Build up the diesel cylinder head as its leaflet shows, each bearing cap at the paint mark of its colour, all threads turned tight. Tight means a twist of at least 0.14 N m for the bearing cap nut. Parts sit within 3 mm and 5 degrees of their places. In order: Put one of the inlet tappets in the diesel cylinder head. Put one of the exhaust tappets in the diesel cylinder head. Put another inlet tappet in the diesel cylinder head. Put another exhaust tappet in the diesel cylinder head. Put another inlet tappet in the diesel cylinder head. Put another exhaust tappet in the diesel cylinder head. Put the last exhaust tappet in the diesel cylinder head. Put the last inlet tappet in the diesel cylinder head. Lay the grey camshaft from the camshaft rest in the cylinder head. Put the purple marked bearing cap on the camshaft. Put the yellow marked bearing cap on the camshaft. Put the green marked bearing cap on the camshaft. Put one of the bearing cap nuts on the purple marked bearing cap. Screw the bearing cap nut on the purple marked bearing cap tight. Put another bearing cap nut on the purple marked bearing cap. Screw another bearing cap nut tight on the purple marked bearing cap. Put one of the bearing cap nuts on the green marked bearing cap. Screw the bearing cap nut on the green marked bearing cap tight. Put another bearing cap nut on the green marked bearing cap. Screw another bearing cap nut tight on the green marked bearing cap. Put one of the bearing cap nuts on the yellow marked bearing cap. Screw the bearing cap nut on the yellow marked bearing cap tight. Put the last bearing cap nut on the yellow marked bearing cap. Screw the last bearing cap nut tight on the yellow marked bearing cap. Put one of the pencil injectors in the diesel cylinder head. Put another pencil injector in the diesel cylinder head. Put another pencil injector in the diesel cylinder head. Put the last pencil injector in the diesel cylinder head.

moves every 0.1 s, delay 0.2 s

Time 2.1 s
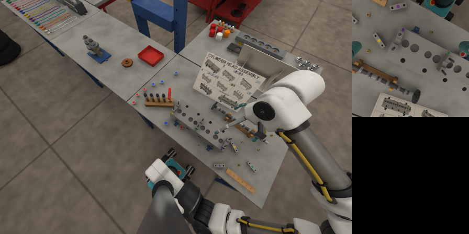C569 R568634287500600500425500567175t500404700i583548700m417548700e593583203

R498499500
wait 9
R498498500t500506500i495497500m505497500
R498497500t500512500i490494500m510494500
Rt500512500i490494500m510494500
Rt500511500i491495500m509495500
Rt500511500i490495500m510495500
Rt500511500i491495500m509495500
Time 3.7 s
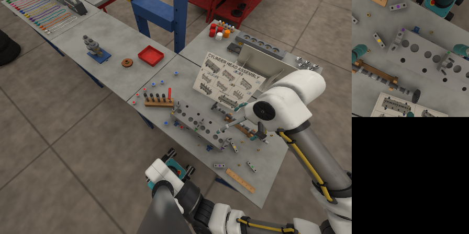C569 R567633287500600500425500567151t500419700i571541700m429541700e593583203

Rt500511500i491495500m509495500
Rt500511500i491494500m509494500
Rt500511500i491494500m509494500
Rt500511500i490494500m510494500
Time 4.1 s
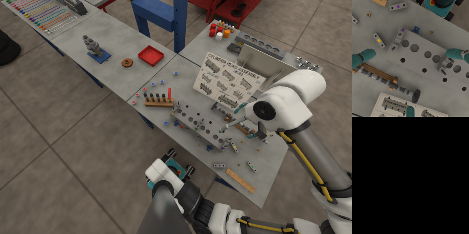C569 R567633287500600500425500567122t500434700i559534700m441534700e593583203

R497498500t500511500i490495500m510495500
Rt500511500i490495500m510495500
Rt500512500i490494500m510494500
Rt500512500i490494500m510494500
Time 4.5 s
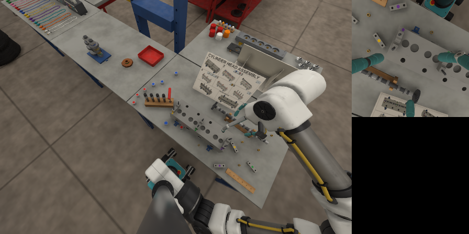C569 R567633287500600500425500567093t500449700i546527700m454527700e593583203

Rt500512500i490494500m510494500
Rt500512500i489494500m511494500
Rt500505500i489494500m511494500
Rt500506500i495497500m505497500
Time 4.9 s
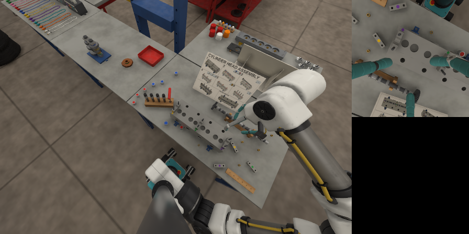C569 R567633287500600500425500567062t500465700i533519700m467519700e593583203

Rt500502500
Rt500508498i493496498m507496498
Rt500503499i496497499m504497499 B500502500
Rt500507499i491495498m509495498 B498507501
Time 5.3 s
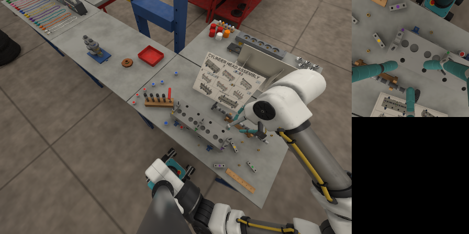C569 R567633287500600500425500567047t500471699i526515699m474515699e593583203

Rt500497501i502501501m498501501 B497515501
B495524502
Ri505503501m495503501 B493532502
B491539503
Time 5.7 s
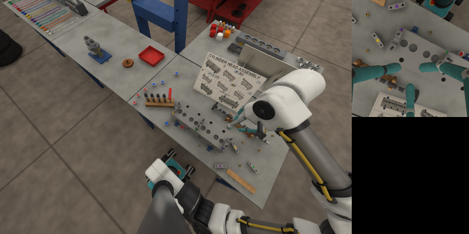C569 R566633288499600500425499567039t500473699i522513699m478513699e589583206

B490545503
B489551504
B488557505
B486561505
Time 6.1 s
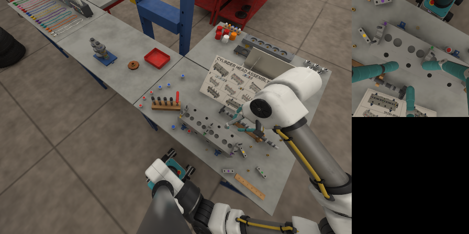C569 R565633289500600500425500567046t500471699i526515699m474515699e590583206

B485565505
B485568505
B485570505
R499499500 B484571506
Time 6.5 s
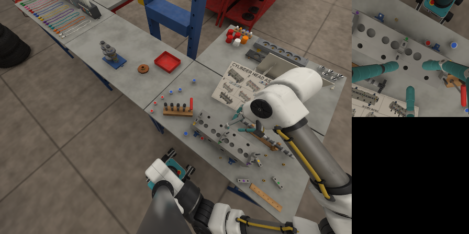C569 R566633288500600500425500567046t500471699i526515699m474515699e588583207

B484572506
B484571505
B485569505
B485566505
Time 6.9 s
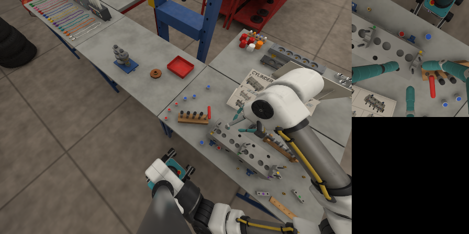C569 R567633288500600500425500567046t500471699i526515699m474515699e592583203

B486563505
B487559505
B489553505
B490547504
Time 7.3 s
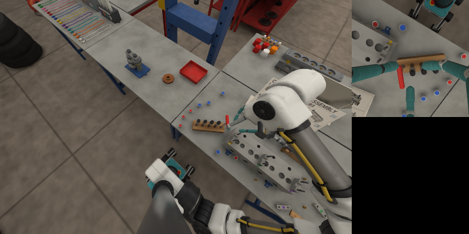C569 R567633287500600500425500567046t500471699i526515699m474515699e594583202

B491541503
B492534502
B494526502
B496518502
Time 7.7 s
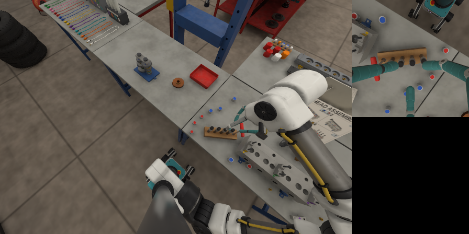C569 R568633286500600500425500567046t500471699i526515699m474515699e595583201

B498510501
hold
hold
hold
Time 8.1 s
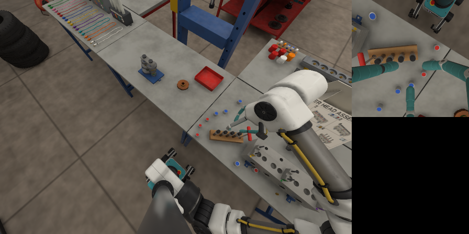C569 R568633286500600500425500567046t500471699i526515699m474515699e595583201

hold
hold
hold
R497499501
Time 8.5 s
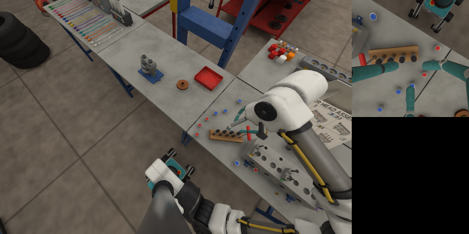C569 R568633287499600500425499567046t500471699i526515699m474515699e593583202

R498499501
R500500503501501500500
R503501506502502499500
R506502511504503498500
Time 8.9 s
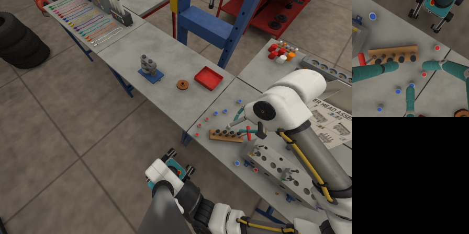C569 R567633287500600500426500567046t500471699i526515699m474515699e593583203

R510503516505505498500
R513504520507506498500e510510504
R517505525509507497500e512512505
R520506530511508497500e514514505
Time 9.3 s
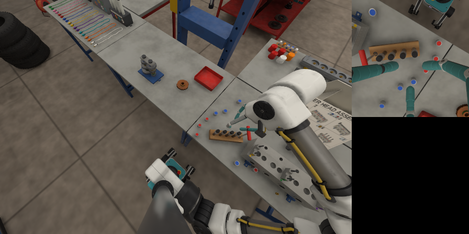C569 R570634291501600504428498569046t500471699i526515699m474515699e594584204

R523506534513509496500e514515505
R525506538514510496500e515517506
R528506541516511495500e516519507
R531505545518511495500e517521507
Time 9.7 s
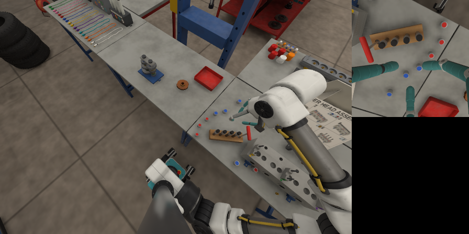C569 R577636301505599515434492575046t500471699i526515699m474515699e598589206

R533504547520512495500e518522507
R534502549521511496500e518524507
R535501551523511496500e519526507
R535499552524511496500e519528507
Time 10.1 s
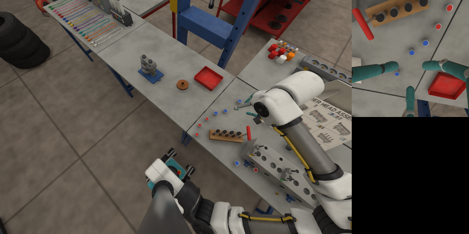C569 R589638319514593535445478580046t500471699i526515699m474515699e603595209

R535497553526510496500e520531508
R533494552527509496500e520533506
R530492551528507496500e520535506
R526490549529505496500e520537505
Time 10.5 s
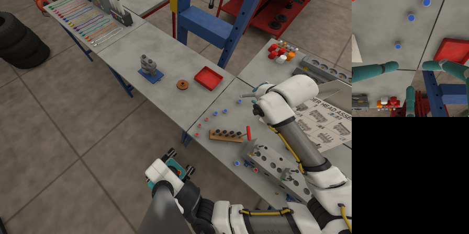C569 R601637337522580556453459578046t500471699i526515699m474515699e608603211

R522488546530503497500e520539503
R517487542530501497500e519541504
R511487538530498497500
R502488534529496497500
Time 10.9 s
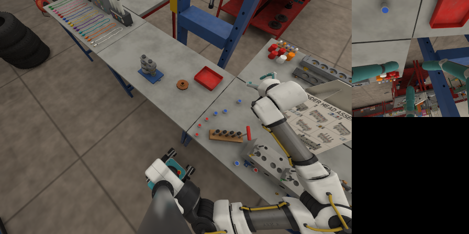C569 R609633352527561574455440566046t500471699i526515699m474515699e614614213

R494489529529493497500
R485491523527490497500e515546497
R477496518526487497500e513546498
R467502512523485497500e512546494
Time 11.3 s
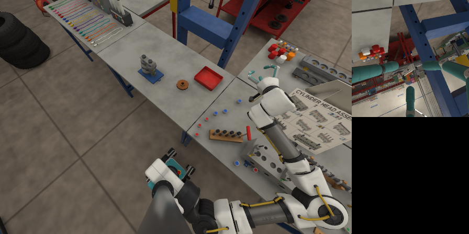C569 R610627364525535590451424543046t500471699i526515699m474515699e619628214

R459508505521482496500e511549493
R451515499519480496500e509549493
R445521494516478495500e507549493
R440526489513476494500e505547492
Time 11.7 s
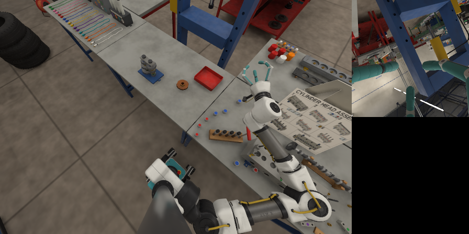C569 R600627368511511599444418515046t500471699i526515699m474515699e622641213

R437530487510473493500e503545494
R440531489506472492500e501540498
R450528495502472491500e499533505
R467518503499474490500e497523514
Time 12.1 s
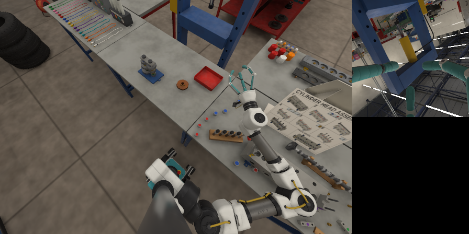C569 R580634365485496599439422488046t500471699i526515699m474515699e623654211

R485504511496477491500e495512522
R503496517492481492500e493502528
R515493518489484493500e492497531
R522490516487486495500e491492531
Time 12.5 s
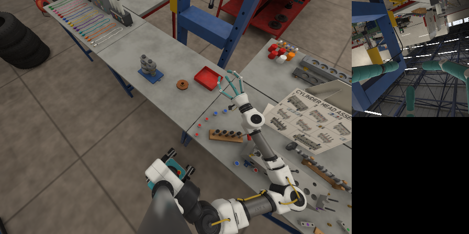C569 R568638366456501590438428470046t500471699i526515699m474515699e622658217

R525490511485489496500e490490532
R526493507482491497500e489488532
R525499502479493498500e488488532
R524507499475496498500e487487530
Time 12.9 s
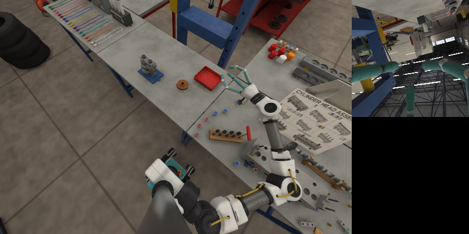C569 R575637370445516582438426473046t500471699i526515699m474515699e619655226

R522515495471499499500e487484529
R522523492466504498500e486482527
R522528489463509498500e486479525
R523531487462514497500e486479524
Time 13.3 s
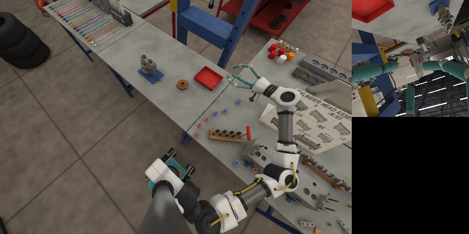C569 R582641369443536574438422489046t500471699i526515699m474515699e615651235

R524531485463518497500e487479521
R525528484465521496500e487480519
R526524483468523496500e488481517
R526519483471524495500e488482515
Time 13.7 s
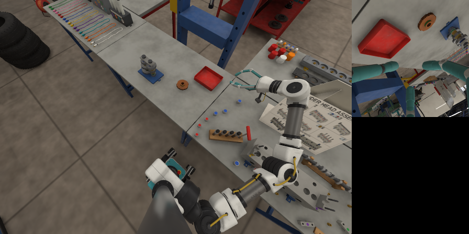C569 R592655364456568559438429534046t500471699i526515699m474515699e611644242

R525515482474524495500e489482513
R524511482477524495500e489486513
R522508483480523495500e490487511
R520505484483521495500e491489509
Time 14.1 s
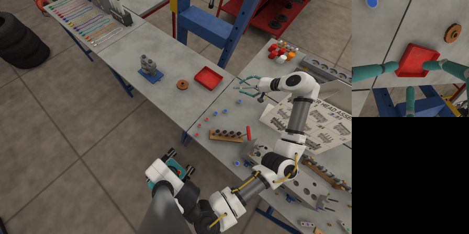C569 R602662357473585545449448568046t500471699i526515699m474515699e607639245

R517504485485519496500e491490510
R515502487488517496500e493491507
R511501488490514497500e494493505
R509500490492511497500e494495505
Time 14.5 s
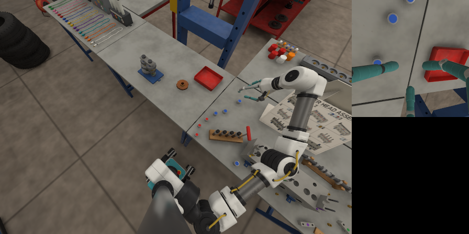C569 R608664352484592535462462584046t500471699i526515699m474515699e605635248

R506500493494508498500
R503499496497505498500
hold
hold
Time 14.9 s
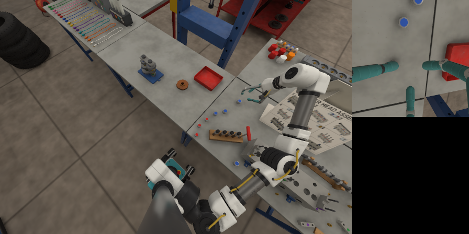C569 R612665349491595529472470591046t500471699i526515699m474515699e604634249

R499499499500501500500
hold
hold
R499498501500501500500
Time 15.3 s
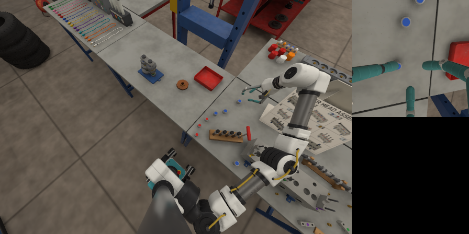C569 R613665349492596528473471592046t500471699i526515699m474515699e604634249

R506500508500505500500
R516503518500511500500
R526514529500517500500
R532527535500522499500
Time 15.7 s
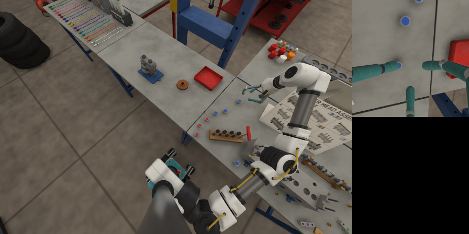C569 R615665351493596529478470593046t500471699i526515699m474515699e602633251

R530546532500520499500
R523560524500516499500
R515567515
R508565508500505499500
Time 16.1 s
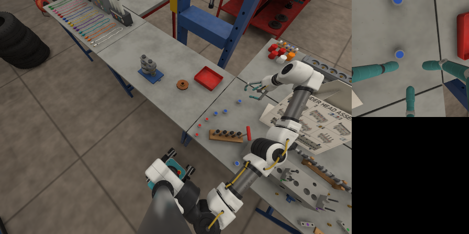C569 R626680362499596529499471596046t500471699i526515699m474515699e594634260

R503553503
R499540500
R498524499
hold
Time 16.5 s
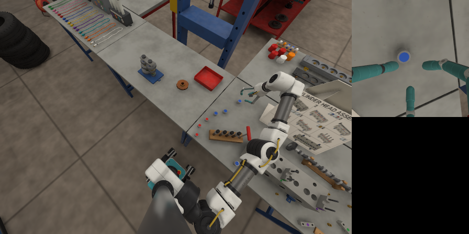C569 R628696363500596529502471596046t500471699i526515699m474515699e597644259

hold
hold
hold
hold
hold
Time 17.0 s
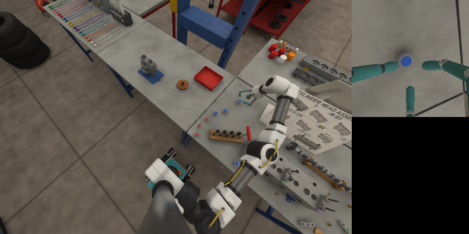C569 R628699363500596529502471596046t500471699i526515699m474515699e598646259

hold
R498498498
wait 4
R498507502
R497516503
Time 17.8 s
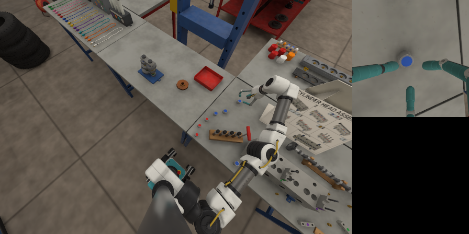C569 R628699363500596529502471596046t500471699i526515699m474515699e598646258

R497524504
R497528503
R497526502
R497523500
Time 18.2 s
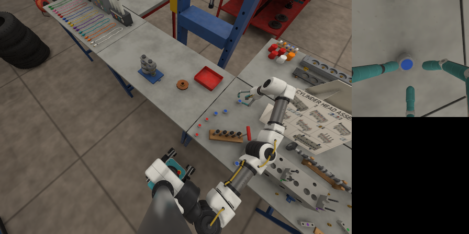C569 R627705364500596529502471596046t500471699i526515699m474515699e598650259

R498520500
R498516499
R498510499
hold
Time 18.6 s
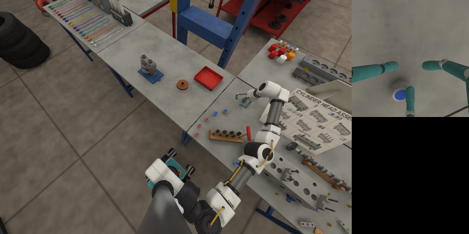C569 R627713365500596529502471596046t500471699i526515699m474515699e598654259

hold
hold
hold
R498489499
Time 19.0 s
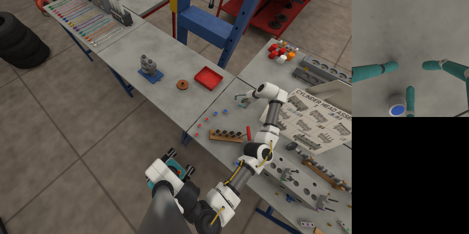C569 R627714365500596529502471596046t500471699i526515699m474515699e599654259

R498479499
R498467499
R498463499
R498465499
R498471500
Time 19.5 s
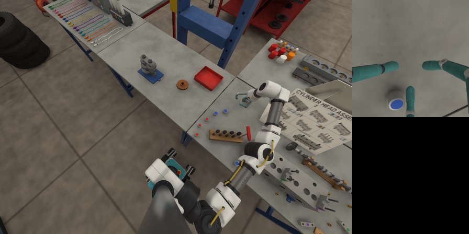C569 R627706364500596529502471596046t500471699i526515699m474515699e598650259

R498481499
hold
hold
R498497499
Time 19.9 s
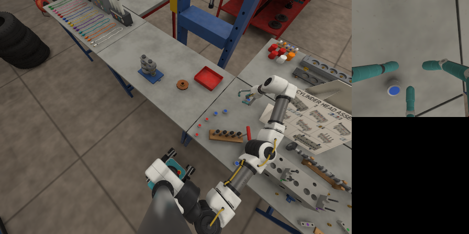C569 R627700365500596529502471596046t500471699i526515699m474515699e597646260

hold
hold
hold
R498499499 B501499500
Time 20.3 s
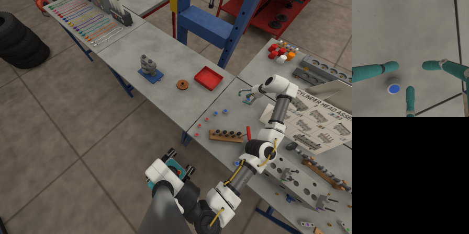C569 R627699365500596529502471596046t500471699i526515699m474515699e596646260

B510499500
B524498500
B536498500
B538498500
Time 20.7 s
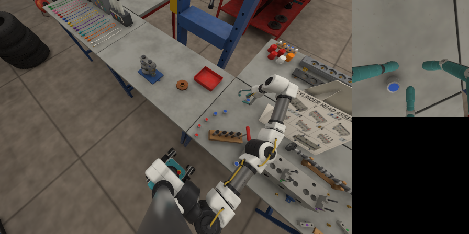C569 R628698365501596529502471596046t500471699i526515699m474515699e598646261

B530499500
hold
hold
hold
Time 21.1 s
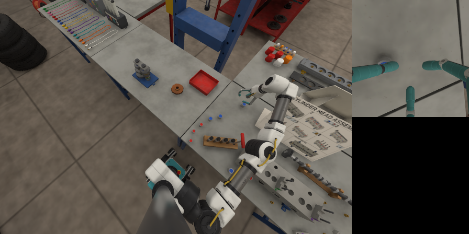C570 R627699364500596529502471596046t500471699i526515699m474515699e595646259

hold
hold
hold
hold
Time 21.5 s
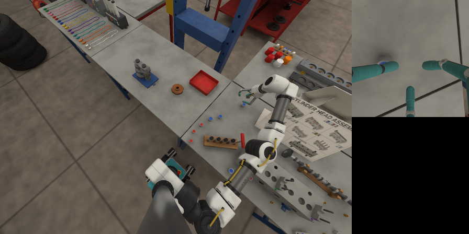C569 R627699364500596529502471596046t500471699i526515699m474515699e596646260

hold
hold
R506499490
R513499482
R519499476
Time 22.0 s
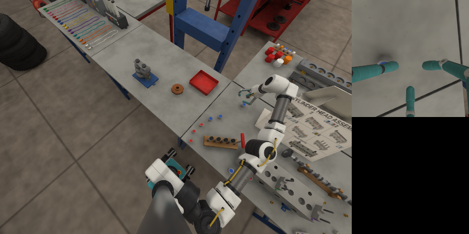C569 R628699364500596529502471596046t500471699i526515699m474515699e597646260

R518499477
R511499484
R505499491
hold
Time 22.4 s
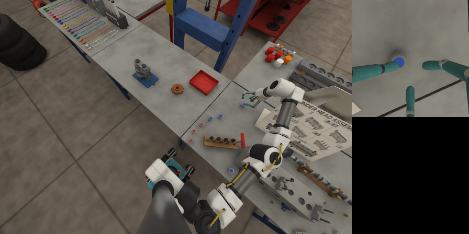C569 R634699358501596529502471596046t500471699i526515699m474515699e602647254

hold
hold
R498507499
R498516498
R499524498
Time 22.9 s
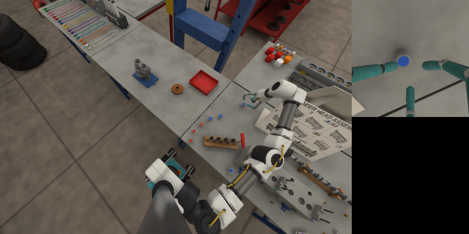C569 R634699357500596529502471596046t500471699i526515699m474515699e603648253

R499527498
R498525499
R498523499
R498519499
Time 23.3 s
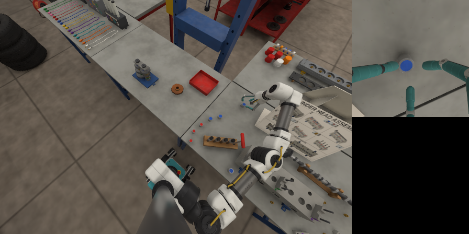C569 R634708357500596529502471596046t500471699i526515699m474515699e604652252

R498516499
R498510499
hold
hold
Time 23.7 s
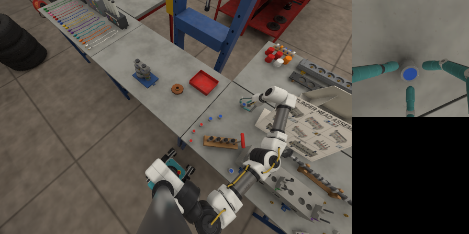C569 R634713356500596529502471596046t500471699i526515699m474515699e605656251

hold
Rt500503500i498499500m502499500
Rt500505500i496498500m504498500
Rt500505500i496498500m504498500
Rt500505500i496498500m504498500
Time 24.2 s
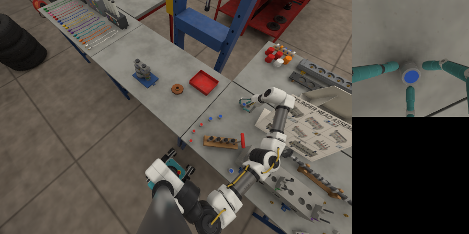C569 R634714356500596529502471596042t500474699i524514699m476514699e605656251

Rt500505500i496498500m504498500
Rt500505500i496498500m504498500
Rt500499500i496498500m504497500
Rt500503499i497498499m503498499
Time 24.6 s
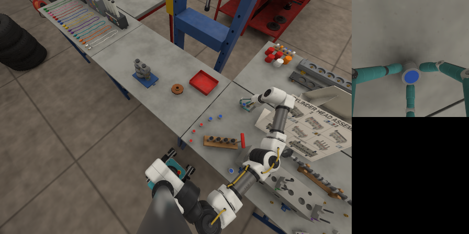C569 R634714356500596529502471596032t500479700i519512699m480512700e605656251

Rt500509497i490493496m511493496
Rt500516495i482490493m518490493
R498497500t500517494i480488492m521488492
R498485500t500516495
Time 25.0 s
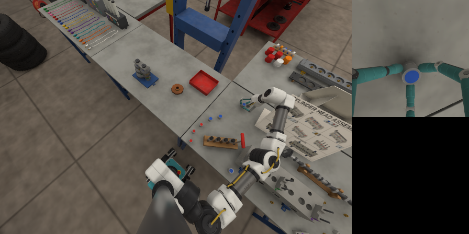C569 R634714356500596529502471596028t500480699i518510699m482511699e605656251

R498470500
R498449499
R498432499
R497422498
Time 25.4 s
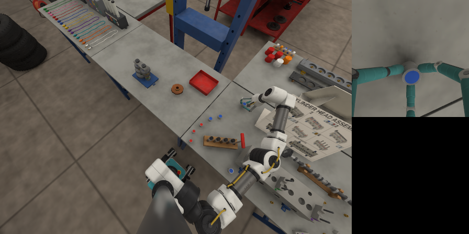C569 R634709356500596529502471596028t500481698i518510699m482511699e604652251

R496417496
R494417490500499500500
R493419481500497500500
R492429466500493500500i480489492m520487492
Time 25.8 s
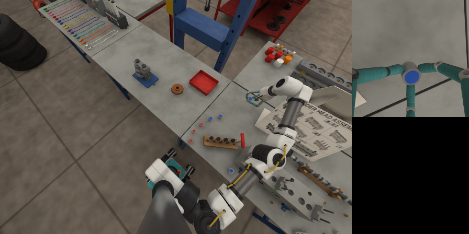C569 R634683356500596529502471596028t500481698i518510699m482511699e600638255

R492441452500489500500
R491460438500485500500
R489476428500483500500
R487489421500482500500
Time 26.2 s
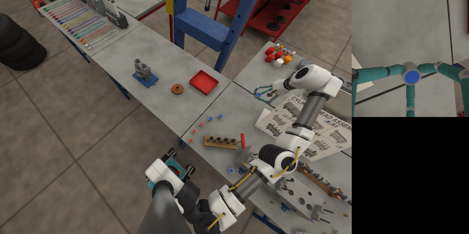C569 R632663343498596529492471595028t500481698i517510699m482511699e606630245

R485495418500482500500
R484497417500481500500e530517426
R484499417499481500500e522506423
R484499418499481501500e516504424
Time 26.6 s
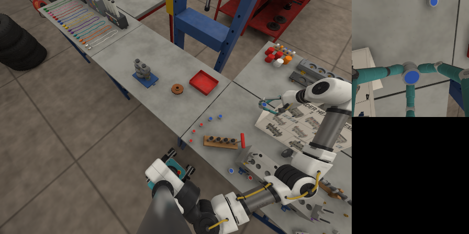C569 R628660322493595529476470592028t500481698i517510699m481511699e618636222

R484499418499481501500e510500423
R483500419499481501500e506504428
R484500419499481501500
R483500419499481501500
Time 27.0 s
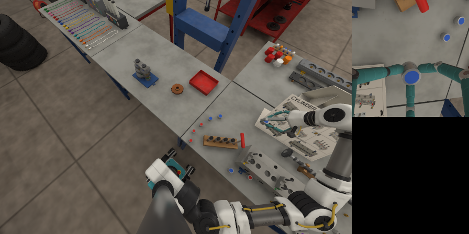C569 R623660293488596527455470584028t500481698i517510699m481511699e622636197

R484501419499481501500
R485507421499482501500
R485515425499482501500
R488529439499486501500
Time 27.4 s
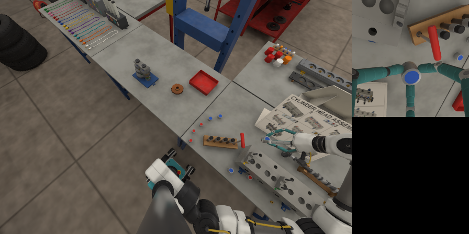C569 R619660270483596524441470575028t500481698i517510699m481511699e622640177

R490539455499489500500t500515496i481489493m522488492
R493541473
R495536486499496500500
R497523495
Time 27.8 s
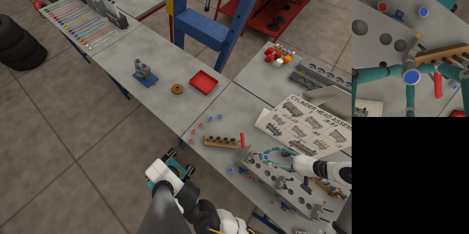C569 R615672251479596520430471565028t500481699i518510699m482511699e618647160

hold
hold
hold
hold
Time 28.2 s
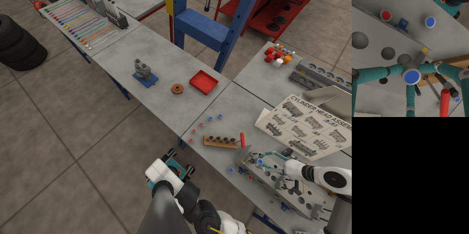C569 R615678249478596520429471564028t500481699i518510699m482511699e617649157

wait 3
R498498501
Ri480490493
hold
hold
R499498500
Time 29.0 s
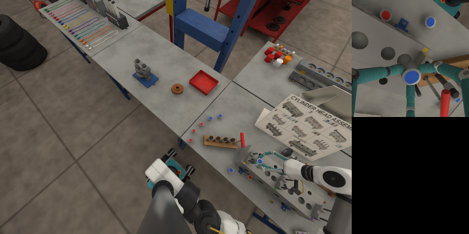C569 R615678249478596520429471564028t500481699i517511699m482511699e617649157

hold
R499499500
R498505501
R497513501
R497519501
R498521501
R498519500
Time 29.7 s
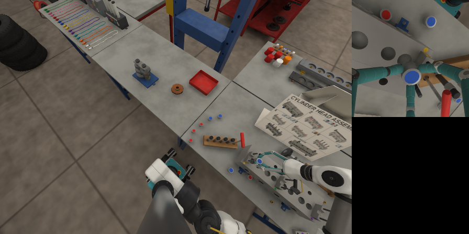C569 R615681250478596520429471564028t500481699i517511699m482511699e617650157

R499516500
R498514500
R498511500
R498508500
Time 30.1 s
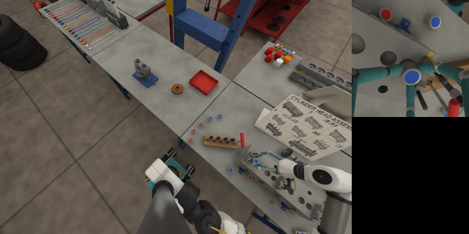C569 R615687250478596520429471564028t500481699i517511699m482511699e616652155

hold
hold
hold
hold
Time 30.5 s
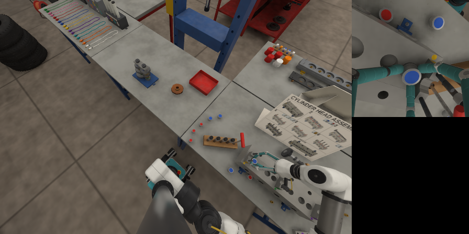C569 R615690250478596520429471564028t500481699i517511699m482511699e615652154

Rt500507498i490495497m511494496
Rt500499500i500500501m500500501
Ri501500500m499500500
Rt500499500i501501500m499501500
Rt500498500i501501499m499501499
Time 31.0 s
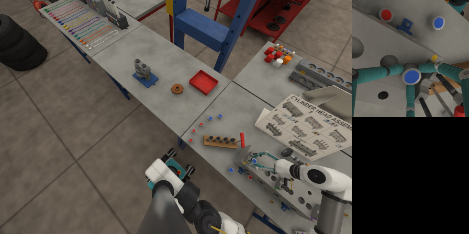C569 R615690250478596520429471564031t500479699i519511699m480512700e615652154

Rt500497500i503502500m497502500
Rt500496500
Rt500496500i503501500m498501500
Ri502501500m498501500
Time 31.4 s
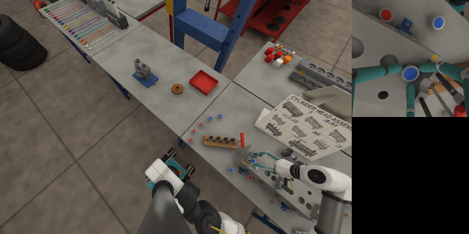C569 R615690250478596520429471564037t500475699i521513699m478513699e616652154

hold
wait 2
R498486500t500499500i501500500
R498471501e502490505
R495450504e506487515
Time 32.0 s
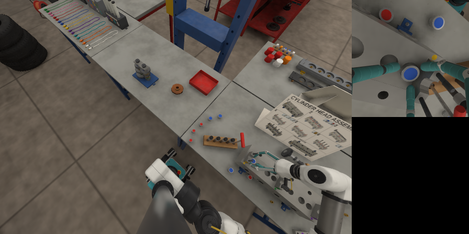C569 R615689250478596520429471564041t500473699i523513699m476514699e616652154

R488439510499499499500e510481527
R474444524498497498500
R459457538497495496500
R447475550496493495500
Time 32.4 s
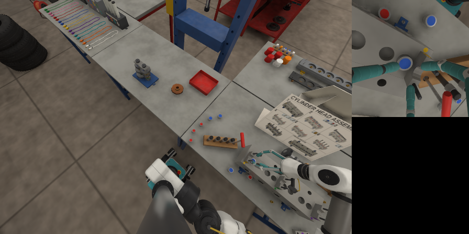C569 R613675252479596520429471564042t500472699i524513699m476514699e618647162

R440487555495492494500e511478567
R437494558495492494500e506472568
R436497558496492494500e500467570
R436499558496492494500
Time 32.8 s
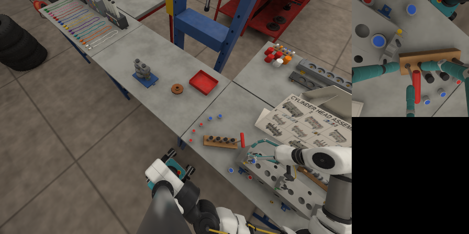C569 R598668266483598513423478560042t500472699i524513699m476514699e622639184

R437499558496492494500e489464570
R437499558497492494500e483467573
R437499558497492494500e475460569
R437499558497492494500e468464573
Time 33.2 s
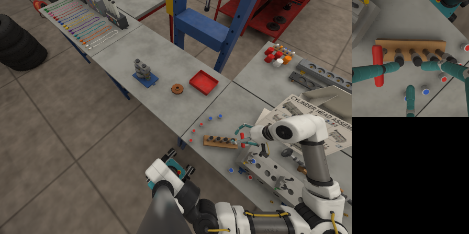C569 R579667284488599507416487553042t500472699i524513699m476514699e619627207

R438500557497492494500e463469573
R438506556497492494500
R441516552498493494500
R454537540499494495500
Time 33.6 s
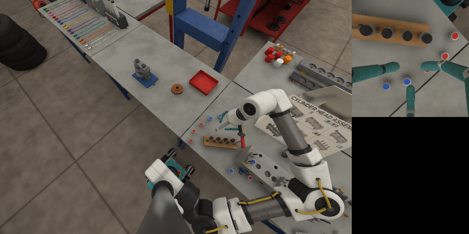C569 R558667304496600501411495545042t500472699i524513699m476514699e608616231

R470556527
R485566512
R494565504501499500500
R497554501
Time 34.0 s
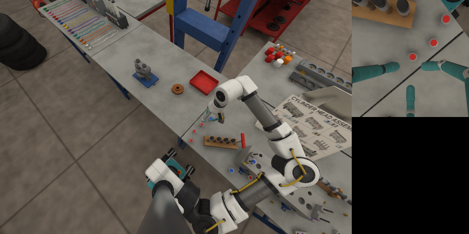C569 R547682314500600500409500540042t500472699i524513699m476514699e602620245

R498541500
R498524500
hold
hold
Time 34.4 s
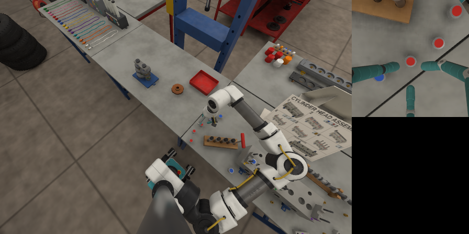C569 R546697314500600500408500540042t500472699i524513699m476514699e604627247

hold
R499500500
hold
hold
hold
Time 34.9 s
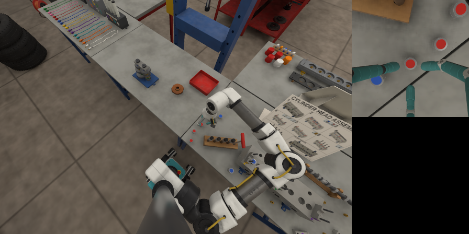C569 R546699315500600500408500540042t500472699i524513699m476514699e604628247

hold
R499500499
hold
hold
R498499500
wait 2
R498507500
R498516500
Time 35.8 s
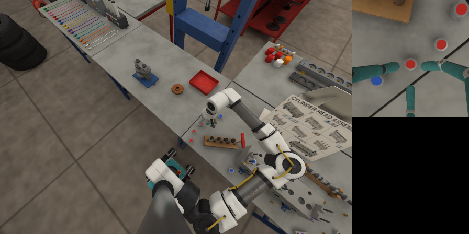C569 R546699314500600500408500540042t500472699i524513699m476514699e604628247

R498524500
R498527501
R498526500
R498524500
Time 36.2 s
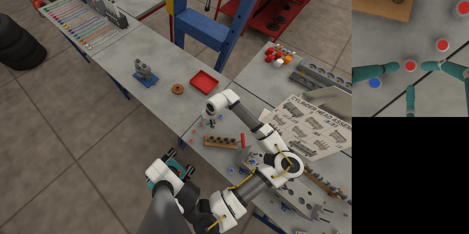C569 R546704314500600500408500540042t500472699i524513699m476514699e605631248

R499520500
R499516500
R499510500
R499505500
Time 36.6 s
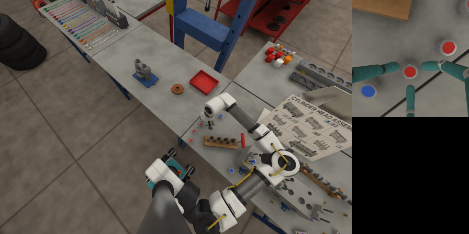C569 R546712315500600500408500540042t500472699i524513699m476514699e605635248

hold
hold
hold
Rt500502500i498499500m502498500
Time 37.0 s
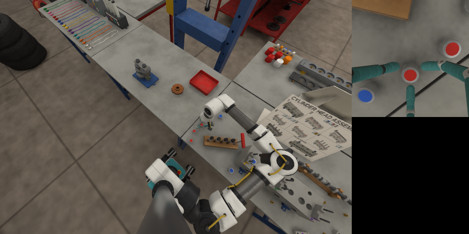C569 R546714315500600500408500540042t500472699i524513699m476514699e605636248

Rt500504500i496498500m504497500
hold
Rt500504500i497498500m504498500
Rt500504500i497498500m504498500
Ri497498500m504498500
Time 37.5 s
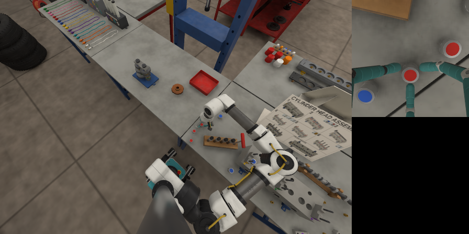C569 R546714315500600500408500540033t500477699i520511699m480511699e605636248

Rt500504500i497498500m504498500
Ri497498500m504498500
Rt500502500m504498499
Rt500507497i489494496m511493495
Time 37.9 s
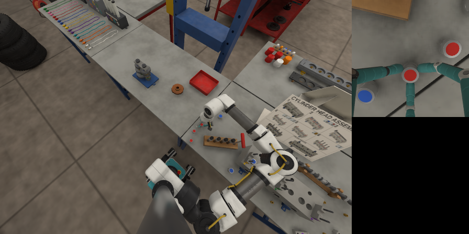C569 R546714315500600500408500540026t500480699i518510699m484510700e605636248

Rt500514495i481490493m518489492
Rt500516495i479489492m520488492
R498496500t500515495
R498485500
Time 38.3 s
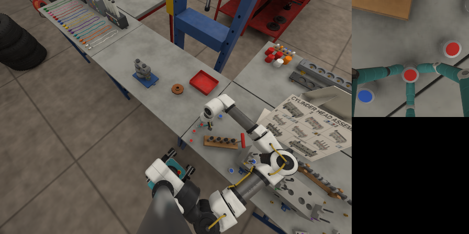C569 R546714315500600500408500540023t500481698i516509699m485509699e605636248

R498469500
R499448500
R499431500
R499420499
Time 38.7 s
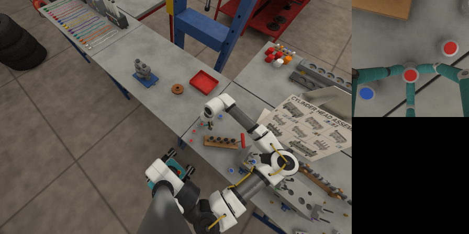C569 R546709315500600500408500540023t500482698i516509699m485509699e605632248

R500415497499500500500e489458491
R506416491e493461485
R515420483499501500500
R530434470500502499500e508467459
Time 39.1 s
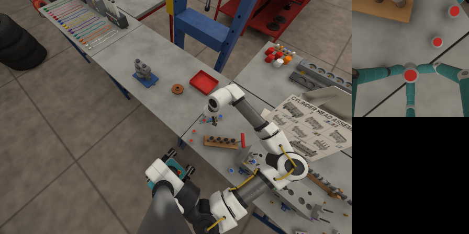C569 R547684314500600500408500540023t500482698i516509699m485509699e602619245

R543449458500503499500e516473446
R552468449500504500500e525486435
R557483443500504500500
R560494442499505500500
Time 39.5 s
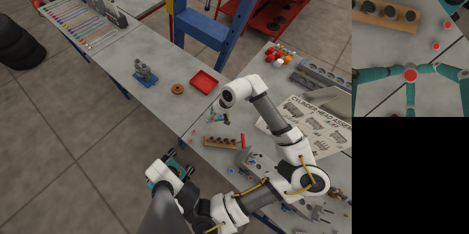C569 R559663303500600500409500542023t500482698i516509699m485509699e606610230

R560498441499505500500e525511426
R560498441499505500500e518508424
R559498441500505500500e514511424
R559499441500504499500
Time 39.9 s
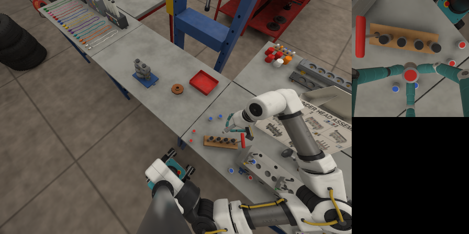C569 R576662287500600500412500547023t500482698i516509699m485509699e614613207

R560499441499504499500
R560499441499504499500
R560499441499505499500
R559505441499505500500
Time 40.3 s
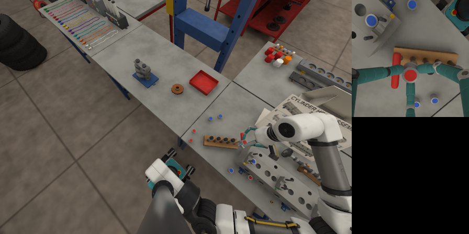C569 R598662267500600500414500551023t500482698i516509699m485509699e617619185

R556513444499505500500t500513496i480488492e497530444
R547528453e496531451
R535540465499503499500e496530460
R520543479e497527469
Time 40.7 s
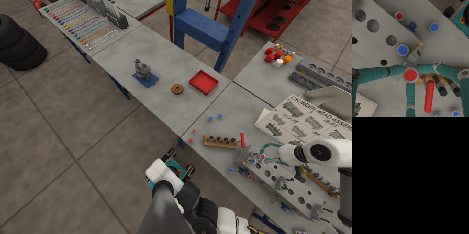C569 R616665249499600500417499556023t500482698i516509699m485509699e617628168

R509537489e498520480
R502523496500500499500
R499511499
hold
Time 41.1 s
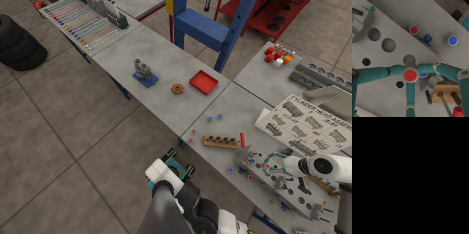C569 R622678244500600500418500557023t500482698i516509699m485509699e616635161

hold
hold
hold
hold
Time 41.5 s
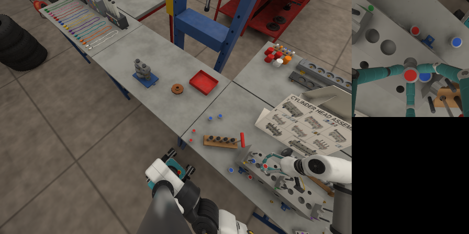C569 R622679244500600500418500557023t500482698i516509699m485509699e616636160

hold
R498497500
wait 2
R498506500
R498513501
R498520501
R498521500
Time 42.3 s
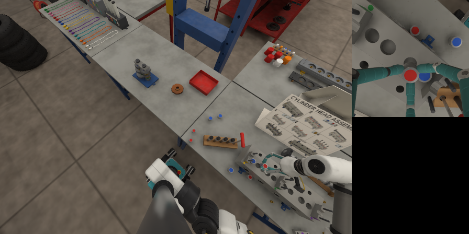C569 R622681244500600500418500557023t500482698i516509699m485509699e616636160

R498519500
R498516500
R498513500
R498511500
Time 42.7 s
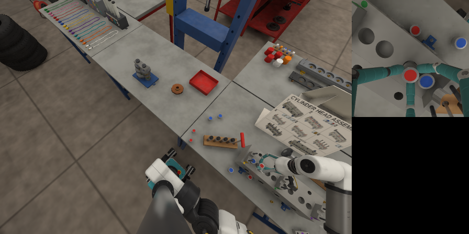C569 R622688244500600500418500557023t500482698i516509699m485509699e616639159

R498508500
hold
hold
hold
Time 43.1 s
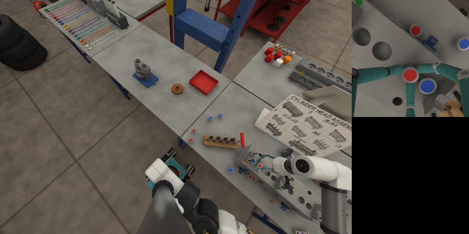C569 R622691244500600500418500557023t500482698i516509699m485509699e616640158

hold
Rt500507498i489494496m510494496
Rt500501500i500500501m500500501
Rt500499500i501500500m499500500
Rt500499500i501501500m499501500
Rt500498500i501501499m499501499
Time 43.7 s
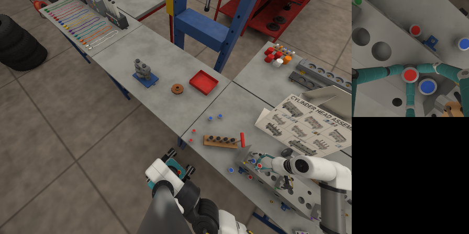C569 R622691244500600500418500557027t500480699i518510700m484510700e616640158

Rt500498500i502501500m498501500
Rt500497500i502501500m498501500
Rt500498500i503501500m497502500
Ri502502500m497502500
hold
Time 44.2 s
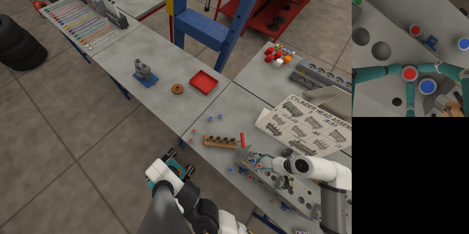C569 R622691244500600500418500557033t500476699i520511699m481511699e616640158

Rt500499500i501501500m498501500
hold
Rt500499501
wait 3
R499486500
R499473500
R499458500
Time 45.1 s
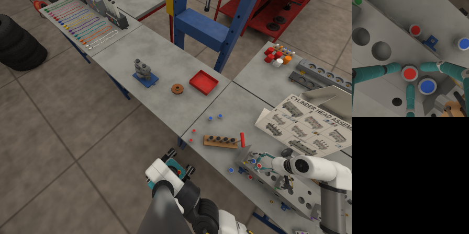C569 R622691244500600500418500557038t500475700i522513699m478513699e616640158

R498450500e499482507
R498453500
R498461500
R498475500
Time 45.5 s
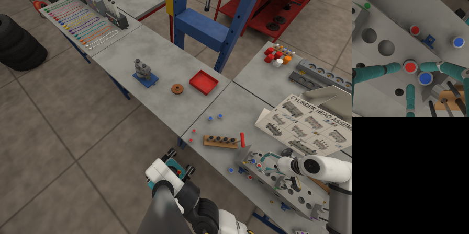C569 R622679244500600500418500557038t500475700i522513699m478513699e616635161

hold
hold
hold
hold
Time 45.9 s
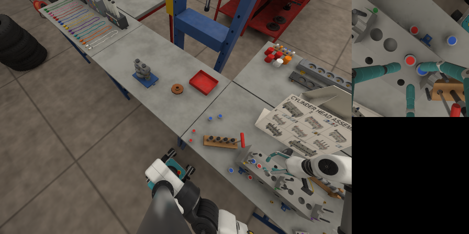C569 R622671244500600500418500557038t500475700i522513699m478513699e616632162

B499500500
B490501500
B475502500
B460503500
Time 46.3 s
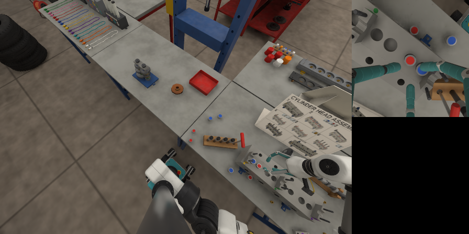C569 R621671243500600500418500557038t500475700i522513699m478513699e615632161

B454503500
B458503500
B471502500
hold
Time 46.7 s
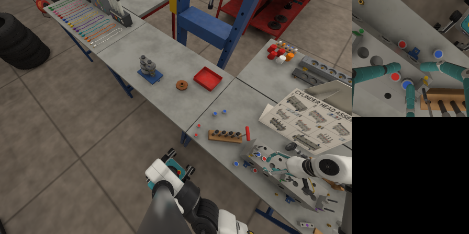C569 R622670244500600500418500557038t500475700i522513699m478513699e618632164

hold
hold
hold
hold
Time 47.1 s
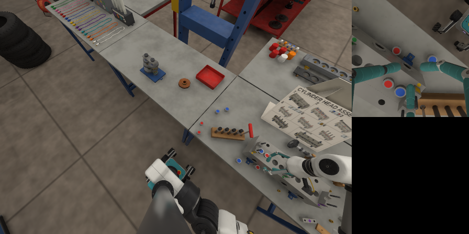C569 R622671244500600500418500557038t500475700i522513699m478513699e616632162

hold
hold
R496491509t500496500i503502500m497502500
R494485520501500501500i504502500
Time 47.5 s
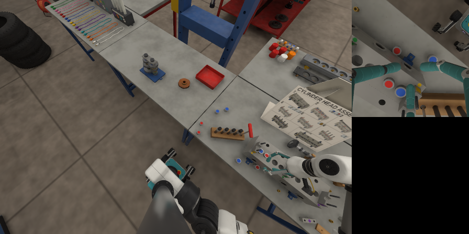C569 R622671244500600500418500557038t500475700i522513699m478513699e616632162

R490485542502501503500
R486491561503501504500
R483496574504502505500m499500500
R481498581504502505500e506485562
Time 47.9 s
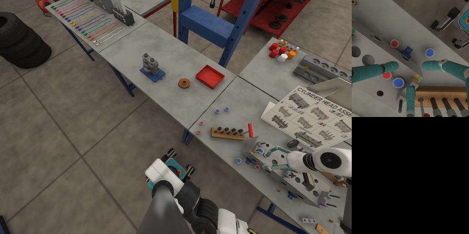C569 R619667254498600501418497557046t500471700i526515699m475515699e618628171

R481498582505502505500e503487563
R481499583505501505500e500489564
R481499582505501505500e497492565
R481500582505502505500e494495567
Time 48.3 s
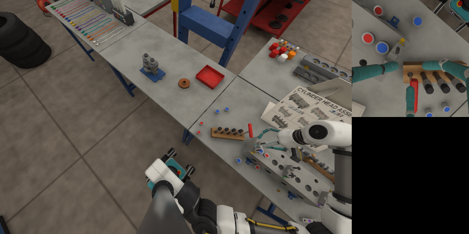C569 R613667280492600505419490558046t500471700i526515699m474515699e619622192

R480499582505502506500e491499568
R481500583505502505500e487500567
R481499583505502505500
R481501582505502505500
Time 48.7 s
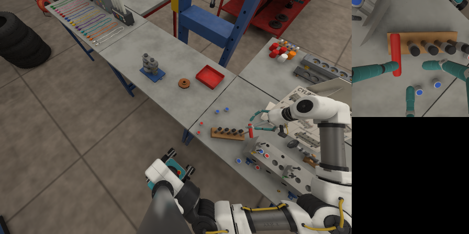C569 R607667306485598510421482559046t500471700i526515699m474515699e616620213

R481508580505502505500
R482519577505502505500
R484537566505501504500
R487553552504501503500
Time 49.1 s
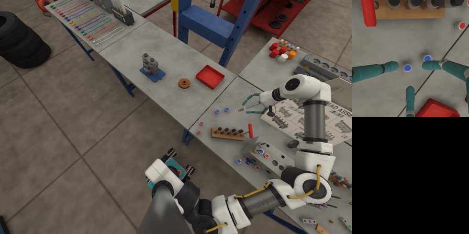C569 R602669332480597514424475560046t500471700i526515699m474515699e608622235

R491564532
R495566517
R498556506
R498543501
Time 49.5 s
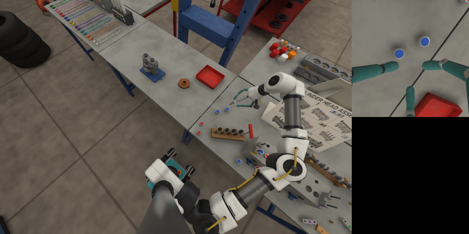C569 R598690345477596517425471560046t500471700i526515699m474515699e606632244

R499526500
R498513500501500500500
R498504500
hold
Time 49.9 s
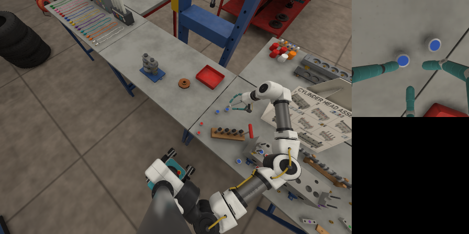C569 R598699346477596518425471560046t500471700i526515699m474515699e608638244

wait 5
R499499499
hold
hold
R499507500
R499516500
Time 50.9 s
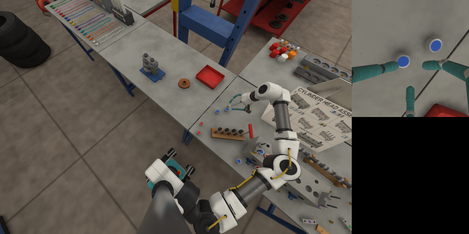C569 R598699346477596518425470559046t500471700i526515699m474515699e608638243

R500524500
R500527500
R499526500
R499523500
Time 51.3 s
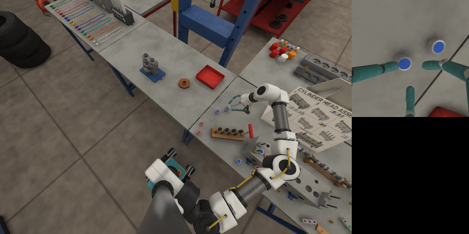C569 R599705346477596518425470559046t500471700i526515699m474515699e609641243

R499519500
R499516499
R498510499
hold
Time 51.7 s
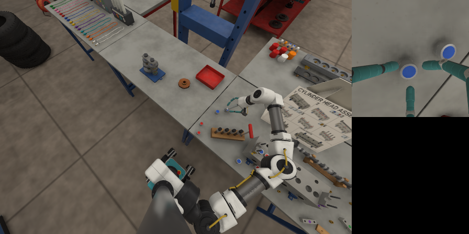C569 R599712346477596518425471559046t500471700i526515699m474515699e610645243

R498501500
hold
hold
hold
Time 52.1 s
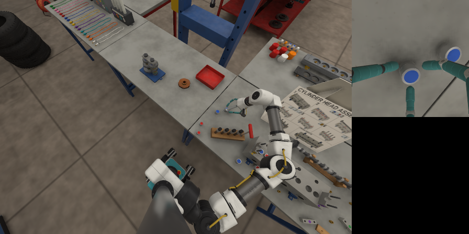C569 R599714346477596518425470559046t500471700i526515699m474515699e610646243

Rt500506500i496498500m504498500
hold
Rt500506500i496498500m504498500
Rt500506500i496498500m504498500
Rt500506500i496498500m504498500
Rt500506499i496498500m504498500
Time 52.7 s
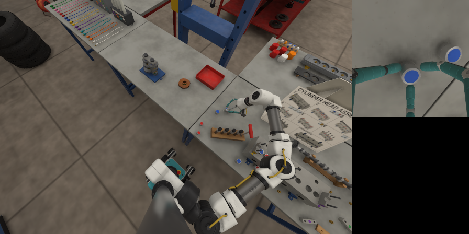C569 R599714346477596518425470559035t500477700i522512699m479512699e610646243

Rt500504499i496498499m504498499
Rt500509497i489493496m512493496
Rt500515495i481488493m519488493
Rt500516494i479488492m521487492
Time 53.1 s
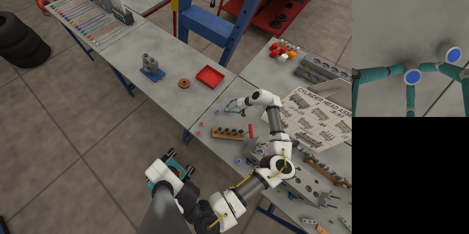C569 R599714346477596518425470559030t500481700i520512700m480512700e610646243

R498491500
R498477500
R498456500m521488492
R499436500i479488492
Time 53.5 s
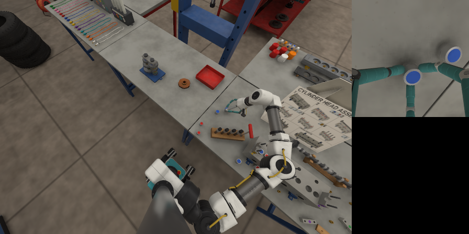C569 R599712346477596518425471559027t500483699i519511699m481511699e610645243

R499421499
R499414499
R501413494
R505414486
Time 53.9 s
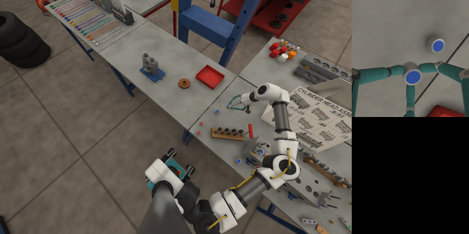C569 R599690346477596518425470560027t500483699i519511699m481511699e607635244

R514424471
R524438455500501500500e509471469
R533457440
R539475431
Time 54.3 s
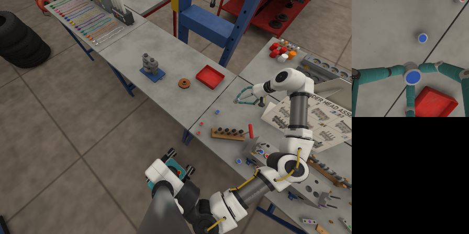C569 R602668341477596518425471559027t500483698i519511699m481511699e606623240

R541488426499501500500
R542495425t500513496i479489492m522489492
R542498424499502500500
R542498424
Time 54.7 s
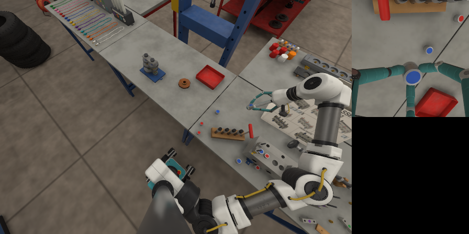C569 R615660320477596519426470560027t500483699i519511699m481511699e614622221

R542498423
R542498424
R541499424500501500500
R542499424e503508446
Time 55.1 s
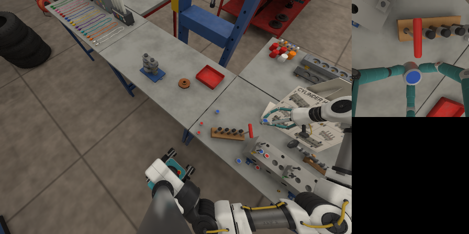C569 R629660297478596519427471562027t500483699i519511699m482511699e619625201

R541498424
R542498424499501500500
R542498424i478490492
R542499424499501499500
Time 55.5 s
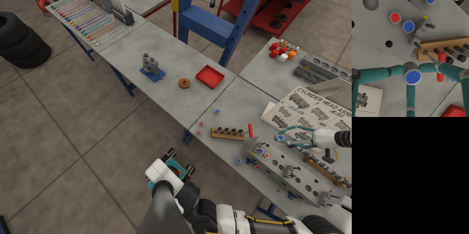C569 R644660270478595520428470562027t500483699i519511699m482511699e620627184

R541502425499501499500
R541507426499502499500
R536518433
R529534446
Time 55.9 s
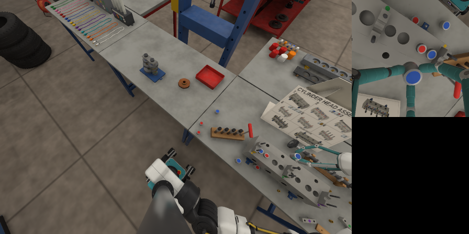C569 R658661246478596520428471563027t500483699i518512699m481511699e619630173

R519543463m523489491
R510542479
R503531490500500500500
R500517497
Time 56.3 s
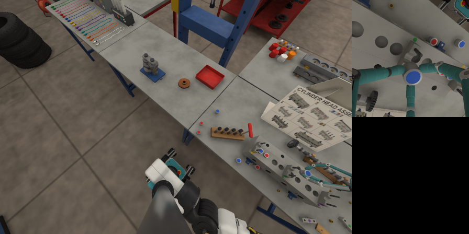C569 R667673232478596519429471564027t500483699i519512699m482511699e617637165

hold
hold
hold
hold
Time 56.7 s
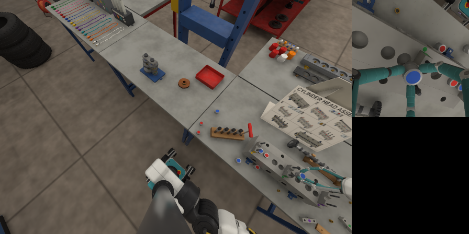C569 R667678231478596520429471564027t500483699i519512699m482511699e617639163

Ri477489491m523490491
hold
hold
Rt500512497i478490492
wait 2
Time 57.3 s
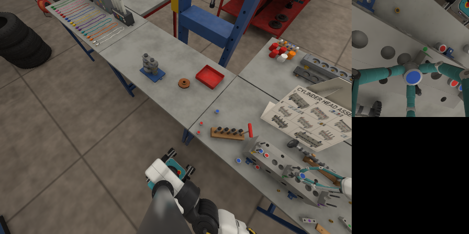C569 R667678231478596520429471564027t500483699i519511699m482512699e617639163

R498505500
R498513499
R499519499
R499521498
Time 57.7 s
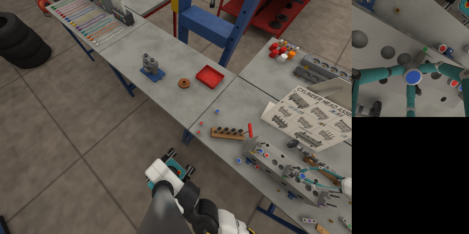C569 R667680231478596520429471564027t500483699i519511699m482511699e617639163

R498518499
R498516499
R498513500i477490491e500502497
R498511500
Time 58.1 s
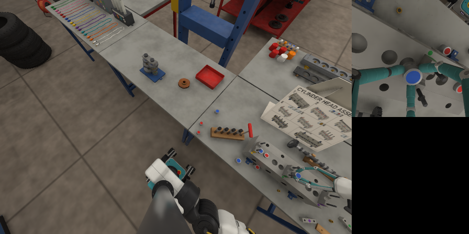C569 R667686231478596520429471564027t500483699i519511699m482511699e617642161

R498507500
hold
hold
hold
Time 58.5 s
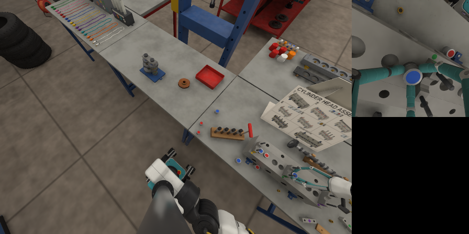C569 R667689231478596520429471564027t500483699i519511699m482511699e617642160

hold
Rt500509497i483493494m518493494
Rt500503499i494498498m506498498
Rt500499500i501500500m499500500
Rt500499500i501500500m499500500
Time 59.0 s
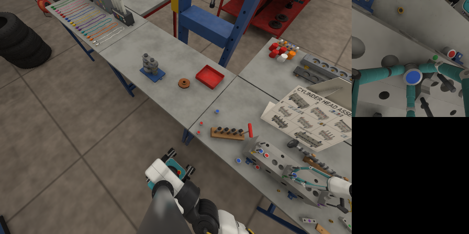C569 R667690231478596520429471564028t500483699i519512699m482512699e617642160

Rt500498500i501501500m499501500
Rt500498500i501501500m499501500
Rt500493500i504503500m496503500
Rt500493500i503501500m497501500
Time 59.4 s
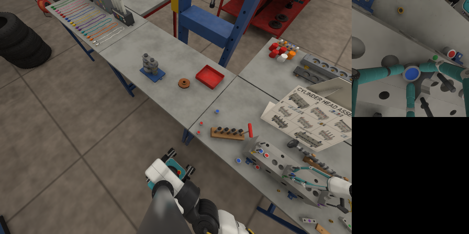C569 R667690231478596520429471564032t500481699i520512699m480512699e617642160

hold
hold
hold
hold
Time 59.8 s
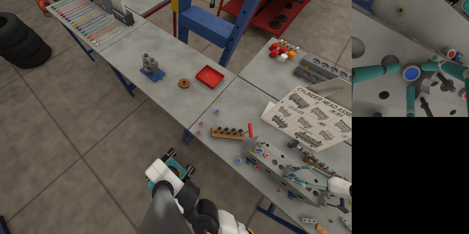C569 R667690231478596520429471564041t500473699i524514699m477514699e617642160

R498485500
R497470501
R494450504
R486438509
R471444520500499500500
R454458531500498500500
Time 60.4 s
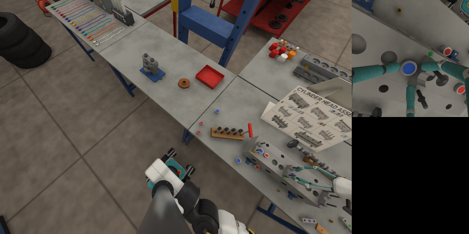C569 R666678232478596520429471564041t500473699i524514699m477514699e617638163

R441476541500497500500
R434488546500497500500e500496503
R431495548500496500500
R430497548
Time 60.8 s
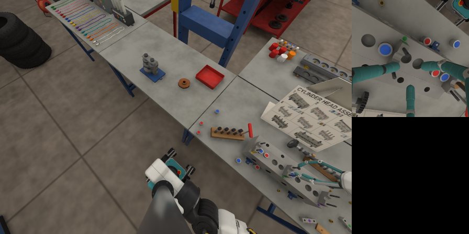C569 R653668241478596519428471563041t500473699i524514699m477514699e617635165

R430498549500496501500
R430499549
R430499549500497501500
R430498548501497501500e504490526
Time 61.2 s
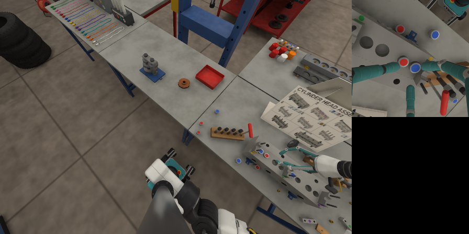C569 R632667256478596518425472560041t500473699i524514699m477514699e618633169

R430499548501497500500e503487529
R431499548501497501500
R431499548500497501500
R431499549500496501500
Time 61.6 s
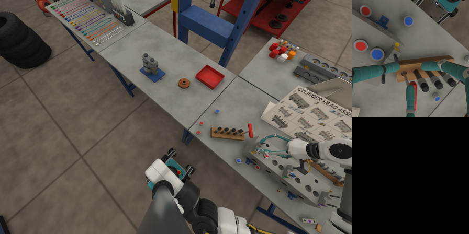C569 R608667274478596517423472557041t500473699i524514699m477514699e619629178

R431499549
R430499548501497500500e496484550
R430499548501497500500e493483552
R430499548501497500500e490483554
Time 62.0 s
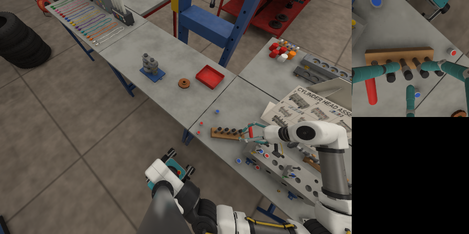C569 R589667287477596516422472555041t500473699i524514699m477514699e619624194

R430499548501496501500e486484558
R431500548
R433506547501497501500
R437516544501497500500
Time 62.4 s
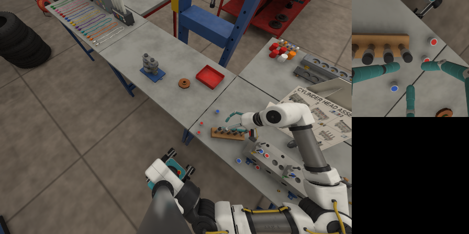C569 R567667302476596516420471552041t500473699i524514699m477514699e615618213

R451537534
R467556523
R483566511
R493566503
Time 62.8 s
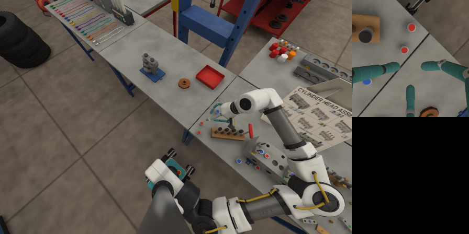C569 R548676315476596515418472550041t500473699i524514699m477514699e611618228

R496555500
R498542499
R498525500
hold
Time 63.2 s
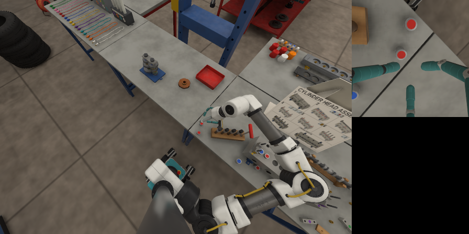C569 R546695316475596515418471549041t500473699i524514699m477514699e612626230

hold
hold
hold
hold
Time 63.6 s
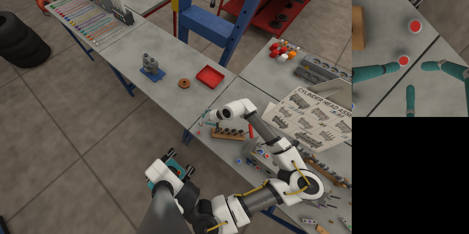C569 R546698316475596516418471549041t500473699i524514699m477514699e613628231

hold
hold
R499500499
hold
hold
R499499500
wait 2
R499507500
R499516500
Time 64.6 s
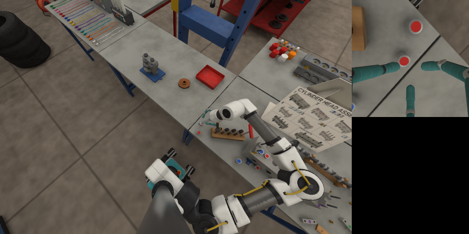C569 R546699316475596516418471549041t500473699i524514699m477514699e613628231

R499525500499499500500
R499527501
R498526501
R498524500500500500500
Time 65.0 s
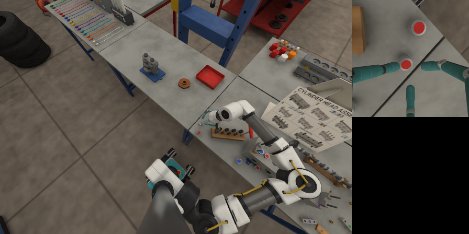C569 R547705316475596515418471549041t500473699i524514699m477514699e613631232

R498520499
R498516499
R499510500
Re500501500
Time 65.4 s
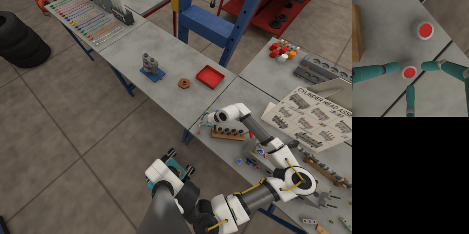C569 R546712316475596515418471549041t500473699i524514699m477514699e614635232

hold
hold
hold
hold
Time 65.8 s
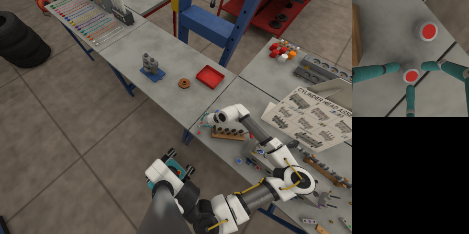C569 R547714316475596515418471549041t500473699i524514699m477514699e614635232

Rt500504500i496498500m504498500
hold
Rt500504500i496498500m504498500
Rt500504500i496498500m504498500
Rt500504500m503498500
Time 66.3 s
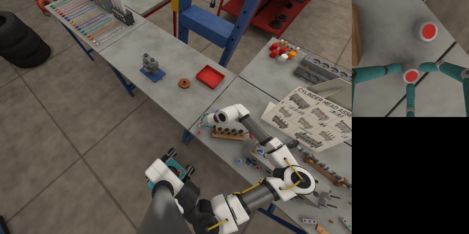C569 R547714316475596515418471549032t500478699i519511699m481512699e614635233

Rt500504500i497498500m503498500
Rt500499500i501500500m504497500
Rt500505499i493496498m507496498
Rt500511497i485491495m514492495
Rt500512496
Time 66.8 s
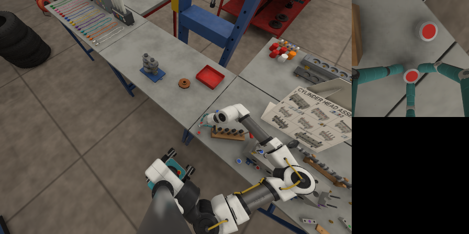C569 R547714316475596515418471549026t500480699i518510699m484510699e614635233

R499492500m513492495
R499478500i485492495
R499457500m514491495
R498438500t500511497i485491494m514491494
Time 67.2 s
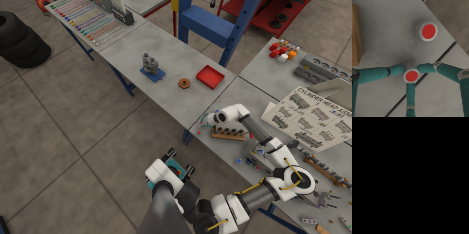C569 R547710316475596515418471549024t500482699i517510699m484510699e614634232

R498423500t500512497i484490494m516491494
R499416500t500514496i482489493m518490493
R503414497500497500500t500515495i480489492m519489492
R510415492500491500500
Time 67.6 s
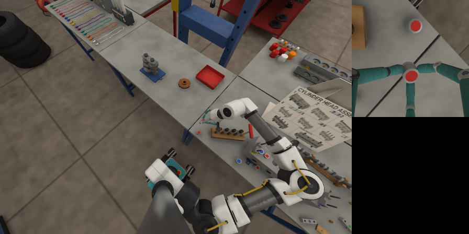C569 R547687317475596515418471549024t500482699i517509699m485509699e612625231

R524424483500480500500
R539438473500468500500i480488492
R553456465500458500500
R563474459500451500500e512511480
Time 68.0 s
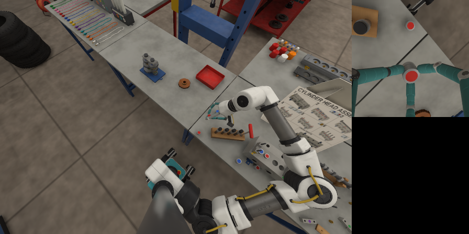C569 R553666312473596511411471534024t500482698i516510699m485509699e611618227

R567487456500447500500e512511478
R568495455499445500500e507499476
R568498454499444500500e502487474
R567499454500444499500e497476472
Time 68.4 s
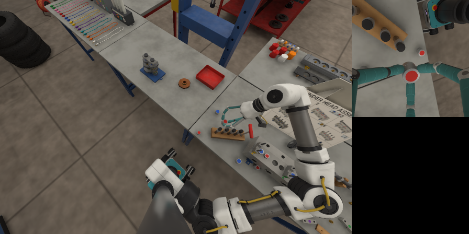C569 R574660298471596495406471483024t500482699i516510699m485509699e614620220

R566498453500444499500e493469471
R566498453500444499500e490467470
R566498453500443499500e488467470
R566498452500443500500e492477469
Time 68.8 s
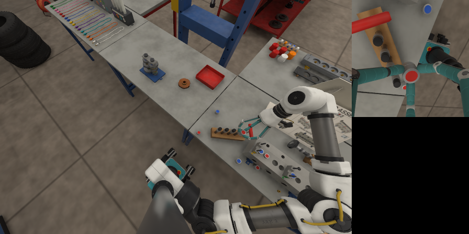C569 R599660281481596478438471427024t500482699i516510699m485509699e612611211

R566498451500443500500e498489467
R566498450500443500500e503499464
R565498450500444499500
R565498449500444499500
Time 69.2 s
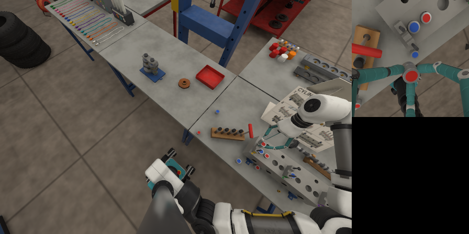C569 R622660265497596472492472404024t500482699i516510699m485509699e611606200

R564502449499444499500
R564507449499445499500e506520447
R557519455499450499500e505524448
R545534464499460499500
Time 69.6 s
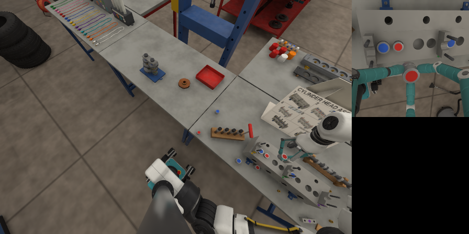C569 R641661252512596474541472413024t500482699i516510699m485509699e613610185

R530542475499472499500
R516542486500484500500
R506531494500492500500
R501517498
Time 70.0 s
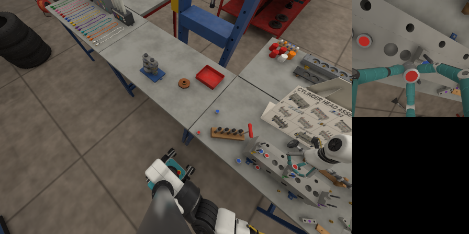C569 R654673243521596480569471434024t500482699i516510699m485509699e614618173

hold
hold
hold
hold
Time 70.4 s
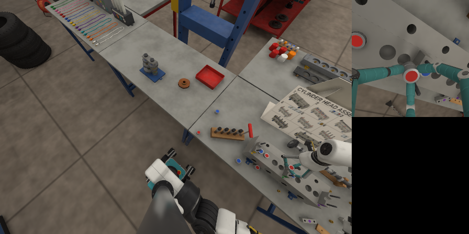C569 R655678242521596480571471436024t500482699i516510699m485509699e615621171

R498505500
R498513500
R498519500
R499521500
R498519500
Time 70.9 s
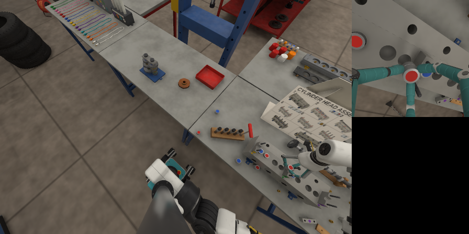C569 R655681242521596480571471436024t500482699i516510699m485509699e615622171

R498516500
R498513500
R498511500e501504498
Re500501498
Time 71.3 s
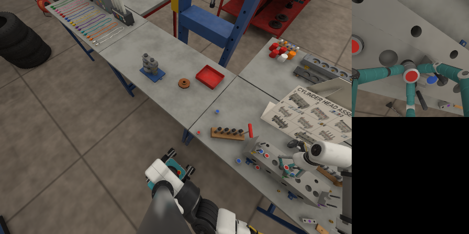C569 R655687242521596480571471436024t500482699i516510699m485509699e616624170

hold
R498500500
Rt500513496m520490492
hold
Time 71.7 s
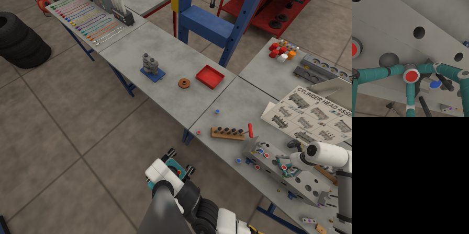C569 R655690242521596480571471436024t500482698i516510699m485509699e616625170

hold
Rt500507498i489494496m510494496
Rt500501500i499500500m500499500
Rt500499500i501501500m499500500
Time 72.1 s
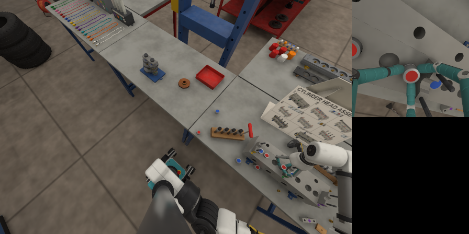C569 R655690242521596480571471436024t500482698i517510699m485510699e616625170

Rt500498500i501501500m499501500
Rt500498500i501501500m499501500
Rt500496500i503502500m496502500
R499499500m496502500
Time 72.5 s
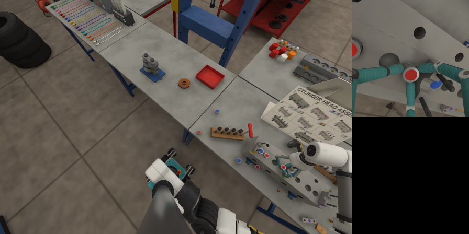C569 R655690242521596481571471436028t500480699i518511699m483510699e616625170

Rt500497500i503501500m496501500
hold
Rm499500500
hold
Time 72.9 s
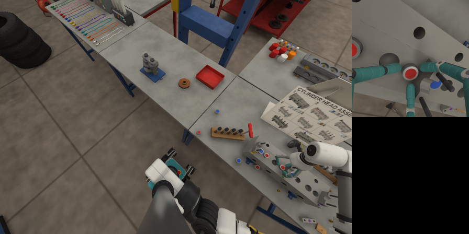C569 R655690242521596481571471436037t500475699i522513699m478512699e616625170

hold
R497484501
R495468504t500496500i503502500m497502500
R489449513501500500500t500495500i504502500m496502500
R480440524501499501500m497502500
R469446540502499502500e495472533
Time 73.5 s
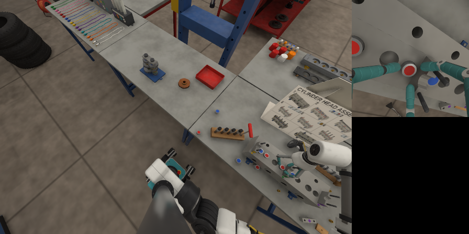C569 R654683244521596481571472436043t500472699i524514699m476514699e616622172

R459458553503499503500e495472541
R452475562503499504500
R449486566504499504500
R447495568504499505500
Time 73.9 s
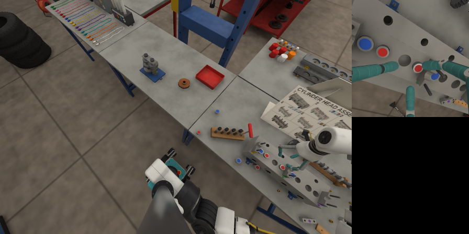C569 R643668258519597484573475436046t500470699i526515699m475515699e614613184

R447498569504499505500e495491553
R447499569504499505500e492491555
R447499569504499504500
R447498568505499504500
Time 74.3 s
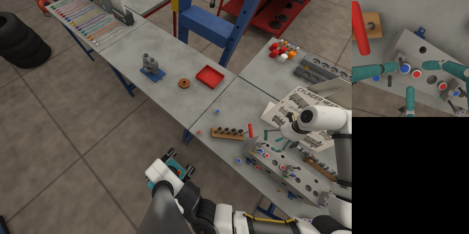C569 R625667282513598488575482436046t500470699i526515699m475515699e612608201

R447499568505498505500
R447499568505498505500
R446499568504498505500e479500559
R446499569504499504500
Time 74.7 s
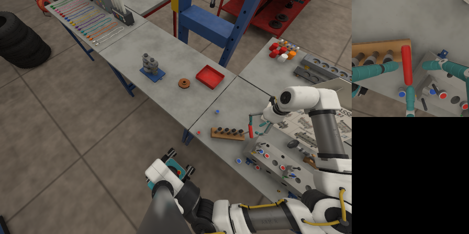C569 R610667301509599492576488436046t500470699i526515699m475515699e608607219

R447500568504499504500
R447506567505499504500
R450516565505499505500
R456533557504499504500
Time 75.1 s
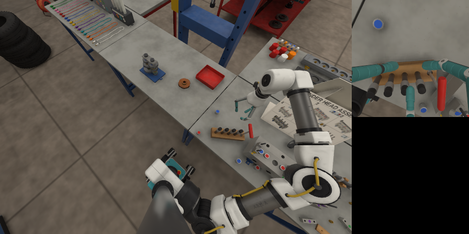C569 R592668326504600496578495437046t500470699i526515699m475515699e599608238

R464550546503499503500e487528537
R476563530e497529524
R486566516502500501500
R493557506
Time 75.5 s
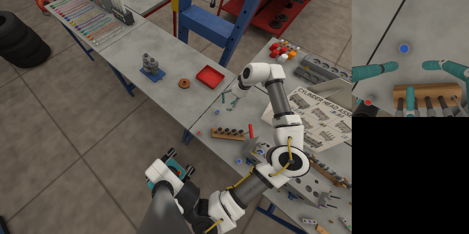C569 R581681339501600499578499438046t500470699i526515699m475515699e594615251

R496544501
R498527500
hold
hold
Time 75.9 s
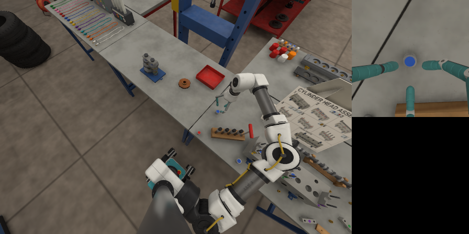C569 R580698341500600500578500438046t500470699i526515699m475515699e596622253

hold
hold
R498508501
R498517501
R498525501
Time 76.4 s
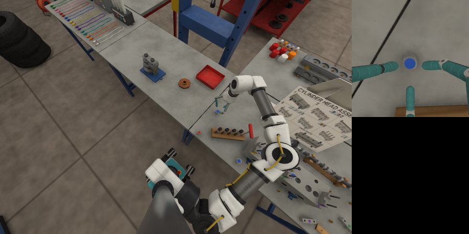C569 R580699341500600500578500438046t500470699i526515699m475515699e597623253

R498528501
R498526500
R498523500
R499519500
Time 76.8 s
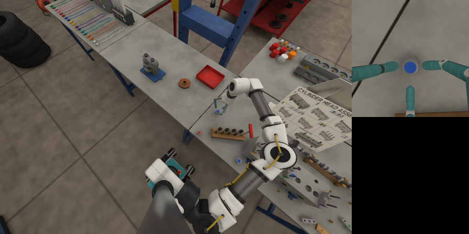C569 R580707342500600500578500438046t500470699i526515699m475515699e598627254

R499515500
R499510499
hold
hold
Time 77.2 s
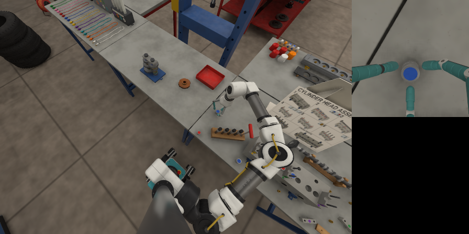C569 R580713342500600500578500438046t500470699i526515699m475515699e598630254

R498500500
hold
hold
Rt500504500i496498500m504498500
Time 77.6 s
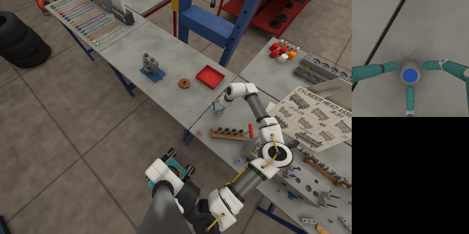C569 R580714342500600500578500438046t500470699i526515699m475515699e599630254

hold
Ri496498500m504498500
Rt500503500i496498500m504498500
Rt500503500i496498500m504498500
Rt500503500i496498500m504498500
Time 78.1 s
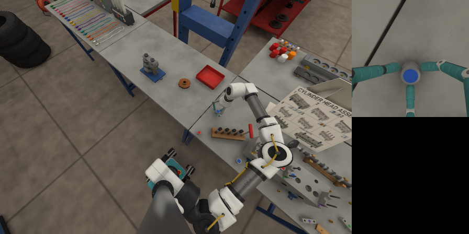C569 R580714342500600500578500438036t500475699i521512699m479512699e599630255

Rt500503501i496498500m504497500
Rt500503501i501500500m499500500
Rt500499500i499499499m502499499
Rt500506498i490495497m510495497
Rt500512496i482490494m518490494
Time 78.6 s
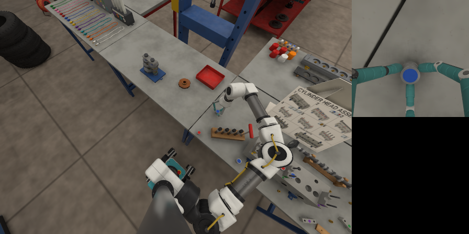C569 R580714342500600500578500438031t500478700i519511700m481511700e599630255

Rt500516495i478488492m522488492
R499491500
R499478500
R499458500
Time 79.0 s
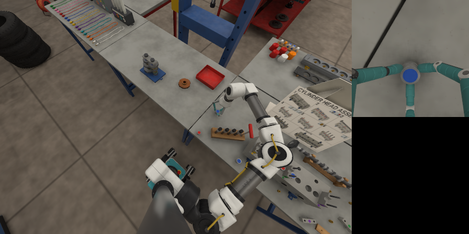C569 R580714341500600500578500438027t500480699i517510699m483510699e598630254

R498439500m521488492
R499425499
R498417499e485465497
R502415495e484464496
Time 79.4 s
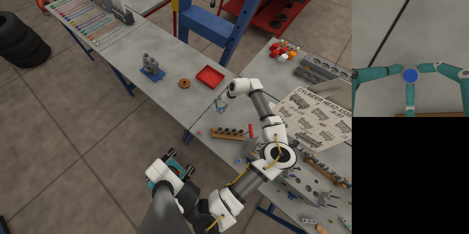C569 R580695342500600500578500438027t500480699i517510699m483510699e597623253

R507417487e488464489
R517426474
R528440459500499500500
R537457446
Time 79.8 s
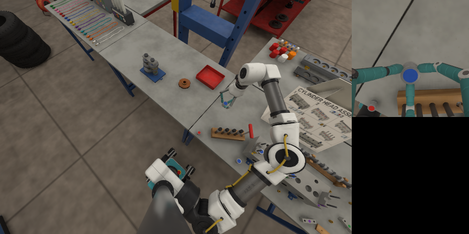C569 R583669337500600500578500438027t500480699i517510699m483510699e593611249

R543475437
R547488433
R548495431
R548497431e529505435
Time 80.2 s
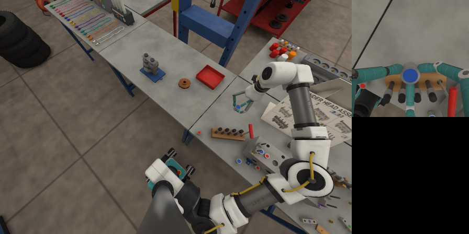C569 R595662320500600501579500438027t500480699i517510699m483510699e603607232

R547498431499499500500e525508435
R547499431e521509436
R547499431e518512437
R548499431e515515438
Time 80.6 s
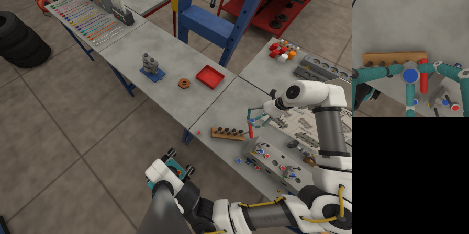C569 R613661296500600501579501439027t500480699i517510699m483510699e611609211

R548499431e512517441
R548499431e509518443
R547498431499499500500e506519445
R547501432e503519448
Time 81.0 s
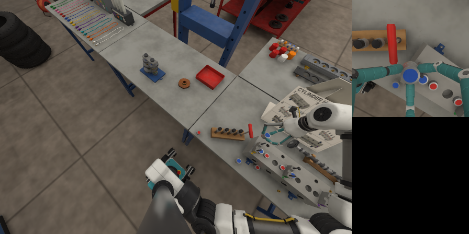C569 R629662275500600501579501439027t500480699i517510699m483510699e615613192

R546508433e502523450
R541521441e502525456
R532535453e502528461
R520542468e502527470
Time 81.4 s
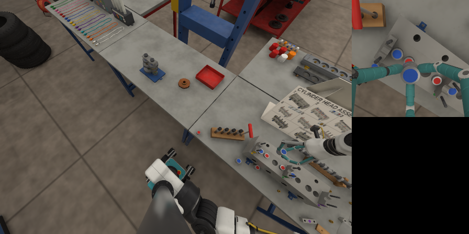C569 R643665255499600500580501440027t500480699i517510699m483510699e616620176

R511541482e502522480
R504530492
R500516498
hold
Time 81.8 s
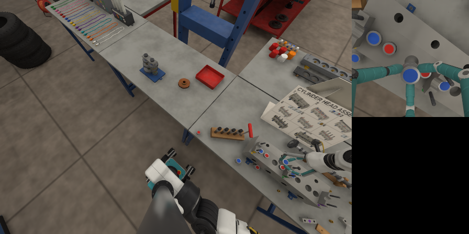C569 R648678249500600500580500440027t500480699i517510699m483510699e616627168

hold
hold
hold
R499505500
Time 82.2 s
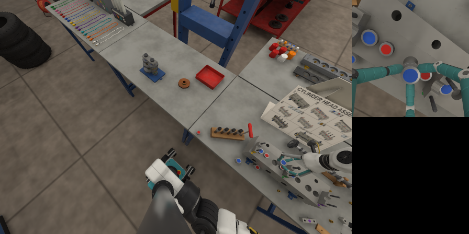C569 R648679249500600500580500440027t500480699i517510699m483510699e616628168

R499513500
R499520500t500513496i479488492m522489492
R499521499
R498519499
R498515500
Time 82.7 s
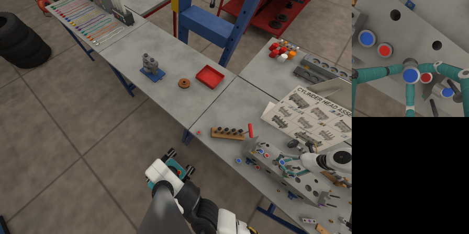C569 R648684249500600500580500440027t500480699i518510699m483510699e617630167

R498513500
R498511500
R498507500
R499503500
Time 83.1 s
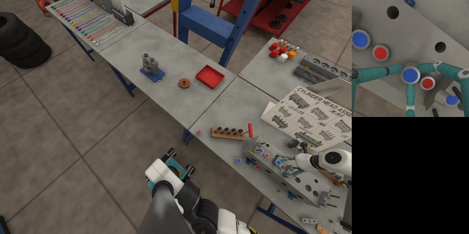C569 R648689248500600500580500440027t500480699i518509699m483510699e617632166

hold
hold
hold
Rt500507498i489494496m511494496
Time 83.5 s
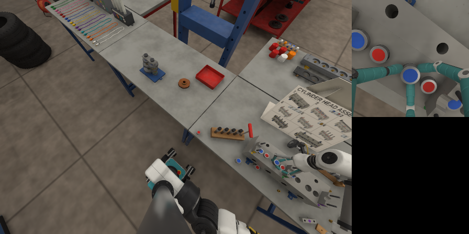C569 R648691248500600500580500440027t500480699i518509699m483510699e617632166

R498498500t500501500i500500501m501500500
Rt500499500i501500500m499500500
Rt500498500i501501500m499501500
Rt500498500i501501499m499501500
Rt500498500i502501500m498501500
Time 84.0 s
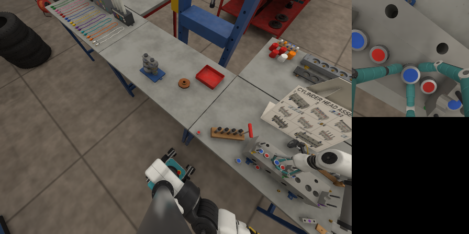C569 R648691248500600500580500440032t500478699i520510700m481511700e617632166

Rt500497500i503502500m497501500
Ri503502500m496502500
Rt500498500
Ri501501500
hold
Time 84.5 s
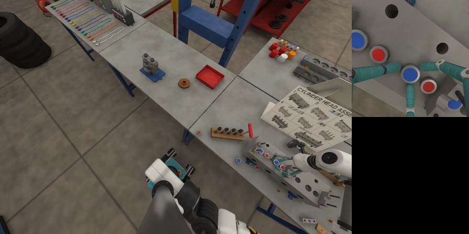C569 R648691248500600500580500440039t500474699i523513699m477513700e617632166

hold
R497485501t500499501
R495470502
R485452507501499500500e497482507
R473442512
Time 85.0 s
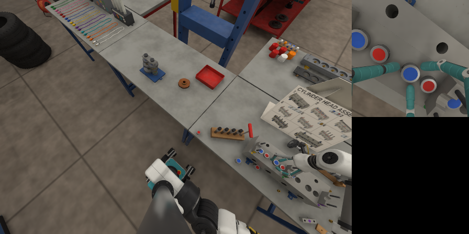C569 R648688249500600500580500440041t500473700i523513699m476514700e617631167

R456446520500498500500
R442457527
R431474532499498500500
R426486535500498500500e499483522
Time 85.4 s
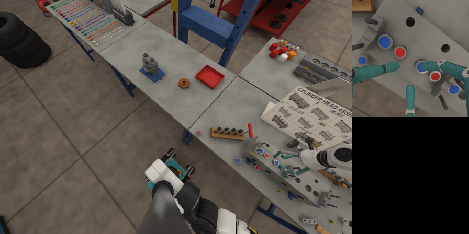C569 R634670255500600500581500441041t500472700i523513699m476514700e616624171

R423494536500498500500e498481525
R422497536500498500500
R422499536500498500500
R422499536
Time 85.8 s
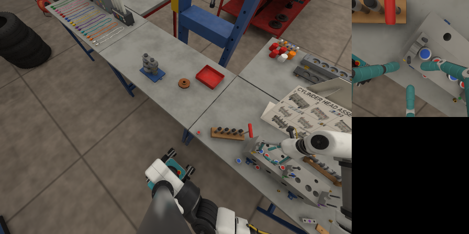C569 R611668267501600500582499443041t500472700i523513699m476514700e616617179

R422499536501498501500e494481540
R422499535500498501500e491479544
R422499536501497501500e488478547
R423499536e485478550
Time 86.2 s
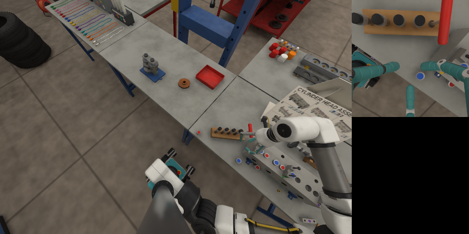C569 R590668276501600500583499444041t500472700i523513699m476514700e613610192

R423499536500498501500e482479553
R423501535500498501500e478480555
R423507535e476484557
R426516534501498500500e475489557
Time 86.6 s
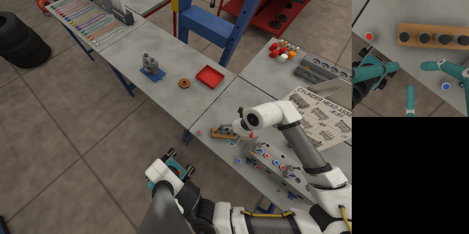C569 R566668287501600500584499446041t500472700i523513699m476514700e607602210

R435533530e479499554
R447549524501498501500e485508548
R465560516
R480563508
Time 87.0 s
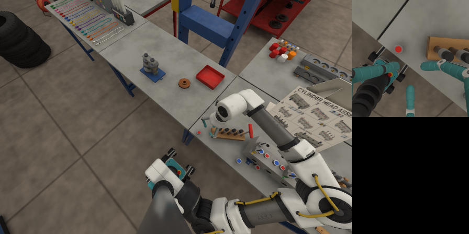C569 R544679298501600500586499448041t500472700i523513699m476514700e600600228

R490554502
R496542500
R498525500
R498512500
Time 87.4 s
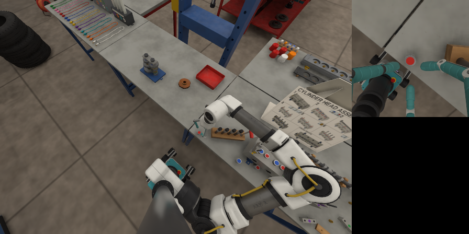C569 R541695299500600500586500449041t500472700i523513699m476514700e601606235

hold
hold
hold
R499508500
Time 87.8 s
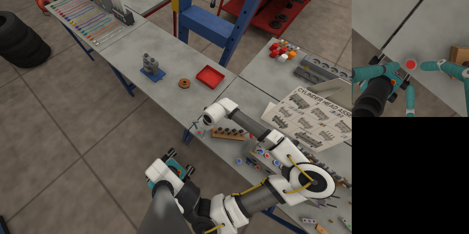C569 R540698299500600501586501449041t500472700i523513699m476514700e601608236

R499517499499500499500e501505504
R499525499
R499527500
R499526500
R499523500
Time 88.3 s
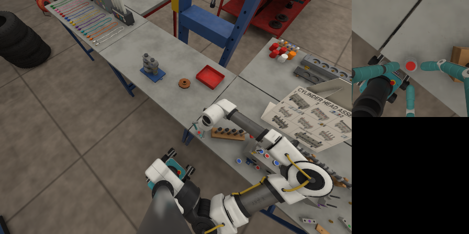C569 R540705299500600500586500449041t500472700i523513699m476514700e601609238

R499520500
R498516500
R499511500
hold
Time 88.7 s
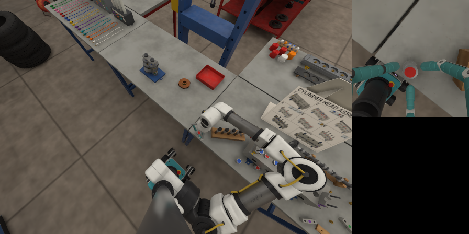C569 R540711299500600500586500449041t500472700i523513699m476514700e601613241

hold
hold
R498499499
hold
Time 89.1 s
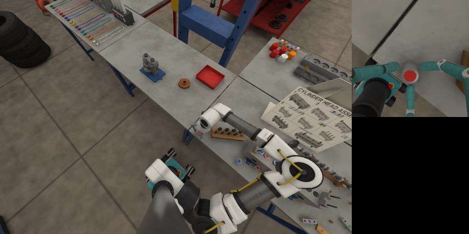C569 R540713299500600500586499449041t500472700i523513699m476514700e601613241

Rt500506500i496498500m505497500
hold
Rt500506500i496498500m505497500
Rt500506500i496498500m505497500
Rt500506500i496498500m505497500
Rt500502499i496498500m505497500
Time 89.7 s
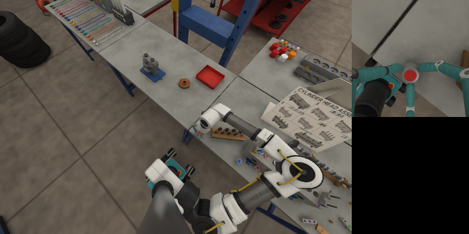C569 R540713299500600500586500449029t500479700i519511699m482511700e601613241

Rt500505498i496497499m505497498
Rt500511496i488493496m512493495
Rt500517494i480489492m520489491
Rt500518494i478488491m521487491
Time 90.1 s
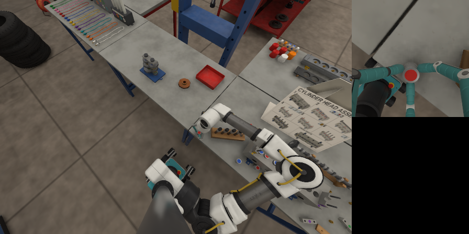C569 R540713299500600500586500449025t500482699i517510700m484509700e601613241

R499492500
R499479500t500516495
R499460501i479487491e499482486
R499441500e496474481
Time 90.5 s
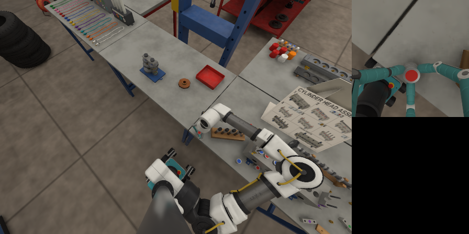C569 R540712299500600500586499449023t500484699i517510699m485509699e601613240

R498426500
R499419499
R503417497500499500500
R510418493500498500500e497476472
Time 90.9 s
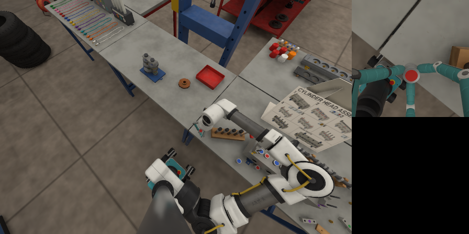C569 R541695299500600500586500449023t500483699i517510699m485509699e600604235

R523426485500496500500e504482464
R539438476500494500500e513492455
R554457468500492500500e523505448
R564474463500491500500e528515444
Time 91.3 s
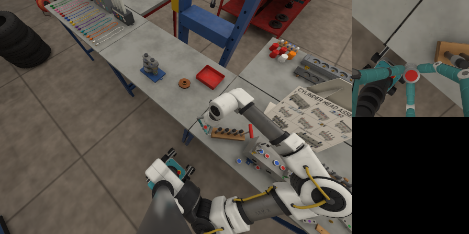C569 R545670297500600500587500451023t500483699i517510699m485509699e600598224

R569487460499490500500e530522442
R570494459499489499500e528526442
R571498459499489499500e524528443
R571499459500489499500e520529444
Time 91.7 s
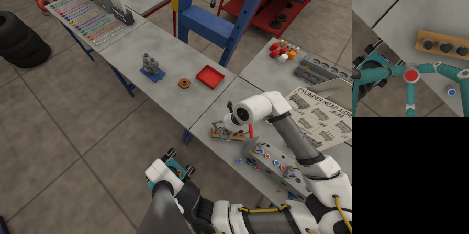C569 R565661285500600501592501460023t500483699i517510699m485509699e609603206

R571499459500489499500e516529445
R571499459500489499500e513530448
R570499459499489499500e509527452
R570499459499489499500e506526455
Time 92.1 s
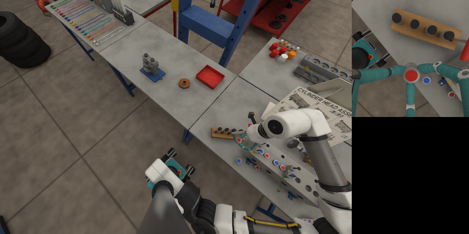C569 R591661271500600501596500473023t500483699i517510699m485509699e615612188

R570499458499489499500e504525459
R571499458499489499500e502524462
R571499458500489499500e501522468
R571499459500489499500e500519473
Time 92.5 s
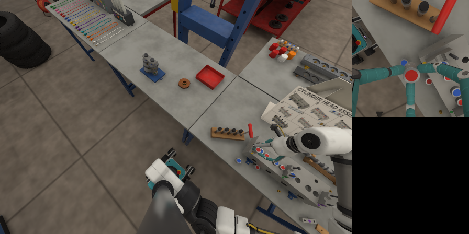C569 R611662260500600501599500483023t500483699i517510699m485509699e616620175

R571498459500489499500t500515496i478487491m521488492e499516476
R571498458499489499500e499513482
R571498458499489499500e499509487
R571498458499489499500e499507491
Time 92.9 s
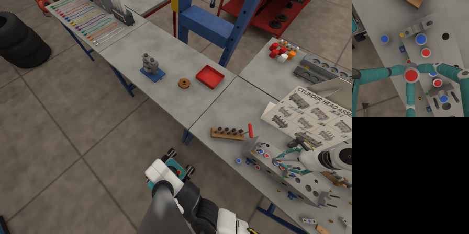C569 R637662246500600501600500496023t500483699i517510699m485509699e616625167

R570502459500489499500e500505495
R569509460500490499500
R560521464500491499500
R547535472500493499500
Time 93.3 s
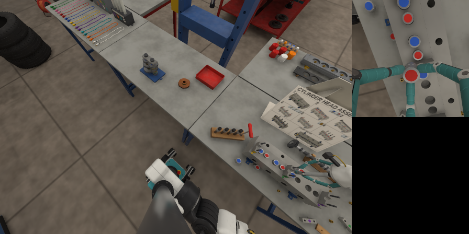C569 R657662235499600501600501507023t500483699i517510699m485509699e615627165

R531542481499495499500
R516540489499497499500
R507529495
R501516499
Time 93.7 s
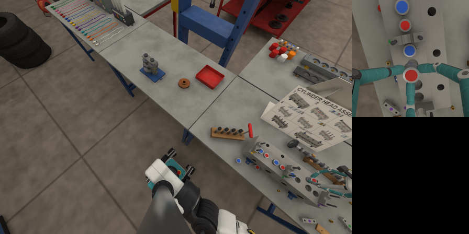C569 R673674226499600500599501515023t500483699i517510699m485509699e616632163

hold
hold
hold
hold
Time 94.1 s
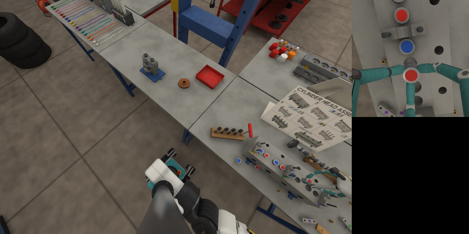C569 R674679225500600500599500515023t500483699i517510699m485509699e616634162

hold
hold
R497497500
hold
hold
R498498500
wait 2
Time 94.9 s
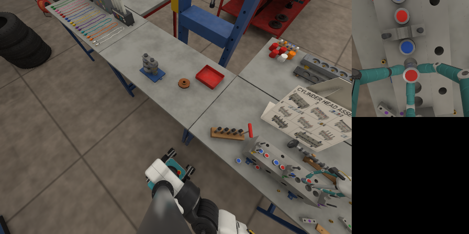C569 R674679225500600500599500515023t500483699i517510699m485509699e616634162

R498506499
R497513499
R497520499
R497521499
R498519500
R498515500
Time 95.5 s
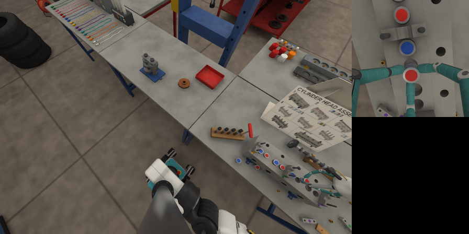C569 R673683225500600500599500515023t500483699i517510699m485509699e616636161

R498513499
R498511500
R498507500
hold
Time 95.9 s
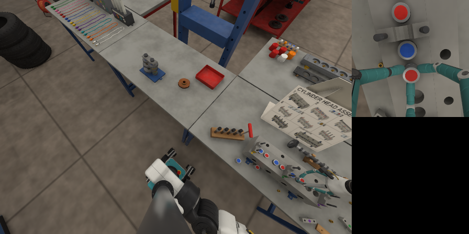C569 R673690225500600500599500515023t500483699i517510699m485509699e616638159

R498500500
hold
hold
Rt500507498i488494496m511494496
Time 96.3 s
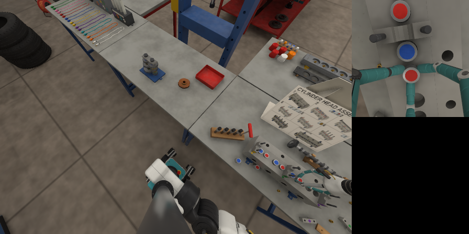C569 R673691225500600500599500515023t500483699i517510699m485509699e616639159

Rt500500499i500500501m500500501
Rt500499500i501500500m499500500
Rt500499500i501500500m499501500
Rt500498500i501501499m499501499
Rt500497500i502501499m498501499
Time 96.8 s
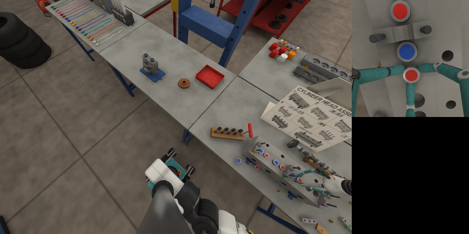C569 R673691225500600500599500515027t500481699i518511700m483510700e616639159

Rt500494500i505503500m496502500
Ri503502500m496502500
Ri501501500
hold
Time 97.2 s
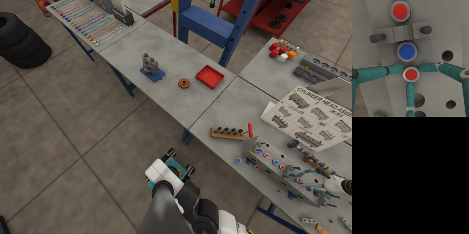C569 R673691225500600500599500515035t500476699i522513699m480512699e616639159

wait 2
R497486500500499499500
R494471501501498499500t500498500i501500500m499501500e499489503
R484453504501494496500
R471442507502488494500
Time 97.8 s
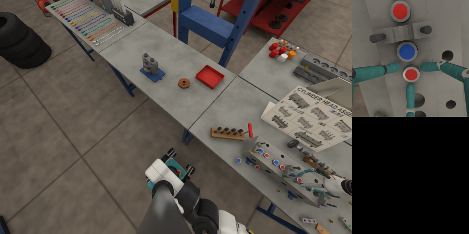C569 R673689225500600500599500516038t500475699i522513699m478513699e616638159

R453446510503480490500
R437457513504473487500
R425474515506468484500
R420490515508466483500
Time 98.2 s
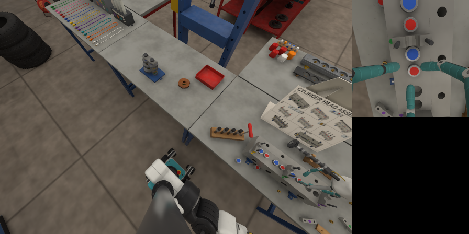C569 R662672228509599504594490533041t500473699i523513699m477514699e613635155

R421509515510466485500
R426527513510468487500
R440546511509473491500
R455561508507480494500
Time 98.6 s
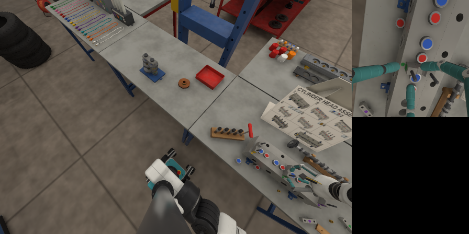C569 R639672234523595519572470562041t500473699i523513699m477514699e609643142

R472567505505488497500
R485565502
R493554501
R496541500
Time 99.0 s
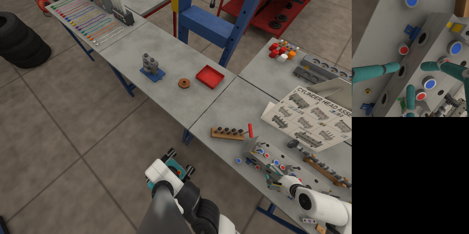C569 R628691237525592529559462571041t500473699i523513699m477514699e602654133

R497525500
hold
hold
hold
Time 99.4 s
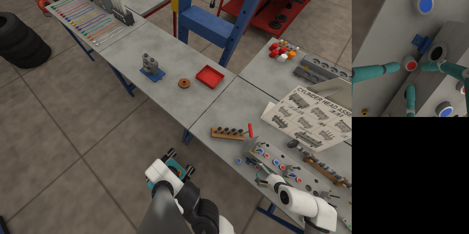C569 R628702237524592530558462571041t500473699i523513699m477514699e600657130

hold
R501509502
R503518504e498505500
R505526505e498505499
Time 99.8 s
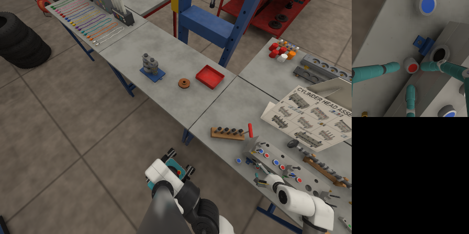C569 R628704237524592530558462571041t500473699i523513699m477514699e600657130

R505527506e499505500
R503524505
R501519503
R500512501
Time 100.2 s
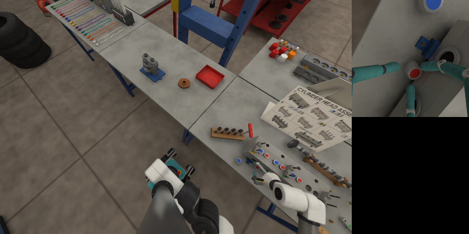C569 R630711238524592530558462572041t500473699i523513699m477514699e600658130

hold
R499501500
hold
hold
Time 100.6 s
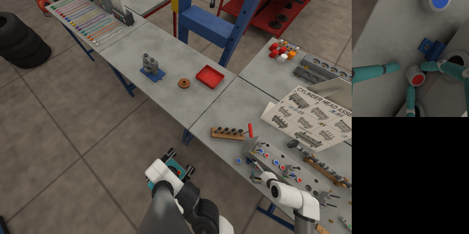C569 R630715239524592530558462571041t500473699i523513699m477514699e600658130

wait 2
Rt500503500i498499500m502498500
Rt500505500i496498500m504497500
Rt500501500i499500500m500499500
Rt500504499i494497499m506497499
R498499500t500508498i489494497m511494497
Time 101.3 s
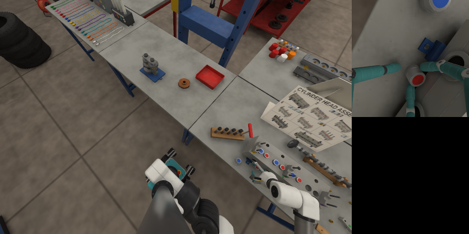C569 R630715239524592530558462571034t500477699i520512699m479512699e600658130

R496498497t500511497i486492496m515492496
R493497494m513494496
R489498490t500494502i500503501m500503501
R487498488m499505501
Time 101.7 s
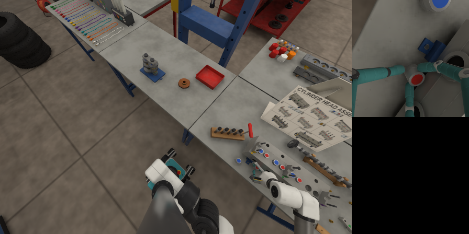C569 R630715238524592530558462571023t500486697i519508699m482508699e599658129

R488499488i500505501m500505501
R489499490t500496501i501503500m499504500
Rt500493501i506505500m495505500
Rt500494500i505502499m495502499
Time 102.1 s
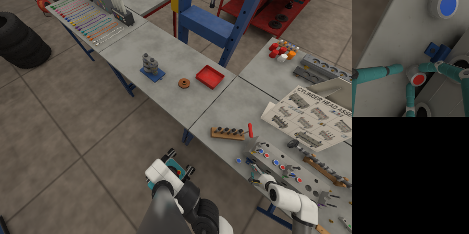C569 R627714235524592530558461571032t500479699i519512700m480512700e596661126

R498499499
Ri500499500m499498500
Rm500499500
hold
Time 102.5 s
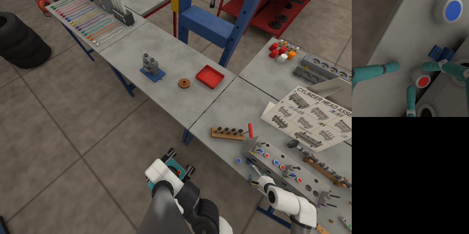C569 R626715234524592530558462572043t500472699i524515700m476514699e595661125

hold
R501498504498501501500
R504497507497502502500
R507496511496502503500
R508496512496503504500
R508496512496503504500
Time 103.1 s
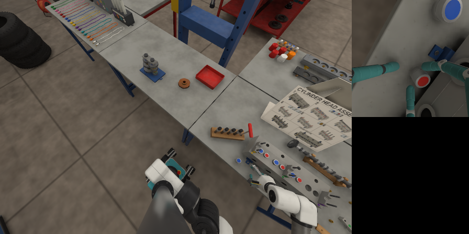C569 R627714235523593527560465572043t500472699i524515700m476514699e598659128

R507496511496503503500
R505497508497502502500
hold
hold
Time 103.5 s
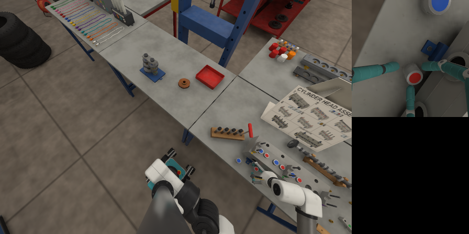C569 R629714238520595523563470571043t500472699i524515700m476514699e604654135

hold
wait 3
R499499500
hold
hold
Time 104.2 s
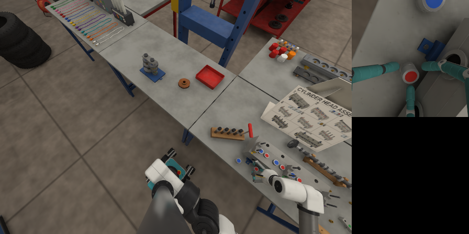C569 R630714239520596522564471571043t500472699i524515700m476514699e604654135

Rt500505500i496497500m504498500
hold
Rt500505500i496497500m504498500
Rt500505500i495497500m504498500
Rt500505500m504498500
R499498500t500505500i495497500m504497500
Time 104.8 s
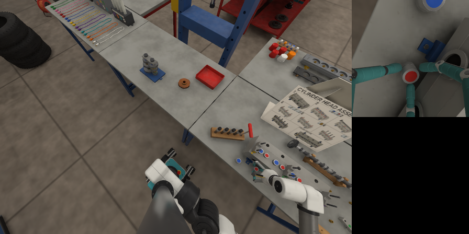C569 R630714239520596522564471571031t500478699i519511700m481512699e604654135

Rt500500499i499499500m500499500
Rt500506498i492495497m507495497
Rt500512496i484490493m515491494
Rt500517495i479488491m521488492
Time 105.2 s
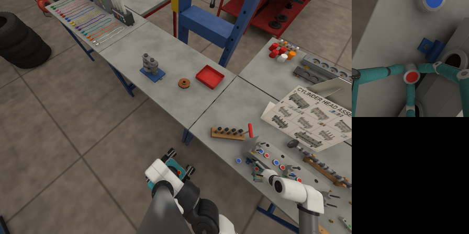C569 R630714239520596522564471571026t500481699i517510700m482510699e604654135

R498491500
R498478500m521489492
R499458500
R499439500
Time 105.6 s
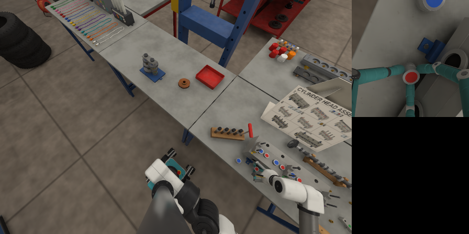C569 R630712238520596522564471571024t500482699i515509699m483510699e604654135

R499424500
R500417499500501500500e509478515
R507416496500507500500e508473517
R518420491500515500500e507470517
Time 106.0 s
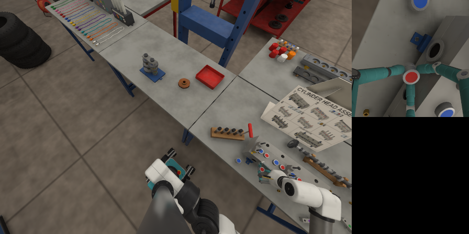C569 R630695238520596522564470571024t500483699i515509699m483510699e607649139

R533432484500527500500
R549449477500538500500
R561467471499547500500
R568483468499552500500
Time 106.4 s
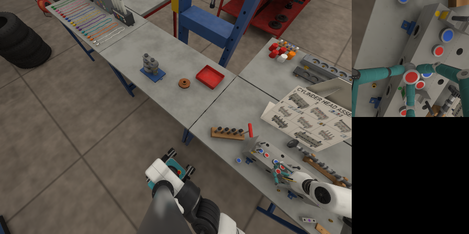C569 R638671235523596518576471558024t500483699i515509699m483510699e609640144

R572492468499554499500
R573497468499555499500
R574499467499556498500e508482524
R575500467499556498500
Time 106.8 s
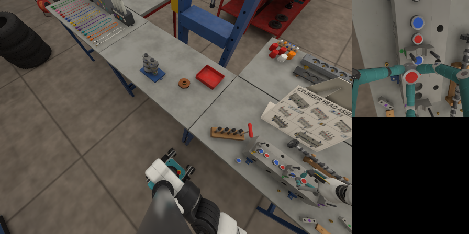C569 R663665224528596501596472502024t500483699i515509699m483510699e611636150

R570508469499552498500
R560521473499544498500
R544532479499533498500
R527535486499520498500
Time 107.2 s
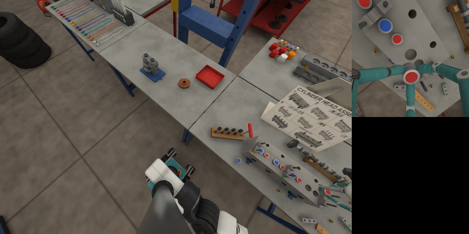C569 R683666214524596486585472455023t500483699i515509699m483510699e614630160

R513528493500510498500
R504516497
hold
Ri479490492
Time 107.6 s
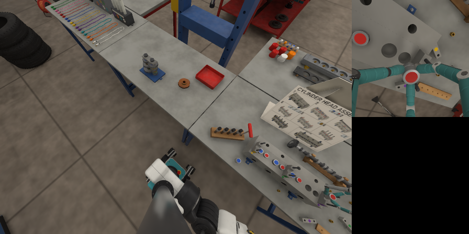C569 R692677209521596480572471436023t500483699i515509699m483510699e615632162

hold
hold
R498506501
R498513501
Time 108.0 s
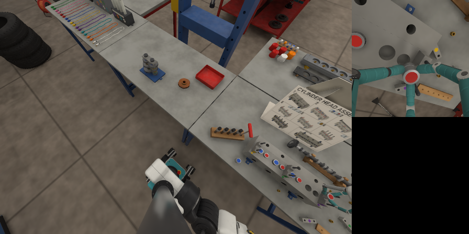C569 R692678209522596481571471436023t500483699i515509699m483510699e615633161

R498520501
R498521500
R497519500
R498516500
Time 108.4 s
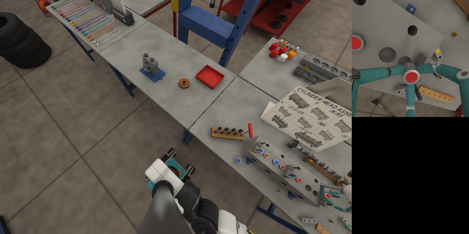C569 R692682209522596481571471436023t500483699i515509699m483510699e616635160

R498513500
R498511500
R498507500
hold
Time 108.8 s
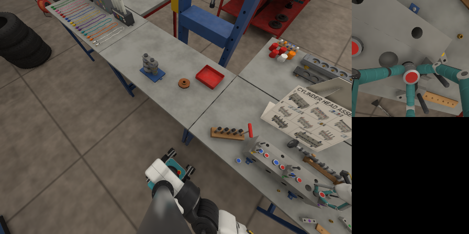C569 R692688209522596480571471436023t500483699i515509699m483510699e616637159

hold
hold
hold
Ri480489492m522489492
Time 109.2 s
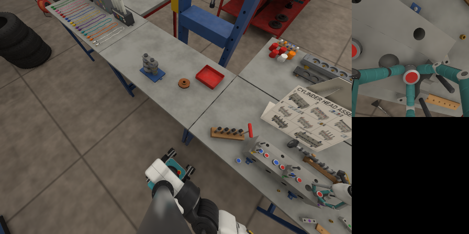C569 R692690209522596481571471436023t500483699i515510699m483510699e616637159

Rt500511496i485491494m517492494
Rt500504499i495497499m506497499
Rt500499500i500501500m499500500
Rt500499500i501501500m499500500
Rt500498500m499501500
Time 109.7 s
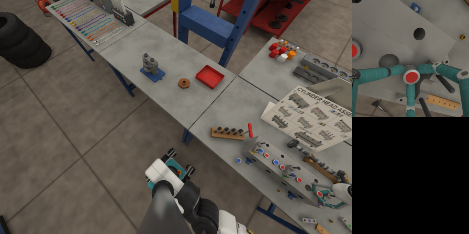C569 R692690209522596481571471436026t500482699i516510700m482511699e616637159

Rt500498500i502501500m498501500
Rt500495500i504502500m497502500
R498499500i504502500
Rt500497500i503501500
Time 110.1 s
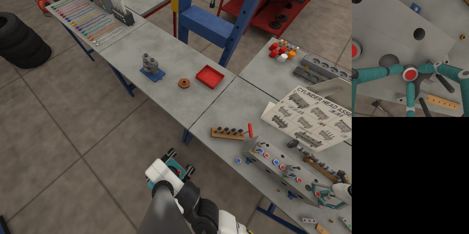C569 R692690209522596481571471436033t500477699i519512699m479512699e616637159

Rt500498501m499500500
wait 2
R497484500
R494468502500499500500t500498500i503502500m498501500
R483449507501495501500t500496500i504502500m496502500
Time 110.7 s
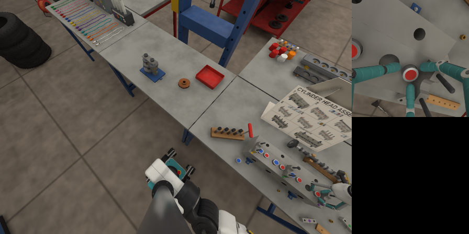C569 R692690209522596481571471436037t500475700i521512699m478512699e616637159

R470440513502490502500e496482501
R452445521502483504500e494485495
R438458527503478505500
R428475532503475506500
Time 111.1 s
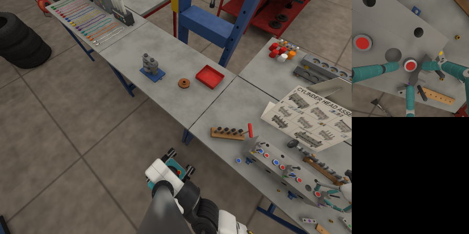C569 R685673213522596484577473442046t500471700i525514699m474514699e614632159

R423487534503473507500
R421494535503472508500
R420497536502471508500
R420499536502472509500e500499501
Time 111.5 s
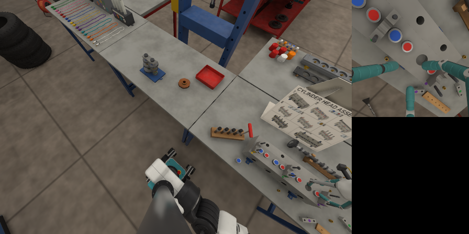C569 R665667223520598492590479462046t500471700i525514699m474514699e613633156

R420499537501472509500
R420499537501472509500
R421500538500471509500
R422506537500472509500e505492518
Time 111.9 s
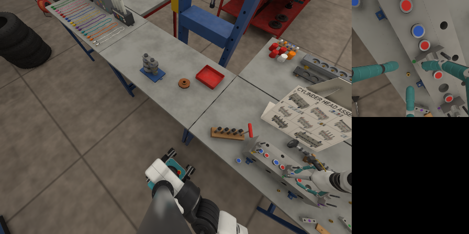C569 R637667236512599499599488496046t500471700i525514699m474514699e614631157

R425515536499473509500
R434533532499476507500
R445551526499480506500
R463564517499487505500
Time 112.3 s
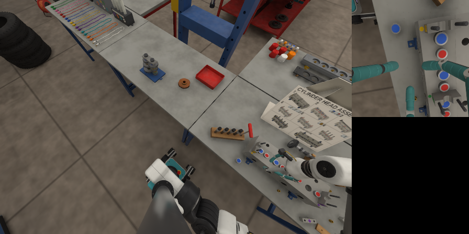C569 R616670246505600501597495522046t500471700i525514699m474514699e616628164

R478567509500493503500e504520498
R489557503
R494544501
R497526500
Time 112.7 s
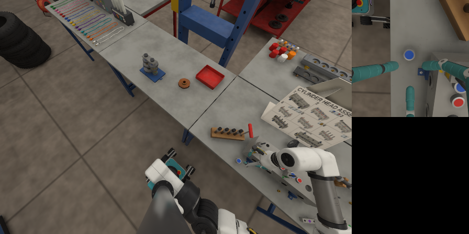C569 R604689251501600499593500536046t500471700i525514699m474514699e618633165

R498513500
hold
hold
hold
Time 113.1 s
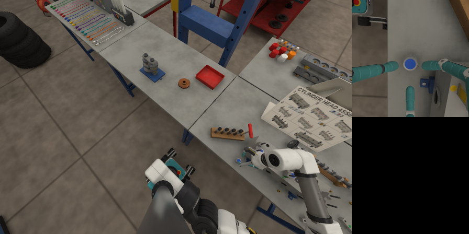C569 R603698251500600500593500536046t500471700i525514699m474514699e618636164

R499508500
R500516500
R500524500
R500527500
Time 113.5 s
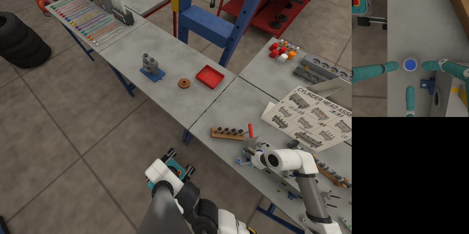C569 R603701251500600500593500536046t500471700i525514699m474514699e618636164

R499526500
R498523500
R498519500
R498515500
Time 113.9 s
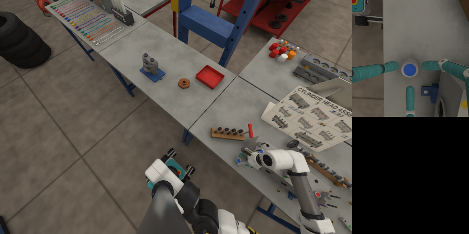C569 R603710251500600500593500536046t500471700i525514699m474514699e618639164

R499510500
hold
hold
hold
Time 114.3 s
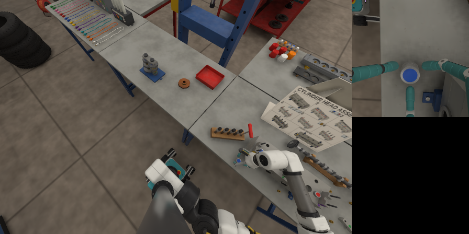C569 R603713251500600500593500536046t500471700i525514699m474514699e618641164

hold
Rt500506500i496498500m504498500
hold
Rt500506500i496498500m504498500
Rt500506500i496498500m504498500
Rt500506500i496498500m504498500
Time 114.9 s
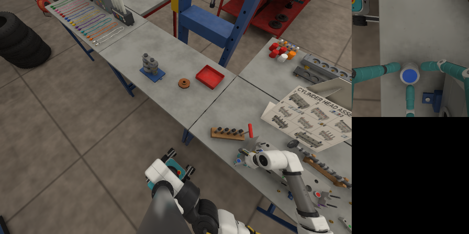C569 R603713251500600500593500536037t500476700i522513699m478513699e619641164

Rt500501500i496498500m504498500
Ri500499500m499500500
Rt500508497i493495497m508495497
Rt500515495i485491494m516491494
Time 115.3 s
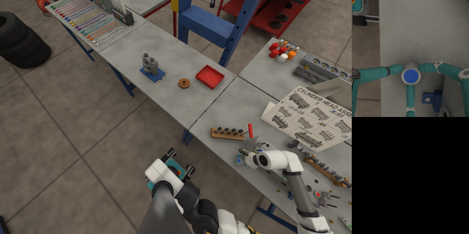C569 R603713251500600500593500536031t500479700i519511700m480512700e619641164

Rt500519494i479488492m522487492
R498491500
R498478500t500516495i479488492
R498459500e497488499
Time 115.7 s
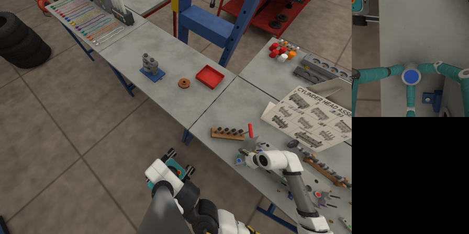C569 R603713251500600500593500536027t500482699i518510699m482512699e618641164

R498439500e497482499
R499425500e496475502
R499417499e496474506
R504416498499501500500e496474506
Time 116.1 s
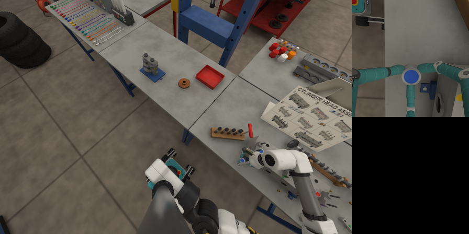C569 R604698252500600500593500536027t500482699i517510699m482512699e618636165

R512417494499504500500e495476504
R526426487499509500500e494481498
R543439479500514500500
R557458472500519500500i479489492
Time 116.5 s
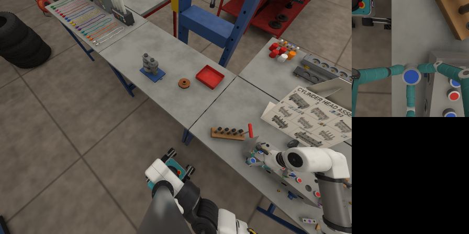C569 R609669249500600500595500531027t500482699i517510699m482512699e616627166

R568476468500523500500
R573488466500524500500e495505482
R575494465499525499500e495502485
R575497464499525499500e495499488
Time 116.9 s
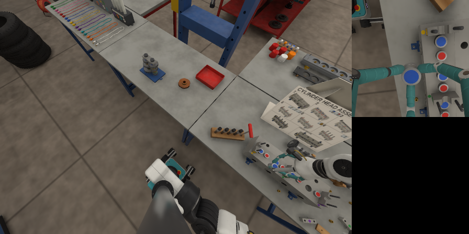C569 R627662241499600500599501511027t500482699i517510699m481512699e615628162

R575498464499525499500e497499494
R576499465500525499500e500498501
R576499465500525498500e502497507
R576503465499525498500e504495514
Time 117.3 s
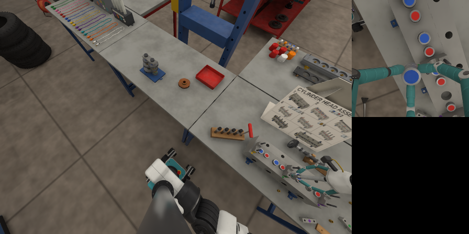C569 R655661229498600501598502480027t500482699i517510699m481511699e614627160

R574509466499525498500
R566521470499522498500
R552535476499518498500
R534542483499512498500
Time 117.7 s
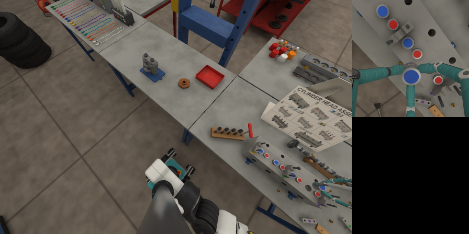C569 R675664220498600501591502458027t500482699i517510699m481511699e615626164

R519541490
R508530496
R501517499500501499500
hold
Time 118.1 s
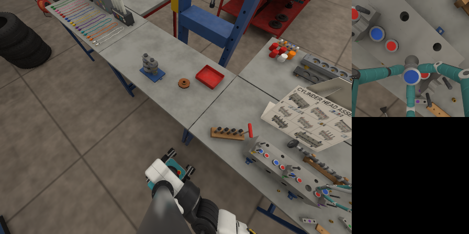C569 R685678215499600500586500449027t500482699i517510699m481511699e616631164

hold
Ri479490492m522487491
hold
hold
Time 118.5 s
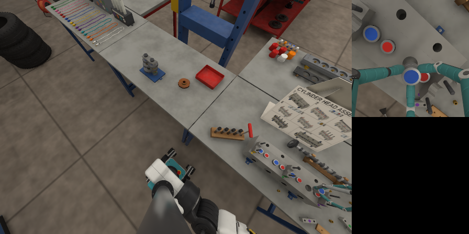C569 R685679215500600500586500448027t500482699i517511699m481512699e616632163

Rm521488492
hold
hold
R497497500
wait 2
R498498500
hold
R498500500
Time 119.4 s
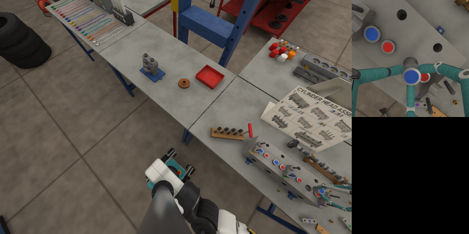C569 R685679215500600500586500448027t500483699i517511699m481512699e616632163

R497506501
R497513502
R497518501
R497520501
R497519500
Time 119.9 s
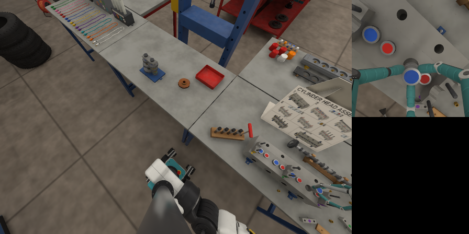C569 R685682216500600500586500448027t500483699i517511699m481512699e616633163

R498516500
R498513500
R498511500t500515496m522488492
R498507500
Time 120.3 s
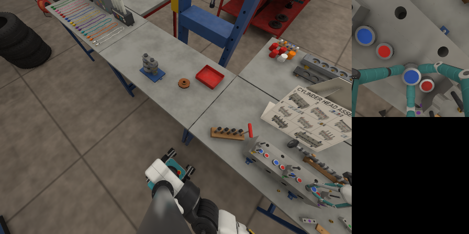C569 R684689216500600500586500448027t500483699i517511699m481512699e616636161

R498503500
hold
hold
hold
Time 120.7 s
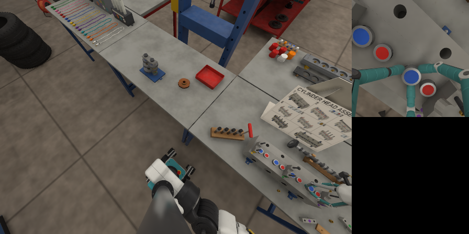C569 R684691216500600500586500448027t500483699i517511699m481512699e616637160

Rt500507498i489494497m511494497
R498498500t500501500i500500501m500500501
Rt500499500i501500500m499500500
Rt500498500i501501500m499500500
Rt500498500i501501499m499500499
Rt500497499i502501499m499501499
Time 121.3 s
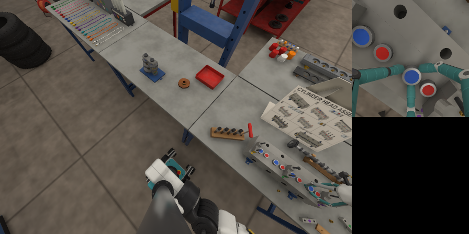C569 R684691216500600500586500448031t500481699i519512700m479513700e616637160

Rt500493500i505502500m496502500
Ri504501500m496502500
Rm498500500
Ri501500500m501499500
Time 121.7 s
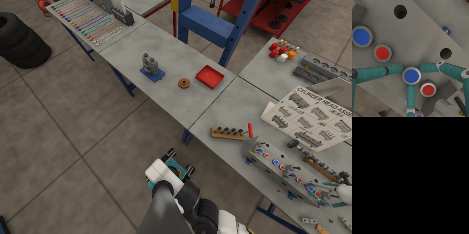C569 R684691216500600500586500448039t500475699i522514699m477514699e616637160

Rt500499500m501499500
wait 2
R498487500
R498474500e500487508
R498455500
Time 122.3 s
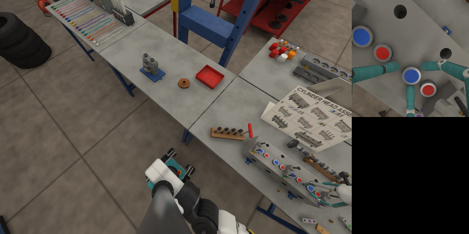C569 R684690216500600500586500448042t500473699i524514699m476514699e616637161

R498442500
R498437500
R498440500
R497451500
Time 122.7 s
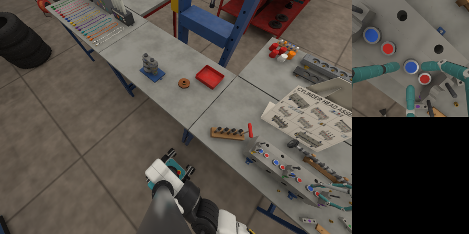C569 R685675216500600500586500448042t500473699i524514699m476514699e616629165

R497462500
R497476500
hold
hold
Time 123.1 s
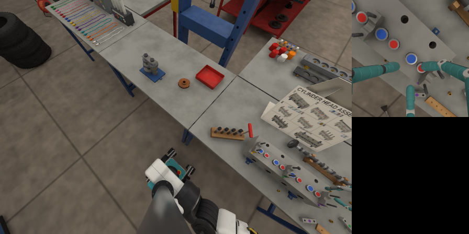C569 R685661216500600500586500448042t500473699i524514699m476514699e615623169

hold
hold
hold
B499496501
B498490503
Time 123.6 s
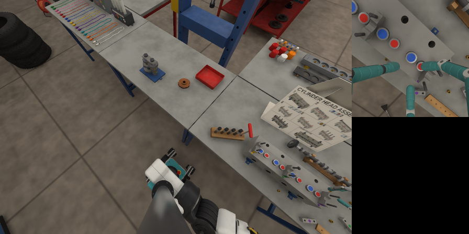C569 R684661216500600500586500448042t500473699i524514699m476514699e615623170

B497483505
R501501497 B496476506
B494469508
B493462510
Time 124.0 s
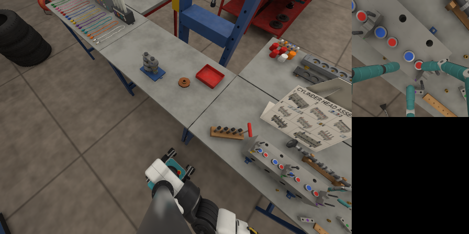C569 R686661214500600500586500448042t500473699i524514699m476514699e616623169

B492457512
B491452513
B490447515
B489443516
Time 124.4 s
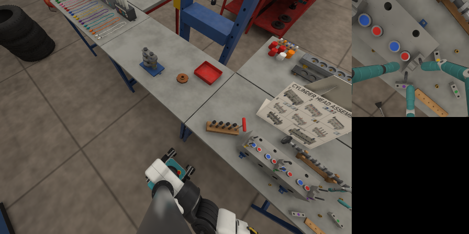C569 R686661214500600500586500448042t500473699i524514699m476514699e615623170

B489440517
B488437517
B488435517
B488433518
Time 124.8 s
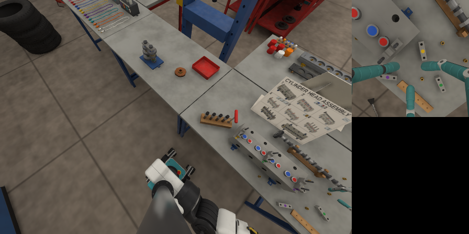C569 R686661215500600500586500448042t500473699i524514699m476514699e616623169

B488433518
B488434518
B488435518
B488437518
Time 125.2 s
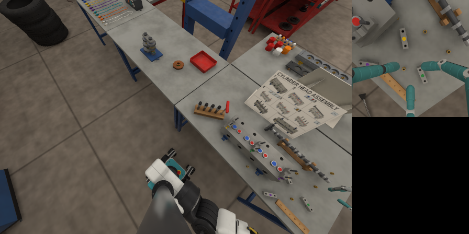C569 R685661215500600500586500448042t500473699i524514699m476514699e613623172

B488439517
B489443515
B491447514
B492452513
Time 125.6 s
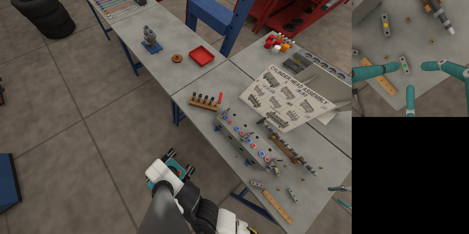C569 R684661216500600500586500448042t500473699i524514699m476514699e615623170

B492458512
B493464510
B494470509
B495476507
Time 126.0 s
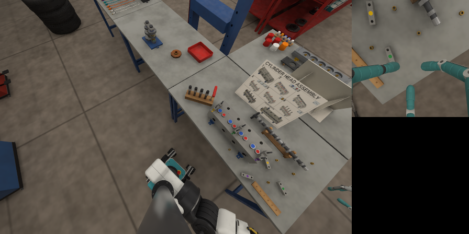C569 R684661217500600500586500448042t500473699i524514699m476514699e613623172

B496483505
B498490502
hold
hold
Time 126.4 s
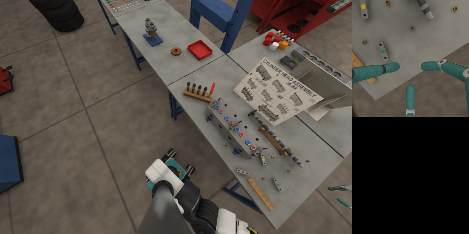C569 R683661217500600500586500448042t500473699i524514699m476514699e614623171

hold
hold
hold
hold
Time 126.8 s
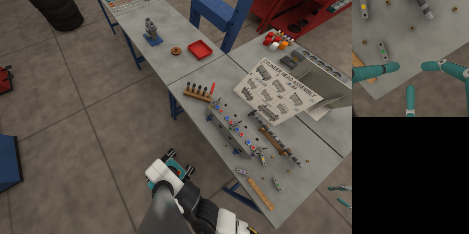C569 R684660216500600500586500448042t500473699i524514699m476514699e615623170

hold
hold
hold
R496499512502502503500t500498500i502501500m498501500
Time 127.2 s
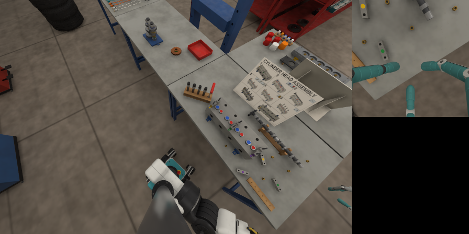C569 R685661216500600500586500448042t500473699i524514699m476514699e615623170

R494499526505504507500t500492500i507504500m493504500
R491499546508508512500t500492500i507504500m493504500
R488499560511510515500t500494500m495503500
R486500570513512517500e509503564
R484501573515513518500e508506566
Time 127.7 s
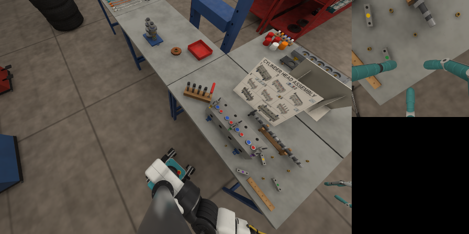C569 R682661228490599507581513443058t500464699i530518699m469518699e617622180

R481501574516513518500e505511556
R477500574517513518500
R476501573517513517500
R477502573518513517500
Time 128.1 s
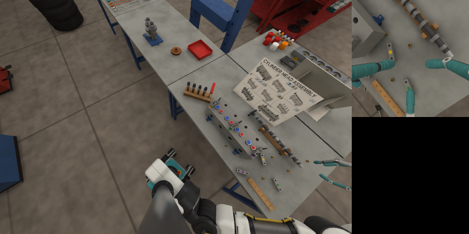C569 R676661252472593525568538437059t500464699i531518699m469518699e619624197

R481504573519513516500
R484507574520513515500
R487518571519513514500
R489530566518512513500
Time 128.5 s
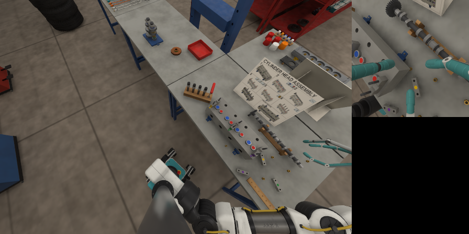C569 R670662277462580547550560438059t500464699i531518699m469518699e621632203

R490548553515510510500
R491561539512508507500
R493566522
R495564510504503502500
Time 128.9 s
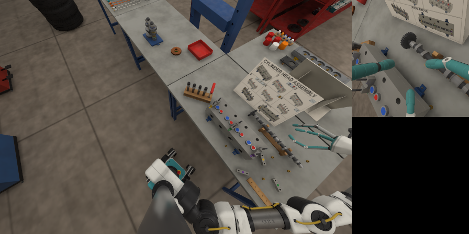C569 R667671295459567562536574444059t500464699i531518699m469518699e623645200

R496553503502501501500
R497541501
R497524500
hold
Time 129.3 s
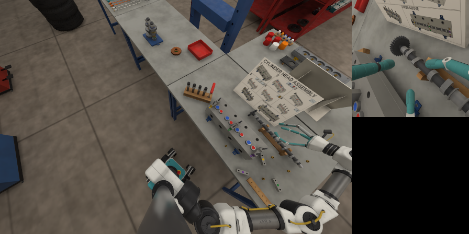C569 R666692300459562567532578447059t500464699i531518699m469518699e624655196

hold
hold
R498499499
hold
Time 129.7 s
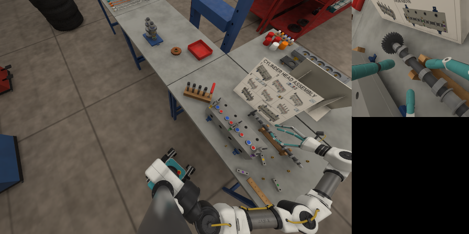C569 R666695300459562567532578447059t500464699i531518699m469518699e624657195

R498503500
R497511501
R496519502
R496525502e500511504
R497526501
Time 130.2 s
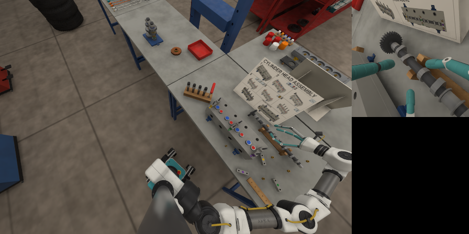C569 R666699300459562567532578447059t500464699i531518699m469518699e624658196

R498525501
R498521500
R498518500
R497513499
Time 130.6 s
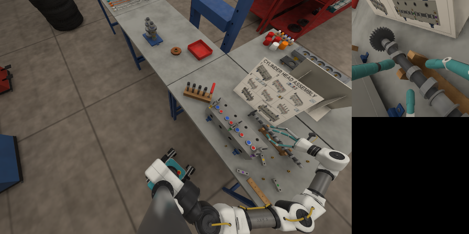C569 R666707300459562567532578447059t500464699i531518699m469518699e624661195

R497507500
hold
R498500500
hold
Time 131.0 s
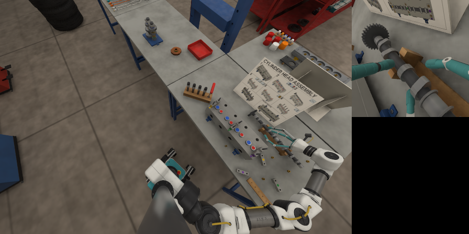C569 R665710300459562567532578447059t500464699i531518699m469518699e623662195

hold
Rt500503500i498499500m502498500
Rt500505500i496498500m504497500
Rt500505500
Rt500505500i496498500m504498500
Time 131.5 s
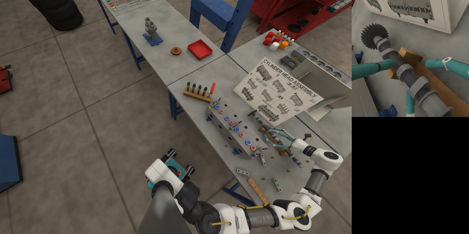C569 R666710300459562567532578447057t500465699i530517699m470517699e623662195

Rt500505500i496498500m504498500
Rt500501500i497498500m504498500
Rt500499500i497498500m504498500
Ri497498500m504498500
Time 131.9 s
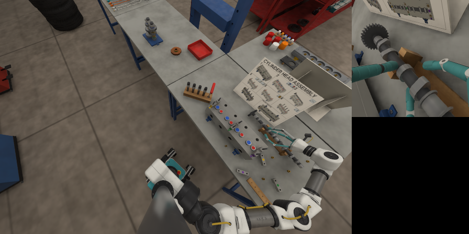C569 R666710300459562567532578447044t500470700i524514699m476514699e624662195

Ri497498500m504498500
Ri497498501m504498500
Ri497498501m504498500
Ri496498500m504498500
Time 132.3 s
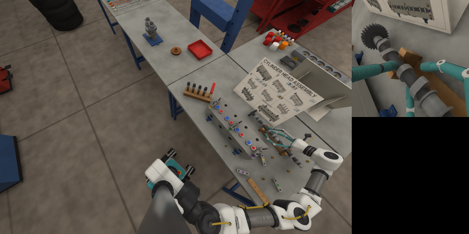C569 R666710300459562567532578447040t500469700i521512699m480512699e623662195

Ri495497500m504498500
Ri495497500m504497500
Ri495497500m504497500
Ri495497500m504497500
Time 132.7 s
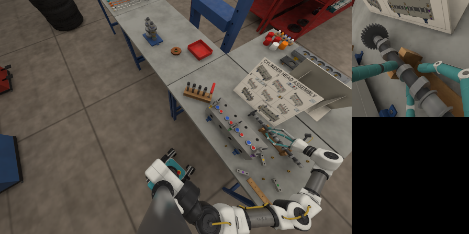C569 R666710300459562567532578447032t500469700i516509700m485509699e623662195

Ri495497500m499500500
Rt500502500i498499499m502499499
Rt500514496i485491493m517491493
Rt500523493i474485487m529484487
Rt500522493i473484486m528483486
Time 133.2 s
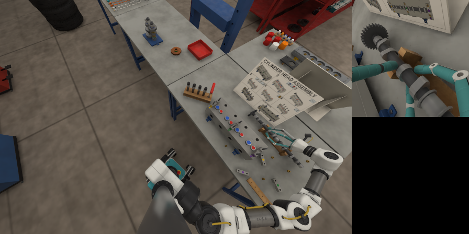C569 R666710300459562567532578447027t500470700i512507700m486508700e623662195

Rt500521494i478484489m523482488
R497497500499500499500t500522493i478482488m524481487
R496494501496500497500t500523493i477481487m525480486
R496489501492500495500t500524492i476480486m526479485
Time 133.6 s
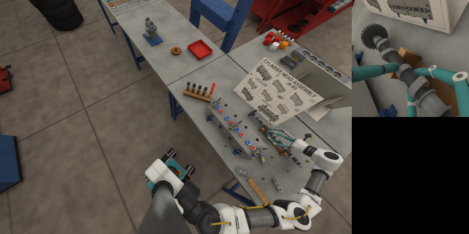C569 R666710300460563567532578446018t500473698i506507697m492508698e623662195

R496481502491500494500t500525492i475479485m527477484
R496472502492500494500i473477484m528475483
R497464501495500496500t500525493i472474482m530473481
R497459499t500524493i468475480m533475480
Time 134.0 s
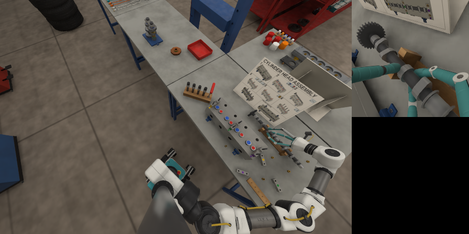C569 R664709300463570561536571440020t500477696i506510699m492511699e623658195

R498463497t500525492i467474479m534474479
R498476497499500499500
hold
hold
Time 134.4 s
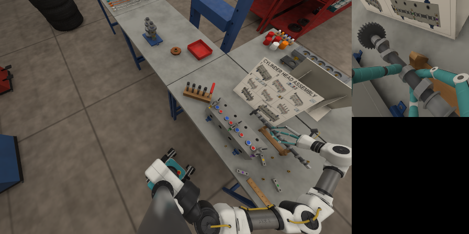C569 R665699300464572560537570439020t500479696i506512699m492512699e622653196

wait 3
R497493498
R496492498
hold
hold
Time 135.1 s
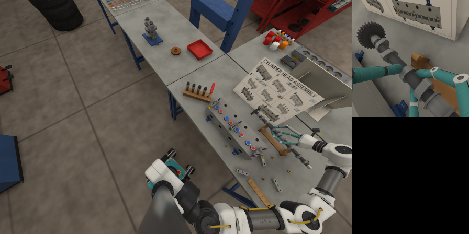C569 R664699300464572560537570439020t500479696i506512699m492512699e622652196

hold
Rt500522493i468472479m533472479
hold
R498492498
R497481498
R497467498
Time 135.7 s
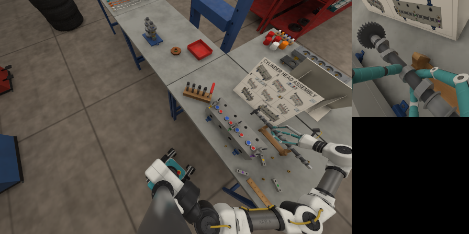C569 R664698300464572560537570439020t500479696i506512699m492512699e622652195

R497449498
R496437498
R491433499
R485433501e496473512
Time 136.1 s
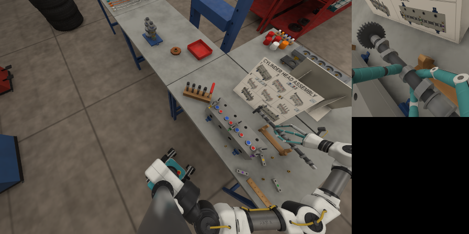C569 R664687300464572560537570439020t500479696i506512699m492512699e622648197

R473437504499500500500e496473504
R462444507499499500500
R451456508
R444468510500499501500
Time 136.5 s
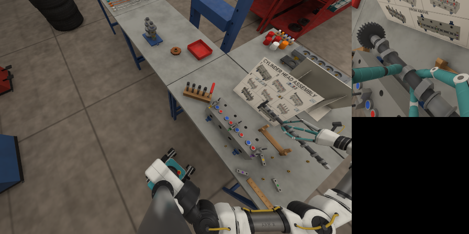C569 R658669302464572559537570439020t500479696i506512699m492512699e621640197

R439480512500499501500
R437487512e499498482
R435491512500498501500e499499485
R435492512e499498489
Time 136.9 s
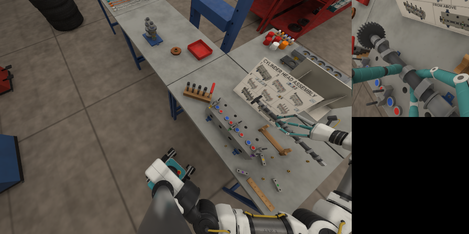C569 R639663306462572559537570439020t500479696i506512699m492512699e621638190

R435493512500498502500e499500492
R436493513e499500495
R435493512500498502500e499498498
R435494512e500498502
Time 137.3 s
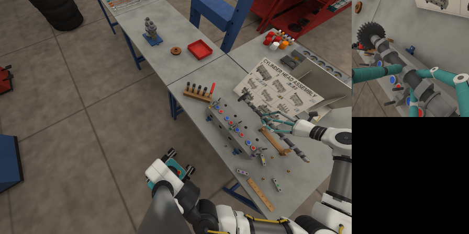C569 R618663310460571558537571440020t500479696i506512699m492512699e621637186

R435494512e500498504
R436495512499499501500e500498507
R439500512500499502500e500497507
R445506511e500498507
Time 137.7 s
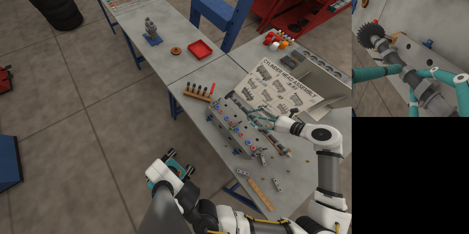C569 R601662314459570558537571440020t500479696i506512699m492512699e621636186

R459514507500499501500e501504505
R475517503e502508503
R489513500499499500500e501506500
Re501505499
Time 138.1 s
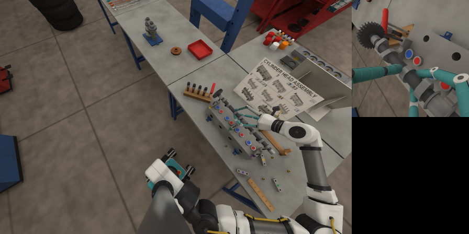C569 R586668317457569558536572441020t500479696i506512699m492512699e622636188

hold
hold
hold
hold
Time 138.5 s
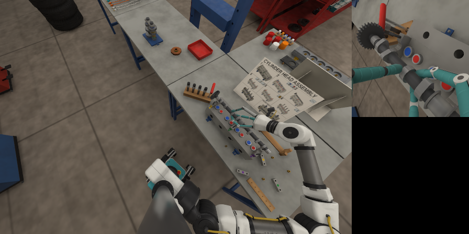C569 R586670317457569557537572441020t500479696i506512699m492512699e622637188

hold
R498500499501501498500
R498507500502502497500
R499514500502502496500
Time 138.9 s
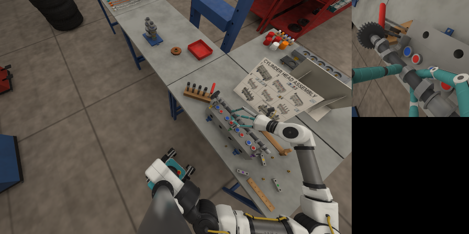C569 R586670317457569558537572441020t500479696i506512699m492512699e622637188

R498516499
R499516498
R498516498e501508496
R498515498e501508497
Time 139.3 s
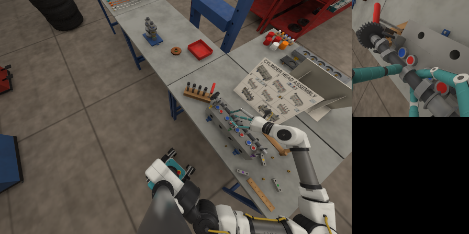C569 R586677318460569560538572442020t500479696i506512699m492512699e622640186

R498512498e501508498
R498507499e501507499
R498505498e500503497
R498503499e500502498
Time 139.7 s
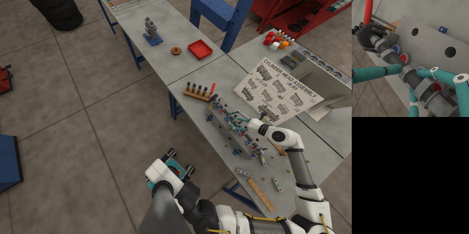C569 R586683318460569560538572442020t500479696i506512699m492512699e622642186

R498502499500500499500e500501498
R498500500e501504500
R498499500e501504502
Re500501501
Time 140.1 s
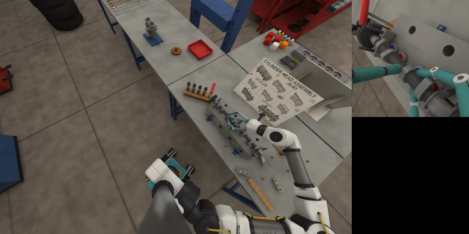C569 R586685318460569560538572442020t500479696i506512699m492512699e622642186

hold
hold
R497496499
hold
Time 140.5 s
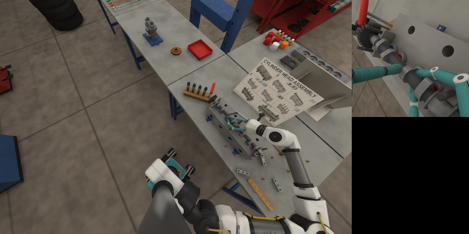C569 R587686319460569560538572442020t500479696i506512699m492512699e623643186

hold
R496499500500500500500t500512496i483486491m518485491
Rt500501500i500500501m500500501
Rt500499500i501500500m499500500
R497500500t500498500i501500500m498500500
Rt500497500i501498499m498498499
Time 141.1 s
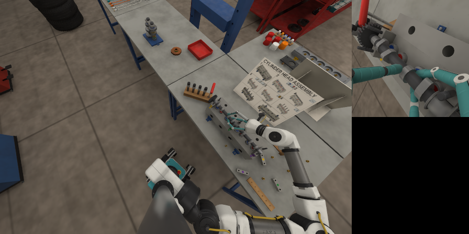C569 R586686319460569561538573443023t500479696i507514700m492515700e623643187

Rt500497500i501498499m497498499
Rt500489502i513501500m487501500
Rt500488502i520504499m480503499
Rt500492502i521502499m483502499
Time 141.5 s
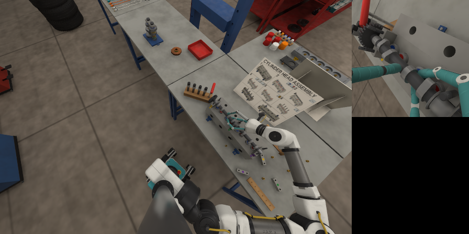C569 R587686320460569561538573443032t500473697i512515699m486515699e623643187

Rt500498501i508500500m493500500
Rt500502501i500498501m500499501
Rt500503501m502499501
Rt500503500m502499500
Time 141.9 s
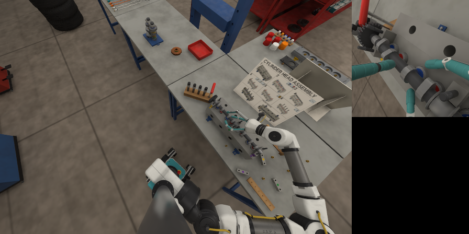C569 R587686319460569560538572442056t500465699i530517699m471517699e624644187

Rt500502500i499500500
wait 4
R500499500
hold
hold
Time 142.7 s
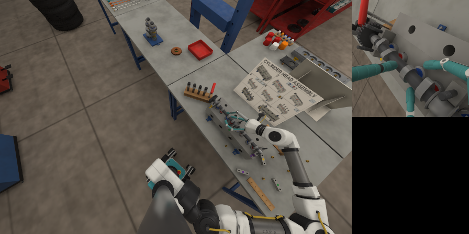C569 R587686319460569560538572442050t500468699i528516700m473516699e624644187

R499499500
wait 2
R498484501496500497500
R497467502491500494500
R496443504484500489500
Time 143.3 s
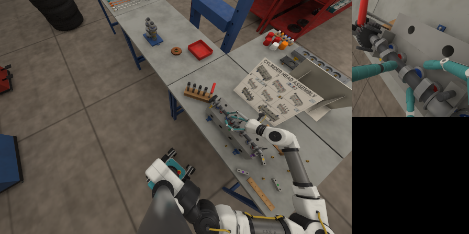C569 R587686319460570560538572442050t500468699i527516700m473516699e624643188

R494427506479500486500e482430551
R494415506475500483500e472420561
R494411506474500482500e461417565
R494409505473501482500e450421568
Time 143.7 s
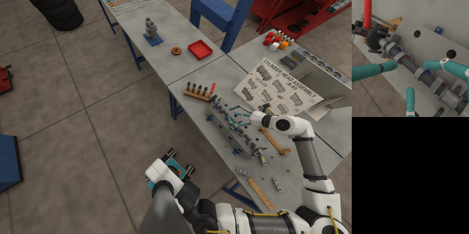C569 R587664320472587541548550428050t500468699i527516700m473516699e619624201

R494410501473502482500
R496414489475505484500
R499422474477509485500
R505438453482514489500
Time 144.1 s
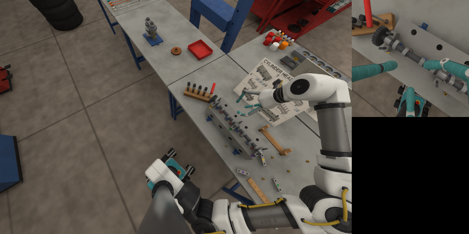C569 R587640318488598518553522418050t500468699i527516700m473516699e602600221

R511456436487519493500e488474473
R517475424493522497500e507486445
R520488418498524499500
R519496416501524500500
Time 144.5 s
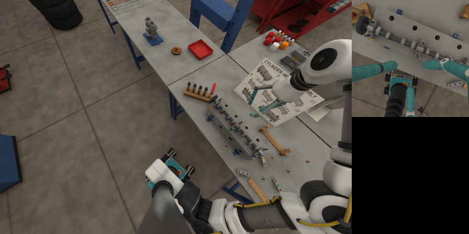C569 R592624300499600503538503408050t500468699i527516700m473516699e597590216

R517499416501524500500
R516499417501524500500
R516499417501525500500e510519424
R516500418502525500500e505522423
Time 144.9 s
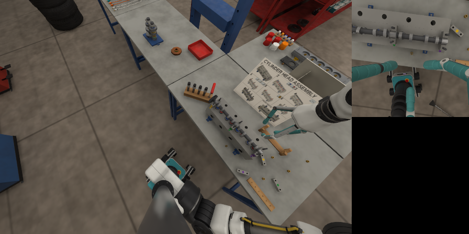C569 R599624271500600505509505401050t500468699i527516700m473516699e602592192

R516504417502524500500e498522422
R515515421502523500500e497529424
R514529428501521500500e499538429
R510548443501517500500e509553443
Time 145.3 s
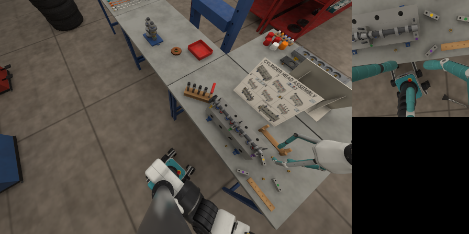C569 R604625248502600508485508401050t500468699i527516700m473516699e602599167

R507564460500512500500e517565458
R503576478e523572474
R501581490e520569481
R499582496e513562481
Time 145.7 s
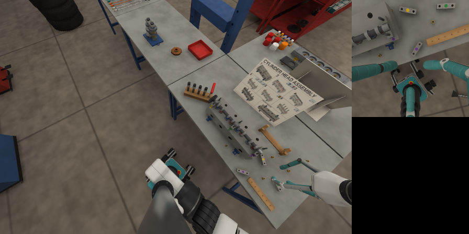C569 R608643234503600508470509405050t500468699i527516700m473516699e606617152

R498583498e505554478
R497583499e500548477
R498583500e497544478
R498579500e495539480
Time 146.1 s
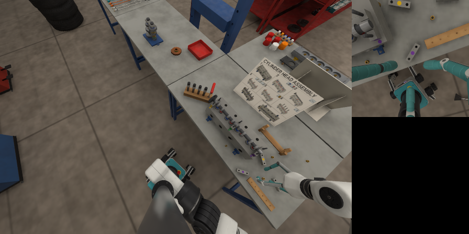C569 R608670232503600508469508405050t500468699i527516700m473516699e609634147

R498572500e494534482
R498558500e494526485
R498543500
R498525500
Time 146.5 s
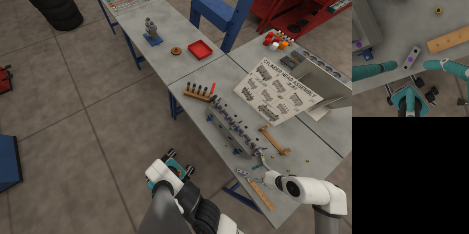C569 R608695232503600507469508405050t500468699i527516700m473516699e608644142

hold
R498503500
hold
hold
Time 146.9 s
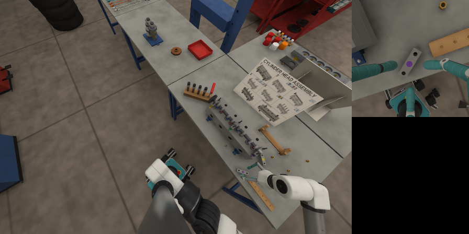C569 R608700232503600508469508405050t500468699i527516700m473516699e608647140

hold
R499507500
R499516501
R499524501500501500500
R498527501
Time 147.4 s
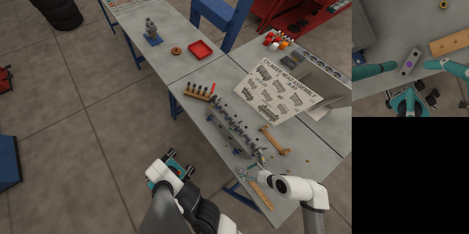C569 R608702232503600508469508405050t500468699i527516700m473516699e608647140

R498525500
R498523500
R498519500
R499516500
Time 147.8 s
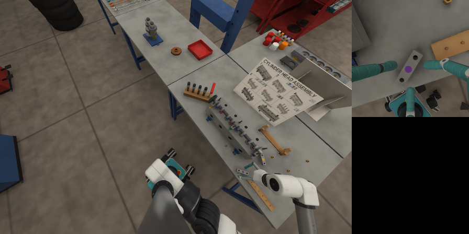C569 R608712233503600508469508405050t500468699i527516700m473516699e607650139

hold
hold
hold
hold
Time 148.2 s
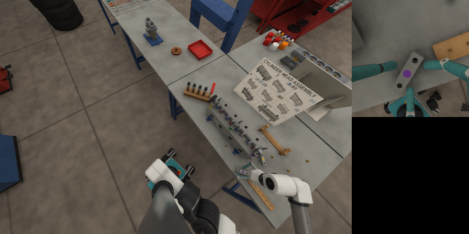C569 R608715233503600508469508405050t500468699i527516700m473516699e607651139

R498499500t500502500i497498500m502499500
Rt500508500i493496500m507496500
Rt500512500i490494500m510494500
Rt500511500i490494500m510494500
Rt500504499i494497499m505497499
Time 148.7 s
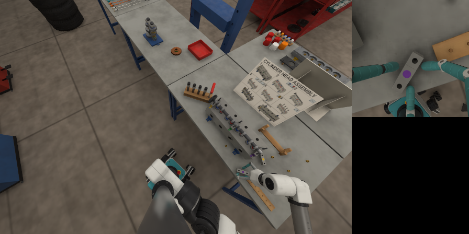C569 R608715233503600508469508405035t500477699i521512700m479512699e607651139

Rt500508497i489493496m511494496
Rt500514495i483489493m516489493
Rt500516495i485489494m515489494
R499496500t500519494i490488495m509489496
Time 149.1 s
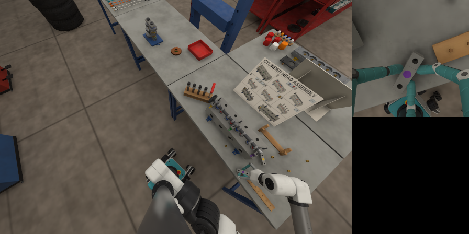C569 R608715233503600508469508405018t500480699i510509697m490509697e607651139

R499485500t500518495i491489496m509490496
R499470500t500517495i492489496
R499450501t500516495m507490496
R498433501t500515496i495489497m505490497
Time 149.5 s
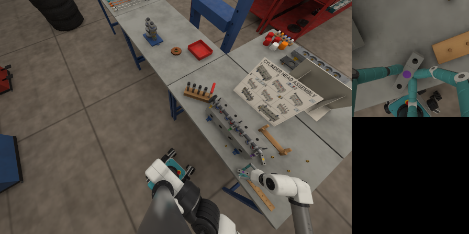C569 R608710233503600508469508405013t500481699i505508697m494508696e607650139

R498422501t500514496i494491497m505492497
R498416501500502500500t500513496i495492497e504471511
R500415504500508500500t500512496i496493497m504493498e505464517
R502418509500518500500t500512497i497493498m503493499e504457521
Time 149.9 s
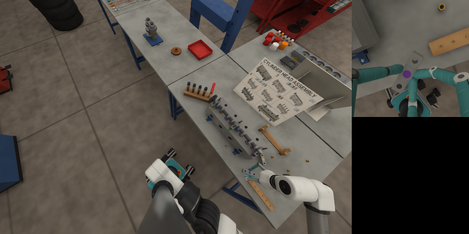C569 R608687233503600508467509406014t500481699i505508697m494508696e609644143

R505433516500530500500t500511497
R507451522500542500500m503493498
R509471526500549500500i497493498
R510485527500553500500t500510497i498494498m502494498
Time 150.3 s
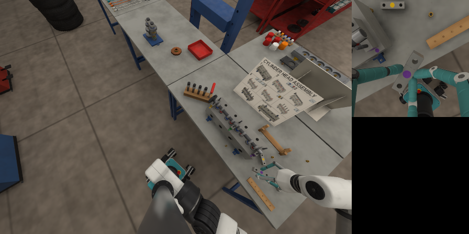C569 R610667238505600507438509422014t500480699i506508697m494508697e610630150

R511493528500554500500e503476525
R511497528500554500500e502476526
R511498529500554499500t500511497i497493498e501476527
R511499529500554499500i496493498m504493498e501478528
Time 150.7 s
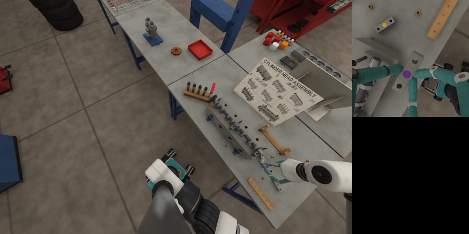C569 R614664246507600503405508469014t500480699i506509696m494509697e611621159

R511499529500554499500t500512497e501480529
R512499528500554499500e500481530
R511499528500554499500i497493498m503493498e500483529
R512499528501554499500t500511497m502494498e499484530
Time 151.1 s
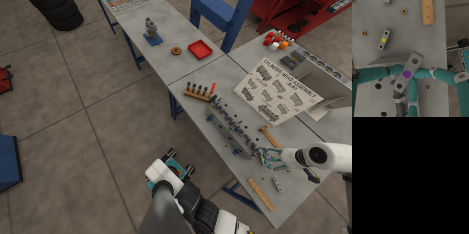C569 R618664255508600497404508527014t500481699i506509697m494509697e611613169

R511498527501551499500t500510497i498494499m501494499e499486529
R510500523501546500500i499494499e499489526
R507506517500535500500
R504512512500524500500t500509498
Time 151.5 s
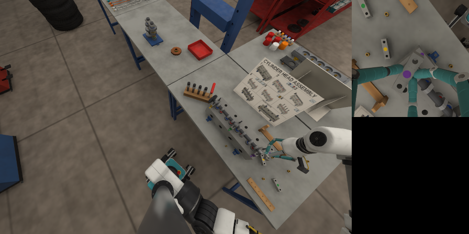C569 R621664262506600494428509569014t500481699i506509697m493509697e611607179

R502511506m501495499
R500506503501506499500
Ri499495499m500495499
Rt500508497i500495499
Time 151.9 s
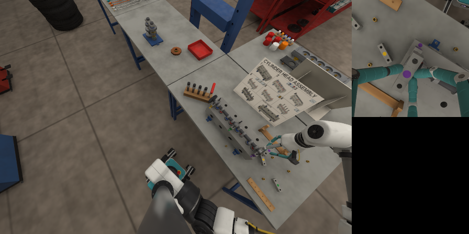C569 R623668265505600493444508583015t500480699i506509697m493509697e611607182

R498499500500500500500t500508498m499496500
Ri501495500
R498501499t500509498i499494499m501495499
R497505499500499499500
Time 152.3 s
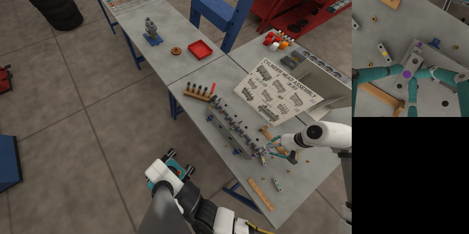C569 R623668265505600493445508583015t500480699i506509697m493509697e611607182

R496508498500499498500t500508498i499495499
R496510499i500495499m499496500
R497508499t500507498i501496500
hold
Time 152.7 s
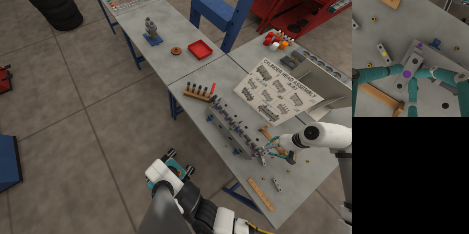C569 R622670264506600493444509582015t500480699i506509697m493509697e611608181

Rt500506498m499497500
Ri501496499
R498499500
hold
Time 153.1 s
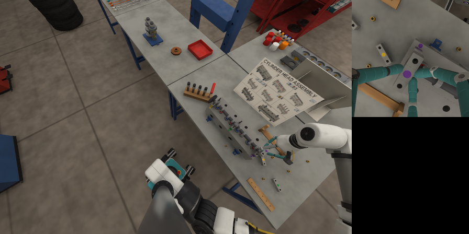C569 R622672264506600493444509582016t500480699i507509697m493509697e612608181

Rt500508498i498495499m502495499
R499503500t500509497i497494498m503495498
R498507500
R499510500i498495499m502495499
R498510500t500509498i498494499m502495499
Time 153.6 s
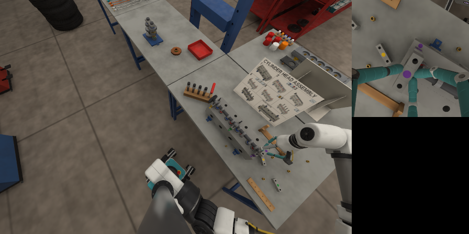C569 R622672264506600493444509582015t500480699i506509697m494509697e612609181

Rt500511497i496493498m503494498
R498503500
Rt500510497i498494498
Ri499494499m501494499
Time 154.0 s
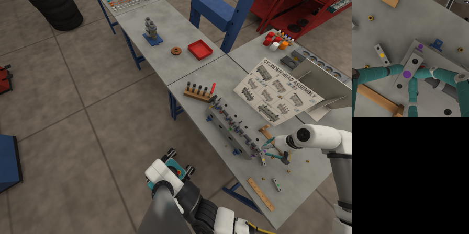C569 R622676264506600493444509583014t500481699i505509697m494509697e612610181

hold
hold
R498505500
R499510499t500508498i498495499m501496499
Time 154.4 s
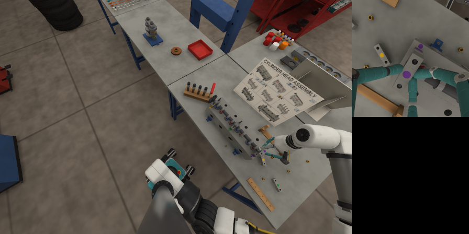C569 R622676264506600493444509582014t500480699i506509697m493509697e612610181

R499511499t500503500i499498500m500499500
R500508498t500499500i501500500m499500500
Rt500499500i501500500m499500500
Rt500498500i502500500m498500500
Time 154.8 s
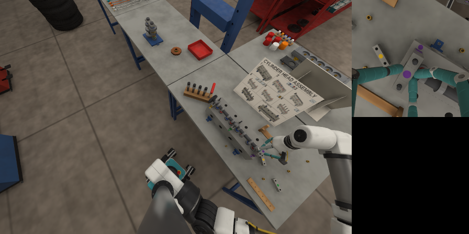C569 R622679264506600493444509582016t500480700i506510697m493510697e613611180

Rt500497500i503500500m497500500
Ri504501500m496501500
R499499499t500500499i504500500m496500500
Rt500501500m497500500
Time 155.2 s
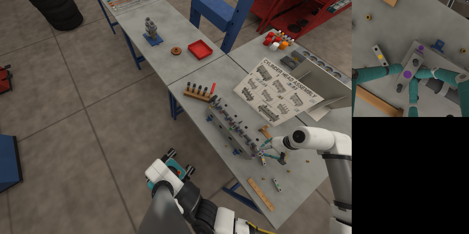C569 R623680264506600493444509582021t500477699i508511697m491511697e613612180

Rt500501500
hold
R498491500500499500500m500499500
R499477500i501499499
R500466499500491500500t500496500i510502500m491502501
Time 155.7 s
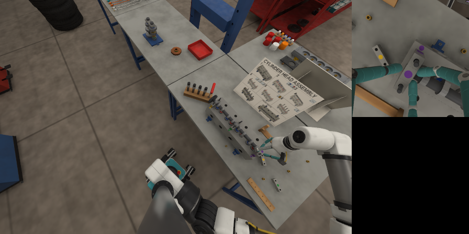C569 R623680264506600493444509582025t500478699i511512697m488512697e613612180

R503462497500477500500t500492500i515504501m486504501e495491497
R505470495500462500500t500492500i513504502m488504502
R508481494500451500500
R509491494500446500500i502501501m498501501
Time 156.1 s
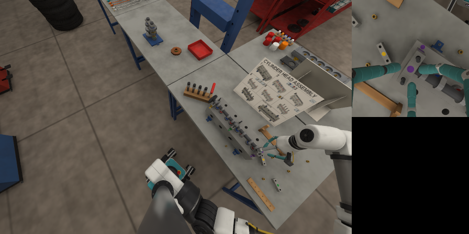C569 R624670263507600495429509570045t500470699i525515698m476515698e612609179

R510496494500444500500i501500501m499500500
R510498494500443500500m499500500e504514486
R510498493500443499500e503513486
R510498493500443499500e503513487
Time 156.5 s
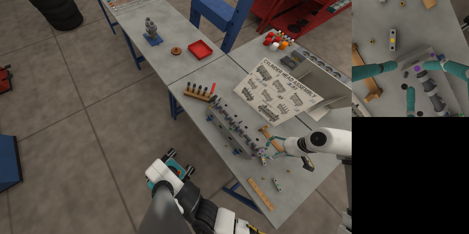C569 R628668262508600500402508518050t500469699i527516699m474516699e613613175

R511499493500443499500e503514487
R511499493499442499500
R511499494500442499500
R511498494500442500500
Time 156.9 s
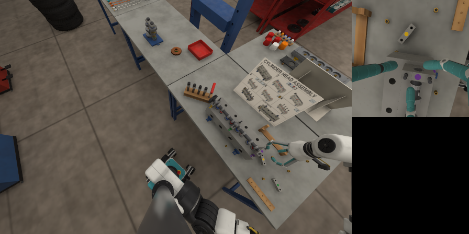C569 R631668260508600504407509464050t500469699i527516700m473516699e614617171

R511499494500443500500
R512499494500443500500e503511495
R512499494500443499500
R511499494500443499500
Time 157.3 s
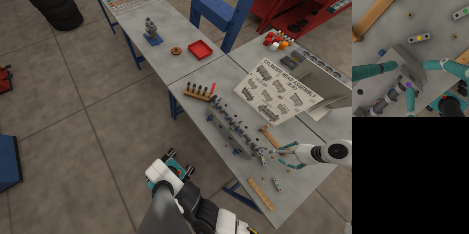C569 R635668259503600508453509412050t500469699i527516700m473516699e615621169

R511499494500443499500
R512499495500443499500
R512498495500442500500e503504506
R511498495500442500500e503502508
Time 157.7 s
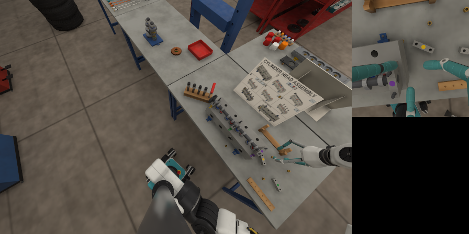C569 R639668257498600509513509401050t500469699i527516700m473516699e616624170

R511498496500442500500e502501508
R511498496500443499500
R511499496501443499500
R511501496501443499500
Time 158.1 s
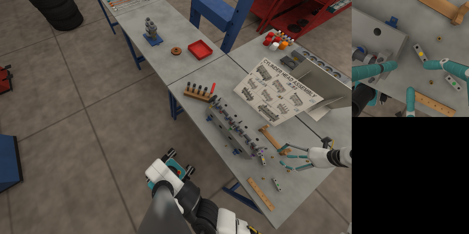C569 R642668255494600507563509423050t500469699i527516700m473516699e617624172

R510505495500443500500
R509520496500449500500
R506544497500460500500e505517498
R504564498500474500500e505524491
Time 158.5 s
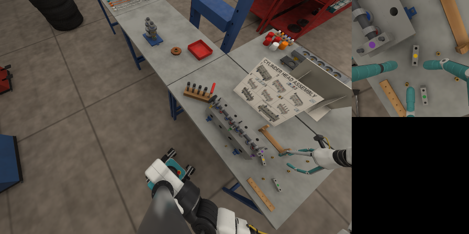C569 R646669254491600502598509480050t500469699i527516700m473516699e618625175

R501573498e504526487
R499567499
R498554500
R498536500
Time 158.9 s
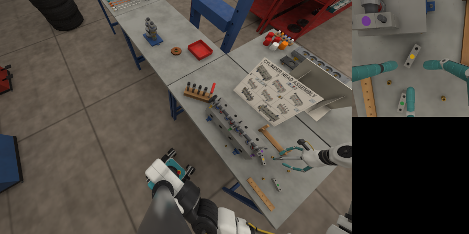C569 R648688253491600500600509502050t500469699i527516700m473516699e619633172

R498520500
hold
hold
R498499500
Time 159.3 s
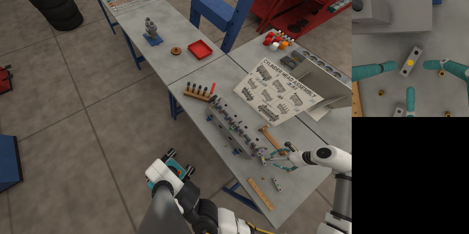C569 R648700253491600500600509503050t500469699i527516700m473516699e619636171

hold
R498500500
R498507501500499499500
R498515501
R498522501
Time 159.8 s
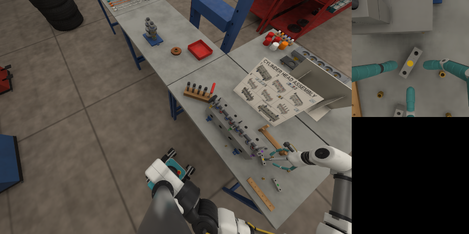C569 R648702253491600500600509503050t500469699i527516700m473516699e620636171

R498526501
R498525500
R499523500
R499519500
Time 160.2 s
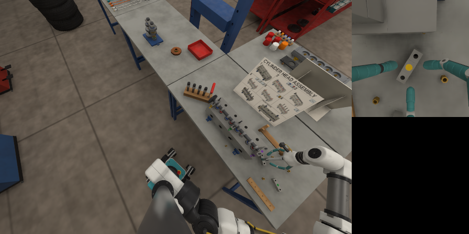C569 R648710254492600500600508504050t500469699i527516700m473516699e620639171

R498516500
R498510500
hold
hold
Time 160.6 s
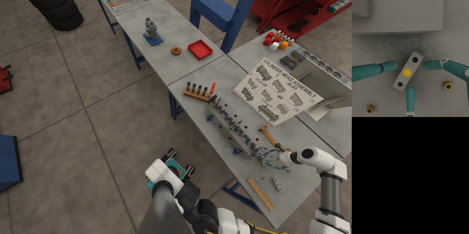C569 R648715254492600500600508504050t500469699i527516700m473516699e620641171

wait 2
Rt500505500i495497500m504497500
Rt500511500i490494500m509494500
Rt500511500i490494500m510494500
Rt500501500i498499500m502499500
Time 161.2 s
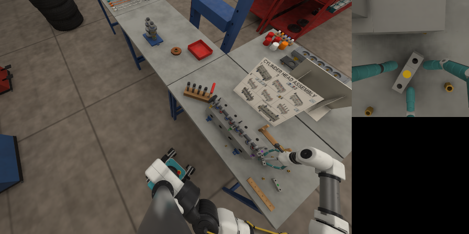C569 R648715254492600500600508504044t500472699i524514700m475514699e620641171

Rt500506498i492495497m508495497
Rt500514496i483490494m516491494
Rt500518495i479488492m520488493
Ri486489494m513489495
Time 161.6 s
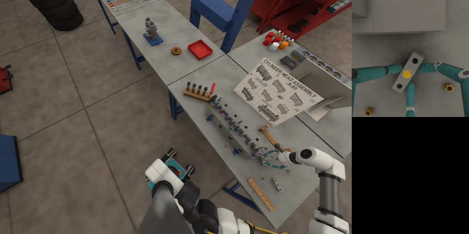C569 R648715254492600500600508504020t500480699i512509698m488509697e620641171

R498491500t500517495i490489495m510489495
R498477500i492489496m508490496e499492500
R499457500e498486502
R499437500e497479504
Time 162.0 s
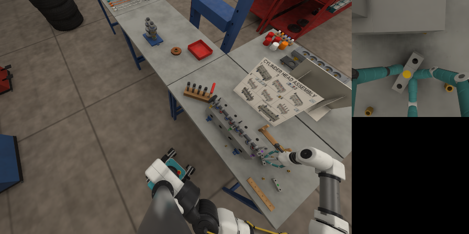C569 R647713254492600500600508504013t500481699i505508696m494508696e620640170

R499423500t500516495i493489496m507489496e497477507
R498415501500501500500e496472510
R494414505500506500500t500515496i495489497m506490497
R488415511500514500500
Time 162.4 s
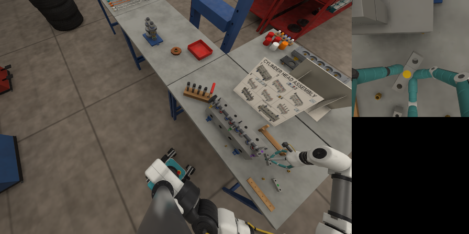C569 R648695254492600500600508504013t500481698i505508696m494508696e619633172

R479426521500526500500
R471444530499539500500t500515496i493491497m506492497
R465465537499548500500t500514496i494492497m505492497e496478523
R462481541499553500500t500513496i495492497m504493497e496482520
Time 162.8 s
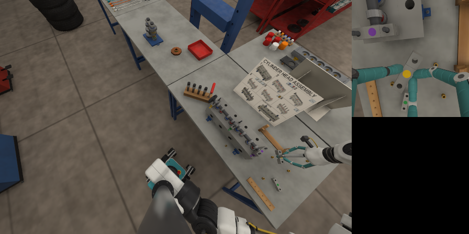C569 R643669259492600502598508480013t500480699i505508696m495508696e618624179

R461491542500555500500t500512497i497493498m503493498e497486519
R460496542500556500500t500511497m502494498e497488519
R460498543501556500500i498493498e496486521
R460499543501556500500i498494498m502494499e495485524
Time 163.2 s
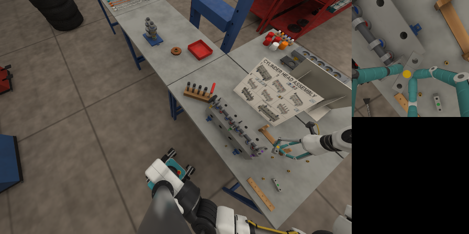C569 R633664271494600505576508435014t500480699i505508697m494508696e616618185

R460498544501556500500e493482527
R460499543500556500500e491481531
R460499544500556500500e489480535
R460499544500556500500e486478538
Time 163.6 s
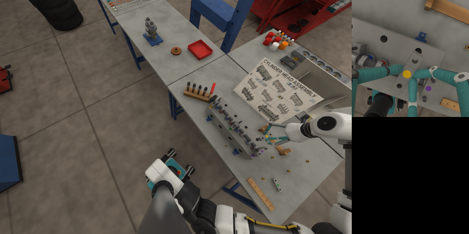C569 R621664284498600508525508403014t500480699i506508696m494508697e614611194

R460498544501556500500
R460498544501556500500
R460499544501556500500
R460499545501556500500
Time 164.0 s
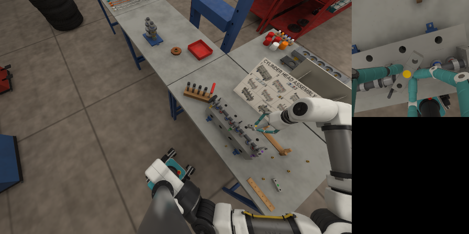C569 R608664300504600507458508410014t500480699i506508696m494508697e609604207

R460499544501556500500e472481550
R460498544501556500500
R461498544501556500500
R461498545500556500500
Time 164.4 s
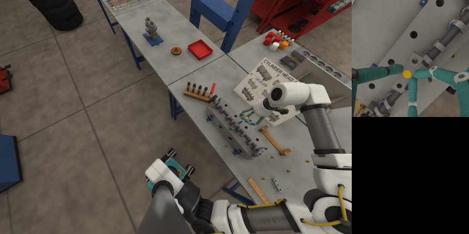C569 R598664312507600504418508444014t500480699i506508696m494508697e600597222

R462499545500556500500
R461499545500556500500
R461499545501556500500
R461499545501556499500
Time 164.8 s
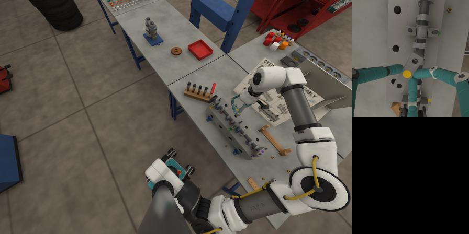C569 R586664326508600499400508501014t500480699i506508696m494508697e589595239

R463499543501554499500e457511552
R465499540500551500500
R471502534501542500500e470521542
R478509524501531500500e484522530
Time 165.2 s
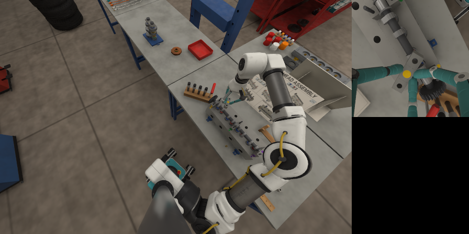C569 R573664341506600494423509563014t500480699i506508696m494508697e575597255

R487513514501519500500
R493510506
hold
R497500500500501500500
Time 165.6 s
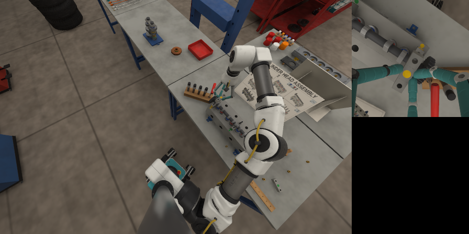C569 R568667346504600493443508582014t500480699i506508696m494508697e571602261

R498499499
hold
hold
hold
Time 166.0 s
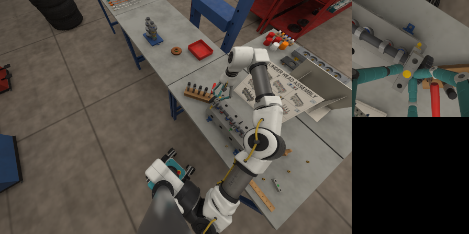C569 R568668347504600493444508583014t500480699i506508696m494508697e571603262

hold
hold
R499499499
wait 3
R497503499501500498500
R496507499502500497500
R496510498
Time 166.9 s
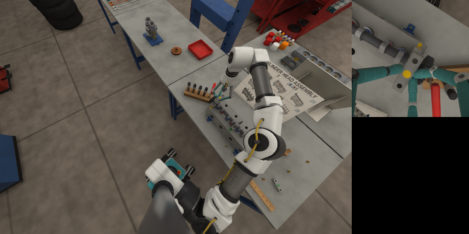C569 R568668346505600494444508583014t500480699i506508696m494508697e571603261

R497510499
hold
R499504500
hold
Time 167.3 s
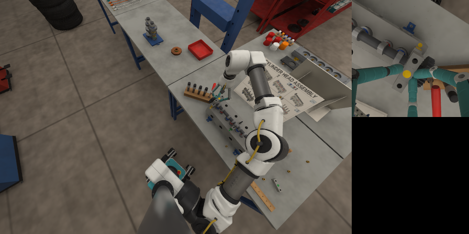C569 R568671346507600495444508583014t500480699i506508696m494508697e572602260

hold
hold
R498503500
R498507499
R498511499
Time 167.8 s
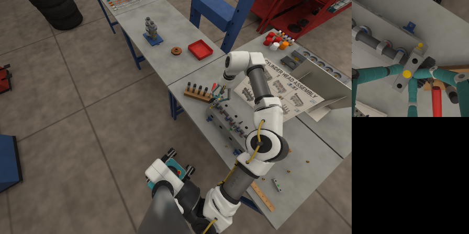C569 R568672346507600495444508583014t500480699i506508696m494508697e573602260

R499511500
R498507500
hold
hold
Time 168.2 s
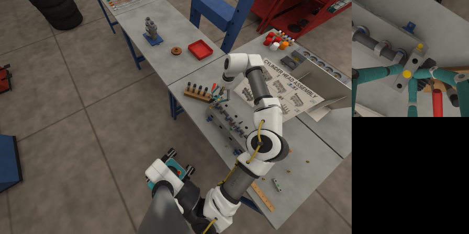C569 R568676346507600495444508583014t500480699i506508696m494508697e574603260

hold
hold
R499504500
R499508499t500508498i499495499m502495499
R499509498t500503500i500498500m501498500
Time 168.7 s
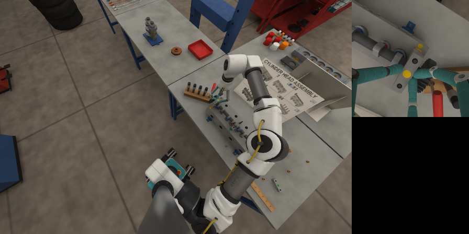C569 R568676346507600495444508583014t500480699i506508696m494508697e574603260

R500506498t500499500i501500500m499500500
Rt500499500i501500500m499501500
Rt500498500i502500500m498500500
Rt500497500i503500500m497500500
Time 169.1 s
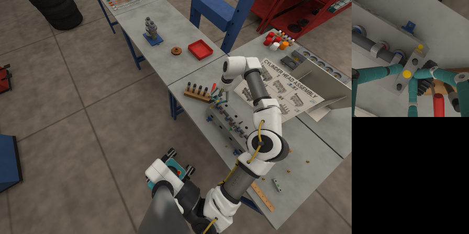C569 R568679346507600495444508583017t500479699i506510697m493510697e575603260

Ri504501500m496500500
Rt500500499m497500500
Rt500502500m498500500
hold
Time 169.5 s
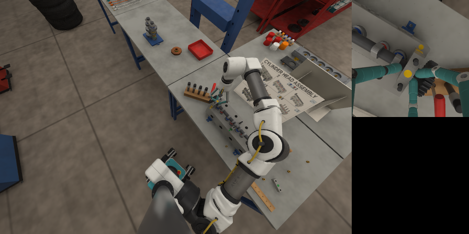C569 R568679346507600495444508583024t500476699i510512697m489511697e575604260

Ri500499500
R499492498
R500480496m501499500
R507468486500497500500t500496500i507502501m494502501
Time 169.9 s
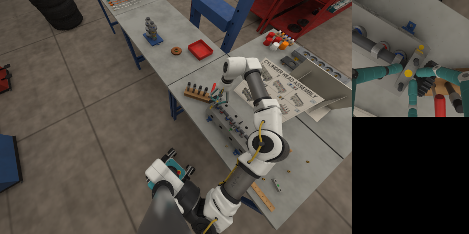C569 R568678346507600495444508583023t500478699i510512697m489512697e575603260

R518463471500492500500t500491500i514505502m487505502
R530467454500488500500i514504502m486504502
R538479441500484500500t500495500i509502501
R542489434500483500500m496501500
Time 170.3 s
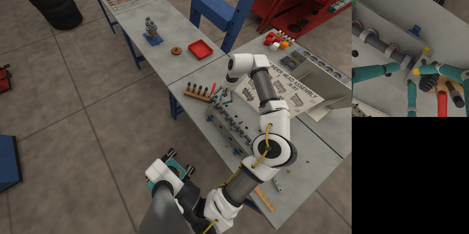C569 R573669339507600495439508579043t500470699i523515699m477515699e579598252

R544496431499481500500i502500500e542490434
R545498430499481500500m499500500e540495432
R544499431499481500500e537501433
R544499431499482500500e535506431
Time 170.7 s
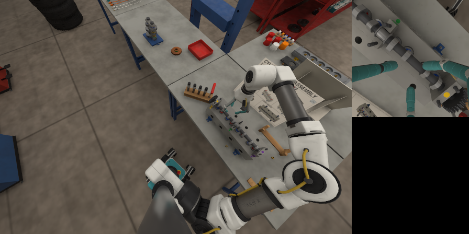C569 R589666315508600497423508564049t500469699i527515699m473516699e592593231

R544500431498482500500e537518432
R544499431498482500500e535524432
R545499431499481500500e531527432
R545499431499481500500e524525431
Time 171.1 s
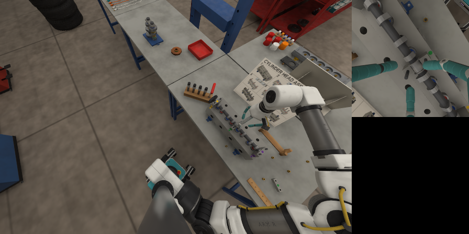C569 R604666294508600498412508547049t500469699i527515699m473516699e604596209

R545498430499481500500
R544499430499482500500
R544499431498482500500
R545499431498482499500
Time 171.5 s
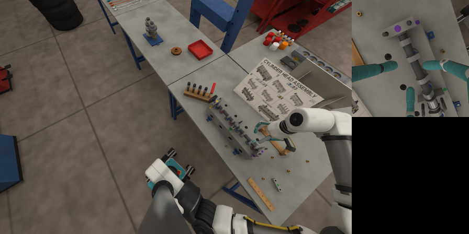C569 R617666275508600500405508530049t500469699i527515699m473516699e611605187

R544499431498481499500e502531441
R544499431499481499500e502537445
R544499431499481500500e501541449
R545499431499481500500e499541453
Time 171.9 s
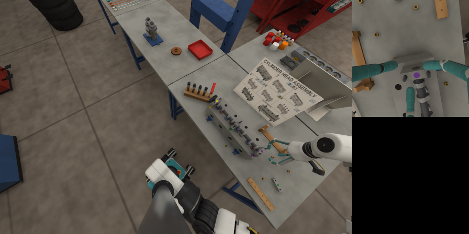C569 R632666254508600500401508510049t500469699i527515699m473516699e612615168

R545501431499482499500e496538457
R544507432499482499500
R541518435499483499500
R536535443499485499500
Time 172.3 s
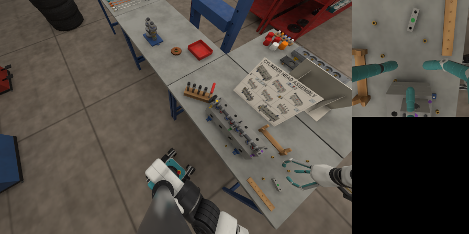C569 R647667232508600502401508489049t500469699i527515699m473516699e611627153

R528552456499488499500
R518563470499492499500
R509567484
R502560493
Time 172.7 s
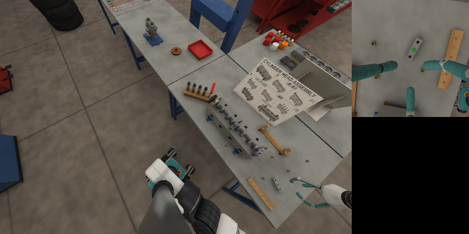C569 R658684216508600503404508475049t500469699i527515699m473516699e609641144

R499548498
R498532500
R498517500
hold
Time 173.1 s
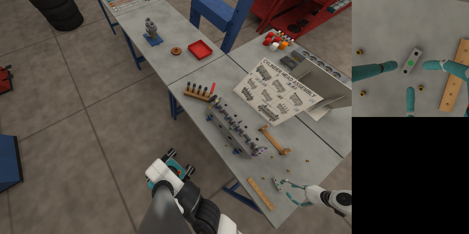C569 R658699215508600502404509474049t500469699i527515699m473516699e607648140

hold
hold
hold
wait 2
R498498501
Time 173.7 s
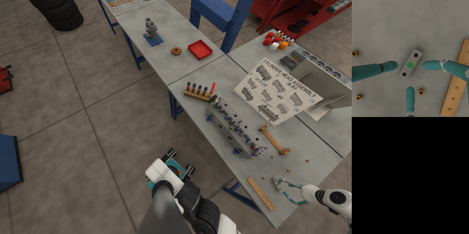C569 R658701215508600502404509474049t500469699i527515699m473516699e607649139

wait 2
R498507501
R497515501
R497523501
R498526501
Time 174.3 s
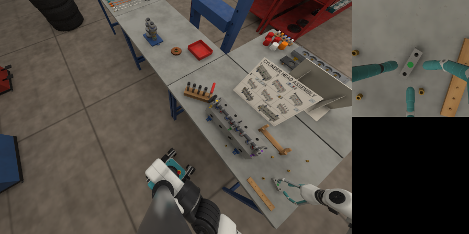C569 R658702216508600502404509474049t500469699i527515699m473516699e607649139

R498526501
R498523501500500500500
R498519500
R498515500
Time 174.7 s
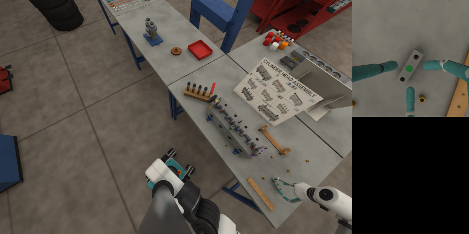C569 R658712216508600502404509474049t500469699i527515699m473516699e606651138

R498510500
hold
hold
hold
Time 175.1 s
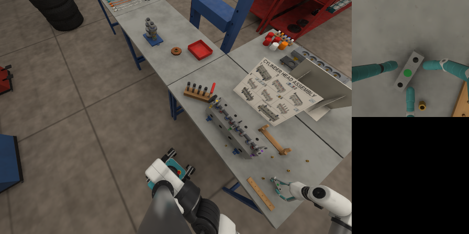C569 R658715216508600502404508474049t500469699i527515699m473516699e606652138

hold
Rt500505500i496498500m504497500
Rt500511500i491495500m509495500
Rt500512500i491495500m510494500
Rt500501500i499500500m501499500
Rt500505498i494496498m506496498
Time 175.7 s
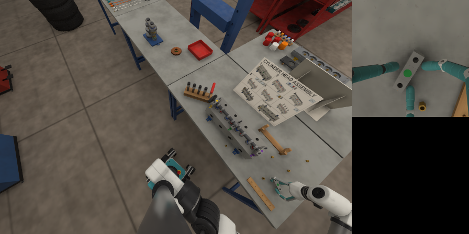C569 R658716216508600502404508474034t500477699i521512699m479512699e606652138

Rt500511496i487492495m514492495
Rt500518495i479488493m521488493
Rt500517495i485490495m515489494
R499491500i489490496m511489495
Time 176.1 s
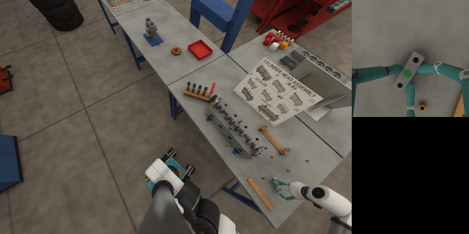C569 R658716216508600502404508474019t500480698i511509697m489509697e606652138

R499478500
R499459500
R499440500m508490496
R498426500
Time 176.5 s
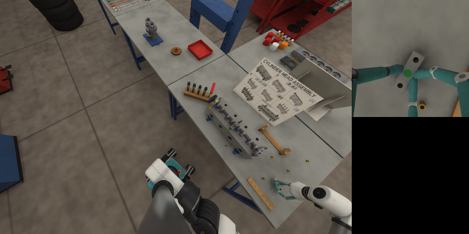C569 R658711216508600502404509474013t500481698i505509696m495509696e606651138

R498418501
R494416506500502500500
R488418514499505500500
R479427527499510500500e510461529
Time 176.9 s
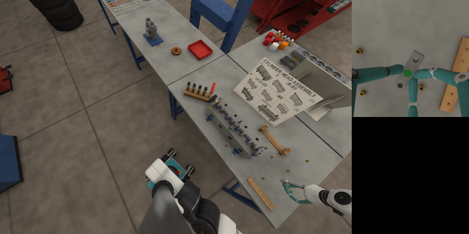C569 R658687216508600503404509474013t500481698i505509696m495509696e608645143

R469441542499516500500t500515495i494491496m507490496e510459534
R461459555500521500500e509460537
R456476564500525500500
R453488568500527500500t500516495i493490496
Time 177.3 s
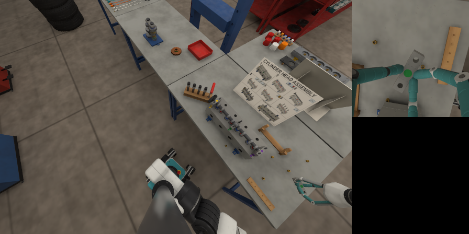C569 R651668225508600501401508485013t500481698i505509696m495509696e611632153

R451495569500527500500
R450498570500527500500e506471550
R450499570501527500500e504472553
R451499570501528500500e501472557
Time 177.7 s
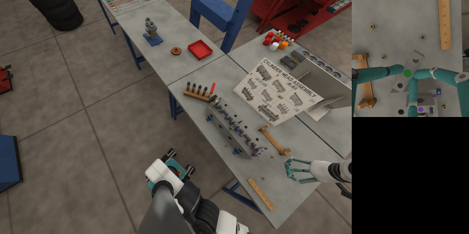C569 R637664245509600498401509514013t500481698i505509696m495509696e614621167

R451499570501528500500e499475560
R452499570501528500500e496477564
R451499570501527500500e492478566
R451499569501527500500e488479567
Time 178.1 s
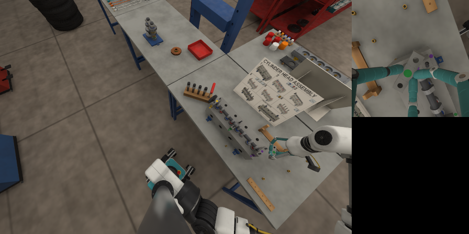C569 R622664267508600496410509542013t500481698i505509696m495509696e614611187

R451499569501527501500
R453499567501527501500
R456500563501525500500
R463503552500520500500
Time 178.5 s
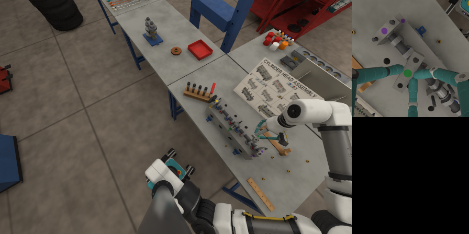C569 R607664289506600494426509567013t500481698i505509696m495509696e609605209

R473510536500514500500
R484512521501508500500
R492509509501504500500
hold
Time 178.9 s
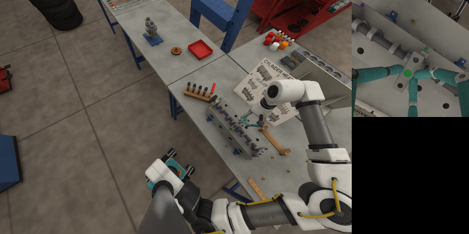C569 R596666304505600492442509581013t500481698i505509696m495509696e605604222

hold
hold
R499503499502500501500
R500508499503501502500
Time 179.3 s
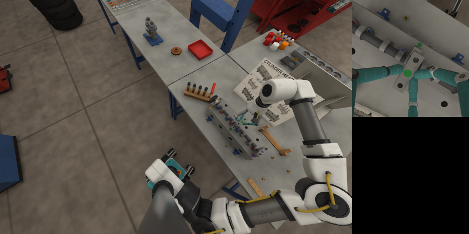C569 R595668306504600493444509582013t500481698i505509696m495509696e605604223

R500511499m508489495
R500511499
hold
R498503500
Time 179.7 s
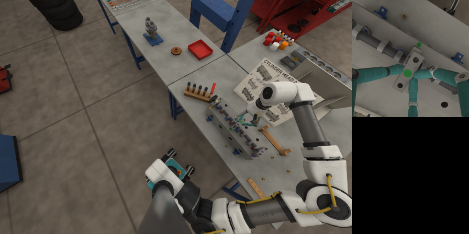C569 R596671306503600495445505583013t500481698i505509696m495509696e606606221

hold
hold
hold
R498503500
R498507500
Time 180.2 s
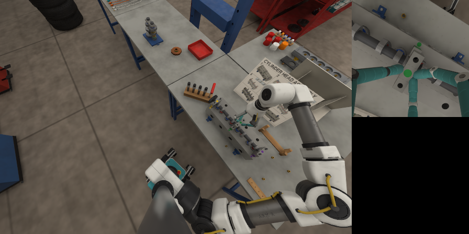C569 R596672306503600495445505583013t500481698i505509696m495509696e607606221

R499510500
R499511500
hold
hold
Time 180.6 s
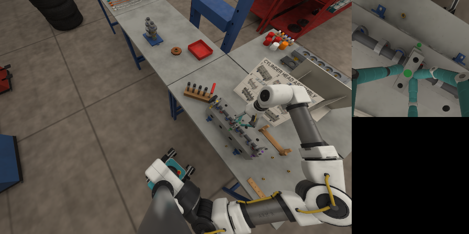C569 R596675306502600495445505583013t500481698i505509696m495509696e607608221

hold
R498500499
hold
hold
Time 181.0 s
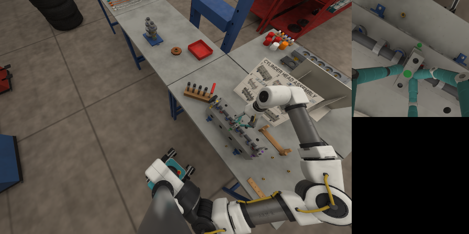C569 R596676306502600495445505583013t500481698i505509695m495508696e608608221

R500499500
R501498500
R502499500
R500499499
R497499500
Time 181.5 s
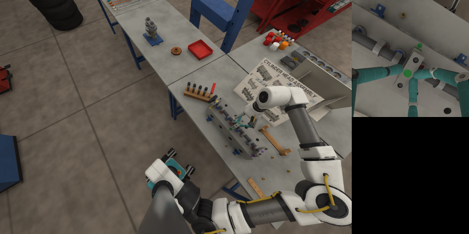C569 R596676306502600495445505583013t500481698i505509696m495509696e608608221

R494499501
R494499501
hold
R499499500
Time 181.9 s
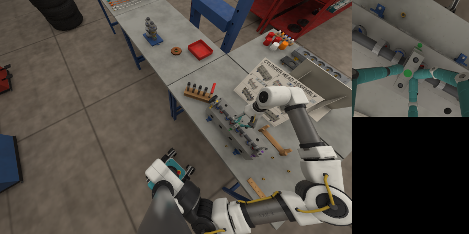C569 R595676306503600495445505583013t500481698i505508696m495508696e608608221

R502499499
R503500499
hold
R499500500
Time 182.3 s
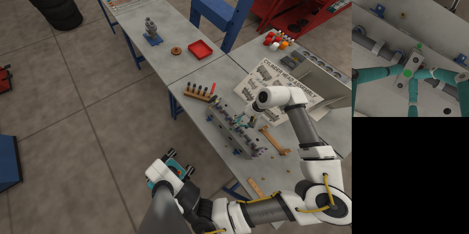C569 R596677306503600495445505583013t500481698i505509696m495509696e608608221

R497500500
hold
R497499500
hold
hold
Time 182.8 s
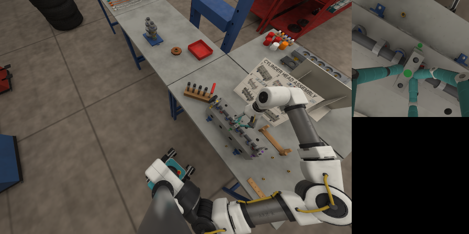C569 R596677306503600495445505583013t500481698i505509696m495509696e608608221

hold
R498502500
R498506500t500512496i494493497m506492497e501501498
R499507499t500504499i498497499m502497499
R500504498t500499500i501500500m499500500
R500501498t500499500i501501500m499501500
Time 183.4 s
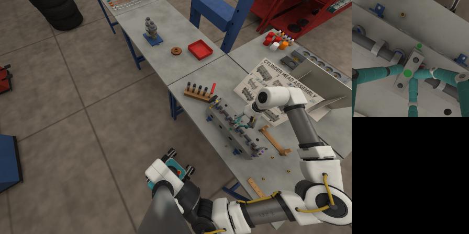C569 R596678306503600495445505583013t500481698i505509696m495509696e608608221

Rt500499500i502501500m498501500
Rt500498500i502500500m498500500
Ri502500500m498500500
Rt500499500i502499500
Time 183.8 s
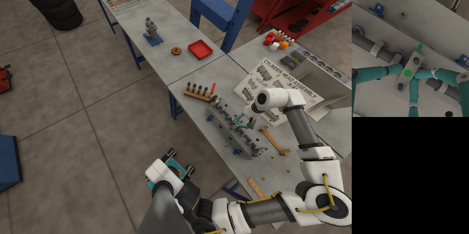C569 R596679305502600495445505583019t500479699i507511696m493511696e608608221

Rm499499500
hold
hold
Rm499498499
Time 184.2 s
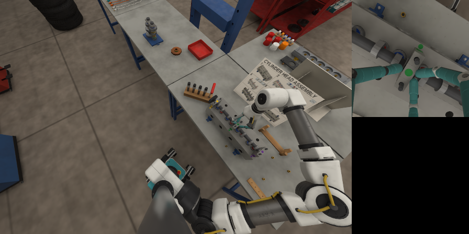C569 R596679305503600495445505583021t500478698i509511696m492511696e608608221

R498497500
R498490500i500498499
R498480500
R498469500t500502500
R498463500t500501500i505502502m495502502
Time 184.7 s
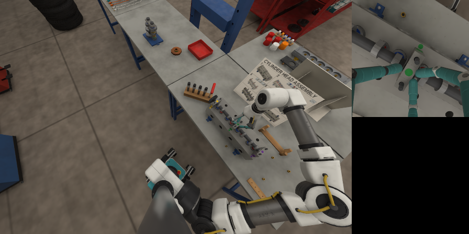C569 R596678305502600495445505583020t500478698i509510696m491510695e608608220

R498464500t500499501i508502503m493502503
R498470500i508502503m492502503
R498481500i506501502m494501502
Rt500499500
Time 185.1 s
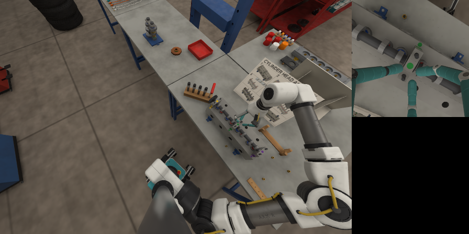C569 R596666305502600495445505583028t500478699i516511698m484511698e606604221

R499496500i502500501m498500501
hold
Rm499500500
hold
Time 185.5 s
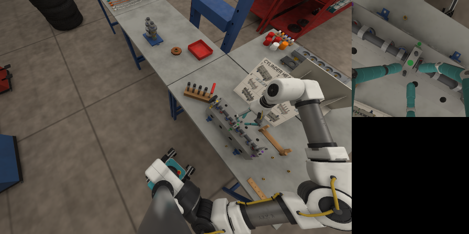C569 R596664305502600495445505583033t500477699i520512699m480512700e605603221

B502496500
B509487500
B519473500
B527462500
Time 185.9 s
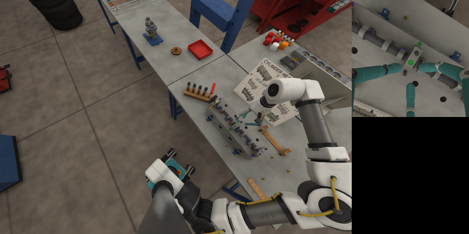C569 R597664305503600495445506583034t500477699i520512700m480512699e606603219

B530456500
B529457500
B525464500
B517477500
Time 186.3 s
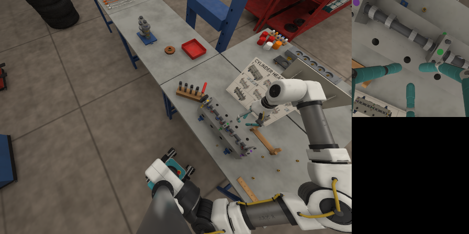C569 R597664304502600495445505583034t500477699i520512700m480512699e606603219

hold
hold
hold
hold
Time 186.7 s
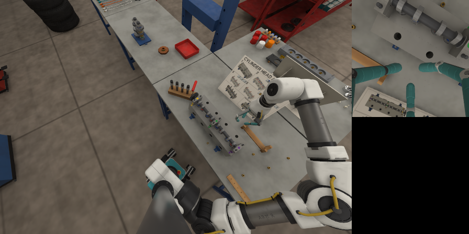C569 R594664307502600495445505583034t500477699i520512700m480512699e602603224

hold
hold
hold
hold
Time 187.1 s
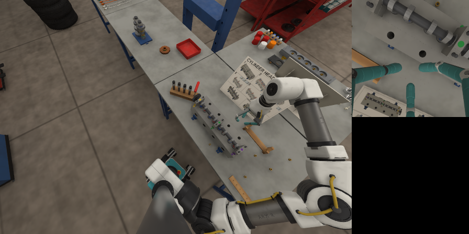C569 R596664305503600495445506583034t500477699i520512700m480512699e605603221

hold
hold
hold
hold
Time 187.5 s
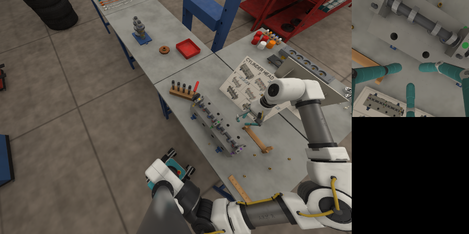C569 R596664305502600495445505583034t500477699i520512700m480512699e605603221

hold
R500499499500498500500
R509499494500491500500t500505500i496497500m504498500
R521499487500480500500
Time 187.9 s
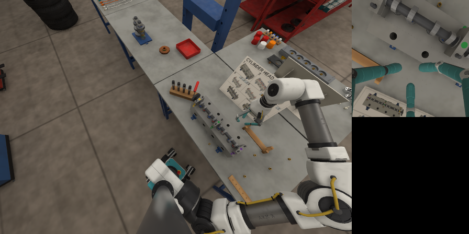C569 R596664305503600495444505583034t500477699i520512700m480512699e605603221

R537499478501467500500t500504500m504498500
R550499471501456500500t500503499i496498499m504497499
R559499467501449501500t500507498i490495497m509494497
R562499465500445501500t500500501i500501500m500500501
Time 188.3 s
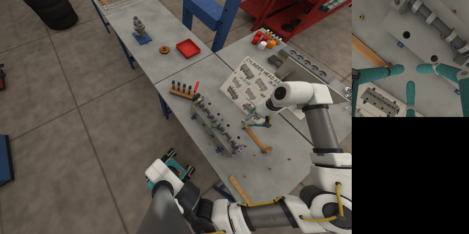C569 R606664300503600497423505563023t500482699i515509699m485509699e609606214

R563499465500443500500i503502501
R563499465500443500500t500496501m495503502e512516469
R564499464500443500500
R564498464500443500500
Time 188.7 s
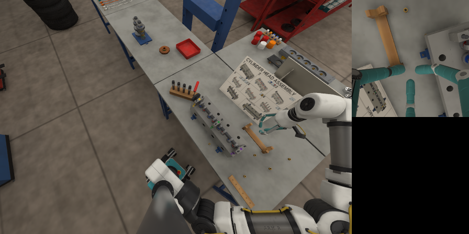C569 R629664288503600500400503500022t500482700i515509699m485509700e614613204

R563498465500442500500
R564499465500442500500
R563499465499442500500
R564499465499442500500
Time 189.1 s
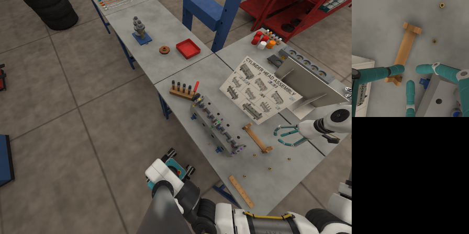C569 R647664279502600502414502448023t500482699i515509699m484509700e617617197

R564499465499442500500
R563499465499443500500
R563501465499443499500
R562507465499443499500
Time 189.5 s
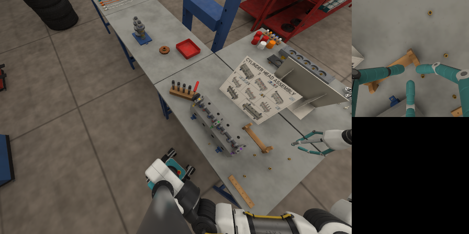C569 R668664268499600501461501408023t500482699i515509699m484509700e618620199

R557523467499446499500
R549542471499452499500
R536562479499465498500
R523574486500478498500
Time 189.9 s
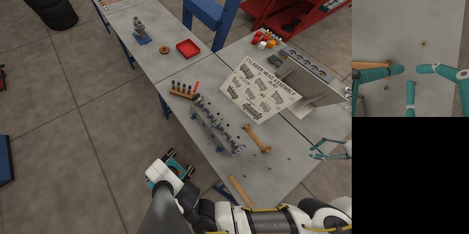C569 R687670258498600501519501402023t500482699i515509699m484509700e618624207

R511577492500488499500
R503573497
R499560499
R497546500
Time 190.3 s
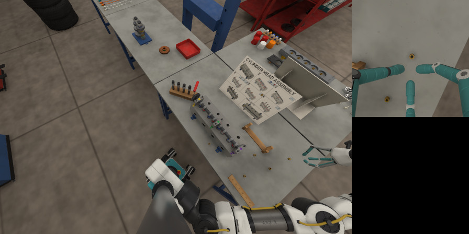C569 R693697255499600500538500407023t500482699i515509699m484509700e621635202

R497527500
hold
hold
hold
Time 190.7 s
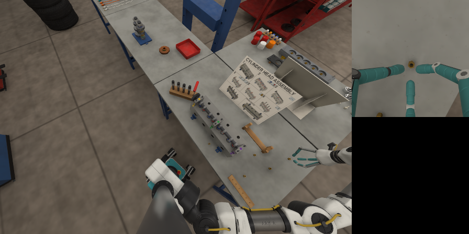C569 R693706255499600500538500408023t500482699i515509699m484509700e623640199

hold
R498503499500494499500
R499508499500487499500
R499513498500481499500
R499515498500479500500
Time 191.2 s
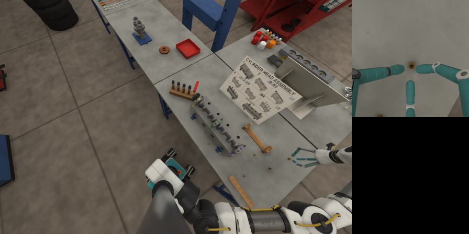C569 R693707255500600500543500410023t500482699i515509699m484509700e623641198

R499517499500483500500e501508505
R499518499500489500500
R498518500
R498515499
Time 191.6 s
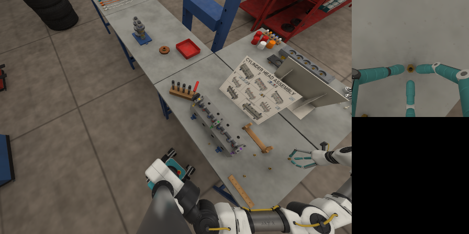C569 R694712254500600500558500419023t500482699i515509699m484509700e623643198

R498510499
hold
hold
hold
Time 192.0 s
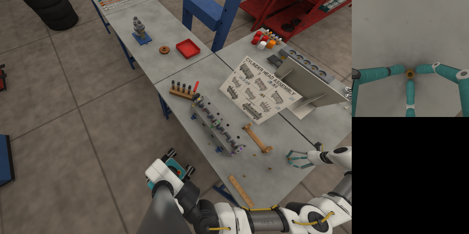C569 R694717254500600500561500421023t500482699i515509699m485509699e623644198

Rt500505500i496498500m504497500
hold
Rt500505500i496497500
Rt500505500i496497500m504498500
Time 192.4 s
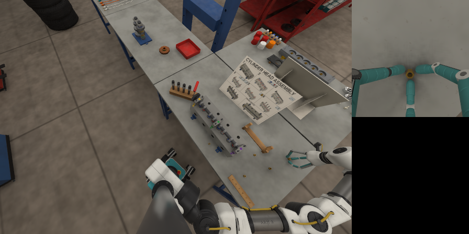C569 R694717254500600500561500421015t500486699i511507699m488507699e624645198

Rm504498500
Rt500501500i501500500m504498500
R498500500t500504498i495497498m505497498
Rt500510496i487492495m512493495
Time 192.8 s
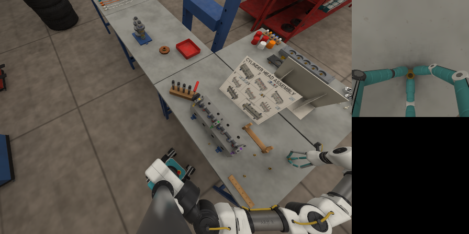C569 R694717254500600500561500421011t500489700i511506700m490506700e624645198

Rt500516494i479488491m519489491
Ri479488491m520488491
R498491500t500515494
R498477500i481488491
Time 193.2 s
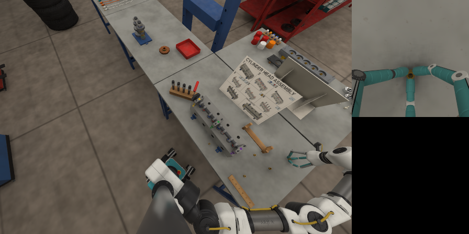C569 R694718254500600500561500421008t500490699i509505699m491506699e623645198

R498456500i480488491
R497435500
R496421500
R496414500500499500500
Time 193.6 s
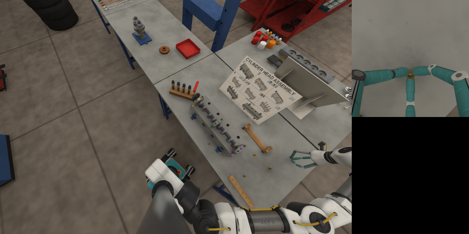C569 R694707255500600500561500421007t500491698i509505699m491506699e622640199

R489413501500495500500
R478416501500488500500
R461427502500479500500
R444444503499469500500
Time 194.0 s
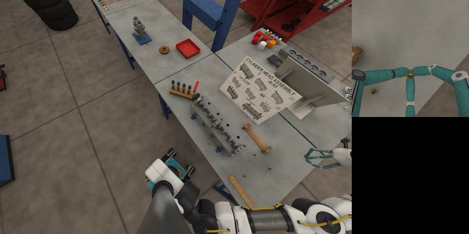C569 R692681255500600501564500423007t500491698i509505699m491506699e620628204

R431462505499460500500
R421479506499453500500e497495451
R415489507500449501500
R411496507500447501500
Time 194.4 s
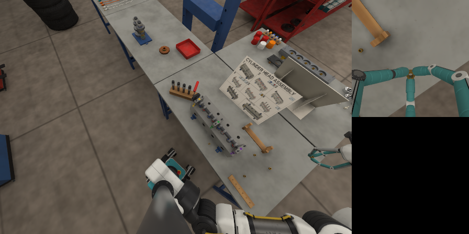C569 R674666256501600500589499453007t500491698i509505699m491506699e618622191

R409499508500446501500
R409500508500446501500
R409500508500446502500e499505484
R409499508500446502500e499502490
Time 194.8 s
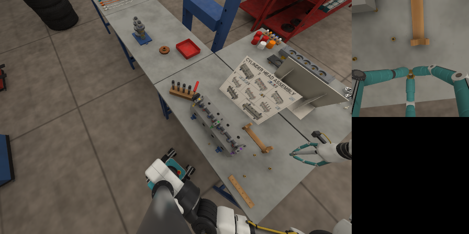C569 R643665259502600500599498517007t500491698i509505699m491506699e618623180

R409499508499446502500e500501497
R409500508499446501500e500498504
R411500508499447501500e501498509
R416500508500449502500e500495513
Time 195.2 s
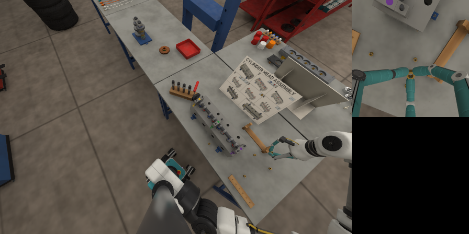C569 R618665261501600500577499564007t500491698i509505699m491506699e618623178

R425499507500455502500
R439500505500464502500t500513495i480488490m520489491
R456500503500475501500
R474500502500485501500
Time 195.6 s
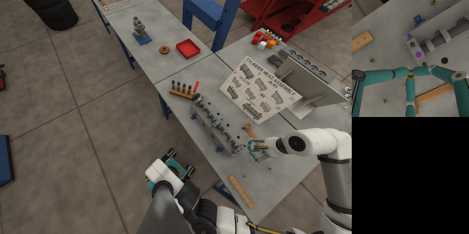C569 R594665263501600500536500593007t500491698i509505699m491506699e618621183

hold
R495499500
hold
hold
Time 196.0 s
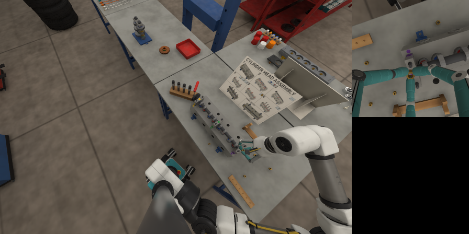C569 R588665263500600500523500597007t500490698i508505699m491506699e618620185

R499503500500496500500
R498508500500491500500
R498513499500488500500
R498516499500489500500
R498516499500492500500
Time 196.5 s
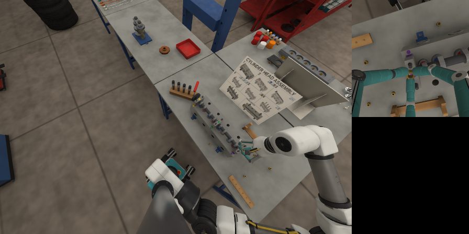C569 R588667263500600500518500598007t500490698i508505699m491506699e618622185

R498515500
R499513500
R499510500
R498506500
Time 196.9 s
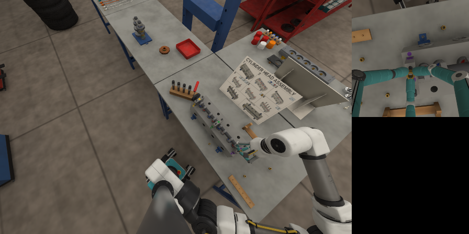C569 R588672263499600500510500600007t500490698i508505699m491506699e619624184

R498503500
hold
hold
hold
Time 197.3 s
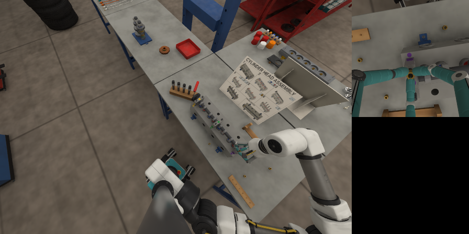C569 R588675263500600500509500600007t500490698i508505699m491506699e619625184

R498501500
R498502500
R498504500
R498504500
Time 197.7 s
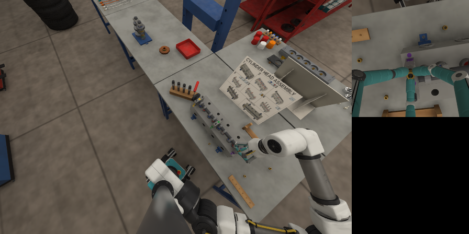C569 R588675263500600500510500600007t500490698i508505699m491506699e619626184

R498503500
R498502500500504500500e499499495
R498500499500524500500e498497495
R498500499500548500500
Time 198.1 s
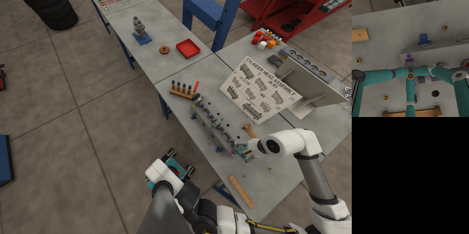C569 R588676263499600500512500599007t500490698i508505698m491506699e620626184

R498500500500567500500e497494494
R498500500500576500500
R498500500499579500500e496490493
R498500500499580500500
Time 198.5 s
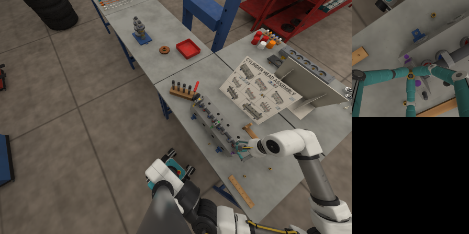C569 R588676263500600501564500577007t500491698i509505699m491506699e619623182

R498500500500580500500
R498500500500580500500e496492492
R498500500500580500500t500513496m519487491
R498500500500580500500e494488492
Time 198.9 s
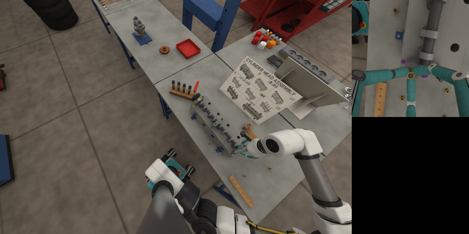C569 R588676264500600500599500490007t500491698i509505699m492507699e617620182

R498500500500580500500
R498500500500580500500i478490491m518486491
R498500500500580500500e495491494
R498501500500580500500
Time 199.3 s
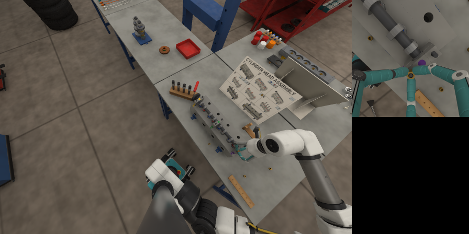C569 R588676264500600500565500424007t500490699i510504699m492506698e615616180

R498500500500580500500e493488494
R498500500500580500500
R498500500499580500500e493487495
R498500500499580500500
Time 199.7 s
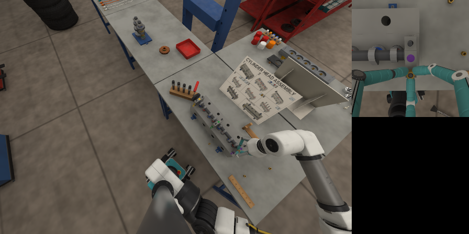C569 R588676264500600500472500404007t500490699i509505699m491505698e613612179

R498500500500580500500e497496497
R498501500500580500500
R498501499500580500500e501504497
R498500499500580500500
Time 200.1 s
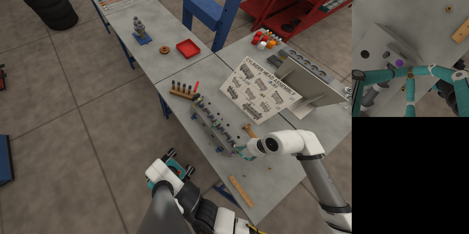C569 R588677264500600500409500459007t500490699i509505699m491505698e612609179

R498500500500580500500e501503498
R499500500500576500500e503506498
R499500500500556500500
hold
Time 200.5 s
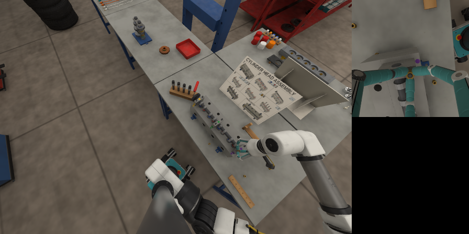C569 R588677264500600500409500542007t500490699i508505699m491505698e612609178

hold
hold
hold
hold
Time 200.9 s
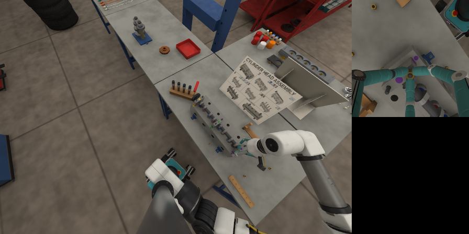C569 R588677264500600500418500558007t500490699i508505699m491505698e612610178

Rt500507498i489495496m510494496
R499499500t500501500i500500501m500500501
R499498500t500499500i501500500m499500500
R499497500500496500500i500500499m500499500
R498496500500476500500i500500499m500500499
R498496500500452500500t500499500m499500500
R498496500500433500500t500496500i503502500m497502499e507513501
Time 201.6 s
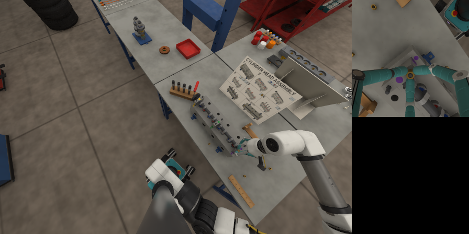C569 R588676264500600500412500548012t500488699i510506699m489506699e612610178

R498498500500424500500t500495500i504502500e507514502
R498498500500421500500t500497500
R498499500500420500500m499501501
R499499500500420499500e507515503
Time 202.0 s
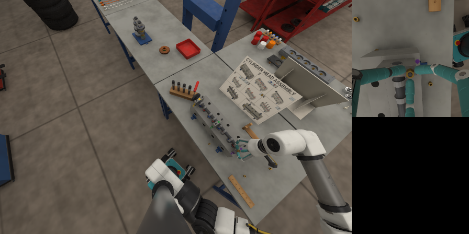C569 R588675263500600500405499469020t500483699i514508699m486507698e614613179

R499499500500420499500i501501501
R498499500500419500500e505511501
R498499500500419500500m500501500
R499499500500419500500
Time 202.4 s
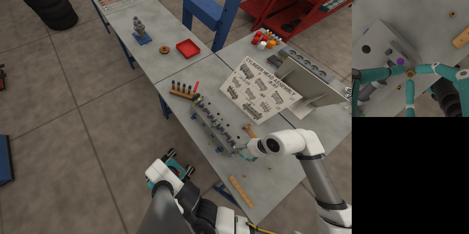C569 R588675263500600500463500407021t500483699i515509700m485508699e616618181

R499499500500420500500e506514500
R498499500500420500500
R498498500500420500500e504511501
R498499500500419500500
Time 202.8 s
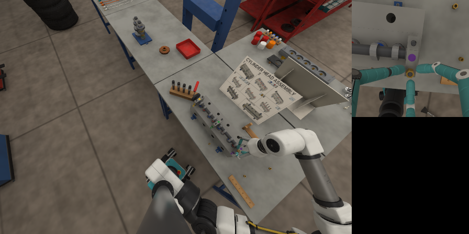C569 R588676264500600500548500412022t500483699i515509700m485509699e618621182

R499499500500419500500
R498499500500420500500e505514501
R498499500500420500500
R498498500500420500500e503510502
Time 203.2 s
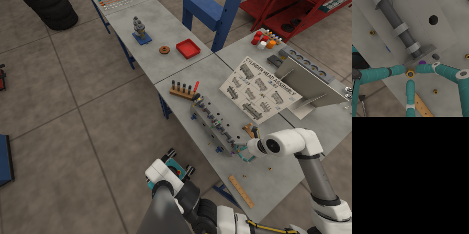C569 R588676263500600500595500470022t500483699i515509700m485509699e619625184

R498499500500419500500
R499499500500419500500e503510500
R498500500500419500500
R498501501500420500500
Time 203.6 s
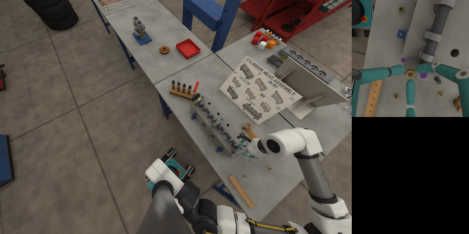C569 R588676264500600500577500563022t500483699i515509700m485509699e620628185

R498501501500424500500t500503500i497498500m502498500e504513502
R499501500500444500500t500505500i495497500m504497500
R499500500500467500500t500505500i495497500
Rt500505500i495497500m504498500
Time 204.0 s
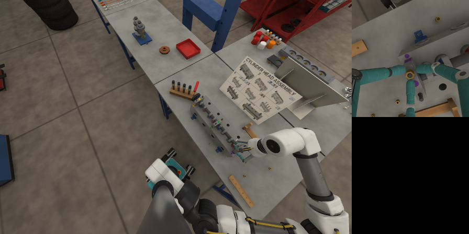C569 R588676264499600500513500599014t500487699i512507700m488507699e621631186

R498499500500500500500t500505500i495497500m504498500
R498499500500523500500t500501499i498499499m501499499
R498499500500548500500t500507497i491495496m509495496e498495493
R498499500500567499500t500513495i483491492m516490493
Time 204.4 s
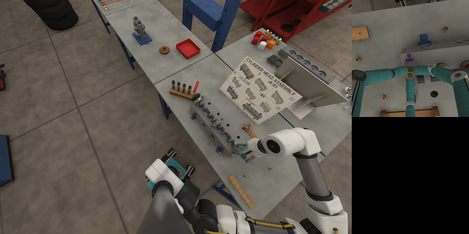C569 R588676264499600500518500598010t500488700i510505700m489506700e621631186

R498499500500576499500t500517493i479489490m520487491
R498499500500578500500e496491494
R499499500500579500500t500515494
R499498500500580500500
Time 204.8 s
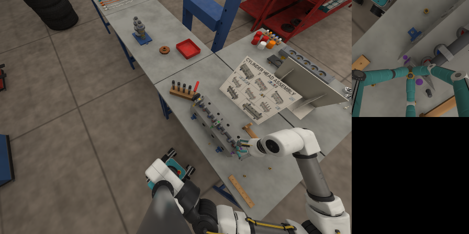C569 R588677264500600500583500555007t500490698i508505699m491506699e621629185

R498498500500580500500e496490493
R498498500500580500500
R498498500500580500500
R498498499500580500500e496491492
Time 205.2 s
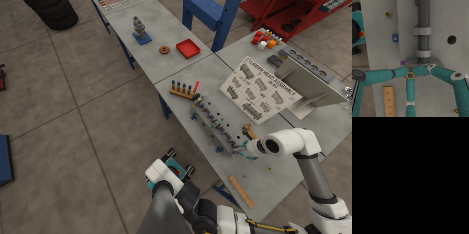C569 R588676264500600500598500482007t500490698i509505699m491506699e619625184

R498498500500580500500
R498498499500580500500
R498499499500580500500e496492493
R498499500500580500500
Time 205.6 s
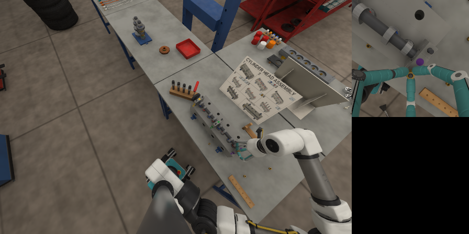C569 R588676264500600500550500413007t500490698i509504699m491506699e618622182

R497498500500580499500i478490490m518486491e495489493
R497498500500580500500
R497498500500580500500e494489495
R497498500500580500500
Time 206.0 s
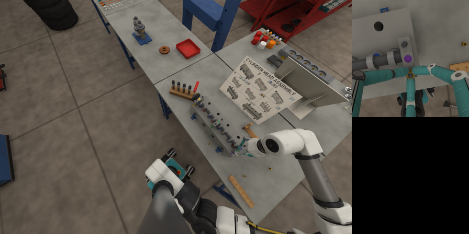C569 R588676264500600500466500406007t500490698i509505699m491506699e616618181

R497498500500580500500
R497498500500580500500e494489494
R498498501500580500500
R498498501500580500500
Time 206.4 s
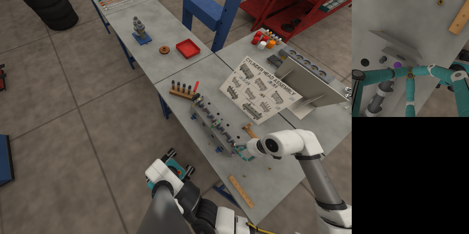C569 R588677264500600500403500477007t500490699i509504699m491505699e614615180

R498499501500576500500e494490493
R498498501500556500500
hold
R498498501
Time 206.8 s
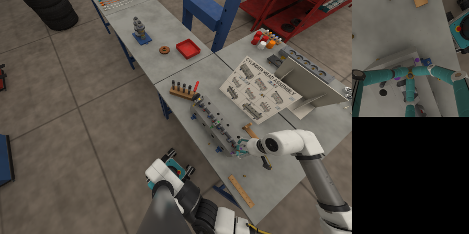C569 R588677264500600500413500549007t500490699i508504699m491505699e613611179

R498498501500504500500
hold
hold
hold
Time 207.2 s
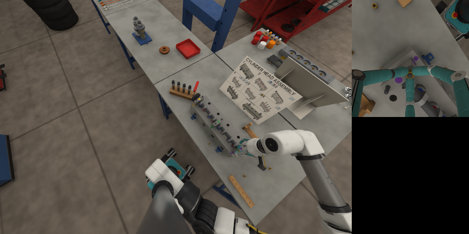C569 R588677264500600500417500555007t500489699i508504699m491505699e612610179

Rt500508497i489495496m510494496
R498497500t500499500i500500501m501500500
R498496500i501500500m499500500
R499495500500496500500
R499496500500476500500t500500499i500501499m499500500
R499497500500452500500t500499500i501501500m499501500
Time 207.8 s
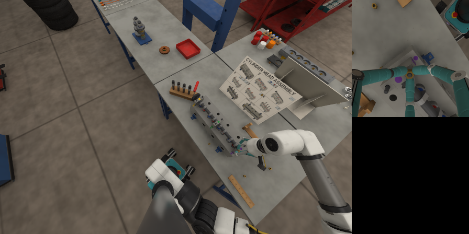C569 R588676264500600500417500555011t500487699i510505700m489505699e612610179

R499499500500433500500t500497500i503502500m497502500e507514502
R498499500500424500500t500496500
R498499500500421500500t500498500e507514501
R498499500500420500500i502501500m499501500
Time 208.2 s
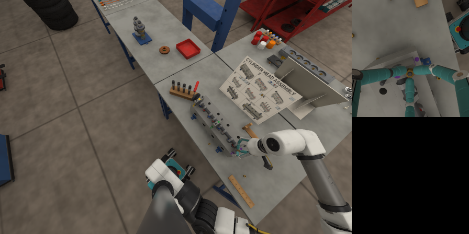C569 R588676264499600500400500509016t500485699i512507699m487507699e614613180

R499499500500420499500i502501500e506513501
R499499500501419500500t500499501m499501500
R498499500501419500500i501501500e505513500
R498499500500419500500
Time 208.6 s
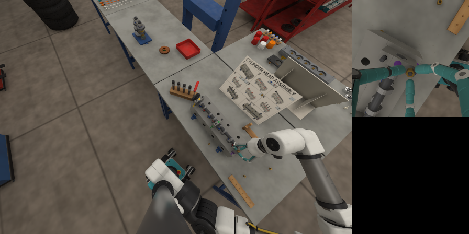C569 R588676264500600500437500422021t500483699i515508699m485508699e616617181

R498499500500420500500
R498499500500420500500e505512501
R499499499500420500500
R499499499500420500500
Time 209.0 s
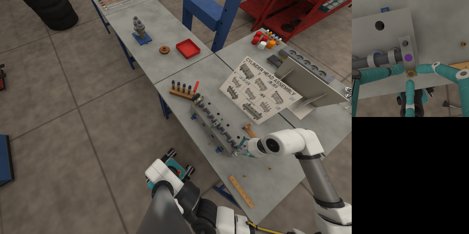C569 R588676264500600500509500400022t500482700i515509700m485508699e618621182

R499499500500419500500e505513501
R499499500500419500500
R498498500500419500500
R498498500500420500500e504512502
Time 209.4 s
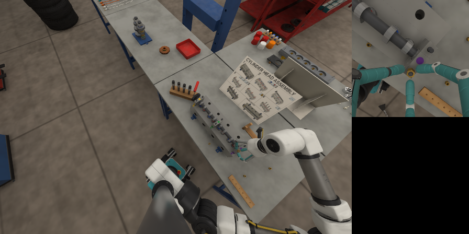C569 R588676264500600500583500444022t500482700i515509700m485508699e619624184

R498499500500420500500
R498499501500420500500e503510502
R498500500500419500500
R498501500500419500500
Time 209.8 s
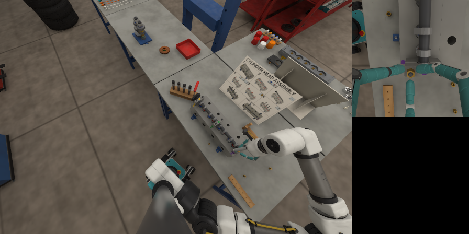C569 R588676264500600500596500527022t500482700i515509700m485508699e620628185

R499502500500419500500e504513499
R499502500500424500500t500503500i498499500m502499500
R499501500500444500500t500506500i496498500m504498500
R498500500500467500500t500506500i496498500m504498500
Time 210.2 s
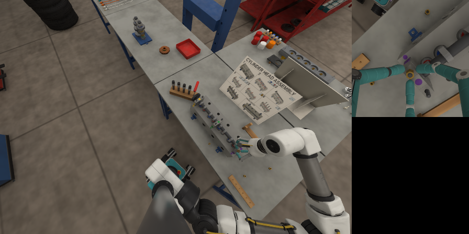C569 R588676263500600500530500595021t500483700i515509699m485508699e621631186

R498499500t500506500i496497500m504498500
R498498500500500500500t500501500i496497500m504498500
R498499500500524500500i496498500m504498500
R498499500500548500500t500504499i498499499m502499499e498495493
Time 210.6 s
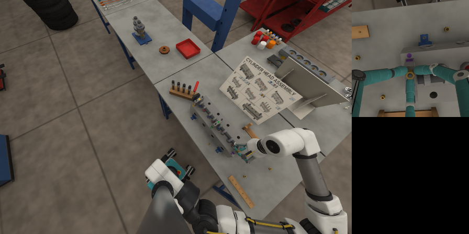C569 R588676263500600500503500600011t500488700i510506700m489506700e621632186

R498499500500567500500t500511496i491495496m509495496
R498499500500575500500t500516494i484491493m516490493
R498499500500578500500t500519492i479489490m521486490e497492492
R499499501500579500500t500517493m520486490
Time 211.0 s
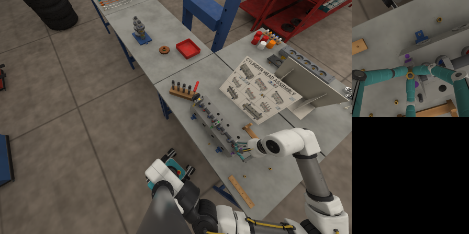C569 R588677264500600500550500587009t500490700i509505699m490507699e621630186

R499498500500580500500e496490492
R499498500500580500500t500517494
R498498500500580500500e496490492
R498498500500580500500
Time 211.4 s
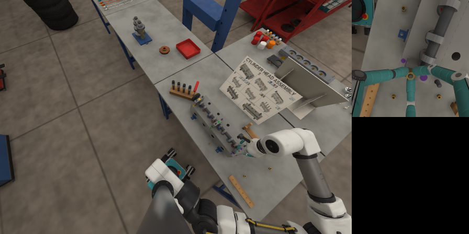C569 R588677264500600500600500508007t500491699i509505699m491506699e620627184

R498498500500580500500
R498498500500580500500e496491493
R498498499500580500500m519485491
R498498499500580500500
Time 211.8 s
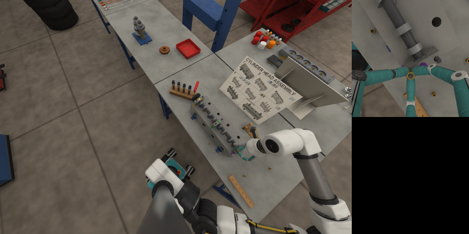C569 R588677264500600500577500437007t500491699i509505699m491506699e619624183

R498498499499580500500e496491494
R498499500499580500500
R497498500499580500500e495489494
R497498500500580499500
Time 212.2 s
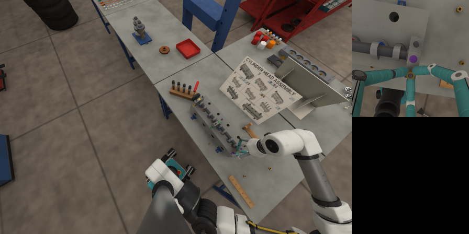C569 R588677264500600500490500400007t500490699i509504699m491506699e617620182

R497498500500580499500
R497498500500580500500e495490493
R498499500500580500500t500517494i478490491m518485491
R498498500500580500500
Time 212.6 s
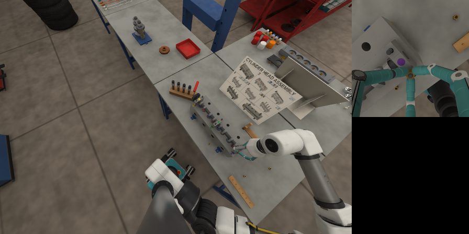C569 R588677263500600500424500435007t500490699i509504699m491506699e615616181

R497498500500580500500e494490494
R498499501500576500500
R498498501500556500500
hold
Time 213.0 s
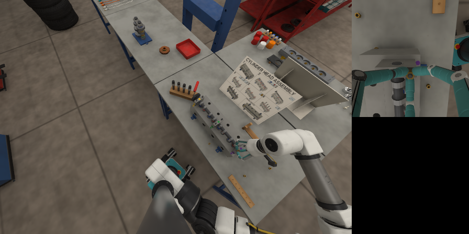C569 R588677264500600500403500526007t500490700i508505699m490504699e613613180

R498499501500514500500
Ri481489491
hold
Rm520487490
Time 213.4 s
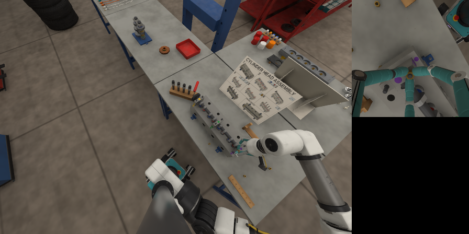C569 R588677264500600500415500552007t500490700i508505699m490504699e613611179

hold
R498498501500499500500t500509497i490494496m510494496
R498497501500498500500t500499500i499500500m500500501
R498496501i501501500m499500500
R499495501t500499500i501501500m499501500
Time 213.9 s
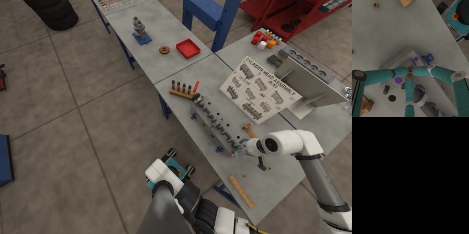C569 R588677264500600500415500553008t500489700i508505699m490504699e613611179

R499496500500487500500t500501499m500500499e500501497
R498496500500464500500t500500499m499500500e503506498
R498498500500442500500t500495500i505502500m496503500e505510499
R498498500500428500500t500494500
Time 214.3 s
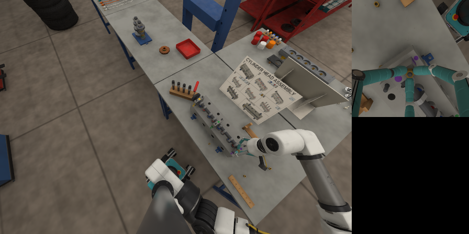C569 R588676264500600500409500541012t500487699i510506700m488505699e613611179

R499499500500422500500t500496500i504502500
R499499500501420500500t500499500e507515500
R499499499501420500500t500501500m500501500
R498499500501420500500
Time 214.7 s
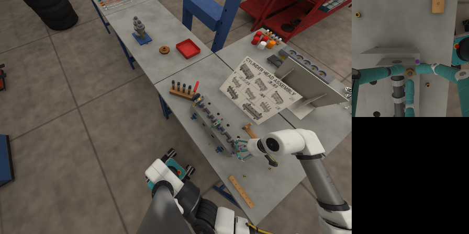C569 R588676264500600499404499473022t500481700i515508700m485508700e615615180

R498499499500420499500e506514501
R499499500500420499500
R499499500500419499500e505513502
R498498500500419500500
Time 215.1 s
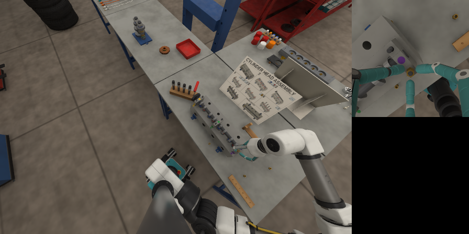C569 R588676264500600500459500409022t500482699i515508700m485509700e617619182

R498499500500419500500e504511501
R498499500500420500500
R499499500500420500500
R498499500500420500500e504512502
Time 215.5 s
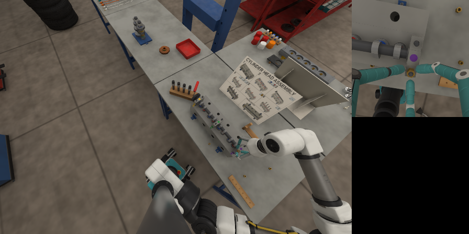C569 R588676264500600500544500410022t500482699i515508700m485509700e618622183

R499499500500419500500
R498499500500419500500
R498499499500419500500e504513501
R499499500500420500500
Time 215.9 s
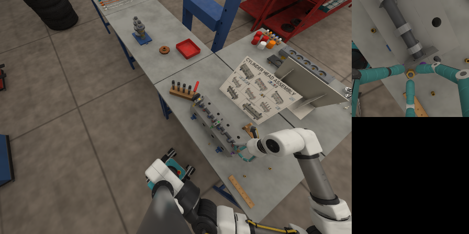C569 R588676264500600500597500477022t500482699i515508700m485509700e620626184

R499499500500420500500e503511502
R498500500500420500500
R498501500500419500500e503511501
R498502500500419500500
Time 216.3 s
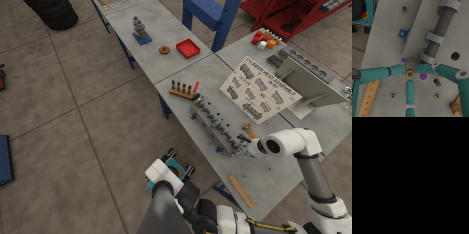C569 R588676263500600500580500560022t500482699i515508700m485509700e621629185

R499502500500432500500t500505500i495497500m504498500
R498501500500455500500
Rt500505500m504497500
R498499500t500505500i495497500m504497500
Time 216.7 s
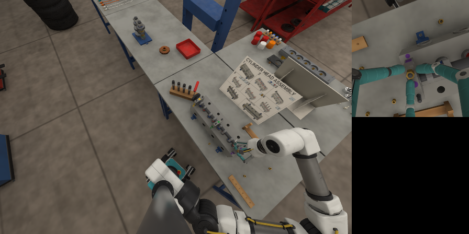C569 R588677264499600500505500600014t500486700i511506700m488507700e622633187

R498499500500512499500t500505500m505497500
R499499500500537500500t500501500i499499500m502499500
R499499500500559500500t500507497i492495496m509495496e497493492
R498499500500572500500t500513494i483491492m516490492
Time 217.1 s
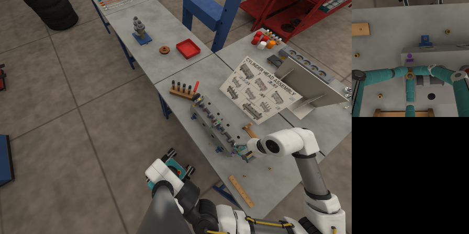C569 R588677264500600500505500600010t500489700i509505700m490506700e622633187

R498499500500577500500t500518493i478489490m520486490e496489491
R498499500500579500500t500517493i478490490
R498499500500580500500t500516494
R498498500500580500500e496490493
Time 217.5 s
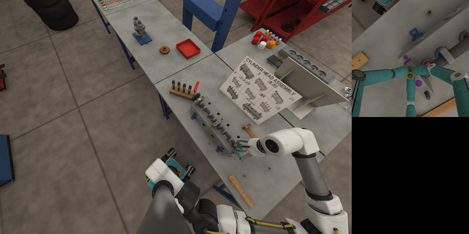C569 R588677264500600500572500569007t500490699i509504699m491506699e621629185

R498498500500580500500
R498498500500580500500
R498499500500580500500e497493493
R498499500500580500500
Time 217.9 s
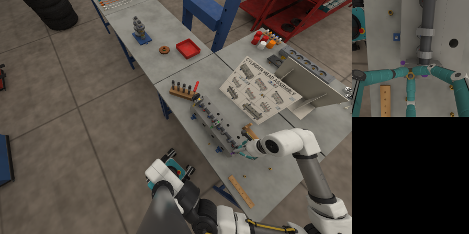C569 R588677264500600500599500490007t500490699i509505699m491506699e620626184

R498499500500580500500t500515494m519485490e495489493
R498499500500580500500
R498499500500580500500
R498499500500580500500
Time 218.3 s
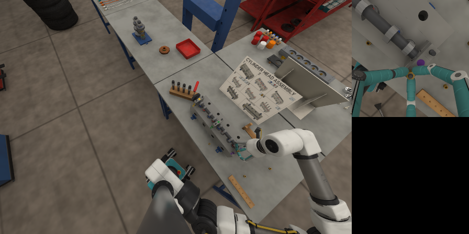C569 R588677264500600500556500417007t500490699i509504699m491506699e618622182

R498499500500580500500i477491490m518484490e496492493
R497499500500580500500
R497499500500580500500
R497499500500580500500e495491495
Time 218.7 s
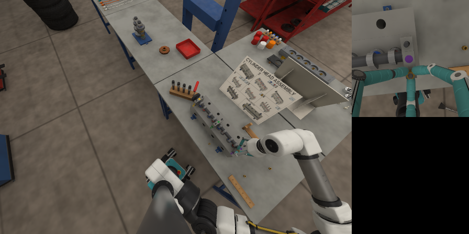C569 R588677264500600500472500404007t500490699i509504699m491506699e617619181

R498499501500580500500
R498499501500580500500e494489495
R498499501500580500500
R498499501500580500500i477492490m518486491e493488494
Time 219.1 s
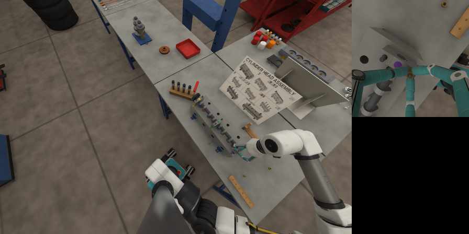C569 R588677264500600500409500459007t500489699i509504699m491505699e615616180

R498499501500567500500
R498499501500544500500
hold
hold
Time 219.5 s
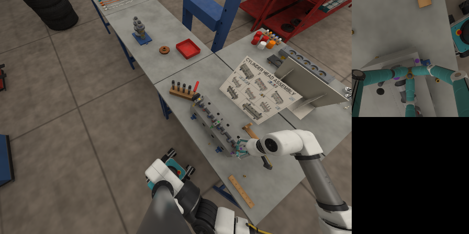C569 R588677264500600500410500543007t500489699i508504699m491505699e613612179

hold
hold
R499498500t500512496i483494494m513489494
R499497500500499500500t500504499i494498498m505496498
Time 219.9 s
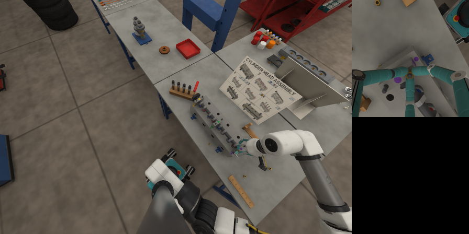C569 R588677264500600500413500549007t500489699i508504699m491504699e613612179

R499496500t500499500i501500500m500501500
R498495501500496500500m501500500
R498495501500476500500m500500499
R498496500500452499500t500499500i500500499m499500500e504508500
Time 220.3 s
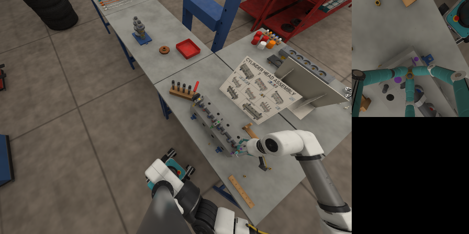C569 R588677263499600500413500549011t500488699i510505700m490506700e613612179

R499497500500433499500t500496500i503502500m496502500e506512501
R499498500500424500500t500496499i504502499
R498499500500421500500e507514501
R499499500500420500500t500499500i502501500m499501500
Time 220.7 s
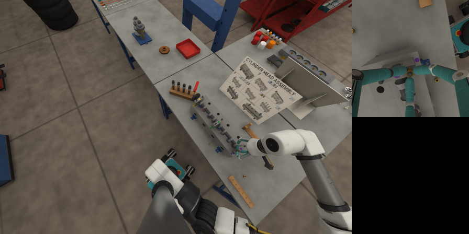C569 R588676264500600500400500501016t500484699i512507699m487506699e614614180

R498499500500420500500t500500501i501501501m499501500
R498499499500420500500i501501501e506514501
R499499500500420500500
R499499500500420500500
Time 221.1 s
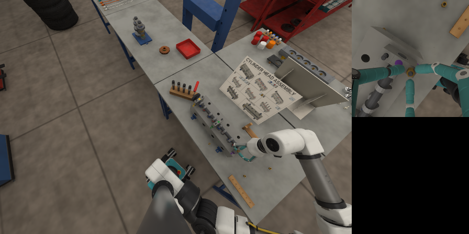C569 R588676264500600500435500424021t500483699i515508699m485508699e617618182

R498499500500420500500e505512500
R498499500501420500500
R498499500501419500500
R498499499500419500500e505513499
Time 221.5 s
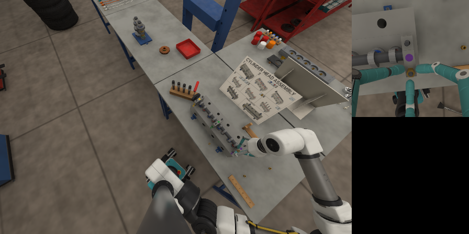C569 R588676264500600500516500401021t500483700i515508700m485508699e618622183

R499499500500419500500
R499499500500420500500
R498498500500420500500e504512502
R499499500500420500500
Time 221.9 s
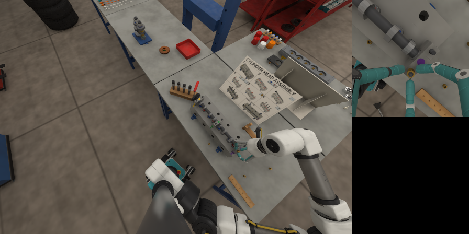C569 R588676264500600500586500450021t500483700i515508700m485508699e620625184

R498499500500419500500e503509500
R498499500500419500500
R498500500500419500500
R498501500500420500500
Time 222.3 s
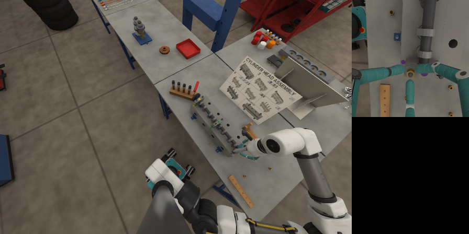C569 R588676264500600500590500545021t500483700i515508700m485508699e621628185

R499502500500420500500e504513500
R499502500500424500500t500503500i497499500m503499500
R499501500500443500500t500505500i495498500m505498500
R498500500500466500500t500505500
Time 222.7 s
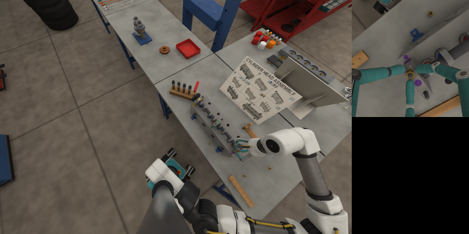C569 R588677263500600500524500597020t500483700i515508700m486508699e621632187

R498500500500486500500t500505500i496497500m504498500
R498499500500500500500t500505500i496497500m504497500
R498499500500524500500t500500499i496497500m501500500
R498499500500549500500t500505498i495497497m506496497
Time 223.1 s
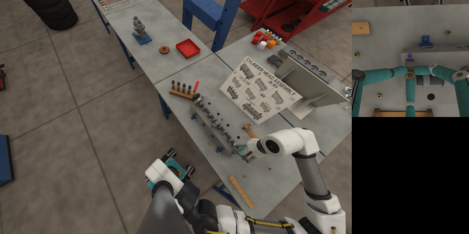C569 R588677263499600500495500600011t500488700i510506700m489506700e622633187

R498499500500567500500t500511496i487493494m513492494e497492491
R499499500500576499500t500516495i482491492m518489492
R498499500500579499500t500513495i484492493m515490493
R498499500500580500500t500514495i482491493m517488493e496490492
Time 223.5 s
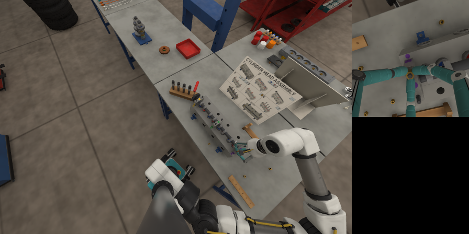C569 R588677263500600500553500585008t500490699i509504699m491507699e621631186

R499499500500581500500t500515494i480490491m518487491
R499498500500581500500i479489491m519486491
R498498500500581500500e497492492
R498498500500580500500t500515494
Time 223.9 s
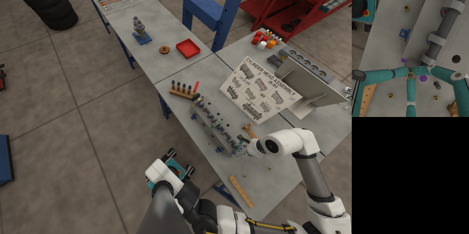C569 R588677264500600500597500525008t500490699i509505699m491507699e620628185

R498498499500580500500t500513495i482491492m516488492
R498498499500580499500t500514494i480490491m518486491e496490492
R498498499500580500500t500513495i482491492m516487492
R498498500500581499500t500515495i480491491m518486492
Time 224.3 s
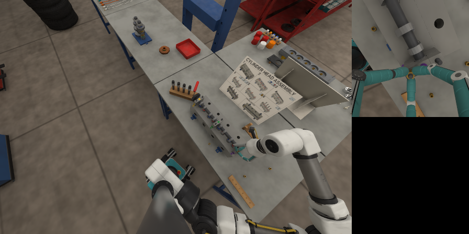C569 R588677263500600500574500433008t500490699i509504699m491507699e619625183

R497498500500581500500t500516494i478490490m519486491e496491494
R497498500500581500500i479491491m518486491
R497498500500580500500t500513496i482492493m515488493
R497498500500580500500t500515495i480491491m517486492e496492495
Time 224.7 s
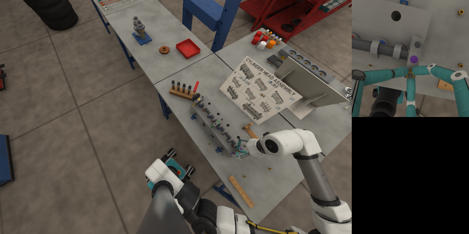C569 R588677263500600500506500400007t500490699i509504699m492506699e617621182

R497498500500580500500t500516494i478491490m518486491
R498498500500579500500e495490492
R498498500500571500500
R498498501500560500500
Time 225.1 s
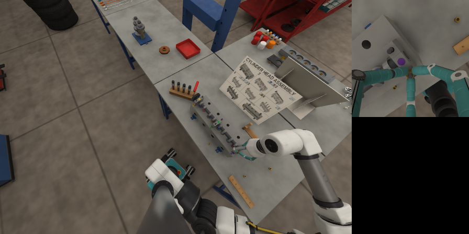C569 R588677263500600500420500439007t500490699i509504699m492506699e616618181

R498498501500548500500t500514495i482493493m515488493
R498498501500539500500t500512496i484494494m512489494e497495496
R498498501500532500500t500514495i481493492m514487493
R498498500500526500500t500511496i485495494m512490494
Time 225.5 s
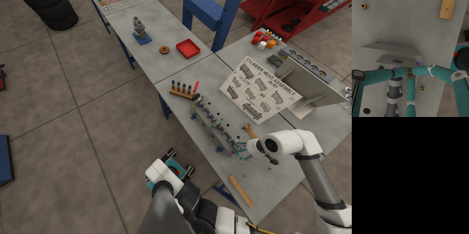C569 R588677264500600500401500489008t500490699i509504699m492506699e615615180

Rt500504498i495498498m504496498
R498497500t500499500i500501500m499500500
R498496500500503499500t500499500i500502500m498500500
R498495500i499501500
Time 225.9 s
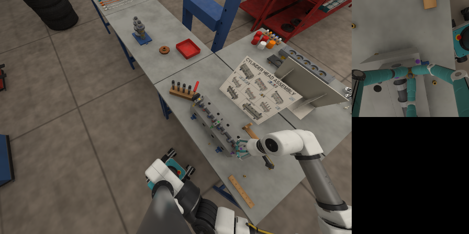C569 R588677264499600500401500516010t500488699i511503699m491507699e614614180

R498495500500501500500t500500499i500501500m499500500
Rt500497500i503502500m497502500
Rt500495500i505504500m496501500
Ri503503500m496501500
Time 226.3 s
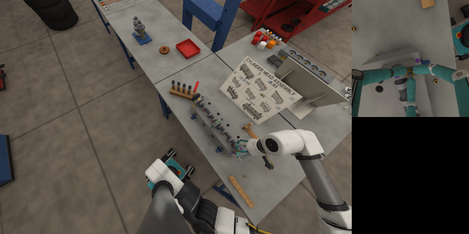C569 R588676264500600500402500518013t500486699i512505700m490508699e614614180

Rt500499500
hold
hold
hold
R498499500500481499500
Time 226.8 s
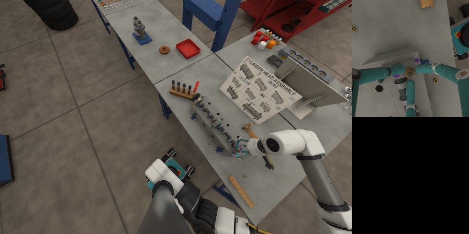C569 R588676264499600500402499518022t500483699i515508700m485509699e614614180

R498498500500461499500
R499498500500445500500e504509501
R499498500500439500500
R499499500500437500500
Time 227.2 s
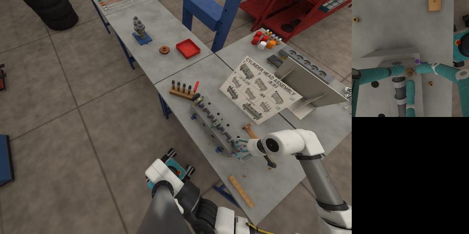C569 R588676264500600500401500487022t500483699i515508700m485509699e615615180

R498499500500436500500
R498501500500436500500e505512501
R499502500500439500500t500502500i497499500m502498500
R499502500500455500500t500504500i495498500m504497500
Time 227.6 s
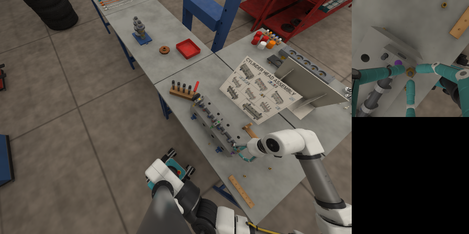C569 R588676264500600500439500421021t500483699i515508700m485509699e617618181

R498501500500473500500t500504500i495498500
R498500500500489500500t500504500i495497500m504498500
Rt500504500i495497500m504498500
Rt500504500i499499499m504498500
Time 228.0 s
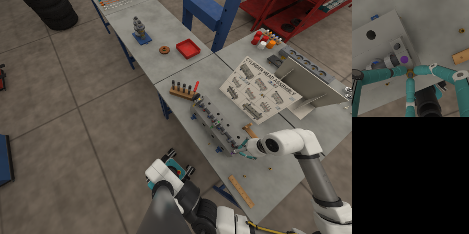C569 R588677264500600500466500406011t500488699i510506700m490506700e617620182

Rt500505498i492495496m507496497
Rt500516493i478487489m520488490
R498499500500502500500t500520491i472484486m526485486
R498499500500506500500
R498498500500510500500
R498498500500513499500
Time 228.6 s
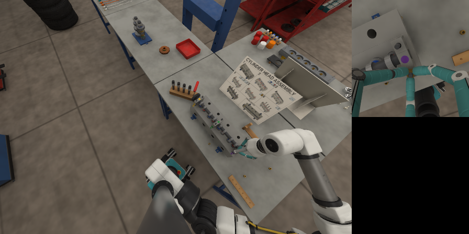C569 R588677264500600500465500406007t500490698i509505699m492505699e617620182

R498498500500514499500m524485488
R498498500500515499500
R498498500500515500500e499498495
R498498500500515500500i471487487m523484488
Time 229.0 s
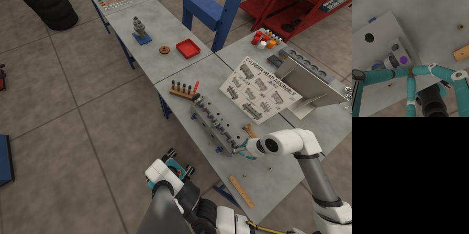C569 R588677264500600500453500412007t500490698i510504699m493506699e617620182

R498498500500515500500
R498498500500515500500
R498498500500514500500i470488486m522482488
R498498500500513500500t500520492i468487485m523481487
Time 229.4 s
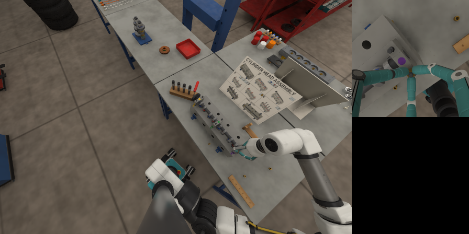C569 R588677264500600499439500421007t500490698i510504699m493506699e617619182

R498498500500512500500t500522490i464486482m527479484
R498498500500511500500t500525489i461484480m530477482
R498498500501511500500t500527488i459483478m531476480
R498498500501511500500i459484478
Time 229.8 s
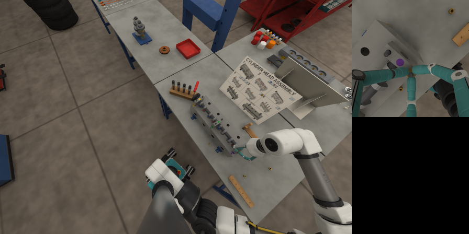C569 R588677264500600499428499431007t500491698i510504699m494506699e617618182

R498498500500510500500m530475480
R498498500500510500500
R498498500500509499500i459485479
R498498500500509499500
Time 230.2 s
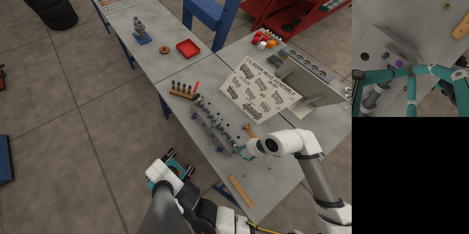C569 R588677264500600500420499440007t500491698i511503699m494506698e616618181

R498498500500509500500t501526488i458486479m529474481
R498498501500508500500
R498498500500508500500e498497496
R498498500500508500500t501526489i457487479m529473481
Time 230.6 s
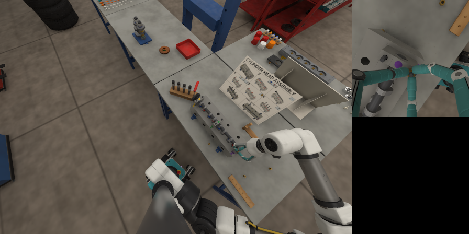C569 R588677264500600500415500447007t500491698i511503699m494507698e616618181

R498498500500508500500
R498498501500507500500t501526489i457489479m528472481
R498498501500507500500
R498498501500507500500
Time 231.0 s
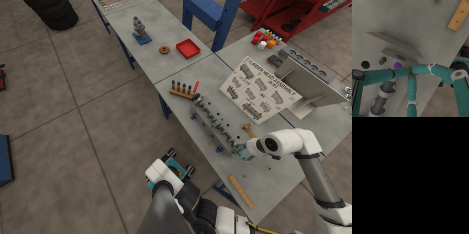C569 R588677264500600500411500454007t500491698i511503699m494507698e615616181

R498498501500507500500t501526488i456489478m527471480
R498498500501506500500t501526488
R498498500501505499500t501526489i455490478m527470481
R498498500501504499500t501526489
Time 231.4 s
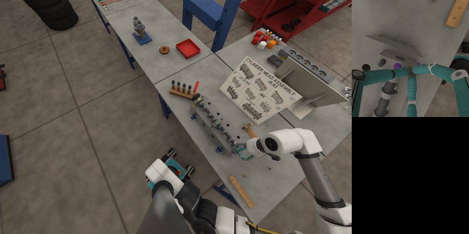C569 R588677264500600499408499460007t500491698i511504699m494507698e615616181

Rt501526489i455491478
R498498501t501526489m527469481
R498498501500501500500t501526489
Rt502526489i454492478
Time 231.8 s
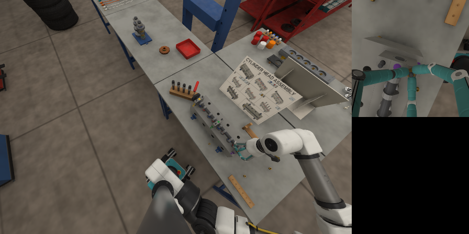C569 R588677264500600500407500463007t500491698i511504699m494507698e615616181

Rt502526489
R498498501500501500500t502526489m526468481
R498498501500503500500t502525489m526468480
R498498501500504500500t502525489
R498498501500505500500t502525489i454492478
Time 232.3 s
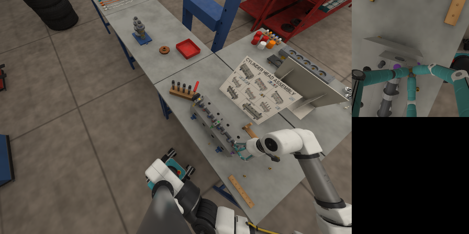C569 R588677264500600500407500464007t500491698i510504699m493506698e615616181

R498498501500505500500t502526489i454492477
R498498501500504500500t502526489i454493477m526468480
R498498501500504500500t502525489m526467480
R498498501501504500500t502525489i453493477
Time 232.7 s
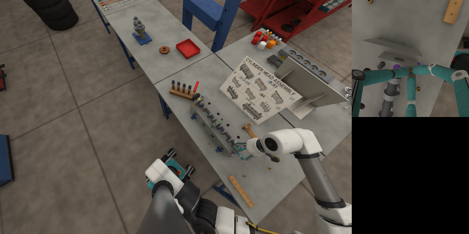C569 R588677264500600499405500468007t500491698i510504699m493506698e615616182

R498498501501504500500t502525489
R498498501501505500500t502525489
Rt501513495i477493491m515485492
R498497500500502500500t500500501i500500501m501500500
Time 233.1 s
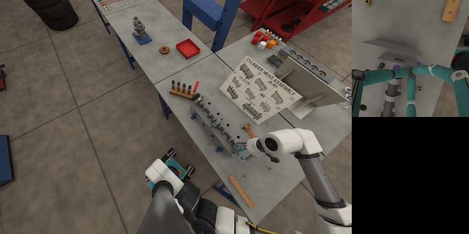C569 R588677264500600500404500472007t500491698i510505699m493506698e615616181

R498496499t500499500i500501500m499500500
R499495499t500499500i500502500m498500500
R499495499500501499500t500501499i498501499m500499500
Rt500501499i499500499m500499499
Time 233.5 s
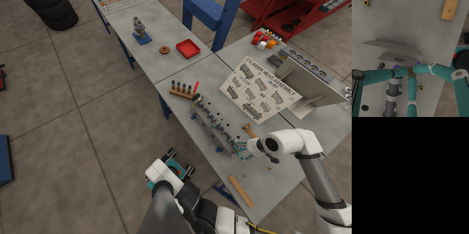C569 R588677264500600500404500473011t500488699i513505700m492508699e615616181

R498497499t500497499i502502499m497501499
hold
Ri503502500m497501500
Rt500499501m497501501
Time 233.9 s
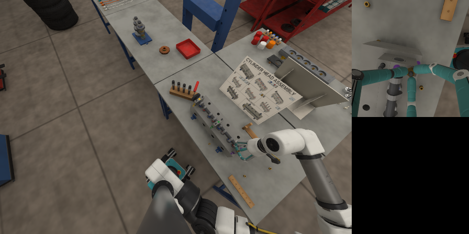C569 R588676264500600500403500474014t500487698i513506699m490508698e615615181

Rt500498501i500501500m497500501
Rt500498501i500501500
Rt500498501
Rm499500500
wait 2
R503486498500496500500m499500500
R511475496500490500500
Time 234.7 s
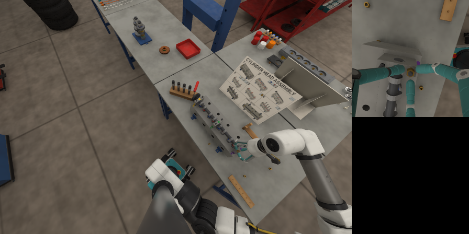C569 R588676264500600500403500474022t500483699i515508699m485509699e615615180

R528473490500476500500
R545480483500462500500e502515478
R558490478500452500500e504523473
R564495475500447500500e503524472
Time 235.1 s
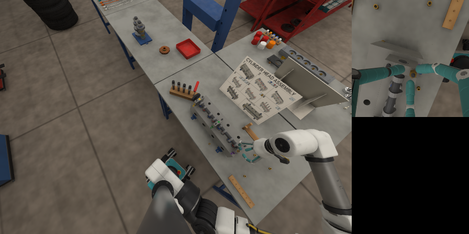C569 R598668260500600500414500449022t500483699i515508699m485509699e616617177

R566498475500444499500e503524476
R566499475500443499500e502521479
R566499475500443499500e501517483
R566499475500443499500
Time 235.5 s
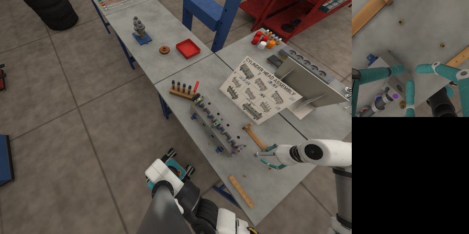C569 R619668253499600500458500409022t500483699i515508699m485509699e616624170

R566500474500443499500
R566504475500444499500
R563516475500445499500
R559532477500449499500
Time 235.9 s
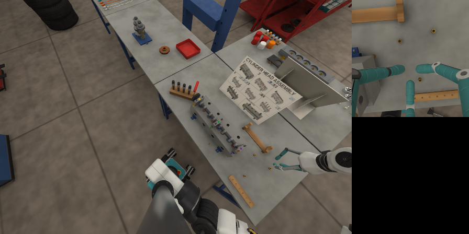C569 R641669245499600500518501402022t500483699i515508699m485509699e616628166

R546552482500459499500
R531567488500472498500e501526486
R516574493500484498500e500525485
R506571497e499522486
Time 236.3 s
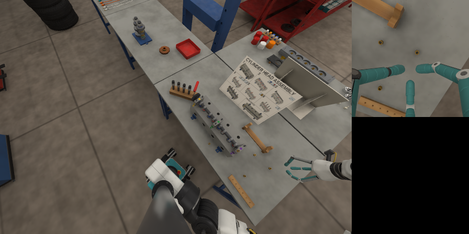C569 R655686240499600500557500418022t500483699i515508699m485509699e617635163

R500559498
R498545500
R498527500
hold
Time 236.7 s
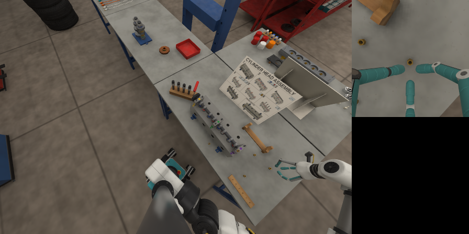C569 R656704239500600500561500420022t500483699i515508699m485509699e617641160

hold
hold
hold
R498502500500507500500
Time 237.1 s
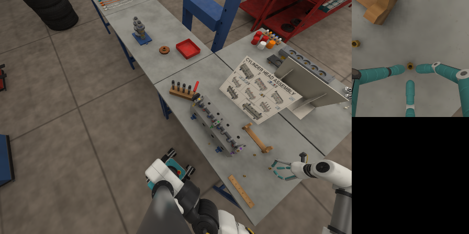C569 R656707240500600500560500420022t500483699i515508699m485509699e617642159

R498505500500514500500
R498508499500520500500
R498509499500522500500
R498509500500523500500
R499510500500523500500
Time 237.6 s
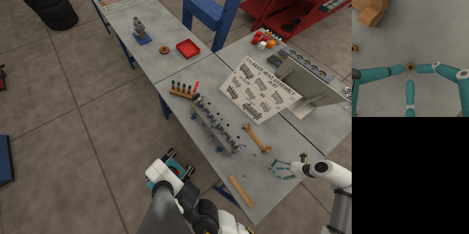C569 R656709239500600500546500411022t500483699i515508699m485509699e617643159

R499513500500518500500
R499516500500512500500
R498517500
R498515500
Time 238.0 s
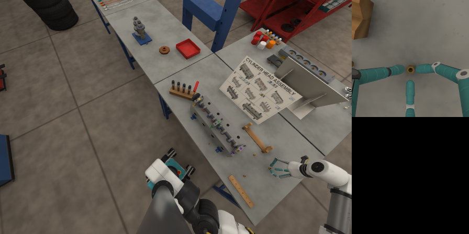C569 R656712239500600500527500404022t500483699i515508699m485509699e617644159

R498509500
hold
R499501500
hold
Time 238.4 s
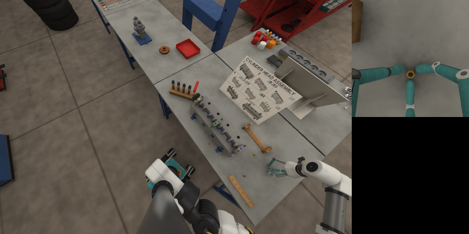C569 R656717239500600500524500403022t500483699i515508699m485509699e617645159

hold
Rt500504500i496498500m504498500
hold
Rt500504500
Rt500504500i496498500m504498500
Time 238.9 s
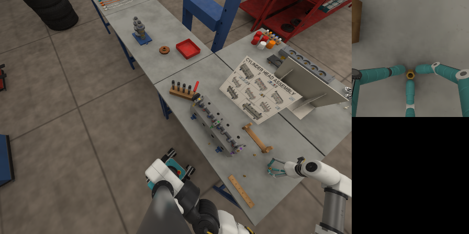C569 R657717239500600500524500403016t500486699i512507699m487507699e617645159

Rt500504500
Rt500504500i497498500m504498500
Rt500503499i496498499m504498499
Rt500508496i488493495m511493495
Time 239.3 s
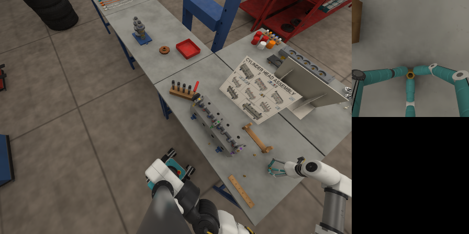C569 R657717240500600500524500403011t500489700i510506700m489506700e617645159

Rt500514494i481489491m519489491
Rt500515494i480488491m520488491
R498492500m519489491
R498478500
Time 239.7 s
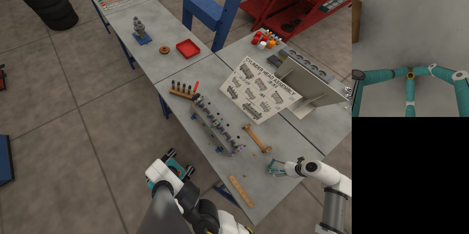C569 R657718239500600500524500403008t500490698i509505699m491505699e617645159

R498459500e500488502
R498439500e498483505
R498426500e500479508
R498418500e500476511
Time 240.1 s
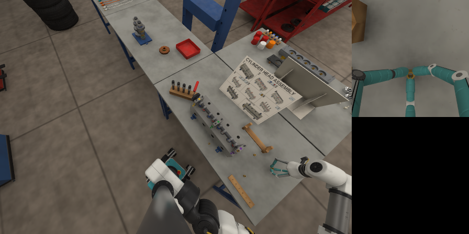C569 R657708240500600500524500403007t500490698i509505699m491505699e617643160

R495416502500496500500e500474514
R490415505500490500500e500470518
R481424509499478500500
R471438515499465500500
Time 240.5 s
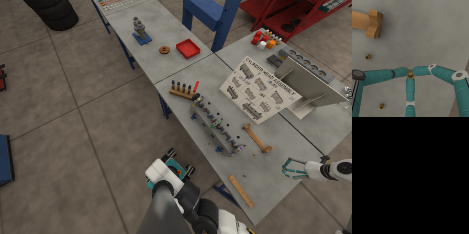C569 R656682240500600501527501404007t500490698i509505699m491505699e617634163

R462457520499455500500
R458475522500449500500
R456488523500447500500
R456495523500446500500e501496508
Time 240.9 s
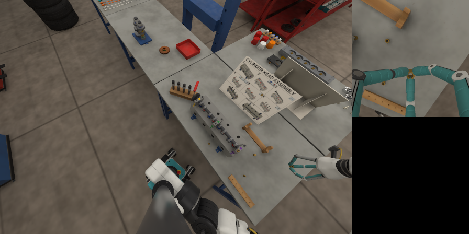C569 R646666245500600500565500424007t500490698i509505699m491505699e617628168

R456498523500446500500
R456499524500446501500
R456499524500446501500t500514495i480490491
R456499524500446501500
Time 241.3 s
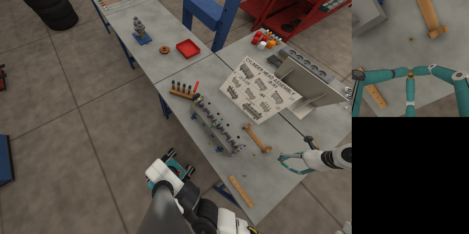C569 R631665254500600500598500481007t500490698i509505699m491505699e617626172

R456499523500446500500e502496516
R455499523500446500500e502496517
R456499523500446500500e502496519
R455499523500446501500e502496522
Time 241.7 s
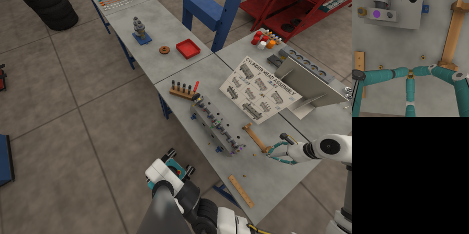C569 R619665260500600500595500532007t500490698i509506699m491505699e618625177

R457499522500447501500
R460499521500451501500
R466499518500458500500
R473499514500467500500
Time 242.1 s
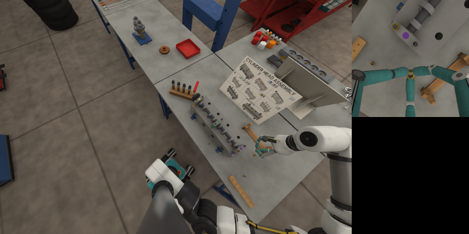C569 R604665268500600500557500582007t500490698i509506699m491505699e619623185

R481498510500477500500
R488498505
hold
hold
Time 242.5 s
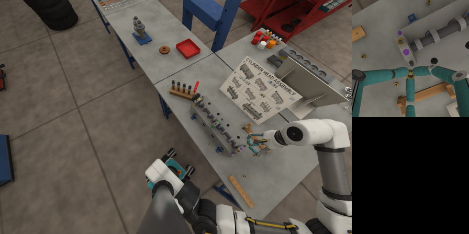C569 R599665270500600500535500594007t500490698i509506699m491505699e619622190

hold
hold
R499504500500495500500
R499508499500491500500
R499514499500488500500e502507494
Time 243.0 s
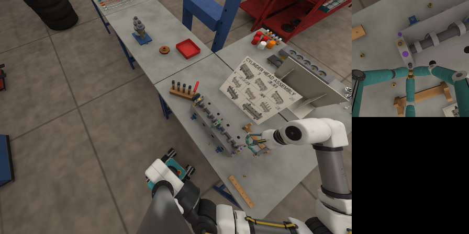C569 R599666271500600500532500595007t500490698i509506699m491505699e619623190

R499516499500489500500
R499517499
R498515500t500513495i481488491m520490491
R498513500
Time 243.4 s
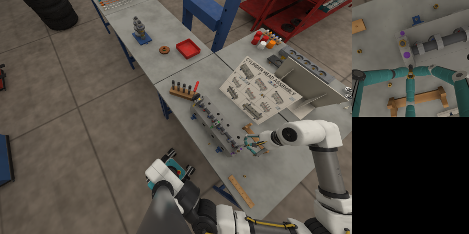C569 R599671270500600500521500598007t500490698i509506699m491505699e620625189

R498510500
hold
R499503500
hold
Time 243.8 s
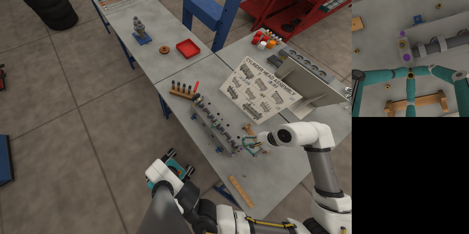C569 R599674270500600500521500598007t500490698i509505699m491506698e620626188

Ri479490491
hold
hold
R498500500
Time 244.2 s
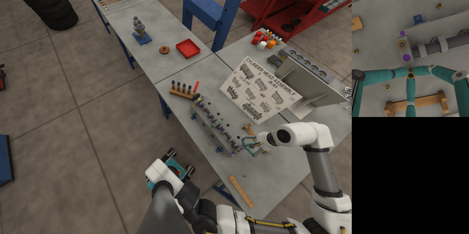C569 R599675270500600500521500598007t500490698i509505699m491506698e620627188

R498502500
R498504500t500513496m519488492
R498505500
hold
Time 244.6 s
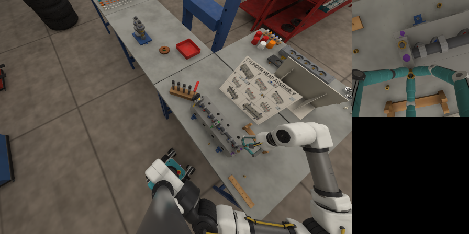C569 R599675270500600500521500598007t500490698i509505699m491506698e620627188

R498501500500503500500
R498501499500524500500
R498501500500547500500e499497494
R498501500500566500500
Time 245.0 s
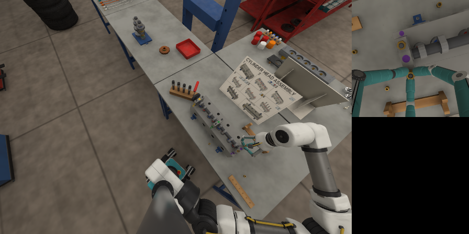C569 R599676271500600500526500596007t500491698i508506699m491506699e620627188

R498500500500576500500
R498501500500579500500e497493496
R498501500500580500500
R498501500500580500500e496490494
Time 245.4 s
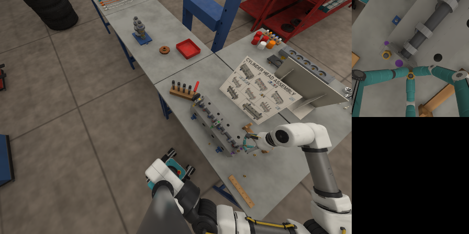C569 R599676271500600500585500553007t500491698i509506699m491506699e620625187

R498501500500581500500
R498500500500581500500
R498501500500581500500e496491496
R498501500500581500500
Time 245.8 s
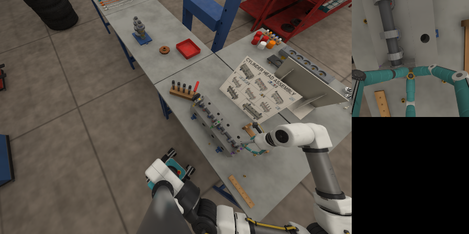C569 R599677271500600500595500469007t500491698i509506699m491506699e619622186

R498500500500581500500
R498500500500580500500e496492497
R498501500500580500500
R498501500500580500500e495490496
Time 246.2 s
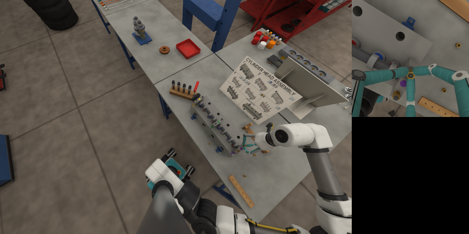C569 R599676271500600500527500404007t500491699i509505699m491506699e617619185

R498501500500581500500
R498501500500581500500
R498501500500581500500e495490496
R499501500500581500500
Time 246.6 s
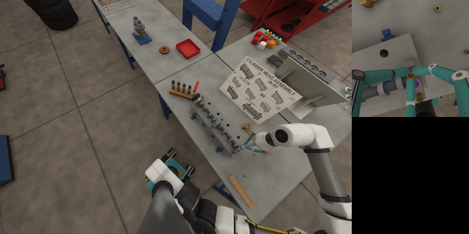C569 R599676271500600500453500412007t500490699i509505699m491506699e616615184

R499501500500581500500e493487497
R499501500500581500500
R499501500500580500500
R498501500500580500500
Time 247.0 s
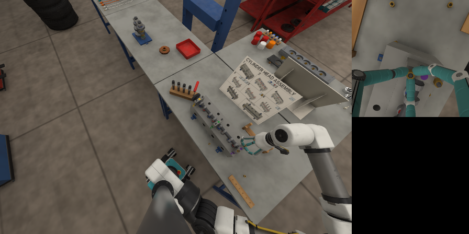C569 R599676271500600500402500480007t500490699i509505699m491505699e614611184

R498501500500577500500e498497497
R498500500500557500500
hold
R499501500500514500500
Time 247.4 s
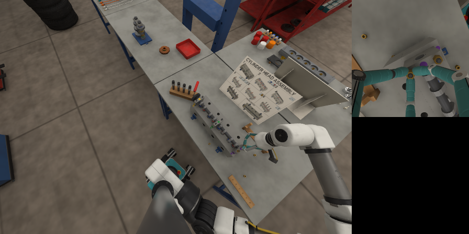C569 R599676271500600500421500561007t500490699i509505699m491505699e612609183

hold
hold
hold
hold
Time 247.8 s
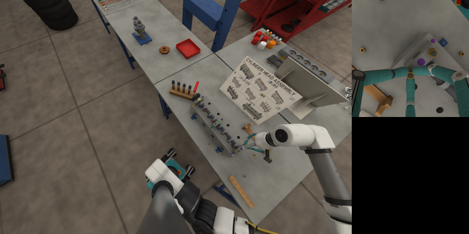C569 R599676271500600500425500567008t500490699i509505699m491506699e612608183

R498500500t500506498i489495496m510494496
R498499500500499500500t500499500i500500501m500500501
R498498500i501500500m499500500
R499497500500496500500
R499496500500476500500t500500499i500500499m500500499
R498495500500453500500t500499500i501501500m499501500
R498496500500434500500t500496500i503502500m497502500
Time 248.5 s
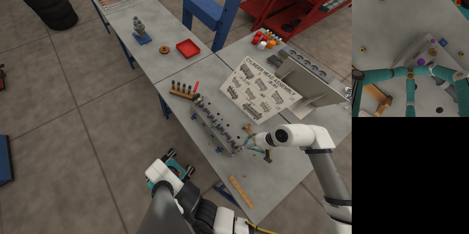C569 R599676271500600500421500562012t500488699i511506699m489506699e612609183

R498497500500425500500m497502500e507513501
R499499500500421500500t500497500
R498499500500420500500
R498499500500419500500m499500500e507514500
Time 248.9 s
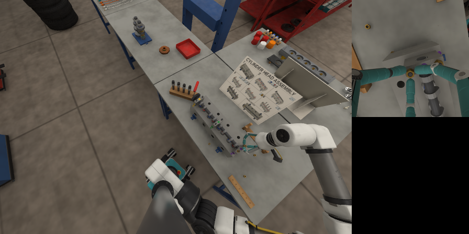C569 R599675271500600500400500491019t500484699i514508699m486508699e614613184

R499499500500419499500i501501500
R499499500500419499500
R498499500500420500500e505512502
R498499500500420500500t500499500
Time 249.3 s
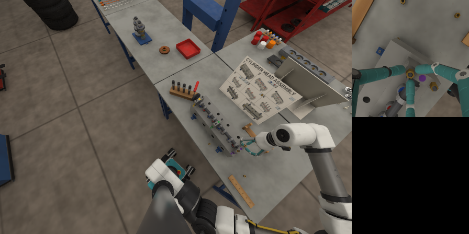C569 R599676271500600500444500417021t500484699i515509699m485508699e616617185

R498499500500420500500
R498499499500419500500e505512499
R499499499500419500500
R499499500500420500500
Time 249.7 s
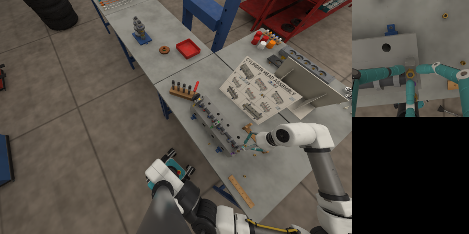C569 R599675271500600500527500404021t500483699i515509699m485508699e618620186

R499499500500420500500e504511501
R498499500500420500500
R498499500500419500500
R498498500500419500500e504512502
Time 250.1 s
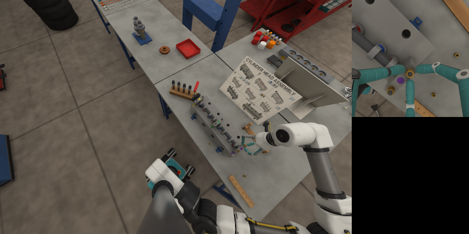C569 R599676271500600500586500450021t500483699i515509699m485508699e619623187

R499499500500419500500
R499499500500420500500e503510501
R498500500500420500500
R498501500500420500500e503510500
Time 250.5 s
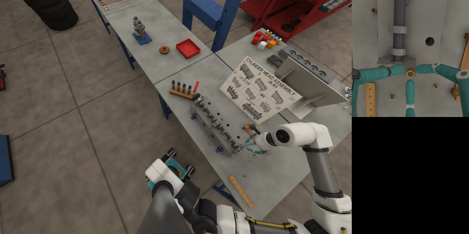C569 R599676271500600500589500545021t500483699i515509699m485508699e620627188

R498501500500423500500t500501500i498499500m502499500
R499501500500443500500t500503500i496498500m504498500
R499500500500467500500
R498499500t500503500i496498500m504498500
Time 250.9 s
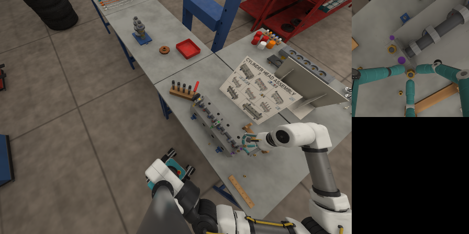C569 R599676270500600500528500596018t500484699i513508699m487507699e621629188

R498498500500500500500t500503500i497498500m504498500
R498499500500524500500t500503500i496497500e499498497
R498499500500548500500t500503501i501500500m499500500
R498499500500567500500t500499501i499499500m501499500e497491494
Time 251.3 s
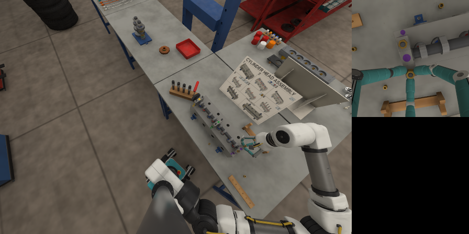C569 R599676270500600500523500597011t500488699i510506700m490506700e621629188

R498499500500575500500t500505498i490496496m509494496
R499499500500578500500t500511495i482491493m517489493
R498499499500579500500t500516493i477489490m522486490
R498499500500580500500e497492494
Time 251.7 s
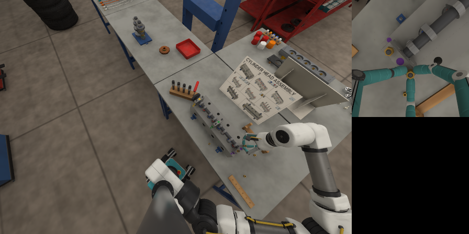C569 R599677271500600500583500555009t500489699i510505699m491505699e620627188

R498498500500580500500
R498498500500580500500i479489491
R499498500500580500500m521488490e497492494
R499499500500580500500
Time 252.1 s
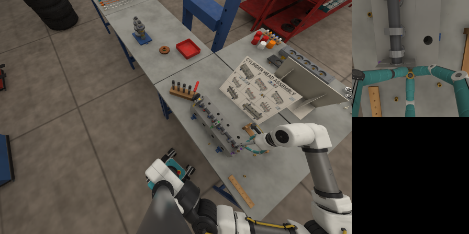C569 R599676271500600500598500483008t500490698i509505699m491505699e619624187

R498498500500580500500
R498499500500580500500e496491496
R498498500500580500500
R498498500500580500500i480489491m522490490
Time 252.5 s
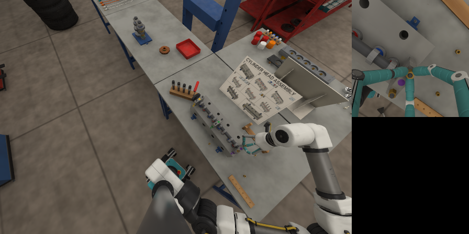C569 R599677271500600500540500408008t500490698i508505699m491504699e618621186

R498498500500580500500e496492497
R499499500500580500500
R498498500500580500500e495489495
R498498500500580500500
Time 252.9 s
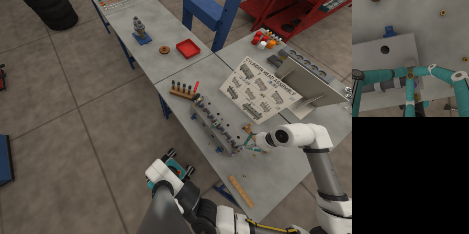C569 R599676271500600500466500406008t500490698i509506699m491505699e617618185

R499498500499580500500
R499499500499580500500e495490497
R499499500500580500500
R498498500500580499500e493487495
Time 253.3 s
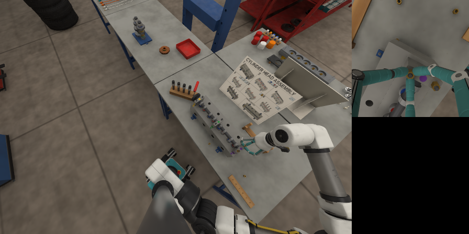C569 R599677271500600500406500466008t500490698i509506699m491505699e615615184

R498498500500576499500
R499498500500556500500
R499499500500533500500
hold
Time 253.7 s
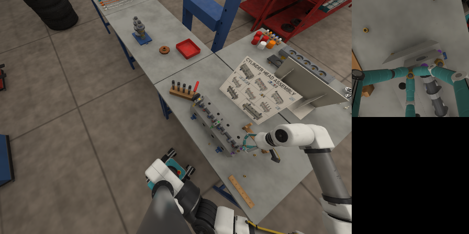C569 R599677271500600500416500554008t500490698i509506699m491505699e613610183

hold
hold
hold
Rt500513496i480488491m522489490
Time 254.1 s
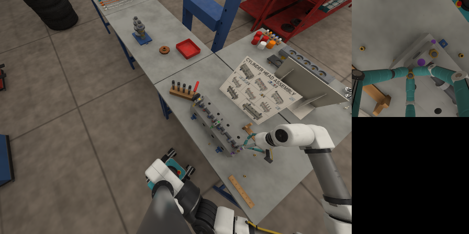C569 R599677271500600500423500564008t500490698i509506699m491505699e613610183

R499498500t500506498i490494496m511494496
R499497500500499500500t500500499i499500500m500500501
R499496500t500499500i501501500m499501500
R498496499t500499500m499501500
R498496500500487500500m500500499
R498497500500464500500t500499500e503506500
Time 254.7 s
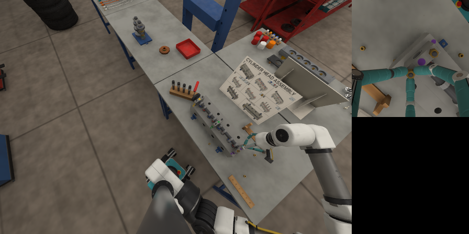C569 R599676271500600500423500563012t500488698i511507700m489507700e613610183

R498498500500442500500t500497500i502501500m498501499
R498499500500428500500
R498499499500423500500t500499500m498501500e507514501
R498499500500420500500t500499501i503501500m498501501
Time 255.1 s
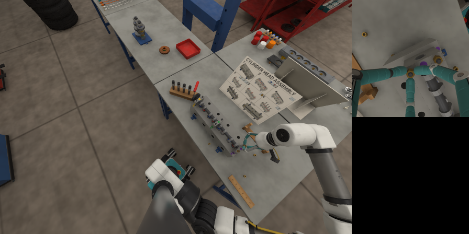C569 R599676271500600500402500519016t500485698i512508700m488507699e614612183

R499499500500420500500t500499501
R499499500500419499500t500498501m498501500e506513501
R499499500500420500500
R498498500500420500500e505511499
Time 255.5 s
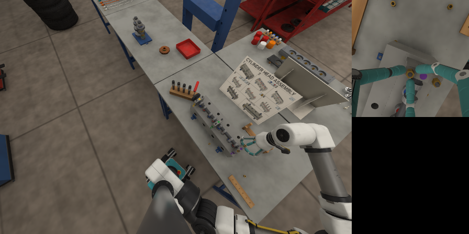C569 R599676271500600500429500429021t500484699i515509700m485508700e616616185

R498498500500420500500t500499500
R498499500501419500500
R498499500500419500500e505512500
R498499500500419500500
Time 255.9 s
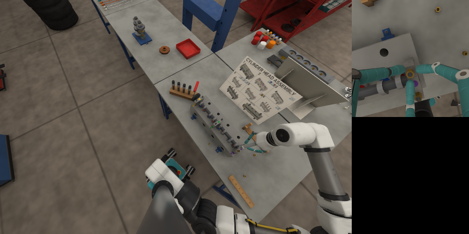C569 R599676271500600500509500400022t500483699i515509700m485509699e618620186

R498499500500420500500
R498499500500420500500e504511500
R499499500500420500500
R499499500500419500500
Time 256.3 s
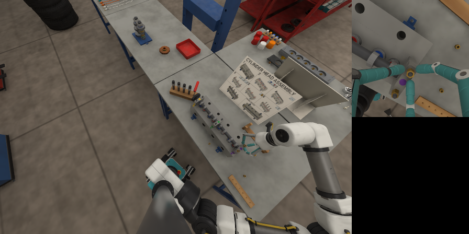C569 R599676271500600500576500435022t500483699i515509700m485509699e619623187

R498498500500419500500e503509500
R499499500500419500500
R498499500500420500500
R498500500500420500500e503510501
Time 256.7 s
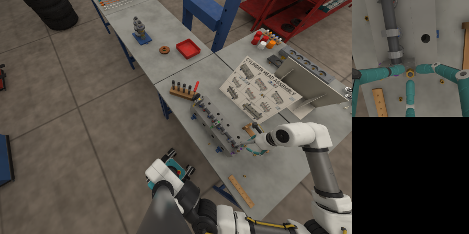C569 R599676271500600500596500528022t500483699i515509700m485509699e620625187

R498501500500420500500
R499502500500419500500
R499502499500432500500t500505500i495497500m504498500
R499501500500455500500
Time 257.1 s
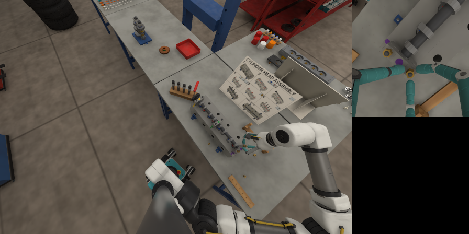C569 R599676271500600500540500592022t500483699i515509700m485509699e621628188

R498499500t500505500i495497500m504498500
Rt500505500i499499500m504498500
R498499500500511500500t500505500m504498500e499498497
R498499500500536500500t500499500m500499500
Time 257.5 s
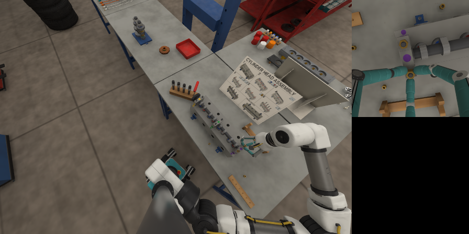C569 R599677271500600500513500599011t500488700i511506700m489506699e621630189

R498499500500559500500t500506497i490494496m507496497e498494494
R498499500500572500500t500511495i483491493m513492494
R499499500500578500500t500512495m514491493e497492494
R499498500500579500500t500513496i482491493m516490493
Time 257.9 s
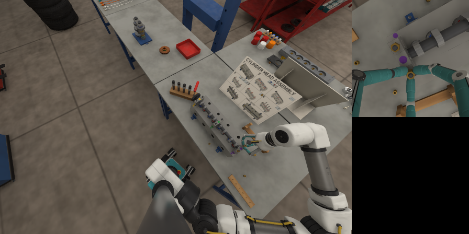C569 R599677271500600500559500581009t500490699i510505699m491506699e621629188

R499498500500580500500t500514495i480490492m517489492
R498498500500580500500t500516494i478489490m519488491e497492495
R499498500500580500500
R498498500500580499500i479490491
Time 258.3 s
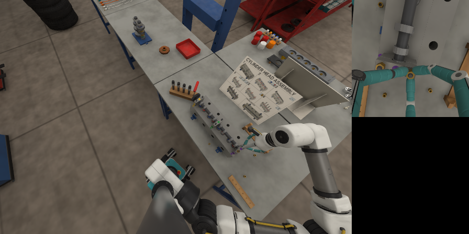C569 R599677270500600500600500497008t500490699i509505699m491505699e620626187

R499498500500580499500e497492496
R499499500500580500500
R499498499500580500500e496490494
R499498499500580500500
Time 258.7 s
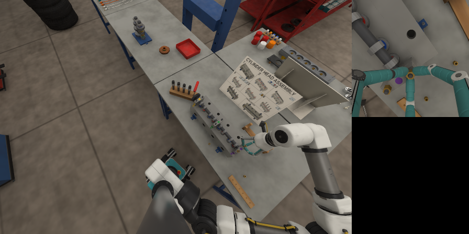C569 R599677271500600500562500421008t500490699i508506699m491505699e619623186

R498498499500580500500
R498498499500580500500e496491495
R498498499500580500500i481488491
R498498500500580500500
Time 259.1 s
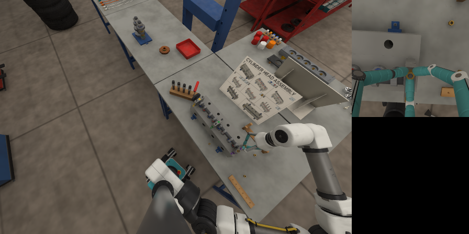C569 R599677271500600500490500400008t500490699i508506699m490505699e618620185

R498498500500580500500e495490497
R498498500500580500500
R498498500500580500500
R498499500500580500500e495490496
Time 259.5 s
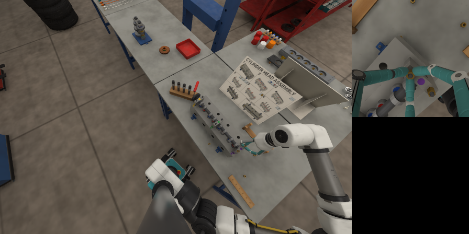C569 R599677270500600500412500453008t500490699i509505699m491505699e616616184

R498498500500580500500
R498498500500580500500e494488495
R499498500500567500500
R499498500500544500500
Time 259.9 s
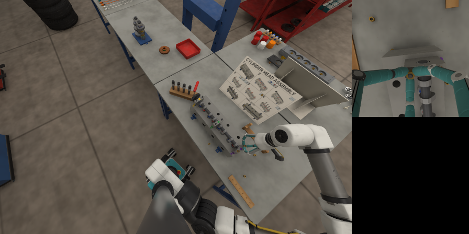C569 R599677271500600500407500537008t500490699i509505699m491505699e614613183

hold
hold
hold
hold
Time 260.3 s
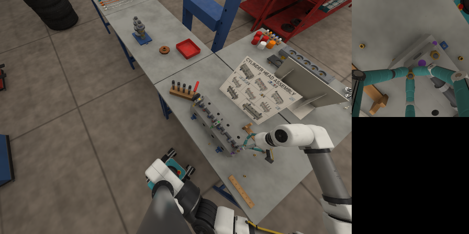C569 R599677271500600500421500561008t500490699i509505699m491505699e613611183

Rt500512496i485491494m516492494
R498497500500499500500t500504499i495497498m505497498
R498496500t500499500i501500500m499500500
R498495500500496500500i500500499
R498495500500476500500i500500499
R498496500500453500500t500499500i500501500m499500500e504508500
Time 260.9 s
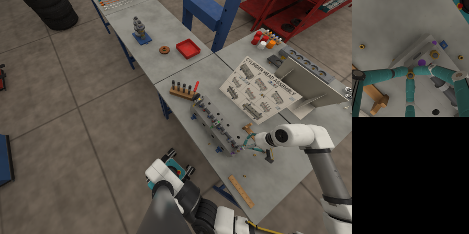C569 R599676271500600500419500559011t500488699i510506699m489506699e613611183

R499498500500434500500t500496499i503502500m497502499e505510500
R499499500500425500500i504502500
R498499500500421499500t500498500m498502500
R498499500500420499500t500499501i502501500
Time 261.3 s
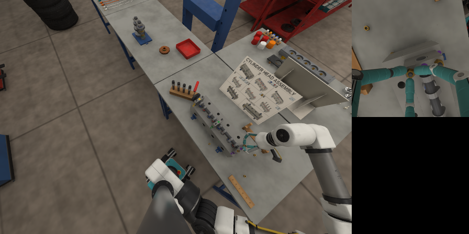C569 R599676271499600500400499495018t500484698i513508699m486507698e615613184

R498499499500419499500t500499501m499501501e506513501
R498499500500419500500
R498499500500419500500
R499499500500420500500t500499500e505512500
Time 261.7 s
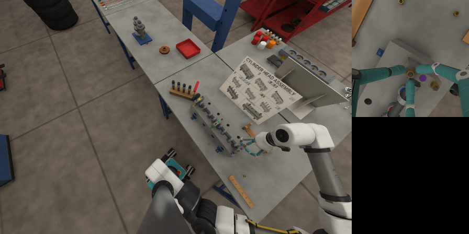C569 R599676271500600500432500427021t500483699i515509699m485508699e616617185

R499499500500420500500
R499498499500420500500
R498499499500420500500e504511500
R499499500500420500500
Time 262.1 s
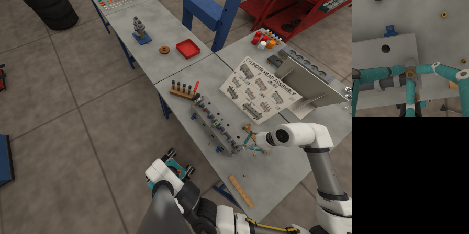C569 R599676271500600500513500401022t500483699i515509699m485508699e618621186

R498499500500419500500
R498498500500419500500e504511501
R498499500500419500500
R499498500500420500500
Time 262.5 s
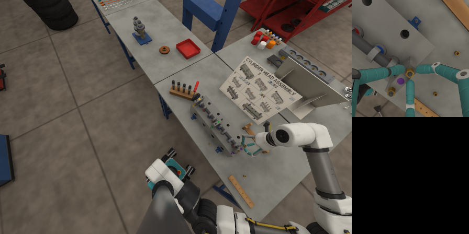C569 R599676271500600500585500447022t500483699i515509699m485508699e619624187

R498499500500420500500e504512500
R498499500500420500500
R498500500500419500500e503510500
R498501500500419500500
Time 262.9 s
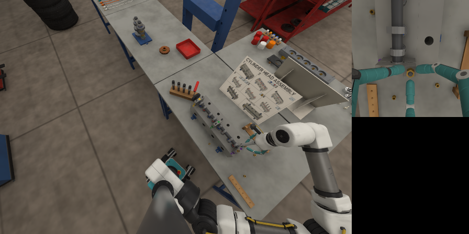C569 R599676270500600500595500531022t500483699i515509699m485508699e620626188

R499502500500419500500e503510500
R499502500500424500500t500502500i498499500m502499500
R499501500500444500500t500504500i496497500m504498500
R498500500500467500500t500504500m504498500
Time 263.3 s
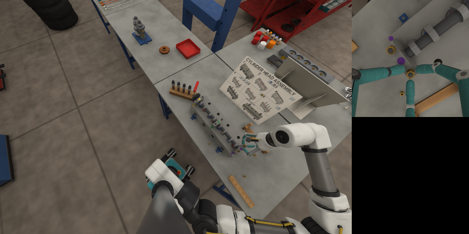C569 R599677271500600500529500596019t500484699i514508699m486508699e621629189

Rt500504500i496498500m504498500
R498499500500500500500t500504500i496498500m504498500
R498499500500523500500t500504500i499500500m504498500
R498499500500548500500t500501500i498499499m502499499e498494494
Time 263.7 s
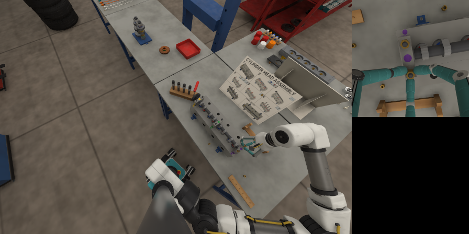C569 R599677271500600500510500599011t500488699i511506700m490506700e621631189

R498499500500567500500t500506498i490494496m509494496
R498499500500576500500t500511495i483491493m514489493
R498499500500579500500t500512495i483491493m514489493
R499498500500579500500t500513495i482491492m517489492e498494494
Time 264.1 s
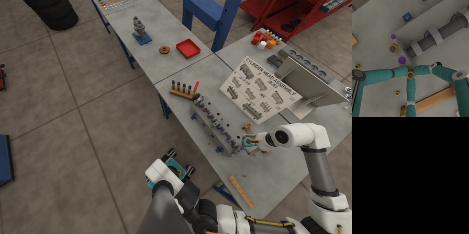C569 R599677271500600500564500576009t500489699i510505699m491506699e621628188

R499498500500580500500t500514495i481490492m519488492
R499498500500580500500t500515494i480489491m519488491e496490496
R498498500500580500500
R498498500500580500500
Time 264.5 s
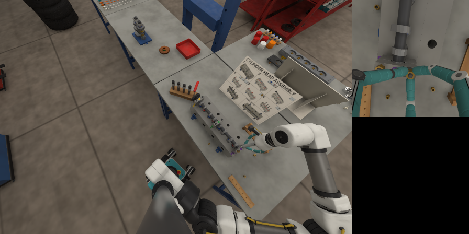C569 R599677271500600500599500489008t500490699i509505699m491505699e620626187

R498498500500580500500e497492495
R499498500500580500500
R499498500500580500500
R499499500500580500500e496491496
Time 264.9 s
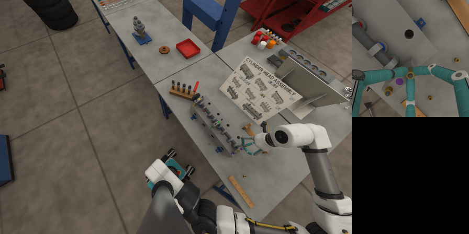C569 R599677271500600500564500424008t500490698i509505699m491505699e619623186

R499499500500580500500
R498498500500580500500
R499498500499580500500e496490496
R499499500499580500500
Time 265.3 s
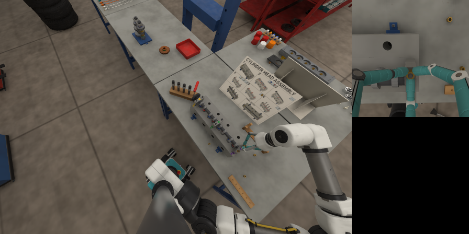C569 R599677271500600500483500401008t500490698i509505699m491506699e618620185

R499499500500580500500i479491491m519486491
R498499499500580499500e495490495
R499499499500580500500
R498499500500580500500
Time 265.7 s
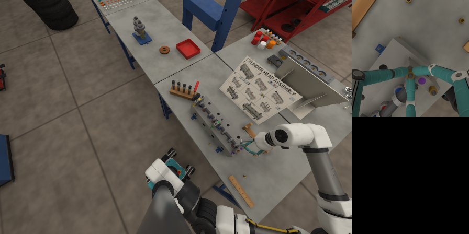C569 R599677271500600500409500459007t500490698i509505699m491505699e616617184

R499499500500580500500e495490495
R498499500500576500500
R499499500500556500500
R499499500500533500500i480490491m518483490
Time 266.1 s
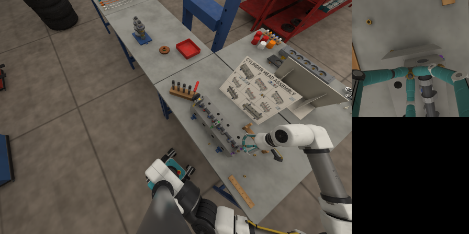C569 R599677271500600500409499542008t500489698i509505699m492508699e615613183

Rm516480490
hold
Ri480492492m515478490
hold
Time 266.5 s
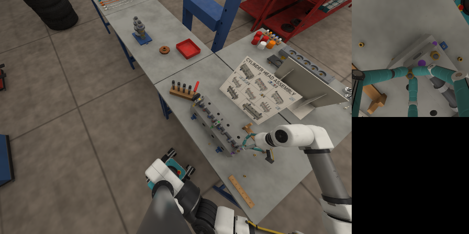C569 R599677271499600501419499558009t500489699i509505699m493509699e614612183

Rm514476490
R499498500499499499500t500508498i490496497m508489496
Rt500501500i501500500m501500500
R499497500t500499500i501500500m499501500
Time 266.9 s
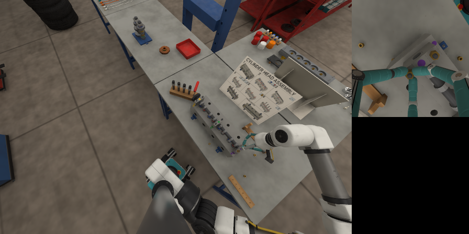C569 R599677271499600501419499559009t500489699i508505699m493509699e614612183

R499496500t500498500i502500500m498501500
R499495499500487500500t500500499i499499500m500500499
R499495500500464500500t500500499i499500500m500500499e502504498
R499497500500442500500t500498500i502501499m497501500
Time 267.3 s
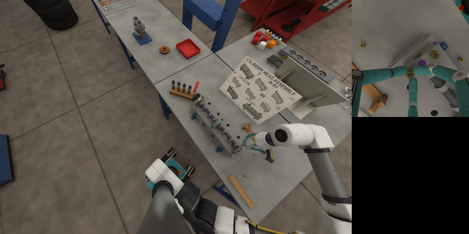C569 R599677271500600500417500556013t500487699i511506699m492511699e614612184

R498498500500428500500i503501499
R498498500500422500500i503501499m498501500
R498499500500420500500t500499500i502501500m498501500e506513501
R498498500500420500500t500498500m497499500
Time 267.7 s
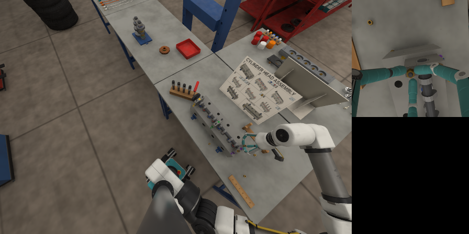C569 R599676271500600500400500491018t500485699i513507699m489512699e615615184

R498498500500420500500t500498501i501501501m497498501
R498499500500419500500m498498500e505511500
R499499500500419500500m499498500
R498499500500419500500
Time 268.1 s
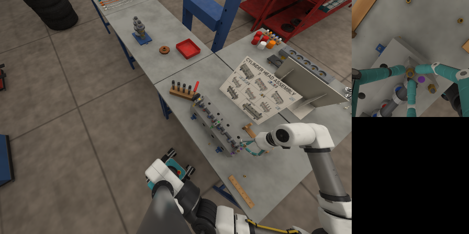C569 R599676271500600500443499418021t500483699i515508699m486510700e617618185

R498499500500420500500
R498499500500420500500e505513500
R499499500501420500500
R498498500501419500500e503510501
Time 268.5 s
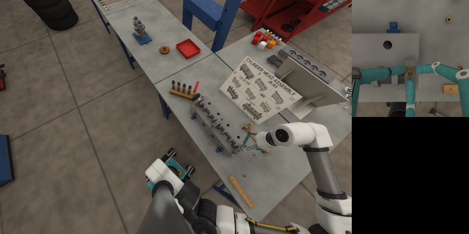C569 R599676271500600500527500404021t500483700i515508699m485509699e618621186

R498498500500419500500
R498499500500419500500
R498499500500420500500e503509501
R499499500500420500500
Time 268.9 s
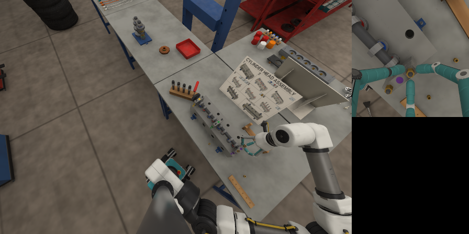C569 R599676271500600500592500460021t500483700i515508699m485509699e619624187

R498499500500420500500
R498500500500419500500
R499501500500419500500e503511501
R499502500500419500500
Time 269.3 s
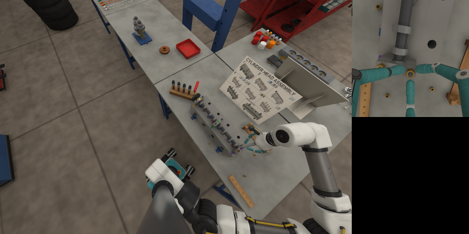C569 R599676271500600500584500554021t500483700i515508699m485509699e620627188

R498502500500420500500
R498502500500433500500t500505500i496498500m504497500e502509501
R498500500500455500500
R498499500t500505500i496498500m504498500
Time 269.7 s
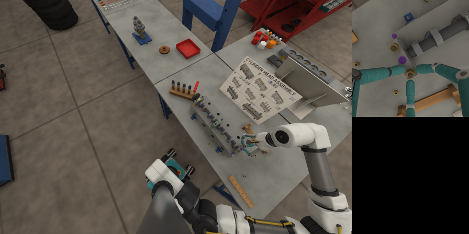C569 R599677271500600500525500597019t500484700i514508699m486508699e621630189

Rt500505500i496498500m504498500
R499499501500512500500t500501500i496498500m505498500
R499499501500537500500i496497500m500500499
R498500501500559499500t500506498i495497498m506497498e498494496
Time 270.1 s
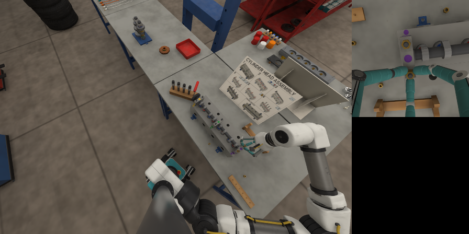C569 R599677271499600500508500600011t500488700i510506700m490506700e621631189

R498500500500572499500t500513495i487494494m513492494
R498499500500578500500t500515495i485493493m515490494
R498499500500580500500m514490494e498494494
R499499500500581500500t500514495i484492493m516489493
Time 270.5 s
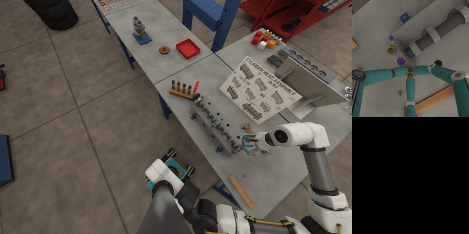C569 R599677271500600500570500572008t500490699i509505699m491506699e621629189

R499499500500581500500t500516494i482490492m518487492e497492494
R498499500500580500500i481490491m518487491
R498499500500580500500t500517494i480489491m519486491
R498499500500580500500e497492494
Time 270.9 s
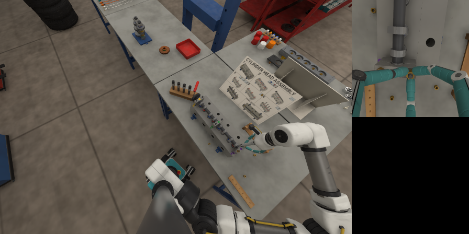C569 R599677271500600500598500481008t500490699i509505699m491506699e620626187

R498499500500581499500
R498499500500581499500
R498499500500581499500e497492494
R498499500500580500500t500515495i481491492m516486492
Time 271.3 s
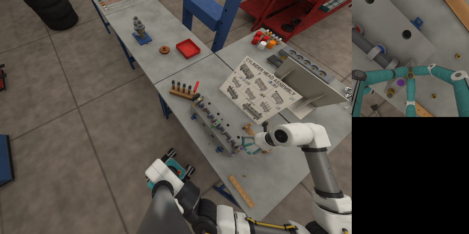C569 R599677271500600500548500412007t500490699i509504699m491506699e619623187

R498499500500580500500t500517494i479490491m518484491
R498499500500580500500t500515495i481491492m516486492e496491495
R498499500500581500500t500516494i478490491m518485491
R498499500500581500500
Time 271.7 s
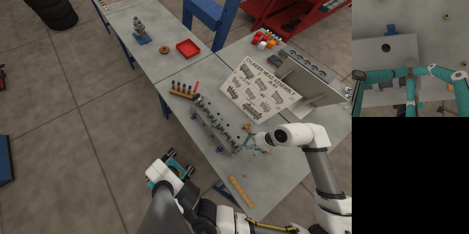C569 R599677271500600500464500407008t500490699i509505699m491506699e618620186

R498499500500581500500t500514495i481492492m515486493e496492496
R498499500500575500500t500516494i479491491m517485491
R498499501500566500500m518485491
R498499501500554500500e496492496
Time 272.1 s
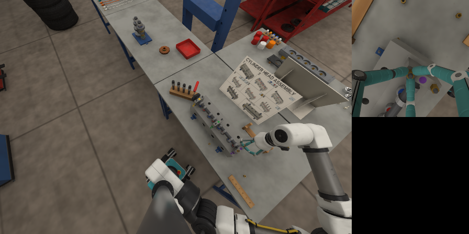C569 R599677271500600500409500458008t500490699i509505699m491505699e616617185

R498499501500543500500
R498499501500535500500
R498499501500529500500
R498498501500521500500t500509497i489495496m509492496
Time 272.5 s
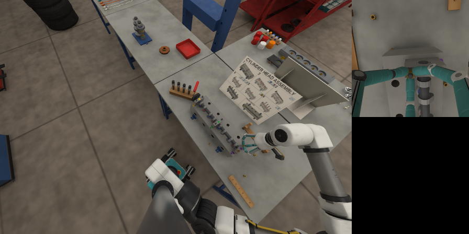C569 R599677271500600500400500510007t500490699i509504699m491505699e615614184

Rt500501500i499501500m499500500
R498497500t500499500i500501500
R498496500500502500500t500499500i500502500m498500500
R498495500t500501500
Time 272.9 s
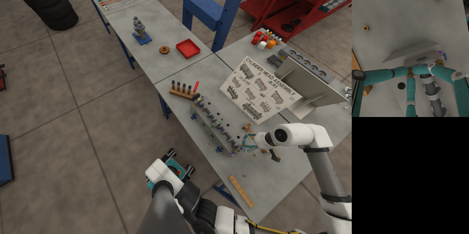C569 R599677271500600500404500527011t500488700i511505700m490507699e614613184

R498495500500501500500t500500499m499500500
Rt500495499i504503499m496502500
Rt500494499i504503499
Rt500496500
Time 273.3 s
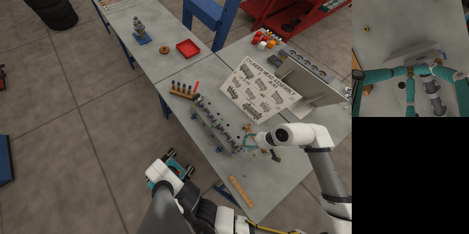C569 R599676271499600500404500529018t500484699i513507699m487508699e614613184

hold
Rt500501500m499500500
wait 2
R499499500500481500500
R499499500500463500500
R499499500500447500500e504509500
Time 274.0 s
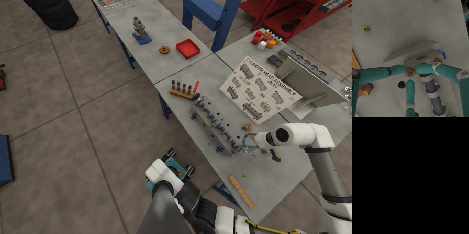C569 R599676271499600500403499525022t500483699i516509699m485509700e615613184

R499499500500442499500
R498498500500440499500
R498499500500439500500
R498501500500438500500e505511499
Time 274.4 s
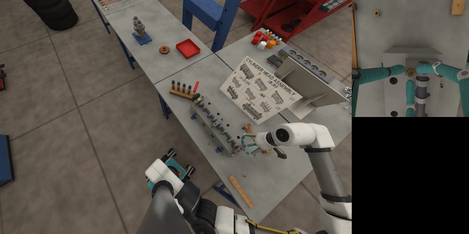C569 R599676271500600500406500467022t500483699i516509699m485509700e616615185

R499503499500441500500t500502501i499499501m503499500
R499502499500457500500t500504501i497498501m504498500
R498501500500475500500t500505500i496498500m504498500
Rt500506500i495497500m504497500
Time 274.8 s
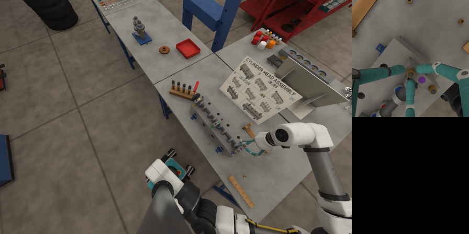C569 R599677271500600500443500418018t500485700i515508700m487508700e617618185

Rt500506500i495497500m504497500
Rt500501500i496498500m501500500
Rt500506497i493496497m507496497
Rt500518493i479488490m521488490
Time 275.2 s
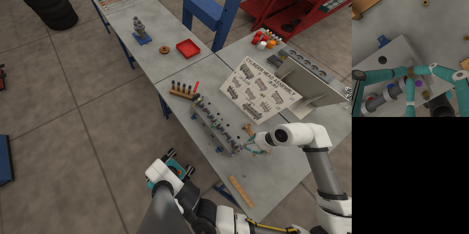C569 R599677271500600500451500413010t500489700i510506700m490506700e617619186

R498498500500501500500t500528487i467481481m533480481
R498498500500505500500t500530486i464479479m536479479
R498498499500510500500
R498498499500513500500t500528487
R498498499500514500500
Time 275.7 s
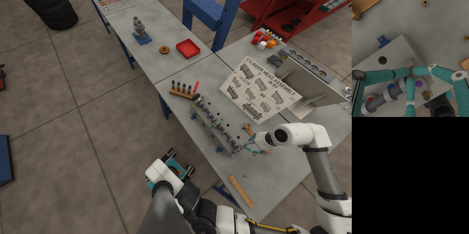C569 R599677271500600499449499414006t500492698i509505699m492506699e617619185

R498498499500515500500m535478480
R498498499500515500500
R498498499500515499500i462482479m533476480
R498498499500515499500
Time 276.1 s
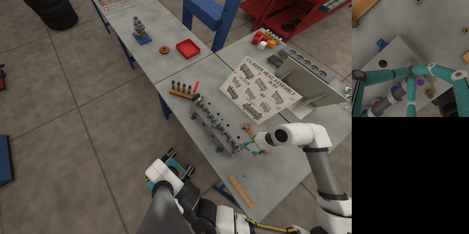C569 R599677271500600500435499424006t500491699i510503699m493507699e617619185

R498498500500515499500e499497496
R498498500500515500500i461484479m531475480
R498497500500514500500
R498498500500513500500
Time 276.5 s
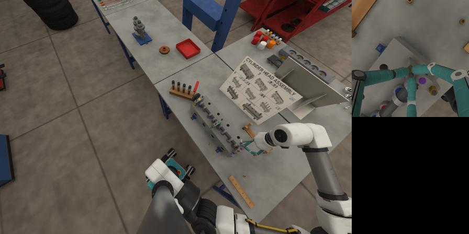C569 R599677271500600500423500436006t500491698i511503699m494507699e617618185

R498498500500512500500
R498498500500512500500i460485479m530474480
R498497500500511500500
R498497500500511500500i460486479m530473481
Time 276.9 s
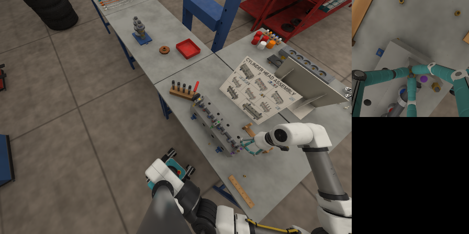C569 R599677271500600500416500446006t500491698i511503699m494507698e616617185

R498498500500510500500
R498498500500510500500i459487479m529472481
R498498500500509500500
R498497500500509500500
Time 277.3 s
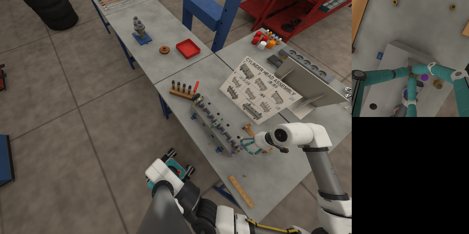C569 R599677271500600500410499457007t500491698i511503699m494507699e616617185

R498497500500509499500i458488478m529471480
R498498500500509499500
R498498500500508499500
R498498500500508500500t501528487m528470480
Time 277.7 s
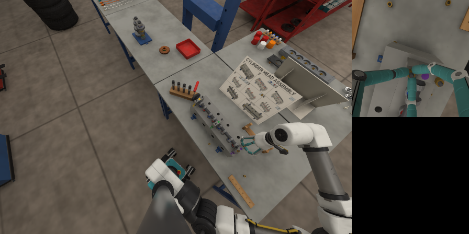C569 R599677271500600499406500465006t500491698i511503699m494507699e616616185

R498498501500507500500
R498497501500507500500t501528487i457489478m528469480
R498497501501507500500
R498498501501507500500e499499496
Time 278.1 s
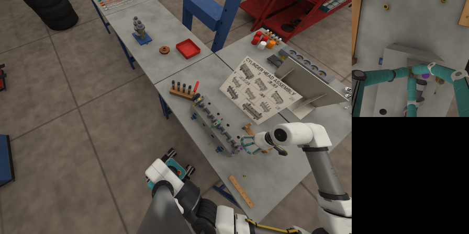C569 R599677271500600499404500472007t500491698i511503699m494507698e616616186

R498498501501506500500t501528488i456490478m527468481
R498498501500506500500
R498497501500506500500
R498498501500506500500t501527488i455491478m526467480
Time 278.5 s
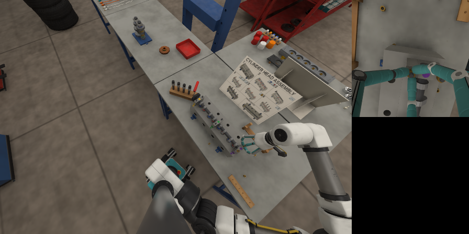C569 R599677272500600500402500479007t500492699i511503699m494507699e616615185

hold
hold
Rt501527488i455492477m526466480
Rt501527488
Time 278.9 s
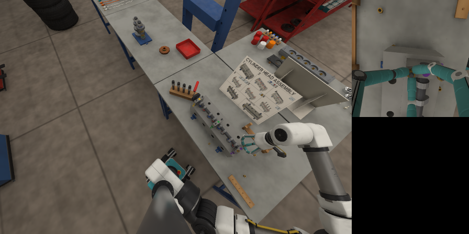C569 R599677272500600500401500484007t500491699i511503699m494507699e615615185

Rt501527488i454493477
Rt501527488m525465480
R498497501500501500500t501527488
R498497501500502500500t501527488i454493477
R498498501500504500500t501527488i454493477
R498498501500504500500t502527488
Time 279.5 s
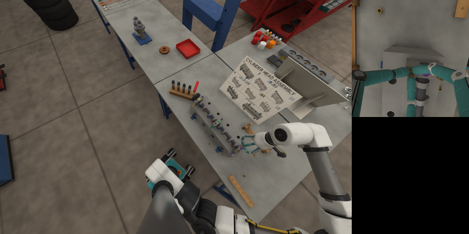C569 R599677272500600500401500485007t500491699i510504699m493506699e615615185

R498498501500504500500t502527488
R498498501500504500500t502527488
R498498501500504500500t502527488i454494477
R498498501500504500500t502527488m526465480
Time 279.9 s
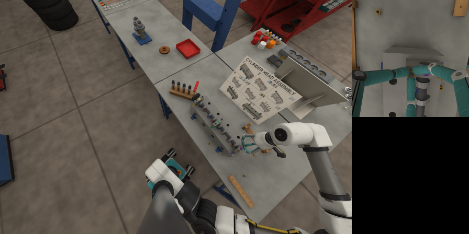C569 R599677272499600499401499489007t500491699i510504699m493506699e615615186

R498497501t501514495i477493491m516485492
R498496500t500499500i500499500m501500500
R498496499i501500500m500501500
R498495498501501499500t500499500i500501500m498500500
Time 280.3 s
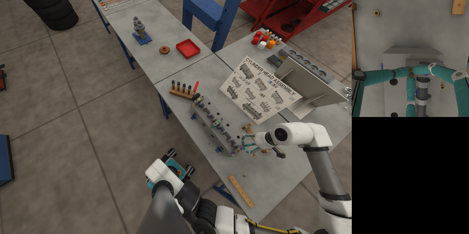C569 R599677271499600499400499491010t500490699i513504700m492507699e615615185

R498495498t500501499m500499499
R498496499t500500499m499499499
Rt500496500i503503500m495502500
Rt500494500m494502500
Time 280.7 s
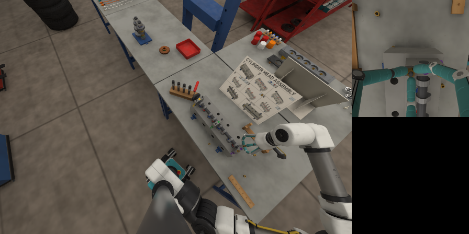C569 R599676271500600500400500492012t500488698i513505700m490507699e615615184

Rt500495501i502503500
hold
hold
hold
R500486496500497500500m500500501
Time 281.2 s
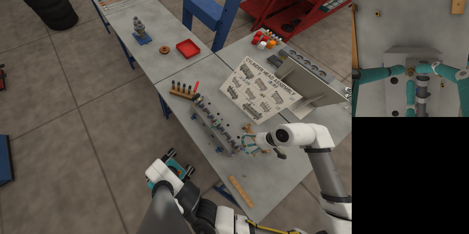C569 R599676271500600500400500492022t500482699i515508700m485509699e615615184

R501476491500492500500
R505473478500479500500
R508480464500465500500e500512468
R511489453500455500500e500520458
R513494448500450500500e500526454
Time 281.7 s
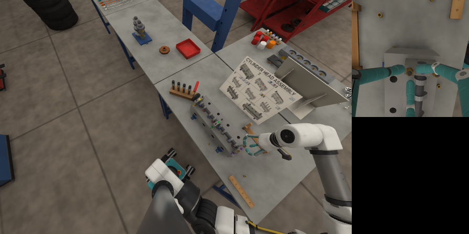C569 R601669265500600500403500474022t500482699i515508700m485509700e615615179

R513497446499448500500e499529454
R513499446499447500500e497531454
R512502446499447499500e494531454
R512507447500448499500
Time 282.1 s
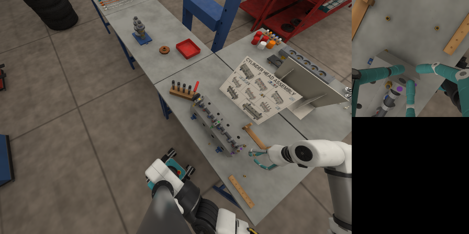C569 R605668249500600500431500427022t500482699i515508700m485509700e615623165

R512521450500450500500
R511539454499455500500
R508558465499465500500
R504568477499477500500
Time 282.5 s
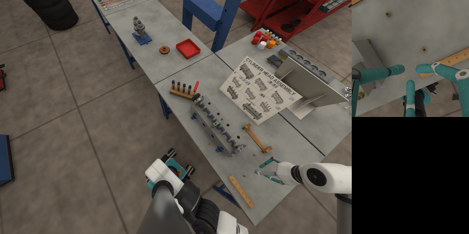C569 R610674233500600501480501402022t500482699i515508700m485509700e612635151

R501570489
R499566496
R498554499
R498540499
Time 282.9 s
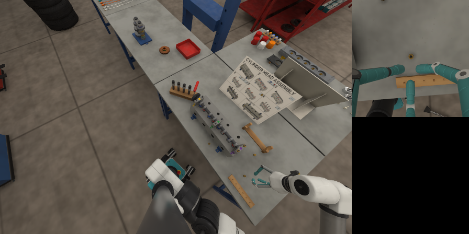C569 R611693228499600500499500400022t500482699i515508700m485509700e609646143

R498524500
R498511500
hold
hold
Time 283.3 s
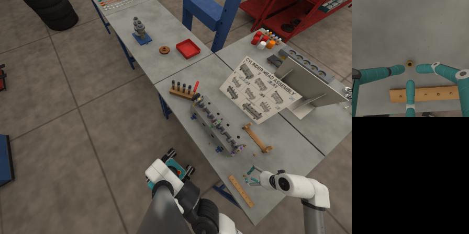C569 R611706227500600499500499400022t500482699i515508700m485509700e608649141

hold
R499509501501499499500
R500518501501498499500
R500524501
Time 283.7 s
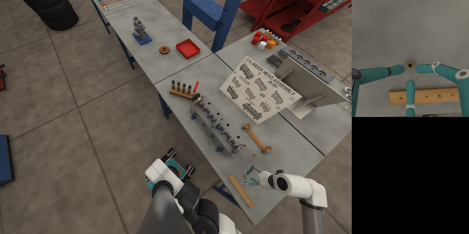C569 R611708228500600500500500400022t500482699i515508700m485509700e608650140

R499524501
R499520501
R498516500
R499510500500500500500
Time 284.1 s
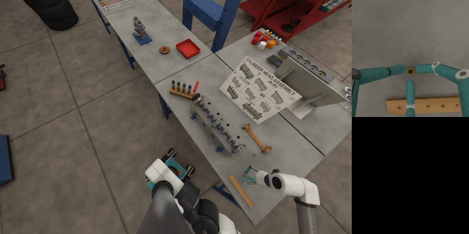C569 R611716228500600500501500400022t500482699i515508700m485509700e607651140

hold
hold
hold
Rt500505500i495497500m505497500
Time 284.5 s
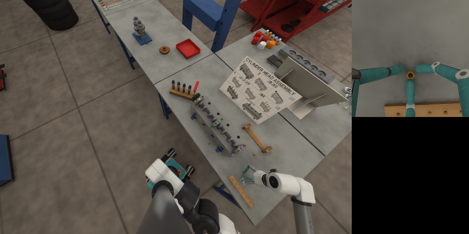C569 R612717228500600500501500400022t500482699i515508700m485509700e608652140

hold
Rt500505500
Rt500505500i495498500m504497500
Rt500505500i495498500m504497500
Rt500501499i498499499m502499499
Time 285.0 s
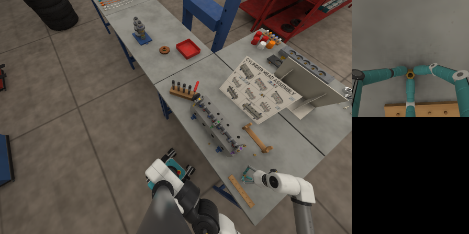C569 R612717228500600500501500400011t500489700i510506700m489506700e608652140

Rt500507497i491494496m509494496
Rt500513494i483490492m517490492
Rt500516494i479488491m521488491
hold
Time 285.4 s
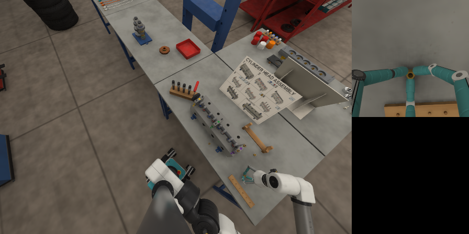C569 R612718228500600500501500400008t500490699i509505699m490506699e608652140

R498492500i480488491
R499479500
R499459500
R499439500
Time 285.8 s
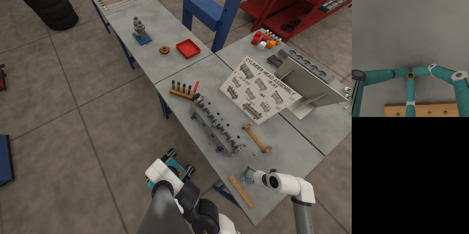C569 R612716228500600500501500400007t500491698i509505699m491506699e607652140

R498425501
R498418501
R496416504500496500500
R492416509499489500500e508462523
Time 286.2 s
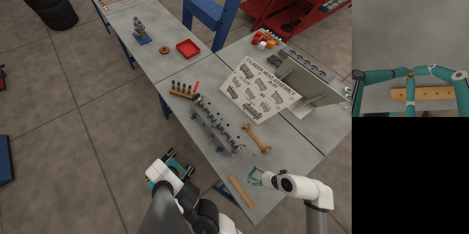C569 R612692228500600501501501400007t500491698i509505699m491506699e609647143

R485424518499478500500e508455529
R478438530499465500500
R472457538500455500500
R470476544500449500500
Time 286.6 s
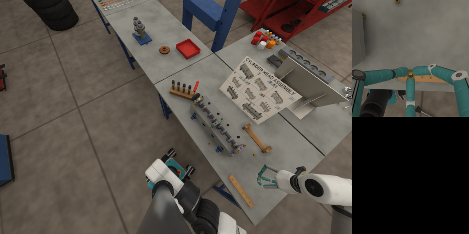C569 R608669234500600500526500404007t500491698i509505699m491506699e612634152

R469489546500446500500
R468496546500445500500e508480542
R468499547500445500500e507482542
R467499546501446500500e506485542
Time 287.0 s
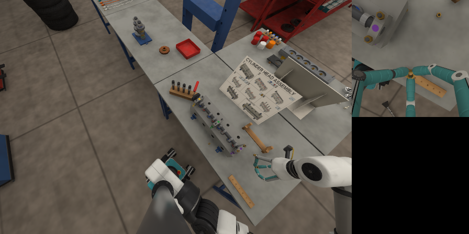C569 R599665246500600500570500429007t500491698i509505699m491506699e615625166

R468499546501446500500e505487546
R468499546501446501500e504490548
R468499547500445501500e503492551
R468499547500445501500e501493551
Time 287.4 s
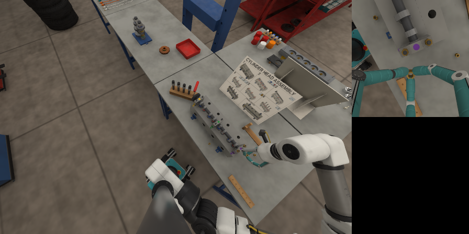C569 R589665263500600500599500488007t500491698i509505699m491506699e617619181

R468499547501445500500
R467499546501446500500
R467499545501446500500
R468499546500445500500e493500554
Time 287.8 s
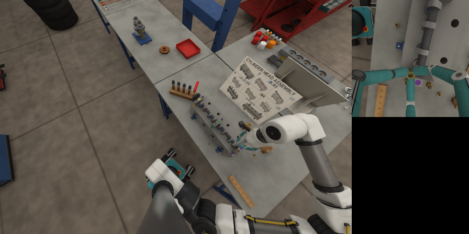C569 R580665276500600500592500540007t500491698i509505699m491506699e616616199

R468499546500445500500e490500554
R468499546500445500500e488500551
R469499545501447500500
R471500542501451500500
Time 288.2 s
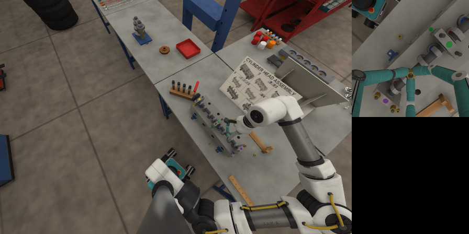C569 R571665290500600499553501585007t500491698i509505699m491506699e613616217

R475499536501458500500
R479499528501466500500
R486499518500477500500
R492499510500487500500
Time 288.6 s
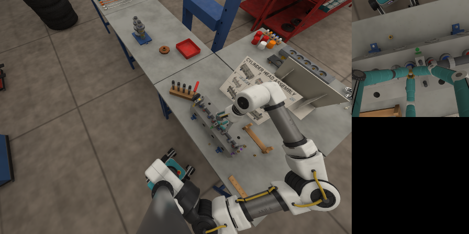C569 R562665302500600500507500600007t500491698i509505699m491506699e609616230

R496499504
hold
hold
hold
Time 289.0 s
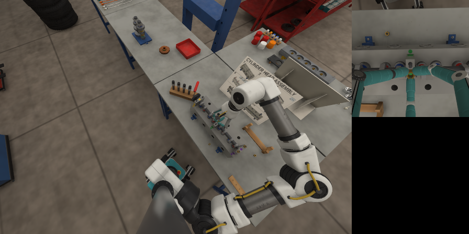C569 R561665304500600500495500600007t500491698i509505699m491506699e607617233

Rt500514495i479489491m520487491
hold
hold
R498500500
hold
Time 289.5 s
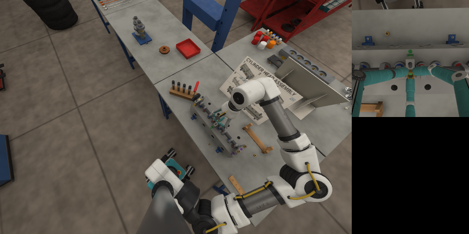C569 R561665304500600500496500600007t500490699i509505699m491505699e607617233

hold
R499508499500495500500
R499516499500491500500
R499521499
R499520499500495500500
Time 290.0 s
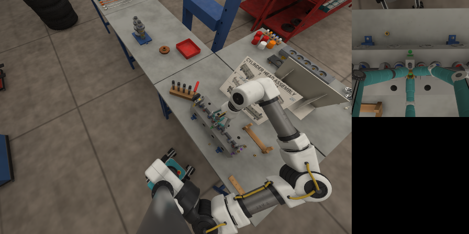C569 R561668304500600500490500600007t500490699i509505699m491505699e608618233

R498517500e506508497
R498513500
R498508500m521489490
hold
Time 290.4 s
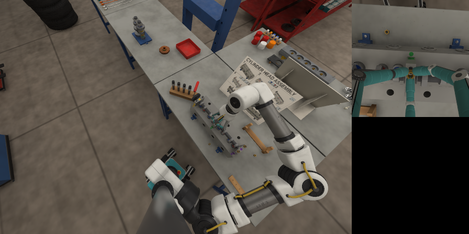C569 R561674304500600500487500599007t500490699i509505699m491505699e610621233

hold
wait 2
R498501500
R498503500i480488490
R499505500
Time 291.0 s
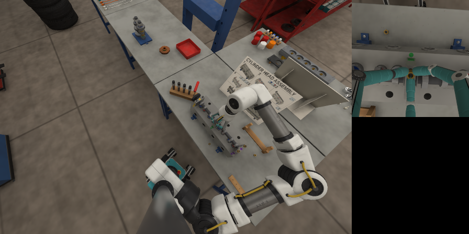C569 R561675304500600500487500599007t500490699i509505699m491506699e610622233

R499505500
hold
R498502500500504500500
R498502500500524500500
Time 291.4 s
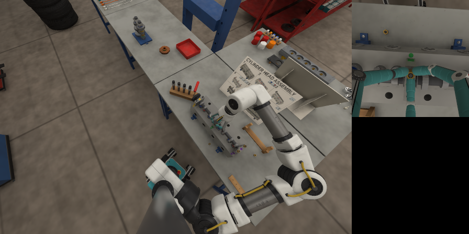C569 R561676304500600500487500599007t500490699i509505699m491506699e610623233

R498501500500547500500
R498501500500566500500i480489491m519488491e498489494
R498501500500576500500
R498501500500579500500e496483492
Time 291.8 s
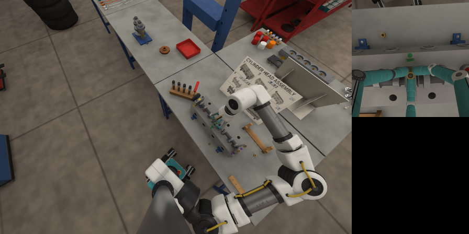C569 R561677305499600500516500599007t500490699i509504698m492506698e610621233

R498501500500580500500
R498501500500581500500
R498501500500581500500e495483492
R498502500500581500500i479490491m519486491
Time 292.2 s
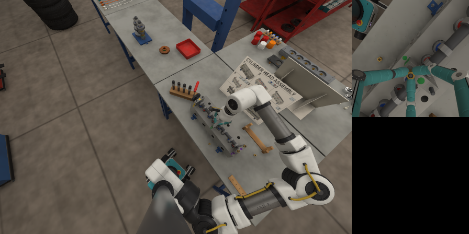C569 R561676304500600500590500544007t500490698i509504699m492506699e608615230

R498501500500581500500e494482492
R498501500500581500500
R498501500500581500500e492481493
R498502500500581500500
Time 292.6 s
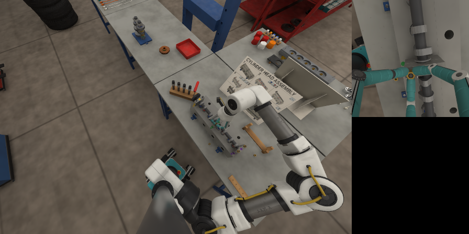C569 R561676305500600501591500459007t500491698i509505699m491506698e606610228

R499502500500581500500e489479493
R499502500500580500500
R499501500500580500500e487478493
R499501500500580500500
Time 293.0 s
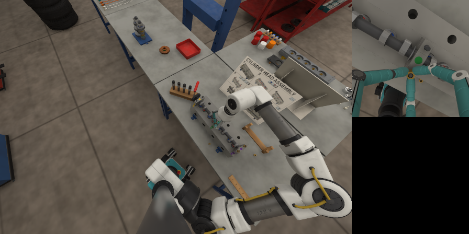C569 R561676305500600500528500404007t500490699i509505699m491506698e603603226

R499501500500581500500e485477494
R499501500500581500500
R499502500500581500500
R499502500500581500500e481477495
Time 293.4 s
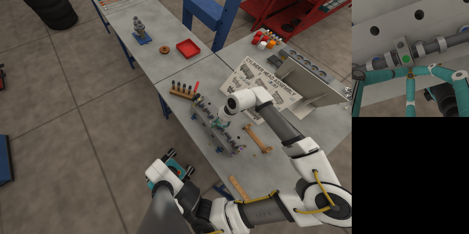C569 R561677305500600500444500417007t500490699i509505699m491505698e598595224

R499502500500581500500e486484496
R499501500500581500500e492491497
R499501500500577500500e497497499
R499501500500557500500
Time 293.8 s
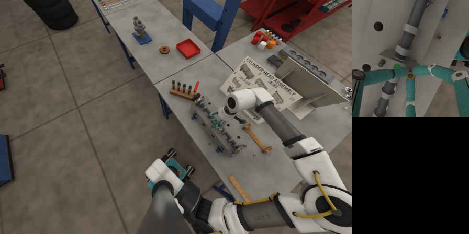C569 R561677305500600500402500479007t500490699i509504699m491505698e593589223

hold
hold
hold
Ri478491491m518487491
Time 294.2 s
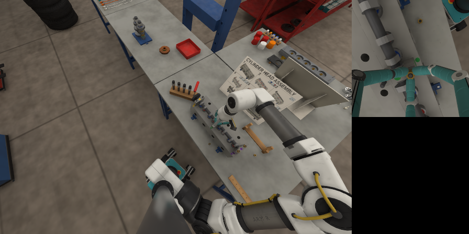C569 R561677305500600500407500537007t500490699i509505699m491505698e592588223

hold
Rt500507498i489495496m510493496
R499500500t500499500i500499500m501500500
R499499500i501500500m500501500
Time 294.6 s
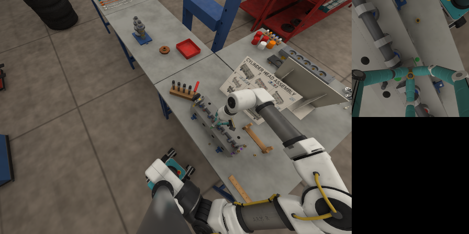C569 R561677305500600500407500538008t500490699i509505699m491505699e592588223

R499498500t500499500i501501500m499501500
R499497500500487500500i500500499
R499496500500464500500t500499500i501500500
R499497500500442500500t500497500i503501500m498501500
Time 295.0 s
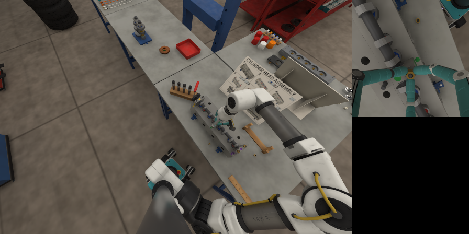C569 R561676305500600500405500532012t500488699i511506699m489507699e592588222

R499498500500428500500
R498498500500422500500e520525505
R498498499500421500500t500499500i501501500m498501500
R498499499500420500500t500498500
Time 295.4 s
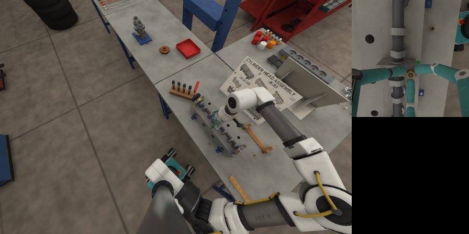C569 R561676305500600500409500458017t500485699i514507699m487508699e598595224

R498499500500420499500e515524507
R499500500500420500500i501501500
R499499500500420500500
R498499500500419500500i501501501m499500501e511521506
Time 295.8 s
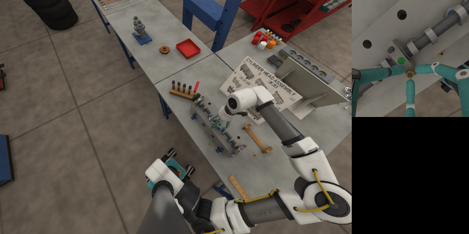C569 R561676304500600500474500404020t500483699i515508699m486508699e603602226

R499499500500419500500
R498499500500419500500
R498499500500420500500
R499499500500420500500e510521504
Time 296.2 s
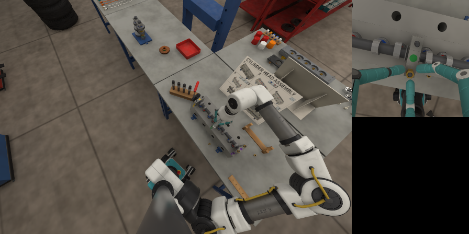C569 R561676304500600500549500413022t500483699i516509700m485509700e606609228

R499499500500420500500
R499499500501420500500
R498500500500420500500e507519505
R499500500500420500500
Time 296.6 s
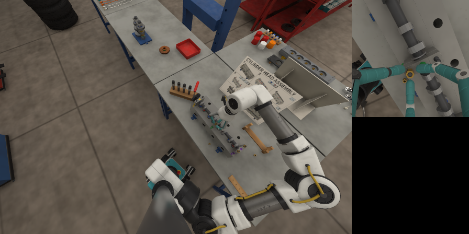C569 R561676304500600500598500481022t500483699i516509700m485509700e608615230

R498499500500419500500
R498499500500419500500e506517506
R498500500500419500500
R499501500500420499500
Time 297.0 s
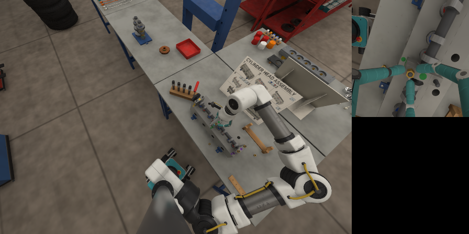C569 R561676304499600500577500564022t500483699i516509700m485509700e610621232

R498501499500420499500e504516504
R498501500500432500500t500504501i495497500m505497500
R498500500500455500500
Rt500504500i495497499m506497499
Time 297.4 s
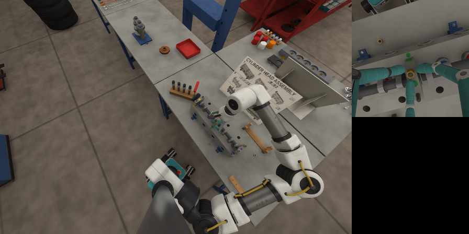C569 R561676304500600500503500600020t500484699i515508700m486508700e611625234

Rt500506500i495497500m506497500
R498499500500511500500t500506500i495497500
R498499500500536500500t500501499i498499499m503499499
R499500500500559500500t500507496i490495495m511494494
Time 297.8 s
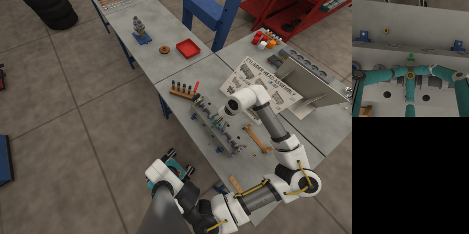C569 R561676304500600500489500599010t500489701i510506701m490506701e611626234

R499500500500572500500t500513494i482491491m518489491
R498499499500578500500t500517493i478489490m521487489
R498499500500579500500t500516494i478490491e497482491
R498499500500580500500m520486490
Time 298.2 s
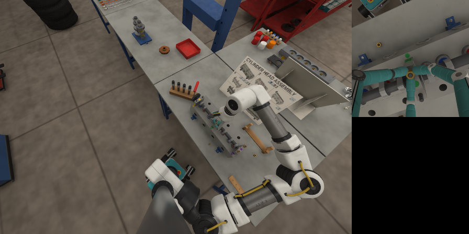C569 R561676304500600500551500586008t500490699i510504699m492506699e610624233

R498498500500580500500m519486491
R499499500500580500500e496483492
R499499500500580500500
R499498500500580500500
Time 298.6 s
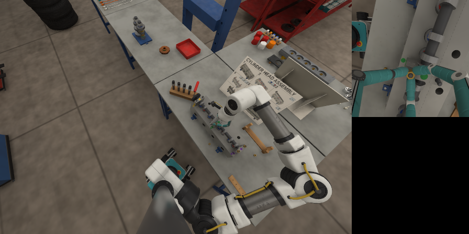C569 R561677304500600500599500516007t500490699i509505699m492505699e609618231

R499498500500580500500e495483492
R499499500500580500500
R499499500500580500500
R499499500500580500500e492480492
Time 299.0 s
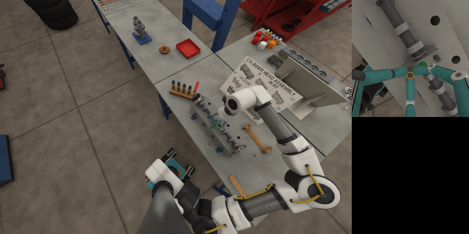C569 R561677304500600500576500435007t500490699i509505699m491505699e607612229

R499499500500580500500
R499498500500580499500
R499499499500580499500
R499499500500580500500e489480493
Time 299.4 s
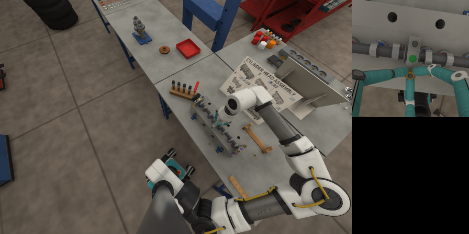C569 R561677304500600500488500401007t500490699i508505699m491505700e605606227

R499499500500580500500
R498499500500580500500
R498499500500580500500e485478494
R499499500500580500500
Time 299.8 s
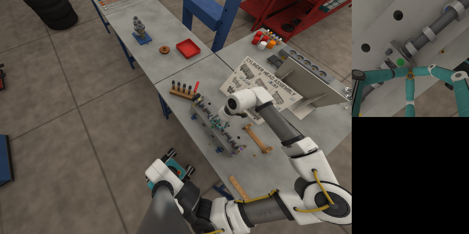C569 R561677304500600500416500446007t500490699i508505699m491505700e600599225

R499499500500580500500t500515495m521487490
R499499500500567500500
R499499500500544500500
hold
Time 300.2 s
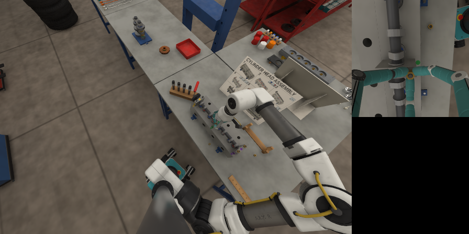C569 R561677304500600500401500517007t500490699i509505699m491505699e595592223

hold
hold
hold
R499498500t500511496i484492493m516490493
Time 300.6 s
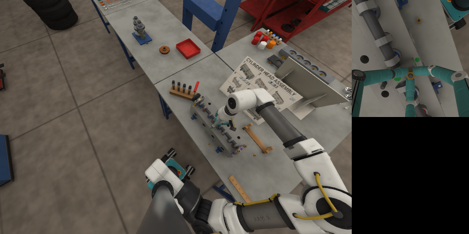C569 R561677304500600500406500535007t500490699i509505699m491505700e594590222

R499497500500499500500t500504499i495497498m506497498
R499496500t500499500i501500500m499500500
R498495500500496500500
R498496500500476499500t500499500i500500499m499500500e505505501
R498497500500453499500t500499500i500501500e511513503
R498499500500433499500t500495500i504503500m496503500
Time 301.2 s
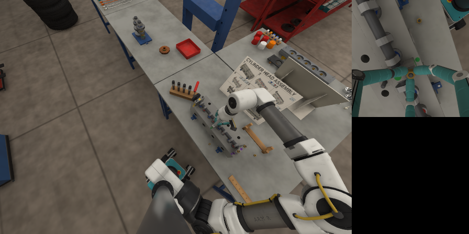C569 R561676304500600500403500523012t500488699i511506699m489506700e594591222

R499500500500424500500t500494500i505503500
R499500500500421500500t500495500i504501500m497502499e518525506
R499499499500420500500t500499500i501500500
R498499499500420500500
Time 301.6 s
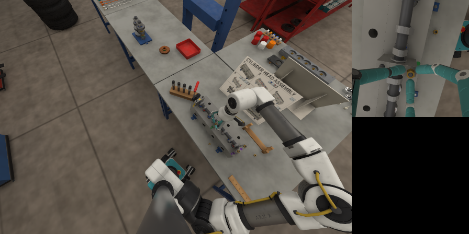C569 R561676304500600500416500445022t500482699i515509699m485508699e599597224

R498499499500420500500
R498499500500420500500e512522507
R498499500500420499500
R498499500500420499500
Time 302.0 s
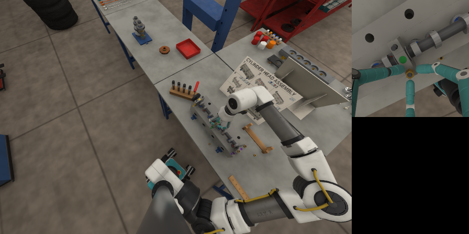C569 R561676304500600500488500401022t500483699i515509699m485508699e604605226

R498499500500420500500
R499499500500420500500e509521506
R499499500500419500500
R499499500500419500500
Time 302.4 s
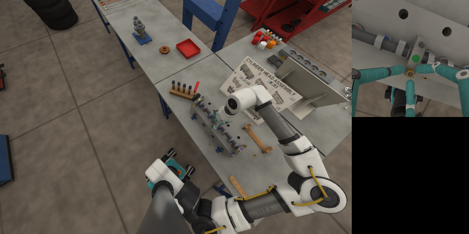C569 R561676304500600500560500420022t500483699i515509699m485508699e607611229

R499499500500419500500e508519504
R499499500500420500500
R498499500500420500500
R498499500500420500500e506518505
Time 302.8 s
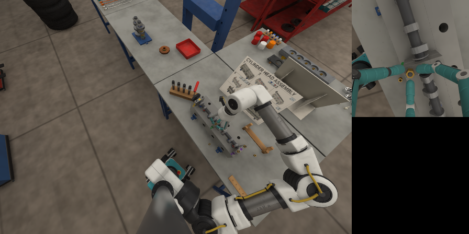C569 R561676304500600500600500496022t500483699i515509699m485508699e608616230

R498500500500420500500
R499500500500419500500
R498501500500419500500e504518506
R498501500500419500500
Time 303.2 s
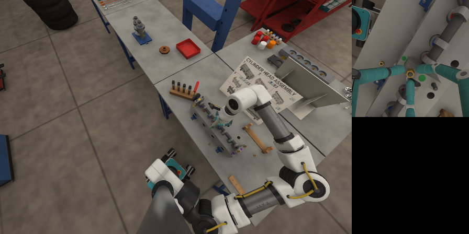C569 R561676304500600500567500574022t500483699i515509699m485508699e610622233

R498502500500424500500t500502500i498499500m502499500
R498501500500444499500t500504500i496497500m504498500
R498500500500467499500i496497500
Rt500504500i496497500m504498500
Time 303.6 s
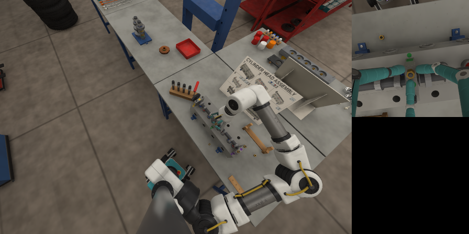C569 R561676304500600500487500599016t500486699i512507699m488507699e610627234

R498499499500500500500t500504500i496498500m504498500
R499499499500524500500i495498500e501496495
R499500499500548500500t500501500i496498499m503498499
R499500500500567500500t500507497i488493495m510493495e499487493
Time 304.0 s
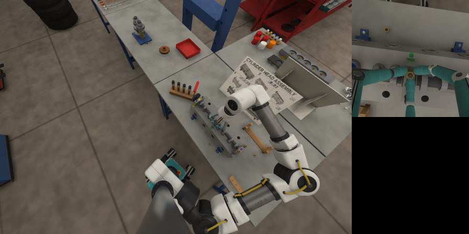C569 R561677304500600500492500600010t500489699i510506700m490506700e611627235

R499500500500575500500t500510496i483491492m514490493
R499499500500578500500t500511496i482491492m516489493
R499499500500579500500t500513495i480491491m517489492e498485492
R499499500500580500500t500514494i478490490m518488491
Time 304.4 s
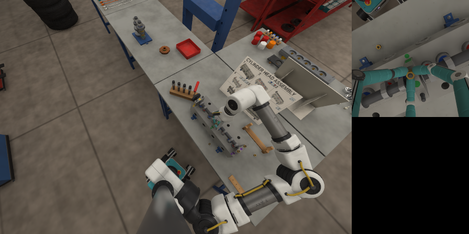C569 R561677304500600500557500582008t500489699i510504699m491506699e610623233

R499499499500580500500
R499499499500580500500t500514495e497485492
R499499500500580500500
R499499500500580500500
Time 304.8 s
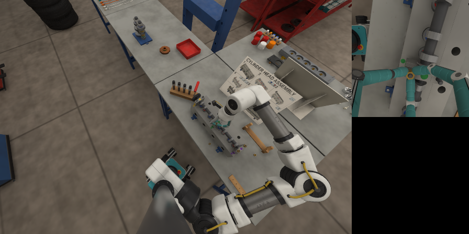C569 R562678305500600500600500509007t500490698i509504699m492505698e610619232

R498499500500580500500e494481492
R498499499500580500500
R498499500500580499500
R499499500500580499500
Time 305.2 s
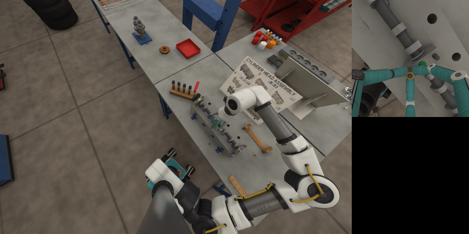C569 R561677304500600500571500429007t500489698i509504699m491505698e607612229

R499499500500580500500e493483493
R499499500500580500500i479491491
R498499500500580500500e490479492
R498499500500580500500
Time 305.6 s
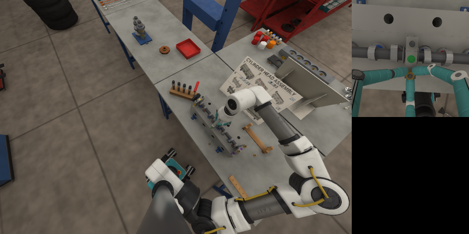C569 R561677304500600500481500402007t500490698i508505699m491505699e605606227

R498499500500580500500
R498499500500580500500e487478492
R499499500500580500500
R499499500500580500500
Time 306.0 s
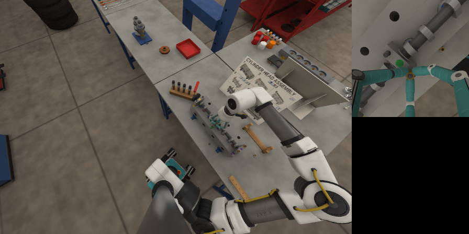C569 R561677304500600500412500452007t500490698i508505699m491505699e601599225

R499499500500576500500
R499499500500556500500
R499499500500533500500
hold
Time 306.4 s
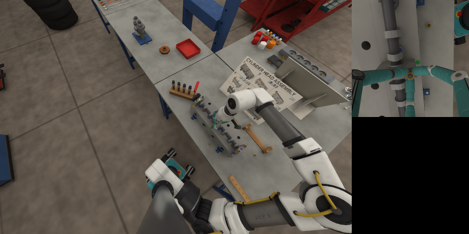C569 R561677304500600500403500525007t500490698i508505699m491505699e596592223

hold
hold
hold
R499498500500499499500t500507498i489495496m510494496
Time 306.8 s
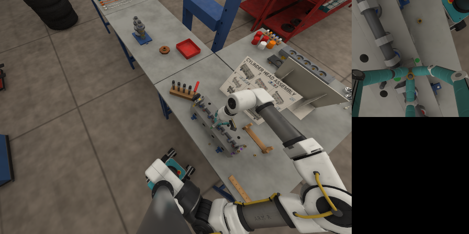C569 R561677304500600500405499532007t500490698i509505699m491505699e595592223

R499497500t500499500i500500501m500500501
R499496500i501500500m499500500
R499496500500496500500i500499500m500500499
R498496500500476500500i500499499m500500499e505506501
R498497500500453500500t500499500i500500499m499500500e511514503
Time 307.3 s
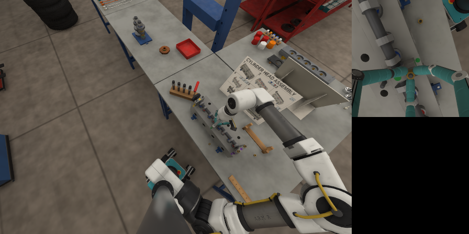C569 R561677304500600500405500531011t500489698i511506700m489506699e595591223

R498498500500433500500t500496500i502502499m497501500
R499499500500424500500t500496500
R499499500500421500500t500498500m499501500e517524506
R498499500500420500500i502501500m499501500
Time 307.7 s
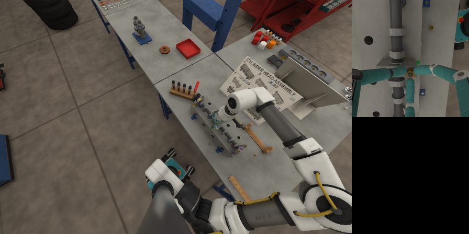C569 R561676304500600500408500462018t500485698i513507699m486507699e599596224

R498499500500420500500t500499501
R498499500500420500500
R499499500500420499500t500499501i501501501e512523507
R499499500500420500500t500499500
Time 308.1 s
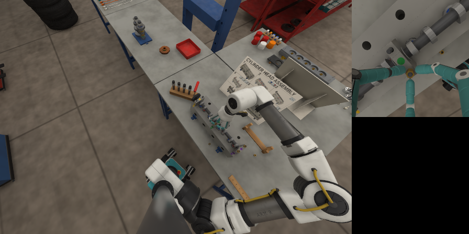C569 R561676304500600500470500405020t500483699i514508699m486508699e604604226

R498499500500420500500i501500500e510520505
R498499500500420500500m499501501
R499499500500419500500
R498499500501419500500e508521506
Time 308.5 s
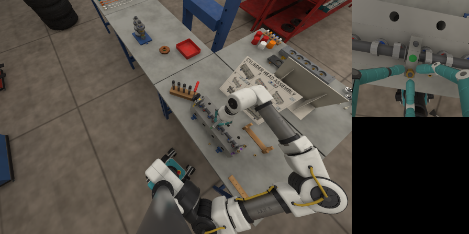C569 R561676305500600500554500416022t500483699i515508699m485509699e606610229

R499499499500419500500
R498499499500420500500e507518504
R499499500500420500500
R498499500500420500500
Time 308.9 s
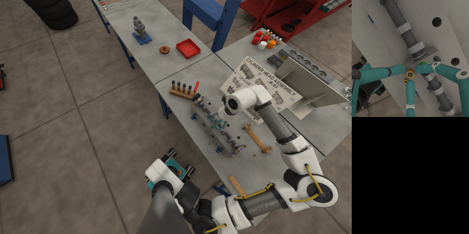C569 R561676304500600500599500488022t500483699i515508699m485509700e608616230

R498499500500420500500e505518506
R498499500500419500500
R498500500500419500500
R498501500500419500500e504516504
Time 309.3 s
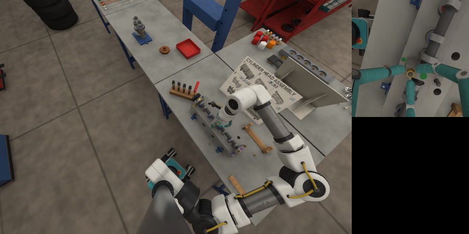C569 R561676304500600500580500560022t500483699i515508699m485509700e610622233

R499503500500420500500
R499503500500424500500t500502500i498499500m503498499
R498501500500443500500t500504500i496498500m505497499
R498500500t500504500m505497500
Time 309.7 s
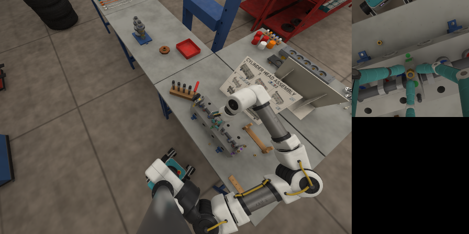C569 R561677304499600500495500600020t500484699i514508699m486508699e611627234

Rt500504500i496498500m504498500
R498499499500500499500t500504500i496498500m498501500
R498500500500523499500t500504500i496498500
R499500500500548500500t500501500i499499500m501499500e500492495
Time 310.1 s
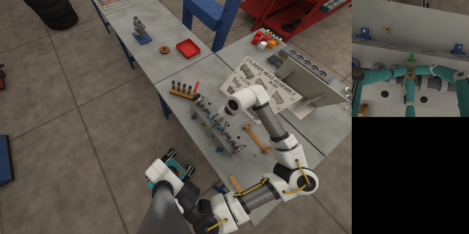C569 R561677304500600500478500598012t500489699i510506700m488507699e611628235

R499500500500567500500t500506498i492495497m510494497
R499500500500576500500t500512495i484492493m518490494
R499500500500579500500t500516493i478490490m521488491e499486493
R499499500500580500500i478491491m519488492
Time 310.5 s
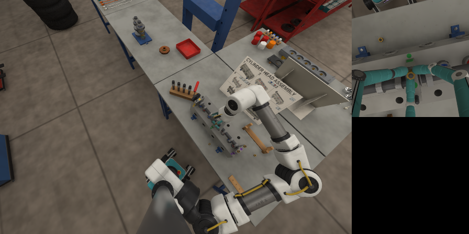C569 R561677304500600500545500589008t500490699i510504699m491506699e610625234

R499499500500580500500t500512495i481493492m515489493
R499499500500580500500t500510497i484495494m511491495e497484492
R499499500500580500500t500511496i482494493m514490494
R499499500500580500500t500510497i485495495m512491495
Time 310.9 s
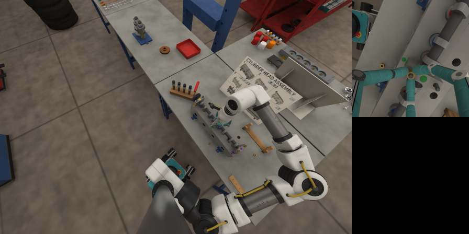C569 R561678305500600500597500523008t500490699i510504699m491505699e610621232

R499499500500580500500t500512496i483494494m515491494
R499499499500580500500t500510497i485495495m513492495e496483491
R499500500500580500500t500512496i484494494m513490494
R499500499500580500500t500511496i486495495m511490495
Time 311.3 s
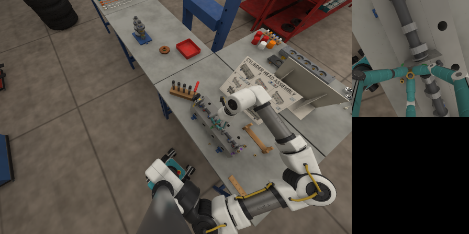C569 R561677304500600500586500449008t500489699i509504699m491506699e608615230

R498500499500580500500i485494494m512490494e493482493
R499500500500580500500i486495495m511490495
R498500500500580500500t500513495i484494494m513489494
R498500500500580500500t500514495i482493493m515488493e490480494
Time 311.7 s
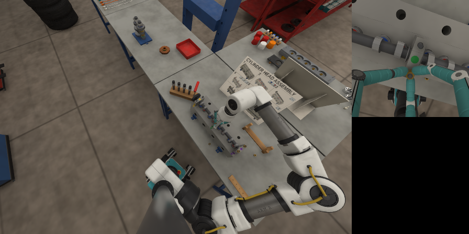C569 R561677304500600500505500400008t500489699i509504699m491506699e606609228

R498500500500580500500t500516494i480492492m517486492
R498500500499580500500t500514495i482493493m515487493
R498500500499580500500t500512496i484494494m513488494e487479494
R498500500499580500500t500514495i482493493m515487493
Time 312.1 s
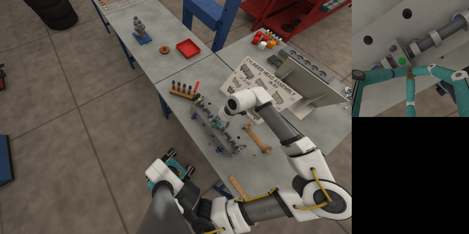C569 R561678305500600500427500432008t500490699i509504699m491506699e603602226

R499500500500580499500t500516494i480492492m517486492
R499500500500576499500t500515494
R499500500500556499500
hold
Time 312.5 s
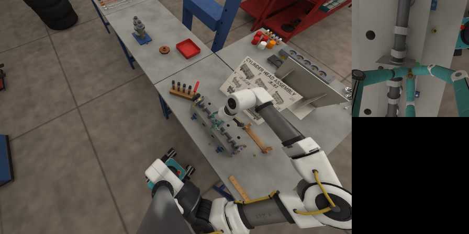C569 R561677304500600500400500510008t500490699i509504699m491506699e598595224

R499500500500513500500
hold
Rm517485491
hold
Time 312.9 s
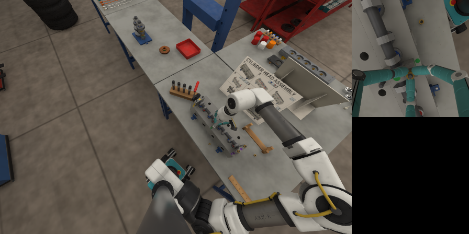C569 R561677304500600500404500528008t500490699i509504699m491505699e596593223

Rt500508497i490496496m509492496
R499499500t500501500i500500501m500500501
R499498500t500499500i501501500m499501500
R499497500t500499500i501501500m499501500
R499496500500487500500e502502500
R498496500500463500500t500499500
R498496500500441500500t500497500i503501500m497501500
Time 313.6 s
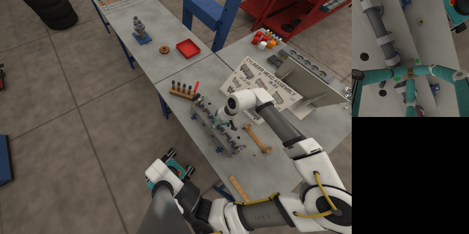C569 R561677304500600500403500526012t500488699i511505699m489507699e596593223

R499498500500427500500
R499499500500422500500i503501500m498501500e516524507
R499499500500421500500t500498500i502502500m499501500
R498499500500420500500
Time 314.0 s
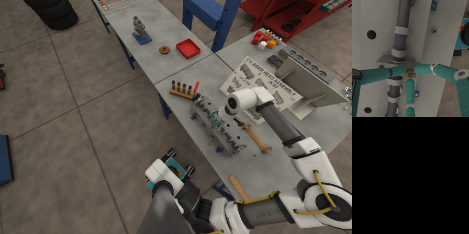C569 R561676304500600500409500458018t500485699i514506699m486508699e600599225

R498499500501420500500e513523506
R499499500501420500500m499500500
R499499500501420500500i500501500
R498499500500420500500e510521506
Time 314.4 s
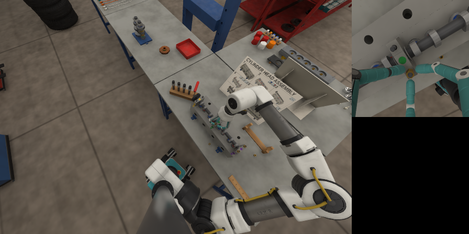C569 R561676304500600500484500401021t500483699i515508699m485509699e604606227

R499499500500420499500t500499500
R498499500500419499500
R498499500500419500500
R499499500500419500500e508520505
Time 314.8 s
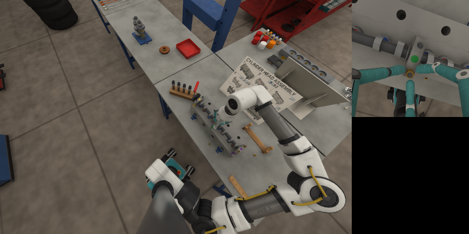C569 R561676304500600500557500418022t500483699i515509699m485508699e607612229

R499499500500420500500
R499499500500420500500
R498499499500420500500e505517505
R498500500500420500500
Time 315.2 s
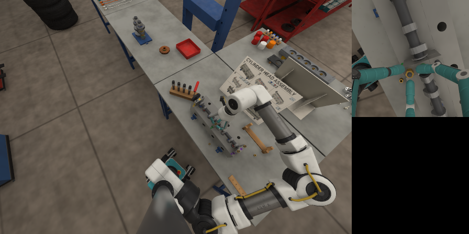C569 R561676304500600500600500492022t500482699i515509699m485508699e609618231

R498499500500419500500
R498500500500419500500e504518506
R498501500500419500500
R498502500500420500500
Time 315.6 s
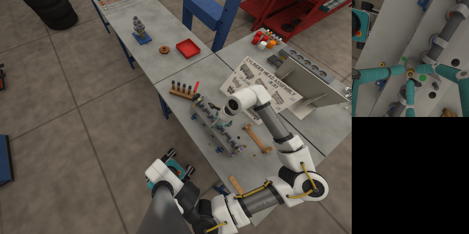C569 R561676304500600500570500572022t500482699i515509699m485508699e610623233

R498503500500420500500e503516505
R499502500500432499500t500504500i496498500m504498500
R499501500500455499500
Ri496498500
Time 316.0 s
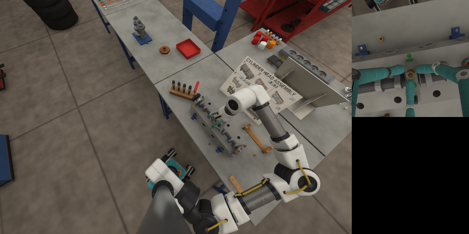C569 R561677304500600500485500599018t500485699i513508699m487507699e611628235

Rt500504501i501500500m499501501
R498500500500511500500
R498500500500537500500t500504500
R498500500500560500500i497497499m502499500
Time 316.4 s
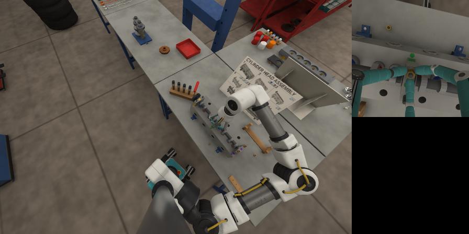C569 R561677304500600500475500597014t500488700i513509700m488506699e611628235

R498500500500573500500t500508497i489493496m509494497e499488494
R498500500500579500500t500515494i482489493m516490493
R497499501500581500500t500518493i478488491m518489492
R495499502501582500500e499486492
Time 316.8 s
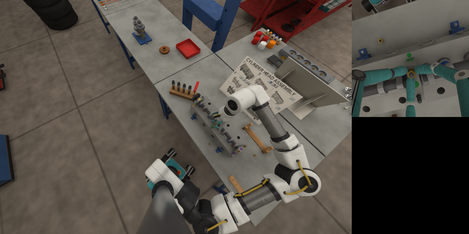C569 R561677304501600499551500586010t500488700i517505700m495503697e610625235

R494499504501582500500e498485492
R493499507501582500500t500517493i468493490m509494495e498484491
R493499510501583500500e497485493
R497499507500583500500t500512495i472498491m510493495e497484491
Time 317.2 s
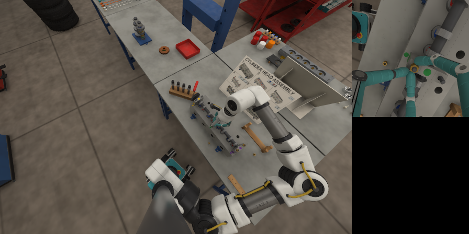C569 R560677305500600500596500527006t500494698i520497699m499502695e608620234

R502499504501583499500i483501495m519496493e497484490
R505499500501582499500t500511496i485500496m516497495e498484488
R505499498501582500500t500511496e497483488
R504499497500582500500t500494502i503509504m498507503e495482490
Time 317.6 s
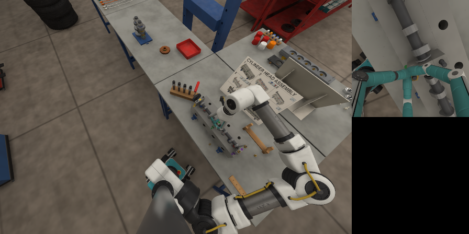C569 R561677304500600500575500434000t500496697i504495695m494497696e609615230

R504499497500582500500t500494502i499507504m502506503e494482491
R503500497500582500500m503505502e493482492
R502500497500582500500i499510502m502504500
R500501497499582500500t500507498i492506498m510499496
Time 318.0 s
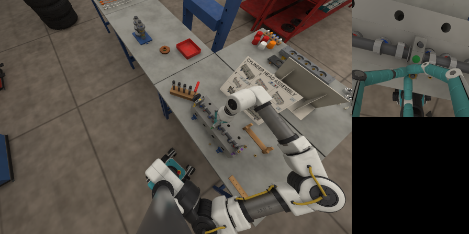C569 R561677304500600500508500400007t500489699i506493698m490501700e607609227

R499501497499582500500t500513495i485501494m518494492e489479494
R499500497499576500500t500516493i480499492m524491490
R498500497499567499500t500515494m523492491
R498499496499555500500
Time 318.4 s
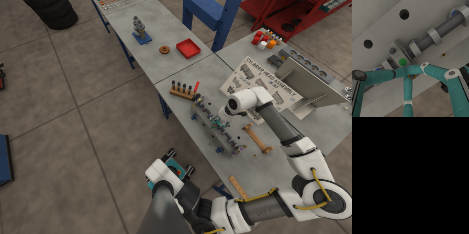C569 R562677305500600500429500429004t500493698i505493697m491500698e603603225

R497499496499545500500m521493492
R496499496500536500500
R496499497500530500500
R496499497500522500500t500507498i491500497m511496497
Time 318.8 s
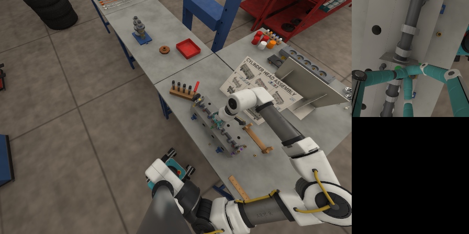C569 R562677305500600500403500476003t500493698i504492696m492500698e600599224

R496498497499513500500t500501500i499500500m500499500
R495497498t500499500i501501500m499500500
R496496498t500499500i501502500m499501500
Rt500501499i499501499m502501499
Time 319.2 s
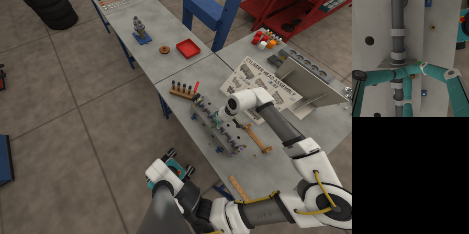C569 R561677304500600500400500494008t500490699i506491697m489499699e599597224

R497496499500501500500t500501499i499502500m502502499
R497496500t500494499i507508501m497506499
Rt500490500i512515502m496509500
Rt500490501i514517503m496510501
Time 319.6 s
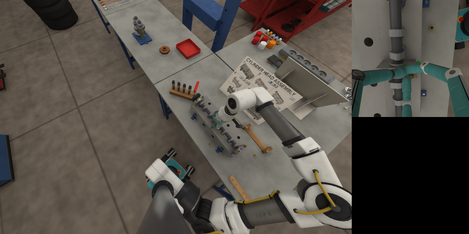C569 R561677304500600500400500495010t500488698i508493697m487501699e599597224

Rt500497501i507514502m498505501
Rt500502501i500505501m500501501
Ri496500500m501499500
hold
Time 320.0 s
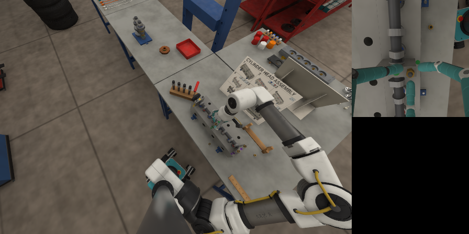C569 R561676305500600500400500495026t500481699i518511699m484510700e599597224

Ri498498500
hold
hold
R499499500500482500500e503504500
R499499500500464500500
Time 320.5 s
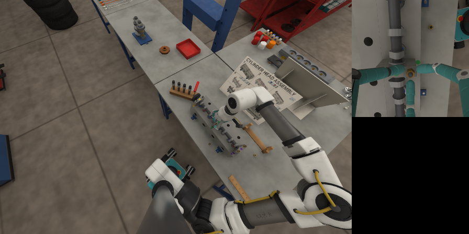C569 R561676305500600500400500495023t500482699i516509699m485509699e599597224

R499499500500448500500
R498499500500443500500
R498499500500441500500
R498499500500440500500e511518504
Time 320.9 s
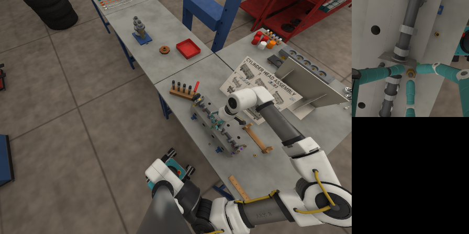C569 R561676304500600500416500445023t500482699i516509699m485509699e601600225

R499501500500440500500
R498503500500443500500t500503500i498499500m502498500
R499502500500457500500t500505500i496498500m504497500
R498501500t500505500i496498500
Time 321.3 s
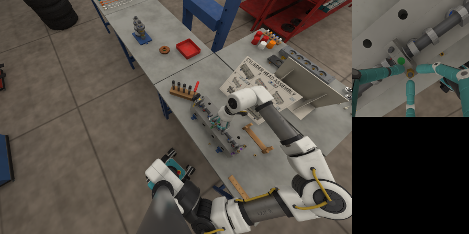C569 R561677304500600500466500406020t500484699i514508699m486508699e604605227

Rt500505500i496498500m504498500
Rt500505500i496498500m504498500
Rt500501500i496497500m504498500
Rt500501500i499499500m501499500
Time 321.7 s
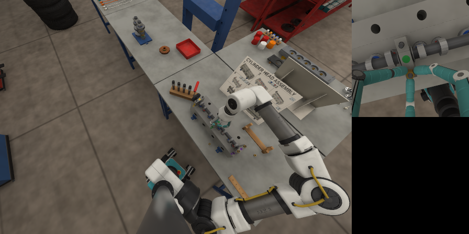C569 R561677304500600500480500402010t500489700i510506700m490506700e605608227

Rt500512495i487492494m514492494
R499500500500501499500t500524490i473485486m528485486
R499500500500505499500t500531485i464479479m537479478
R499499500500510500500
R499499499500513500500t500528487
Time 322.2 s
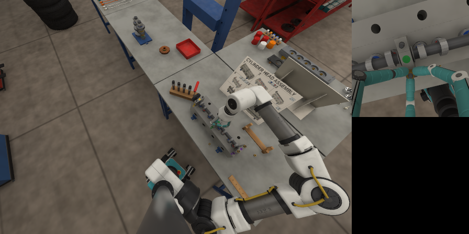C569 R561677304500600500478500403006t500491698i508505699m491506699e605607227

R499499499500515500500m535478480
R498498499500515500500e498495497
R498498500500515500500
R498499500500515500500
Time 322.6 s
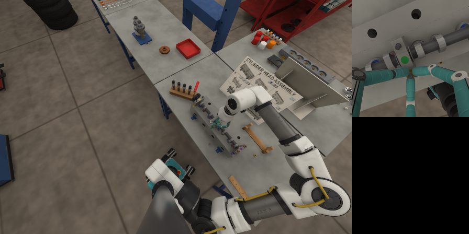C569 R561677304500600500462499407006t500491698i508505699m491505699e605606227

R498499500500515499500
R498499500500515499500
R498498500500514499500
R498499500501513500500
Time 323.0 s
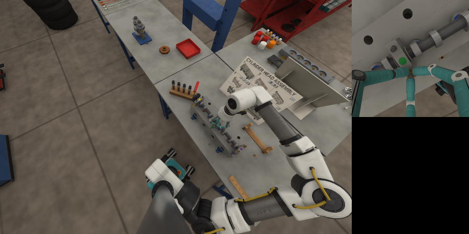C569 R561677304500600500450500414006t500491698i509505699m492506699e604604227

R498499500501512500500
R498498500500511500500
R498498500500510500500
R498498500500510500500i464481480m534477480
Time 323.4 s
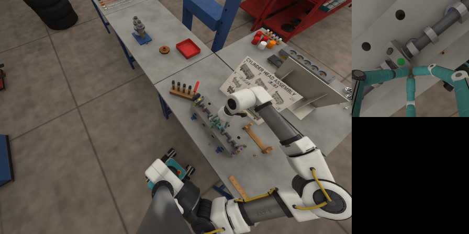C569 R561677304500600500438500421006t500491698i509505699m492506699e603604226

R498498500500510500500
R498498500500510500500
R497499500500509500500
R497499500500509500500
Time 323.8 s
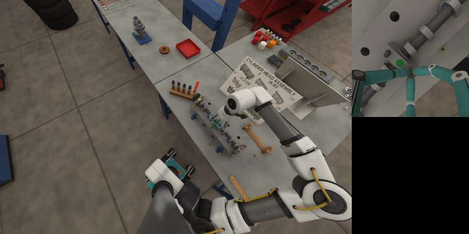C569 R561677304500600500430500429006t500491698i509505699m491505699e603603226

R497498500500508500500
R497498501500508500500
R497498501500508500500
R497498501500507500500
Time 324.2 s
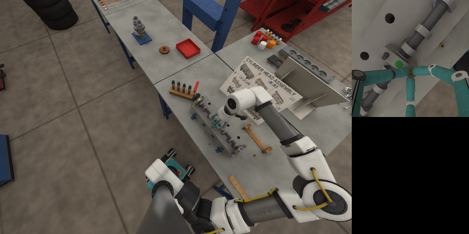C569 R561677305500600500423500436006t500491698i509505699m492505699e602602226

R497498501500507500500t500527488i463480479
R498498501500507500500
R498498501500507499500
R498498501501506499500
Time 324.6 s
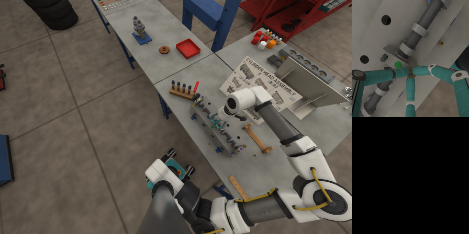C569 R560677305500600500419499442006t500491698i509505699m492505699e601602226

R497498501501506500500
R498498501501506500500e499497497
R498498501500505500500
hold
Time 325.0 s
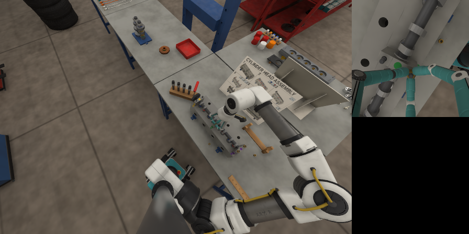C569 R560677305500600500414500448006t500491698i509505699m492506699e601601226

R497499501500502500500
hold
hold
Ri462482479m533476480
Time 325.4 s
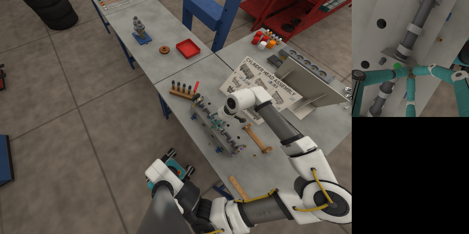C569 R560677305500600500413500450006t500491698i509505699m492505699e600600226

hold
R498498501500501500500
R498498501500502500500
R498498501500503500500
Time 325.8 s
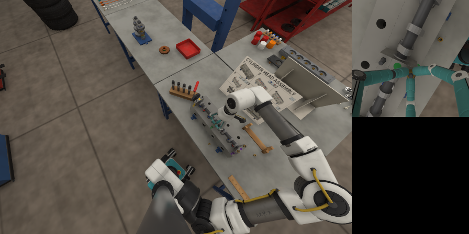C569 R560677305500600500413500451006t500491698i509505699m492505699e600600226

R498498501500504500500
hold
hold
R498498501501501500500
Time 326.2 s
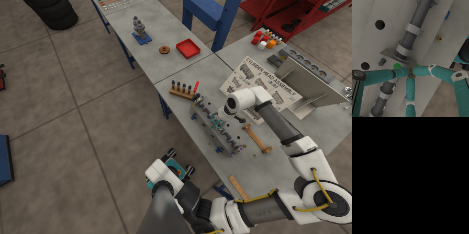C569 R561677305500600499411499454006t500491698i509505699m492505699e600600226

hold
hold
hold
R498498501500504500500
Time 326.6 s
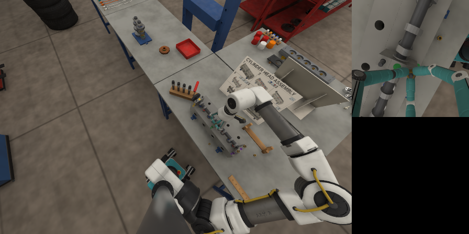C569 R561677305500600500411500455006t500491698i509505699m492505699e600600226

R498498500500508500500
hold
R498498500500505499500
hold
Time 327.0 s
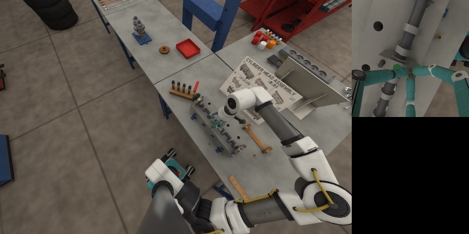C569 R561677305499600500408499460006t500491698i509505699m492505699e600599225

hold
hold
R499498500500505500500
R498498500500509500500
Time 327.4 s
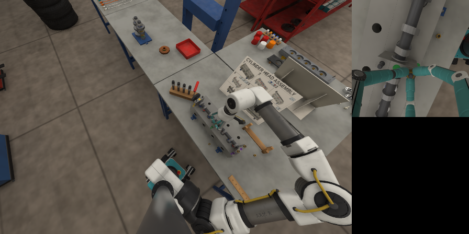C569 R561677305500600500408500462006t500491698i508506699m491505699e600599225

R498498500500513500500t500526489i462481478m534476479
R498498500500514500500
R498498500500515500500
R498498500500515500500
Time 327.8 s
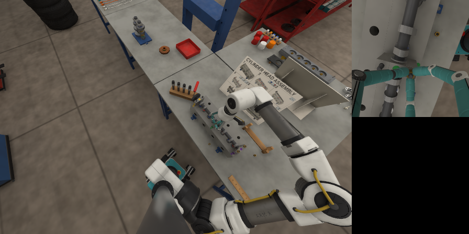C569 R561677304500600500404500472006t500491698i508505699m491505699e600598225

R498498500500516500500
R498498500500516500500
R498498500500516500500
R498498501500515499500
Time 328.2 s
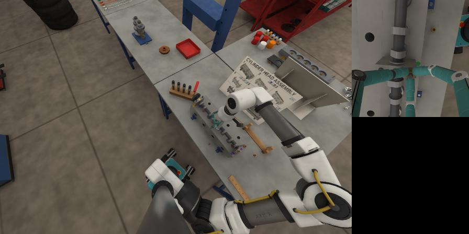C569 R561677304500600500401500489006t500491698i508505699m491505699e599597225

R499498501500514499500
R499498501500513499500
R499498501500513500500
R499498500501512500500
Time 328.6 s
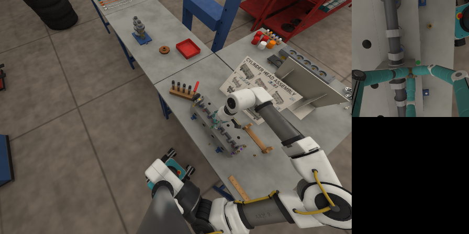C569 R561677305500600499400500506006t500491698i510504699m493506699e598596224

R499498500501512500500i460484478m531473480
R499498500500511500500
R499498501500511500500i459486478m530472480e497496499
R499498501500510500500
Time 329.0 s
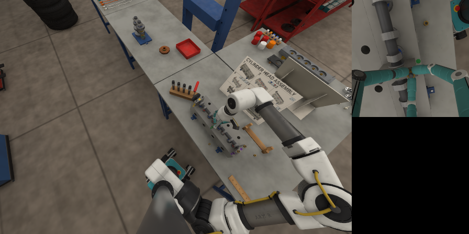C569 R561677305500600500402500517007t500491698i510503699m493507699e597595224

R499498501500510500500
R498498501500509500500t501526489i458487477m529471480
R499498501500509500500
R499498501500509500500
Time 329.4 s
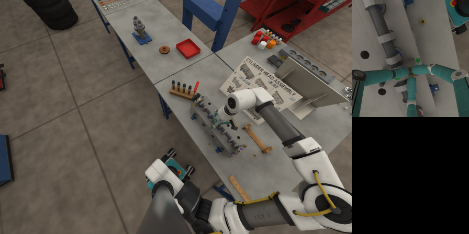C569 R561677305500600500404500528007t500491698i511503699m494507698e596593224

R499498501500508500500t501526489i457488477m528470480
R499498501500508499500
R499498501501508499500
R499498501501508499500
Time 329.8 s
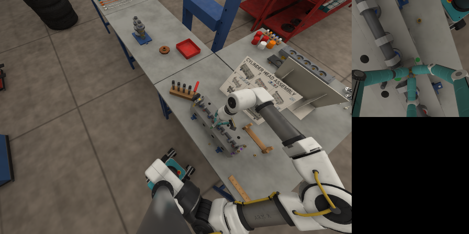C569 R561677305499600499407500536007t500491698i510503699m493507698e596593224

R499498501501507500500t501526489i456489477m528469480
R499498501500507500500
R499498501500506500500t501526489i455490477m527468480
R499498501500506500500
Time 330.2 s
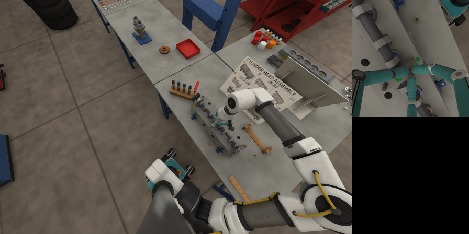C569 R561677305500600500410500544007t500491698i511503699m494507698e595592223

R499498501500506500500t501526489m526467479
R499498501500506500500t501526489i455491476
Rt501526489i454492476m526466479
Rt501526489m526466480
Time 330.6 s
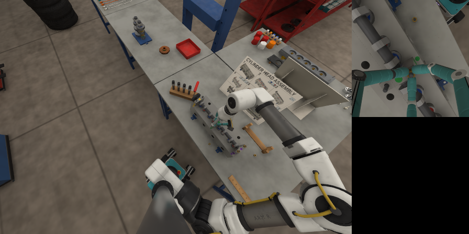C569 R561677305500600500413500549007t500491698i510503699m493506698e595592223

Rt502526489
Rt502526489i454492476
Rt502526489m525465479
Rt502526489
R499498501500502499500t502526489i453493476
R499499501500503499500t502526489
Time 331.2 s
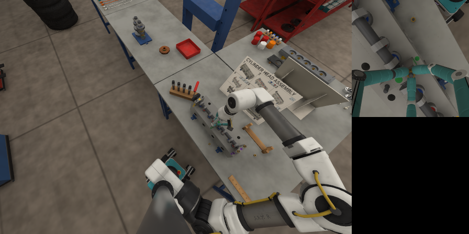C569 R561677305500600500413500550007t500491699i510503699m493506698e595592223

R499499501500504500500t502526489m525465480
R499498501500505500500t502526489
Rt502526489i453494475m525464479
Rt502526489
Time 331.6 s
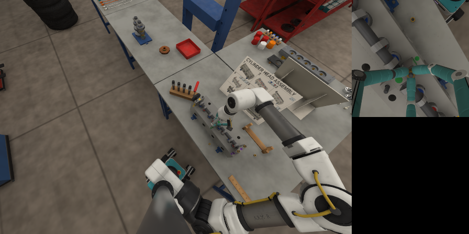C569 R561677305500600499415500553007t500491699i510504699m492505699e595591224

Rt502526489
Rt500528487i467479481m533495484
R501498511t500520490m524510493
Rt500518492i474476483m521510495
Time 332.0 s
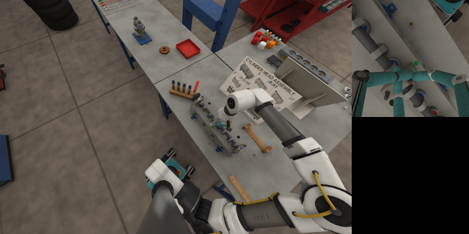C569 R560677304500600498416501554011t500503694i499508696m504476687e594591225

Rt500513495i479482489m513501496
R501498512t500505498i493493496m506502498
R501498511t500500499i500500499m500500499
R501497510t500500499i501500499m500502499
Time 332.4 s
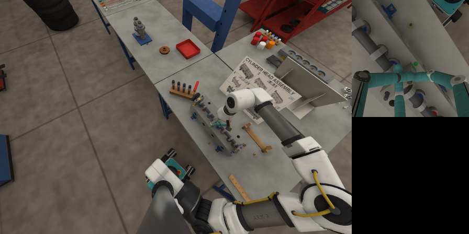C569 R560677305499600498416501555011t500501695i500509697m503474688e594591226

R501496509t500503499i499499499m502502500
R501497508t500504499i499499499m502504500
Rt500501499i501500499m499506501
R500498507t500492501i509501500m488516506
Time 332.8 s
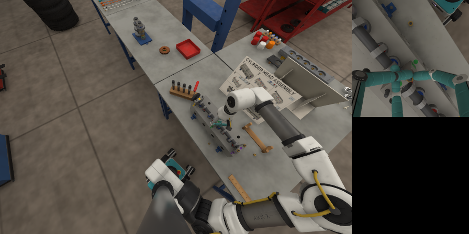C569 R560676305500600498416501555015t500497695i502510697m501472687e594591225

Rt500487503i514501502m487526510
Rt500485504i513500503m488524509
Rt500491503i505499502m493516506
Rt500498501i500498501m498512503
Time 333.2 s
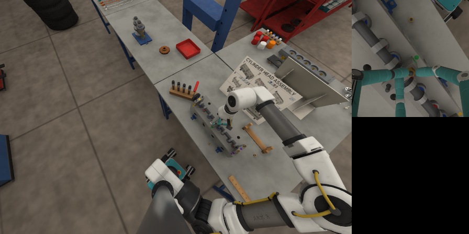C569 R561676305500600499416500555021t500482699i516510699m486498697e594591224

hold
Rt500501500m501506501
hold
Rm499501500
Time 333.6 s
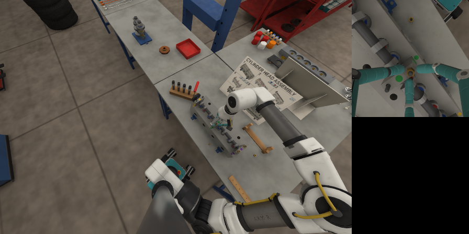C569 R561676304500600500416500555022t500483699i515509699m485508700e594591223

hold
R498500500500491500500
R498503500500474500500m500501500
R498504500500467500500t500504500i496498500m504498500
R499503500500474500500
Rt500504500i496498500m504498500
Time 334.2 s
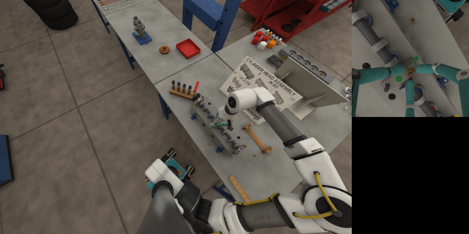C569 R561676304500600500409500542022t500483699i515509699m485508699e596593223

Rt500504500i496497500m504498500
Rt500504500i496497500m504498500
Rt500504500i499500500m501500500
Rt500505498i492495497m508495497
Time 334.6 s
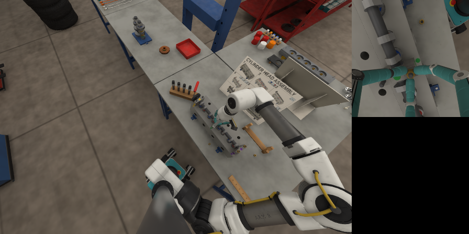C569 R561677304500600500403500526011t500488700i511506700m490506700e597594224

Rt500516493i478487489m522487489
R498499500500503500500t500526488i465480481m534480481
R498499500500507500500t500528487i463479479m536479479
R498499500500510500500t500527488
R498499500500511500500t500526488e497495498
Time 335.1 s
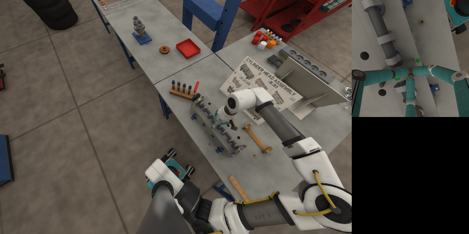C569 R561677304500600500405500530006t500491698i509505699m492505699e597594224

R498498500500509500500
R498498500501508499500
R498498500501506499500
R498498500500505499500
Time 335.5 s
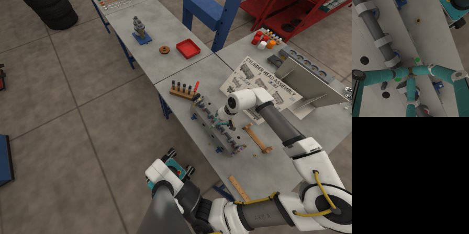C569 R561677305500600500408500540006t500491698i510504699m493506699e596592223

R498499500500504500500i462482479m533477480
R498499500500504500500
R498499500500504500500
R498498500500504500500i461484479
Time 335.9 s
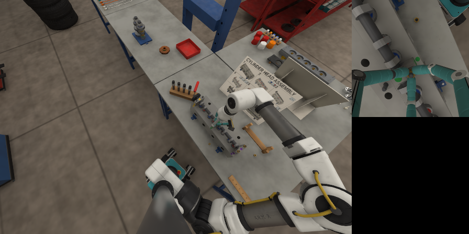C569 R561677305500600500410500544007t500491698i510504699m493506699e595592223

R498498501500503500500
R498499501500503500500m532476480
R498499501500503500500
R498499501500503500500
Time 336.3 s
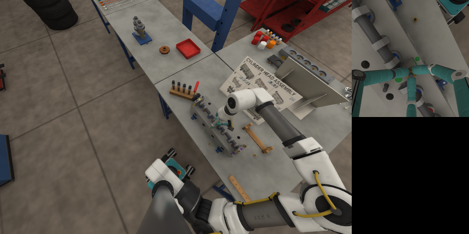C569 R561677305500600500412500547007t500491698i510504699m493506699e595592223

R499498501500503500500i460485479m531475480
R499498500500503500500
R498499500500503499500
R498499501500503499500i459486479m530474480
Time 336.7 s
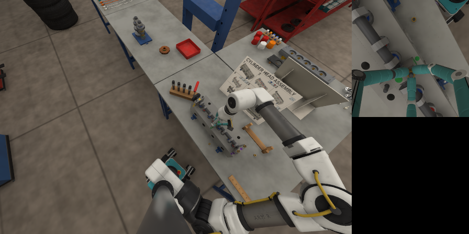C569 R561677305499600500413500549007t500491698i511503699m494506698e595592223

hold
R499498501500502500500
R499499501500502500500t501526488i458488479
R499499500500503500500
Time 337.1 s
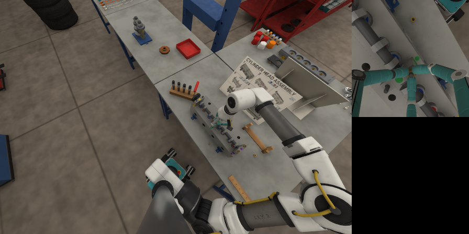C569 R561677305500600499414500552007t500491698i511503699m494506698e594591224

Rm529473481
R499498501501503500500
hold
Rt501526488i457489478m529472480
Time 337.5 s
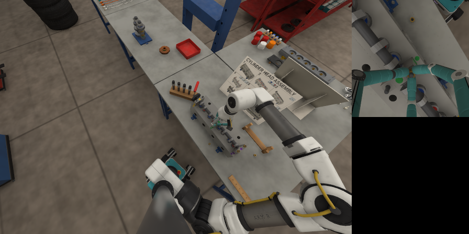C569 R561677305500600500416500554007t500491698i511503699m494506698e595591224

R499499501500502499500
R499499501500502499500t501526488i457490478m528471480
Rt501525488i456490478
R499498501500502500500t501525489m528470480
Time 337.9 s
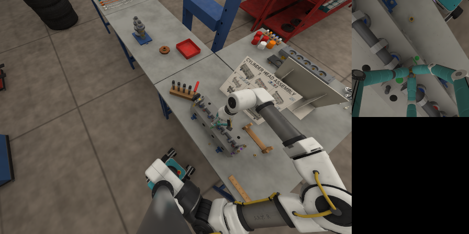C569 R561677305500600500417500555007t500491698i511504699m494506698e594591224

hold
hold
Rt501526489i456492478
Rt501526489i455492478
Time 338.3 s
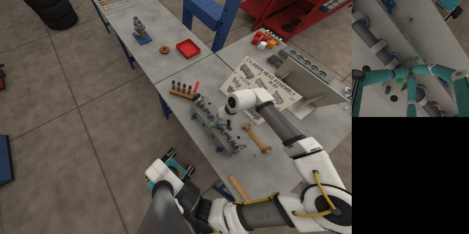C569 R561677305499600499417500556007t500491698i511504699m493506698e594591223

Rt501525489m527469480
Rt501525489
Rt501525489i455492478
R499499501501502499500t501525489i455493478
R499499501501503499500t501525489m527468480
R499498501500504499500t501525489i454493477
R499498501500504500500t501519492i466489484m524481486
R498498500t500507498i487498496m507491496
R498497499500501500500t500499500i500501500m499500500
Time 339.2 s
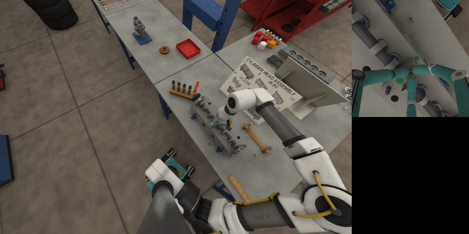C569 R561677305500600500418500558007t500491698i511504699m493506699e594591224

R497496499t500499500i500501500m498500500
R497495499500501499500t500501500m500499500
Rt500501500m500499500
R498496499t500498500i502502500m498501500
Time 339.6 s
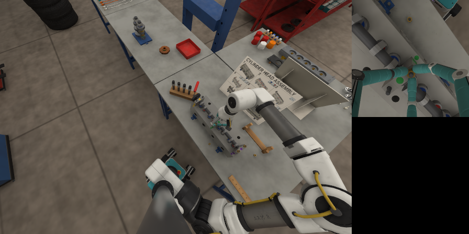C569 R561677305500600500419500559012t500488699i513504700m491508699e594590223

Rt500497499i503503500m497501500
Rm497501499
Rm497501500
Rt500499501i500501500m497500500
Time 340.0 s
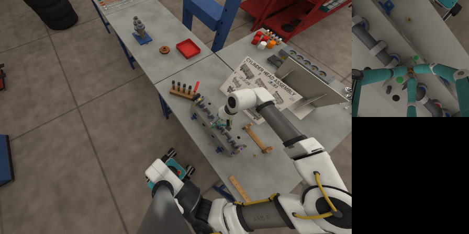C569 R561676305500600500420500560018t500485698i515507700m488509699e594590223

Rt500498502i500501500
Rt500498501i500501500
Ri500501500
Rm499500501
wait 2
R503487498500496500500t500499501
R510476494500490500500
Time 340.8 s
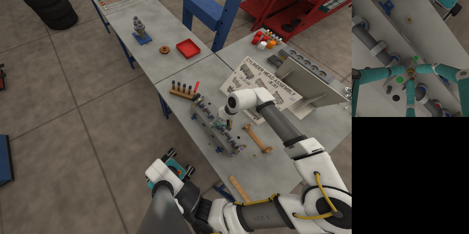C569 R561676305500600500420500560022t500483699i515508700m485509700e594590223

R526473484500477500500
R542480473500463500500
R556490465500453500500
R562496462500448500500e535530454
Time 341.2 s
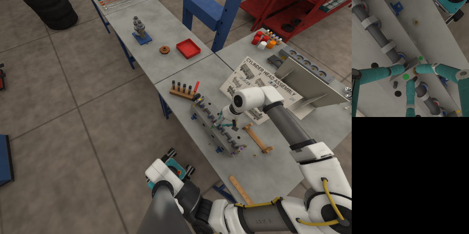C569 R568669301500600500409500543022t500482700i515508700m485509700e598591216

R564498461500446500500e532532454
R563498461500444499500e527531455
R563499461500444499500e524532457
R563499461500444499500e520531458
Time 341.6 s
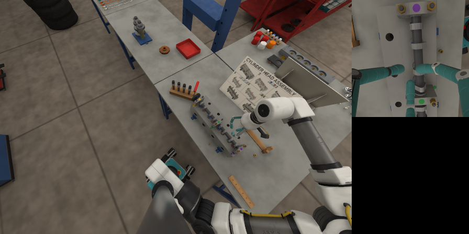C569 R588668289499600501401499486022t500482700i515508700m485509700e608601202

R563499461499444499500e517530460
R563499461499444499500e514529463
R563501461499444499500e512529465
R563505461500445499500e510528467
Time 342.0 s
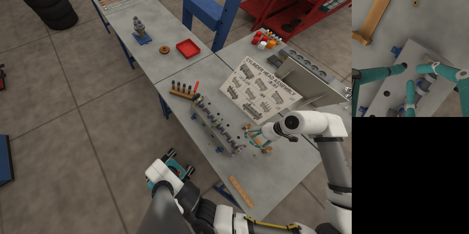C569 R608668277499600500427500432022t500482700i515508700m485509700e614610189

R561518462500447499500e509530468
R555534465500451499500e508532469
R542554473499462499500
R528567482500474499500
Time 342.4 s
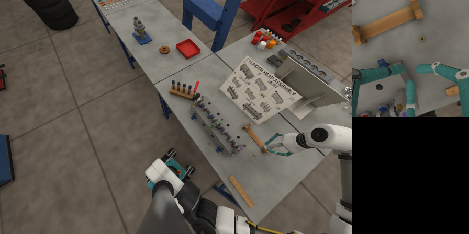C569 R630675264499600501482500402022t500482700i515508700m485509700e617620179

R514573491500485499500
R505570496500493499500
R500558498e504520494
R498543500
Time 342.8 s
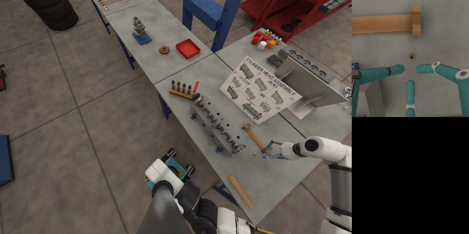C569 R636695261500600500499500400022t500482700i515508700m485509700e619630174

R498525500
R498512500
hold
hold
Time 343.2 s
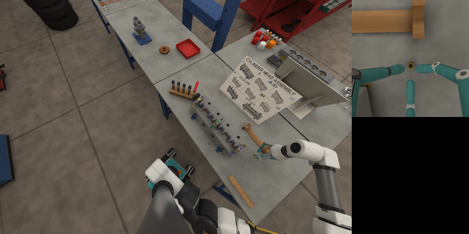C569 R636707261500600500500500400022t500482700i515508700m485509700e619633173

hold
hold
R499503500500506500500
R499508500500513500500
R499513499500519500500
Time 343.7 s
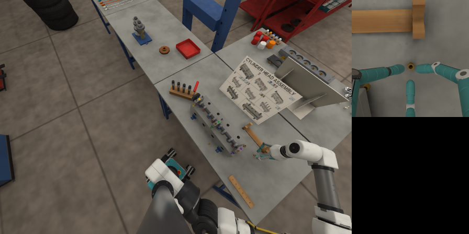C569 R636707261500600500497500400022t500482700i515508700m485509700e620633173

R499515499500520500500
R498516499500516500500
R498517500500510500500
R498517500500505500500
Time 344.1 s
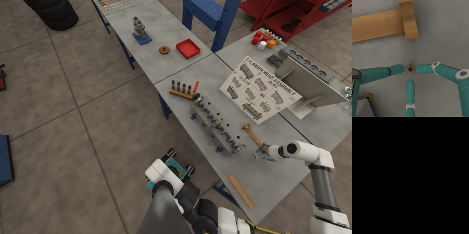C569 R636713261500600500478500403022t500482700i515508700m485509700e620635173

R499515500
hold
hold
R498501500
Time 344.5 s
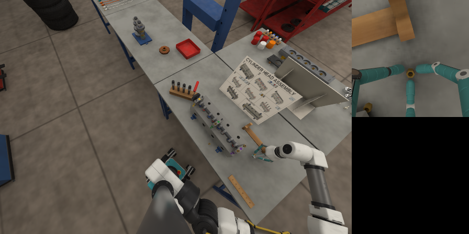C569 R636717261500600500475500403022t500482700i515508700m485509700e620637173

R498500500
Rt500500499m499500499
hold
Rt500506500i495498500m504497500
Rt500504500i496498500m503498500
Rt500504500i496498500m504498500
Rt500505500i496498500m504498500
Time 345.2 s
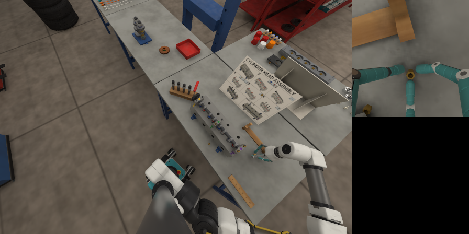C569 R636717261500600500475500403017t500486699i513508699m487508699e620637173

Ri496498500
Rt500505500i496498500m504498500
Rt500504498i495497498m505497498
Rt500509496i487492494m513492494
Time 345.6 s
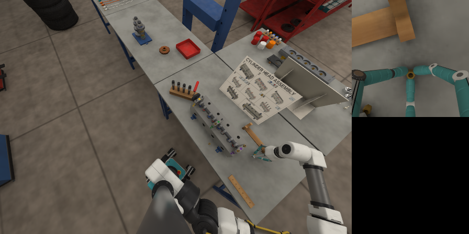C569 R636717261500600500475500403010t500490700i510506700m489506700e620637173

Rt500515493i480488490m520488490
Ri480488491m520488491
R499491500t500515494i480489491
R499478500
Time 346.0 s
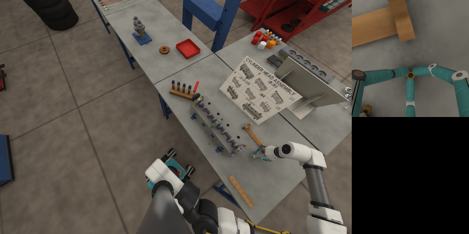C569 R636718261500600500475500403007t500491698i509505699m491506699e620637173

R499457500e497487500
R498437500e495479499
R498423500e494474502
R498415501e494473506
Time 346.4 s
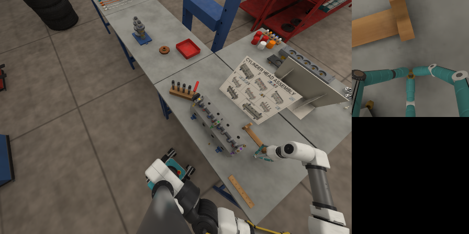C569 R636710261500600500475500403007t500491698i509506699m491506699e619633173

R495413503500495500500e494472511
R489413507500486500500e493469515
R480424514499474500500
R471441521499461500500
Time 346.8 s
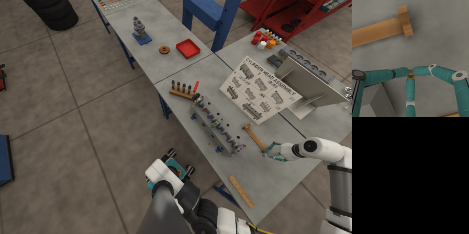C569 R636684261500600501477500403007t500491698i509506699m491506699e617624175

R465463527499452500500
R462480529500447500500
R461491530500445500500e500494525
R460497530500444500500e500496524
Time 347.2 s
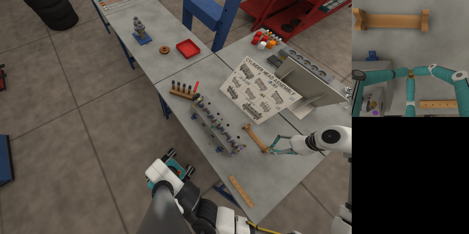C569 R626666269500600500526500403007t500491698i509506699m491506699e616617184

R460498530500444500500e500497525
R460499530500444500500e500498528
R460499530501444501500e500500529
R460499531501444501500e499499529
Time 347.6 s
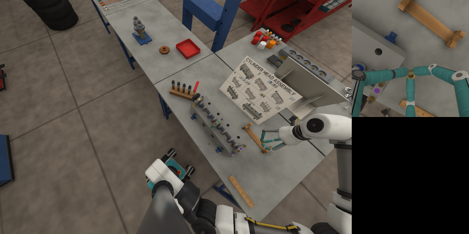C569 R615665277500600500571500430007t500491698i509506699m491506699e616615193

R460499531501444501500
R460499531500444500500
R460499530500444500500
R460499530500444500500
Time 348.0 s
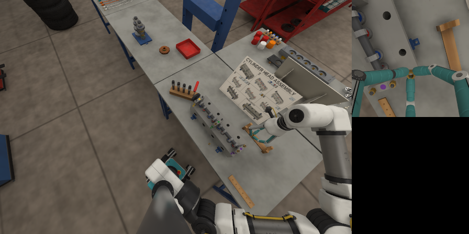C569 R603665287500600500599500484007t500491698i509506699m491506699e615614203

R461499530501444500500e494501534
R460499530501444500500t500514495m520489491
R460499530501444500500
R460499530500444500500
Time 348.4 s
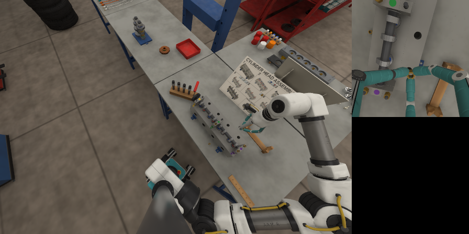C569 R591665296500600500590500544007t500491698i509506699m491506699e613614215

R462499529500446500500
R464499528500449500500e488503535
R468499524500455500500
R474499519500464500500
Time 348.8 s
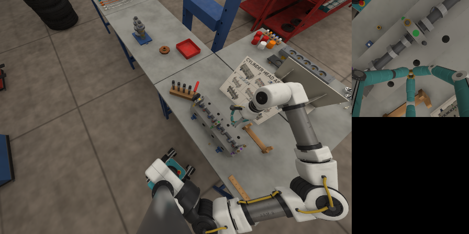C569 R578665307500600500542500591007t500491698i509506699m491506699e610615227

R482499513500476500500
R490499507500487500500
hold
hold
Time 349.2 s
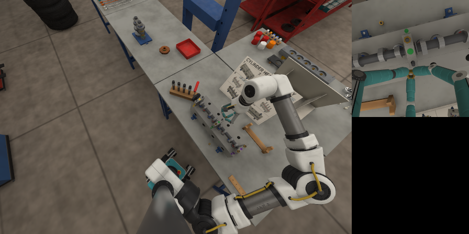C569 R572665311500600500511500599007t500491698i509506699m491506699e607615233

hold
hold
R498507499500496500500
R498516498500493500500
R498521498500493500500
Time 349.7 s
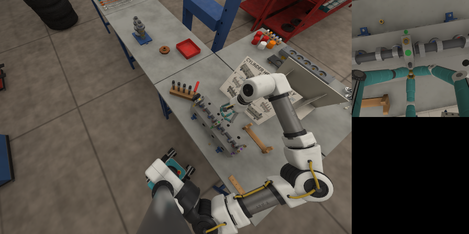C569 R572666312500600500509500600007t500491698i509506699m491506699e607616233

R499520499
R499517499
R498513500
R498509500
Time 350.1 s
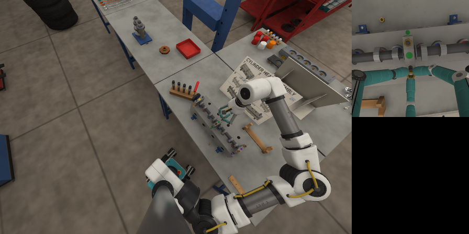C569 R572672311500600500503500600007t500491698i509506699m491506699e609619233

R498504500
hold
hold
R498501500
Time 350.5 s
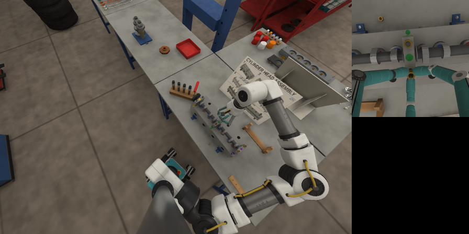C569 R572675311500600500503500600007t500491698i509506699m491506699e609621233

R498503500t500513496i479489491m520488491
R499505500
R499505500
hold
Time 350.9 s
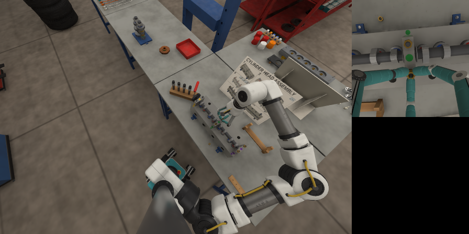C569 R572676311500600500503500600007t500491699i509506699m491505699e609621233

R498501499500504500500
R498501499500524500500e499495497
R498501499500547500500
R498500500500566500500
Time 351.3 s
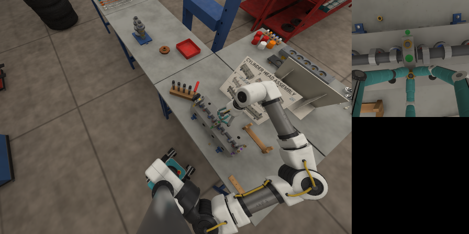C569 R572676311500600500505500600007t500491699i509506699m491506699e610621233

R498500500500576500500e497488495
R497500500500579500500
R497501500500580500500
R498501500500580500500e495486496
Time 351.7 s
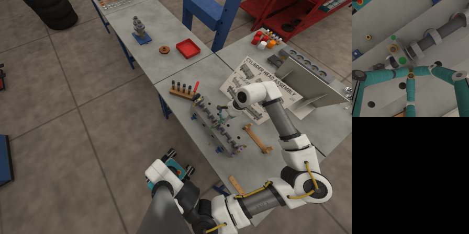C569 R571676311500600500574500567007t500491699i509506699m491506699e608617231

R498501500500580500500
R498500500499581500500
R498501500500581500500e493484496
R498500500500580500500
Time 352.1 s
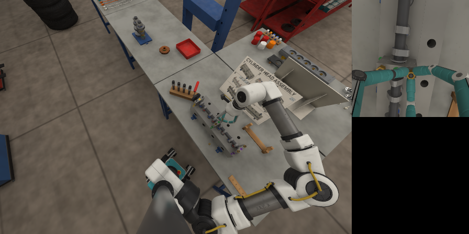C569 R572676312500600500599500486007t500491699i509505699m491506699e607612230

R498500500500580500500
R498501500500580500500e492484496
R498501500500580500500
R498501500500580500500t500513495m519486491e489481496
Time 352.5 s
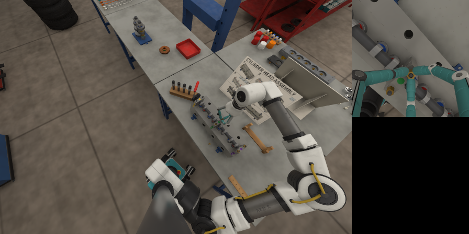C569 R572676312500600500562500421007t500491699i510505699m492506699e604607229

R498500500500580500500
R499500500500581500500
R499501500500581500500e487481496
R499501500500580500500
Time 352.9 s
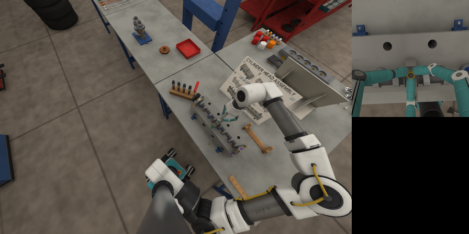C569 R572676312500600500469500405007t500490699i509505699m491505699e600600227

R499500499500580500500
R499500499500580500500i478491491
R499501499500580500500e491489498
R498501499500580500500e498497499
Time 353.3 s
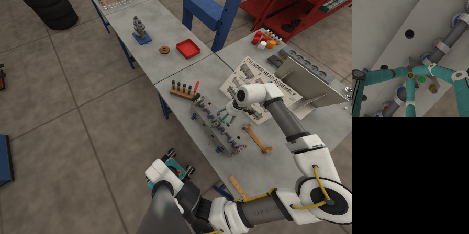C569 R572676312500600500407500463007t500490699i509505699m491505699e596594226

R498501499500577500500
R498501499500556500500
R498500499500533500500
hold
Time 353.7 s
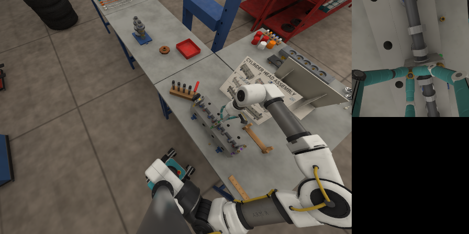C569 R572676312500600500409500542007t500490699i509505699m491505699e594591226

hold
Ri481489491m521489490
hold
R499500500t500507498i490494496m511494496
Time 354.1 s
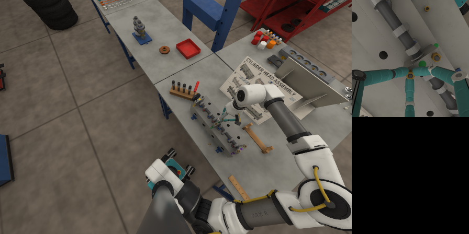C569 R572676311500600500415500553007t500490699i508505699m490505699e593591225

R499499500500499500500t500501500i500501500m500499500
R499498500t500499500i501501500m499500500
R499497500t500498500i501501500m499500500
R498497500500487500500t500500499i499500500m501500500
R498496500500464500500t500499500i500500499m500500499
R498497500500442500500t500496500i503502500m497502500
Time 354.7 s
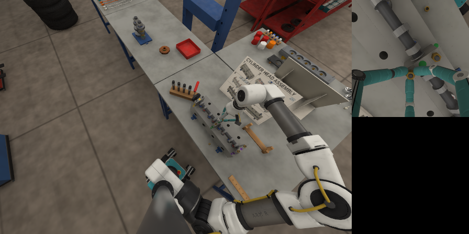C569 R572676311500600500414500552012t500488699i510507699m488506699e593591225

R499498500500428500500t500496500m496502500
R499498500500422500500t500497500
R498499500500420500500i502500500m499501500e515522505
R498499500500420499500t500499500
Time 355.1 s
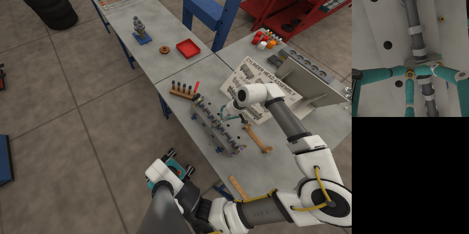C569 R572676311500600500400500495019t500484699i512509699m485507699e599597226

R498499500500420499500i502500500m501501500
R498499500500420500500
R499499500500419500500e512521505
R499499500500419500500
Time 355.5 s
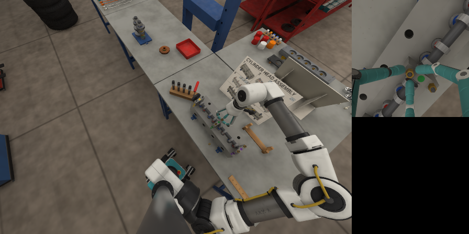C569 R571675311500600500440500420021t500483699i514509699m485508699e602603228

R499499500500419500500
R498499500500420500500e509519505
R498499500500420500500
R498499500500420500500
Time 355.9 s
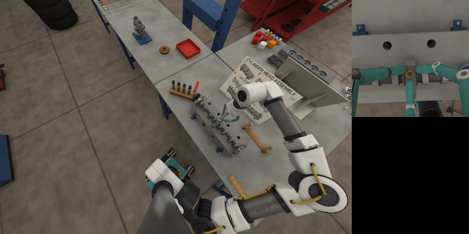C569 R572676311500600500534500406021t500483699i515509699m485509699e606610230

R498499500500420500500e507516503
R498499500500420500500
R499499500500419500500
R498499500500419500500
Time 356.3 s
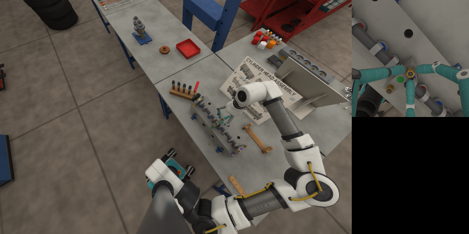C569 R572676311500600500594500466021t500483699i515509699m485509699e607614231

R498499500500419500500e505515504
R498499501500420500500
R498500500500420500500
R498500500500420500500e504513504
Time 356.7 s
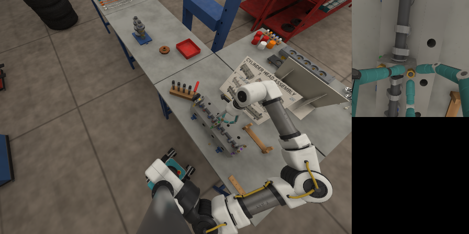C569 R571675311500600500591500541021t500483699i515509699m485509699e609619232

R499501500500419500500
R499501500500432500500t500504500i497498500m504498500
R498501500500455500500
Ri497498500m504498500
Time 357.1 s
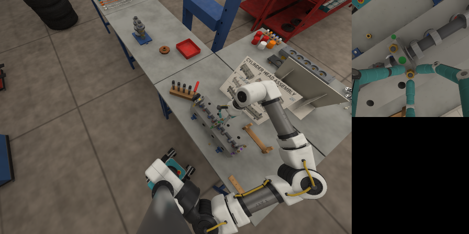C569 R572676312500600500518500598020t500484699i514508699m486508699e610623234

Rt500504500i497498500m504498500
R498499499500511500500i497498500m504498500
R498499500500536500500t500499500i497498500m500499500
R498499500500559500500i496498500m500500499
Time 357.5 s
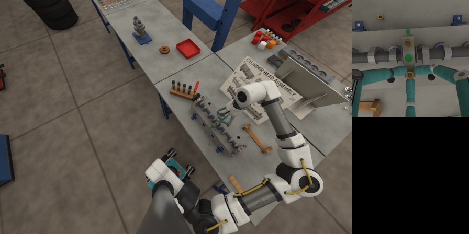C569 R572676312500600500501500600011t500488699i510506699m490506700e610625234

R498499500500572499500t500506498i494497498m508495497e497487495
R499499500500578499500t500512496i487493494m515491494
R499499499500579500500t500517494i480490490m522486490
R499499500500580500500
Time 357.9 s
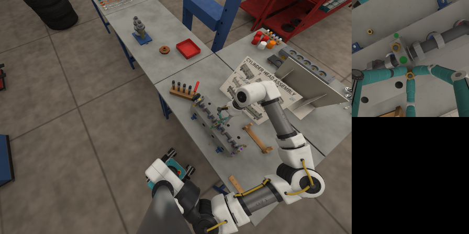C569 R572677312500600500556500583010t500488699i509504699m490507699e609621233

R499498500500580500500i480490491e497487494
R498498500500580500500
R498498500500580500500
R498498499500580500500e496487495
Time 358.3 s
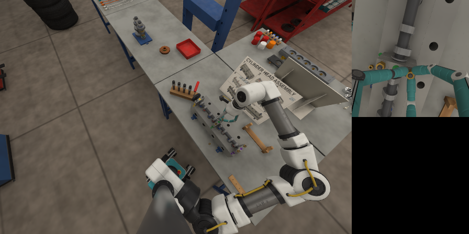C569 R572677312500600500600500500008t500490698i509504699m492507699e608617232

R498499499500580500500
R498498499500580499500e494484495
R498499500500580499500i479492491m519486491
R498498500500580499500e492483496
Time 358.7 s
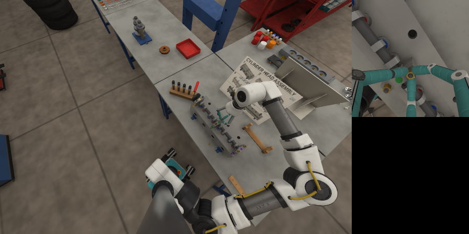C569 R572677312500600500564500423008t500490698i509503699m492507699e607612230

R498499500500580500500
R498498499500580500500e492482493
R498498500500580500500
R498498500500580500500
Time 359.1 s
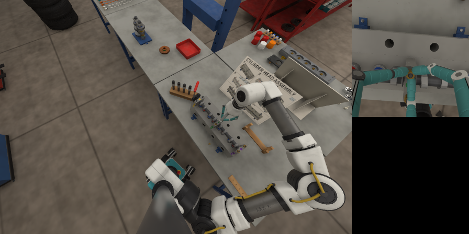C569 R571677312500600500483500402008t500490698i509504699m492507699e604607229

R498499500500580500500
R498499500500580500500e488481495
R498499500500580499500
R498498500500580499500
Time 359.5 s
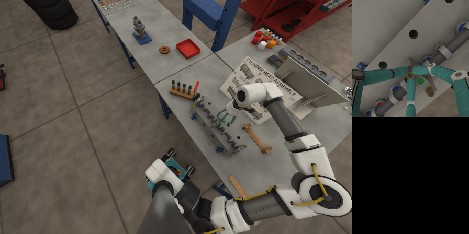C569 R572677312499600500419499441008t500490698i509504699m492506699e601601227

R498498500500580500500
R498498500500567500500
R498499500500544500500
hold
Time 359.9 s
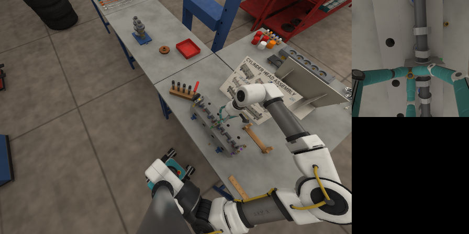C569 R571676311500600500403500523008t500490698i509504699m492506699e596594226

Rt501510497i485496495m514490494
Rt501511496i485495494m516490493
Rt501510497i486495495m515491494
Rt500508497i489496496m512493495
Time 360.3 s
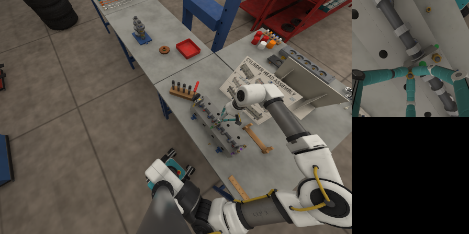C569 R571676311500600500413500549008t500489699i509505699m491506699e594593226

R498498500t500503499i496499499m504498499
R498497500500499500500t500499500i501500500m499500500
R499496500t500499500i501501500m499501500
R499495500500496500500m501500500
R499496500500476500500m500500499e505505501
R498498500500453500500t500497500i503502500m497501500e510512502
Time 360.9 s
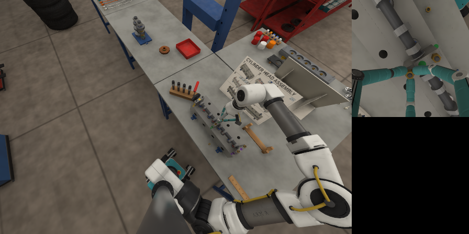C569 R571676311500600500412500548012t500487699i511506699m489507700e595593226

R498499500500433500500t500496500m496502500
R499500500500424500500
R499499500500421500500t500499500i502501500m498501500
R499499500500420500500e515522504
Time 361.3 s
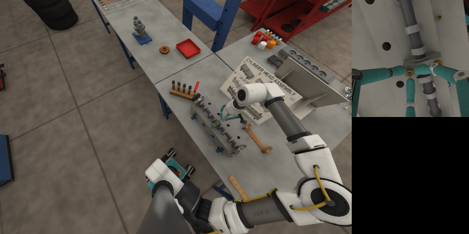C569 R572676312499600500400499501018t500484699i513507699m487508700e598597227

R498499500500420500500t500499501
R498499500500420500500
R498499500500420500500e511520505
R499499500501420500500
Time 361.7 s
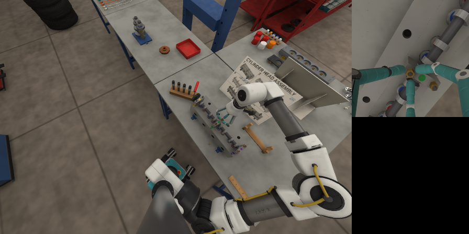C569 R572676312499600500435499424021t500483700i515508699m485509700e602604228

R499499500501420500500
R498499500501420500500e509519505
R498499500500419500500
R498499500500419499500
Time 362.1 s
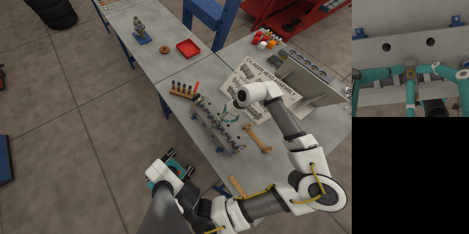C569 R572676312500600500516500401021t500482700i515508699m485509700e606610230

R498499499500419500500e506516505
R499499500500420500500
R499499500500420500500
R498499500500420500500e505515504
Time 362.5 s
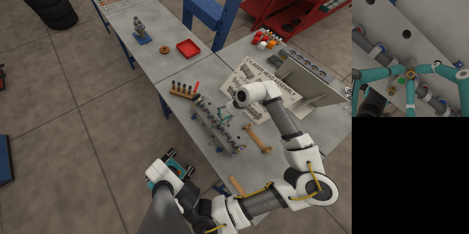C569 R572676312500600500586500450021t500482700i515508699m485509700e607615231

R498499500500419500500
R498499500500419500500
R499500500500419500500e506515503
R499501500500420500500
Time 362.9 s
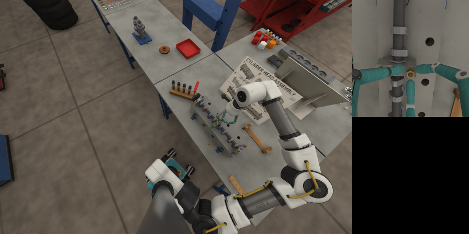C569 R571675311500600500594500534021t500482700i515508699m485509700e609619233

R498501500500420500500
R498502499500424500500t500504500i498499500m503498500
R498501500500443500500t500506500i496498500m504497500
R499500500t500506500i496498500m504497500
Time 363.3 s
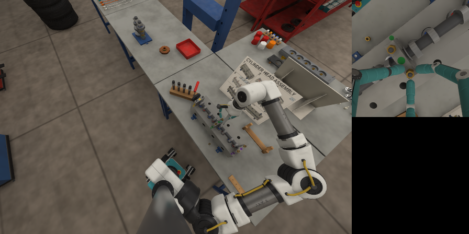C569 R572677312500600500524500597020t500483700i514508699m486509700e610624234

Rt500506500i496498500m505497500
R498499500500500499500t500501499i496498500m505497500e500498499
R498499500500523500500i496497500m501500499e499493498
R498499500500548500500t500507498i495497498m506496497
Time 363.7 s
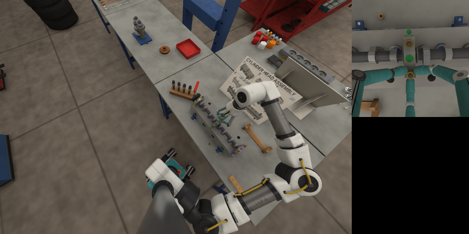C569 R572677312500600500496500600011t500489700i510506700m489506700e611626235

R498499500500567500500t500514496i488494495m513492494
R498499500500576500500t500515495i486493493m516490493
R499499500500578500500t500514495i485491493m517489493e497489496
R499499500500579500500t500515494i483490492m518488491
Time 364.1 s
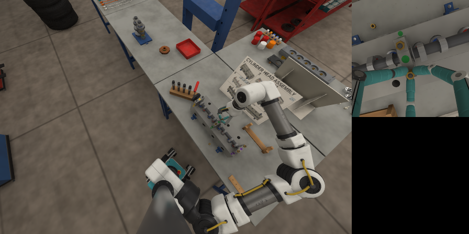C569 R572677312500600500544500590009t500490700i509505700m490506700e610623234

R499499500500580499500t500517494i481489492m520487491
R499499500500580499500t500518493i480489491m521486490e496486495
R499499500500580500500
R499498500500580500500
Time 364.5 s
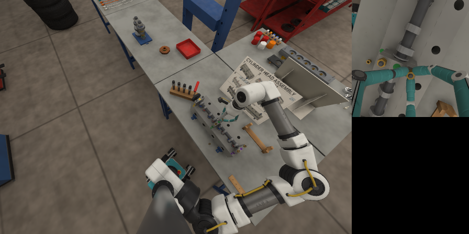C569 R572677312500600500599500515008t500491699i509505699m491506699e609619233

R499498499500580500500
R499499500500580500500e495486496
R498499499500580499500
R498499499500580499500
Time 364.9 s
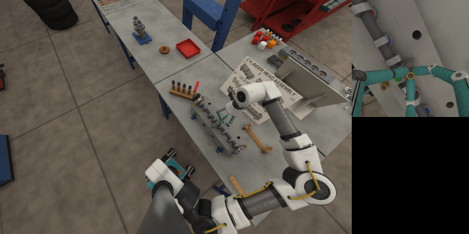C569 R571677312500600500575500434007t500491699i509505699m491506699e607614231

R498499499500580500500e493483494
R498499499500580500500
R498498499500580500500t500517494i479490491m519485491
R498498499500580500500
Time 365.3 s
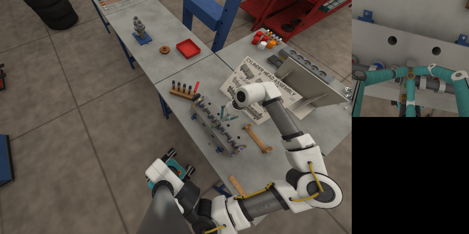C569 R572677312500600500508500400007t500491699i509505699m491506699e605608229

R498499499500580500500e491483495
R498499500500580500500
R497499500500580500500
R497499500500580500500i481488490m521487490
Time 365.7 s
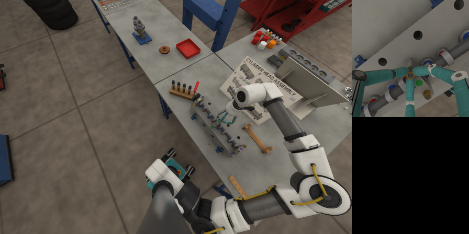C569 R572677312500600500422500438007t500490699i508506699m490505699e602602227

R498499500500580500500e485480498
R498498500500576500500
R498498501500556500500
R498499501500532500500
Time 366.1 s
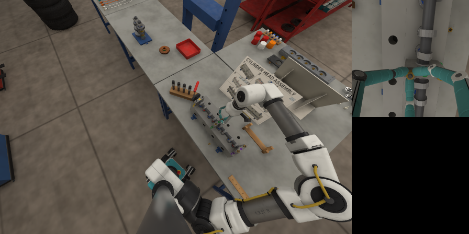C569 R571677312500600500400500509007t500490699i508505699m490505699e597596226

hold
hold
Ri481488491m522488490
hold
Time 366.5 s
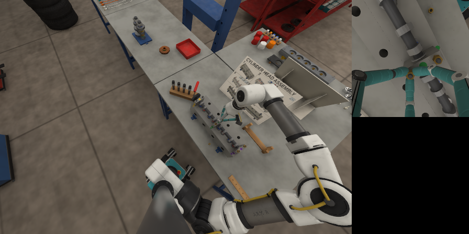C569 R572677312500600500411500546007t500490699i508505699m490505699e595594226

R498498500t500509497i490494496m511494496
R498497500500499500500t500499500i499500500m500499500
R498496500i501500500m499500500
R498496501t500499500i501501500m499501500
R498496500500487500500i500500499m500500499
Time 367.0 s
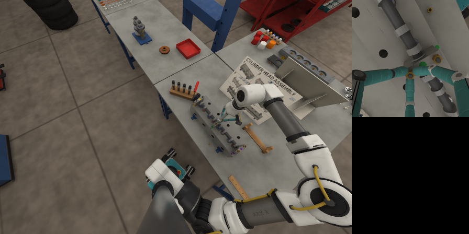C569 R571677312500600500411500546011t500488700i510506699m489505700e595593226

R498496500500464500500
R499498500500442500500t500495500i504502500m496502500
R499498500500428500500t500494499i505503500m496503500e515520503
R499499500500422500500
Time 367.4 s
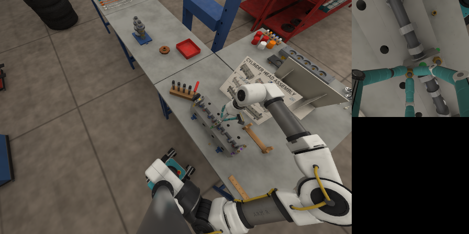C569 R571676312499600500400499508017t500484700i512507699m487506699e597596226

R499498500500420500500t500499500i502501501
R499499500500420499500t500501500
R499499500500420500500e512520504
R498499500500420500500
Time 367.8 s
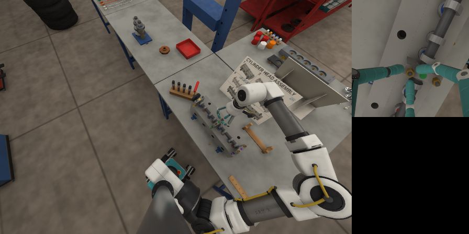C569 R572676312499600500422499438023t500482699i515509700m485508699e602602228

R498499499500420500500
R498499500501420500500
R499499500501420500500e509518504
R499499500500419500500
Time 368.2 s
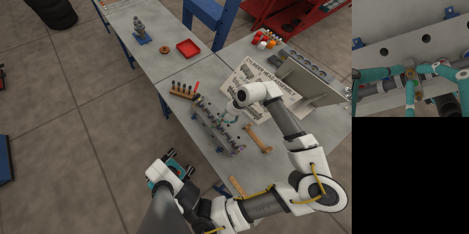C569 R572676312500600500498500400022t500482699i515509700m485508699e605608229

R498499500500419500500
R498499500500419500500
R499499500500420500500e506516504
R499499499500420500500
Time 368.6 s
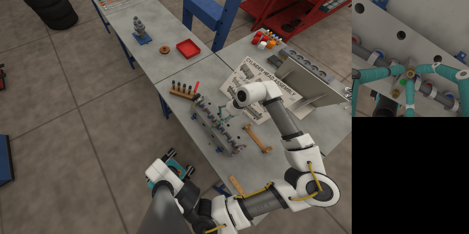C569 R572676312500600500582500443022t500482699i515509700m485508699e607614231

R498499499500420500500
R498499500500419500500e505515504
R498499500500419500500
R498500500500419500500
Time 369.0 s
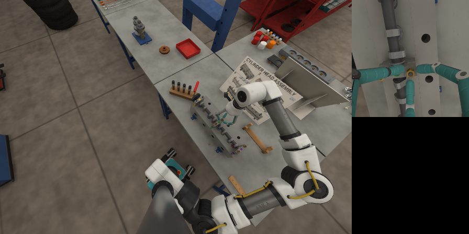C569 R571676311500600500599500516022t500482699i515509700m485508699e608618232

R498501500500420500500e504514504
R499502500500420500500
R499502500500420500500
R498501500500432500500t500504500i495497499m504498500
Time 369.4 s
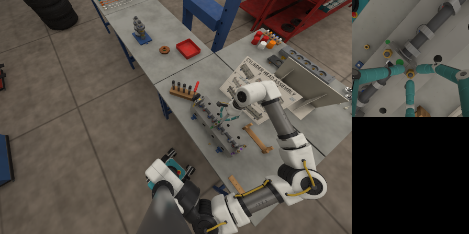C569 R572676312500600500541500591022t500482699i515509700m485508699e610622234

R498501500500455500500
Rt500504500i495497500m504498500
Rt500504500i496498500m504498500
R498499500500511500500t500504500i496497500m504498500
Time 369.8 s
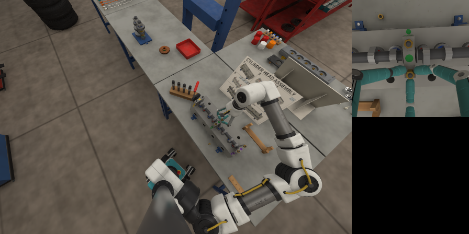C569 R571677312500600500492500600012t500487699i510506700m489506699e610626235

R499499500500536500500t500504500i500499500m500501500e500494496
R499499500500559499500t500503499i495496498m506497498
R499499500500573499500t500509496i486493494m513492494
R498499500500578499500t500515494i478489490m520487491e498488495
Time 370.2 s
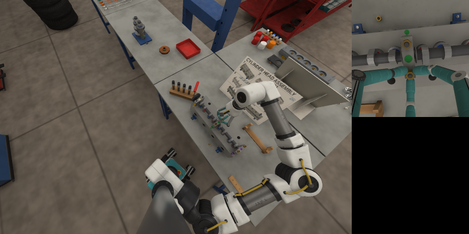C569 R571676311500600500531500595010t500489699i510505700m490507699e610624234

R498499500500579500500t500515494i477489490m519487491
R498498500500579500500t500515494i478490490
R498499500500580500500e498487493
R498499500500580500500
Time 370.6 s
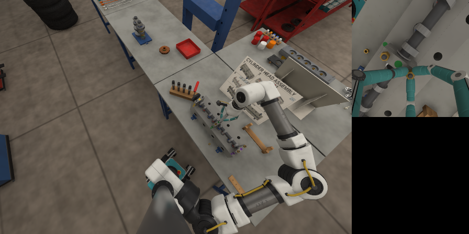C569 R572677312500600500592500539008t500490698i509505699m491506699e609621233

R498498499500580500500
R498498499500580500500
R498499499500580500500e496487495
R498499499500580499500
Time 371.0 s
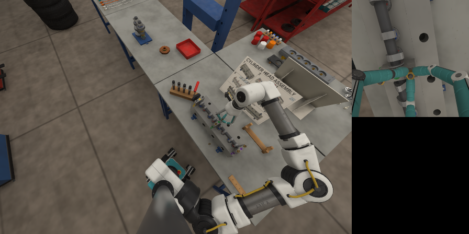C569 R572678312500600500593500464007t500490698i509505699m491506699e608617232

R498499499500580499500
R498499500500580499500e494485495
R498499500500580500500
R498499500500580500500i478491491m519487491
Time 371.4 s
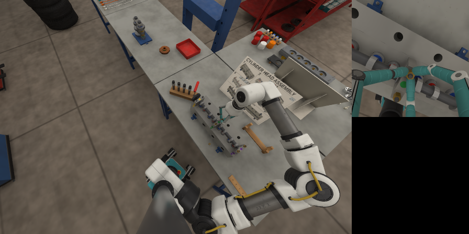C569 R572677312500600500522500403007t500490698i509505699m491506699e606611230

R498499500500580500500e493484494
R498499500500580500500
R498499500500580500500
R498499500500580500500e489480494
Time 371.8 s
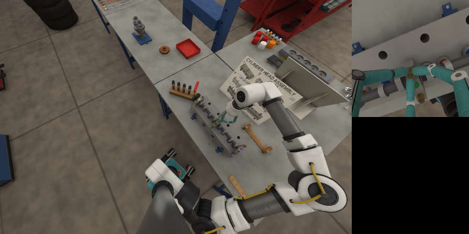C569 R572677312500600500449500414007t500490698i509505699m491505699e603606229

R498499500500580500500
R498499500500580499500
R498499500500580500500
R498499500500567500500
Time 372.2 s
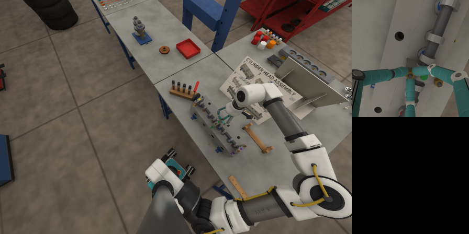C569 R572677312500600500401500484007t500490698i508505699m491505699e600599227

R498499500500544500500
hold
Ri478492491m519487491
hold
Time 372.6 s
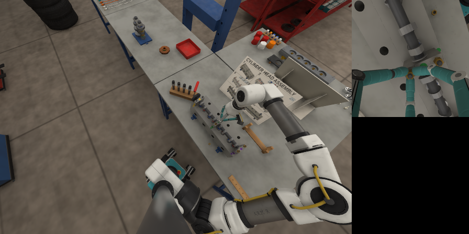C569 R572677312500600500409500541007t500490698i508505699m491505699e597595226

hold
R498498500t500511496i483494493m514490493
Rt500504499i494498498m505497498
R498496500t500499500i501500500m500501500
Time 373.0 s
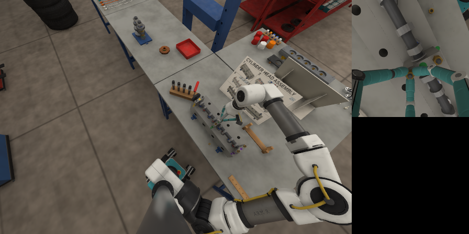C569 R571677312499600500410500543008t500489698i508505699m490505699e597595226

R498495500500496500500
R499495500500476500500t500499500i501500500m500501500
R499496500500452500500t500499500i501501500m499500500e509512502
R499498500500433500500t500497500i503502500m497501500
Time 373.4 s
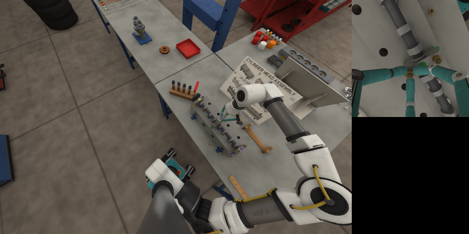C569 R571676312499600500407500537012t500487699i510506699m489506699e597595226

R499498500500424500500
R499499500501421500500i502501500m498502500
R499499500501420500500i502501500m498501500e513521504
R499499500500420500500t500499500i502501500
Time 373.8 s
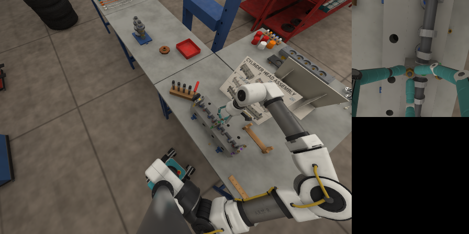C569 R572676312499600500407499463018t500484699i513507699m486508699e601601227

R498499500500420499500
R498499500500420499500
R498499500500420500500e510519504
R499499500500420500500
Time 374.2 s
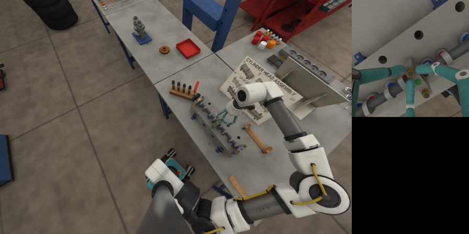C569 R571676311500600500480500402021t500483699i514508699m485508699e604607229

R498498500500420500500
R498499500500419500500e508518504
R499499500500419500500
R499499500500419500500
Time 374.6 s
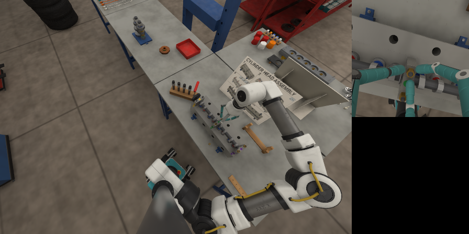C569 R572676312500600500562500422021t500483699i515508699m485508699e607613231

R498499500500420500500e506515503
R498499500500420500500
R498499500500420500500
R498499500500420500500
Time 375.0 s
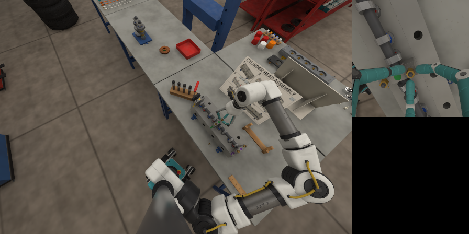C569 R572676312500600500600500498021t500483699i515508699m485508699e609618232

R499500500500420500500e505515503
R499501500500419500500
R499501500500419500500
R498502499500419500500e504514503
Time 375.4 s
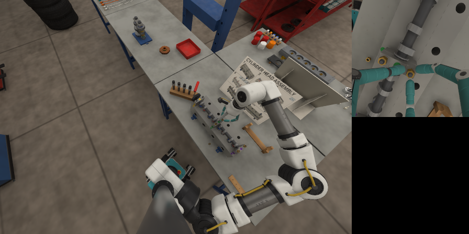C569 R572676312500600500565500576021t500483699i514508699m485508699e609622233

R498502500500424500500t500502500i498499500m502499500
R498501500500443500500t500504500i496497500m504498500
Rm504498500
Rt500504500i496498500m504498500
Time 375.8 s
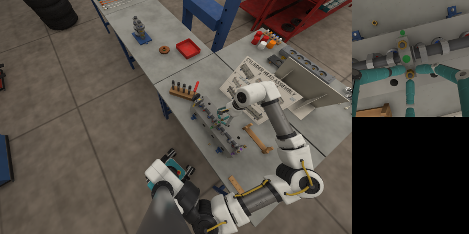C569 R571676311500600500495500600015t500486699i512507699m488507699e610625234

R498499500500500499500t500504500i496498500m504498500
R498499500500524499500t500500501i495498500m504498500
R498499500500548499500t500502499i496498498m505498498
R498500500500567500500t500509496i488494494m512493494e499490494
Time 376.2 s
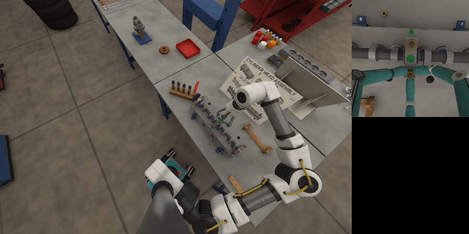C569 R571676311500600500494500600011t500488700i510505700m490506700e610625234

R499500499500576500500t500516494i481491491m519487491
R499499499500579500500t500516494i480490491m519487491
R498499500500580500500m519486491
R499499500500580500500i479490491e498488494
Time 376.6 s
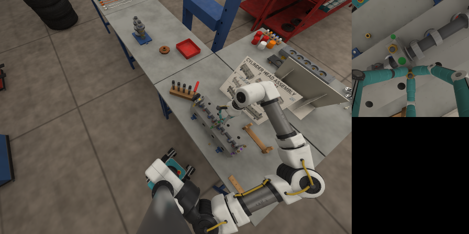C569 R572678312500600500573500569008t500490698i509504699m492506699e610623234

R498499500500581500500
R498498500500581500500m518485491
R498498499500581500500
R498499499500580500500e496487495
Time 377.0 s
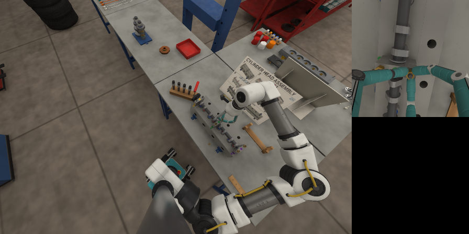C569 R572677312500600500600500499008t500490698i509504699m491506699e609618232

R498499499500580499500
R498498500500580499500
R498498500500581500500
R498498500500581500500i479492491e495485494
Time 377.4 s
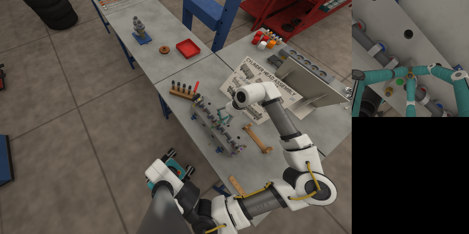C569 R571677311500600499554499416008t500490698i509504699m491506699e607613230

R498498500500581500500
R498498500500580500500
R498498500500580500500e492483495
R498498500500580500500m517485491
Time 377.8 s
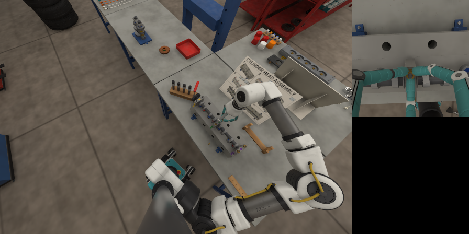C569 R572677312500600500470499405008t500490698i509505699m491506699e605609230

R498498500500579499500
R498498500500571499500
R498498500500560499500e492486496
R498498500500548500500
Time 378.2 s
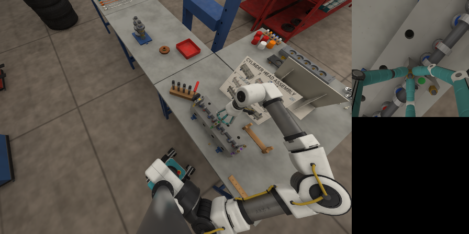C569 R571677312500600500413500450008t500489699i508505699m491505699e602603228

R498498500500539500500
R498498501500532500500
R498498500500526500500t500511496i484494494m513488494
Rt500504499i494498498m505496498
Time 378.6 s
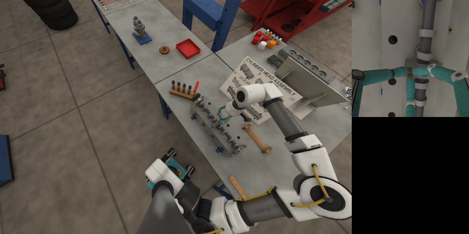C569 R571677312500600500400500496008t500489699i509504699m491506699e600600227

R499497500t500499500i500501500m499500500
R499496500500503500500i500502500m498500500
R498495500500502500500t500501500i499501500m500499500
R498496500t500501500i499501500m500499500
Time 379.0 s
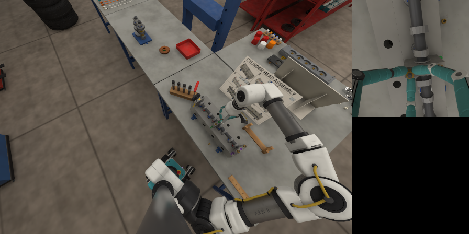C569 R571677312499600500401499510012t500487699i511505699m490507699e599599227

R498496500t500497499i502502499m497501499
Ri503502499m496502499
R499498500t500497499m497502499
Rt500499501i502501501m498501501
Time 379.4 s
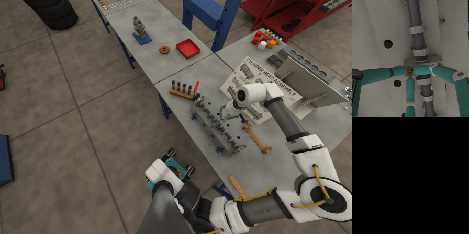C569 R571676312499600500401499511018t500484698i513507699m487508699e599598227

Rt500499501i501501501
hold
Ri501501500
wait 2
R498499500500481499500
R498499500500462499500e506509502
R498499500500447500500
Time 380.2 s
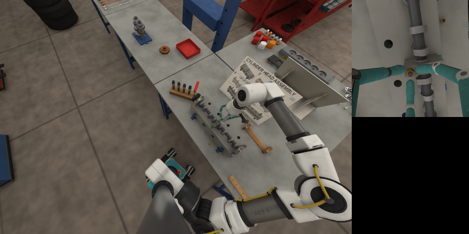C569 R572676312499600500400499508021t500483699i515509699m485508700e599599227

R499498500500441500500
R499499500500439500500
R499499500500438500500e509516504
R498501500500438500500
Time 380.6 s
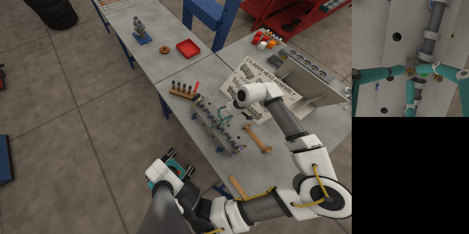C569 R572676312500600500409500457022t500483699i515509699m485508700e602603228

R498502499500441500500t500502500i498499500m503499500
R498503499500456500500t500504500i496498500m504498500
Ri496498500m504497500
R498500500t500504500i496498500m504497500
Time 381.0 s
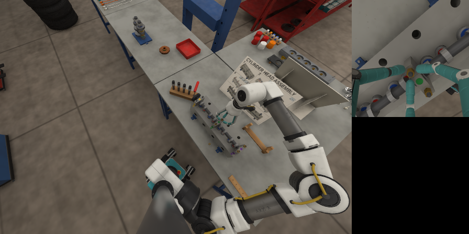C569 R572677312500600500460499408017t500485699i514508699m488507700e604607229

Rt500504500i496497500m504497500
Rt500499500i496497500m505497500
Rt500501500i498499499m503499499
Rt500512496i485492494m515491493
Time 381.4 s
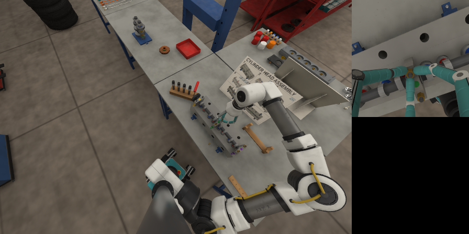C569 R572677312500600499468499405011t500488700i510506700m490505700e605608229

R499499500501501500500t500523490i472484485m528484484
R499499500500505500500t500529486i463479478m537479478
R499498500500510500500i464479479
R498498500500513500500t500527488
R498498500500515499500
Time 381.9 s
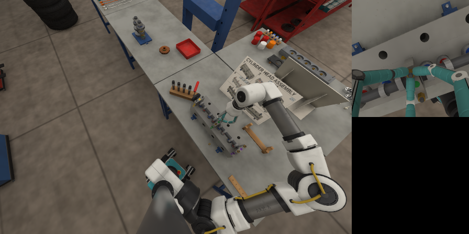C569 R571677312499600499463499407006t500491698i509505699m493505699e605608229

R498498499500515499500m535478479
R498498500500515499500
R498498500500515500500i463482479m534477479e498495498
R499498500500515500500
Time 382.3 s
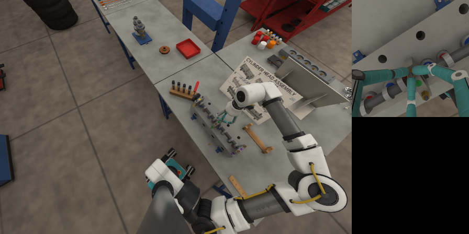C569 R571677312500600499448500415006t500491698i510504699m494506699e604607229

R499498500500515500500
R498498500500514500500
R498498500501513500500i462483480m533476480
R498498500501512500500
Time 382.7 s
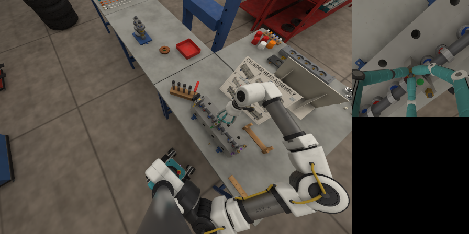C569 R572677312500600499435499424006t500491698i510504699m494506699e603605229

R498498500500511500500
R498498500500511500500i461484480m532475480
R498498500500510500500
R498498500500510499500i460485479
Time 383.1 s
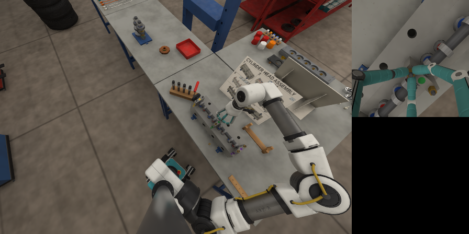C569 R571677312499600500426499432007t500491698i510504699m494506699e603605228

R498498500500510500500
R498498500500510500500
R498498500500509500500i460486479m531474480
R498498500500509500500
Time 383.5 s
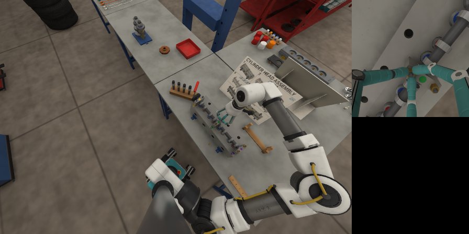C569 R571677312499600500419499441007t500491698i510504699m494506699e602604228

R498498500500508499500
R498498500500508500500t501526489i459487479m531473480
R498498500500508500500
R498498500500507500500
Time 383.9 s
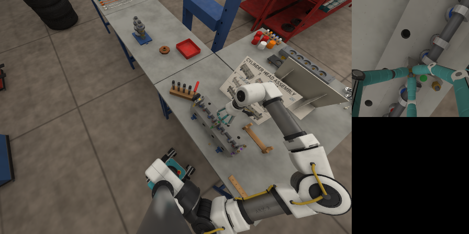C569 R571677312500600500415499448007t500490698i510504699m494506699e602604228

R498498500500507500500t501526489i458488479m530472480
R498498500500507499500
R498498500500507499500t501526488i457489478
R498498500501507500500
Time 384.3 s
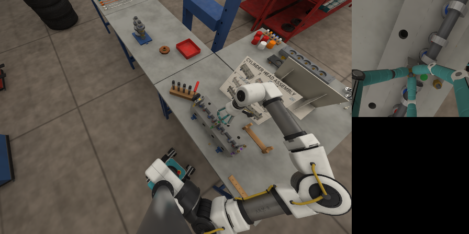C569 R571677312499600499411499454007t500490698i510504699m494506699e602603228

R498498500501506500500
R498498500500506500500t501526489i457490478m529471480
hold
hold
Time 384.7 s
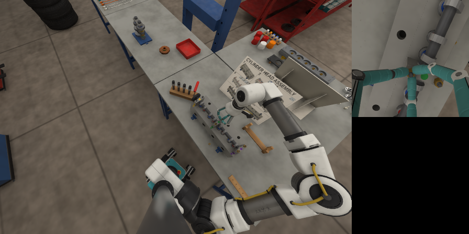C569 R571677312500600500408500460007t500491698i510504699m494506699e602603228

Rt501526489i456491478
hold
Rt501526489i456492478m528470480
hold
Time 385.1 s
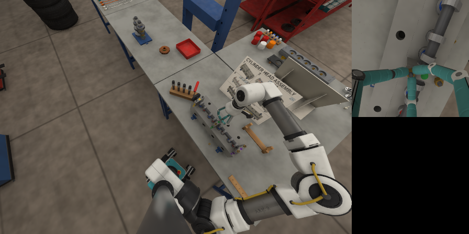C569 R571677312500600499408499461007t500491698i510504699m494506699e601603229

R498498500501501500500
R498498500501503500500
R498498500500504500500t501526489i455492478m528469480
R498498501500505500500t501526489
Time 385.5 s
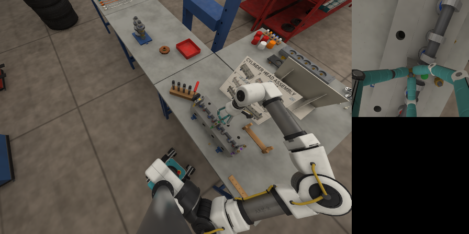C569 R571677312499600500407500462007t500491698i510504699m494506699e601603228

R498498501500505500500t501526489
R498498501500505500500t501526489i455493477
Rt501526489
R498498501500504499500t501526489
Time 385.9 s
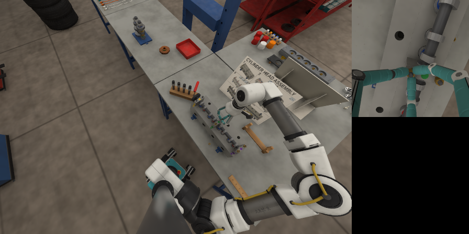C569 R571677312499600500406499467007t500491698i510505699m494506699e601602229

R498498501500504499500t502526489i454493477
R498498501501504500500t502526489m527468480
R498498501501504500500t502526489
R498498500501504500500t502526489i454494477
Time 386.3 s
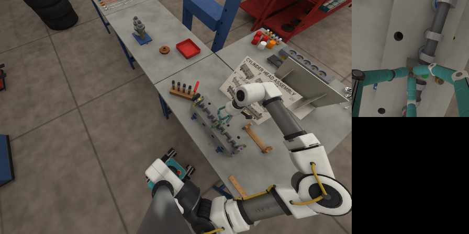C569 R571677312500600500405500470007t500491698i510505699m494506699e601602229

Rt501513495i478493491m516485492
R499497499t500501500i500500501m501500500
R499496498t500499500i501501500m499500500
R499495498t500499500i500502500m498500500
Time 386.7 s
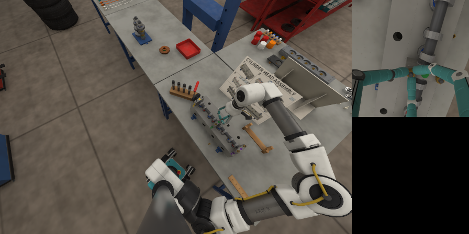C569 R571677312500600500404500472010t500489698i512504700m494508699e601602228

R499495498500501500500t500501499i498501499m500499499
Rt500500499i500500499m500499499
R499497500t500497499i503502499m497501499
Rt500496500i503502500
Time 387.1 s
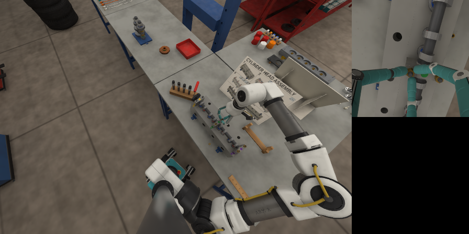C569 R572676312500600500404500473012t500488698i512506699m491508699e601601227

Rt500498500
Rt500499501m496501501
Rt500499501i500501500
Rt500498501
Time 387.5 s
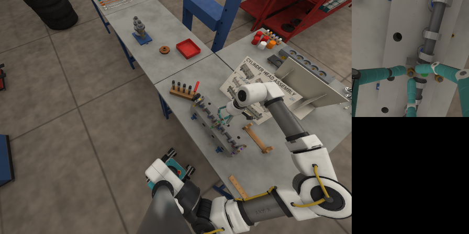C569 R572676312500600500404500473019t500485698i515508699m487509699e601601227

Rt500499501m499500500
Rt500499501m499499500
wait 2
R498489499e497495498
R498479499
R498468500
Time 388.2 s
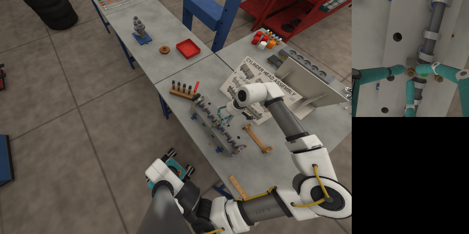C569 R572675312499600500404500473021t500483700i515508699m485508699e601601227

R498463500
R498465500
R498471500
R498481500
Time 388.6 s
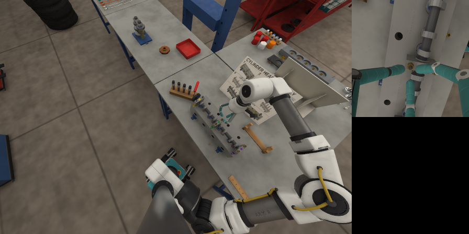C569 R572665312500600500404500473021t500483700i515508699m485508699e598597226

hold
hold
hold
hold
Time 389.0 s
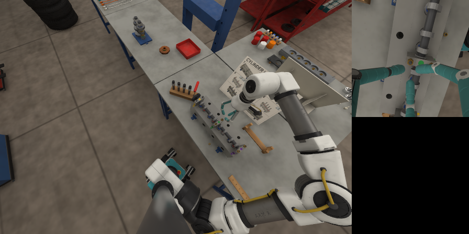C569 R572661312500600500404500473021t500483700i515508699m485508699e597596226

hold
B500506500
B499517500
R497499501 B499530500
R493499504499500499500 B498542500
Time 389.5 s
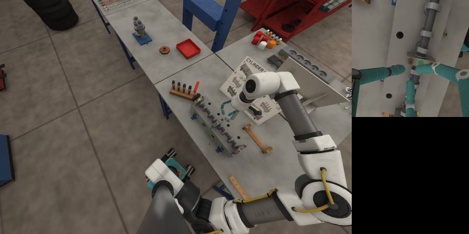C569 R571661313499600501404499473021t500483700i515508699m485508699e595596229

B498552500
B497559500
B497563500
B497565499
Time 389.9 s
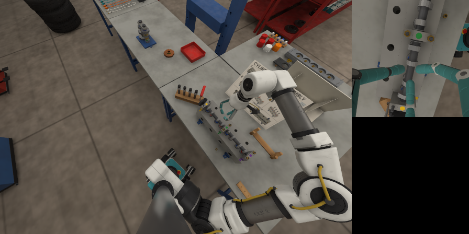C569 R569661314500600500404500473021t500483700i515508699m485508699e594595230

B497566499
B497564500
B497561500
B497554500
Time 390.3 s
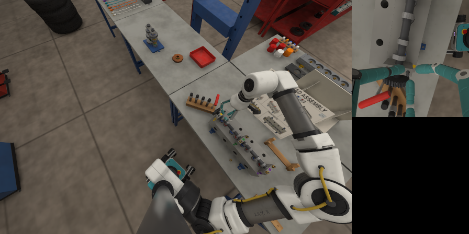C569 R571661312500600500404500473021t500483700i515508699m485508699e599596225

B498546500
B498536500
B499525500
B499512500
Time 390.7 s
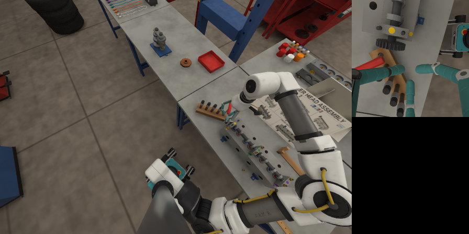C570 R573661311500600500404500473021t500483700i515508699m485508699e601596223

hold
hold
hold
hold
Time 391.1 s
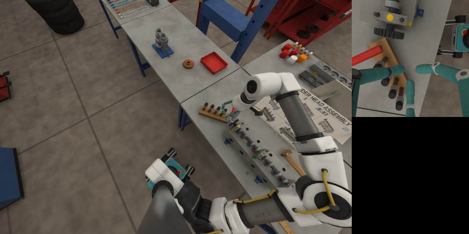C569 R573661310500600500404500473021t500483700i515508699m485508699e599596224

hold
hold
hold
hold
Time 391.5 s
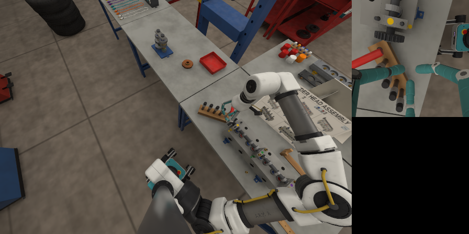C569 R572661312500600500404500473021t500483700i515508699m485508699e597596226

hold
hold
R504499487500504500500t500496500i504502500m497502500
R510499471500508500500t500491500i509505500m492505500
R519498450500513500500t500486500i513507500m488507500
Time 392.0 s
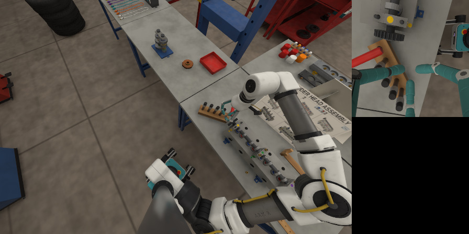C569 R572661310500600500403500475026t500480700i517510699m483510699e598596225

R525498434500517500500t500485500i513508500m487508500
R529499425500519500500m491505500e522507425
R531499421500521500500t500496500e519511421
R531499420499521500500e515515419
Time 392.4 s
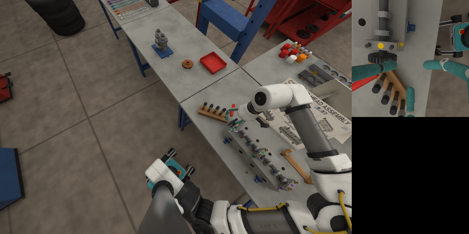C569 R581660290500600501400500493059t500464700i531518699m469518700e604596207

R531499420499521500500e512521419
R531499419499521500500
R531500420499521500500e511540424
R530506420499521500500e509549427
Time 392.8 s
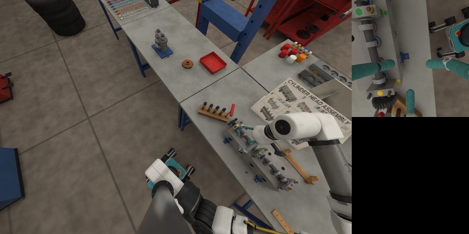C569 R590660268500600501401500513060t500464700i531518699m469518700e608602182

R529515423499521500500
R526532433499518500500e505563439
R521549445498515499500e504565449
R513566463498510499500e502559461
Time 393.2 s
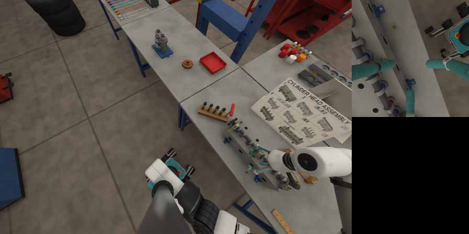C569 R600665244500600501406499535060t500464700i531518699m469518700e610618159

R507576479
R502578490499503500500
R499573496
R498560499
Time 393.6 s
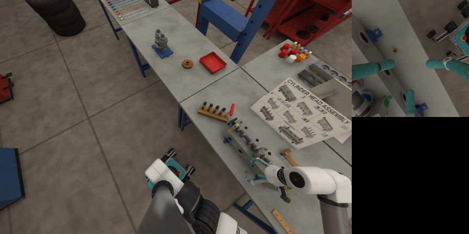C569 R604690235500600500410500544060t500464700i531518699m469518700e611635149

R498545500
R498527500
hold
hold
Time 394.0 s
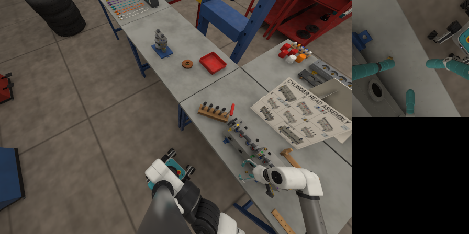C569 R604705235500600499410500544060t500464700i531518699m469518700e611641147

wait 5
R498498501
hold
hold
hold
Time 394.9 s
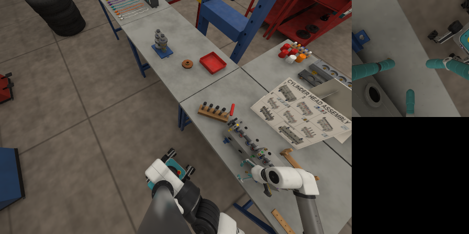C569 R604705235500600500410500544060t500464700i531518699m469518700e611642147

hold
R502506502
R505514504
R509520506
R509522507
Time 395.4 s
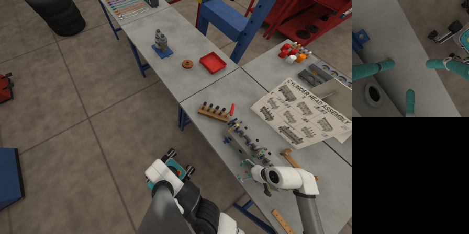C569 R605707235500600500410500544060t500464700i531518699m469518700e612642148

R508520506
R505516504501500499500
R500511501
R495506498
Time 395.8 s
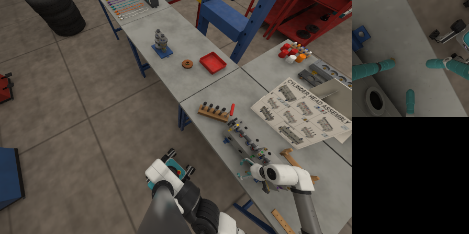C569 R608714237500600500410500544060t500464700i531518699m469518700e612643149

R489502495
R485502492
R483502489
R482501489
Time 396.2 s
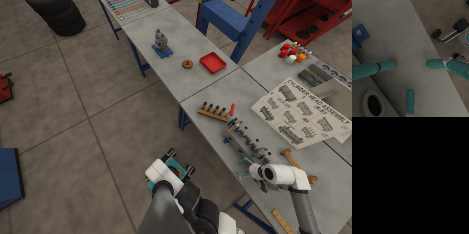C569 R606715236501600500410501544060t500464699i531518699m469518700e612644148

R485494490
R489487493
R493479496
R495475499
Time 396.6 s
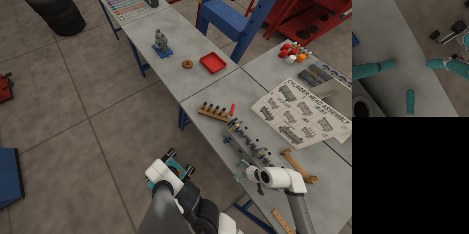C569 R602714233501600500410501544060t500464700i531518699m469518700e610646145

R497480500
hold
hold
hold
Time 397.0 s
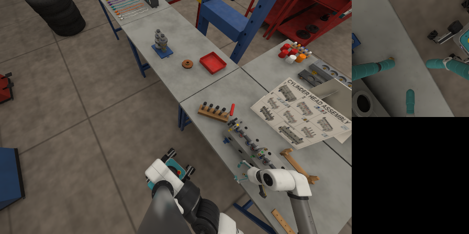C569 R601708233500600500410500544060t500464700i531518699m469518700e610645145

hold
hold
R500496499500493500500t500506500i496497500m505497500
R501494499500484500500t500512500i491494500m510494500
R502494498500471500500t500513500i490494500m511494500
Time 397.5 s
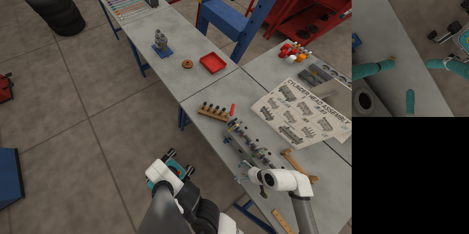C569 R601708233500600500410500544059t500464700i531518699m469518700e610644145

R503496497500461500500t500512500i490494500m511494500
R504498497500454500500t500506500i496498500m504498500
R505498496500450500500t500503500i496498500m504498500
R505498496500449499500t500502499m502499499
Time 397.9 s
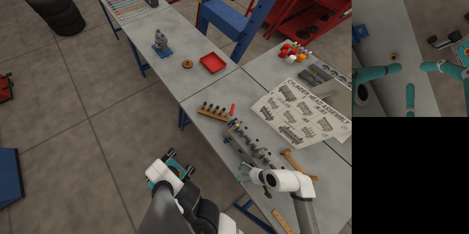C569 R602706232500600500400500508028t500481700i519511699m483510700e610645144

R505499496500448499500t500507498i493496498m508495498
R505499497500448499500t500501500i500501500m500499500e495503494
R505499497500448500500t500503499i496498499m504498499e495503494
R505498497500448500500t500496501i501501501m497502501e496502494
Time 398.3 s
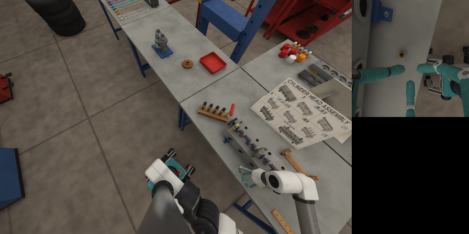C569 R604706231500600500409500460018t500486698i515508698m487507698e609647143

R505499496500448500500
R505499496500448500500t500497501
R505499496500449500500
R504499497500452499500
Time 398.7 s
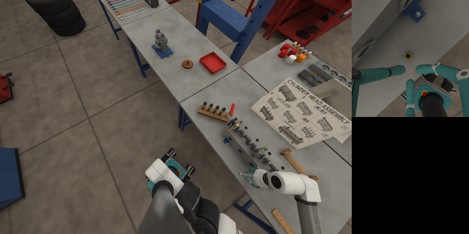C569 R606706230500600500445500417022t500482699i515509699m485509699e609647142

R504499497500456499500
R503499498500464500500
R502498498500473500500
R500499499500484500500
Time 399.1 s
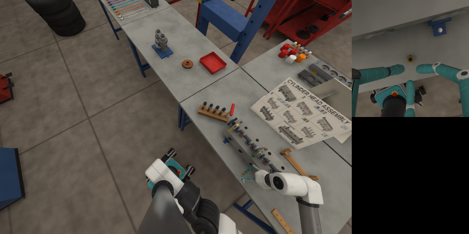C569 R608706229500600500493500400023t500482699i515509699m485509699e608648141

hold
hold
hold
hold
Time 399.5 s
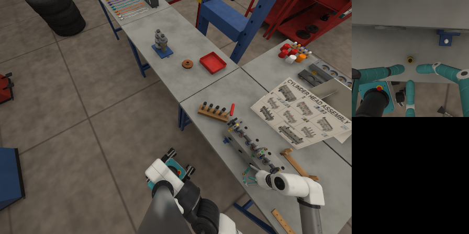C569 R609707229500600500512500401023t500482699i515509699m485509699e608648141

R500501501500493500500
R501503502500486500500
R502505503500480500500
R502506503500478500500
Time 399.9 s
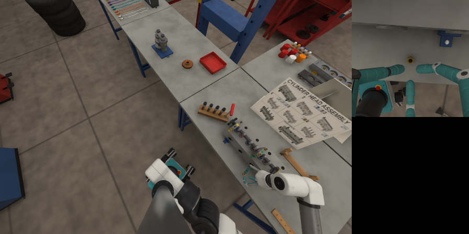C569 R609707229500600500521500402023t500482699i515509699m485509699e608648141

R502507503500477500500
R503507503500477499500
R503508503500477499500
R502508503500477500500
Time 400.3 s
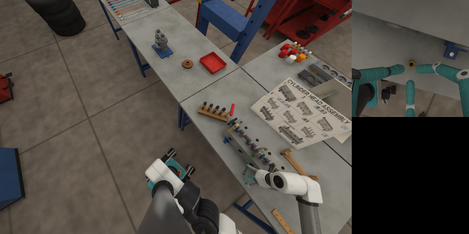C569 R610710230499600500541500409023t500482699i515509699m485509699e609649142

R501511502500482500500
R500515502500488500500
R499516501
R499515500
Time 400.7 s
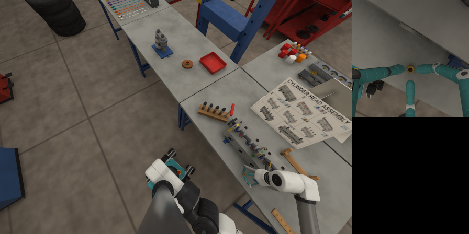C569 R611714231500600500560500420023t500482699i515509699m485509699e609649142

R499510500
hold
hold
hold
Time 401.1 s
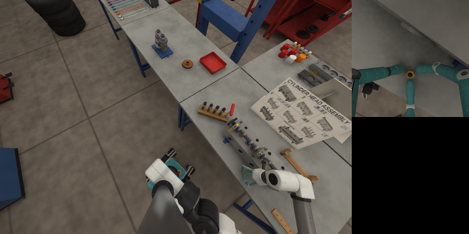C569 R611717231500600500561500421023t500482699i515509699m485509699e609650142

hold
Rt500505500i497498500m504498500
hold
Rt500505500i497498500m504498500
Rt500505500i497498500m504498500
Rt500505500i497498500m504498500
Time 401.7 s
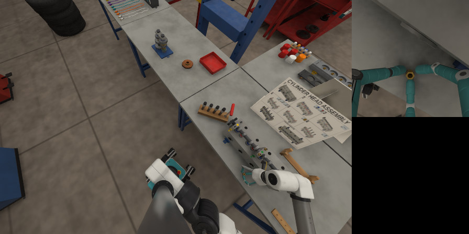C569 R611718231500600500561500421014t500487699i512507699m488507699e609650142

Rt500505500i496498500m504497500
Rt500503498i496497498m504497498
Rt500509496i488493495m512492495
Rt500515494i481489491m520488491
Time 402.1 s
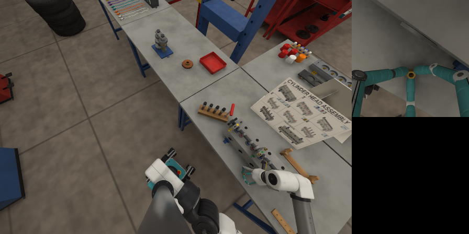C569 R611717231500600500561500421010t500490700i511507700m490506700e609650142

Rt500516494i480489491m520488491
R498491500
R498478500
R498459500i481488491e499491500
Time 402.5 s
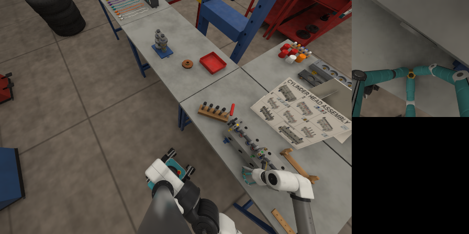C569 R611718231500600500561500421007t500491699i510506699m491505699e609650142

R499441501e500485503
R499427500e501480507
R498419501e504477510
R497416504500496500500e504471514
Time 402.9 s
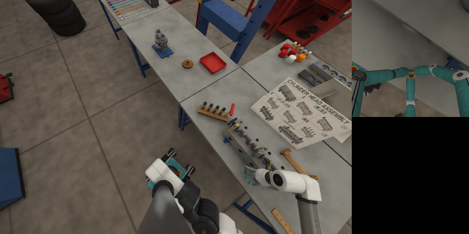C569 R612703231500600500561500421007t500491699i510506699m491505699e610646144

R495416510500490500500
R491424522500479500500
R487438537500467500500
R484457549499456500500
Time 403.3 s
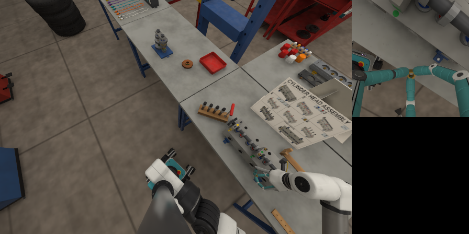C569 R610676233500600501568501427007t500491699i510506699m491505699e611634150

R481475556499450500500e509464551
R481488558500447500500e508472550
R481495559501446500500e507479549
R481498558501446500500e506484551
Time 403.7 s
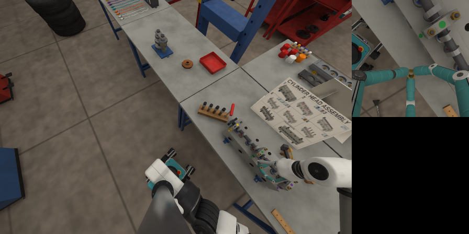C569 R605665249500600499595500469007t500491699i510506699m491505699e614622166

R481500559501446500500e505487553
R481500559501446500500t500514494i481489491m520489490e503489555
R481499559501446500500
R480499558501445500500
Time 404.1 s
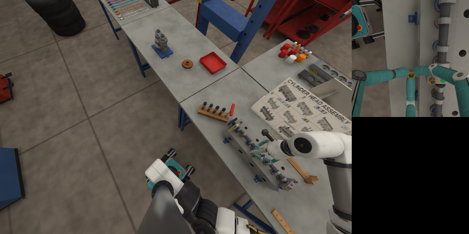C569 R600665267500600499596500527007t500491698i510506699m491506699e616616184

R481499559501445500500
R481499557500447500500e495498556
R482499553500451500500e493499553
R484499545500458500500e493500543
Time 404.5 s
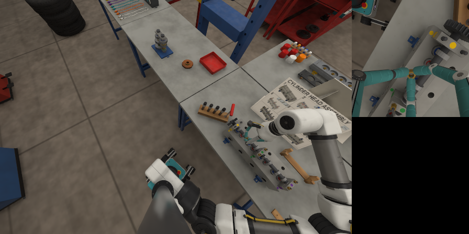C569 R595665284500600500570501572007t500491698i510506699m492506699e615614203

R487499535501467500500e494502534
R491499523501477500500
R495499512
hold
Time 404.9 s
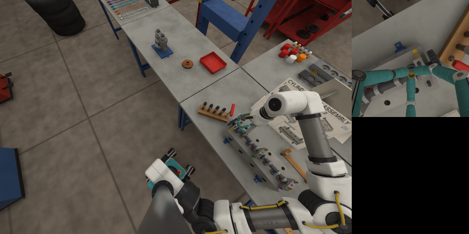C569 R590665298500600499529501596007t500491698i510506699m492506699e613614215

R498499501
Rt500513495i480490491m519488490
hold
hold
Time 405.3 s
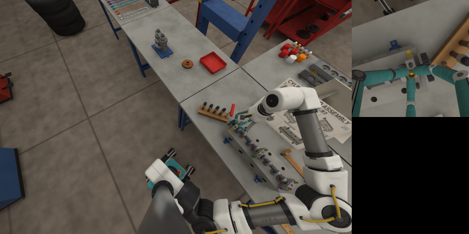C569 R590665299500600500524500597007t500491698i510506699m492506699e612614216

hold
R499507499500497500500
R499516499500494500500
R499521499
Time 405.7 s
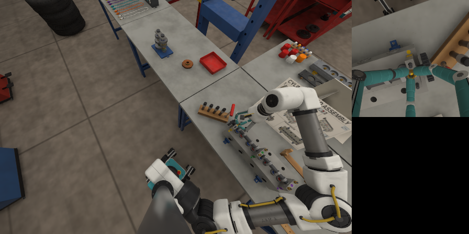C569 R590665299500600500524500597007t500491698i510506699m491505698e613614216

R499520499
R499516500
R499513500
R499509500
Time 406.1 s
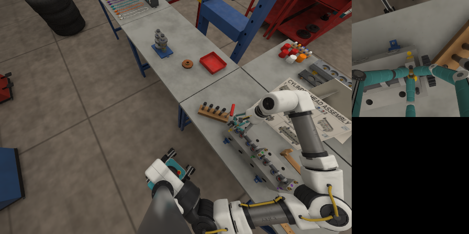C569 R590672299500600500519500598007t500491698i510506699m491505698e614617216

hold
hold
hold
hold
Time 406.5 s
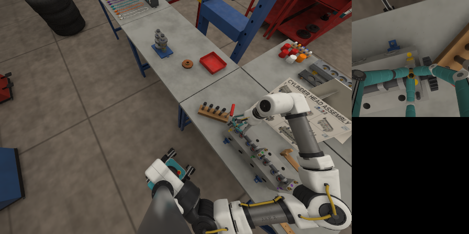C569 R590674299500600500519500598007t500491698i510506699m491505698e615619215

R498501500
R498502500
R498504500
R498505500
hold
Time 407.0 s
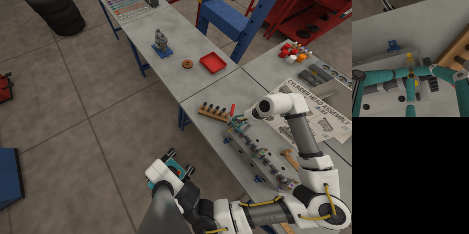C569 R590675299499600500519500598007t500491698i510506699m491505698e615619215

R499501500500504499500t500513496i480488491m520489491
R498500500500524499500e499495496
R498500500500547500500
R498500499500566500500
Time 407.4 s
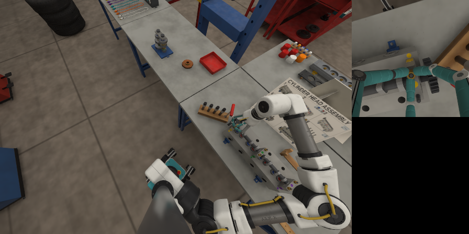C569 R590676299500600500525500597007t500491699i510505698m492506698e615619215

R497500500500575500500e496488495
R497501500500579500500
R497500500500580500500
R497500501500581500500i479490491m519487491e495488496
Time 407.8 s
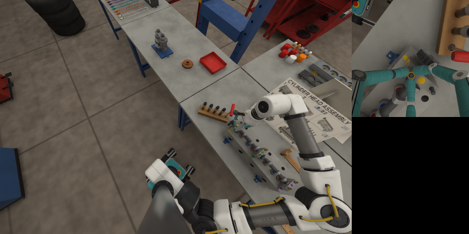C569 R590676299500600500584500554007t500491699i510505698m492506698e614615214

R498500501500581500500
R498500501500581500500e493485497
R498500501500580500500
R498500501500580500500
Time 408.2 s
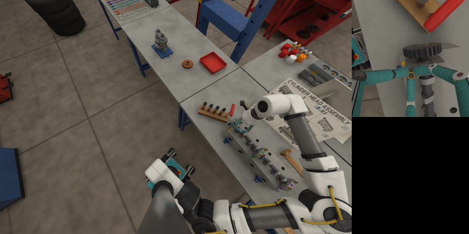C569 R590676300500600500595500470007t500491699i510506698m492506698e612611213

R498501501500580500500e492485497
R499500501500580500500
R499500501500580500500
R499500501500580500500e490484499
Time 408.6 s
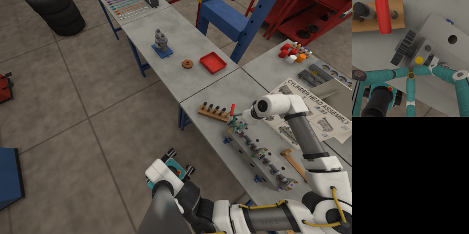C569 R590676300500600500528500404007t500491699i510506698m492506698e609605213

R499500501500580500500
R499500501500580500500
R500500500500581500500e494491499
R500501500500580500500e498497499
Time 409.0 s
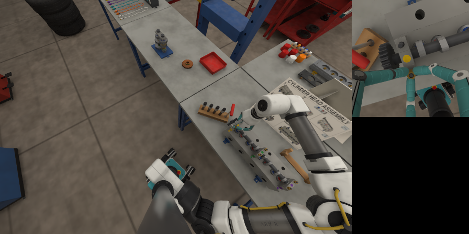C569 R590676300500600500454500411007t500491699i510505698m492506698e606600212

R500500500500580500500e500500499
R500501500500580500500e501501500
R499500499500580500500e501501499
R499500499500580500500i479491491e503504500
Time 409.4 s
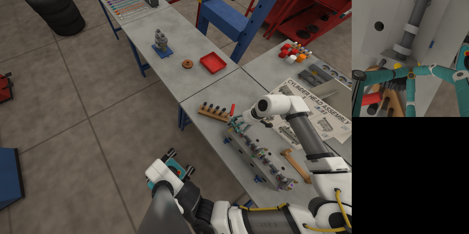C569 R591676300500600500402500478007t500491699i510505698m492506698e605599212

R499501499500576500500
R499501499500556500500
R499500499500533500500
hold
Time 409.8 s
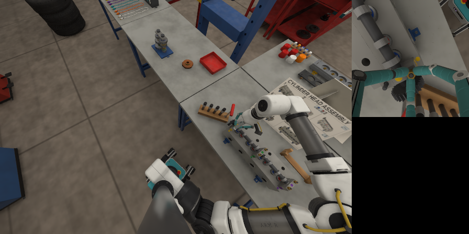C569 R591677300500600500420500560007t500491699i509506698m491505698e604598212

R499500500
hold
hold
hold
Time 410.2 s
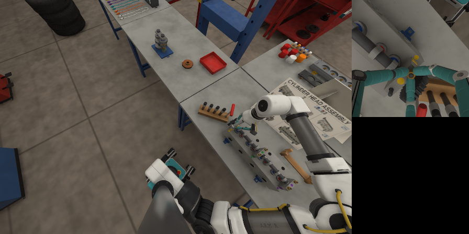C569 R591677300500600500425500566007t500491699i509506698m491505698e604598212

R499500500500499500500t500507498i489495496m510493496
R499499500t500499500i500500501m500500501
R499498500i501500500m499500500
R499497500500495500500i499500500
R499496500500475500500i500500499m500500499
R498495500500452500500t500499500m499500500
R498496500500433500500t500496500i503502499m497502500
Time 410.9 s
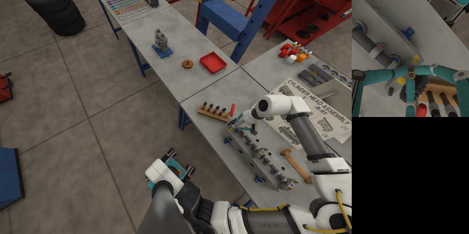C569 R591676300500600500420500560011t500489699i511507699m489506699e604598211

R498497500500424500500t500496500
R498498500500421499500
R499499500500420499500t500498500i500500501e511519503
R499499500500420500500t500498500i500500501m499500500
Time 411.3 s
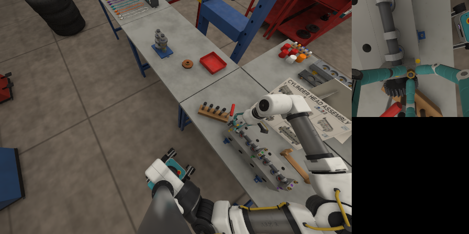C569 R591675300500600500401500489019t500485699i514509698m487508699e608604212

R498499500500420500500
R498499500500420500500i501500500e509517502
R498499500500420500500
R498499500500420500500
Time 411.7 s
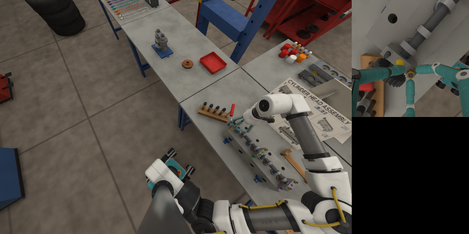C569 R591675300500600500445500417020t500483699i514509699m486508699e611609213

R498499500500420500500e507515502
R499499500500419500500
R498499499500419500500
R498499500500419500500e506514502
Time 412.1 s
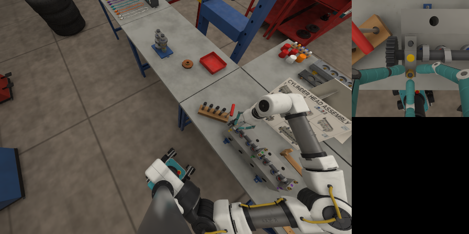C569 R590675300500600500539500408021t500483699i515509699m486508699e613614214

R498499500500420500500
R498499500500420500500
R498499500500420500500
R498499500500419500500e505513501
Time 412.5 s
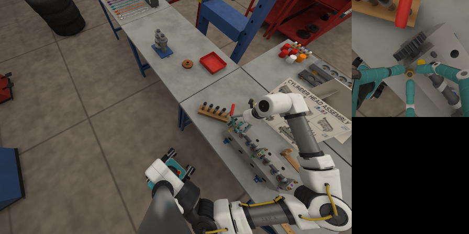C569 R591676300500600500592500461021t500483699i515509699m486508699e615618216

R499499500500419500500
R498499500500419500500
R498500500500420500500e504512502
R498501500500420500500
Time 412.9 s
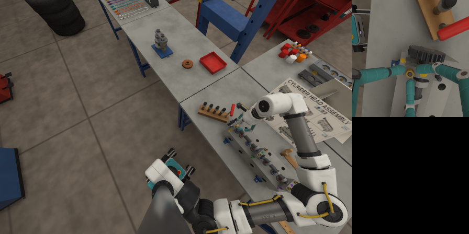C569 R590675300500600500588500547021t500483699i515509699m486508699e616622217

R498501500500424500500t500502500i498499500m501500500
R498501500500443500500t500504500i497498500m503498500
R499500500500466500500m503498501
R498499500500486500500t500504501i497498501m503498501
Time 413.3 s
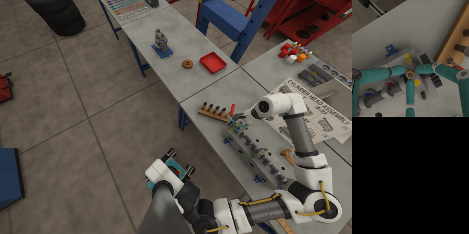C569 R590676300500600500527500596018t500485699i513508699m487508699e617625218

R498499500500500500500t500504500i497498500m504498500
R498499500500524499500t500505500i496498500m505497500e500496498
R498499500500548499500t500500499i495497500m501500500
R498499500500567500500t500504498i495497498m504497498
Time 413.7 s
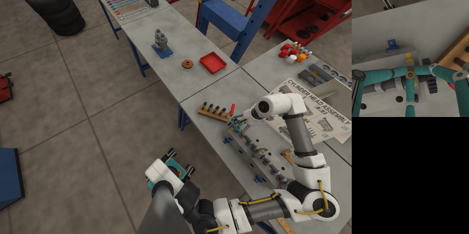C569 R590676300500600500527500596010t500489700i511506700m490506700e617626218

R498499500500576500500t500511496i487494494m512492494e498491495
R499499500500579500500t500516495i482491492m519487491
R499499500500580500500t500517494i480490491m521486490
R499499500500580500500e497488494
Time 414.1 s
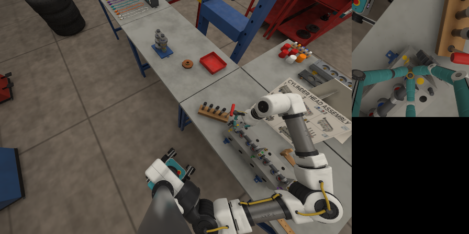C569 R590676299500600500588500547008t500490699i509505699m491506699e615622216

R499499500500580500500
R499498500500580500500
R499499500500580500500
R499499500500580500500e497490495
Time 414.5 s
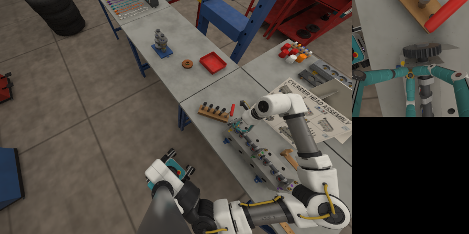C569 R590676300500600500596500473008t500490699i509505699m491506699e615618216

R498499500500580499500
R498499500500580499500
R498499500500580500500e495487496
R499499500500580500500i480490491m520485490
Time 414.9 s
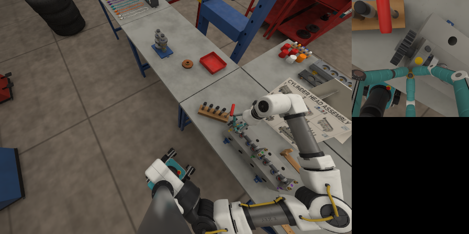C569 R590676300500600500541500409007t500490699i509505699m491506699e613615215

R499498499500580500500
R498499500500580500500e493485496
R498499500500580500500
R498499500500580500500
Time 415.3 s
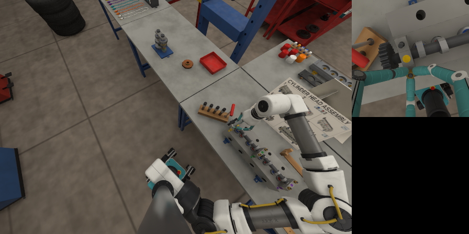C569 R590677300500600500447500415007t500490699i509505699m491505699e612611213

R498499500500580500500
R498499500500580500500e492485496
R498499500500580500500
R498498500500580500500
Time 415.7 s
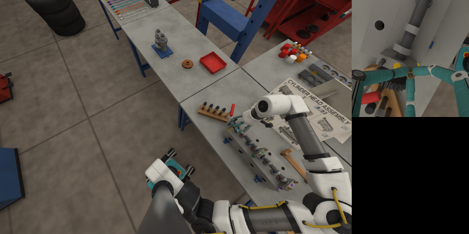C569 R590677300500600500401500486007t500490699i509505699m491505699e609605212

R498499500500576500500
R498499500500556500500e492488499
hold
hold
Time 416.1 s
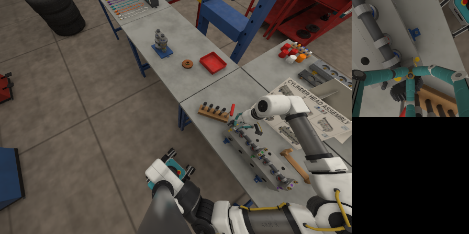C569 R590677300500600500418500557007t500490699i509505699m491505699e606600212

hold
hold
hold
R499498501t500508498i490495496m510492496
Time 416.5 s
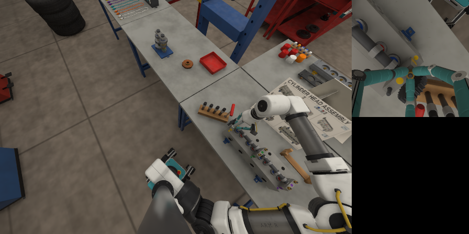C569 R590677300500600500422500562008t500490699i509505699m491505699e605599212

R499497501500499500500t500501500i500500501m500500501
R499496500t500499500i501500500m499500500
R499495500500496500500t500501499i499500499m500500499
R498496500500477500500t500500499i499500499m500500499
R498497500500453500500t500499500i500500499m499501500
R498499500500434500500t500495500i504502500m495503500
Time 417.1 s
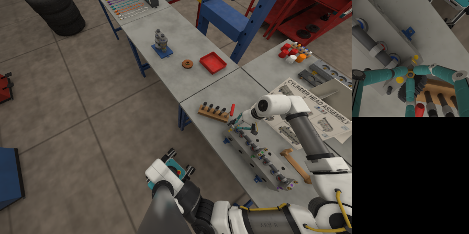C569 R590676300500600500418500557011t500488699i511506700m489506699e605599212

R499500500500424500500t500494500m495503500e511518503
R499499500500421499500m497502500
R499499500500420499500t500499500
R498498500500420500500
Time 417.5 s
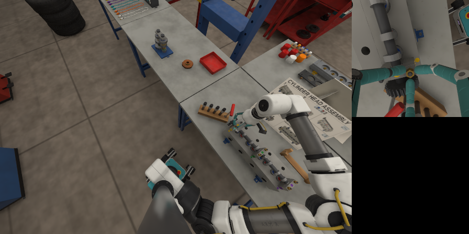C569 R590676300500600500401500485022t500482699i514508700m485509699e608604212

R499499500500420500500e509517503
R499499500500419500500i501500500
R498499499500419500500
R498499500500419500500
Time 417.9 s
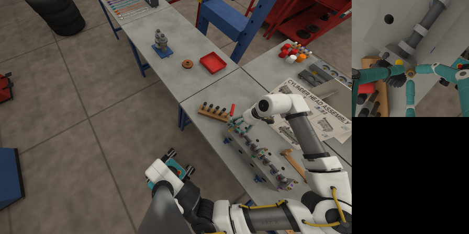C569 R590676300500600500439500421022t500482699i514508700m485509699e611609213

R498499500500420500500e507515502
R499499500500420500500
R498499499500420500500
R498499500500420500500
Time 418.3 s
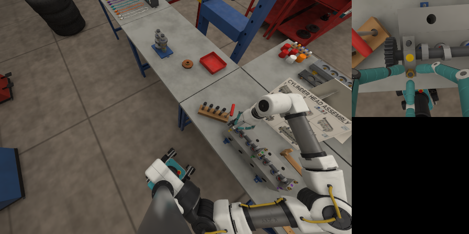C569 R590676300500600500522500402022t500482699i515508700m485509699e613614215

R498499500500419500500e506515502
R499499500500419500500
R498498500500419500500
R498499500500420500500e504512503
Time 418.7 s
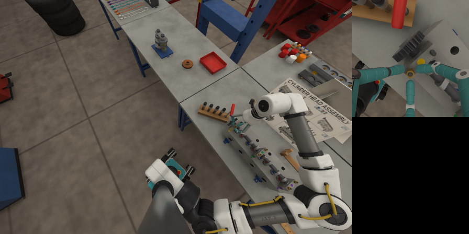C569 R590676300500600500594500465022t500482699i515508700m485509699e615619216

R499499500500420500500
R498500500500420500500
R498501499500419500500e504512501
R498502500500419500500
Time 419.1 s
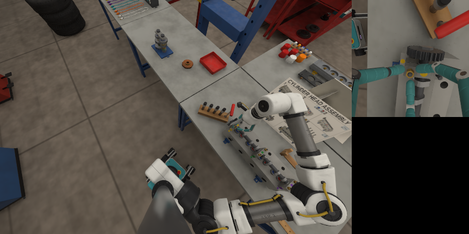C569 R591676300500600500592500539022t500482699i515508700m485509699e616623217

R499502500500423500500t500502500i497499500m502499500
R499500500500443500500t500504500i495498500m504498500
R499500500500467500500m504498500
Rt500504500i496497500m504497500
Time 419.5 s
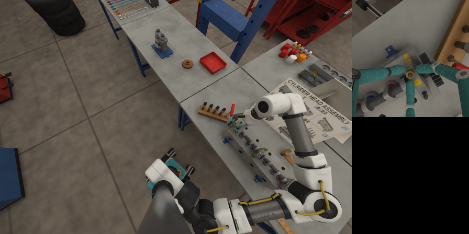C569 R590676300500600500530500595020t500484699i514508700m486508699e617626218

R498499500500500500500t500504500i496497500m504497500
R498499500500524500500t500504501i500499500m504497500
R498499500500548500500t500501500i498499499m501499499
R498499500500567500500t500506497i490494496m509495496
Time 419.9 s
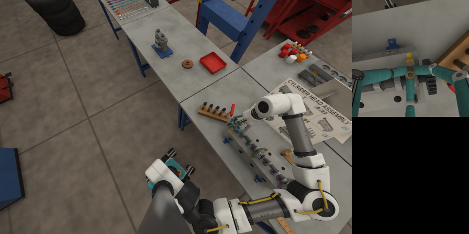C569 R590677300500600500513500599011t500488699i510506700m490506700e617626218

R498499500500576500500t500511495i483491493m514491493e497489495
R498499500500579500500t500512495i483491493m515490493
R498498500500580500500t500513495i482491492m517489492
R498498500500580500500t500514495i480490491m519489492e497489495
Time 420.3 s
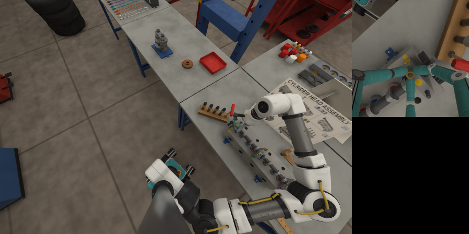C569 R590677300500600500580500559008t500489699i509505699m491505699e616624217

R498498500500580500500t500515495i479489491m520488491
R498498500500580500500
R498498500500580500500e496487495
R499498500500580500500
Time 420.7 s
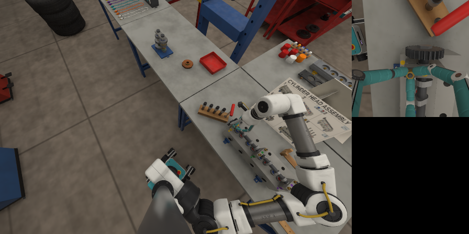C569 R590676299500600500597500477008t500490699i508505699m491505699e615620216

R498498500500580500500
R498499500500580500500
R499499500500580500500e495487496
R498498500500580500500
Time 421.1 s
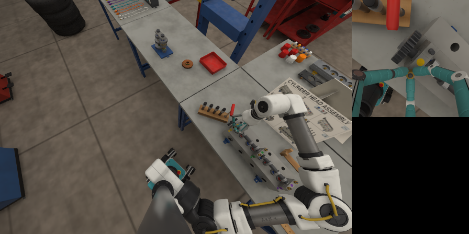C569 R590677300500600500554500416008t500490699i509505699m491505699e614616215

R498498500500580500500
R498498500500580500500
R499498500500580500500e493486498
R499498500500580500500
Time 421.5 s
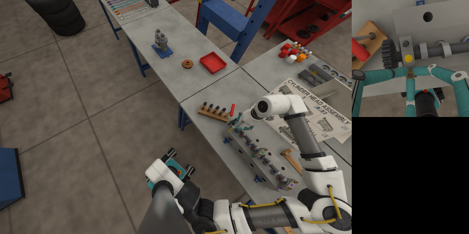C569 R590677300500600500460500408008t500490699i509505699m491505699e612611214

R498498500500580500500
R498499500500580500500e492485497
R498498500500580500500
R498499500500580500500
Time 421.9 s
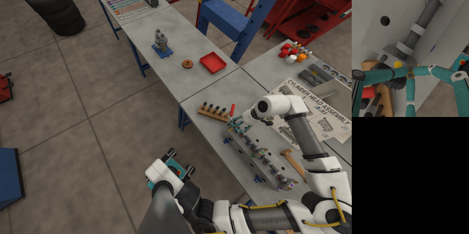C569 R590677300500600500404500472008t500490699i509505699m491505699e609606212

R499499500500576500500e490484498
R499498500500556500500
hold
Rt500512495i482490492m516489492
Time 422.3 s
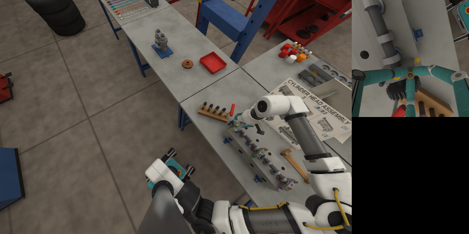C569 R590677300500600500410500544007t500490699i509505699m491505699e606601212

R499498500500504500500t500509496i485492493m513491494
Ri485492494
hold
Rt500510497
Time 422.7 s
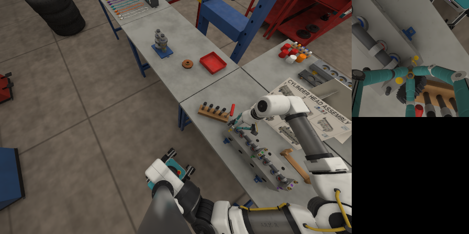C569 R590677300500600500420500560008t500489698i509505699m491505699e606600212

Rt500505498i492496497m507495497
R499497500500499500500t500499500i499500500m500499500
Ri501500500m499500500
R498496500500500500500t500498500i501501500m499501500
R498496500500488500500t500500499i499500500
R498496500500464499500t500499500i500500499m499500500
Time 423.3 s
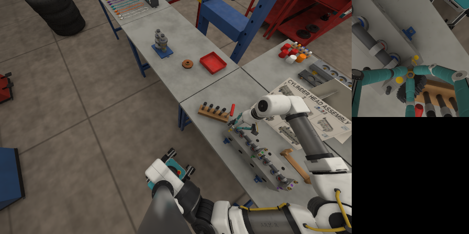C569 R590676300500600500419499559013t500487698i511507700m489506699e606600212

R498497500500442499500t500497500i502501499m497501499
R499498500500428500500m498501500e511518502
R499499500500422500500t500499500i503502500m497502500
R499499499500420500500t500499501
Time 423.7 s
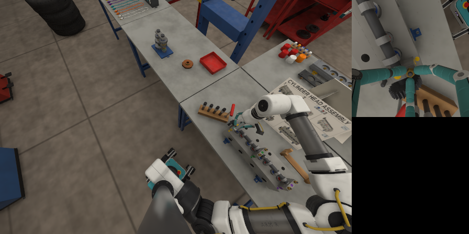C569 R590676300500600500401500514017t500485698i512507699m487507699e608603212

R498499499500420500500i502501500e510518503
R498499500500420500500t500499501
R498499500500420500500t500499500
R498499500500419500500e508516502
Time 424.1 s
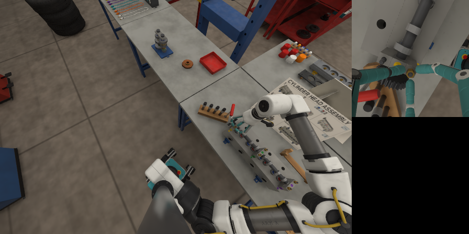C569 R590676300499600500425500433021t500483699i515509699m486508699e611609213

R499499500500419500500
R499498500500419500500
R498498500501420500500m499501500
R498499500501420500500e506515503
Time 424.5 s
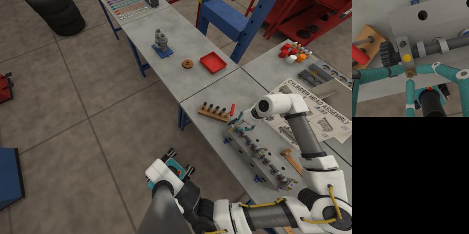C569 R590676300499600500504500400021t500483699i515509699m486508699e613614215

R499499500501420500500
R498499499500420499500
R498499500500419499500e504512504
R498499500500419500500
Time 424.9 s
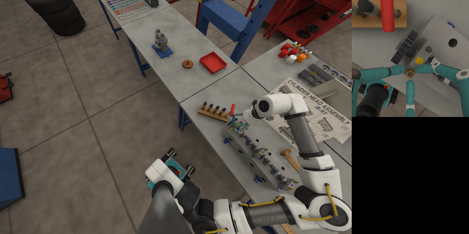C569 R590676300500600500579500439022t500483699i515509699m485509699e615618216

R498499500500419500500
R498499500500420500500e504512502
R499500500500420500500
R499501500500420500500
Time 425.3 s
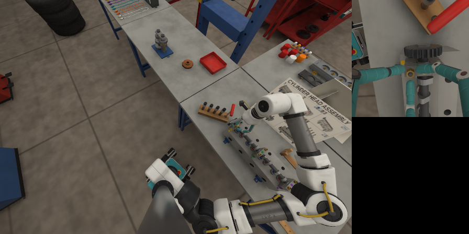C569 R590676300500600500595500533022t500483699i515509699m485509699e616622217

R498501500500419500500e504511502
R498502500500419500500
R498501500500432500500t500504500i496498500m504498500
R498501500500455500500
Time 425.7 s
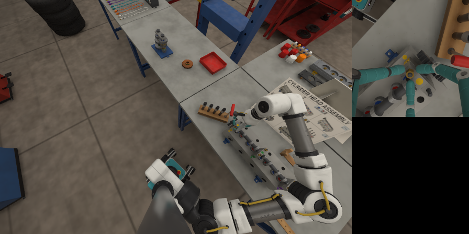C569 R590676300500600500545500589022t500483699i515509699m485509699e616625217

R499500500t500504500i496498500m504498500
Rt500504500i496498500m504498500
R498498500500512499500t500504500i496498500m504498500
R498499500500537499500t500499500i496497500m504498500
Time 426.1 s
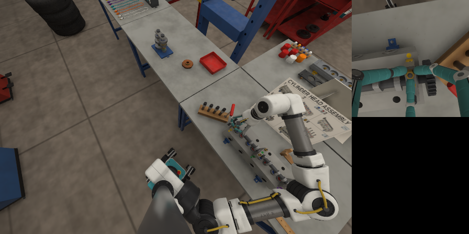C569 R590677300500600500508500600012t500488699i510506699m489506699e617627218

R498499500500559499500t500503499i496497498m504497498e499493496
R498499500500572500500t500510496i488494494m510493495
R499499499500577500500t500517494i481491491m517488491
R499499499500579500500t500517494i480490491m519487491e498491495
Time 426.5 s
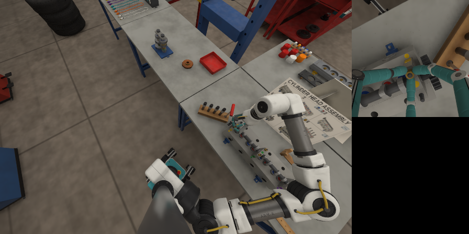C569 R590677300500600500563500578009t500489699i509505699m491506699e617625218

R499498500500580500500
R499498500500580500500t500515494i480490491
R499498500500580500500e497488494
R498498500500580500500m518487491
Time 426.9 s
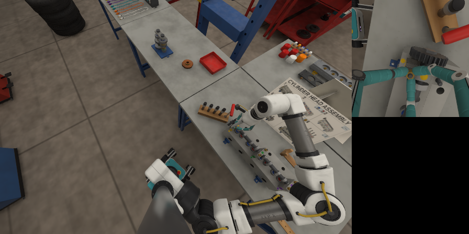C569 R590677299500600500599500513008t500490699i509505699m492506699e615621216

R498498500500580500500
R498499500500580499500
R498498500500580499500e497490495
R498498500500580499500
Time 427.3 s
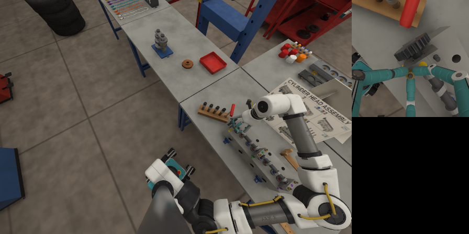C569 R590677300500600500566500425008t500490698i508505699m491506699e614618215

R498498500500580500500e495487496
R498498500500580500500
R498498500500580500500
R498498500500580500500e494486495
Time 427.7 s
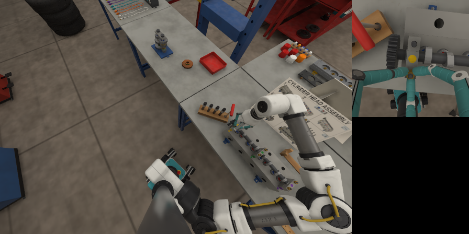C569 R590677300500600500496500400008t500490698i509505699m491506699e613614214

R498498500500580500500
R498498500500580499500
R498498500500580499500
R498498500500580499500e492484496
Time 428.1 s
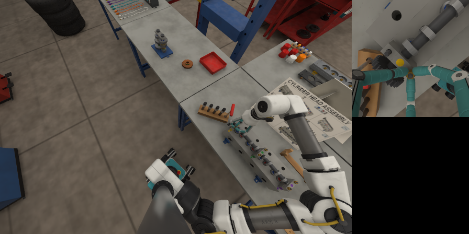C569 R590677300500600500414500448008t500490698i509505699m491506699e610609213

R498498500500580500500t500514495i480490491m518486491
R499499500500580500500
R499499500500567500500
R499498500500544500500
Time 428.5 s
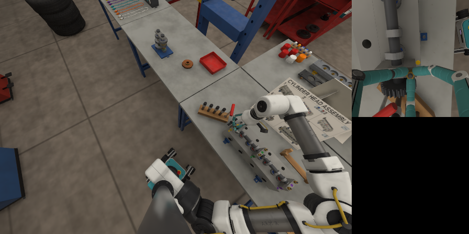C569 R590677300500600500402500522008t500490698i508505699m491505699e608604212

hold
hold
hold
hold
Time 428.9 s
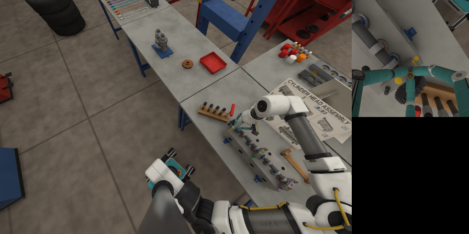C569 R590677300500600500417500556008t500490698i509505699m491505699e607602212

Rt500511496i485493494m514489493
R499497500t500504499i495497498m505496498
R499496500t500499500i501500500m499500500
R499495500500496500500e499498499
R498495500500476500500t500499500m499500500
R498496500500452500500t500499500i500500499m499501500
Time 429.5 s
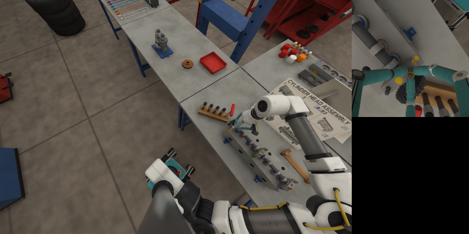C569 R591677300500600500416500555012t500488699i511506699m489506699e607602212

R498497500500433500500t500496500i502502500m497502500
R499499500500424500500
R499499500500421500500t500498500i502501500m499501500e510518502
R499499500500420500500i502501500m499501500
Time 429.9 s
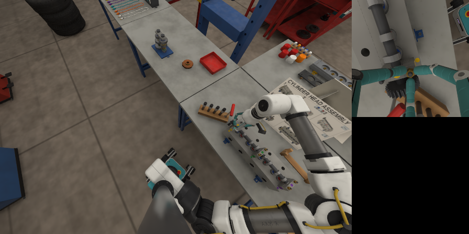C569 R590676300500600500401499489018t500484699i512508699m487508699e609605213

R498499500500420499500t500499500
R498499500501420500500i502501500m498500500e508516502
R498499500501420500500m499500500
R498498500500420500500
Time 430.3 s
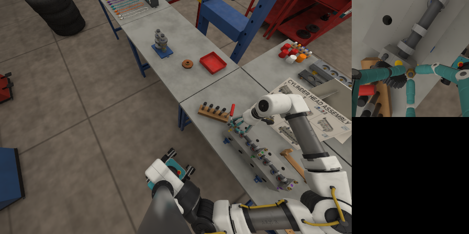C569 R590676300500600500436500423020t500484699i514509699m486509699e611610213

R499499500500420500500
R499499500500419500500t500499500e506514503
R499499499500419500500
R498498499500419500500
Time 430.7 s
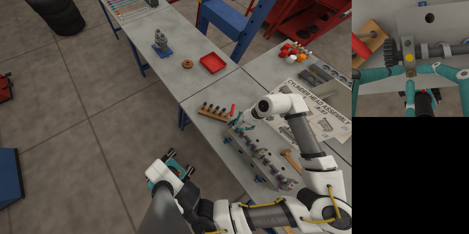C569 R590676300500600500518500402021t500483699i515509699m485508699e613615215

R498499500500420500500
R498499500500420500500e505513502
R498499500500420500500
R498498499500419500500
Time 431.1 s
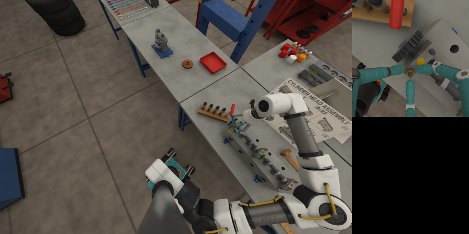C569 R590676300500600500587500451022t500482699i515509699m485508699e615619216

R498499500500419500500
R499500500500419500500e504512502
R499501500500420500500
R498501500500420500500
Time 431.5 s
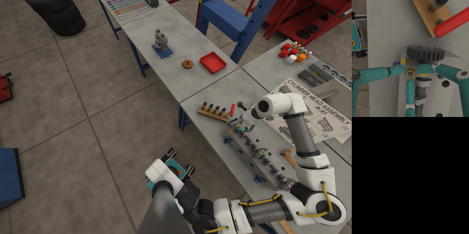C569 R590676300500600500589500546022t500482699i515509699m485508699e616623217

R498502500500420500500
R499502500500423500500t500501500i499499500m502499500e503511503
R498501500500443500500t500503500i497498500m504498500
R498500500500467500500m504498500
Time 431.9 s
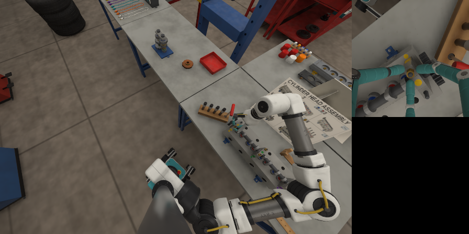C569 R591677300500600500532500595021t500483699i515509699m486508699e617627218

Rt500503500i497498500m504498500
R499499500500500500500t500503500i497498500m504498500
R499499500500524500500t500503501i497498501m504498500
R498499500500548500500t500503501i497498501m499500500
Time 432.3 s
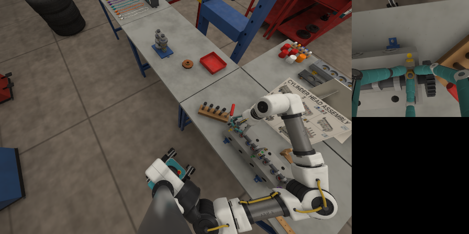C569 R591678300500600500506500600012t500487699i511506699m490506700e617627219

R498499500500567500500t500499500i499500499m501499499
R498499500500576500500t500506497i491496496m509493496
R498499500500579500500t500512495i484492493m518489493e497489494
R498499500500580500500t500516494i479490491m521486490
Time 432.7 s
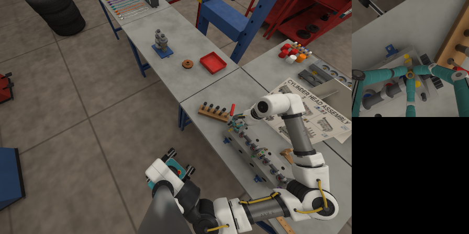C569 R591678300500600500569500573010t500488699i510505699m491506699e617626218

R498498500500580500500
R498498500500581500500
R498498500500581500500e497488494
R498498500500581500500m520487491
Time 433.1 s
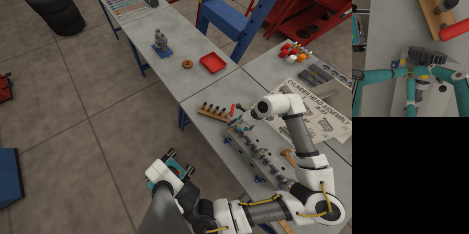C569 R590677300500600500600500505008t500489698i509505699m492506699e615622216

R498498500500580500500
R498498500500580500500
R498498500500580500500e496489497
R498498500500581500500
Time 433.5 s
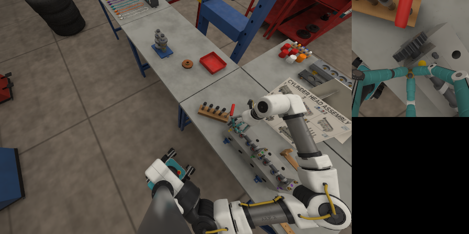C569 R590677300499600500559500419008t500489698i509505699m492506699e614618215

R498498500500581500500
R498498500500581500500m519486491e495487496
R499498500500580500500
R499498500500580499500
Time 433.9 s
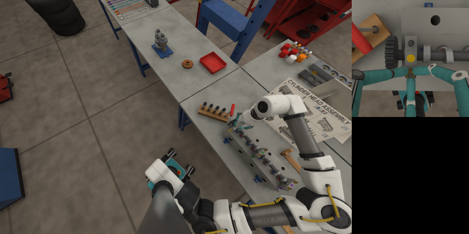C569 R590677300499600500475500403008t500489698i509505699m492506699e613614214

R499498500500580500500e493485496
R499498500500579500500
R499498500500571500500
R499498500500561500500
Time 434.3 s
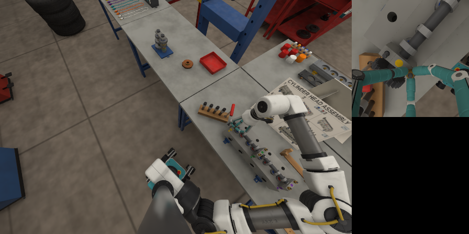C569 R590677300500600500410500456008t500489698i509505699m492506699e611609213

R499498500500548500500
R499498500500539500500
R499498500500531500500i479491491m519485490
R499498500500526500500t500510496i484494493m515488493e496493500
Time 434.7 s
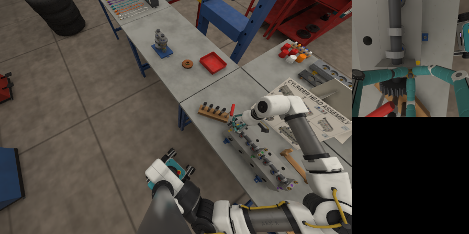C569 R590677300500600501400500508008t500489698i509504699m492506699e609606212

Rt500504499i494498498m505495498
R498497500t500499500i500501500m499500500
R498496500500503499500t500499500i500501500m498500500
R498495500500502499500i499500500m500499500
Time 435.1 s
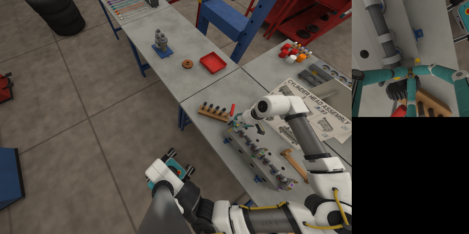C569 R591677300500600500403499526012t500488699i511505699m491507700e608604212

R498495500i499500500m500499500
Rt500497500i502502500m497501500
R499497500i502502499
hold
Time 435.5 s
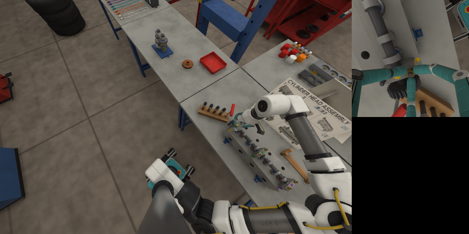C569 R591676300500600500404500527015t500486699i513507700m489508700e608603212

Ri502501500m497501500
hold
Rt500499501m498500500
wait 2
Rt500499500i500501500
hold
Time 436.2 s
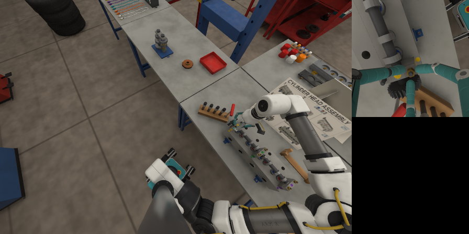C569 R591676300500600500404500527022t500482700i515509699m485509700e608603212

hold
R498499500500480500500
R498499500500460500500
R498499500500443500500
R499499500500437500500
R498499500500435500500e508516504
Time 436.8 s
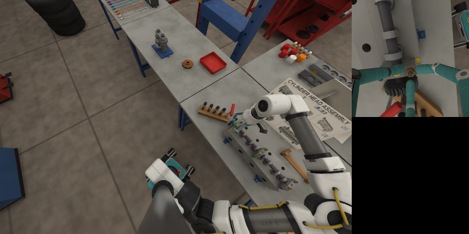C569 R590676300500600501401500486022t500482700i515509699m485509700e609606213

R498499500500434500500
R498500500500434500500
R499502500500437499500t500503500i498499500m503498500e506513503
R499502500500453499500t500505500i496498500m505497500
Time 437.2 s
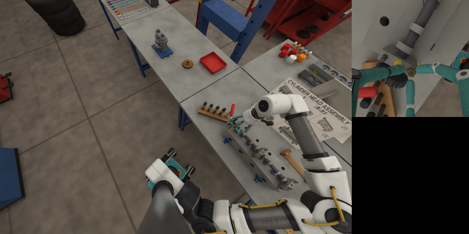C569 R590676300499600500428500431022t500482700i515509699m485509700e612610214

Rt500505500i496498500
Rt500505500i496498500m505497500
R498499499500497500500t500505500i496497500m505497500
Rt500505500i501500500m501500500
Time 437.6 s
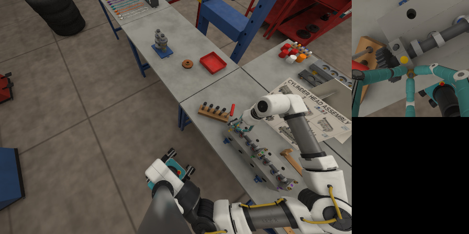C569 R590677300500600500462500408011t500489700i511507700m490506700e612612214

Rt500506497i492495497m509495496
Rt500517492i478487489m523487488
R499499500500501500500t500527487i466480481m535480480
R499499500500505500500t500529487i464480480m537479479
R499498500500509500500t500525489i468482483m533481482
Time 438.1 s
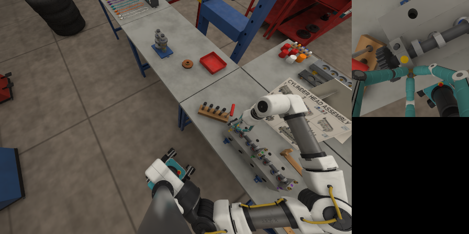C569 R590677300500600500462500408007t500491699i509505699m491505699e612612214

R498498499500513500500t500519492i475486488m526485487
R498498499500515500500
R498498499500515500500m526484487
R499498499500515500500i474487488
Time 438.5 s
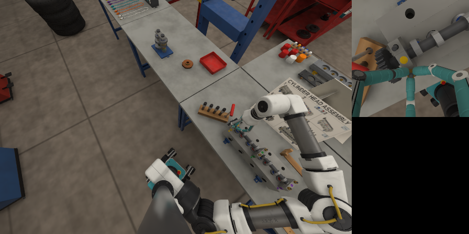C569 R590677300500600500453500412007t500491698i510505699m492505699e612612214

R499498500500515500500t500522490i470486485m528481484
R498498500500515500500t500525489i466484483m532479482
R498498500500515499500t500528487i463482480m535477479
R498498500500515499500
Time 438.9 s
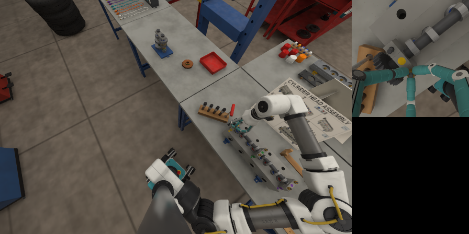C569 R590677300499600500437500422007t500491698i510504699m492506699e612611213

R498498500500515500500t500520492i470488486m526481486
R498498499500514500500t500521491i468488485m527479485
R498498499500513500500t500520492i469489486m524480486
R498498500500513500500t500523490i466488483m528477483e498496499
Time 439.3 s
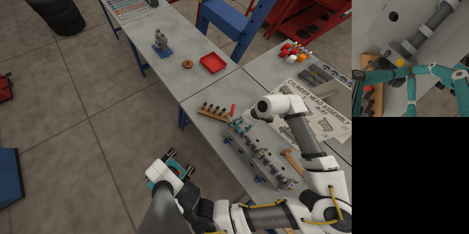C569 R590677300500600500426500433007t500491698i511504699m493506699e612611213

R498498500500512500500t500526489i462486481m531475481
R498498500500511500500t500528488i460485480m533474480
R498498500500511500500
R498498500500510499500i460486480m532474479
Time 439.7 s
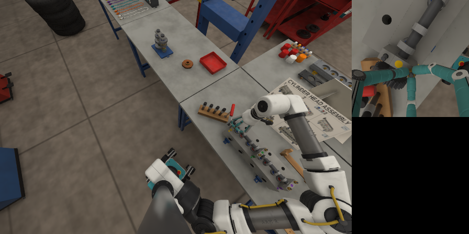C569 R590677300499600500418500442007t500491698i510504699m493506699e611609213

R498498500500510499500
R498498500500510500500i459487479m531472479
R498498500500509500500
R498498500500509500500t501527488i459488479
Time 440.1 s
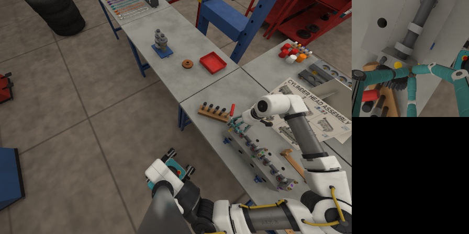C569 R590677300500600500412500452007t500491698i511504699m494507699e610608213

R498498500500509500500t501527488i458489479m530471479
R498498500500508500500
R498498500500508500500
R498498500500508500500
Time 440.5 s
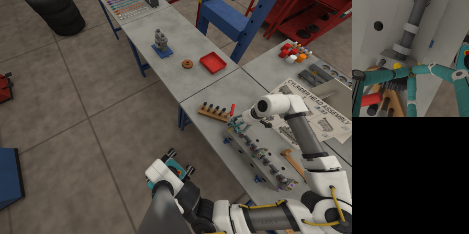C569 R590677300500600500408500460007t500491698i511504699m494506699e610608213

R498498500500507499500t501527488i457490479m529470479
R498498500500507499500
R498498500500507500500
R498498500500507500500
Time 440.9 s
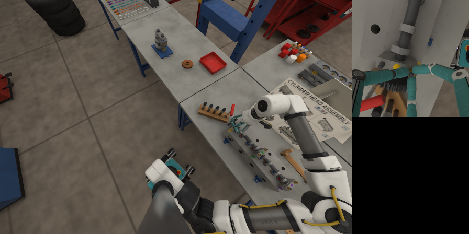C569 R590677300500600500405500468007t500491698i511504699m494506699e610608213

R498498501500507500500t501527488i457491478m529469479
R498498501500506500500
R498498501500506500500t501527488i456492478m528468479
R498498500501505500500
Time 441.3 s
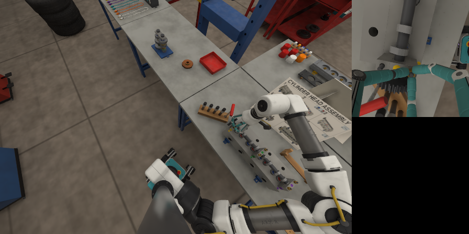C569 R590677300500600500403500475007t500491698i511504699m494506699e610607214

Rt501527488i455493478m528467479
Rt501527488
R498498501500502499500t501527488m528467479
Rt501527488i455493478
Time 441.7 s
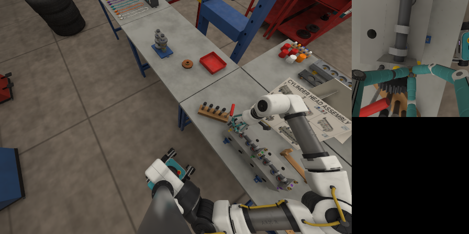C569 R590677300500600500402500479007t500491698i511504699m493506699e610607213

Rt501527488m527467479
Rt501526489i454494478m527466479
R498498501500501500500t501526489
R498498501500502500500t502526489
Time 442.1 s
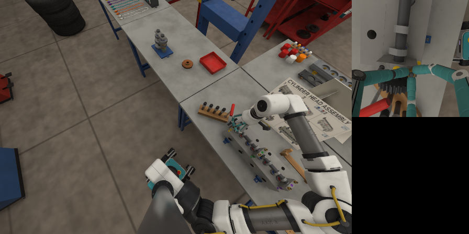C569 R590677300500600500402500480007t500491698i511504699m493506699e609607214

R498498501500504500500t502527489
R498498501500505500500t502527489i454494478
Rt502527489i454495478m527466479
Rt502527488
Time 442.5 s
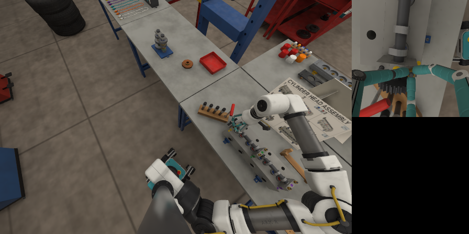C569 R590677300500600500402500482007t500491698i510504699m493506699e609607214

Rt502527488
Rt502527488m527466479
Rt502527488
Rt502527488
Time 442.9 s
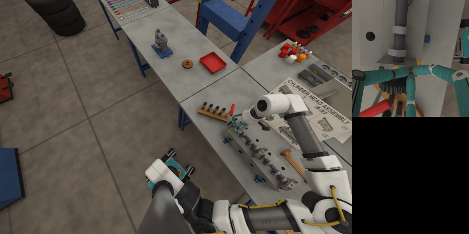C569 R590677300500600500401500484007t500491698i510505699m493505699e609607214

Rt502527488
R498499499500502500500t502529487i481476486m525479484
R496498498500503500500t500527488i504480499m535498485
R493498498500503500500i506487502m529506490
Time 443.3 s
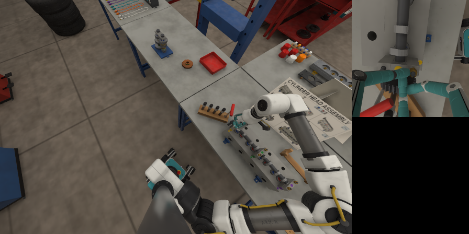C569 R591677301500600500401500485023t500497696i471500681m499478690e609607213

Rm526508491
Rt500520491i499492497m525507491
R491499497499500501500t500517493m523507492
R491500497499500501500t500517492
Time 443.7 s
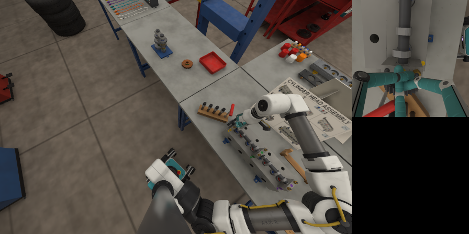C569 R591676301501600501401501488019t500503694i478494686m504477689e608606213

Rm523507491
hold
R497498499500500500500
hold
Rt500517492
Ri497491496
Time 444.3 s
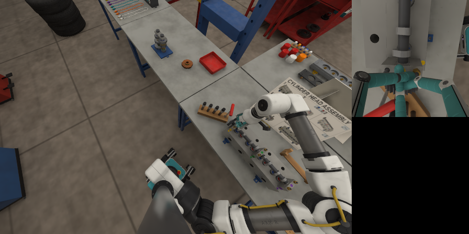C569 R591676301501600501401501489020t500504693i478495687m504478689e608606213

R495498499
Ri496492496m520502491
Rt500511495i501495498m516504494
Rt500498501i515503506m502512502
Rt500483505i530512511m485522508
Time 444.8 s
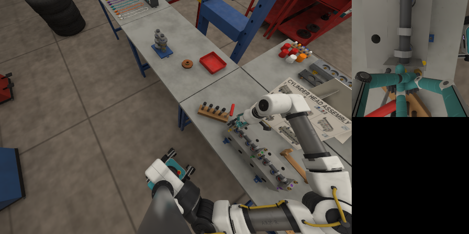C569 R592676301501600501401501489019t500505693i479495687m504479690e608607213

Rt500479506i533514513m480525510
Ri528511510
Rt500488503i521506507
Ri521505506m500507500
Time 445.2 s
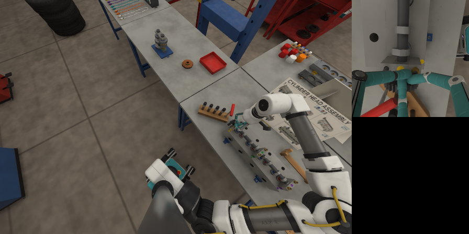C569 R592675302501600502401501489009t500486699i498504694m486501699e609606213

Ri523506507
Ri526507507
Ri527509508m500501500
Ri529510508
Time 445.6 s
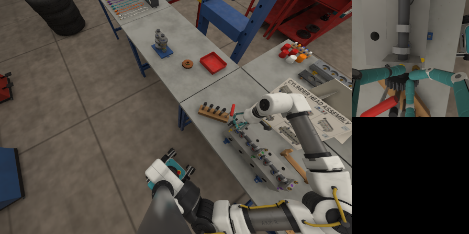C569 R592675302501600502401501489011t500484699i502503695m486508699e610606213

Ri531511508
Ri533512509
Ri535513509
R499504495i537514509
R499501495i539514509
R499497495i541515509
R499494495i542516509
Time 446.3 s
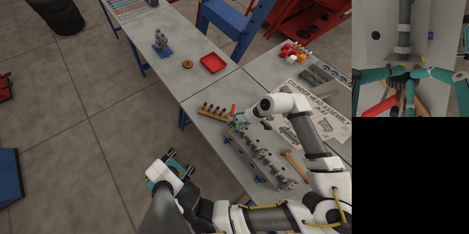C569 R592675302501600502401501489013t500484699i505504696m486508699e610606212

R499494495i538517508
Ri495500499
Ri474491496
Ri473490495
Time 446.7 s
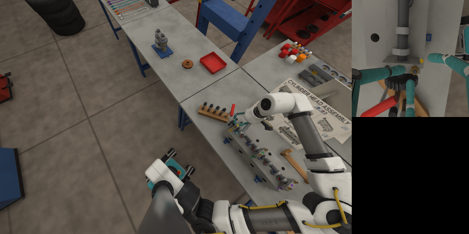C569 R592673301500600501401501488042t500484699i545519705m486508699e609606213

Ri484494497
hold
hold
R497500499
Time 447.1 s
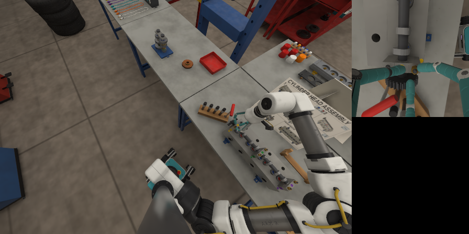C569 R592673301501600501401501488020t500484699i514508700m486508699e609606213

R496503498
R494505497499500500500
R494507496
R494506497
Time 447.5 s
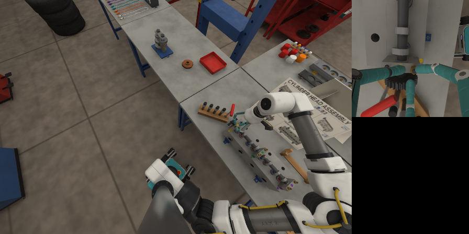C569 R591674300501600501401501489020t500484699i514508700m486508699e609606213

hold
hold
hold
hold
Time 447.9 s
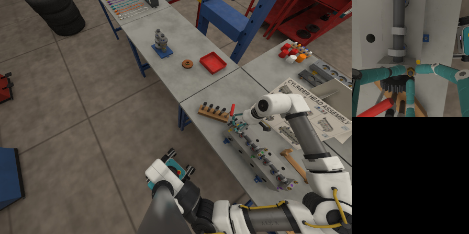C569 R590675300501600500401501488020t500484699i514508700m486508699e609606213

hold
R499499500500478500500t500499500i501501500m499501500
R499500500500456500500
R499500500499438500500t500499500e508515502
R499500500499431500500
R498499500500429500500
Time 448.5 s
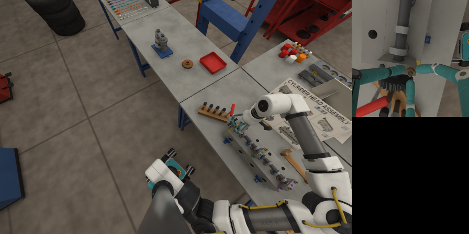C569 R590675300500600500411500455022t500483699i515509700m485509699e611609213

R498499500500428500500e507515502
R498501499500428500500
R498502499500431500500t500502500i497498500m502499500
R498502500500449500500t500504500i495497500m504498500
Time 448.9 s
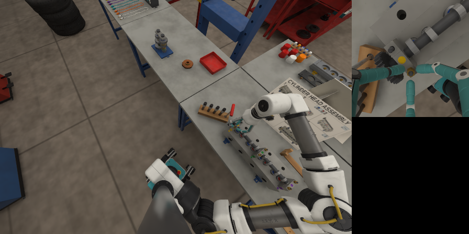C569 R590675300500600500469500405022t500483699i515509700m485509699e613613214

R499501500500470500500t500504500m504498500
Rt500504500i495497500m504498500
R498499500500497500500t500504500i495497499m504497500
R498499500t500505500i499499499
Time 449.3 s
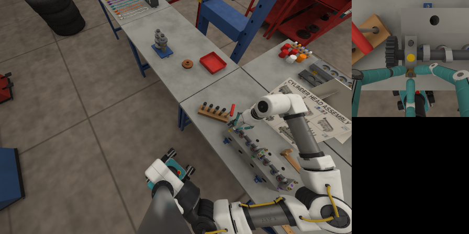C569 R590676300500600500512500401013t500487699i511507700m489507699e614616215

Rt500505498i492495496m506496497
Rt500516493i477487489m520489490
Rt500520491i471483486m526485487
R498499500500504500500i473483487m525486488e499497499
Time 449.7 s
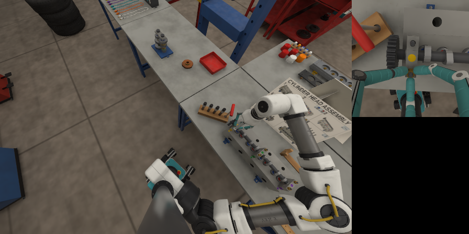C569 R590676300500600500512500401008t500490699i509506699m491505699e614616215

R498498500500508500500
R498498500500510499500m526487488
R498498500500510500500
R498498500500508500500
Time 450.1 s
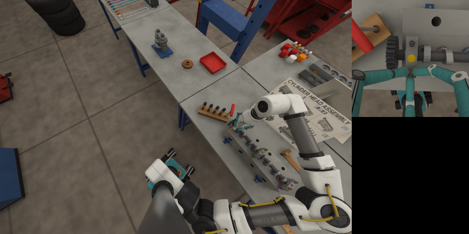C569 R590677300500600500506500400007t500491698i508506699m491505699e613615215

R498498500500506500500
R498498500500505500500
R498498500500504500500
R498498500500504500500
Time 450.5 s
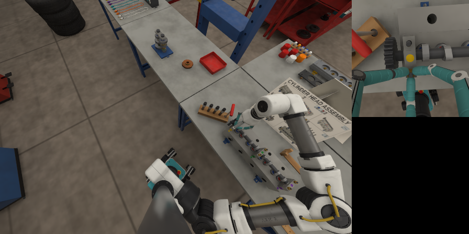C569 R590677300500600500499500400007t500491698i509505699m492506699e613615215

R498498500500504500500
hold
R498498500500503499500i472485486m523485488
R498498500500503499500
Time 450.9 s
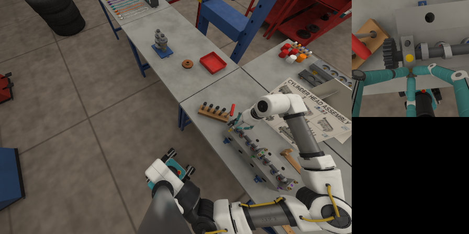C569 R590677300500600500494500400007t500491698i510505699m492506699e613615215

R497498500500503500500
R498498500500504500500
R498498500500505500500
R498498500500506500500t500521491i467484484m526483486
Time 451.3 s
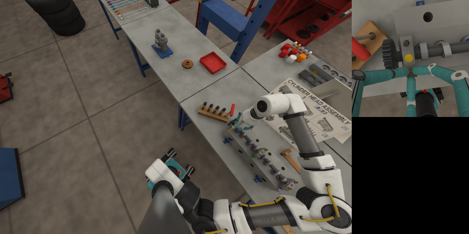C569 R590677300500600500491500400007t500491698i510505699m492506698e613614215

R497498500500506500500t500518492i471487486m523484488
R498498500500507500500t500518493m522484488
R498498500500507500500i470487486
R498498500500507500500t500519492i468487485m524482487
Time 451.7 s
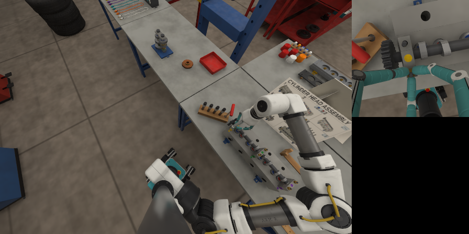C569 R590677300500600500485500401007t500491698i510504699m493507698e613614215

R497498500500507500500t500518493i470488486m522483488
R497498500500506500500
R497498500500506500500t500521492i466487484m525480486
R498498500500506500500t501523490i462485481m527478484
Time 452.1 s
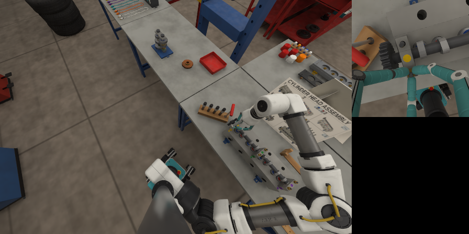C569 R590677300500600499478499403007t500491698i510504699m493507698e613614215

R498498500500506500500t501526488i458484478m530476481
R498498500501505500500t501526488
R498498500501505500500i459485479m530475481
Rt501525489i458486479m529474481
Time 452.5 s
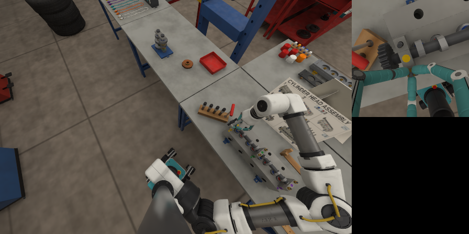C569 R590677300500600499471499404007t500491698i510503699m494507698e612614215

hold
hold
hold
R497498500500502500500t501525489i457487478m528473481
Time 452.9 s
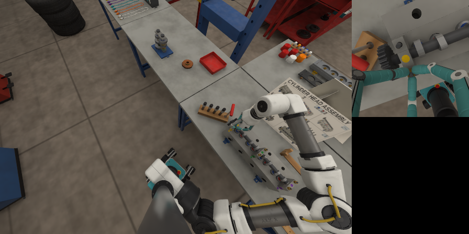C569 R590677300500600500468500405007t500491698i510503699m494507698e613614214

R497498500500503500500
R497498500500505500500
R497498500500505500500t501525489i457488478m528472481
R497498500500505500500
R497498500500505500500t501525489i456489478
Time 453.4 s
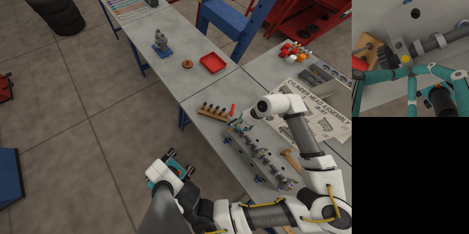C569 R590677300500600500464500407007t500491698i511503699m494507698e612613215

R498498500500505500500t501525489i456490478m527471481
R498498500500504500500t501525489i455490478
R497498500500504500500t501525489m527470481
R497498500500504500500t501525489i455491478
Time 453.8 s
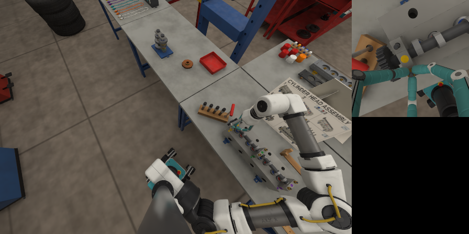C569 R590677300500600500460500408007t500491698i510503699m494507698e612613215

R497498500500504500500t502525489m526469481
R497498500500504500500t501519492i468487485m520476486
R498498499t500507497i487498496m507492496
R499497499500501500500t500499500i500501500m499500500
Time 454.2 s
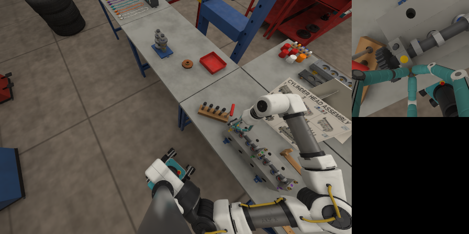C569 R590677300500600500457500410007t500491698i511503699m494507698e612613215

R500496499i500502500m498501500
R500495499500501500500m499500500
Rt500500499i499501500m499500500
R499496499t500497500i502502500m497501500
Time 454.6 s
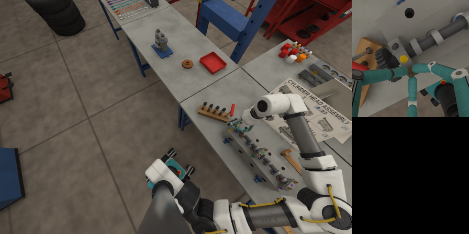C569 R590676300500600500456500410011t500489698i513504700m492509698e612613214

Rt500496500
R499498500i503503500m497501501
Rt500498501m497500501
Ri501502500m496499501
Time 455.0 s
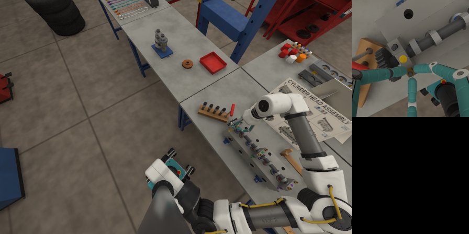C569 R590675300500600500455500411016t500486698i514505700m490510698e612613214

Rt500498501
Ri500501500
Rm499500500
hold
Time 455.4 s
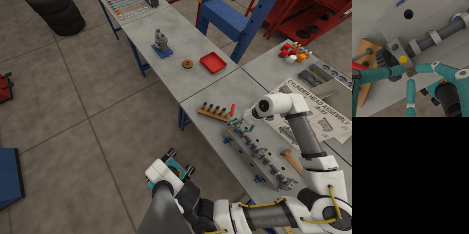C569 R590675300500600500455500411021t500483699i515508700m485509700e612613214

hold
R498488501499498500500
R498478503496495501500t500497501i502502500m497501500
R499473510490486504500t500496501i503503500m496502500e487492530
R499478516483477506500t500496500e479493550
R498487520479472506500e471492562
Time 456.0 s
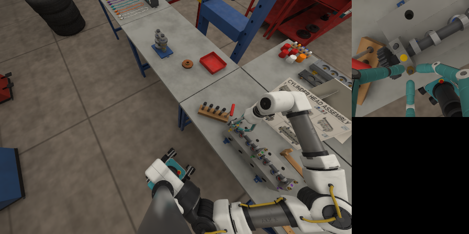C569 R590670301498600494463494408028t500480700i518510700m482510700e611611218

R497494520478472505500e465490562
R496497516482477503500e465487551
R496497512486483502500e470490538
R498498507492489501500e480493523
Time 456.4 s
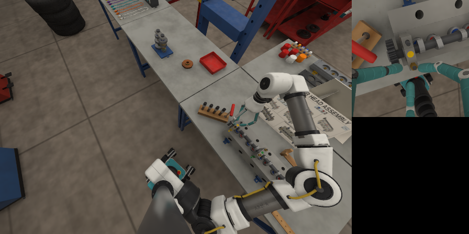C569 R590667304497596473488472405030t500478699i518511700m481511700e600607236

R499499503e490497511
Re497500505
hold
R498499499500500499500
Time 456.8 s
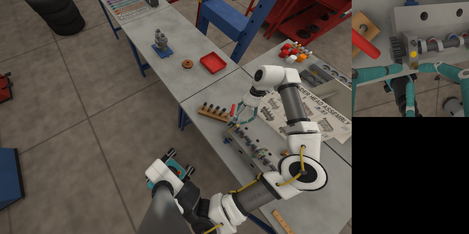C569 R590667306499594466498466406030t500478699i518511700m481511700e596605241

hold
R498499500
R498503500
R498509500
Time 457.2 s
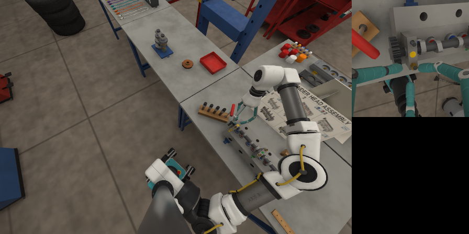C569 R590667306499594466498466406030t500478699i518511700m481511700e596605241

R499514500
R499515500
R499512500
R498510500
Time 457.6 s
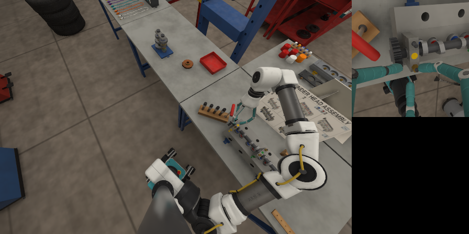C569 R590671306499594465498465406030t500478699i518511700m481511700e597607241

R498507500
hold
hold
R500504499t500496502
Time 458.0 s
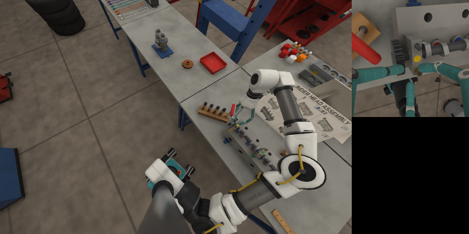C569 R591673306500594466497466406028t500482698i518511700m481511700e598608241

R501504500t500495503
R502504500t500494503
R503504500t500493503
R504505500t500491503
R504505501t500490503
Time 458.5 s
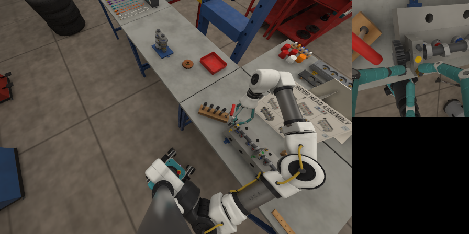C569 R591673307499594466498466406027t500483698i518511700m481511700e598608242

R504505501t500489504
R504505502t500488504
R504505502t500487504
Rt500485504
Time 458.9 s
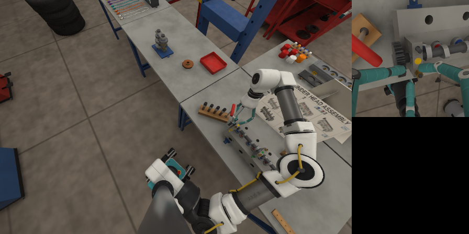C569 R592673307499594466498466406026t500484699i518511700m481511700e598608242

Rt500484504
R501500500t500483504
R500491500
R499483500t500483503
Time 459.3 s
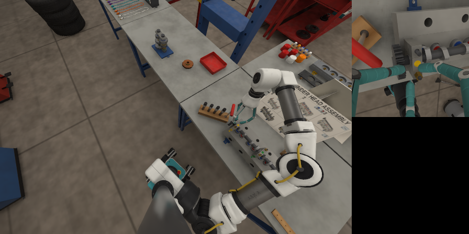C569 R593673308499594466498466406028t500482699i518511700m481511700e598609243

R497476500
R497476500t500505499
R497482499t500512498
Rt500511498
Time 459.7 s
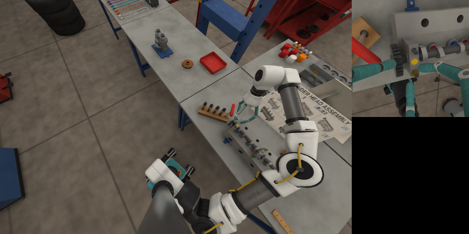C569 R593667307499594466498466406038t500467702i518511700m481511700e595606243

hold
Rt500502499
hold
hold
hold
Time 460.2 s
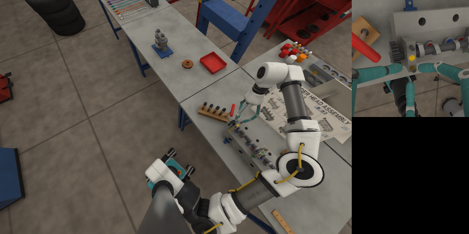C569 R593665307499594466498466406030t500479699i518511700m481511700e595606243

hold
R498500499
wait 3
R496506498
R494513497
R494518497
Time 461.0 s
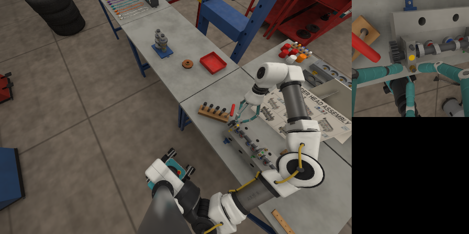C569 R592666307499594466498466406030t500479699i518511700m481511700e595606243

R495518498
R496514499
R497511499
R498508499
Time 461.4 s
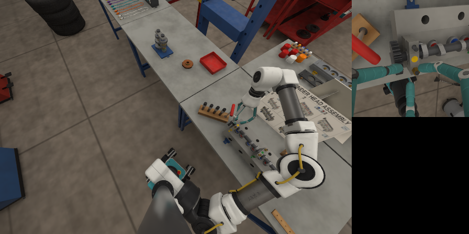C569 R591672306499594465498465406030t500479699i518511700m481511700e597608242

R499507500
R499507499
R499506499t500497502
R498505498t500495502
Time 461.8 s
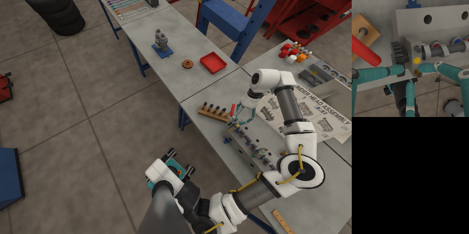C569 R592673307499594466497466406027t500483698i518511700m481511700e598608242

R497505497t500493503
R496504496t500492503
R496504496t500491503
R496505497t500490503
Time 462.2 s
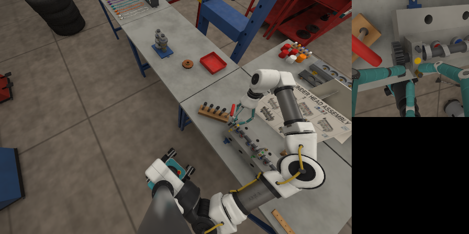C569 R591673307500594467497467406027t500483698i518511700m481511700e598608242

Rt500489503
hold
Rt500488504
Rt500487504
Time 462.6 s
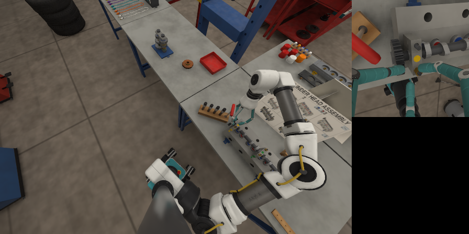C569 R591673306500594467497467406027t500483698i518511700m481511700e599608241

Rt500486504
Rt500485504
Rt500484504
R499500500t500483504e498499501
R499491500t500483504
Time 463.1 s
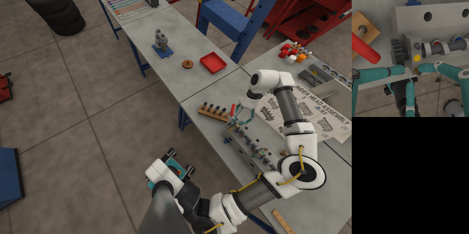C569 R591673306499594466497466406028t500482699i518511700m481511700e599608242

R499483500t500483504
R499476501
R498477500t500496501
R498483499t500510498
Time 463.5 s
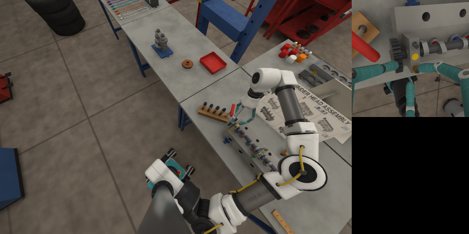C569 R590669305499594466498466406039t500466703i518511700m481511700e596606241

Rt500512497
Rt500510497
hold
hold
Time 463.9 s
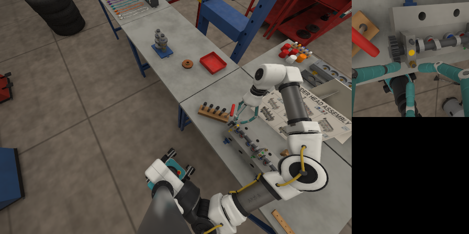C569 R590665305499594466498466406031t500477700i518511700m481511700e595604241

R498489500
R498481500
R498481500
hold
R498495500
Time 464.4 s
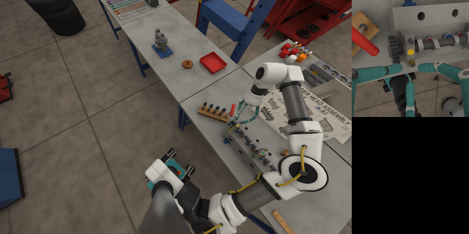C569 R590661305499594466497466406030t500478699i518511700m481511700e594603241

hold
hold
hold
Rt500506501i499499501m501499501
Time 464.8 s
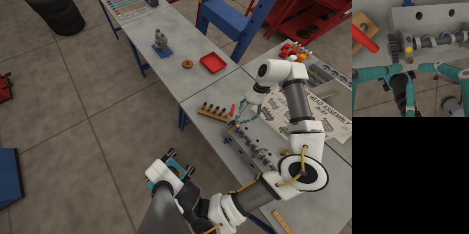C569 R590660305499594466498466406030t500478699i518511700m481511700e594603241

Rt500530503i493498505m505497506
Rt500561496i486497510m512492511
Rt500582477i481495510m515491510
Rt500564473i483495506m513492505
Rt500532481
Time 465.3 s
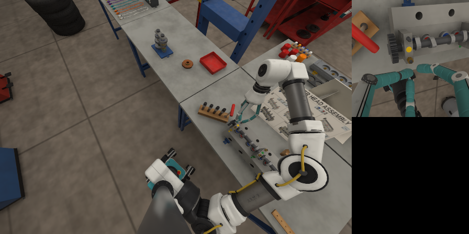C569 R590660305499594466498466406024t500527700i510510709m487507710e594603241

Rt500509494m504498500
Rt500498502i483490494m516492495
Rt500483512i427452436m575459436
Rt500462521i426449341m576461338
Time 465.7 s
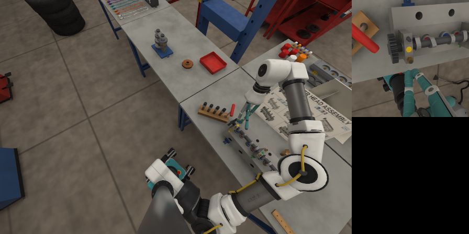C569 R590660305499594466498466406045t500575677i499508713m496499713e594603241

Rt500450521i496490304m508504308
Rt500447522i539522339m459535357
Rt500442530i542525384m457533410
Rt500439535i524518406m474521437
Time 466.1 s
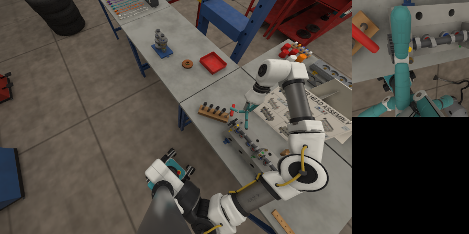C569 R590660305499594466498466406115t500580665i451471598m547471564e594603241

Rt500437538m480518448
Rt500435540i519515415m481515451
R505499494500504500500i520516416m479517450
R515499486500511500500t500433543i520516417m479516452
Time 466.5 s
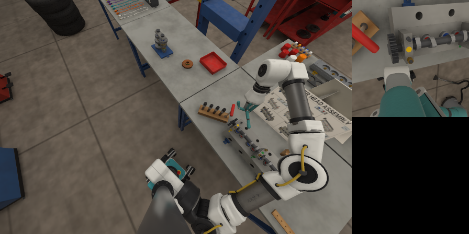C569 R590660305499594466498466406105t500586655i456473589m534480552e594603241

R531499473500522500500t500433544m481517454
R547499459500532500500t500432545i519517418m481516455e529506459
R558499449500540500500t500430547i519517419m479517453e533508448
R564499443500544500500t500432546i521518423e532509441
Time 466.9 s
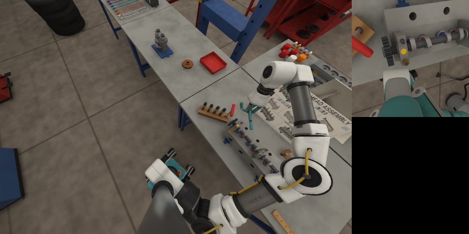C569 R596660301495594466485466407105t500588649i457473588m533481552e599604234

R566499441500546500500t500424551i521518425m480519456e529511441
R566499441500546499500t500430551i521518427m480518456
R565499441500546499500t500426553i522518429m480518457
R564499440500546499500t500423554i516515430
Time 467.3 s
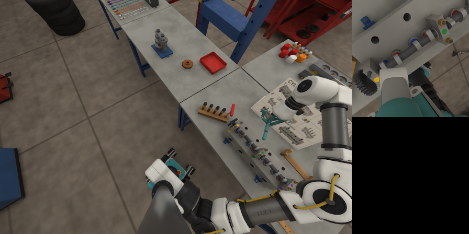C569 R615660284479594473444466425104t500589644i460474580m533481550e609606215

R564498440499546500500t500427552i514513433
R564499439499546500500t500420556i519515433e511515455
R564499439499546500500t500429552i517514436
R563499439499546499500t500426554i520516435
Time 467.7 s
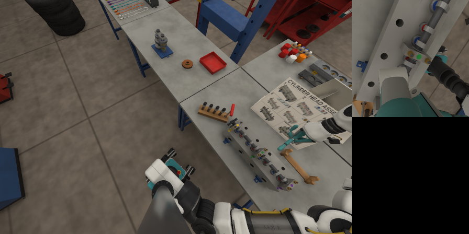C569 R635660267469594487414466462104t500590643i461475578m533481550e614611199

R562498439500546499500t500422555i518514437
R561499439499546499500t500426553i515513434
R561502439499546499500t500423554i513511437
R559507440499545499500t500419556i518514436
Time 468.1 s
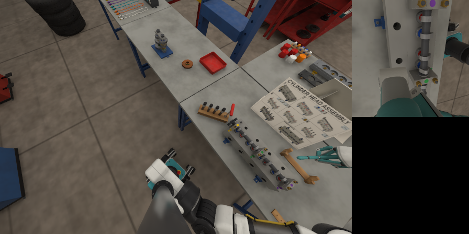C569 R659660247466594506407466515103t500590643i462476576m534481550e616616187

R554520445499542499500t500427554i517513437e509528487
R547538452499537499500t500425554i515512434
R535556463499528499500t500420556i513512436
R522570475499518499500t500428553i519515435
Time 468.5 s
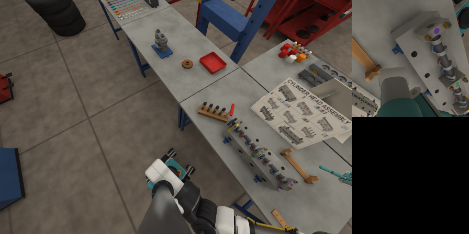C569 R676663232471594518422466552103t500590643i462476576m534481550e618623182

R510578487500510499500t500431551i517514437
R502582495t500426553i520515436
R499584499t500419557i513511437
R497584500t500426554i518514436
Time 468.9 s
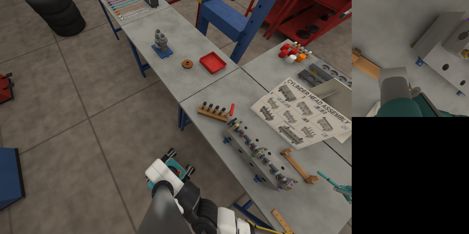C569 R684686225476594523434467567103t500590642i462476576m534481550e619634172

R497581500t500420556
R497576499t500428552i517513438
R497565499t500430550i520515435
R497551499t500423553i518514436
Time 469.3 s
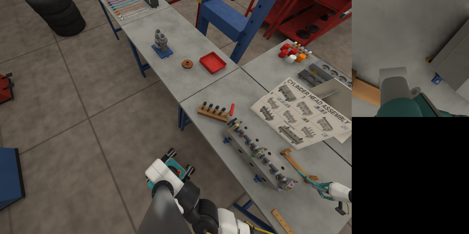C569 R684713225476594523435467568102t500590645i462476576m534481550e620644168

R498534499t500428553i518514437
Rt500425555i516513438
R498506500t500422555i513511438
Rt500426553i517513439
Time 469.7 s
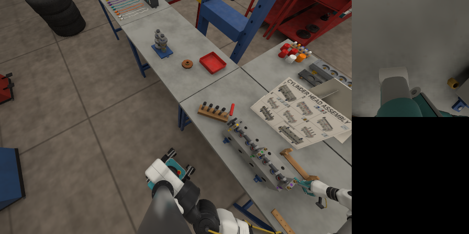C569 R684729225476594524435466568102t500590643i463477575m534481550e620650168

Rt500425554i515512435
Rt500427554i514511437
Rt500425555i513511437
Rt500431551i519515436
R497497500t500425554i517514438
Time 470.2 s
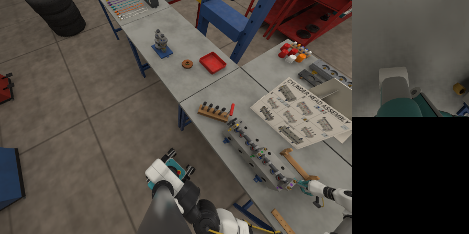C569 R684730225476594524435467568103t500591642i462476576m534481550e620650168

Rt500426554i515513434
Rt500426555i513512437
Rt500425555i513511437
Rt500420557i519515436
Rt500426553i518514437
Rt500426553i516513434
R498499500t500427552i513511437
R498504500t500426554
R497509500500499500500t500428553i519515436
R496510499500497499500t500425554i517514438
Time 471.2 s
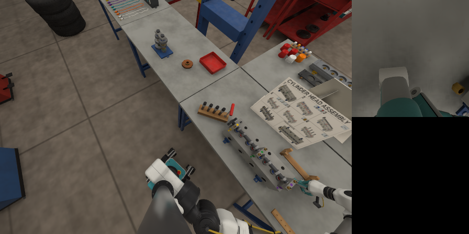C569 R684730225476594524435466568103t500591642i461476576m534481550e620650167

R495507497500494499500t500425555i520516436
R495503496500491499500t500424556i517514439
R495500497500489500500t500424557
R497499499500488500500t500419557i516513439
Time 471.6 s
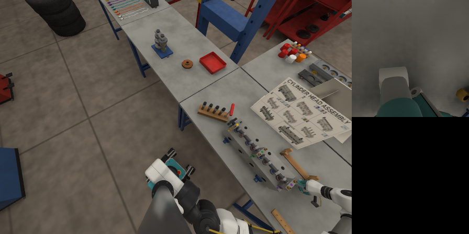C569 R683734224476594523431467564102t500591642i463477575m534481550e620651168

R497499500500488500500t500425555
R496499499499487500500t500410559
R495499497500487499500t500402562
R494500496500486499500t500409559
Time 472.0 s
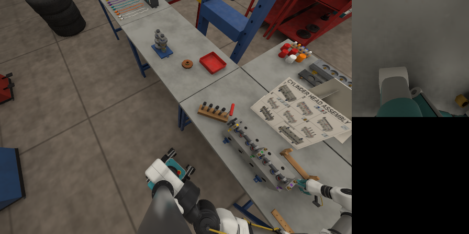C569 R683733224473594520425466557102t500590644i463477575m534481550e621651172

R493501494501485498500t500402561
R492502492501484497500t500410557i516512439
R492502490501483497500
R491502488502481496500t500408557
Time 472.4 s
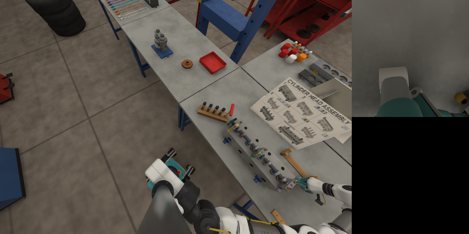C569 R683733225469594516421465550101t500589648i463477575m534481550e621652178

R490502486502480495500t500410556
R490502484503479495500t500408557i516513439
R489503481504478494500t500410555
R488503480505477494500t500408556
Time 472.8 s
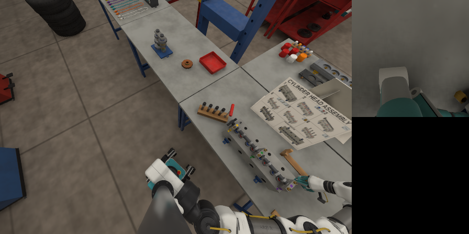C569 R682732225465593512417464543101t500588649i463477575m534481550e621653184

R488502477506476493500t500410555
R487502476506474493500t500408556
R487503474507473493500t500410554
R497491488501499494500t500410555i516513439
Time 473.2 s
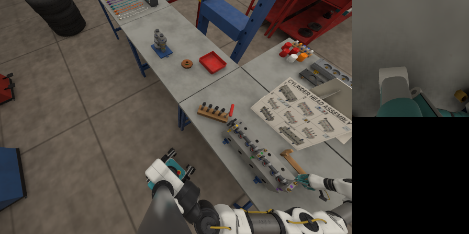C570 R681732225462592507415462536101t500588649i463477575m534481550e620656192

Rt500410556i514511444m479518457
Rt500407557i513511442m479518458
Rt500409554i514512443
R496500496505491493500t500409556i513511442
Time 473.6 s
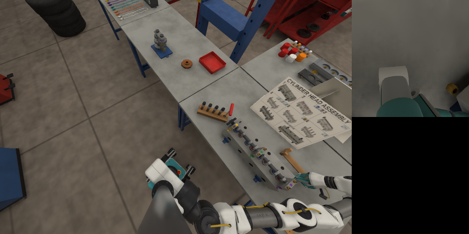C569 R680731227457590507420459544100t500589649i464478571m534481549e621658198

R497500496t500408557i515512443
Rt500409556i513511442
R498500496t500407556i515513443
R498501496t500409555i513512442
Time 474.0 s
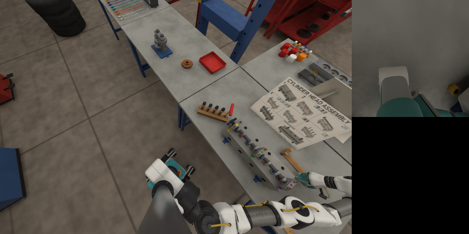C569 R681730228458591507418459541101t500589649i464478571m534481549e622658198

R499500497t500407557i514513443
R499500497t500409556i512512442
R499500497t500407557i514513443
R499500498t500409556i512512442
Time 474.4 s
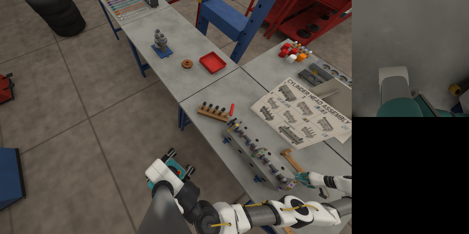C569 R682731228460591507417460539101t500589648i464478571m534481549e623659200

R498501496502499497500t500407557i514513443
R498500495502503496500t500409556i512512442
R498499493503508495500t500408557i514513443e500489458
R498497492503512494500t500409556i512512442e498488450
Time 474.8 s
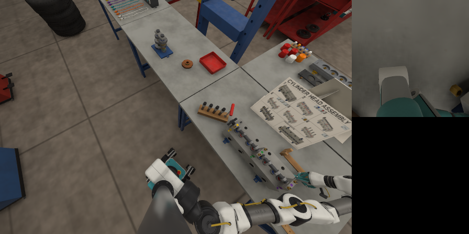C569 R684731228461592508416462539101t500589648i463477572m534481549e623659198

R497496492503514494500t500408556i514513442e497493451
R497496493503514494500t500411554i512512442e497496457
R497496494502514495500t500423549i514514442e494498463
R497496494502515495500t500428546i512512441
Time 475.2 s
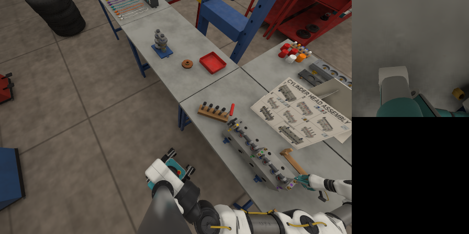C569 R684731227467593514420465548101t500588651i463477572m534481549e623654182

R497497494502515495500t500429547i514514442
R497497494502514495500i512513441
R497497495501512496500t500421557
Rt500417559
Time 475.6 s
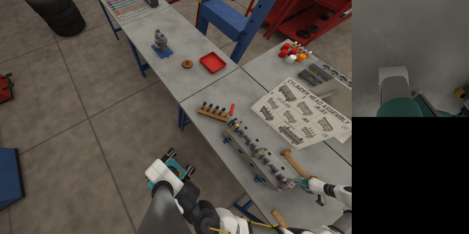C569 R684731225477595521427468561103t500591641i463477572m534481549e620653169

Rt500425555i512513441
Rt500420556
Rt500427553i515515442
Rt500424555i514514442
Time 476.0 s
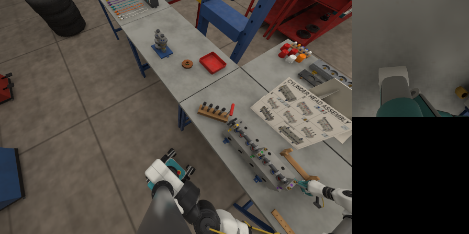C569 R685730224480595523431470565103t500591642i463477572m534481549e619652165

Rt500419557i512513441
R499499499497500498500t500427554
R500501498494500495500t500430551
R501502497491500492500t500422554
R501502496490500491500t500418558i515515442
R501504497491499492500t500425555i514515442
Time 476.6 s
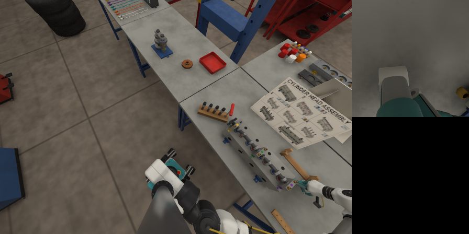C569 R685731223484597518430476567103t500592640i463477572m534481549e619651165

R501506497493499494500t500425555i512513441
R500505498t500421557
R499502499497500498500t500418560
Rt500425554
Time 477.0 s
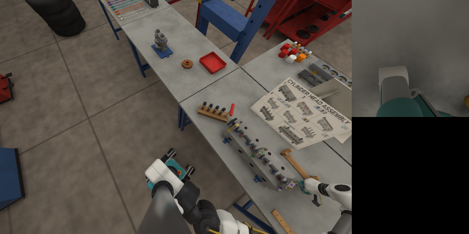C569 R687733222490599510428486568103t500591641i463477572m534481549e619650164

Rt500420555i515515442
R498499500500500500500t500426552i514515442
Rt500419558i512513441
R498499499500499500500t500425555
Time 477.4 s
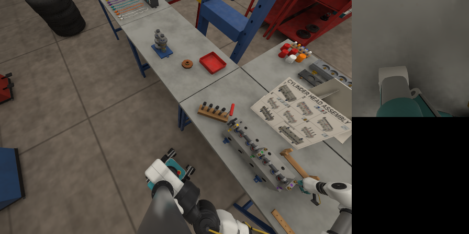C569 R687734222491599508428488568103t500591641i463477572m534481549e619650164

R496498496499496498500t500425556
R494498495498492498500t500430552
R495498496498490498500t500425554i515515442
R497498499499489499500t500419558i514515442
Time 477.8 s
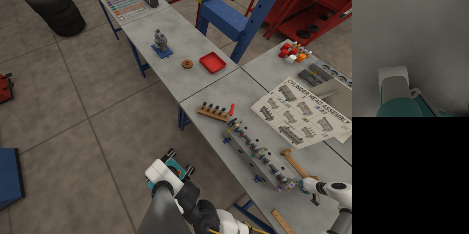C569 R686734221492599508426489567103t500591642i463477572m534481549e618650163

R499498501500488500500t500425556i512513441
R499498502500488500500t500425555
R499498501500488500500t500417558
R498498501500489500500t500417560
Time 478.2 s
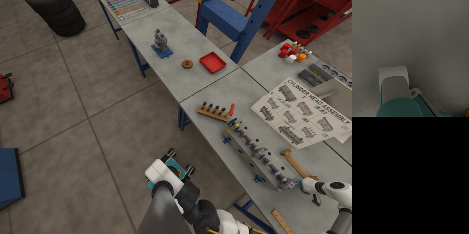C569 R686734221492599506418490556103t500592640i463477572m534481549e619650164

R498498501500488500500t500425555i515515442
R498499500500488500500t500414558i514515442
R499499500500488499500t500406560i512513441
R499498500500489499500t500422556i511513441
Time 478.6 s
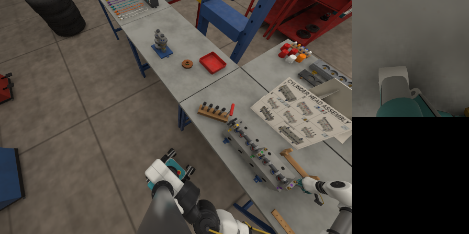C569 R686734221491599505412490546103t500591642i463477572m534481549e619650165

R499498500500489499500t500408560
R499499501500488500500t500409559
R498499501500488500500t500406561i515515442
R498499501500488499500t500407560i514515442
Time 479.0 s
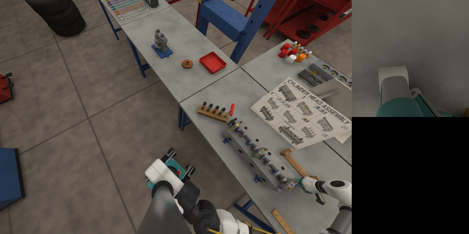C569 R686734221491599504406490533103t500591644i462477572m534481549e620650166

R498499501500488499500t500399562i512514441
R498500501499488499500t500404561
R499501501499488499500t500406559
R499502500499488499500t500410557i512513441
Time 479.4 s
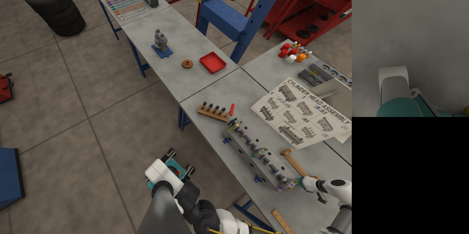C569 R686733222490599503403489521102t500590647i463477572m534481549e620650168

R499502500500488498500t500408557
R498501500500488498500t500410557
R498501500500488498500t500408558
R498501501500488499500t500410557
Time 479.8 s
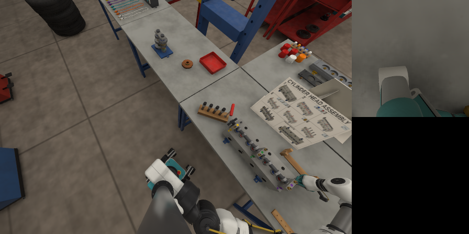C569 R686733222489599501401489510102t500590646i463477572m534481549e621650169

R498501501500488499500
R499501501500488498500t500408558i512513441
R498501501500488498500i515515442
R498500501500488498500i514514442
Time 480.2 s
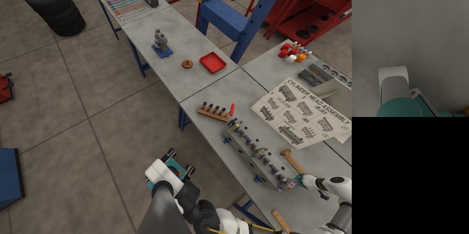C569 R686733222489599500401489496102t500590646i463477572m534481549e621650170

R499501500500487499500t500410558
R501501497500488499500
R503500493500490498500i512513442
R503495492501493498500i514514442
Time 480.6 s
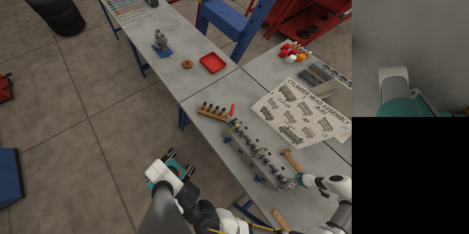C569 R686733223489599498402489482102t500590646i463477572m534481549e621650172

R501486495i512513441e499493498
R499475499t500410557i512513442e499489499
R497463502t500413554i514514442e500486501
R497458502500499499500t500426548
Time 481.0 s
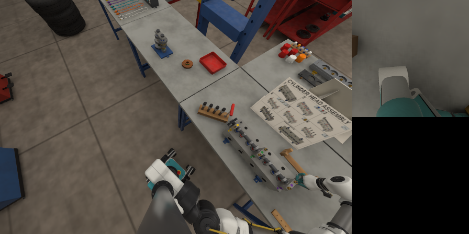C569 R687732221490599498403489477101t500589649i463477572m534481549e621649171

R497460501t500428548
R498468501t500430549
R498479500t500422555
R498489500t500418557
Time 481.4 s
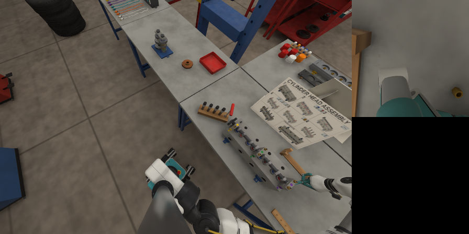C569 R687720222491600498403490476103t500591642i463477572m534481549e620645170

Rt500426555
Rt500421556
Rt500425553
Rt500424555
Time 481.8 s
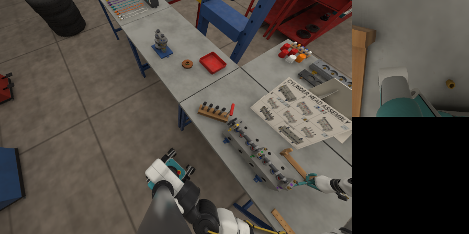C569 R687717222491600498403490476103t500591642i463477572m534481549e620644170

Rt500427554
Rt500425556
R498499501t500424556
Rt500425555
Rt500425555
Rt500421557
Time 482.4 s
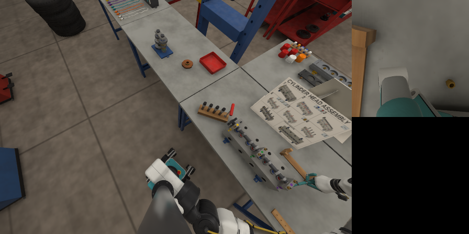C569 R687717222491600498403490476103t500591641i463477572m534481549e620644171

Rt500418560
Rt500425555
R499497500t500424554
R499485499t500418557
R498469500t500427556i514515442
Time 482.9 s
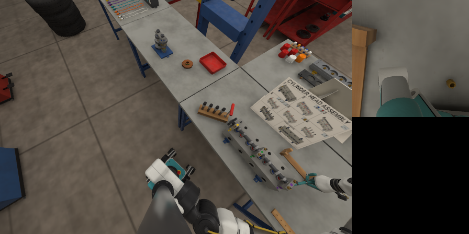C569 R687717222491600498403490476103t500591640i463477572m534481549e620644171

R498451500t500424556
R497439500t500426552
R498441499t500420555
R498450500t500427553i511513441
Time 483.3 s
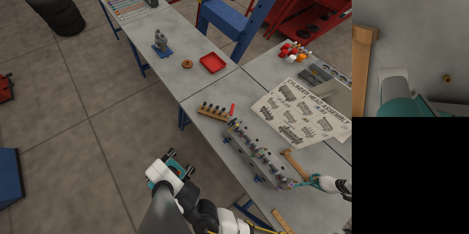C569 R687705222491600498403491476103t500591642i463477572m534481549e620640172

R498468500t500425556i513515442
R498483500t500424556i514515442
Rt500418559
Rt500425554
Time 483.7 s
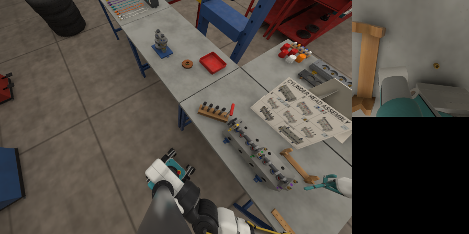C569 R688693222491600498403491476103t500591641i463477572m534481549e620636174

Rt500425555i515515443
Rt500426553i512513441
Rt500416559i508511447m486515463
Rt500402562i482494471m511497486
Rt500355567i469483542m528483553
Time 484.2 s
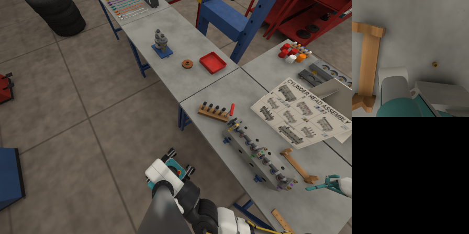C569 R687692222491600498403490476103t500591641i463477572m534481549e620635174

Rt500318556i512506611m491502626
Rt500317546i603559621m401554650
Rt500335529i627581572m359587603
Rt500377500i591562514m397574531
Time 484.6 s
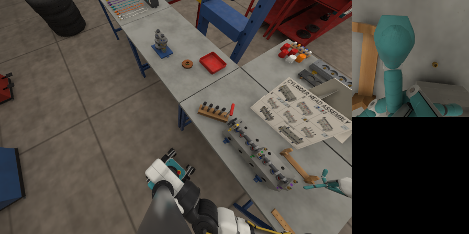C569 R687692222491600498403490476053t500527700i482476694m525467675e620635174

Rt500457488i536529492m451541490
Rt500490496i520516492
R498492500t500503499i508508495m497506495
R498481500t500513500i500500496m508495498
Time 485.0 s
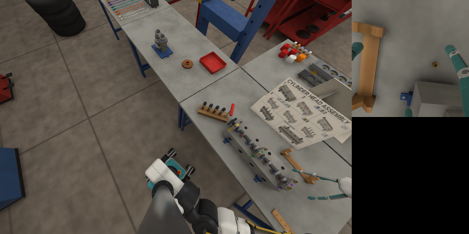C569 R687692222491600498403490476171t500402699i571540708m418547704e620635174

R498464500t500514501i494497498m510494499
R497446500t500513500i496498497m505496498
R492439498500494499500t500514501i499499498m505497499
R483447494500481498500t500513500i497498498m505496499
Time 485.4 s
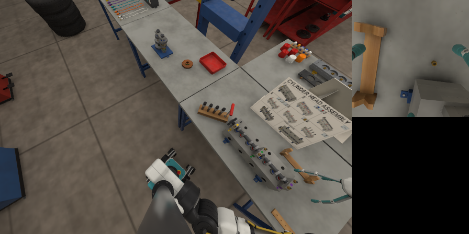C569 R688686222491600498403490476158t500415699i573543703m425545701e619632177

R473463489501467497500t500513500i495497499m507495499e491490475
R467480485502457496500t500513500i494496499m507495499e491501460
R464491483503452496500t500513500i493496499m508495499e489510452
R463497483503449497500t500513500i493496499m510494500e489515454
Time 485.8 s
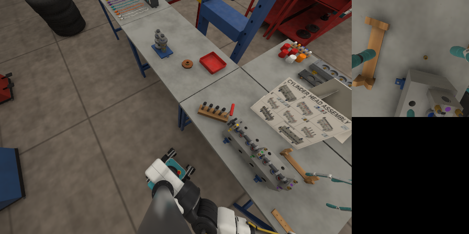C569 R683671220494600497411493456136t500433699i568540701m433539700e617627171

R465508484503453497500t500513500i492495499m511494500
R472526487503462498500t500513500i491494499m511493500
R480547491502474499500t500512501i490494500m511494500
R488563495501485500500t500512500i489494500m511494500
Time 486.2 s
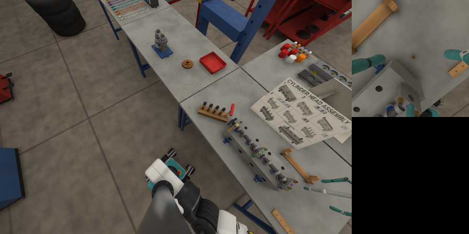C569 R673671215499600498446498416106t500451699i558534699m446532699e614633156

R494570499t500512500i489494500m511494500
R496568500t500512500i489494500m510494500
R497560500t500511500i489494500m510494500
R498547500t500512500i490494500m510494500
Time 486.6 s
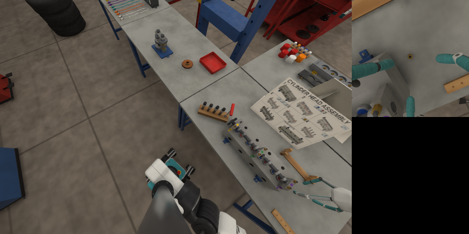C569 R670693213500600499462499408070t500469699i542525699m461523699e612642149

R498532500t500505500i490494500m510494500
R498517500t500504500i490494500m510494500
Rt500503500i490494500m510494500
Ri490494500m510494500
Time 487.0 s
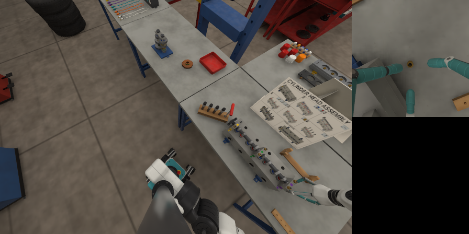C569 R669705213500600499461499408046t500479699i531518699m472516699e611646147

Ri490494500m504498500
Ri496498500m504498500
R498500500500501500500i496498500
R498507500500506500500t500504499i496498499m505497499
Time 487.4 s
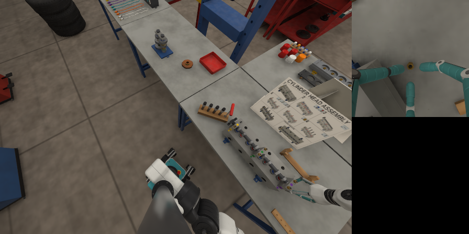C569 R669707213500600500461500408027t500482699i518511699m482511699e611647147

R498516500501512500500t500500501i499499500m501499500
R499522500501513500500t500499500i500499500
R499523500501511500500
R498521500500506500500t500499500
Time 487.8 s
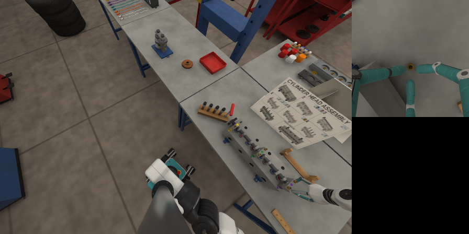C569 R669711214500600500453500412022t500483700i516509699m485509699e611648146

R498517500
R498511500
hold
hold
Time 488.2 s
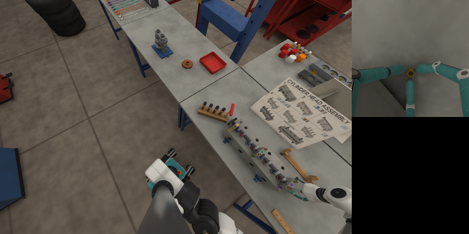C569 R669717214499600500448500414023t500482700i516509699m485509699e611649146

hold
Rt500505500i496498500m504498500
hold
Rt500505500i496498500m504498500
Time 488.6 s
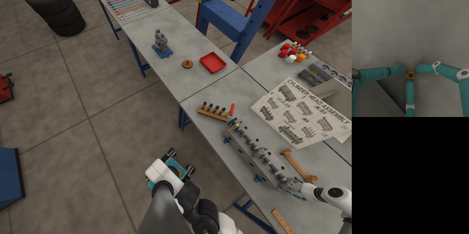C569 R669718214500600500448500414021t500483700i515508699m485508699e611649146

Rt500505500i496498500m504498500
Rt500505500i496498500m504498500
Rt500505500i496498500m504498500
Rt500505498i494497498m506496498
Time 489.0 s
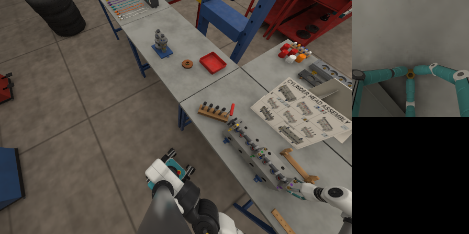C569 R670717214500600500449500414010t500489700i511506700m490506700e611649146

Rt500510496i486492494m514492494
Rt500516493i479488490m521488490
hold
R499493500
R499479500t500514494e501493502
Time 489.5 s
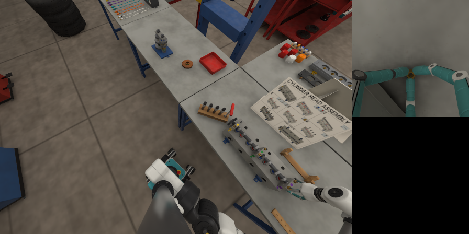C569 R669718214500600500448500414007t500491699i510505699m491506699e611649146

R499460500e501489504
R498438500
R498424500
R498415501
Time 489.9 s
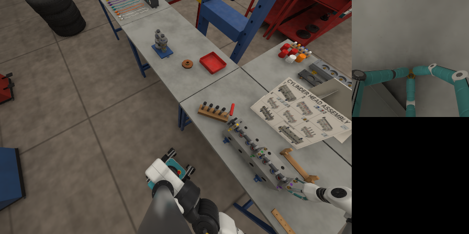C569 R670712214500600500449500414007t500491698i510505699m491506699e611647147

R495413505500496500500e505471519
R489414512500488500500
R481423523499477500500
R471439536499464500500
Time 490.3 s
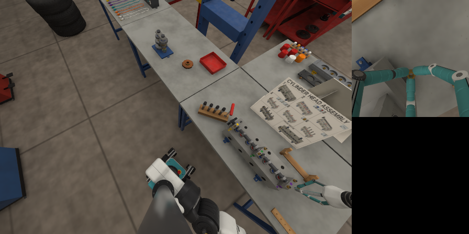C569 R670686215500600501450501413007t500491698i510505699m491506699e613639152

R464459547499453500500
R460478553500447500500
R459490556500444500500e506487525
R458496556500444500500e505487525
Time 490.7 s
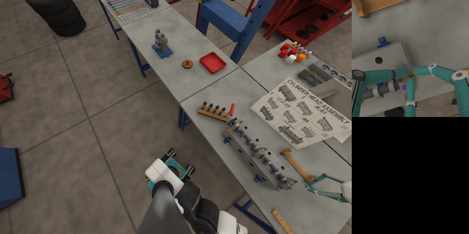C569 R661667226500600500487500401007t500491698i510505699m491506699e614630160

R458498556500444500500t500513495
R457498556500444500500
R457499556500444501500
R457499556501444501500
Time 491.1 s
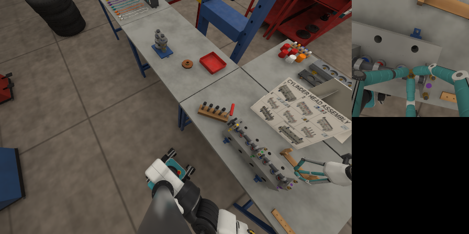C569 R648665243500600499547499412007t500491698i510505699m491506699e616626169

R458499556501444501500e505491539
R458499556501444501500e503490539
R458499556500444500500
R457499556500444500500i479490490m520488490
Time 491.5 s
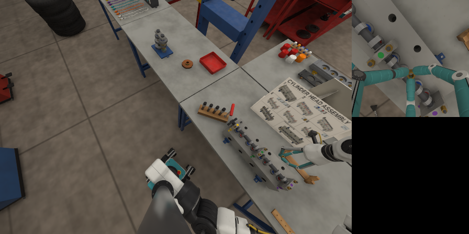C569 R635665261500600499589500455007t500491698i510505699m491506699e617622181

R458499556500444500500
R458499556501444501500
R458499555501444501500e496495550
R458499555501444501500e493494550
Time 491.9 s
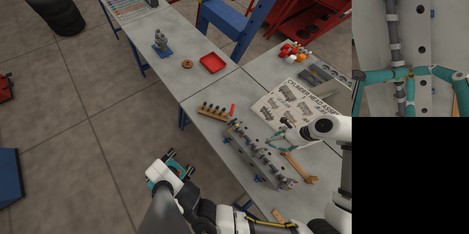C569 R621665280500600499597500523007t500491698i509506699m491505699e617619196

R459498554500445500500e491496550
R461499551500448500500e490499550
R466499545500454500500e490501544
R472499536501464500500e491501535
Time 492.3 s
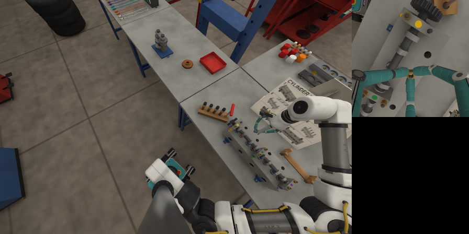C569 R610665295500600499572500569007t500491698i509506699m491505699e615617213

R480499524501475500500t500513496i480489491
R488499513501486500500
hold
hold
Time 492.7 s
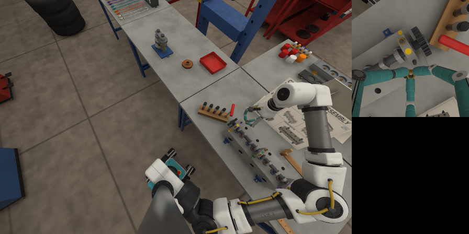C569 R602665306500600499541500591007t500491699i509505699m491505699e612617222

hold
hold
R499507500500496500500
R499515499500493500500
R499521499500493500500
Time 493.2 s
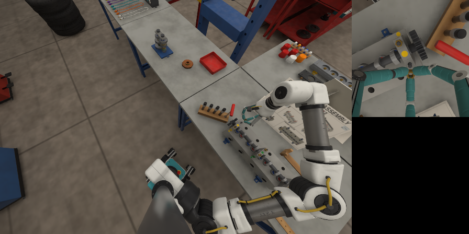C569 R601666307500600500537500593007t500490699i509505699m491505699e612617222

R499520499
R498516500
R497513500
R498508500
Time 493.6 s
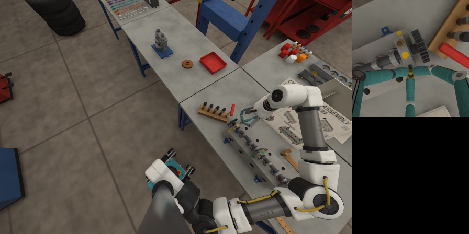C569 R601672307500600500531500595007t500490699i509505699m491505699e614621221

hold
hold
hold
R498501500
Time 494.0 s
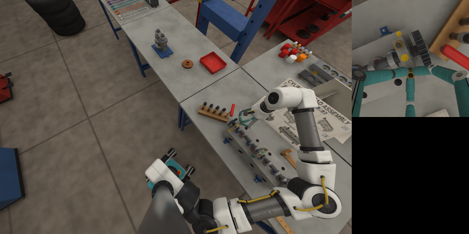C569 R601674307500600500531500595007t500490699i509505699m491505699e614622221

R498503500
R498505500
R499505500i481489491m521490490
hold
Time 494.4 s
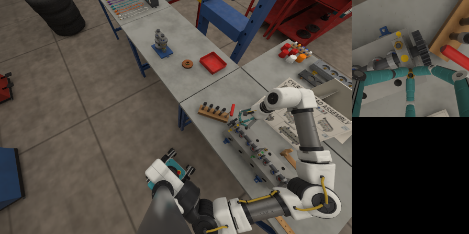C569 R601676307500600500531500595007t500490699i509505699m491505699e615622221

R499501500500504500500
R498501500500524500500
R498501500500548500500e499495497
R498501500500567500500
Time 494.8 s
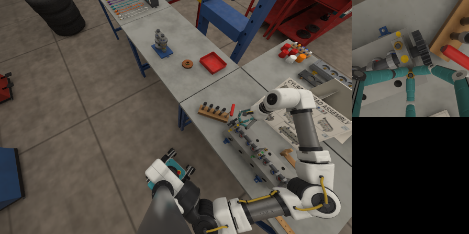C569 R601676307500600500537500593007t500490699i510504699m492505698e615622221

R498500500499576500500t500514495i479491491m518488491
R497501501499579500500
R498501501500580500500e497491498
R498501501500580499500
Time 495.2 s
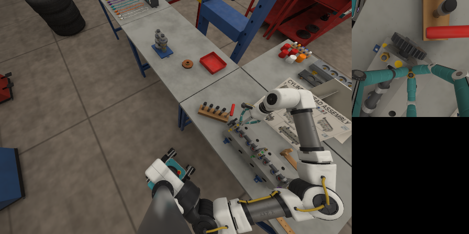C569 R601676307500600500590501543007t500490699i510504699m493506698e614620221

R498500501500580500500
R498501501500581500500i478492491m518487491
R498500501500581500500e496489496
R498501501500581500500
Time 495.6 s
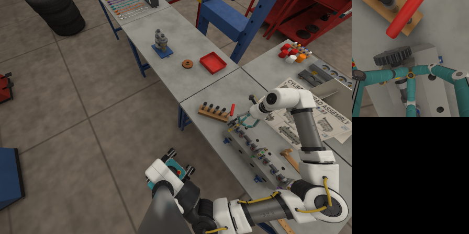C569 R601676307499600500586500449007t500490699i510504699m492506698e613617220

R498501501500581500500
R499501501500581500500
R499500501500581500500e495489498
R499501501499580500500
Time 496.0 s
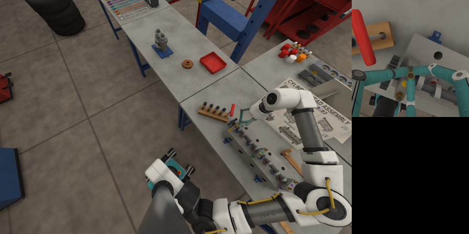C569 R601676307499600500516501401007t500491699i510505699m492506698e611613219

R499501500499580500500
R499501500500580500500
R499501500500581500500m518486491e493486498
R499501500500581500500
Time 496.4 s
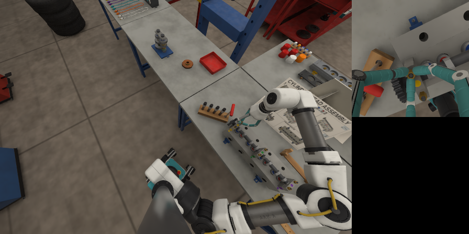C569 R601676307500600500444500417007t500491699i510505699m492506698e609609218

R499501500500581500500
R499501500500581500500
R499501500500581500500
R499501500499581500500e495493501
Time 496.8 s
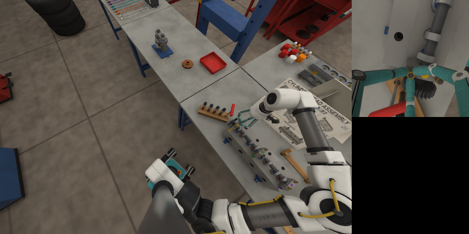C569 R601677307500600501400500501007t500491699i509505699m491505698e607604218

R499500500500577500500
R499501500500556500500
R499500500500533500500
hold
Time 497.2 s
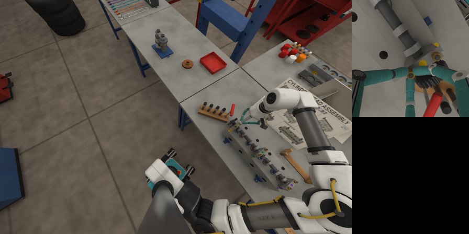C569 R602677307500600500428500569007t500491699i509505699m491505698e605601218

hold
hold
Rm519488491
Rt500507498i489495496m510494496
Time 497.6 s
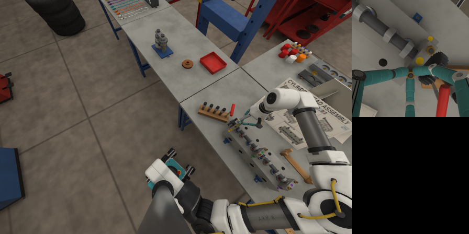C569 R602677307500600500433500574007t500490699i509505699m491505698e605601218

R499500501500499500500t500500499i500500501m500500501
R499499501t500499500i501500500m499500500
R499498501500500500500t500499500i501501500m499500500
R498496500500488499500i499500499
R498495500500464499500i500500499m499500500
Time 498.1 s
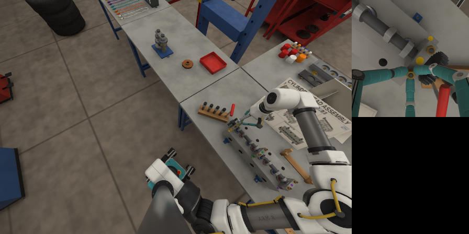C569 R602677307500600500433500574012t500488699i512506699m490506699e605601218

R498495500500442500500t500496500i502502499m497502500
R499497500500428500500
R499498500500423500500i502501500
R498499499500420500500t500499500i501500501m499501500e510517501
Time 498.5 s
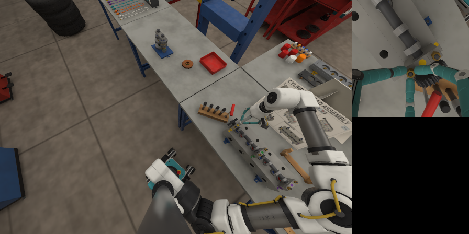C569 R601676307500600500403500523018t500485699i513508698m487507699e606604218

R498499500500420500500t500499500i501500501m499501500
R498499500500419500500
R499499500500420500500t500499500m499501500
R499499499500420500500e507514502
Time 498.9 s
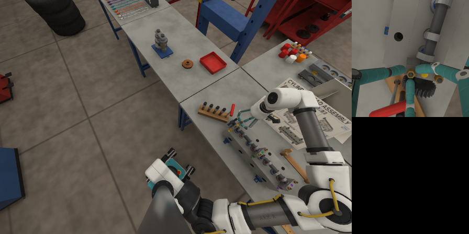C569 R601676307499600500420500440020t500483699i515508699m486508699e609609218

R499499500500420500500
R498498500500419500500
R498499500501419500500
R498499500501419500500e506514502
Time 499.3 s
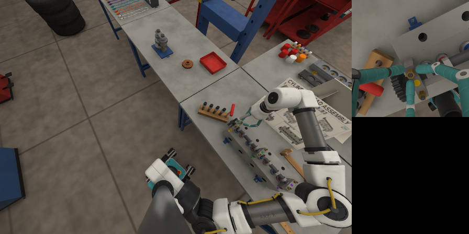C569 R602676307499600500495500400021t500483699i515508699m485509699e611613219

R499499500501420500500
R498499500500420500500
R498499500500420499500e503509503
R498499500500419500500
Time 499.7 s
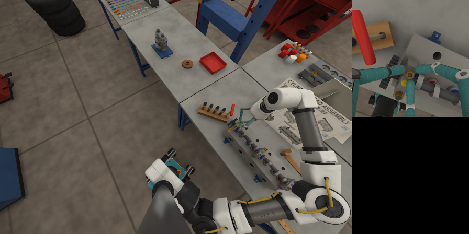C569 R601675307499600500566500424021t500483699i515508699m485509699e613617220

R498498500500419500500
R498499499500419500500
R499500500500420500500e504511501
R499500500500420500500
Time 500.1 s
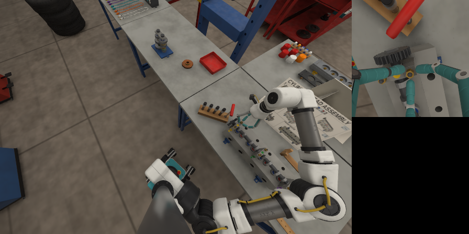C569 R601675307500600500599500514021t500483699i515508699m485509699e614620221

R499500500500420500500
R498501500500419500500
R498501500500432500500t500504500i496498500m503498500e503508501
R498500499500455500500
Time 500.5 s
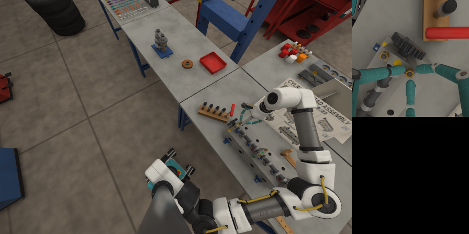C569 R601676307500600500562500578021t500483699i515508699m485509699e614623221

Rt500504500i496498500
Rt500504500i496498500m503498500
R499499500500511500500i496498500
R499499500500536500500t500499501i500499500m503498501
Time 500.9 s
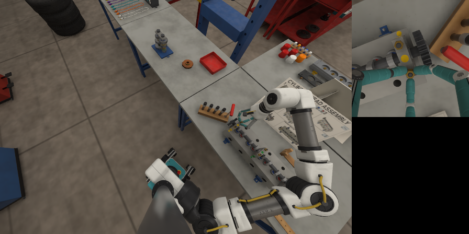C569 R601676307500600500528500596011t500488699i510506700m489506699e615624222

R499499500500559499500t500499500m503498500
R499499500500572499500t500502500i497499499m501500500e498493498
R498499500500578500500t500509497i488495496m507496497
R498499500500579500500t500515494i481491492m514491493
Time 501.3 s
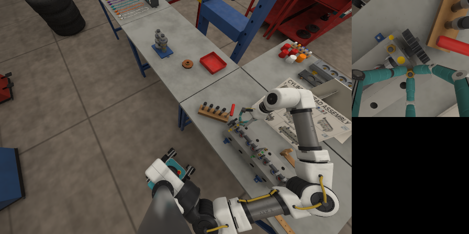C569 R602676307500600499577500564011t500487700i511506700m491506700e615623221

R499499500500580500500t500518493i477488490m519487491e498492496
R499499500500580500500i479487490m519488490
R499499500500580500500t500516494
R499499500500580500500i481487491m520489491
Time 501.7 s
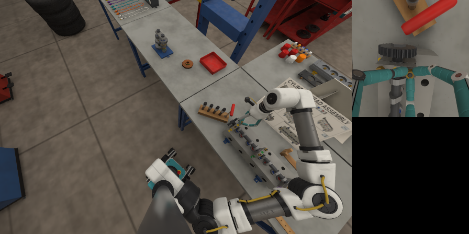C569 R601677307500600500598500482008t500489699i508505699m491505699e614620221

R499498500500580500500e497491497
R499499500500580499500
R498498500500580499500
R499499500500580499500e496489496
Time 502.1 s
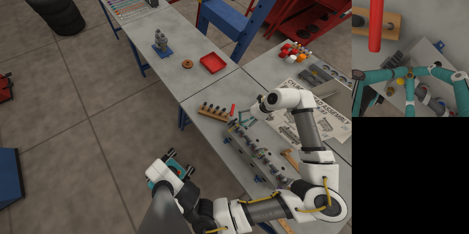C569 R601676307499600500559500419008t500489699i508505699m491505699e613617220

R499499501500580500500
R499498501500580500500
R499499501500580500500e495489498
R499499501500580500500
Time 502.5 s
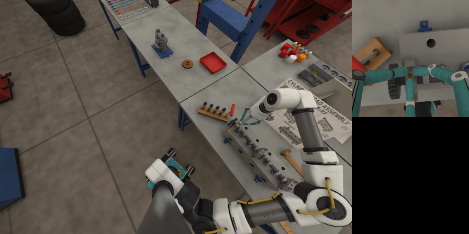C569 R601677307500600500476500403008t500490699i508506699m491505699e612613219

R499499500500580499500
R499498500500580500500e494488498
R499499500500580500500
R499499500500580500500i481485491m520488490
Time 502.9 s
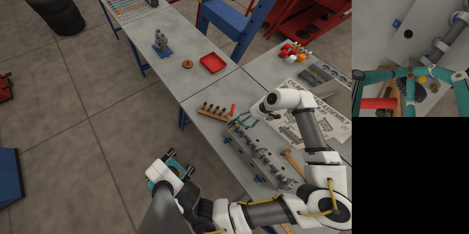C569 R601677307500600500406500466008t500490699i508506699m491506699e610609218

R499499500500580500500e491485500
R499499500500580500500
R499499500500567499500
R499498500500544499500i479488490m519487491
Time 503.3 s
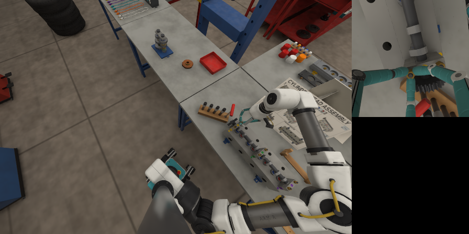C569 R601677307500600500409500540008t500490699i510504700m492506699e607604217

R499498500500522500500
Rt500510497i484492494m512490495
hold
Ri483492493m513489494
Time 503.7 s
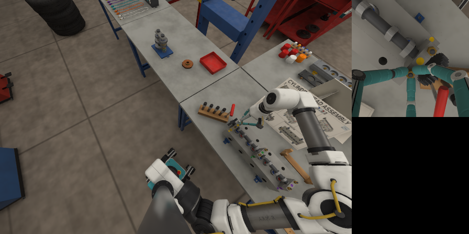C569 R601677307500600500431500572008t500490699i510504700m492506699e605602217

Rt500509497i486493494m511492495
R499498500t500503499i495497498m504497498
R499497500500499500500t500499500i501500500m500501500
R499496500t500499500i501500500m499501500
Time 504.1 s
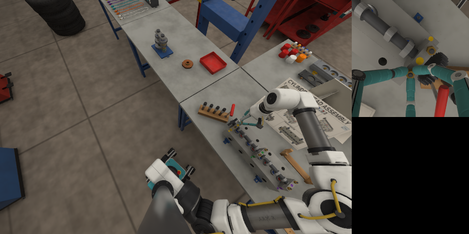C569 R601676307500600500431500572009t500489699i510505700m491506699e605602217

R499496500500496500500
R498497500500476499500
R498498500500452499500t500496500i502502500m497502500
R498499500500433499500t500495500i504503499m495502500e508513502
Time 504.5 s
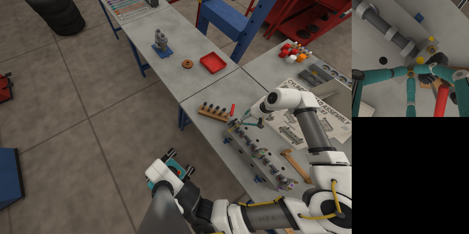C569 R601676307500600500422500563012t500488699i512506700m490507699e606602217

R499499500500424500500i504503499
R498499499500421500500i501502499
R498498500500420500500
R498499500500420500500i499500500
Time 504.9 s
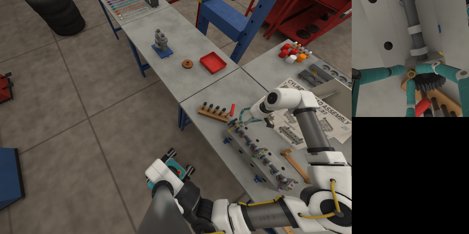C569 R601676307500600501401500487022t500483699i516509699m486509699e608606217

R499499500500420500500e507514503
R498499500500420500500
R499499500500420499500
R498499500500420499500
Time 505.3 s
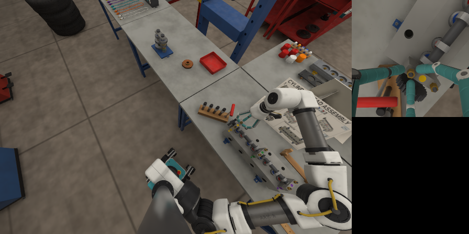C569 R601676307499600500446500416021t500483699i515509699m486509699e610611218

R499499500500419500500
R498499500500419500500e505512502
R498498500500419500500
R498498500500420500500
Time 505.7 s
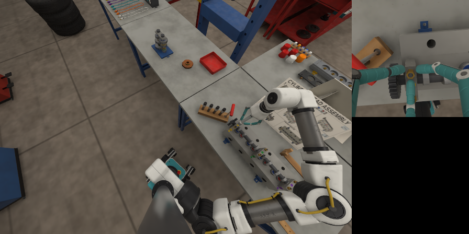C569 R602676307500600500520500402021t500483699i515509699m486509699e612615220

R498498500500420500500
R499499500500420500500e504511502
R499499500500419500500
R498499499500419500500
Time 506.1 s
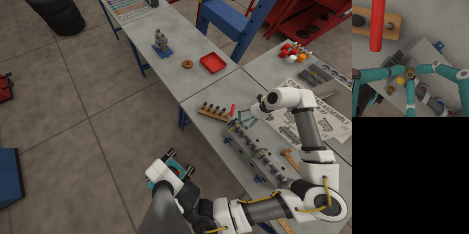C569 R601676307500600500588500453021t500483699i515509699m486509699e613618220

R498499499500419500500
R498500500500420500500e504511501
R499501500500420500500
R498501500500420500500
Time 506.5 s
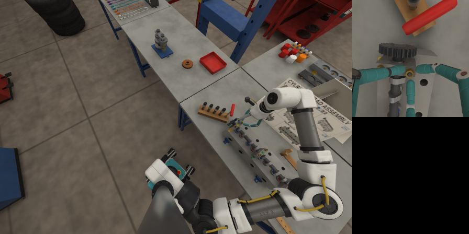C569 R601676307500600500592500538021t500483699i515509699m486509699e614621221

R499502500500423500500t500502500i498499500m502499500e503510501
R498501500500443500500t500504500i496498500m503497500
R498500500500467500500i496498500m503497500
Rt500504500i496498500m504498500
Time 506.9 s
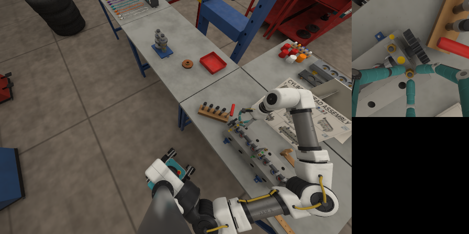C569 R601677307500600500530500595016t500486699i512507699m488507699e615624221

R499499500500500500500t500504500i496498500m504498500
R499499500500524500500t500499500i496497500m504498500
R499499500500548500500t500501500i500499500m500499500
R499499500500567500500t500507498i492496497m507496497e498494498
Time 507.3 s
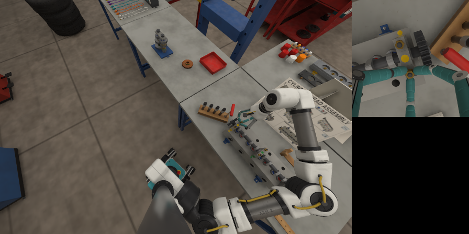C569 R601677307500600500530500595011t500487700i510506700m491506700e615624222

R498499499500575500500t500513495i485493493m513492494
R498499500500578500500t500513495i484493493
R499499500500580500500t500513495i483491493m515490493
R499498500500580500500t500514495i483490492m517489492e498493498
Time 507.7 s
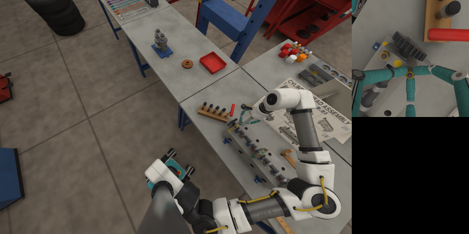C569 R601676306500600500587500549008t500489699i509505699m491505699e614621220

R499498500500580500500t500516494i481489491m520488491
R499498500500580500500e496488498
R498498500500580500500
R498498500500580500500
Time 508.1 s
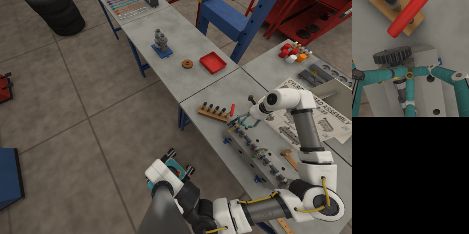C569 R601677307500600500594500465008t500489699i508505699m491505699e614619220

R498498500500580500500
R499498500500580500500
R499498500500580500500e496489497
R499498501500580499500
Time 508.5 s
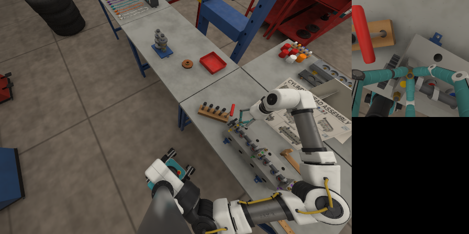C569 R601677307499600500523500403008t500489698i508506699m491505699e612616219

R499498500500580499500t500515495i482487492
R499499501500580500500
R499499500500580500500e494487497
R499499500500580500500
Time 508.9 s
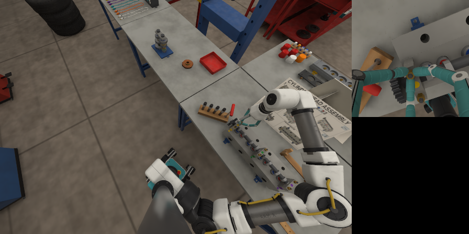C569 R601677307500600501440500420008t500490698i509506699m491506699e611612218

R499498500500580500500
R499499500500580500500
R499498500500580500500
R499499500499580500500t500513495i480487490m520486490e491486501
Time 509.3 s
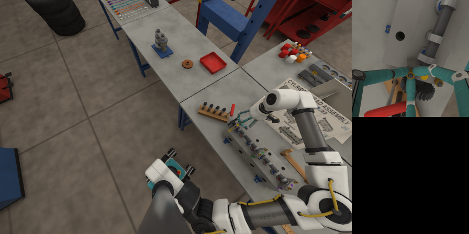C569 R601677307500600501400500494008t500490698i509506699m492506699e609608218

R499499500500576500500
R499498500500556500500
R499498500500533500500
hold
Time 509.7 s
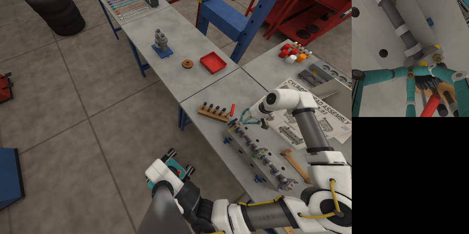C569 R601677307500600500423500564008t500490699i509505699m492505699e606603217

hold
hold
Rt500514495i479489491m519487491
R499498500500499499500t500507498i489494496m510493496
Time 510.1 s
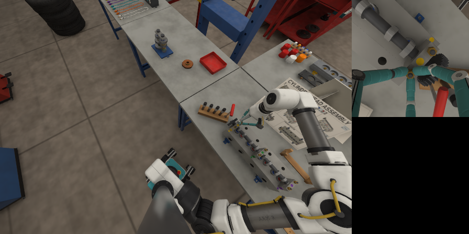C569 R601677307500600500428500570008t500489699i509505699m492505699e606603217

R499497500t500499500i500499500m501500500
R499496500i501500500m499500500
R499496500t500499500i501500500m499501500
R499496500500487500500i499499499m500500499
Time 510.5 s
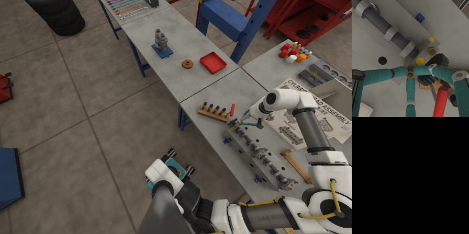C569 R601677307500600500428500569011t500488699i511507700m491506699e606602217

R498496500500464500500i499500499m500500499
R498498500500442500500t500496500i502501499m497501500
R499498500500428500500e509515501
R499499499500422500500t500498500i502501500
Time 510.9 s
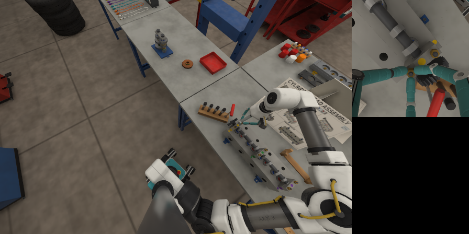C569 R601676307500600501411500546013t500487699i512507699m490507699e607604217

R498499500500420500500m499501500
R498499499500420500500i501501500m498501500
R498499500500420500500t500499500e508516503
R499499500500420499500m498501500
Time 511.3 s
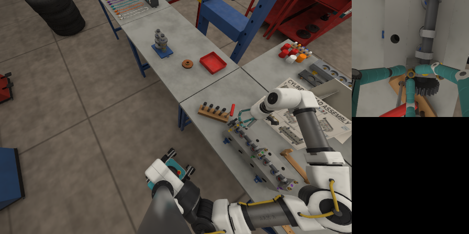C569 R601676307499600500412500453019t500485699i514508699m487508699e609609218

R498499500500419499500
R498499500500419500500e506513501
R499499500500419500500t500499500
R499498500500420500500
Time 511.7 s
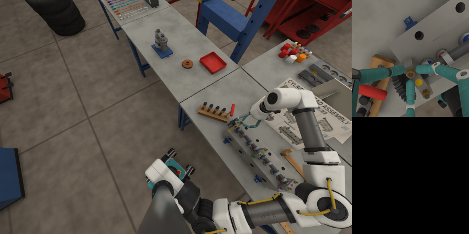C569 R601676307500600500480500402021t500483699i514509699m485509699e611613219

R498498500500420500500
R498499500500420500500e505513503
R498499500500419500500
R498499500500419500500
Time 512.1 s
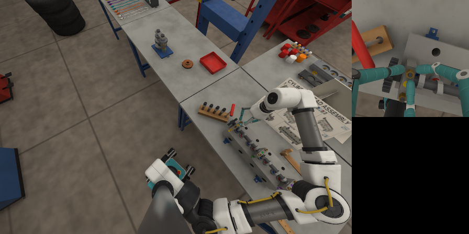C569 R601676307500600500563500422021t500483699i514509699m485509699e613617220

R498499500500419500500e503509502
R499499500500420500500
R499499500500420500500
R498499500500420500500
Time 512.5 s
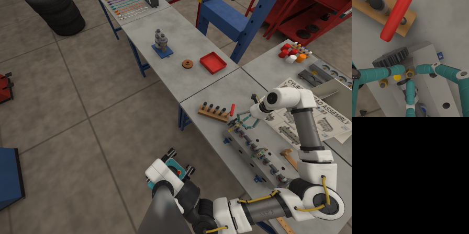C569 R601676307500600499599500488021t500483699i514509699m485509699e614620221

R498501499500420500500e504512502
R498502499500419500500
R499502500500419500500
R498501500500432500500t500504500i497498500m503498500e503508502
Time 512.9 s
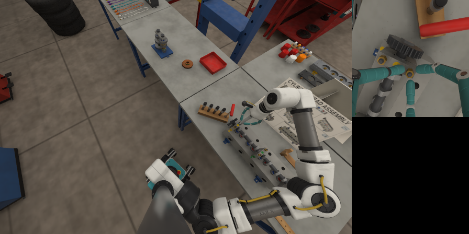C569 R601677307500600500565500576021t500483699i514509699m485509699e615623221

R499500500500455500500
Ri497498500m503498500
Rt500504500i497498500m503498500
R498498500500512500500i497498500m503498500
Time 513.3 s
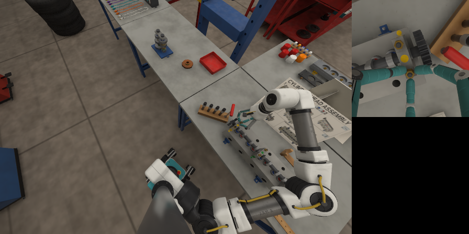C569 R601676306500600500521500598014t500486699i511507699m488507699e615624221

R498499500500537500500t500504500i496498500m503498500
R499499500500559500500t500498500i501500500m504498500
R499499500500572500500t500503499i496498499m503498499e498492497
R498499500500577500500t500510496i488494495m510494495
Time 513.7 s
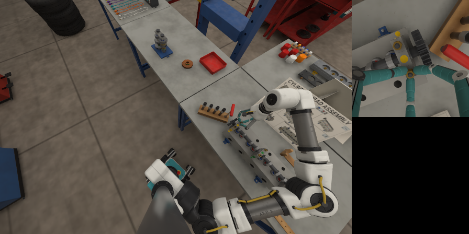C569 R601676307500600500548500588011t500487700i511506700m491506700e615624221

R498499500500579500500t500517494i480489491m516489492
R498500500500580500500t500518493i479488490m518488491
R499499501500580500500t500516494
R499499500500580500500e497491498
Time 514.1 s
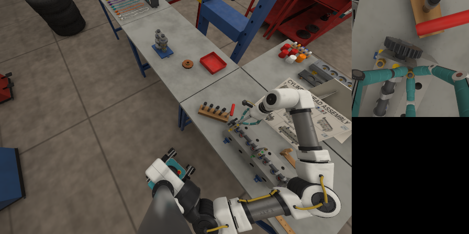C569 R602678308500600500598500522008t500489699i509506699m492505699e615622221

R499499500500580500500i482488492
R499499500500580500500m519489491
R499498501500580500500
R499499501500580499500e497491497
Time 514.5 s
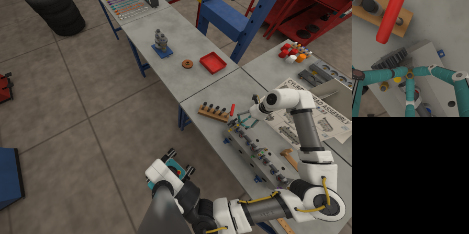C569 R601677307499600500572500431008t500489699i508506699m491505699e613618220

R498499501500580499500
R499499500500580500500
R499499500500580500500i484486492m520488491e496489496
R499499500500580500500
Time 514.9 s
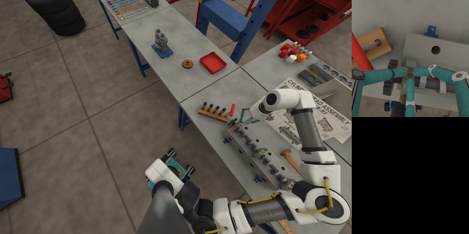C569 R601677307500600500505500400008t500490698i508506699m491505699e613616219

R499499501500580500500
R499499501500580500500
R499499500500580500500e493486499
R499499500500580500500t500514495i482488492
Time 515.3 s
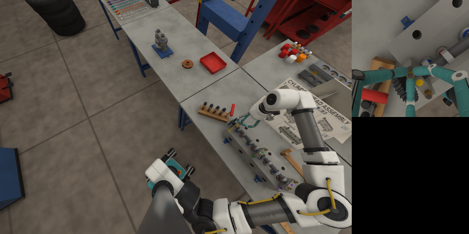C569 R601677307499600501419500441008t500490698i509505699m492506699e611612218

R499499500499580500500
R499499500500580500500
R499499500499580500500i480489491
R499499500500567499500
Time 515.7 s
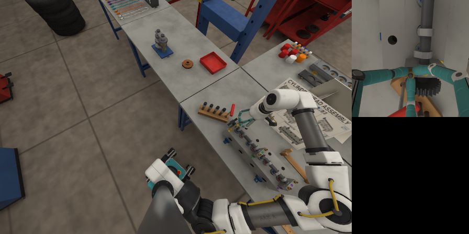C569 R601677307500600500401500513008t500490698i510505699m492506699e609607218

R499499500500544499500
hold
R499499500500508500500m518486491
hold
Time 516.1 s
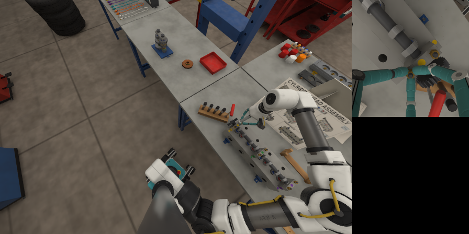C569 R601677307500600500425500566008t500490698i510505699m492506699e607604218

hold
R499498500t500511497i485492494m514490494
R499497500500499500500t500504499i495497498m505496498
R499496500t500499500i501500500m499500500
R499495500500496500500t500500499i500499500m501500500
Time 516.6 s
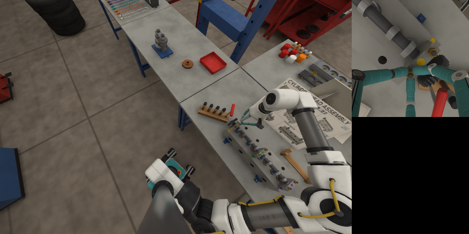C569 R601677307500600500426500567008t500489699i510505699m492505699e607604218

R499495500500476500500t500500499i500499500m499500500e501502500
R498496500500453500500t500499500i500500499m499500500
R498497500500433500500t500496500i502502499m497502499
R498499500500424500500
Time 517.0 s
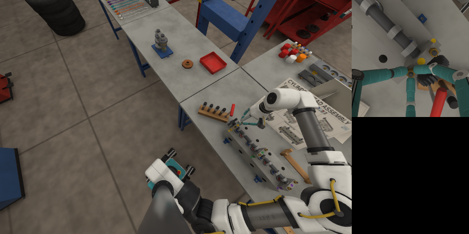C569 R601676307500600500418500557012t500488698i512506700m490506699e607604218

R499499500500421500500t500499500m498501500
R499499499500420499500t500500501i501501500m498501500e508515502
R499498500501420500500t500499501m498501501
R498498499500420500500t500498501m498501501
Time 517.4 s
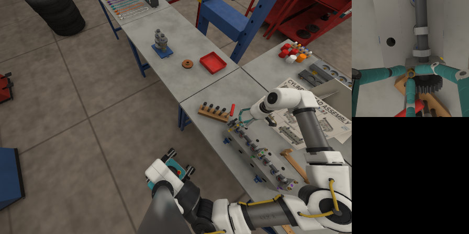C569 R601676307500600500402500480018t500485698i514507699m487508699e609609218

R498499500500420500500i501501501e507515502
R498499500500419500500t500499500
R498499500500419500500
R498499500500419500500e505512502
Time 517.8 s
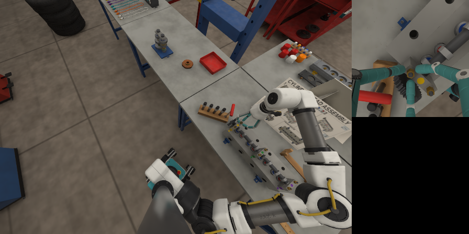C569 R601676307499600500462500407022t500483700i515509700m485509700e611613219

R499499500500420500500
R498499500501420500500
R498499500501420500500
R498499500500420500500e504511502
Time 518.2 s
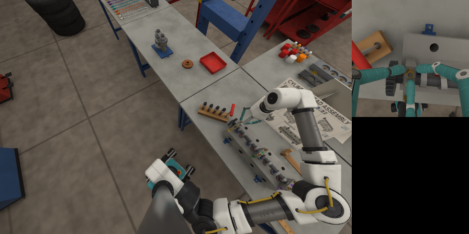C569 R601676307499600500538500407022t500483699i516509700m485509700e613617220

R499499500500419500500
R498498500500419500500
R498499500500419500500
R499499500500420500500e503509501
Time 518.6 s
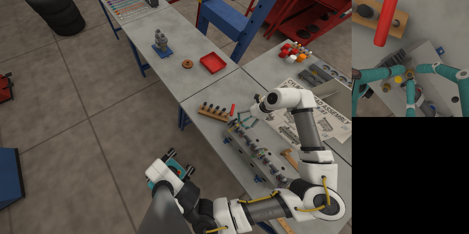C569 R601676307500600500595500470022t500483699i516509700m485509700e614620221

R499500499500420500500
R498501499500420500500
R498502500500419500500
R498502500500423500500t500502500i497498500m502498500e503511501
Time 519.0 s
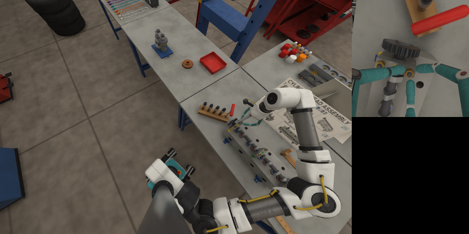C569 R601676307500600500578500563022t500483699i516509700m485509700e615623221

R499501500500443500500t500505500i495497500m504497500
R499500500500467500500i495497500m504497500
Rt500505500i495497500m505497500
R498499500500500500500t500505500i499499500m505497500
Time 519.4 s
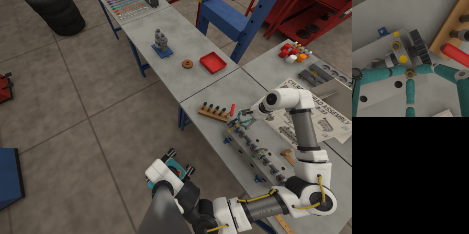C569 R601677307500600500520500598013t500487699i511506700m489506700e616625222

R498499500500524499500t500499500m501500500
R498499500500549499500t500506497i490495496m508495496e500495498
R498500500500567500500t500511495i483491493m514491493
R498499500500576500500t500513495i483492493m514488493
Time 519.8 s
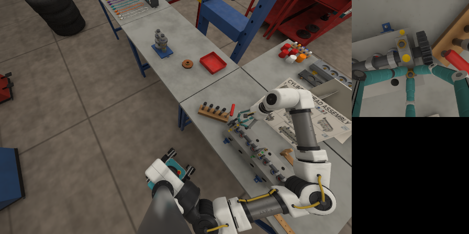C569 R601677307500600500529500596012t500487700i512506700m490507700e615625222

R498499499500579500500m514484493e498493498
R499499500500580500500t500513496i482493493
R499499500500581500500t500514495i482495493m513486493
R499499500500581500500t500516495i480494493m515484492e498492496
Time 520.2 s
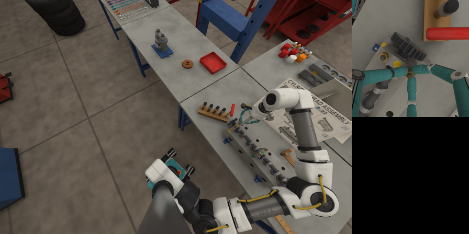C569 R601677307500600500589500545008t500489699i510503699m493507699e615622221

R499499500500581500500t500517494i479493492m517483491
R498499500500580500500
R498499500500580499500t500511496i486497495m511486494
R498499500500580500500e497491498
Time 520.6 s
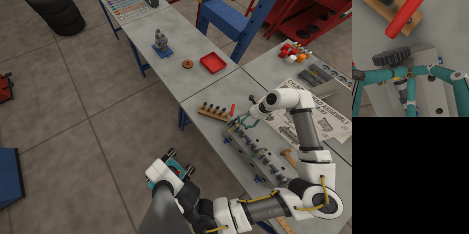C569 R601677307499600500587500450007t500489699i508504699m492506699e614619220

R498499500500581500500
R498499500500581500500t500512496i485495495m513485494
R498499500500581500500t500514495i483493493m515484492
R498499501500580499500t500515494i481492492m517483490e495488497
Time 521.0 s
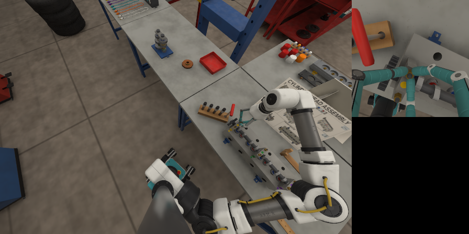C569 R601677307499600500528500404008t500489699i508505699m491506699e613616219

R498499501500580499500t500516494i480492492m518482490
R498499501500580500500
R499499501500581500500
R499499501500579500500e494487497
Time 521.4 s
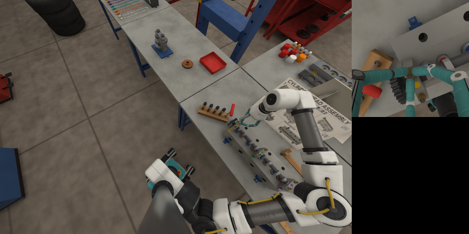C569 R601677307500600500444500417007t500490698i508505699m491505699e611612219

R499499501500571500500
R499499501500560499500
R499499501500548499500
R499499501500539499500m520484490
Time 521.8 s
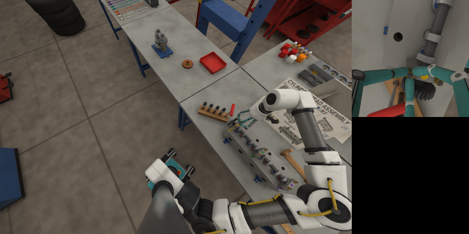C569 R601677307500600500400500493007t500490698i508505699m490504699e609608218

R499499501500532500500
R500498501500526500500t500511496i484494494m514487493
Rt500504499i494499498m504495498
R499497500t500499500i499501500m499499500
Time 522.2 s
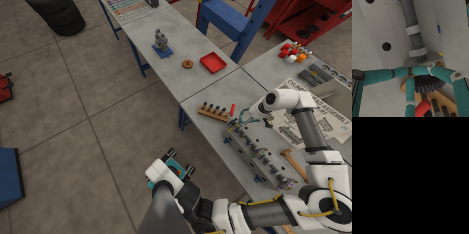C569 R601677307500600500404500528007t500490699i509503699m491505699e608607218

R499496500501503499500t500499500i500502500m497499500
R499495500501502500500i498501500m499498500
Ri498501500m499499500
R498496500500501500500t500496500i501502499m497501500
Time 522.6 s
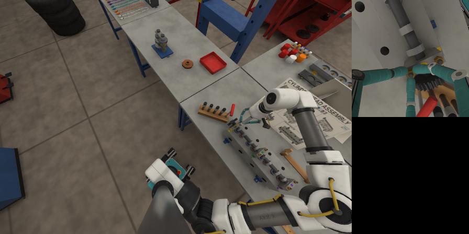C569 R601677307500600500408500538012t500488699i512505700m489506699e608606218

Rm496502500
Rt500498500i501502499m497502500
Ri501501500
Rt500499500i502501500
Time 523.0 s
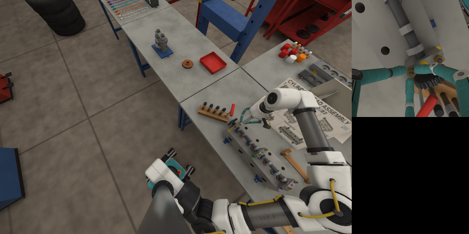C569 R601676307500600500408500539018t500485699i513508699m485507700e608606218

Rm500501500
Rt500498501
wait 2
R498499500500478500500
R498499500500456500500
R499499500500438500500e506511501
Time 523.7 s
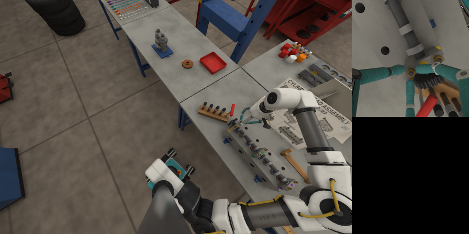C569 R601676307500600500408500539021t500483700i515508699m485508700e608606218

R499499499500431500500
R499499499500428500500
R498499500500428500500
R499499500500428500500
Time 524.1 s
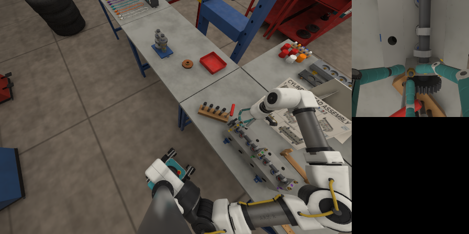C569 R601676307500600500403500476021t500483700i515508699m485508700e610609218

R499499500500428500500
R498498500500427500500e505511501
R498499500501427500500
R498500500501427500500
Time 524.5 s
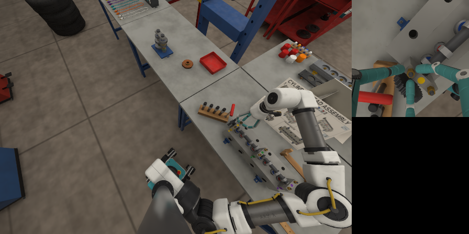C569 R601676307499600500448499414021t500483700i515508699m485508700e612614219

R499502500500431500500t500503500i498499500m503499500
R499503500500449499500t500506500i496498500m505497500
R499501500500470499500t500506500
Rt500506500i496498500m505497500
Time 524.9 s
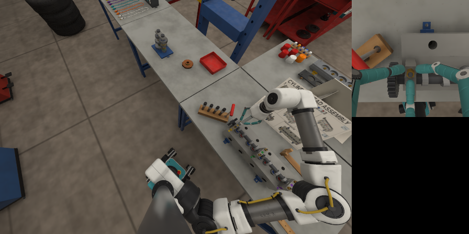C569 R601677307499600500523500403018t500485700i514508699m487508700e613617220

R498499499500497500500t500502500i496498501m500500499
R499499500t500501499i496498500m500500499
Rt500503499i499500500m502499499
R498499500500500500500t500514495i487492494m516491494
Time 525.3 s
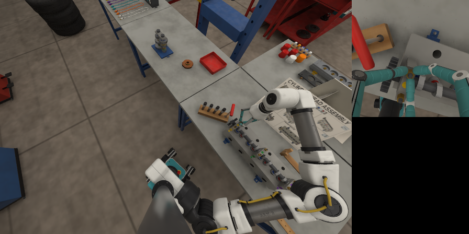C569 R601677307500600500540500408011t500489700i509505700m488507699e613618220

R498499500500501500500t500523491i476486487m528484487
R498499499500505500500t500527488i469482483m533481483
R499498499500510500500i469482483m532480483
R499498499500513500500i469482483m533480483
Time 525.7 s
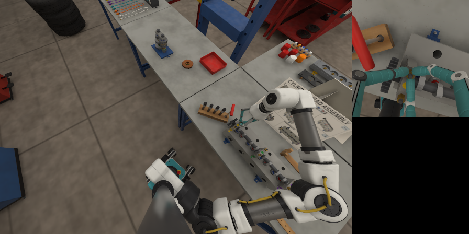C569 R601677307499600500537500407007t500491699i508505699m491506699e613618220

R499498499500514500500t500528487i466481481m534479481
R499498499500515500500t500530486i464481479m536477479e499497499
R499498499500515500500
R498498499500516499500m534476480
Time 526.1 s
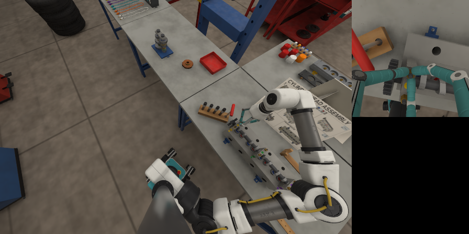C569 R601677307499600500523500403006t500491699i509504699m492507699e613617219

R498498499500516499500
R498498499500515499500
R499498499500514500500i462483479m533475480
R499498499500513500500
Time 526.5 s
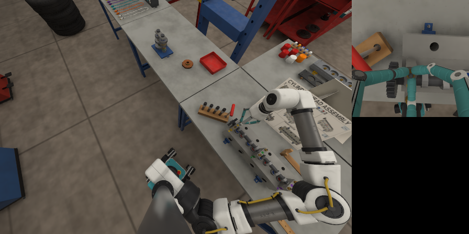C569 R601677307500600500508500400006t500491699i510503699m493507699e613616219

R499498499500512500500i461484479m531473480
R499498500500512500500
R498498500500511500500t500529487i460485479m531472480
R498498500500511500500
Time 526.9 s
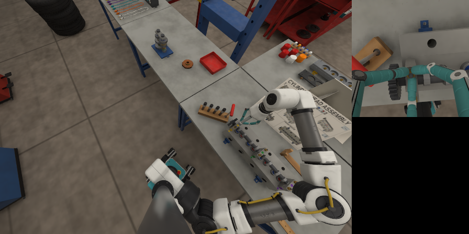C569 R601677307499600500493500400006t500491699i510503699m493507699e613616219

R498498500500510500500
R498498500500510499500
R498498500500509499500i460486478m530471480
R498498500500509500500
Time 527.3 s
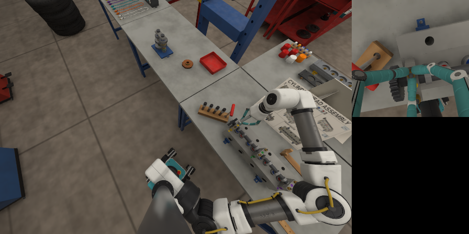C569 R601677307500600500482500402007t500491699i510503699m493508699e612615219

R498498500500509500500i459487478m530470480
R498498500500509500500
R498498500500508500500m529469480
R498498500500508500500
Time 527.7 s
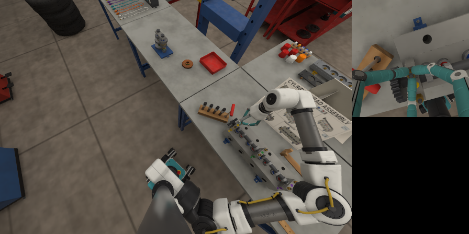C569 R601677307500600500472500404007t500491699i510503699m493507699e612615219

R498498500500507500500t501529487i458488478m529468480
R498498500500507500500
R497498500500507500500
R497498500500507500500t501529487i457489478m528467480e499497498
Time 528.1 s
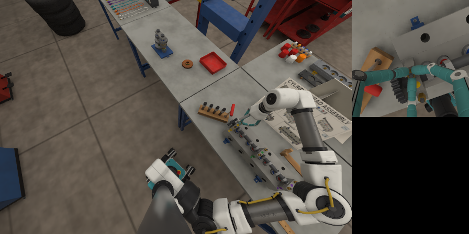C569 R601677307499600500465500406007t500491699i510503699m493507699e612615219

R497498500500507499500
R497498500500506499500
R497498500500506500500t501529487i457490478m527466480
hold
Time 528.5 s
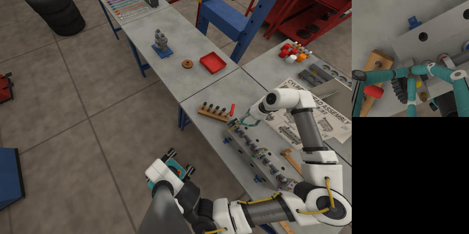C569 R601677307500600500459500409007t500491699i510503699m493507699e611613219

hold
Rt501529487i456491477m526465479
hold
hold
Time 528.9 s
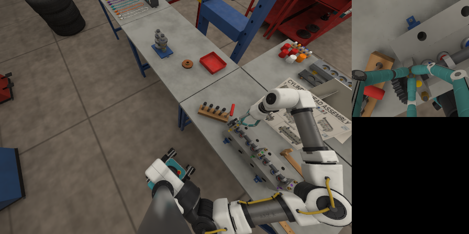C569 R601677307499600500457500410007t500491699i510503699m493507699e611613219

R497498500500502500500
R497498500500504500500t501529487i455492477m526464479
R497498500500505500500t501529487
R497498501500505500500t501529487
R497498501500505500500t501529487m526464479
R497498501500505500500t501529487
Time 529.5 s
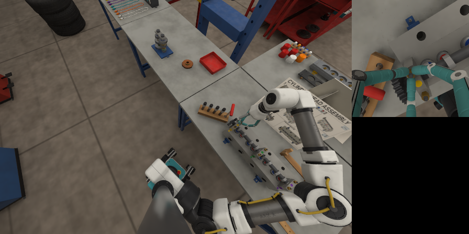C569 R601677307499600500453500412007t500491699i510503699m492506699e611613219

Rt501529487i455492476
R497498500501504500500t501522491i467488484m525476485
R498497500t500507498i487498496m507490497
R499496499t500499500i500501500m499500500
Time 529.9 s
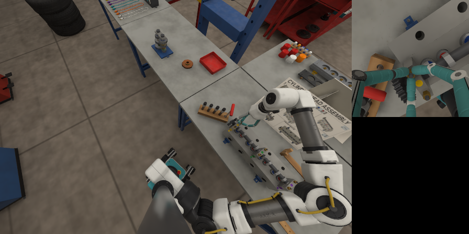C569 R601677307499600500450499413007t500491699i510503699m492506699e611613220

R500495499t500499500i500501500m498500500
R500495499t500501500i498500500m500499500
R499495499t500501499i499500499m500499499
Rt500497499i502502499m498500499
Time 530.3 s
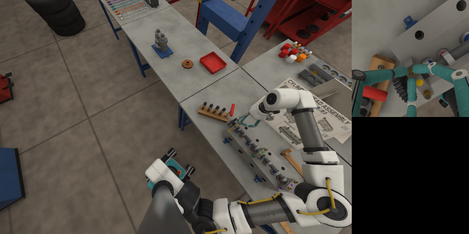C569 R601676307499600501448500415012t500489699i512504700m490508700e611613219

Rt500494499i504504499m495501499
Rt500494500i504504500
Rt500497501i502503501m497501501
hold
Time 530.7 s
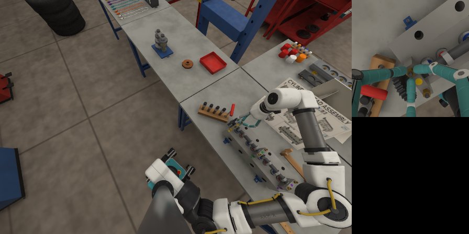C569 R601676307499600501448500415021t500483699i515507699m486509699e611613219

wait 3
R495487503t500494500i504503500m495502500
R489477507500501499500t500492500i507504500m493504500
R472474519500503499500t500493500
R454480530499505499500
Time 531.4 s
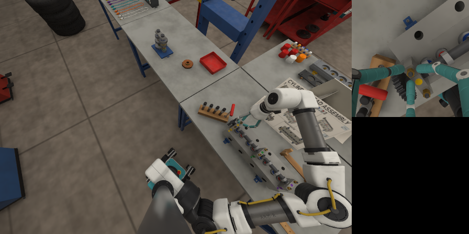C569 R601674307499600501448500415029t500479700i518510700m482510700e610611219

R440488540499506500500
R434494545500507500500e470490550
R432497547500507500500e466492551
R431498546501507500500e464494550
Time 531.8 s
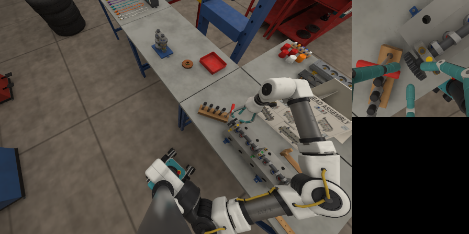C569 R585668319500600500443500418039t500474700i523513700m478513700e603608232

R431499546501507500500e460496551
R432501546501507500500
R438507542500506500500
R447515535500505500500
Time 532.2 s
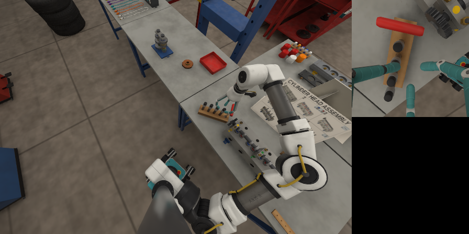C569 R567668331500600500437500422039t500474700i523513700m478513700e590605248

R464522524
R479525513501502500500
R491518505
R496510501
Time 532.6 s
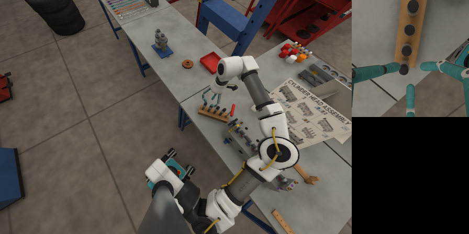C569 R551674342500600499433500426039t500474700i523513700m478513700e582608258

hold
hold
hold
hold
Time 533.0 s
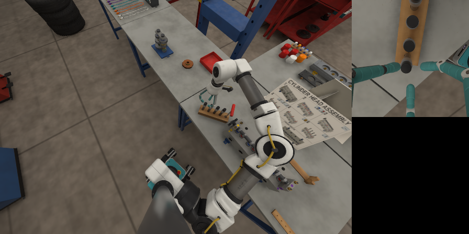C569 R550677342500600500433500426039t500474700i523513700m478513700e582609258

hold
R499510504
R500521507
R500533507
R499537505
R498534502500501500500
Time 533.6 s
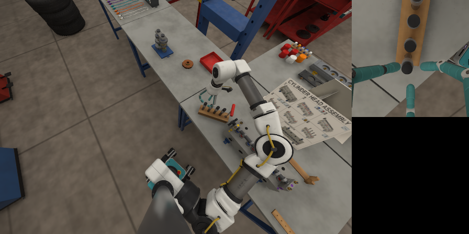C569 R550682344500600500433500426039t500474700i523513700m478513700e582611260

R499528501
R499518501
R499510500500500500500
hold
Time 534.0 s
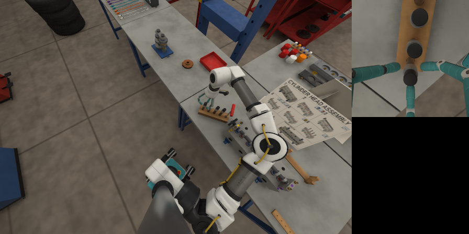C569 R550691345500600500432500426039t500474700i523513700m478513700e584616261

hold
hold
hold
hold
Rt500505500i495497500m505497500
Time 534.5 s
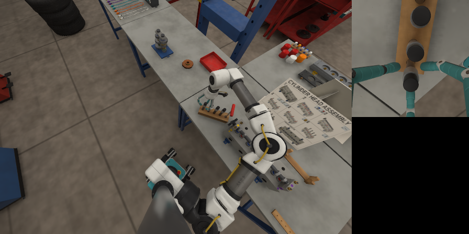C569 R550693345500600500433500426039t500474700i523513700m478513700e584616262

hold
Rt500505500i495497500m505497500
Rt500505500i495497500m505497500
Rt500505500i495497500m505497500
Rt500505500i495497500m505497500
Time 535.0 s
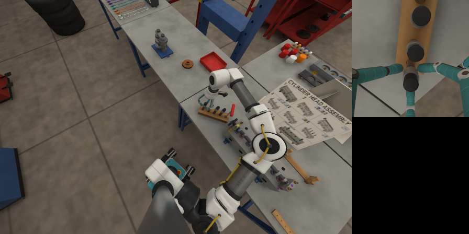C569 R550693345500600500433500426025t500481700i517509700m484510700e584616262

Rt500505498i493496497m507496497
Rt500514495i481490492m519489492
Rt500522491i471484486m529483486
Rt500524490i468482484m532482484
R498491499t500523491
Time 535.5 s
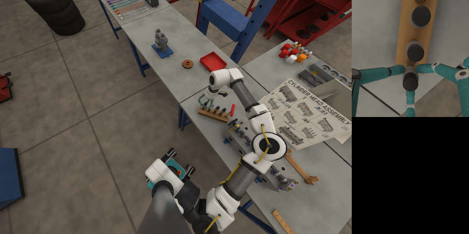C569 R550693345500600500433500426020t500484699i514508699m486509700e584616261

R498478500i469482485m532481484
R498459500
R498441500
R498428499
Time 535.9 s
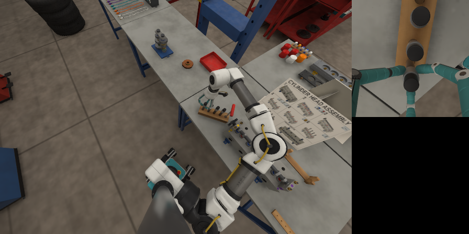C569 R550690344500600500433500426019t500485698i514508699m486509700e583614261

R498421499e478472498
R501420497e477472497
R504421493e478473496
R513427484i468483485e488476490
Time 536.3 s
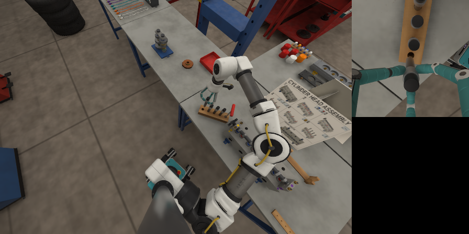C569 R551665344500600500432500426019t500485698i514508699m486509700e578606260

R524436473e502478480
R536450462e518481469
R546466453e532486459
R551481448e540491452
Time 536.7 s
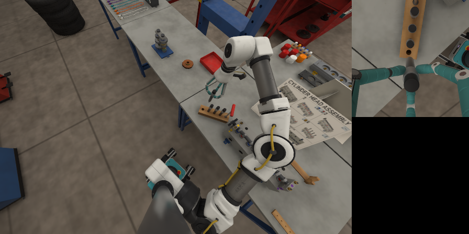C569 R557644338500600500433500426019t500485698i514508699m486509700e577598253

R554491446
R554496445
R554497445
R553498445
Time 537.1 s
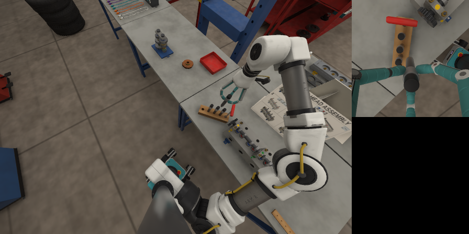C569 R572640324500600501433500426019t500485698i514508699m486509700e590595237

R553498445499499500500
R553498445e528509448
R554498445e522505446
R553498445e516502444
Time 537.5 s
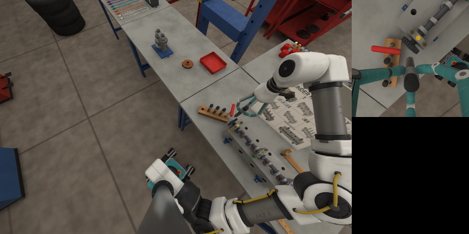C569 R590640307500600501433500426019t500485698i514508699m486509700e601598220

R553498445t500521492i468484484e515506446
R553498445e515511451
R554498445e514514454
R554498445e512515457
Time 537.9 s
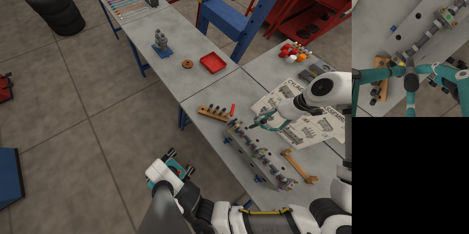C569 R610640288499600500433500426019t500485698i514508699m486509700e606599204

R553497445e510515459
R553498445e508515461
R554498445
R553499445
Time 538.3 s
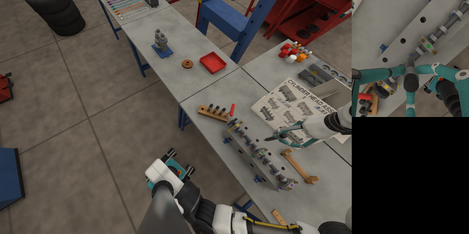C569 R627640270499600500433500426019t500485698i514508699m486509700e609603190

R554501445
R552509447
R549520450500499499500
R540534457e507525471
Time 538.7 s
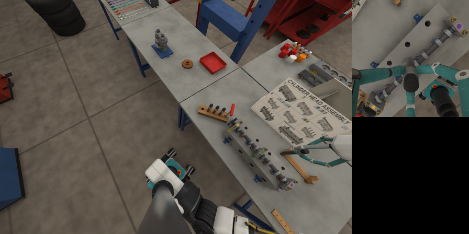C569 R645641253499600500433500426019t500485698i514509699m486509700e611608181

R530546468e507527472
R518549479e506526476
R509543489
R502531495
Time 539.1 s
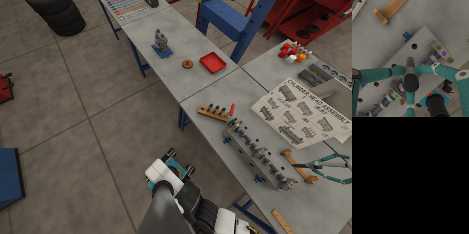C569 R656654242499600500434500425019t500485698i514509699m486509700e613616172

hold
R498505500
hold
Rt500520493i468484485m533482484
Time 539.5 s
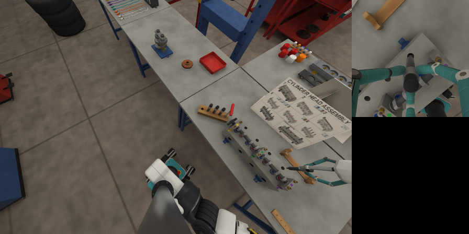C569 R657663241500600500434500425019t500485698i514509699m485509700e614620169

R498498500
R498499500
R497505499
R497512499
R497517499
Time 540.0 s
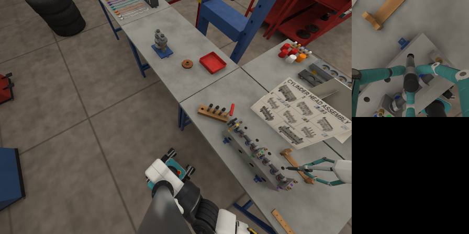C569 R658663241500600500434500425019t500485698i514509699m486509700e614620168

R498519499
R498519500
R499520500
R499523501
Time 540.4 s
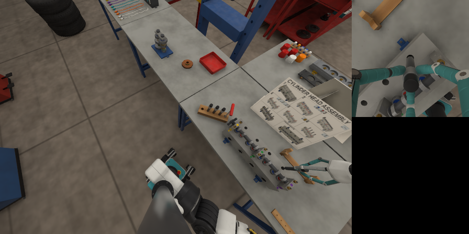C569 R657669241500600500434500425019t500485698i514509699m486509700e614623166

R500525501
R500522501
R499518501m534482483
R498511500
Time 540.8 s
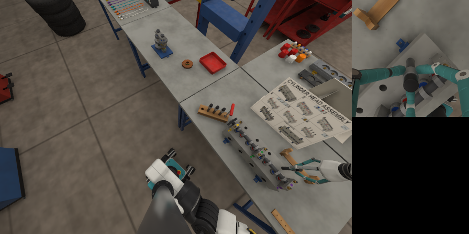C569 R658677241500600500434500425019t500485698i514509699m486509700e615627165

hold
hold
hold
hold
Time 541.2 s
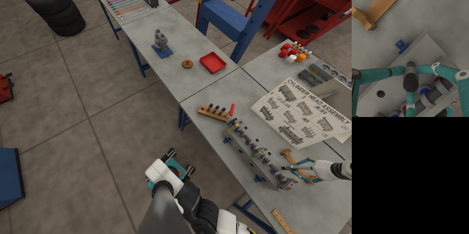C569 R658681241500600500434500425019t500485698i514509699m486509700e615628164

R499498500t500515495i475488489m526486488
Rt500505498i491496497m509495497
Rt500499500i501500500m499500500
R498498500t500499500i501500500m499501500
Rt500499500i501501500m499501500
Rt500498500i501501500m499501500
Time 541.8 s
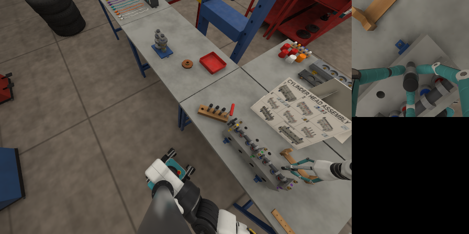C569 R658681241500600500434500425023t500483699i515509700m484510700e615628164

Rt500494500i505503500m495503500
Rt500494501
Ri504502500m497501500
Rt500498501
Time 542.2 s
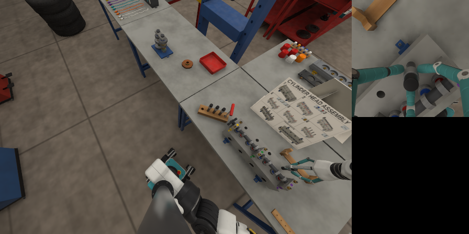C569 R658681241500600500434500425032t500479699i519512700m480512700e616628164

Rt500499500i501500500m500499499
hold
hold
hold
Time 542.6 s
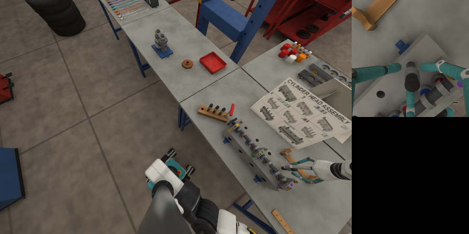C569 R658681241500600500434500425036t500476700i521513700m479512699e616628164

hold
R498484501e499492504
R496469503t500499500i501500500m499501500
R487454513
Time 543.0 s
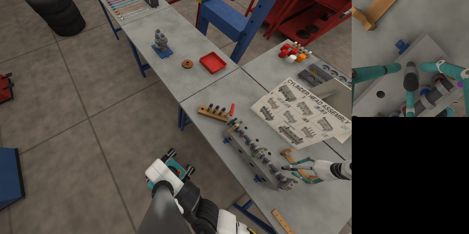C569 R658681241500600500434500425036t500476699i521513700m479512699e615628165

R474449525t500499500
R460460540
R449474552e500479532
R442489558e500481535
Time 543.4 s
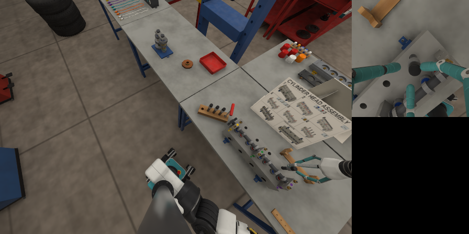C569 R654669246500600500434500425039t500474700i522513700m478513699e615621171

R439495562500501500500e499481538
R438498562e499483542
R437498562e498484545
R437499562e496485548
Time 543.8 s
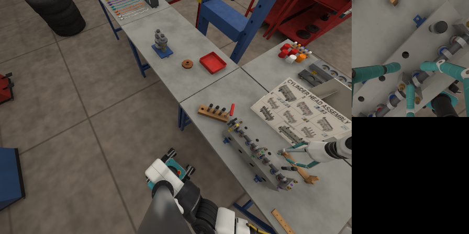C569 R634664266500600500433500425039t500474700i522513700m478513699e614614182

R437500562e493484551
R438500562
R438499562
R438498562
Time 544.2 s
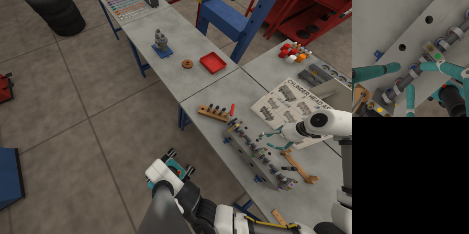C569 R617664283500600500433500426039t500474700i522513700m478513699e612608198

R438499562
R438499562e477490562
R438499562
R438499562
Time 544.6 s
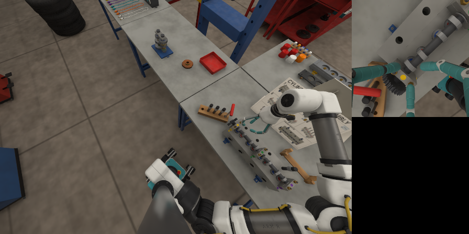C569 R596664305500600500433500426039t500474700i522513700m478513699e606604218

R438499562500501500500
R438500562
R439503561
R446514553e463509553
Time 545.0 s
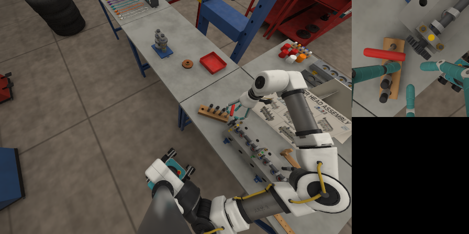C569 R577664324500600499433499426039t500474700i522513700m478513699e595602238

R455527543
R471533528
R484533516
R493522506
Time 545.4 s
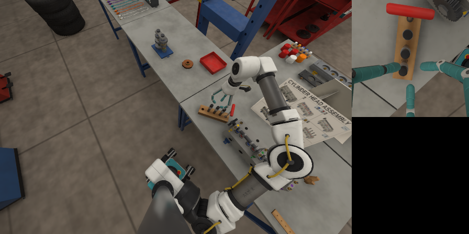C569 R562671339500600499433499426039t500474700i522513700m478513699e585605253

hold
hold
R498500500501500500500
hold
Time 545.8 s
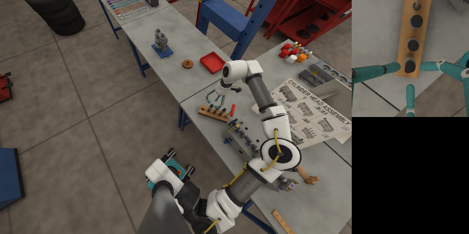C569 R561676340500600499432500426039t500474700i522513700m478513699e585607255

hold
hold
R499511500
R499523500
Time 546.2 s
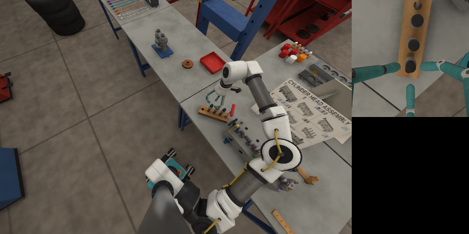C569 R561676341500600500432500426039t500474700i522513700m478513699e586608255

R499534500
R499537500
R498534499
R498528499
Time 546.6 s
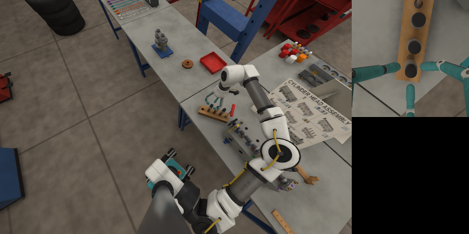C569 R561687341500600500433500426039t500474700i522513700m478513699e587611255

R498518499
hold
R499502500
hold
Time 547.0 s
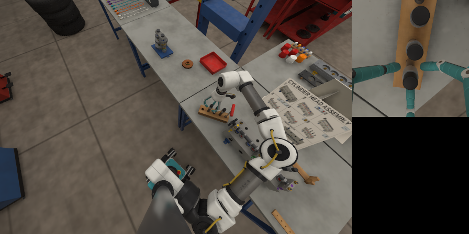C569 R561693341500600500433500426039t500474700i522513700m478513699e589614256

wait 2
Rt500503500i497498500m502499500
Rt500505500i495497500m504498500
Rt500505500m504498500
Rt500505500i495497500m504498500
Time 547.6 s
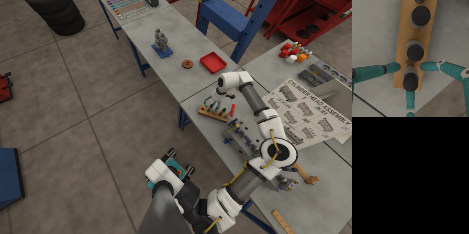C569 R561693341500600500432500426035t500476700i521512700m479513699e589614256

Rt500505500i495497500m504498500
Rt500505500i495497500m504498500
Rt500501500i499500500m504497500
Rt500508497i488494495m510494496
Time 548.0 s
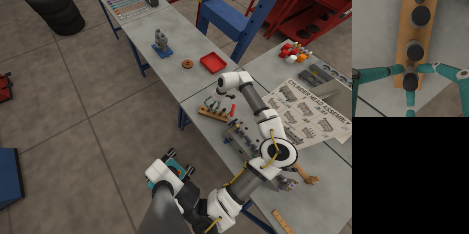C569 R561693341500600500432500426024t500482700i515509700m483510699e589614256

Rt500518493i477487490m521487491
Rt500518493i476487489m522487490
R498496500t500516494i478487490m521488491
R498485500
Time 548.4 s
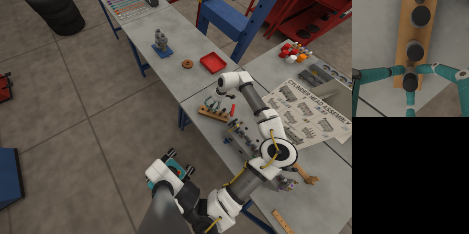C569 R561693341500600500433500426020t500485699i514508699m485509699e589614256

R498469500t500515495
R499448500t500518494i475485489m524485489
R498432499t500520492i472484487m527484487e484475498
R498423499t500522491i470482485m530482485e480473499
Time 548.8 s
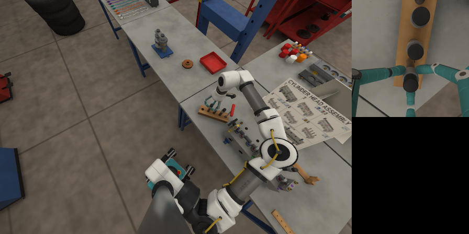C569 R561686341500600500432500426020t500485698i514508699m485509699e588611255

R499419499e477473500
R503420495t500522492e479475498
R509423489500499500500i469482485e484477494
R520432477500498500500e496479484
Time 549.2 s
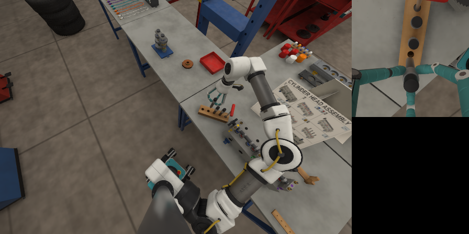C569 R561665341500600500432500426019t500485698i514508699m485510699e582603254

R531443466500497500500e509482474
R543460455500497500500e523485461
R551475449500496500500e533492454
R554488445500496500500e538497449
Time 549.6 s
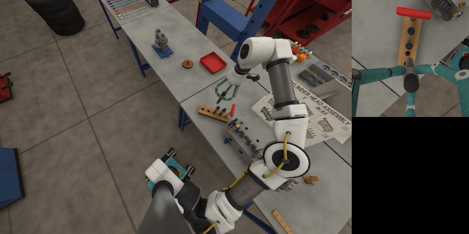C569 R570643332500600500434500425019t500485698i514508699m485510699e583596246

R555494444499496500500
R555497444499496500500
R555498445499496499500
R554498445500496499500
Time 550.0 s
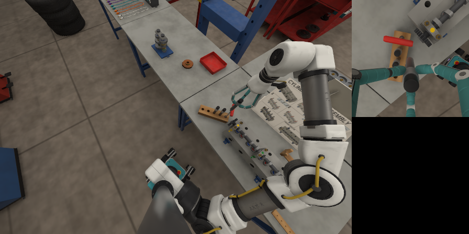C569 R588640315499600500438500422019t500485698i514508699m485510699e595595230

R554498444500496499500
R554498444500496500500e523511450
R555498444499496500500e519511453
R555498444499495500500e517513455
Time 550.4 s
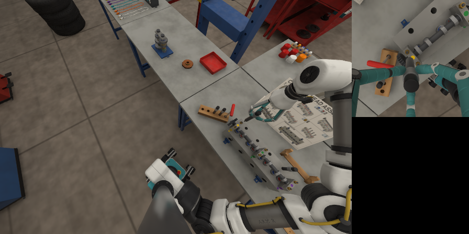C569 R604640300500600501441500419019t500485698i514508699m485510699e604598213

R554498444499495500500e515514457
R554499445500496500500e514516459
R554503445500496499500e512516461
R552514448500496499500e512520461
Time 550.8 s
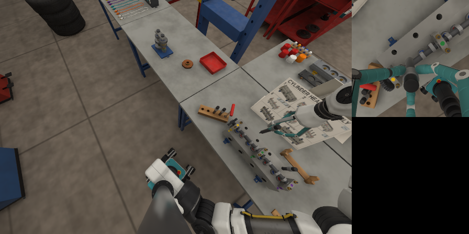C569 R624640280499600500446500416019t500485698i514508699m485510699e609602199

R547527452499496499500e512524461
R537541462
R526549472499498500500
R514547484
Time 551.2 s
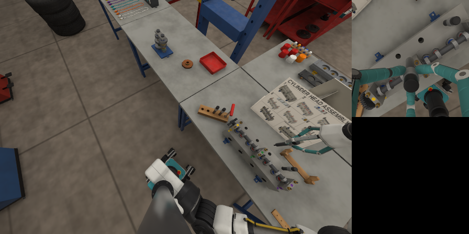C569 R638646267500600500449500414019t500485698i514508699m485510699e612608187

R505539492
R500523497
R498511499t500521493i469483485m531482485
hold
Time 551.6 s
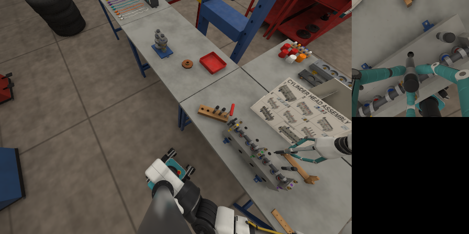C569 R644662261499600500450499414019t500485698i514508699m485510699e615616181

hold
hold
hold
R498505500
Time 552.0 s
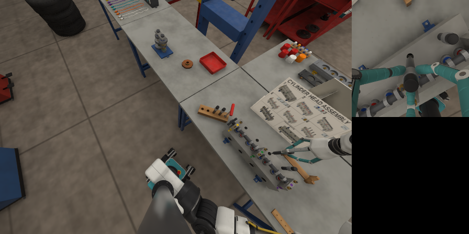C569 R644663261500600500450500414019t500485698i514508699m485510699e615616181

R499512500
R499517499
R499518499
R498519500
R498520500
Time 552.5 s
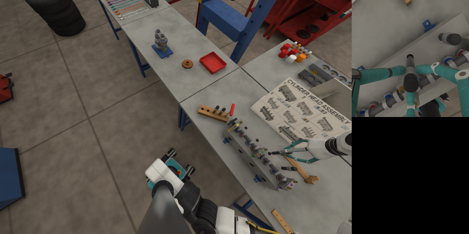C569 R644667261500600500450499414019t500485698i514508699m485510699e616619180

R498523501e502508495
R499525501
R498523500
R498518500
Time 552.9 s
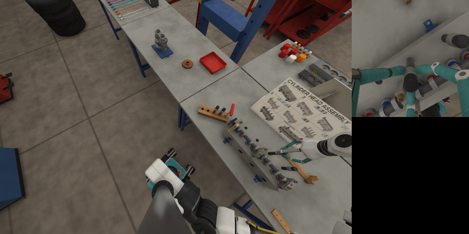C569 R644676261500600500450499414019t500485698i514508699m485510699e617621178

R498511500
hold
hold
hold
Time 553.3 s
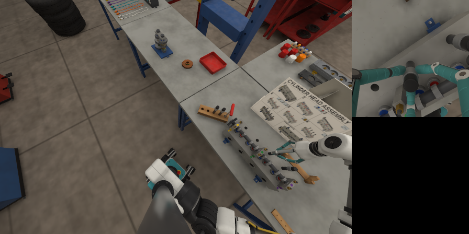C569 R644681261499600500450499414019t500485698i514508699m485510699e617623178

hold
R498498500t500511497i483492494m516491494
Rt500499500i500500501m500500501
Ri501500500m499500500
Rt500499500i501500500m499501500
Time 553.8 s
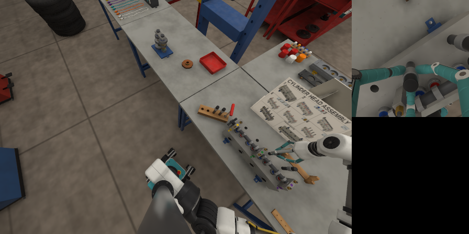C569 R644681261500600500450500414022t500484699i515509700m484510700e617623178

Rt500499500i501501499m499501499
Rt500498499i502501499m498501499
Rt500494500i505503500m495502500
Rt500494500i505503500m496501500
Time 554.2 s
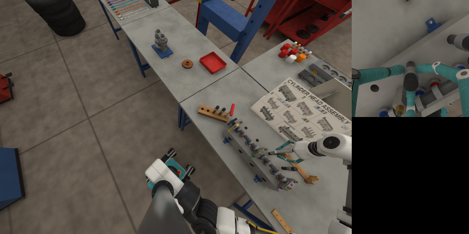C569 R644681261500600500450500414027t500481698i517510699m482512699e617623178

Rt500495501
hold
hold
hold
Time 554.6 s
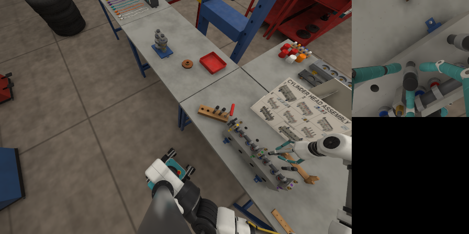C569 R644681261500600500450500414037t500475699i521512699m478512699e617623178

R499486500
R497471501t500499500i501501500m499501500
R491454508
R481447518500501499500
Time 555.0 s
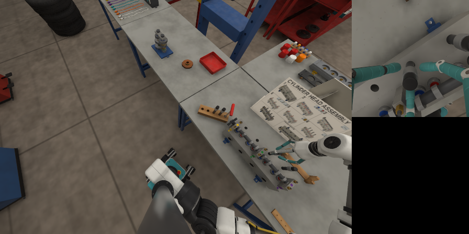C569 R644678261499600500450499414037t500475699i522512699m478513699e617622178

R466458533500503499500e494476529
R454475547500504499500e494478536
R445489556500505500500e494481542
R442496560500505500500
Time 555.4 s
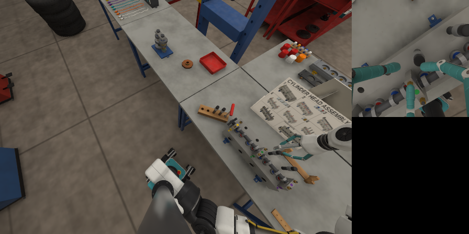C569 R636665270500600500448500415039t500474699i522513699m478513699e615615186

R440499560500505500500
R440499560501505500500
R440499560501505500500
R440499560501505501500e484489555
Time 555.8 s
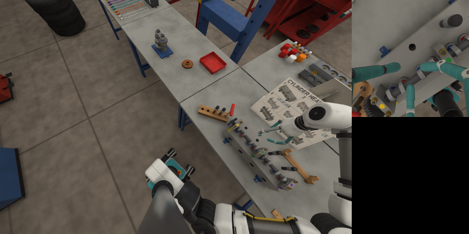C569 R618664289501600500443500418039t500474699i522513699m478513699e613609202

R440499560500504501500e480489557
R440499560500504500500e476490559
R440499560501505500500e473492560
R441499560501505500500
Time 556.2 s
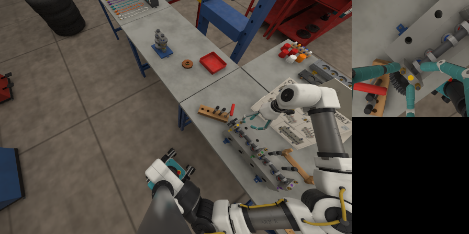C569 R600664307500600499439500421039t500474699i522513699m478513699e606605220

R441500560501505500500
R442503559501505500500
R449515551
R459528541501503500500
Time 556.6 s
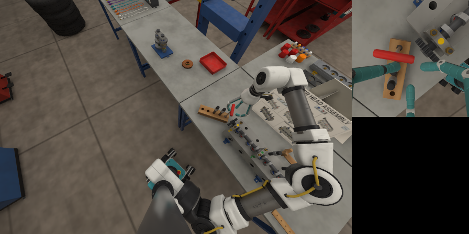C569 R580665328500600500434500425039t500474699i522513699m477513699e596603239

R473534526
R485532514
R493521505
hold
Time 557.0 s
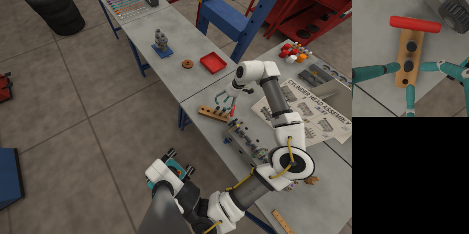C569 R572675337500600500433500426039t500474699i522513699m477513699e591607249

R498503500500501500500
hold
hold
hold
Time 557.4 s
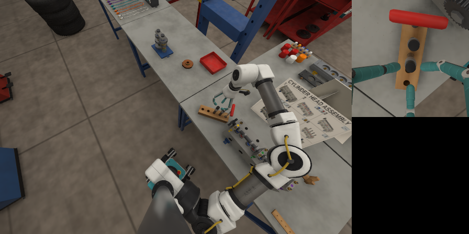C569 R571676337500600500432500426039t500474699i522513699m477513699e591609250

R499510500
R499522500
R499534500
R499538499e507514503
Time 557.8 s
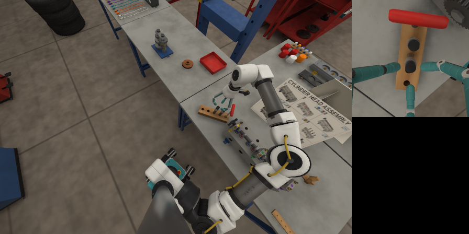C569 R571679337500600500432500426039t500474699i522513699m477513699e592610250

R498534500
R498527499
R498518499
hold
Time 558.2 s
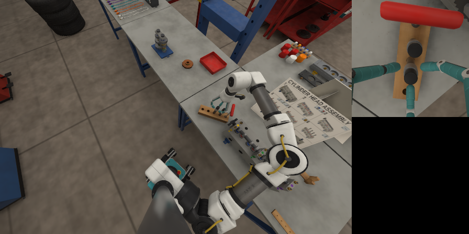C569 R571690337500600500432500426039t500474699i522513699m477513699e594613251

hold
hold
hold
Rt500502500i498499500m502499500
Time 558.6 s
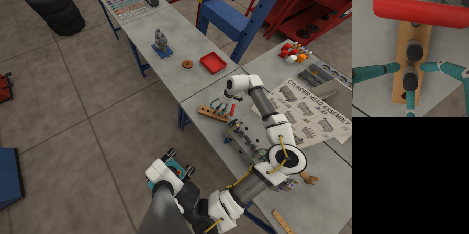C569 R571693337500600500432500426039t500474699i522513699m478513699e594614250

Rt500505500i496497500m504498500
hold
Rt500505500i496498500m503498500
Rt500505500i496498500m503498500
Rt500505500i496498500m503498500
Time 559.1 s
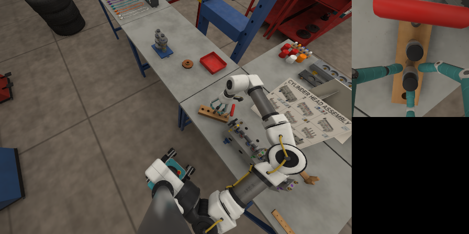C569 R571693337500600500432500426028t500481699i517510699m482511699e594614251

Rt500505500i496498500m503498500
Rt500499500i500499500m499500500
Rt500508497i489493496m511493496
Rt500518493i478487490m522487491
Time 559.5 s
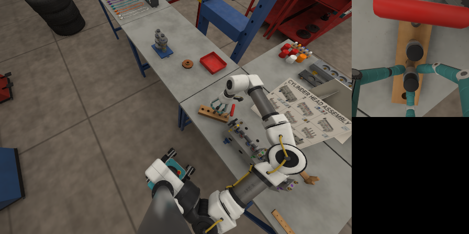C569 R571693337500600500432500426024t500483700i516509700m483510700e594614251

R498497500t500525490i470483485m531483486
R498484500
R498468500i471483486
R498446500t500522492m530482486
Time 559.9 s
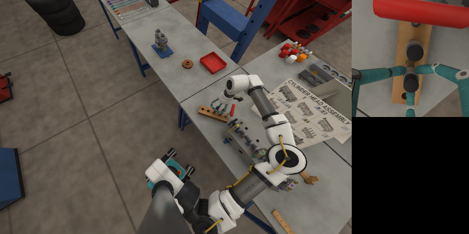C569 R571691337500600500432500426019t500486698i514508699m485510699e594614250

R498430500
R499421500
R500418499
R504418494
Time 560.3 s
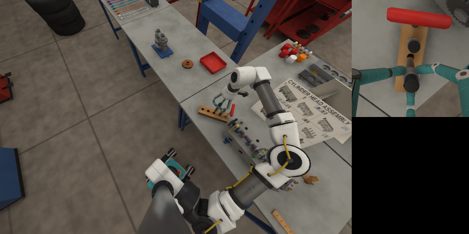C569 R571670337500600500432500426019t500486698i514508699m485510699e590607250

R510422487
R523431475
R535445464500499500500e507481472
R547463454
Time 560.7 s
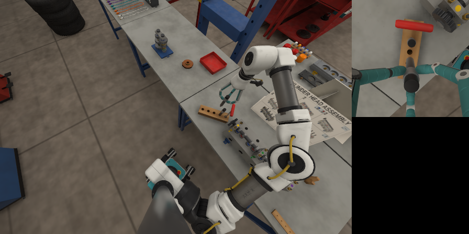C569 R575649334500600500432500426019t500486698i514508699m485510699e586600247

R553478447
R556489444
R556495443
R556497443
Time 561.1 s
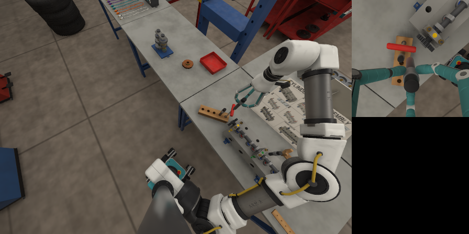C569 R593640317500600501433500426019t500486698i514508699m485509699e594596233

R556498444e526507450
R556500444
R556503445t500521492i470484486
R553513446499499499500
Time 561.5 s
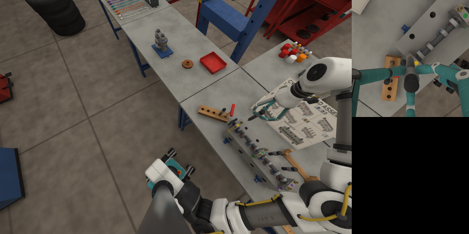C569 R609640302500600501433500426019t500486698i514508699m485509699e602598217

R549525450
R539541460
R528550472e519527466
R515549484e515524476
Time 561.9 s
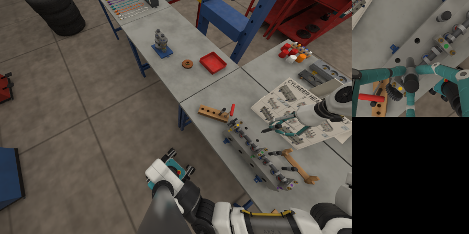C569 R627649285500600500434500425019t500486698i513508699m484509699e609604203

R506539492500500500500e511519484
R500524497e507513492
Re504508496
hold
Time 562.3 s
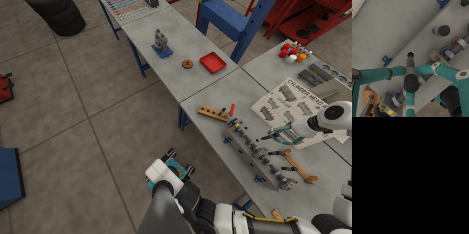C569 R630662282500600500434500425019t500486698i513508699m484509699e613610197

hold
hold
R498506499
R499513499
R499518498
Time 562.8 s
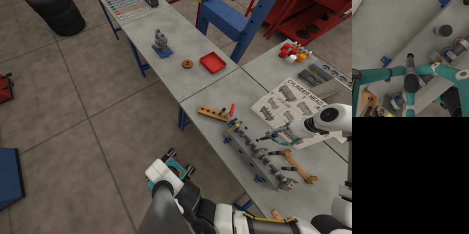C569 R630663282500600500434500425019t500486698i513508699m484509699e614611196

R499519499
R498519499
R498520500
R500523501t500521493m531482485
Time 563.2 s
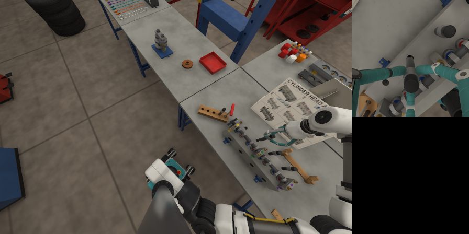C569 R630670281500600500434500425019t500486698i513508699m484509699e615613195

R500525502e504509499
R500523502
R499518501
R499511500
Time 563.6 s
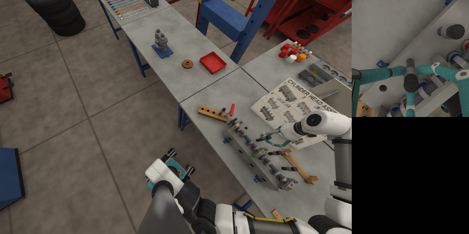C569 R630677282500600500434500425019t500486698i513508699m484509699e616616194

hold
hold
hold
R498498500
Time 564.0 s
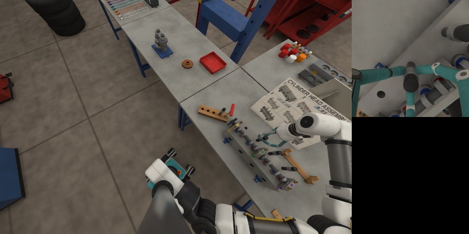C569 R631681282500600500434500425019t500486698i513509699m484509699e617617194

hold
R498499500t500510497i484491494m516491494
Rt500501500i500500501m500500501
Rt500499500i501500500m499500500
Rt500499500i501501500m499501500
Rt500498499i501501499m499501499
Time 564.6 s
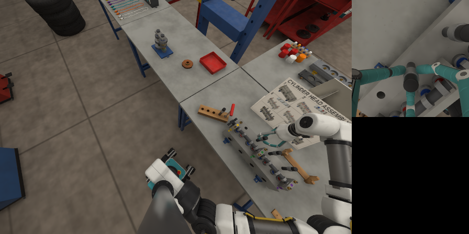C569 R631681282500600500434500425023t500484699i515510700m483510700e617617194

Rt500498499i502501499m498501499
Rt500493500i505502500m496502500
hold
Rt500495501
Ri502501500
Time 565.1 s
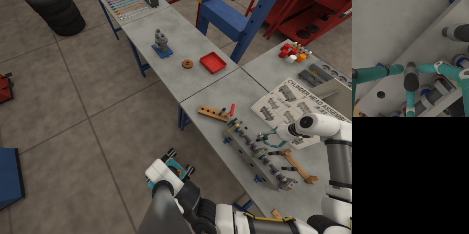C569 R631681282500600500434500425034t500477698i520512699m479513699e617617194

hold
hold
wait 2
R498484500
R496469502t500498500i501500500m499500500
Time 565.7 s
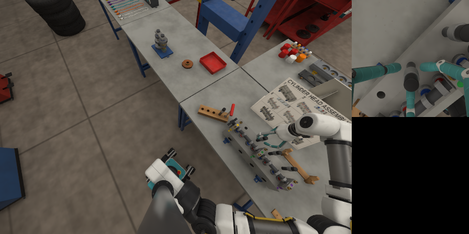C569 R631681282500600500434500425037t500476699i522513699m478513699e617617194

R487454513500501500500
R474449525500502500500
R460460541500504500500
R449475553500505500500e484480549
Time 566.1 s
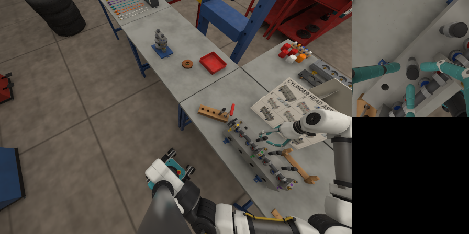C569 R626668287500600500433500426039t500474699i522513699m478513699e615613198

R442489559500505500500e482484555
R440496562500506500500e479486558
R439498563500506500500
R439499563500506500500
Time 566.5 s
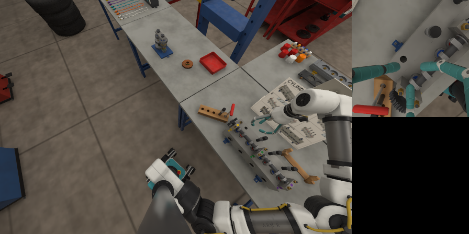C569 R609664305500600500428500430039t500474699i522513699m478513699e609606214

R439500563500506500500
R440503561501506500500
R447514554501505500500
R456527544501504500500
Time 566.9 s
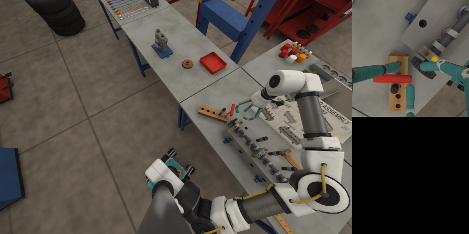C569 R591665324500600499424499435039t500474699i522513699m478513699e600605234

R471533529
R483533515
R492522506
hold
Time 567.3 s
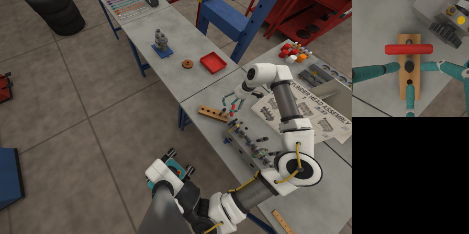C569 R582673333500600499422500437039t500474699i522513699m478513699e595608244

hold
hold
hold
R499511499
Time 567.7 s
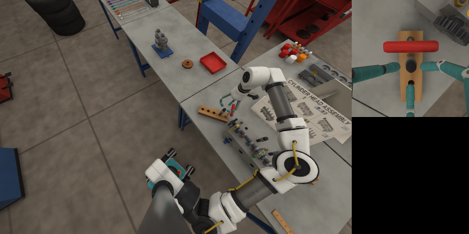C569 R582677333500600500422500437039t500474699i522513699m478513699e596610245

R499522498e505507499
R499534498500501499500
R498537499
R498534500
R498528500500500500500
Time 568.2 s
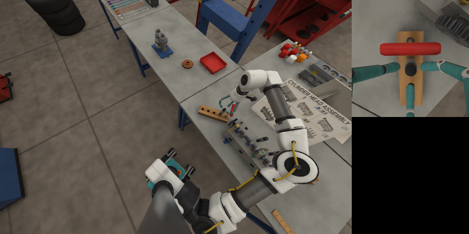C569 R582685333500600500422500438039t500474699i522513699m478513699e597612245

R498518499
hold
R498502500
hold
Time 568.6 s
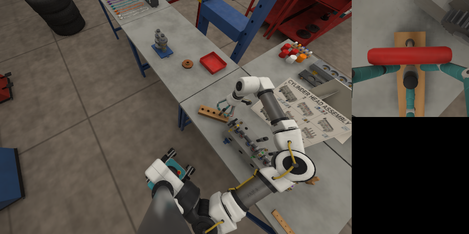C569 R581693333500600500422500438039t500474699i522513699m478513699e599615245

hold
Rt500504500i496498500m504498500
hold
Rt500504500i496498500m504498500
Rt500504500i496498500m504498500
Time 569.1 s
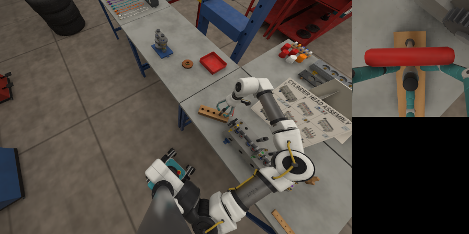C569 R581693333500600500422500438035t500476699i520512699m480512699e599615245

Rt500504500i496498500m504498500
Rt500504500i496498500m504498500
Rt500504500i496498500m504498500
Rt500500501i499500500m501499500
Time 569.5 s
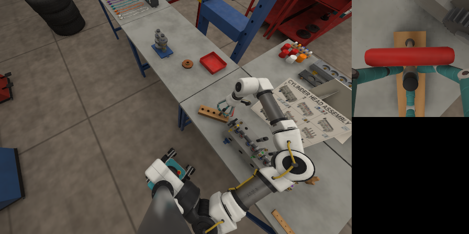C569 R581693333500600500422500438024t500482699i516509700m484509700e599615245

Rt500508497i488493495m512493495
Rt500518493i477487490m523486490
Rt500524490i470482485m530483485
Rm530483486
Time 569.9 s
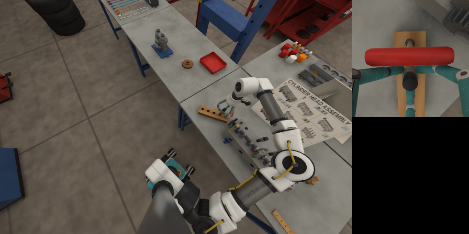C569 R581693333500600500422500438020t500483699i514508699m486508699e599615245

R499491499
R499479500t500521492i470482486
R499461500
R498444500
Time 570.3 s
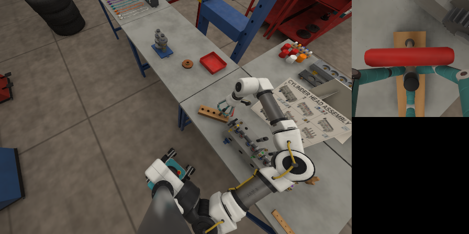C569 R581691333500600500422500438019t500484698i514509699m486508699e598614245

R497431499
R498425500
R498423499
R499423499
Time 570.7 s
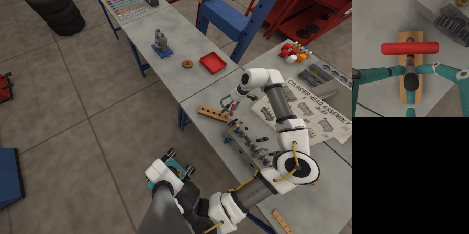C569 R581673333500600500422500438019t500484698i514509699m486508699e594607244

R505429493500501500500
R518442481500504500500e492480489
R532459468500506500500
R545477457500509499500
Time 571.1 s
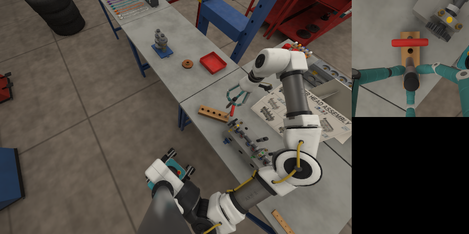C569 R584650331500600500421500439019t500484698i514509699m486508699e589600244

R551489451500510500500
R554496449500511500500
R553502450499510500500
R551509451499510500500
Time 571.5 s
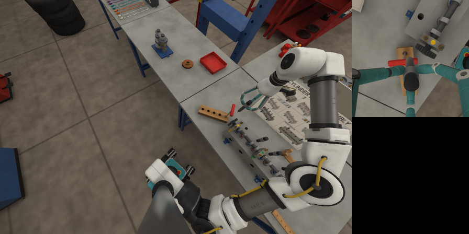C569 R599645318500600500415500447019t500484698i514509699m486508699e597598231

R543521458499508499500
R531535469500506499500i470482485m530484486
R518542482e519517477
R507540492500502500500
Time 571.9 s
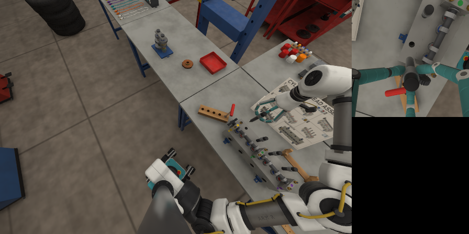C569 R614651304500600500410500455019t500485698i514509699m486509699e605601218

R501528497
R498515499
hold
hold
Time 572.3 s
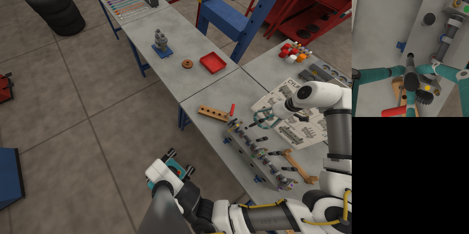C569 R616662302500600500410500457019t500485698i514509699m486509699e608605214

hold
hold
R498505499
R497513499
R497518499
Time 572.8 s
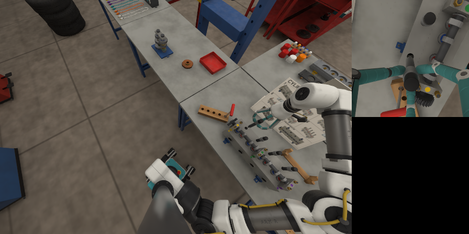C569 R616664302500600500410500457019t500485698i514509699m486509699e608606214

R498519499
R498520499
R499521500
R499523501
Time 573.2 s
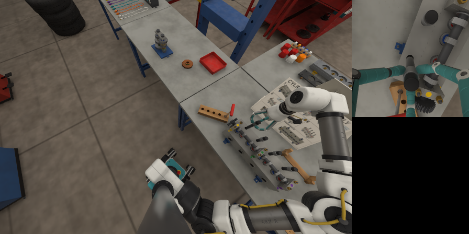C569 R616671302500600500410500457019t500485698i514509699m486509699e610608213

R500524502
R499523502
R499519501t500520493i469482485m530484486
R499511500
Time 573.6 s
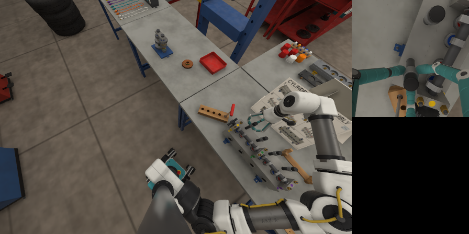C569 R616679302500600500410500457019t500485698i514509699m486509699e612611213

R498505500
hold
hold
hold
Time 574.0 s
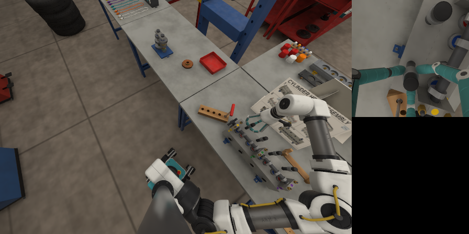C569 R616681302500600500410500457019t500484698i514509699m487509699e613613213

hold
R499498500t500510497i484491494m516491494
Rt500501500i500500501m500500501
Rt500499500i501500500m499500500
Rt500499500i501501500m499501500
Rt500498500i501500499m499501499
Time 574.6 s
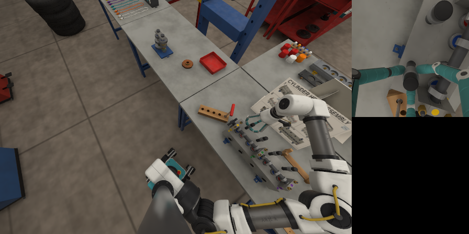C569 R616681303500600500410500457023t500483699i516510700m485510700e613613213

Rt500497499i501501499m498501499
Rt500494500i504502500m495502500
Rt500495501
hold
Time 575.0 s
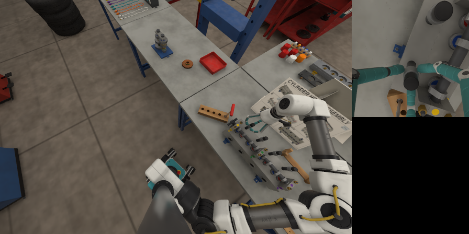C569 R617681303500600500410500457027t500480698i517511699m483511699e613613213

Rt500499501
Rt500499500i501500500m499500500
hold
hold
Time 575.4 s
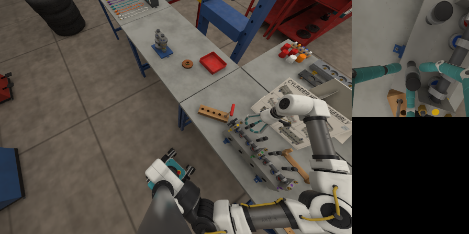C569 R617681303500600500410500457035t500476699i521512699m479513699e613613213

hold
R498488500
R498476500t500497500i503502500m497502500e495491501
R498462500t500493500i506504500m494503500e491484502
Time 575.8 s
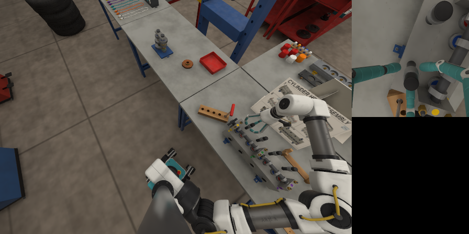C569 R616680303500600500410500457037t500475699i521512699m479513699e612613213

R498454499e490483504
R498448500
R498446500
R498451500
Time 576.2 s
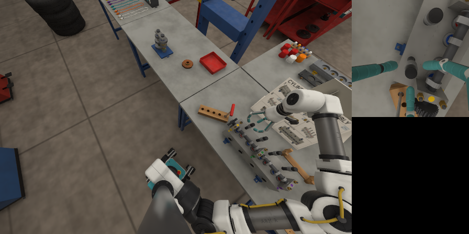C569 R616668303500600500410500457050t500468699i527516700m473515699e609607214

R498460499
R498475499
hold
hold
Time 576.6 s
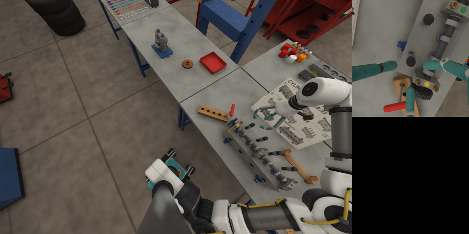C569 R617655302500600500410500457050t500468699i527516700m473516699e606603216

hold
R498498500
hold
hold
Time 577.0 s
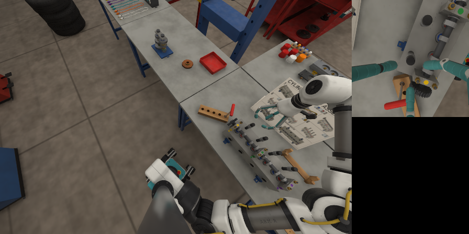C569 R616654302500600500410500457050t500468699i527516700m473516699e606603216

hold
hold
hold
hold
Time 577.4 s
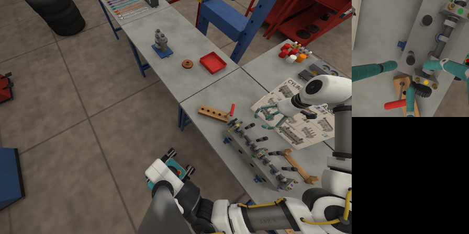C569 R616654302500600500410500457050t500468699i527516700m473516699e606602216

hold
hold
hold
hold
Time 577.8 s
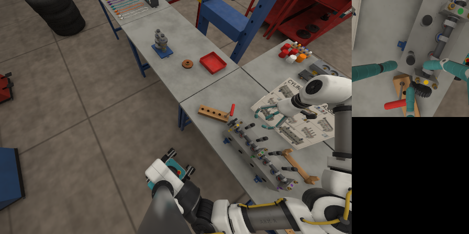C569 R616654302500600500410500457050t500468699i527516700m473516699e606602216

done
